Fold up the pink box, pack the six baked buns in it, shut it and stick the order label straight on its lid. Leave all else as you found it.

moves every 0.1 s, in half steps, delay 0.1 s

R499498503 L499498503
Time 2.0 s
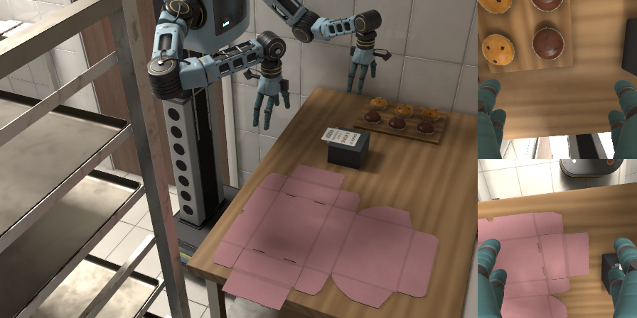C537 R513713586500600500553500585112t519434631i519566631m481566631r481434631e440667563 L595730660500600500447500415111t519566631i519434631m481434631r481566631e552702718

R499494503 L499494503
R499480503e503484501 L499482503e501480497
R498468501e503470501 L498468501e501468497
R498462501e503462501 L498462501e499460498
R497474502e503472501 L497474502e500472500
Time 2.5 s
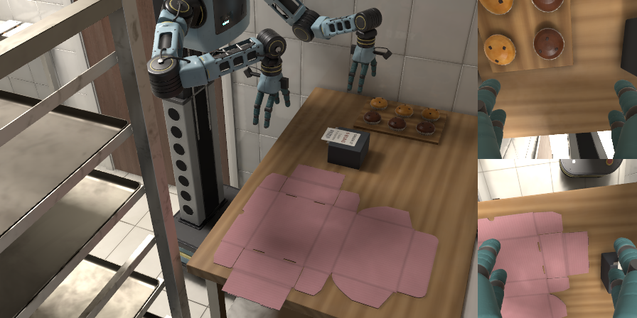C537 R513711586500600500553500585112t519434631i519566631m481566631r481434631e441665563 L595728660500600500447500415111t519566631i519434631m481434631r481566631e552700718

hold
hold
hold
hold
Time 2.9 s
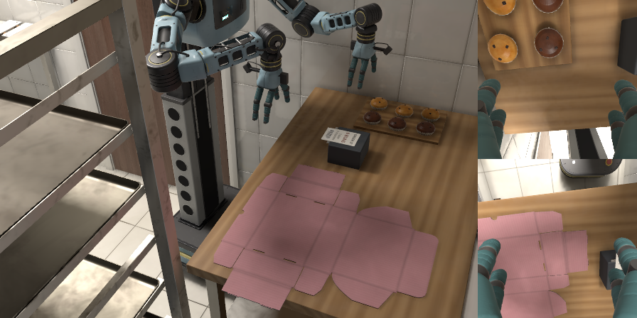C537 R513708586500600500553500585112t519434631i519566631m481566631r481434631e440661563 L595725660500600500447500415111t519566631i519434631m481434631r481566631e552696718

R506498498501500497500
R527500490503498491500
R562502471505496478500e517518504
R603504445508494464500e523530506
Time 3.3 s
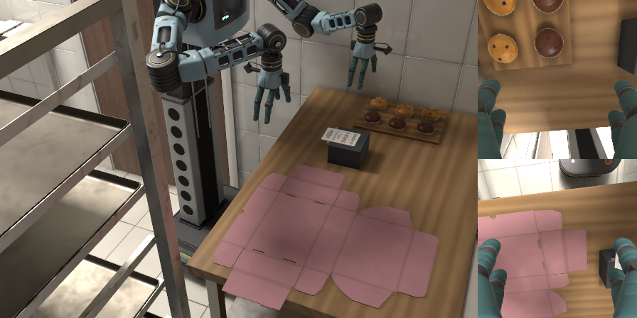C537 R514708586501600501553499585112t519434631i519566631m481566631r481434631e441661563 L595725660500600500447500415111t519566631i519434631m481434631r481566631e552696718

R635506414508492450500e531542511
R653510376503492438500e531552515
R650522338496496431500e533562521
R626542301483500430500e530572528
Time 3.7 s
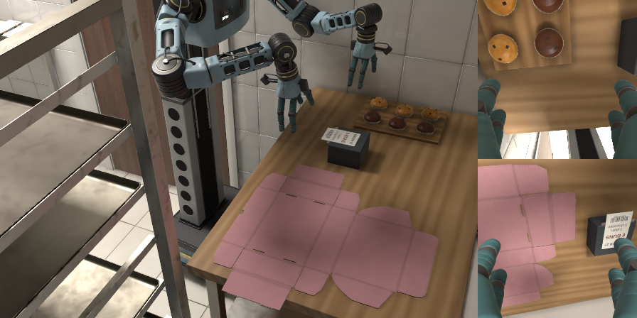C537 R534709574524597506547483587112t519434631i519566631m481566631r481434631e445667565 L595725660500600500447500415111t519566631i519434631m481434631r481566631e552696718

R585574275473508436500e525578534
R530610268463514450500e519580540
R476646279457520466500e511578543
R428670308456520483500e506574546
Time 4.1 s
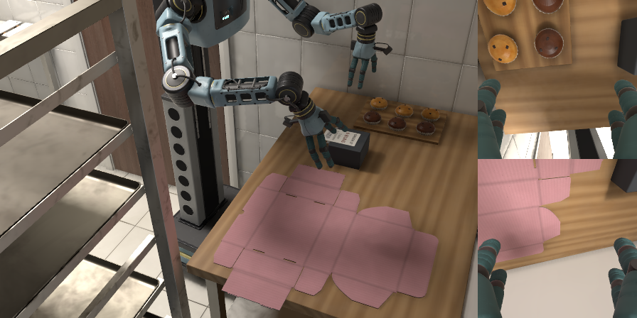C537 R553718540556583498540476588112t519434631i519566631m481566631r481434631e451678570 L595725660500600500447500415111t519566631i519434631m481434631r481566631e552696718

R397678350460520497500e502566544
R388664394467516507500e502554539
R401632436473514510500e499540532
R430586466482510509500e500526522
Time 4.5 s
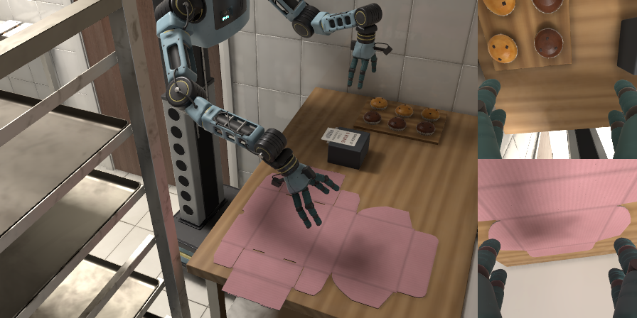C537 R540745512560576476547491588112t519434631i519566631m481566631r481434631e451689576 L595725660500600500447500415111t519566631i519434631m481434631r481566631e552696718

R461544487
hold
hold
hold
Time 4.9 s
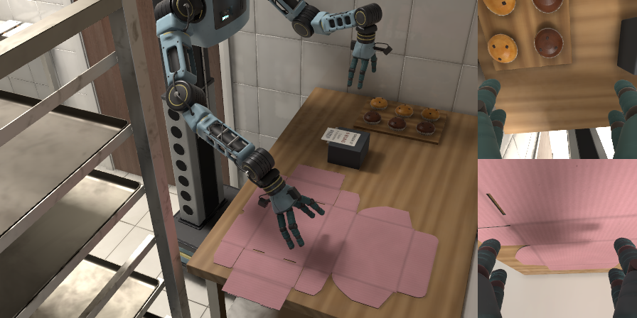C537 R532756507556576468551499586112t519434631i519566631m481566631r481434631e450692579 L595725660500600500447500415111t519566631i519434631m481434631r481566631e552696718

L499498503
hold
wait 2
R499496506
hold
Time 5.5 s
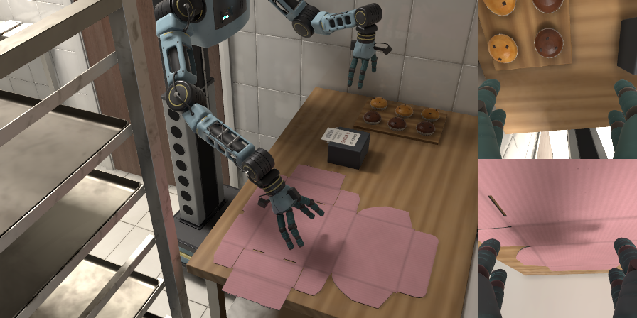C537 R532756507555577467551500586112t519434631i519566631m481566631r481434631e450692579 L595725660500600500447500415111t519566631i519434631m481434631r481566631e552696718

R497496507
hold
hold
R499496503
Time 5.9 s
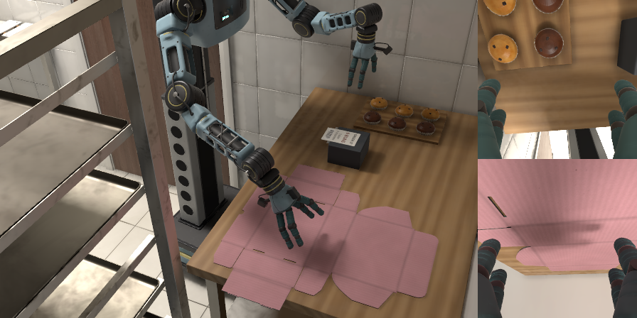C537 R531756507555577467551500586112t519434631i519566631m481566631r481434631e450693579 L595725660500600500447500415111t519566631i519434631m481434631r481566631e552696718

hold
B500497501
B500489502
B501478505
B502466507
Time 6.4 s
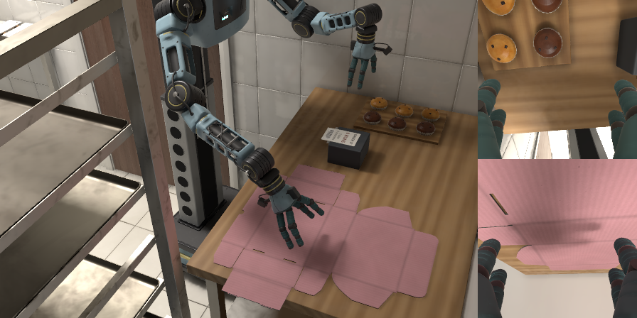C537 R531755506555577467551500586112t519434631i519566631m481566631r481434631e449693578 L594725659500600500448500415111t519566631i519434631m481434631r481566631e551696717

B502456509
B502449511
B503444512
B503440513
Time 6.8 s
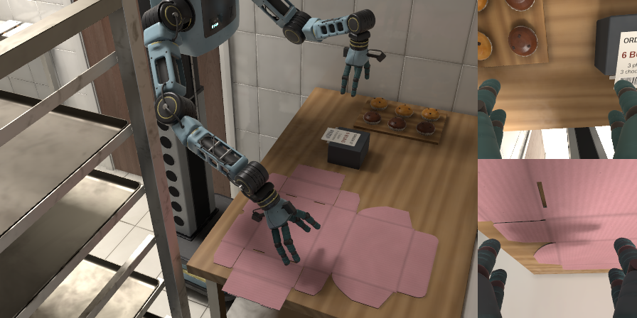C537 R527756491556577469549500587112t519434631i519566631m481566631r481434631e444693563 L586725646500600500450500413111t519566631i519434631m481434631r481566631e542696704

B503439513
B503441513
B503445511
B502450510
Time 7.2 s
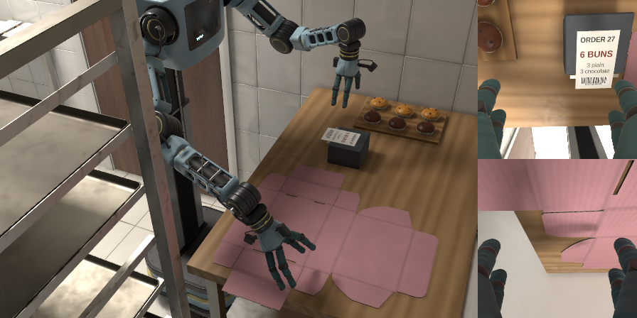C537 R522756472557577471545500589112t519434631i519566631m481566631r481434631e437693540 L575725629500600500453500412111t519566631i519434631m481434631r481566631e530696686

B502458509
B501467507
B501478505
B500490502
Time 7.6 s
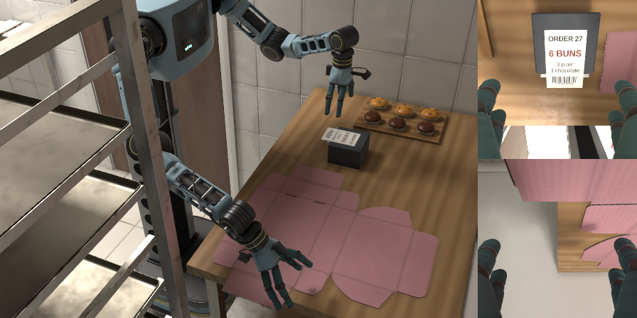C537 R519756458558577473543499590112t519434631i519566631m481566631r481434631e432693524 L568725617500600500455500411111t519566631i519434631m481434631r481566631e521696672

hold
hold
hold
hold
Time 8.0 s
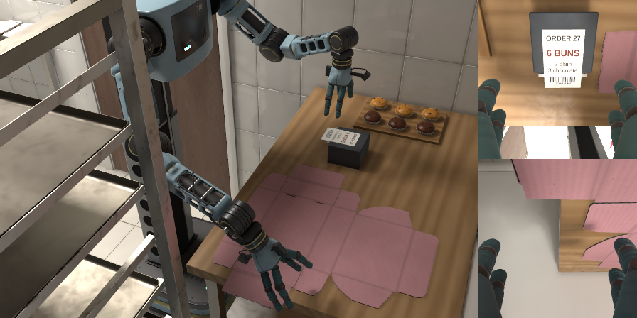C537 R520756459558577472543500590112t519434631i519566631m481566631r481434631e431693522 L568725617500600500456500410111t519566631i519434631m481434631r481566631e520696670

hold
hold
hold
hold
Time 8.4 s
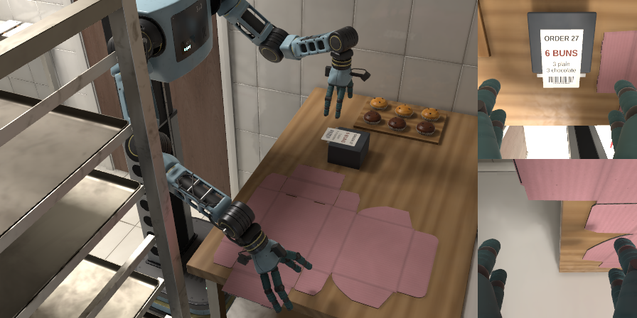C537 R519756458558577473543500590112t519434631i519566631m481566631r481434631e431693522 L568725616500600500456500410111t519566631i519434631m481434631r481566631e520696670

R502496503t500503500i500497500m500497500r500503500 L498510468492500484500t500497500i500504500m500504500r500496500
R506496501498498501500t500512500i500488500m500488500r500512500 L499518429485498469500t500488500i500512500m500512500r500488500
L498526398479498456500t500488500i500512500m500512500r500488500
Rt500511500i500489500m500489500r500511500 L499528388476498451500t500489500i500511500m500511500r500489500
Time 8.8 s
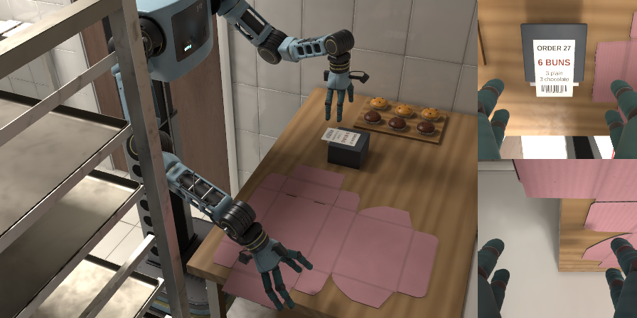C537 R520756458558577473542500591103t519441632i519560632m481560632r481440632e432692522 L568727610509599496456500410102t519559632i519440632m481440632r481560632e518697669

R498498501t500511499i500490499m500490499r500510499 L497530385475498450500t500489500i500511500m500511500r500489500
Rt500503500i500496500m500496500r500504500 L498532387475498450500t500497501i500504501m500504501r500496501
Rt500511501i500483501m500483501r500517501 L498532391475498450500t500489501i500518501m500518501r500482501
Rt500502500i500497500m500497500r500503500 L500534397477500453500t500497499i500503499m500503499r500497499
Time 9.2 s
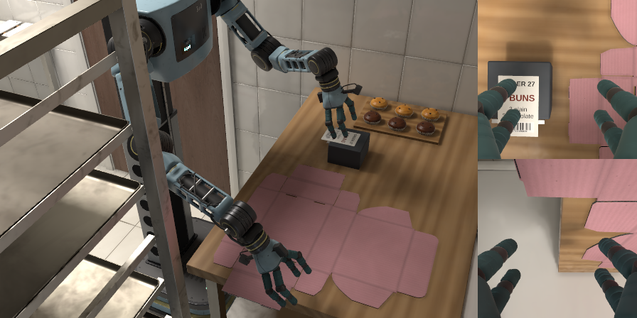C537 R520756458558577473542500591082t519451631i519550631m481550631r481450631e432692522 L569732591536592484458501409082t519549632i519451632m481451632r481549632e513701664

Rt500512500i500484500m500484500r500516500 L502540411478500459500t500498499e476508475
Rt500499499i500502499m500502499r500498499 L504548428483500466500t500498499i500504499m500503499r500496499
Ri500503499m500503499r500497499 L508560454488500477500t500501500i500498500m500498500r500502500
L514572474491502487500i500499500m500499500r500501500
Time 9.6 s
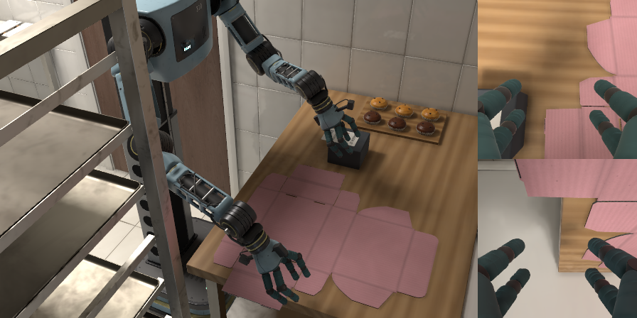C537 R520756457558577473542500591066t519458631i519540632m481540632r481460632e433692522 L571738576555580475458501409071t519544631i519457631m481457631r481543631e508703659

L518578491
L518578498
L511556502
L505530504499500498500
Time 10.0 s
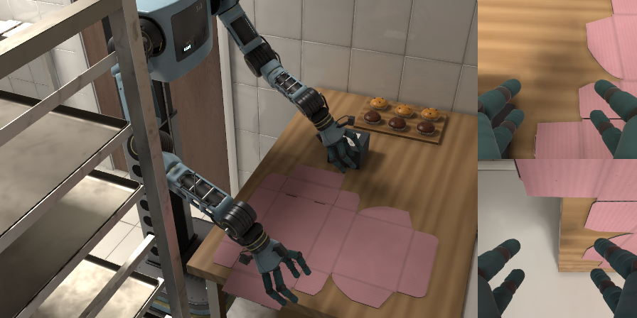C537 R520756458558577473542501591074t519455631i519545631m481545631r481455631e433692522 L573751573558577473458500409074t519545631i519455631m481455631r481545631e507703657

L501510504
hold
hold
hold
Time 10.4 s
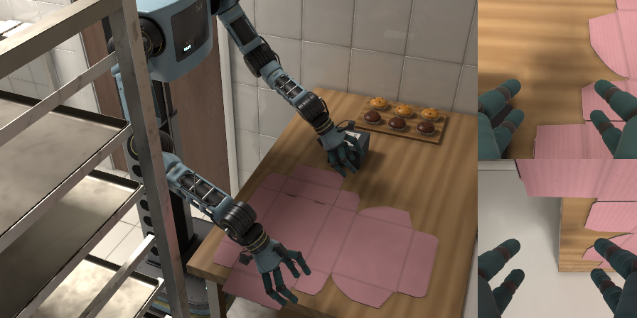C537 R520756458558577473542500591074t519455631i519545631m481545631r481455631e433692522 L574753573558577473458500409074t519545631i519455631m481455631r481545631e506703656

L499498503
hold
L499496506
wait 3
L499498503
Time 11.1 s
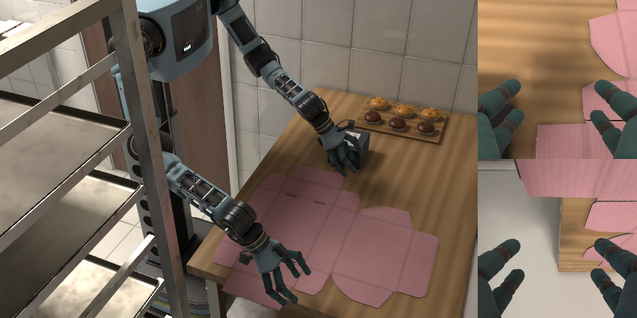C537 R520756458558577473542500591074t519455631i519545631m481545631r481455631e433692522 L574753574558577473458500409074t519545631i519455631m481455631r481545631e506703657

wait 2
Rt500513500i500488500m500488500r500512500 Lt500489500i500512500m500512500r500488500
hold
Rt500512500i500488500m500488500r500512500 Lt500489500i500512500m500512500r500488500
Rt500502500i500496500m500496500r500504500 Lt500498500i500503500m500503500r500497500
Rt500511498i500483497m500483497r500517497 Lt500489498i500516497m500516497r500484497
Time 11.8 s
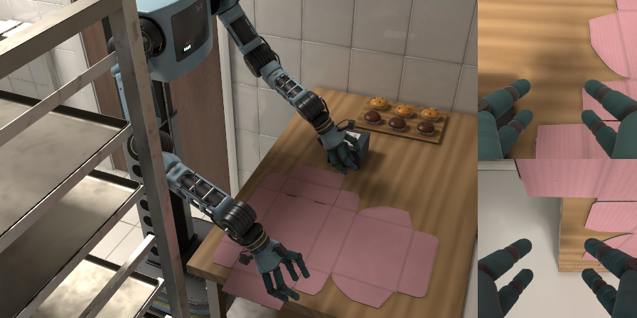C537 R520756458558577473542500591051t519467631i519534631m481534631r481466631e433692522 L574753574558577473458500409052t519535631i519466631m481466631r481534631e506703657

Rt500503500i500495500m500495500r500505500 Lt500496499i500506499m500506499r500494499
Rt500512498i500483497m500483497r500517497 Lt500487498i500519496m500519496r500481496
Rt500497501i500504501m500504501r500496501 Lt500501501i500497501m500497501r500503501
Li500495501r500505501
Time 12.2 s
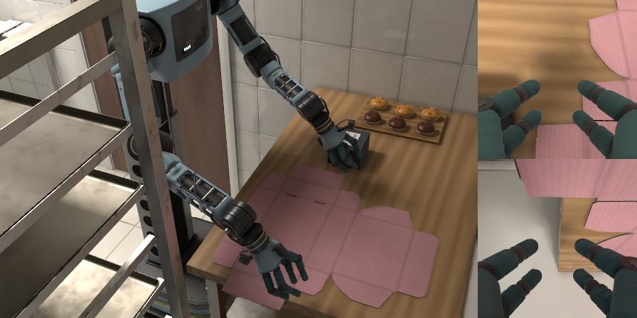C537 R520756458558577473542500591032t519475630i519523630m481523630r481477630e433692522 L574753574558577473458500409032t519526630i519478629m481478629r481522629e506703657

Lm500491502
hold
hold
R499510503 L499510503
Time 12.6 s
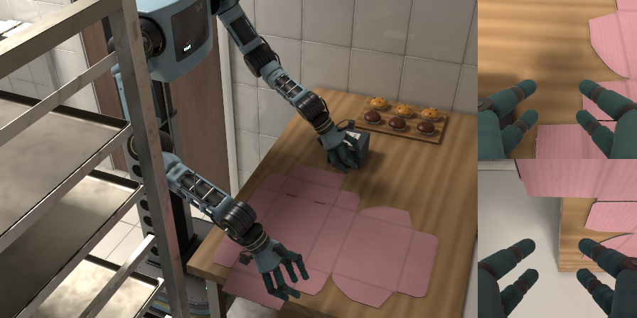C537 R520756458558577473542500591043t519470631i519529631m481529631r481471631e433692522 L574753574558577473458500409042t519530631i519471631m481471631r481529631e506703657

R499536503 L499532503
R501554502 L499552503
R501558502 L499564503
R499548503 L498560501
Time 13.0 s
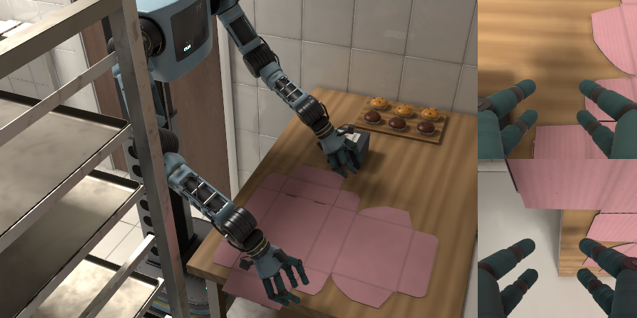C537 R520762457558577473542500591044t519470631i519530631m481530631r481470631e436692523 L574758574558577473458500409043t519530631i519470631m481470631r481530631e506703655

R498538504500500500500 L498548504
R497524507 L497536502
R497512507 L498528504
R497506507 L498520504
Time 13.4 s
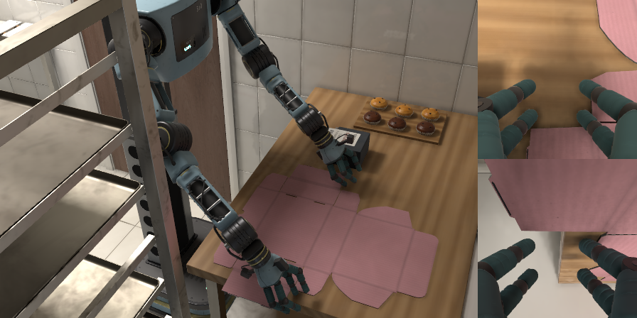C537 R521768457559576473542500591043t519470631i519529631m481530631r481470631e445690525 L574766574558576473458500409043t519530631i519470631m481470631r481530631e505702653

L498512501
Ri500502501
hold
Ri500503501
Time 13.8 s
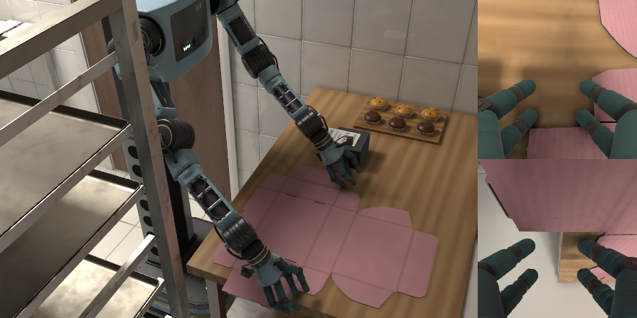C537 R521768457559576473542499591042t519470631i519528630m481530631r481470631e447689525 L574768574559576473458500409043t519530631i519470631m481469631r481529631e504702651

hold
R493504504i500504501 L496506505r500502501
R479502516 L479504511m500501500e498514523
R464502536i500505502 L459502522
R448500553 L441502531r500502501
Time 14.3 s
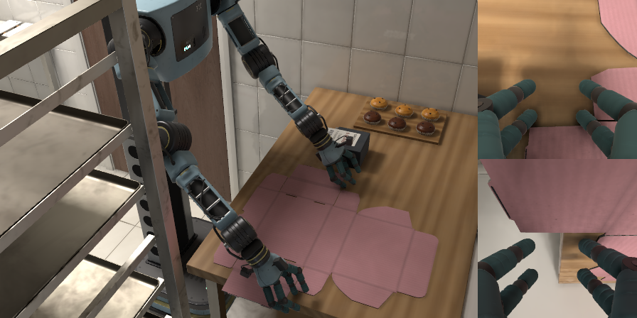C537 R520768458559576473542499591043t519470631i519529631m481530631r481470631e444690525 L573768574559576473458500409043t519530631i519470631m481470631r481529631e504702652

R439500561 L437502539r500502501
R437502558 L437502543
R438502552 L440502544
R441502548 L442502543
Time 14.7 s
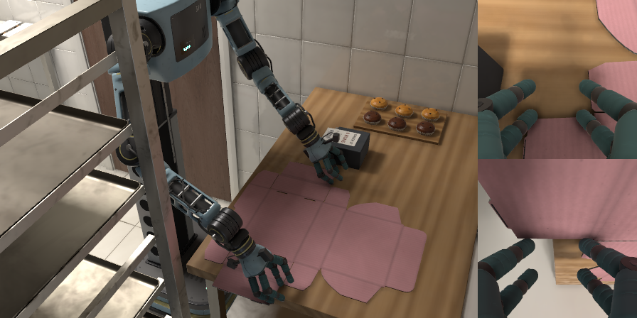C537 R510767466558576473543500590043t519470631i519529632m481530631r481470631e424697525 L563767580558576472458500409043t519530631i519470631m481470631r481529631e500708662

R440502546i500504500 L441502541r500503500
R437502543500500500500 L440502539e473516551
R436502541 L436502537r500504500
R435502540i500505500 L437502536
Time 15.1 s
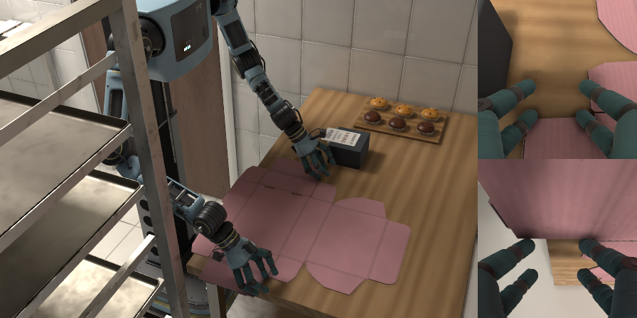C537 R501767472558576472543500590044t519470631i519530631m481530631r481470631e410698526 L554768586558576472458500409043t519530631i519470631m481470631r481529631e495712670

R437502539 L437502536
R436502537 L436502534
R437502539 L436502534
R447502532 L446502528
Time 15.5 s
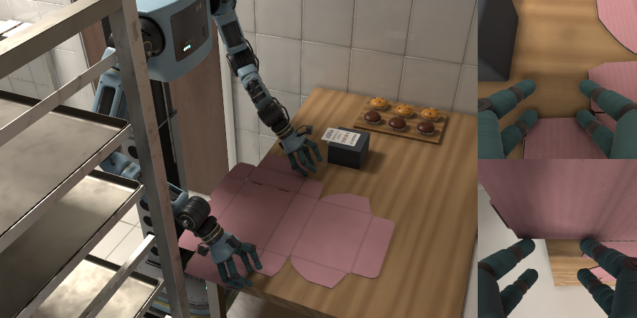C537 R491767477559576472543500590045t519470631i519531631m481530631r481470631e398695527 L544768591558576472458500409043t519530631i519470631m481470631r481530631e490714678

R465502523 L464502518
Lr500504500
Ri500503500
hold
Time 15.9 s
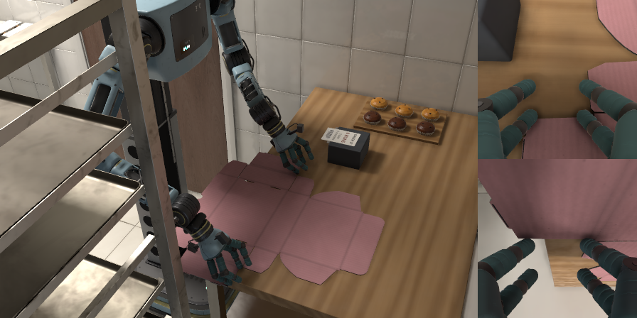C537 R485767480559576472543500590045t519470631i519531631m481530631r481470631e392693528 L538768594558576473458500409043t519530631i519470631m481470631r481530631e486715682

L497502502500502500500m500500501r500504501
hold
hold
R501470490t500494500i500509500m500506500r500494500 L509470499497500502500m500499500e515496505
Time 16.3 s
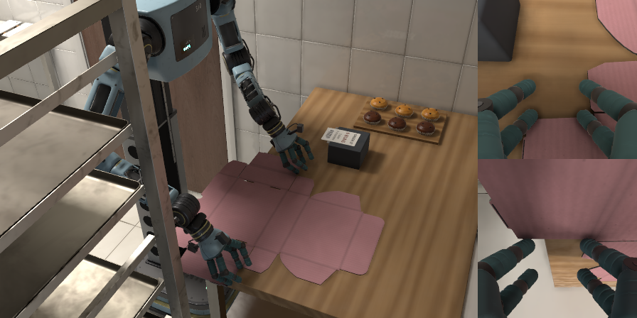C537 R485767480559576472543500590045t519470631i519531631m481530631r481470631e392693528 L538767594558576472457500410043t519530631i519470631m481470631r481530631e486715682

R501442483t500479499i500524499m500518500r500482500 L521442496493498507500e522494505
R492436513499498498500t500471499i500534498m500530500r500470500 L535428484477496515500r500502500e528492506
R478454562t500470500i500527500m500528501r500472501 L542440473461496525500r500498500e526494507
R464476607498498497500t500482500i500518500m500522500r500478500 L543460463446494535500m500501500e523494506
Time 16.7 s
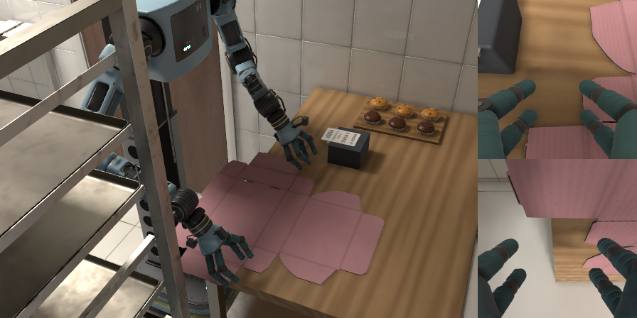C537 R484760479559576473542500591091t519448631i519554631m481549632r481451632e390689526 L542760592555577468458492409043t519530631i519470631m481469631r481533632e488714683

R460488629497500495500t500491500m500513499r500487499 L542472458439494538500e522494505
R456492638m500506499r500494499 L543480456435494540500e524492504
R456494638498500494500 L544484454434494541500e529490500
R455494639 L543486453434496541500
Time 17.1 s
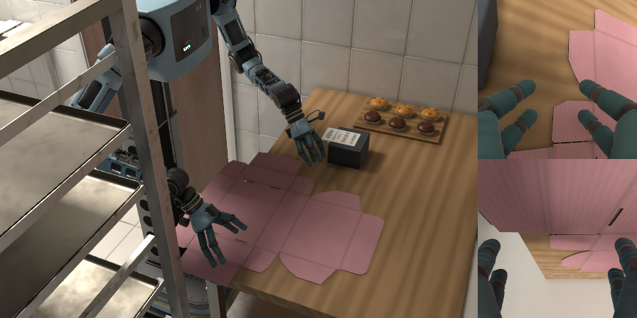C537 R478758499560575472542500591112t519434631i519567631m481565631r481435631e378691537 L548755584540573444467455417043t519530631i519470631m481470631r481531632e492713683

R455494639498500494500 L543486453432494542500
R455494639 L542490451432494542500
R456494638497500495500 L542498451435494543500
R456494638 L539522453450494533500
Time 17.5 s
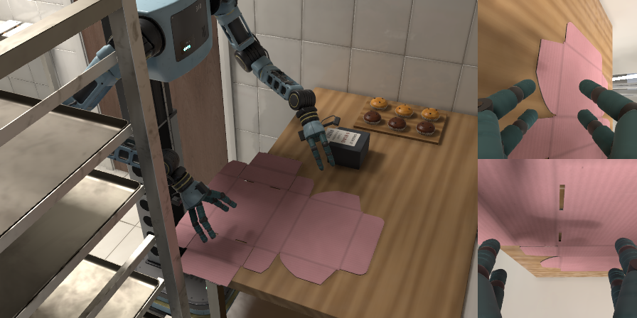C537 R471758521562573471542500591112t519434631i519567631m481566631r481434631e369692556 L554753575526555421484421440043t519530631i519470631m481470631r481531632e498711682

R457498635498500494500 L535542458468494521500
R459510617 L522542471
R460524593499500496500 L509526485492498503500
R464542562
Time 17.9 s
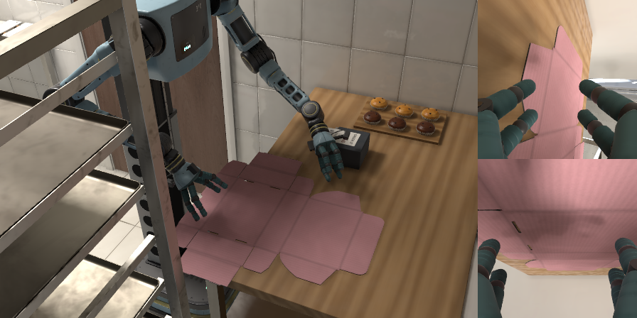C537 R464758542564571470542500591112t519434631i519567631m481566631r481434631e363687577 L560758568522542412496410456043t519530631i519470631m481470631r481531632e504709674

R470554538
R481554519
R491548508
R497540502
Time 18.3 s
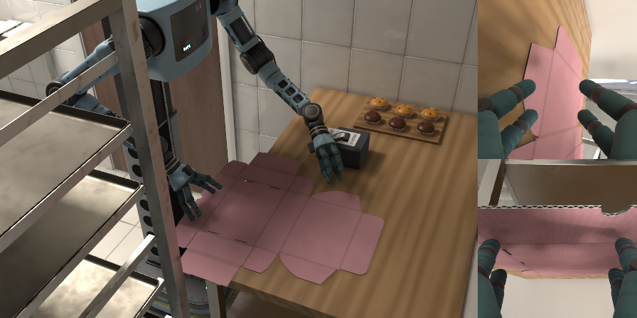C537 R460766549564571470542500591112t519434631i519567631m481566631r481434631e363686586 L560759568522541412496410457043t519530631i519470631m481470631r481531632e503709672

R497534499i500499500
R497524499 L498500501
hold
R498504501
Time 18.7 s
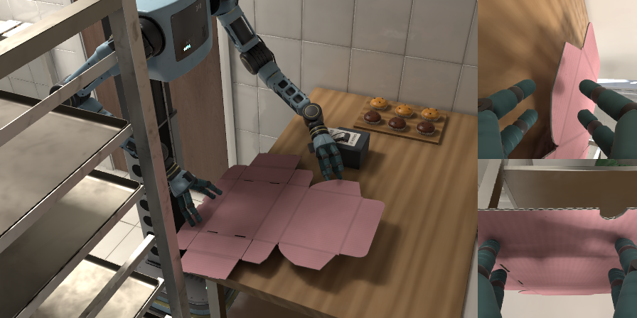C537 R460771549564571470542500591112t518434631i519566631m481566631r481434631e365688586 L560759568522541412496410457043t519530631i519470631m481470631r481531632e503709672

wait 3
Rt501501500
L497500499
Ri500499501
hold
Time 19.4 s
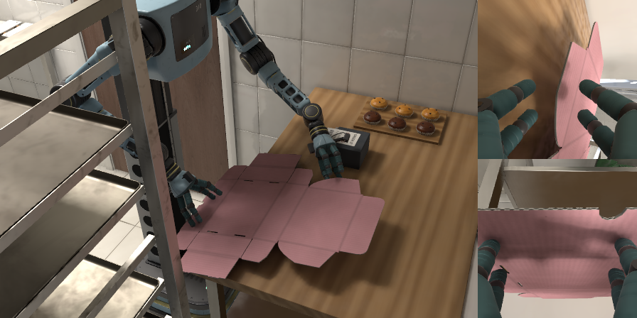C537 R459771549564571470542500591112t518434631i519566631m481566631r481434631e365689586 L560759567522541412496410457043t519530631i519470631m481470631r481531632e503709672

hold
hold
L490496488
Rt501501501 L482492476501498497500
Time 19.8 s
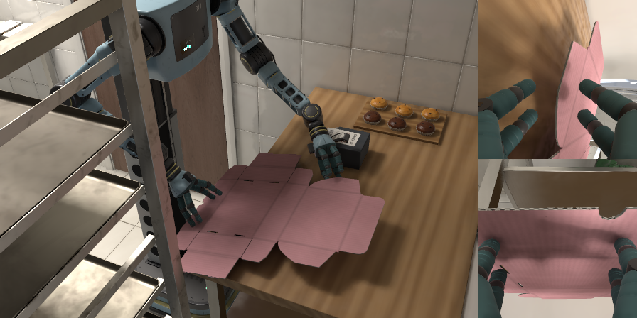C537 R459772549564571470542500591112t519434631i519566631m481566631r481434631e365689586 L560759567522541412496410457043t519530631i519470631m481470631r481531632e503709672

L475490461
L474492457
Ri500499500 L475494454
L478496455
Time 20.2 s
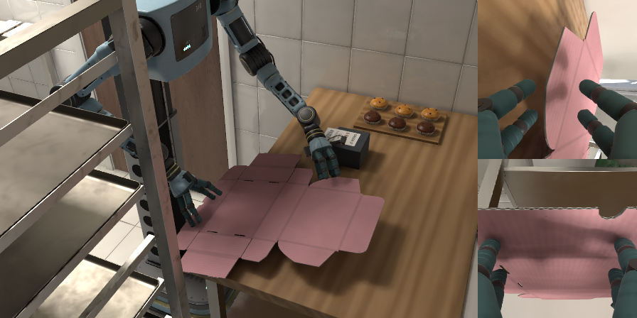C537 R459771549564571470542500591112t519434631i519566631m481566631r481434631e365689586 L557758562523541412495410456043t519530631i519470631m481470631r481531632e502709669

L484498468
hold
Ri500499500
hold
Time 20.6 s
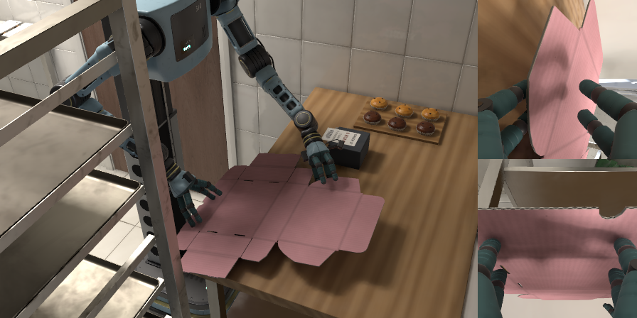C537 R459772549564571470542500591112t519434631i519566631m481566631r481434631e365689586 L554758556523541412495410456043t519530631i519470631m481470631r481531632e502708665

hold
R502484499498500497500t500500499 L499500503t500488500i500512501m500512500r500487500
R505466497497500492500 L501502504m500513500
R513452491496500491500 L499506506i500508500r500488499
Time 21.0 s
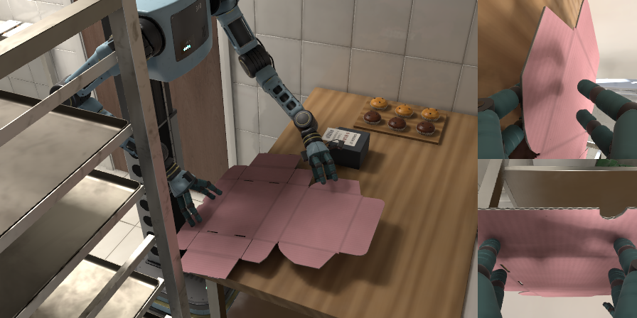C537 R459771548564570470542500591112t519434631i519565631m481566631r481434631e365689586 L554758556523541412495410456034t519525632i519474631m481474632r481526632e502708665

R529450486494500487500i500501500 L499506506t500499498i500505497m500506497r500494497
R559460474493500485500 L499506506t500495496i500513494m500513494r500487494
R588472459491500482500e541556485 L500506507t500493495i500515493m500515492r500486493
R598484456491500482500t500500501e553568480 L500506507t500491496i500515493m500515493r500486493
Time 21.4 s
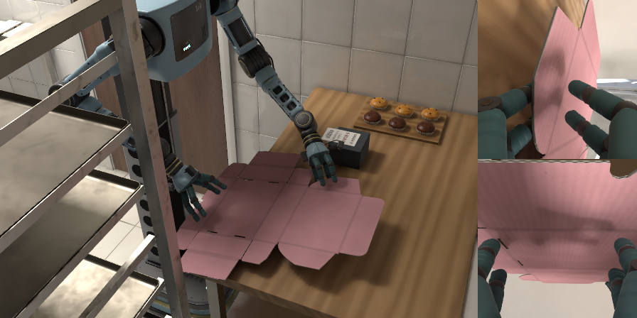C537 R464764546568566468542500591112t519434631i519566631m481566631r481434631e365688586 L554759557523541412495410457020t519519630i519482630m481483630r481516629e501708665

R590496458493500485500e555562478 L500506507t500492497i500512494m500513493r500488494
R565512472496500491500e547548481 Lt500494498i500510496m500511495r500489495
R541528483498500494500 Lt500495500i500507499m500509498r500491498
R522538490 Li500505499m500507498r500492498
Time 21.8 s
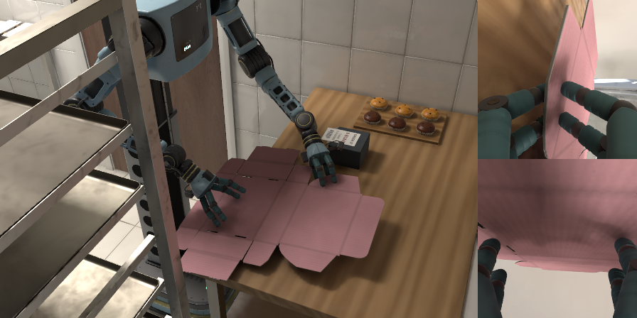C537 R479763539574558466542500591112t519434631i519566631m481566631r481434631e373698583 L554760558523541412495410456001t519510626i519493625m481493626r481508626e501708665

R514540496 Lt500497500i500504499m500507498r500493498
R508530497 Lt500499500i500502499m500505498r500497499
Lt500501501i500498501m500504498r500504502
Ri500499500 Lt500503502i500495502m500503499r500509504
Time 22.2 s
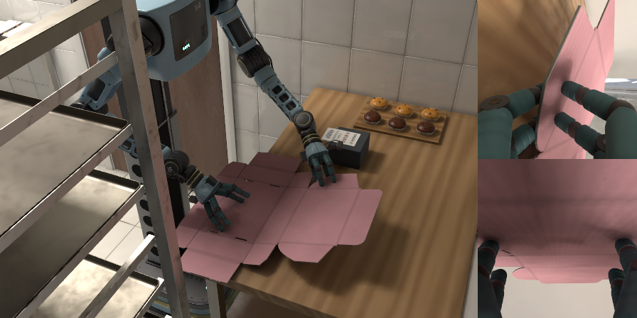C537 R482767538575557466542499591112t517433631i519567631m481566631r481434631e377702581 L553760558524541412494410457002t518511628i519492627m481487630r481504626e501708665

Lt500504502i500493503m500502499
Ri500499501 Lt500505502i500494502m500501499r500507502
Rt502503501 Lt500504501i500494502m500501499r500505501
Rt503503501i500498501 Lm500501500r500504501
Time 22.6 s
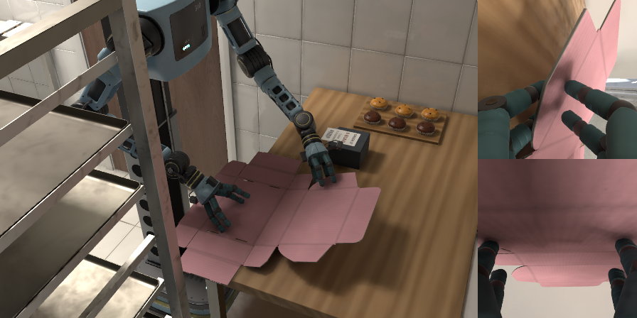C537 R482767538575557466542499591112t517433631i519567631m481566631r481434631e377702581 L553760558524541412494410457013t518515630i519486629m481482631r481513629e501709665

Lt500501501i500497502m500501501r500503502
L502500499499504496500m500503500
Rt503503501 L493490504498518475500
Rt503504501 L485478510494532451500m500506499
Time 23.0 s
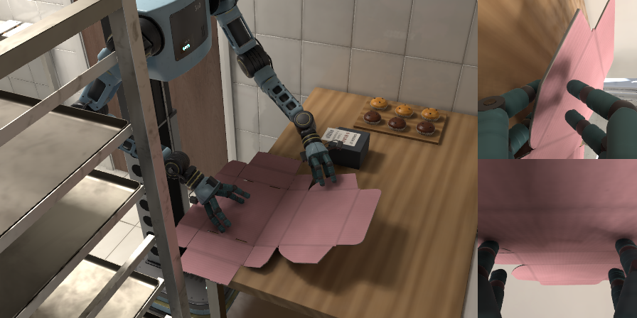C537 R482767538575557466542499591112t518433631i519567631m481566631r481434631e377702581 L553760558523540411493410457018t518517631i519483631m481479632r481517631e501709665

R503516498 L475466516493544431500m500507499
Ri500497502 L468458521489548421500m500508498
Rt504504502 L461448525489550417500m500508498
Rt504505502 L455442527490550416500m500508497
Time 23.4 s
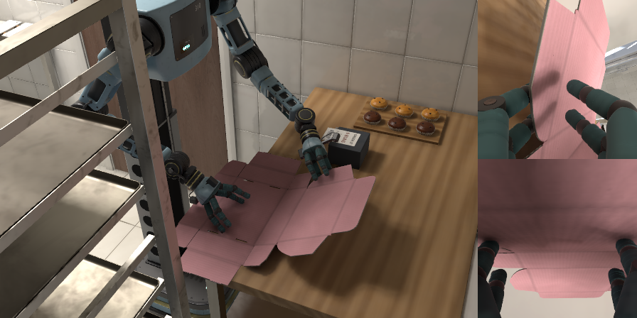C537 R482767538575557466542499591112t518433630i519567630m481566631r481434631e377702581 L549754560515530406451419467019t518517631i519482632m481480632r481517631e497711668

Ri500496502 L450444530499548415500i500502499
L444450532509542415500m500507497
L441456534518538414500m500507497e518494583
Ri500495502 L438462533524536415500i500502499
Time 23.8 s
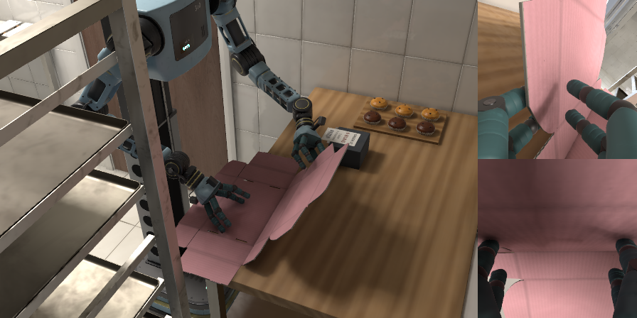C537 R482767538575557466542500591112t518433630i519567631m481566631r481434631e377702581 L540745565503526404413453484019t518517631i519482631m481483631r481517631e495712677

L436468534529538417500i500502499
Rt503506502 L433474536533538419500i500502499
Ri500494502 L430480539536538419500m500504499
L425488542535540422500
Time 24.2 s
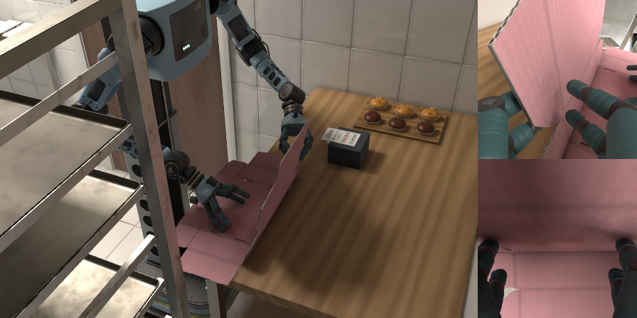C537 R482767538575557466542500591112t519433630i519567631m481566631r481434631e377702580 L529740572500542409400501500018t518517631i519483631m481485630r481517631e499710690

L420496545536538427500i500502500m500503499
Rt503507503 L417506545535538432500m500502500
L416520543535534439500m500501500
Ri500493502 L416530540534532447500
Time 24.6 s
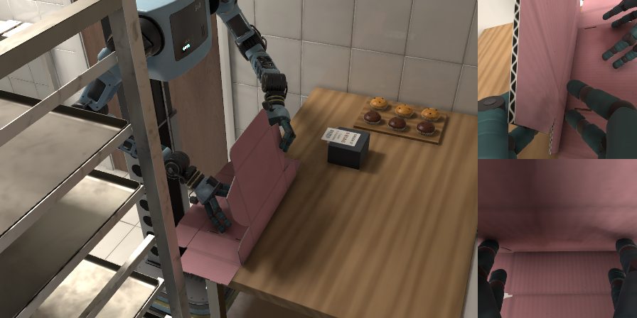C537 R482767538575557466542500591112t519433630i519567631m481566631r481434631e377702581 L515740579503559419411538525018t518517631i519483631m481486630r481517631e499708697

L421540537534530454500m500500499
Rt504508503 L428546532534526461500m500500499
L449538524524518475500m500499500
L472524511516510487500
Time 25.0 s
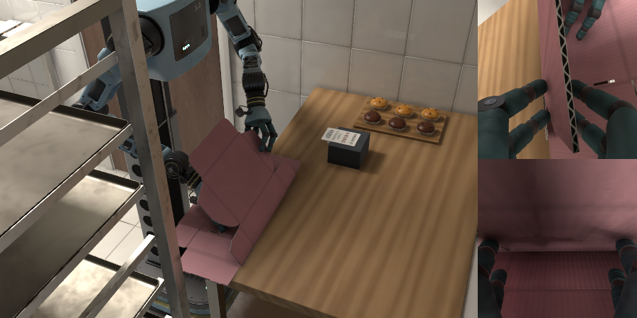C537 R482767538575557465542500591112t519433631i519567630m481566631r481434631e377702581 L503746586508572431429553547018t518517631i519483631m481485630r481517631e495709700

Rt503509503i500492503 L491510504507506496500m500499501
L497506499m500499501
L499504498502502499500
L499504498i500503499m500499500
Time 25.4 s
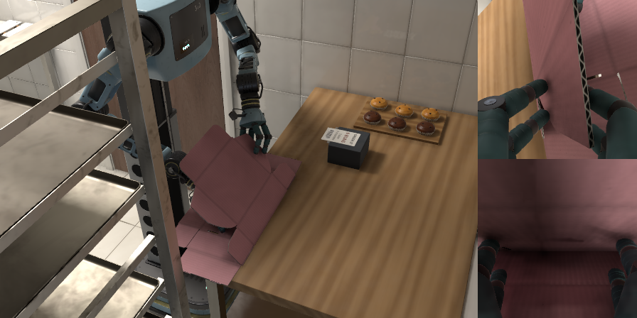C537 R482767538575557465542500591112t519433631i519567630m481566631r481434631e377702581 L500748588508574434433554552018t518517631i519483631m481484631r481517631e494709700

Ri500491504 L499504498502502499500
L499504498
Rt503509503i500490504 L499506498502502499500
hold
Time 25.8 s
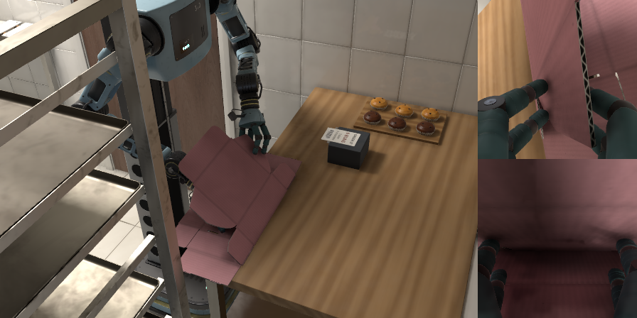C537 R482767538575557465542500591112t519433631i519568631m481566631r481434631e377702581 L499749588508575434434554552018t518517631i519483631m481483631r481517631e494709700

Ri500489504
L501504497502502499500
L499506498
Rt503510503
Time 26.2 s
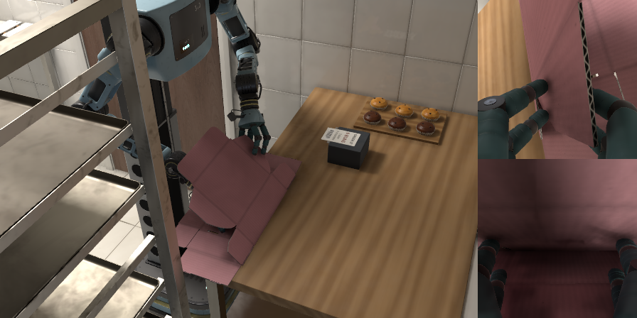C537 R482767538575557465542500591112t519433631i519568631m481566631r481434631e377702581 L499749588508575434435554553018t518517631i519483631m481483631r481517631e494709700

Ri500488504 L500506500502502499500
L500504500
L500504500
Rt502510503i500487504 L504500495500500500500
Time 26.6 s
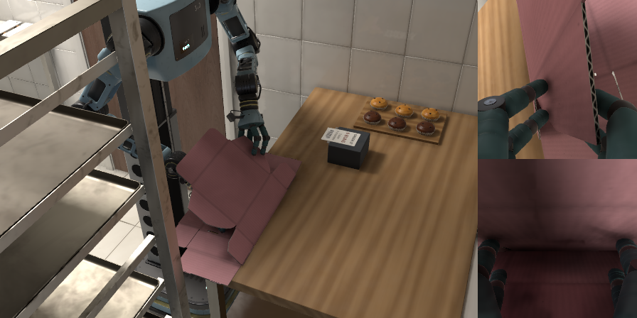C537 R482767538575557465542500591112t519433631i519568631m481566631r481434631e377702581 L499750588508575435435554554018t518517631i519483631m481483631r481517631e494709700

L528484484489490512500
L555462471479480526500
Ri500487504 L581452459470472541500
Rt503511503 L593452452465468549500
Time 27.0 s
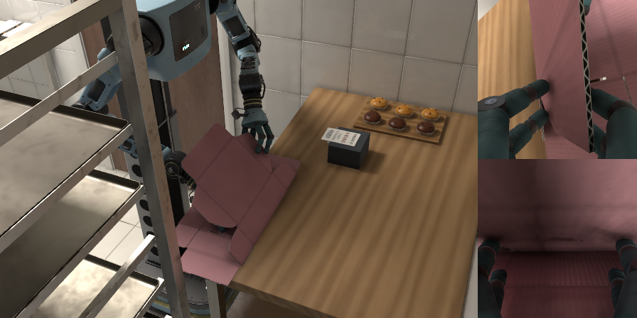C537 R482767538575557466542500591112t518433631i519567631m481566631r481434631e377702581 L503746586507571430428552546016t518517631i519484631m481483631r481517631e495709700

Ri500486505 L598462448463466557500i500501500
L598474448460462564500
L596488450460460571500i500500501
L594500451461458576500i500499500
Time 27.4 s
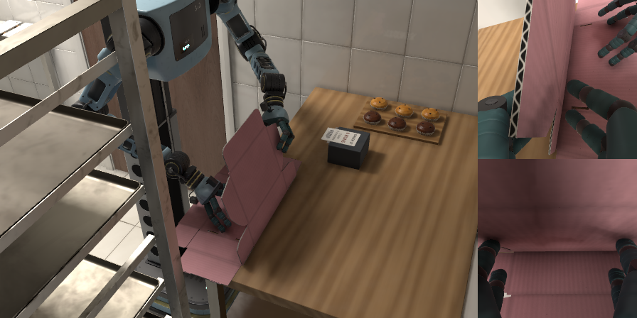C537 R482767538575557466542500591112t518434631i519567631m481566631r481434631e377702581 L518740578500557418408532521016t518517631i519485631m481483631r481517631e498708697

Ri500485504 L588510452462458582500i500499500
L583518455464460583500i500499500
L574528459466462584500
R503514498501500504500 L569534463470464582500
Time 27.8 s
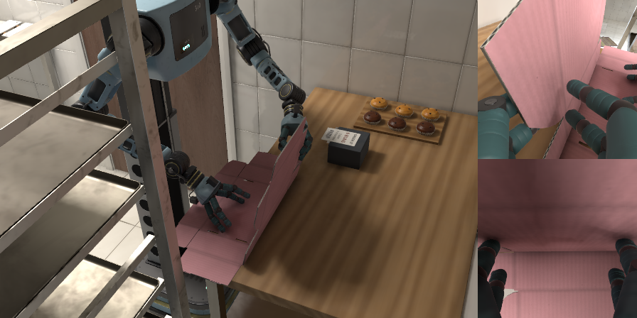C537 R482767538575557466542500591112t518434631i519567631m481566631r481434631e377702581 L532741570498537407401488497017t518517631i519484631m481483631r481517631e500709690

R507500496507500515500t503510504i500485505 L561538465476466580500
R512484492514502529500i500484505 L553538468480470575500
R516478487521502546500e521520434 L535530477487478554500
R519480485528500561500i500491502e548534416
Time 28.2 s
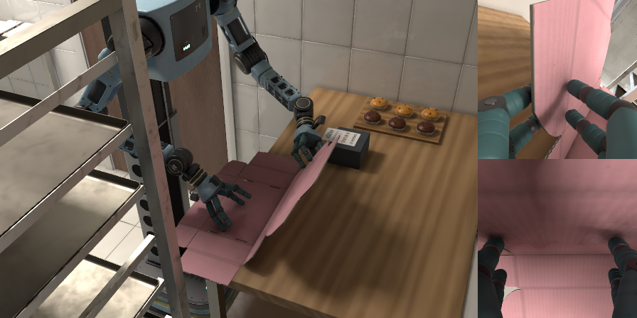C537 R483767537571563467542500591107t520438633i519560633m481566631r481434631e377703578 L541745565502525403415450485017t518517631i519484631m481483631r481517631e497712678

R516488485532500572500t499496499i500507498e582544406
R515496483537498579500t498492497i500512496e617550405 L498500501
R514502481539500582500t498491497i500513496 L498500501500500500500
R516508480539498582500 L498500501
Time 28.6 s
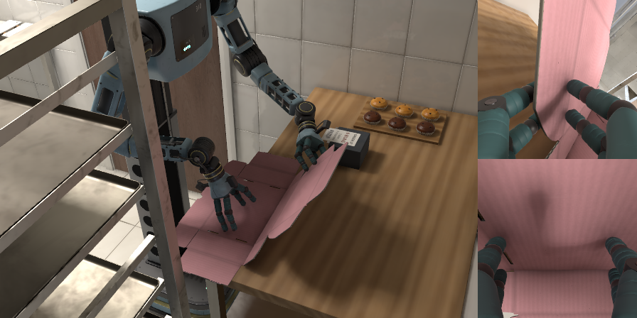C537 R485765535543588479543501590102t520439633i519558634m481566631r481434631e388709564 L543747563504522403423439483017t518517631i519484631m481483631r481517631e496712675

R512512482532498567500
R508518487522498548500
R502528496513500527500
R498534501t499500500
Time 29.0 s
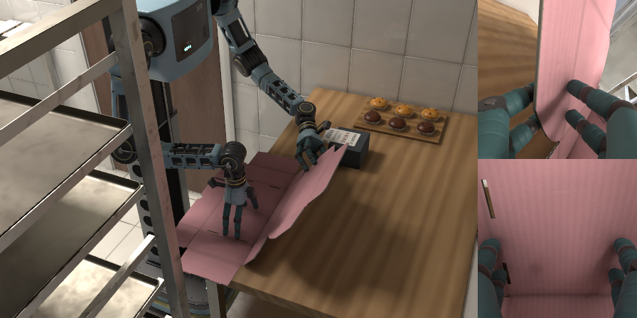C537 R487769532503600498542500591112t519434631i519565631m481566631r481434631e410713553 L544747563504522403423439483017t518517631i519484631m481483631r481517631e496712675

R497526502
hold
R498518501t500501500
hold
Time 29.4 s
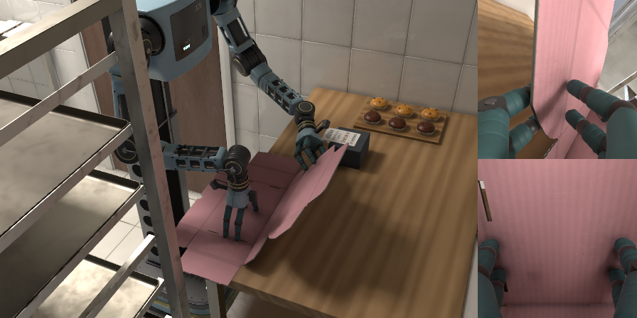C537 R487770532500600500542500591112t518433631i519566631m481566631r481434631e413713552 L543747564504522403423439483017t518517631i519484631m481483631r481517631e496712675

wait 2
Rt500502500
Rt500502501i500500501
L503502498
hold
Rt499503501
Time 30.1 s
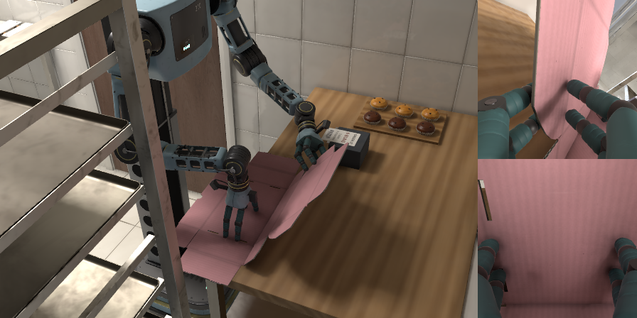C537 R487770532500600500542500591112t519433631i519566631m481566631r481433631e414714552 L543747563504522403423439483017t518517631i519484631m481483631r481517631e496712674

Rr500501500 L501500497
hold
Rr500501501
Ri500499500m500499501r500501501
L498500501499500498500t500512500i500488500m500488500r500512500
L496496505498502494500t500513500i500486500m500487500r500513500
Rt500502502 L495494510498504489500i500488500
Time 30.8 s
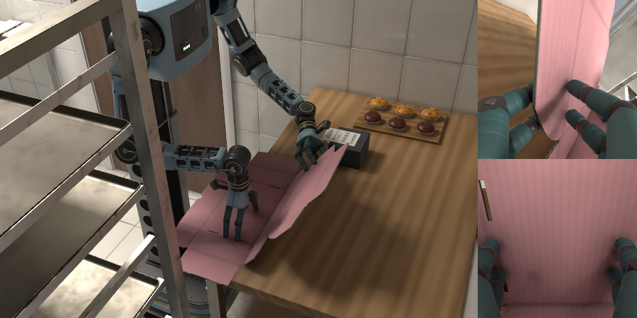C537 R487770531500600500542500591112t518434631i519567631m481567631r481434631e414714552 L543747563504522403423439483017t518517631i519483631m481483631r481517631e497712674

Ri500499500m500498500 L496492517497506488500
L501494528
Rt500503501 L509494539
Rt500504501 L515492552
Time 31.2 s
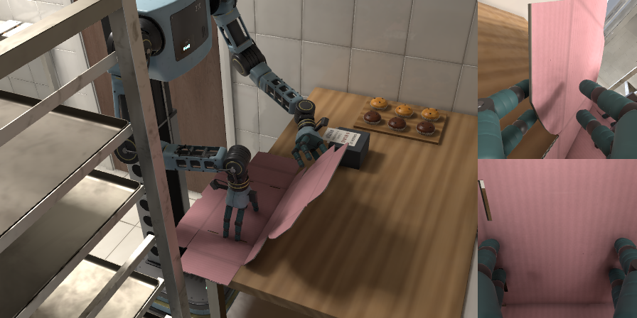C537 R487770532500600500542500591112t519433631i519566631m481566631r481433631e414714552 L543746566503521402419443486043t518530631i519471631m481470631r481529631e496712676

Rr500502501 L519492559501500502500
L517494551
Rm500498501 L511496531
Ri500499501
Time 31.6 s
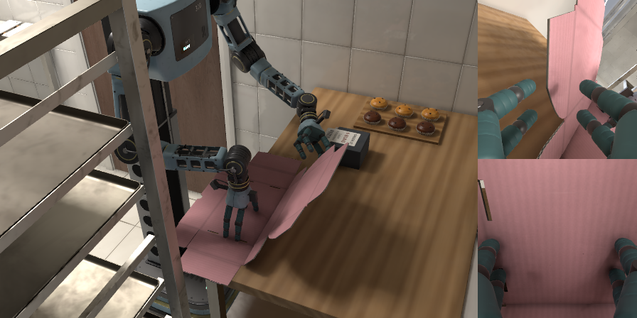C537 R487771532500600500542500591112t519433631i519566631m481566631r481433631e414714552 L545745575503521402419443486043t518530631i519470631m481470631r481530631e495712683

Rt500504501r500503500
hold
Rm500498502
Rr500502501 L498502501503502498500
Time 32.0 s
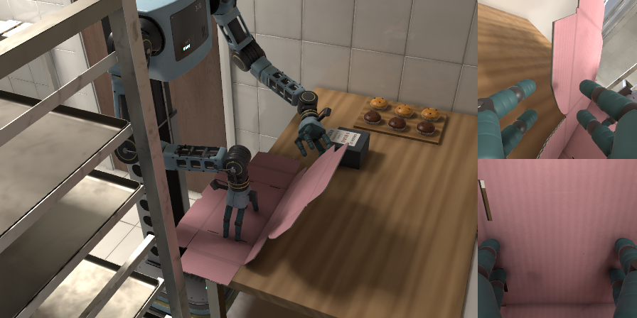C537 R487771532500600500542500591112t519434631i519567631m481567630r481434631e414714552 L546745577502521402419443486043t518530631i519470631m481470631r481530631e495712685

Ri500498501 L497514509517512486500
L493524519534524471500
Rt499504502m500497501 L493534526546534461500
L492538529552538455500
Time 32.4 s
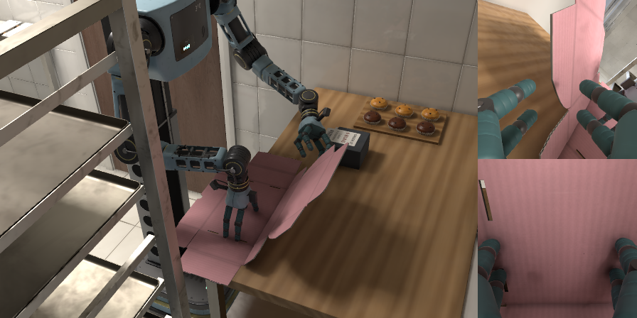C537 R487770531500600500542500591112t519434631i519567631m481567631r481434631e414714552 L545746578499528404415449486043t518530631i519470631m481470631r481530631e498711687

Ri500498501 L491540530554540455500
Rm500497501 L491540530554540455500
Ri500498501 L490540528554540455500
L490540528554540455500
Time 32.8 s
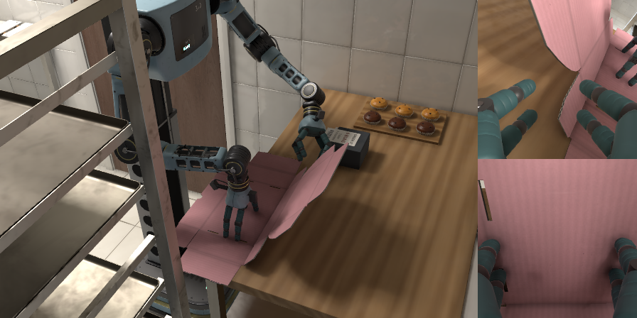C537 R487770532500600500542500591112t518434631i519566631m481566631r481434631e414714552 L543753583490556418403476495043t518530631i519470631m481470631r481530631e508705690

L490540528556540454500
L489538526555540452500
Rt500504502 L486538526553540453500
Rr500502502 L485536521550538456500
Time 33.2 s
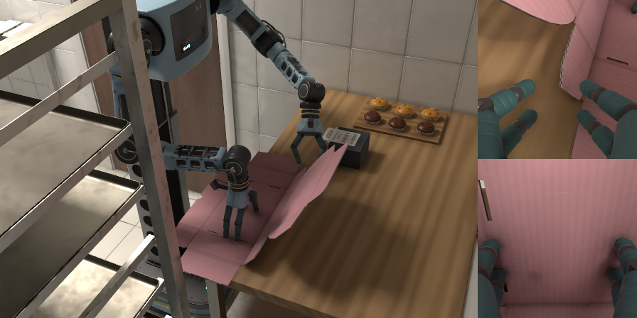C537 R487770532500600500542500591112t518434631i519566631m481566631r481434631e414714552 L541761588492580441401500514043t518530631i519470631m481470631r481530631e514701688

L481530503531530470500
Rm500497501 L474520481509520485500e503500479
Ri500498501 L464506466490510499500
Rt500505501 L454496463480504506500
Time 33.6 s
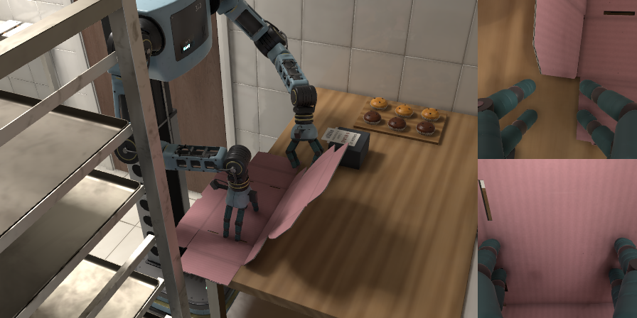C537 R487770532500600500542500591112t519434631i519566631m481566631r481434632e414714552 L539766590500591459407515533043t518530631i519470631m481470631r481530631e516700684

L443486478
Rm500497501r500503500 L435478492
L431472497497500502500
L429472489
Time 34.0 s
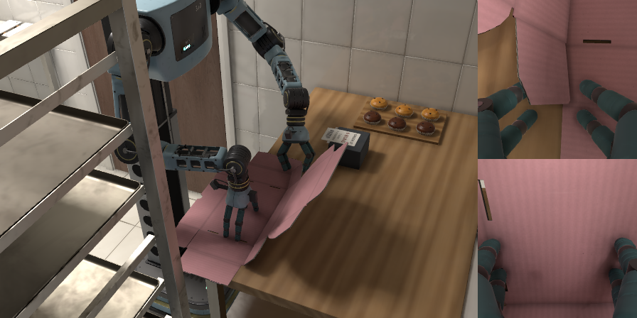C537 R487770532500600500542500591112t519434631i519566631m481566631r481434632e414714552 L530764586497587452407516534044t518530631i519469631m481470631r481530631e514702685

Ri500497500 L432476473
L436480460
L447488444
Rt500504502 L456494436i500501500
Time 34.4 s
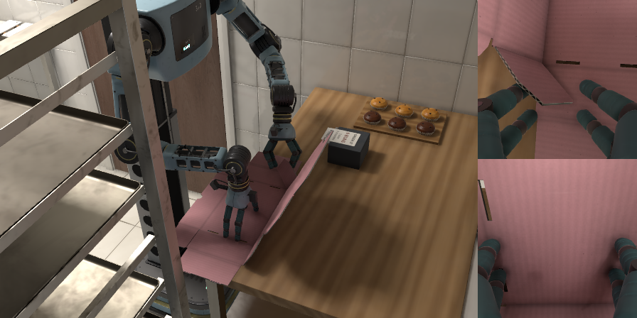C537 R487771532500600500542500591112t519434631i519566631m481566631r481434631e414714552 L519760583497587451407515533044t518530631i519469631m481470631r481530631e511704685

Rm500496501 L469504427i500501500
Ri500497502 L482508433
L493494478
L495476532i500501500e511494538
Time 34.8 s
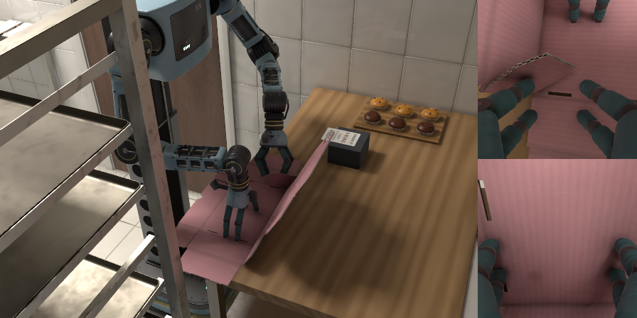C537 R487771532500600500542500591112t519433631i519566630m481566631r481434631e414714552 L513760574496587451407515533044t518530631i519470631m481470631r481530631e509705675

Ri500497502m500496502 L486454571498498497500
L470446579497496492500
L437464565497492481500
L403494546495488467500
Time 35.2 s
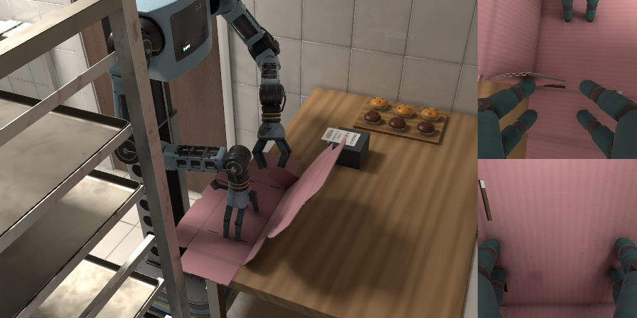C537 R487771532500600500542500591112t519434631i519566631m481566631r481434631e414714552 L511754580499587450407517533043t518530631i519470631m481470631r481530631e510705683

Rm500496502 L375520529493482457500
L363534520493480452500i500499500e395548504
Rt499505502r500503502 L358538513491478449500e384546490
L358542513491478449500e378540477
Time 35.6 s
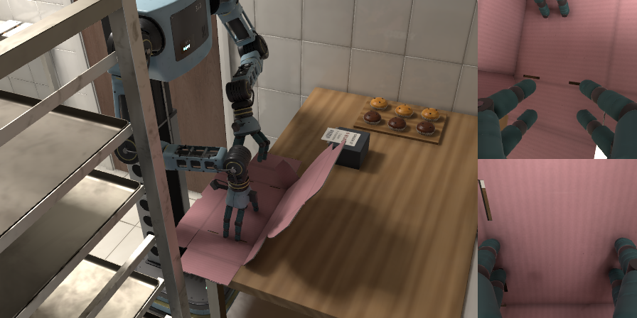C537 R487770532500600500542500591112t519434631i519566631m481566631r481434631e414714552 L495755586521584449410537524043t518530631i519471631m481470631r481530631e499710689

L360546512491478449500e376532466
L369550511492480451500e381522456
L403564506492486462500e408512455
Ri500496501r500503501 L447576499495492474500
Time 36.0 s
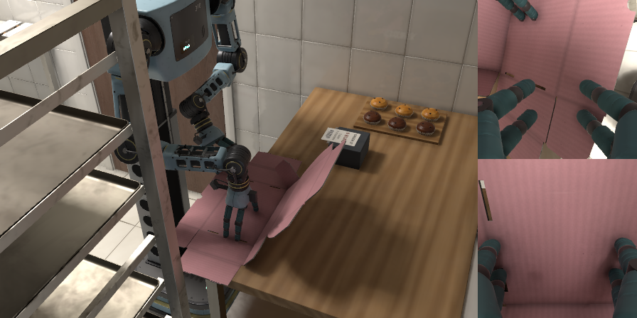C537 R487770532500600500542500591112t518434631i519566631m481566631r481434631e414714552 L473763589549571450422562511044t518530631i519470631m481470631r481530631e479716684

L497568488
Rt500504501 L530544480
L542504480502502506500
L537472483507506515500
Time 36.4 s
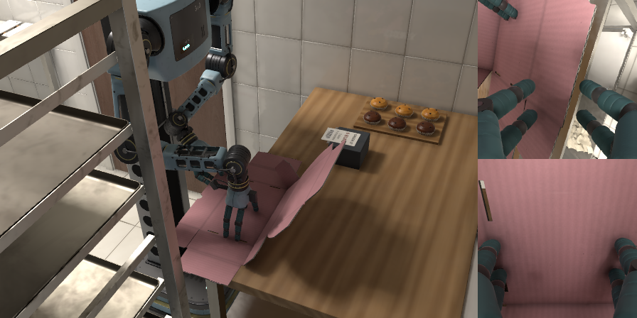C537 R487770532500600500542500591112t518434631i519566631m481566631r481434631e414713552 L468773588559564451430571507044t518530631i519470631m481470631r481529631e472717678

L532448487513510527500
Rt500504502 L531436485517512537500e548496514
L541434478519514545500
Rt501504502i500496502m500495502 L551436472521516546500t500496500
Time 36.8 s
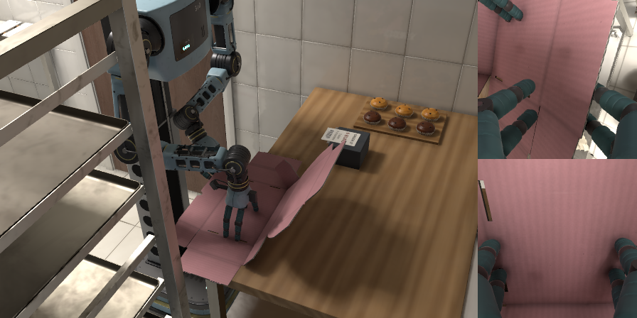C537 R487770532501600500542500591112t518434631i519566631m481566631r481434631e414714552 L473768586549573452422561514047t518533631i519470631m481470631r481530631e477717680

Rr500502500 L559446466525516546500t500494499
L564454463527516542500t500493499
L566462459530514538500t500492499
L566468459530512535500t500496500i500502500m500502500r500497500
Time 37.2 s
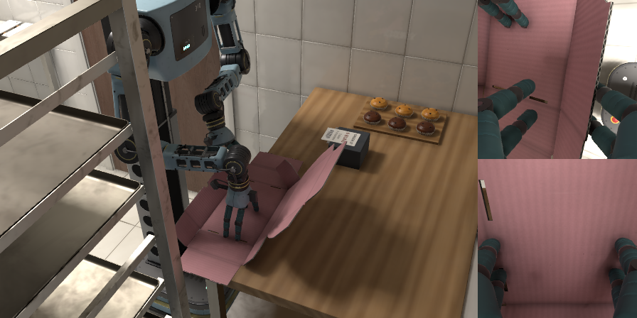C537 R487770532501600500542500591112t519434631i519566631m481566631r481434631e414714552 L480759582525588460412537528048t518535631i519470631m481470631r481530631e486715677

Rt500504501 L568484458530510535500t500494499i500509499m500509499r500488498
Rr500502501 L566500459530510535500t500491498i500516496m500516496r500480495
L566520462525508531500t500491498i500516496m500516496r500478494
Rt499504501i500495502 L562528467520506523500t500493499m500510498r500481496
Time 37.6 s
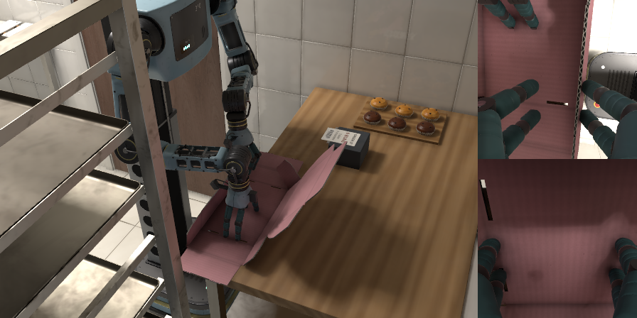C537 R487770532500600500543500591112t519434631i519567631m481566631r481434631e414714552 L490757576504597475409513538038t518530631i519476630m481476630r481531632e492712665

L545526478511504514500t500504501i500488502m500488502r500504500
L527516487m500485503r500508501
L515510493r500509501
L508510497500500500500r500505501
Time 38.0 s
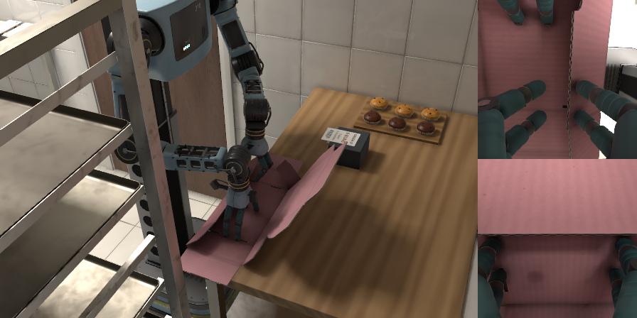C537 R487770532501600500543500590112t519434631i519567631m481566631r481434631e414713552 L498760572493598484409500542035t518528631i519477630m481477630r481529630e495709656

Rm500494502 L506510498
Ri500494502 L500508500
Rt500503502 L479492511493498490500r500500501e499510527
L453476523486496483500r500499501
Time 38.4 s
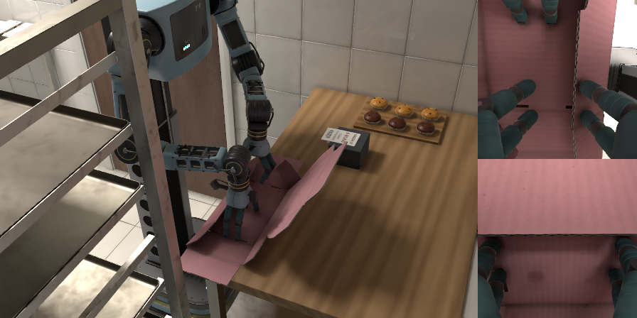C537 R487771532501600500543500590112t518434631i519567631m481566631r481434631e414713552 L498760571492598484409499542044t518530631i519470631m481470631r481534631e495708656

L430472539474492471500r500497501
Rr500502502 L415480546466488462500
L410504549461486458500r500496500
L412520545461486458500
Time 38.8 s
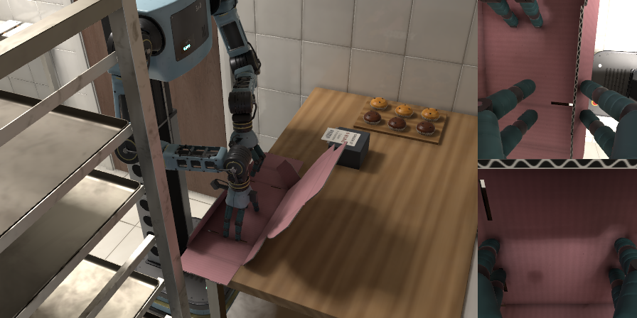C537 R487770532500600500543500590112t519434631i519566631m481566631r481434631e414714552 L490757576506596474409516538044t518531631i519470631m481470631r481533632e492712666

L435522533471490471500
L462512518
hold
hold
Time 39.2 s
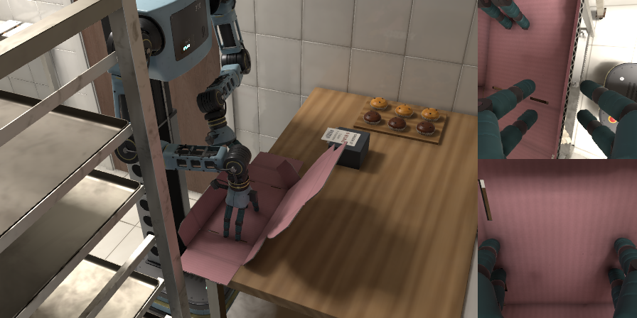C537 R487770532501600500543500590112t519434631i519566631m481566631r481433632e414714552 L479759582526587458412539527044t518531631i519470631m481470631r481530631e485715678

Rr500503500
Rt499504501
R498516508 L503502505
R501514521m500496501 L508502519
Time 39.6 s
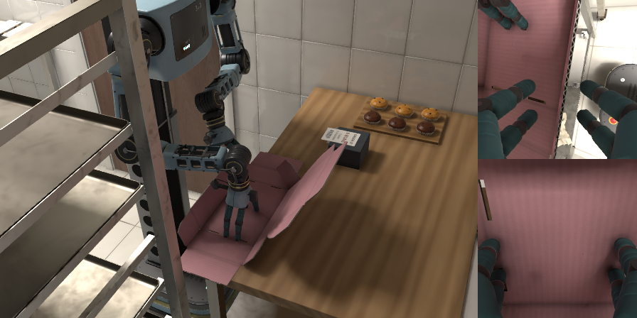C537 R487770532500600500543500590112t519434631i519566631m481566631r481434631e414714552 L478759582526587458412539526044t518531631i519470631m481470631r481530631e484715678

R507512536i500495502 L512500533
R511512546t500505502 L515500541
R515512552i500498501m500498501 L515500545e518492543
R515512552m500499501r500505502 L516500547
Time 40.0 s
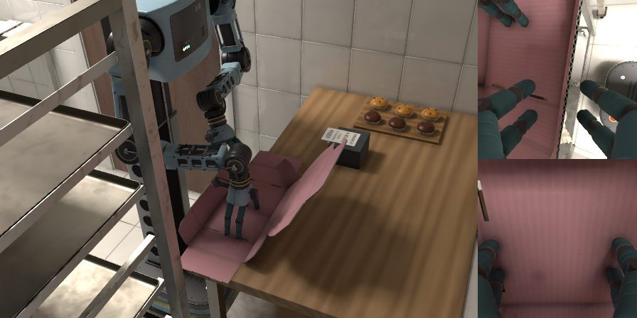C537 R488770535500600501542499591112t518433630i519564632m481563632r481432630e414714554 L480759586526587458412539527044t518531631i519470631m481470631r481530631e486715683

R516512550t500506502i500499501 L517500544
R516512550m500499501r500505502 L517502544
R512512540t500505502i500499501m500499501 L514502536500500500500
R507514529m500499501
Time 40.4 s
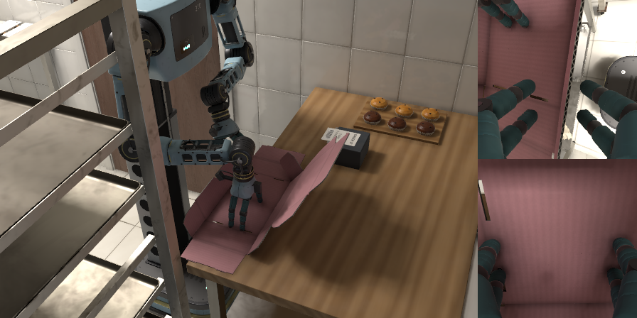C537 R491770542500600500542500591112t518434631i519565632m481565632r481434631e416715556 L482759592526587458412539526044t518531631i519470631m481470631r481530631e488714690

Rr500504502e503504515
Ri500499500m500499500
R499514506
Rm500501500 L501500502
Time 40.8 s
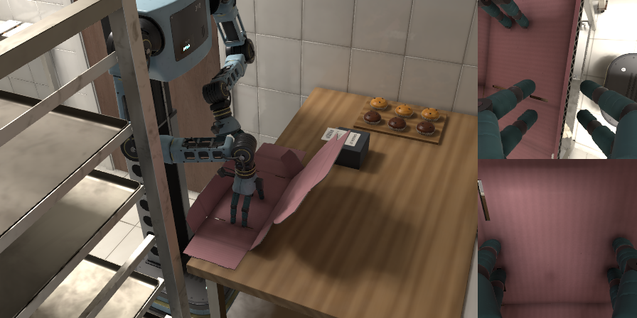C537 R492770545500600500542499591112t518434631i519564632m481564632r481434631e417715558 L483759596526587458412539526044t518531631i519470631m481470631r481530631e489713693

Rt501504502i500501500m500501500 L503502505501500502500
L516510525509502503500
Ri500501500 L532520549517504508500
Ri500501499m500501499 L546528568525504510500
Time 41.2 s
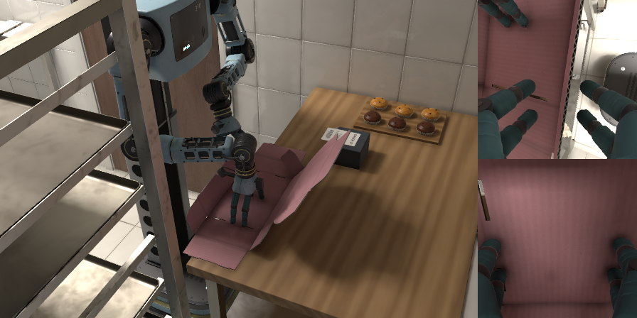C537 R492770545500600500542500591112t519434632i519565632m481565632r481434631e417715559 L484760597525588459412538527044t518531631i519470631m481470631r481530631e489713694

L551532574526504511500e540476536
Rm500502499 L552534576528504510500
Rt500503501m500502499 L552532573528504510500
Ri500502499 L555520555524504508500
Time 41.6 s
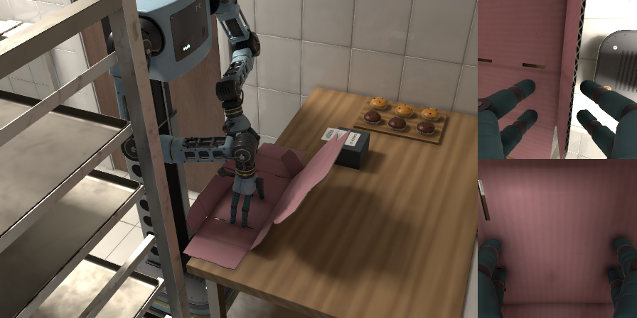C537 R492770545500600500542500591112t519434632i519565631m481565631r481434631e417715559 L491765609519594471411529534044t518531631i519470631m481470631r481530631e495709699

L558508531519504507500
Rm500502499 L562494500509502506500
Ri500502500m500502499 L563484476502502506500
Rt500503500m500503499 L555474457488500510500
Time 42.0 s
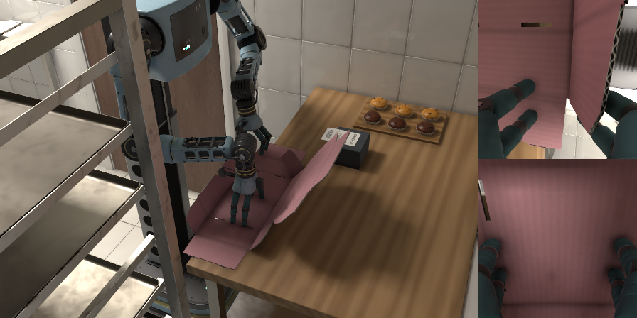C537 R492770546500600500542500591112t519434632i519565631m481565631r481434631e417715559 L500767616514597481410521539044t518531631i519470631m481470631r481530631e500706701

Ri500502500r500504501 L545470444475500516500
L528472437462500522500t501498500
Rm500502500 L513474432454502525500
L493478431456500521500
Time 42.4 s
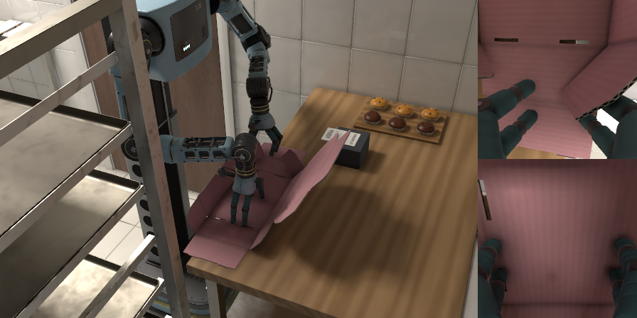C537 R492770546500600500542500591112t519435631i519566631m481567631r481435631e417715559 L508763608506596471409517537045t518531631i519470631m481470631r481530631e503705699

Rt500501501m500501500 L480486432465500516500t500498500e495506489
L462496434
L456502447
Rt500501501r500502501 L482502488502500499500
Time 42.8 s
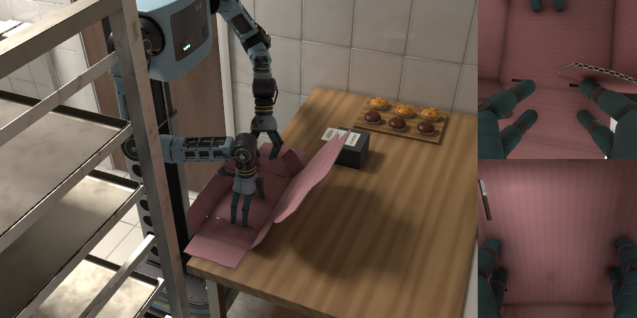C537 R492770546500600500542500591112t519435631i519567631m481567631r481435631e417715559 L506760596497588452407515534043t519529631i519470631m481470631r481530631e503706698

L519500533511500495500
Rt500500501m500499500 L542506580527500487500
L544512600539500479500t500501500
L531512580536498482500
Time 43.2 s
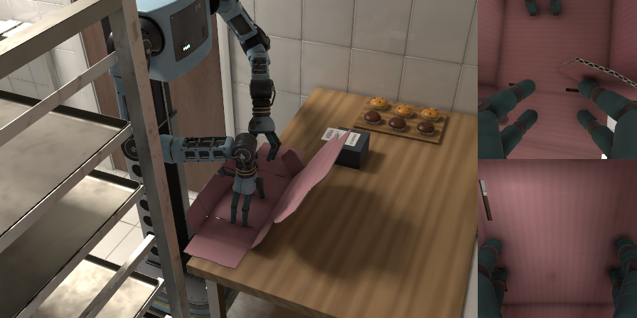C537 R492770546500600500542500591112t519435632i519567631m481567631r481435631e417715559 L506761598499590456408516535042t519529631i519470631m481470631r481530631e503706698

Rt500501500i500501500r500502501 L516508547
Rr500502501 Lt500501500
hold
Ri500500499
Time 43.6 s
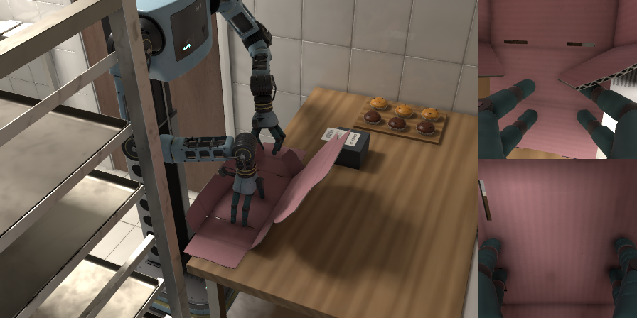C537 R492770546500600500542500591112t519434632i519566631m481566631r481434631e417715559 L510762609506595470409518537043t519529631i519470631m481470631r481530631e504704701

Rt500500499
hold
Rr500501501
Rm500499501 L497500499
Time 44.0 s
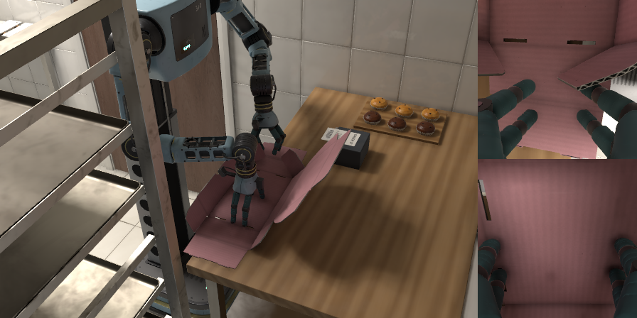C537 R492770546500600500542500591112t519434631i519566630m481566631r481434631e417715559 L510762609507595471409518537043t519530631i519470631m481470631r481530631e504704701

Ri500500501
Rt500500501r500502500
hold
hold
hold
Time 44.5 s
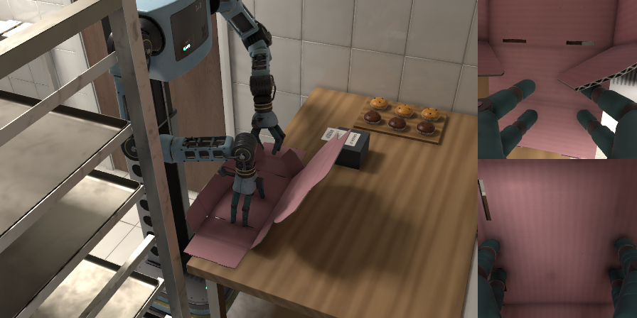C537 R492770546500600500542500591112t519434631i519566631m481566631r481434631e417715559 L510762609507595471409518537043t519530631i519470631m481470631r481530631e504704701

L484504527500498474500
L469506556498496449500
Rr500501501 L456508579496492428500
L453506585495492422500
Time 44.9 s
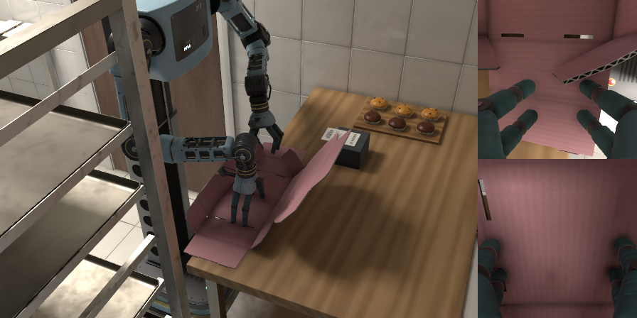C537 R492770546500600500542500591112t519434631i519566631m481567631r481434631e417715559 L508763612517594471411527536043t519530631i519470631m481470631r481530631e502704704

L459516579494492425500e435500550
L465528568494492432500e443504530
Rm500498501 L486546540497494452500
L508554512499498472500
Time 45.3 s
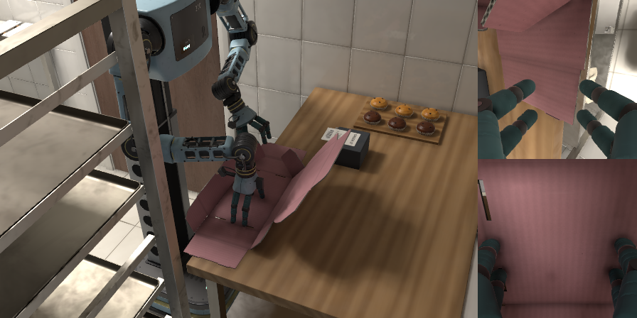C537 R492770546500600500542500591112t519434631i519566631m481566631r481434631e417715559 L503765626555578471428562531044t519530631i519470631m481470631r481530631e491704713

L533540488
Rt500501500 L548516478502504496500
Rm500498500 L541478476512514497500
L525450476524526494500
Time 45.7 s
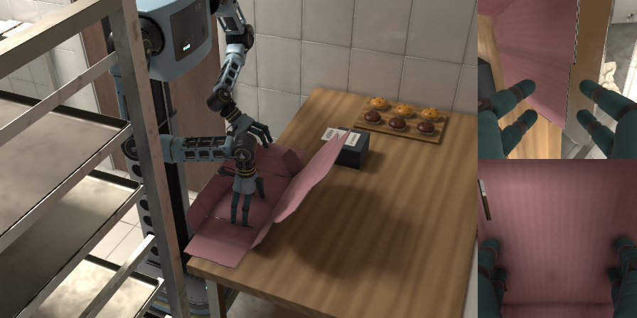C537 R492770546500600500542500591112t519434631i519566631m481566631r481434631e417715559 L506772626564571470436571530044t519530631i519470631m481470631r481530631e489706711

L510428475534540494500
L501420468543552496500e549486487
Ri500499500m500498501 L497418459544562502500e560484478
Rr500501500 L494420451547570506500
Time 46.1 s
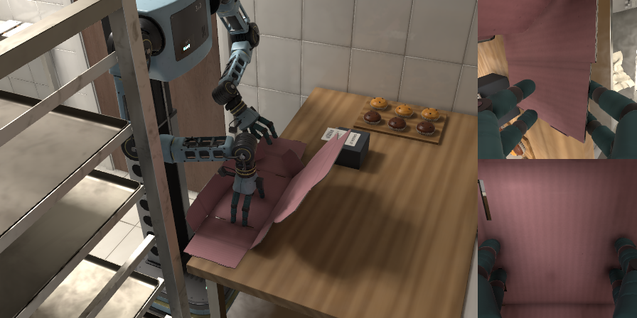C537 R492770546500600500542500591112t519434631i519566631m481566631r481434631e417715559 L509762622561574470446566553045t519531631i519470631m481470631r481530631e495704710

L490424444544576512500t500498500
Ri500499500 L487428439543578515500
L481436434537580517500t500497500
L475442428531580518500
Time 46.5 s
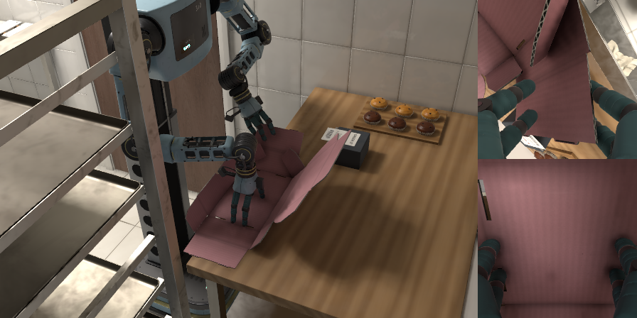C537 R492770546500600500542500591112t519434631i519566631m481566631r481434631e417715559 L508750614544584469471546584045t519531631i519470631m481470631r481530631e505702704

L468450425525580517500
L464454423521578515500
Rt499501501i500499501m500497502r500501501 L462462422517576515500
L462466420513572513500
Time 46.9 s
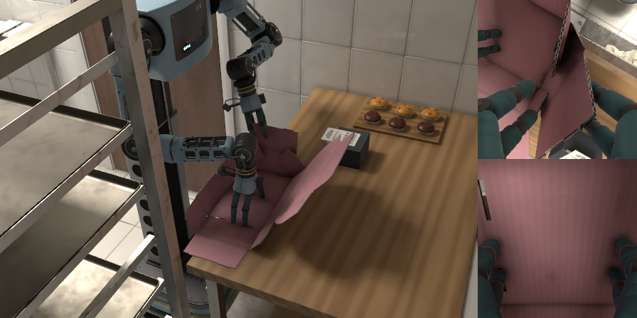C537 R492770546500600500542500591112t519434631i519566631m481566631r481434631e417715559 L503742603522592469509530595044t519531631i519470631m481470631r481530631e514700692

L467476416504556514500t500497499
Rt500501501 L477486413499536513500e512492423
L488502412496516512500
Rm500497501 L497516414495506508500
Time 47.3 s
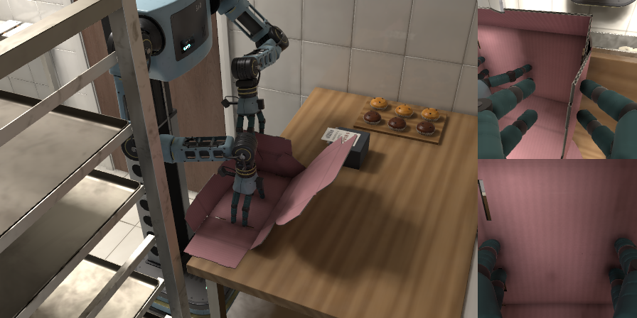C537 R492770546500600500542500591112t518434631i519566631m481566631r481434631e417715559 L497738590505595469539527588043t519530631i519470631m481470631r481530631e518699678

L499534417501502504500
L499542425504500499500t500499500
L497536444
Rt500502500 L498522468
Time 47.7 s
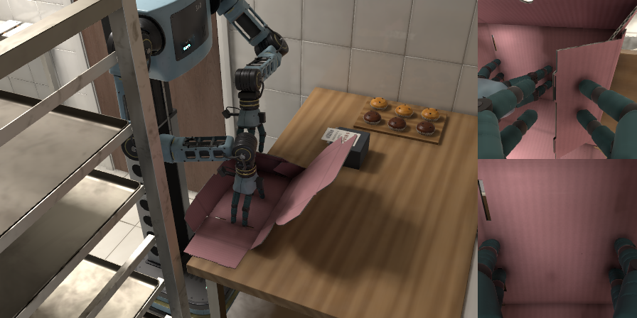C537 R492770546500600500542500591112t518433632i519566631m481566631r481434631e417715559 L496742577500595469540528587043t519529631i519470631m481470631r481530631e516699666

L500512486499500498500
L500506493
hold
Rm500497500 L499504496
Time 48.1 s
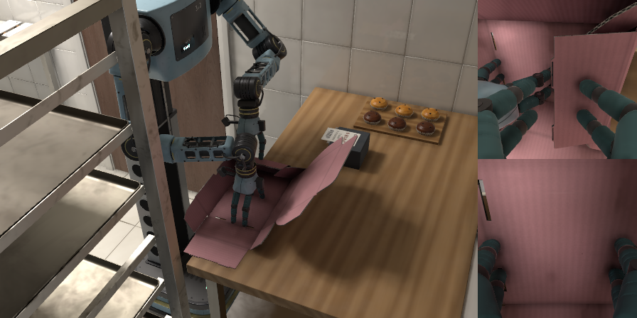C537 R492770546500600500542500591112t518434631i519566631m481566631r481434631e417715559 L496744573501595470540527587043t519530631i519470631m481470631r481530631e514699662

Rt501502500r500502500 L499504496t499499501
L499504496
Rm500497501 L499504496
R496512501t500501501 L499504496
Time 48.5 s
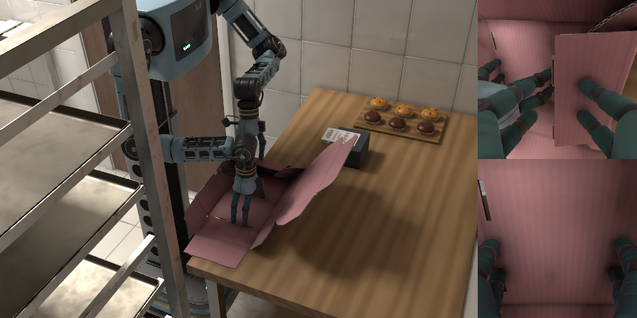C537 R492770546500600500542500591112t519434631i519566631m481566630r481434631e417715559 L496745572501595470540527587043t519530631i519470631m481470631r481530631e514699662

L499504496
L499506496
Ri500498501m500497502
L499504496
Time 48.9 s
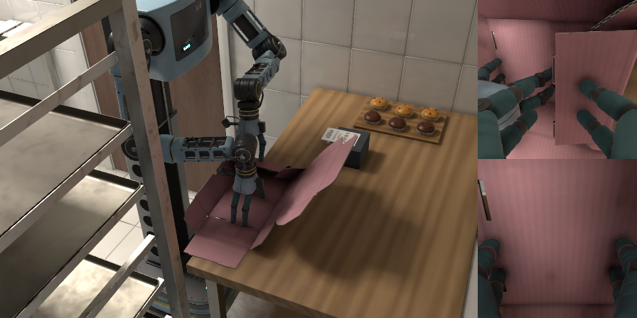C537 R492770546500600500542500591112t519434631i519567631m481566630r481434631e417715559 L496745571501595470540527587043t518530632i519470631m481470631r481530631e514699661

Rt500502501r500502501 L498504497
Rm500496502 Lt500500499
hold
hold
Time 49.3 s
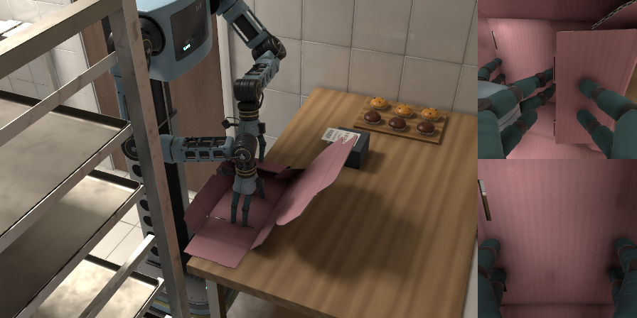C537 R492770546500600500542500591112t519434631i519566631m481566631r481434631e417715559 L496745571501595470540527587043t518530631i519470631m481470631r481530631e514699661

Rr500501502
hold
Rt500512500i500487500m500487500r500513500 L501488504t501507500i500493500m500493500r500507499
Ri500488500r500512500 L503466512t501509500
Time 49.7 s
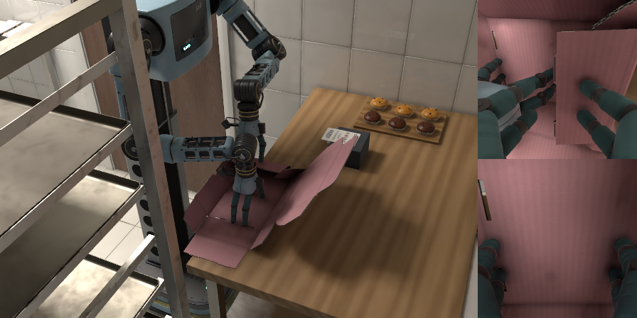C537 R492770546500600500542500591112t519434631i519566631m481566631r481434631e417715559 L496745571501595470541527587044t518530631i519470631m481470631r481530631e514699661

Rt500512500i500488500 L506446520t501510500
Rt500514501i500486501m500486501r500513501 L507434526r500503500
Rt500515501i500484501m500484501r500515501 L509428528
Rt500516501i500484501m500484501r500514501 L509426528t500500501
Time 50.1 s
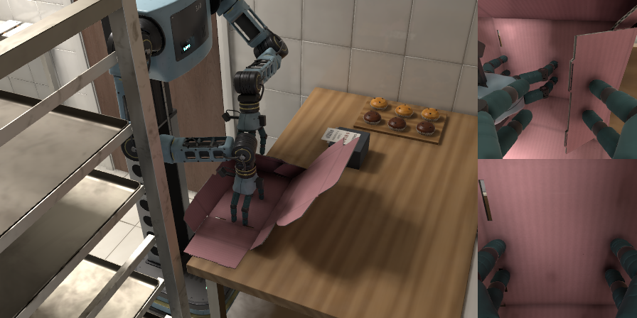C537 R492771546500600500542500591103t519441630i519561630m481561630r481440630e417715559 L497739573501595469541527587060t519541630i519464631m481464631r481536631e516698663

Rt500515501i500484501m500484501r500502500 L510424527t500499501
Rt500515501i500484501m500484501r500500501 L510424527t499498501
R497488502t500515501i500484501m500484501 L508438523t499497500
R498446501t500515501i500485501m500485501 L505462516t500497500
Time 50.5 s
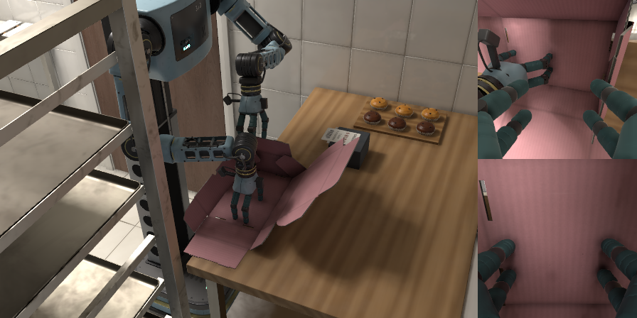C537 R492770546500600500542500591084t519450630i519551630m481551630r481445630e417715559 L499726577501595469541528587061t519541631i519463631m481464631r481537631e519695664

R500408500499502498500t500513501i500486501m500486501 L506500498508500497500
R499384498501506497500t500504500i500493500m500493500r500509501 L509542480516500492500t500498500
R494396487505518497500t500513498i500479497m500479497r500527501 L513578468524500489500
R487418468510536493500t500503500i500495500m500495500r500510500 L516602466527500490500
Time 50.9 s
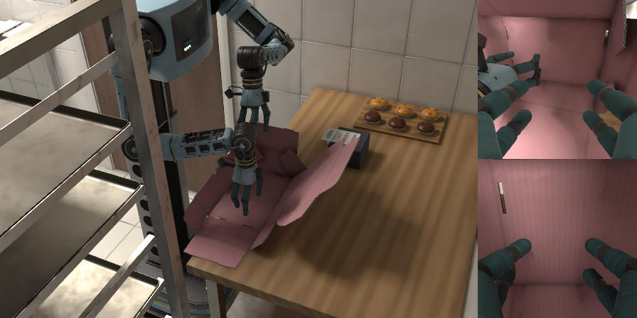C537 R492759546500600500543500590052t519467631i519535631m481535631r481445631e417715558 L500724578502596472541524588058t519538631i519463631m481464631r481537631e520694663

R482446447515554490500r500509499e501504516 L516616470527500494500
R478468433519568485500r500509499e496506527 L515624483524502501500
R475482428521576484500r500510499 L512632492522502505500
R474488426521580484500t500505499i500493499m500493499r500507499 L510636501520502509500
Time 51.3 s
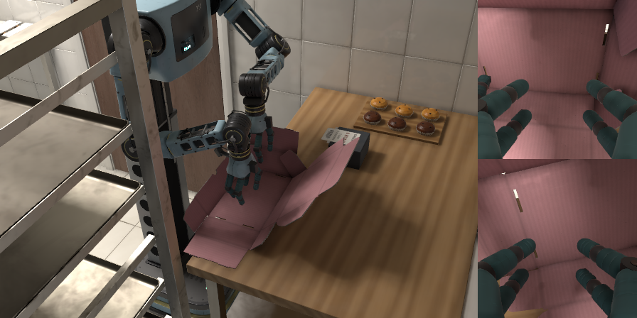C537 R490748539506600507564491577042t519470631i519528631m481529631r481461632e417715559 L503742573506599488542509591057t518537631i519463631m481464631r481537631e516694654

R473494422519582485500t500500499i500501500m500501500r500505500 L507628503517500508500
R474498419520584487500t500499500m500501500 L505608504513500506500
R478504414520584490500r500502500 L502586503508500505500
R484510413520580494500 L501568504
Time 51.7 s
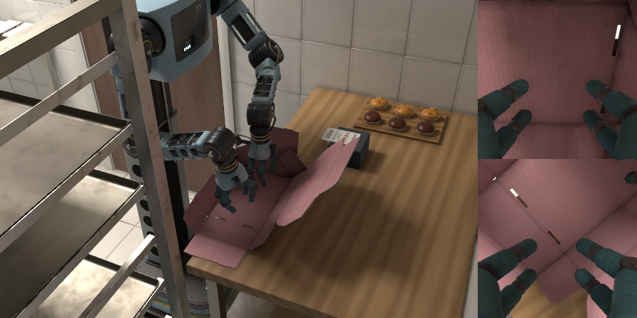C537 R487747526520597513589477539040t519471630i519528631m481528631r481469631e417716563 L504763572501600499542501591057t518537631i519463631m481464631r481537631e510697649

R492518410522576500500 L501550504
R498526406522574507500
R504532400524572511500 L501522504
R508538392523574514500 Li500499501m500499501
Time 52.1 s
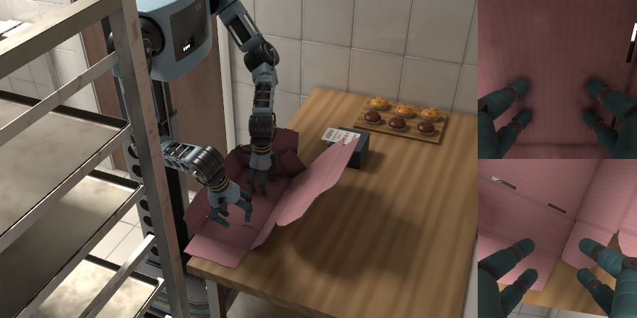C537 R485749511527595515596473493044t519470631i519530631m481530631r481470631e424716561 L504770572500600500542500591057t518537631i519464630m481464630r481537631e507697646

R508534406520562513500
R506522439513540508500 Lm500498501
hold
R502500492498506501500
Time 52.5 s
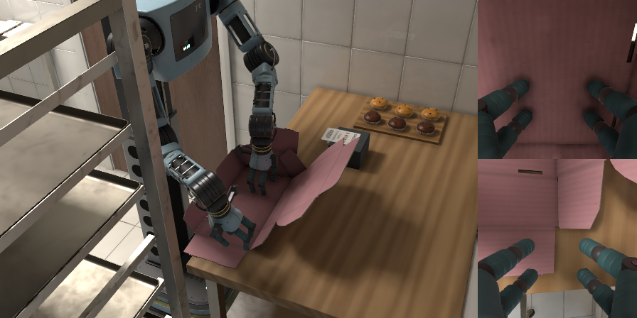C537 R486755496527595518589483457044t519470631i519530631m481530631r481470631e432712552 L504770572500600500542500591057t518538631i519464631m481464630r481537631e507697647

R502498499 Lr500499501
Lt500498501i500498502m500497502
R506506498 Li500497502
R531536492503500501500e525490491 Lm500496502
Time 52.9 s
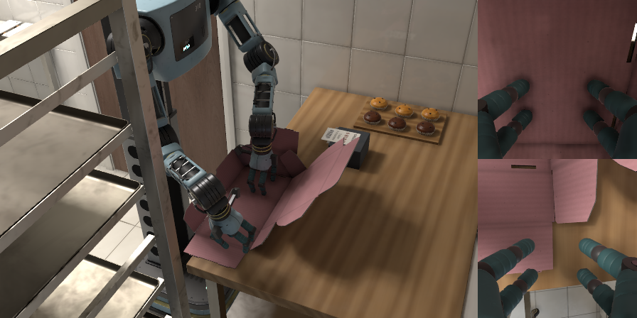C537 R486755495527595517587483455044t519470631i519530631m481530631r481470631e433712551 L504770572500600500542500591057t518538631i519464631m481464631r481537631e507697646

R556566490508500497500 Li500497501m500496501
R564568506517500494500
R555550529526500488500
R530522550527500487500 Li500497500m500496500
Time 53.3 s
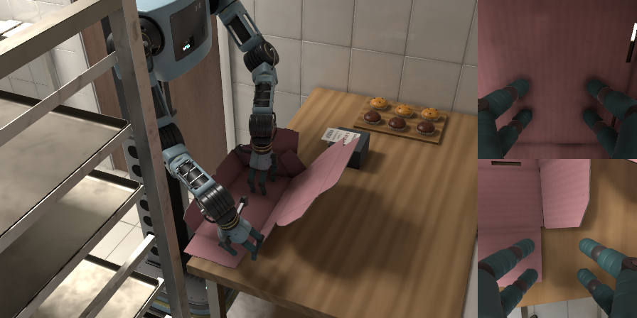C537 R492763495528594520587484454044t519470631i519530631m481530631r481470631e438710549 L504770572500600500542500591057t518537631i519464632m481464632r481537631e507697647

R504504557525500486500 Lt500498500m500495500
R477492556518500491500 Li500496500
R457484552
R453476552
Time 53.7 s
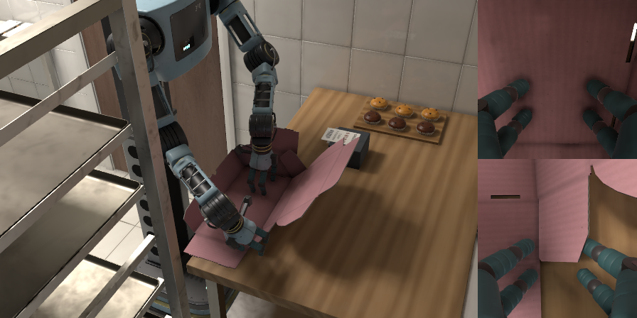C537 R495765502534588532586485452044t519470631i519530631m481530631r481470631e439710551 L504770572500600500542500591057t518537631i519464631m481464631r481537631e507697647

R459470558 Lm500495501
R474470567 Lr500501501
R489474574i500498500
R505484578
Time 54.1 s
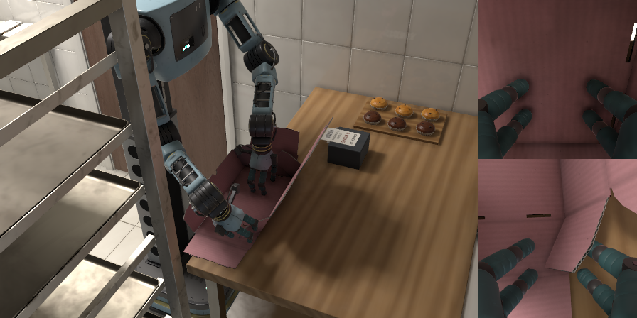C537 R488760512535587534586484451045t519470631i519531631m481530631r481470631e433714561 L504770573500600500542500591057t518537631i519463631m481464631r481537631e507697647

R520494575
R536506570 Li500496501
R542510557e496502531 Lm500494501
R515498516e488502500
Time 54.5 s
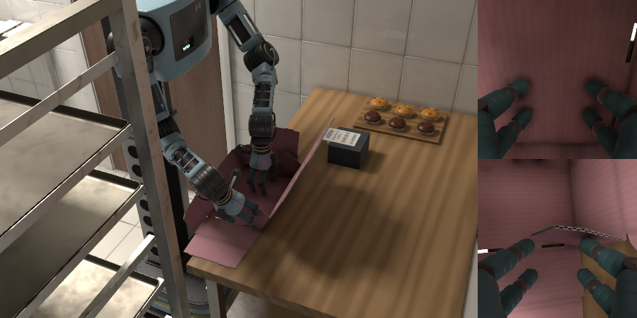C537 R490758525535587534586485451045t519470631i519530631m481530631r481470631e432716571 L504770573500600500542500591057t518537631i519463631m481464631r481537631e507697647

R479478471500500500500e483502473
R448460434497500499500 Lt501499500
R432454418490502499500 Lr500502500
R412474426476504499500
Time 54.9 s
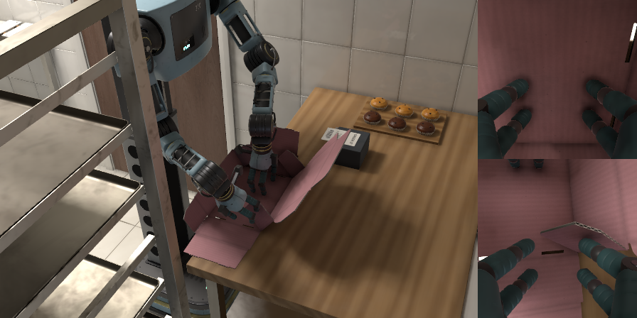C537 R489756524535587534586485451044t519470631i519529631m481530631r481470631e429716569 L504770573500600500542500591057t519537631i519463631m481463631r481536631e507697647

R391500442460506500500i500501500 Lt500499500r500502500
R377522458451506501500
R373530466448506501500 Lr500502501
R382538479456504502500
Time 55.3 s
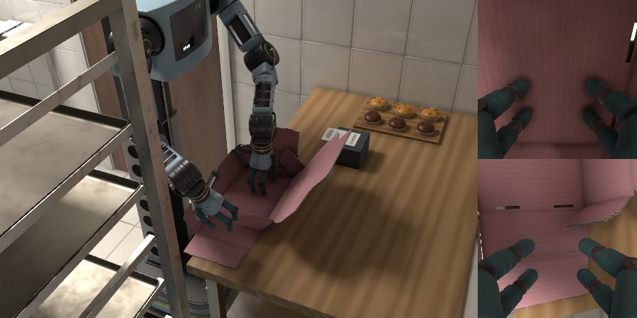C537 R475753514536591520585477452044t519470631i519529631m481530631r481470631e418717570 L504770573500600499542501591057t519537631i519463631m481463631r481537631e507697647

R396548494465504501500e433484580
R412558512 Lt500499501m500494500
R426564526488502500500 Lr500503501
R455552544e461480557 Lm500493500
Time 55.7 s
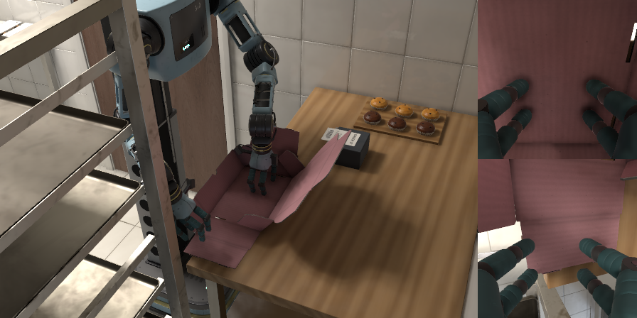C537 R456760510536593497584466457044t519470631i519530631m481530631r481470631e406715583 L504770573500600499542500591057t519537631i519463631m481463631r481537631e507697647

R485536555e461478547
R519514555e465482530 Lm500496500
R543496544501500502500e476488511
R559482521504500502500e497502488 Lm500498500
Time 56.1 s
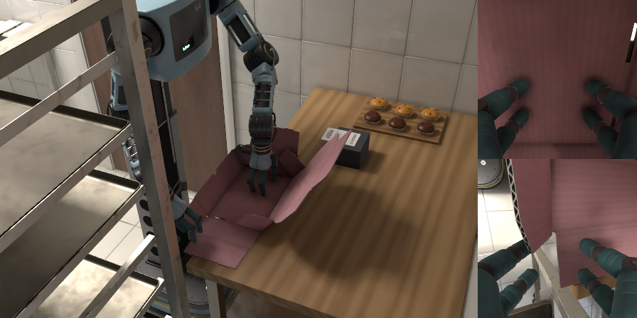C537 R450768518536593494583465458044t519470631i519530631m481530631r481470631e399711591 L504770572500600500542500591057t519537631i519463631m481460631r481537631e507697646

R568472501508500505500 Lm500499500
R572468494520498506500 Lm500501500
R574466500534496509500t500501500 Lt499499500i500495500
R569468515551494505500 Lm500502500r500503500
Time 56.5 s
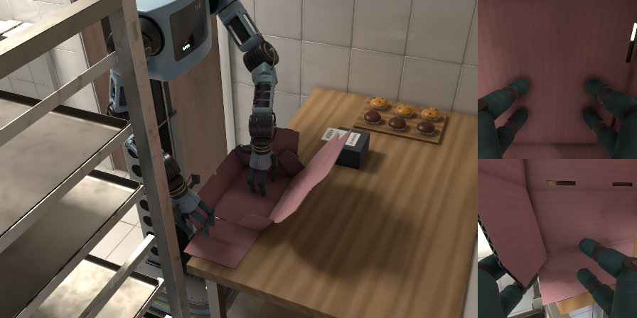C537 R459764521534594497584468456045t519469631i519530631m481530631r481470631e401713587 L504770572500600500542500591057t519537631i519463631m481459631r481537631e507697646

R561470532558492501500 Li500495501m500503501
R550476548552494495500
R540484562539496491500t500502500 Li500494501m500504500
R528496572524498494500 Lm500504500
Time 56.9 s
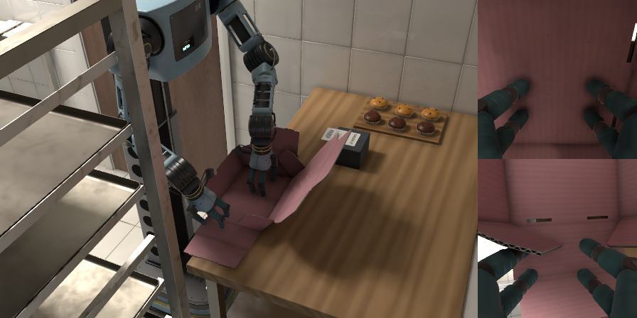C537 R470759525532591525586482452044t519469631i519530631m481530631r481470631e411716576 L504770572500600500542500591057t519538631i519464631m481460631r481538631e507697646

R516504568e483496533 Li500493501
R503504522500500500500e476498506 Lm500505501r500501501
R489502464488502503500 Lm500506501
R469504415468504506500t500499500 Lt500498501i500493501
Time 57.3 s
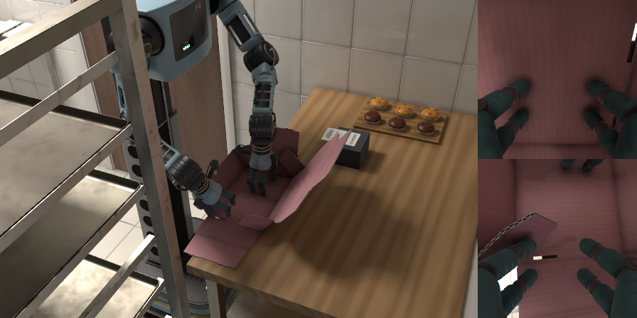C537 R473759536535587534586485452042t518471631i519530631m481530631r481470631e411716579 L504770572500600500542500591057t519538631i519464631m481460631r481538631e507697646

R455512401456504509500 Li500493501m500507500
R460512424461502509500t500498500 Li500492501m500508500
R476506456474502505500t500499500 Lt499497500
R492502484 Lm500508500
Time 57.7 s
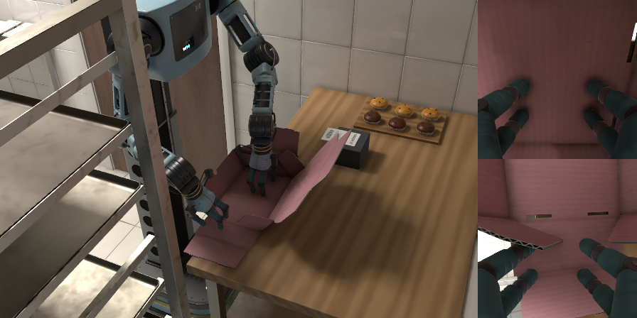C537 R467760522531593517586479453043t518471631i519530631m481530631r481470631e406715575 L504770572500600500542500591057t519538631i519464631m481460631r481538631e507697646

Lm500508500
Lt500497500m500509499r500501500
Lr500501500
Li500492500
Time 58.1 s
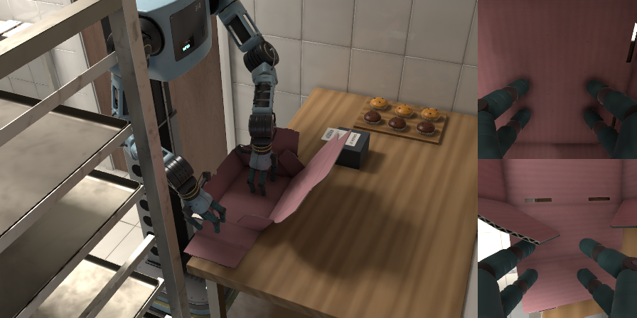C537 R466760520531594512586478454044t518470631i519530631m481530631r481470631e405715575 L504770572500600500542500591057t518537631i519464631m481463631r481537631e507697647

Lm500504500
R503504498 Lm500501501r500501501
R505506497 Lm500500501
Lm500499501
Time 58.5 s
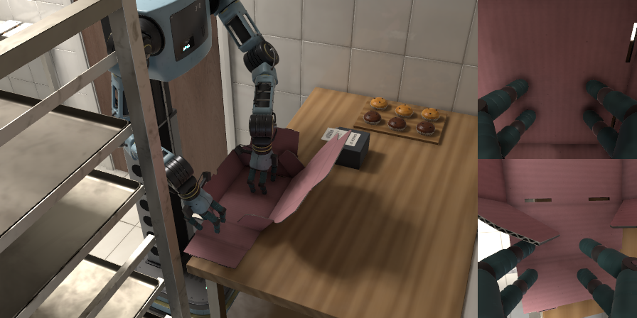C537 R466761520531594512586478454044t518470631i519530631m481530631r481470631e405715575 L504770573500600500542500591057t518536631i519463631m481468630r481537631e507697646

Li500493501m500497501
Lt500499501m500496501
Lm500495501
Lm500495501r500502501
R498502497499500498500 Li500494501m500494501
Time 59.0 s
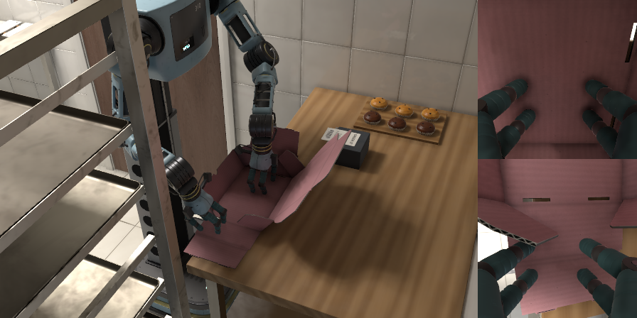C537 R466761519531594512586478454044t518470631i519530631m481530631r481470631e405715575 L504770573500600500542500591058t518536631i519462631m481468631r481536631e507697646

R476506492483502485500 Lm500493501
R445510485464504466500 Lt501500500m500492501
R419514479447508451500 Lm500491501
R407518475439510447500 Lm500490501r500503500
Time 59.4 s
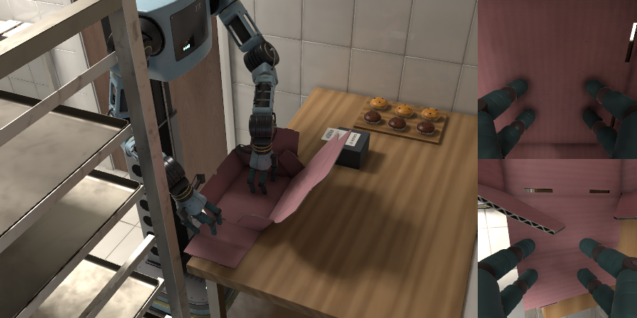C537 R462762518541591501582464456044t518470631i519530631m481530631r481470631e401714579 L504770573500600500542500591058t518536631i519462631m481468631r481536631e507697646

R416532474443510453500e425442587 Lt500501500i500495501m500489501
R438550474453510464500
R474556474471508478500 Lm500490500
R510552475483504489500 Lm500490500
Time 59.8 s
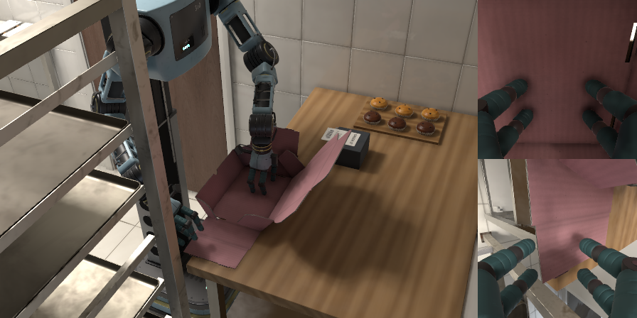C537 R450767513562574474567433469044t518470631i519530631m481530631r481470631e389706595 L504770573500600500542500591058t519536631i519462631m481465631r481536631e507697647

R537526476492498498500 Lm500491500
R547498481491492504500
R542462492483480511500 Li500495501m500499500
R532436501474468519500 Lt500498500i500502500m500502500r500497500
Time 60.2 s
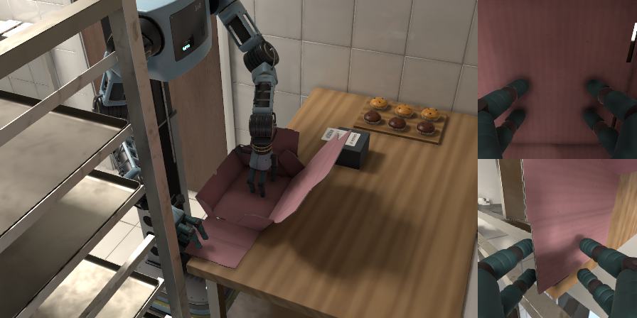C537 R454771510564571471565429473044t518470631i519530631m481530631r481470631e390707592 L504770572500600500542500591058t519537631i519463631m481456631r481537631e507697647

R528420513469450530500 Lt500494500i500509500m500510500r500491500
R530414524469438537500 Lt500492499i500512498m500513499r500488499
R535416532474428541500e460492442 Li500512499
R539422542480422542500t500502500e465496420 Lt500494499i500510499r500490499
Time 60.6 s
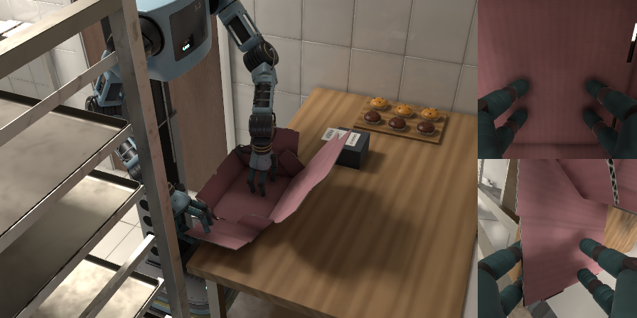C537 R459758512560576475580440505046t518468631i519530631m481530631r481470631e386706590 L504770572500600500542500591054t519535630i519465631m481460631r481536631e507697646

R543430551486418540500e475498402 Lt500498500i500504500m500507500r500494500
R543436558490416540500t500503499e482500388 Lt500501501i500500501m500504501r500498501
R541440566493416538500 Lt500502501i500498501m500502501r500500501
R536446567496420534500 Lt500503501i500497501m500501501r500501501
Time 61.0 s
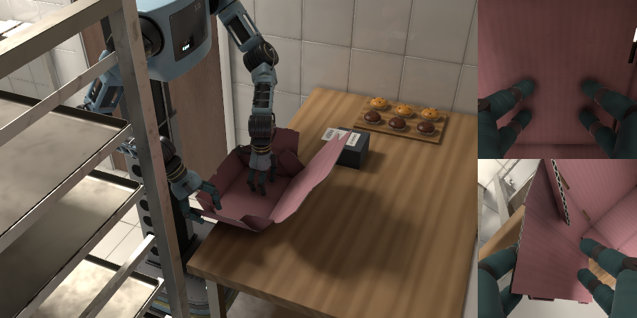C537 R465747521548587492579460546044t518470631i519530631m481530631r481470631e381705576 L504770572500600500542500591046t519532630i519469630m481464630r481532630e507697646

R527462552499440524500t500502500 Li500496501m500500501r500502501
R515480531500466514500
Lt500503501i500495501m500499501r500503501
hold
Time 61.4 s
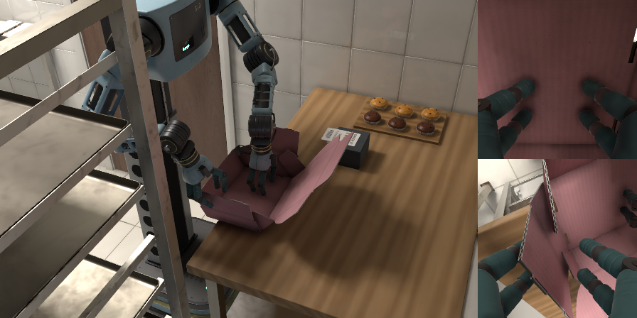C537 R469741529537593504565471570044t518470631i519530631m481530631r481470631e382705560 L504770572500600500542500591046t519533630i519470630m481464631r481533630e507697647

Lt500504501
hold
hold
Lm500498501
R502498503 Li500494501
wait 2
Rt501502500 Lr500504501
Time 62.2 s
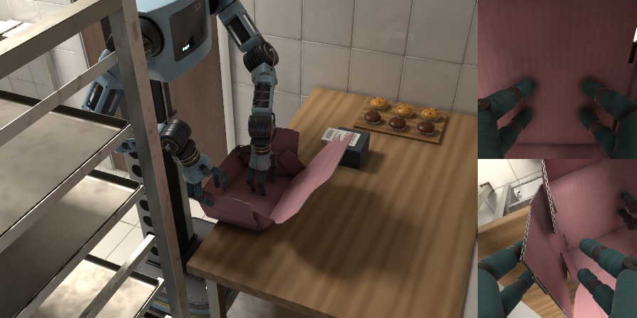C537 R469741529536593505565471570044t518470631i519530631m481530631r481470631e382705560 L504770572500600500542500591047t519533630i519469630m481464631r481533630e507697647

R503500501
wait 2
R513498506500490507500t500501500i500495500m500495500r500505500
R525494510500480512500t499500500
R534492511499472517500r500505500
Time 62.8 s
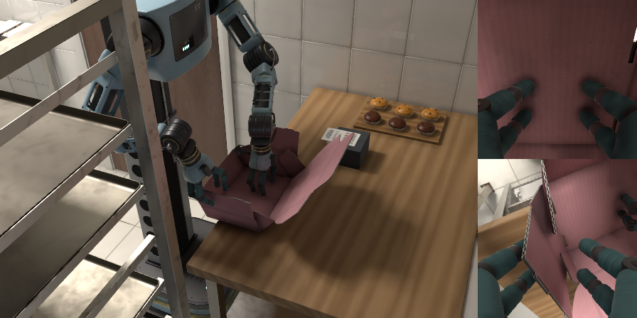C537 R470741530535594506564472572042t519470631i519529631m481528631r481471631e383705559 L504770572500600500542500591047t519533630i519469630m481464631r481533630e507697647

R536492512500470519500i500495500m500496500r500505500
R538490514500468519500i500495500m500495500r500505500
R538490514500468519500t500501500i500495500r500505500
R538490514500468519500i500495500m500496500r500499500e561496436
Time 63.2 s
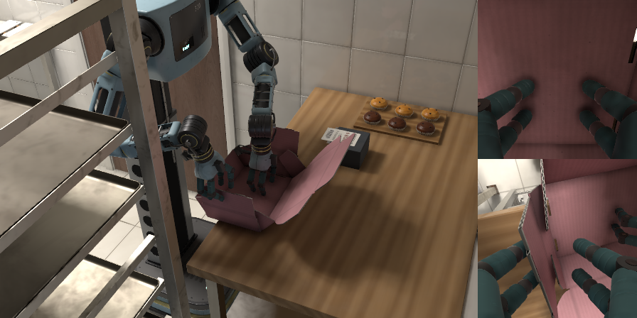C537 R475739532524597510553478582037t518470631i519523631m481523631r481476631e390706549 L504770572500600500542500591047t519533630i519469630m481464631r481533630e507697647

R535492513500470519500i500495500m500496500r500499500e556488435
R524494508i500495500m500496500e539486451
R514496503500490507500i500495500m500496500r500501500
R506498501i500495500m500496500
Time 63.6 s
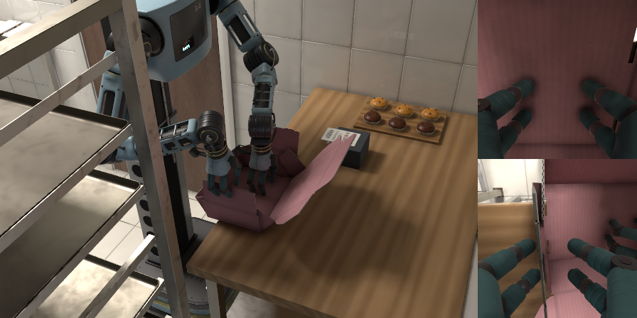C537 R479738533513598513542483589031t518470631i519518631m481519631r481474632e400705538 L504770572500600500542500591047t519533630i519469630m481464631r481533630e507697647

Ri500495500m500496500
Ri500495500m500496500
Ri500495500m500496500
Ri500495500m500496500
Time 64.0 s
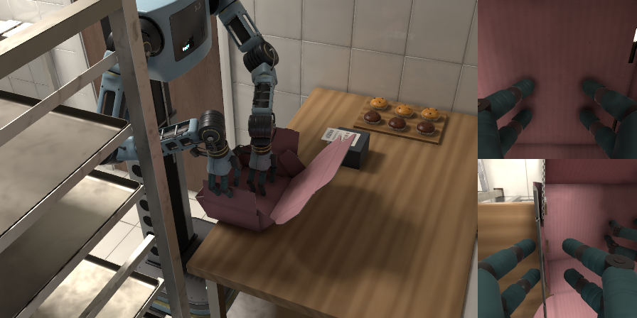C537 R479738533512598513542483589026t518470631i519513631m481515631r481474632e400704537 L504770572500600500542500591047t519533630i519469630m481464631r481533630e507697647

R504500502i500495500m500496500
R507502510498500501500i500495500m500501500
R511506517497500502500t500501500i500497500m500501500r500502499e505494490
R512508523495500503500t500506499i500494497m500494498r500510498e506492484
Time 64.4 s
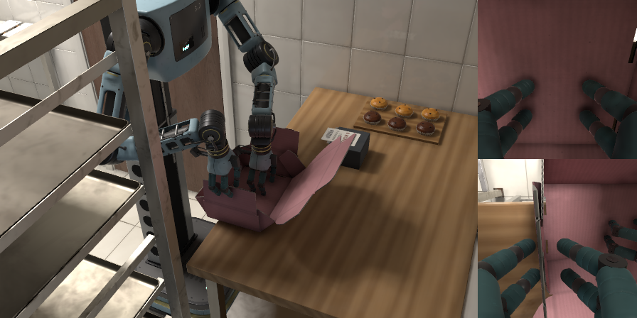C537 R480738534512598513542483589020t518470631i519507631m481512631r481474632e400704537 L504770572500600500542500591047t519533630i519469630m481464631r481533630e507697647

R514510525495498503500t500511497i500488493m500486494r500517495e508490483
R510516520489498505500t500513496i500484490m500481491r500521493e510496489
R508522512484500508500i500488493
R503524505482500509500t500508498i500488494m500489495r500516494
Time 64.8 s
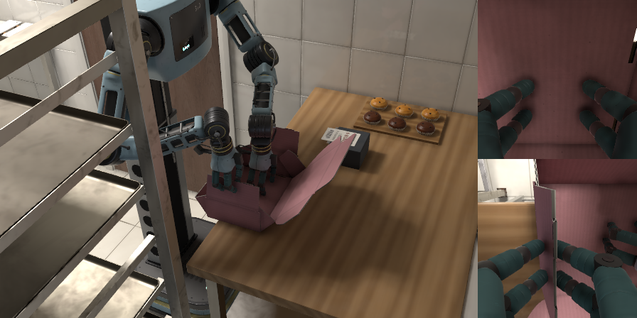C537 R481740537510599509542487590003t518480629i519499627m481502627r481483629e402703535 L504770572500600500542500591047t519533630i519469630m481464631r481533630e507697647

R501528497482500509500
R497532492484498508500
R495534489487498509500t500504500i500487493m500489495r500514496
R496528491492498505500i500486492m500487493r500513496
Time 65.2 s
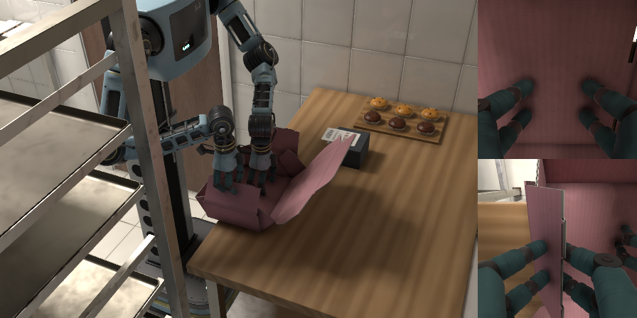C537 R481743537505600497542500591001t518483628i519500628m481502628r481485628e404703534 L504770572500600500542500591047t519532630i519468630m481464631r481532630e507697646

Ri500485491
R502514499
hold
R503510501503500501500
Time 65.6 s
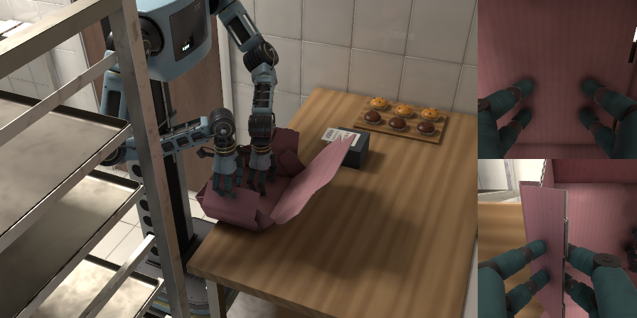C537 R480745535503600493542505591002t518482629i519500629m481502628r481484628e404703534 L504770572500600500542500591048t519532630i519468630m481464631r481532630e507697646

R503510501
R503510501
hold
Ri500484490m500486491r500513496
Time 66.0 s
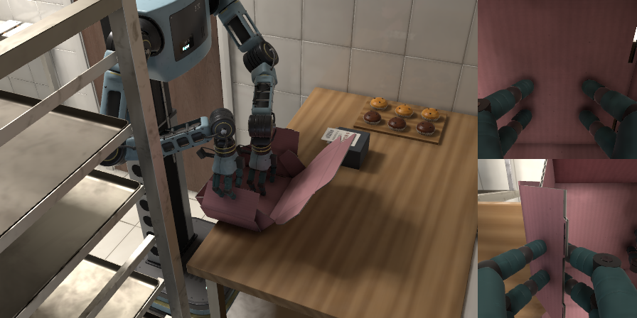C537 R480745535503600493542505590002t518482629i519500628m481502628r481484628e404703534 L504770572500600500542500591048t519532630i519468630m481464631r481532630e507697646

hold
hold
R505510504t500502500i500492496m500492496r500506499
R504510507t500501500i500501500m500501500r500501500
R505508508t500498500i500502500m500502500r500498500
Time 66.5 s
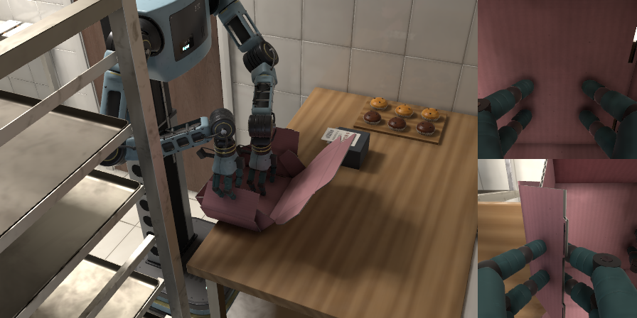C537 R480745535503600493542506590002t518482629i519500629m481502628r481484628e404703534 L504770572500600500542500591048t519532630i519468630m481464631r481532630e507697646

R507508510t500496500i500504500m500504500r500496500
R509508511500500500500t500488501i500516500m500517500r500488501
R513510513497500499500t500482502i500530500m500528501r500482502
R514510515496500501500t500481502i500527501m500524502r500480503
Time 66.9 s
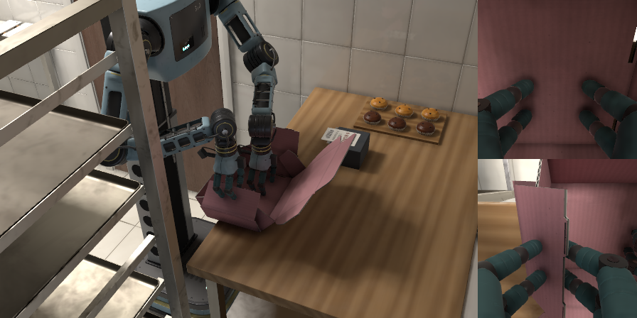C537 R481746536503600493542505591012t518478629i519506629m481507629r481480628e405703534 L504770572500600500542500591048t519532630i519468630m481464631r481532630e507697646

R515508516494500502500t500485501i500516501m500514501r500483502
R515510516494500502500t500491501m500505501r500488501
R515510516494500502500t500505500i500492499m500493499r500507500
R515510516t500512500i500489499m500490499r500516499
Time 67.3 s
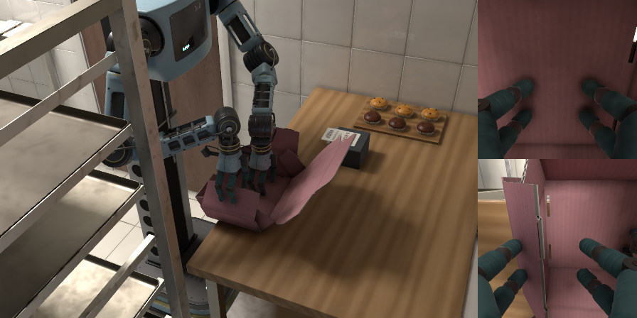C537 R483747539502599489542509590058t518456631i519530631m481529631r481457631e407705535 L504770572500600500542500591048t519532630i519468630m481464631r481532630e507697647

R515510516498498501500r500518499
R514512515i500494499r500512499
R513512513t500506499i500494499m500494499r500509499
R511512514500500500500t500506499i500494499m500494499r500507499
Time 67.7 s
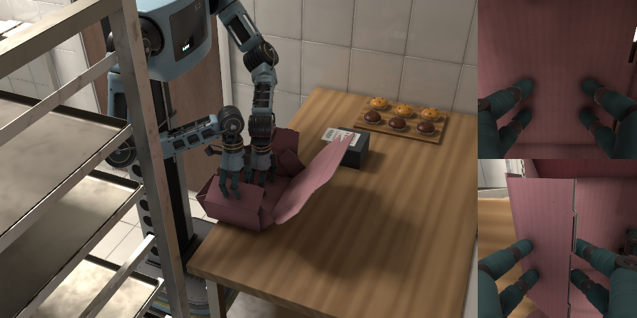C537 R485748541502599487542511590035t518468631i519520630m481520630r481473630e410706536 L504770572500600500542500591048t519532630i519468630m481464631r481532630e507697646

R511512514
R511512510i500498500m500498500r500503500
Rt500500501i500502501m500501501r500500501
R506508501t500499501i500503501m500502501r500499501
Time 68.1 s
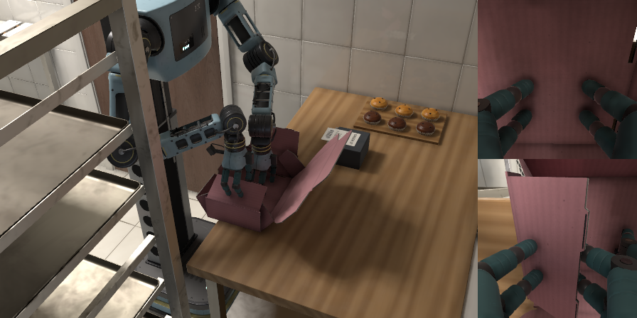C537 R486749543502599486542512590028t518472630i519516629m481517629r481476629e412707537 L504770572500600500542500591048t519532630i519468630m481464631r481532630e507697646

Ri500503501m500503501r500498501
Rt500498501i500503501r500498501
Rm500503501r500497501
R502508496i500503500
R499508491m500502500
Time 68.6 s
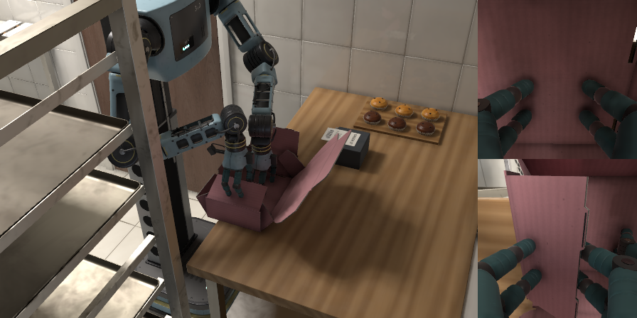C537 R486749544501599487542512590033t519470631i519520631m481520631r481474630e412707538 L504770572500600500542500591048t519532630i519468630m481464631r481532630e507697646

R498506487t500499500i500502500r500498501
R498506489
Rm500501500
hold
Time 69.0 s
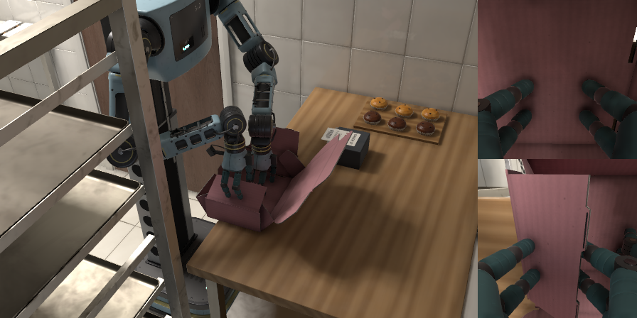C537 R486749542502599487542511590036t519470631i519521631m481521631r481473631e411706537 L504770572500600500542500591048t519532630i519468630m481464631r481532630e507697646

hold
Lt500498500i500502500m500501500r500497500
Lt500494499i500509499m500507499r500491499
Lt500489498i500516497m500515498r500483497
Lt500486498i500521496m500520497r500479496
L502514506t500488498i500521495m500519497r500478495
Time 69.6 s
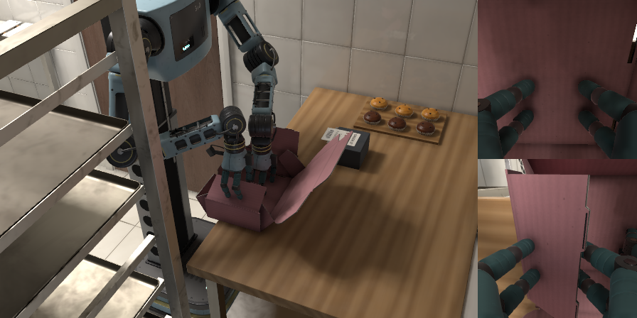C537 R486749542502599487542511590036t519470630i519522631m481522631r481473631e411706537 L504770572500600499542500591036t519526629i519473630m481467630r481530630e507697647

L504480507t500492499i500514497m500518497r500483496
L507438510t500498500i500501500m500513499r500497500
Rr500499500 L508398509t500503502i500494503m500504501r500506503e539478515
L512382511500502500500t500511503i500483505m500490503r500517505
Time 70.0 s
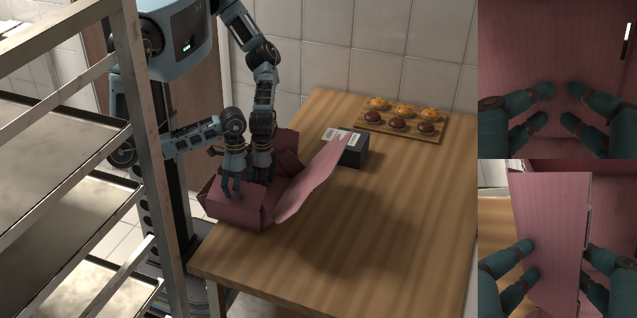C537 R486750542501599487542511590036t519469630i519522631m481522631r481472631e411706537 L505765573500600500542500591012t519517628i519489626m481483628r481512626e509698648

L526396519500512500500m500489503
L525432517502514499500
L518466512
L506488506
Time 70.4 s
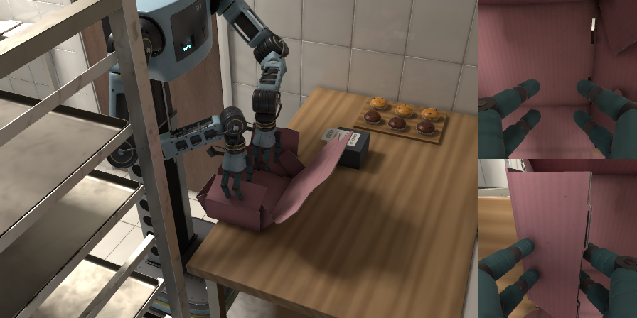C537 R486750542502599487542511590036t519469630i519522631m481522631r481472631e411706537 L508750575500600500547500588037t519527631i519474631m481473631r481527631e515693651

hold
Li500499500
R499500503500500500500
hold
hold
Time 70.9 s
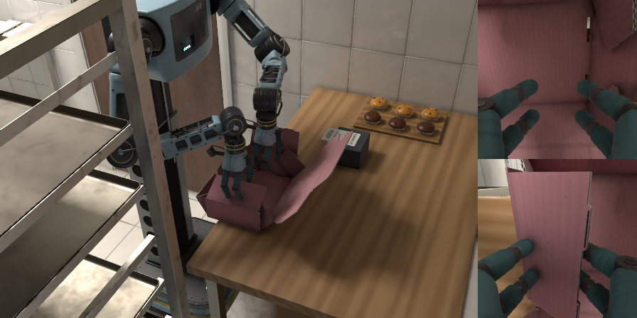C537 R486749542501599487542511590036t519469630i519522631m481522631r481472631e411706537 L509749575500600500548500588039t519528631i519472631m481472631r481528631e516693651

hold
hold
R498504501502500499500 L510490508498506501500
R496508501 L525482517498514501500
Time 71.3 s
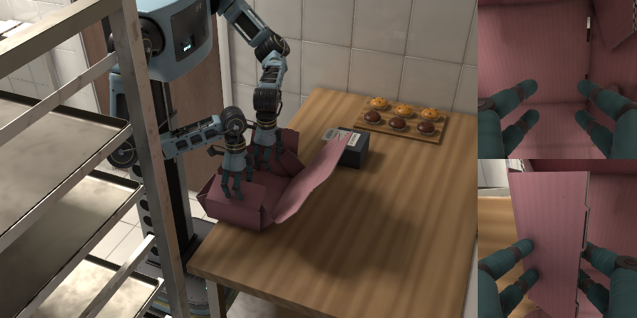C537 R486749542501599487542512590037t519469631i519522631m481522631r481471631e411706537 L509749575500600500548499588039t519528631i519472631m481472631r481528631e516693651

R496508501503500498500 L556478531499532503500
L583480544499550503500
L604484554499564503500
L605484556499566503500
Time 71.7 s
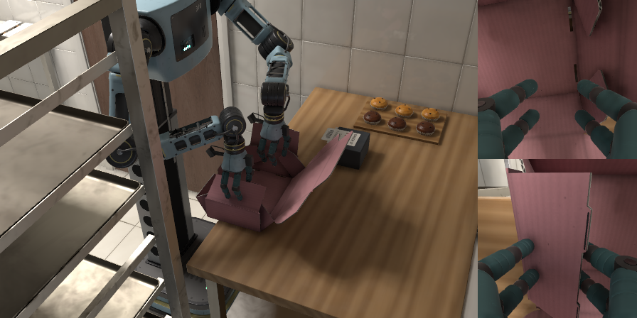C537 R486749542502599487542511590036t519469630i519522631m481522631r481472630e410706537 L516746579499600500560501580039t519528631i519472631m481472631r481528631e520691656

L577488541501548502500
L541492523500528500500
hold
L501500502
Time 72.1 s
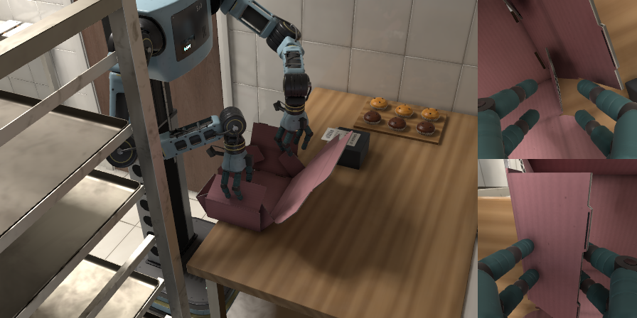C537 R486750542502599487542511590036t519469630i519522631m481522631r481472630e410706537 L529744586498600500580502560039t519528631i519472631m481472631r481528631e526686662

hold
hold
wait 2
L497500502
hold
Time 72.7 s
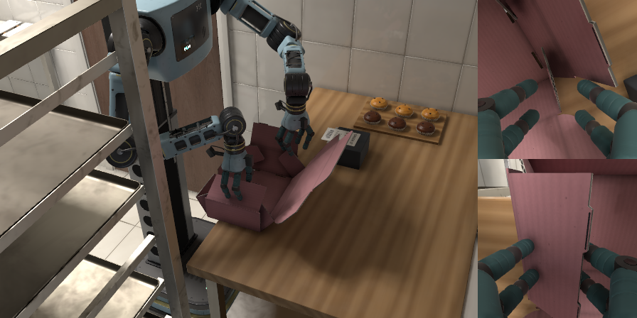C537 R486750542502599487542511590036t519469630i519522631m481522631r481472630e410706537 L530744586498600500582502558039t519528631i519472631m481472631r481528631e526686663

hold
hold
L495518496508490497500t500495500i500505500m500505500r500495500
L490538492514482496500
L490558492512482497500i500505500m500505500
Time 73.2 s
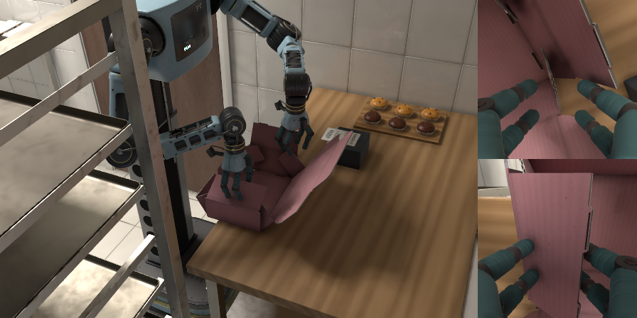C537 R486750542502599487542511590036t519469630i519522631m481522631r481472630e410706537 L530745586498600500581501558038t519527631i519473631m481473631r481527631e526686662

L493562497508488497500t500495500i500505500m500505500r500495500
L496546501t500496500i500505500m500505500r500496500
Lt500496500i500505500m500505500r500496500
Lt500496500i500505500m500505500r500496500
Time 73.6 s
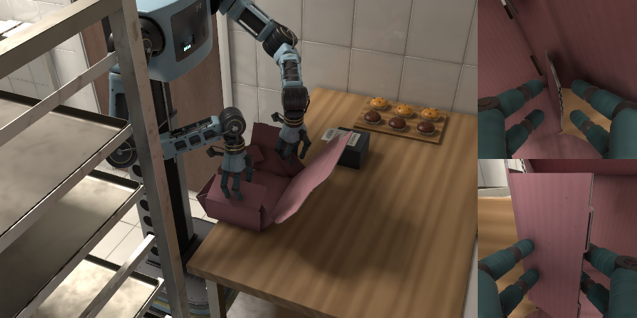C537 R486750542502599487542511590036t519469630i519522631m481522631r481472630e410706537 L529754585499600507576496565025t519521631i519479631m481479631r481521631e523689657

Lt500496500i500505500m500505500r500496500
Lt500496500i500505500m500505500r500496500
L498500501499498498500t500496500i500505500m500505500r500496500
L488500500500490486500t500496500i500505500m500505500r500496500
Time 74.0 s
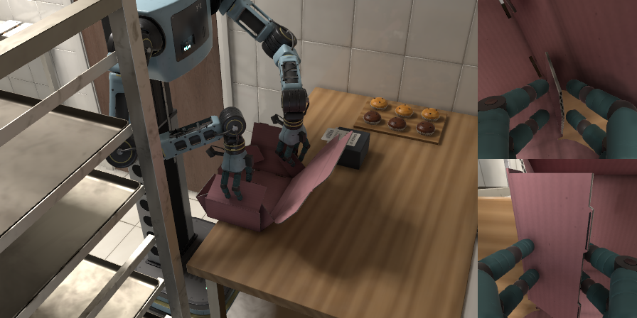C537 R486750542502599487542511590036t519469630i519522631m481522631r481472630e410706537 L529755586500600506576496565015t519516631i519484631m481484631r481517631e522689657

L477502498501480473500t500496500i500505500m500505500r500496500
L467502497499470462500t500496500i500505500m500505500r500496500
L465504497499466458500t500496500i500505500m500505500r500496500
L463506495496466457500t500496500i500505500m500505500r500501500
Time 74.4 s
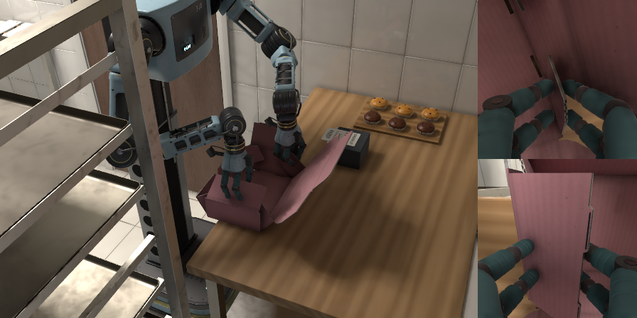C537 R486750542502599487542511590036t519469630i519522631m481522631r481472630e410706537 L526756585511599507569487571005t519511631i519490631m481490631r481514631e521690657

L463508498496468457500t500495500i500499500m500505500r500500499
L464512500491474456500t500498500i500503499m500502499r500496499
L466516506484480453500t500494497i500511495m500508496r500487495
L466520510480488451500t500491494i500519490m500514491r500481492
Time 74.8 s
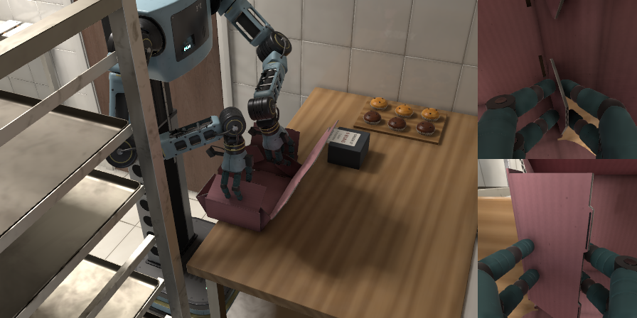C537 R486750542502599487542511590036t519469630i519522631m481522631r481472630e410706537 L521757585533594509550475583001t519508631i519491632m481495631r481514631e517693654

L467520512479494454500t500489494i500521489m500516491r500480491
L475516509484500468500m500514492
L486508504491502482500i500519490m500513493
Li500518490
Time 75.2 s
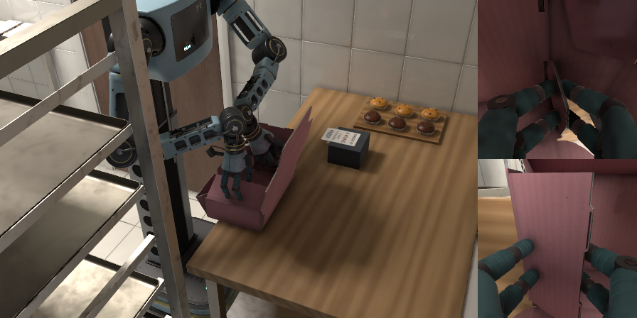C537 R486750542502599487542511590036t519469630i519522631m481522631r481472630e410706537 L517759586554584503539472588000t519507630i519493631m481497629r481511631e513697654

hold
hold
hold
Le480520510
Le458542523
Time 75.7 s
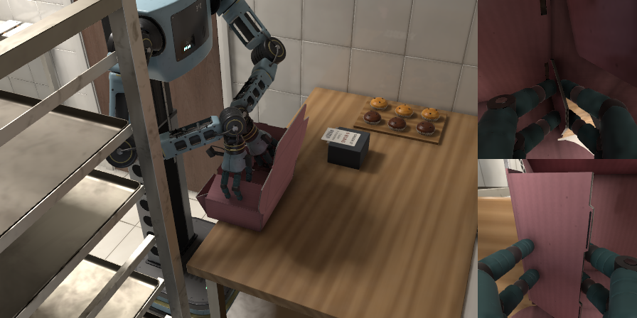C537 R486750542502599487542511590036t519469630i519522631m481522631r481472630e410706537 L517760586558582500538473589000t519507630i519493630m481498629r481512631e513697655

Lm500511494e433558532
Le418562532
Le407558529
Le400552522
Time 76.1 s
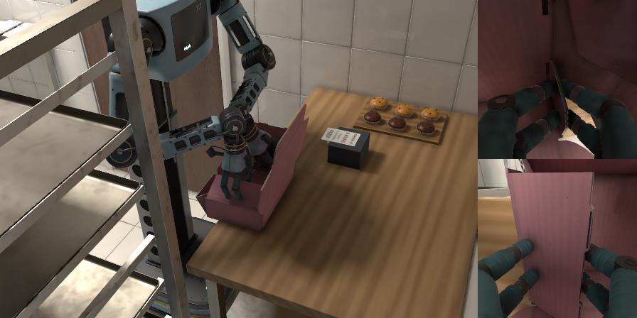C537 R486750542502599488542511590037t519469630i519522631m481522631r481472630e410706537 L516760586557582500538474589000t519507630i519493630m481498629r481512631e504705659

Le401542517
hold
hold
hold
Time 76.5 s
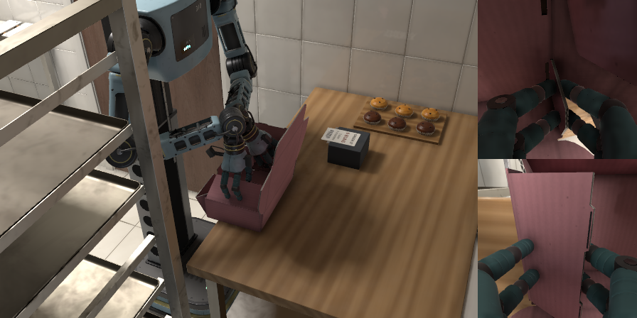C537 R486750542502599488542511590037t519469630i519522631m481522631r481472630e410706537 L516760586557582500538474589000t519507630i519493630m481497629r481511631e490712662

L499500503502500499500
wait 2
L498500501t500492496i500514493m500509496r500485493
Lt500497499i500505498m500503499r500495498
Lt500501500i500499500m500499500r500501500
Lt500503500i500497500m500497500r500503500
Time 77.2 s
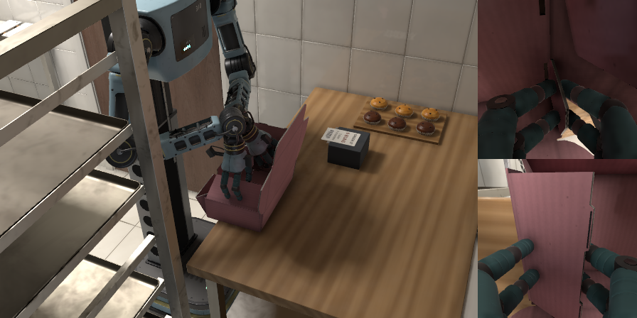C537 R486750542502599488542511590037t519469630i519522631m481522631r481472630e410706537 L516760586558582501537473589000t519508630i519492631m481497630r481512631e488713662

Lt500505500i500495500m500495500r500505500
Lt500518500i500481500m500478501r500517500
Lt500519500i500481500m500478501r500518500
Lt500514500i500485500r500511500
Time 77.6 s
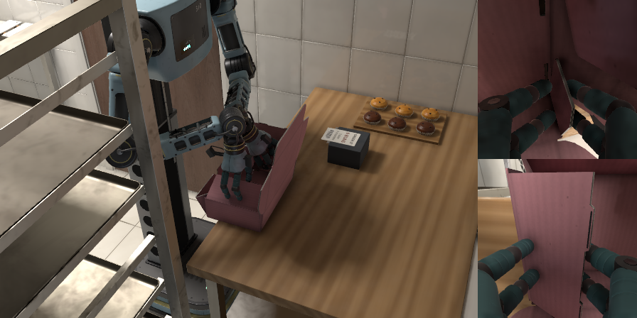C537 R486750542502599488542511590037t519469630i519522631m481522631r481472630e410706537 L516760586558582501538473588019t519518631i519483631m481486630r481521631e488713662

hold
Lm500496500
L498496501
L488480503501504502500
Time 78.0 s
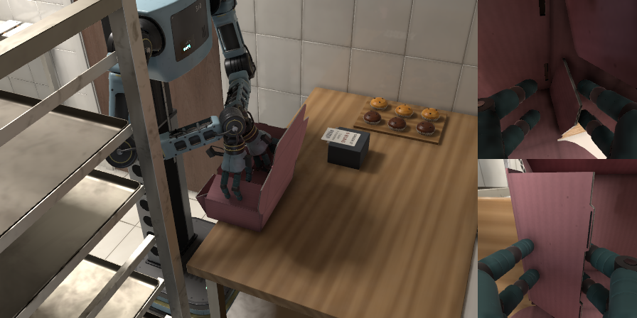C537 R486750542502599488542510590037t519469630i519522631m481522631r481472630e410706537 L516760586558582501538472588039t519528631i519472631m481473631r481529631e488713662

L477462505501506504500
L464448511499504506500
L456446517494498506500
L443454530487482506500
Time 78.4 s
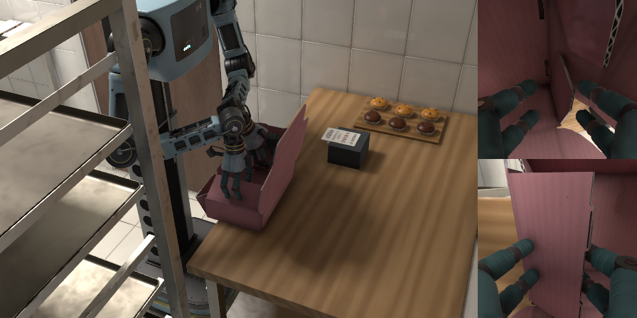C537 R486750542502599488542510590037t519469630i519522631m481522631r481472630e410706537 L512754587556583499540474588040t519528631i519472631m481472631r481529631e488713663

L432466542478468507500
L421476554470454510500
L414482563466446510500
L410482568463442510500e411512561
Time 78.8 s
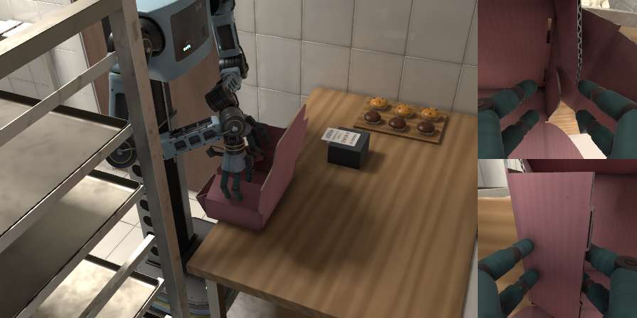C537 R486750542502599488542510590037t519469630i519522631m481522631r481472630e410706537 L501748593552585498525487596040t519528631i519472631m481472631r481529631e482715668

L414484566463444510500e396506563
L438488548474458507500e415500548
hold
L489498509
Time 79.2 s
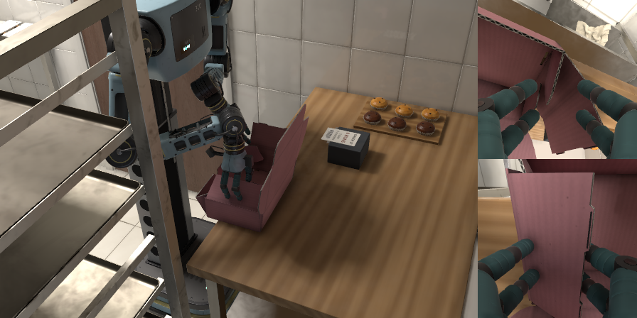C537 R486750542502599488542510590037t519469630i519522631m481522631r481472630e410706537 L489746603549587496497506600040t519528631i519472631m481472631r481529631e468717678

hold
hold
L506520498502502499500t500496500i500505500m500504500r500495499
L512540497502502496500r500495499
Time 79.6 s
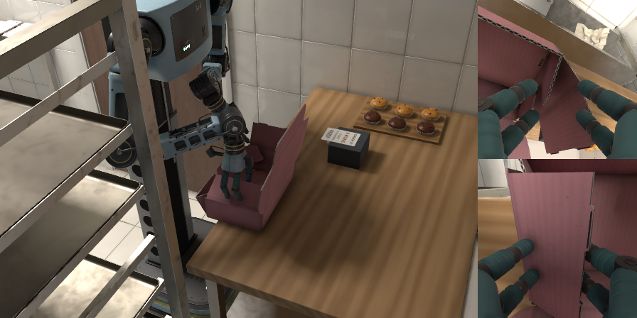C537 R486750542502599488542510590037t519469630i519522631m481522631r481472630e410706537 L488746603548587496495507600040t519528631i519472631m481472631r481529631e465716679

L521554496r500495500
L525554498t500496500i500505500m500504500r500496500
L522540500i500505500m500504500r500496500
Lt500496500m500504500r500496500
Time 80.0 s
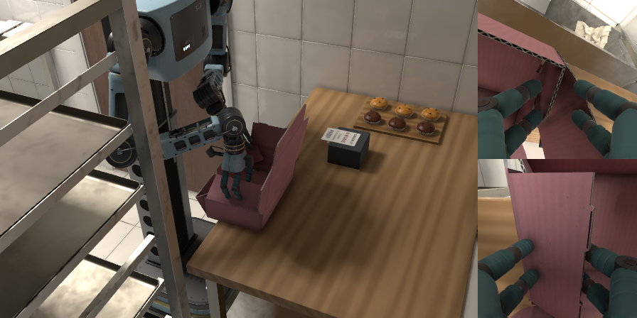C537 R486750542502599488542510590037t519469630i519522631m481522631r481472630e410706537 L491754602550587497496505600029t519523630i519477631m481477631r481523631e467716680

Lt500496500i500505500m500504500r500496500
Li500504500m500504500r500496500
Lt500496500i500504500m500504500r500496500
L500498500501504502500i500504500m500504500r500496500
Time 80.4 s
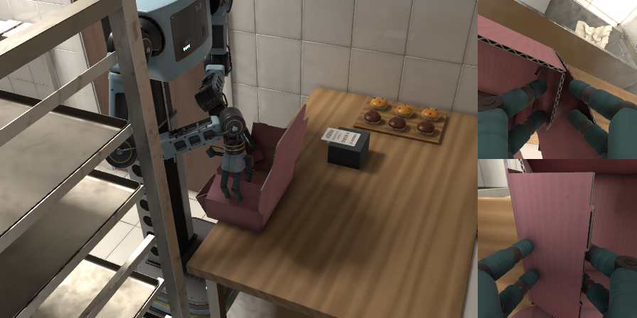C537 R486750542502599488542510590037t519469630i519522631m481522631r481472630e410706537 L492756603550587497496506600020t519519630i519483631m481481631r481519631e467717680

L505500492510514508500t500497500i500504500m500504500r500496500
L511500483519526514500t500496500i500504500m500504500r500496500
L515500476526534519500i500504500m500504500r500496500
L515502476528538520500t500496500i500504500m500498500r500499500
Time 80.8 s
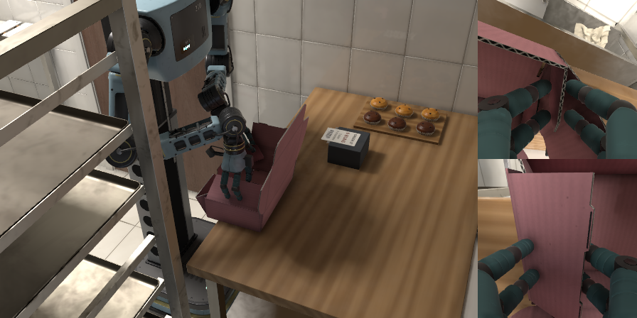C537 R486750542502599488542510590037t519469630i519522631m481522631r481472630e410706537 L493756601546589498504500600011t519515630i519487631m481486631r481515631e469717678

L514502474529540522500t500496500i500504500r500502500
L515504476525542524500i500504500
L517506475524536530500t500496500i500504500
L522510479524528537500t500496500i500502500
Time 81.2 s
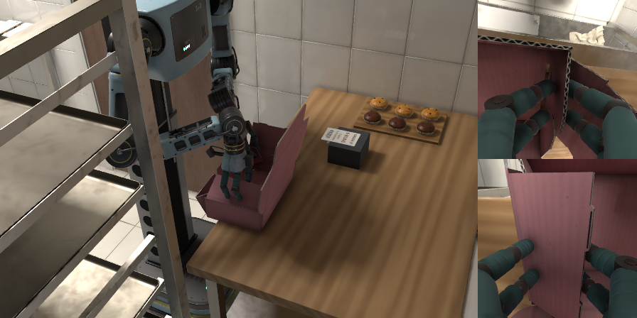C537 R486750542502599488542511590037t519469630i519522631m481522631r481472630e410706537 L496757597534594504528486595003t519511631i519491631m481484631r481515631e474716671

L524514482523516542500t500498500i500499500
L526516485519508545500t500497498i500506497m500507498r500493498
L518514491513504535500t500493496i500514493m500514495r500486495
Lt500490495i500520490m500519492r500481492
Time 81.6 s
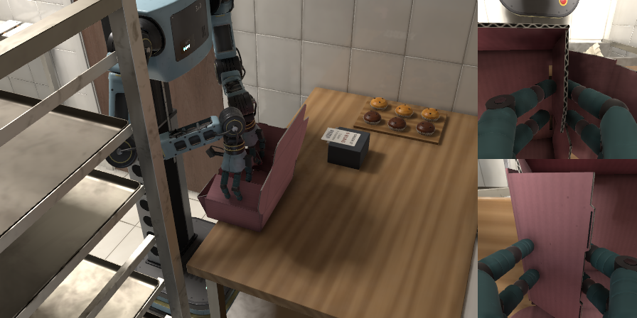C537 R486750542502599488542511590037t519469630i519522631m481522631r481472630e410706537 L499759594513598514541482590000t519509630i519492630m481486630r481513630e478714662

Lt500490495i500517491
Lt500489495i500517491m500510495r500490495
Li500516492m500509496
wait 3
L501498502e541496504
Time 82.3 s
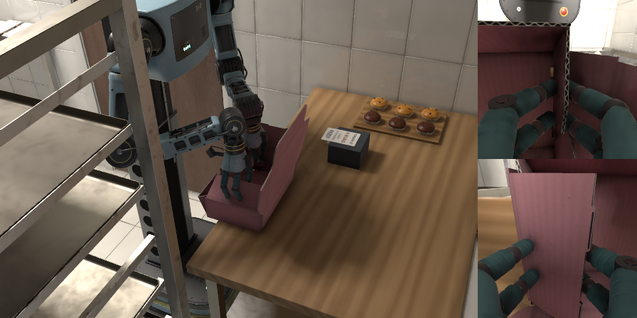C537 R486750542502599488542510590037t519469630i519522631m481522631r481472630e410706537 L500760593507599515542483589000t519508630i519494630m481492628r481507628e480714659

L500498500e580488510
Le610476512
Le619464506
Le617452500
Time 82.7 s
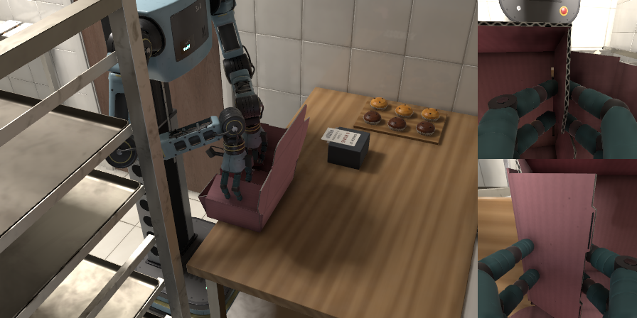C537 R486750542502599488542510590037t519469630i519522631m481522631r481472631e410706537 L500760593508599515542483589000t519509630i519495630m481492628r481507628e489712661

Le614440492
Le608430487
Le600422478
L501500504e575434480
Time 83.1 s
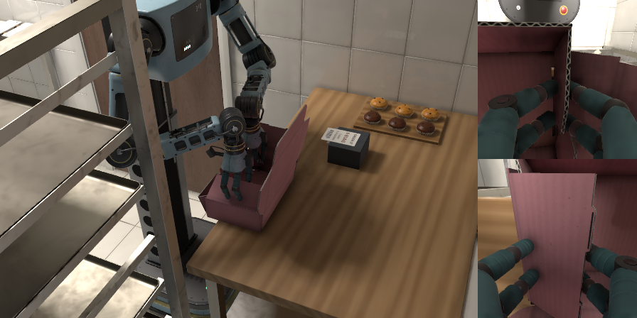C537 R486750542502599488542510590037t519469630i519522631m481522631r481472631e410706537 L500760593508599515543483589000t519509630i519495630m481492628r481507628e507704660

L501500504501498502500e543456486
hold
hold
hold
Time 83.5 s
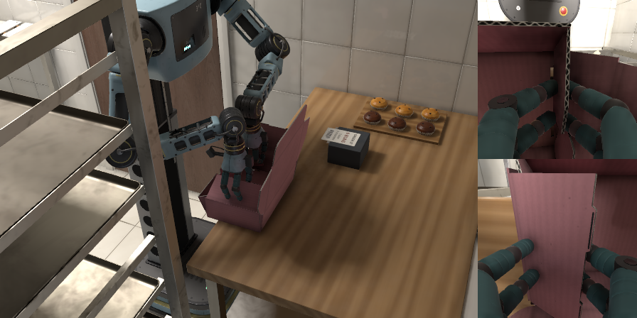C537 R486750542502599488542510590037t519469630i519522631m481522631r481472631e410706537 L500760593508599515542483589000t519508630i519495630m481492628r481507628e517695658

Lt500490496i500515493m500509496r500491496
Lt500495498i500507497m500504498r500496498
Lt500501500i500499500m500499500r500501500
Lt500503500i500497500m500497500r500503500
Lt500504500i500496500m500495500r500504500
Lt500514500i500482500m500485501r500515501
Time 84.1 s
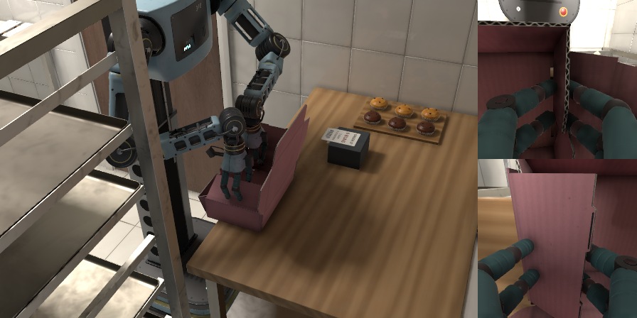C537 R486750542502599488542510590037t519469630i519522631m481522631r481472631e410706537 L500760593507599515542483589002t519511630i519492630m481490628r481509628e517695658

Lt500526500i500470500m500473502r500528502
Lt500523501i500474501m500477503
Li500483500r500517501
Lr500507501
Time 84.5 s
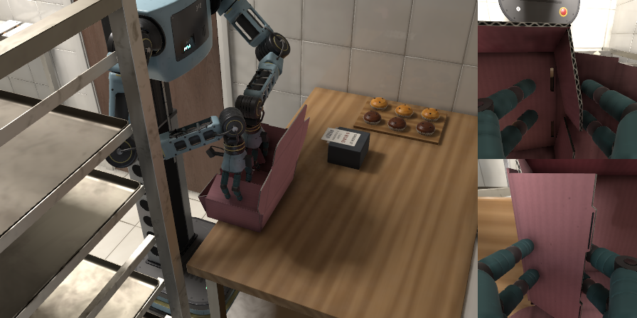C537 R486750542502599488542510590037t519469630i519522631m481522631r481472631e410706537 L500760593507599515542483589050t519534631i519467631m481468631r481532630e517695658

Lm500497500
hold
Lr500501500
L498480501499498498500
L494456499498494497500
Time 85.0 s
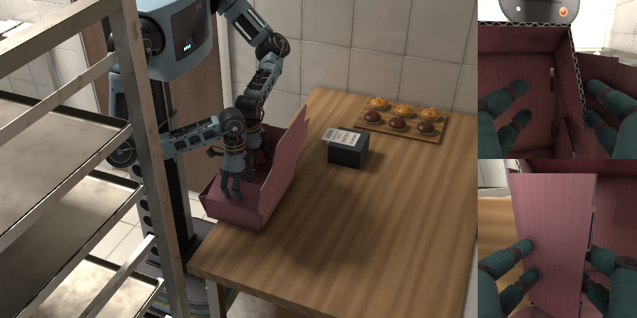C537 R486750542502599488542510590037t519469630i519522631m481522631r481472631e410706537 L500760593507599515542483589057t519537631i519463631m481463631r481537631e517695658

L498432497496492493500
L505418492491494489500
L523408488479498483500
L544402483468502476500
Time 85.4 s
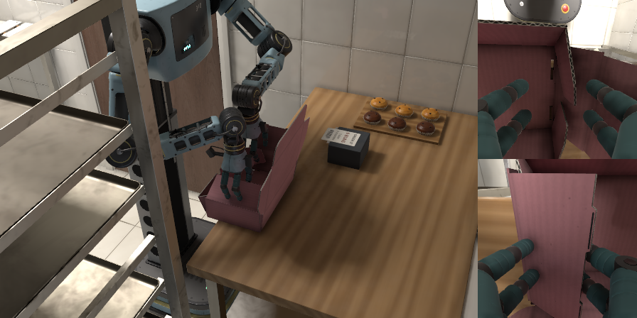C537 R486750542502599488542510590037t519469630i519522631m481522631r481472631e410706537 L500749592511599512538485591057t519537631i519463631m481463631r481537631e518693658

R499506503498500501500 L559406492462506475500
R499508503494498502500 L568416509463506476500
R501510502491498504500 L566440543470506484500
R501512502489498505500 L563464578480504491500
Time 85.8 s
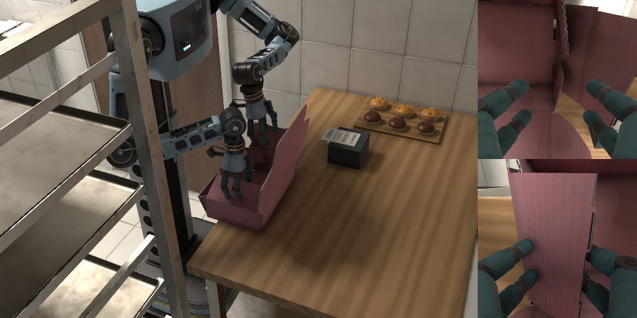C537 R486750542501599485541513590037t519469630i519522631m481522631r481472631e410706537 L509734591524597492540498592057t519537631i519463631m481463631r481537631e525689664

R501514502487498506500 L560486607488502500500
R501514502487498506500 L560498621492500505500
R503514501491498504500 L558504627493500507500
L557504628495500508500
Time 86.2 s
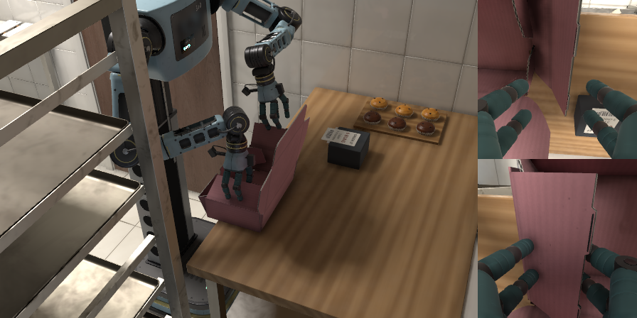C537 R486751542498597478540521589037t519469630i519522631m481522631r481471630e413706537 L519732607524596483541506591057t519537631i519463631m481463631r481537631e529684686

L543502599
L525500557
hold
R499508496
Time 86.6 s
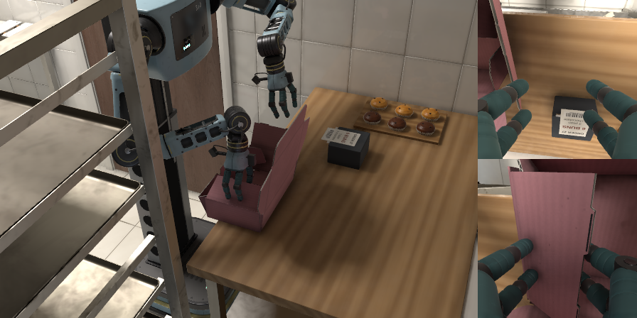C537 R486751542497597476539523589037t519468630i519522631m481522631r481471630e414707537 L526732622521596481541509591057t519537631i519463631m481463631r481537631e526677707

L499502498500500500500
L499500498
hold
hold
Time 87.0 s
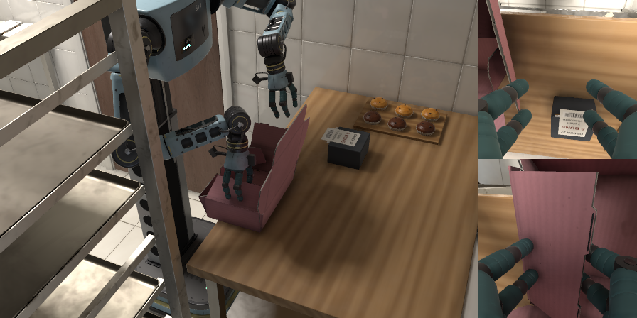C537 R486751542497597476539523589037t519469630i519522631m481522631r481471630e414707537 L526732623521596481541509591057t519537631i519463631m481463631r481537631e526677708

hold
hold
L501500497
hold
L501500497
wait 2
Lm500511500r500506500
Lm500506502
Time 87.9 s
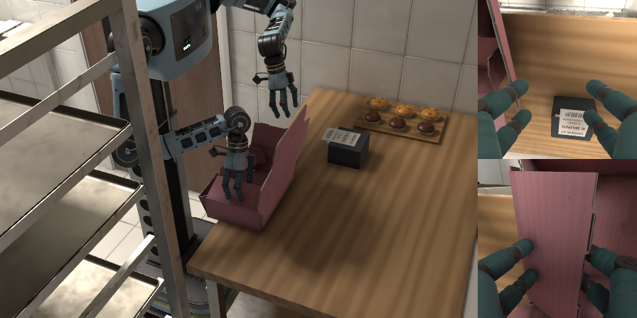C537 R486751542497597476539523589037t519469630i519522631m481522631r481471630e414707537 L526732623521596481541509591057t519537631i519463631m481463631r481537631e526677708

L499500498m500514498r500505500
Lm500514497
Lm500514497
Lm500513496
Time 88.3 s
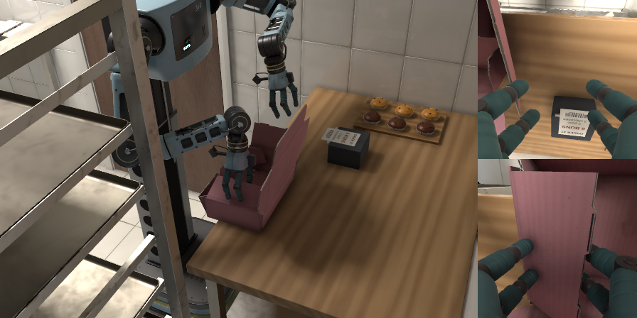C537 R486751542497597476539523589037t519469630i519522631m481522631r481471630e414707537 L526732623521596481541509591057t519537631i519463631m481475631r481542631e526677708

Lm500513496
Lm500513495
Lm500512494
Lm500512494
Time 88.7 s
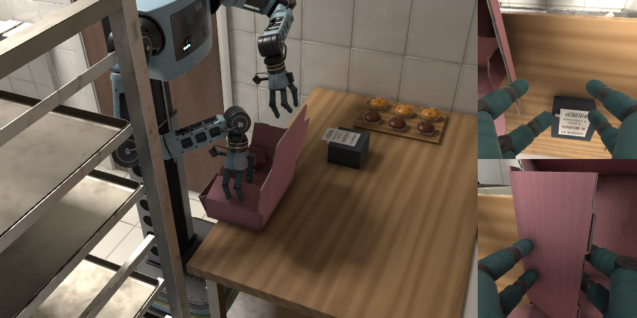C537 R486751542497597476539523589037t519469630i519522631m481522631r481471630e414707537 L526732622521596481541509591057t519537631i519463631m481490626r481542631e526677708

Lm500512493
Lm500511493
Lm500511492
Lm500510492
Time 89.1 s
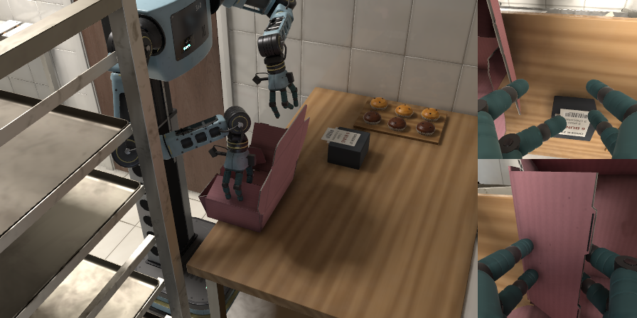C537 R486751542497597476539523589037t519469630i519522631m481522631r481471630e414707537 L526732622521596481541509591057t519537631i519463631m481502620r481542631e526677708

Lt500495500i500505500m500466514r500488500
R499508496
R498508494 L490498478502500499500t500495500i500505500r500488500e511506474
R497508492 L476496441503500498500t500495500i500505500r500495500e521522426
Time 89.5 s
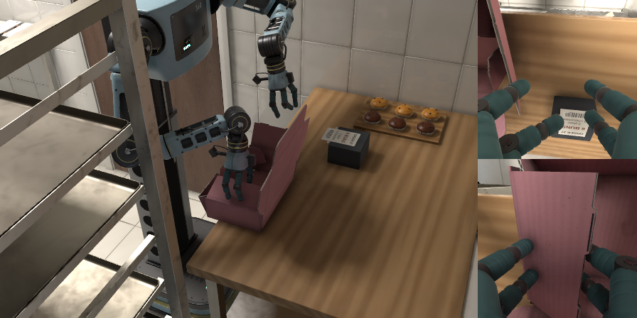C537 R486751542497597476539523589037t519469630i519522631m481522631r481471630e414707537 L526732623521596481541509591051t519534631i519466631m481490626r481536631e526677708

R496508491 L461492406506500494500t500499500i500502500r500499500
R496508491 L453490383506500491500t500496499i500506499m500503499r500495499
R496508491 L447488377506502491500t500498500i500503500m500498500r500497500
L446490380506500491500t500496499i500506499m500504499r500494499
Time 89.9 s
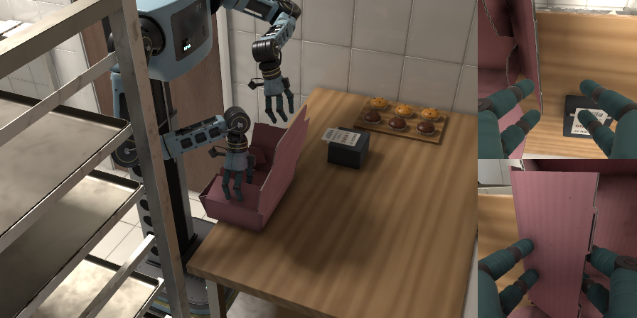C537 R486751541497597476539523589037t519469630i519522631m481522631r481471630e414707537 L522731611523596484541506591044t519530631i519470631m481474631r481531631e530682693

L438500402506498491500t500499500i500501500m500497500r500499500
L432516432505490490500
L420536469504482488500m500497501
L411554503504474488500
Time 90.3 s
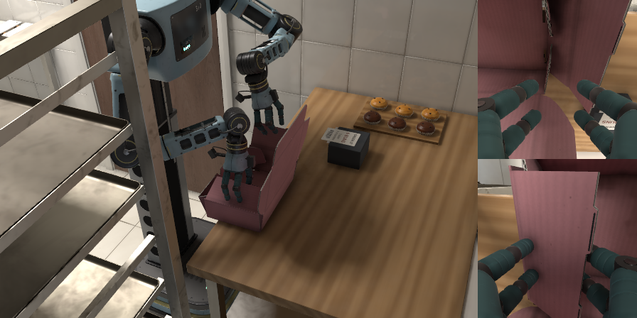C537 R486751541497597476539523589037t519469630i519522631m481522631r481471630e413707537 L512731594528595488540500592038t519527631i519473631m481474630r481527631e528686670

L405566526505468485500
L401572538505466485500
L416560533504470488500
L447538520
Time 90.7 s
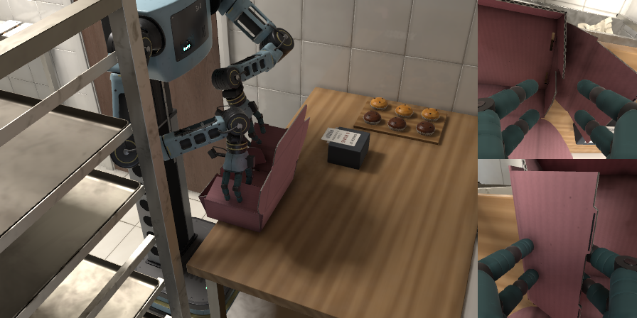C537 R486751541497597476539523589037t519469630i519522631m481522631r481471630e413707537 L498741596537593496524494597038t519528631i519473631m481472631r481527631e519695661

hold
L493506504
hold
L498500501500500500500
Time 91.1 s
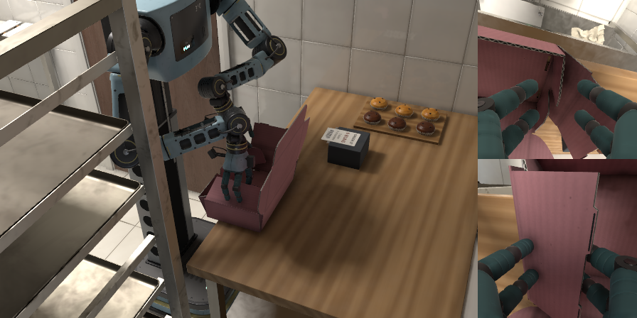C537 R486751541497597476539523589037t519469630i519522631m481522631r481471630e413707537 L491746598540591500516493599038t519528631i519473631m481472631r481527631e514698659

hold
L503502501t500495500i500504500m500505499r500496500
L512520500502500503500m500505499
L523538499504498507500m500505500r500496500
L529554500t500496500i500504500m500504500r500496500
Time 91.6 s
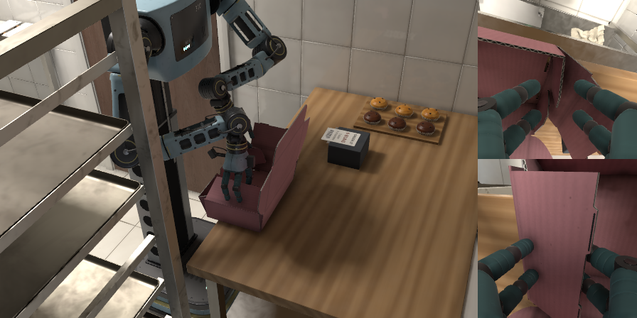C537 R486751541497597476539523589037t519469630i519522631m481522631r481471630e413707537 L492747598540592501516492598031t519524631i519476631m481475631r481524631e514698660

L529558500t500496500i500504500m500504500r500496500e507500515
L520544501t500496500m500504500r500496500
Lt500496500i500504500m500504500r500496500
L503508501t500496500i500504500m500504500r500496500
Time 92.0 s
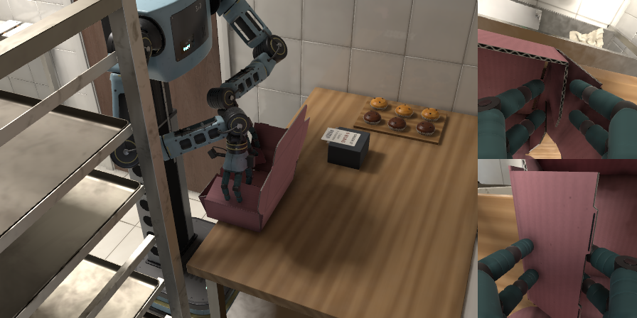C537 R486751541497597476539523589037t519469630i519522631m481522631r481471630e413707537 L496756598538593503515491598023t519519631i519479631m481480631r481520631e515699662

Lt500496500m500504500r500496500
Lt500496500i500504500m500504500r500496500
L500500500499502503500t500496500m500504500r500496500
L503502493505510508500t500496500i500504500m500504500r500496500
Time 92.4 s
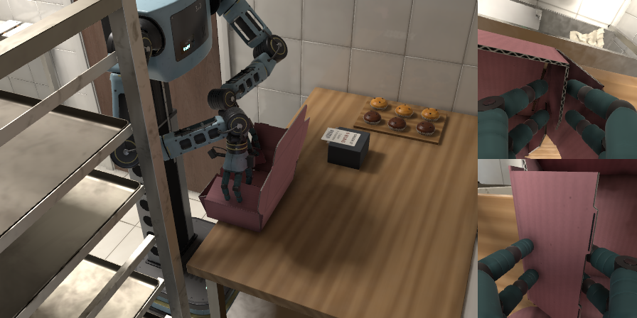C537 R486751541497597476539523589037t519469630i519522631m481522631r481471630e413707537 L496756598538593503515491599016t519515631i519483630m481483631r481516631e515699662

L507504486511520514500t500496500m500504500r500496500
L511506481516528518500t500496500i500504500m500504500r500502500
L513506480519530521500t500496500m500499500
L513506480518528524500t500495500i500504500
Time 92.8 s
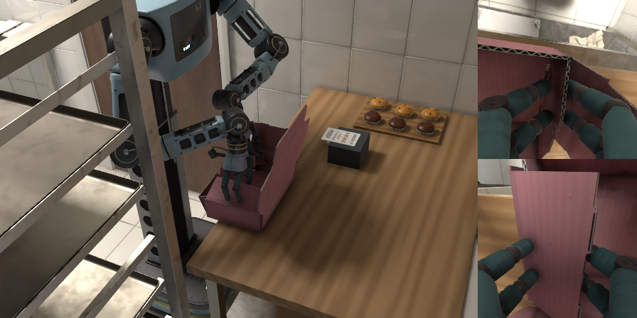C537 R486751541497597476539523589037t519469630i519522631m481522631r481471630e413707537 L497757596531595505526487596007t519510631i519487630m481488631r481514631e516697661

L515508483517524530500t500501500
L518512484516516532500i500504500
L520514487516510535500t500502500i500504501
L515510490512504526500
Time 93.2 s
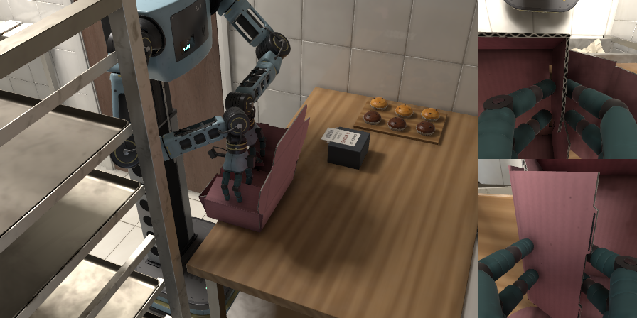C537 R486751541497597476539523589037t519469630i519522631m481522631r481471630e413707537 L499759594516598511541483590003t519510631i519491631m481486631r481516631e517695658

Li500504500
L502502499t500496499i500504498m500504499r500496499
Lt500491496i500510494m500512495r500489496
Lt500487494i500516491m500518492r500482493
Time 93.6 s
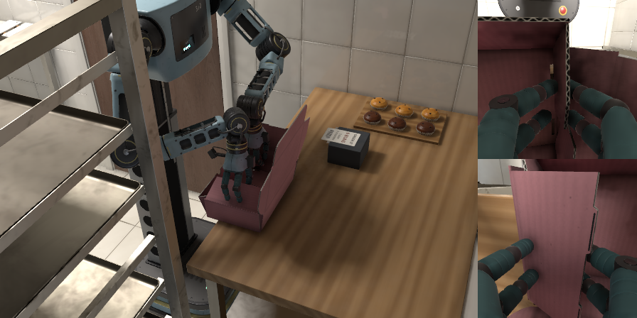C537 R486751541497597476539523589037t519469630i519522631m481522631r481471630e413707537 L501760593508599515543483589000t519510631i519494631m481487630r481515630e517695657

Li500517490m500516492r500484493
Lt500488494i500517491m500511495r500489495
hold
L499498503t500490496i500514493m500508497r500493497
Lt500492496i500512494m500505498r500495498
hold
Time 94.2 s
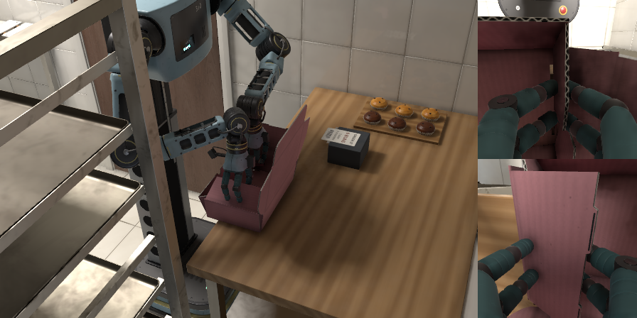C537 R486751541497597476539523589037t519469630i519522631m481522631r481471630e413707537 L501760593508599515543483589000t519508630i519494630m481494628r481508628e517695657

Lt500492497
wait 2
Lt500496498i500506497m500503499r500497499
Lt500500499i500501500m500500499r500499500
Lt500502500i500498500m500498500r500502500
Lt500504500i500496500m500496500r500504500
Lt500504500r500504500
hold
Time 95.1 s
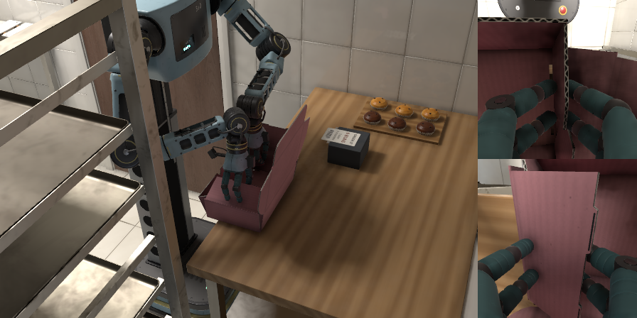C537 R486751541497597476539523589037t519469630i519522631m481522631r481471630e413707537 L501760593508599515543483589004t519512631i519491630m481491628r481511629e517695657

Lm500499500
Li500499500
L493496504495498489500m500501500
L482490512486494471500t500501500i500495500m500498501r500500501
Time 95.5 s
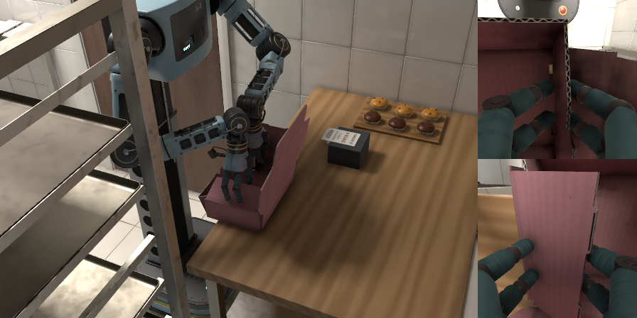C537 R486751541497597476539523589037t519469630i519522631m481522631r481471630e413707537 L501760593508599515543483589008t519514631i519490630m481489628r481513629e517695657

L471484519478490455500m500497501
L465480523471486445500
L470482520474488453500t500501500m500498501
L480488513482492469500m500498501r500501500
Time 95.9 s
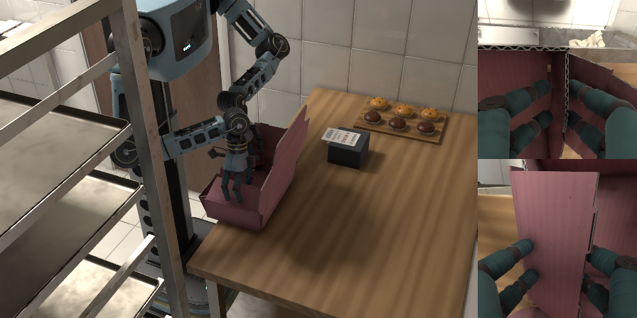C537 R486751541497597476539523589037t519469630i519522631m481522631r481471630e413707537 L497757596531595505534484593013t519515631i519485630m481487629r481513630e517696659

L490494507r500502501
Li500499501m500498501
Lm500498501
hold
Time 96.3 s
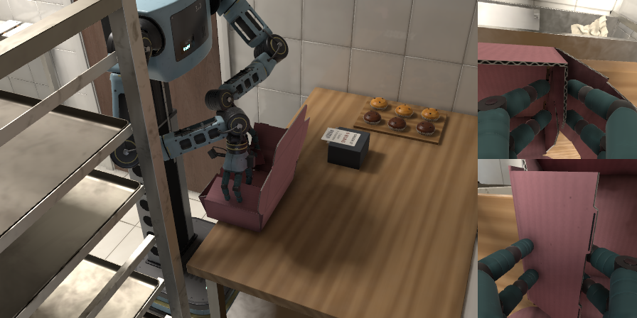C537 R486751541497597476539523589037t519469630i519522631m481522631r481471630e413707537 L495756597540592500530487594015t519515631i519484631m481486630r481515631e516697660

Lt500496500i500505500m500504500r500496500
Lm500504500
Li500506499m500504500r500495500
Lt500496500i500505500m500504500r500495500
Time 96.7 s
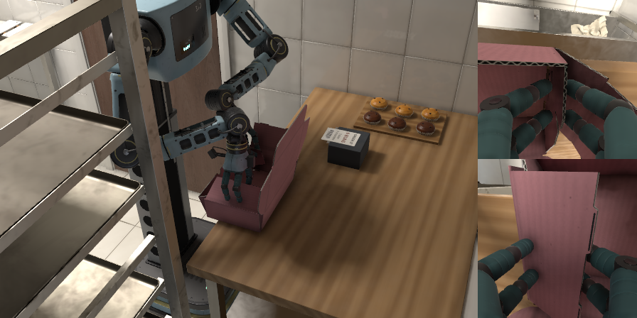C537 R486751541497597476539523589037t519469630i519522631m481522631r481471630e413707537 L495756597540592500530486594008t519512631i519488631m481488631r481513631e516697660

Lt500496500i500505500m500504500r500495500
Li500504500m500504500r500495500
Lt500501500i500505500m500504500r500495500
Lt500498499i500504498m500503498r500497498
Lt500493497i500510495m500510495r500490495
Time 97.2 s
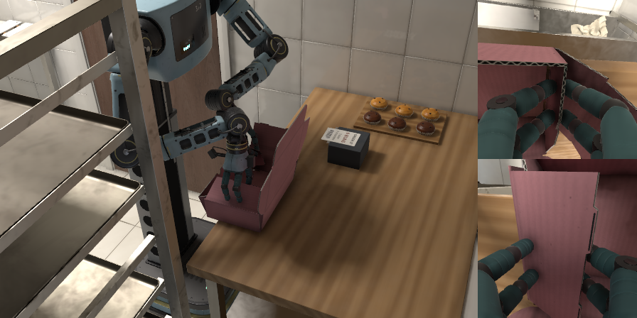C537 R486751541497597476539523589037t519469630i519522631m481522631r481471630e413707537 L495756597540592500530486594001t519510631i519493631m481491631r481508632e516697660

Lt500488495i500516491m500516492r500483491
Lt500488494i500517490m500517491r500482490
hold
Lt500489495
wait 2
L506502494508504512500
L514506489515510523500
L521510484520512535500
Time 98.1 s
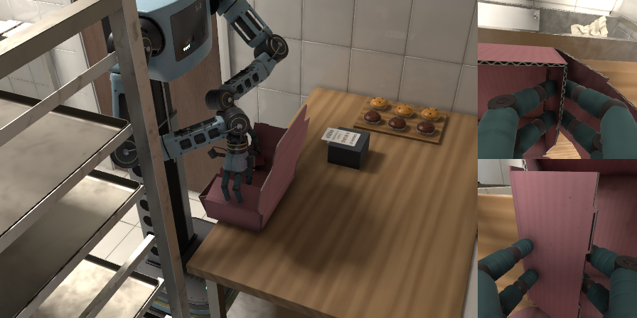C537 R486751541497597476539523589037t519469630i519522631m481522631r481471630e413707537 L496756597540592500531486594000t519508630i519494630m481493630r481507630e516697660

L524512482521512539500
L523514485520508542500e510484489
L523514488518506538500
L516510492511502528500
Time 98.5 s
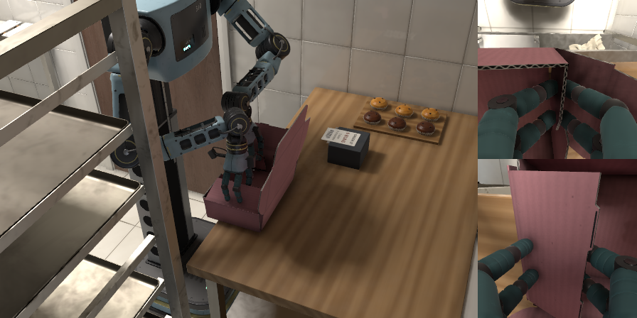C537 R486752541497597476539523589037t519468630i519522631m481522631r481471631e413707537 L499758594520597510540483590000t519508630i519494630m481493630r481507630e517695659

hold
L502502499502500506500
L500500500
hold
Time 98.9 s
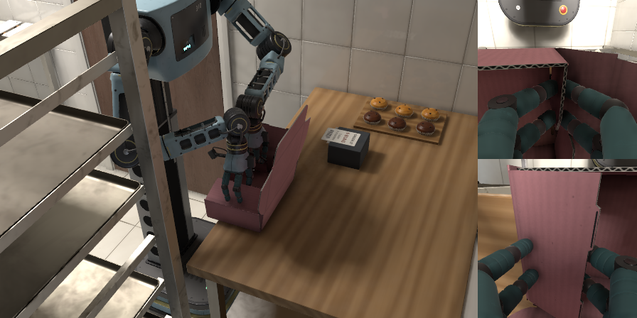C537 R486752541497597476539523589037t519468630i519522631m481522631r481471631e413706537 L501760593508599515543483589000t519508630i519494630m481493630r481507630e518694658

hold
R498506501 Lt500494498i500508497m500508497r500491496
R499506503 L498496501t500499500i500499500m500501500r500501500
L496474498501496497500t500502500i500498500m500498500r500502500
L495450496499494496500t500504500i500496500m500496500r500504500
L499426491493492493500t500511500i500488500m500489500r500511500
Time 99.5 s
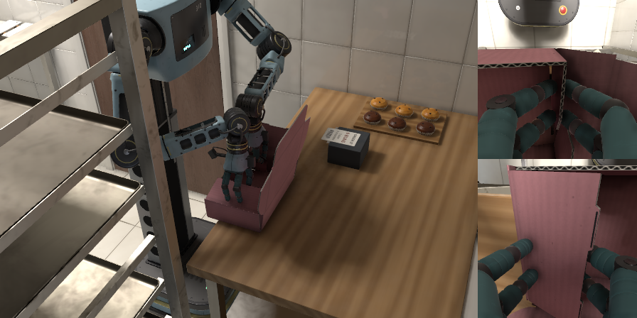C537 R486752541497597476539523589038t519468630i519522631m481522631r481470631e413706537 L500758593508599515543483589002t519510631i519492630m481491630r481509631e518694657

L508414490488494489500t500525499i500476500m500475500r500524500
L529406486476498482500t500528499i500474500m500474500r500526500
L548402486468504476500t500518500i500480500m500480500
L562408496462506475500t500506500m500490500
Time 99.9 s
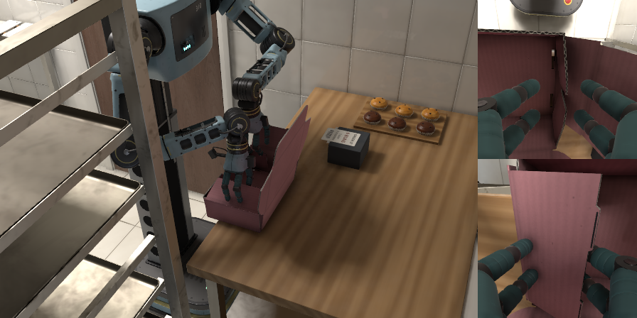C537 R486752541497597476539523589038t519468630i519522631m481522631r481470631e413706537 L503744591515599507539488591048t519535630i519471631m481469631r481530631e521691658

L567420516464506478500
L567448552472504487500
L566472586481504496500
L563492612488502503500
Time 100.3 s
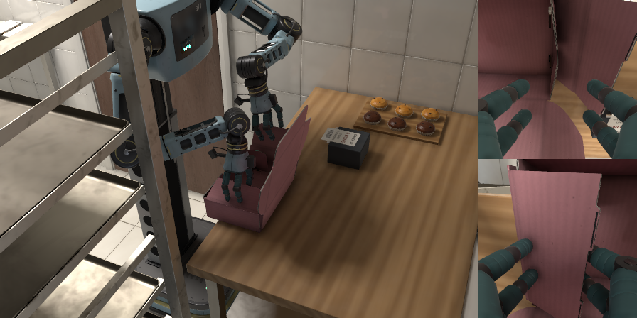C537 R486752541497597476539523589038t519468630i519522631m481522631r481470631e413706537 L514732594525596487541501591057t519537631i519464631m481463631r481537631e528686669

L559500624492500505500
L558504627494500506500
L555504622495500508500
L539502586
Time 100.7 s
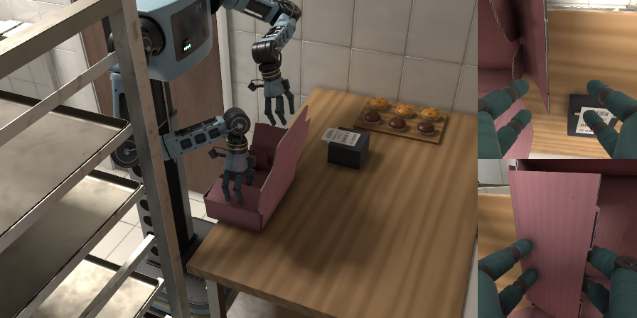C537 R486752541497597476539523589038t519468631i519522631m481522631r481470631e413706537 L524732613522596482542508590057t519537631i519464631m481463631r481537631e529681694

L522500548
L505500516
hold
hold
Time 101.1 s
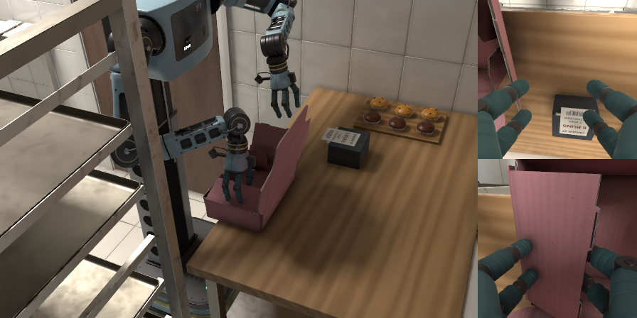C537 R486752541497597476539523589038t519467631i519522631m481522631r481470631e413706537 L528732622520596481542509590057t519537631i519464631m481463631r481537631e527676708

hold
hold
Lm500508500r500506500
Lm500507501
Lm500514498
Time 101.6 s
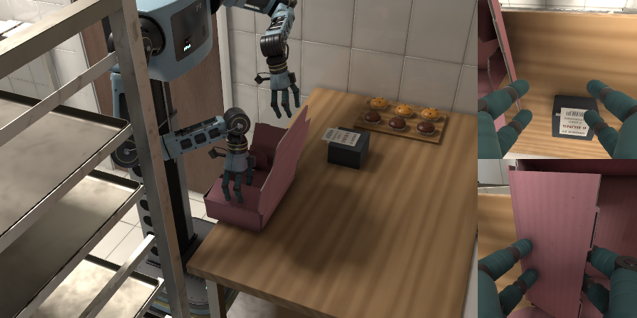C537 R486752541497597476539523589038t519467631i519522631m481522631r481470631e413706537 L528732622520596481542509590057t519537631i519464631m481466631r481539631e527676708

Lm500514497
Lm500514497
Lm500513496
Lm500513495
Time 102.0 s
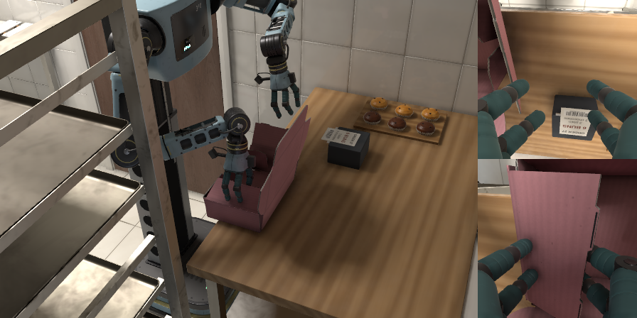C537 R486752541497597476539523589038t519467631i519522631m481522631r481470631e413706537 L528732622520596481542509590057t519537631i519464631m481481629r481542631e527676708

Lm500513495
Lm500512494
Lm500512493
Lm500511493
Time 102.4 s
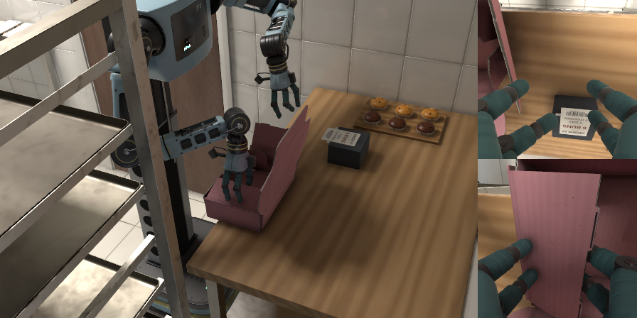C537 R486752541497597476539523589038t519467631i519522631m481522631r481470631e413706537 L528732622520596481542509590057t519537631i519464631m481495623r481543631e527676708

Lm500511492
Lm500510492
Lm500510491
Lm500509491
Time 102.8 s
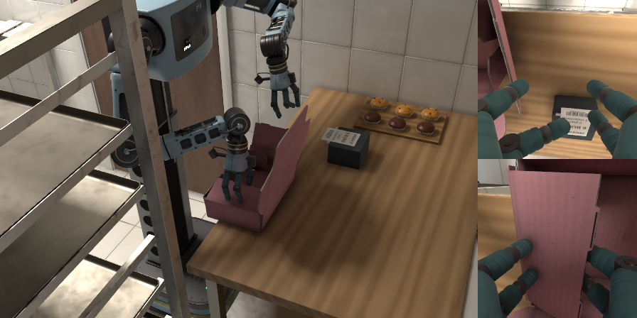C537 R486752541497597476539523589038t519467631i519522631m481522631r481470631e413706537 L528732622520596481542509590057t519537631i519464631m481507614r481543631e527676708

Lm500509491
Lm500508490
Lm500508490
Lm500506491
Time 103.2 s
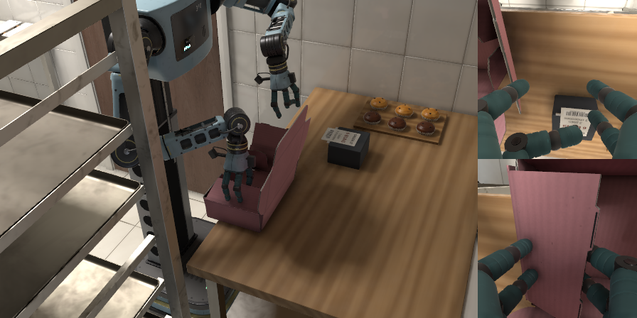C537 R486752541497597476539523589038t519467631i519522631m481522631r481470631e413706537 L528732622520596481542509590057t519537631i519464631m481517604r481543631e527676708

Lm500504492
Lm500502494
Lm500501494
Lm500500495
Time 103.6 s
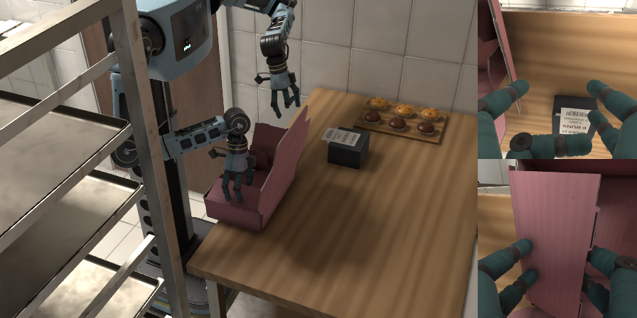C537 R486752541497597476539523589038t519467631i519522631m481522631r481470631e413706537 L528732622520596481542509590057t519537631i519464631m481521595r481543631e527676708

Lm500500495
Lm500500495
Lm500500495
Lm500500495
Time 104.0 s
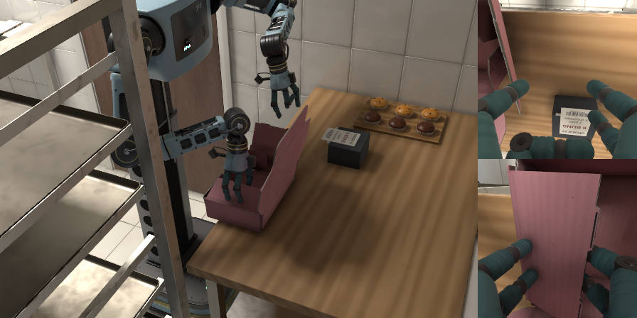C537 R486752541497597476539523589038t519467631i519522631m481522631r481470631e413706537 L528732622520596481542509590057t519537631i519464631m481522590r481543631e527676708

Lm500500495
L500504500m500500497e503494498
L502530496503502505500
L503554491505502508500
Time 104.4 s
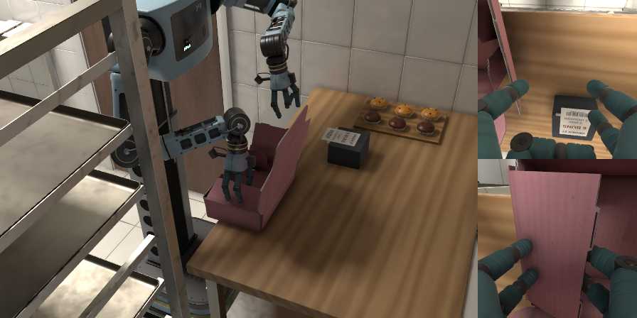C537 R486752541497597476539523589038t519467631i519522631m481522631r481470631e413706537 L528732622520596481542509590057t519537631i519464631m481521585r481543631e527676708

L496552476510502508500
L487532461513502501500
L476504449514502496500
L471488440510500493500
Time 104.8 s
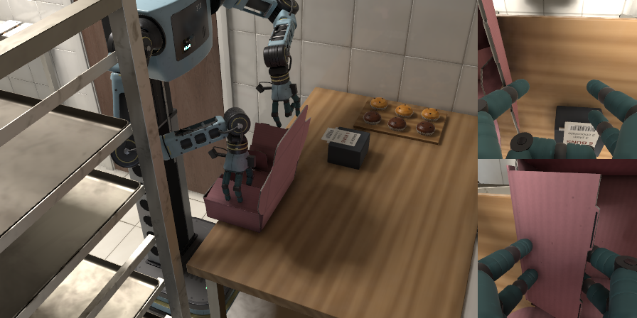C537 R486752541497597476539523589038t519467631i519522631m481522631r481470631e413706537 L527740619516598485542506590057t519537631i519464631m481521585r481543631e528679702

L468482440506500494500i500499500
L468482440i500498501
L468490440499500496500i500497501
L469498437499500496500i500497501
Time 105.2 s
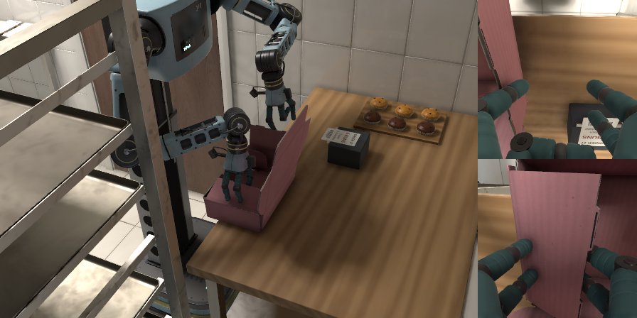C537 R486752541497597476539523589038t519467631i519522631m481522631r481470631e413706537 L522737608520598490543501590058t519537631i519463631m481521585r481543631e530683689

L469504437i500497501
L469508437500500500500i500499500
L470512439i500501500
L471518440501500502500i500503499
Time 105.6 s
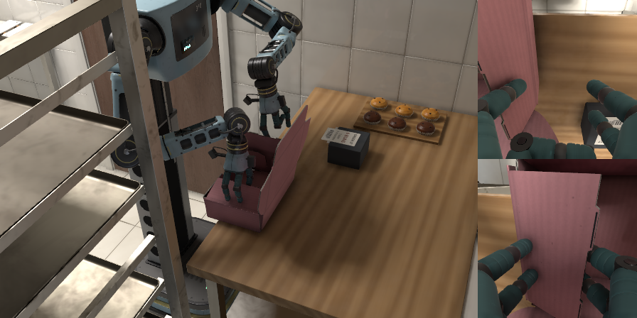C537 R486752541497597476539523589038t519468631i519522631m481522631r481470631e413706537 L518738598521597490543500590060t519537631i519461632m481521585r481543631e529686678

L472528446500500500500i500504498
L474538453498500497500
L479550464496500493500i500499499
L484560475492500488500i500494500
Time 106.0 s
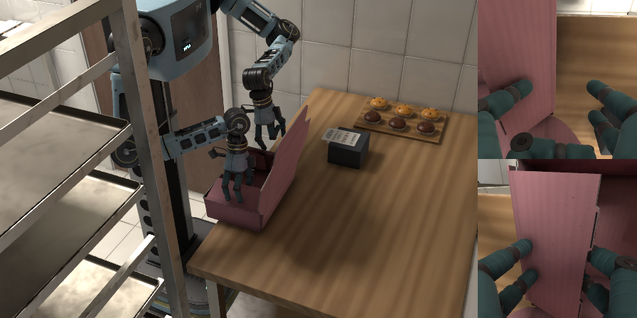C537 R486752541497597476539523589038t519467631i519522631m481522631r481470631e413706537 L513743589521597490543500591053t519537631i519468630m481521585r481543631e526688668

L490568488493500485500i500491501
L493568497493500485500e486518500
L500564512495500489500
L504554521496500491500
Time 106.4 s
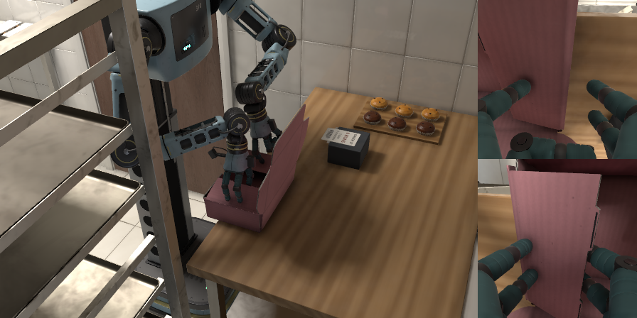C537 R486752541497597476539523589038t519467631i519522631m481522631r481470631e413706537 L512753587528595486542500591057t519537631i519464630m481521585r481543631e523692665

L505538523i500498502
Li500503502
Li500505503
Li500507502
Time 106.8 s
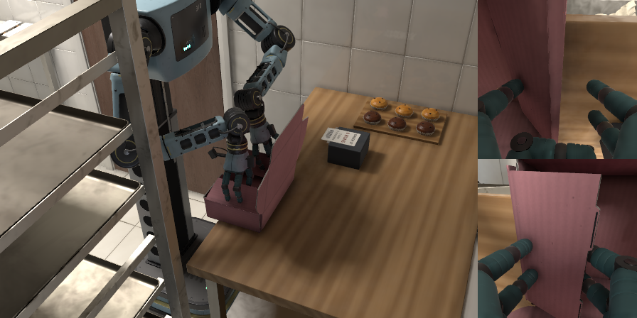C537 R486752541497597476539523589038t519468631i519522631m481522631r481470631e413707537 L512758589531594485542501591062t519537631i519459631m481521585r481543631e522693668

Li500510501
Li500511499
Li500508499
Li500503498
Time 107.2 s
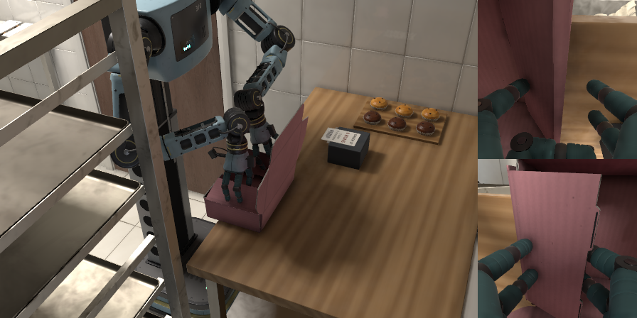C537 R486752541497597476539523589038t519468631i519522631m481522631r481470631e413707537 L512759589531594485542501591056t519537631i519465632m481521585r481543631e522693668

Li500500498
Lt500484501i500497498
Lt500487502i500497498
Lt500487501
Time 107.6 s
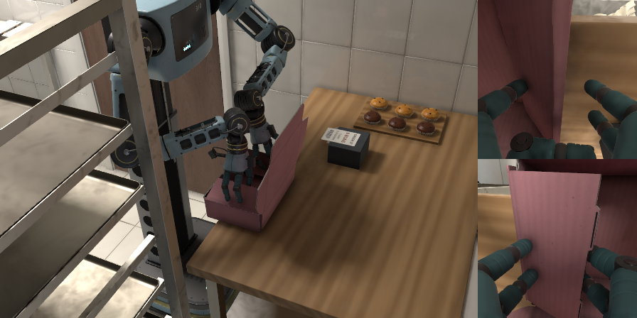C537 R486752541497597476539523589038t519468631i519522631m481522631r481470631e413707537 L512759589531594485542500591052t519531632i519462630m481521585r481543631e522694668

Lt500485500i500501500
Lt500486499i500505502
hold
Li500505503
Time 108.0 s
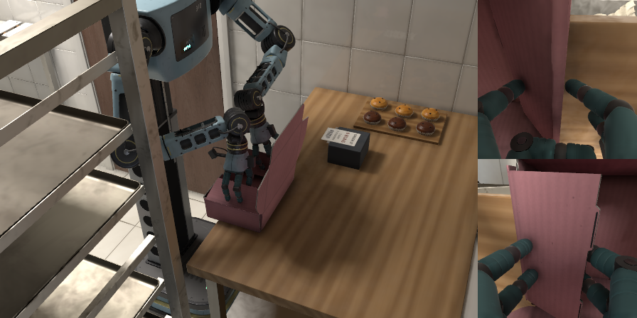C537 R486752541497597476539523589038t519468631i519522631m481522631r481470631e413707537 L512759590531594485542500591037t519513632i519460630m481521585r481543631e522693668

Li500506502
Li500507502
Li500507500
Li500507499
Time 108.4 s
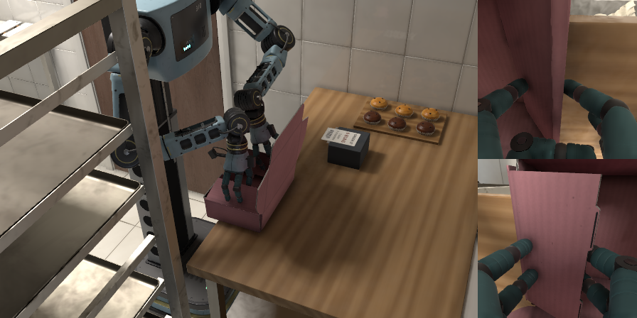C537 R486752541497597476539523589038t519468631i519522631m481522631r481470631e413707537 L512759590531594485542500591032t519511631i519463633m481521585r481543631e522693668

Lt500500499i500502498
Li500499498
Li500497498
Li500498498
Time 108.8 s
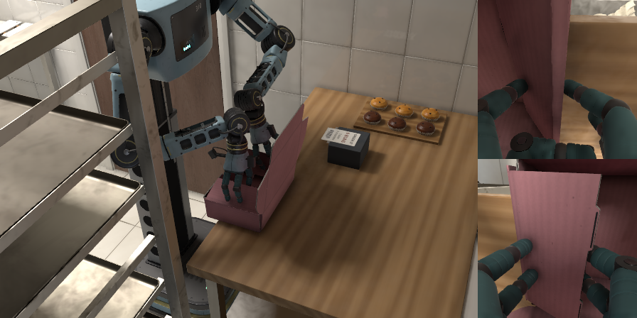C537 R486752541497597476539523589038t519468631i519522631m481522631r481470631e413707537 L512759590531594485542500591033t519511631i519462631m481521585r481543631e522693668

Li500500498
Li500503499
Lt500500501i500507501
Li500507502
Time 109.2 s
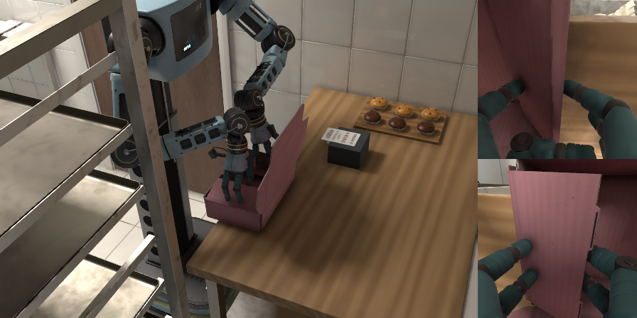C537 R486752541497597476539523589038t519468631i519522631m481522631r481470631e413707537 L513759590531594485542500591035t519511631i519460629m481521585r481543631e522693668

Li500508501
Li500505503
Li500514499
hold
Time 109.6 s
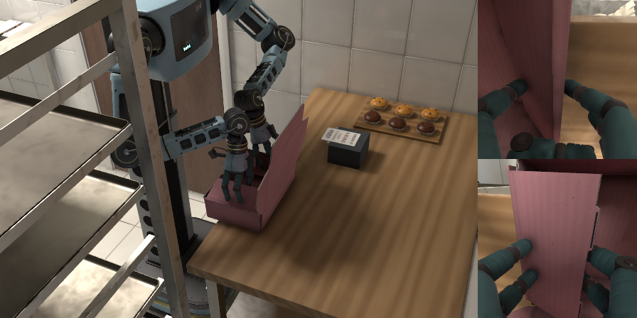C537 R486752541497597476539523589038t519468631i519522631m481522631r481470631e413707537 L512759589531594485542500591033t519511632i519462632m481521585r481543631e522693668

hold
hold
Lt500499499
hold
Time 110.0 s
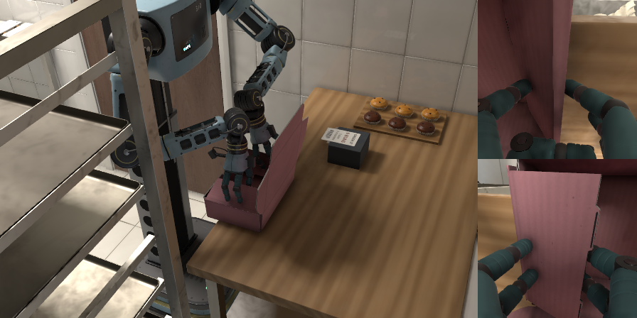C537 R486752541497597476539523589038t519468631i519522631m481522631r481470631e413707537 L512759589531594485542500591028t519511632i519467631m481521585r481543631e522693668

Lt500498498
hold
Lt499498499
hold
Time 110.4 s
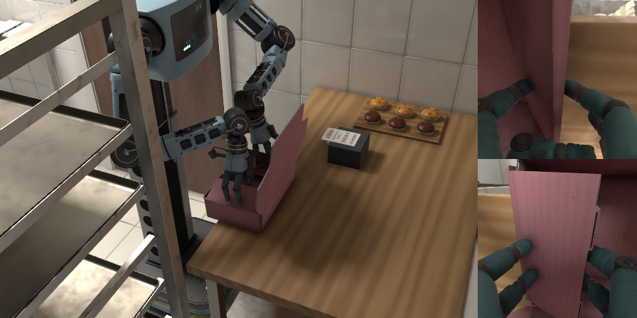C537 R486752541497597476539523589038t519468631i519522631m481522631r481470631e413707537 L512759589531594485542500591027t519511630i519467631m481521585r481543631e522694668

hold
Lt501488496i500509500
Lt501486495i500508501
hold
Lt500490496i500509500
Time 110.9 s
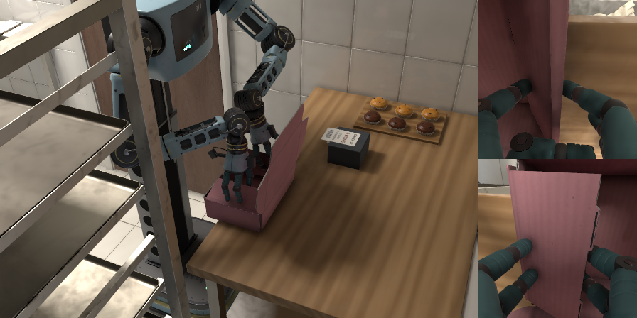C537 R486752541497597476539523589038t519468631i519522631m481522631r481470631e413707537 L513759590531594486542500591024t519507630i519467632m481521585r481543631e522693668

Lt500492497i500511499
hold
Li501510499
hold
hold
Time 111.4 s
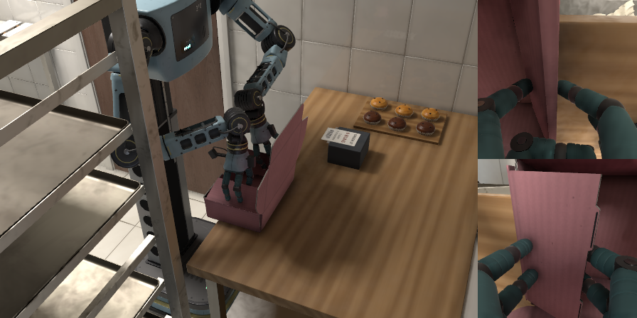C537 R486752541497597476539523589038t519468631i519522631m481522631r481470631e413707537 L513759590531594486543500590021t518505630i519468633m481521585r481543631e522693668

Lt500492496i500512499
Lt500488492
Lt500484489i500511499
Lt500480487
Lt501481488
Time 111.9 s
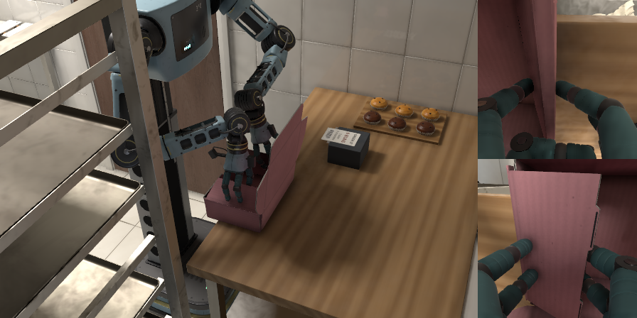C537 R486752541497597476539523589038t519467631i519522631m481522631r481470631e413707537 L513759590531594486543500590017t518502627i519469633m481521585r481543631e522693668

Lt501483490
Ri500507500m500507500r500501500 Lt501486493
hold
hold
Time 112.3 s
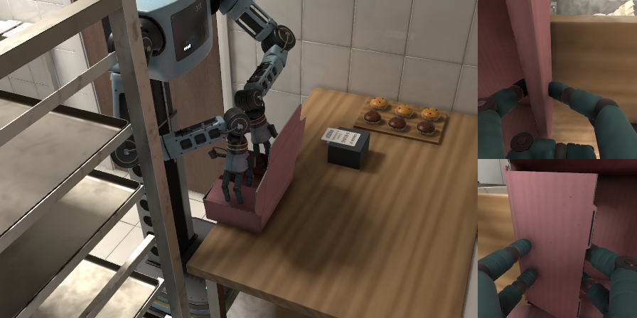C537 R486752541497597476539523589040t519466631i519523631m481523631r481469631e413706537 L513759590531594486543500590012t519496625i519468633m481521585r481543631e522693668

Rt500504500i500501500m500501500r500504500
Rt500508500i500494499m500494499r500509499
Rt500511498i500488497m500488497r500514497
Rt500511498r500514497
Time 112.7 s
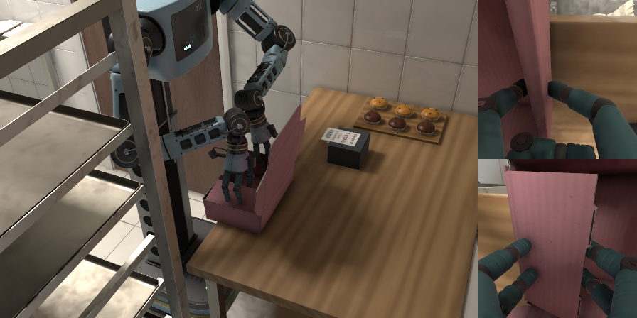C537 R486752541497597476539523589045t519466631i519527631m481527631r481470631e413706537 L513759590531594486543500590012t519496626i519467633m481521585r481543631e522693668

Rt500509499i500488498m500488498r500511498
Rt500505500i500493500m500493500r500507499 L497498495498500501500
Rt500504500i500496500m500496500r500504499
Rt500503500i500499501m500499501r500503500
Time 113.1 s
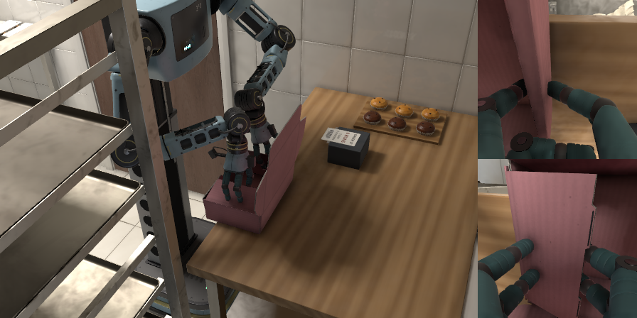C537 R486752541497597476539524589035t519468631i519519629m481519630r481472631e413706537 L513759590531594486543500590012t519496626i519467633m481521585r481543631e522693668

Rt500503500i500501501m500501501r500502500 Lt499508502i500514498
Rt500502500m500502500r500502500 Lt499512502
Ri500501500m500501500r500501500 Lt499512502
Rm500501500 Lt499510501
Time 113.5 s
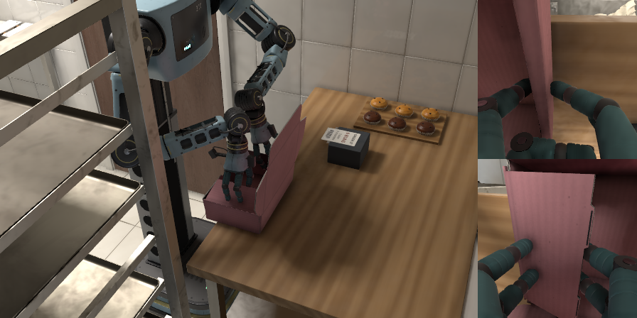C537 R486752541497597476539523589037t519468631i519521631m481521631r481471631e414707537 L513759590530594485543500590015t518502628i519471633m481521585r481543631e522693668

Lt500499500i500510498
Rm500501500 L501498504t501494499i500510498
R498506501 Lt501491499i500511498
Rt500501500i500501500 Li500512498
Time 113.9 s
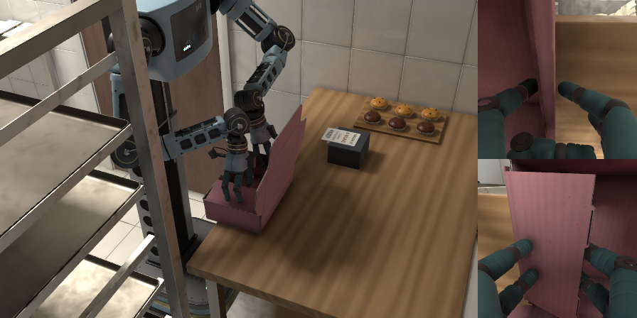C537 R486752541497597476539523589038t519468631i519522631m481522631r481471631e414707537 L512759589531594485543500590018t518508628i519474633m481521585r481543631e522693668

Lt500493498i500512497
Lt500490496
Lt500488495i500512497
Lt500488494
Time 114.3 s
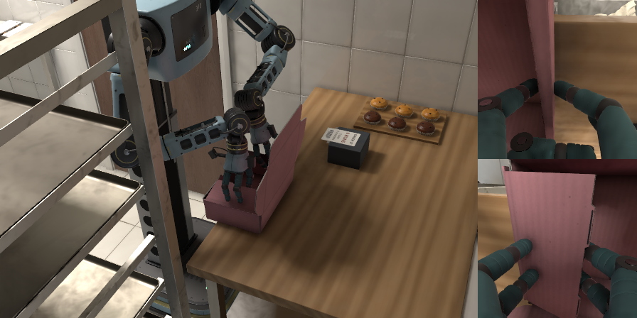C537 R486752541497597476539523589039t519467630i519523631m481523631r481471631e413707537 L513759590531594485543500590010t518502628i519475633m481521585r481543631e522693668

Ri500499500r500501500 Lt500489494i500512497
Li500513497
hold
Rr500501500 Lt500503500i500508498
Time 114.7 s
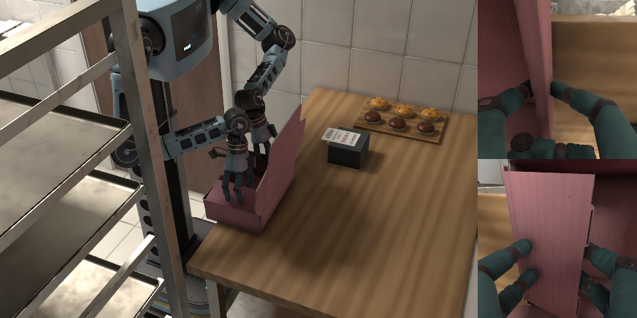C537 R486752541497597476539523589040t519467630i519523631m481523631r481470631e413707537 L513759590531594485543500590006t518498627i519476633m481521585r481543631e522693668

Lt500504500i500510499
Lt501505500
hold
Lt501499499
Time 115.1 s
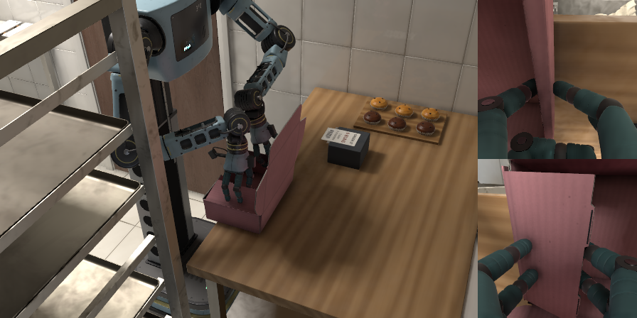C537 R486752541497597476539523589039t519467630i519522631m481523631r481471631e413707537 L512759589531594485543500590009t519503628i519477633m481521585r481543631e522693668

Lt500495498
Lt499491498
hold
Lt499497499
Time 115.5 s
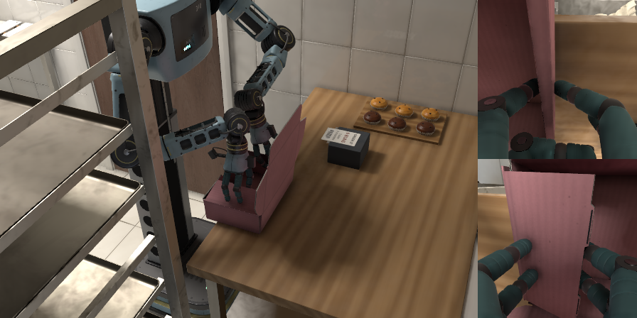C537 R486752541497597476539523589040t519467630i519523631m481523631r481470631e413707537 L512759589531594485543500590008t519502627i519478634m481521585r481543631e522693668

Lt500497499
Lt500496498i500509499
Lt500495497
hold
Lt500494495
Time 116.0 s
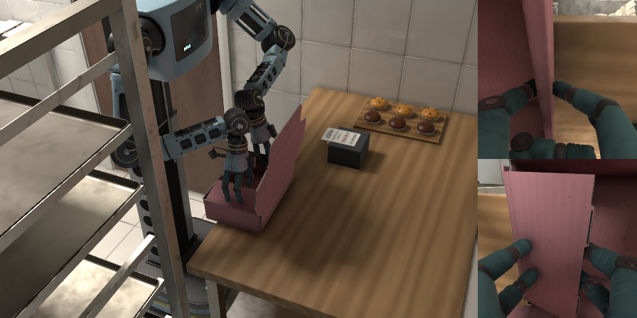C537 R486752541497597476539523589040t519467630i519523631m481523631r481470631e413707537 L513759590531594485543500590006t518501628i519479634m481521585r481543631e522693668

hold
hold
L499500498494500502500
L499500498487500506500
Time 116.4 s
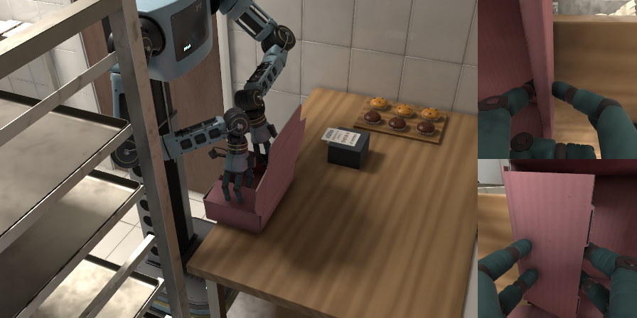C537 R486752541497597476539523589040t519467630i519523631m481523631r481470631e413707537 L513759590531594485543501590005t518500626i519479634m481521585r481543631e522693668

L500500500481500508500
L501500502476500511500
L499500503473500513500
L501498504469500515500
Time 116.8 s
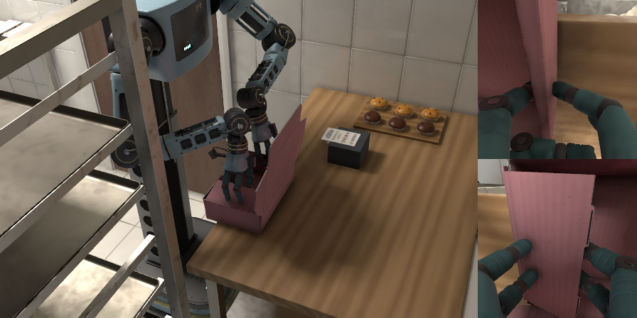C537 R486752541497597476539523589040t519467630i519523631m481523631r481470631e413707537 L513759589527593477543510590004t518501626i519480634m481521585r481543631e523694673

L501496504469500515500
Ri500507500m500507500r500501500 L501496504471500514500
L501498504473500513500
L501498504474500512500
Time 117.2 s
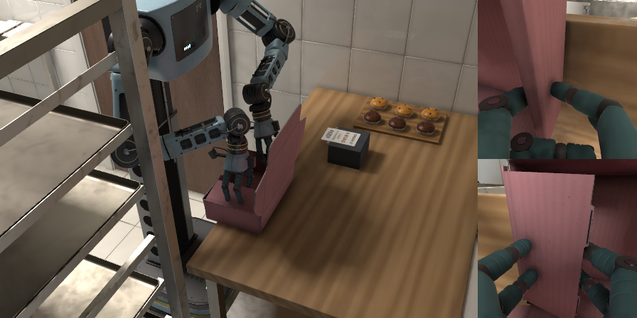C537 R486752541497597476539523589040t519467630i519523631m481523631r481470631e413707537 L513759590519590461541528587003t518500626i519480634m481521585r481543631e523693683

Rt500504500i500501500m500501500r500503500 L499498503481500508500
Rt500507500i500494499m500494499r500508499 L499498503489500505500
Rt500510499i500488498m500488498r500513498 Lt501501503
Lt501502505
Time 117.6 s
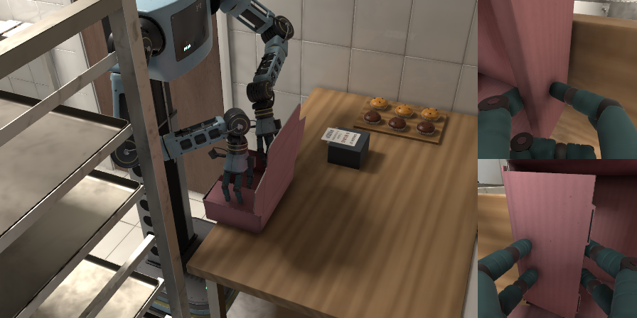C537 R486752541497597476539523589044t519468631i519528631m481528631r481471631e413707537 L513758590515586451540540583004t518499625i519479635m481521585r481543631e522693689

Rt500507500i500488498m500487498r500508499
Rt500504500i500492499m500492499r500505499
Rt500503500i500495500m500495500r500503500 Lt500495499
Rt500503500i500498500m500498500r500503500 Lt500495498i500509499
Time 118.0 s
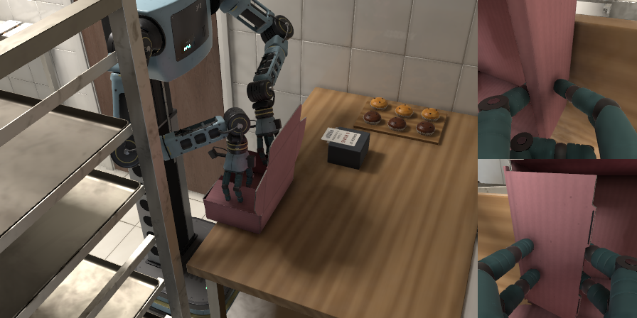C537 R486752541497597476539524589037t519468631i519521630m481521630r481472631e414706537 L513758590514586451539541582008t519503631i519479635m481521585r481543631e522693689

Rt500503500i500499500m500499500r500502500 Lt499494495i500513496
Rt500502500i500499500m500499500r500501500 Li500515496
Ri500501500m500499500
Rm500501500r500501500 Lt500496497i500513496
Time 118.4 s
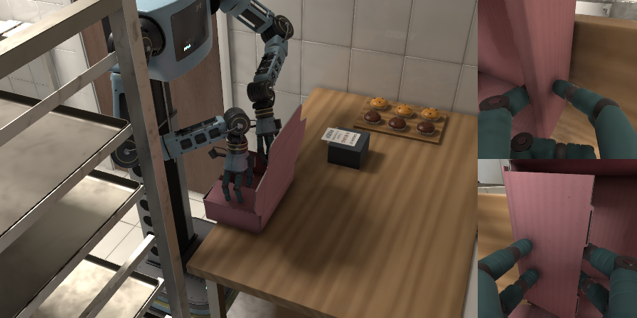C537 R486752541497597476539523589038t519467631i519521631m481522631r481471631e414707537 L513758590514586451539541582006t519502629i519480635m481521585r481543631e522693689

Rr500501500
Li500511497
Rt500502500
hold
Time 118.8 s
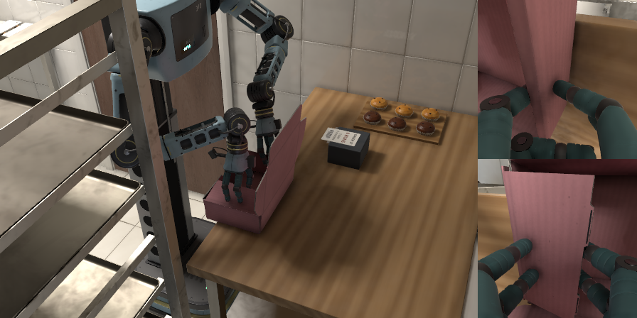C537 R486752541497597476539523589039t519467631i519522631m481523631r481471631e414707537 L513758590514586451539541582005t519503629i519481634m481521585r481543631e522693689

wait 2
L497500499513500494500
L498502497524500489500
L496502493534500483500
L496502493538500482500
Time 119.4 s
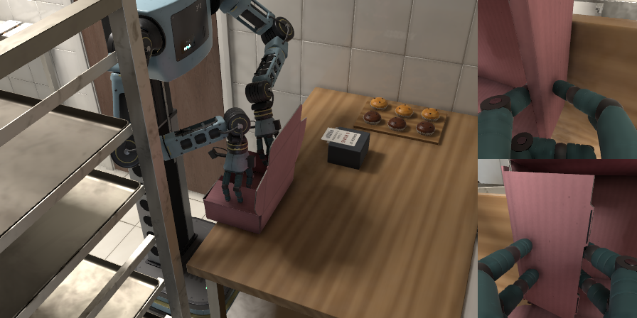C537 R486752541497597476539523589039t519467631i519522631m481523631r481471631e414707537 L513759590517588455540535584005t519502628i519481635m481521585r481543631e522693687

L496504493538500482500
L496506493537500483500e498498420
L495504496527500487500
L496504498
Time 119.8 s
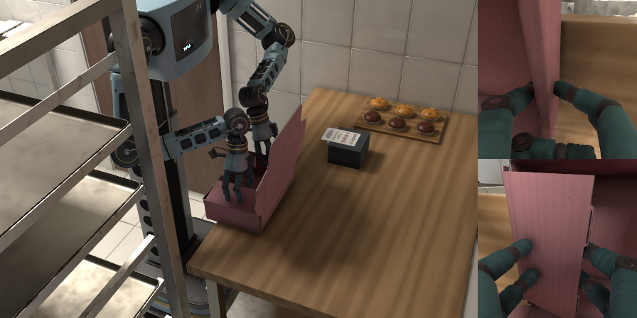C537 R486752541497597476539523589039t519467631i519522631m481523631r481471631e414706537 L513759589526593476543511590003t519502628i519482634m481521585r481543631e522694675

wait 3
Li500513496
Lt500494498
Lt500492497
Lt500490496
Lt500488495
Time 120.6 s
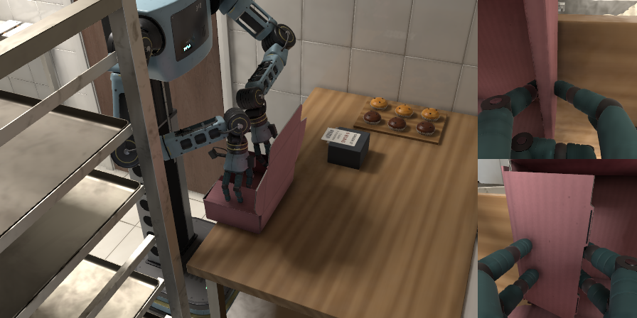C537 R486752541497597476539523589039t519467631i519522631m481523631r481471631e414707537 L513759589528594480543506590003t518502628i519482634m481521585r481543631e522693670

Lt500487493
Lt501487492
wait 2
L496502498496500501500
L497500499489500505500
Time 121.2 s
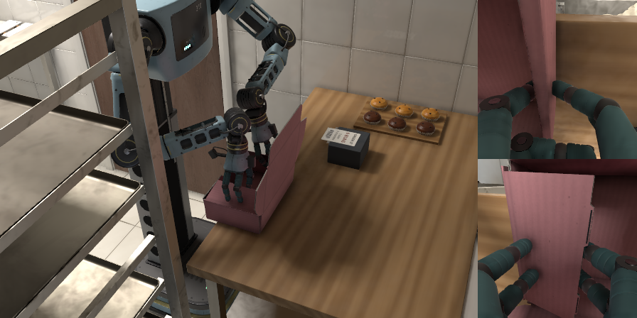C537 R486752541497597476539523589039t519467631i519522631m481523631r481471631e414707537 L513759590528594481543506590003t519500628i519481634m481521585r481543631e523693671

L498500501478500510500
L499500503469500515500
L501498504465500516500
L501496504467498515500
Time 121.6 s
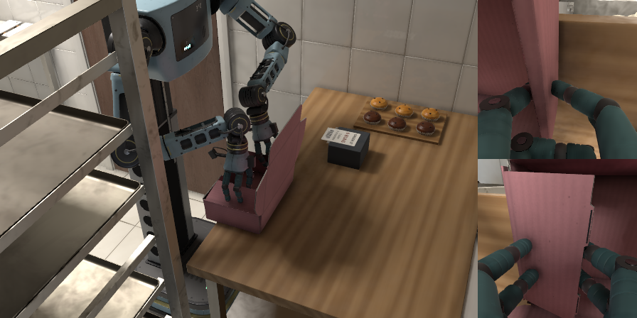C537 R486752541497597476539523589040t519467631i519523631m481523631r481471631e413707537 L513759590524593472543516589003t519499627i519480635m481521585r481543631e523693676

L501496504468498513500
L501496504471500514500
L499498503479500511500
L499498503487500506500
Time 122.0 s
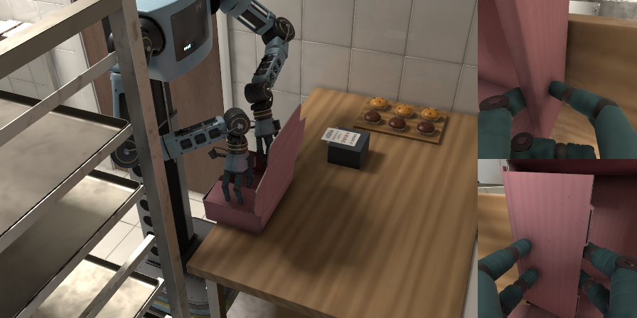C537 R486752541497597476539523589040t519467631i519523631m481523631r481471631e413706537 L513759590517588455540535584002t519498626i519480635m481521585r481543631e523693686

Lt499503502
L498498501t499505502
Lt499507503
Lt499505502
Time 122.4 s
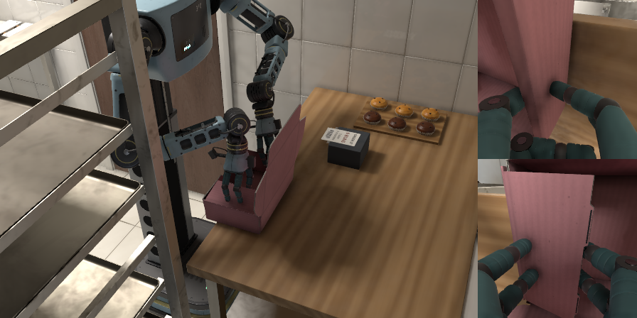C537 R486752541497597476539523589040t519467631i519523631m481523631r481471631e413706537 L513758590515586451539540583004t518501627i519480635m481521585r481543631e522693689

Lt500501501
Lt501496499
hold
Lt501491496
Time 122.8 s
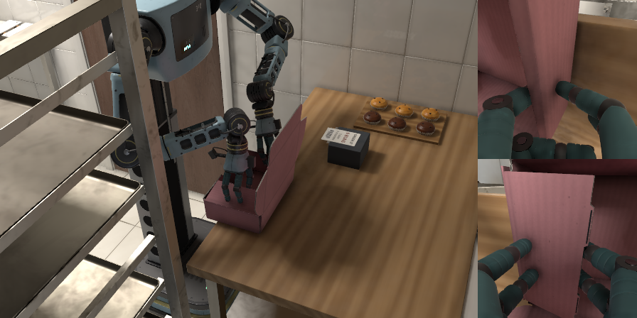C537 R486752541497597476539523589040t519467631i519523631m481523631r481471631e413707537 L513758590515586450539541582005t518505629i519484634m481521585r481543631e522693689

Lt501488494
Lt501485492
Lt501483490
Lt500482489
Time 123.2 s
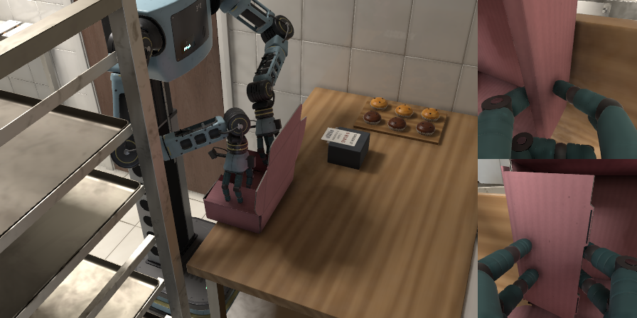C537 R486752541497597476539523589040t519467631i519523631m481523631r481471631e413707537 L513758590515586451539541583003t519502628i519482634m481521585r481543631e522693689

Lt500483488
hold
hold
hold
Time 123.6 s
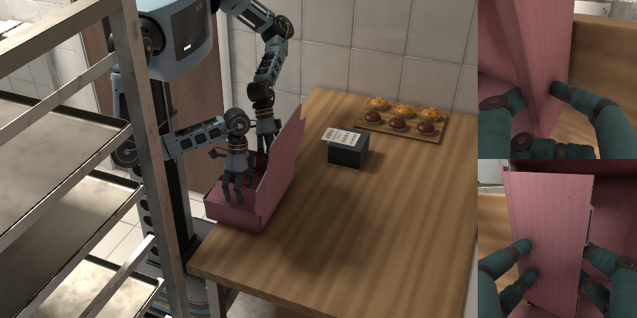C537 R486752541497597476539523589040t519467631i519523631m481523631r481471631e413707537 L513758590515586451539540583003t519499627i519479635m481521585r481543631e522693689

hold
L497500495511500495500
L496502493524500489500
L495502492533500485500
L493502490537500483500
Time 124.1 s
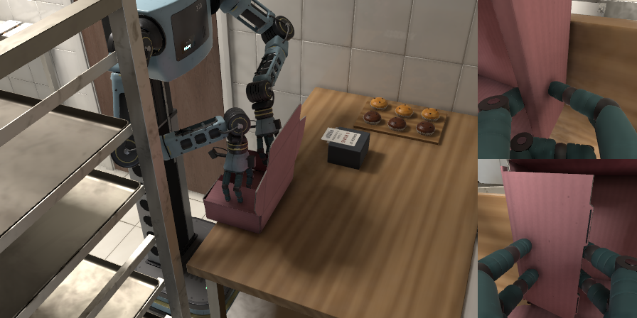C537 R486752541497597476539523589040t519466631i519523631m481523631r481471631e413706537 L513759590517588455540535584002t519498626i519479635m481521585r481543631e523693687

L493504490538500482500
L493502490537500480500
L496502493529500486500
hold
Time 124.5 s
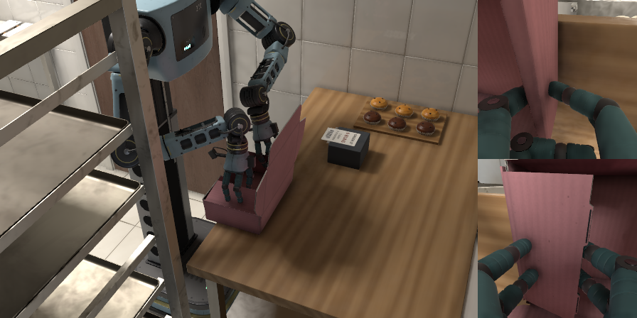C537 R486752541497597476539523589040t519466631i519523631m481523631r481471631e413706537 L513760590525593474543513589002t519497625i519479635m481521585r481543631e522694675

hold
L496500498502498499500
hold
hold
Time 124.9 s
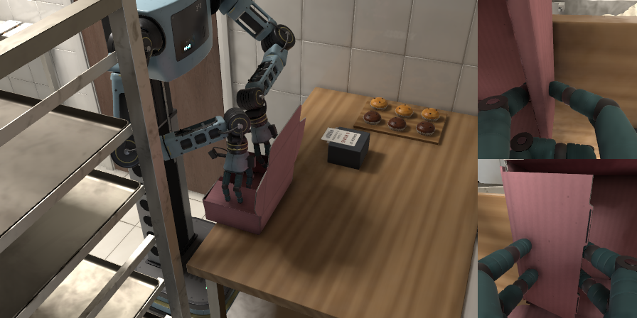C537 R486752541497597476539523589040t519466631i519523631m481523631r481471631e413706537 L513760589528594480543506590003t519497625i519478635m481521585r481543631e522694671

hold
L498510497503498498500
L498518497505498497500
L497526495508498495500
L497532495508498495500t499505504
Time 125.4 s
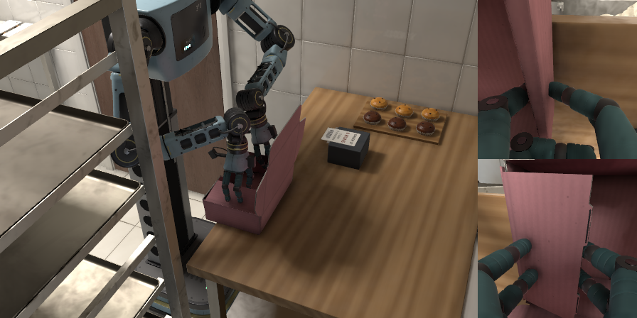C537 R486752541497597476539523589040t519466631i519522631m481523631r481470631e413706537 L513760590529594482543504590002t519496624i519478635m481521585r481543631e522694670

Ri500507500m500506500r500501500 L496530493t499510507
Ri500503500m500503500 L497524495505498497500t500512508
Ri500506500m500505500 Lt500510506m500498504
Rt500503500i500502500m500502500 Lt501503502m500496509
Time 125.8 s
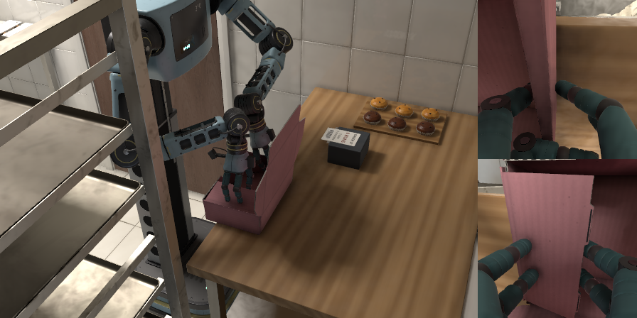C537 R486752541497597476539523589044t518467631i519526631m481527631r481471631e414706537 L512762588531594484542502591007t518506631i519483634m481523579r481543631e520695668

Rt500504500i500500499m500500499r500503500 Lt501495497
Rt500505499i500497499m500497499r500505499
Rt500506499i500495499m500495499r500506499
Ri500489499m500489499
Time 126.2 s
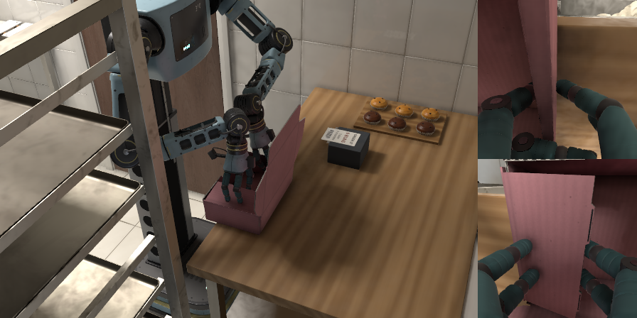C537 R486752541497597476539523589044t518467631i519527630m481528631r481472631e413707537 L512762588531594484542502591005t519505630i519484634m481522580r481543631e520695667

Rt500505500i500490499 Lt499491494m500499507
Rt500504500i500492499m500492499r500503499 Lt499498498i500501500m500498508
Rt500503500i500496500m500496500r500503500 Lt500511500i500501500
Ri500499500m500498500r500502500 Lt501511500i500501500m500497509
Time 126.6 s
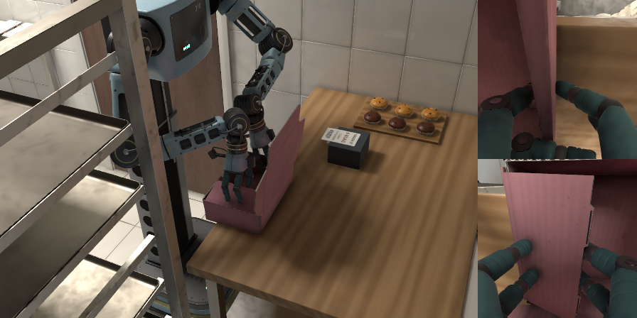C537 R486752541497597476539523589038t518467631i519521630m481522631r481471631e414706537 L512762588531594484542502591006t518504629i519482634m481521581r481543631e520695667

Rt500503500m500499500 Lt501512500m500497509
Rr500501500 Lt500511501
Ri500500501m500499500 Lt500506502m500497509
Rt500503500 Lt500503502
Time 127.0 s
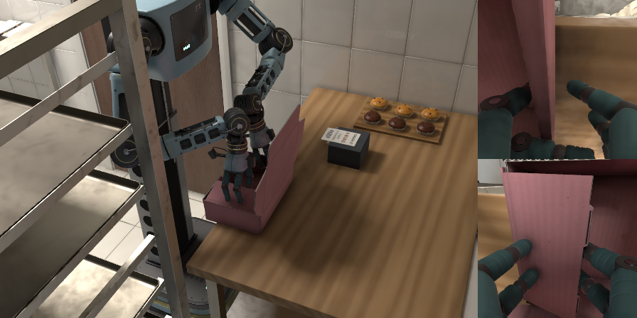C537 R486752541497597476539523589039t518467631i519522630m481522631r481471631e414706537 L512762588531594484542502591022t519519629i519481635m481520582r481543631e520695668

Rr500501500
Rt500502500
Rm500499500
hold
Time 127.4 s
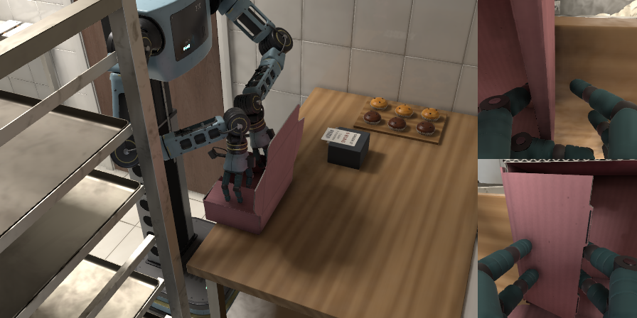C537 R486752541497597476539523589040t518467631i519522632m481523631r481471631e414707537 L512762589531594484542502591023t519520631i519480635m481520583r481543631e520695668

hold
Ri500500499 L501522502
L501528502
L502534503
L501538504
Lt500499500m500501504
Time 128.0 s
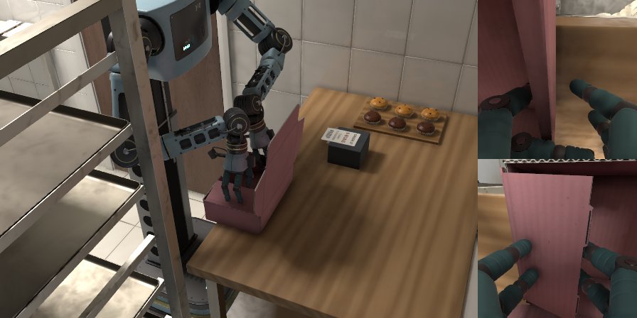C537 R486752541498597476539523589040t518467631i519523631m481523631r481471631e414706537 L512763588531593483542502591022t519520631i519481635m481520581r481543631e520695667

L502536506m500501504
hold
Lm500499508
Lm500497510
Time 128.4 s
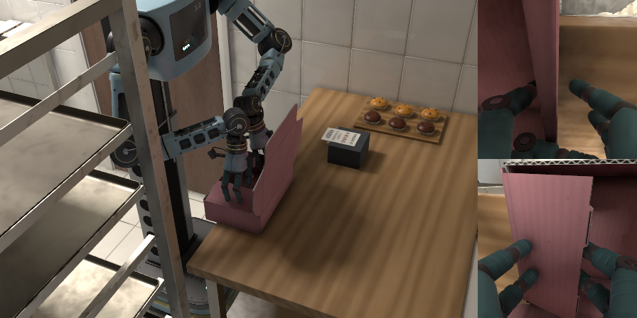C537 R486752541498597476539523589040t518467631i519523631m481523631r481471631e414706537 L512763588532593483542502591020t519519631i519483634m481522576r481543631e520696667

hold
L502526511
L502514511e503498498
L504506509m500497510
Lm500497510
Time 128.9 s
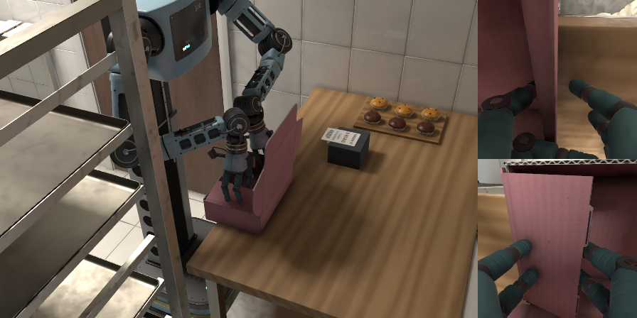C537 R486752541497597476539523589040t518467631i519523631m481523631r481471631e414707537 L512763588531594484542501591020t519519631i519483634m481521578r481543631e520695667

Lm500497510
Lm500496510
hold
Lm500497508
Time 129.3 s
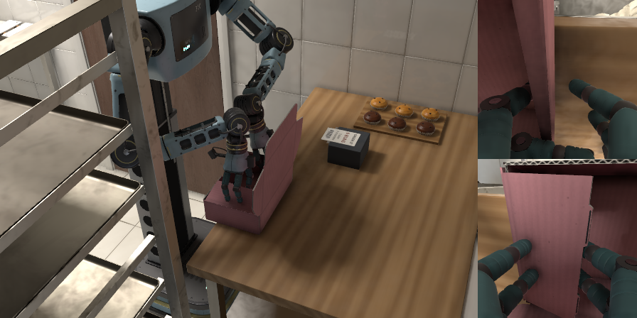C537 R486752541497597476539523589040t518467631i519523631m481523631r481471631e414707537 L512763589531594484542501591022t519519631i519480635m481520582r481543631e521695667

Lm500499506
R499498498502500496500m500500499r500501500
R503462493509500480500t500501500i500503500m500503500r500498500
R506420484514500462500t500498500i500510500m500509500r500495500
R507390474517500453500t500496500i500514500m500513500r500492500 L499510503
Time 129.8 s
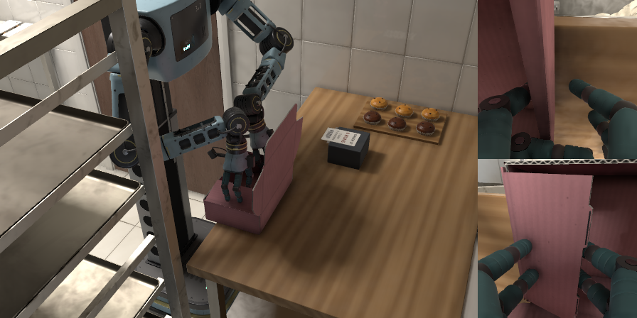C537 R486751541500597477540521589040t518467631i519523631m481523631r481471631e412706536 L512763589531594484542501591023t519519631i519480635m481519583r481543631e521695667

R498388461516500454500m500512500e423462474
R483416437511500466500e421456477
R466446410507498481500e422452479
R452472390e427450483
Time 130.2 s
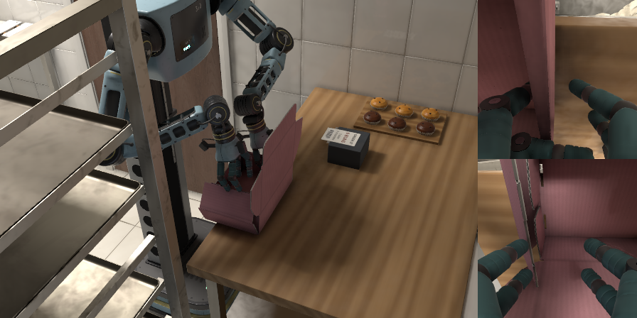C537 R487734535523596486543503590056t518463631i519535631m481535631r481464631e401701532 L512763588531594484542501591023t519519631i519480635m481520583r481543631e521695667

R445486378502500499500e436454486
R442492373501500502500e447460492
R443494380e459468496
R458494413499500503500
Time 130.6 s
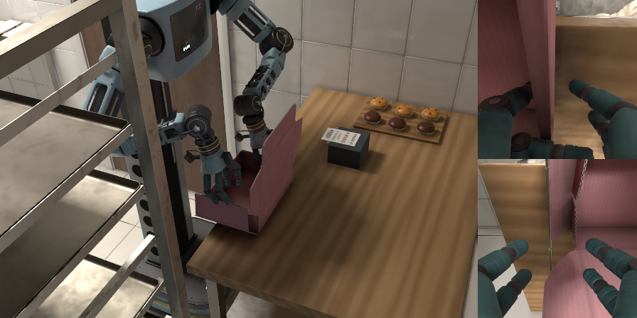C537 R479731516527596489542499591057t518463631i519537631m481537631r481463631e389693530 L512763588531594484542501591023t519519631i519480635m481520583r481543631e521695667

Lm500502502
Lm500503501
Lm500504501
R499500503
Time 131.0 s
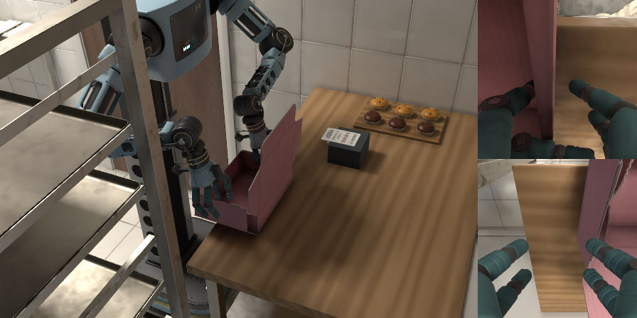C537 R473730505526596489542499591057t518463631i519537631m481537631r481463631e386690529 L512763588531594484542501591022t519519631i519481635m481521582r481543631e521695667

Lm500502503
Rm500490500r500494500 Lm500499506
Rm500488499
Rm500486498
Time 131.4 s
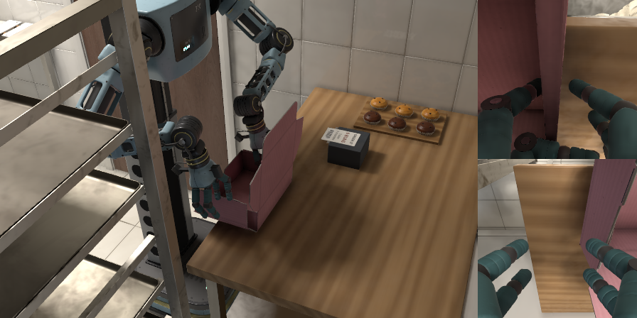C537 R473730505526596489542499591057t518463631i519537631m481536631r481462631e386690529 L512763588531594485542501591021t519519631i519482634m481524581r481543631e521695667

Rm500486497
Rm500487496
Rm500487496
Rm500487495
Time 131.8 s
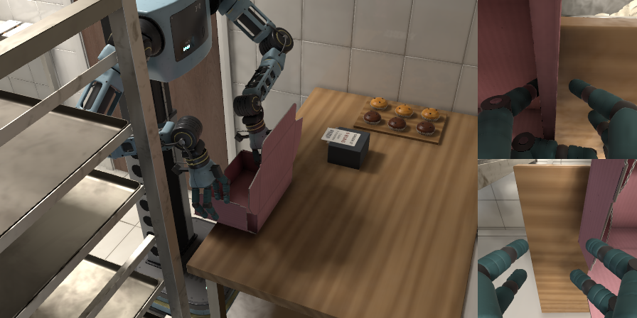C537 R473730505526596489542499591057t518463631i519537631m481520629r481458631e386690529 L512763588531594485542501591021t519519631i519482634m481522582r481543631e521695667

Rm500488494
Rm500488494
Rm500488493
Rm500489493
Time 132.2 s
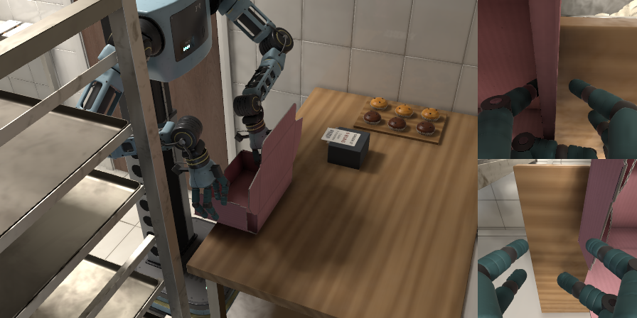C537 R473730505526596489542500591057t518463631i519537631m481506623r481458631e386690529 L512763588531594485542501591021t519519631i519482634m481522582r481543631e521695667

Rm500489492
Rm500490492
Rm500490491
Rm500491491
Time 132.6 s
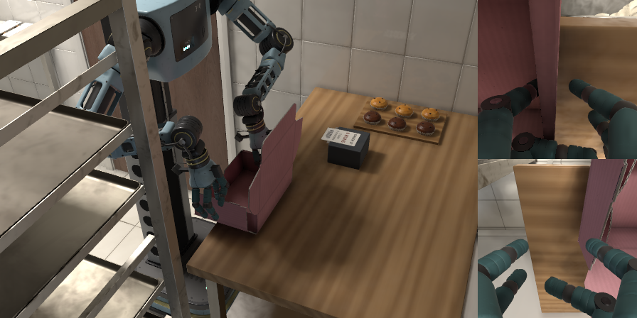C537 R473730505526596489542500591057t518463631i519537631m481493615r481458631e386690529 L512763588531594485542501591021t519519631i519482634m481522582r481543631e521695667

Rm500491490
R499498503m500492490
Rm500493490
R498498504m500495492
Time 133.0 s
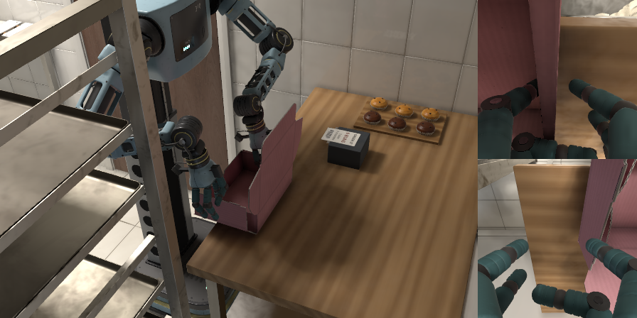C537 R473730505526596489542500591057t518463631i519537631m481483604r481458631e386690529 L512763588531594485542501591021t519519631i519482634m481522582r481543631e521695667

Rm500497493
Rm500499494
Rm500500495
Rm500500495
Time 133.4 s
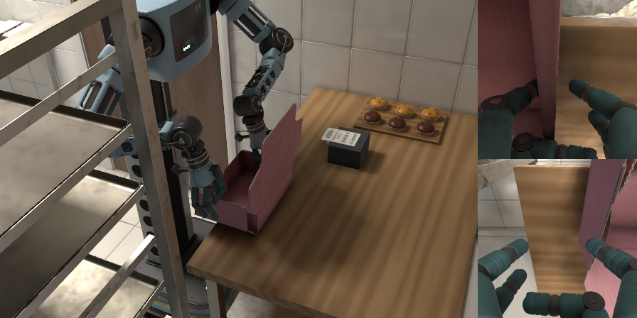C537 R473730505526596489542500591057t518463631i519537631m481479595r481457631e386690529 L512763588531594485542501591021t519519631i519482634m481522582r481543631e521695667

R499502503m500500495
R492522498502504506500m500500495
R484542498504506509500m500500495
R490552507505504511500m500500495
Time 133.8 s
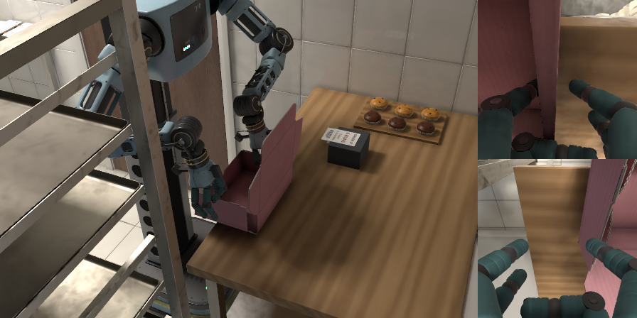C537 R473731505525596489542500591057t518463631i519537631m481479590r481457631e386690529 L512763588531594485542501591021t519519631i519482634m481522583r481543631e521695667

R503548522504502509500
R516528540
R525510553500500500500
R529496560499500496500
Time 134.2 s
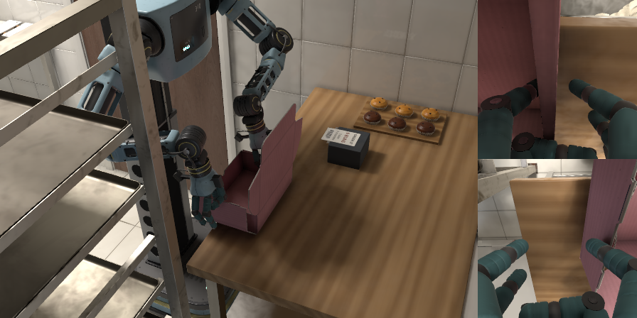C537 R472739507519598491544500590057t518463631i519537631m481479585r481457631e387691529 L512763588531594485542501591021t519519631i519482634m481522583r481543631e521695667

R529490560i500501501
R529494560i500502501
R529502560500500500500i500502501
R529512560i500502501e530526509
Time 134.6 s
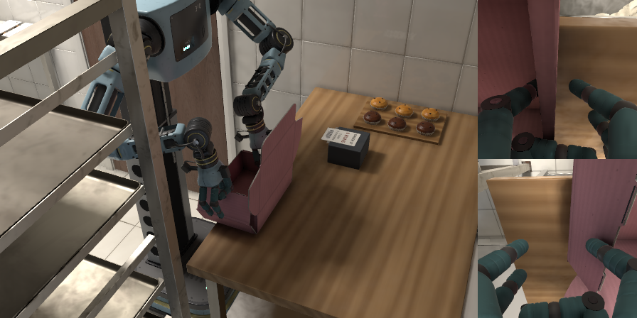C537 R477738516521597490544500590057t518463631i519537631m481479585r481457631e390693530 L512763588531594485542501591021t519519631i519482635m481522583r481543631e521695667

R528520558i500502501e529528515
R525530553
R521540546499500496500i500501499
R516552535496500491500
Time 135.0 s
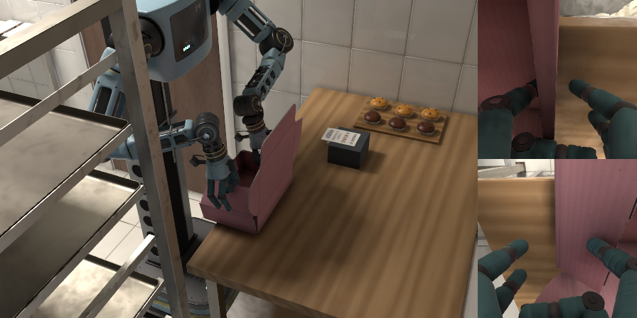C537 R481741525520597490544500590059t518463631i519538632m481479585r481457631e394698532 L512763588531594485542501591021t519519631i519482634m481522583r481543631e521695667

R509560525494500487500i500500498
R503564515493500485500i500499498
R497562507493500485500i500497498
R490556495493500490500i500496499
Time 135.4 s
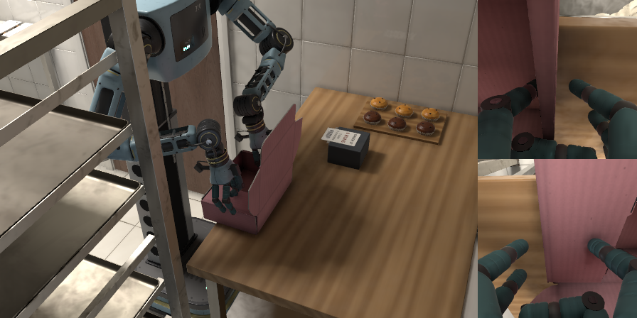C537 R483750530526596488545499590059t518463631i519538630m481479585r481457631e393700536 L512763588531594485542501591021t519519631i519482635m481522583r481543631e521695667

R486548485496500493500i500495501
R486534485i500495502
hold
Ri500495502
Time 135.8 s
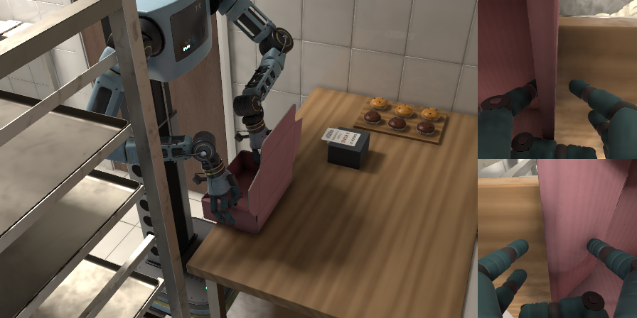C537 R482758528531594486545499589058t518463631i519537630m481479585r481457631e389699538 L512763588531594485542501591021t519519631i519482635m481522583r481543631e520695667

Ri500495502
Ri500495502
Ri500496501
Ri500497500
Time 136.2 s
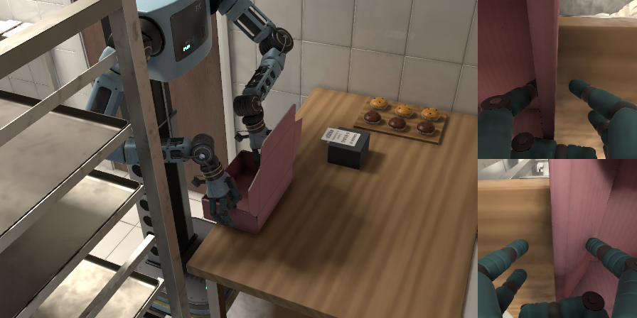C537 R481759528531594486545499589057t518463631i519536632m481479585r481457631e389699538 L512763588531594485542501591021t519519631i519482635m481522583r481543631e520695667

Ri500498498
Rt500516500i500502497
Rt500513501i500504497
Rt500513501
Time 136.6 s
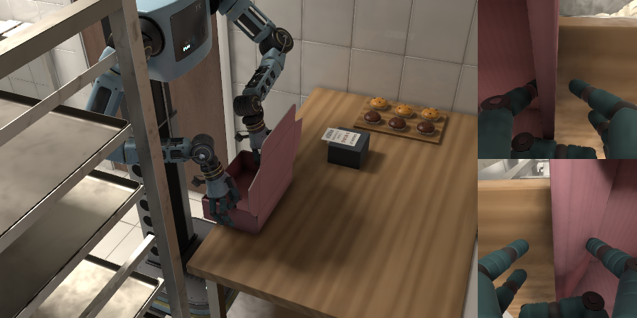C537 R481759528531594486545499589056t518465631i519537631m481479585r481457631e389699538 L512763588531594485542501591021t519519631i519482635m481522583r481543631e520695667

Rt500513500i500500499
Rt500513499i500496500
Ri500493502
Ri500495503
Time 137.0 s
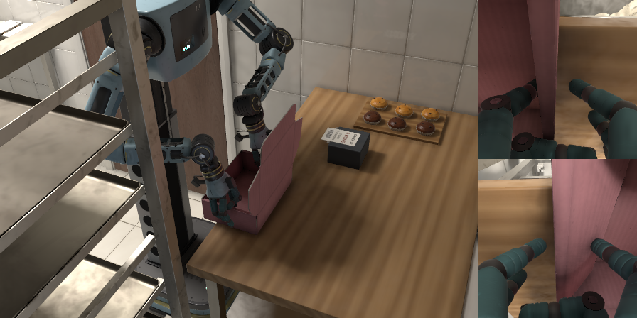C537 R481759527531594485545499589044t518481632i519541629m481479585r481457631e388699538 L512763588531594485542501591021t519519631i519482635m481522583r481543631e521695667

hold
Ri500495502
Ri500492501
Ri500491500
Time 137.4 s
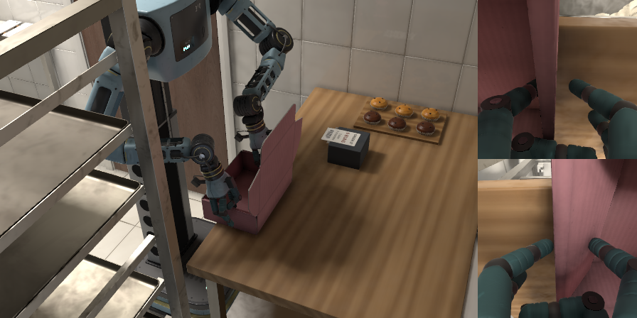C537 R481759528531594486545499589034t518489631i519539632m481479585r481457631e388699538 L512763588531594485542501591021t519519631i519482635m481522583r481543631e520695667

Ri500490499
Ri500492498
Ri500495498
Ri500497498
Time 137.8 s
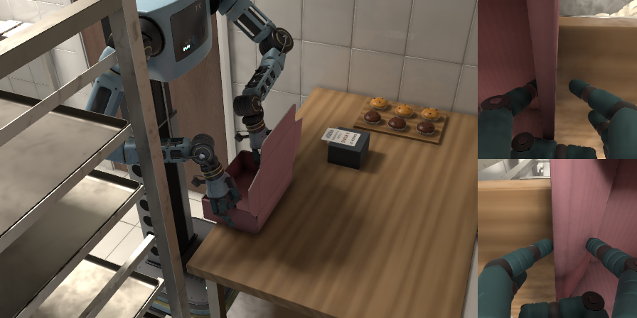C537 R481759528531594486545499589032t518489631i519536632m481479585r481457631e388699538 L512763588531594485542501591021t519519631i519482635m481522583r481543631e520695667

Ri500490498
Ri500488500
hold
hold
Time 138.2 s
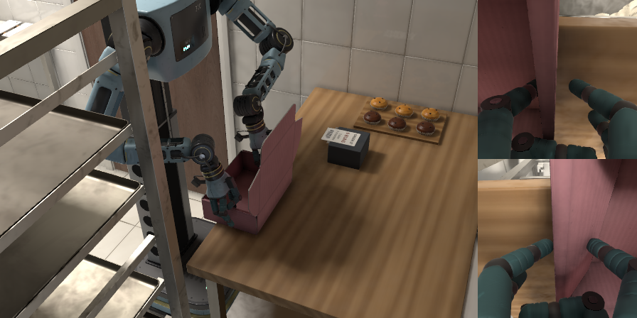C537 R481759528531594485545499589032t518489631i519537631m481479585r481457631e389699538 L512763588531594485542501591021t519519631i519482635m481522583r481543631e520695667

hold
hold
Ri500491499
hold
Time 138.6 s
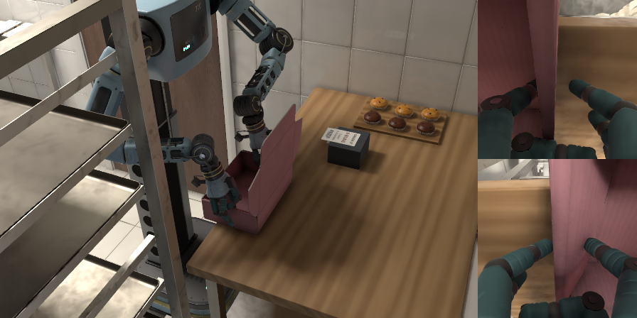C537 R481759528531594485545499589030t518489631i519535632m481479585r481457631e389699538 L512763588531594485542501591021t519519631i519482635m481522583r481543631e520695667

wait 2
Rt500511496i500496499
Ri500489500
Rt500511496
Rt501516494
Rt501517492
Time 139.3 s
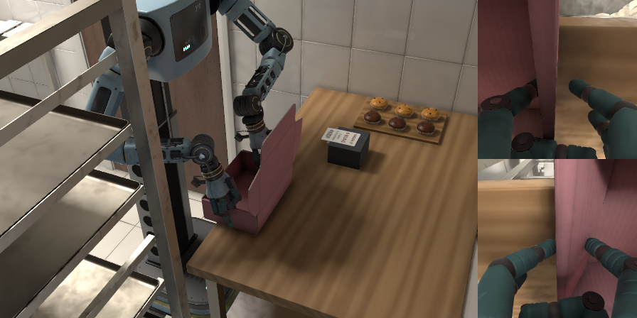C537 R481759527531594485545499589026t518493629i519535632m481479585r481457631e388699538 L512763588531594485542501591021t519519631i519482635m481522583r481543631e521695667

Rt501517491
Rt501518489 Lm500498503
Rt500517488 Lm500496506
Lm500496507
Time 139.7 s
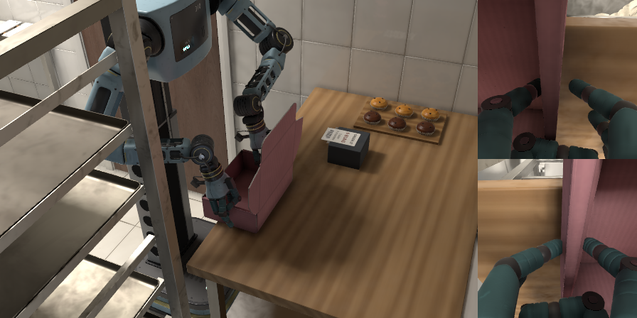C537 R481759527531594485544500590017t519500628i519533633m481479585r481457631e388699537 L512763588531594485542501591020t519519631i519482634m481523582r481543631e521695667

Lm500496509
Lm500496510
Lm500496510
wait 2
Rt500495502i500486498 Lm500498508
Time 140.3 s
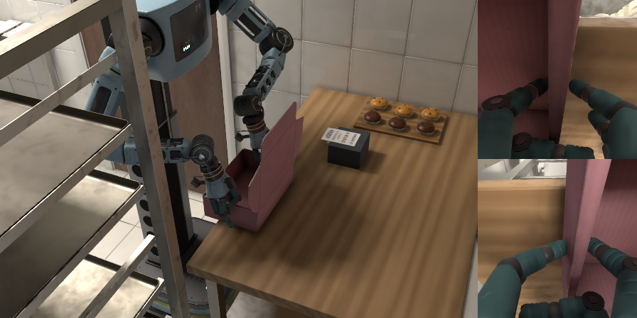C537 R481759527531594486544499590016t519504625i519536633m481479585r481457631e388699537 L512763589531594485542501591019t519519631i519483634m481520583r481543631e521695667

Rt500493504 Lm500498507
Rt500492504 Lm500499506
Rt500496503 Lm500500506
Rt500501500i500489498 Lm500501504
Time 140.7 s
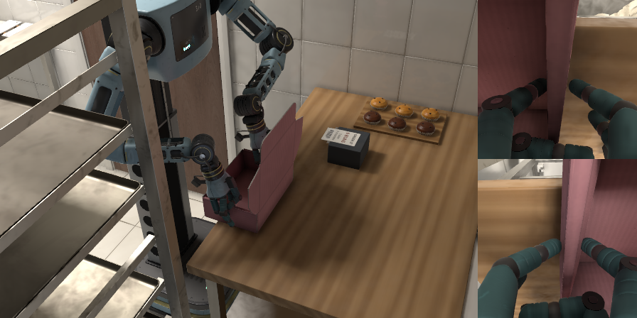C537 R481759528531594485544499590018t519496629i519531632m481479585r481457631e389699538 L512763589531594485542501591019t519519631i519483634m481520584r481543631e521695667

Rt500504498i500489498 Lm500502504
Rt500505497i500488498 Lm500502503
Rt500507496
Rt500509495i500488498 Lm500501505
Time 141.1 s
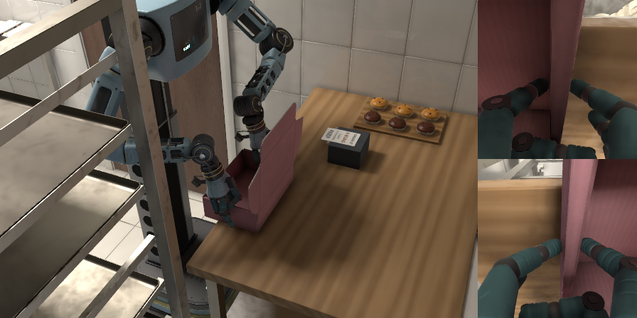C537 R481759528531594485545499589016t519498628i519530632m481479585r481457631e389699538 L512763588531594485542500591019t519519631i519483634m481522583r481543631e520695667

Rt500511493 Lm500499506
Rt500512492 Lm500498507
Rt500513492i500487498 Lm500497508
Rt500513492 Lm500496509
Lm500496509
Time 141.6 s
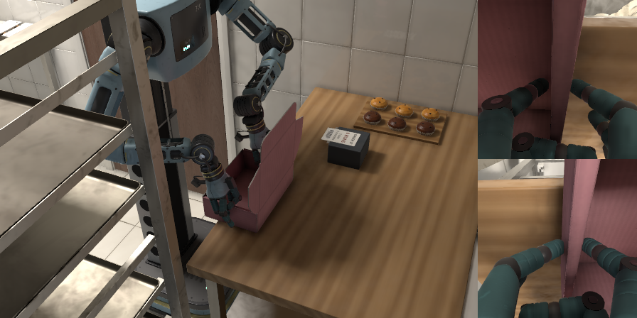C537 R481759527531594485545499590014t519501627i519531632m481479585r481457631e388699538 L512763588532594485542500591019t519519631i519483634m481522584r481543631e520695667

R499500503502500499500 Lm500495509
R501500502507500496500
R501500502515500493500 Lm500496508
R500498500520500490500 Lm500498507
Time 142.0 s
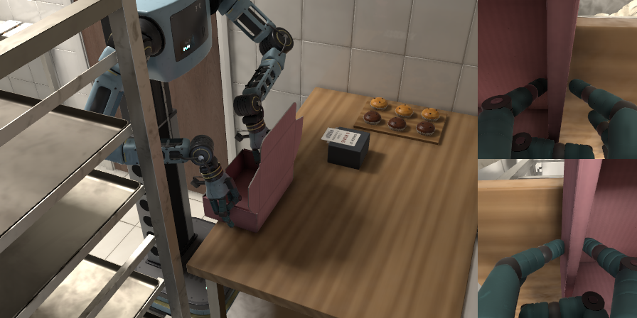C537 R481759527532594488544497590014t519501627i519532632m481479585r481457631e388698537 L512763589532594485542501591019t519519631i519483634m481520585r481543631e521695667

R500498500525500486500
R500498500529500486500e483488499 Lm500500505
R500498500531500485500 Lm500500505
R500496500531502485500 Lm500500505
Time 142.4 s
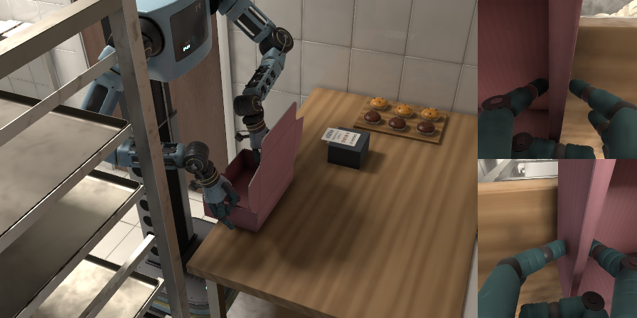C537 R481759527538592501543481588013t519503626i519532633m481479585r481457631e386696536 L512763588531594485542501591019t519519631i519483634m481521584r481543631e521695667

R500496500529502486500
R500496500528502484500t500496503 Lm500498507
R500496500523500488500t501492505 Lm500497509
Rt501490506 Lm500496510
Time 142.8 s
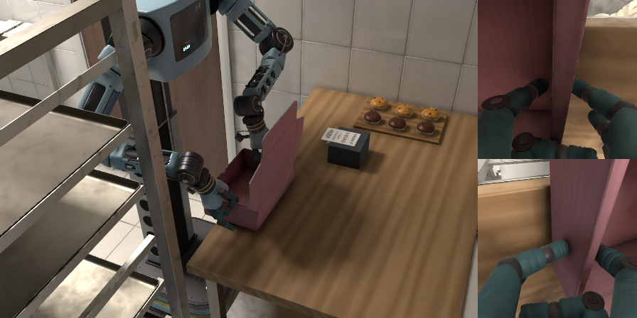C537 R481759527546588515541464584013t519502626i519531633m481479585r481457631e384695536 L512763588531594485542501591019t519519631i519483634m481522583r481543631e521695667

Rt501494504 Lm500496510
Rt500501500i500489497 Lm500496510
Rt500507497i500488497 Lm500497509
Lm500498507
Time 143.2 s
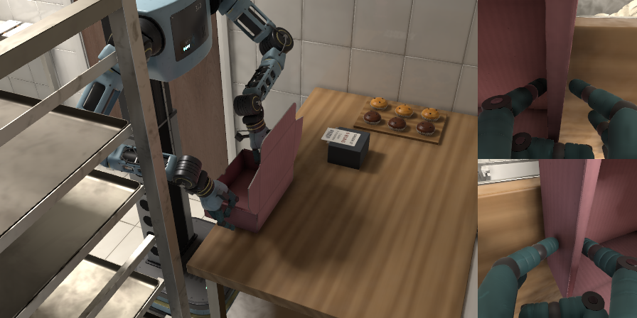C537 R481759527548586519540459582017t520494631i519527632m481479585r481457631e383694536 L512763589531594485542501591019t519519631i519483634m481520585r481543631e521695667

Rt499505496i500492498 Lm500499506
Rt498508493i500491500 Lm500500505
Lm500501504
Rt498510491 Lm500502503
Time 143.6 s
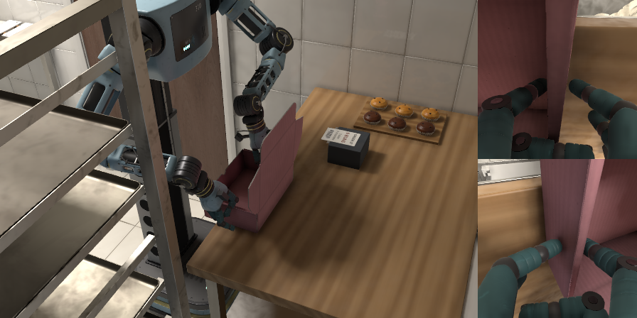C537 R481759527548586519540459582014t518498627i519528633m481479585r481457631e383694536 L512763588531594485542501591019t519519631i519483634m481521585r481543631e521695667

Rt499510492 Lm500502503
Rt500509495
Rt501507499 Lm500500505
Lm500498506
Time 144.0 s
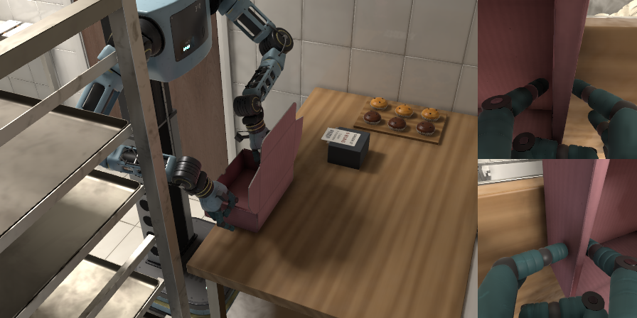C537 R481759527548586519540459582010t517503623i519529634m481479585r481457631e383694536 L512763588531594485542500591019t519519631i519483634m481523583r481543631e520695667

Lm500496508
Rt501495503
Rt502492504 Lm500496507
Rt503489505 Lm500495507
Rt503491504 Lm500496507
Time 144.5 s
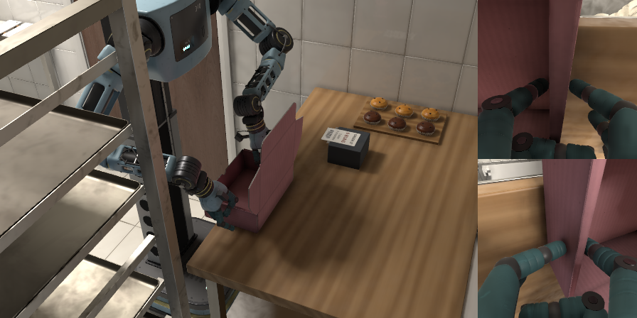C537 R481758527548586519540459582013t518500627i519529634m481479585r481457631e383694536 L512763588532594485542500591019t519519631i519483634m481521584r481543631e521695667

Rt502497501i500491499 Lm500497507
Rt499504498 Lm500499506
R499502498495500503500t498507497i500491499 Lm500501504
R500502500485500507500t498506497i500491499 Lm500503502
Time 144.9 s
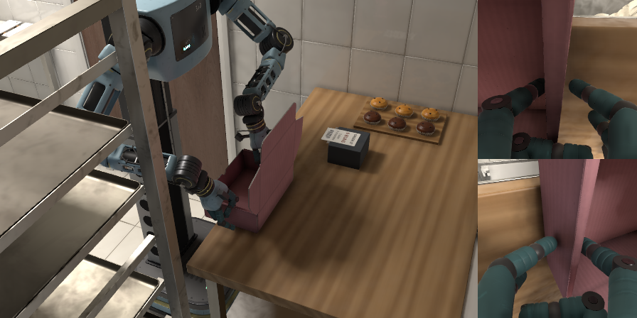C537 R481758527548586519540459582018t521493630i519527634m481479585r481457631e383694536 L512763589531594485542501591019t519519631i519483634m481519585r481543631e521695667

R502504503476500511500t498507496 Lm500504501
R502504506471500514500t498509495 Lm500504501
R502504506469502515500t498510495 Lm500503502
R503504508469502515500t498510495 Lm500501504
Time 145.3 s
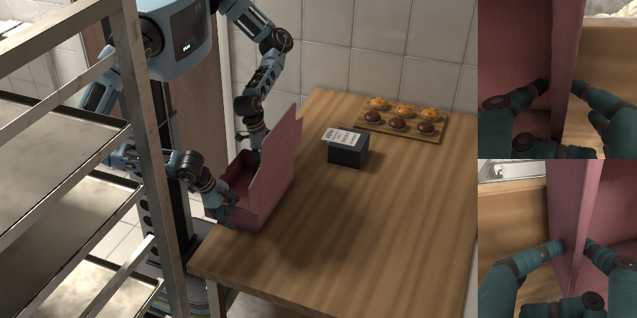C537 R481759527544589511542469585012t518499627i519527634m481479585r481457631e384694536 L512763588531594485542500591019t519519631i519483634m481522582r481543631e520695667

R504502509468500516500t500508497 Lm500498507
R504504509468500516500t501507498 Lm500496509
R504504509473500513500 Lm500496508
Lm500496507
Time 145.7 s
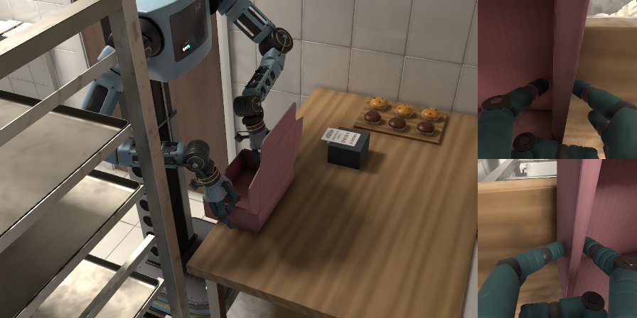C537 R481759527536593495544488589012t517501627i519530635m481479585r481457631e386697536 L512763588532594485542500591019t519519631i519483634m481523583r481543631e520695667

Lm500495506
hold
hold
Rt501500498i500497498 Lm500498507
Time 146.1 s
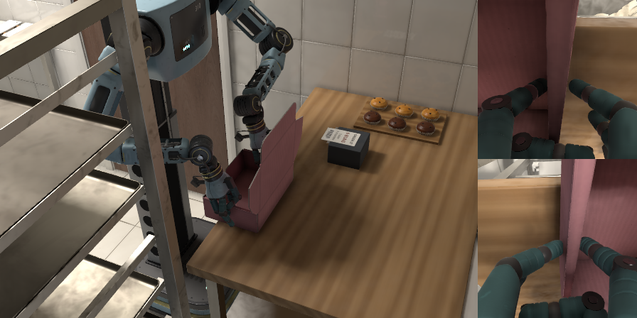C537 R481758528533594489544495590013t518500628i519529635m481479585r481457631e388698536 L512763589532594485542500591019t519519631i519483634m481520584r481543631e521695667

Rt501499498i500486498 Lm500499506
Rt502500497 Lm500500505
Rt502502497i500486498 Lm500502504
Rt501505497 Lm500502502
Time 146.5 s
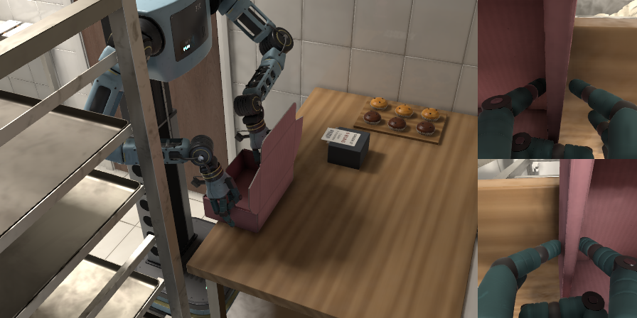C537 R482759528533594489544495590014t519497627i519528634m481479585r481457631e388698537 L512763589531594485542501591019t519519631i519483634m481520584r481543631e521695667

Rt500508497 Lm500503502
Rt499511498 Lm500502503
hold
Lm500500506
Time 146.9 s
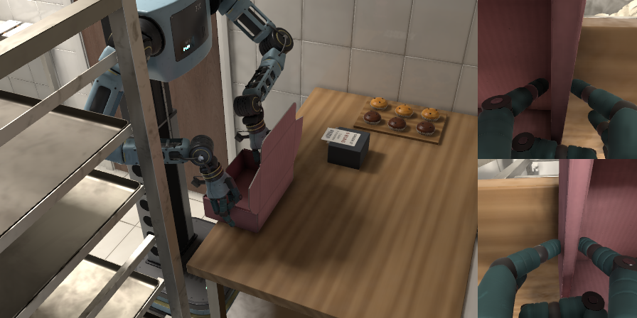C537 R482759528533594489544495589014t519498627i519528634m481479585r481457631e388698537 L512763588531594485542500591019t519519631i519483634m481522582r481543631e520695667

Rt499501499 Lm500498508
Rt499501497 Lm500496509
Rt499501496
Rt500504496 Lm500496508
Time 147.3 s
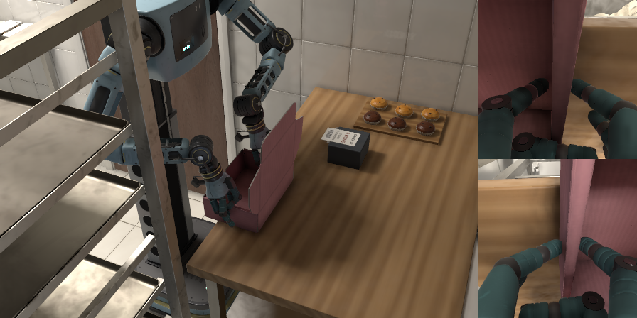C537 R482759528533594489544495589014t518498628i519529634m481479585r481457631e388698537 L512763588531594485542500591019t519519631i519483634m481522584r481543631e520695667

Rt500506496 Lm500496508
R499504498498500501500t500500499i500486497
Rt500497501 Lm500497507
Rt500495503 Lm500498506
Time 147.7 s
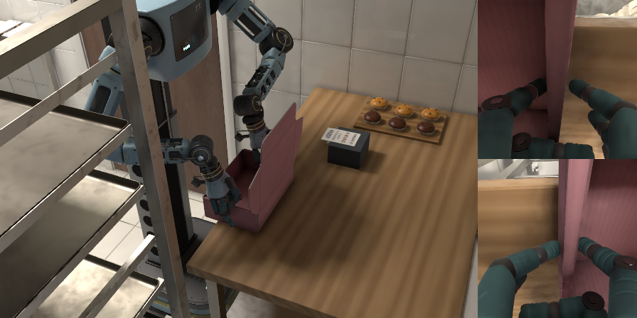C537 R482759528533594489544495589014t518497627i519527634m481479585r481457631e388698537 L512763589532594485542501591019t519519631i519483634m481520585r481543631e521695667

Rt499495505i500487498 Lm500499505
Lm500501504
Rt500501500 Lm500502503
Rt500503498 Lm500503502
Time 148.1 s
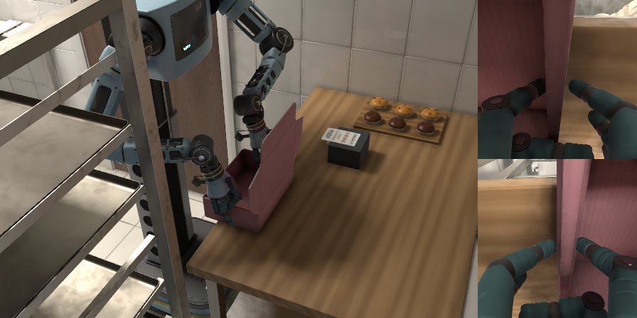C537 R482759528533594489545495589018t517491631i519526634m481479585r481457631e388698537 L512763589531594485542501591019t519519631i519483634m481520585r481543631e521695667

hold
Rt500502499
Lm500500504
Lm500499504
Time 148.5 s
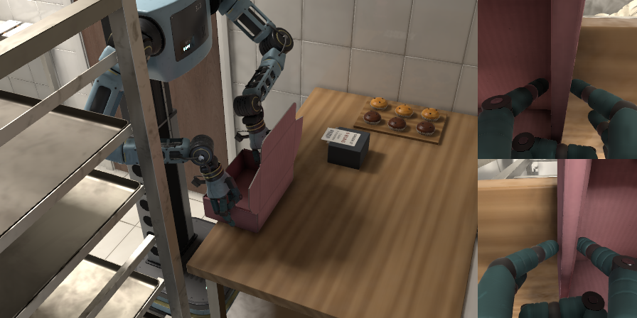C537 R482759528533594489545495589016t518494629i519526634m481479585r481457631e388698537 L512763588531594485542500591019t519519631i519483634m481522584r481543631e520695666

Lm500497505
Rt501501499 Lm500496506
Rt501501498 Lm500496506
Rt500494502i500507500 Lm500496507
Rt500489504i500511500 Lm500497508
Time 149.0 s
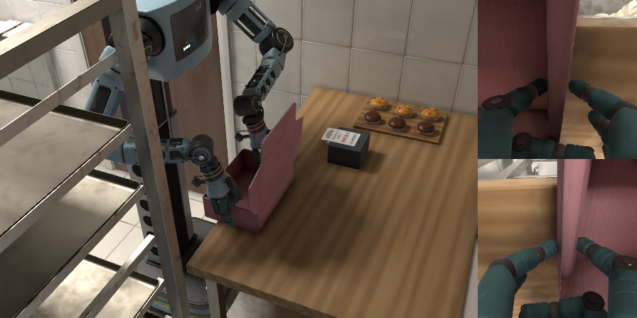C537 R482759528533594489545495589016t518494629i519526634m481479585r481457631e388698537 L512763589532594485542500591019t519519631i519483634m481520584r481543631e520695667

Rt499489505i500512500 Lm500499507
Rt499497502i500512499 Lm500500505
Rt499502499i500505499 Lm500502503
Rt500504498i500497500 Lm500502503
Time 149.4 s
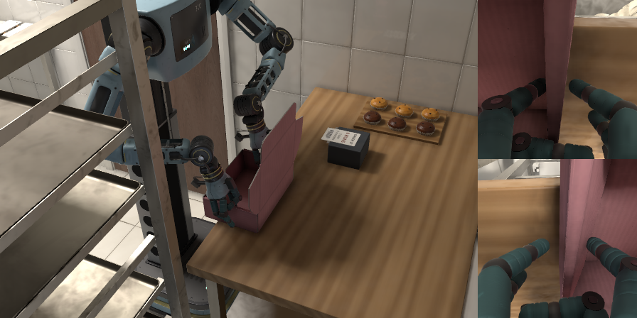C537 R482759528533594488545496589037t518484633i519537634m481479585r481457631e388698537 L512763589531594485542501591019t519519631i519483634m481520584r481543631e521695667

Rt500503499i500488500 Lm500502502
Ri500488501 Lm500502504
Lm500500505
Lm500499507
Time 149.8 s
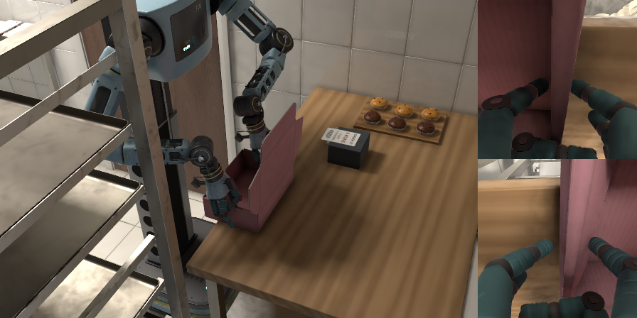C537 R482760528533594488545496589034t517488631i519538634m481479585r481457631e388698537 L512763588531594485542500591019t519519631i519483634m481522582r481543631e520695667

Lm500497508
Lm500496510
Lm500496510
Lm500495510
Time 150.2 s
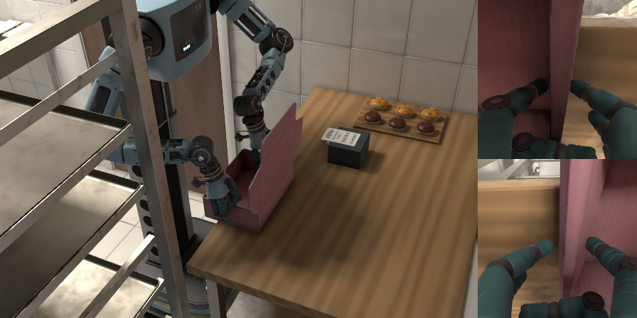C537 R482760528533594488545496589032t517489632i519536634m481479585r481457631e388698537 L512763588532594485542500591019t519519631i519483634m481522584r481543631e520695667

R500500500 Lm500496509
Lm500497508
R498498501496500493500 Lm500498506
R497492502489500483500 Lm500500505
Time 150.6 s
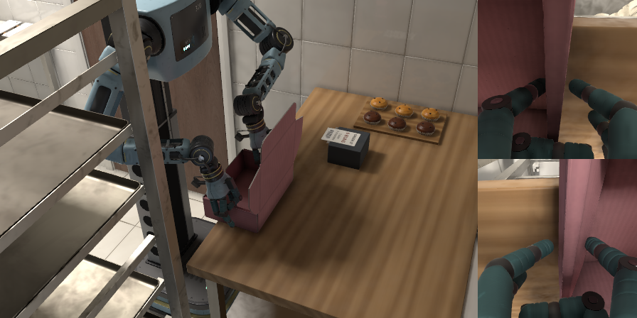C537 R482760528533594488545496589031t517489632i519536635m481479585r481457631e388698537 L512763589532594485542501591019t519519631i519483634m481520586r481543631e521695667

R493488504483502473500 Lm500501504
R492484505478502466500e443486544 Lm500502503
R491484508478502462500e441488555
R491482508478500462500e443488563
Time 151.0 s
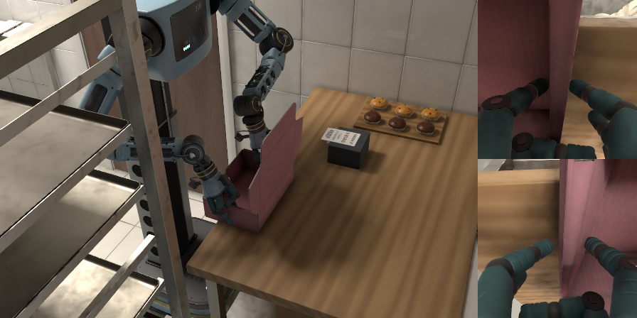C537 R481758528546587480545497589031t517489632i519536635m481479585r481457631e382696540 L512763588531594485542501591019t519519631i519483634m481522584r481543631e521695667

R491484508478500462500 Lm500499505
R493482507476500463500 Lm500498506
R492486505480500470500 Lm500497507
Lm500496508
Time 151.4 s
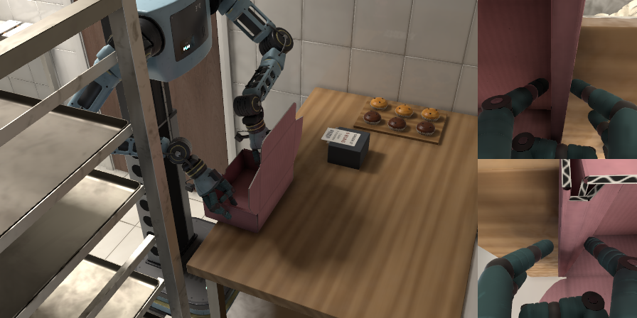C537 R480755529563572470545499589031t517489632i519535635m481479585r481457631e373695551 L512763588532594485542500591019t519519631i519483634m481522584r481543631e520695667

R497498502495500492500 Lm500495508
R500500500
Lm500497507
Lm500499507
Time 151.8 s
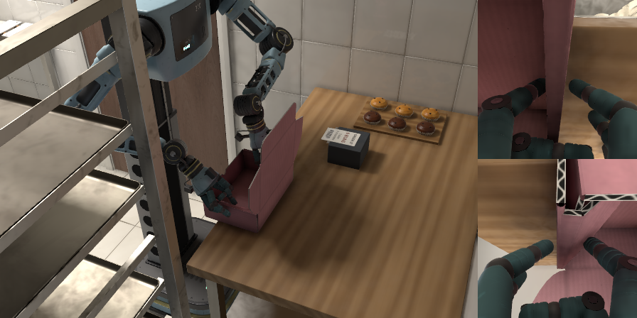C537 R480754529567567467544499590030t517489632i519535635m481479585r481457631e371694557 L512763589531594485542501591019t519519631i519483634m481520585r481543631e521695667

Rm500502507 Lm500500505
Rm500505510 Lm500501504
Rm500505510 Lm500502503
Rm500506510 Lm500503502
Rm500506509
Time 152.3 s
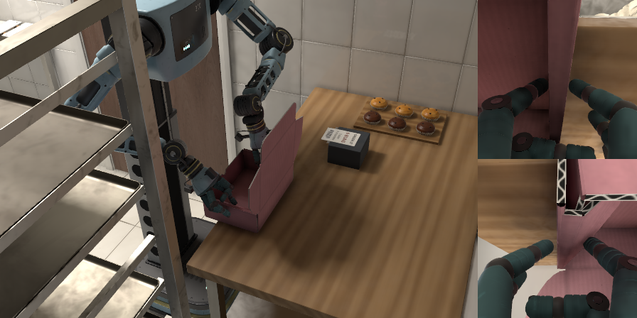C537 R480754529567567467545499590030t517489632i519535635m481482594r481457631e371694557 L512763588531594485542501591019t519519631i519483634m481521584r481543631e521695667

Rm500507509 Lm500501504
Rm500507509 Lm500500505
Rm500508509 Lm500498507
Rm500509508 Lm500496508
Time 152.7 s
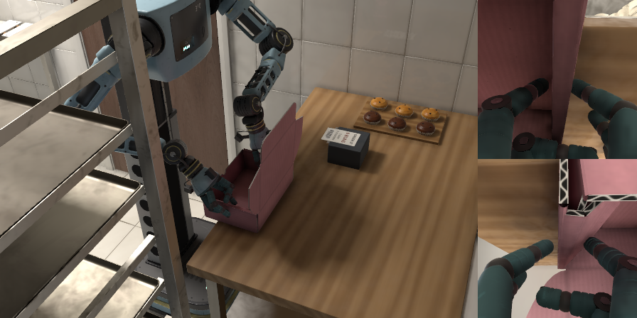C537 R480754529567567467545499590031t517489632i519535634m481489603r481457631e371694557 L512763588531594485542500591019t519519631i519483634m481523583r481543631e520695666

Rm500509508
Rm500510507 Lm500495507
Rm500510507
Rm500510507
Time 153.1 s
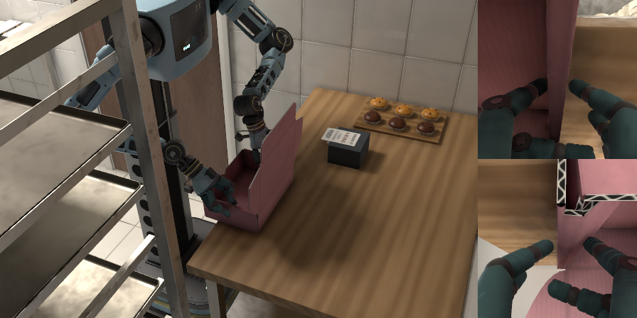C537 R480754529567567467545499590030t517489632i519535635m481500613r481457631e371694557 L512763589532594485542501591019t519519631i519483634m481520585r481543631e520695667

Rm500511506 Lm500498506
Rm500511505 Lm500500506
Rm500499502 Lm500501504
Rm500507504 Lm500502503
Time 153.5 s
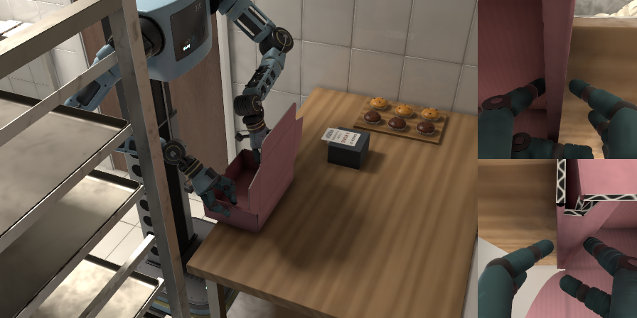C537 R480754529567567467545499590030t517489632i519535634m481511619r481457631e371694557 L512763589531594485542501591019t519519631i519483634m481520584r481543631e521695667

Rm500506504 Lm500503502
Rm500509504
Rm500507503
Rm500505503 Lm500500505
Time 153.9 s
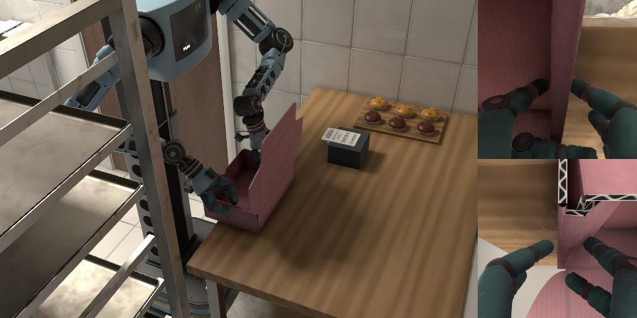C537 R480754529567567467545499590030t517489632i519535634m481517623r481457631e371694557 L512763588531594485542500591019t519519631i519483634m481522583r481543631e520695667

Rm500504503 Lm500498507
Rm500504503 Lm500497508
Rm500504502 Lm500496509
Rm500504502 Lm500496509
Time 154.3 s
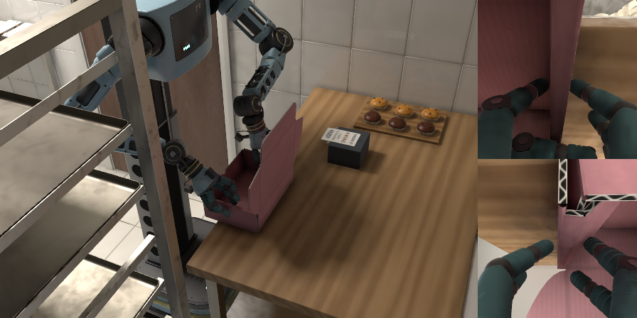C537 R480754529567567467545499590030t517489632i519535634m481522627r481457631e371694557 L512763588532594485542500591019t519519631i519483634m481522584r481543631e520695667

Rm500504502 Lm500495509
Rm500504502 Lm500496508
Rm500504502 Lm500497507
Rm500504502 Lm500499506
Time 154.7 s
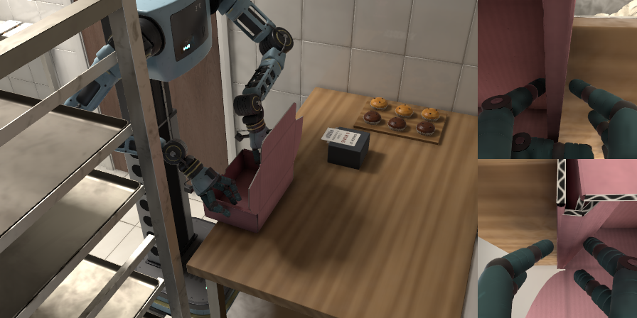C537 R480754529567567467545499590030t517489632i519535635m481526629r481457631e371694557 L512763589532594485542501591019t519519631i519483634m481520586r481543631e521695667

Rt501489500i500487496m500496502r500519500 Lm500500505
R503502505499500503500i500485495 Lm500501504
R507502510503500508500t501490499i500484494 Lm500502503
R509504513505500511500i500485495 Lm500502502
R511506514508500516500i500486495m500499500r500504500 Lm500502503
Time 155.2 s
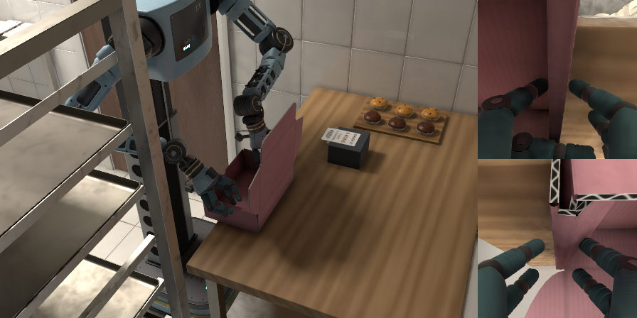C537 R480754530566568467545500589034t518479631i519528632m481524631r481473631e371695557 L512763588531594485542501591019t519519631i519483634m481521584r481543631e521695667

R512510511511500524500t500499500
R512514507516500532500i500490497 Lm500500505
R509518503520500542500 Lm500498506
R508522502523498547500i500495500 Lm500496507
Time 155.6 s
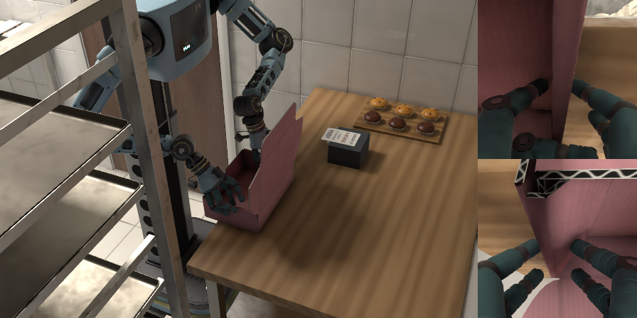C537 R482756532557577471545499589026t518477631i519519628m481523631r481477631e376697551 L512763588532594485542500591019t519519631i519483634m481523583r481543631e520695666

R508524502524498549500i500498501 Lm500496507
R506526501522498545500i500500502 Lm500495507
R501526502519498540500i500501502
R497526502517498534500i500502502 Lm500497507
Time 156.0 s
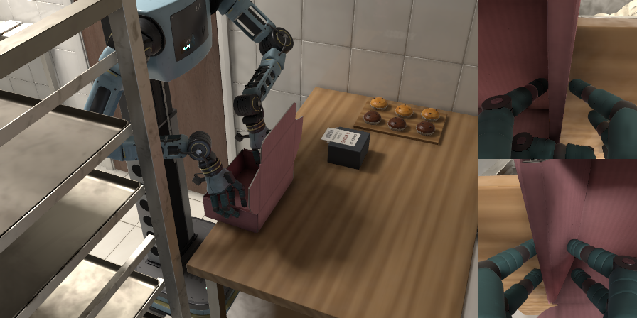C537 R483759532539590481545500589024t518477631i519517629m481523631r481477631e387701543 L512763588532594485542500591019t519519631i519483634m481521584r481543631e520695667

R494530506515500531500i500502501 Lm500498507
R493532504514500529500i500502501 Lm500500506
R492534505513500527500 Lm500501504
R492530503512500526500i500501500 Lm500502503
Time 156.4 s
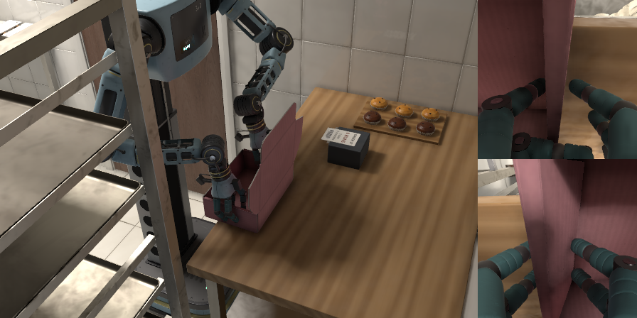C537 R482765533519598491545500589028t518477631i519521631m481523631r481477631e396704540 L512763589531594485542501591019t519519631i519483634m481520584r481543631e521695667

R495522503509500518500 Lm500503502
hold
Ri500499500 Lm500501504
Lm500499506
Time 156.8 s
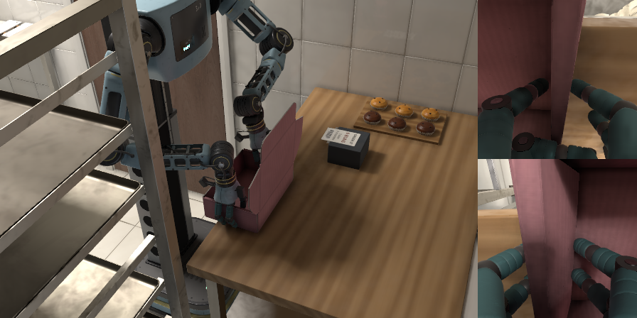C537 R481769533507600497545500589031t518477631i519523631m481523631r481477631e401706540 L512763588531594485542500591019t519519631i519483634m481522582r481543631e520695667

Lm500497508
Lm500496510
Rt500504500i500499500r500505500 Lm500496510
Lm500496510
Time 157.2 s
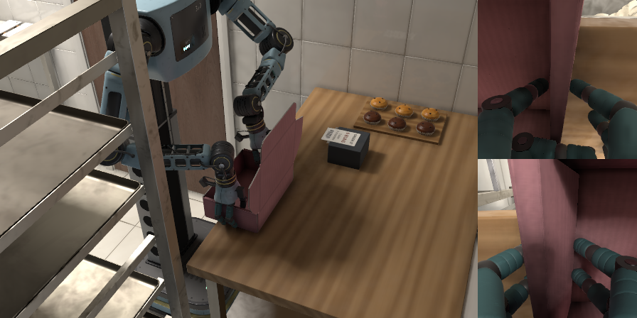C537 R481769533507600497545500589031t518477631i519524631m481523631r481477631e401706540 L512763588532594485542500591019t519519631i519483634m481521584r481543631e520695667

R498500501t500504500r500505500 Lm500496509
Rt501500500r500501500
Rt500508497i500484495m500485495r500514495 Lm500497507
Rt500517493i500471488m500472489r500527488 Lm500498506
Rt500523489i500463481m500464482r500535480 Lm500499505
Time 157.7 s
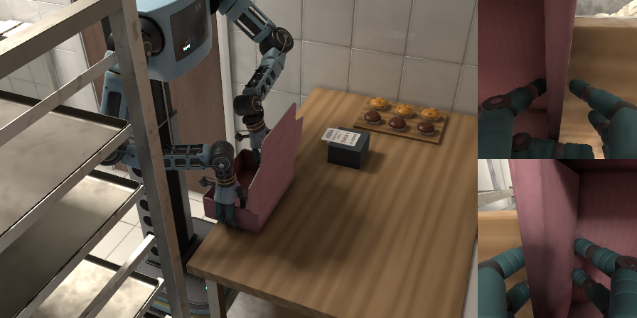C537 R481769533507600497545500589027t519480631i519523631m481522631r481480631e401706540 L512763589532594485542501591019t519519631i519483634m481520585r481543631e521695667

Ri500466482m500467483 Lm500500505
Ri500473485m500474486r500532481 Lm500501504
Rt500513494i500482490m500482490r500526485
hold
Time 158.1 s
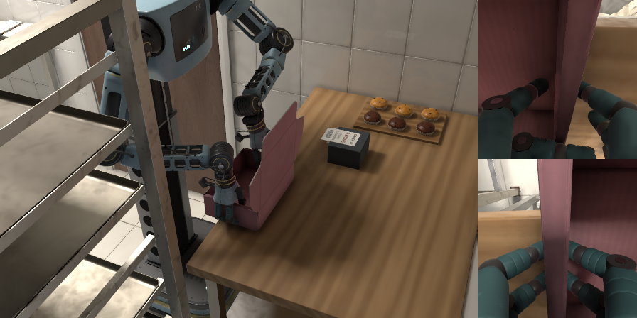C537 R480769533507600497545500589003t519489627i519509627m481508627r481489628e401706540 L512763588531594485542501591019t519519631i519483634m481521583r481543631e521695667

Lm500499507
Lm500497508
Lm500496510
hold
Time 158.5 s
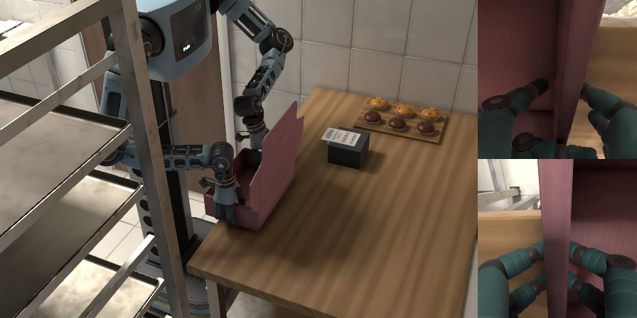C537 R480769533507600497545500589004t519489627i519509627m481509627r481489628e401706540 L512763588531594485542500591019t519519631i519483634m481522583r481543631e520695667

Lm500496510
Lm500495510
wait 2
R502500506492500505500 Lm500496509
R503500508480500510500
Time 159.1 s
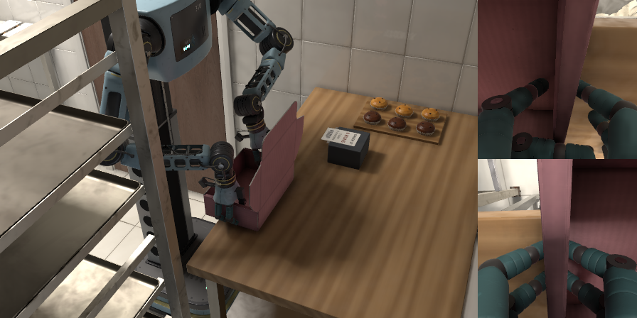C537 R480769533507600497545500589004t519489627i519509627m481509627r481489628e401705539 L512763589532594485542500591019t519519631i519483634m481521585r481543631e521695667

R504500509474500515500 Lm500497508
R505500508470500517500 Lm500498508
R505500508470500517500 Lm500498507
R505500508469500515500r500527483e533516517 Lm500499507
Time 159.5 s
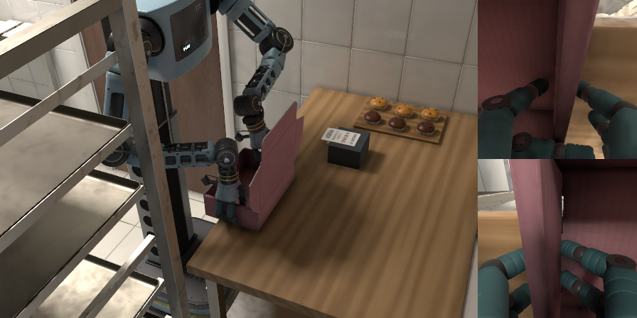C537 R480769533501599487545511588004t519489627i519509627m481508627r481489628e405707540 L512763589531594485542501591019t519519631i519483634m481521584r481543631e521695667

R503498508478500510500
Ri500483491m500484491 Lm500499506
R502498506 Lm500499507
hold
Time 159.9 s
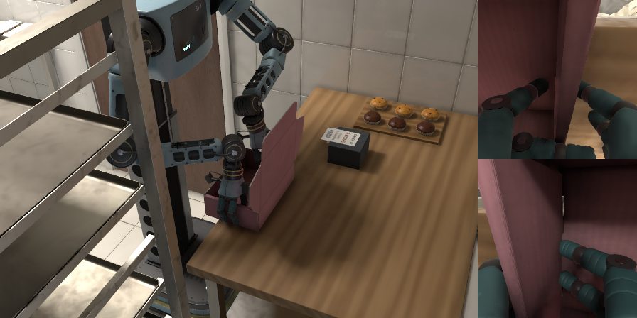C537 R481769533494596472544528585004t519488628i519508626m481508626r481488629e408709542 L512763588531594485542500591019t519519631i519483634m481521584r481543631e520695667

Rt500515493i500484492m500485492r500528482 Lm500498507
Lm500497508
Rt500495500i500508501m500506499r500494499
Rt500492500i500509502r500491501 Lm500496509
Rt500490500i500509502r500490501 Lm500496509
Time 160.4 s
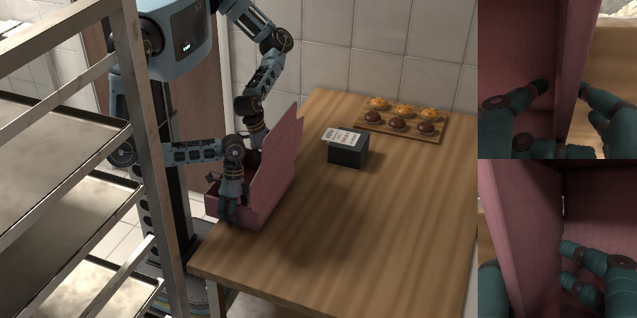C537 R481770533493596471544528585007t519486628i519509626m481509626r481486629e409709542 L512763588531594485542500591019t519519631i519483634m481521584r481543631e520695667

Rt500493499i500510502m500507499r500489501 Lm500496509
Rt500501500i500507502m500509501r500489501
Rt500505500i500505502m500510501r500490500 Lm500498508
Rt500506500i500502502r500490500 Lm500498507
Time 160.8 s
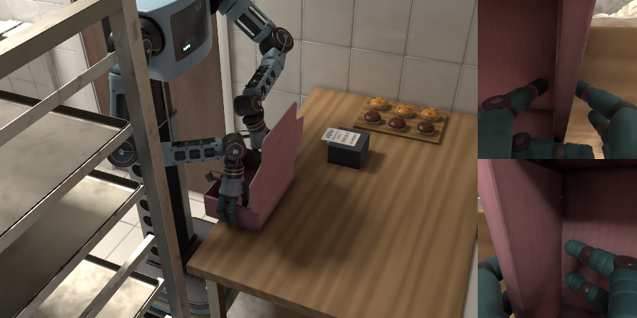C537 R481769534493596471544529585019t519480628i519515627m481517625r481474630e409709542 L512763589532594485542500591019t519519631i519483634m481520585r481543631e521695667

Rt500504500i500498502m500504501r500490500 Lm500499506
Rt500503500i500496501r500490499 Lm500500505
Rt500505500i500494501r500490499 Lm500501504
Rt500506500i500494500 Lm500501504
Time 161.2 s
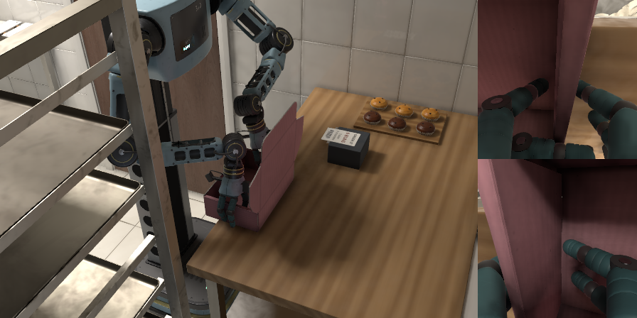C537 R481769534493596471544529585013t519484628i519512628m481523626r481463630e409709542 L512763589531594485542500591019t519519631i519483634m481521584r481543631e520695667

Rt500507499i500495499
Rt500506498i500499498 Lm500499506
Rt500506497i500504499 Lm500498507
Rt500499498i500505499 Lm500497509
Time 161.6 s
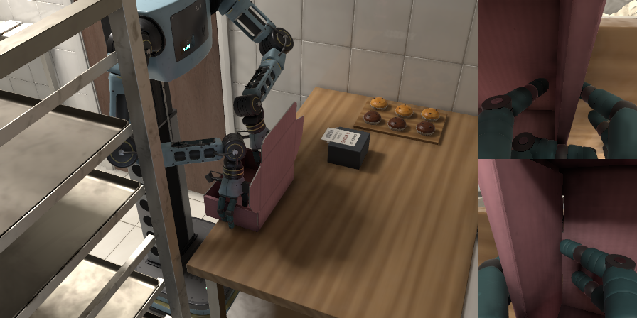C537 R481769533493596471544529585007t519487629i519510628m481523627r481458629e409709542 L512763588532594485542500591019t519519631i519483634m481522583r481543631e520695667

Rt500495499i500505499 Lm500496509
Rt500491500i500506499 Lm500496509
Rt500489501i500507500m500501501 Lm500495509
Rt500495502i500509501r500499500 Lm500496509
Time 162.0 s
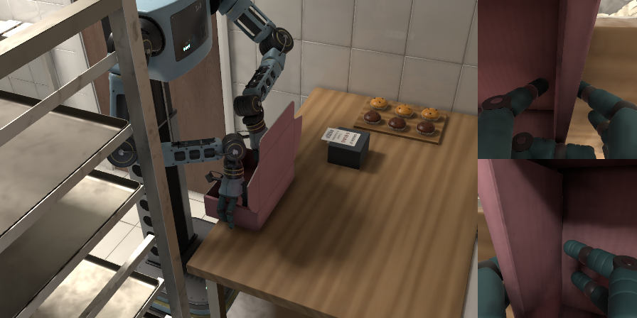C537 R481769534493596471544529585018t519481628i519515626m481523626r481458629e409709542 L512763589531594485542500591019t519519631i519483634m481521585r481543631e520695667

Rt500502501i500509503
Ri500506503 Lm500497508
Rt500505500i500501503 Lm500498507
Ri500498502 Lm500499506
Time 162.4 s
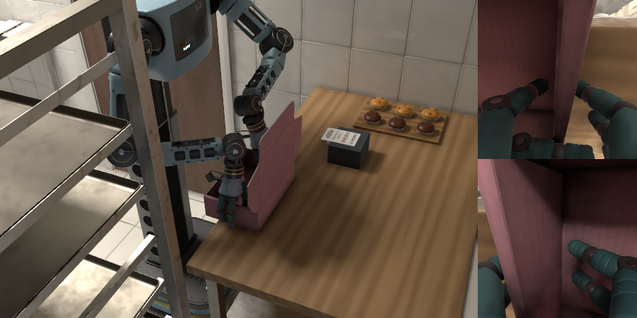C537 R481769534493596471544529585022t519480629i519518627m481523627r481457629e409709542 L512763589531594485542501591019t519519631i519483634m481520585r481543631e521695667

Ri500495502 Lm500500505
Lm500501505
Lm500501504
Ri500501502
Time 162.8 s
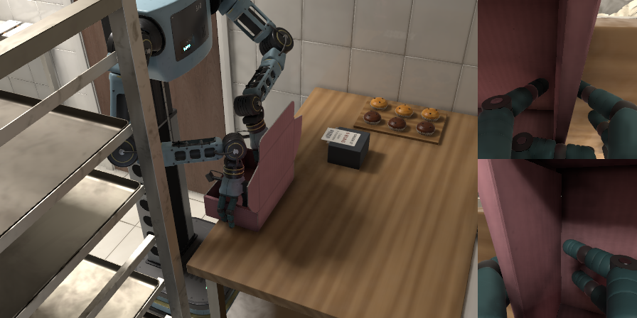C537 R481769534493596471544529585015t519482629i519513628m481523627r481457629e409709543 L512763589531594485542500591019t519519631i519483634m481522584r481543631e520695667

Ri500505501m500499499 Lm500499506
Ri500508500m500499498 Lm500498507
R499492498501498487500i500506499m500499499 Lm500497508
R499474498504494466500i500506499 Lm500496509
R498456497506492446500i500507500 Lm500496510
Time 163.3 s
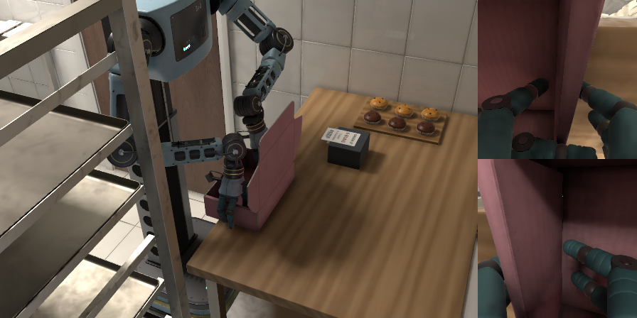C537 R481769534495596471544528585017t519482629i519515628m481522626r481457629e408709542 L512763588531594485542500591019t519519631i519483634m481522583r481543631e520695667

R498448497505490437500t500499501i500501502m500500503r500500501 Lm500495510
R498448497499490432500t500498501i500497502m500498502
R497454499491492427500t500498501i500495501r500500501e383440511 Lm500496509
R497458502483494425500t500498501i500496502m500499502r500500501e387446535 Lm500497508
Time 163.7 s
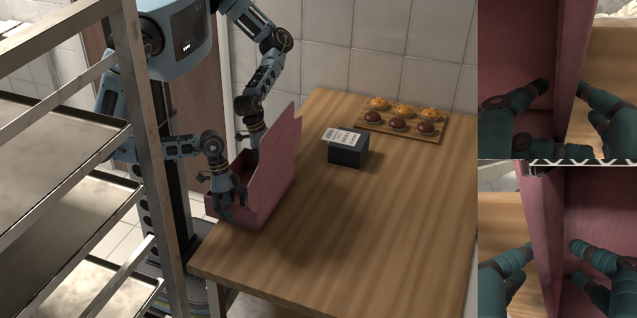C537 R481762533526593474546511588022t519481630i519519629m481522628r481457629e392702539 L512763589532594485542500591019t519519631i519483634m481520585r481543631e521695667

R495460503478496426500m500500502r500500501e396456563 Lm500498507
R493466504481496438500m500501502r500500501e420470568 Lm500499506
Ri500500501m500501502e451484553 Lm500500506
R495490503494498483500 Lm500500505
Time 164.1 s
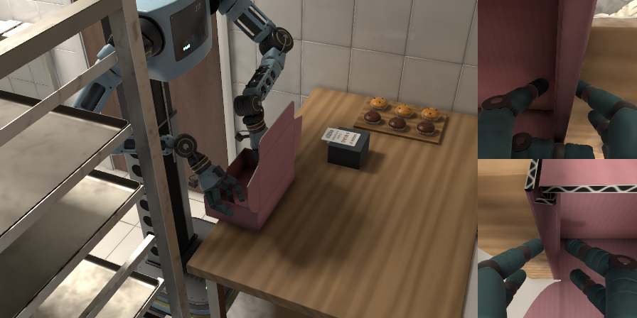C537 R482756533557575468547502588020t519479631i519515630m481521630r481457630e375694546 L512763589531594485542501591019t519519631i519483634m481520585r481543631e521695667

R498498501 Lm500500505
R500500500 Lm500500505
hold
Lm500499506
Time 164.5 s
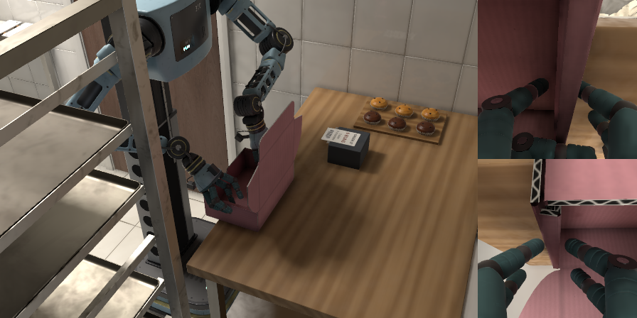C537 R481754533566567466546500589020t519479631i519515631m481522631r481457631e372693550 L512763588531594485542500591019t519519631i519483634m481522584r481543631e520695667

Lm500498507
Rm500492500 Lm500497508
Rm500487496 Lm500496509
Rm500487496 Lm500496509
Rm500487495 Lm500495509
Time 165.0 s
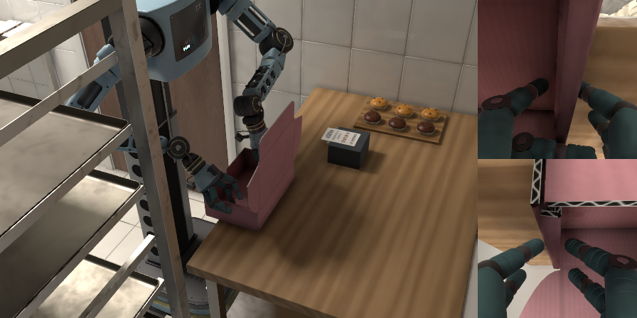C537 R481754533566567466546500589020t519479631i519515631m481517631r481457631e372693550 L512763588531594485542500591019t519519631i519483634m481521584r481543631e520695667

Rm500487494 Lm500496509
Rm500488494
Rm500488493 Lm500498508
Rm500489493 Lm500498507
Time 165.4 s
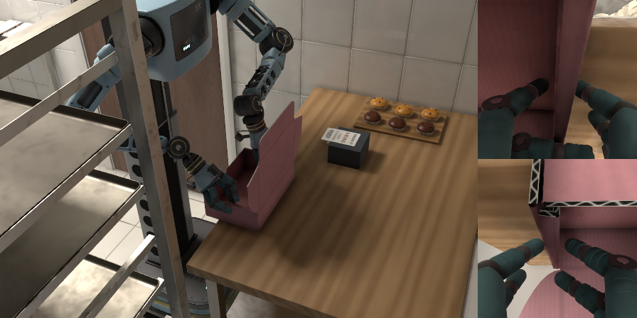C537 R481754533566567466546500589020t519479631i519515631m481502625r481457631e372693550 L512763589532594485542500591019t519519631i519483634m481520585r481543631e521695667

Rm500489492 Lm500499506
Rm500490492 Lm500500505
Rm500490491 Lm500501505
Rm500491491 Lm500501504
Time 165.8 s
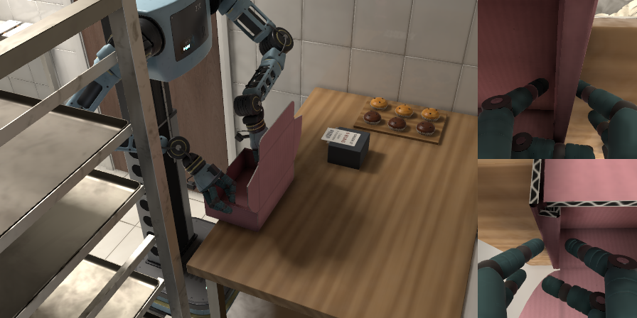C537 R481754533566567466546500589020t519479631i519515631m481490616r481457631e372693550 L512763589531594485542501591019t519519631i519483634m481521584r481543631e521695667

Rm500493492 Lm500500505
Rm500495493 Lm500499506
R501500502501500502500m500497494 Lm500498507
R504506499510500515500m500498494 Lm500496508
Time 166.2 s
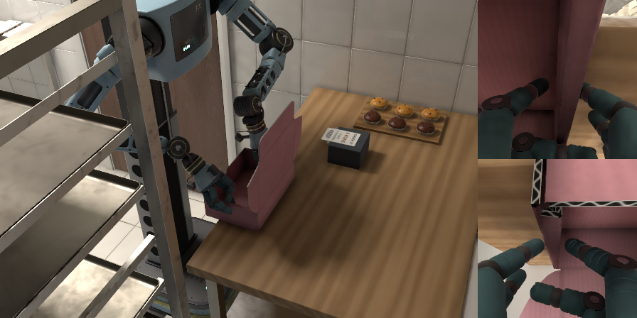C537 R481754533566567466546500589020t519479631i519515631m481481607r481457631e372693550 L512763588531594485542500591019t519519631i519483634m481522583r481543631e520695667

R505514497519498529500m500498495 Lm500496509
R507518493527498542500m500499495 Lm500496509
R506522491531498547500m500499495 Lm500496509
R508522490532498549500m500499495
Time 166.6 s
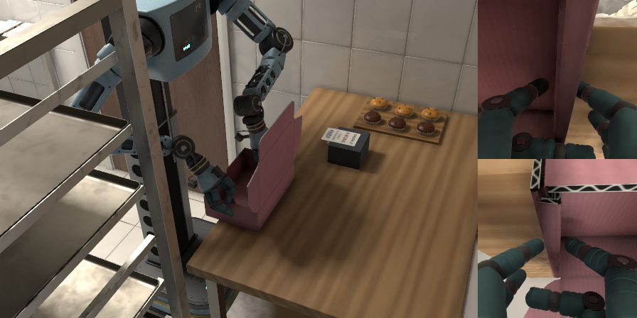C537 R482756532558577472546498589020t519479631i519515631m481479601r481457631e377693542 L512763589532594485542500591019t519519631i519483634m481521585r481543631e520695667

R507522493531498547500m500499495 Lm500497508
R505514497523498535500m500500495
Rm500500495 Lm500498507
Rm500500495
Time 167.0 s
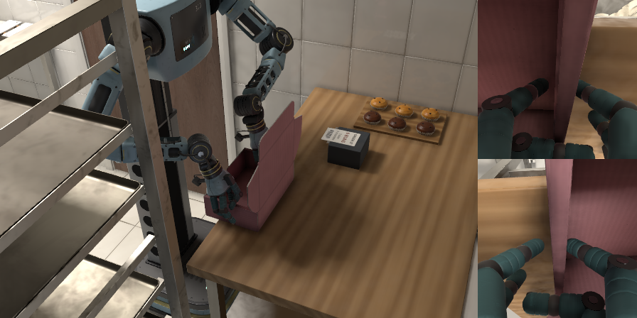C537 R483760531536592486546495589020t519479631i519515631m481478596r481457631e388694532 L512763589531594485542500591019t519519631i519483634m481521585r481543631e521695667

Rm500500495 Lm500499506
Rm500500495
Rm500500495 Lm500500505
Rm500500495
Rt500508500i500493500
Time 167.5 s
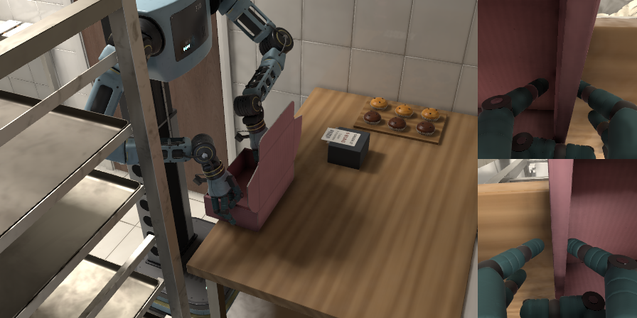C537 R483760531533594489546495589020t519479631i519515631m481479588r481457631e390694531 L512763588531594485542500591019t519519631i519483634m481521584r481543631e520695667

Rt500513499i500487495 Lm500499507
Rt500513499i500487495 Lm500498507
Rt500509499i500487494 Lm500497508
Rt500510498i500487494 Lm500496509
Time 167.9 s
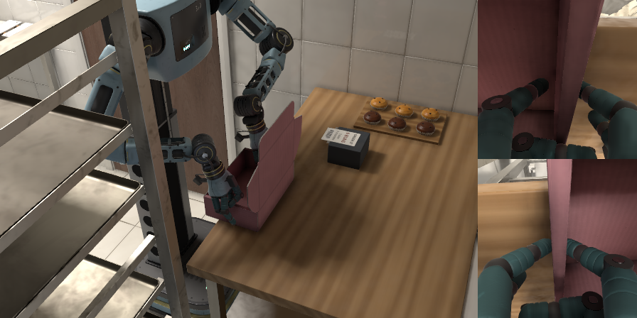C537 R483760531533594489546495589006t519489631i519511630m481479585r481457631e390694531 L512763588531594485542500591019t519519631i519483634m481522583r481543631e520695667

Rt499515496
Rt499516495 Lm500496509
Rt499517493
Rt500520490
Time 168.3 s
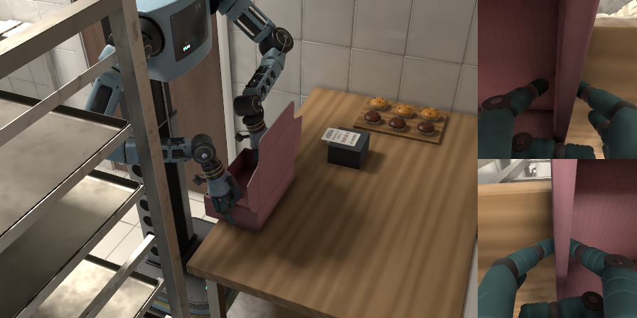C537 R482760531533594488546495589004t518492632i519512631m481479585r481457631e390694531 L512763589532594485542500591019t519519631i519483634m481521584r481543631e521695667

Rt500520488
Lm500497508
Lm500498508
hold
Lm500498507
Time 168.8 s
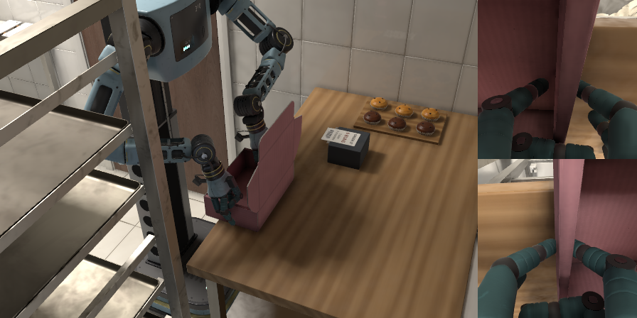C537 R482760531533594488545495589004t518494631i519514631m481479585r481457631e390694531 L512763588532594485542500591019t519519631i519483634m481521584r481543631e521695667

hold
R503504508500500500500
R503512508497500502500
R503520508495500503500
R504528509493500504500 Lm500498507
R504530509495500503500t501500499
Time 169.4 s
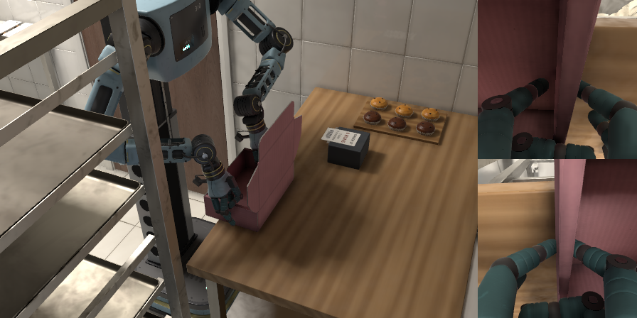C537 R482761531532594487545497589003t518495630i519514631m481479585r481457631e390695531 L512763588532594485542500591019t519519631i519483634m481521584r481543631e521695667

Rt502499500
Rt503499501
Rt503504500m500502503 Lm500499507
Rt502510499m500503507
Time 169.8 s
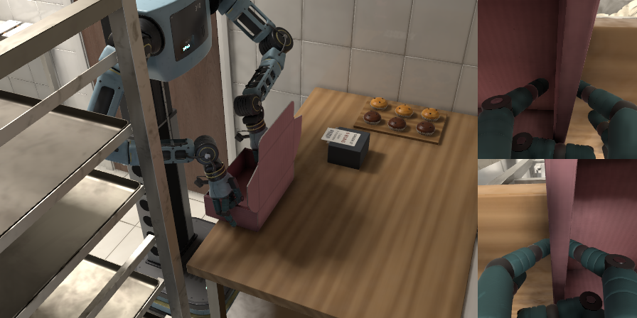C537 R483763532531594485545500589005t519489631i519510629m481477581r481457631e392696532 L512763589531594485542501591019t519519631i519483634m481521584r481543631e520695667

Rt500514497m500504510 Lm500499506
Rt499497499i500499500m500502506
Rt499492497i500499500m500502508
Rt500492497m500502508
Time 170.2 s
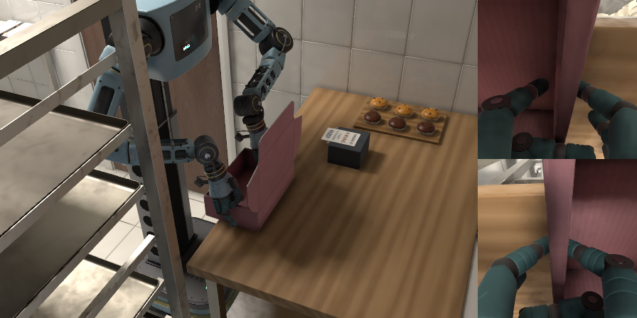C537 R483763531531594485545500589005t520490633i519511630m481479582r481457631e391696532 L512763589532594485542500591019t519519631i519483634m481521585r481543631e520695667

Rt500492497m500503509
Rt501491500m500504510
Rt500494501
Rt500497502
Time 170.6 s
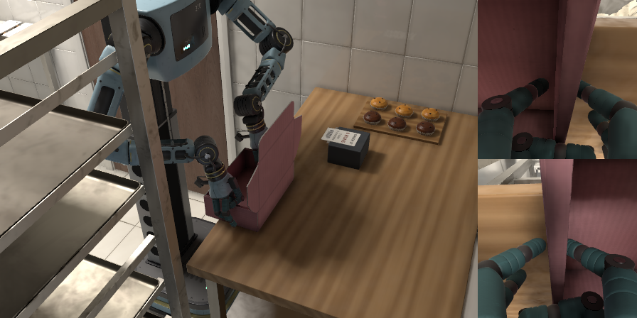C537 R483763532531594485545499589015t520480629i519511630m481479581r481457631e391696532 L512763589531594485542500591019t519519631i519483634m481521584r481543631e520695667

hold
hold
hold
R498518501
R498526501
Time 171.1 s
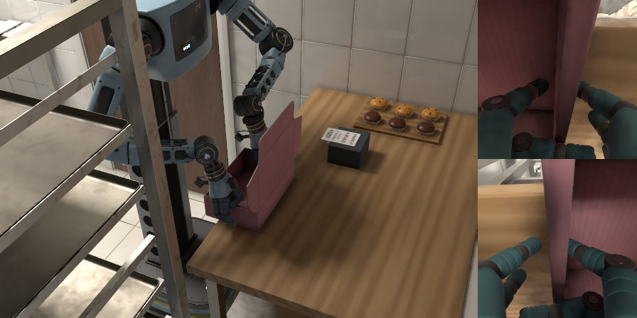C537 R483763531531594485545499589019t520477631i519511630m481479582r481457631e391696532 L512763589531594485542500591019t519519631i519483634m481521584r481543631e520695667

R498532501 Lm500498506
R498536501m500499505
Rm500500506
Rm500502508 Lm500499505
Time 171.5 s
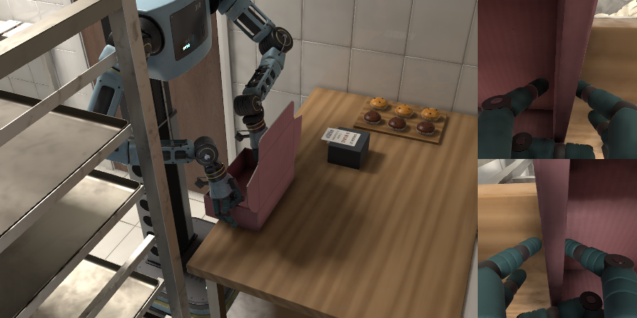C537 R483764532532593485545499589017t520477631i519510630m481478577r481457631e391697532 L512763589531594485542501591019t519519631i519483634m481521585r481543631e520695667

Rm500503510 Lm500500504
Rm500503510 Lm500501503
Lm500501502
Lm500502501
R495524496
R495510496
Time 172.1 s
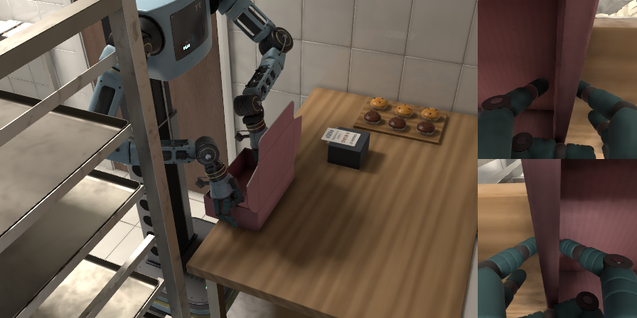C537 R483764532532593484545500589016t520477631i519509629m481477575r481457631e392697533 L512763589531594485542500591019t519519631i519483634m481521584r481543631e520695666

R495504496
Rm500503510 Lm500500504
Rm500503510 Lm500498506
R498506501m500503510 Lm500497508
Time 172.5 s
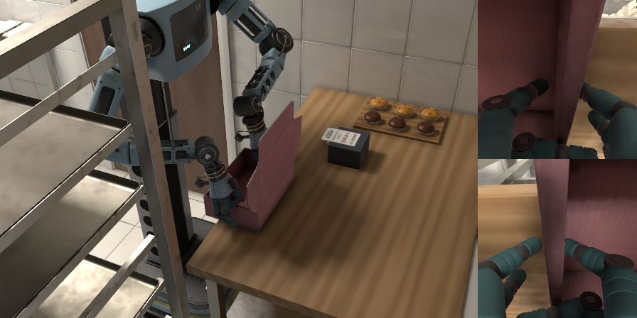C537 R483764531531594484545500589018t520477631i519511630m481479578r481457631e392697532 L512763588531594485542500591019t519519631i519483634m481523583r481543631e520695666

Rm500503510 Lm500496508
Rm500504510 Lm500496508
Rm500504510 Lm500496508
Lm500496508
Lt499493500i500507497m500496508
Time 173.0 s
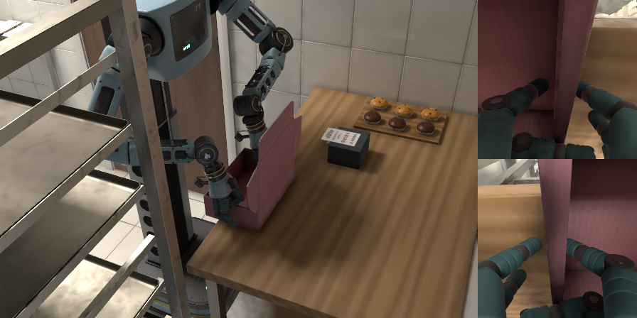C537 R483763531531594485545499589019t520477631i519511630m481480581r481457631e391696532 L512763589532594485542500591019t519519631i519483634m481521584r481543631e520695667

Lt499489500i500509497m500497508
hold
Lt500492500m500499507
Lt500489498i500504498m500500505
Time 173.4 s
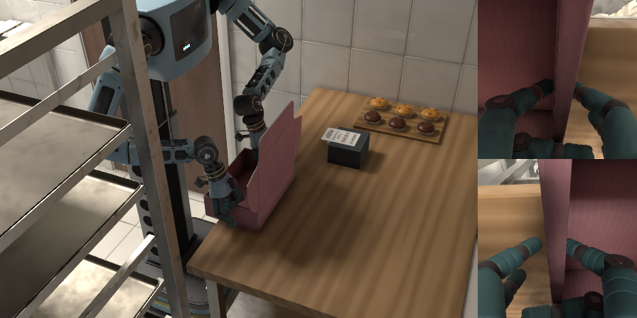C537 R483763532531594485545499589019t520477631i519511630m481481582r481457631e391696532 L512763589532594485542500591007t518513632i519490632m481520585r481543631e521695667

Rm500497501 Lt501485496i500506497m500501504
Rm500496500 Lt501483494i500508497m500502503
Rm500495499 Lt501480492i500510496m500503502
Rm500496500 Lt500479489i500511496m500503501
Rm500498503 Li500512495
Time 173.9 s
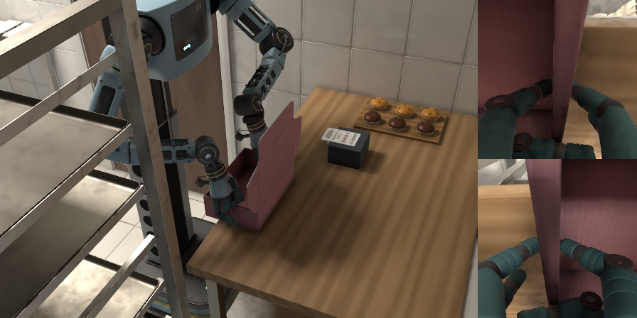C537 R483764532531594485545500589017t520477631i519510630m481478579r481457631e392697532 L512763589532594485543500590004t519509633i519489632m481521585r481543631e521695667

Rm500500506
Rm500503510
Rm500504510
Rm500504510
Rm500504510
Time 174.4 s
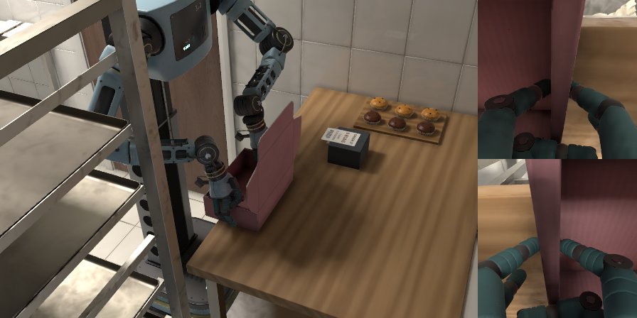C537 R483763532531594484545500589017t520477631i519510630m481478581r481457631e392697532 L512763589532594486543499590003t519509632i519489632m481522584r481543631e521695667

Rt499513499m500504510
Rm500504510
Rt499514499m500504510
Rt499510499
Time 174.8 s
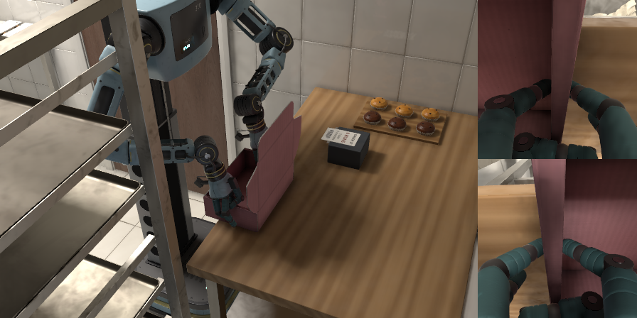C537 R483763532531594484545500589008t519487631i519510630m481479583r481457631e391696532 L512763589532594486543499590003t519509632i519489632m481522584r481543631e521695667

R500510500t499514498m500504510
Rt498515496
Rt498517494m500503508
hold
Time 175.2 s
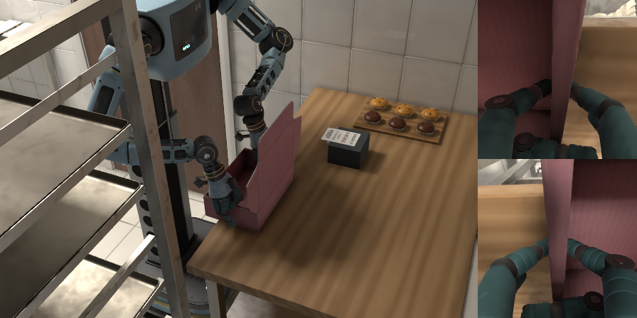C537 R482763531531594484545500589006t519490633i519512630m481480585r481457631e391696532 L512763589532594486543499590003t519509632i519489632m481523583r481543631e521694667

Rt501506496m500497499
Rt501508494m500495499
Rt502508493
Rt501513492m500495499
Rt500519490m500496501
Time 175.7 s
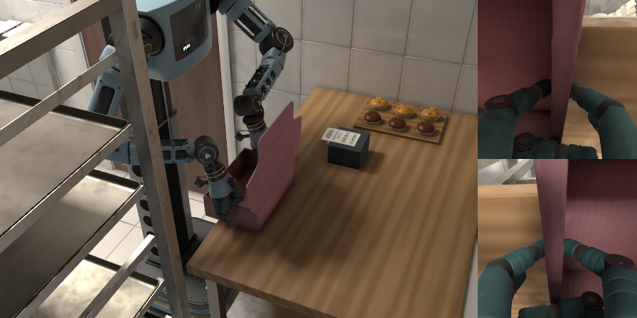C537 R483763531531594484545501589006t519489631i519511630m481478581r481457631e392696532 L512763589532594486543499590003t519509632i519489632m481523583r481543631e521695667

Rm500498503
R502508503 L502508499
R509502503503506501500 L517502496499502503500
R519496507504510499500 L533496493499506503500
R532496508503514498500 L556496490498510501500
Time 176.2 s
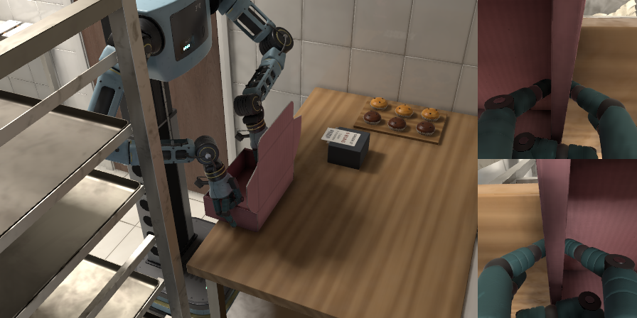C537 R483763531530594483545501589005t519490630i519511630m481477581r481457631e392697532 L513763589532594486543499590003t519509632i519489632m481523584r481543631e521694667

R543496510503518498500 L568496487498514501500
R548498514502520499500 L579498487498516501500t499499498i500506498m500497500
R550498515502522499500 L584498486498518501500t499498497i500508497m500495500
R552498518502522499500 L587498484498520501500t499497496i500511496
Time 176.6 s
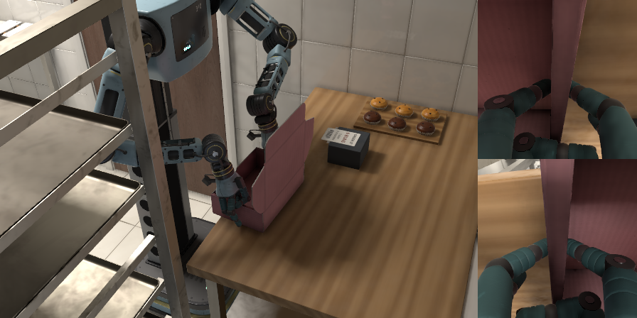C537 R488763532529594481552501585005t519491630i519512630m481477582r481457631e397701535 L523763587530594484550499587004t519509632i519489632m481523584r481543631e524691668

R553498516502522499500 L587498484498522501500t499493496i500512496m500495502
R551500517502522499500m500504504 L585498483497520499500t500488495i500512495m500498502
R549500513502520499500 L578500485497520499500t501483495m500500503
R544504512502518499500i500495498m500505504 L570502486499516498500
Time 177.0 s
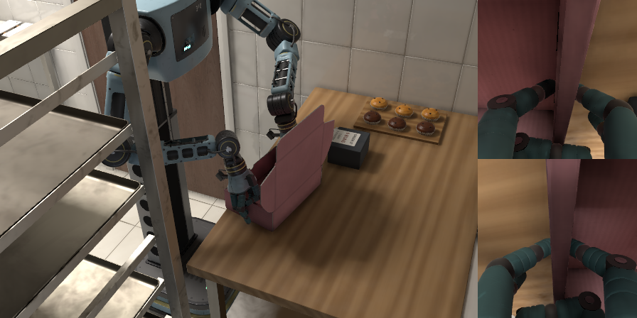C537 R496763534527594478562501579005t519492630i519513631m481477582r481457631e405706539 L537763584527594480559500581004t518513631i519492631m481518584r481543631e527688668

R536508512502514499500i500493498m500504506 L556506487500514500500t501494500i500499500m500505500
R525508510502510499500m500504508 L537506490t501491498i500500499
Ri500492497 Lt500488496i500501498m500505499
Lt500484494i500503498m500505499
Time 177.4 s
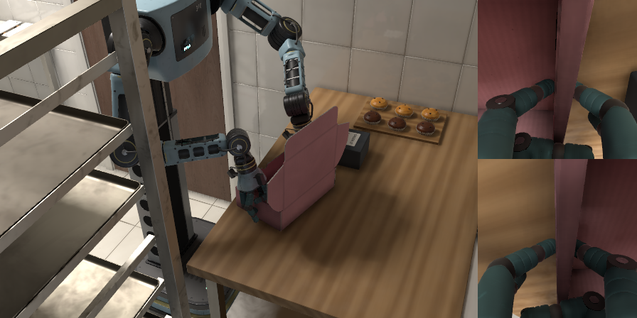C537 R502763535525594476568500573005t519494629i519515631m481480582r481457631e412709542 L547763582526594478566500575006t519512633i519490632m481521584r481543631e528686667

R506508506 Lt499482492i500506498m500503500
Lt499481489i500509497m500501501
hold
Lt500512500i500494499m500495502
Rm500498502 Lt500511499m500495501
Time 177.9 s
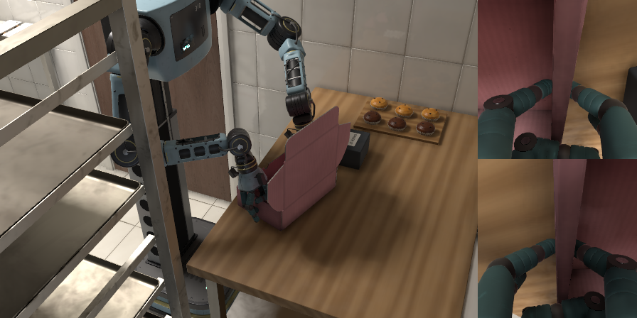C537 R503763535526594476569500572005t519494629i519515631m481481582r481457631e413709542 L548763583526594478566499575004t519510632i519489631m481524583r481543631e528686666

Rm500496501 Lt501510499m500495501
Rm500495499 Lt501511499i500493500m500495503
Rm500495499 Lt500515500i500493500m500497505
Ri500494498 Lt500511501i500495500m500499507
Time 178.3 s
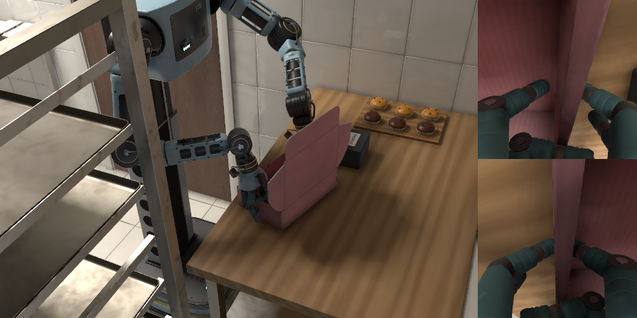C537 R503763535526594476569500573005t519493629i519514631m481480581r481457631e413710543 L548763582526594478566500575019t519520631i519484631m481520582r481543631e527686666

Rm500497501 Lt500505501m500501504
Rm500498504 Lt500500501i500499500m500503501
Li500500501m500505500
Lm500505499
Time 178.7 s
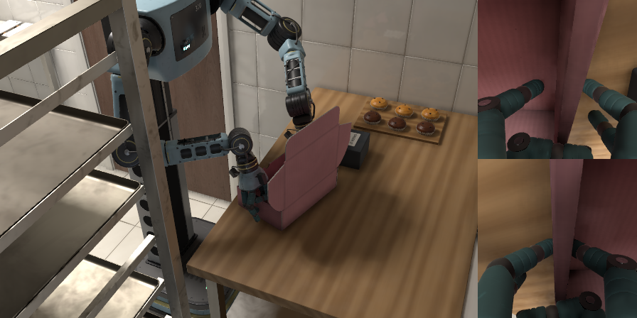C537 R503763535525594476569501573005t519493629i519514630m481477580r481457631e413710543 L548763582526594477566500575036t519532632i519479631m481519584r481543631e527686666

L502504503500500500500m500505499
Lm500503501
Lm500500503
Lm500497505
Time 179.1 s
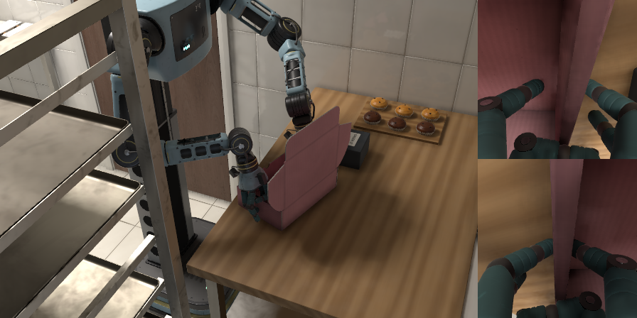C537 R503763535525594476569501573005t519493629i519514630m481477581r481457631e413710543 L547763582526594477566500575036t519531632i519479632m481524582r481543631e527686666

Rt500499498i500508500m500502505 Lm500496505
Rt500489499i500506499m500504508 Lm500495503
Rt500492497m500504509 Lm500495503
Rt500492497i500507499m500504510 Lm500495504
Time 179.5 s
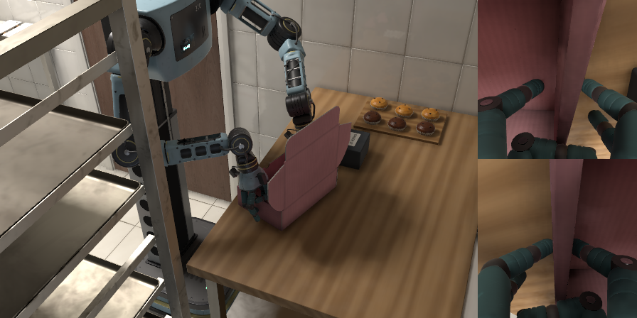C537 R503763535525594476569500573014t519488628i519518630m481478581r481457631e413710543 L548763582526594477566500575036t519531632i519479632m481521583r481543631e527686666

Rt500485500i500506500m500504510 Lm500496506
Rt500488503i500504501m500504510 Lm500498508
Rm500504510 Lm500500505
Rt500498502 Lm500502503
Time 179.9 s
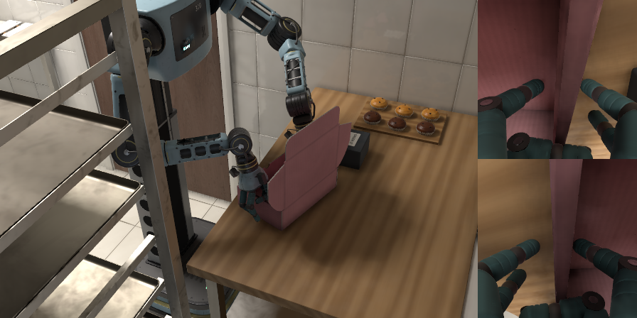C537 R503763535526594476569499572034t519474628i519524630m481479583r481457631e413710543 L548763582526594477566500575036t519531632i519479632m481519584r481543631e527686666

Lm500504501
Lm500505499
Rm500502508
Rm500502507 Lm500503501
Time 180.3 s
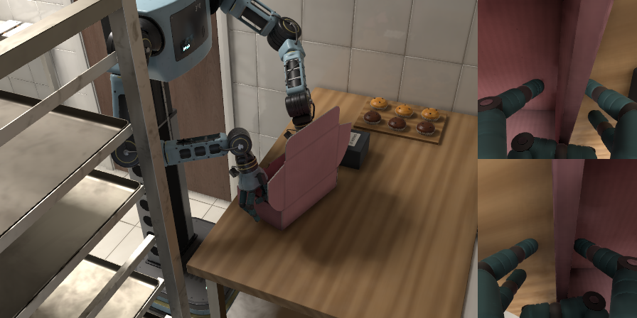C537 R503763535526594477569499572035t519473630i519524631m481480584r481457631e413710543 L547763582526594477566500575036t519531632i519479632m481522583r481543631e527686666

Rm500501506 Lm500501503
Rm500500506 Lm500498505
Rm500500505 Lm500496506
R499494503m500500505 L502490503m500495504
R498470501m500500506 L502466503m500495503
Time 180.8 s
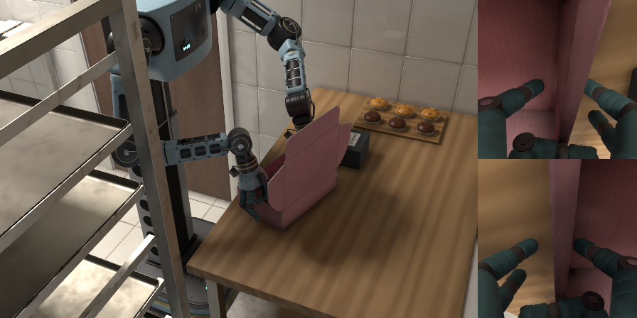C537 R503763535526594476569499572035t519473630i519524631m481479584r481457631e413710543 L548763582526594477566500575036t519531632i519479632m481522584r481543631e527686666

R500446500m500501506e505500497 L500442500m500495503e520474513
R498426501t500499500m500501500 L498424501t500499500m500499500e523466514
R498420504t500498501m500500497 L497420502t500498499m500502498
R498420504t499498501m500500495 L498420504
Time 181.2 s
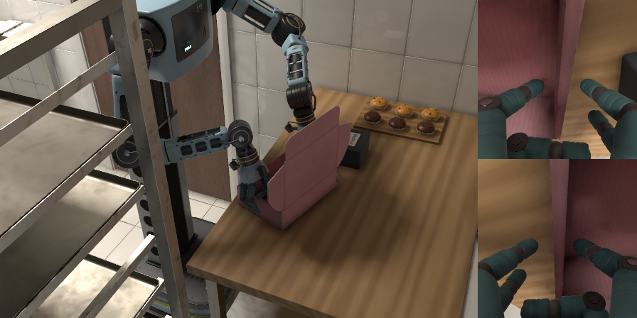C537 R503755535525594477569499572035t519473630i519524631m481479589r481457631e413709542 L548754582526594477566500575036t519531632i519479632m481518587r481543631e530683668

R498434501t499498501 L499434503
R500458500m500500498 L500458500t499499500
L498482501
hold
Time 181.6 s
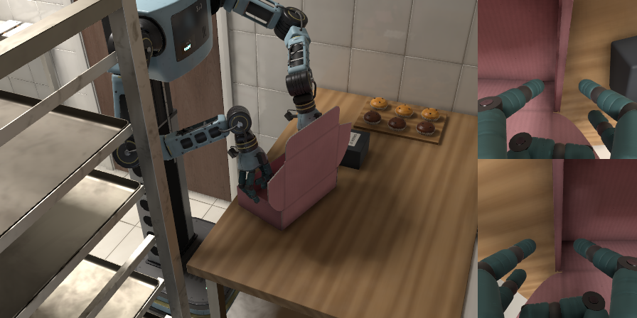C537 R503745535525594477569500572037t518471631i519524631m481479585r481457631e415709540 L548745582526594477566500575034t519529631i519479632m481520585r481543631e532678670

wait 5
R498500501
hold
hold
R459478507515500516500t500504500i500499500m500530540r500512500 L495480539515502516500t500511500i500482500m500466541r500496501
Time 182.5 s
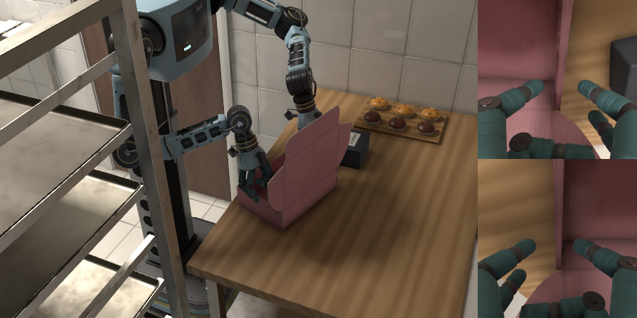C537 R503745535525594477569500572037t518471631i519524631m481479585r481457631e415709540 L548744582526594477566500575033t518528631i519479632m481521585r481543631e533678670

R425458513530498531500m500544546 L489460579530504531500t500515500i500478499m500442546r500501500
R416448514535492535500t500504500r500512500 L489450607533498536500i500480499m500441540r500501500
R431450511527480523500t500504500r500512500e485480469 L489454615527486528500i500489499m500457516
R459452507518458502500t500501500i500497500m500510505r500502500e469468456 L496470612513464506500m500476504
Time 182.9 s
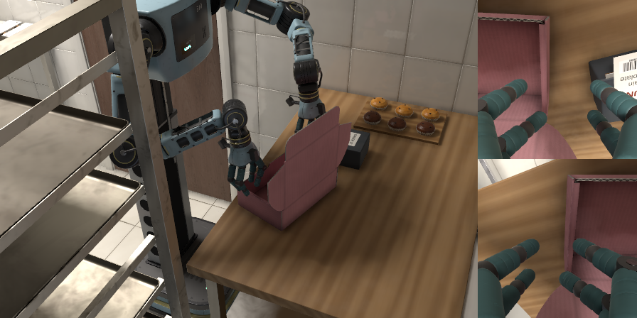C537 R495740537514598488568499573033t518474631i519523631m481510625r481467631e413708538 L547740591514598488567500575063t518541631i519462631m481481627r481542631e534675674

R481450503509438485500t500506498i500489497m500494499r500509498e451458451 L503484610501446487500
R496452501505428471500t500499500i500501500m500502501r500502500e444458458 L508492607494434473500
R503454498500426464500t500505500i500495499m500495499r500509499e442462469 L509496606491428468500
R508458497499428462500t500499502i500505502m500506502r500502501e444466477 L509496606490428466500
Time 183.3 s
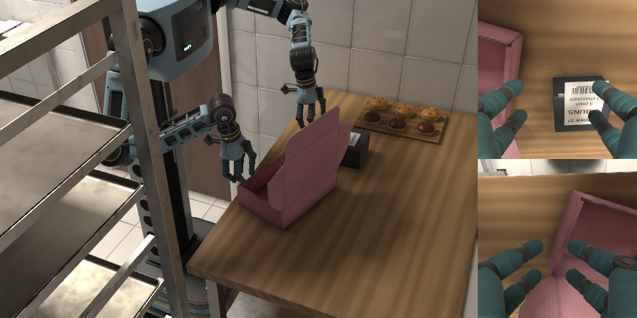C537 R490731537522598501540490591025t518478630i519519630m481518630r481475630e407702532 L547736611520598495542496591069t518543631i519458631m481458631r481543631e535673688

R511460495498428461500t500499501m500505501e449468483 L510498603490428466500
R513460494498428461500e454470487 L512498602490428466500
R513462494498428461500e461474492 L512498595490432466500
R513462494498428461500e471480492 L507498569494450476500
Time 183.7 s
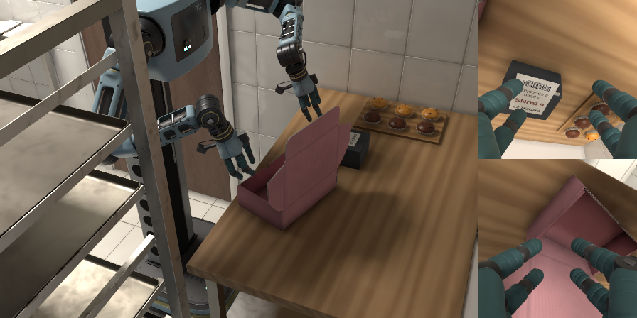C537 R493725537540591514497486599029t518477631i519522631m481522631r481477631e398696528 L550735628539592502501497600069t518543631i519457631m481457631r481543631e531673701

R513462494500428460500i500501500e481486493
R513460494500428460500e493490493
R512460492500430460500e505494492
R515460493498430461500e515498490
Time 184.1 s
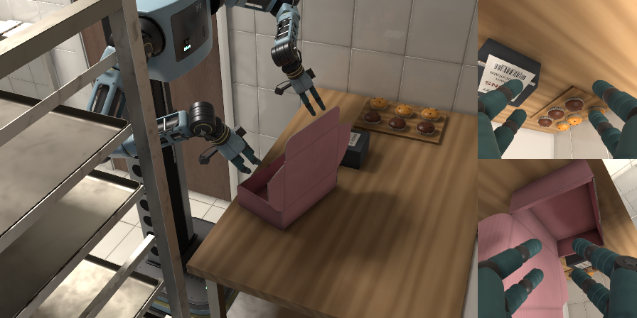C537 R495718536549581532456492589030t518477631i519523631m481523631r481476631e394693527 L551735635546588507484500599069t518543631i519457631m481457631r481543631e529673706

R513464494498432461500
R509474496498452471500
R504484499499472484500
hold
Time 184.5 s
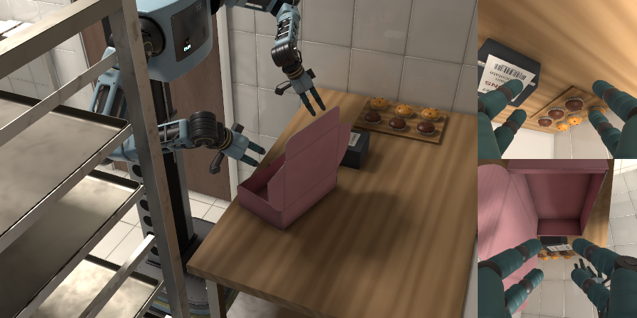C537 R497713535550571549428504569030t518477631i519523631m481523631r481476631e397693525 L551735635546588507484500599069t518543631i519457631m481457631r481543631e529673706

hold
hold
R497500502
Le494512502
Le477540505
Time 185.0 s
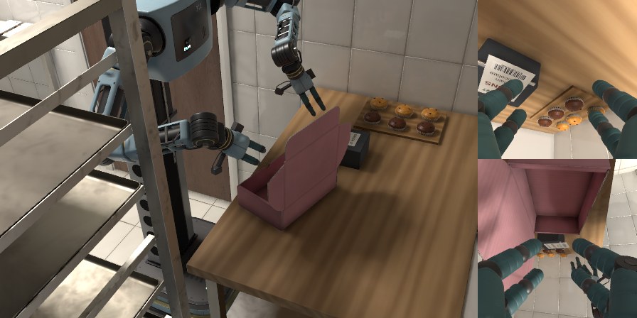C537 R498712536550571550426505567030t518477631i519523631m481523631r481476631e398693525 L551735635546588507484500599069t518543631i519457631m481457631r481543631e529673706

Le461566509
Le445584507
Le436592501
Le427594495
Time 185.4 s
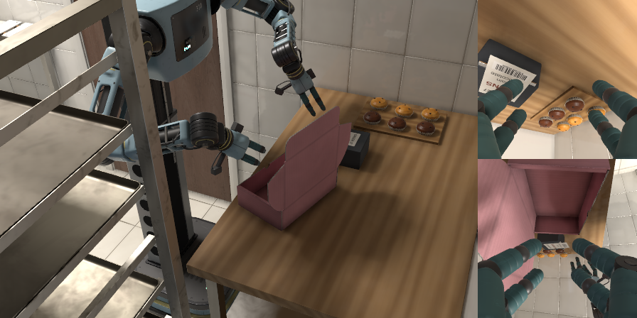C537 R497712536550571550426505567030t518477631i519523631m481523631r481476631e398693525 L551735634546589507485500599069t518543631i519457631m481457631r481543631e524681707

Le419594486
Le410594475
Le402592463
Le395588452
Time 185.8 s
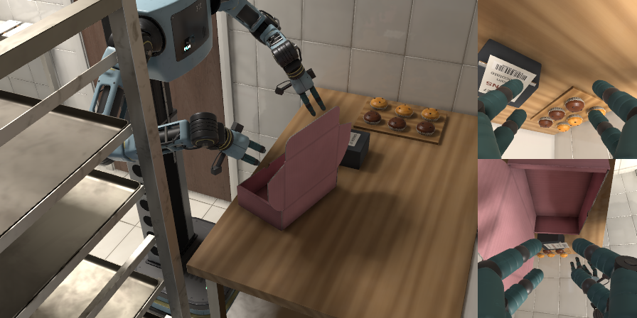C537 R497712536550571550426505567030t518477631i519523631m481523631r481476631e398693525 L551735635545589507485500599069t518543631i519457631m481457631r481543631e512696705

Le389582439
Le383572426
Le381560413
Le397544419
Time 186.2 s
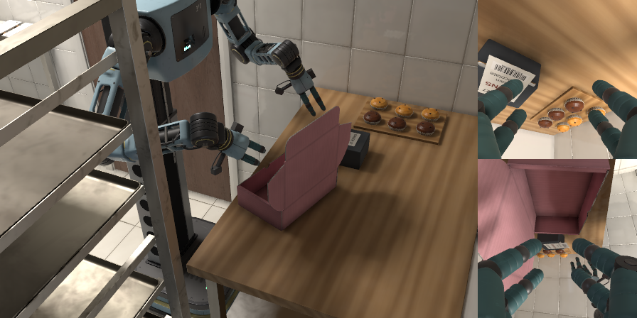C537 R497712536550571550426505567030t518477631i519523631m481523631r481476631e398693525 L551735635545589507485500599069t518543631i519457631m481457631r481543631e494710697

L498498501
hold
hold
hold
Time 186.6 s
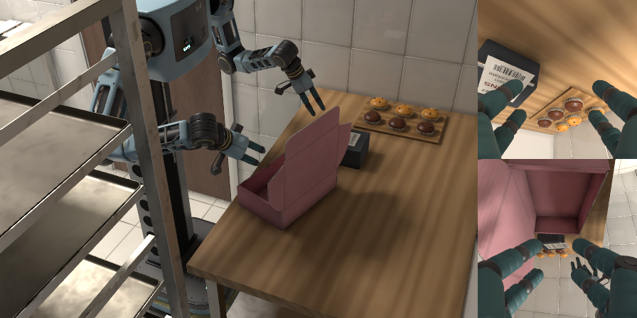C537 R497712535550571550426505567030t518477631i519523631m481523631r481476631e398693525 L551735635546589507484500599069t518543631i519457631m481457631r481543631e482715687

hold
hold
L498498501499500498500e493502493
L501498497e481504479
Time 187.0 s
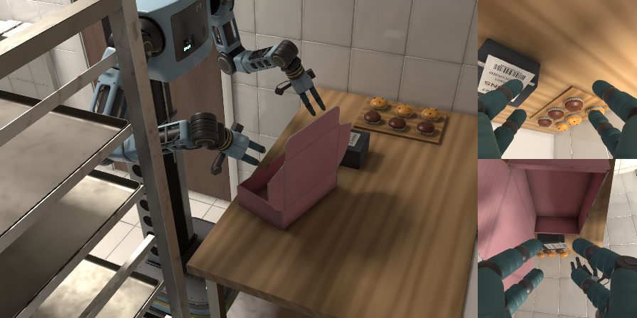C537 R497712535550571550426505567030t518477631i519523631m481523631r481476631e398693525 L551735635546588507484500599069t518543631i519457631m481457631r481543631e481716686

L502496492496500498500e461508454
L503494491496500498500e438508426
L501496494499500498500e421502408
L498502504503498501500e421494408
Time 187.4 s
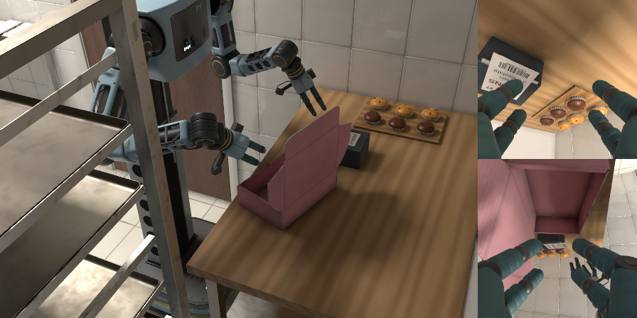C537 R497712536550571550426505567030t518477631i519523631m481523631r481476631e398693525 L551734633547588506484502599069t518543631i519457631m481457631r481543631e476717680

L494506509e439490428
Le462494456
L495502508
L499500506
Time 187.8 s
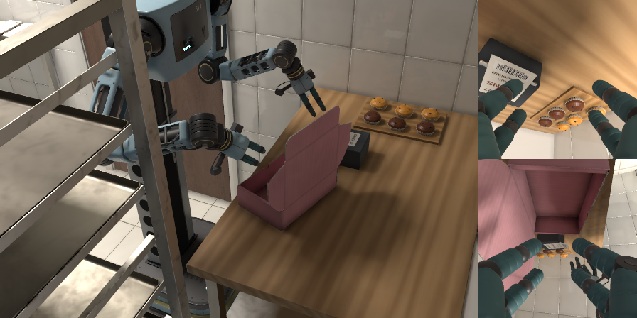C537 R497712535550571550426505567030t518477631i519523631m481523631r481476631e398693525 L551735634546588507484500599069t518543631i519457631m481457631r481543631e466716668

hold
R499498503
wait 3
L499500506
hold
hold
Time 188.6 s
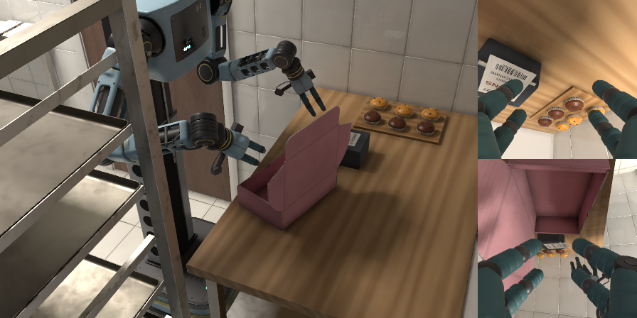C537 R497712535550571550426505567030t518477631i519523631m481523631r481476631e398693525 L551735634546588507484500599069t518543631i519457631m481457631r481543631e465716667

hold
hold
Le508502509
Le518504520
hold
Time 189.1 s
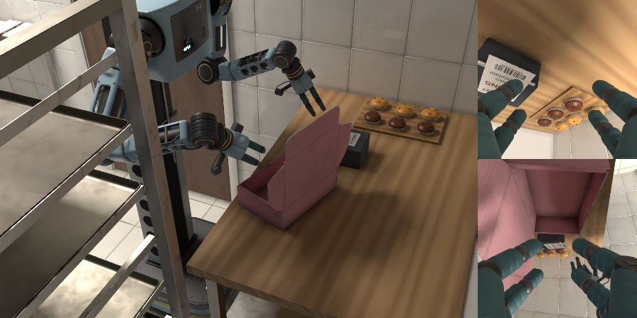C537 R497712535550571550426505567030t518477631i519523631m481523631r481476631e398693525 L551735635546588507484500599069t518543631i519457631m481457631r481543631e465716668

hold
hold
hold
B500501499
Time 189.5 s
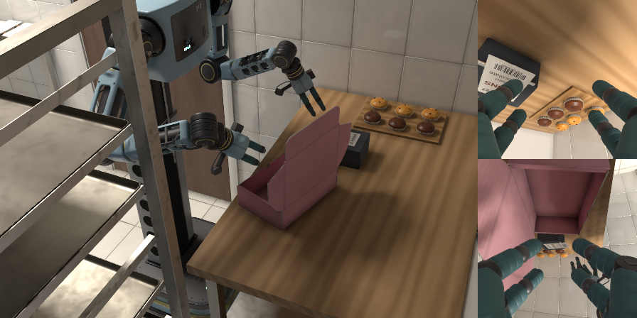C537 R497712535550571550426505567030t518477631i519523631m481523631r481476631e398693525 L551735635546588508484500599069t518543631i519457631m481457631r481543631e467716670

B499503493
B497508482
B495513471
L499500506500500500500 B494518461
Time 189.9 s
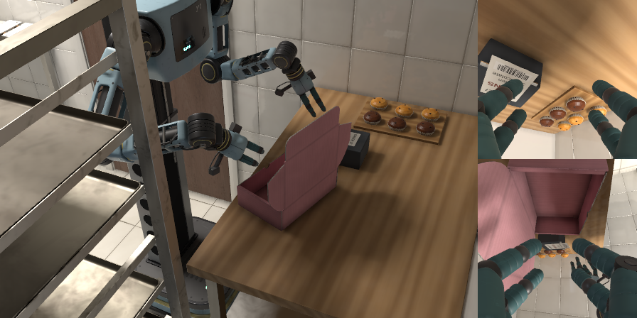C537 R496713535551571549428505569030t518477631i519523631m481523631r481476631e396693527 L551735633546588507486500599069t518543631i519457631m481457631r481543631e468716671

B493522452
B492526443
B491529435
L499498503 B490532429
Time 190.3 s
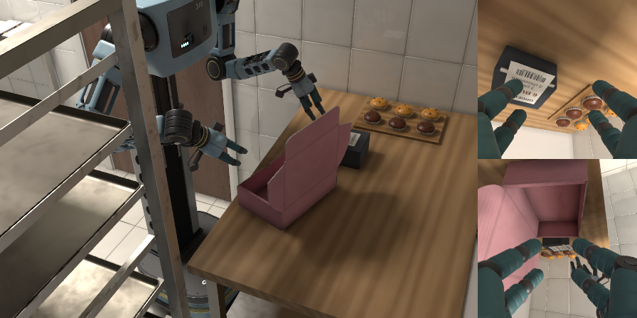C537 R483712537557571542437505578030t518477631i519523631m481523631r481476631e383693542 L551735626547588500499500600069t518543631i519457631m481457631r481543631e474716674

B490535424
B489537420
B489538417
B489538416
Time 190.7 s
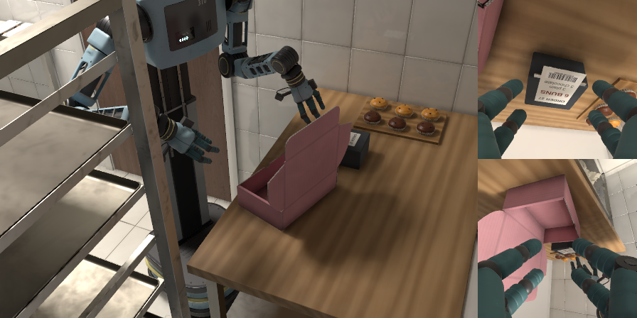C537 R464712542565571528456505589030t518477631i519523631m481523631r481476631e368693568 L550735615546588490521500598069t518543631i519457631m481457631r481543631e485716678

B489538416
B489537418
B489535421
B490533426
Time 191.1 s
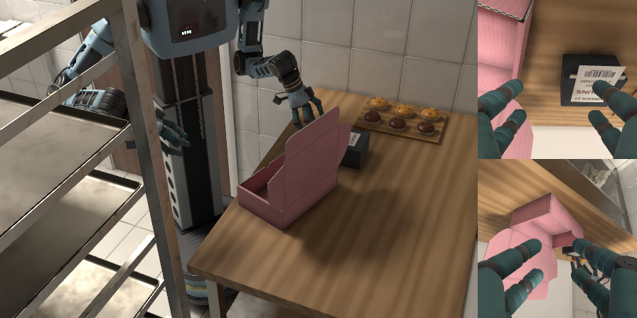C537 R445712552570571512478505598030t518477631i519523631m481523631r481476631e358693601 L546735602542588480544500590069t518543631i519457631m481457631r481543631e498716679

B491531432
B492528439
B492524447
B493520456
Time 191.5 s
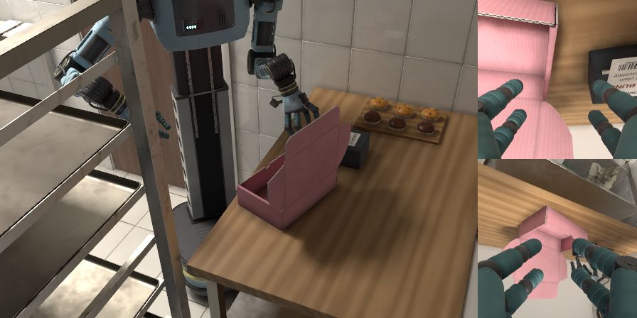C537 R432712563571571499496505600030t518477631i519523631m481523631r481476631e355693629 L541735594538588472559500581069t518543631i519457631m481457631r481543631e508716678

B495515466
B497510477
B498506487
hold
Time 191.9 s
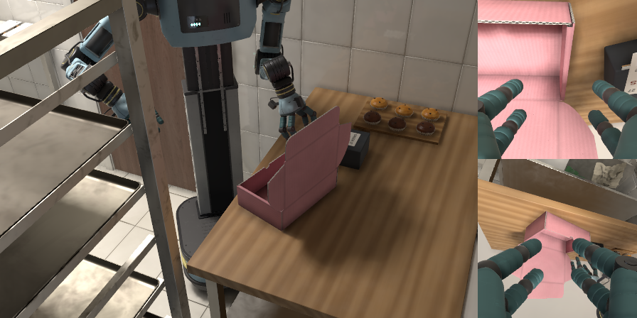C537 R425712571570571490509505599030t518477631i519523631m481523631r481476631e356693644 L537735589534588468569500573069t518543631i519457631m481457631r481543631e514716677

hold
hold
R501504504 L499504503
R502516503e500518500 L502516503e500518500
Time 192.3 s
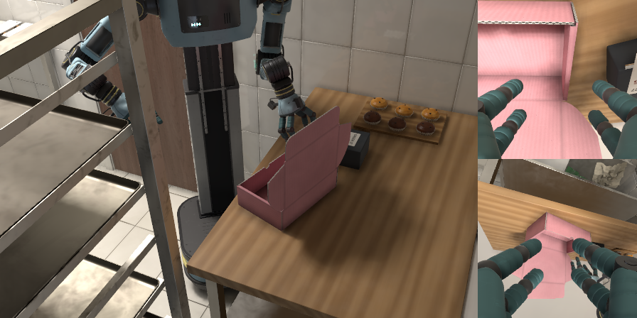C537 R425712572570571490510505599030t518477631i519523631m481523631r481476631e357693645 L536735588534588468569500572069t518543631i519457631m481457631r481543631e514716677

R502532503e500534500 L502532503e500534500
R501540502e501544497 L502542503e501546497
R501534502e499540498 L501536502e501540497
R501520502
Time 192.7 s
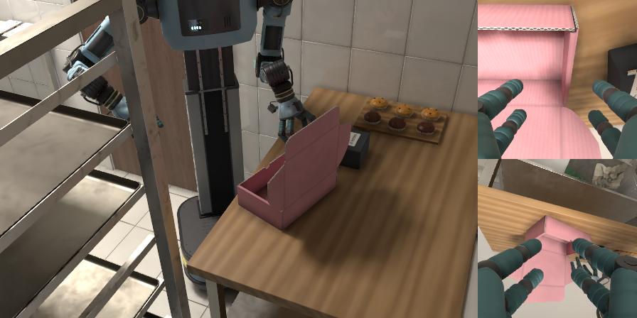C537 R425717572570571490510505599030t518477631i519523631m481523631r481476631e357697645 L536740588534588467569500572069t518543631i519457631m481457631r481543631e514720677

hold
hold
hold
L533502536501496502500
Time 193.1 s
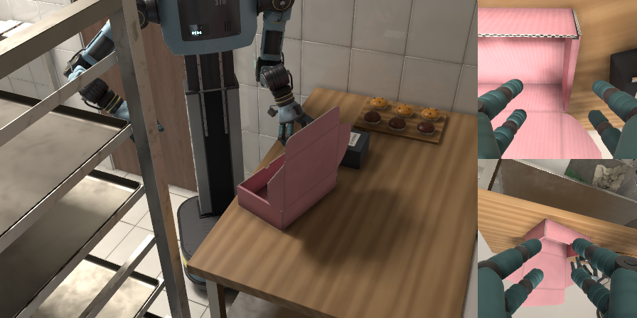C537 R424719572570571490510505599030t518477631i519523631m481523631r481476631e357700645 L536742588534588467569500572069t518543631i519457631m481457631r481543631e514723677

L563504571502494503500
L587504601503490505500
L595504613503490505500
L596502612503488505500
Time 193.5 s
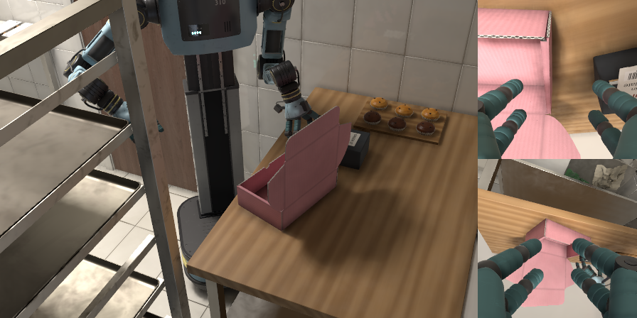C537 R424719572570571490510505599030t518477631i519523631m481523631r481476631e357700645 L543743597533589469567501574069t518543631i519457631m481457631r481543631e516723684

L596504612505488504500e510484577
L595504610505488504500
L596504612506490506500
L597502613505490504500
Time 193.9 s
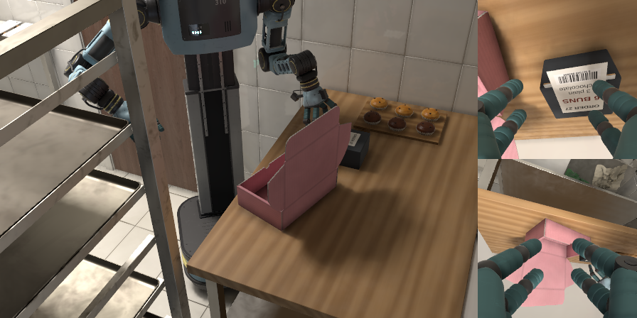C537 R425719572570571490510505599030t518477631i519523631m481523631r481476631e357700645 L559743615532591473563501578069t518543631i519457631m481457631r481543631e519721697

L597502613505488504500
L597504613505488504500
L596504612505488504500e506480542
L596504612505488504500e508482535
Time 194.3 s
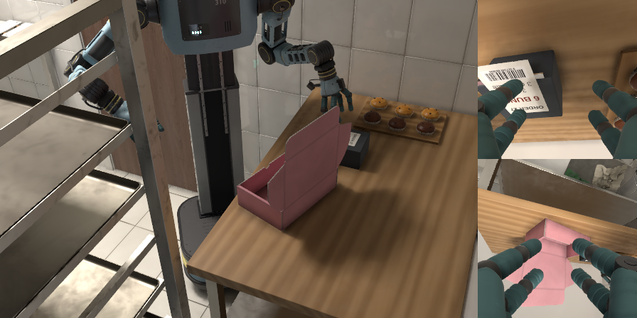C537 R425719572570571490510505599030t518477631i519523631m481523631r481476631e357700645 L573744631531592476559501581069t518543631i519457631m481457631r481543631e520717708

L596504612505488504500e512484530
L595504613505488504500
L595504613506488506500
L596504612505488504500
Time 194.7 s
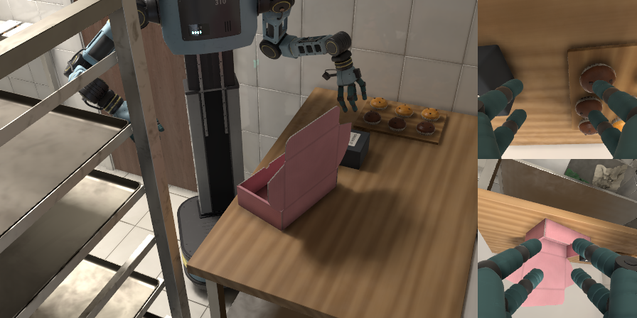C537 R425719572570571490510505599030t518477631i519523631m481523631r481476631e357700645 L590745651529594481553501585069t518543631i519457631m481457631r481543631e522714713

L596504612505488504500
L596504612505488504500
L592506609504490507500
L583522594509490513500e561486506
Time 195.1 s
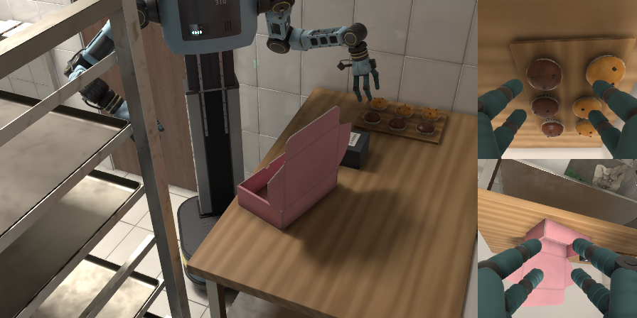C537 R425719572570571490510505599030t518477631i519523631m481523631r481476631e357700645 L606745669527595485547501588069t518543631i519457631m481457631r481543631e528711718

L568540575513492520500
L544538545512494518500
hold
hold
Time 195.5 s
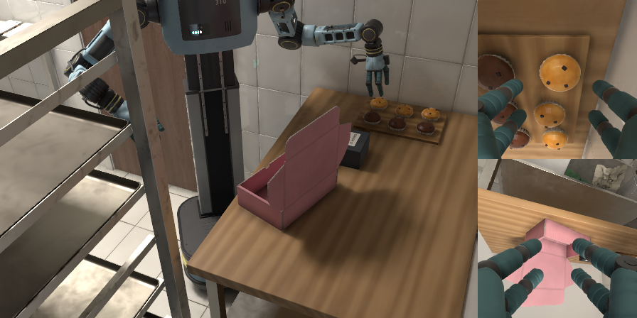C537 R425719572570571490510505599030t518477631i519523631m481523631r481476631e357700645 L617750683518598490543501590069t518543631i519457631m481457631r481543631e538709718

hold
hold
L498500501
hold
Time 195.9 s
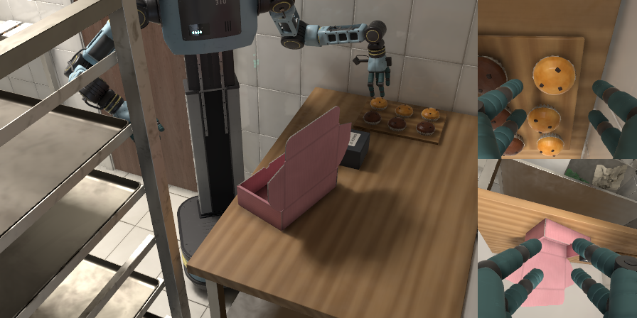C537 R425719572570571490510505599030t518477631i519523631m481523631r481476631e357700645 L618751684517598492543500590069t518543631i519457631m481457631r481543631e540709718

hold
L499502498
hold
hold
hold
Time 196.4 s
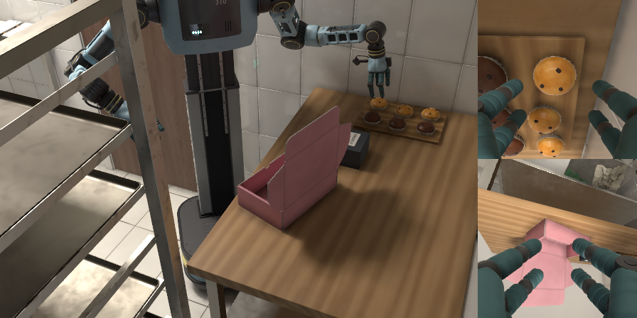C537 R425719572570571490510505599030t518477631i519523631m481523631r481476631e357700645 L618752683517598492543500590069t518543631i519457631m481457631r481543631e540709718

hold
L504526495506500513500
L508550490510500522500
L510564489512500526500
L507564493511500521500
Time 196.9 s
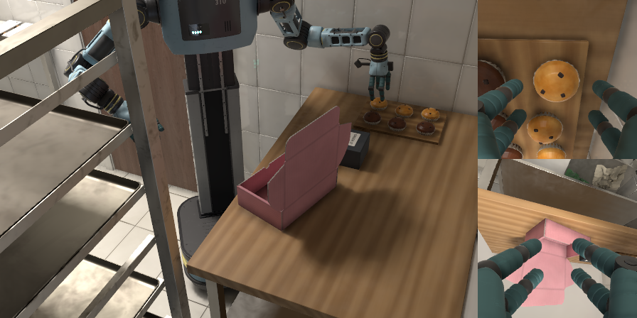C537 R425719572570571490510505599030t518477631i519523631m481523631r481476631e357700645 L619756682509599495543500590069t518543631i519457631m481457631r481543631e543709717

L505558497507500515500
L500550500507500510500
L498532501
L498516501
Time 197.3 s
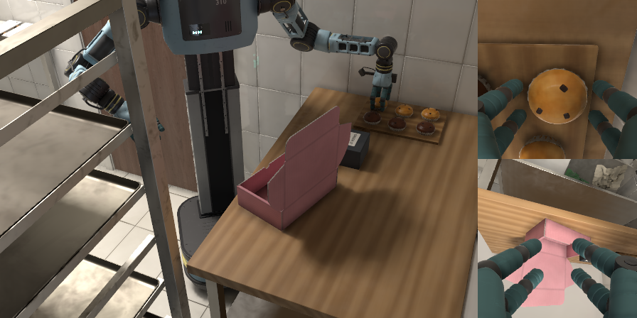C537 R425719572570571490510505599030t518477631i519523631m481523631r481476631e357700645 L619766682500600500543500590069t518543631i519457631m481457631r481543631e549709713

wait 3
L498500501
hold
hold
L498498501
hold
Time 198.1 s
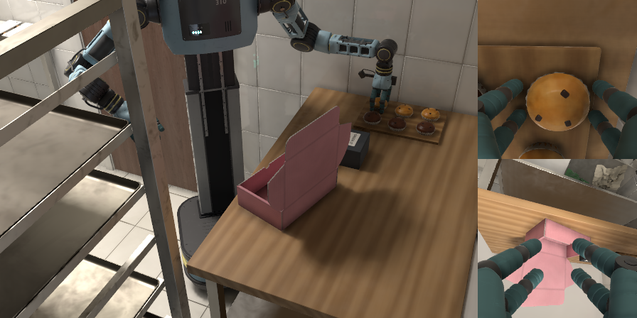C537 R425719572570571490510505599030t518477631i519523631m481523631r481476631e357700645 L619767682500600501543499590069t518543631i519457631m481457631r481543631e549709712

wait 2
Lt500492500i500507500m500507500r500493500
Lt500489500
Lt500489500i500507500m500507500r500493500
Li500506500m500507500r500494500
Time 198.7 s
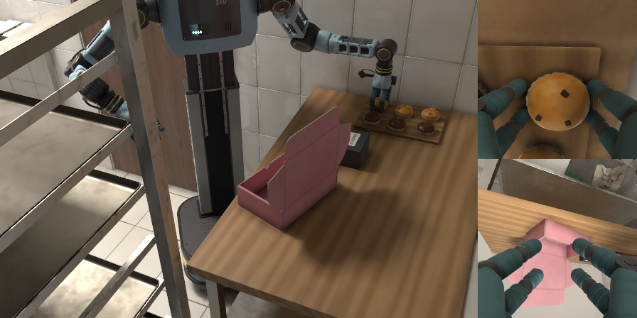C537 R425719572570571490510505599030t518477631i519523631m481523631r481476631e357700645 L619767682500600501543500590057t518536631i519462631m481462631r481538631e549709712

Li500506500m500506500r500495500
Lr500495500
Li500503500
hold
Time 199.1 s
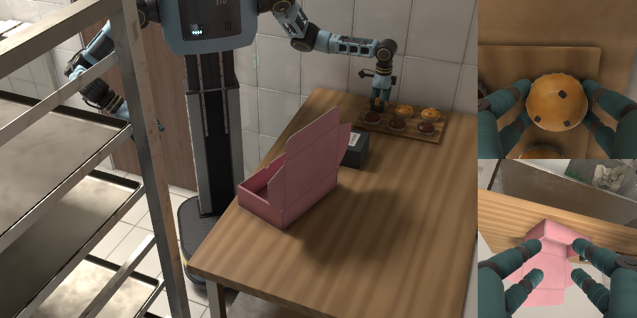C537 R425719572570571490510505599030t518477631i519523631m481523631r481476631e357700645 L619767682500600501543500590048t518532631i519467631m481468631r481533631e549709712

hold
L498478501499500498500
L498454501497500495500
L497426502492500484500
L494410502484500472500
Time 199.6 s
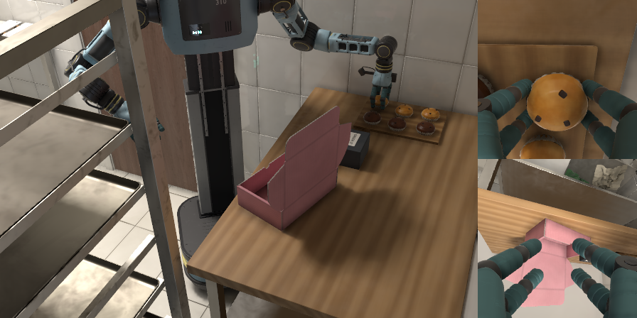C537 R425719572570571490510505599030t518477631i519523631m481523631r481476631e357700645 L619763682502600500543500590048t518532631i519468631m481468631r481532631e549709713

L489398498479500461500e430506529
L480398487479502456500e420510521
L463420462483504466500
L446448432487506480500
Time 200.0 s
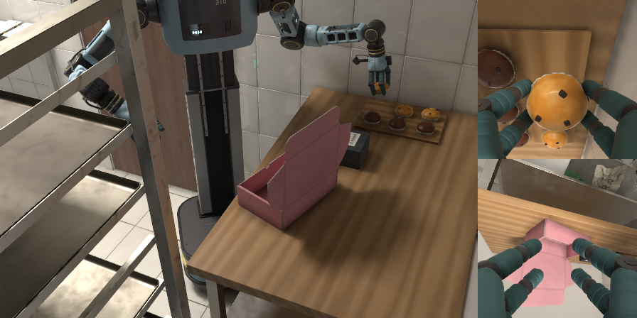C537 R425719572570571490510505599030t518477631i519523631m481523631r481476631e357700645 L618747680522597489543500590048t518532631i519468631m481468631r481532631e539709718

L432474406493506493500
L421490389494508499500
L416496383495508503500
L413500380496508505500
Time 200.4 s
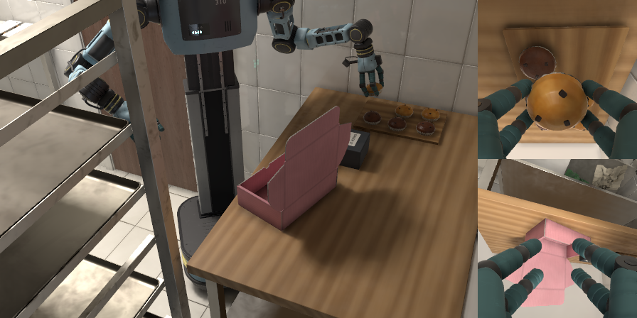C537 R425719572570571490510505599030t518477631i519523631m481523631r481476631e357700645 L607742665528595485546501589047t518532631i519468631m481468631r481532631e532711716

L412500379496508505500e499526458
L412500379496508505500e502526451
L412498379496510505500e506528446
L412498379496510505500
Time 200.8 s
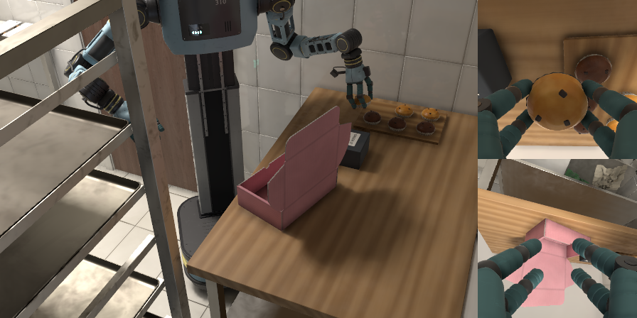C537 R425719572570571490510505599030t518477631i519523631m481523631r481476631e357700645 L592743645525595482550503587047t518532631i519468631m481468631r481532631e531715710

L413498380496510505500
L413498380494510506500
L413498380494510506500
L413498380496508505500
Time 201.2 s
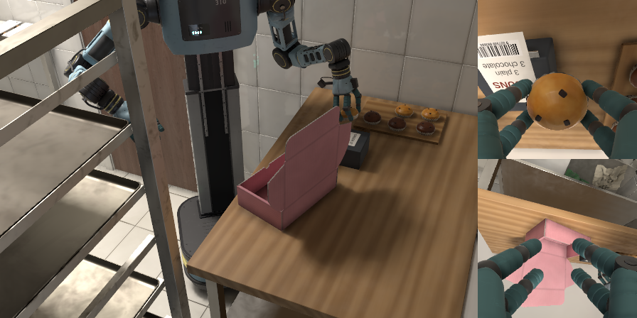C537 R425719572570571490510505599030t518477631i519523631m481523631r481476631e357700645 L578742626522595479554506584047t518532631i519468631m481468631r481532631e533719701

L413498380496508505500
L413498380496510505500e496514402
L413498380497510507500
L413498380496510505500
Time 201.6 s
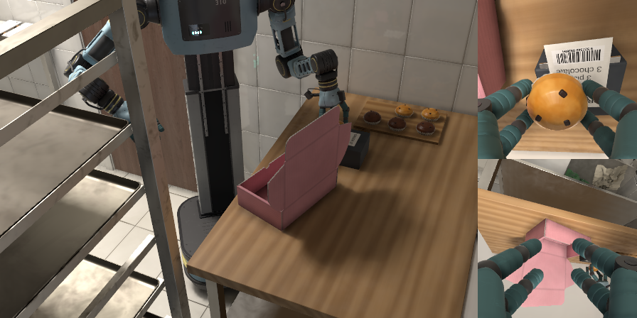C537 R425719572570571490510505599030t518477631i519523631m481523631r481476631e357700645 L566742608519595477557508582047t518532631i519468631m481468631r481532631e535723687

L413498380496510505500
L413498380496510505500
L412498379496510505500
L412498379496508505500
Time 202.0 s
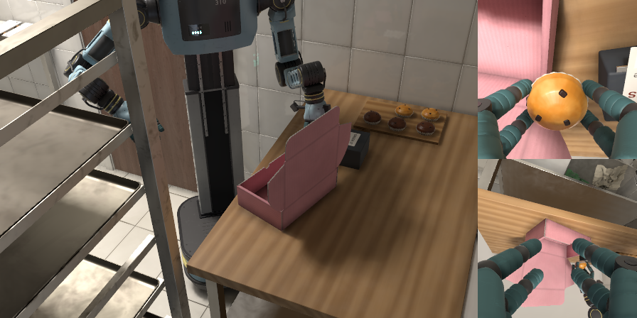C537 R425719572570571490510505599030t518477631i519523631m481523631r481476631e357700645 L550742586515596475561511578047t518532631i519468631m481468631r481532631e532723670

L413498380496508505500
L413498380496508505500
L413498380496510505500
L413498380494510506500
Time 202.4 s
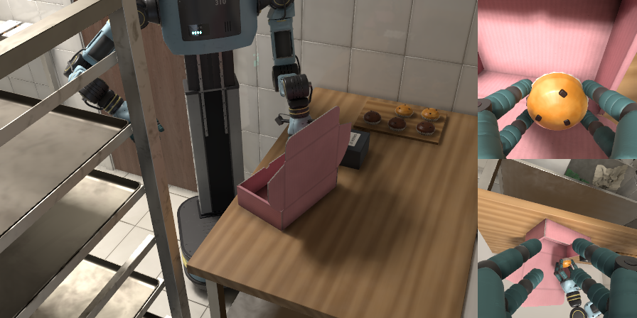C537 R425719572570571490510505599030t518477631i519523631m481523631r481476631e357700645 L535742566512596473564513575047t518532631i519468631m481468631r481532631e528719653

L413498380494510506500
L418498389496508505500
L440498419495506503500
L467498457497504502500
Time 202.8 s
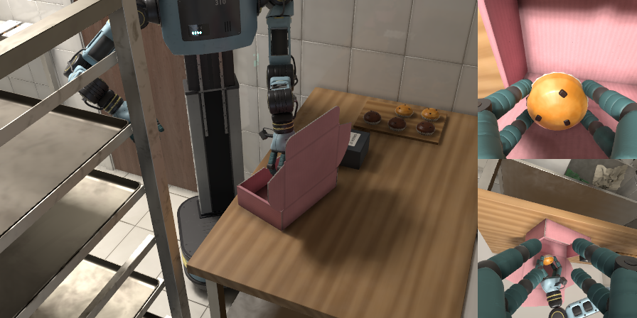C537 R425719572570571490510505599030t518477631i519523631m481523631r481476631e357700645 L521742546508596472567516572047t518532631i519468631m481468631r481532631e523711638

hold
hold
hold
hold
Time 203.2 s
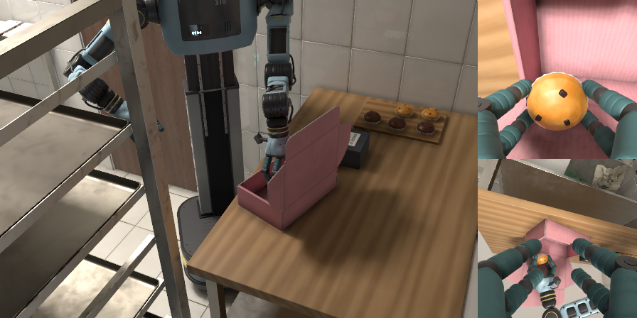C537 R425719572570571490510505599030t518477631i519523631m481523631r481476631e357700645 L519742543507595470568517571047t518532631i519468631m481469631r481532631e521708633

hold
hold
L503498505
hold
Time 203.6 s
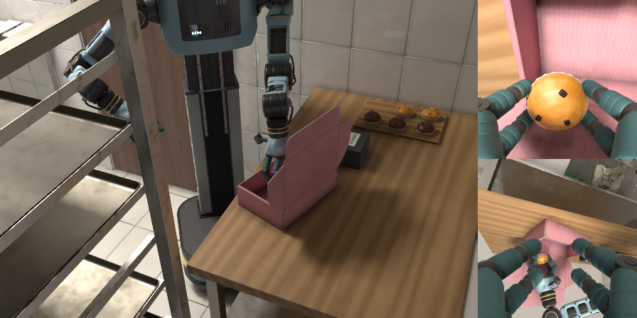C537 R424719572570571490510505599030t518477631i519523631m481523631r481476631e357700645 L519742543507595470568517571047t518532631i519468631m481469631r481532631e521708634

hold
hold
hold
L503528501505502504500
L504556499513502508500
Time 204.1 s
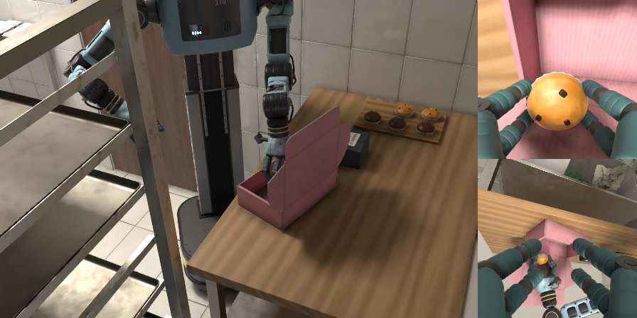C537 R425719572570571490510505599030t518477631i519523631m481523631r481476631e357700645 L519742543507595470568517571047t518532631i519468631m481469631r481532631e521708634

L504580499518504512500
L504586499519504514500
L504582499516504513500
L503572501515502512500
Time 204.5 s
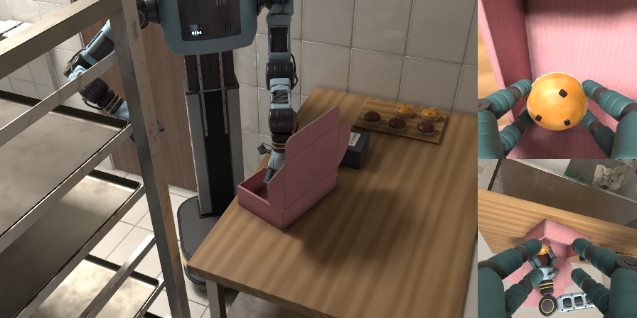C537 R425719572570571490510505599030t518477631i519523631m481523631r481476631e357700645 L519755542500598479569515571047t518532631i519468631m481468631r481532631e522706631

L503560501
L502550503506502506500
L502542503
L502534503
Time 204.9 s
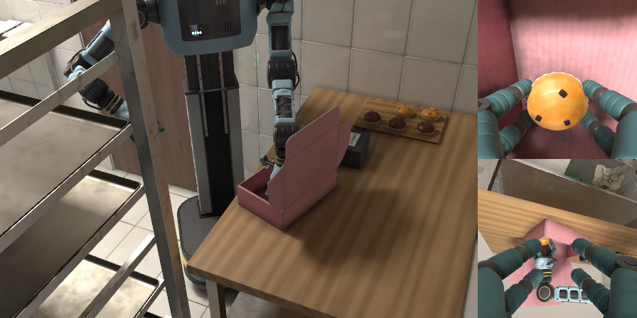C537 R424719572570571490510505599030t518477631i519523631m481523631r481476631e357700645 L519765542496599485569514571047t518532631i519468631m481469631r481532631e523702627

L502522503
hold
hold
Lt501499500
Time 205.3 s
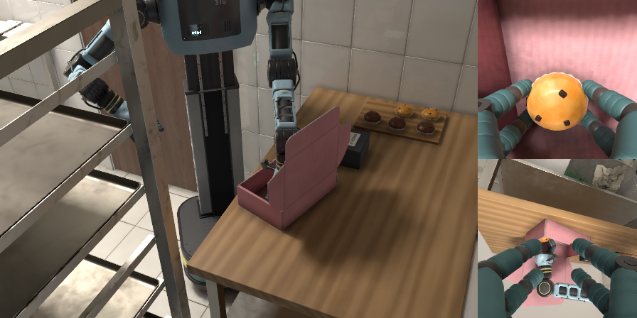C537 R424719572570571490510505599030t518477631i519523631m481523631r481476631e357700645 L519768543495599486569514571047t518531631i519468631m481469631r481532631e523700626

L501504502t501500500
hold
Lt501500500
Lt501500501
Lt500507500i500495500m500494499r500505500
Lt499508500
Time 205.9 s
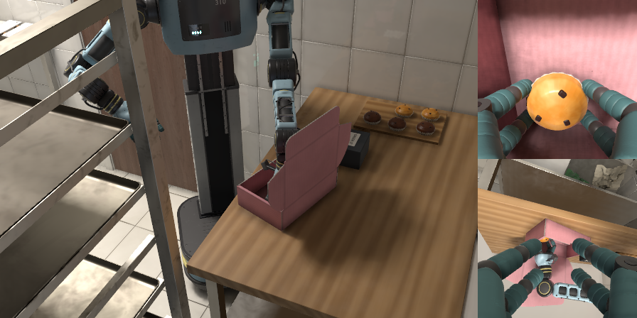C537 R425719572570571490510505599030t518477631i519523631m481523631r481476631e357700645 L520768542495599486569513571047t519531631i519468631m481469631r481532631e523700626

Lt499509500m500495500r500505500
Lt499509500
hold
Lt500508501
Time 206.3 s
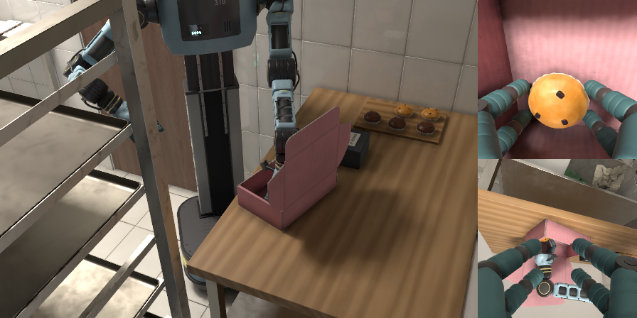C537 R424719572570571490510505599030t518477631i519523631m481523631r481476631e357700645 L519768542495599486569514571054t518534630i519464631m481463631r481536631e523700626

L503492505
L503470505t500507501
L502440503495498496500
L501410504487498492500t500498500
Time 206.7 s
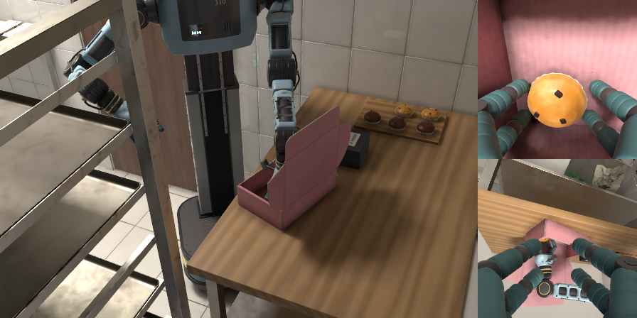C537 R425719572570571490510505599030t518477631i519523631m481523631r481476631e357700645 L519767542495599486569514571062t518541631i519463631m481463631r481537631e523701626

L500390507482496488500t500495500e485534536
L502380513477496484500
L516394532479494483500
L540426558486492485500
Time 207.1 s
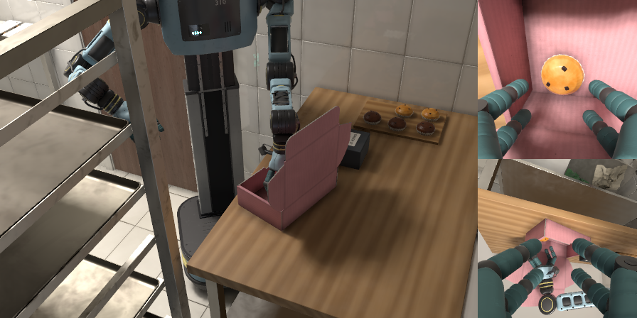C537 R425719572570571490510505599030t518477631i519523631m481523631r481476631e357700645 L519751543501597477569516571059t518539631i519463631m481463631r481537631e521706632

L562462584493490490500t500499500
L576486603498490494500
L585498612502490496500
L588502617505490497500
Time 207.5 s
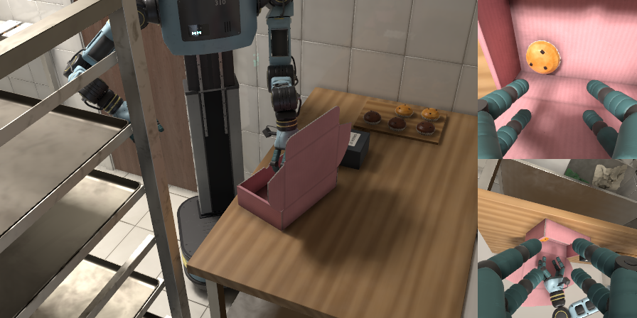C537 R425719572570571490510505599030t518477631i519523631m481523631r481476631e357700645 L527742553509595471566516573058t518537631i519463631m481463631r481537631e524714642

L588504617505490497500
L588504617507492496500
L588506617507490496500
L588504617507490496500e524516589
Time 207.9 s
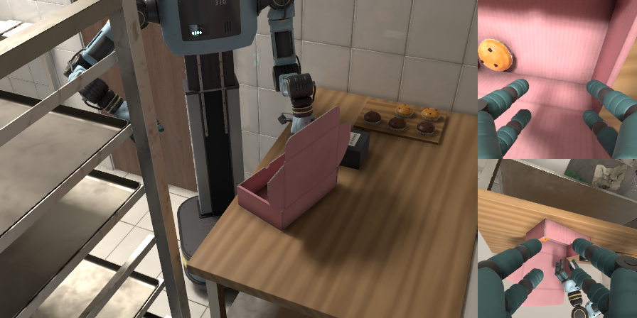C537 R425719572570571490510505599030t518477631i519523631m481523631r481476631e357700645 L541742572512596473563514577058t518537631i519463631m481463631r481537631e529720657

L588504617505490497500e520512590
L588504617504490495500
L586506618504490495500
L588504617506490494500
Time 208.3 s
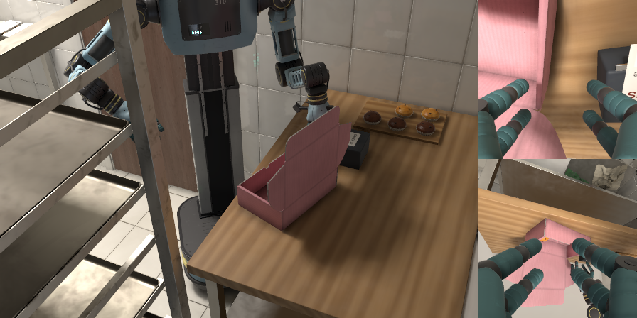C537 R425719572570571490510505599030t518477631i519523631m481523631r481476631e357700645 L555743590514596476559511580058t518537631i519463631m481463631r481537631e533723672

L588504617507492496500
L588504617507490496500
L588504617505490497500
L588504617504490495500e497486576
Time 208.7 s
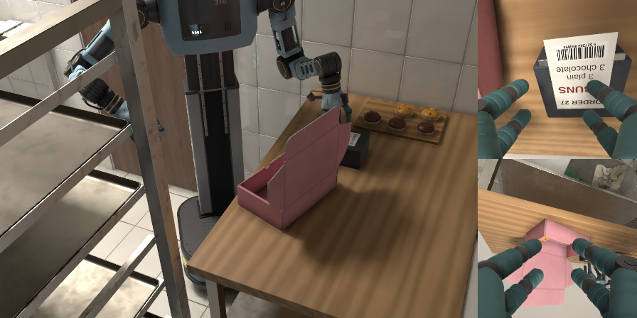C537 R425719572570571490510505599030t518477631i519523631m481523631r481476631e357700645 L569744609518596479555508583058t518537631i519463631m481463631r481537631e536722687

L588504617504490495500
L586504618506490494500
L586504618507490496500
L585504616507490496500
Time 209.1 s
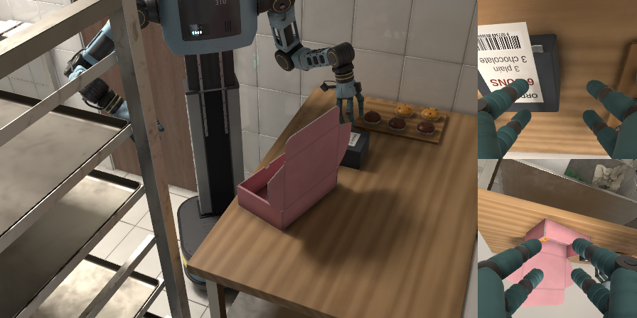C537 R425719572570571490510505599030t518477631i519523631m481523631r481476631e357700645 L583745628521596482551506586058t518537631i519463631m481463631r481537631e535720699

L587504615505490497500
L585504616504490495500
L580514608507492500500
L569534591512492511500
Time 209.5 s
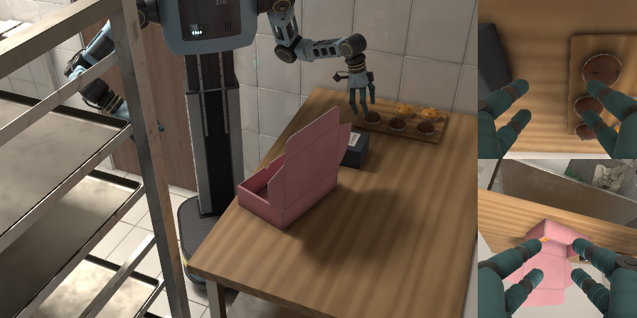C537 R425719572570571490510505599030t518477631i519523631m481523631r481476631e357700645 L597746646523596485546503589058t518537631i519463631m481463631r481537631e535716708

L551540564513494516500
L530532535
L513514516
hold
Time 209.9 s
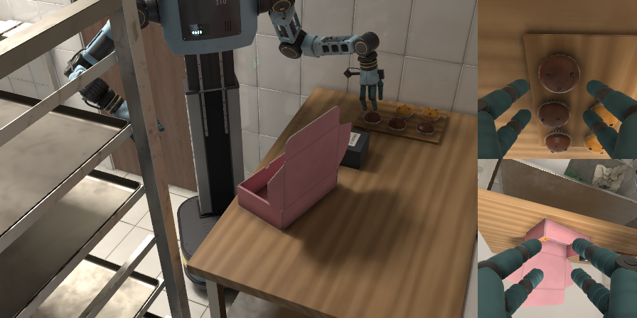C537 R425719572570571490510505599030t518477631i519523631m481523631r481476631e357700645 L607751659517598491543501590058t518537631i519463631m481463631r481537631e539714710

hold
hold
L501526494506500513500t500506500i500494500m500494500r500506500e517504479
L503550491511500524500e535506465
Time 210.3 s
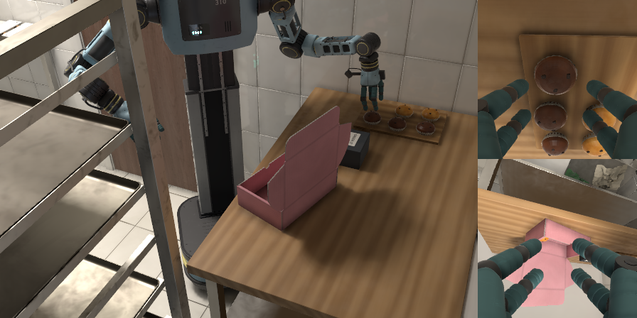C537 R425719572570571490510505599030t518477631i519523631m481523631r481476631e357700645 L607751659517598492543500590058t518537631i519463631m481463631r481537631e540714710

L504566488512500526500
L503566491511500521500i500497500r500503500
L502558496507500515500
L500548500504500509500
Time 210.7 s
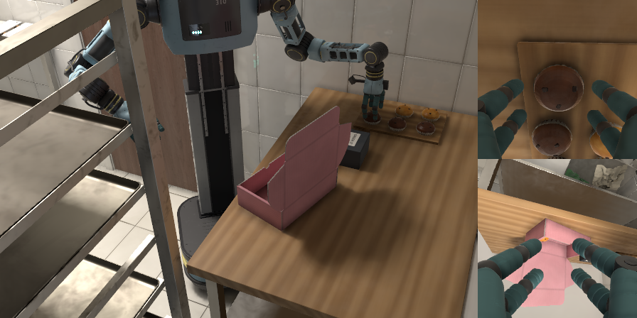C537 R425719572570571490510505599030t518477631i519523631m481523631r481476631e357700645 L607760658504600498543500590069t518543631i519458631m481458631r481542631e545715705

L498532501
L498516501501500502500
hold
hold
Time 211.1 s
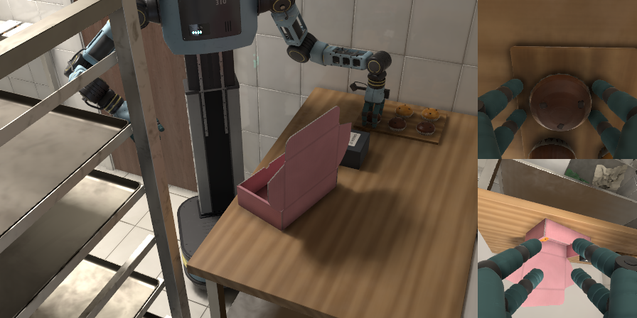C537 R425719572570571490510505599030t518477631i519523631m481523631r481476631e357700645 L607767657500600500543500590069t518543631i519457631m481457631r481543631e546715703

hold
Lt500493500i500507500m500507500r500493500
Lt500489500
Lt500489500i500507500m500507500r500493500
Li500507500m500507500r500494500
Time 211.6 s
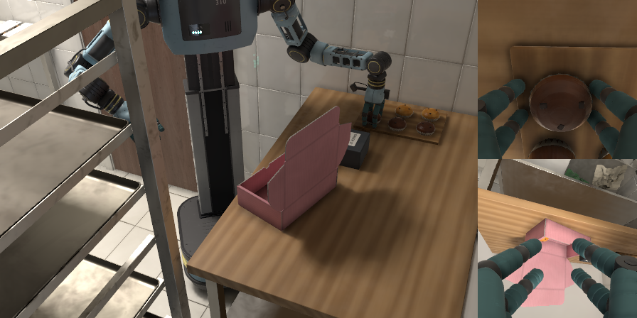C537 R425719572570571490510505599030t518477631i519523631m481523631r481476631e357700645 L607767657500600500543500590060t518538631i519461631m481461631r481539631e546715703

Li500506500m500506500r500494500
hold
hold
hold
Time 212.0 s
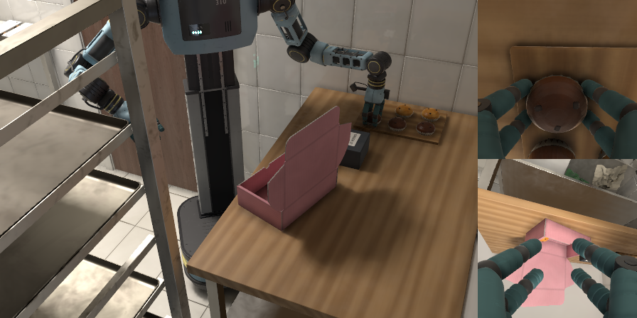C537 R425719572570571490510505599030t518477631i519523631m481523631r481476631e357700645 L607767657500600500543500590048t518532631i519467631m481467631r481533631e546715703

hold
L499478503
L499454503498500497500
L497426502492500484500
L494408502486500471500
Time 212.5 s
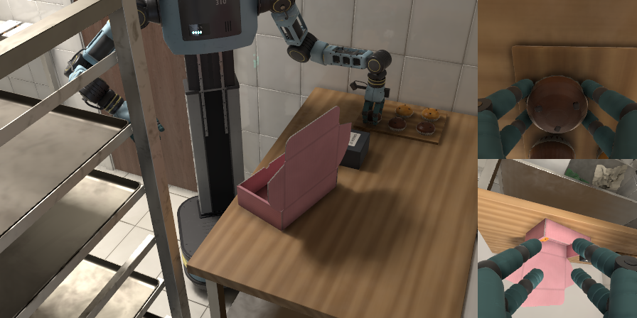C537 R425719572570571490510505599030t518477631i519523631m481523631r481476631e357700645 L607764657500600500543500590047t518532631i519468631m481468631r481532631e546715704

L488400496481502460500
L480400487479502456500
L463422462481504467500e447506513
L446448432485508481500e466512491
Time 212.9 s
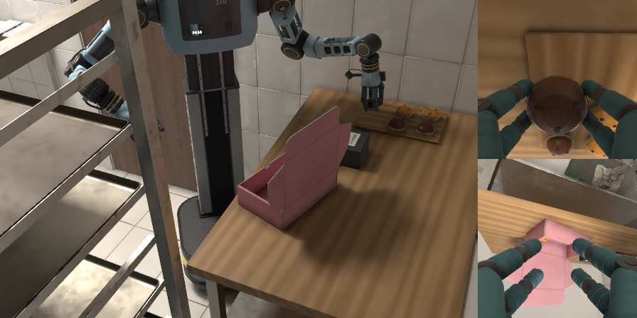C537 R425719572570571490510505599030t518477631i519523631m481523631r481476631e357700645 L606749657519598491543500590047t518532631i519468631m481468631r481532631e540714710

L432474406490510495500e486518471
L424490390494512502500e500520460
L416496383494512506500e508522450
L414498379494514506500e511522440
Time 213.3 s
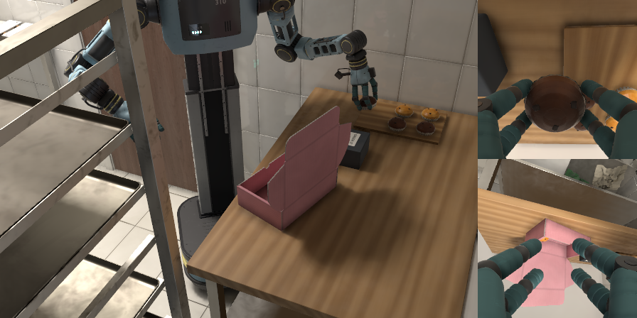C537 R425719572570571490510505599030t518477631i519523631m481523631r481476631e357700645 L597743643526595483547502588047t518532631i519468631m481468631r481532631e535716707

L413498380494514506500
L413498380494514506500
L413498380495514508500
L413498380495514508500
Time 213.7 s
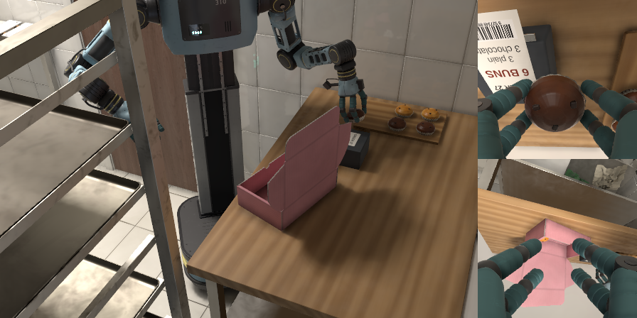C537 R425719572570571490510505599030t518477631i519523631m481523631r481476631e357700645 L584742626523595480553505585047t518532631i519468631m481468631r481532631e537720697

L413498380494514509500
L413498380494514509500
L413498380493514507500e487506403
L414498379494514506500e482502402
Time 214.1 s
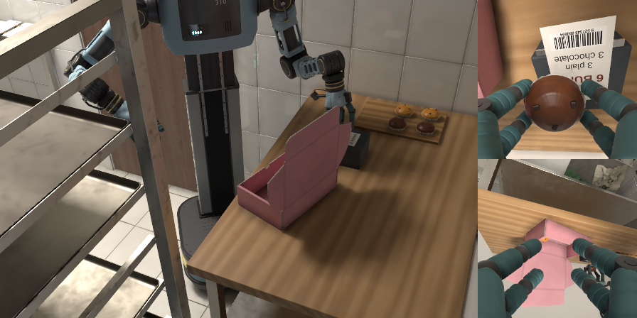C537 R425719572570571490510505599030t518477631i519523631m481523631r481476631e357700645 L568742603517596476559510580047t518532631i519468631m481468631r481532631e539722683

L413498377494514506500
L412498379495514508500
L412498379494514509500
L417498387493514507500
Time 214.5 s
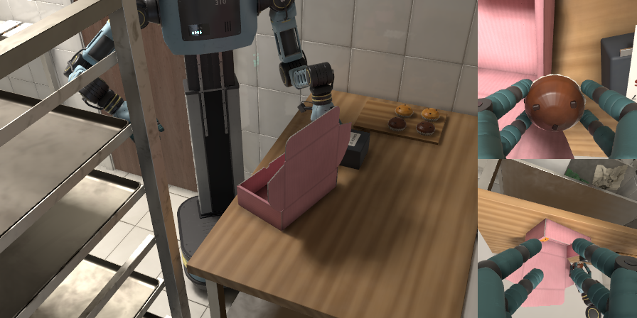C537 R425719572570571490510505599030t518477631i519523631m481523631r481476631e357700645 L556742586513596473564513576047t518532631i519468631m481468631r481532631e536722667

L440498419
L467498457
L489498486
hold
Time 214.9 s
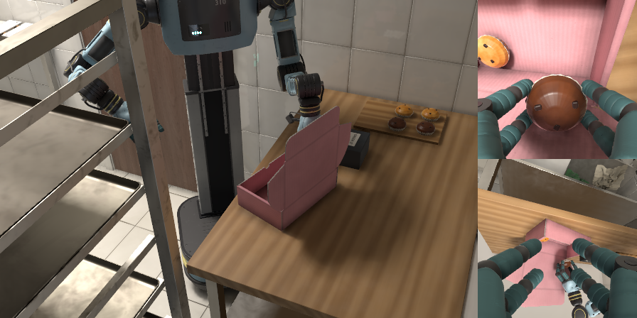C537 R424719572570571490510505599030t518477631i519523631m481523631r481476631e357700645 L543742568508595470568517571047t518532631i519468631m481468631r481532631e533719655

hold
hold
hold
L500528500515500497500
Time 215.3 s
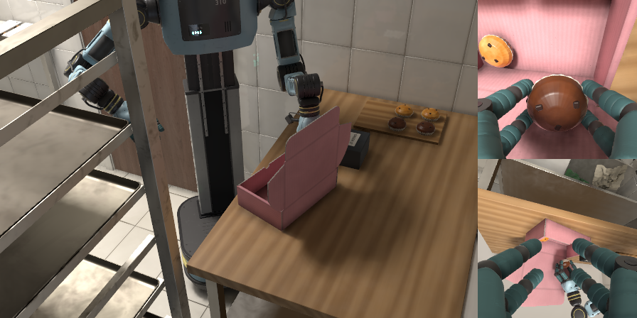C537 R425719572570571490510505599030t518477631i519523631m481523631r481476631e357700645 L543742568507595470568517571047t518532631i519468631m481468631r481532631e533719655

L499558498530500495500
L499580496541500493500
L499586496544500491500
L499580496539500491500
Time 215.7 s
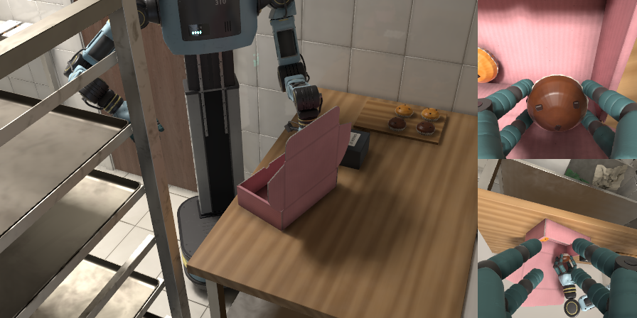C537 R425719572570571490510505599030t518477631i519523631m481523631r481476631e357700645 L543749567509598482569507572047t518532631i519468631m481468631r481532631e533717650

L499572498533500493500
L500560500523500495500
L501550502
L501542502506500498500
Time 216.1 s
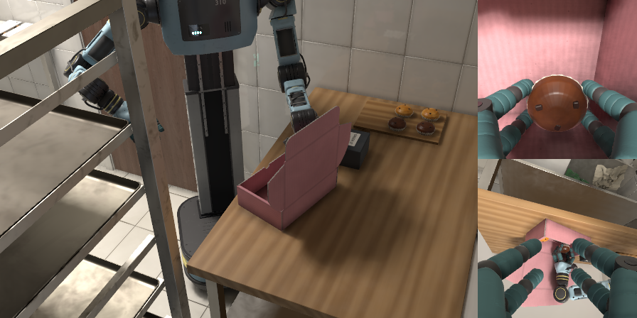C537 R425719572570571490510505599030t518477631i519523631m481523631r481476631e357700645 L543762567514599503569488572047t518532631i519468631m481468631r481532631e532713642

L501534504
L499522503
hold
L502506503
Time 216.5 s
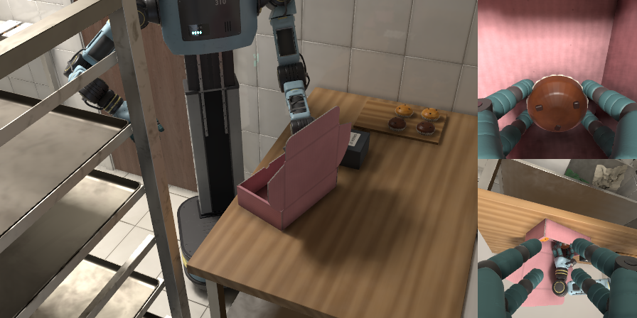C537 R424719572570571490510505599030t518477631i519523631m481523631r481476631e357700645 L543768567514599506568486572046t518532631i519469631m481468631r481532631e532712640

hold
hold
Lt500506500i500492501m500495500r500505500
Li500491501
Li500490501r500505500
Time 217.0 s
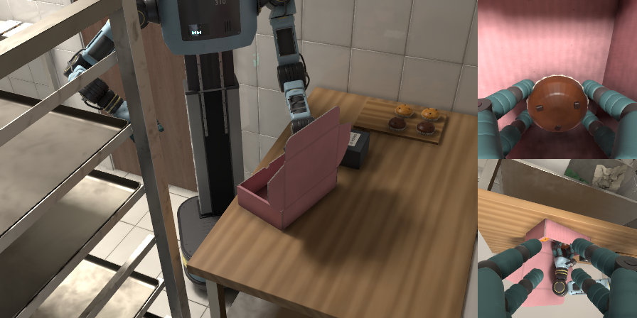C537 R424719572570571490510505599030t518477631i519523631m481523631r481476631e357700645 L543768567514599505568487572048t518534631i519469631m481467631r481533631e532712641

Li500489501
Li500489501
Li500488501
L500492500i500487501
L500468500499500498500i500486501
L501436502488500500500i500487500
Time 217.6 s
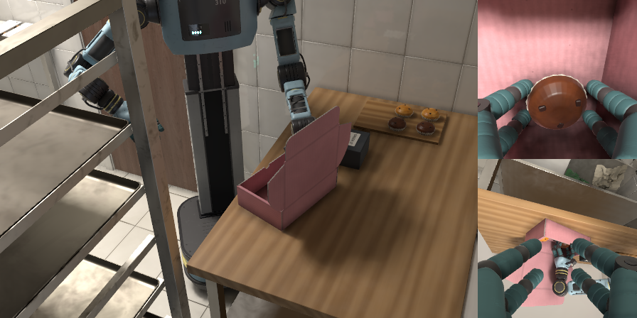C537 R425719572570571490510505599030t518477631i519523631m481523631r481476631e357700645 L543768567514599505569487572055t518537631i519466631m481464631r481537631e532712641

L502404506472500504500i500499500
L504388514456500509500i500506500e502534565
L511380524446500512500
L527396545448500508500i500506500
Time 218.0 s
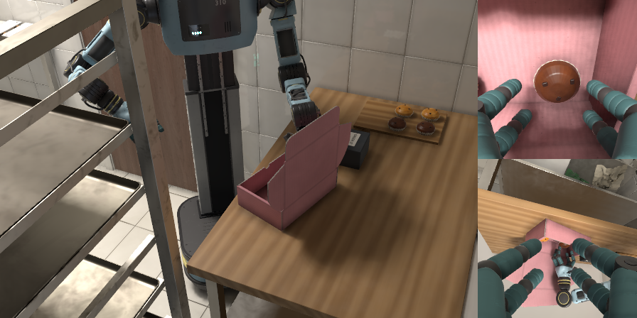C537 R424719572570571490510505599030t518477631i519523631m481523631r481476631e357700645 L543756567512599493569497572064t518537631i519457631m481464631r481537631e533715646

L550430570462500501500
L571464595478498495500
L584488610489498490500
L589498619494498487500
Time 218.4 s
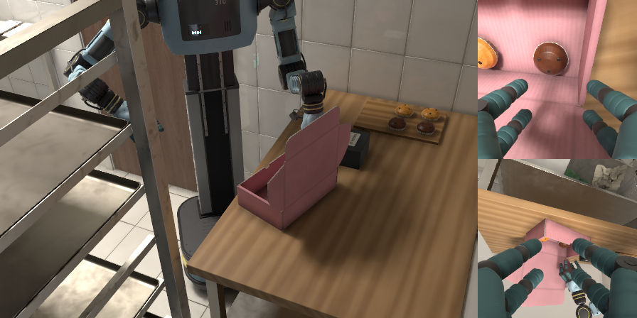C537 R424719572570571490510505599030t518477631i519523631m481523631r481476631e357700645 L549742575510595470569516571059t518537631i519462631m481464631r481537631e535721662

L590502623496498486500e520504618
L591502622497498488500e513496616
L595502620500496488500e509490609
L599502615501494490500e509484599
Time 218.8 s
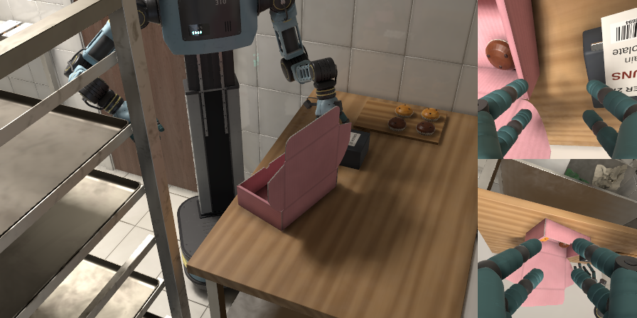C537 R425719572570571490510505599030t518477631i519523631m481523631r481476631e357700645 L563742594516593466569514571058t518537631i519463631m481464631r481537631e539722681

L602504610502492492500e508482586
L606504605503488493500e509482568
L611506602507484496500e512482552
L616506594509482496500e520482535
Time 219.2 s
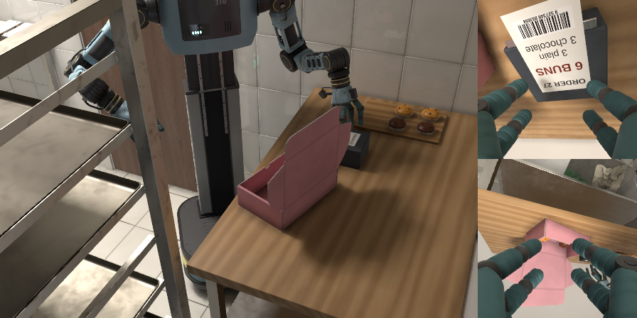C537 R425719572570571490510505599030t518477631i519523631m481523631r481476631e357700645 L579743612521592467567511574058t518537631i519463631m481464631r481537631e540720696

L619506592512480500500e528484520
L622506588513478501500
L622506588511478502500
L623506587511476502500
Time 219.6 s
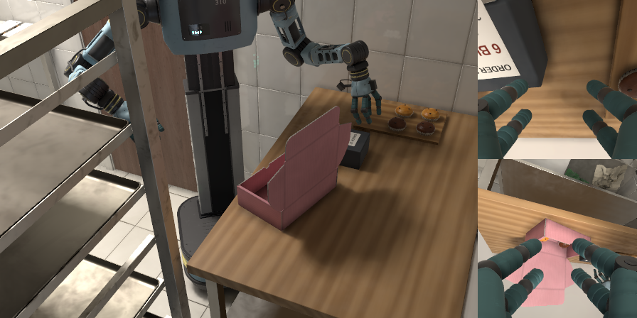C537 R425719572570571490510505599030t518477631i519523631m481523631r481476631e357700645 L598744627524594474559507581058t518537631i519463631m481464631r481537631e544717701

L623506587511478502500
L614516581513478506500
L597536568516482513500
L570542550515486516500
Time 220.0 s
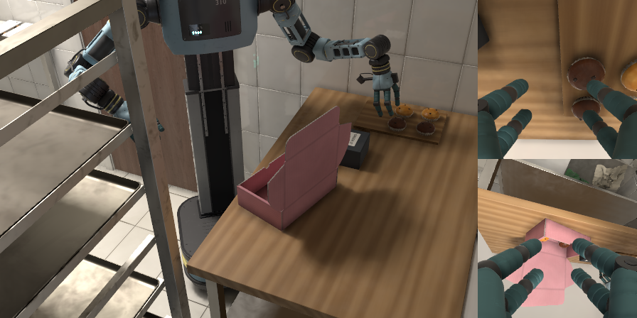C537 R425719572570571490510505599030t518477631i519523631m481523631r481476631e357700645 L618746641524595483548503587058t518537631i519463631m481464631r481537631e551714701

L540530529
hold
L503502505
hold
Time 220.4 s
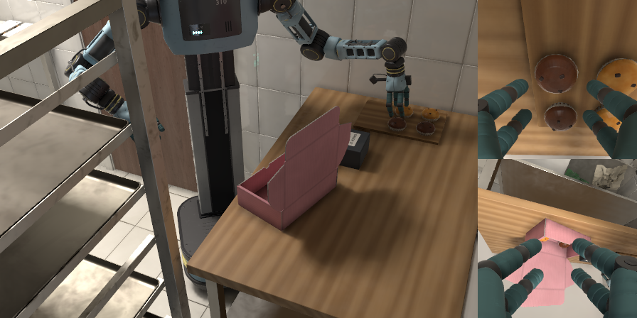C537 R425719572570571490510505599030t518477631i519523631m481523631r481476631e357700645 L627751647518598491543501590058t518537631i519463631m481464631r481537631e558711699

hold
L501526494507500510500t500506500i500494500m500493500r500506500
L502550489510500520500
L502564489510500522500
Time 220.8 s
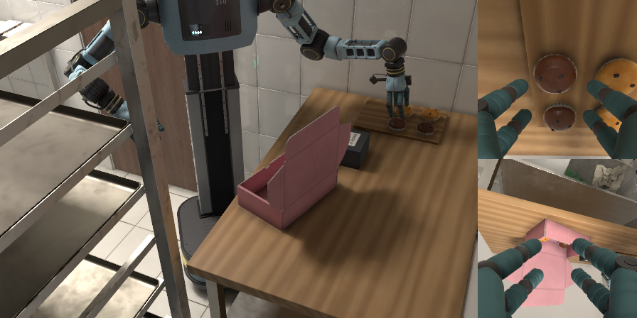C537 R425719572570571490510505599030t518477631i519523631m481523631r481476631e357700645 L627752647517598492543500590060t518538631i519462631m481463631r481537631e558711698

L502564492509500518500r500503500
L501558497505500511500
L500548500504500507500
L499532503
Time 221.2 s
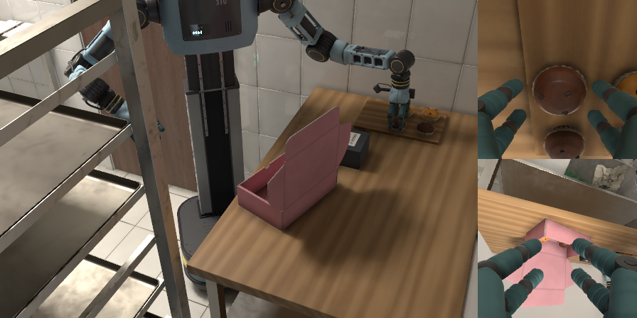C537 R425719572570571490510505599030t518477631i519523631m481523631r481476631e357700645 L628762645507600497543500590069t518543631i519457631m481457631r481542631e563710693

L499516503501500502500
hold
L498500501
hold
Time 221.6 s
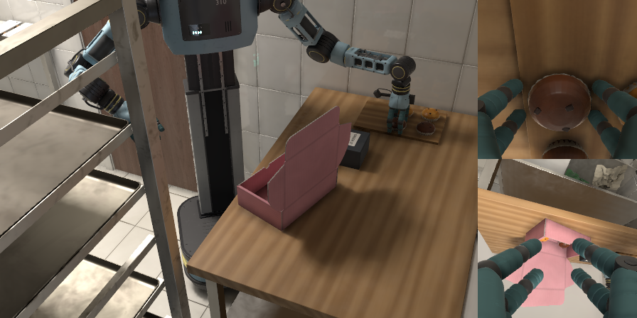C537 R425719572570571490510505599030t518477631i519523631m481523631r481476631e357700645 L627767645504600498543500590070t518543631i519457631m481457631r481543631e563710691

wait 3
L498498501
hold
hold
Lt500489500i500507500m500507500r500493500
hold
Lt500490500i500507500m500507500r500493500
Li500507500m500507500r500493500
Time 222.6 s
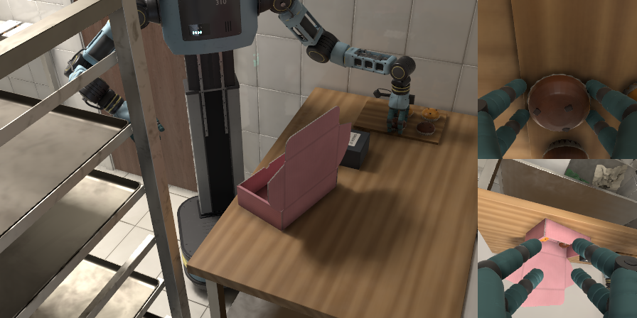C537 R425719572570571490510505599030t518477631i519523631m481523631r481476631e357700645 L627767645504600498543500590056t518534632i519462632m481462632r481538631e563710691

Li500506500m500506500r500494500
Lt501498499
Li500504500
Lt500499500i500504500
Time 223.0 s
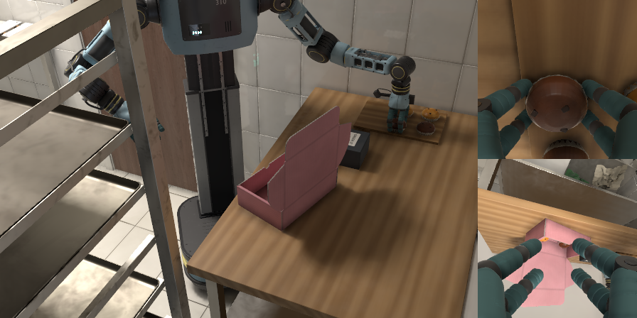C537 R425719572570571490510505599030t518477631i519523631m481523631r481476631e357700645 L627767645504600498543500590048t519531631i519467632m481467632r481532631e563710691

Li500504499
hold
Li500502499
Li500499500
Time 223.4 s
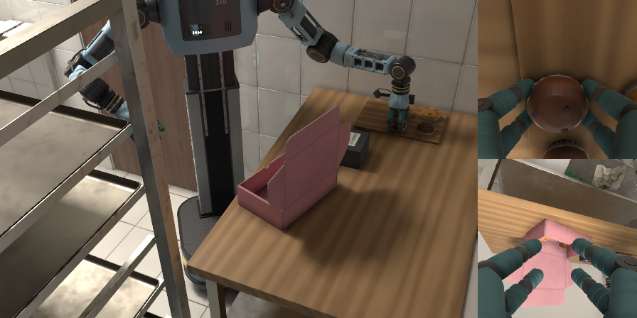C537 R425719572570571490510505599030t518477631i519523631m481523631r481476631e357700645 L627767645504600498543500590045t518531631i519470631m481468632r481532631e563710691

hold
hold
L498476501
L498454501498500497500e497500507
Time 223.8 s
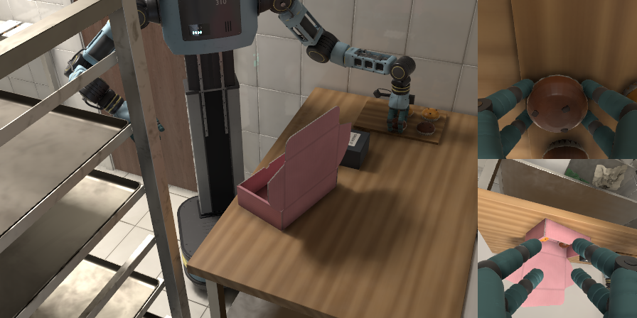C537 R425719572570571490510505599030t518477631i519523631m481523631r481476631e357700645 L627767645504600498543500590046t518531631i519469631m481468632r481532631e563710691

L497426502493500485500e484504523
L495410503488500474500e471510536
L486398500483502466500
L477398494480504463500
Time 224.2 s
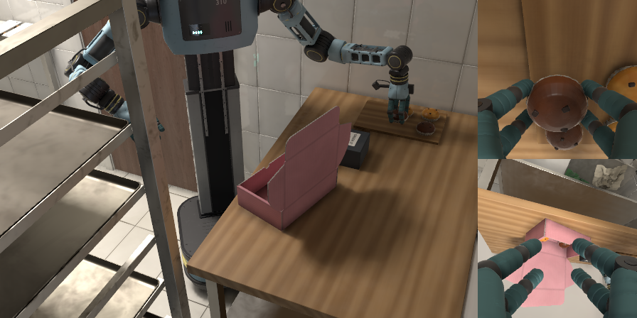C537 R425719572570571490510505599030t518477631i519523631m481523631r481476631e357700645 L627755645513599494543500590046t518531631i519469631m481468632r481532631e561710694

L451420477481508471500
L427448457484512479500
L402476437486516490500
L385490427488520496500
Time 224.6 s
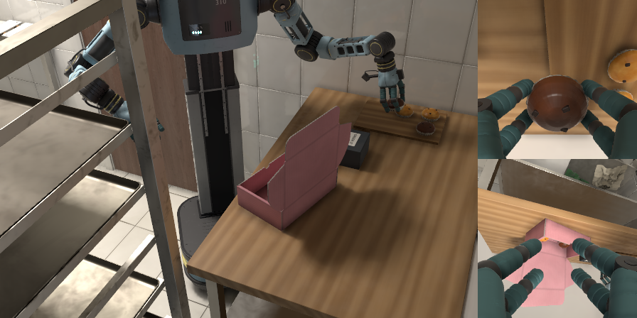C537 R425719572570571490510505599030t518477631i519523631m481523631r481476631e357700645 L619743641528594484547501588046t518531631i519469631m481468632r481532631e553713701

L378498422490522499500
L374500420489524502500e457518492
L376500419489522502500e459518488
L374500417489522502500e465518482
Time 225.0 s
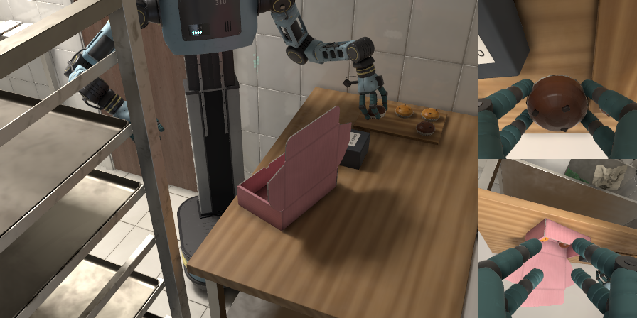C537 R425719572570571490510505599030t518477631i519523631m481523631r481476631e357700645 L600742628527593475557505582046t518531631i519469631m481468632r481532631e546716702

L377500413489520502500e474516474
L382500410492518503500e480518463
L386500405493516504500e487518447
L392500401497512507500e490518430
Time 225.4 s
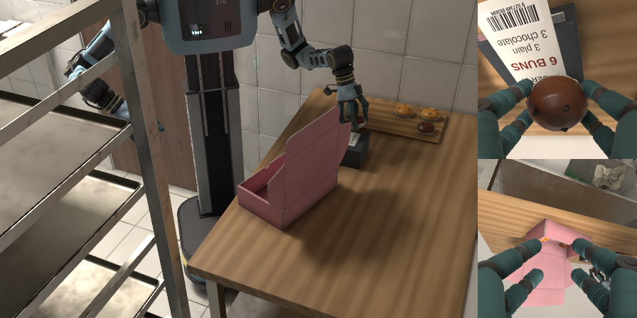C537 R425719572570571490510505599030t518477631i519523631m481523631r481476631e357700645 L583743615525592469565508576046t518531631i519469631m481468632r481532631e541719698

L396500396498510508500e492518414
L400498391499506510500e491516401
L403498387499504510500e485512393
L404498386502504511500e479506387
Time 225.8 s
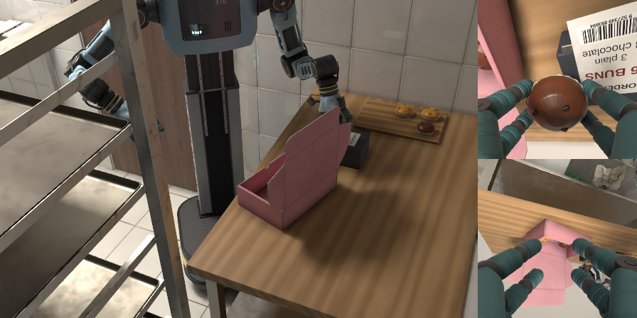C537 R425719572570571490510505599030t518477631i519523631m481523631r481476631e357700645 L564743596519592467568512572046t518531631i519469631m481468632r481532631e539722685

L406498385502504511500
L406498385502502511500
L408498384502502511500
L406498385502502511500
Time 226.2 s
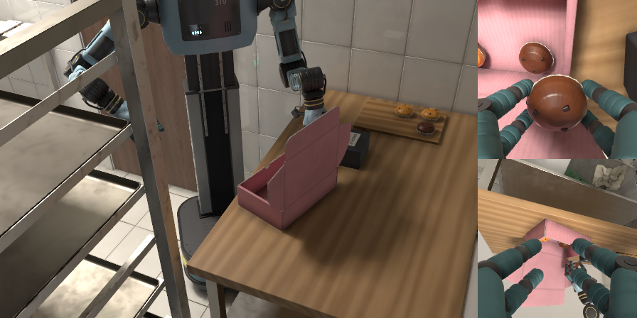C537 R425719572570571490510505599030t518477631i519523631m481523631r481476631e357700645 L548743577513594468569514571046t518531631i519469631m481468632r481532631e536722667

L406498385502502511500
L410498391501502509500
L435498423500502507500
hold
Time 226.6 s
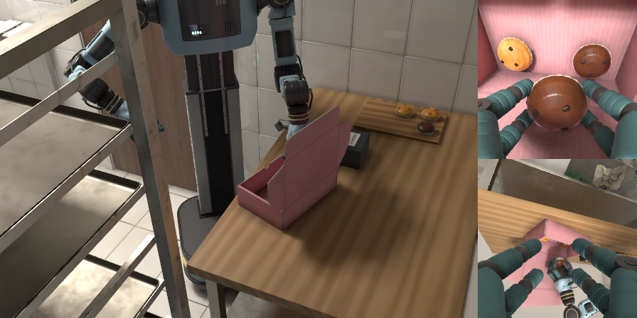C537 R425719572570571490510505599030t518477631i519523631m481523631r481476631e357700645 L533743558508595470568516571046t518531631i519469631m481468632r481532631e530717649

L490498488
hold
hold
hold
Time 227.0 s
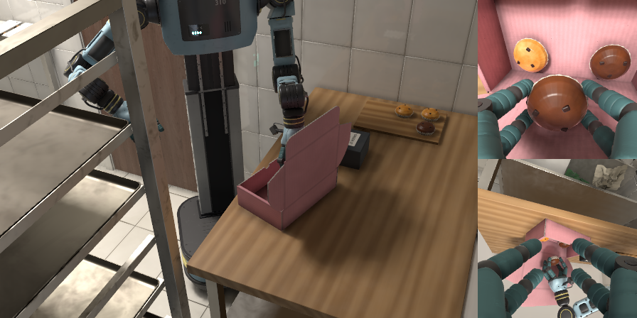C537 R425719572570571490510505599030t518477631i519523631m481523631r481476631e357700645 L530743555507595470568517571046t518531631i519469631m481468632r481532631e528715644

hold
hold
L502500503
hold
hold
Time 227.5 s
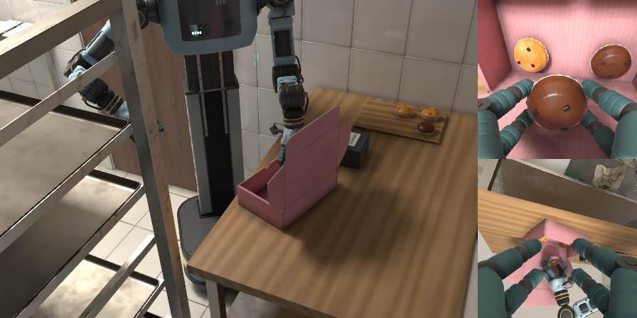C537 R424719572570571490510505599030t518477631i519523631m481523631r481476631e357700645 L530743555507595470568518571046t518531631i519469631m481468632r481532631e528715644

L502500503
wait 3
L503528501510500501500
L502556499520502501500
L502580499530502502500
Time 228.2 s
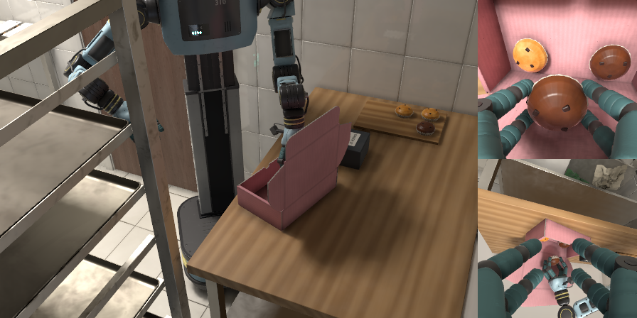C537 R425719572570571490510505599030t518477631i519523631m481523631r481476631e357700645 L531744555507595471568517571046t518531631i519469631m481468632r481532631e528715644

L502586499531502504500
L502582499528502503500
L503572501524502501500
L501560502517502501500
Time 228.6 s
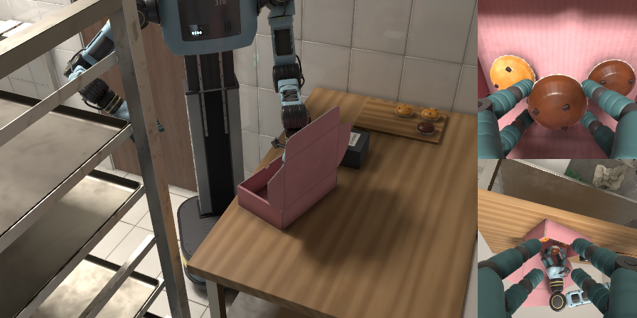C537 R425719572570571490510505599030t518477631i519523631m481523631r481476631e357700645 L531758554505599487569506572046t518531631i519469631m481468632r481532631e528711638

L501550502
L499542503
L502534503
L502522503
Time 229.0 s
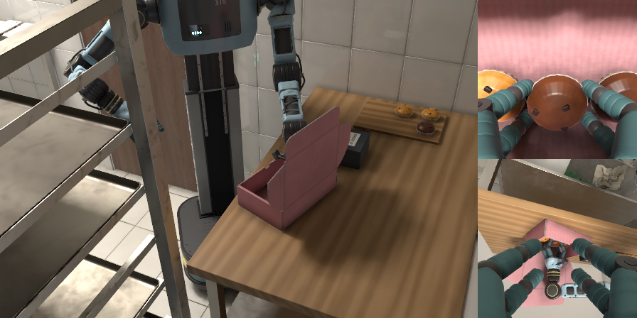C537 R425719572570571490510505599030t518477631i519523631m481523631r481476631e357700645 L531766554505600495570500572046t518531631i519469631m481468632r481532631e528708634

hold
hold
hold
Lt500506500i500494500m500495500r500505500
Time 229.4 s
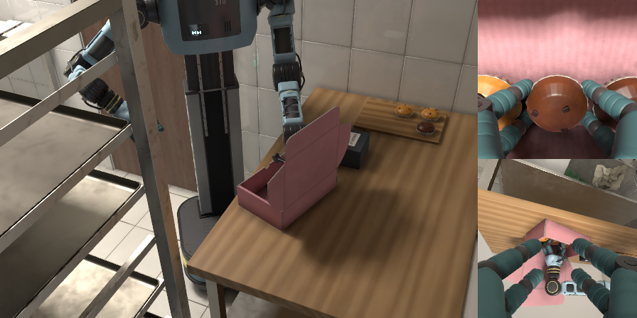C537 R424719572570571490510505599030t518477631i519523631m481523631r481476631e357700645 L531769555505600495570500572046t518531631i519469631m481468632r481532631e527708634

Lt500508500i500493500
Lt500509500i500492500r500505500
Lt500508500i500493500
Lt500506500i500494500
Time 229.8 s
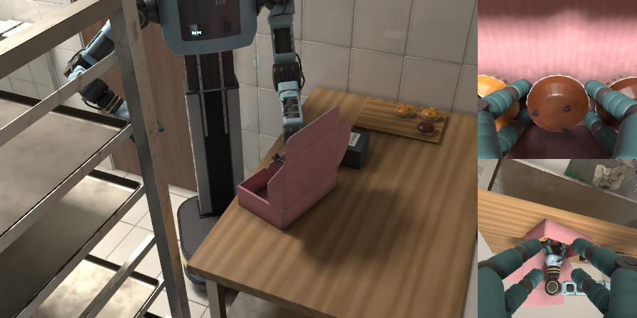C537 R424719572570571490510505599030t518477631i519523631m481523631r481476631e357700645 L531769554505600495570500572056t518536631i519464631m481464632r481536631e527708634

Lt500505500
L502500503
L502480503
L502454503t500502500
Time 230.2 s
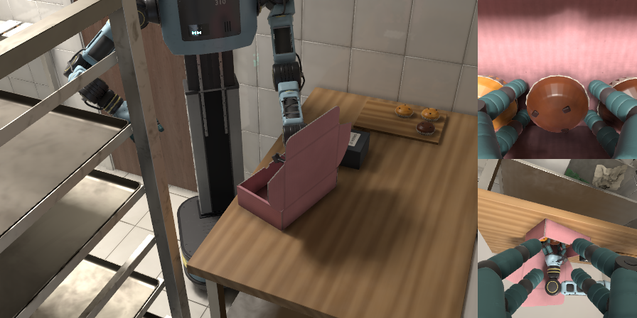C537 R424719572570571490510505599030t518477631i519523631m481523631r481476631e357700645 L531769554505600495570500572063t518540631i519461631m481463632r481537631e527708634

L501422504488498500500t500497500i500504500m500504499r500496499
L502402506477498498500t500491500i500512500m500510499r500490499e497528535
L503388512465498497500t500497500i500504500m500503499r500497499e496538553
L511384521459498496500t500499500i500501500m500497500r500503500
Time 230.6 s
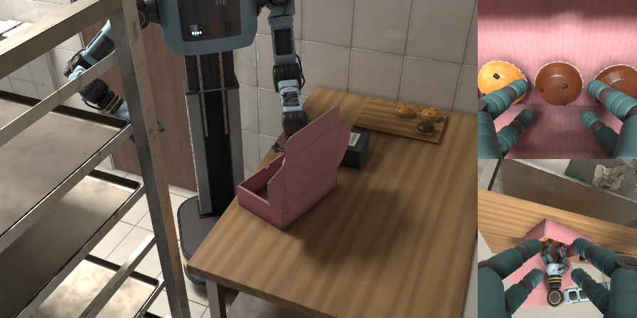C537 R425719572570571490510505599030t518477631i519523631m481523631r481476631e357700645 L531757554505599488569505572055t518536631i519465631m481468631r481532631e528710637

L529408545466498496500i500497500
L552440569477498494500
L572472592487498492500
L582490604495498492500i500499500
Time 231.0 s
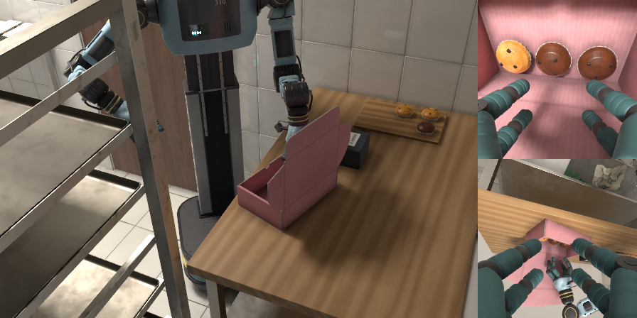C537 R424719572570571490510505599030t518477631i519523631m481523631r481476631e357700645 L534744560508595471569516571056t518537631i519464631m481464631r481536631e529717648

L587498613496498491500m500499500
L590500613498498489500
L590500613498498489500
L590500613499498491500e526506607
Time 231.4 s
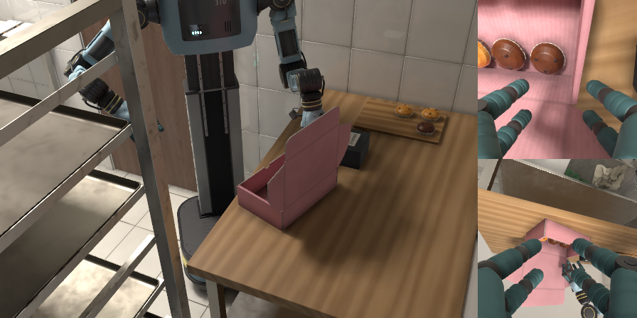C537 R425719572570571490510505599030t518477631i519523631m481523631r481476631e357700645 L550743579513593467569515571057t518537631i519463631m481463631r481536631e535722665

L590500613499498491500e520498608
L590500613499498491500e515492607
L593500614499496491500e514488606
L594502611499496491500e509484599
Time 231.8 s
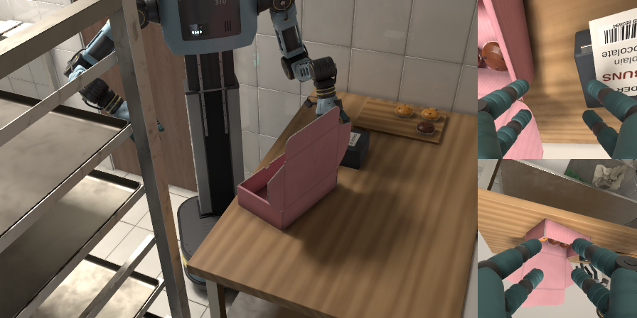C537 R425719572570571490510505599030t518477631i519523631m481523631r481476631e357700645 L564743597518592466569513571057t518537631i519463631m481463631r481536631e539722682

L595502610500494493500e506480589
L596502607504492495500e502478577
L598502603505490497500
L601504601506488498500
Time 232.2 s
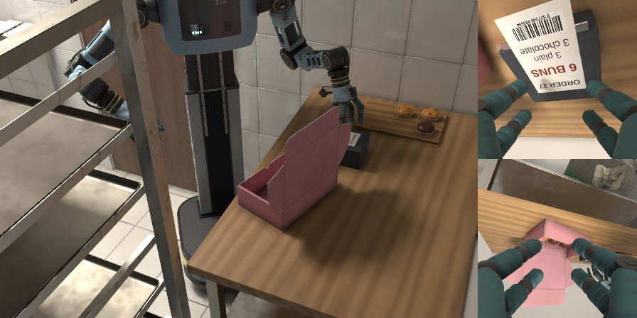C537 R425719572570571490510505599030t518477631i519523631m481523631r481476631e357700645 L580743614522592466567511573057t518537631i519463631m481463631r481536631e540719698

L602506598507486500500
L605504599507484500500
L605504599509482499500
L604504597510484501500e519486519
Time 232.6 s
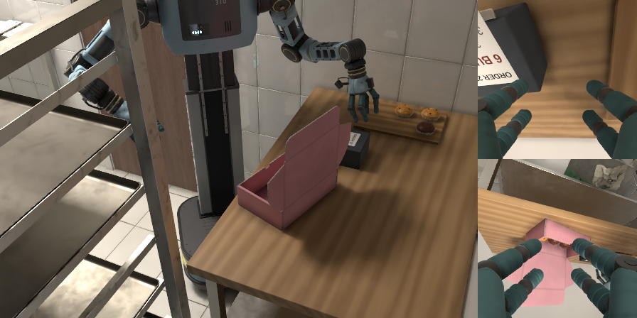C537 R425719572570571490510505599030t518477631i519523631m481523631r481476631e357700645 L596744630524593471562509578057t518537631i519463631m481463631r481536631e542715705

L603504596508484502500
L603506596508484502500
L605506596508484502500
L605506596510484501500
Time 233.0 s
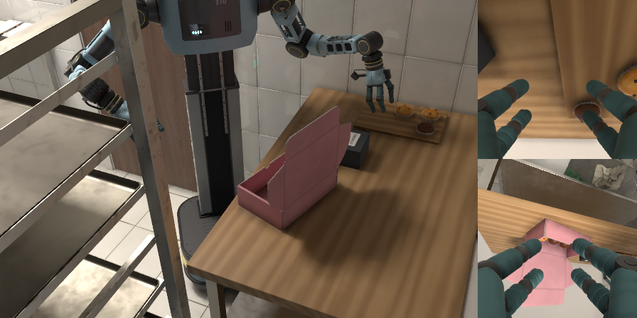C537 R425719572570571490510505599030t518477631i519523631m481523631r481476631e357700645 L611745644524594477555506583057t518537631i519463631m481463631r481536631e545713708

L605504596510484501500
L602508594508484502500
L589524583513486508500
L571540566514488515500
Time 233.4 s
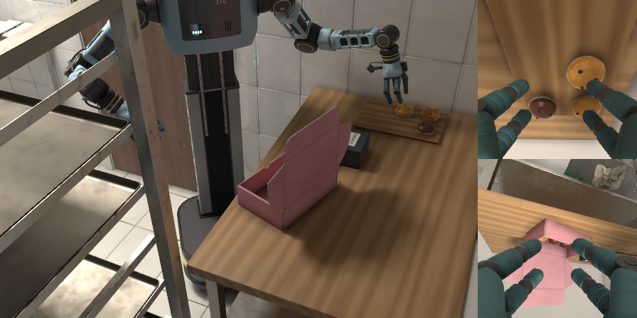C537 R425719572570571490510505599030t518477631i519523631m481523631r481476631e357700645 L630746661525596484547502588057t518537631i519463631m481463631r481536631e552709710

L545536540511492514500
L522522519
hold
L499502503
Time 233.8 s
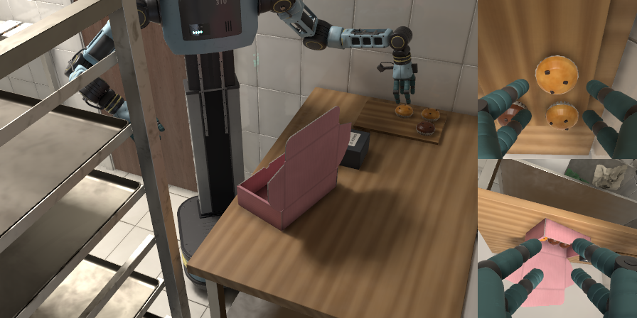C537 R425719572570571490510505599030t518477631i519523631m481523631r481476631e357700645 L638751668518598490543501590057t518537631i519463631m481463631r481536631e560705708

hold
hold
L505526497505500508500t500506500i500494500m500494500r500507500
L509550492509500518500
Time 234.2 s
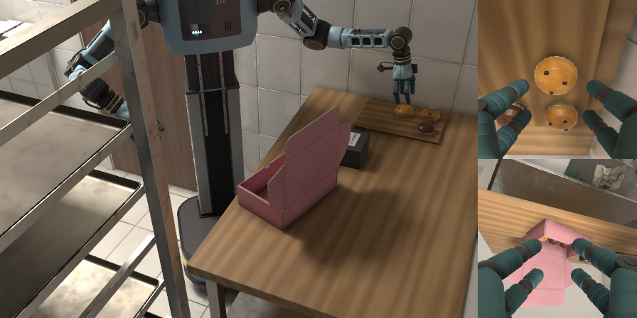C537 R425719572570571490510505599030t518477631i519523631m481523631r481476631e357700645 L638751668518598491543501590057t518537631i519463631m481463631r481536631e560705707

L509564492511500521500i500494500
L507562496509500518500
L503556498506500513500
L500548500
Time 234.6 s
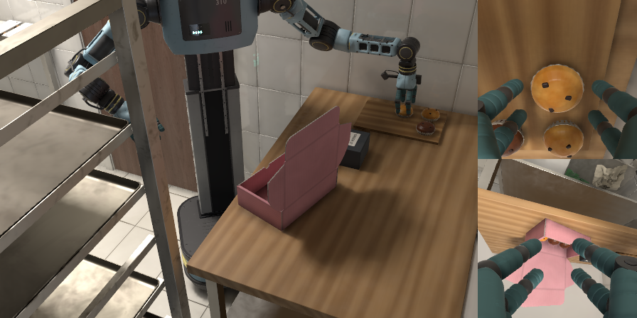C537 R425719572570571490510505599030t518477631i519523631m481523631r481476631e357700645 L639762667507600496543500590069t518543631i519457631m481458631r481543631e565704702

L498532501502500503500
hold
hold
L498500501
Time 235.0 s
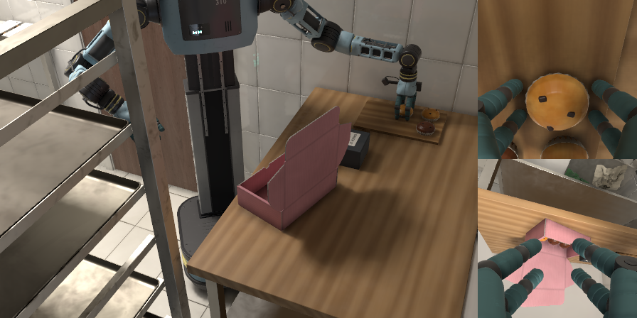C537 R425719572570571490510505599030t518477631i519523631m481523631r481476631e357700645 L639767667505600498543500590069t518543631i519457631m481458631r481543631e567704699

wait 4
L498498501
hold
hold
Lt500490500i500507500m500507500r500493500
hold
Lt500490500i500507500m500507500r500493500
Li500506500m500506500r500494500
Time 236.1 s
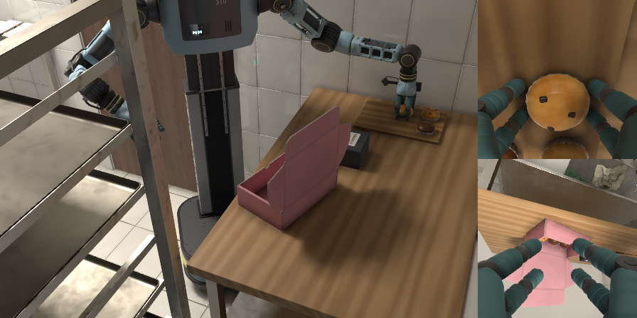C537 R425719572570571490510505599030t518477631i519523631m481523631r481476631e357700645 L639767667505600498543500590059t518536631i519461631m481461631r481539631e567704699

Li500506500m500505500r500495500
Lm500504500r500495500
hold
hold
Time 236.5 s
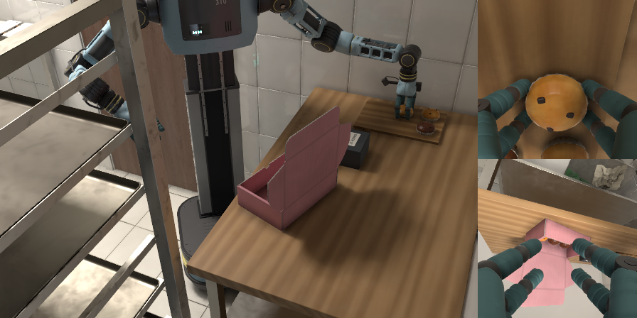C537 R425719572570571490510505599030t518477631i519523631m481523631r481476631e357700645 L639767667505600498543500590049t518532631i519467631m481467631r481533631e567704699

hold
L498478501
L498456501498500497500i500502500
L497430502492500488500i500501500
L494414502489500479500
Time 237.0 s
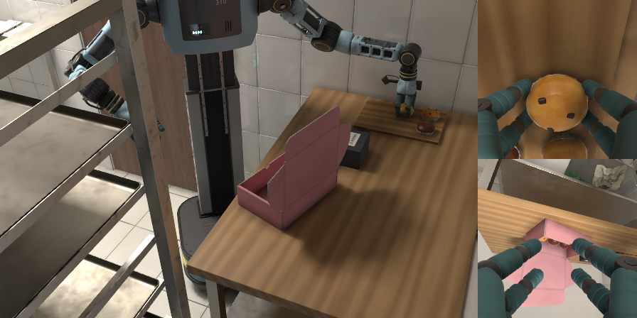C537 R425719572570571490510505599030t518477631i519523631m481523631r481476631e357700645 L639764667505600497543500590048t518532631i519468631m481468631r481532631e567704700

L488402500485500469500e450518544
L481400493482502464500
L463418476482504469500
L441442457486508478500
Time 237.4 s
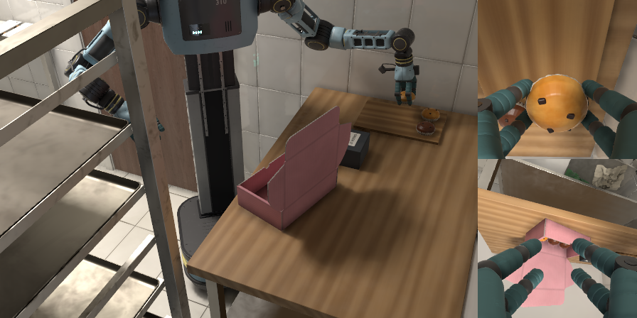C537 R425719572570571490510505599030t518477631i519523631m481523631r481476631e357700645 L638750666520598490543500590047t518532631i519468631m481468631r481532631e560706707

L420468435490512488500
L404486419492514495500
L396496410492514498500
L391500406491516501500
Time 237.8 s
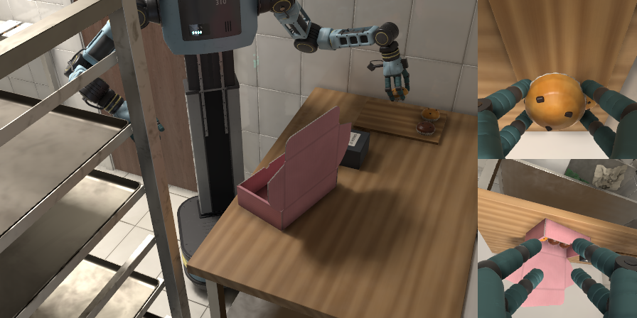C537 R425719572570571490510505599030t518477631i519523631m481523631r481476631e357700645 L627742657529594483548501588047t518532631i519468631m481468631r481532631e551709710

L391500406491516501500
L388500406491518501500e467522483
L390500407491516501500e470520479
L390498404491518501500e475520476
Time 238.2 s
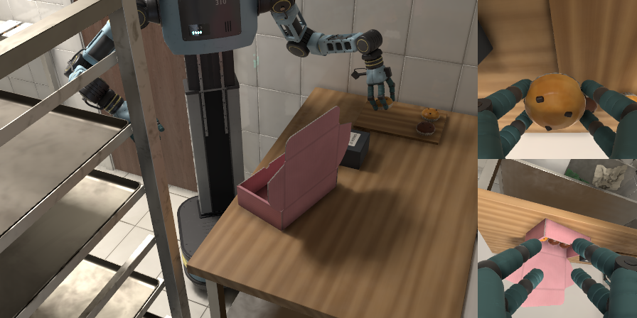C537 R425719572570571490510505599030t518477631i519523631m481523631r481476631e357700645 L610743642528593477555504583047t518532631i519468631m481468631r481532631e545713709

L391500406491516501500e481518474
L391500406492516503500e485518469
L390500407494516502500e488518463
L390500407495514503500
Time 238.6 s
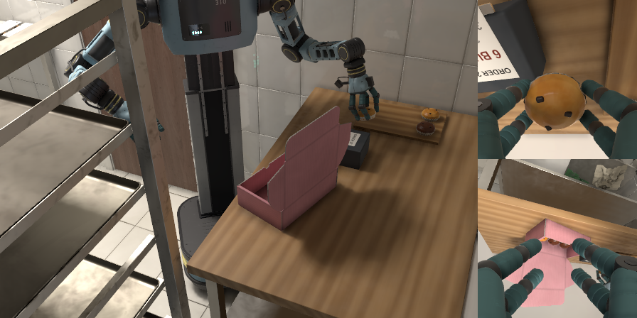C537 R425719572570571490510505599030t518477631i519523631m481523631r481476631e357700645 L592742626526592470562508578047t518532631i519468631m481468631r481532631e542716705

L390498407495512503500
L391498409496510505500
L389498410496508505500
L388498413499506506500
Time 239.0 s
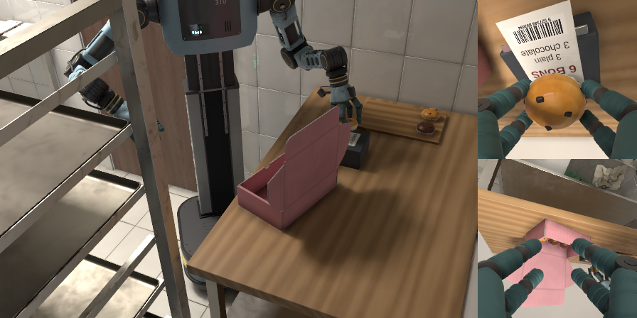C537 R425719572570571490510505599030t518477631i519523631m481523631r481476631e357700645 L575743611522592467567510573047t518532631i519468631m481468631r481532631e540719697

L388498413500504507500e476520415
L388498413501502509500e469518408
L388496413501502509500e462512405
L388496413501502509500
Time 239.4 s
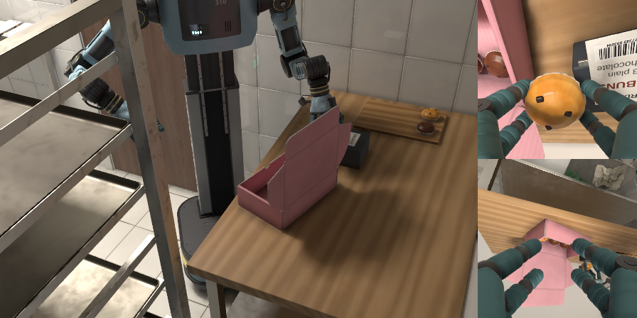C537 R425719572570571490510505599030t518477631i519523631m481523631r481476631e357700645 L556743596519592467569512572047t518532631i519468631m481468631r481532631e537722684

L388496413501502509500
L388498413501502509500
L388498413501502509500
L388498413501502509500
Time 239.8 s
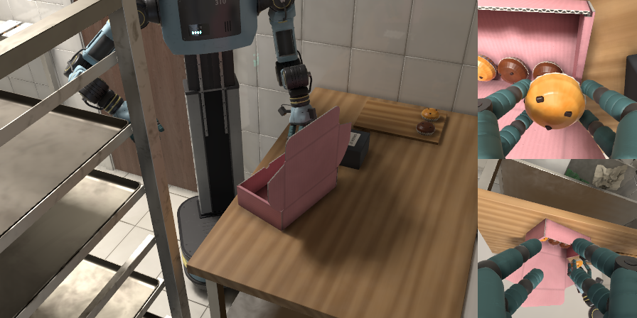C537 R425719572570571490510505599030t518477631i519523631m481523631r481476631e357700645 L540742583515593468568513572047t518532631i519468631m481468631r481532631e531723668

L389496414501502509500
L389496414501502509500
L389496414501502509500
L394498418501502509500
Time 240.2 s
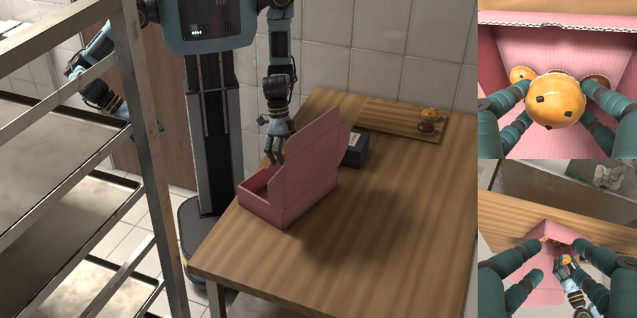C537 R425719572570571490510505599030t518477631i519523631m481523631r481476631e357700645 L520742567511595469568516571047t518532631i519468631m481468631r481532631e523719654

L424498442
L459498470
hold
hold
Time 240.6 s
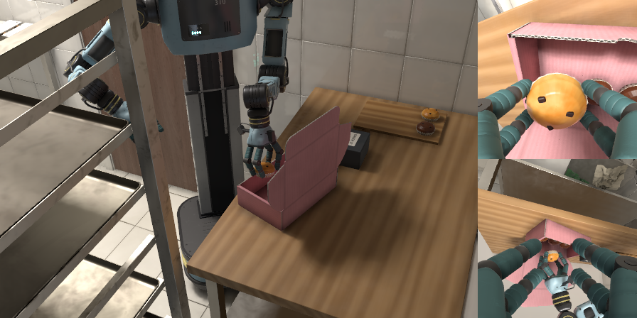C537 R424720571570571490510505599030t518477631i519523631m481523631r481476631e357700645 L505742555507595470568517571047t518532631i519468631m481468631r481532631e516714643

hold
hold
hold
hold
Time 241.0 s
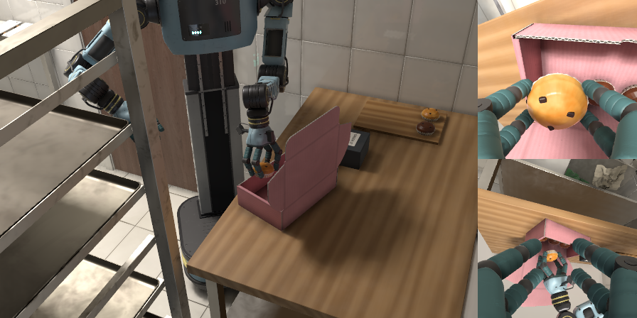C537 R425719572570571490510505599030t518477631i519523631m481523631r481476631e357700645 L505742555507595470568518571047t518532631i519468631m481468631r481532631e516714643

L505500504
L505500504
hold
hold
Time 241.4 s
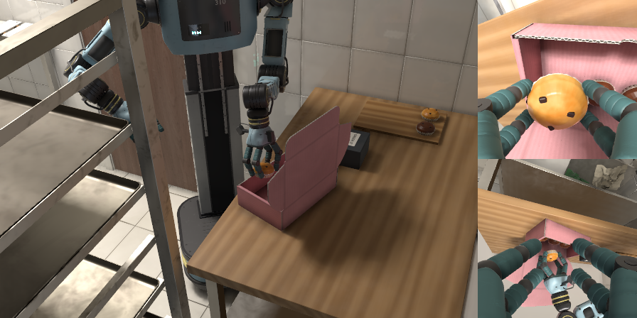C537 R424719572570571490510505599030t518477631i519523631m481523631r481476631e357700645 L505742555507595470568518571047t518532631i519468631m481468631r481532631e516714643

hold
L501528502507502503500
L503556501513502508500
L503580501518504512500
L506586501519504514500
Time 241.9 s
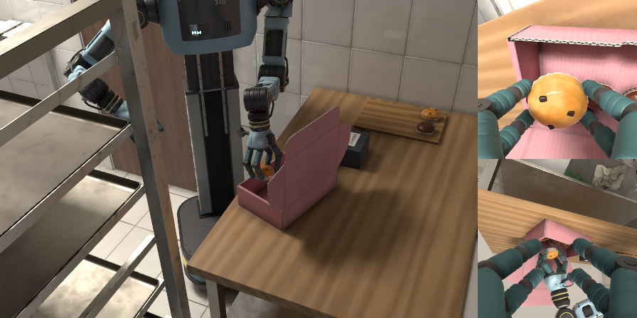C537 R424719572570571490510505599030t518477631i519523631m481523631r481476631e357700645 L505746555505596472568517571047t518532631i519468631m481468631r481532631e516714643

L504582502516504513500
L504572502515502512500
L502560503510502508500
L502550503506500506500
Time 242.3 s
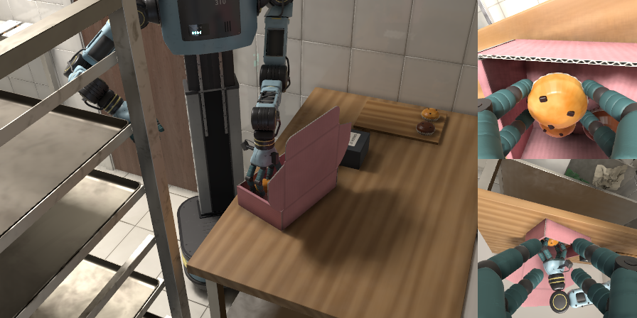C537 R425719572570571490510505599030t518477631i519523631m481523631r481476631e357700645 L506758555498598481569515571047t518532631i519468631m481468631r481532631e517713641

L501542502
L501536502
hold
L502510503
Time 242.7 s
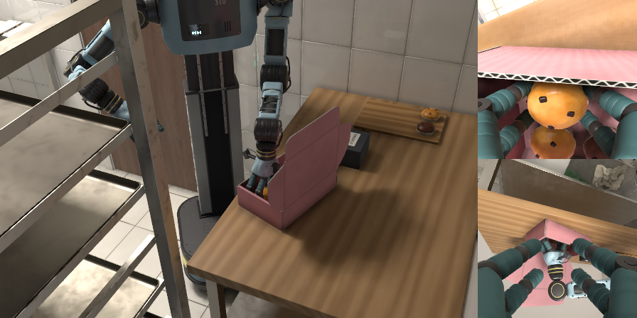C537 R425719572570571490510505599030t518477631i519523631m481523631r481476631e357700645 L506768555495599485568514572047t518532631i519468631m481468631r481532631e517712640

L502506503
hold
hold
Lt500507501i500495500m500495500r500505500
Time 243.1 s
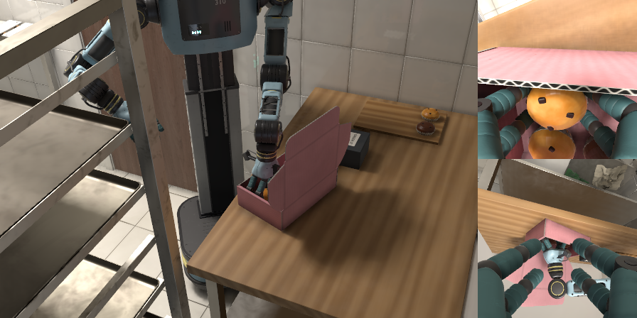C537 R424719572570571490510505599030t518477631i519523631m481523631r481476631e357700645 L506768555495599486568514572046t518531630i519468631m481468631r481532631e518712639

Lt500508501
Lt500509501r500505500
Lt500509501
Lt500510501
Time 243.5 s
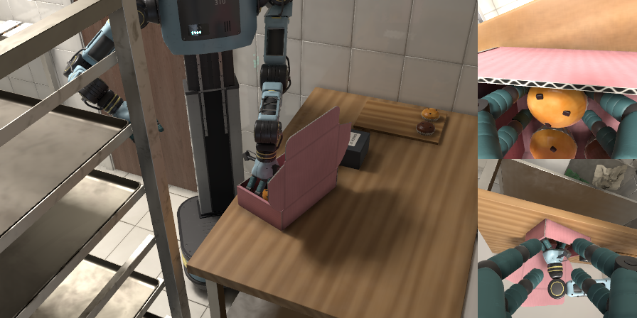C537 R424719572570571490510505599030t518477631i519523631m481523631r481476631e357700645 L505768555495599486568514572052t518533631i519464631m481464631r481536631e517712639

Lt500510500
Lt500511500
Lt500511500
L503502505
L503482505
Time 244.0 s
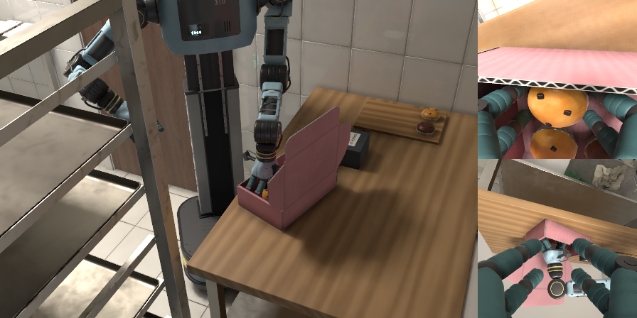C537 R424719572570571490510505599030t518477631i519523631m481523631r481476631e357700645 L505768555495599485568514572056t518536631i519464631m481463631r481537631e517712639

L503456505497500499500
L502422503491500494500t500502500e490508511
L501396504483498489500t500495500e488510518
L504382509477496484500t500493500
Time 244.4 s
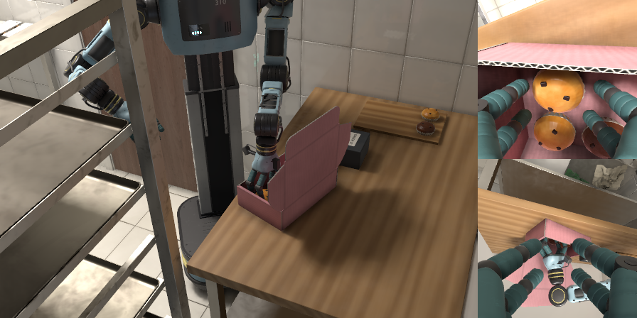C537 R425719572570571490510505599030t518477631i519523631m481523631r481476631e357700645 L506761555497599483569515571064t518544631i519464631m481463631r481537631e517712640

L513384520476496482500
L542412539479496483500
L573446560487496487500
L597476580492498488500
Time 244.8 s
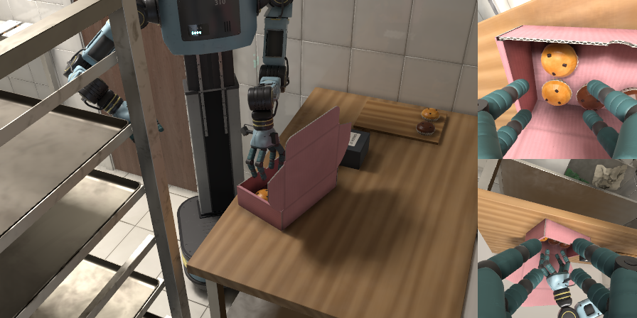C537 R424719572570571490510505599030t518477631i519523631m481523631r481476631e357700645 L509744558506595471569517571058t518538631i519464631m481463631r481537631e517715645

L611492590496498491500
L614498595497498492500
L617502596499498491500
L617502596499498491500
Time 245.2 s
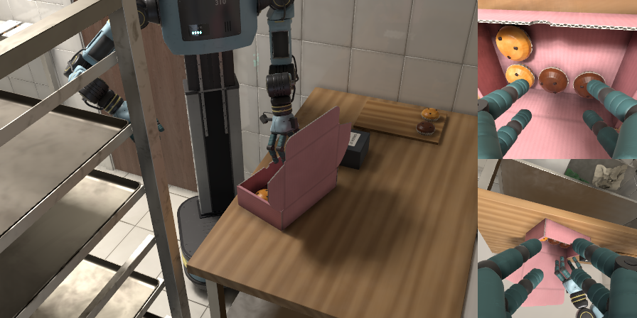C537 R425719572570571490510505599030t518477631i519523631m481523631r481476631e357700645 L526742572511594468569517571058t518538631i519464631m481463631r481537631e525721658

L617502596499498491500e547510591
L617502596499498491500e542504594
L617500596499498491500e539498594
L616500594499498491500e538490595
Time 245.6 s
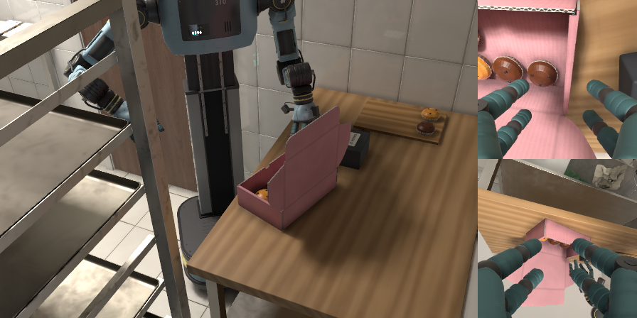C537 R425719572570571490510505599030t518477631i519523631m481523631r481476631e357700645 L545742587515593467569515571058t518537631i519464631m481463631r481537631e533723673

L618502593499498491500e534486592
L618502593499498491500e527482590
L619502592499498491500
L620502589500496493500
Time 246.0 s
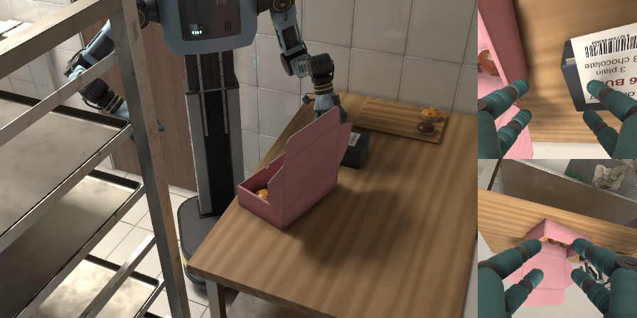C537 R425719572570571490510505599030t518477631i519523631m481523631r481476631e357700645 L564743602519592466569512572058t518537631i519464631m481463631r481537631e539721689

L620502586501494494500
L621502584502490496500
L624502581505488497500e521482532
L625502579506486498500e525484520
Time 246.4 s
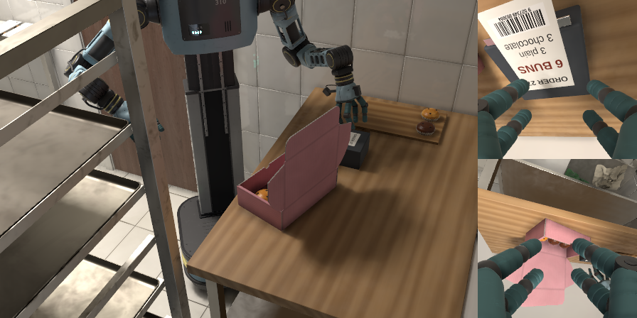C537 R425719572570571490510505599030t518477631i519523631m481523631r481476631e357700645 L584743616522592467567511574057t518537631i519464631m481463631r481537631e542717700

L627504577507486500500e529484512
L626504576507486500500e536484508
L627504575507486500500e540482503
L627502575507486500500
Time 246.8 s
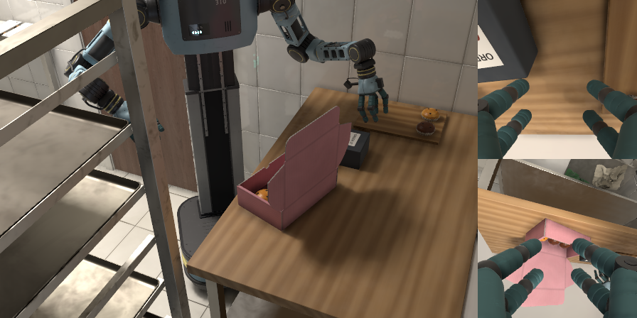C537 R425719572570571490510505599030t518477631i519523631m481523631r481476631e357700645 L604744628524593472561508579057t518537631i519464631m481463631r481537631e547715703

L627502575507486500500
L626504576507484500500
L626504576507484500500
L626504576507484500500
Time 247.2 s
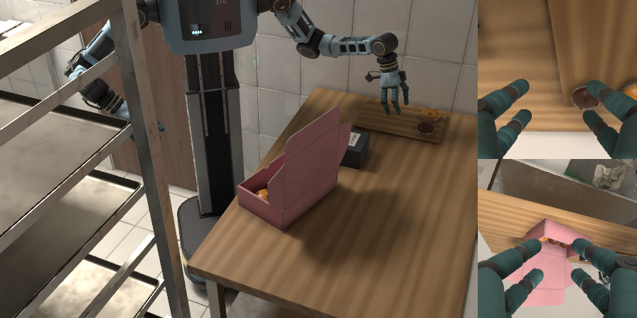C537 R425719572570571490510505599030t518477631i519523631m481523631r481476631e357700645 L625744641525594477555506583057t518537631i519464631m481463631r481537631e555711703

L626502576507486500500
L626502576509486499500
L623506572507486500500
L608524563509488503500
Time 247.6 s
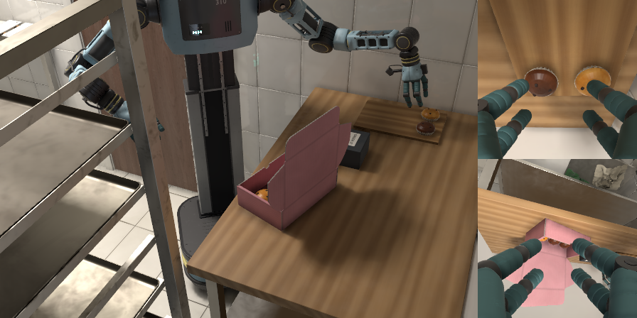C537 R425719572570571490510505599030t518477631i519523631m481523631r481476631e357700645 L646745653526595482548503588057t518537631i519464631m481463631r481537631e565705701

L588540550510490508500
L553538534509492506500
L526522519
hold
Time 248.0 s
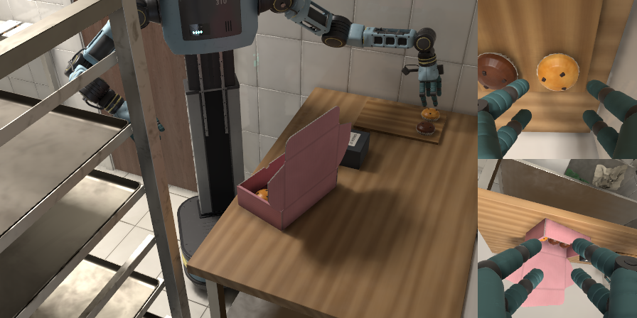C537 R425719572570571490510505599030t518477631i519523631m481523631r481476631e357700645 L660751661523597488543501590057t518537631i519464631m481463631r481537631e575697694

hold
hold
hold
hold
hold
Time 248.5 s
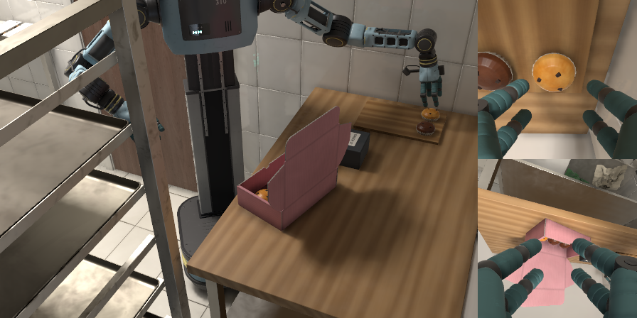C537 R425719572570571490510505599030t518477631i519523631m481523631r481476631e357700645 L660751661523597489543500590057t518537631i519464631m481463631r481537631e576697694

L496498501
hold
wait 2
L501524494503500505500t500505500i500493500m500494500r500506500
L505548490504500509500
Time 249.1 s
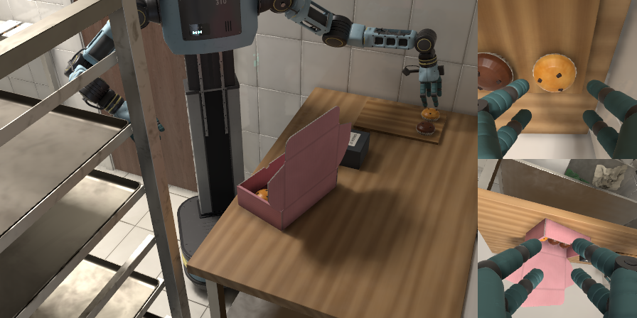C537 R425719572570571490510505599030t518477631i519523631m481523631r481476631e357700645 L660751661523597489543500590057t518537631i519464631m481463631r481537631e576697694

L505562490505500511500t500505500i500494500
L503562493504500509500m500497500r500503500
L501556497
L498548501502500503500
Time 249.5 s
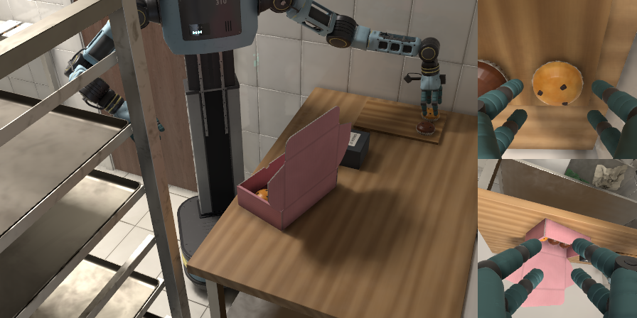C537 R425719572570571490510505599030t518477631i519523631m481523631r481476631e357700645 L661760659518598491543500590069t518543631i519457631m481458631r481542631e579695687

L498532501
hold
L498504501
hold
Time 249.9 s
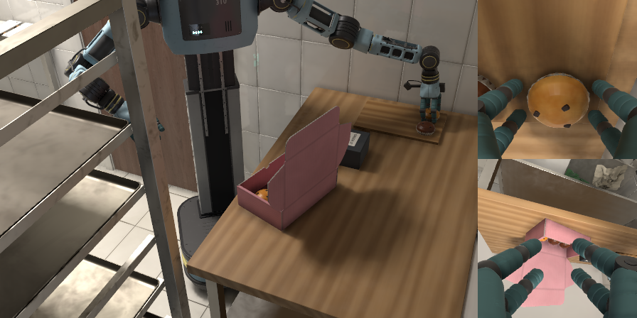C537 R425719572570571490510505599030t518477631i519523631m481523631r481476631e357700645 L661766659516598492543500590069t518543631i519457631m481457631r481543631e580693682

hold
Lt500491500i500507500m500507500r500493500
hold
Li500507500m500507500
Lt500494500i500507500m500505500r500495500
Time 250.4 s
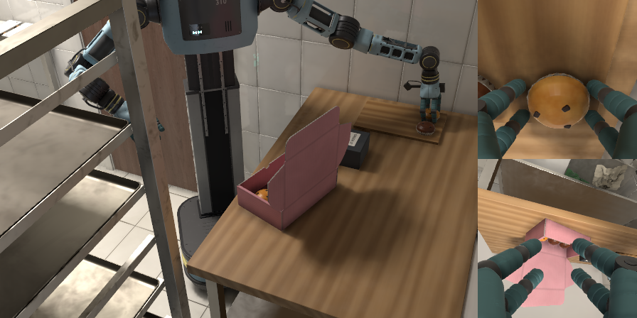C537 R425719572570571490510505599030t518477631i519523631m481523631r481476631e357700645 L661766659516598492543500590058t518536631i519461631m481462631r481538631e580693682

Lt500498500i500507500r500497500
Li500507500
Lt500501500i500506499
hold
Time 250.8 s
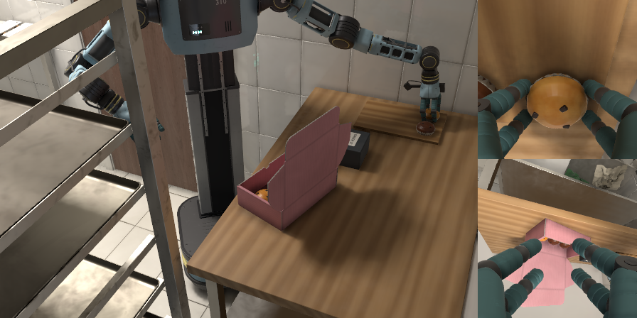C537 R425719572570571490510505599030t518477631i519523631m481523631r481476631e357700645 L661766659516598492543500590050t518533631i519467631m481466631r481535631e580693682

Li500502499
Lt500501500i500499500
Lt500502500i500497500
hold
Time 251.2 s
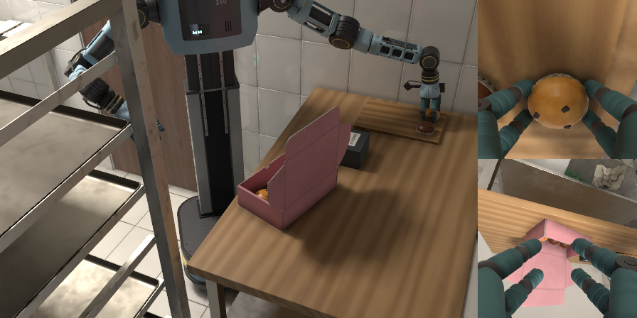C537 R425719572570571490510505599030t518477631i519523631m481523631r481476631e357700645 L661766659516598492543500590049t518534631i519469631m481466631r481534631e580693682

Lt501502501
hold
L489500505
L473500513t500500501
L456500521t499498500
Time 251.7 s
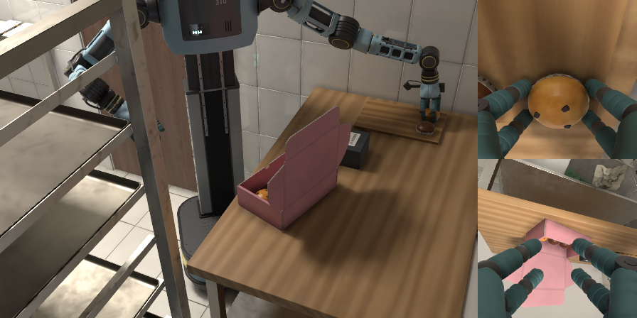C537 R425719572570571490510505599030t518477631i519523631m481523631r481476631e357700645 L660766659516598492543500590053t519536632i519467631m481466631r481534631e580694683

L445500529t499497499
L451500527t499498498
L466500517
Lt500500499
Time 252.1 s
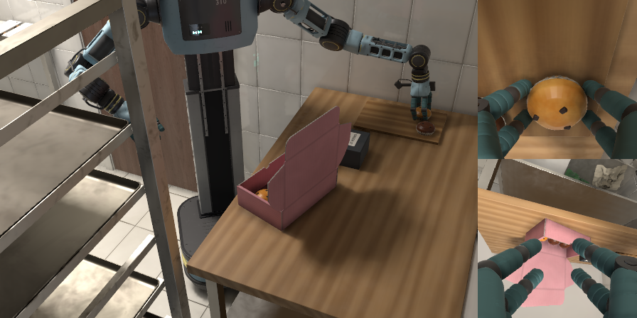C537 R425719572570571490510505599030t518477631i519523631m481523631r481476631e357700645 L653766663516598492543500590050t518533631i519467631m481466631r481534631e574700693

Lt500501500i500499501
Lt501501501
hold
Lt501506501i500493500m500494500r500506500
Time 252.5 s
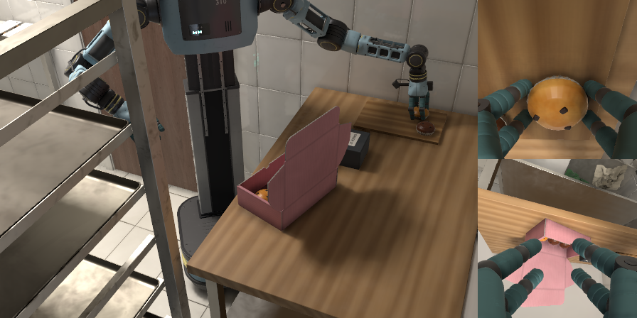C537 R425719572570571490510505599030t518477631i519523631m481523631r481476631e357700645 L652766663516598492543500590051t518534631i519467631m481466631r481534631e572701695

Lt500507500i500490500m500493500r500507500
Li500489500r500506500
Lt500505500i500495500
L499500503501500502500t500502500i500499500
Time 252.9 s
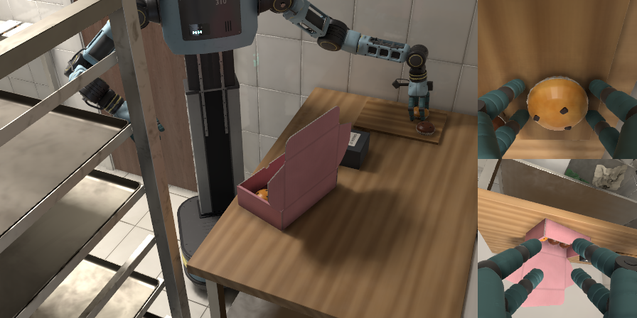C537 R425719572570571490510505599030t518477631i519523631m481523631r481476631e357700645 L652767663516598492543500590066t519540631i519458631m481460631r481540631e572701695

L501500502503500508500
L501500502506500513500t500499500i500501500
L502500499506500513500
L500500500i500501500
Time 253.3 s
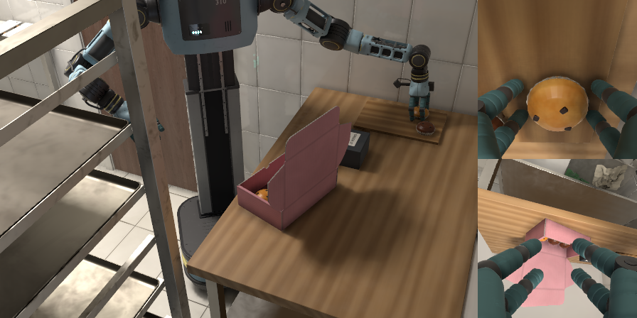C537 R425719572570571490510505599030t518477631i519523631m481523631r481476631e357700645 L652767663512599494543500590067t519542631i519458631m481459631r481541631e574699693

hold
hold
hold
Lt500490500i500507500m500507500r500493500
hold
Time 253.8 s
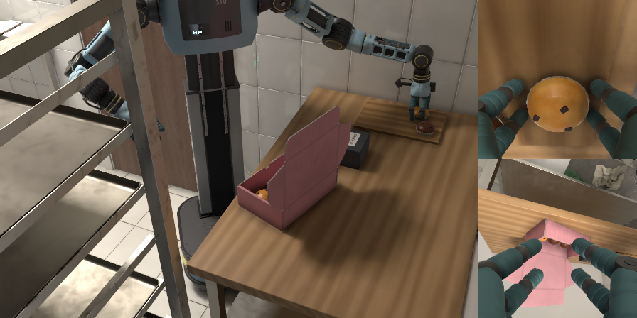C537 R425719572570571490510505599030t518477631i519523631m481523631r481476631e357700645 L652767663509599495543500590066t519541631i519458631m481459631r481541631e576698690

Lt500490500i500507500m500507500
Lt500490499i500506500m500506500r500494500
Lt500490499i500505500r500496500
Li500504500
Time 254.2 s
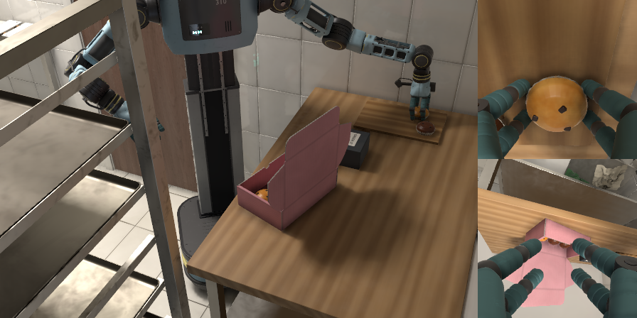C537 R425719572570571490510505599030t518477631i519523631m481523631r481476631e357700645 L652767663509599495543500590049t519530631i519465631m481466631r481534631e576698691

Lt500501500i500506499
Lt500506501i500507499
Li500507499
Lt500505501i500502500
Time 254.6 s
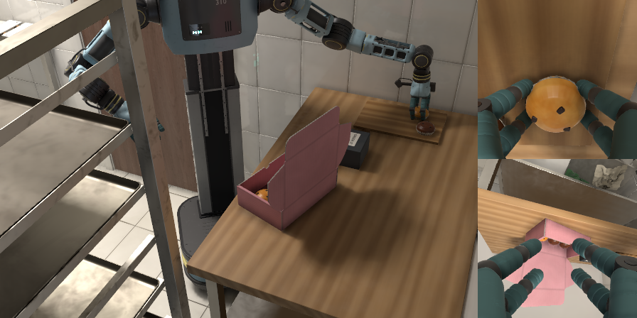C537 R425719572570571490510505599030t518477631i519523631m481523631r481476631e357700645 L652767663509599495543500590041t519527631i519469631m481468631r481532631e576698690

Lt500506500i500499500
Lt500507500i500497501
Lt500507499
Lt500504499i500498500
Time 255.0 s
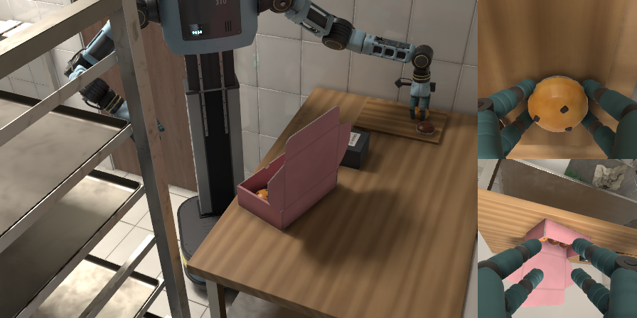C537 R425719572570571490510505599030t518477631i519523631m481523631r481476631e357700645 L652767663509599496543500590047t519533631i519470631m481468631r481532631e576698690

Lt500498500i500498500
L498488501t500495500i500497500
L498468501i500497500
L498444501497500495500t500497500i500499500
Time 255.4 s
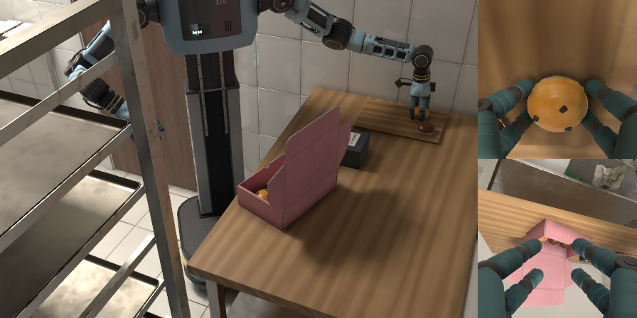C537 R425719572570571490510505599030t518477631i519523631m481523631r481476631e357700645 L652767663509599495543500590050t519535631i519469631m481468631r481532631e576698691

L497422502493500485500i500501500
L492408503490502478500e463522553
L488400500486502471500e455526556
L473408491485502474500
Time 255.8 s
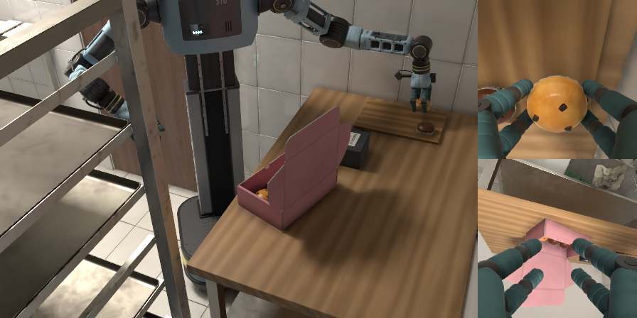C537 R425719572570571490510505599030t518477631i519523631m481523631r481476631e357700645 L652756663515599493543500590048t519532631i519468631m481468631r481532631e573699697

L452428474486504478500
L427454457489508486500
L406476440490512492500
L390490430493514497500
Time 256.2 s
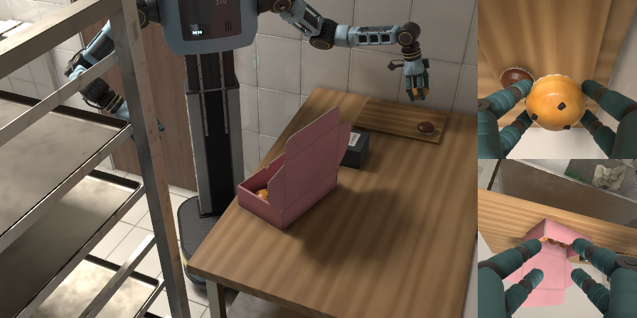C537 R425719572570571490510505599030t518477631i519523631m481523631r481476631e357700645 L646743659528595485545501589047t519532631i519468631m481468631r481532631e564704704

L383498423493514500500
L381500420493514500500
L379500421494514502500
L379500421492516503500
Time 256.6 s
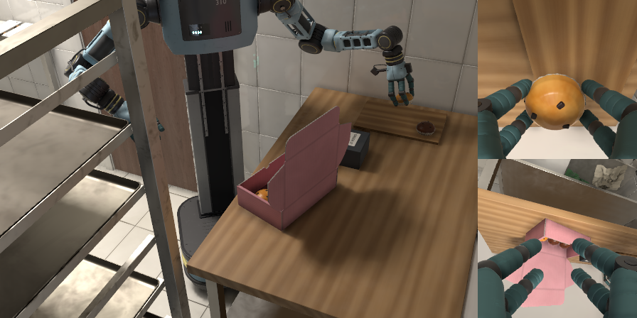C537 R425719572570571490510505599030t518477631i519523631m481523631r481476631e357700645 L628742647529594480551503586047t519532631i519468631m481468631r481532631e555709706

L381500420492516503500e458524494
L381500420491516501500e460524490
L381500420493514500500e462522486
L381500423494514502500
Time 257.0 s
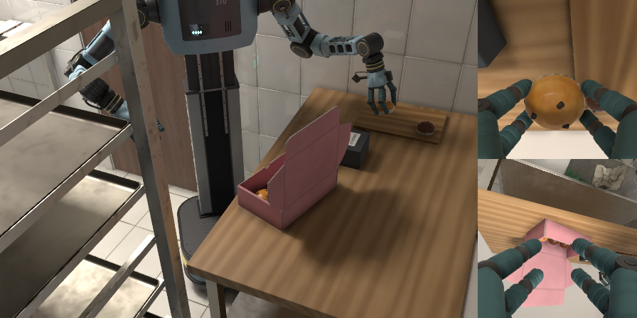C537 R425719572570571490510505599030t518477631i519523631m481523631r481476631e357700645 L609742634527593474558506581047t519532631i519468631m481468631r481532631e549713706

L382500422494514502500
L382500422492514503500
L382500422493514504500
L382500422494512506500e483522459
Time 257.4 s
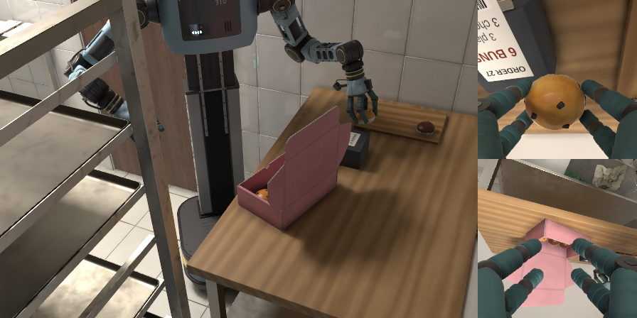C537 R425719572570571490510505599030t518477631i519523631m481523631r481476631e357700645 L590742621525592470564508576047t519532631i519468631m481468631r481532631e544715704

L382500422497510507500e485524448
L382498422498508508500e483524437
L382498422501506509500e485522429
L382496422502504511500e479520420
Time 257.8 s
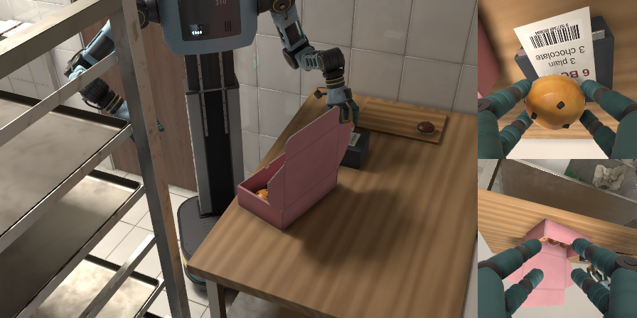C537 R425719572570571490510505599030t518477631i519523631m481523631r481476631e357700645 L571743608521592467568511573047t519532631i519468631m481468631r481532631e542719696

L382498422503504512500e473518415
L383496423502504513500e469516413
L383496423502504513500e464512411
L383496423503502512500e458508410
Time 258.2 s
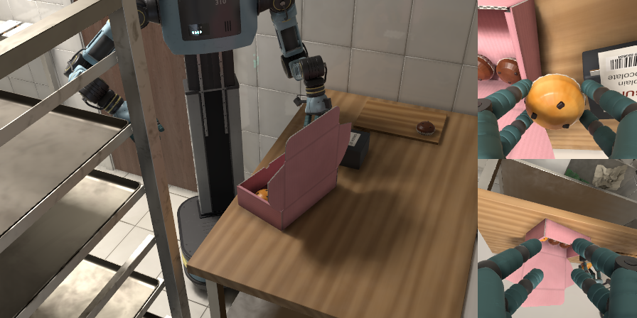C537 R425719572570571490510505599030t518477631i519523631m481523631r481476631e357700645 L551742595515594468569513572047t519532631i519468631m481468631r481532631e538722682

L385496422503502512500e454500411
L404496436502502511500e458496427
L439498461
hold
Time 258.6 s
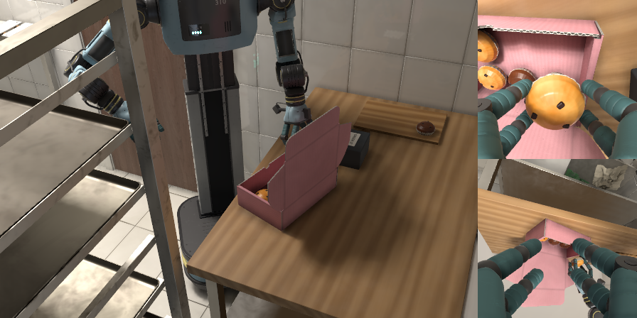C537 R425719572570571490510505599030t518477631i519523631m481523631r481476631e357700645 L533742582509595470568516571047t519532631i519468631m481468631r481532631e531723668

hold
hold
hold
hold
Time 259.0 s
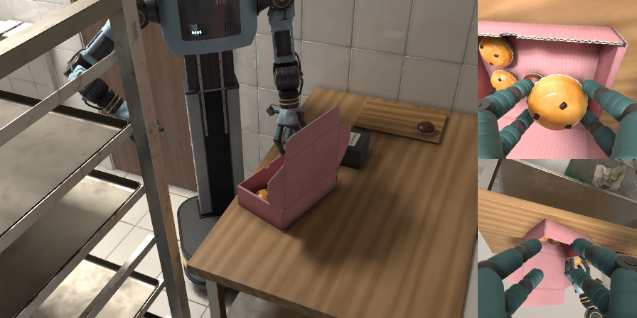C537 R425719572570571490510505599030t518477631i519523631m481523631r481476631e357700645 L529742580507595470568517571047t519532631i519468631m481468631r481532631e529722666

hold
hold
L505500504
hold
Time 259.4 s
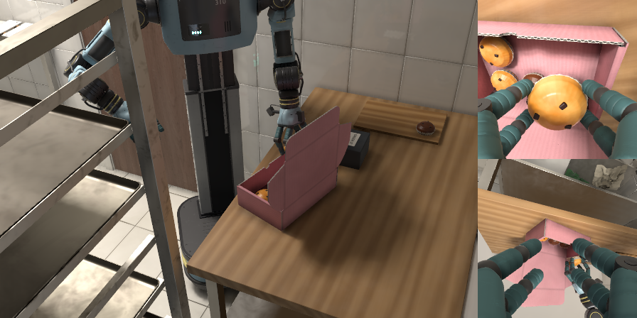C537 R425719572570571490510505599030t518477631i519523631m481523631r481476631e357700645 L529742580507595470568518571047t519532631i519468631m481468631r481532631e529722666

hold
hold
hold
L500526500515500497500
L499556498529500493500
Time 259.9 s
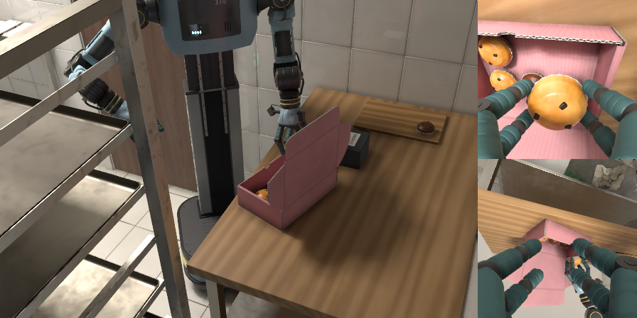C537 R425719572570571490510505599030t518477631i519523631m481523631r481476631e357700645 L530742580507595470568517571047t519532631i519468631m481468631r481532631e530723666

L499580496541500493500
L499586496544500491500
L499580496541500493500
L499572498533500493500
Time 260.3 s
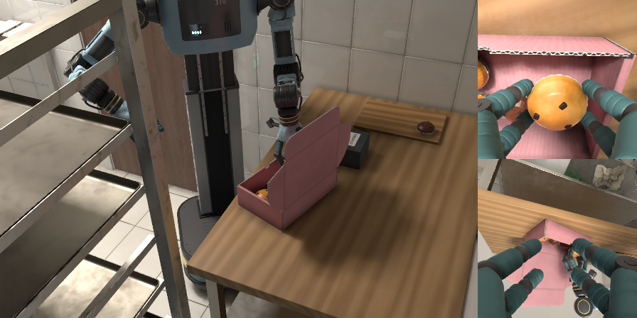C537 R425719572570571490510505599030t518477631i519523631m481523631r481476631e357700645 L529755580511599491569498573047t519532631i519468631m481468631r481532631e529721660

L500560500523502495500
L501552502
L501542502506500498500
L499534503
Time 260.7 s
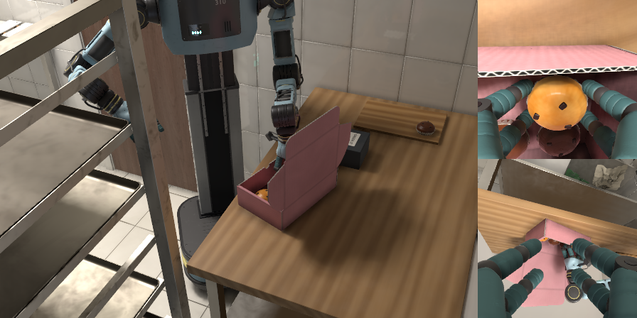C537 R425719572570571490510505599030t518477631i519523631m481523631r481476631e357700645 L529765580514599504569487571047t519532631i519468631m481468631r481532631e529719653

L499522503
hold
L502506503
hold
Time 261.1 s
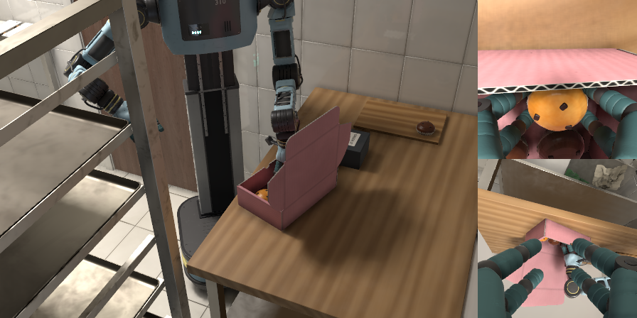C537 R424719572570571490510505599030t518477631i519523631m481523631r481476631e357700645 L529768580514599505568486572046t519532631i519469631m481468631r481532631e528719653

hold
Lt500505501i500493501m500495500r500505500
Li500492501
Lt500505500i500491501r500505500
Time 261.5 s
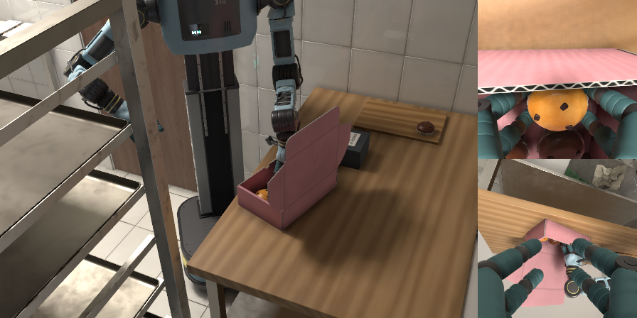C537 R424719572570571490510505599030t518477631i519523631m481523631r481476631e357700645 L529768580514599505568487572049t519534631i519469631m481467631r481533631e528719653

Li500491501
Li500490501
Li500489501
L501500502i500488501
L501482502i500487501
L501456502497500499500i500486501
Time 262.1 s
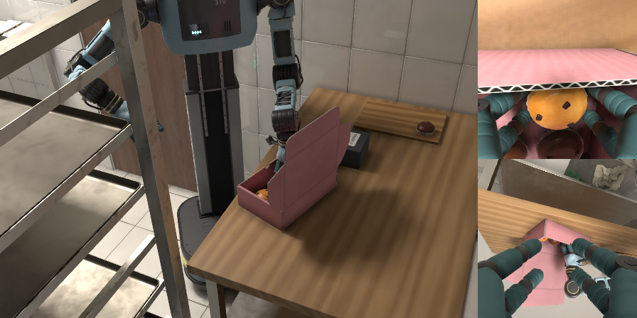C537 R425719572570571490510505599030t518477631i519523631m481523631r481476631e357700645 L529768580514599505569487572054t519537631i519466631m481464631r481537631e528719653

L501422504483500504500i500493500
L503398508467500507500i500503500
L507384515452500510500i500507500
L519384521444500510500e510520577
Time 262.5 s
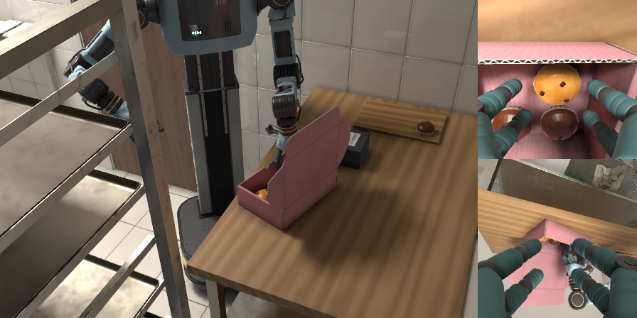C537 R424719571570571490510505599030t518477631i519523631m481523631r481476631e357700645 L529759580512599498569493572065t519537631i519456631m481464631r481537631e529720656

L546412537453500504500
L574444555468498499500
L600474569483498492500
L612492577491498489500
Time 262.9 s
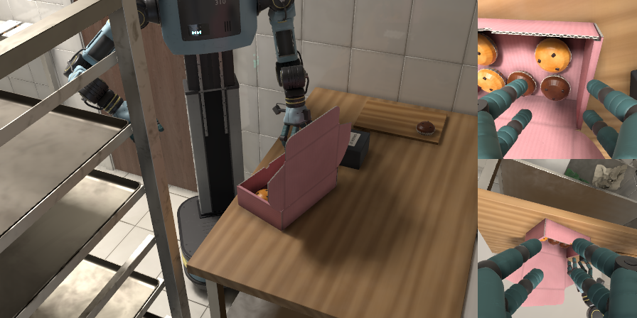C537 R424719572570571490510505599030t518477631i519523631m481523631r481476631e357700645 L536742585509595470568516571059t519537631i519462632m481464631r481537631e532723669

L620500582494498487500
L621502584497498488500e536486591
L620500582497498488500e528484587
L621502579497498488500e522480578
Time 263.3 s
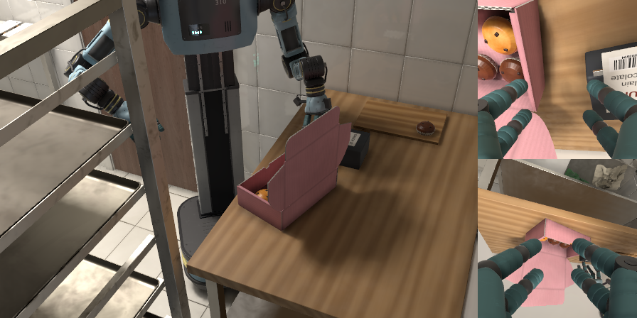C537 R425719572570571490510505599030t518477631i519523631m481523631r481476631e357700645 L556742598515593467569514571059t519537631i519462632m481464631r481537631e539722684

L621502576498496489500e521480570
L623504572501492490500e523478557
L627504567503490493500e523480540
L630504564504488495500e528482525
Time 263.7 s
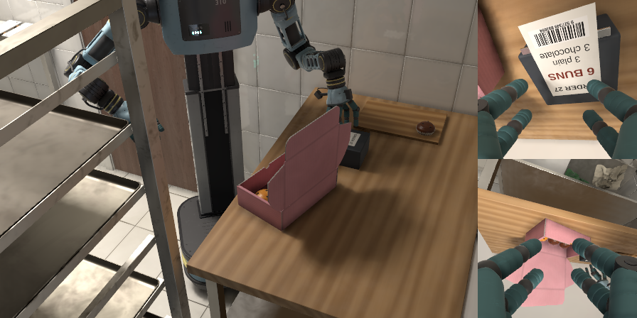C537 R425719572570571490510505599030t518477631i519523631m481523631r481476631e357700645 L576743610521592466568512573059t519537631i519462632m481464631r481537631e543719696

L632502557505486497500e534484511
L633504554506484498500e539486501
L634504551509484499500e544484491
L634504551509484499500
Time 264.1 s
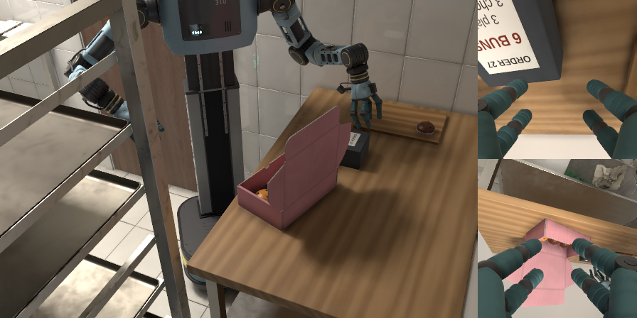C537 R425719572570571490510505599030t518477631i519523631m481523631r481476631e357700645 L597743619524593470562509578059t519537631i519462632m481464631r481537631e548716700

L635504550507484500500
L634504549507482500500
L634504549507482500500
L634504549510482501500
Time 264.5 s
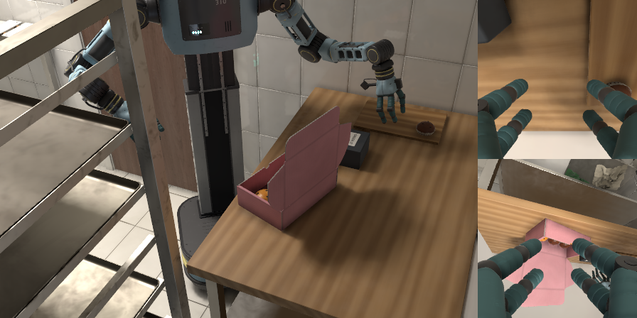C537 R425719572570571490510505599030t518477631i519523631m481523631r481476631e357700645 L619744627525594477555506583059t519537631i519462632m481464631r481537631e556712697

L634504549510482501500
L631506548508482502500
L614524543509486503500
L591540534510488508500
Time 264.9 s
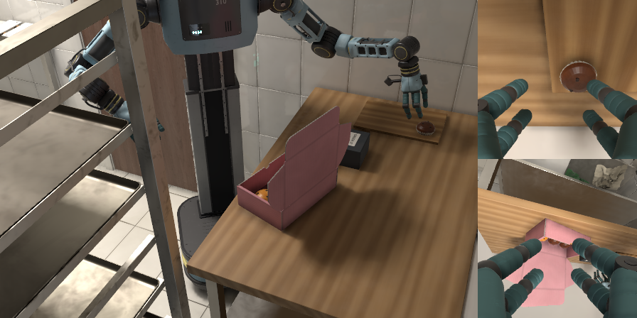C537 R425719572570571490510505599030t518477631i519523631m481523631r481476631e357700645 L641745635526595484547503588059t519537631i519462632m481464631r481537631e567706692

L556538523
hold
L508508505
hold
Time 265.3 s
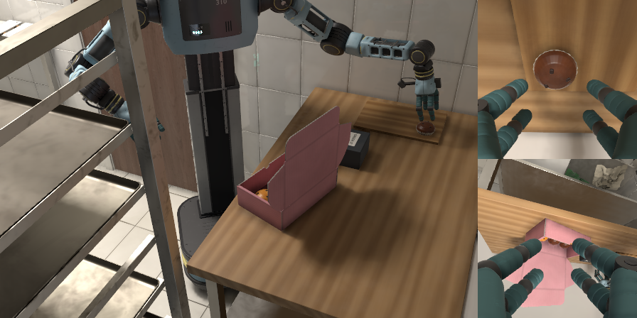C537 R425719572570571490510505599030t518477631i519523631m481523631r481476631e357700645 L651751639523597488543501590059t519537631i519462632m481464631r481537631e574701687

hold
hold
L499524498503500505500t500506500i500495500m500493500r500506500
L497548495507500510500
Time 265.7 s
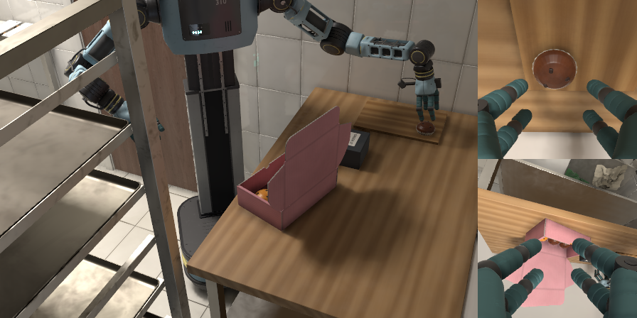C537 R425719572570571490510505599030t518477631i519523631m481523631r481476631e357700645 L651751639523597488543500590059t519538631i519462632m481464631r481537631e574701687

L497564495506500513500t500505500
L498564497504500509500
L499558498502500506500
L498548501502500503500
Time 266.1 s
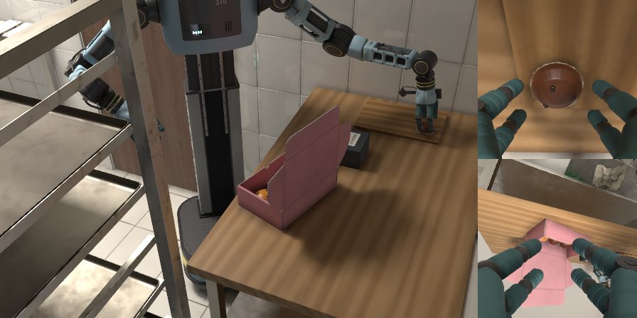C537 R425719572570571490510505599030t518477631i519523631m481523631r481476631e357700645 L651761638517598491543500590069t519543631i519458632m481457631r481542631e576700682

L498532501
hold
hold
hold
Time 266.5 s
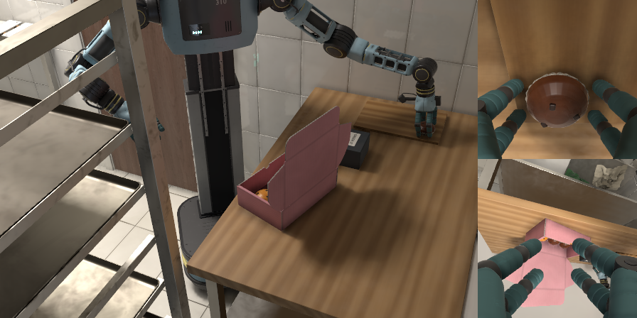C537 R425719572570571490510505599030t518477631i519523631m481523631r481476631e357700645 L651766637516598492543500590069t519543631i519458632m481457631r481542631e576699678

Li500499499
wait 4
L497498499
hold
hold
hold
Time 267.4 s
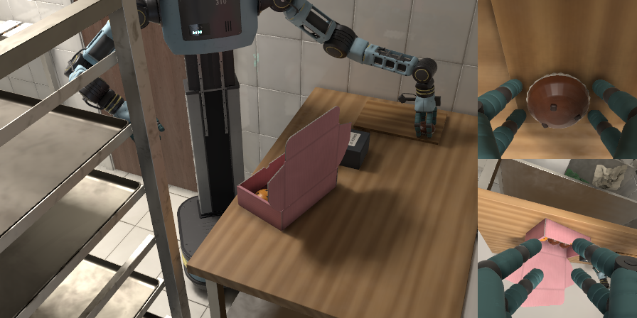C537 R425719572570571490510505599030t518477631i519523631m481523631r481476631e357700645 L651767637516598492543500590070t519543631i519457631m481457631r481542631e576700678

Lt500491500i500506500m500506500r500493500
Lm500507500
Lt500491500i500506500m500507500r500493500
Lt500490500i500505501m500505500r500496500
Lt500491500i500504501
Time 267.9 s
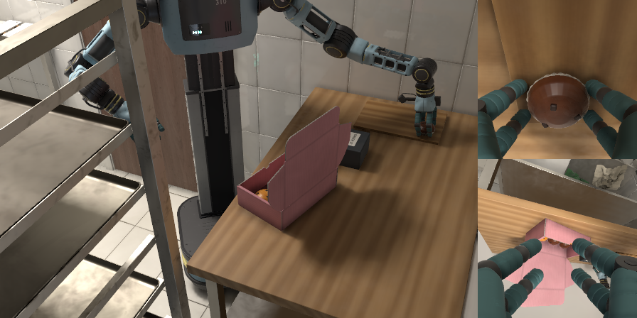C537 R425719572570571490510505599030t518477631i519523631m481523631r481476631e357700645 L651766637516598492543500590057t519535631i519462631m481462631r481537631e576700678

Lt500492499i500503500
Lt500497499r500499500
Lt500503500i500503500
Lt500506501i500505500
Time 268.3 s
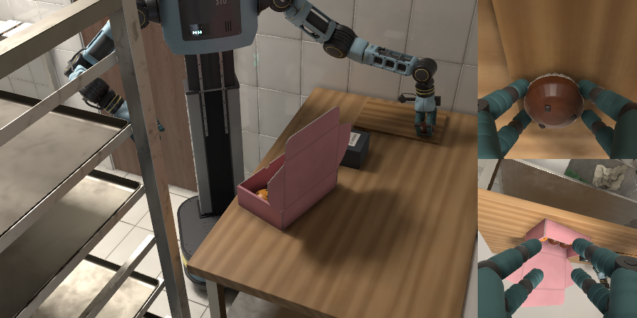C537 R425719572570571490510505599030t518477631i519523631m481523631r481476631e357700645 L651766637516598492543500590046t519527630i519465631m481465631r481535631e576700678

Lt500506501i500505500
Lt500506501i500505500
Lt500507500i500501500
L499500503t500507499i500499500
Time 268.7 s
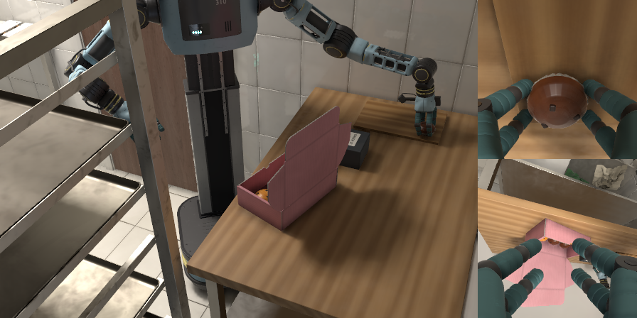C537 R425719572570571490510505599030t518477631i519523631m481523631r481476631e357700645 L651766637516598492543500590049t519534632i519469631m481465631r481535631e576700678

Li500497500
Lt500500499i500495500
L495500503t500496500i500495500
L480500510i500495500
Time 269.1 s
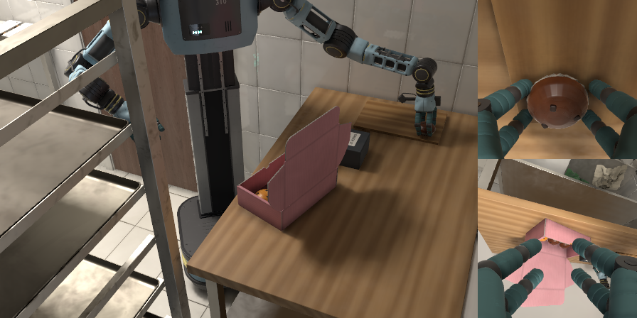C537 R425719572570571490510505599030t518477631i519523631m481523631r481476631e357700645 L651766637516598492543500590056t519539630i519467631m481465631r481535631e576700678

L463500517t500496501i500495500
L450500523i500497500
L448498527i500499500
L461500521t500499500i500503500
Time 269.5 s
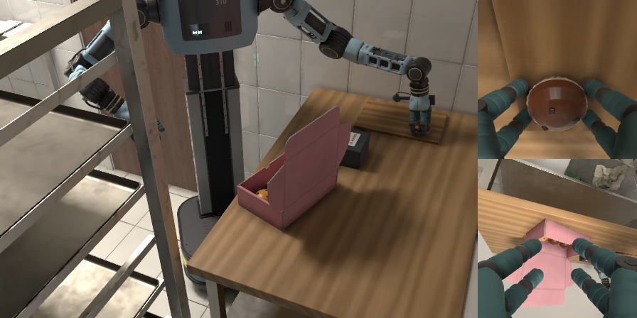C537 R425719572570571490510505599030t518477631i519523631m481523631r481476631e357700645 L645766640516598492543500590056t519534631i519462631m481465631r481535631e573703683

L477500512
hold
Li500502500
Li500502500
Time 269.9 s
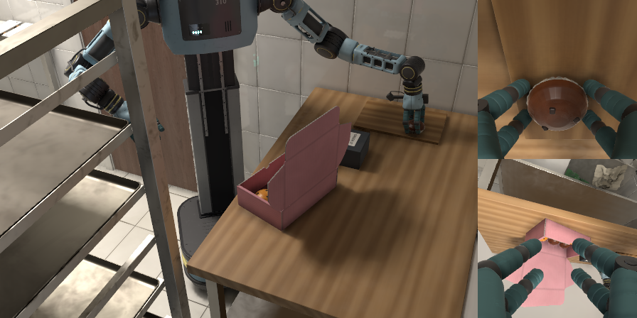C537 R425719572570571490510505599030t518477631i519523631m481523631r481476631e357700645 L642766642516598492543500590053t519534631i519465631m481465631r481535631e570705688

Lt500501500i500503501
Lt500508500i500493500m500494500r500506500
Lt500510500i500491500
Lt500507500i500490500r500506500
Lt500502500i500492500
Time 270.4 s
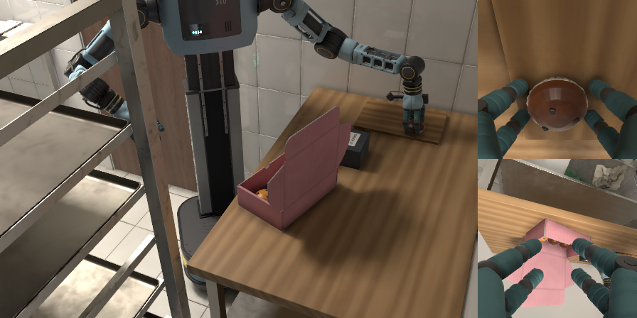C537 R425719572570571490510505599030t518477631i519523631m481523631r481476631e357700645 L641767642516598492543500590064t519541631i519461631m481461632r481539631e570705688

L500500500502500503500t500499500
L501500502505500511500
L501500502506500513500t500497500i500504500m500504500r500496500
L501500502505500511500t500494499i500511499m500510499r500490499
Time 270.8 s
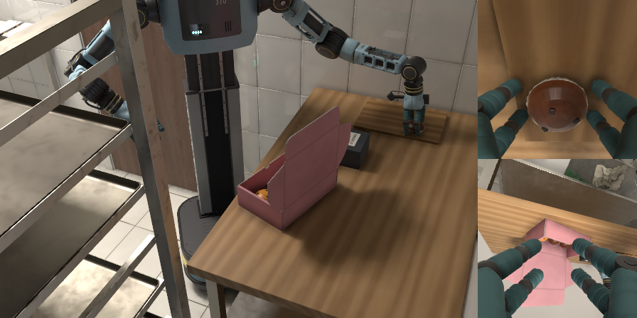C537 R425719572570571490510505599030t518477631i519523631m481523631r481476631e357700645 L642767642513599494543500590070t519542631i519455631m481459631r481541631e570704687

Lt500494499i500512499m500510499r500490499
Lt500501500i500501500m500497500r500503500
Lm500493500
L498498501
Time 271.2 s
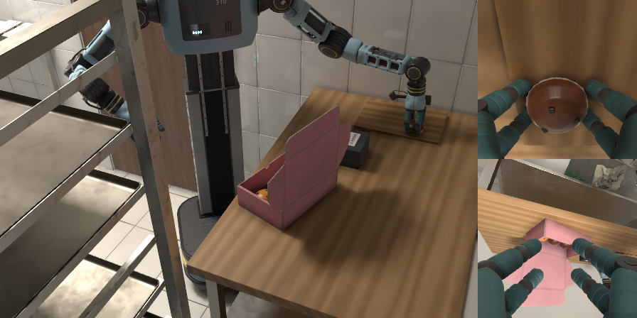C537 R425719572570571490510505599030t518477631i519523631m481523631r481476631e357700645 L642767642509600495543500590058t519538631i519463631m481465631r481535631e572703685

Li500497500
Lt500491500i500507500m500507500r500493500
Li500507500m500507500r500493500
Lt500491500r500493500
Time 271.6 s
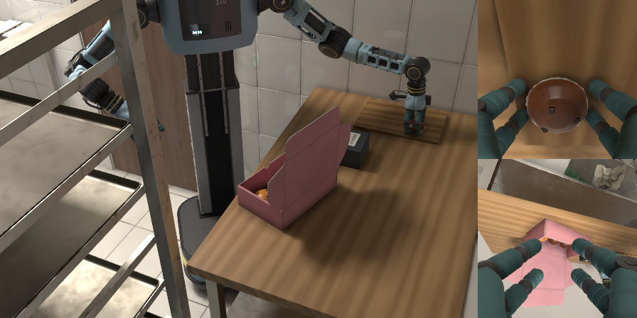C537 R425719572570571490510505599030t518477631i519523631m481523631r481476631e357700645 L642767642509600496543500590058t519537631i519462631m481462631r481538631e572703685

Lt500491500i500506500m500505500r500495500
Lt500497500i500504500
hold
Lt500502500i500501500
Lt500504500
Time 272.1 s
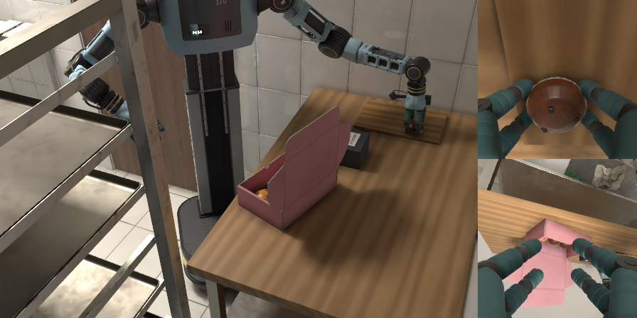C537 R425719572570571490510505599030t518477631i519523631m481523631r481476631e357700645 L642767642509600496543500590044t519529631i519468631m481468631r481532631e573703685

Lt500505500i500501500
Lt500503500
Lt500499500i500502499
Lt500498500
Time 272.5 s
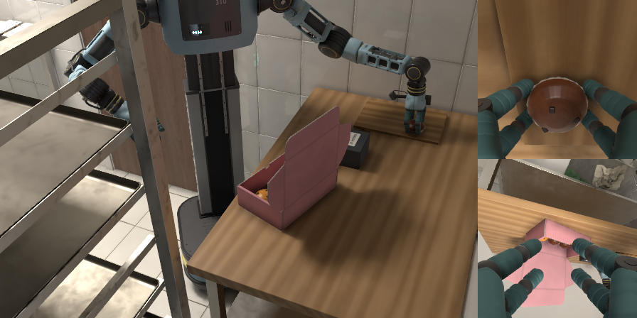C537 R425719572570571490510505599030t518477631i519523631m481523631r481476631e357700645 L642767642509600495543500590048t519533631i519468631m481468631r481532631e573703685

hold
Lt500498500i500499500
Lt500497500
L498488501t500496500
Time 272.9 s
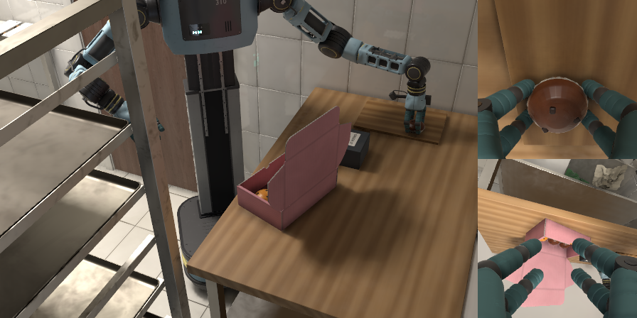C537 R425719572570571490510505599030t518477631i519523631m481523631r481476631e357700645 L642767642509600496543500590046t519532631i519470631m481468631r481532631e573703685

L498466501499500498500
L498440501496500493500t500499500e491506523
L497418502492500484500t500502500
L491404501488500477500
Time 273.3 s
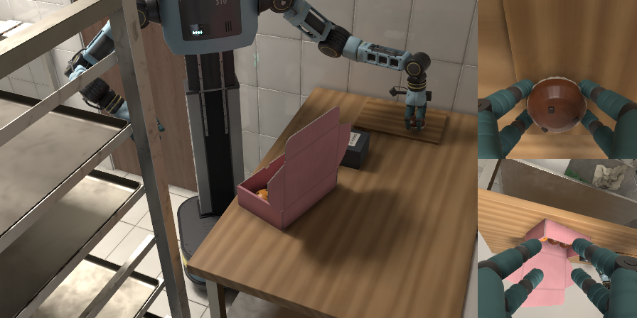C537 R425719572570571490510505599030t518477631i519523631m481523631r481476631e357700645 L642761641511599494543500590044t519529631i519469631m481468631r481532631e572703686

L484396501486500471500
L463408491484504472500
L434434476487508480500
L406462461488512489500
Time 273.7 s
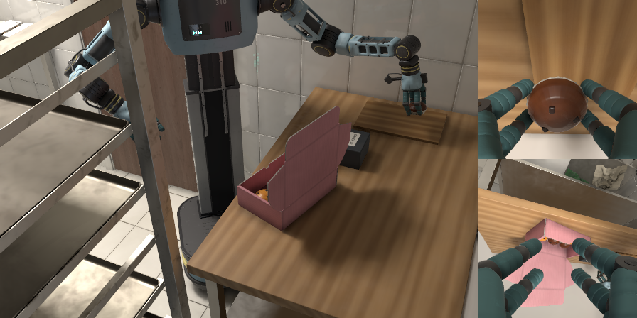C537 R425719572570571490510505599030t518477631i519523631m481523631r481476631e357700645 L639746640526596487544501590046t519531631i519469631m481468631r481532631e567706695

L384482449490516495500
L370494444491518497500
L364498441490520499500
L364500441491520501500e444526510
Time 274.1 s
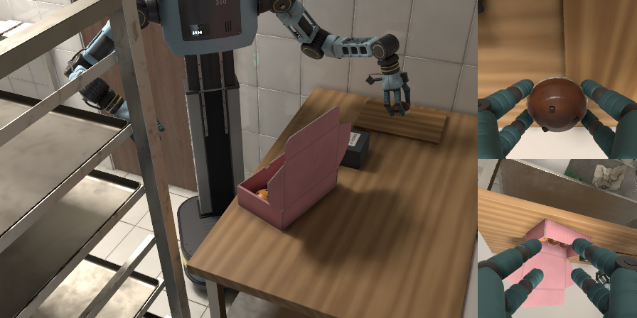C537 R425719572570571490510505599030t518477631i519523631m481523631r481476631e357700645 L621742632529594480552503586046t519531631i519469631m481468631r481532631e559710700

L362500442491520501500e447524506
L363500439491520501500
L363500439491520501500
L363500436492518503500
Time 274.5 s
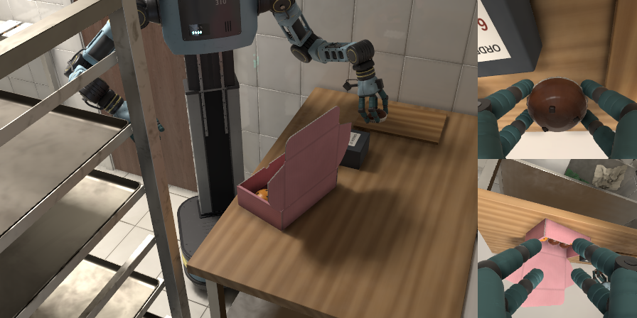C537 R425719572570571490510505599030t518477631i519523631m481523631r481476631e357700645 L599742622527592472561506579046t519531631i519469631m481468631r481532631e550714701

L367502434493516504500
L369500430494514506500e474520467
L370500425495512508500e476524451
L372498421
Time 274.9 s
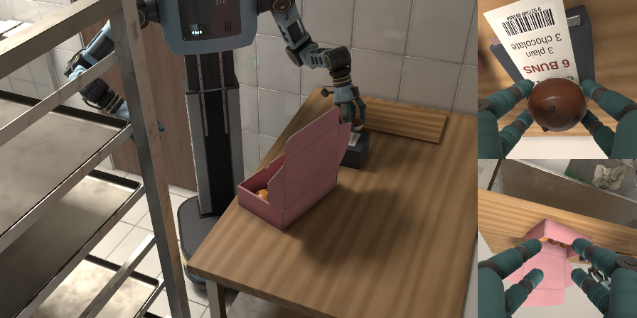C537 R425719572570571490510505599030t518477631i519523631m481523631r481476631e357700645 L577743611523592468567509574046t519531631i519469631m481468631r481532631e545717699

L374500417498506508500
L378500415501504509500
L380500414502504511500
L381498413502502511500
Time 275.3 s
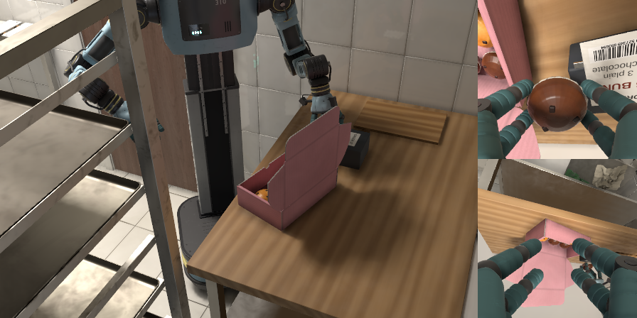C537 R425719572570571490510505599030t518477631i519523631m481523631r481476631e357700645 L557743597519593467569512572046t519531631i519469631m481468631r481532631e542721688

L381498413502502511500e453510399
L381498413502502511500e447504401
L381498413502502511500e441496402
L381498413502504511500
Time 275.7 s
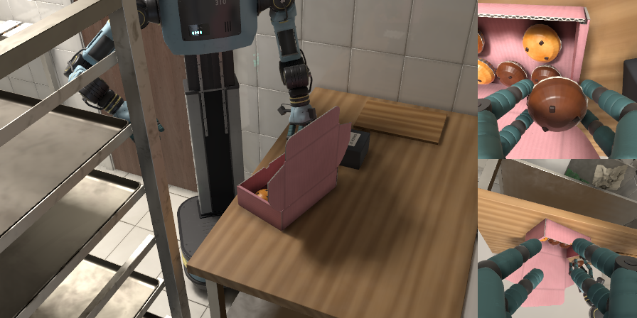C537 R425719572570571490510505599030t518477631i519523631m481523631r481476631e357700645 L537743583513594469568514572046t519531631i519469631m481468631r481532631e535723672

L381498413502504511500
L401498428501502509500
L437498455500502507500
hold
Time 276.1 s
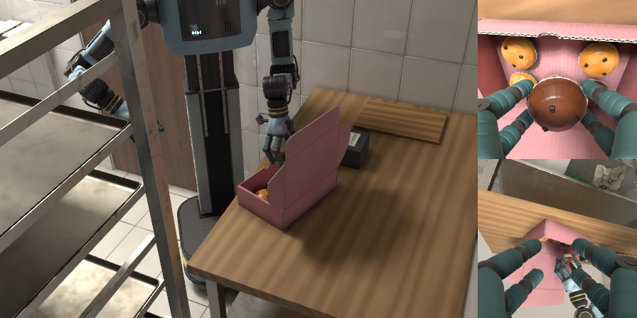C537 R424719572570571490510505599030t518477631i519523631m481523631r481476631e357700645 L519743569509595470568516571046t519531631i519469631m481468631r481532631e526720657

L493498497
hold
hold
hold
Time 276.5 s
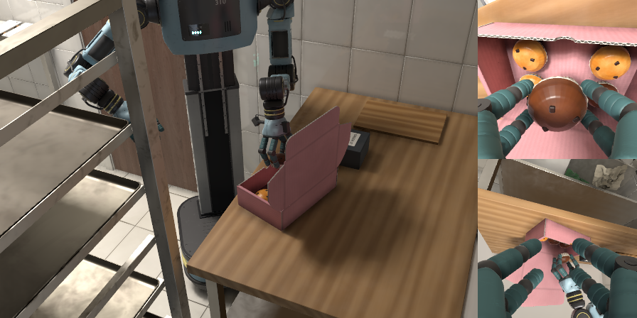C537 R425719572570571490510505599030t518477631i519523631m481523631r481476631e357700645 L517743568507595470569517571046t519531631i519469631m481468631r481532631e525720654

hold
hold
L504500502
hold
hold
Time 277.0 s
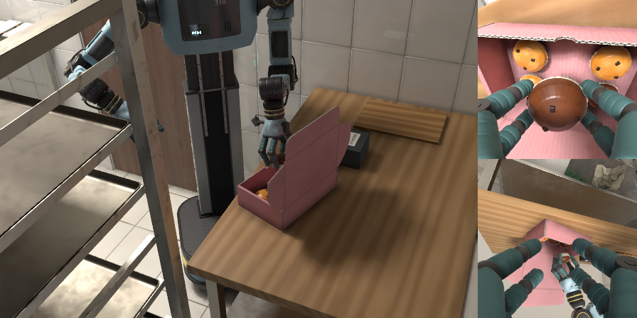C537 R424719572570571490510505599030t518477631i519523631m481523631r481476631e357700645 L517743568507595470569517571046t519531631i519469631m481468631r481532631e525720654

hold
L501528502510500501500
L503556501520500501500
L502580499528502503500
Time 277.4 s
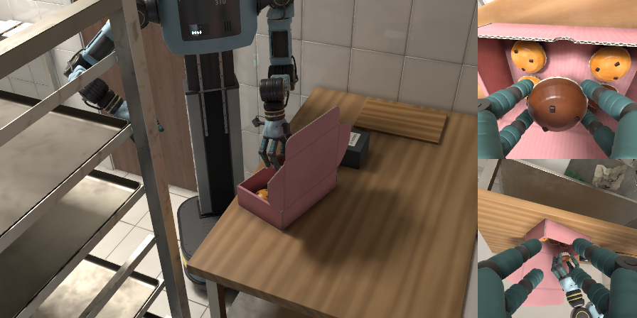C537 R424719572570571490510505599030t518477631i519523631m481523631r481476631e357700645 L517745568507596472569516571046t519531631i519469631m481468631r481532631e525720654

L502586499531502504500
L502580499528502503500
L501572502524502501500
L501560502517500501500
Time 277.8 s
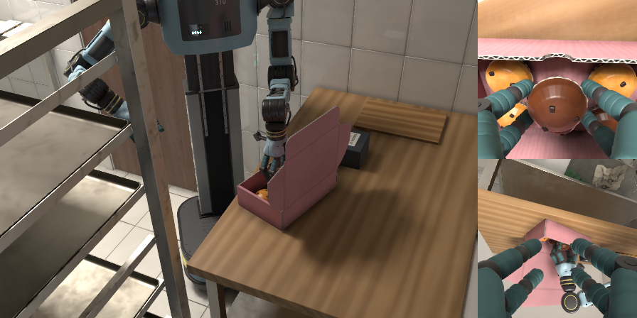C537 R425719572570571490510505599030t518477631i519523631m481523631r481476631e357700645 L517759567505599489569504572046t519531631i519469631m481468631r481532631e524718649

L501550502510500501500
L502542503
L502534503
L502524503
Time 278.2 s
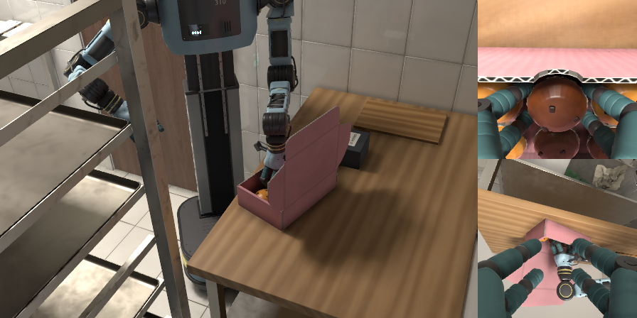C537 R424719572570571490510505599030t518477631i519523631m481523631r481476631e357700645 L517767567505600495569500572046t519531631i519469631m481468631r481532631e524716646

hold
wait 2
Lt500501500i500501501
hold
R503512498 Lt500507500i500493500m500495500r500505500
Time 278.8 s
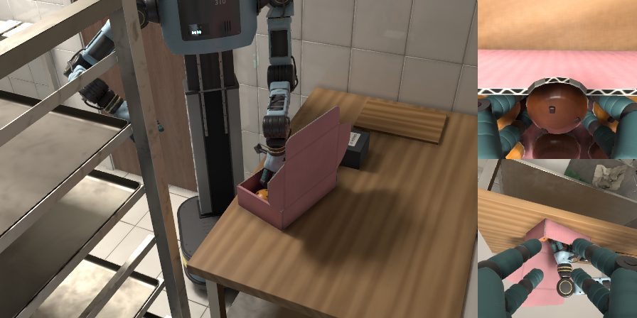C537 R424719572570571490510505599030t518477631i519523631m481523631r481476631e357700645 L517769568505600495569500572046t519531631i519469631m481468631r481532631e524716646

R506534491 Lt500508500i500492500
R509556485 L502490503t500508500i500490500
R511568481 L501466502t500507500i500492500
R512560485 L501434502493500500500t500503500
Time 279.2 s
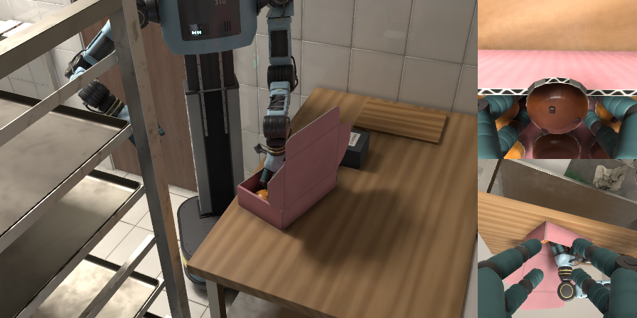C537 R425724570570571490510505599030t518477631i519523631m481523631r481476631e358701645 L517769568505600495569500572057t519537631i519464631m481464631r481535631e524716646

R507538493 L502402503482500498500t500499500i500501500
L503392508473500499500t500497500
L502396511468502499500
L506410513468510499500i500502500e510516537
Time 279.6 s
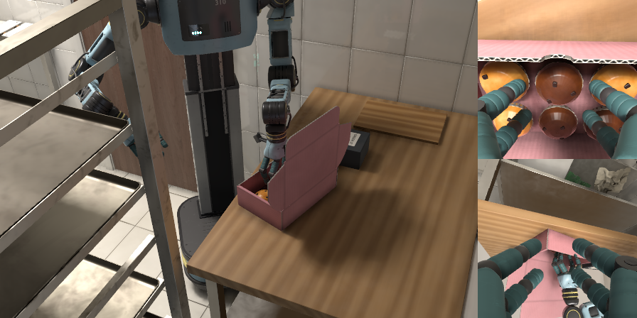C537 R426732568570571490509504599030t518477631i519523631m481523631r481476631e360703644 L518757567506599488569505572062t519539631i519461631m481464631r481536631e525717649

L510428515470524498500
L519442521469540496500
L523454528466556496500
L532462534463574495500
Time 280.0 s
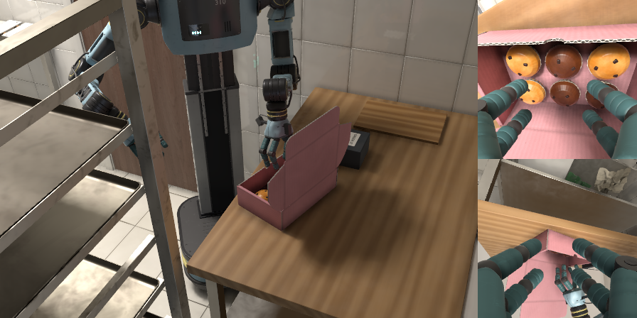C537 R426732568570571490510505599030t518477631i519523631m481523631r481476631e360703644 L519743569504595470577517562059t519538631i519463631m481464631r481536631e528720656

L536470541463588495500
L539476542464596492500e592492586
L537480538467592493500e585484576
L535484535468588492500e579478566
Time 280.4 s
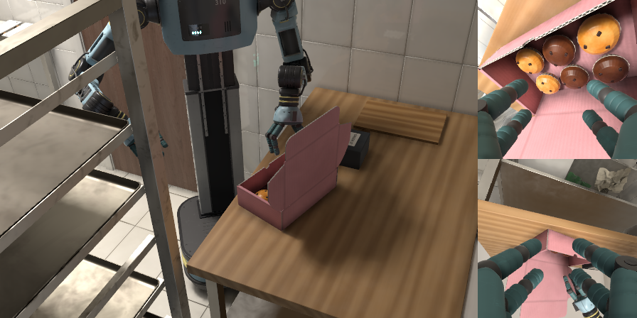C537 R426732568570571490510505599030t518477631i519523631m481523631r481476631e360703644 L524738574489587453596522518058t519538631i519463631m481463631r481536631e541721669

L533486533471582492500e574472555
L533488533471582492500e568468546
L533488533472580494500e562466536
L532488531472582494500e557466525
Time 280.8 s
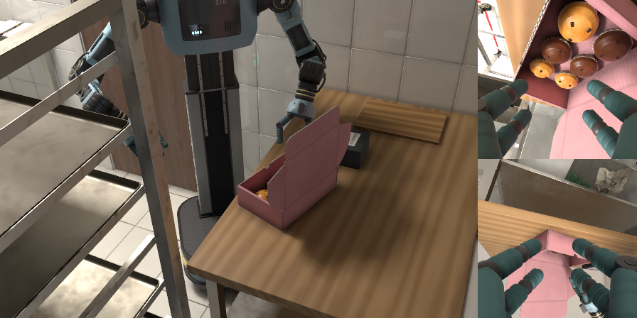C537 R426732568570571490510505599030t518477631i519523631m481523631r481476631e360703644 L529735580468580449593517468058t519538631i519463631m481463631r481536631e553717680

L532488531472582494500e552468514
L532488531471582492500e545470504
L531488530470582494500
L526488526475568495500
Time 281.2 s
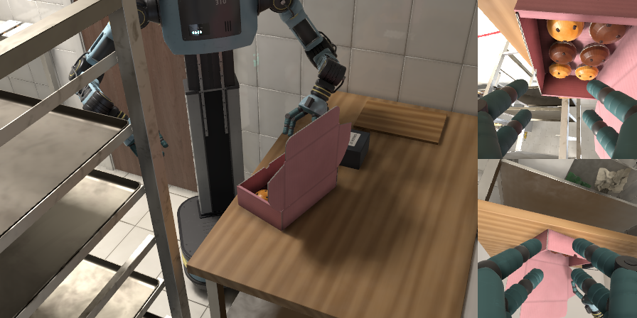C537 R426732568570571490510505599030t518477631i519523631m481523631r481476631e360703644 L533734585449574457569505428058t519538631i519463631m481463631r481536631e562712683

hold
L507494510493520500500
hold
L499498503
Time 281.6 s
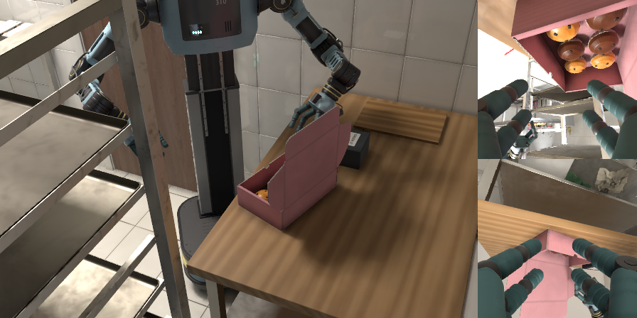C537 R427732568570571490510505599030t518477631i519523631m481523631r481476631e360703644 L537732588439571465545495411058t519538631i519463631m481463631r481536631e566709682

hold
hold
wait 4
R498498501 Le513490501
Le534470504
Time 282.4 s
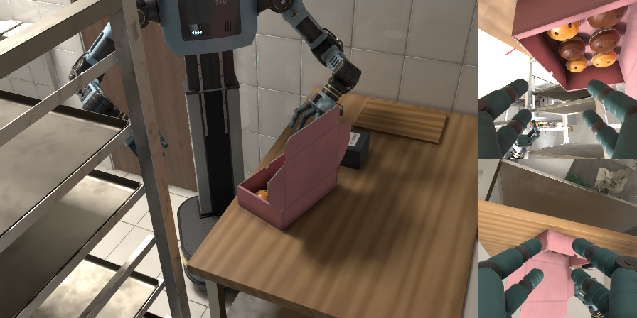C537 R426732568570571490510505599030t518477631i519523631m481523631r481476631e360703644 L537732588438571466544495410058t519538631i519463631m481463631r481536631e566709682

Le555450507
Le562438507
Le560434504
hold
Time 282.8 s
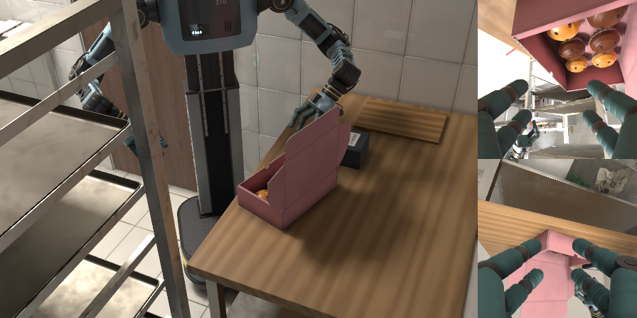C537 R426732568570571490510505599030t518477631i519523631m481523631r481476631e360703644 L536732588438571466544495410058t519538631i519463631m481463631r481536631e573702683

hold
L499500503500500500500
hold
hold
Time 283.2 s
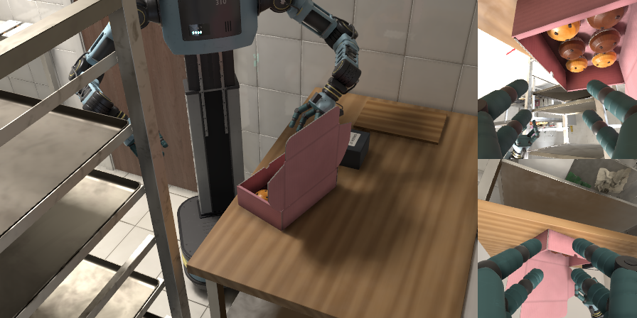C537 R426732568570571490510505599030t518477631i519523631m481523631r481476631e360703644 L537732588438571466544495410058t519538631i519463631m481463631r481536631e578697683

hold
R499498503
R499488503e500490500 L498488501e503486498
R499472503e500474500 L498470501e503468498
R499452503e500456500 L499450503e503452498
R499436503e499446498 L499436503e502444499
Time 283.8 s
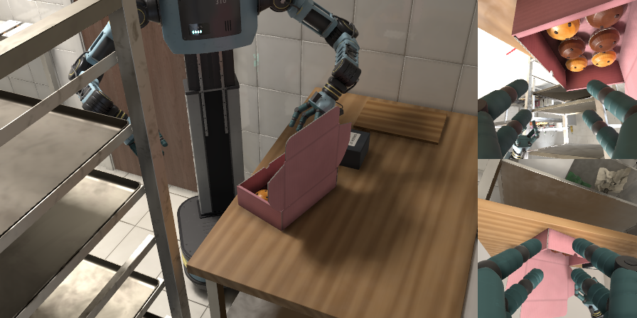C537 R426730568570571490510505599030t518477631i519523631m481523631r481476631e360702644 L536731588438571466544495410058t519538631i519463631m481463631r481536631e578695683

R499434503e499442498 L499434503e502442499
R499436503e499442498 L499436503e502442499
R501442502e500444500 L501442502e502444499
R501450502e501446502 L501450502e499446498
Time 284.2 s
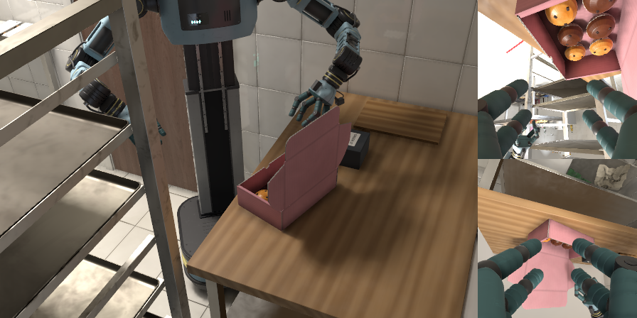C537 R426720568570571490510505599030t518477631i519523631m481523631r481476631e360693644 L536720588438571466544495410058t519538631i519463631m481463631r481536631e579686683

R499462503e504454502 L499464503e497454499
R499480503 Le497472499
hold
hold
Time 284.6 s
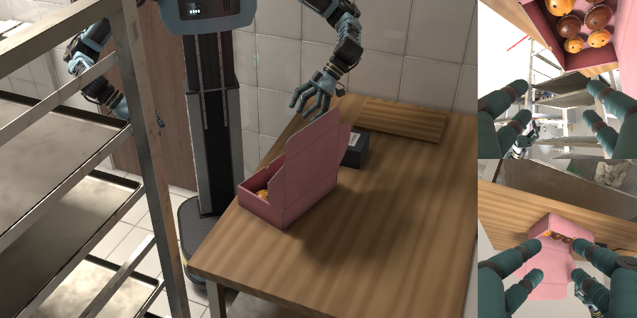C537 R426713568570571490510505599030t518477631i519523631m481523631r481476631e360685644 L537714588438571466544495410058t519538631i519463631m481463631r481536631e578678683

hold
hold
B502498505
B505492517
L500498500 B509485532
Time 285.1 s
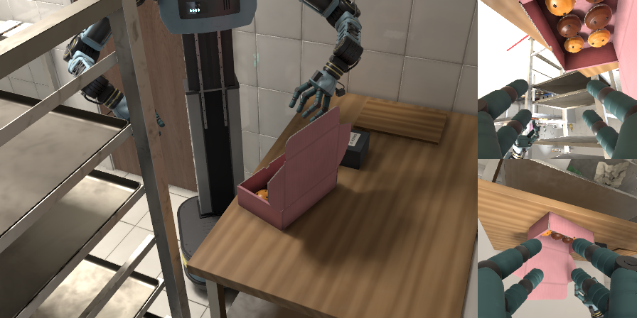C537 R427713568570571490509505599030t518477631i519523631m481523631r481476631e360685644 L537713588438571466544495410058t519538631i519463631m481463631r481536631e578677683

B512479545
L493498497 B516474556
B519470565
B522467572
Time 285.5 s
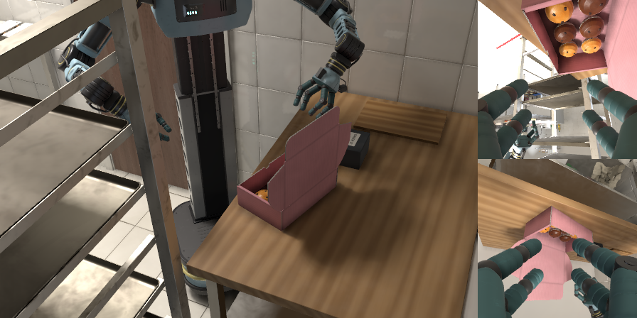C537 R434713558571571498497505600030t518477631i519523631m481523631r481476631e359685626 L541713592443571459555495416058t519538631i519463631m481463631r481536631e571677691

B523466577
B524465579
B523465578
B522466575
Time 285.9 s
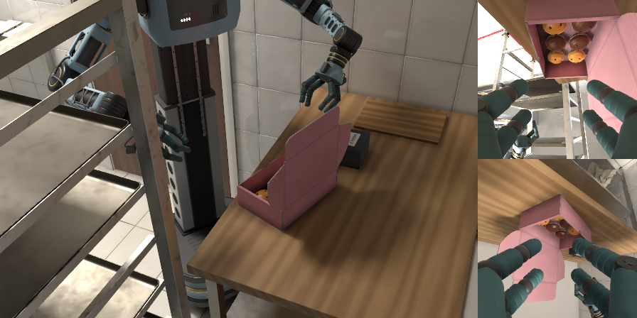C537 R450713543569571514476505597030t518477631i519523631m481523631r481476631e363685592 L547713598453571447571495430058t519538631i519463631m481463631r481536631e555677702

B520469569
B518473560
B515477549
B511483537
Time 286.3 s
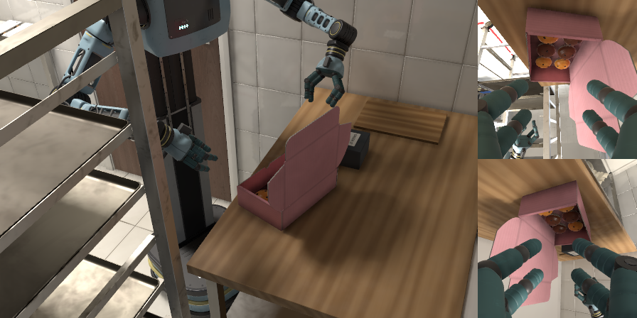C537 R468713532565571528457505590030t518477631i519523631m481523631r481476631e372685563 L552713606465571439584495446058t519538631i519463631m481463631r481536631e539677709

B506489524
B502495511
hold
hold
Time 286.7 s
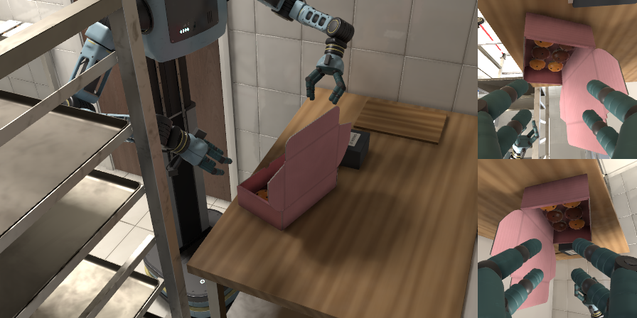C537 R475713529563571533450505586030t518477631i519523631m481523631r481476631e377685552 L553714609470571436588495453058t519538631i519463631m481463631r481536631e532677711

hold
hold
hold
hold
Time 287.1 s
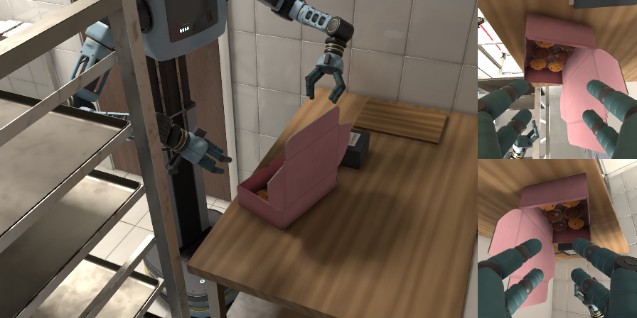C537 R475713529563571532450505586030t518477631i519523631m481523631r481476631e377685553 L553713609470571436588495453058t519538631i519463631m481463631r481536631e532677711

hold
hold
R531500475501500502500 L528500473501498502500t500488500i500512500m500512500r500488500
R566502448502502503500 L556502440502496503500
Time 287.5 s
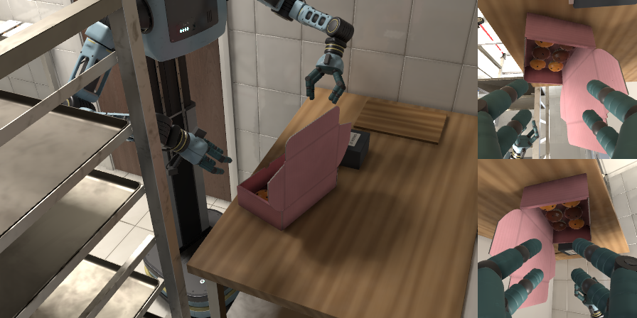C537 R475713529563571532450505586030t518477631i519523631m481523631r481476631e377685553 L553713609470571436588495453058t519538631i519463631m481463631r481536631e532677711

R596504423 L582502413504494502500t500488500i500512500m500512500r500488500
R606506417503502505500 L590502403505494504500t500497499i500505499m500505499r500495499
R606506421502502503500 L584504405504494502500t500492498i500512497m500513497r500487497
R598508434502504503500 L569508412504494502500t500497500i500504499m500505499r500495499
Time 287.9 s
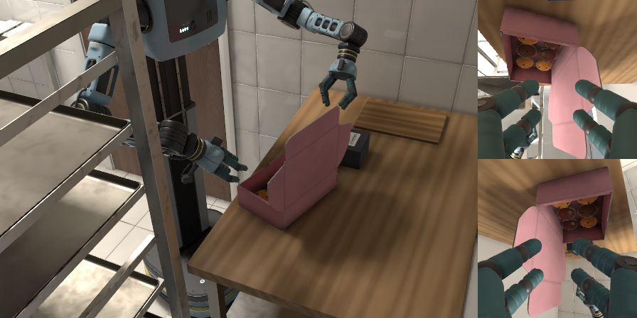C537 R488714519562571534450502587030t518477631i519523631m481523631r481476631e392686545 L564714598469571437589498454034t519525631i519474631m481475631r481525631e538681696

R584520464 L538522423t500493499i500511498m500511497r500488497
R568536494 L508536435t500501501i500497501m500496501r500504501
R553546516 L485546448t500502501
R542548525 L477546458i500495502
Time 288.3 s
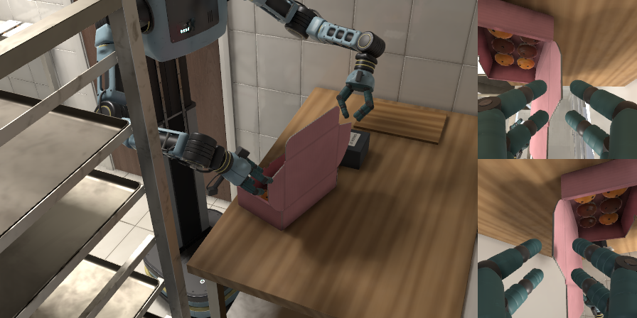C537 R503717511561572534451500587030t518477631i519523631m481523631r481476631e409684540 L573717584469572438590500456021t519520630i519482629m481483629r481516629e542681679

R535546528 L475544466i500497501
R531540525 L479538471
R519528519 L484526479
hold
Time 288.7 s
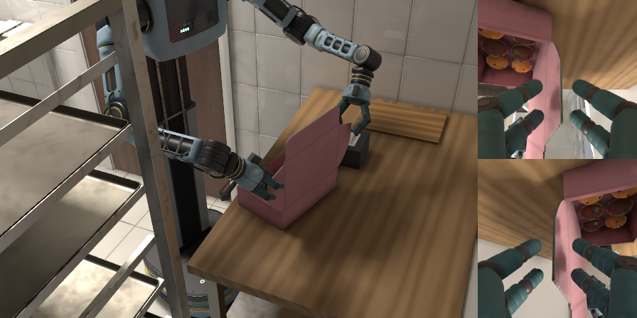C537 R510725515561572534452500587030t518477631i519523631m481523631r481476631e414686543 L570725578470572437590500457029t519523631i519477631m481477631r481523631e540684674

R501504504500500500500
L497500502
hold
hold
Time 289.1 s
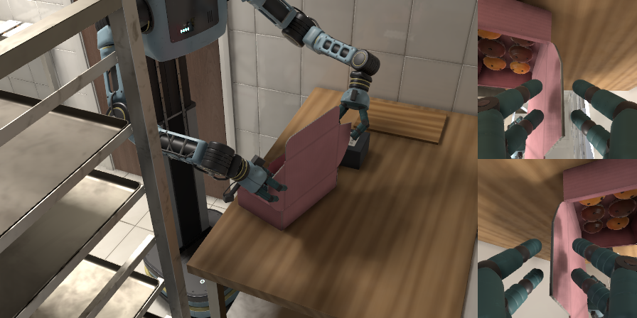C537 R511727516561572533452500587030t518477631i519523631m481523631r481476631e415686543 L569727576470572437590500457029t519523631i519477631m481477631r481523631e540684673

hold
hold
L497498502
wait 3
R496498505t500505500i500495500m500495500r500505500 L495498503t500495500i500505500m500504500r500495500
R493498507 L492498505
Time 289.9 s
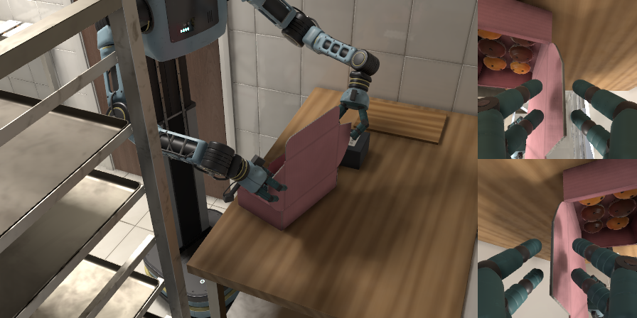C537 R511727516561572533452500588030t518477631i519523631m481523631r481476631e415686543 L568727576470572437590500457029t519523631i519477631m481477631r481523631e540685673

R491498508t500505500i500495500m500495500r500505500 L488498508t500495500m500504500
R491498508t500506500i500495500m500495500r500505500 L488498508t500495500i500505500m500504500r500495500
R491498508t500505500i500495500m500495500r500505500 L490498507t500495500i500505500m500504500r500495500
R491498508t500506500i500495500m500495500r500505500 L490498507t500495500m500504500
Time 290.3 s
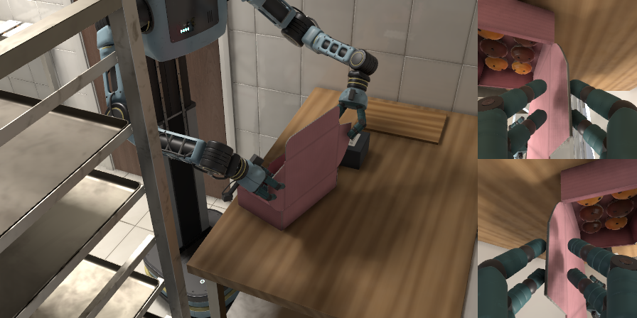C537 R510727517561572533452500588019t518482631i519518631m481518631r481482631e414687544 L567727577470572437590500457019t519517631i519482631m481481631r481518631e539685675

R492500510t500506500i500495500m500495500r500505500 L490498507t500501500i500505500m500504500r500495500
R492500510t500506500i500495500m500495500r500505500 L490498507i500505500m500504500r500495500
Rt500500499i500495500m500499500r500505500 Lm500504500
Ri500495500m500501500r500505500 L495498503i500505500m500504500r500495500
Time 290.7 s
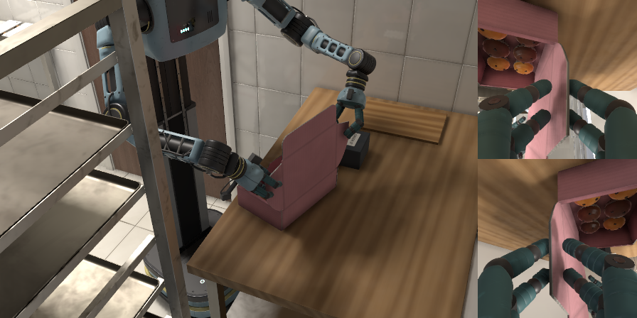C537 R509727518561572533452500588008t518489632i519512631m481513631r481487631e412688544 L566727578470572437590500457012t519516631i519487631m481486631r481512631e539685676

Ri500495500r500505500 Li500505500m500504500r500495500
Ri500495500r500505500 Li500505500m500504500
Rt500503499i500496498m500495498r500504498 Li500505500m500499500r500495500
Rt500509497i500489494m500485494r500511494 Lt500493498i500507497m500507497r500492497
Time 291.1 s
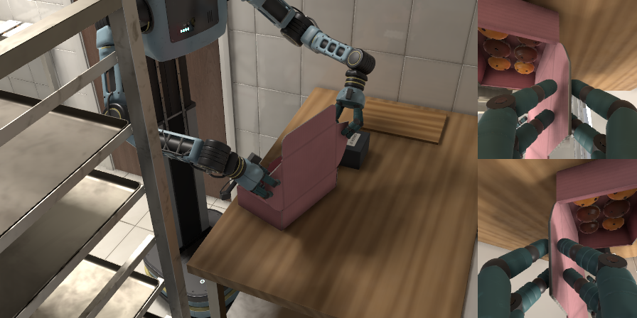C537 R509727518561572533452500588004t518487631i519507631m481514631r481493631e412688544 L566727578470572437590500457008t519517631i519493631m481490631r481508631e539685676

Rt500514494i500482489m500478489r500518489 Lt500487495i500514492m500516492r500484491
Rt500515493i500480488m500477488r500519488 Lt500483492i500519487m500523487r500479486
Ri500481489m500479489 Lt500487494i500517489
Rt500513494 Lm500522488
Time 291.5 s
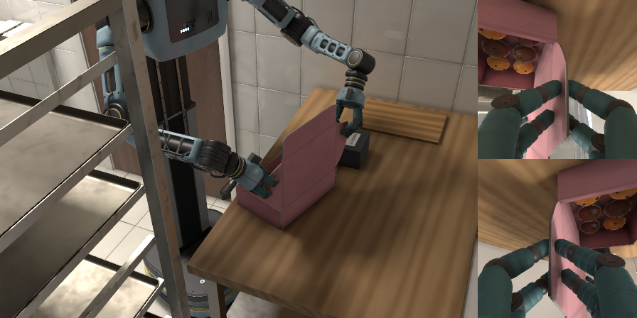C537 R509727518561572534451500587000t518490630i519504629m481510630r481496629e412688544 L565727578470572437590500457000t519512630i519498629m481491630r481505630e539685676

Lt500489495r500480488
R494498506499514498500 L492500505499486498500
R489500519496538498500 L480500510496464498500
R483500533497560495500e427538552 L468502516495442496500
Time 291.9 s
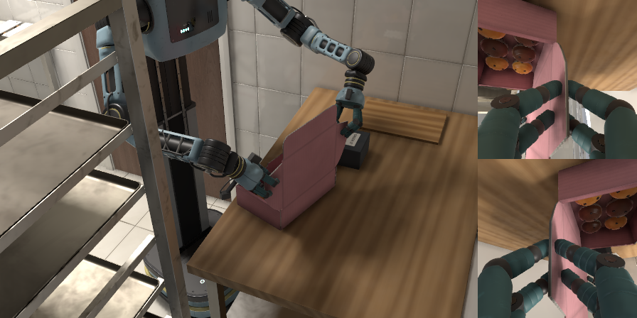C537 R509727518562572531455501589000t518490630i519504629m481510630r481496629e412688544 L565727578473572436592499460000t519512629i519498629m481491630r481505630e538686677

R483500540497572495500e425544565 L459500515495428496500
R490500543499576496500e445544574 L458500508494424499500e439536554
R497500540501578494500e469544580 L460500500494422502500e429546527
R506500539502578496500e491546592 L461500492495422503500e416554502
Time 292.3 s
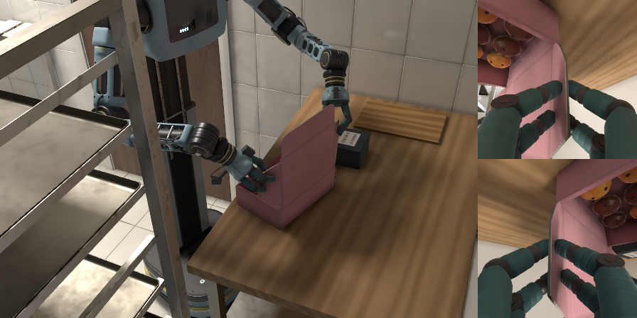C537 R506727523570571504492503600000t518490630i519503629m481509630r481495629e400694553 L560727580500571430600497497000t519512629i519498628m481492629r481506630e532690688

R509500539502580496500e515548604 L462500489495422503500e403558479
R513500539501580494500i500483490m500483491e535546616 L462500486494422502500i500515491m500518490r500479488
R515502538500580493500e550540628 L463500483493420500500
R515502538498578489500 L461502485491422497500
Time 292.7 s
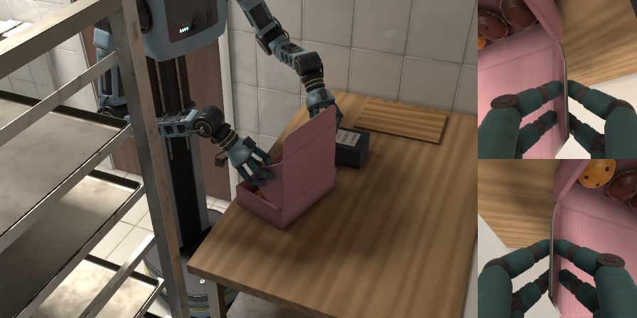C537 R507727528567570477530502595000t519490630i519503629m481507629r481494630e400701569 L556727580526570433594498535000t519512629i519498628m481494629r481507630e517699688

R512504540496576486500 L460504486487422494500
R507510543490572480500 L457512492479428490500
R497518547483568470500 L452520500469434482500
R487528549472552461500 L450528511463450472500
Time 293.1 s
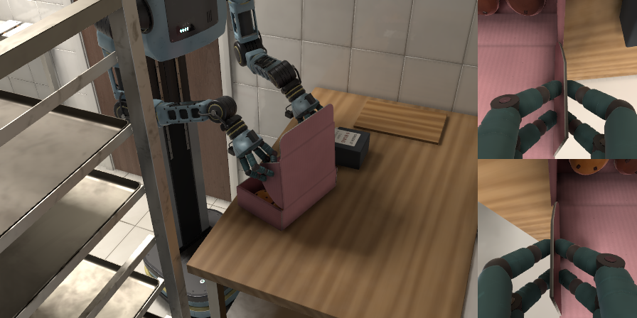C537 R508728532556566449568500574000t518490630i519504629m481507629r481493630e408705590 L552728578554565447570500571000t519512629i519498628m481494629r481507630e497705678

R476538547463532455500m500484492r500523487 L452538522456470462500r500477486
R467548545455512453500e447480573 L455548529453488454500e437488553
R466558543452498452500 L456558531454502451500
R470566541450486456500 L460566531459514448500
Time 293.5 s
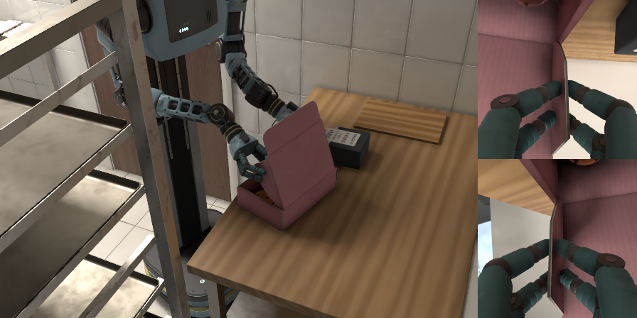C537 R504733539554537424583493555000t518490630i519504629m481509630r481495630e405703608 L545733582578537449552508585000t519512629i519498628m481493629r481506630e480704681

R470570534444476462500 L467568531463524443500
R474558522450474471500i500482489r500521487 L478558524472526449500r500478487
R482536509465478482500 L488536515483520466500
hold
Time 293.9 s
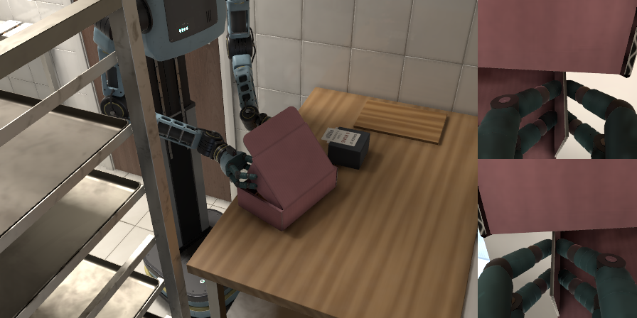C537 R499743544566503425575493565000t518491629i519505630m481507629r481493630e397704596 L540742587578503437563507578000t519512629i519498628m481494629r481508630e489704688

R498506504
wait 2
Lt500493497i500513493m500513493r500482490
Lt500498499i500504498m500504498r500494497
Lt500501500i500499500m500499500r500501500
Lt500503500i500497500m500497500r500503500
Lt500504500i500495500m500495500r500504500
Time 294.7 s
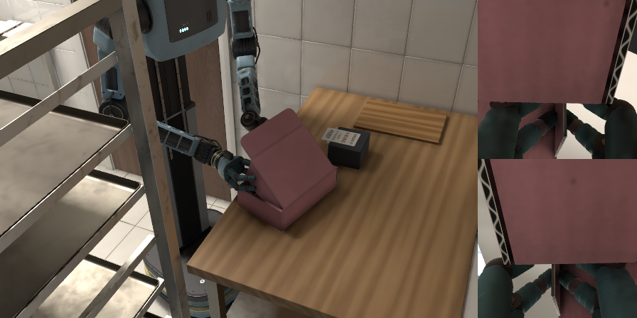C537 R498744544569498427573494569000t518491629i519504630m481507630r481493630e396704591 L540744587576499435565506576000t519513629i519497629m481494629r481509631e492704688

Li500496500
Ri500481489m500485492r500523486
hold
Lr500500499
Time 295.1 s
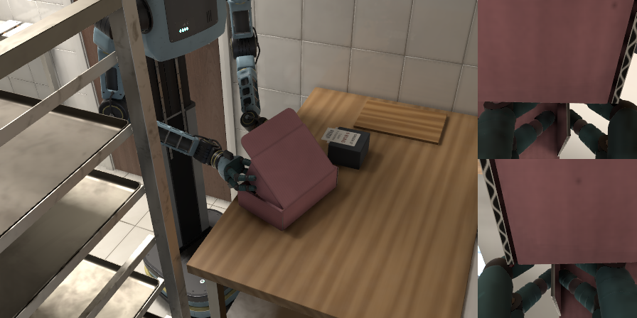C537 R498744544569498427572495569000t518491629i519504630m481507630r481494630e396704591 L539744587576499435565505575008t519517629i519492629m481489629r481514631e492704688

hold
L496500505r500499499
L476502518
L455502537499500498500
L438502555502502499500
Rr500524485 L435498566506504501500r500498500
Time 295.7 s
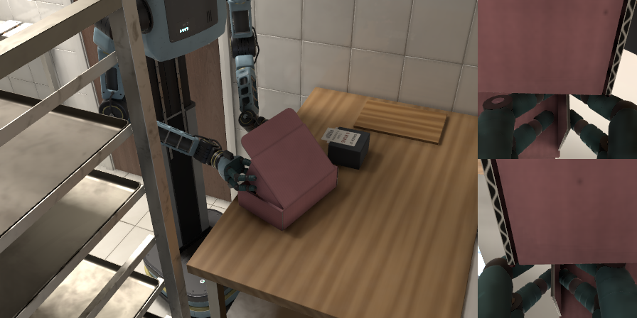C537 R498744544569498427572495569000t518491629i519504630m481507630r481494630e396704591 L537744589576499435565505576009t519517630i519492629m481489629r481515630e491704690

L458486568516508521500
L486472564526510540500t500498500r500497500
L510460553532510553500t500498500i500494501m500497501r500502500
L522452541530510557500t500500501i500492501m500495501r500504500
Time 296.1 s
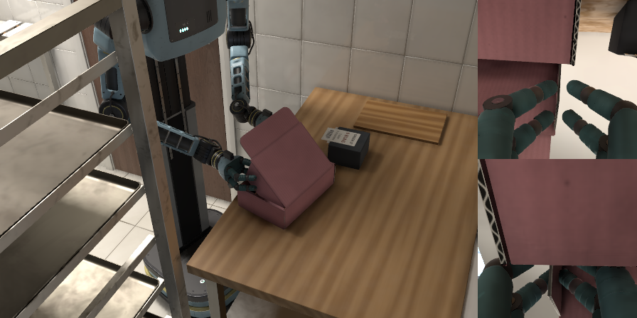C537 R498744544569498428572495569000t518491629i519504630m481507630r481494630e396704591 L529743600573511433567506574008t519517629i519492629m481489629r481513631e487699703

L529444529527512556500i500492501m500495501r500505500
L526438519525514560500t500502501i500494501m500496501
L522436512527518564500m500497501
L515434505529522570500t500501501
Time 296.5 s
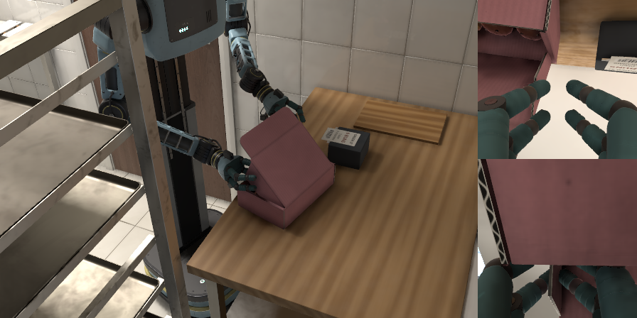C537 R498744544569498428572495569000t518491629i519504630m481508630r481494630e396704591 L534735606561544434568516572016t519517630i519485630m481484630r481517631e487692715

L510430501531526573500
Rr500522486 L507424496531528577500i500499501
L503418491531528577500
L494418480530526571500
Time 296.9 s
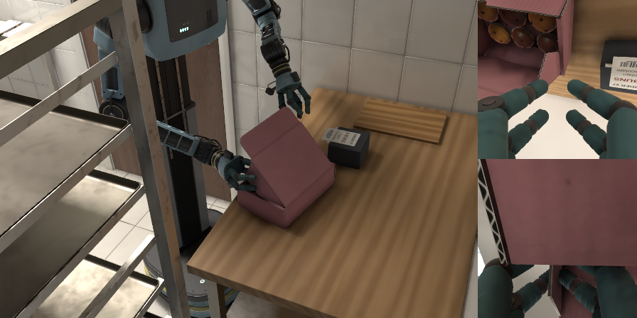C537 R498744544569498428572495569000t518491629i519504630m481507630r481494630e396704591 L536725606529572437567532567018t519518631i519483631m481483631r481518631e517684717

L480422465529524562500
L457432445524522549500
L436442427524520537500
L419448412523518528500
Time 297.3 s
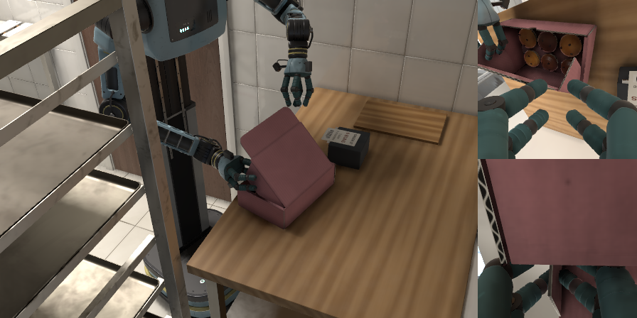C537 R498744544569498427572495569000t518491629i519504630m481507630r481494630e396704591 L533714603495584446562545564019t519518631i519482631m481483631r481518631e533681705

L409452404522518524500
L406462399520516520500
L407476398516514518500
L412502397510508512500
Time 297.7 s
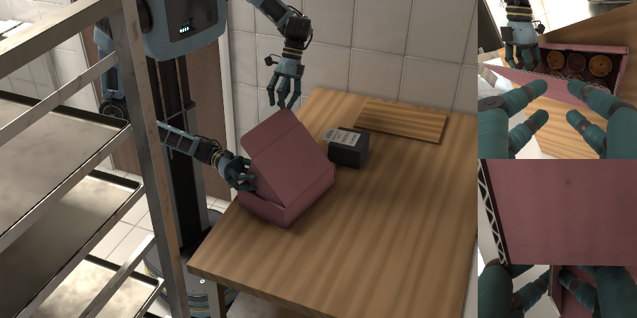C537 R498744544569499427572495569000t518491629i519504630m481507630r481494630e396704591 L518705587474588460561547564019t519518631i519482631m481483631r481518631e537687679

Rr500523485 L417526406e461514396
L430542433e460518435
Ri500482490r500523486 L443548463e465520472
L456548495494496494500e474522512
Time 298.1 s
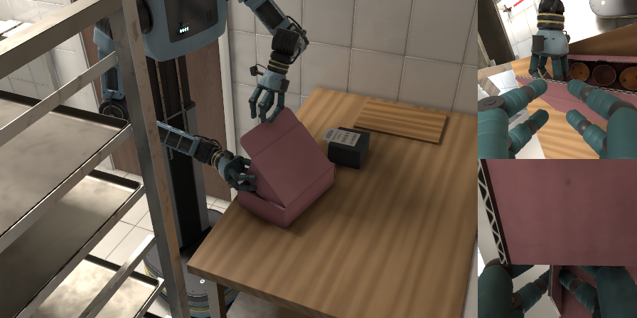C537 R498744544569499428572495569000t518491629i519504630m481508630r481494630e396704591 L505707571468588467561547564019t519518631i519482631m481483631r481518631e532689659

R500500500 L465548513490492488500
L471548521490488478500
L474552519493488471500r500501501
L478556514495488470500
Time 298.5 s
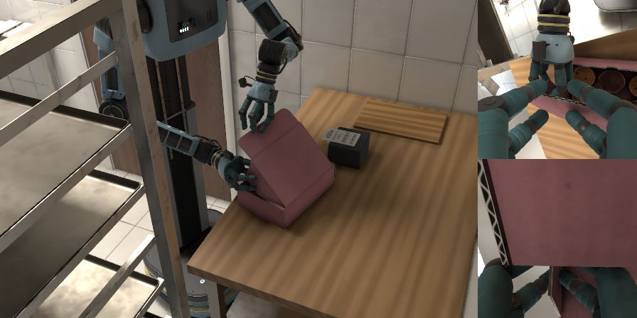C537 R498744544569499428572495569000t518491629i519505630m481507630r481494630e396704591 L499715571474589462562546564019t519518631i519482631m481483631r481516630e528692662

Ri500481489 L484560508495488470500r500504503
L491562504494490473500r500507503
L496552501496492479500r500509504
L499520498506498487500r500510504
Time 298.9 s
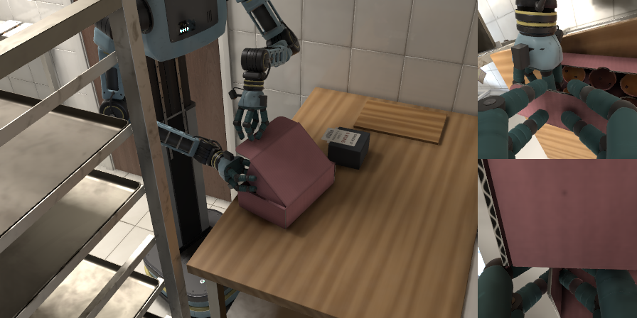C537 R498744544569498428572495569000t519491629i519505630m481508630r481494630e396704590 L496724572492590458564537567019t519518631i519482631m481483631r481512629e526695665

L501490497517502494500r500511504
Rr500524484 L505472490533504488500r500512504
L510472486538504485500r500512503
L508480487531502485500
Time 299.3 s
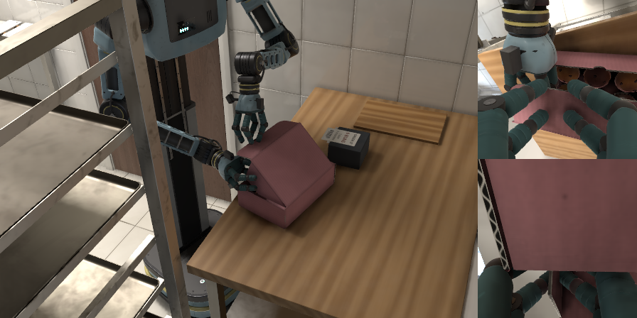C537 R499744544569498428572495569000t518491629i519505630m481508630r481494630e396704591 L496725572498592462566530569019t519518631i519482631m481483631r481514630e525694660

Rr500522486 L506490494r500509502
Lt500501500
Lr500505501
Ri500480488r500523485 Lr500504500
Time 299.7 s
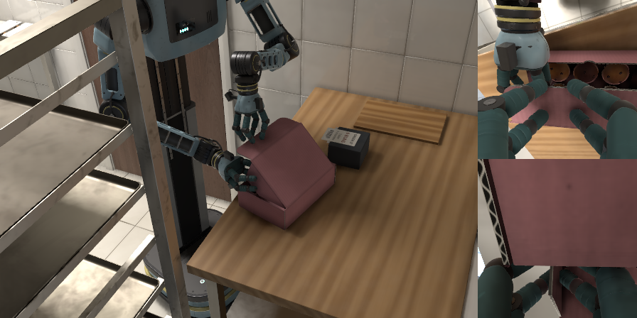C537 R499744544569499428572495569000t518491629i519505630m481508630r481494629e396704591 L497722570505597477569514571019t519517631i519482631m481483631r481522632e524691650

Rt500510495i500482490m500486493r500521487 Lr500502500
Rt500505498i500492496m500494497r500510495 Lr500501500
Rt500499500i500501500m500501500r500499500
Rt500497500i500503500m500503500r500497500 Lt499501500r500499500
Rt500495500i500504500m500504500r500495500 Lr500498499
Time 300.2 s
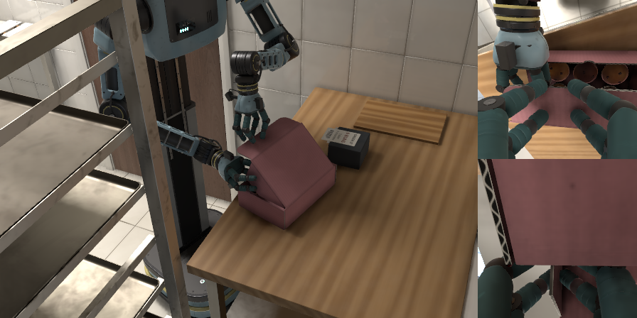C537 R499744544569499427572495569000t518491629i519506630m481509630r481494630e396704591 L498722570505597477569514571019t519518631i519482631m481483631r481523632e524691650

Rt500492500i500511500m500507500r500491500 Lr500497499
Rt500494501i500511500m500507501r500491501 Lr500497499
Ri500508500 Lr500497499
Rt500499501i500504501
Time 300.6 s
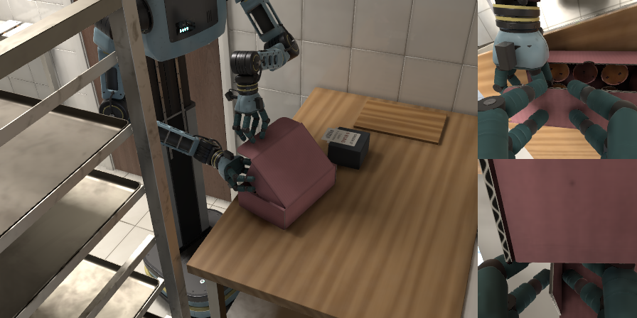C537 R498744544569499427572495569011t518485630i519512630m481514630r481488630e396704591 L498722571505597477569514571019t518518631i519482631m481483631r481521632e524691650

Lr500498500
hold
R485500517500498500500
R465502537499492498500 Lt500502501
R441502553500488500500
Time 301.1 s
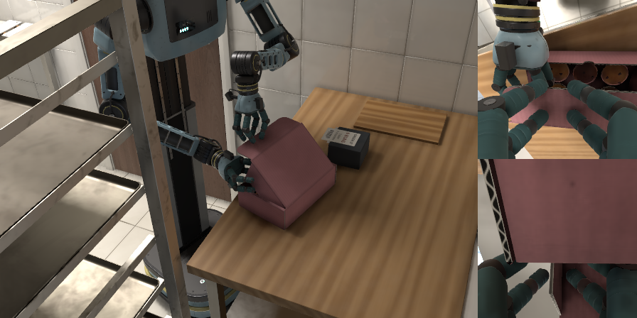C537 R498744544569499427572495569020t518482631i519518631m481517631r481483631e396704591 L498722571505597477569514572019t518518631i519482631m481483631r481518631e524691650

R426500555501486504500
R421496525517488515500e403464513
R428490485539488527500 Lt501502501
R444486458550488529500 Lt501501501
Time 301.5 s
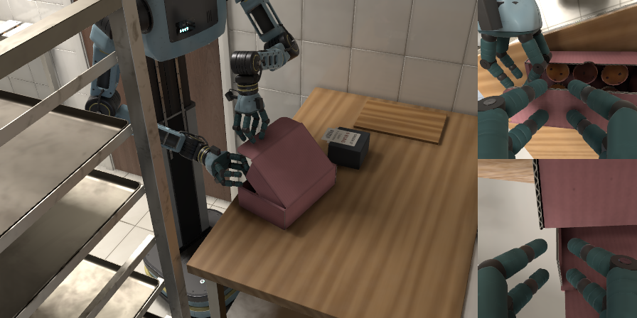C537 R488744552574502432568495573020t518482631i519518631m481517631r481483631e384701592 L498722571505597477569514572020t518518631i519482631m481483631r481518631e524691650

R461482454551488527500e444466550
R474478460544488519500e460476512
R488478463543486518500
R499486465548480519500 Lt500500499
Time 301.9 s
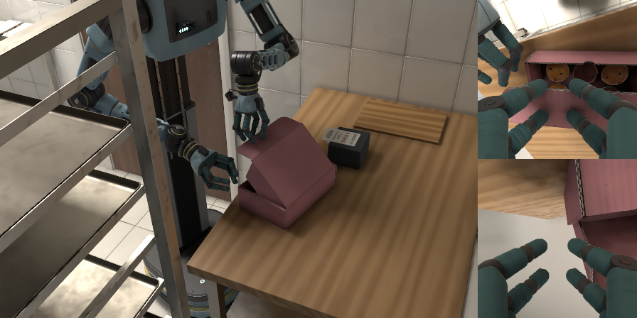C537 R480744546574530440565487575020t518482631i519518631m481517631r481483631e372694598 L498722571505597477569514572021t519519632i519482631m481483631r481518631e524691650

R506498465557474525500 Lr500501500
R511508466567468530500 Lt499499499r500502500
R513510468571466535500
R513510468567468533500
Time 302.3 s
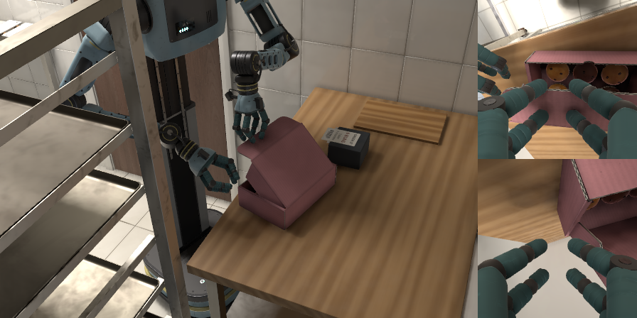C537 R481742540576554465557470577020t518482631i519518631m481517631r481483631e368686565 L498722570505597477569514572021t519519631i519482631m481483631r481518631e524691650

R513510468562472529500 Lr500501501
R514508467558474527500
R519506466556474523500e572460434
R524504470555472522500 Lt500499500
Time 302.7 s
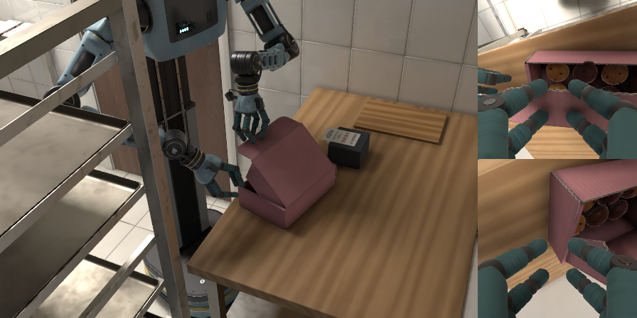C537 R484744537570572497551454573020t518482631i519518631m481517631r481483631e378670538 L498722570505597477569514572020t519518631i519482631m481483631r481517630e524691650

R534508478562468522500 Lr500502501
R543512486569466522500
R552522507561470517500 Lr500502501
R556534531543478510500
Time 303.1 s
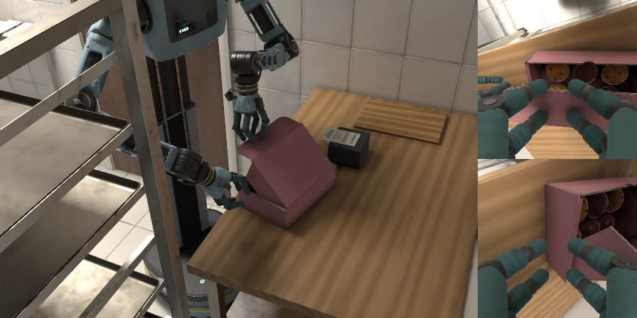C537 R487747532555576536547437561020t518482631i519518631m481517631r481483631e392672534 L498722570505597477569513572020t519518631i519482631m481483631r481518631e524691650

R544536538520488506500
R526526529 Lr500503501
Lt499499500
hold
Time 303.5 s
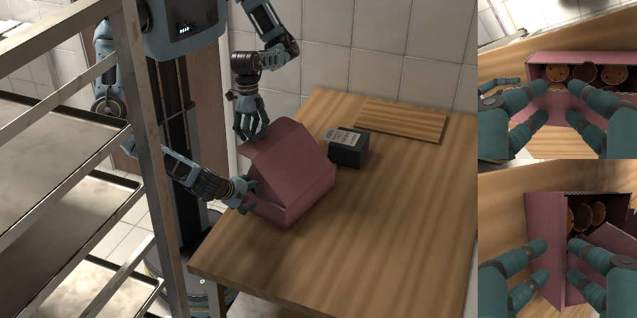C537 R495752536547569555545428553020t518482631i519518631m481517631r481483631e407679536 L498722570505597477569514572019t519518631i519482631m481483631r481517631e524691650

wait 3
Lr500504502
hold
R501498502
Lt500500499r500504501
hold
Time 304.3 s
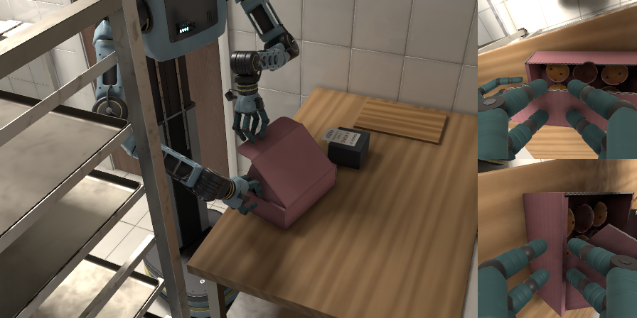C537 R495753537547570554545428553020t518482631i519518631m481517631r481483631e408679536 L498722570505597477569514571019t518518631i519482631m481483631r481517631e524691650

hold
Lr500505501
hold
R501502504 Lt500500501
R501512504
R502520506 L501504504502498496500
R503526505 L497514507506492480500
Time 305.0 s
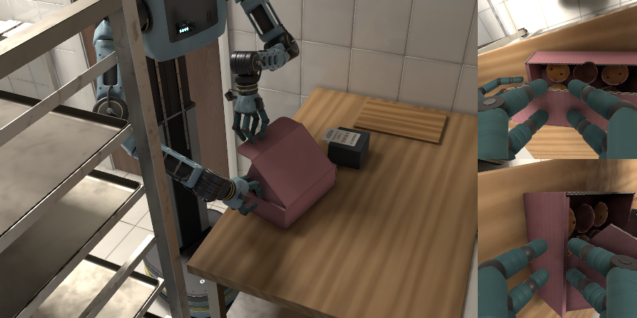C537 R495754537547570554545428553020t518482631i519518631m481517631r481483631e408679536 L497722570505597477569514571020t518518631i519482631m481483631r481518631e524691650

R502524503 L495524508504488462500t501500500
R499518503 L495534508490488452500
L499538506473492448500
Ri500496499 L502540503462498449500
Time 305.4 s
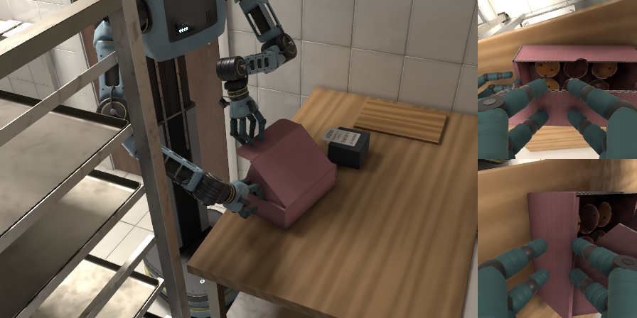C537 R496756537547569555545428553023t518482631i519521632m481520631r481483631e410681538 L497725571522595479566502575019t519517631i519482631m481483631r481519631e522691647

R503510505499500503500i500494499m500496500 L506540501456500450500t499500500r500503500
L507540500456502450500
Ri500492498m500494499 L507540496458502453500t499501500i500499500r500502500
Ri500491498 L508540495467502464500m500499500r500501500
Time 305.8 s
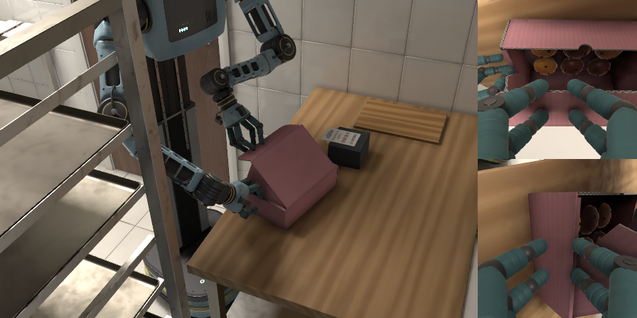C537 R496756537548569555545427552024t518482631i519522632m481521631r481483631e411681538 L498732571550575457565499576018t519518631i519483631m481483631r481521631e522693651

Ri500491498m500493499 L508542495479500478500m500498501
Ri500490498m500493499 L508544495488500489500i500498500r500499500
Ri500490498m500492499 L508546495
Ri500490498 L508546495r500498501
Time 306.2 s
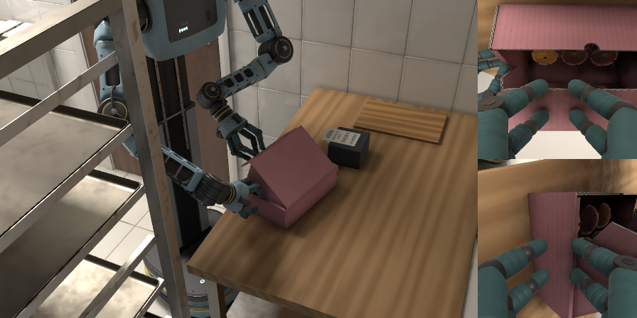C537 R496756537548569555545427552023t518482631i519521631m481520631r481483631e411681538 L498738570560561448565500576020t518518631i519482631m481483630r481521631e520694652

Ri500489498m500492499 L507544496m500497501
Rm500492499 L506544498502500503500i500501500r500497500
Rm500492499 L503546498m500497501r500497500
Ri500489497m500492499 L504546499504500507500
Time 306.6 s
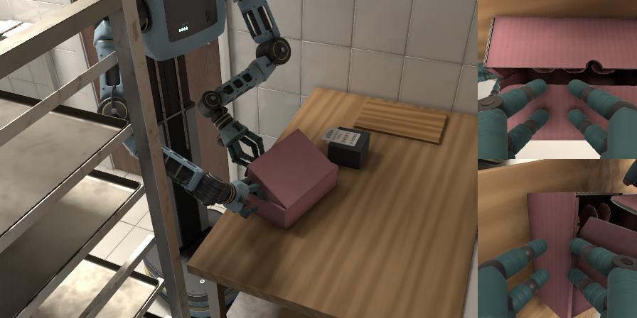C537 R496756537548569555545427552021t518482631i519520632m481519631r481483631e411681538 L499744570560561448565500576021t518519631i519481631m481483631r481520631e518695652

Ri500489497m500492499 L501546502507500507500r500497500
L498544504508500509500r500497500
Ri500489497 L496538505508500509500
Ri500488497m500492498 L498526504505500508500m500497502
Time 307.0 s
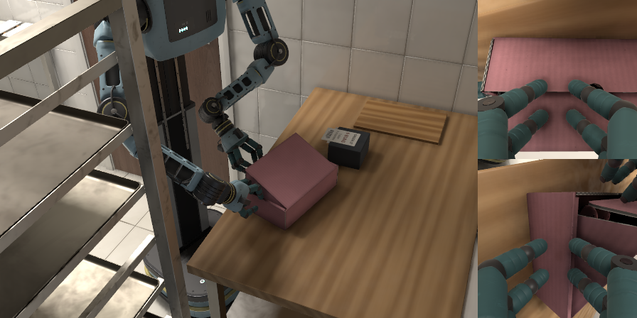C537 R496756537548568555544427552021t518482631i519519631m481519632r481483631e411681538 L498752571558564450565500576020t518519631i519482631m481482631r481517631e516696653

Rm500491498
L503506501502500503500r500501500
hold
Lr500502500
Ri500488496 Lm500498500
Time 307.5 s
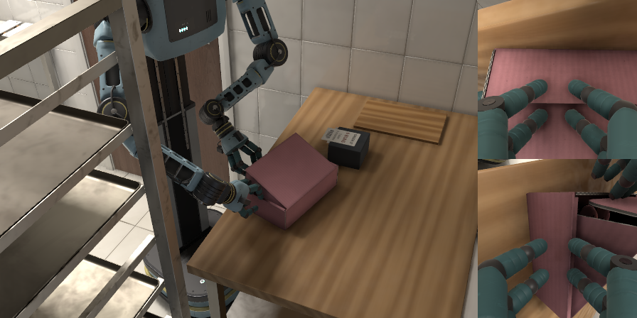C537 R496756537548568555544427552020t518482631i519519631m481518631r481483631e411681538 L497754571557566451566500575020t518519631i519482631m481481632r481517631e515697653

L503500498507500507500e508494495
L503498498516500518500
L503498498524500525500
L503496498527498530500
L505496497527498530500
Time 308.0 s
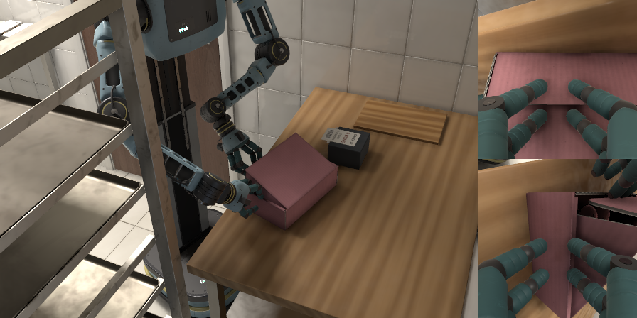C537 R496756537548568555544427552020t518482631i519518631m481518631r481483631e411681538 L497754571552573455566500575020t518519631i519482631m481481631r481518631e517696653

L505496497528498532500m500499501
Rm500492498 L503496498528500532500
L503496498526500533500
L503496498521500525500
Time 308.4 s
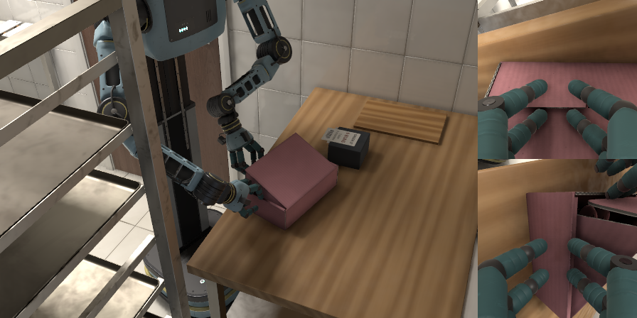C537 R496756537548568555544427552020t518482631i519518631m481518631r481483631e411681538 L497753572539586467565499576020t518519631i519482631m481481631r481518631e519695652

L504498499513500516500m500499500
hold
hold
hold
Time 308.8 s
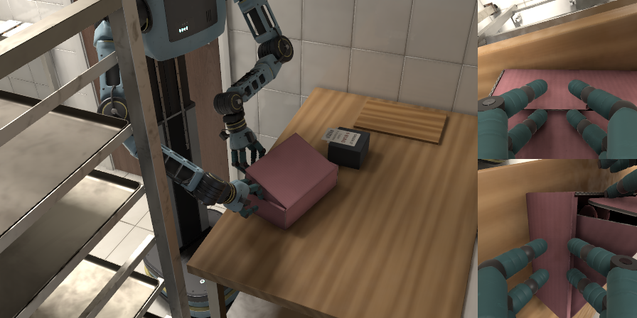C537 R496756537548568555544427552020t518482631i519518631m481518631r481483631e411681538 L497753572529592475566500575020t518519631i519482631m481481631r481518631e519694651

L502504499m500501500
L502508499
L502512499
R498510501 L503514498
R497490499498502504500 L504514499
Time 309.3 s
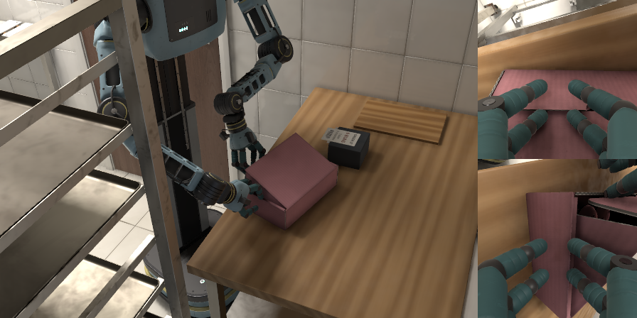C537 R496756537548568555544427552020t518482631i519518631m481518631r481483631e411681538 L497753572529592475566500575020t518519631i519482631m481482631r481519631e519694651

R496464498 Lr500499500
R493426493i500490497
R496396491498502501500i500500501m500501500e451452465
R509390496491502504500i500508502m500506501 Lr500498500
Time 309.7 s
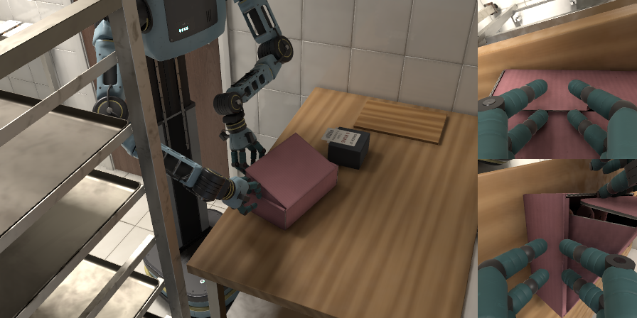C537 R495753537548569554546428552011t518482631i519510628m481512630r481483631e407679536 L497753572529592475566500575020t518519631i519482631m481482631r481519631e519694651

R532404508482504509500i500510503 Lm500499501
R568434527469506515500m500505501
R599460543458510520500 Lr500497501
R618478552449510521500 Lm500499502
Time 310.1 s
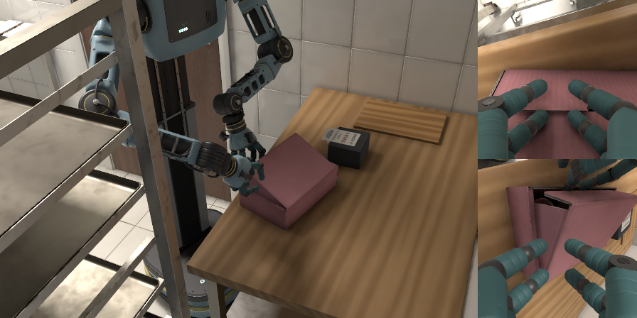C537 R499735537545576546550435557017t518482631i519516630m481516630r481483631e404671531 L497753571529592475566500575020t518519631i519482631m481483630r481519631e519694651

R620486553447512520500
R595494543458510516500 Lm500499502r500497501
R561504532470508512500
R528518520483504506500 Lm500499501r500497500
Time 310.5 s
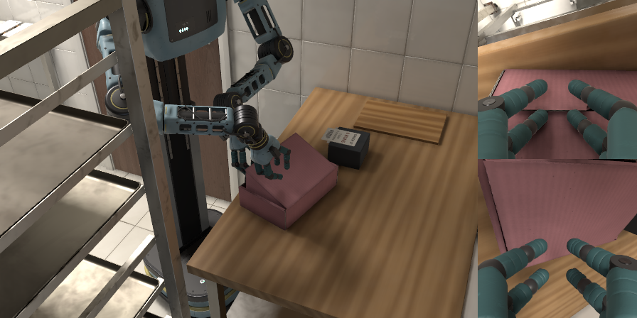C537 R517733545537590521560459569019t518482631i519517631m481518631r481483631e421669531 L497753572529592474566500575020t518519631i519482631m481482631r481519631e519694651

R507528515
R497534509 Lr500497500
R492534510
R489532509
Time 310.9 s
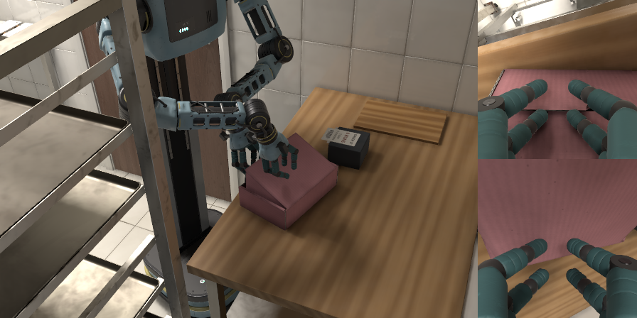C537 R520736547535593514562466570019t518482631i519517631m481518631r481483631e427670533 L497753572529592474566500575020t518519631i519482631m481482631r481518631e519694651

R489532509
R491532508
R491534508t500498501
R493526507
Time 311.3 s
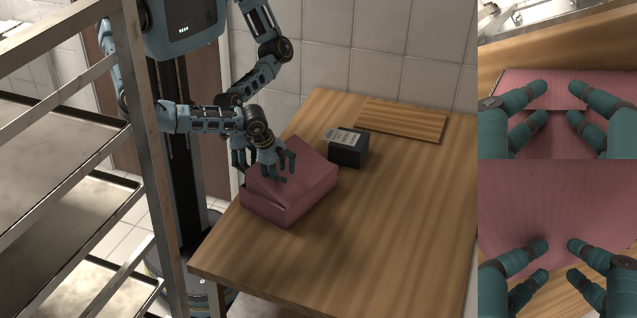C537 R519741549535593513562466571018t518484630i519517631m481518631r481483631e426672534 L497753572529592474566500575020t518519631i519482631m481482631r481518631e519694651

Lr500497499
Rt501497501
hold
R501506502 Lr500498500
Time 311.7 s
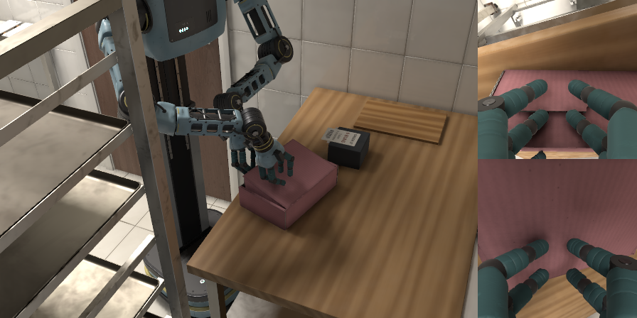C537 R518744549535593513562466571018t518484630i519517631m481518631r481483631e425673534 L497753572529592474566500575020t518519631i519482631m481482631r481517631e519694651

Rt501496502
Rt501495502 L501506504t500505500i500495500m500492501r500505500
L493494512m500490501r500506500
L485484529t500504500m500489501r500507500
L478474547m500490501r500505501
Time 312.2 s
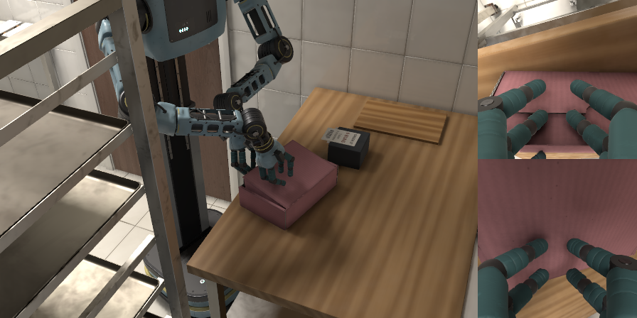C537 R518744550535593514562466571019t519483631i519517631m481518631r481483631e425673534 L496754572529592475566500575026t518522631i519479631m481481631r481519631e519695651

R497504502t500496501 L488470563506506491500m500499500e520498527
R495510503 L515472571511514476500m500503500r500501500e531490523
R495518503 L548472574519526459500
R495522503t499496501 L574472574526534445500
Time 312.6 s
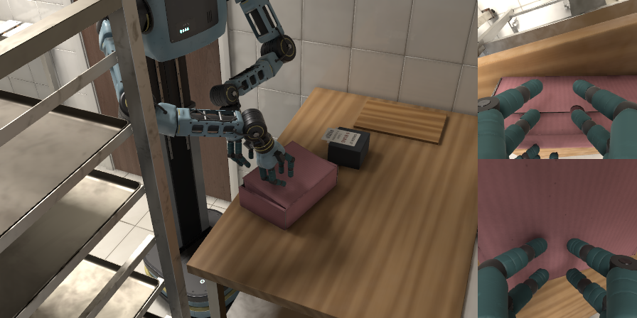C537 R518745550535593514562466570019t519482631i519517631m481518631r481483631e425673534 L495749581532592476568496573029t518523631i519477631m481474632r481524631e522695656

R495524503e505502504 L590470575531538437500
R495524503 L597470575533540433500
R497522502 L601470578535542432500
L601472578534542430500
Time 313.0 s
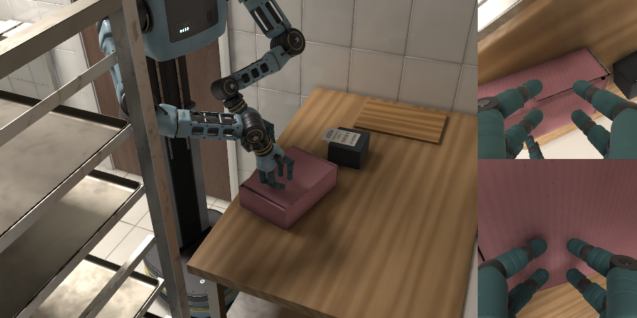C537 R518748550535593514562466570019t518482631i519517631m481518631r481483631e425674535 L508744593555581480574463556029t518523631i519477631m481476631r481523631e530690658

Rt500496501 L602476579534542430500
L603486578534542430500
L603498578534542430500
Rt501495501 L602510577534542430500e533472548
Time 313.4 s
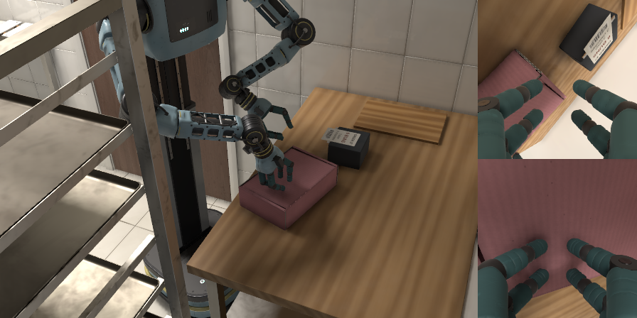C537 R517749550535593514562466570019t518483631i519517631m481518631r481483631e426674535 L525740605577559476564428528029t518523631i519477631m481476631r481523631e539683663

L602522577532542432500e520486568
L602530579532542432500e510496584
Rt500494502 L582528568528534444500e502498577
Rt500494502 L551518546518522465500e499500550
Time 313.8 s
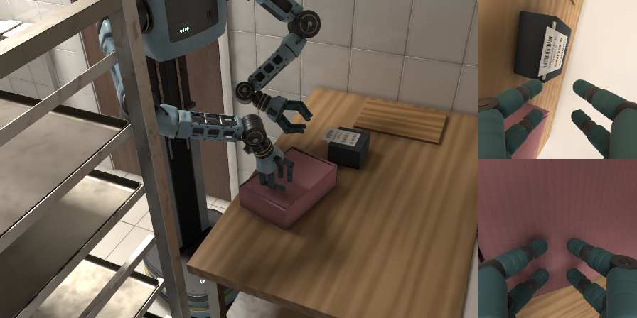C537 R518749550535593514562466570019t519483630i519517631m481518631r481483631e426674535 L543742617588532465534406501029t518523631i519477631m481476631r481523631e544680673

L521506522508510483500
hold
R496506501
hold
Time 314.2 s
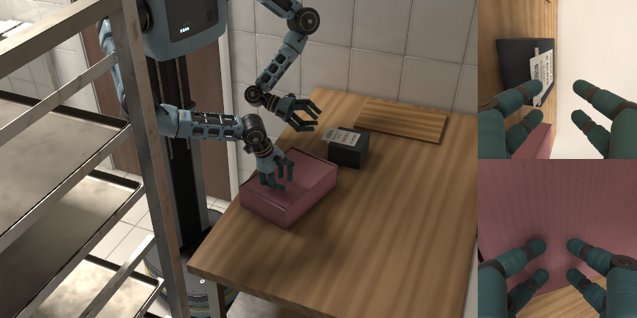C537 R518749550535593514562466571020t518482631i519517631m481518631r481483631e426674535 L549744623588521458519402491029t518523631i519477631m481476631r481523631e544680680

Rt501495502 L497500499
hold
R496492501t500503501i500495500m500496500r500504500 L503516498
R496470501t500505500 L515542493e481522503
R496454498497492499500t500506499m500496500r500504500 L526558488
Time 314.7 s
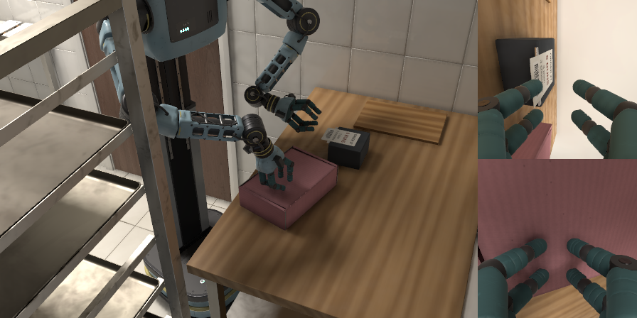C537 R517749550535593514562466571019t519482631i519517631m481517631r481483631e426674535 L550745623588521458519402491029t518523631i519477631m481476631r481523631e544680679

R496448493492480498500t500507499i500495500m500496500r500504500 L536554486
R493458485484460498500t500506500i500495500m500496500r500504500 L540538484
R489472476477440498500i500495500m500496500r500504500 L543520482
R487482468473426499500t500505500i500495500m500496500r500504500 L535510484
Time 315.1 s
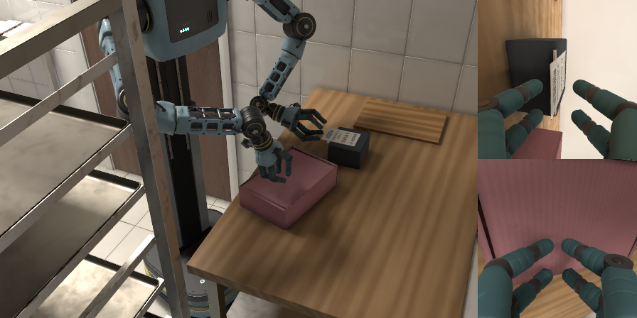C537 R517742549534593513555469577005t519490631i519511631m481512631r481488631e424671533 L555753620589520458518402491029t518523631i519477631m481476631r481523631e540684679

R485492467469420501500t500505500i500495500m500496500r500504500 L521502489
R485496467468420499500i500496500m500496500r500504500
R485498469468420499500m500496500r500504500
R484498468470420498500t500503499i500497499m500499500r500501500 L498500501
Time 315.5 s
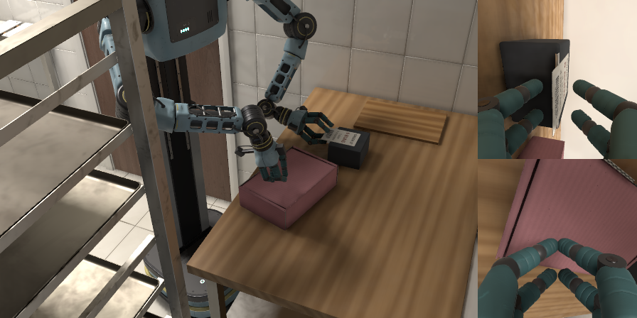C537 R515740544529595512517483597000t519494632i519507632m481508631r481492631e425668531 L560754618588521458519402491029t518523631i519477631m481476631r481523631e541683678

R484498468468420499500t500505498i500493497m500495498r500505498 L498500501
R484498468468420499500i500492497e503478491
R485498469468420499500e503478491
R485498469470420498500e499480491
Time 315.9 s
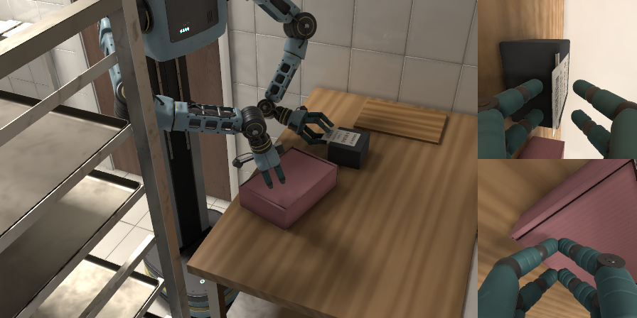C537 R513740538526596507472500596000t519495632i519507632m481507631r481494631e425665530 L560754618588521458519402491029t518523631i519477631m481476631r481523631e541683678

R485498469470420498500i500493497e497484492
R488498474476434499500t500504498i500494497
R490500485483458499500
hold
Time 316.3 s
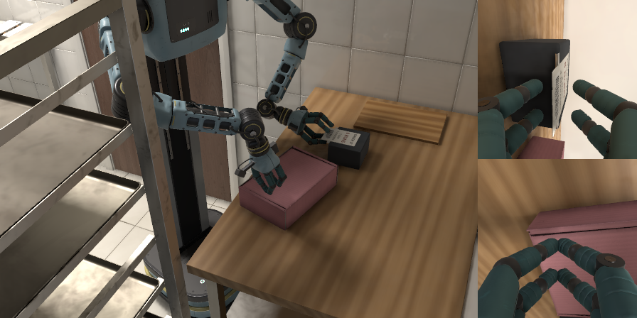C537 R510740533525597502434515574000t519495632i519507632m481507631r481494631e424662528 L560755618588521458519402491029t518523631i519477631m481476631r481523631e541683678

Rt500503498
Ri500494497
R498498501
hold
Ri500495497
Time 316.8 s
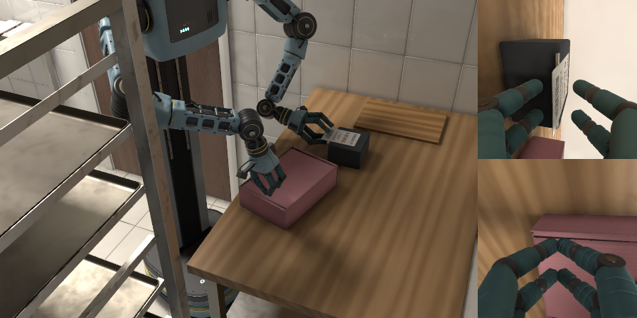C537 R510740532525597501428518567000t519494631i519507631m481507631r481494631e424661528 L560755618588521458519402491029t518523631i519477631m481476631r481523631e541683678

Rr500504498
R497498499
Rt500503498i500495498m500496498
hold
Ri500496498
Rt500502499
hold
Lt500495500i500505500m500506500r500496500
hold
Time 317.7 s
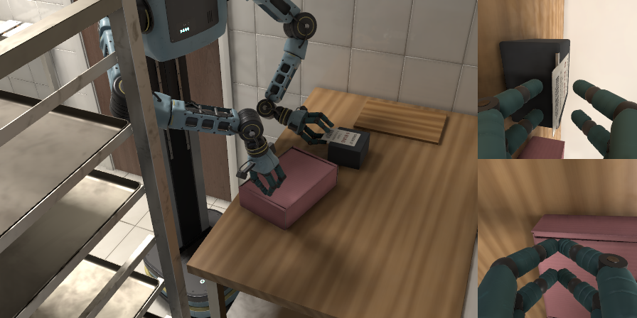C537 R510740532525597501428518568000t519494630i519507631m481507631r481494630e424661528 L560755618588521458519402491029t518523631i519477631m481476631r481523631e541683678

Rr500503498 Lt500495500m500506500r500496500
Rm500497498 Lt500495500i500505500m500506499r500496500
Rt500502499 Lt500495500i500504500m500506500r500496500
Lt500495500i500504500m500506500r500496500
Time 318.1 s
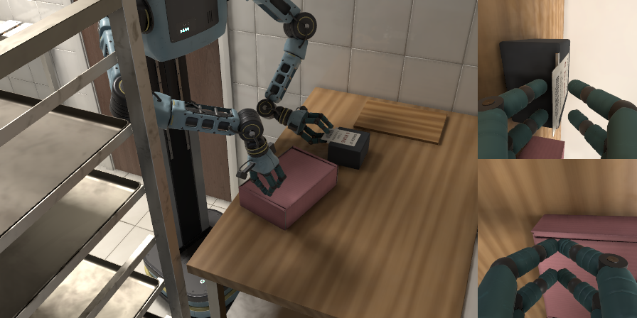C537 R510740532525597501428518568000t519494630i519507630m481506630r481493630e424661528 L560755618588521458519402491019t518518631i519482631m481483631r481519631e541683678

Rm500497499r500503499 Lt500495500i500505500m500505500r500496500
Lt500495500m500505500r500496500
Rt500502499 Lt500495500i500504500m500506500r500496500
Lt500495500i500505500m500505500r500496500
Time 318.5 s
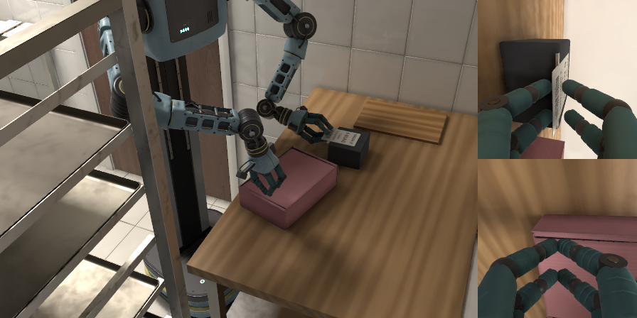C537 R510740532525597501428518568000t519494630i519507630m481507630r481493630e424661528 L560755618588521458519402491008t518511631i519487631m481489631r481515631e541683678

Lt500495500m500505500r500496500
Lt500496500i500505500m500504500r500496500
Lt500497500i500505500r500496500
Rr500504499 Lt500498499i500502499m500503498r500499499
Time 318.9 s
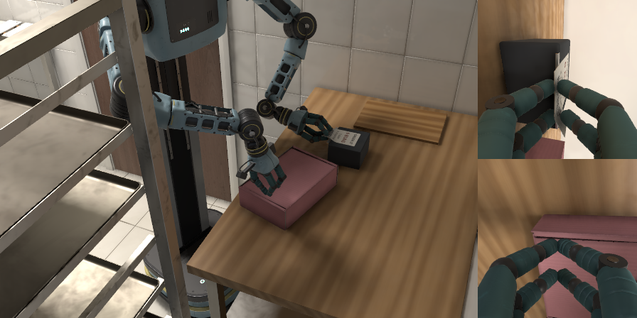C537 R510740532525597501428518568000t519494630i519507630m481507630r481493630e424661528 L560755618588521458519402491000t518506632i519491631m481494632r481511631e541683678

Lt500494497i500506497m500508496r500495498
Ri500497499 Lt500491495i500511494m500513493r500490495
Lt500491495i500512494m500513493r500489495
hold
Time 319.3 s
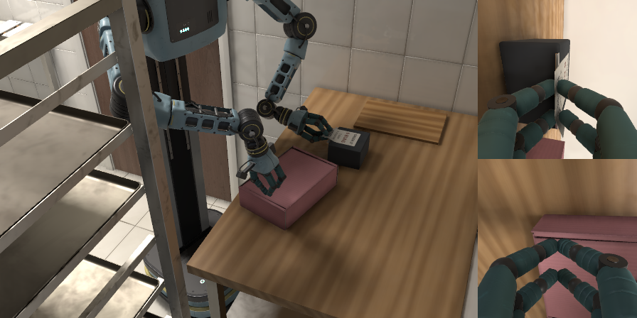C537 R510740532525597501428518568000t519494630i519507630m481507630r481494630e424661528 L560755618588521458519402491000t518506631i519493631m481495631r481509630e541683678

Lm500512494r500491496
Li500510495
hold
hold
L490484507
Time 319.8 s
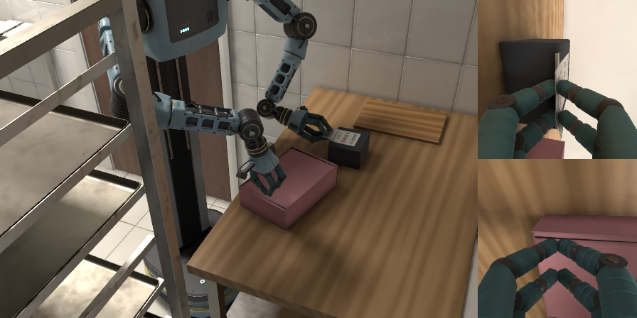C537 R510740532525597501428518568000t519494630i519507631m481507630r481494631e424661528 L560755618588521458519402491000t518506631i519494630m481495631r481508630e541683678

L482470509
L473452513
L471442514
L464434511500502500500
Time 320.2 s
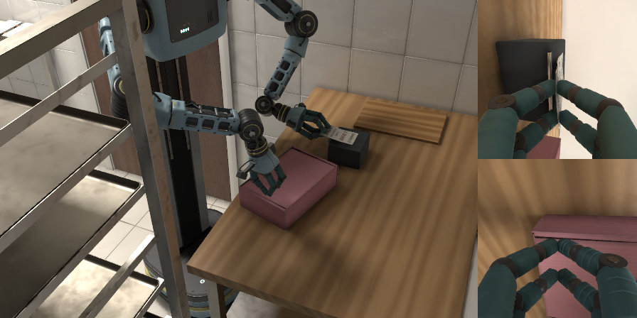C537 R510740532525597501428518568000t519494630i519507631m481507630r481494631e424661528 L558751619588521458519402491000t518505630i519493630m481496630r481508630e542682680

L457434504499504498500
L448442486499510498500e503494515
L438454467499514498500
L425468444499522498500
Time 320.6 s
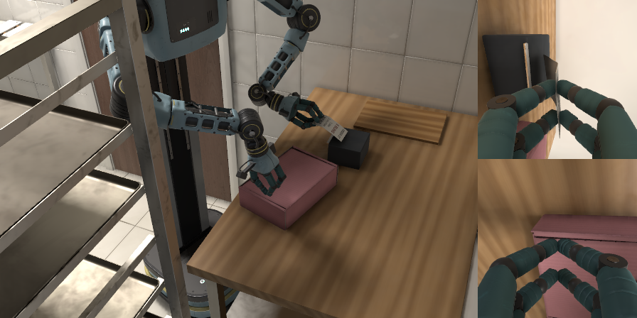C537 R510740532525597501428518568000t519494630i519507631m481507630r481494631e424661528 L551741619587521456519402490000t518505630i519493630m481496630r481508630e544678683

L415478424499526498500
L409484411499528498500
L409488404500528500500
L415490398500524500500e474526426
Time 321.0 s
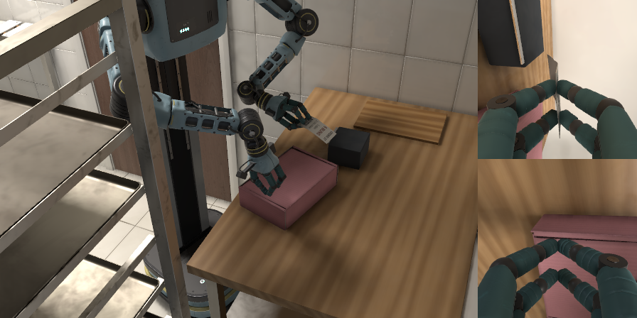C537 R510740532525597501428518568000t519494630i519507631m481507630r481494631e424661528 L538736608581521445517402488000t518505630i519493630m481496630r481508630e542682678

L421492394500520500500e469524420
L431494387500514500500e461524414
L438496383e453524413
L443500380e445522412
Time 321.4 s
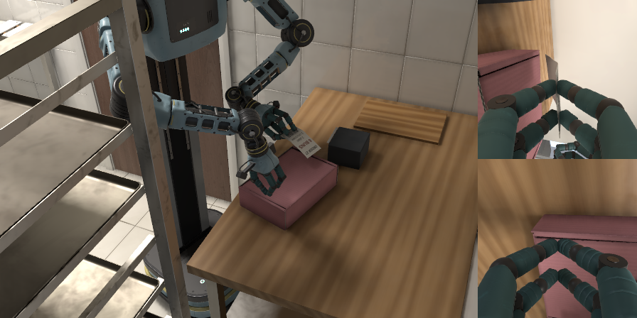C537 R510740532525597501428518568000t519494630i519507631m481507630r481494631e424661528 L525735591574521436515402486000t518505630i519493630m481496630r481508630e537686666

L448500383
L463500417
L479500456
hold
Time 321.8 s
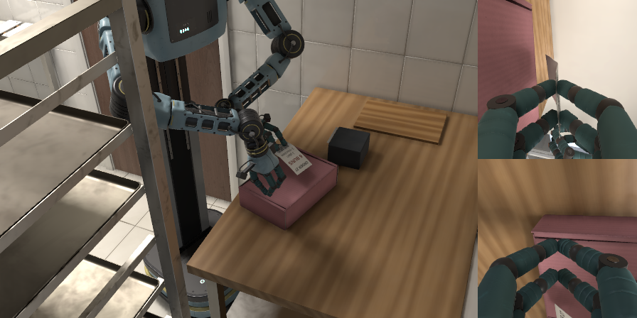C537 R510740531525597501428518568000t519494630i519507631m481507630r481494631e424661528 L518735573573521435515402486000t518505630i519493630m481496630r481508630e528690652

Li500511494
hold
hold
hold
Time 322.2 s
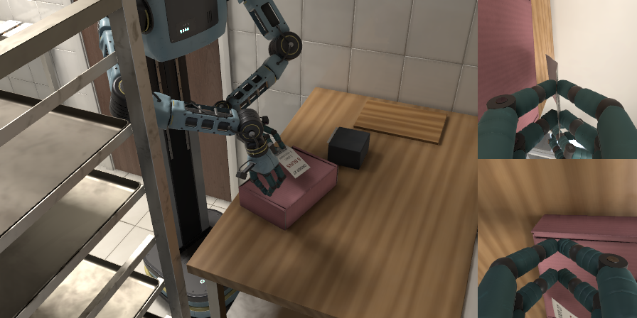C537 R510740532525597501428518568000t519494630i519507631m481507630r481494631e424661528 L516735570573521435515402486000t518505630i519493630m481496630r481508630e527690651

R530500535499500510500 L502512499511500514500
R559502569499500520500 L507526496526500529500
R587504596499498527500 L509536496537500543500
R594504604498498530500 L512536500542500549500
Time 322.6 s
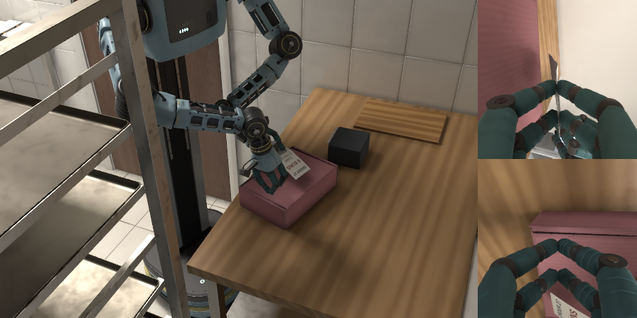C537 R513740535521598501428515568000t519494630i519507631m481507630r481494631e430662530 L516737569572529437521404480000t518505630i519493630m481496630r481508630e528690652

R591508600497498528500 L504532502544500553500
R577512589496498524500 L498526504544500550500
R552526566498498516500 L494516502532502539500
R528540539498500508500
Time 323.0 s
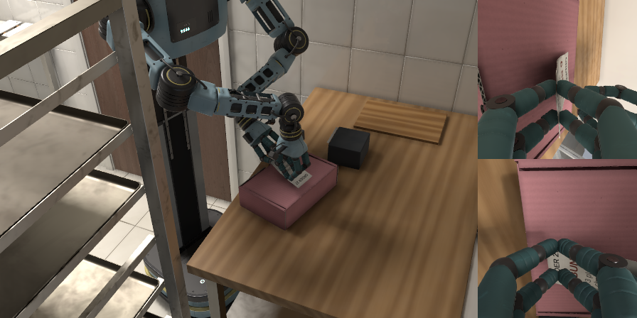C537 R528742551504600500425503567000t519494630i519507631m481507630r481494631e452663545 L517744569559562448546421459000t518505630i519493630m481496630r481508630e532687653

R509548518499500503500
R502546506 L497500499
R498540501
R497532499
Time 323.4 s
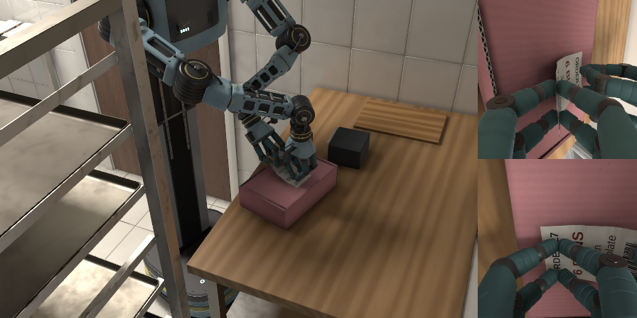C537 R532749556500600500425500566000t519494630i519507631m481507630r481494631e460666556 L517745570552571453553429453000t518505630i519493630m481496630r481508630e533686654

R497522499
R496518501t500505498i500491496m500492496r500507496
Rt500508497i500487494m500488494r500511495
hold
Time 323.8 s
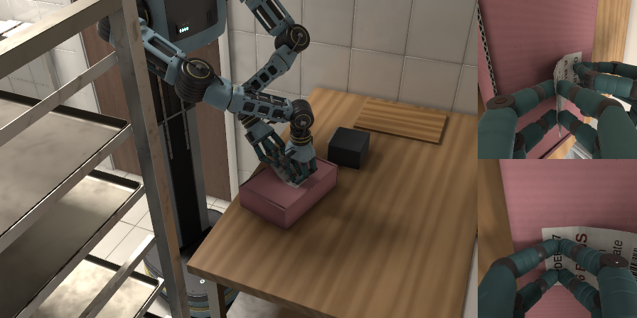C537 R532751556501600500425501566000t519495630i519507630m481507630r481494630e461667559 L517745569553571453553429453000t518505630i519494630m481496631r481508630e533686654

Ri500487495
Rt500508497 L498498501500500500500
hold
Ri500486494
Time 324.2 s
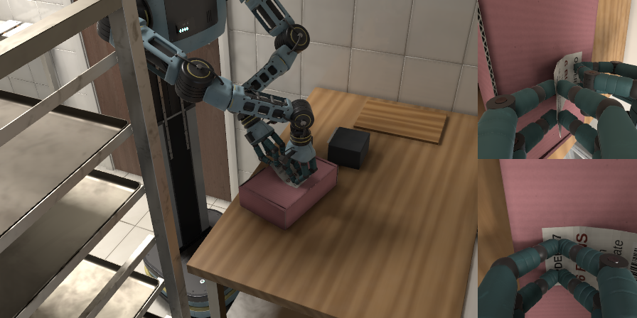C537 R532751556500600500425501566000t519496630i519507630m481506630r481495630e461667559 L517745570553571453553429453000t518505630i519494630m481496631r481508630e533686653

Lt500496498i500505498m500506497r500496498
Rt500509497 Lt500501500i500501500m500499500r500501500
Lt500502500i500498500m500498500r500502500
Lt500504500i500496500m500496500r500504500
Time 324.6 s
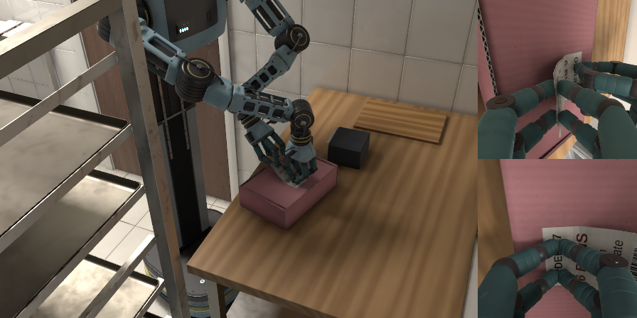C537 R532751556500600499425501566000t519496630i519507630m481506630r481495630e461667559 L516745570553571453553429453000t518507631i519493630m481495631r481509630e533686653

Ri500485494 Lt500511500i500489500m500488500r500510500
Li500487501m500488500r500510501
Rm500488495 Li500487500m500491500r500505501
Li500490500
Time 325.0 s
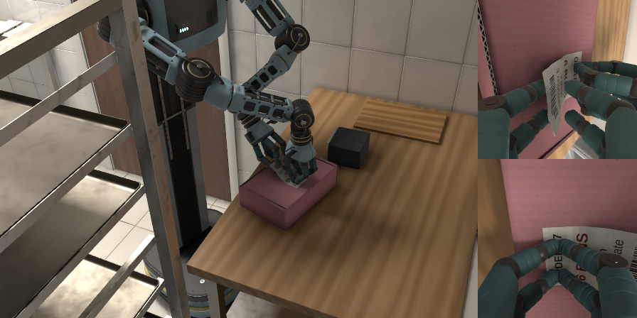C537 R532751556500600499425501566000t519496630i519507630m481506630r481495630e461667559 L516745569553571453553429453017t518516631i519483631m481484631r481517630e533686653

Li500493499
hold
Rr500511495 Li500497500
Li500498500r500501500
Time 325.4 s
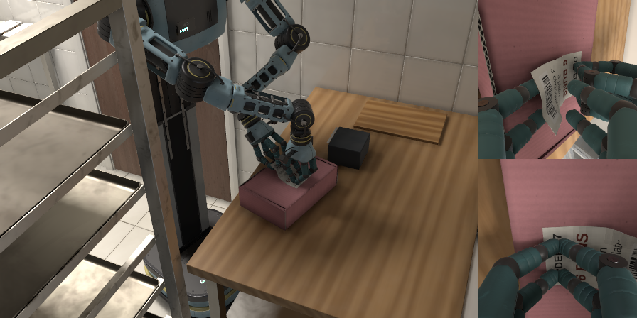C537 R532751556500600499425501566000t519496630i519507630m481506630r481495630e461667559 L517745569553571452553429453025t518518631i519476631m481482631r481517631e533686654

L498496504i500499500
L494492509i500501500
L490486511
L485482514i500501500
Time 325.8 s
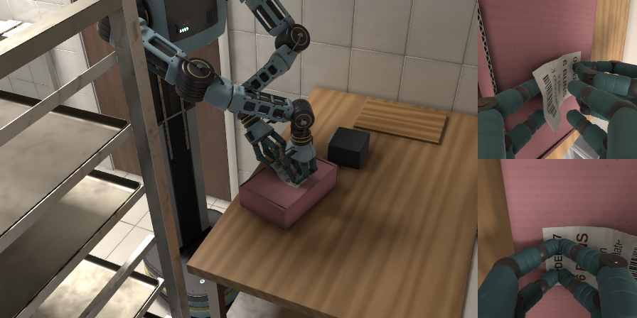C537 R532751556500600499425501566000t519496630i519507630m481506630r481495630e461667559 L516745570553570452553429453024t518518631i519477631m481482631r481518631e533686654

L480478518i500501500
L475472524
L477468534501496502500i500501499
L484464549499494503500i500502499e516494521
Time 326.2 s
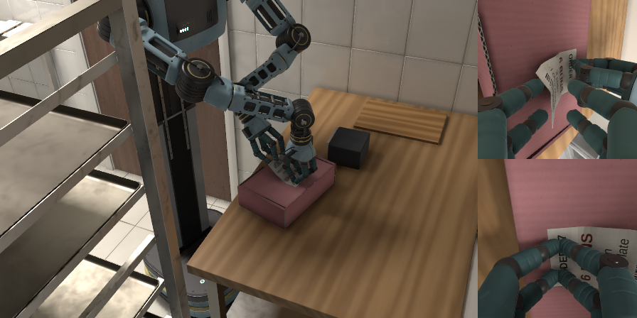C537 R532751556500600500425500566000t519497630i519507630m481506630r481495630e461667559 L514741572552570452553429453023t518518631i519479632m481482631r481518631e534686655

L508470567494488506500i500503500
L530478590488482510500
L549484612484476515500i500502500
L558486622482474516500
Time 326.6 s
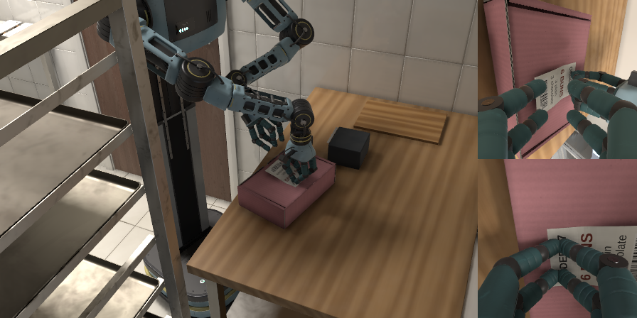C537 R532751556500600500425500566000t519497630i519507630m481506630r481495630e461667559 L515736584553571453558429460020t518518631i519481631m481482631r481518631e537685661

L560486626482474516500
L562486624482474516500
L550490603484478513500
L533494565491486508500
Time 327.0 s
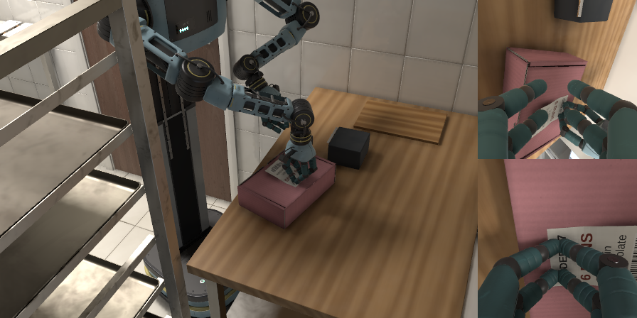C537 R532751556500600499425500566000t519497630i519507630m481506630r481495630e461667559 L524734604552571453570432476020t518518631i519482631m481482631r481518631e544679683

L514498529
hold
hold
hold
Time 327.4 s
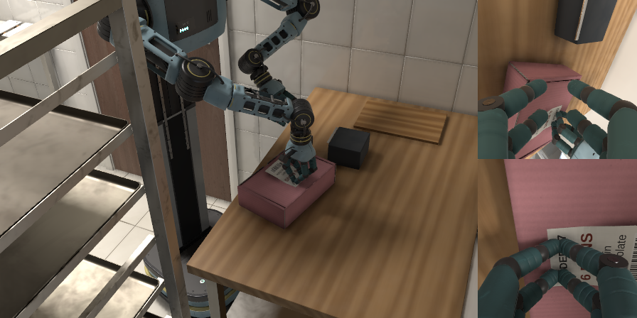C537 R532751556500600499425500566000t519497630i519507630m481506630r481495630e461667559 L527733611553571453572434481020t518518631i519482631m481482631r481518631e545674693

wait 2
L501502494
hold
L501502494
hold
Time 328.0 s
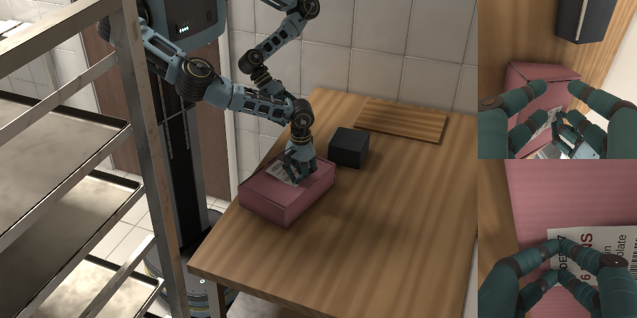C537 R532751556500600499425500566000t519497630i519507630m481506630r481495630e461667559 L527734610553571453572434481020t518518631i519482631m481482631r481518631e545674693

hold
R496500498t500507497i500486494m500490495r500510495
R494484502500498500500t500500499i500494497m500497498r500502498
R484476513t500490500i500505500m500507500r500492500e481486460
R471474526502496499500t500486500i500510500m500512501r500488501
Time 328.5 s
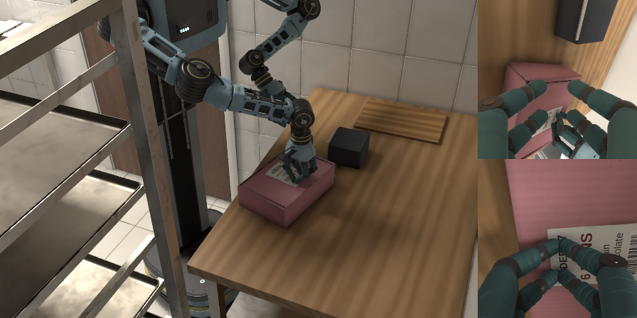C537 R532751556500600499425500566000t519495631i519507631m481507630r481494630e461667558 L528734610553571453572434481020t518518631i519482631m481482631r481518631e545674692

R453482538502498499500t500488501i500511501r500489501 L494498502
R445492543
R450504540
R462514530
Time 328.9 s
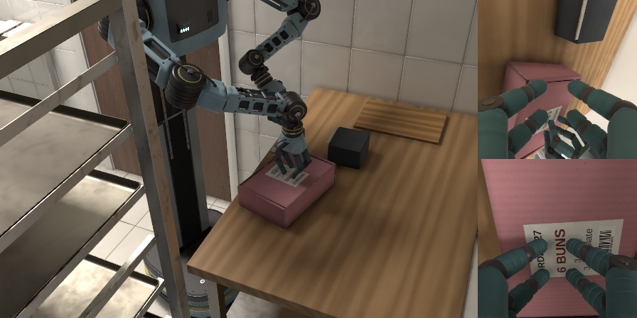C537 R526748562501600499424501565019t519482631i519517631m481517631r481483631e455666549 L528734610553571453572434481020t518518631i519482631m481482631r481518631e545674692

R478526517
R487532509
R495524503
R497510502
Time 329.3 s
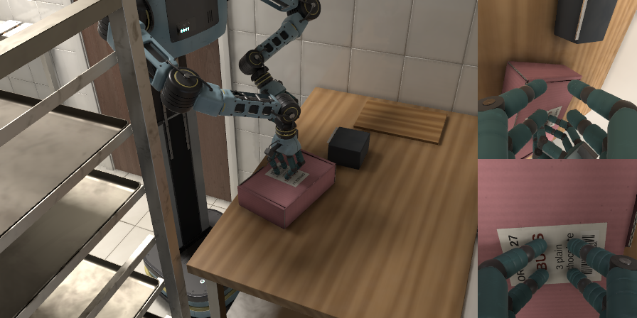C537 R522751565500600500424500565019t519483631i519518631m481518631r481482631e453668548 L528734610553571453572434481020t518518631i519482631m481482631r481518631e545674692

R495496503
R493480504
R482474512
R473476520
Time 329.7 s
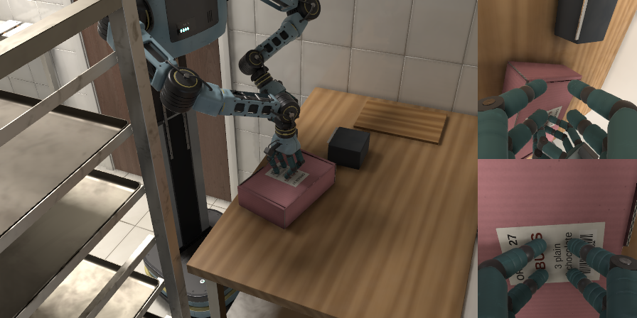C537 R522750565500600500424500565020t519482631i519518631m481518631r481482631e452668548 L528734610553571453572434481020t518518631i519482631m481482631r481518631e545674692

R468494523
R473510520
R483524514
R492530505
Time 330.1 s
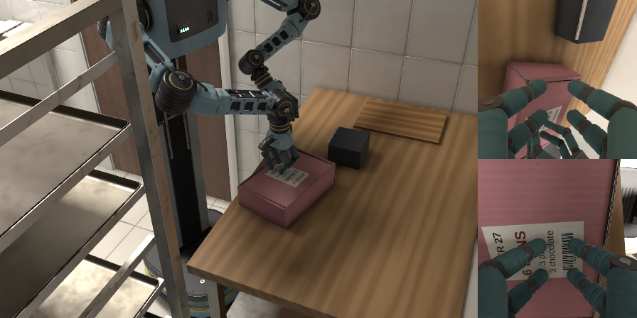C537 R518749568500600500424500565020t519482631i519518631m481518631r481482631e450668545 L528734610553571453572434481020t518518631i519482631m481482631r481518631e545674692

R497524502
hold
hold
hold
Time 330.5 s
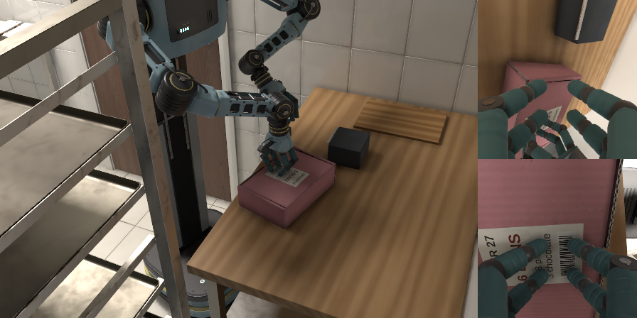C537 R517752569501600499424501565019t519482631i519518631m481518631r481482631e450669546 L528734610553571453572434481020t518518631i519482631m481482631r481518631e545674692

Rr500500501
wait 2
R496482501t500485501i500514500m500513500r500486501 Lt500513500i500488500m500488500r500512500
R492454498t500479500i500519499m500515500r500480500e495474477 Lt500515500i500485500m500485500r500515500
R477432491498506497500t500479500i500516500r500479500
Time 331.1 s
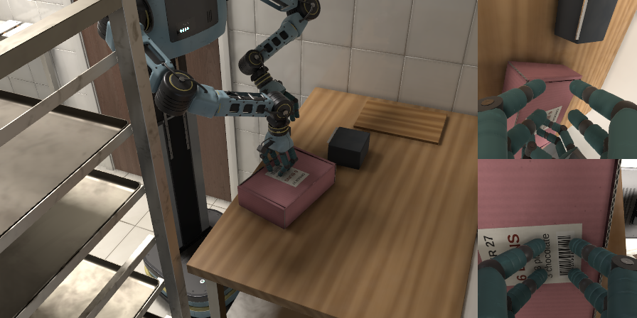C537 R517751569501600499424501565031t519476632i519523632m481523631r481478631e449669546 L528734610553571453572434481029t518523631i519478631m481478631r481523631e545674692

R454428480495512492500t500493499i500507499r500491499 Lt500506500
R421440466489520483500t500502500i500501500r500499500
R392450451486528475500i500499500r500503500 Lr500501500
R373458444484532472500
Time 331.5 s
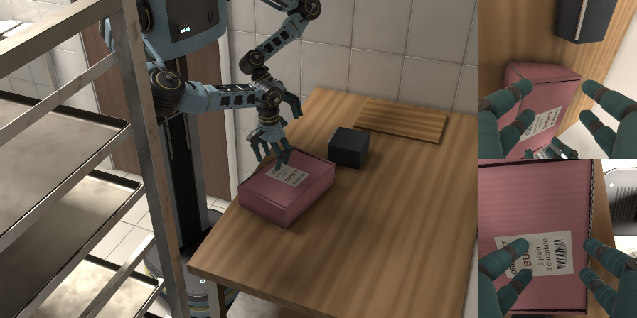C537 R512741566505600497428506569054t519464631i519534631m481533631r481464631e443663537 L528734610553571453572434481049t518533631i519467631m481468631r481533631e545674692

R365462440483534470500
R364462441483534470500r500501500
R371464445484534472500
R407474463488524482500
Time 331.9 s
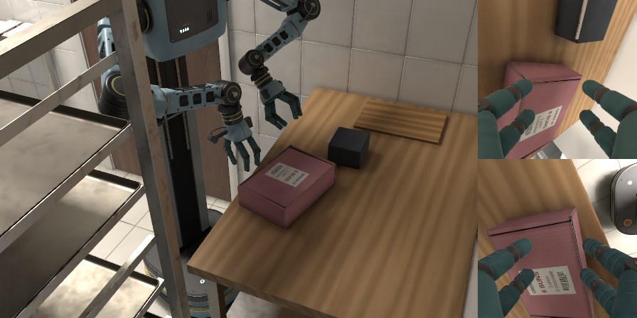C537 R489734555521596484446526580051t519467631i519533631m481533631r481466631e419659526 L528734610553571453572434481049t518533631i519467631m481467631r481533631e545674692

R449484481493514490500
hold
hold
hold
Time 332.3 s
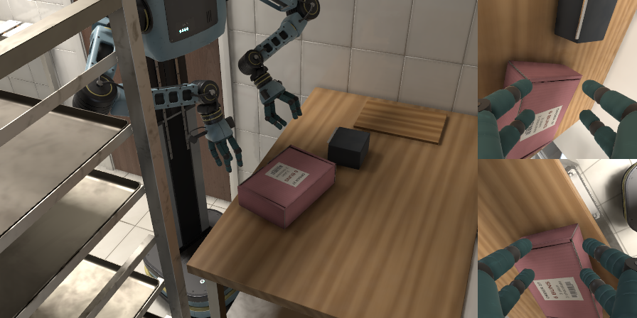C537 R480731551526594478455532583051t519467631i519533631m481533631r481466631e404657524 L528734610553571453572434481049t518533631i519467631m481467631r481533631e545674692

hold
hold
R497500502
R497500502 L496498505
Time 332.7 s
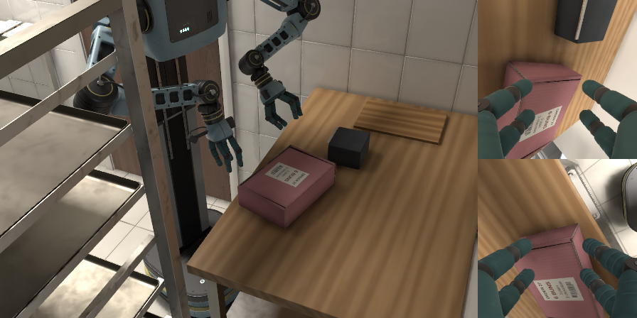C537 R480731551526594478455532583051t519467631i519533631m481533631r481466631e404657524 L528734610553571453572434481049t518533631i519467631m481467631r481533631e545674692

L496498505
L496498505
hold
hold
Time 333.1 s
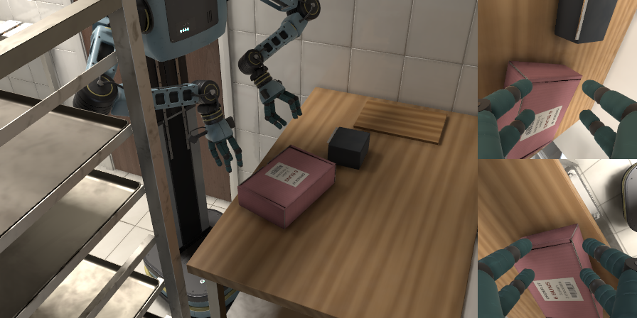C537 R480731551526594478455532583051t519467631i519533631m481533631r481466631e404657524 L527734610553571453572434481049t518533631i519467631m481467631r481533631e545674693

hold
hold
hold
hold
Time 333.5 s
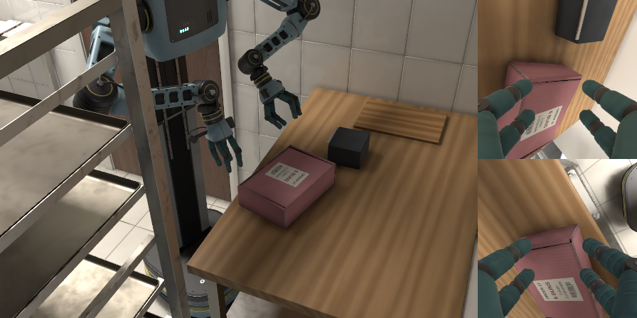C537 R480731551526594478455532583051t519467631i519533631m481533631r481466631e404657524 L527734610553571453572434481049t518533631i519467631m481467631r481533631e545674693

hold
hold
hold
hold
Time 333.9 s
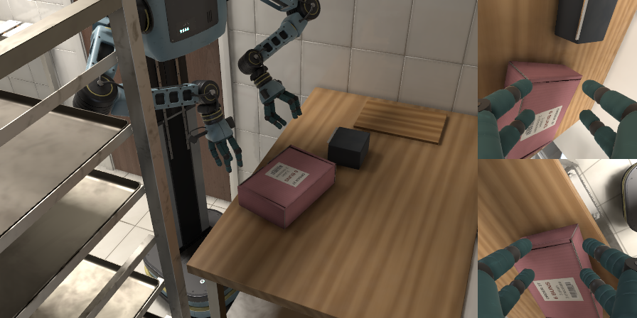C537 R480731551526594478455532583051t519467631i519533631m481533631r481466631e404657524 L527734610553571453572434481049t518533631i519467631m481467631r481533631e545674693

done
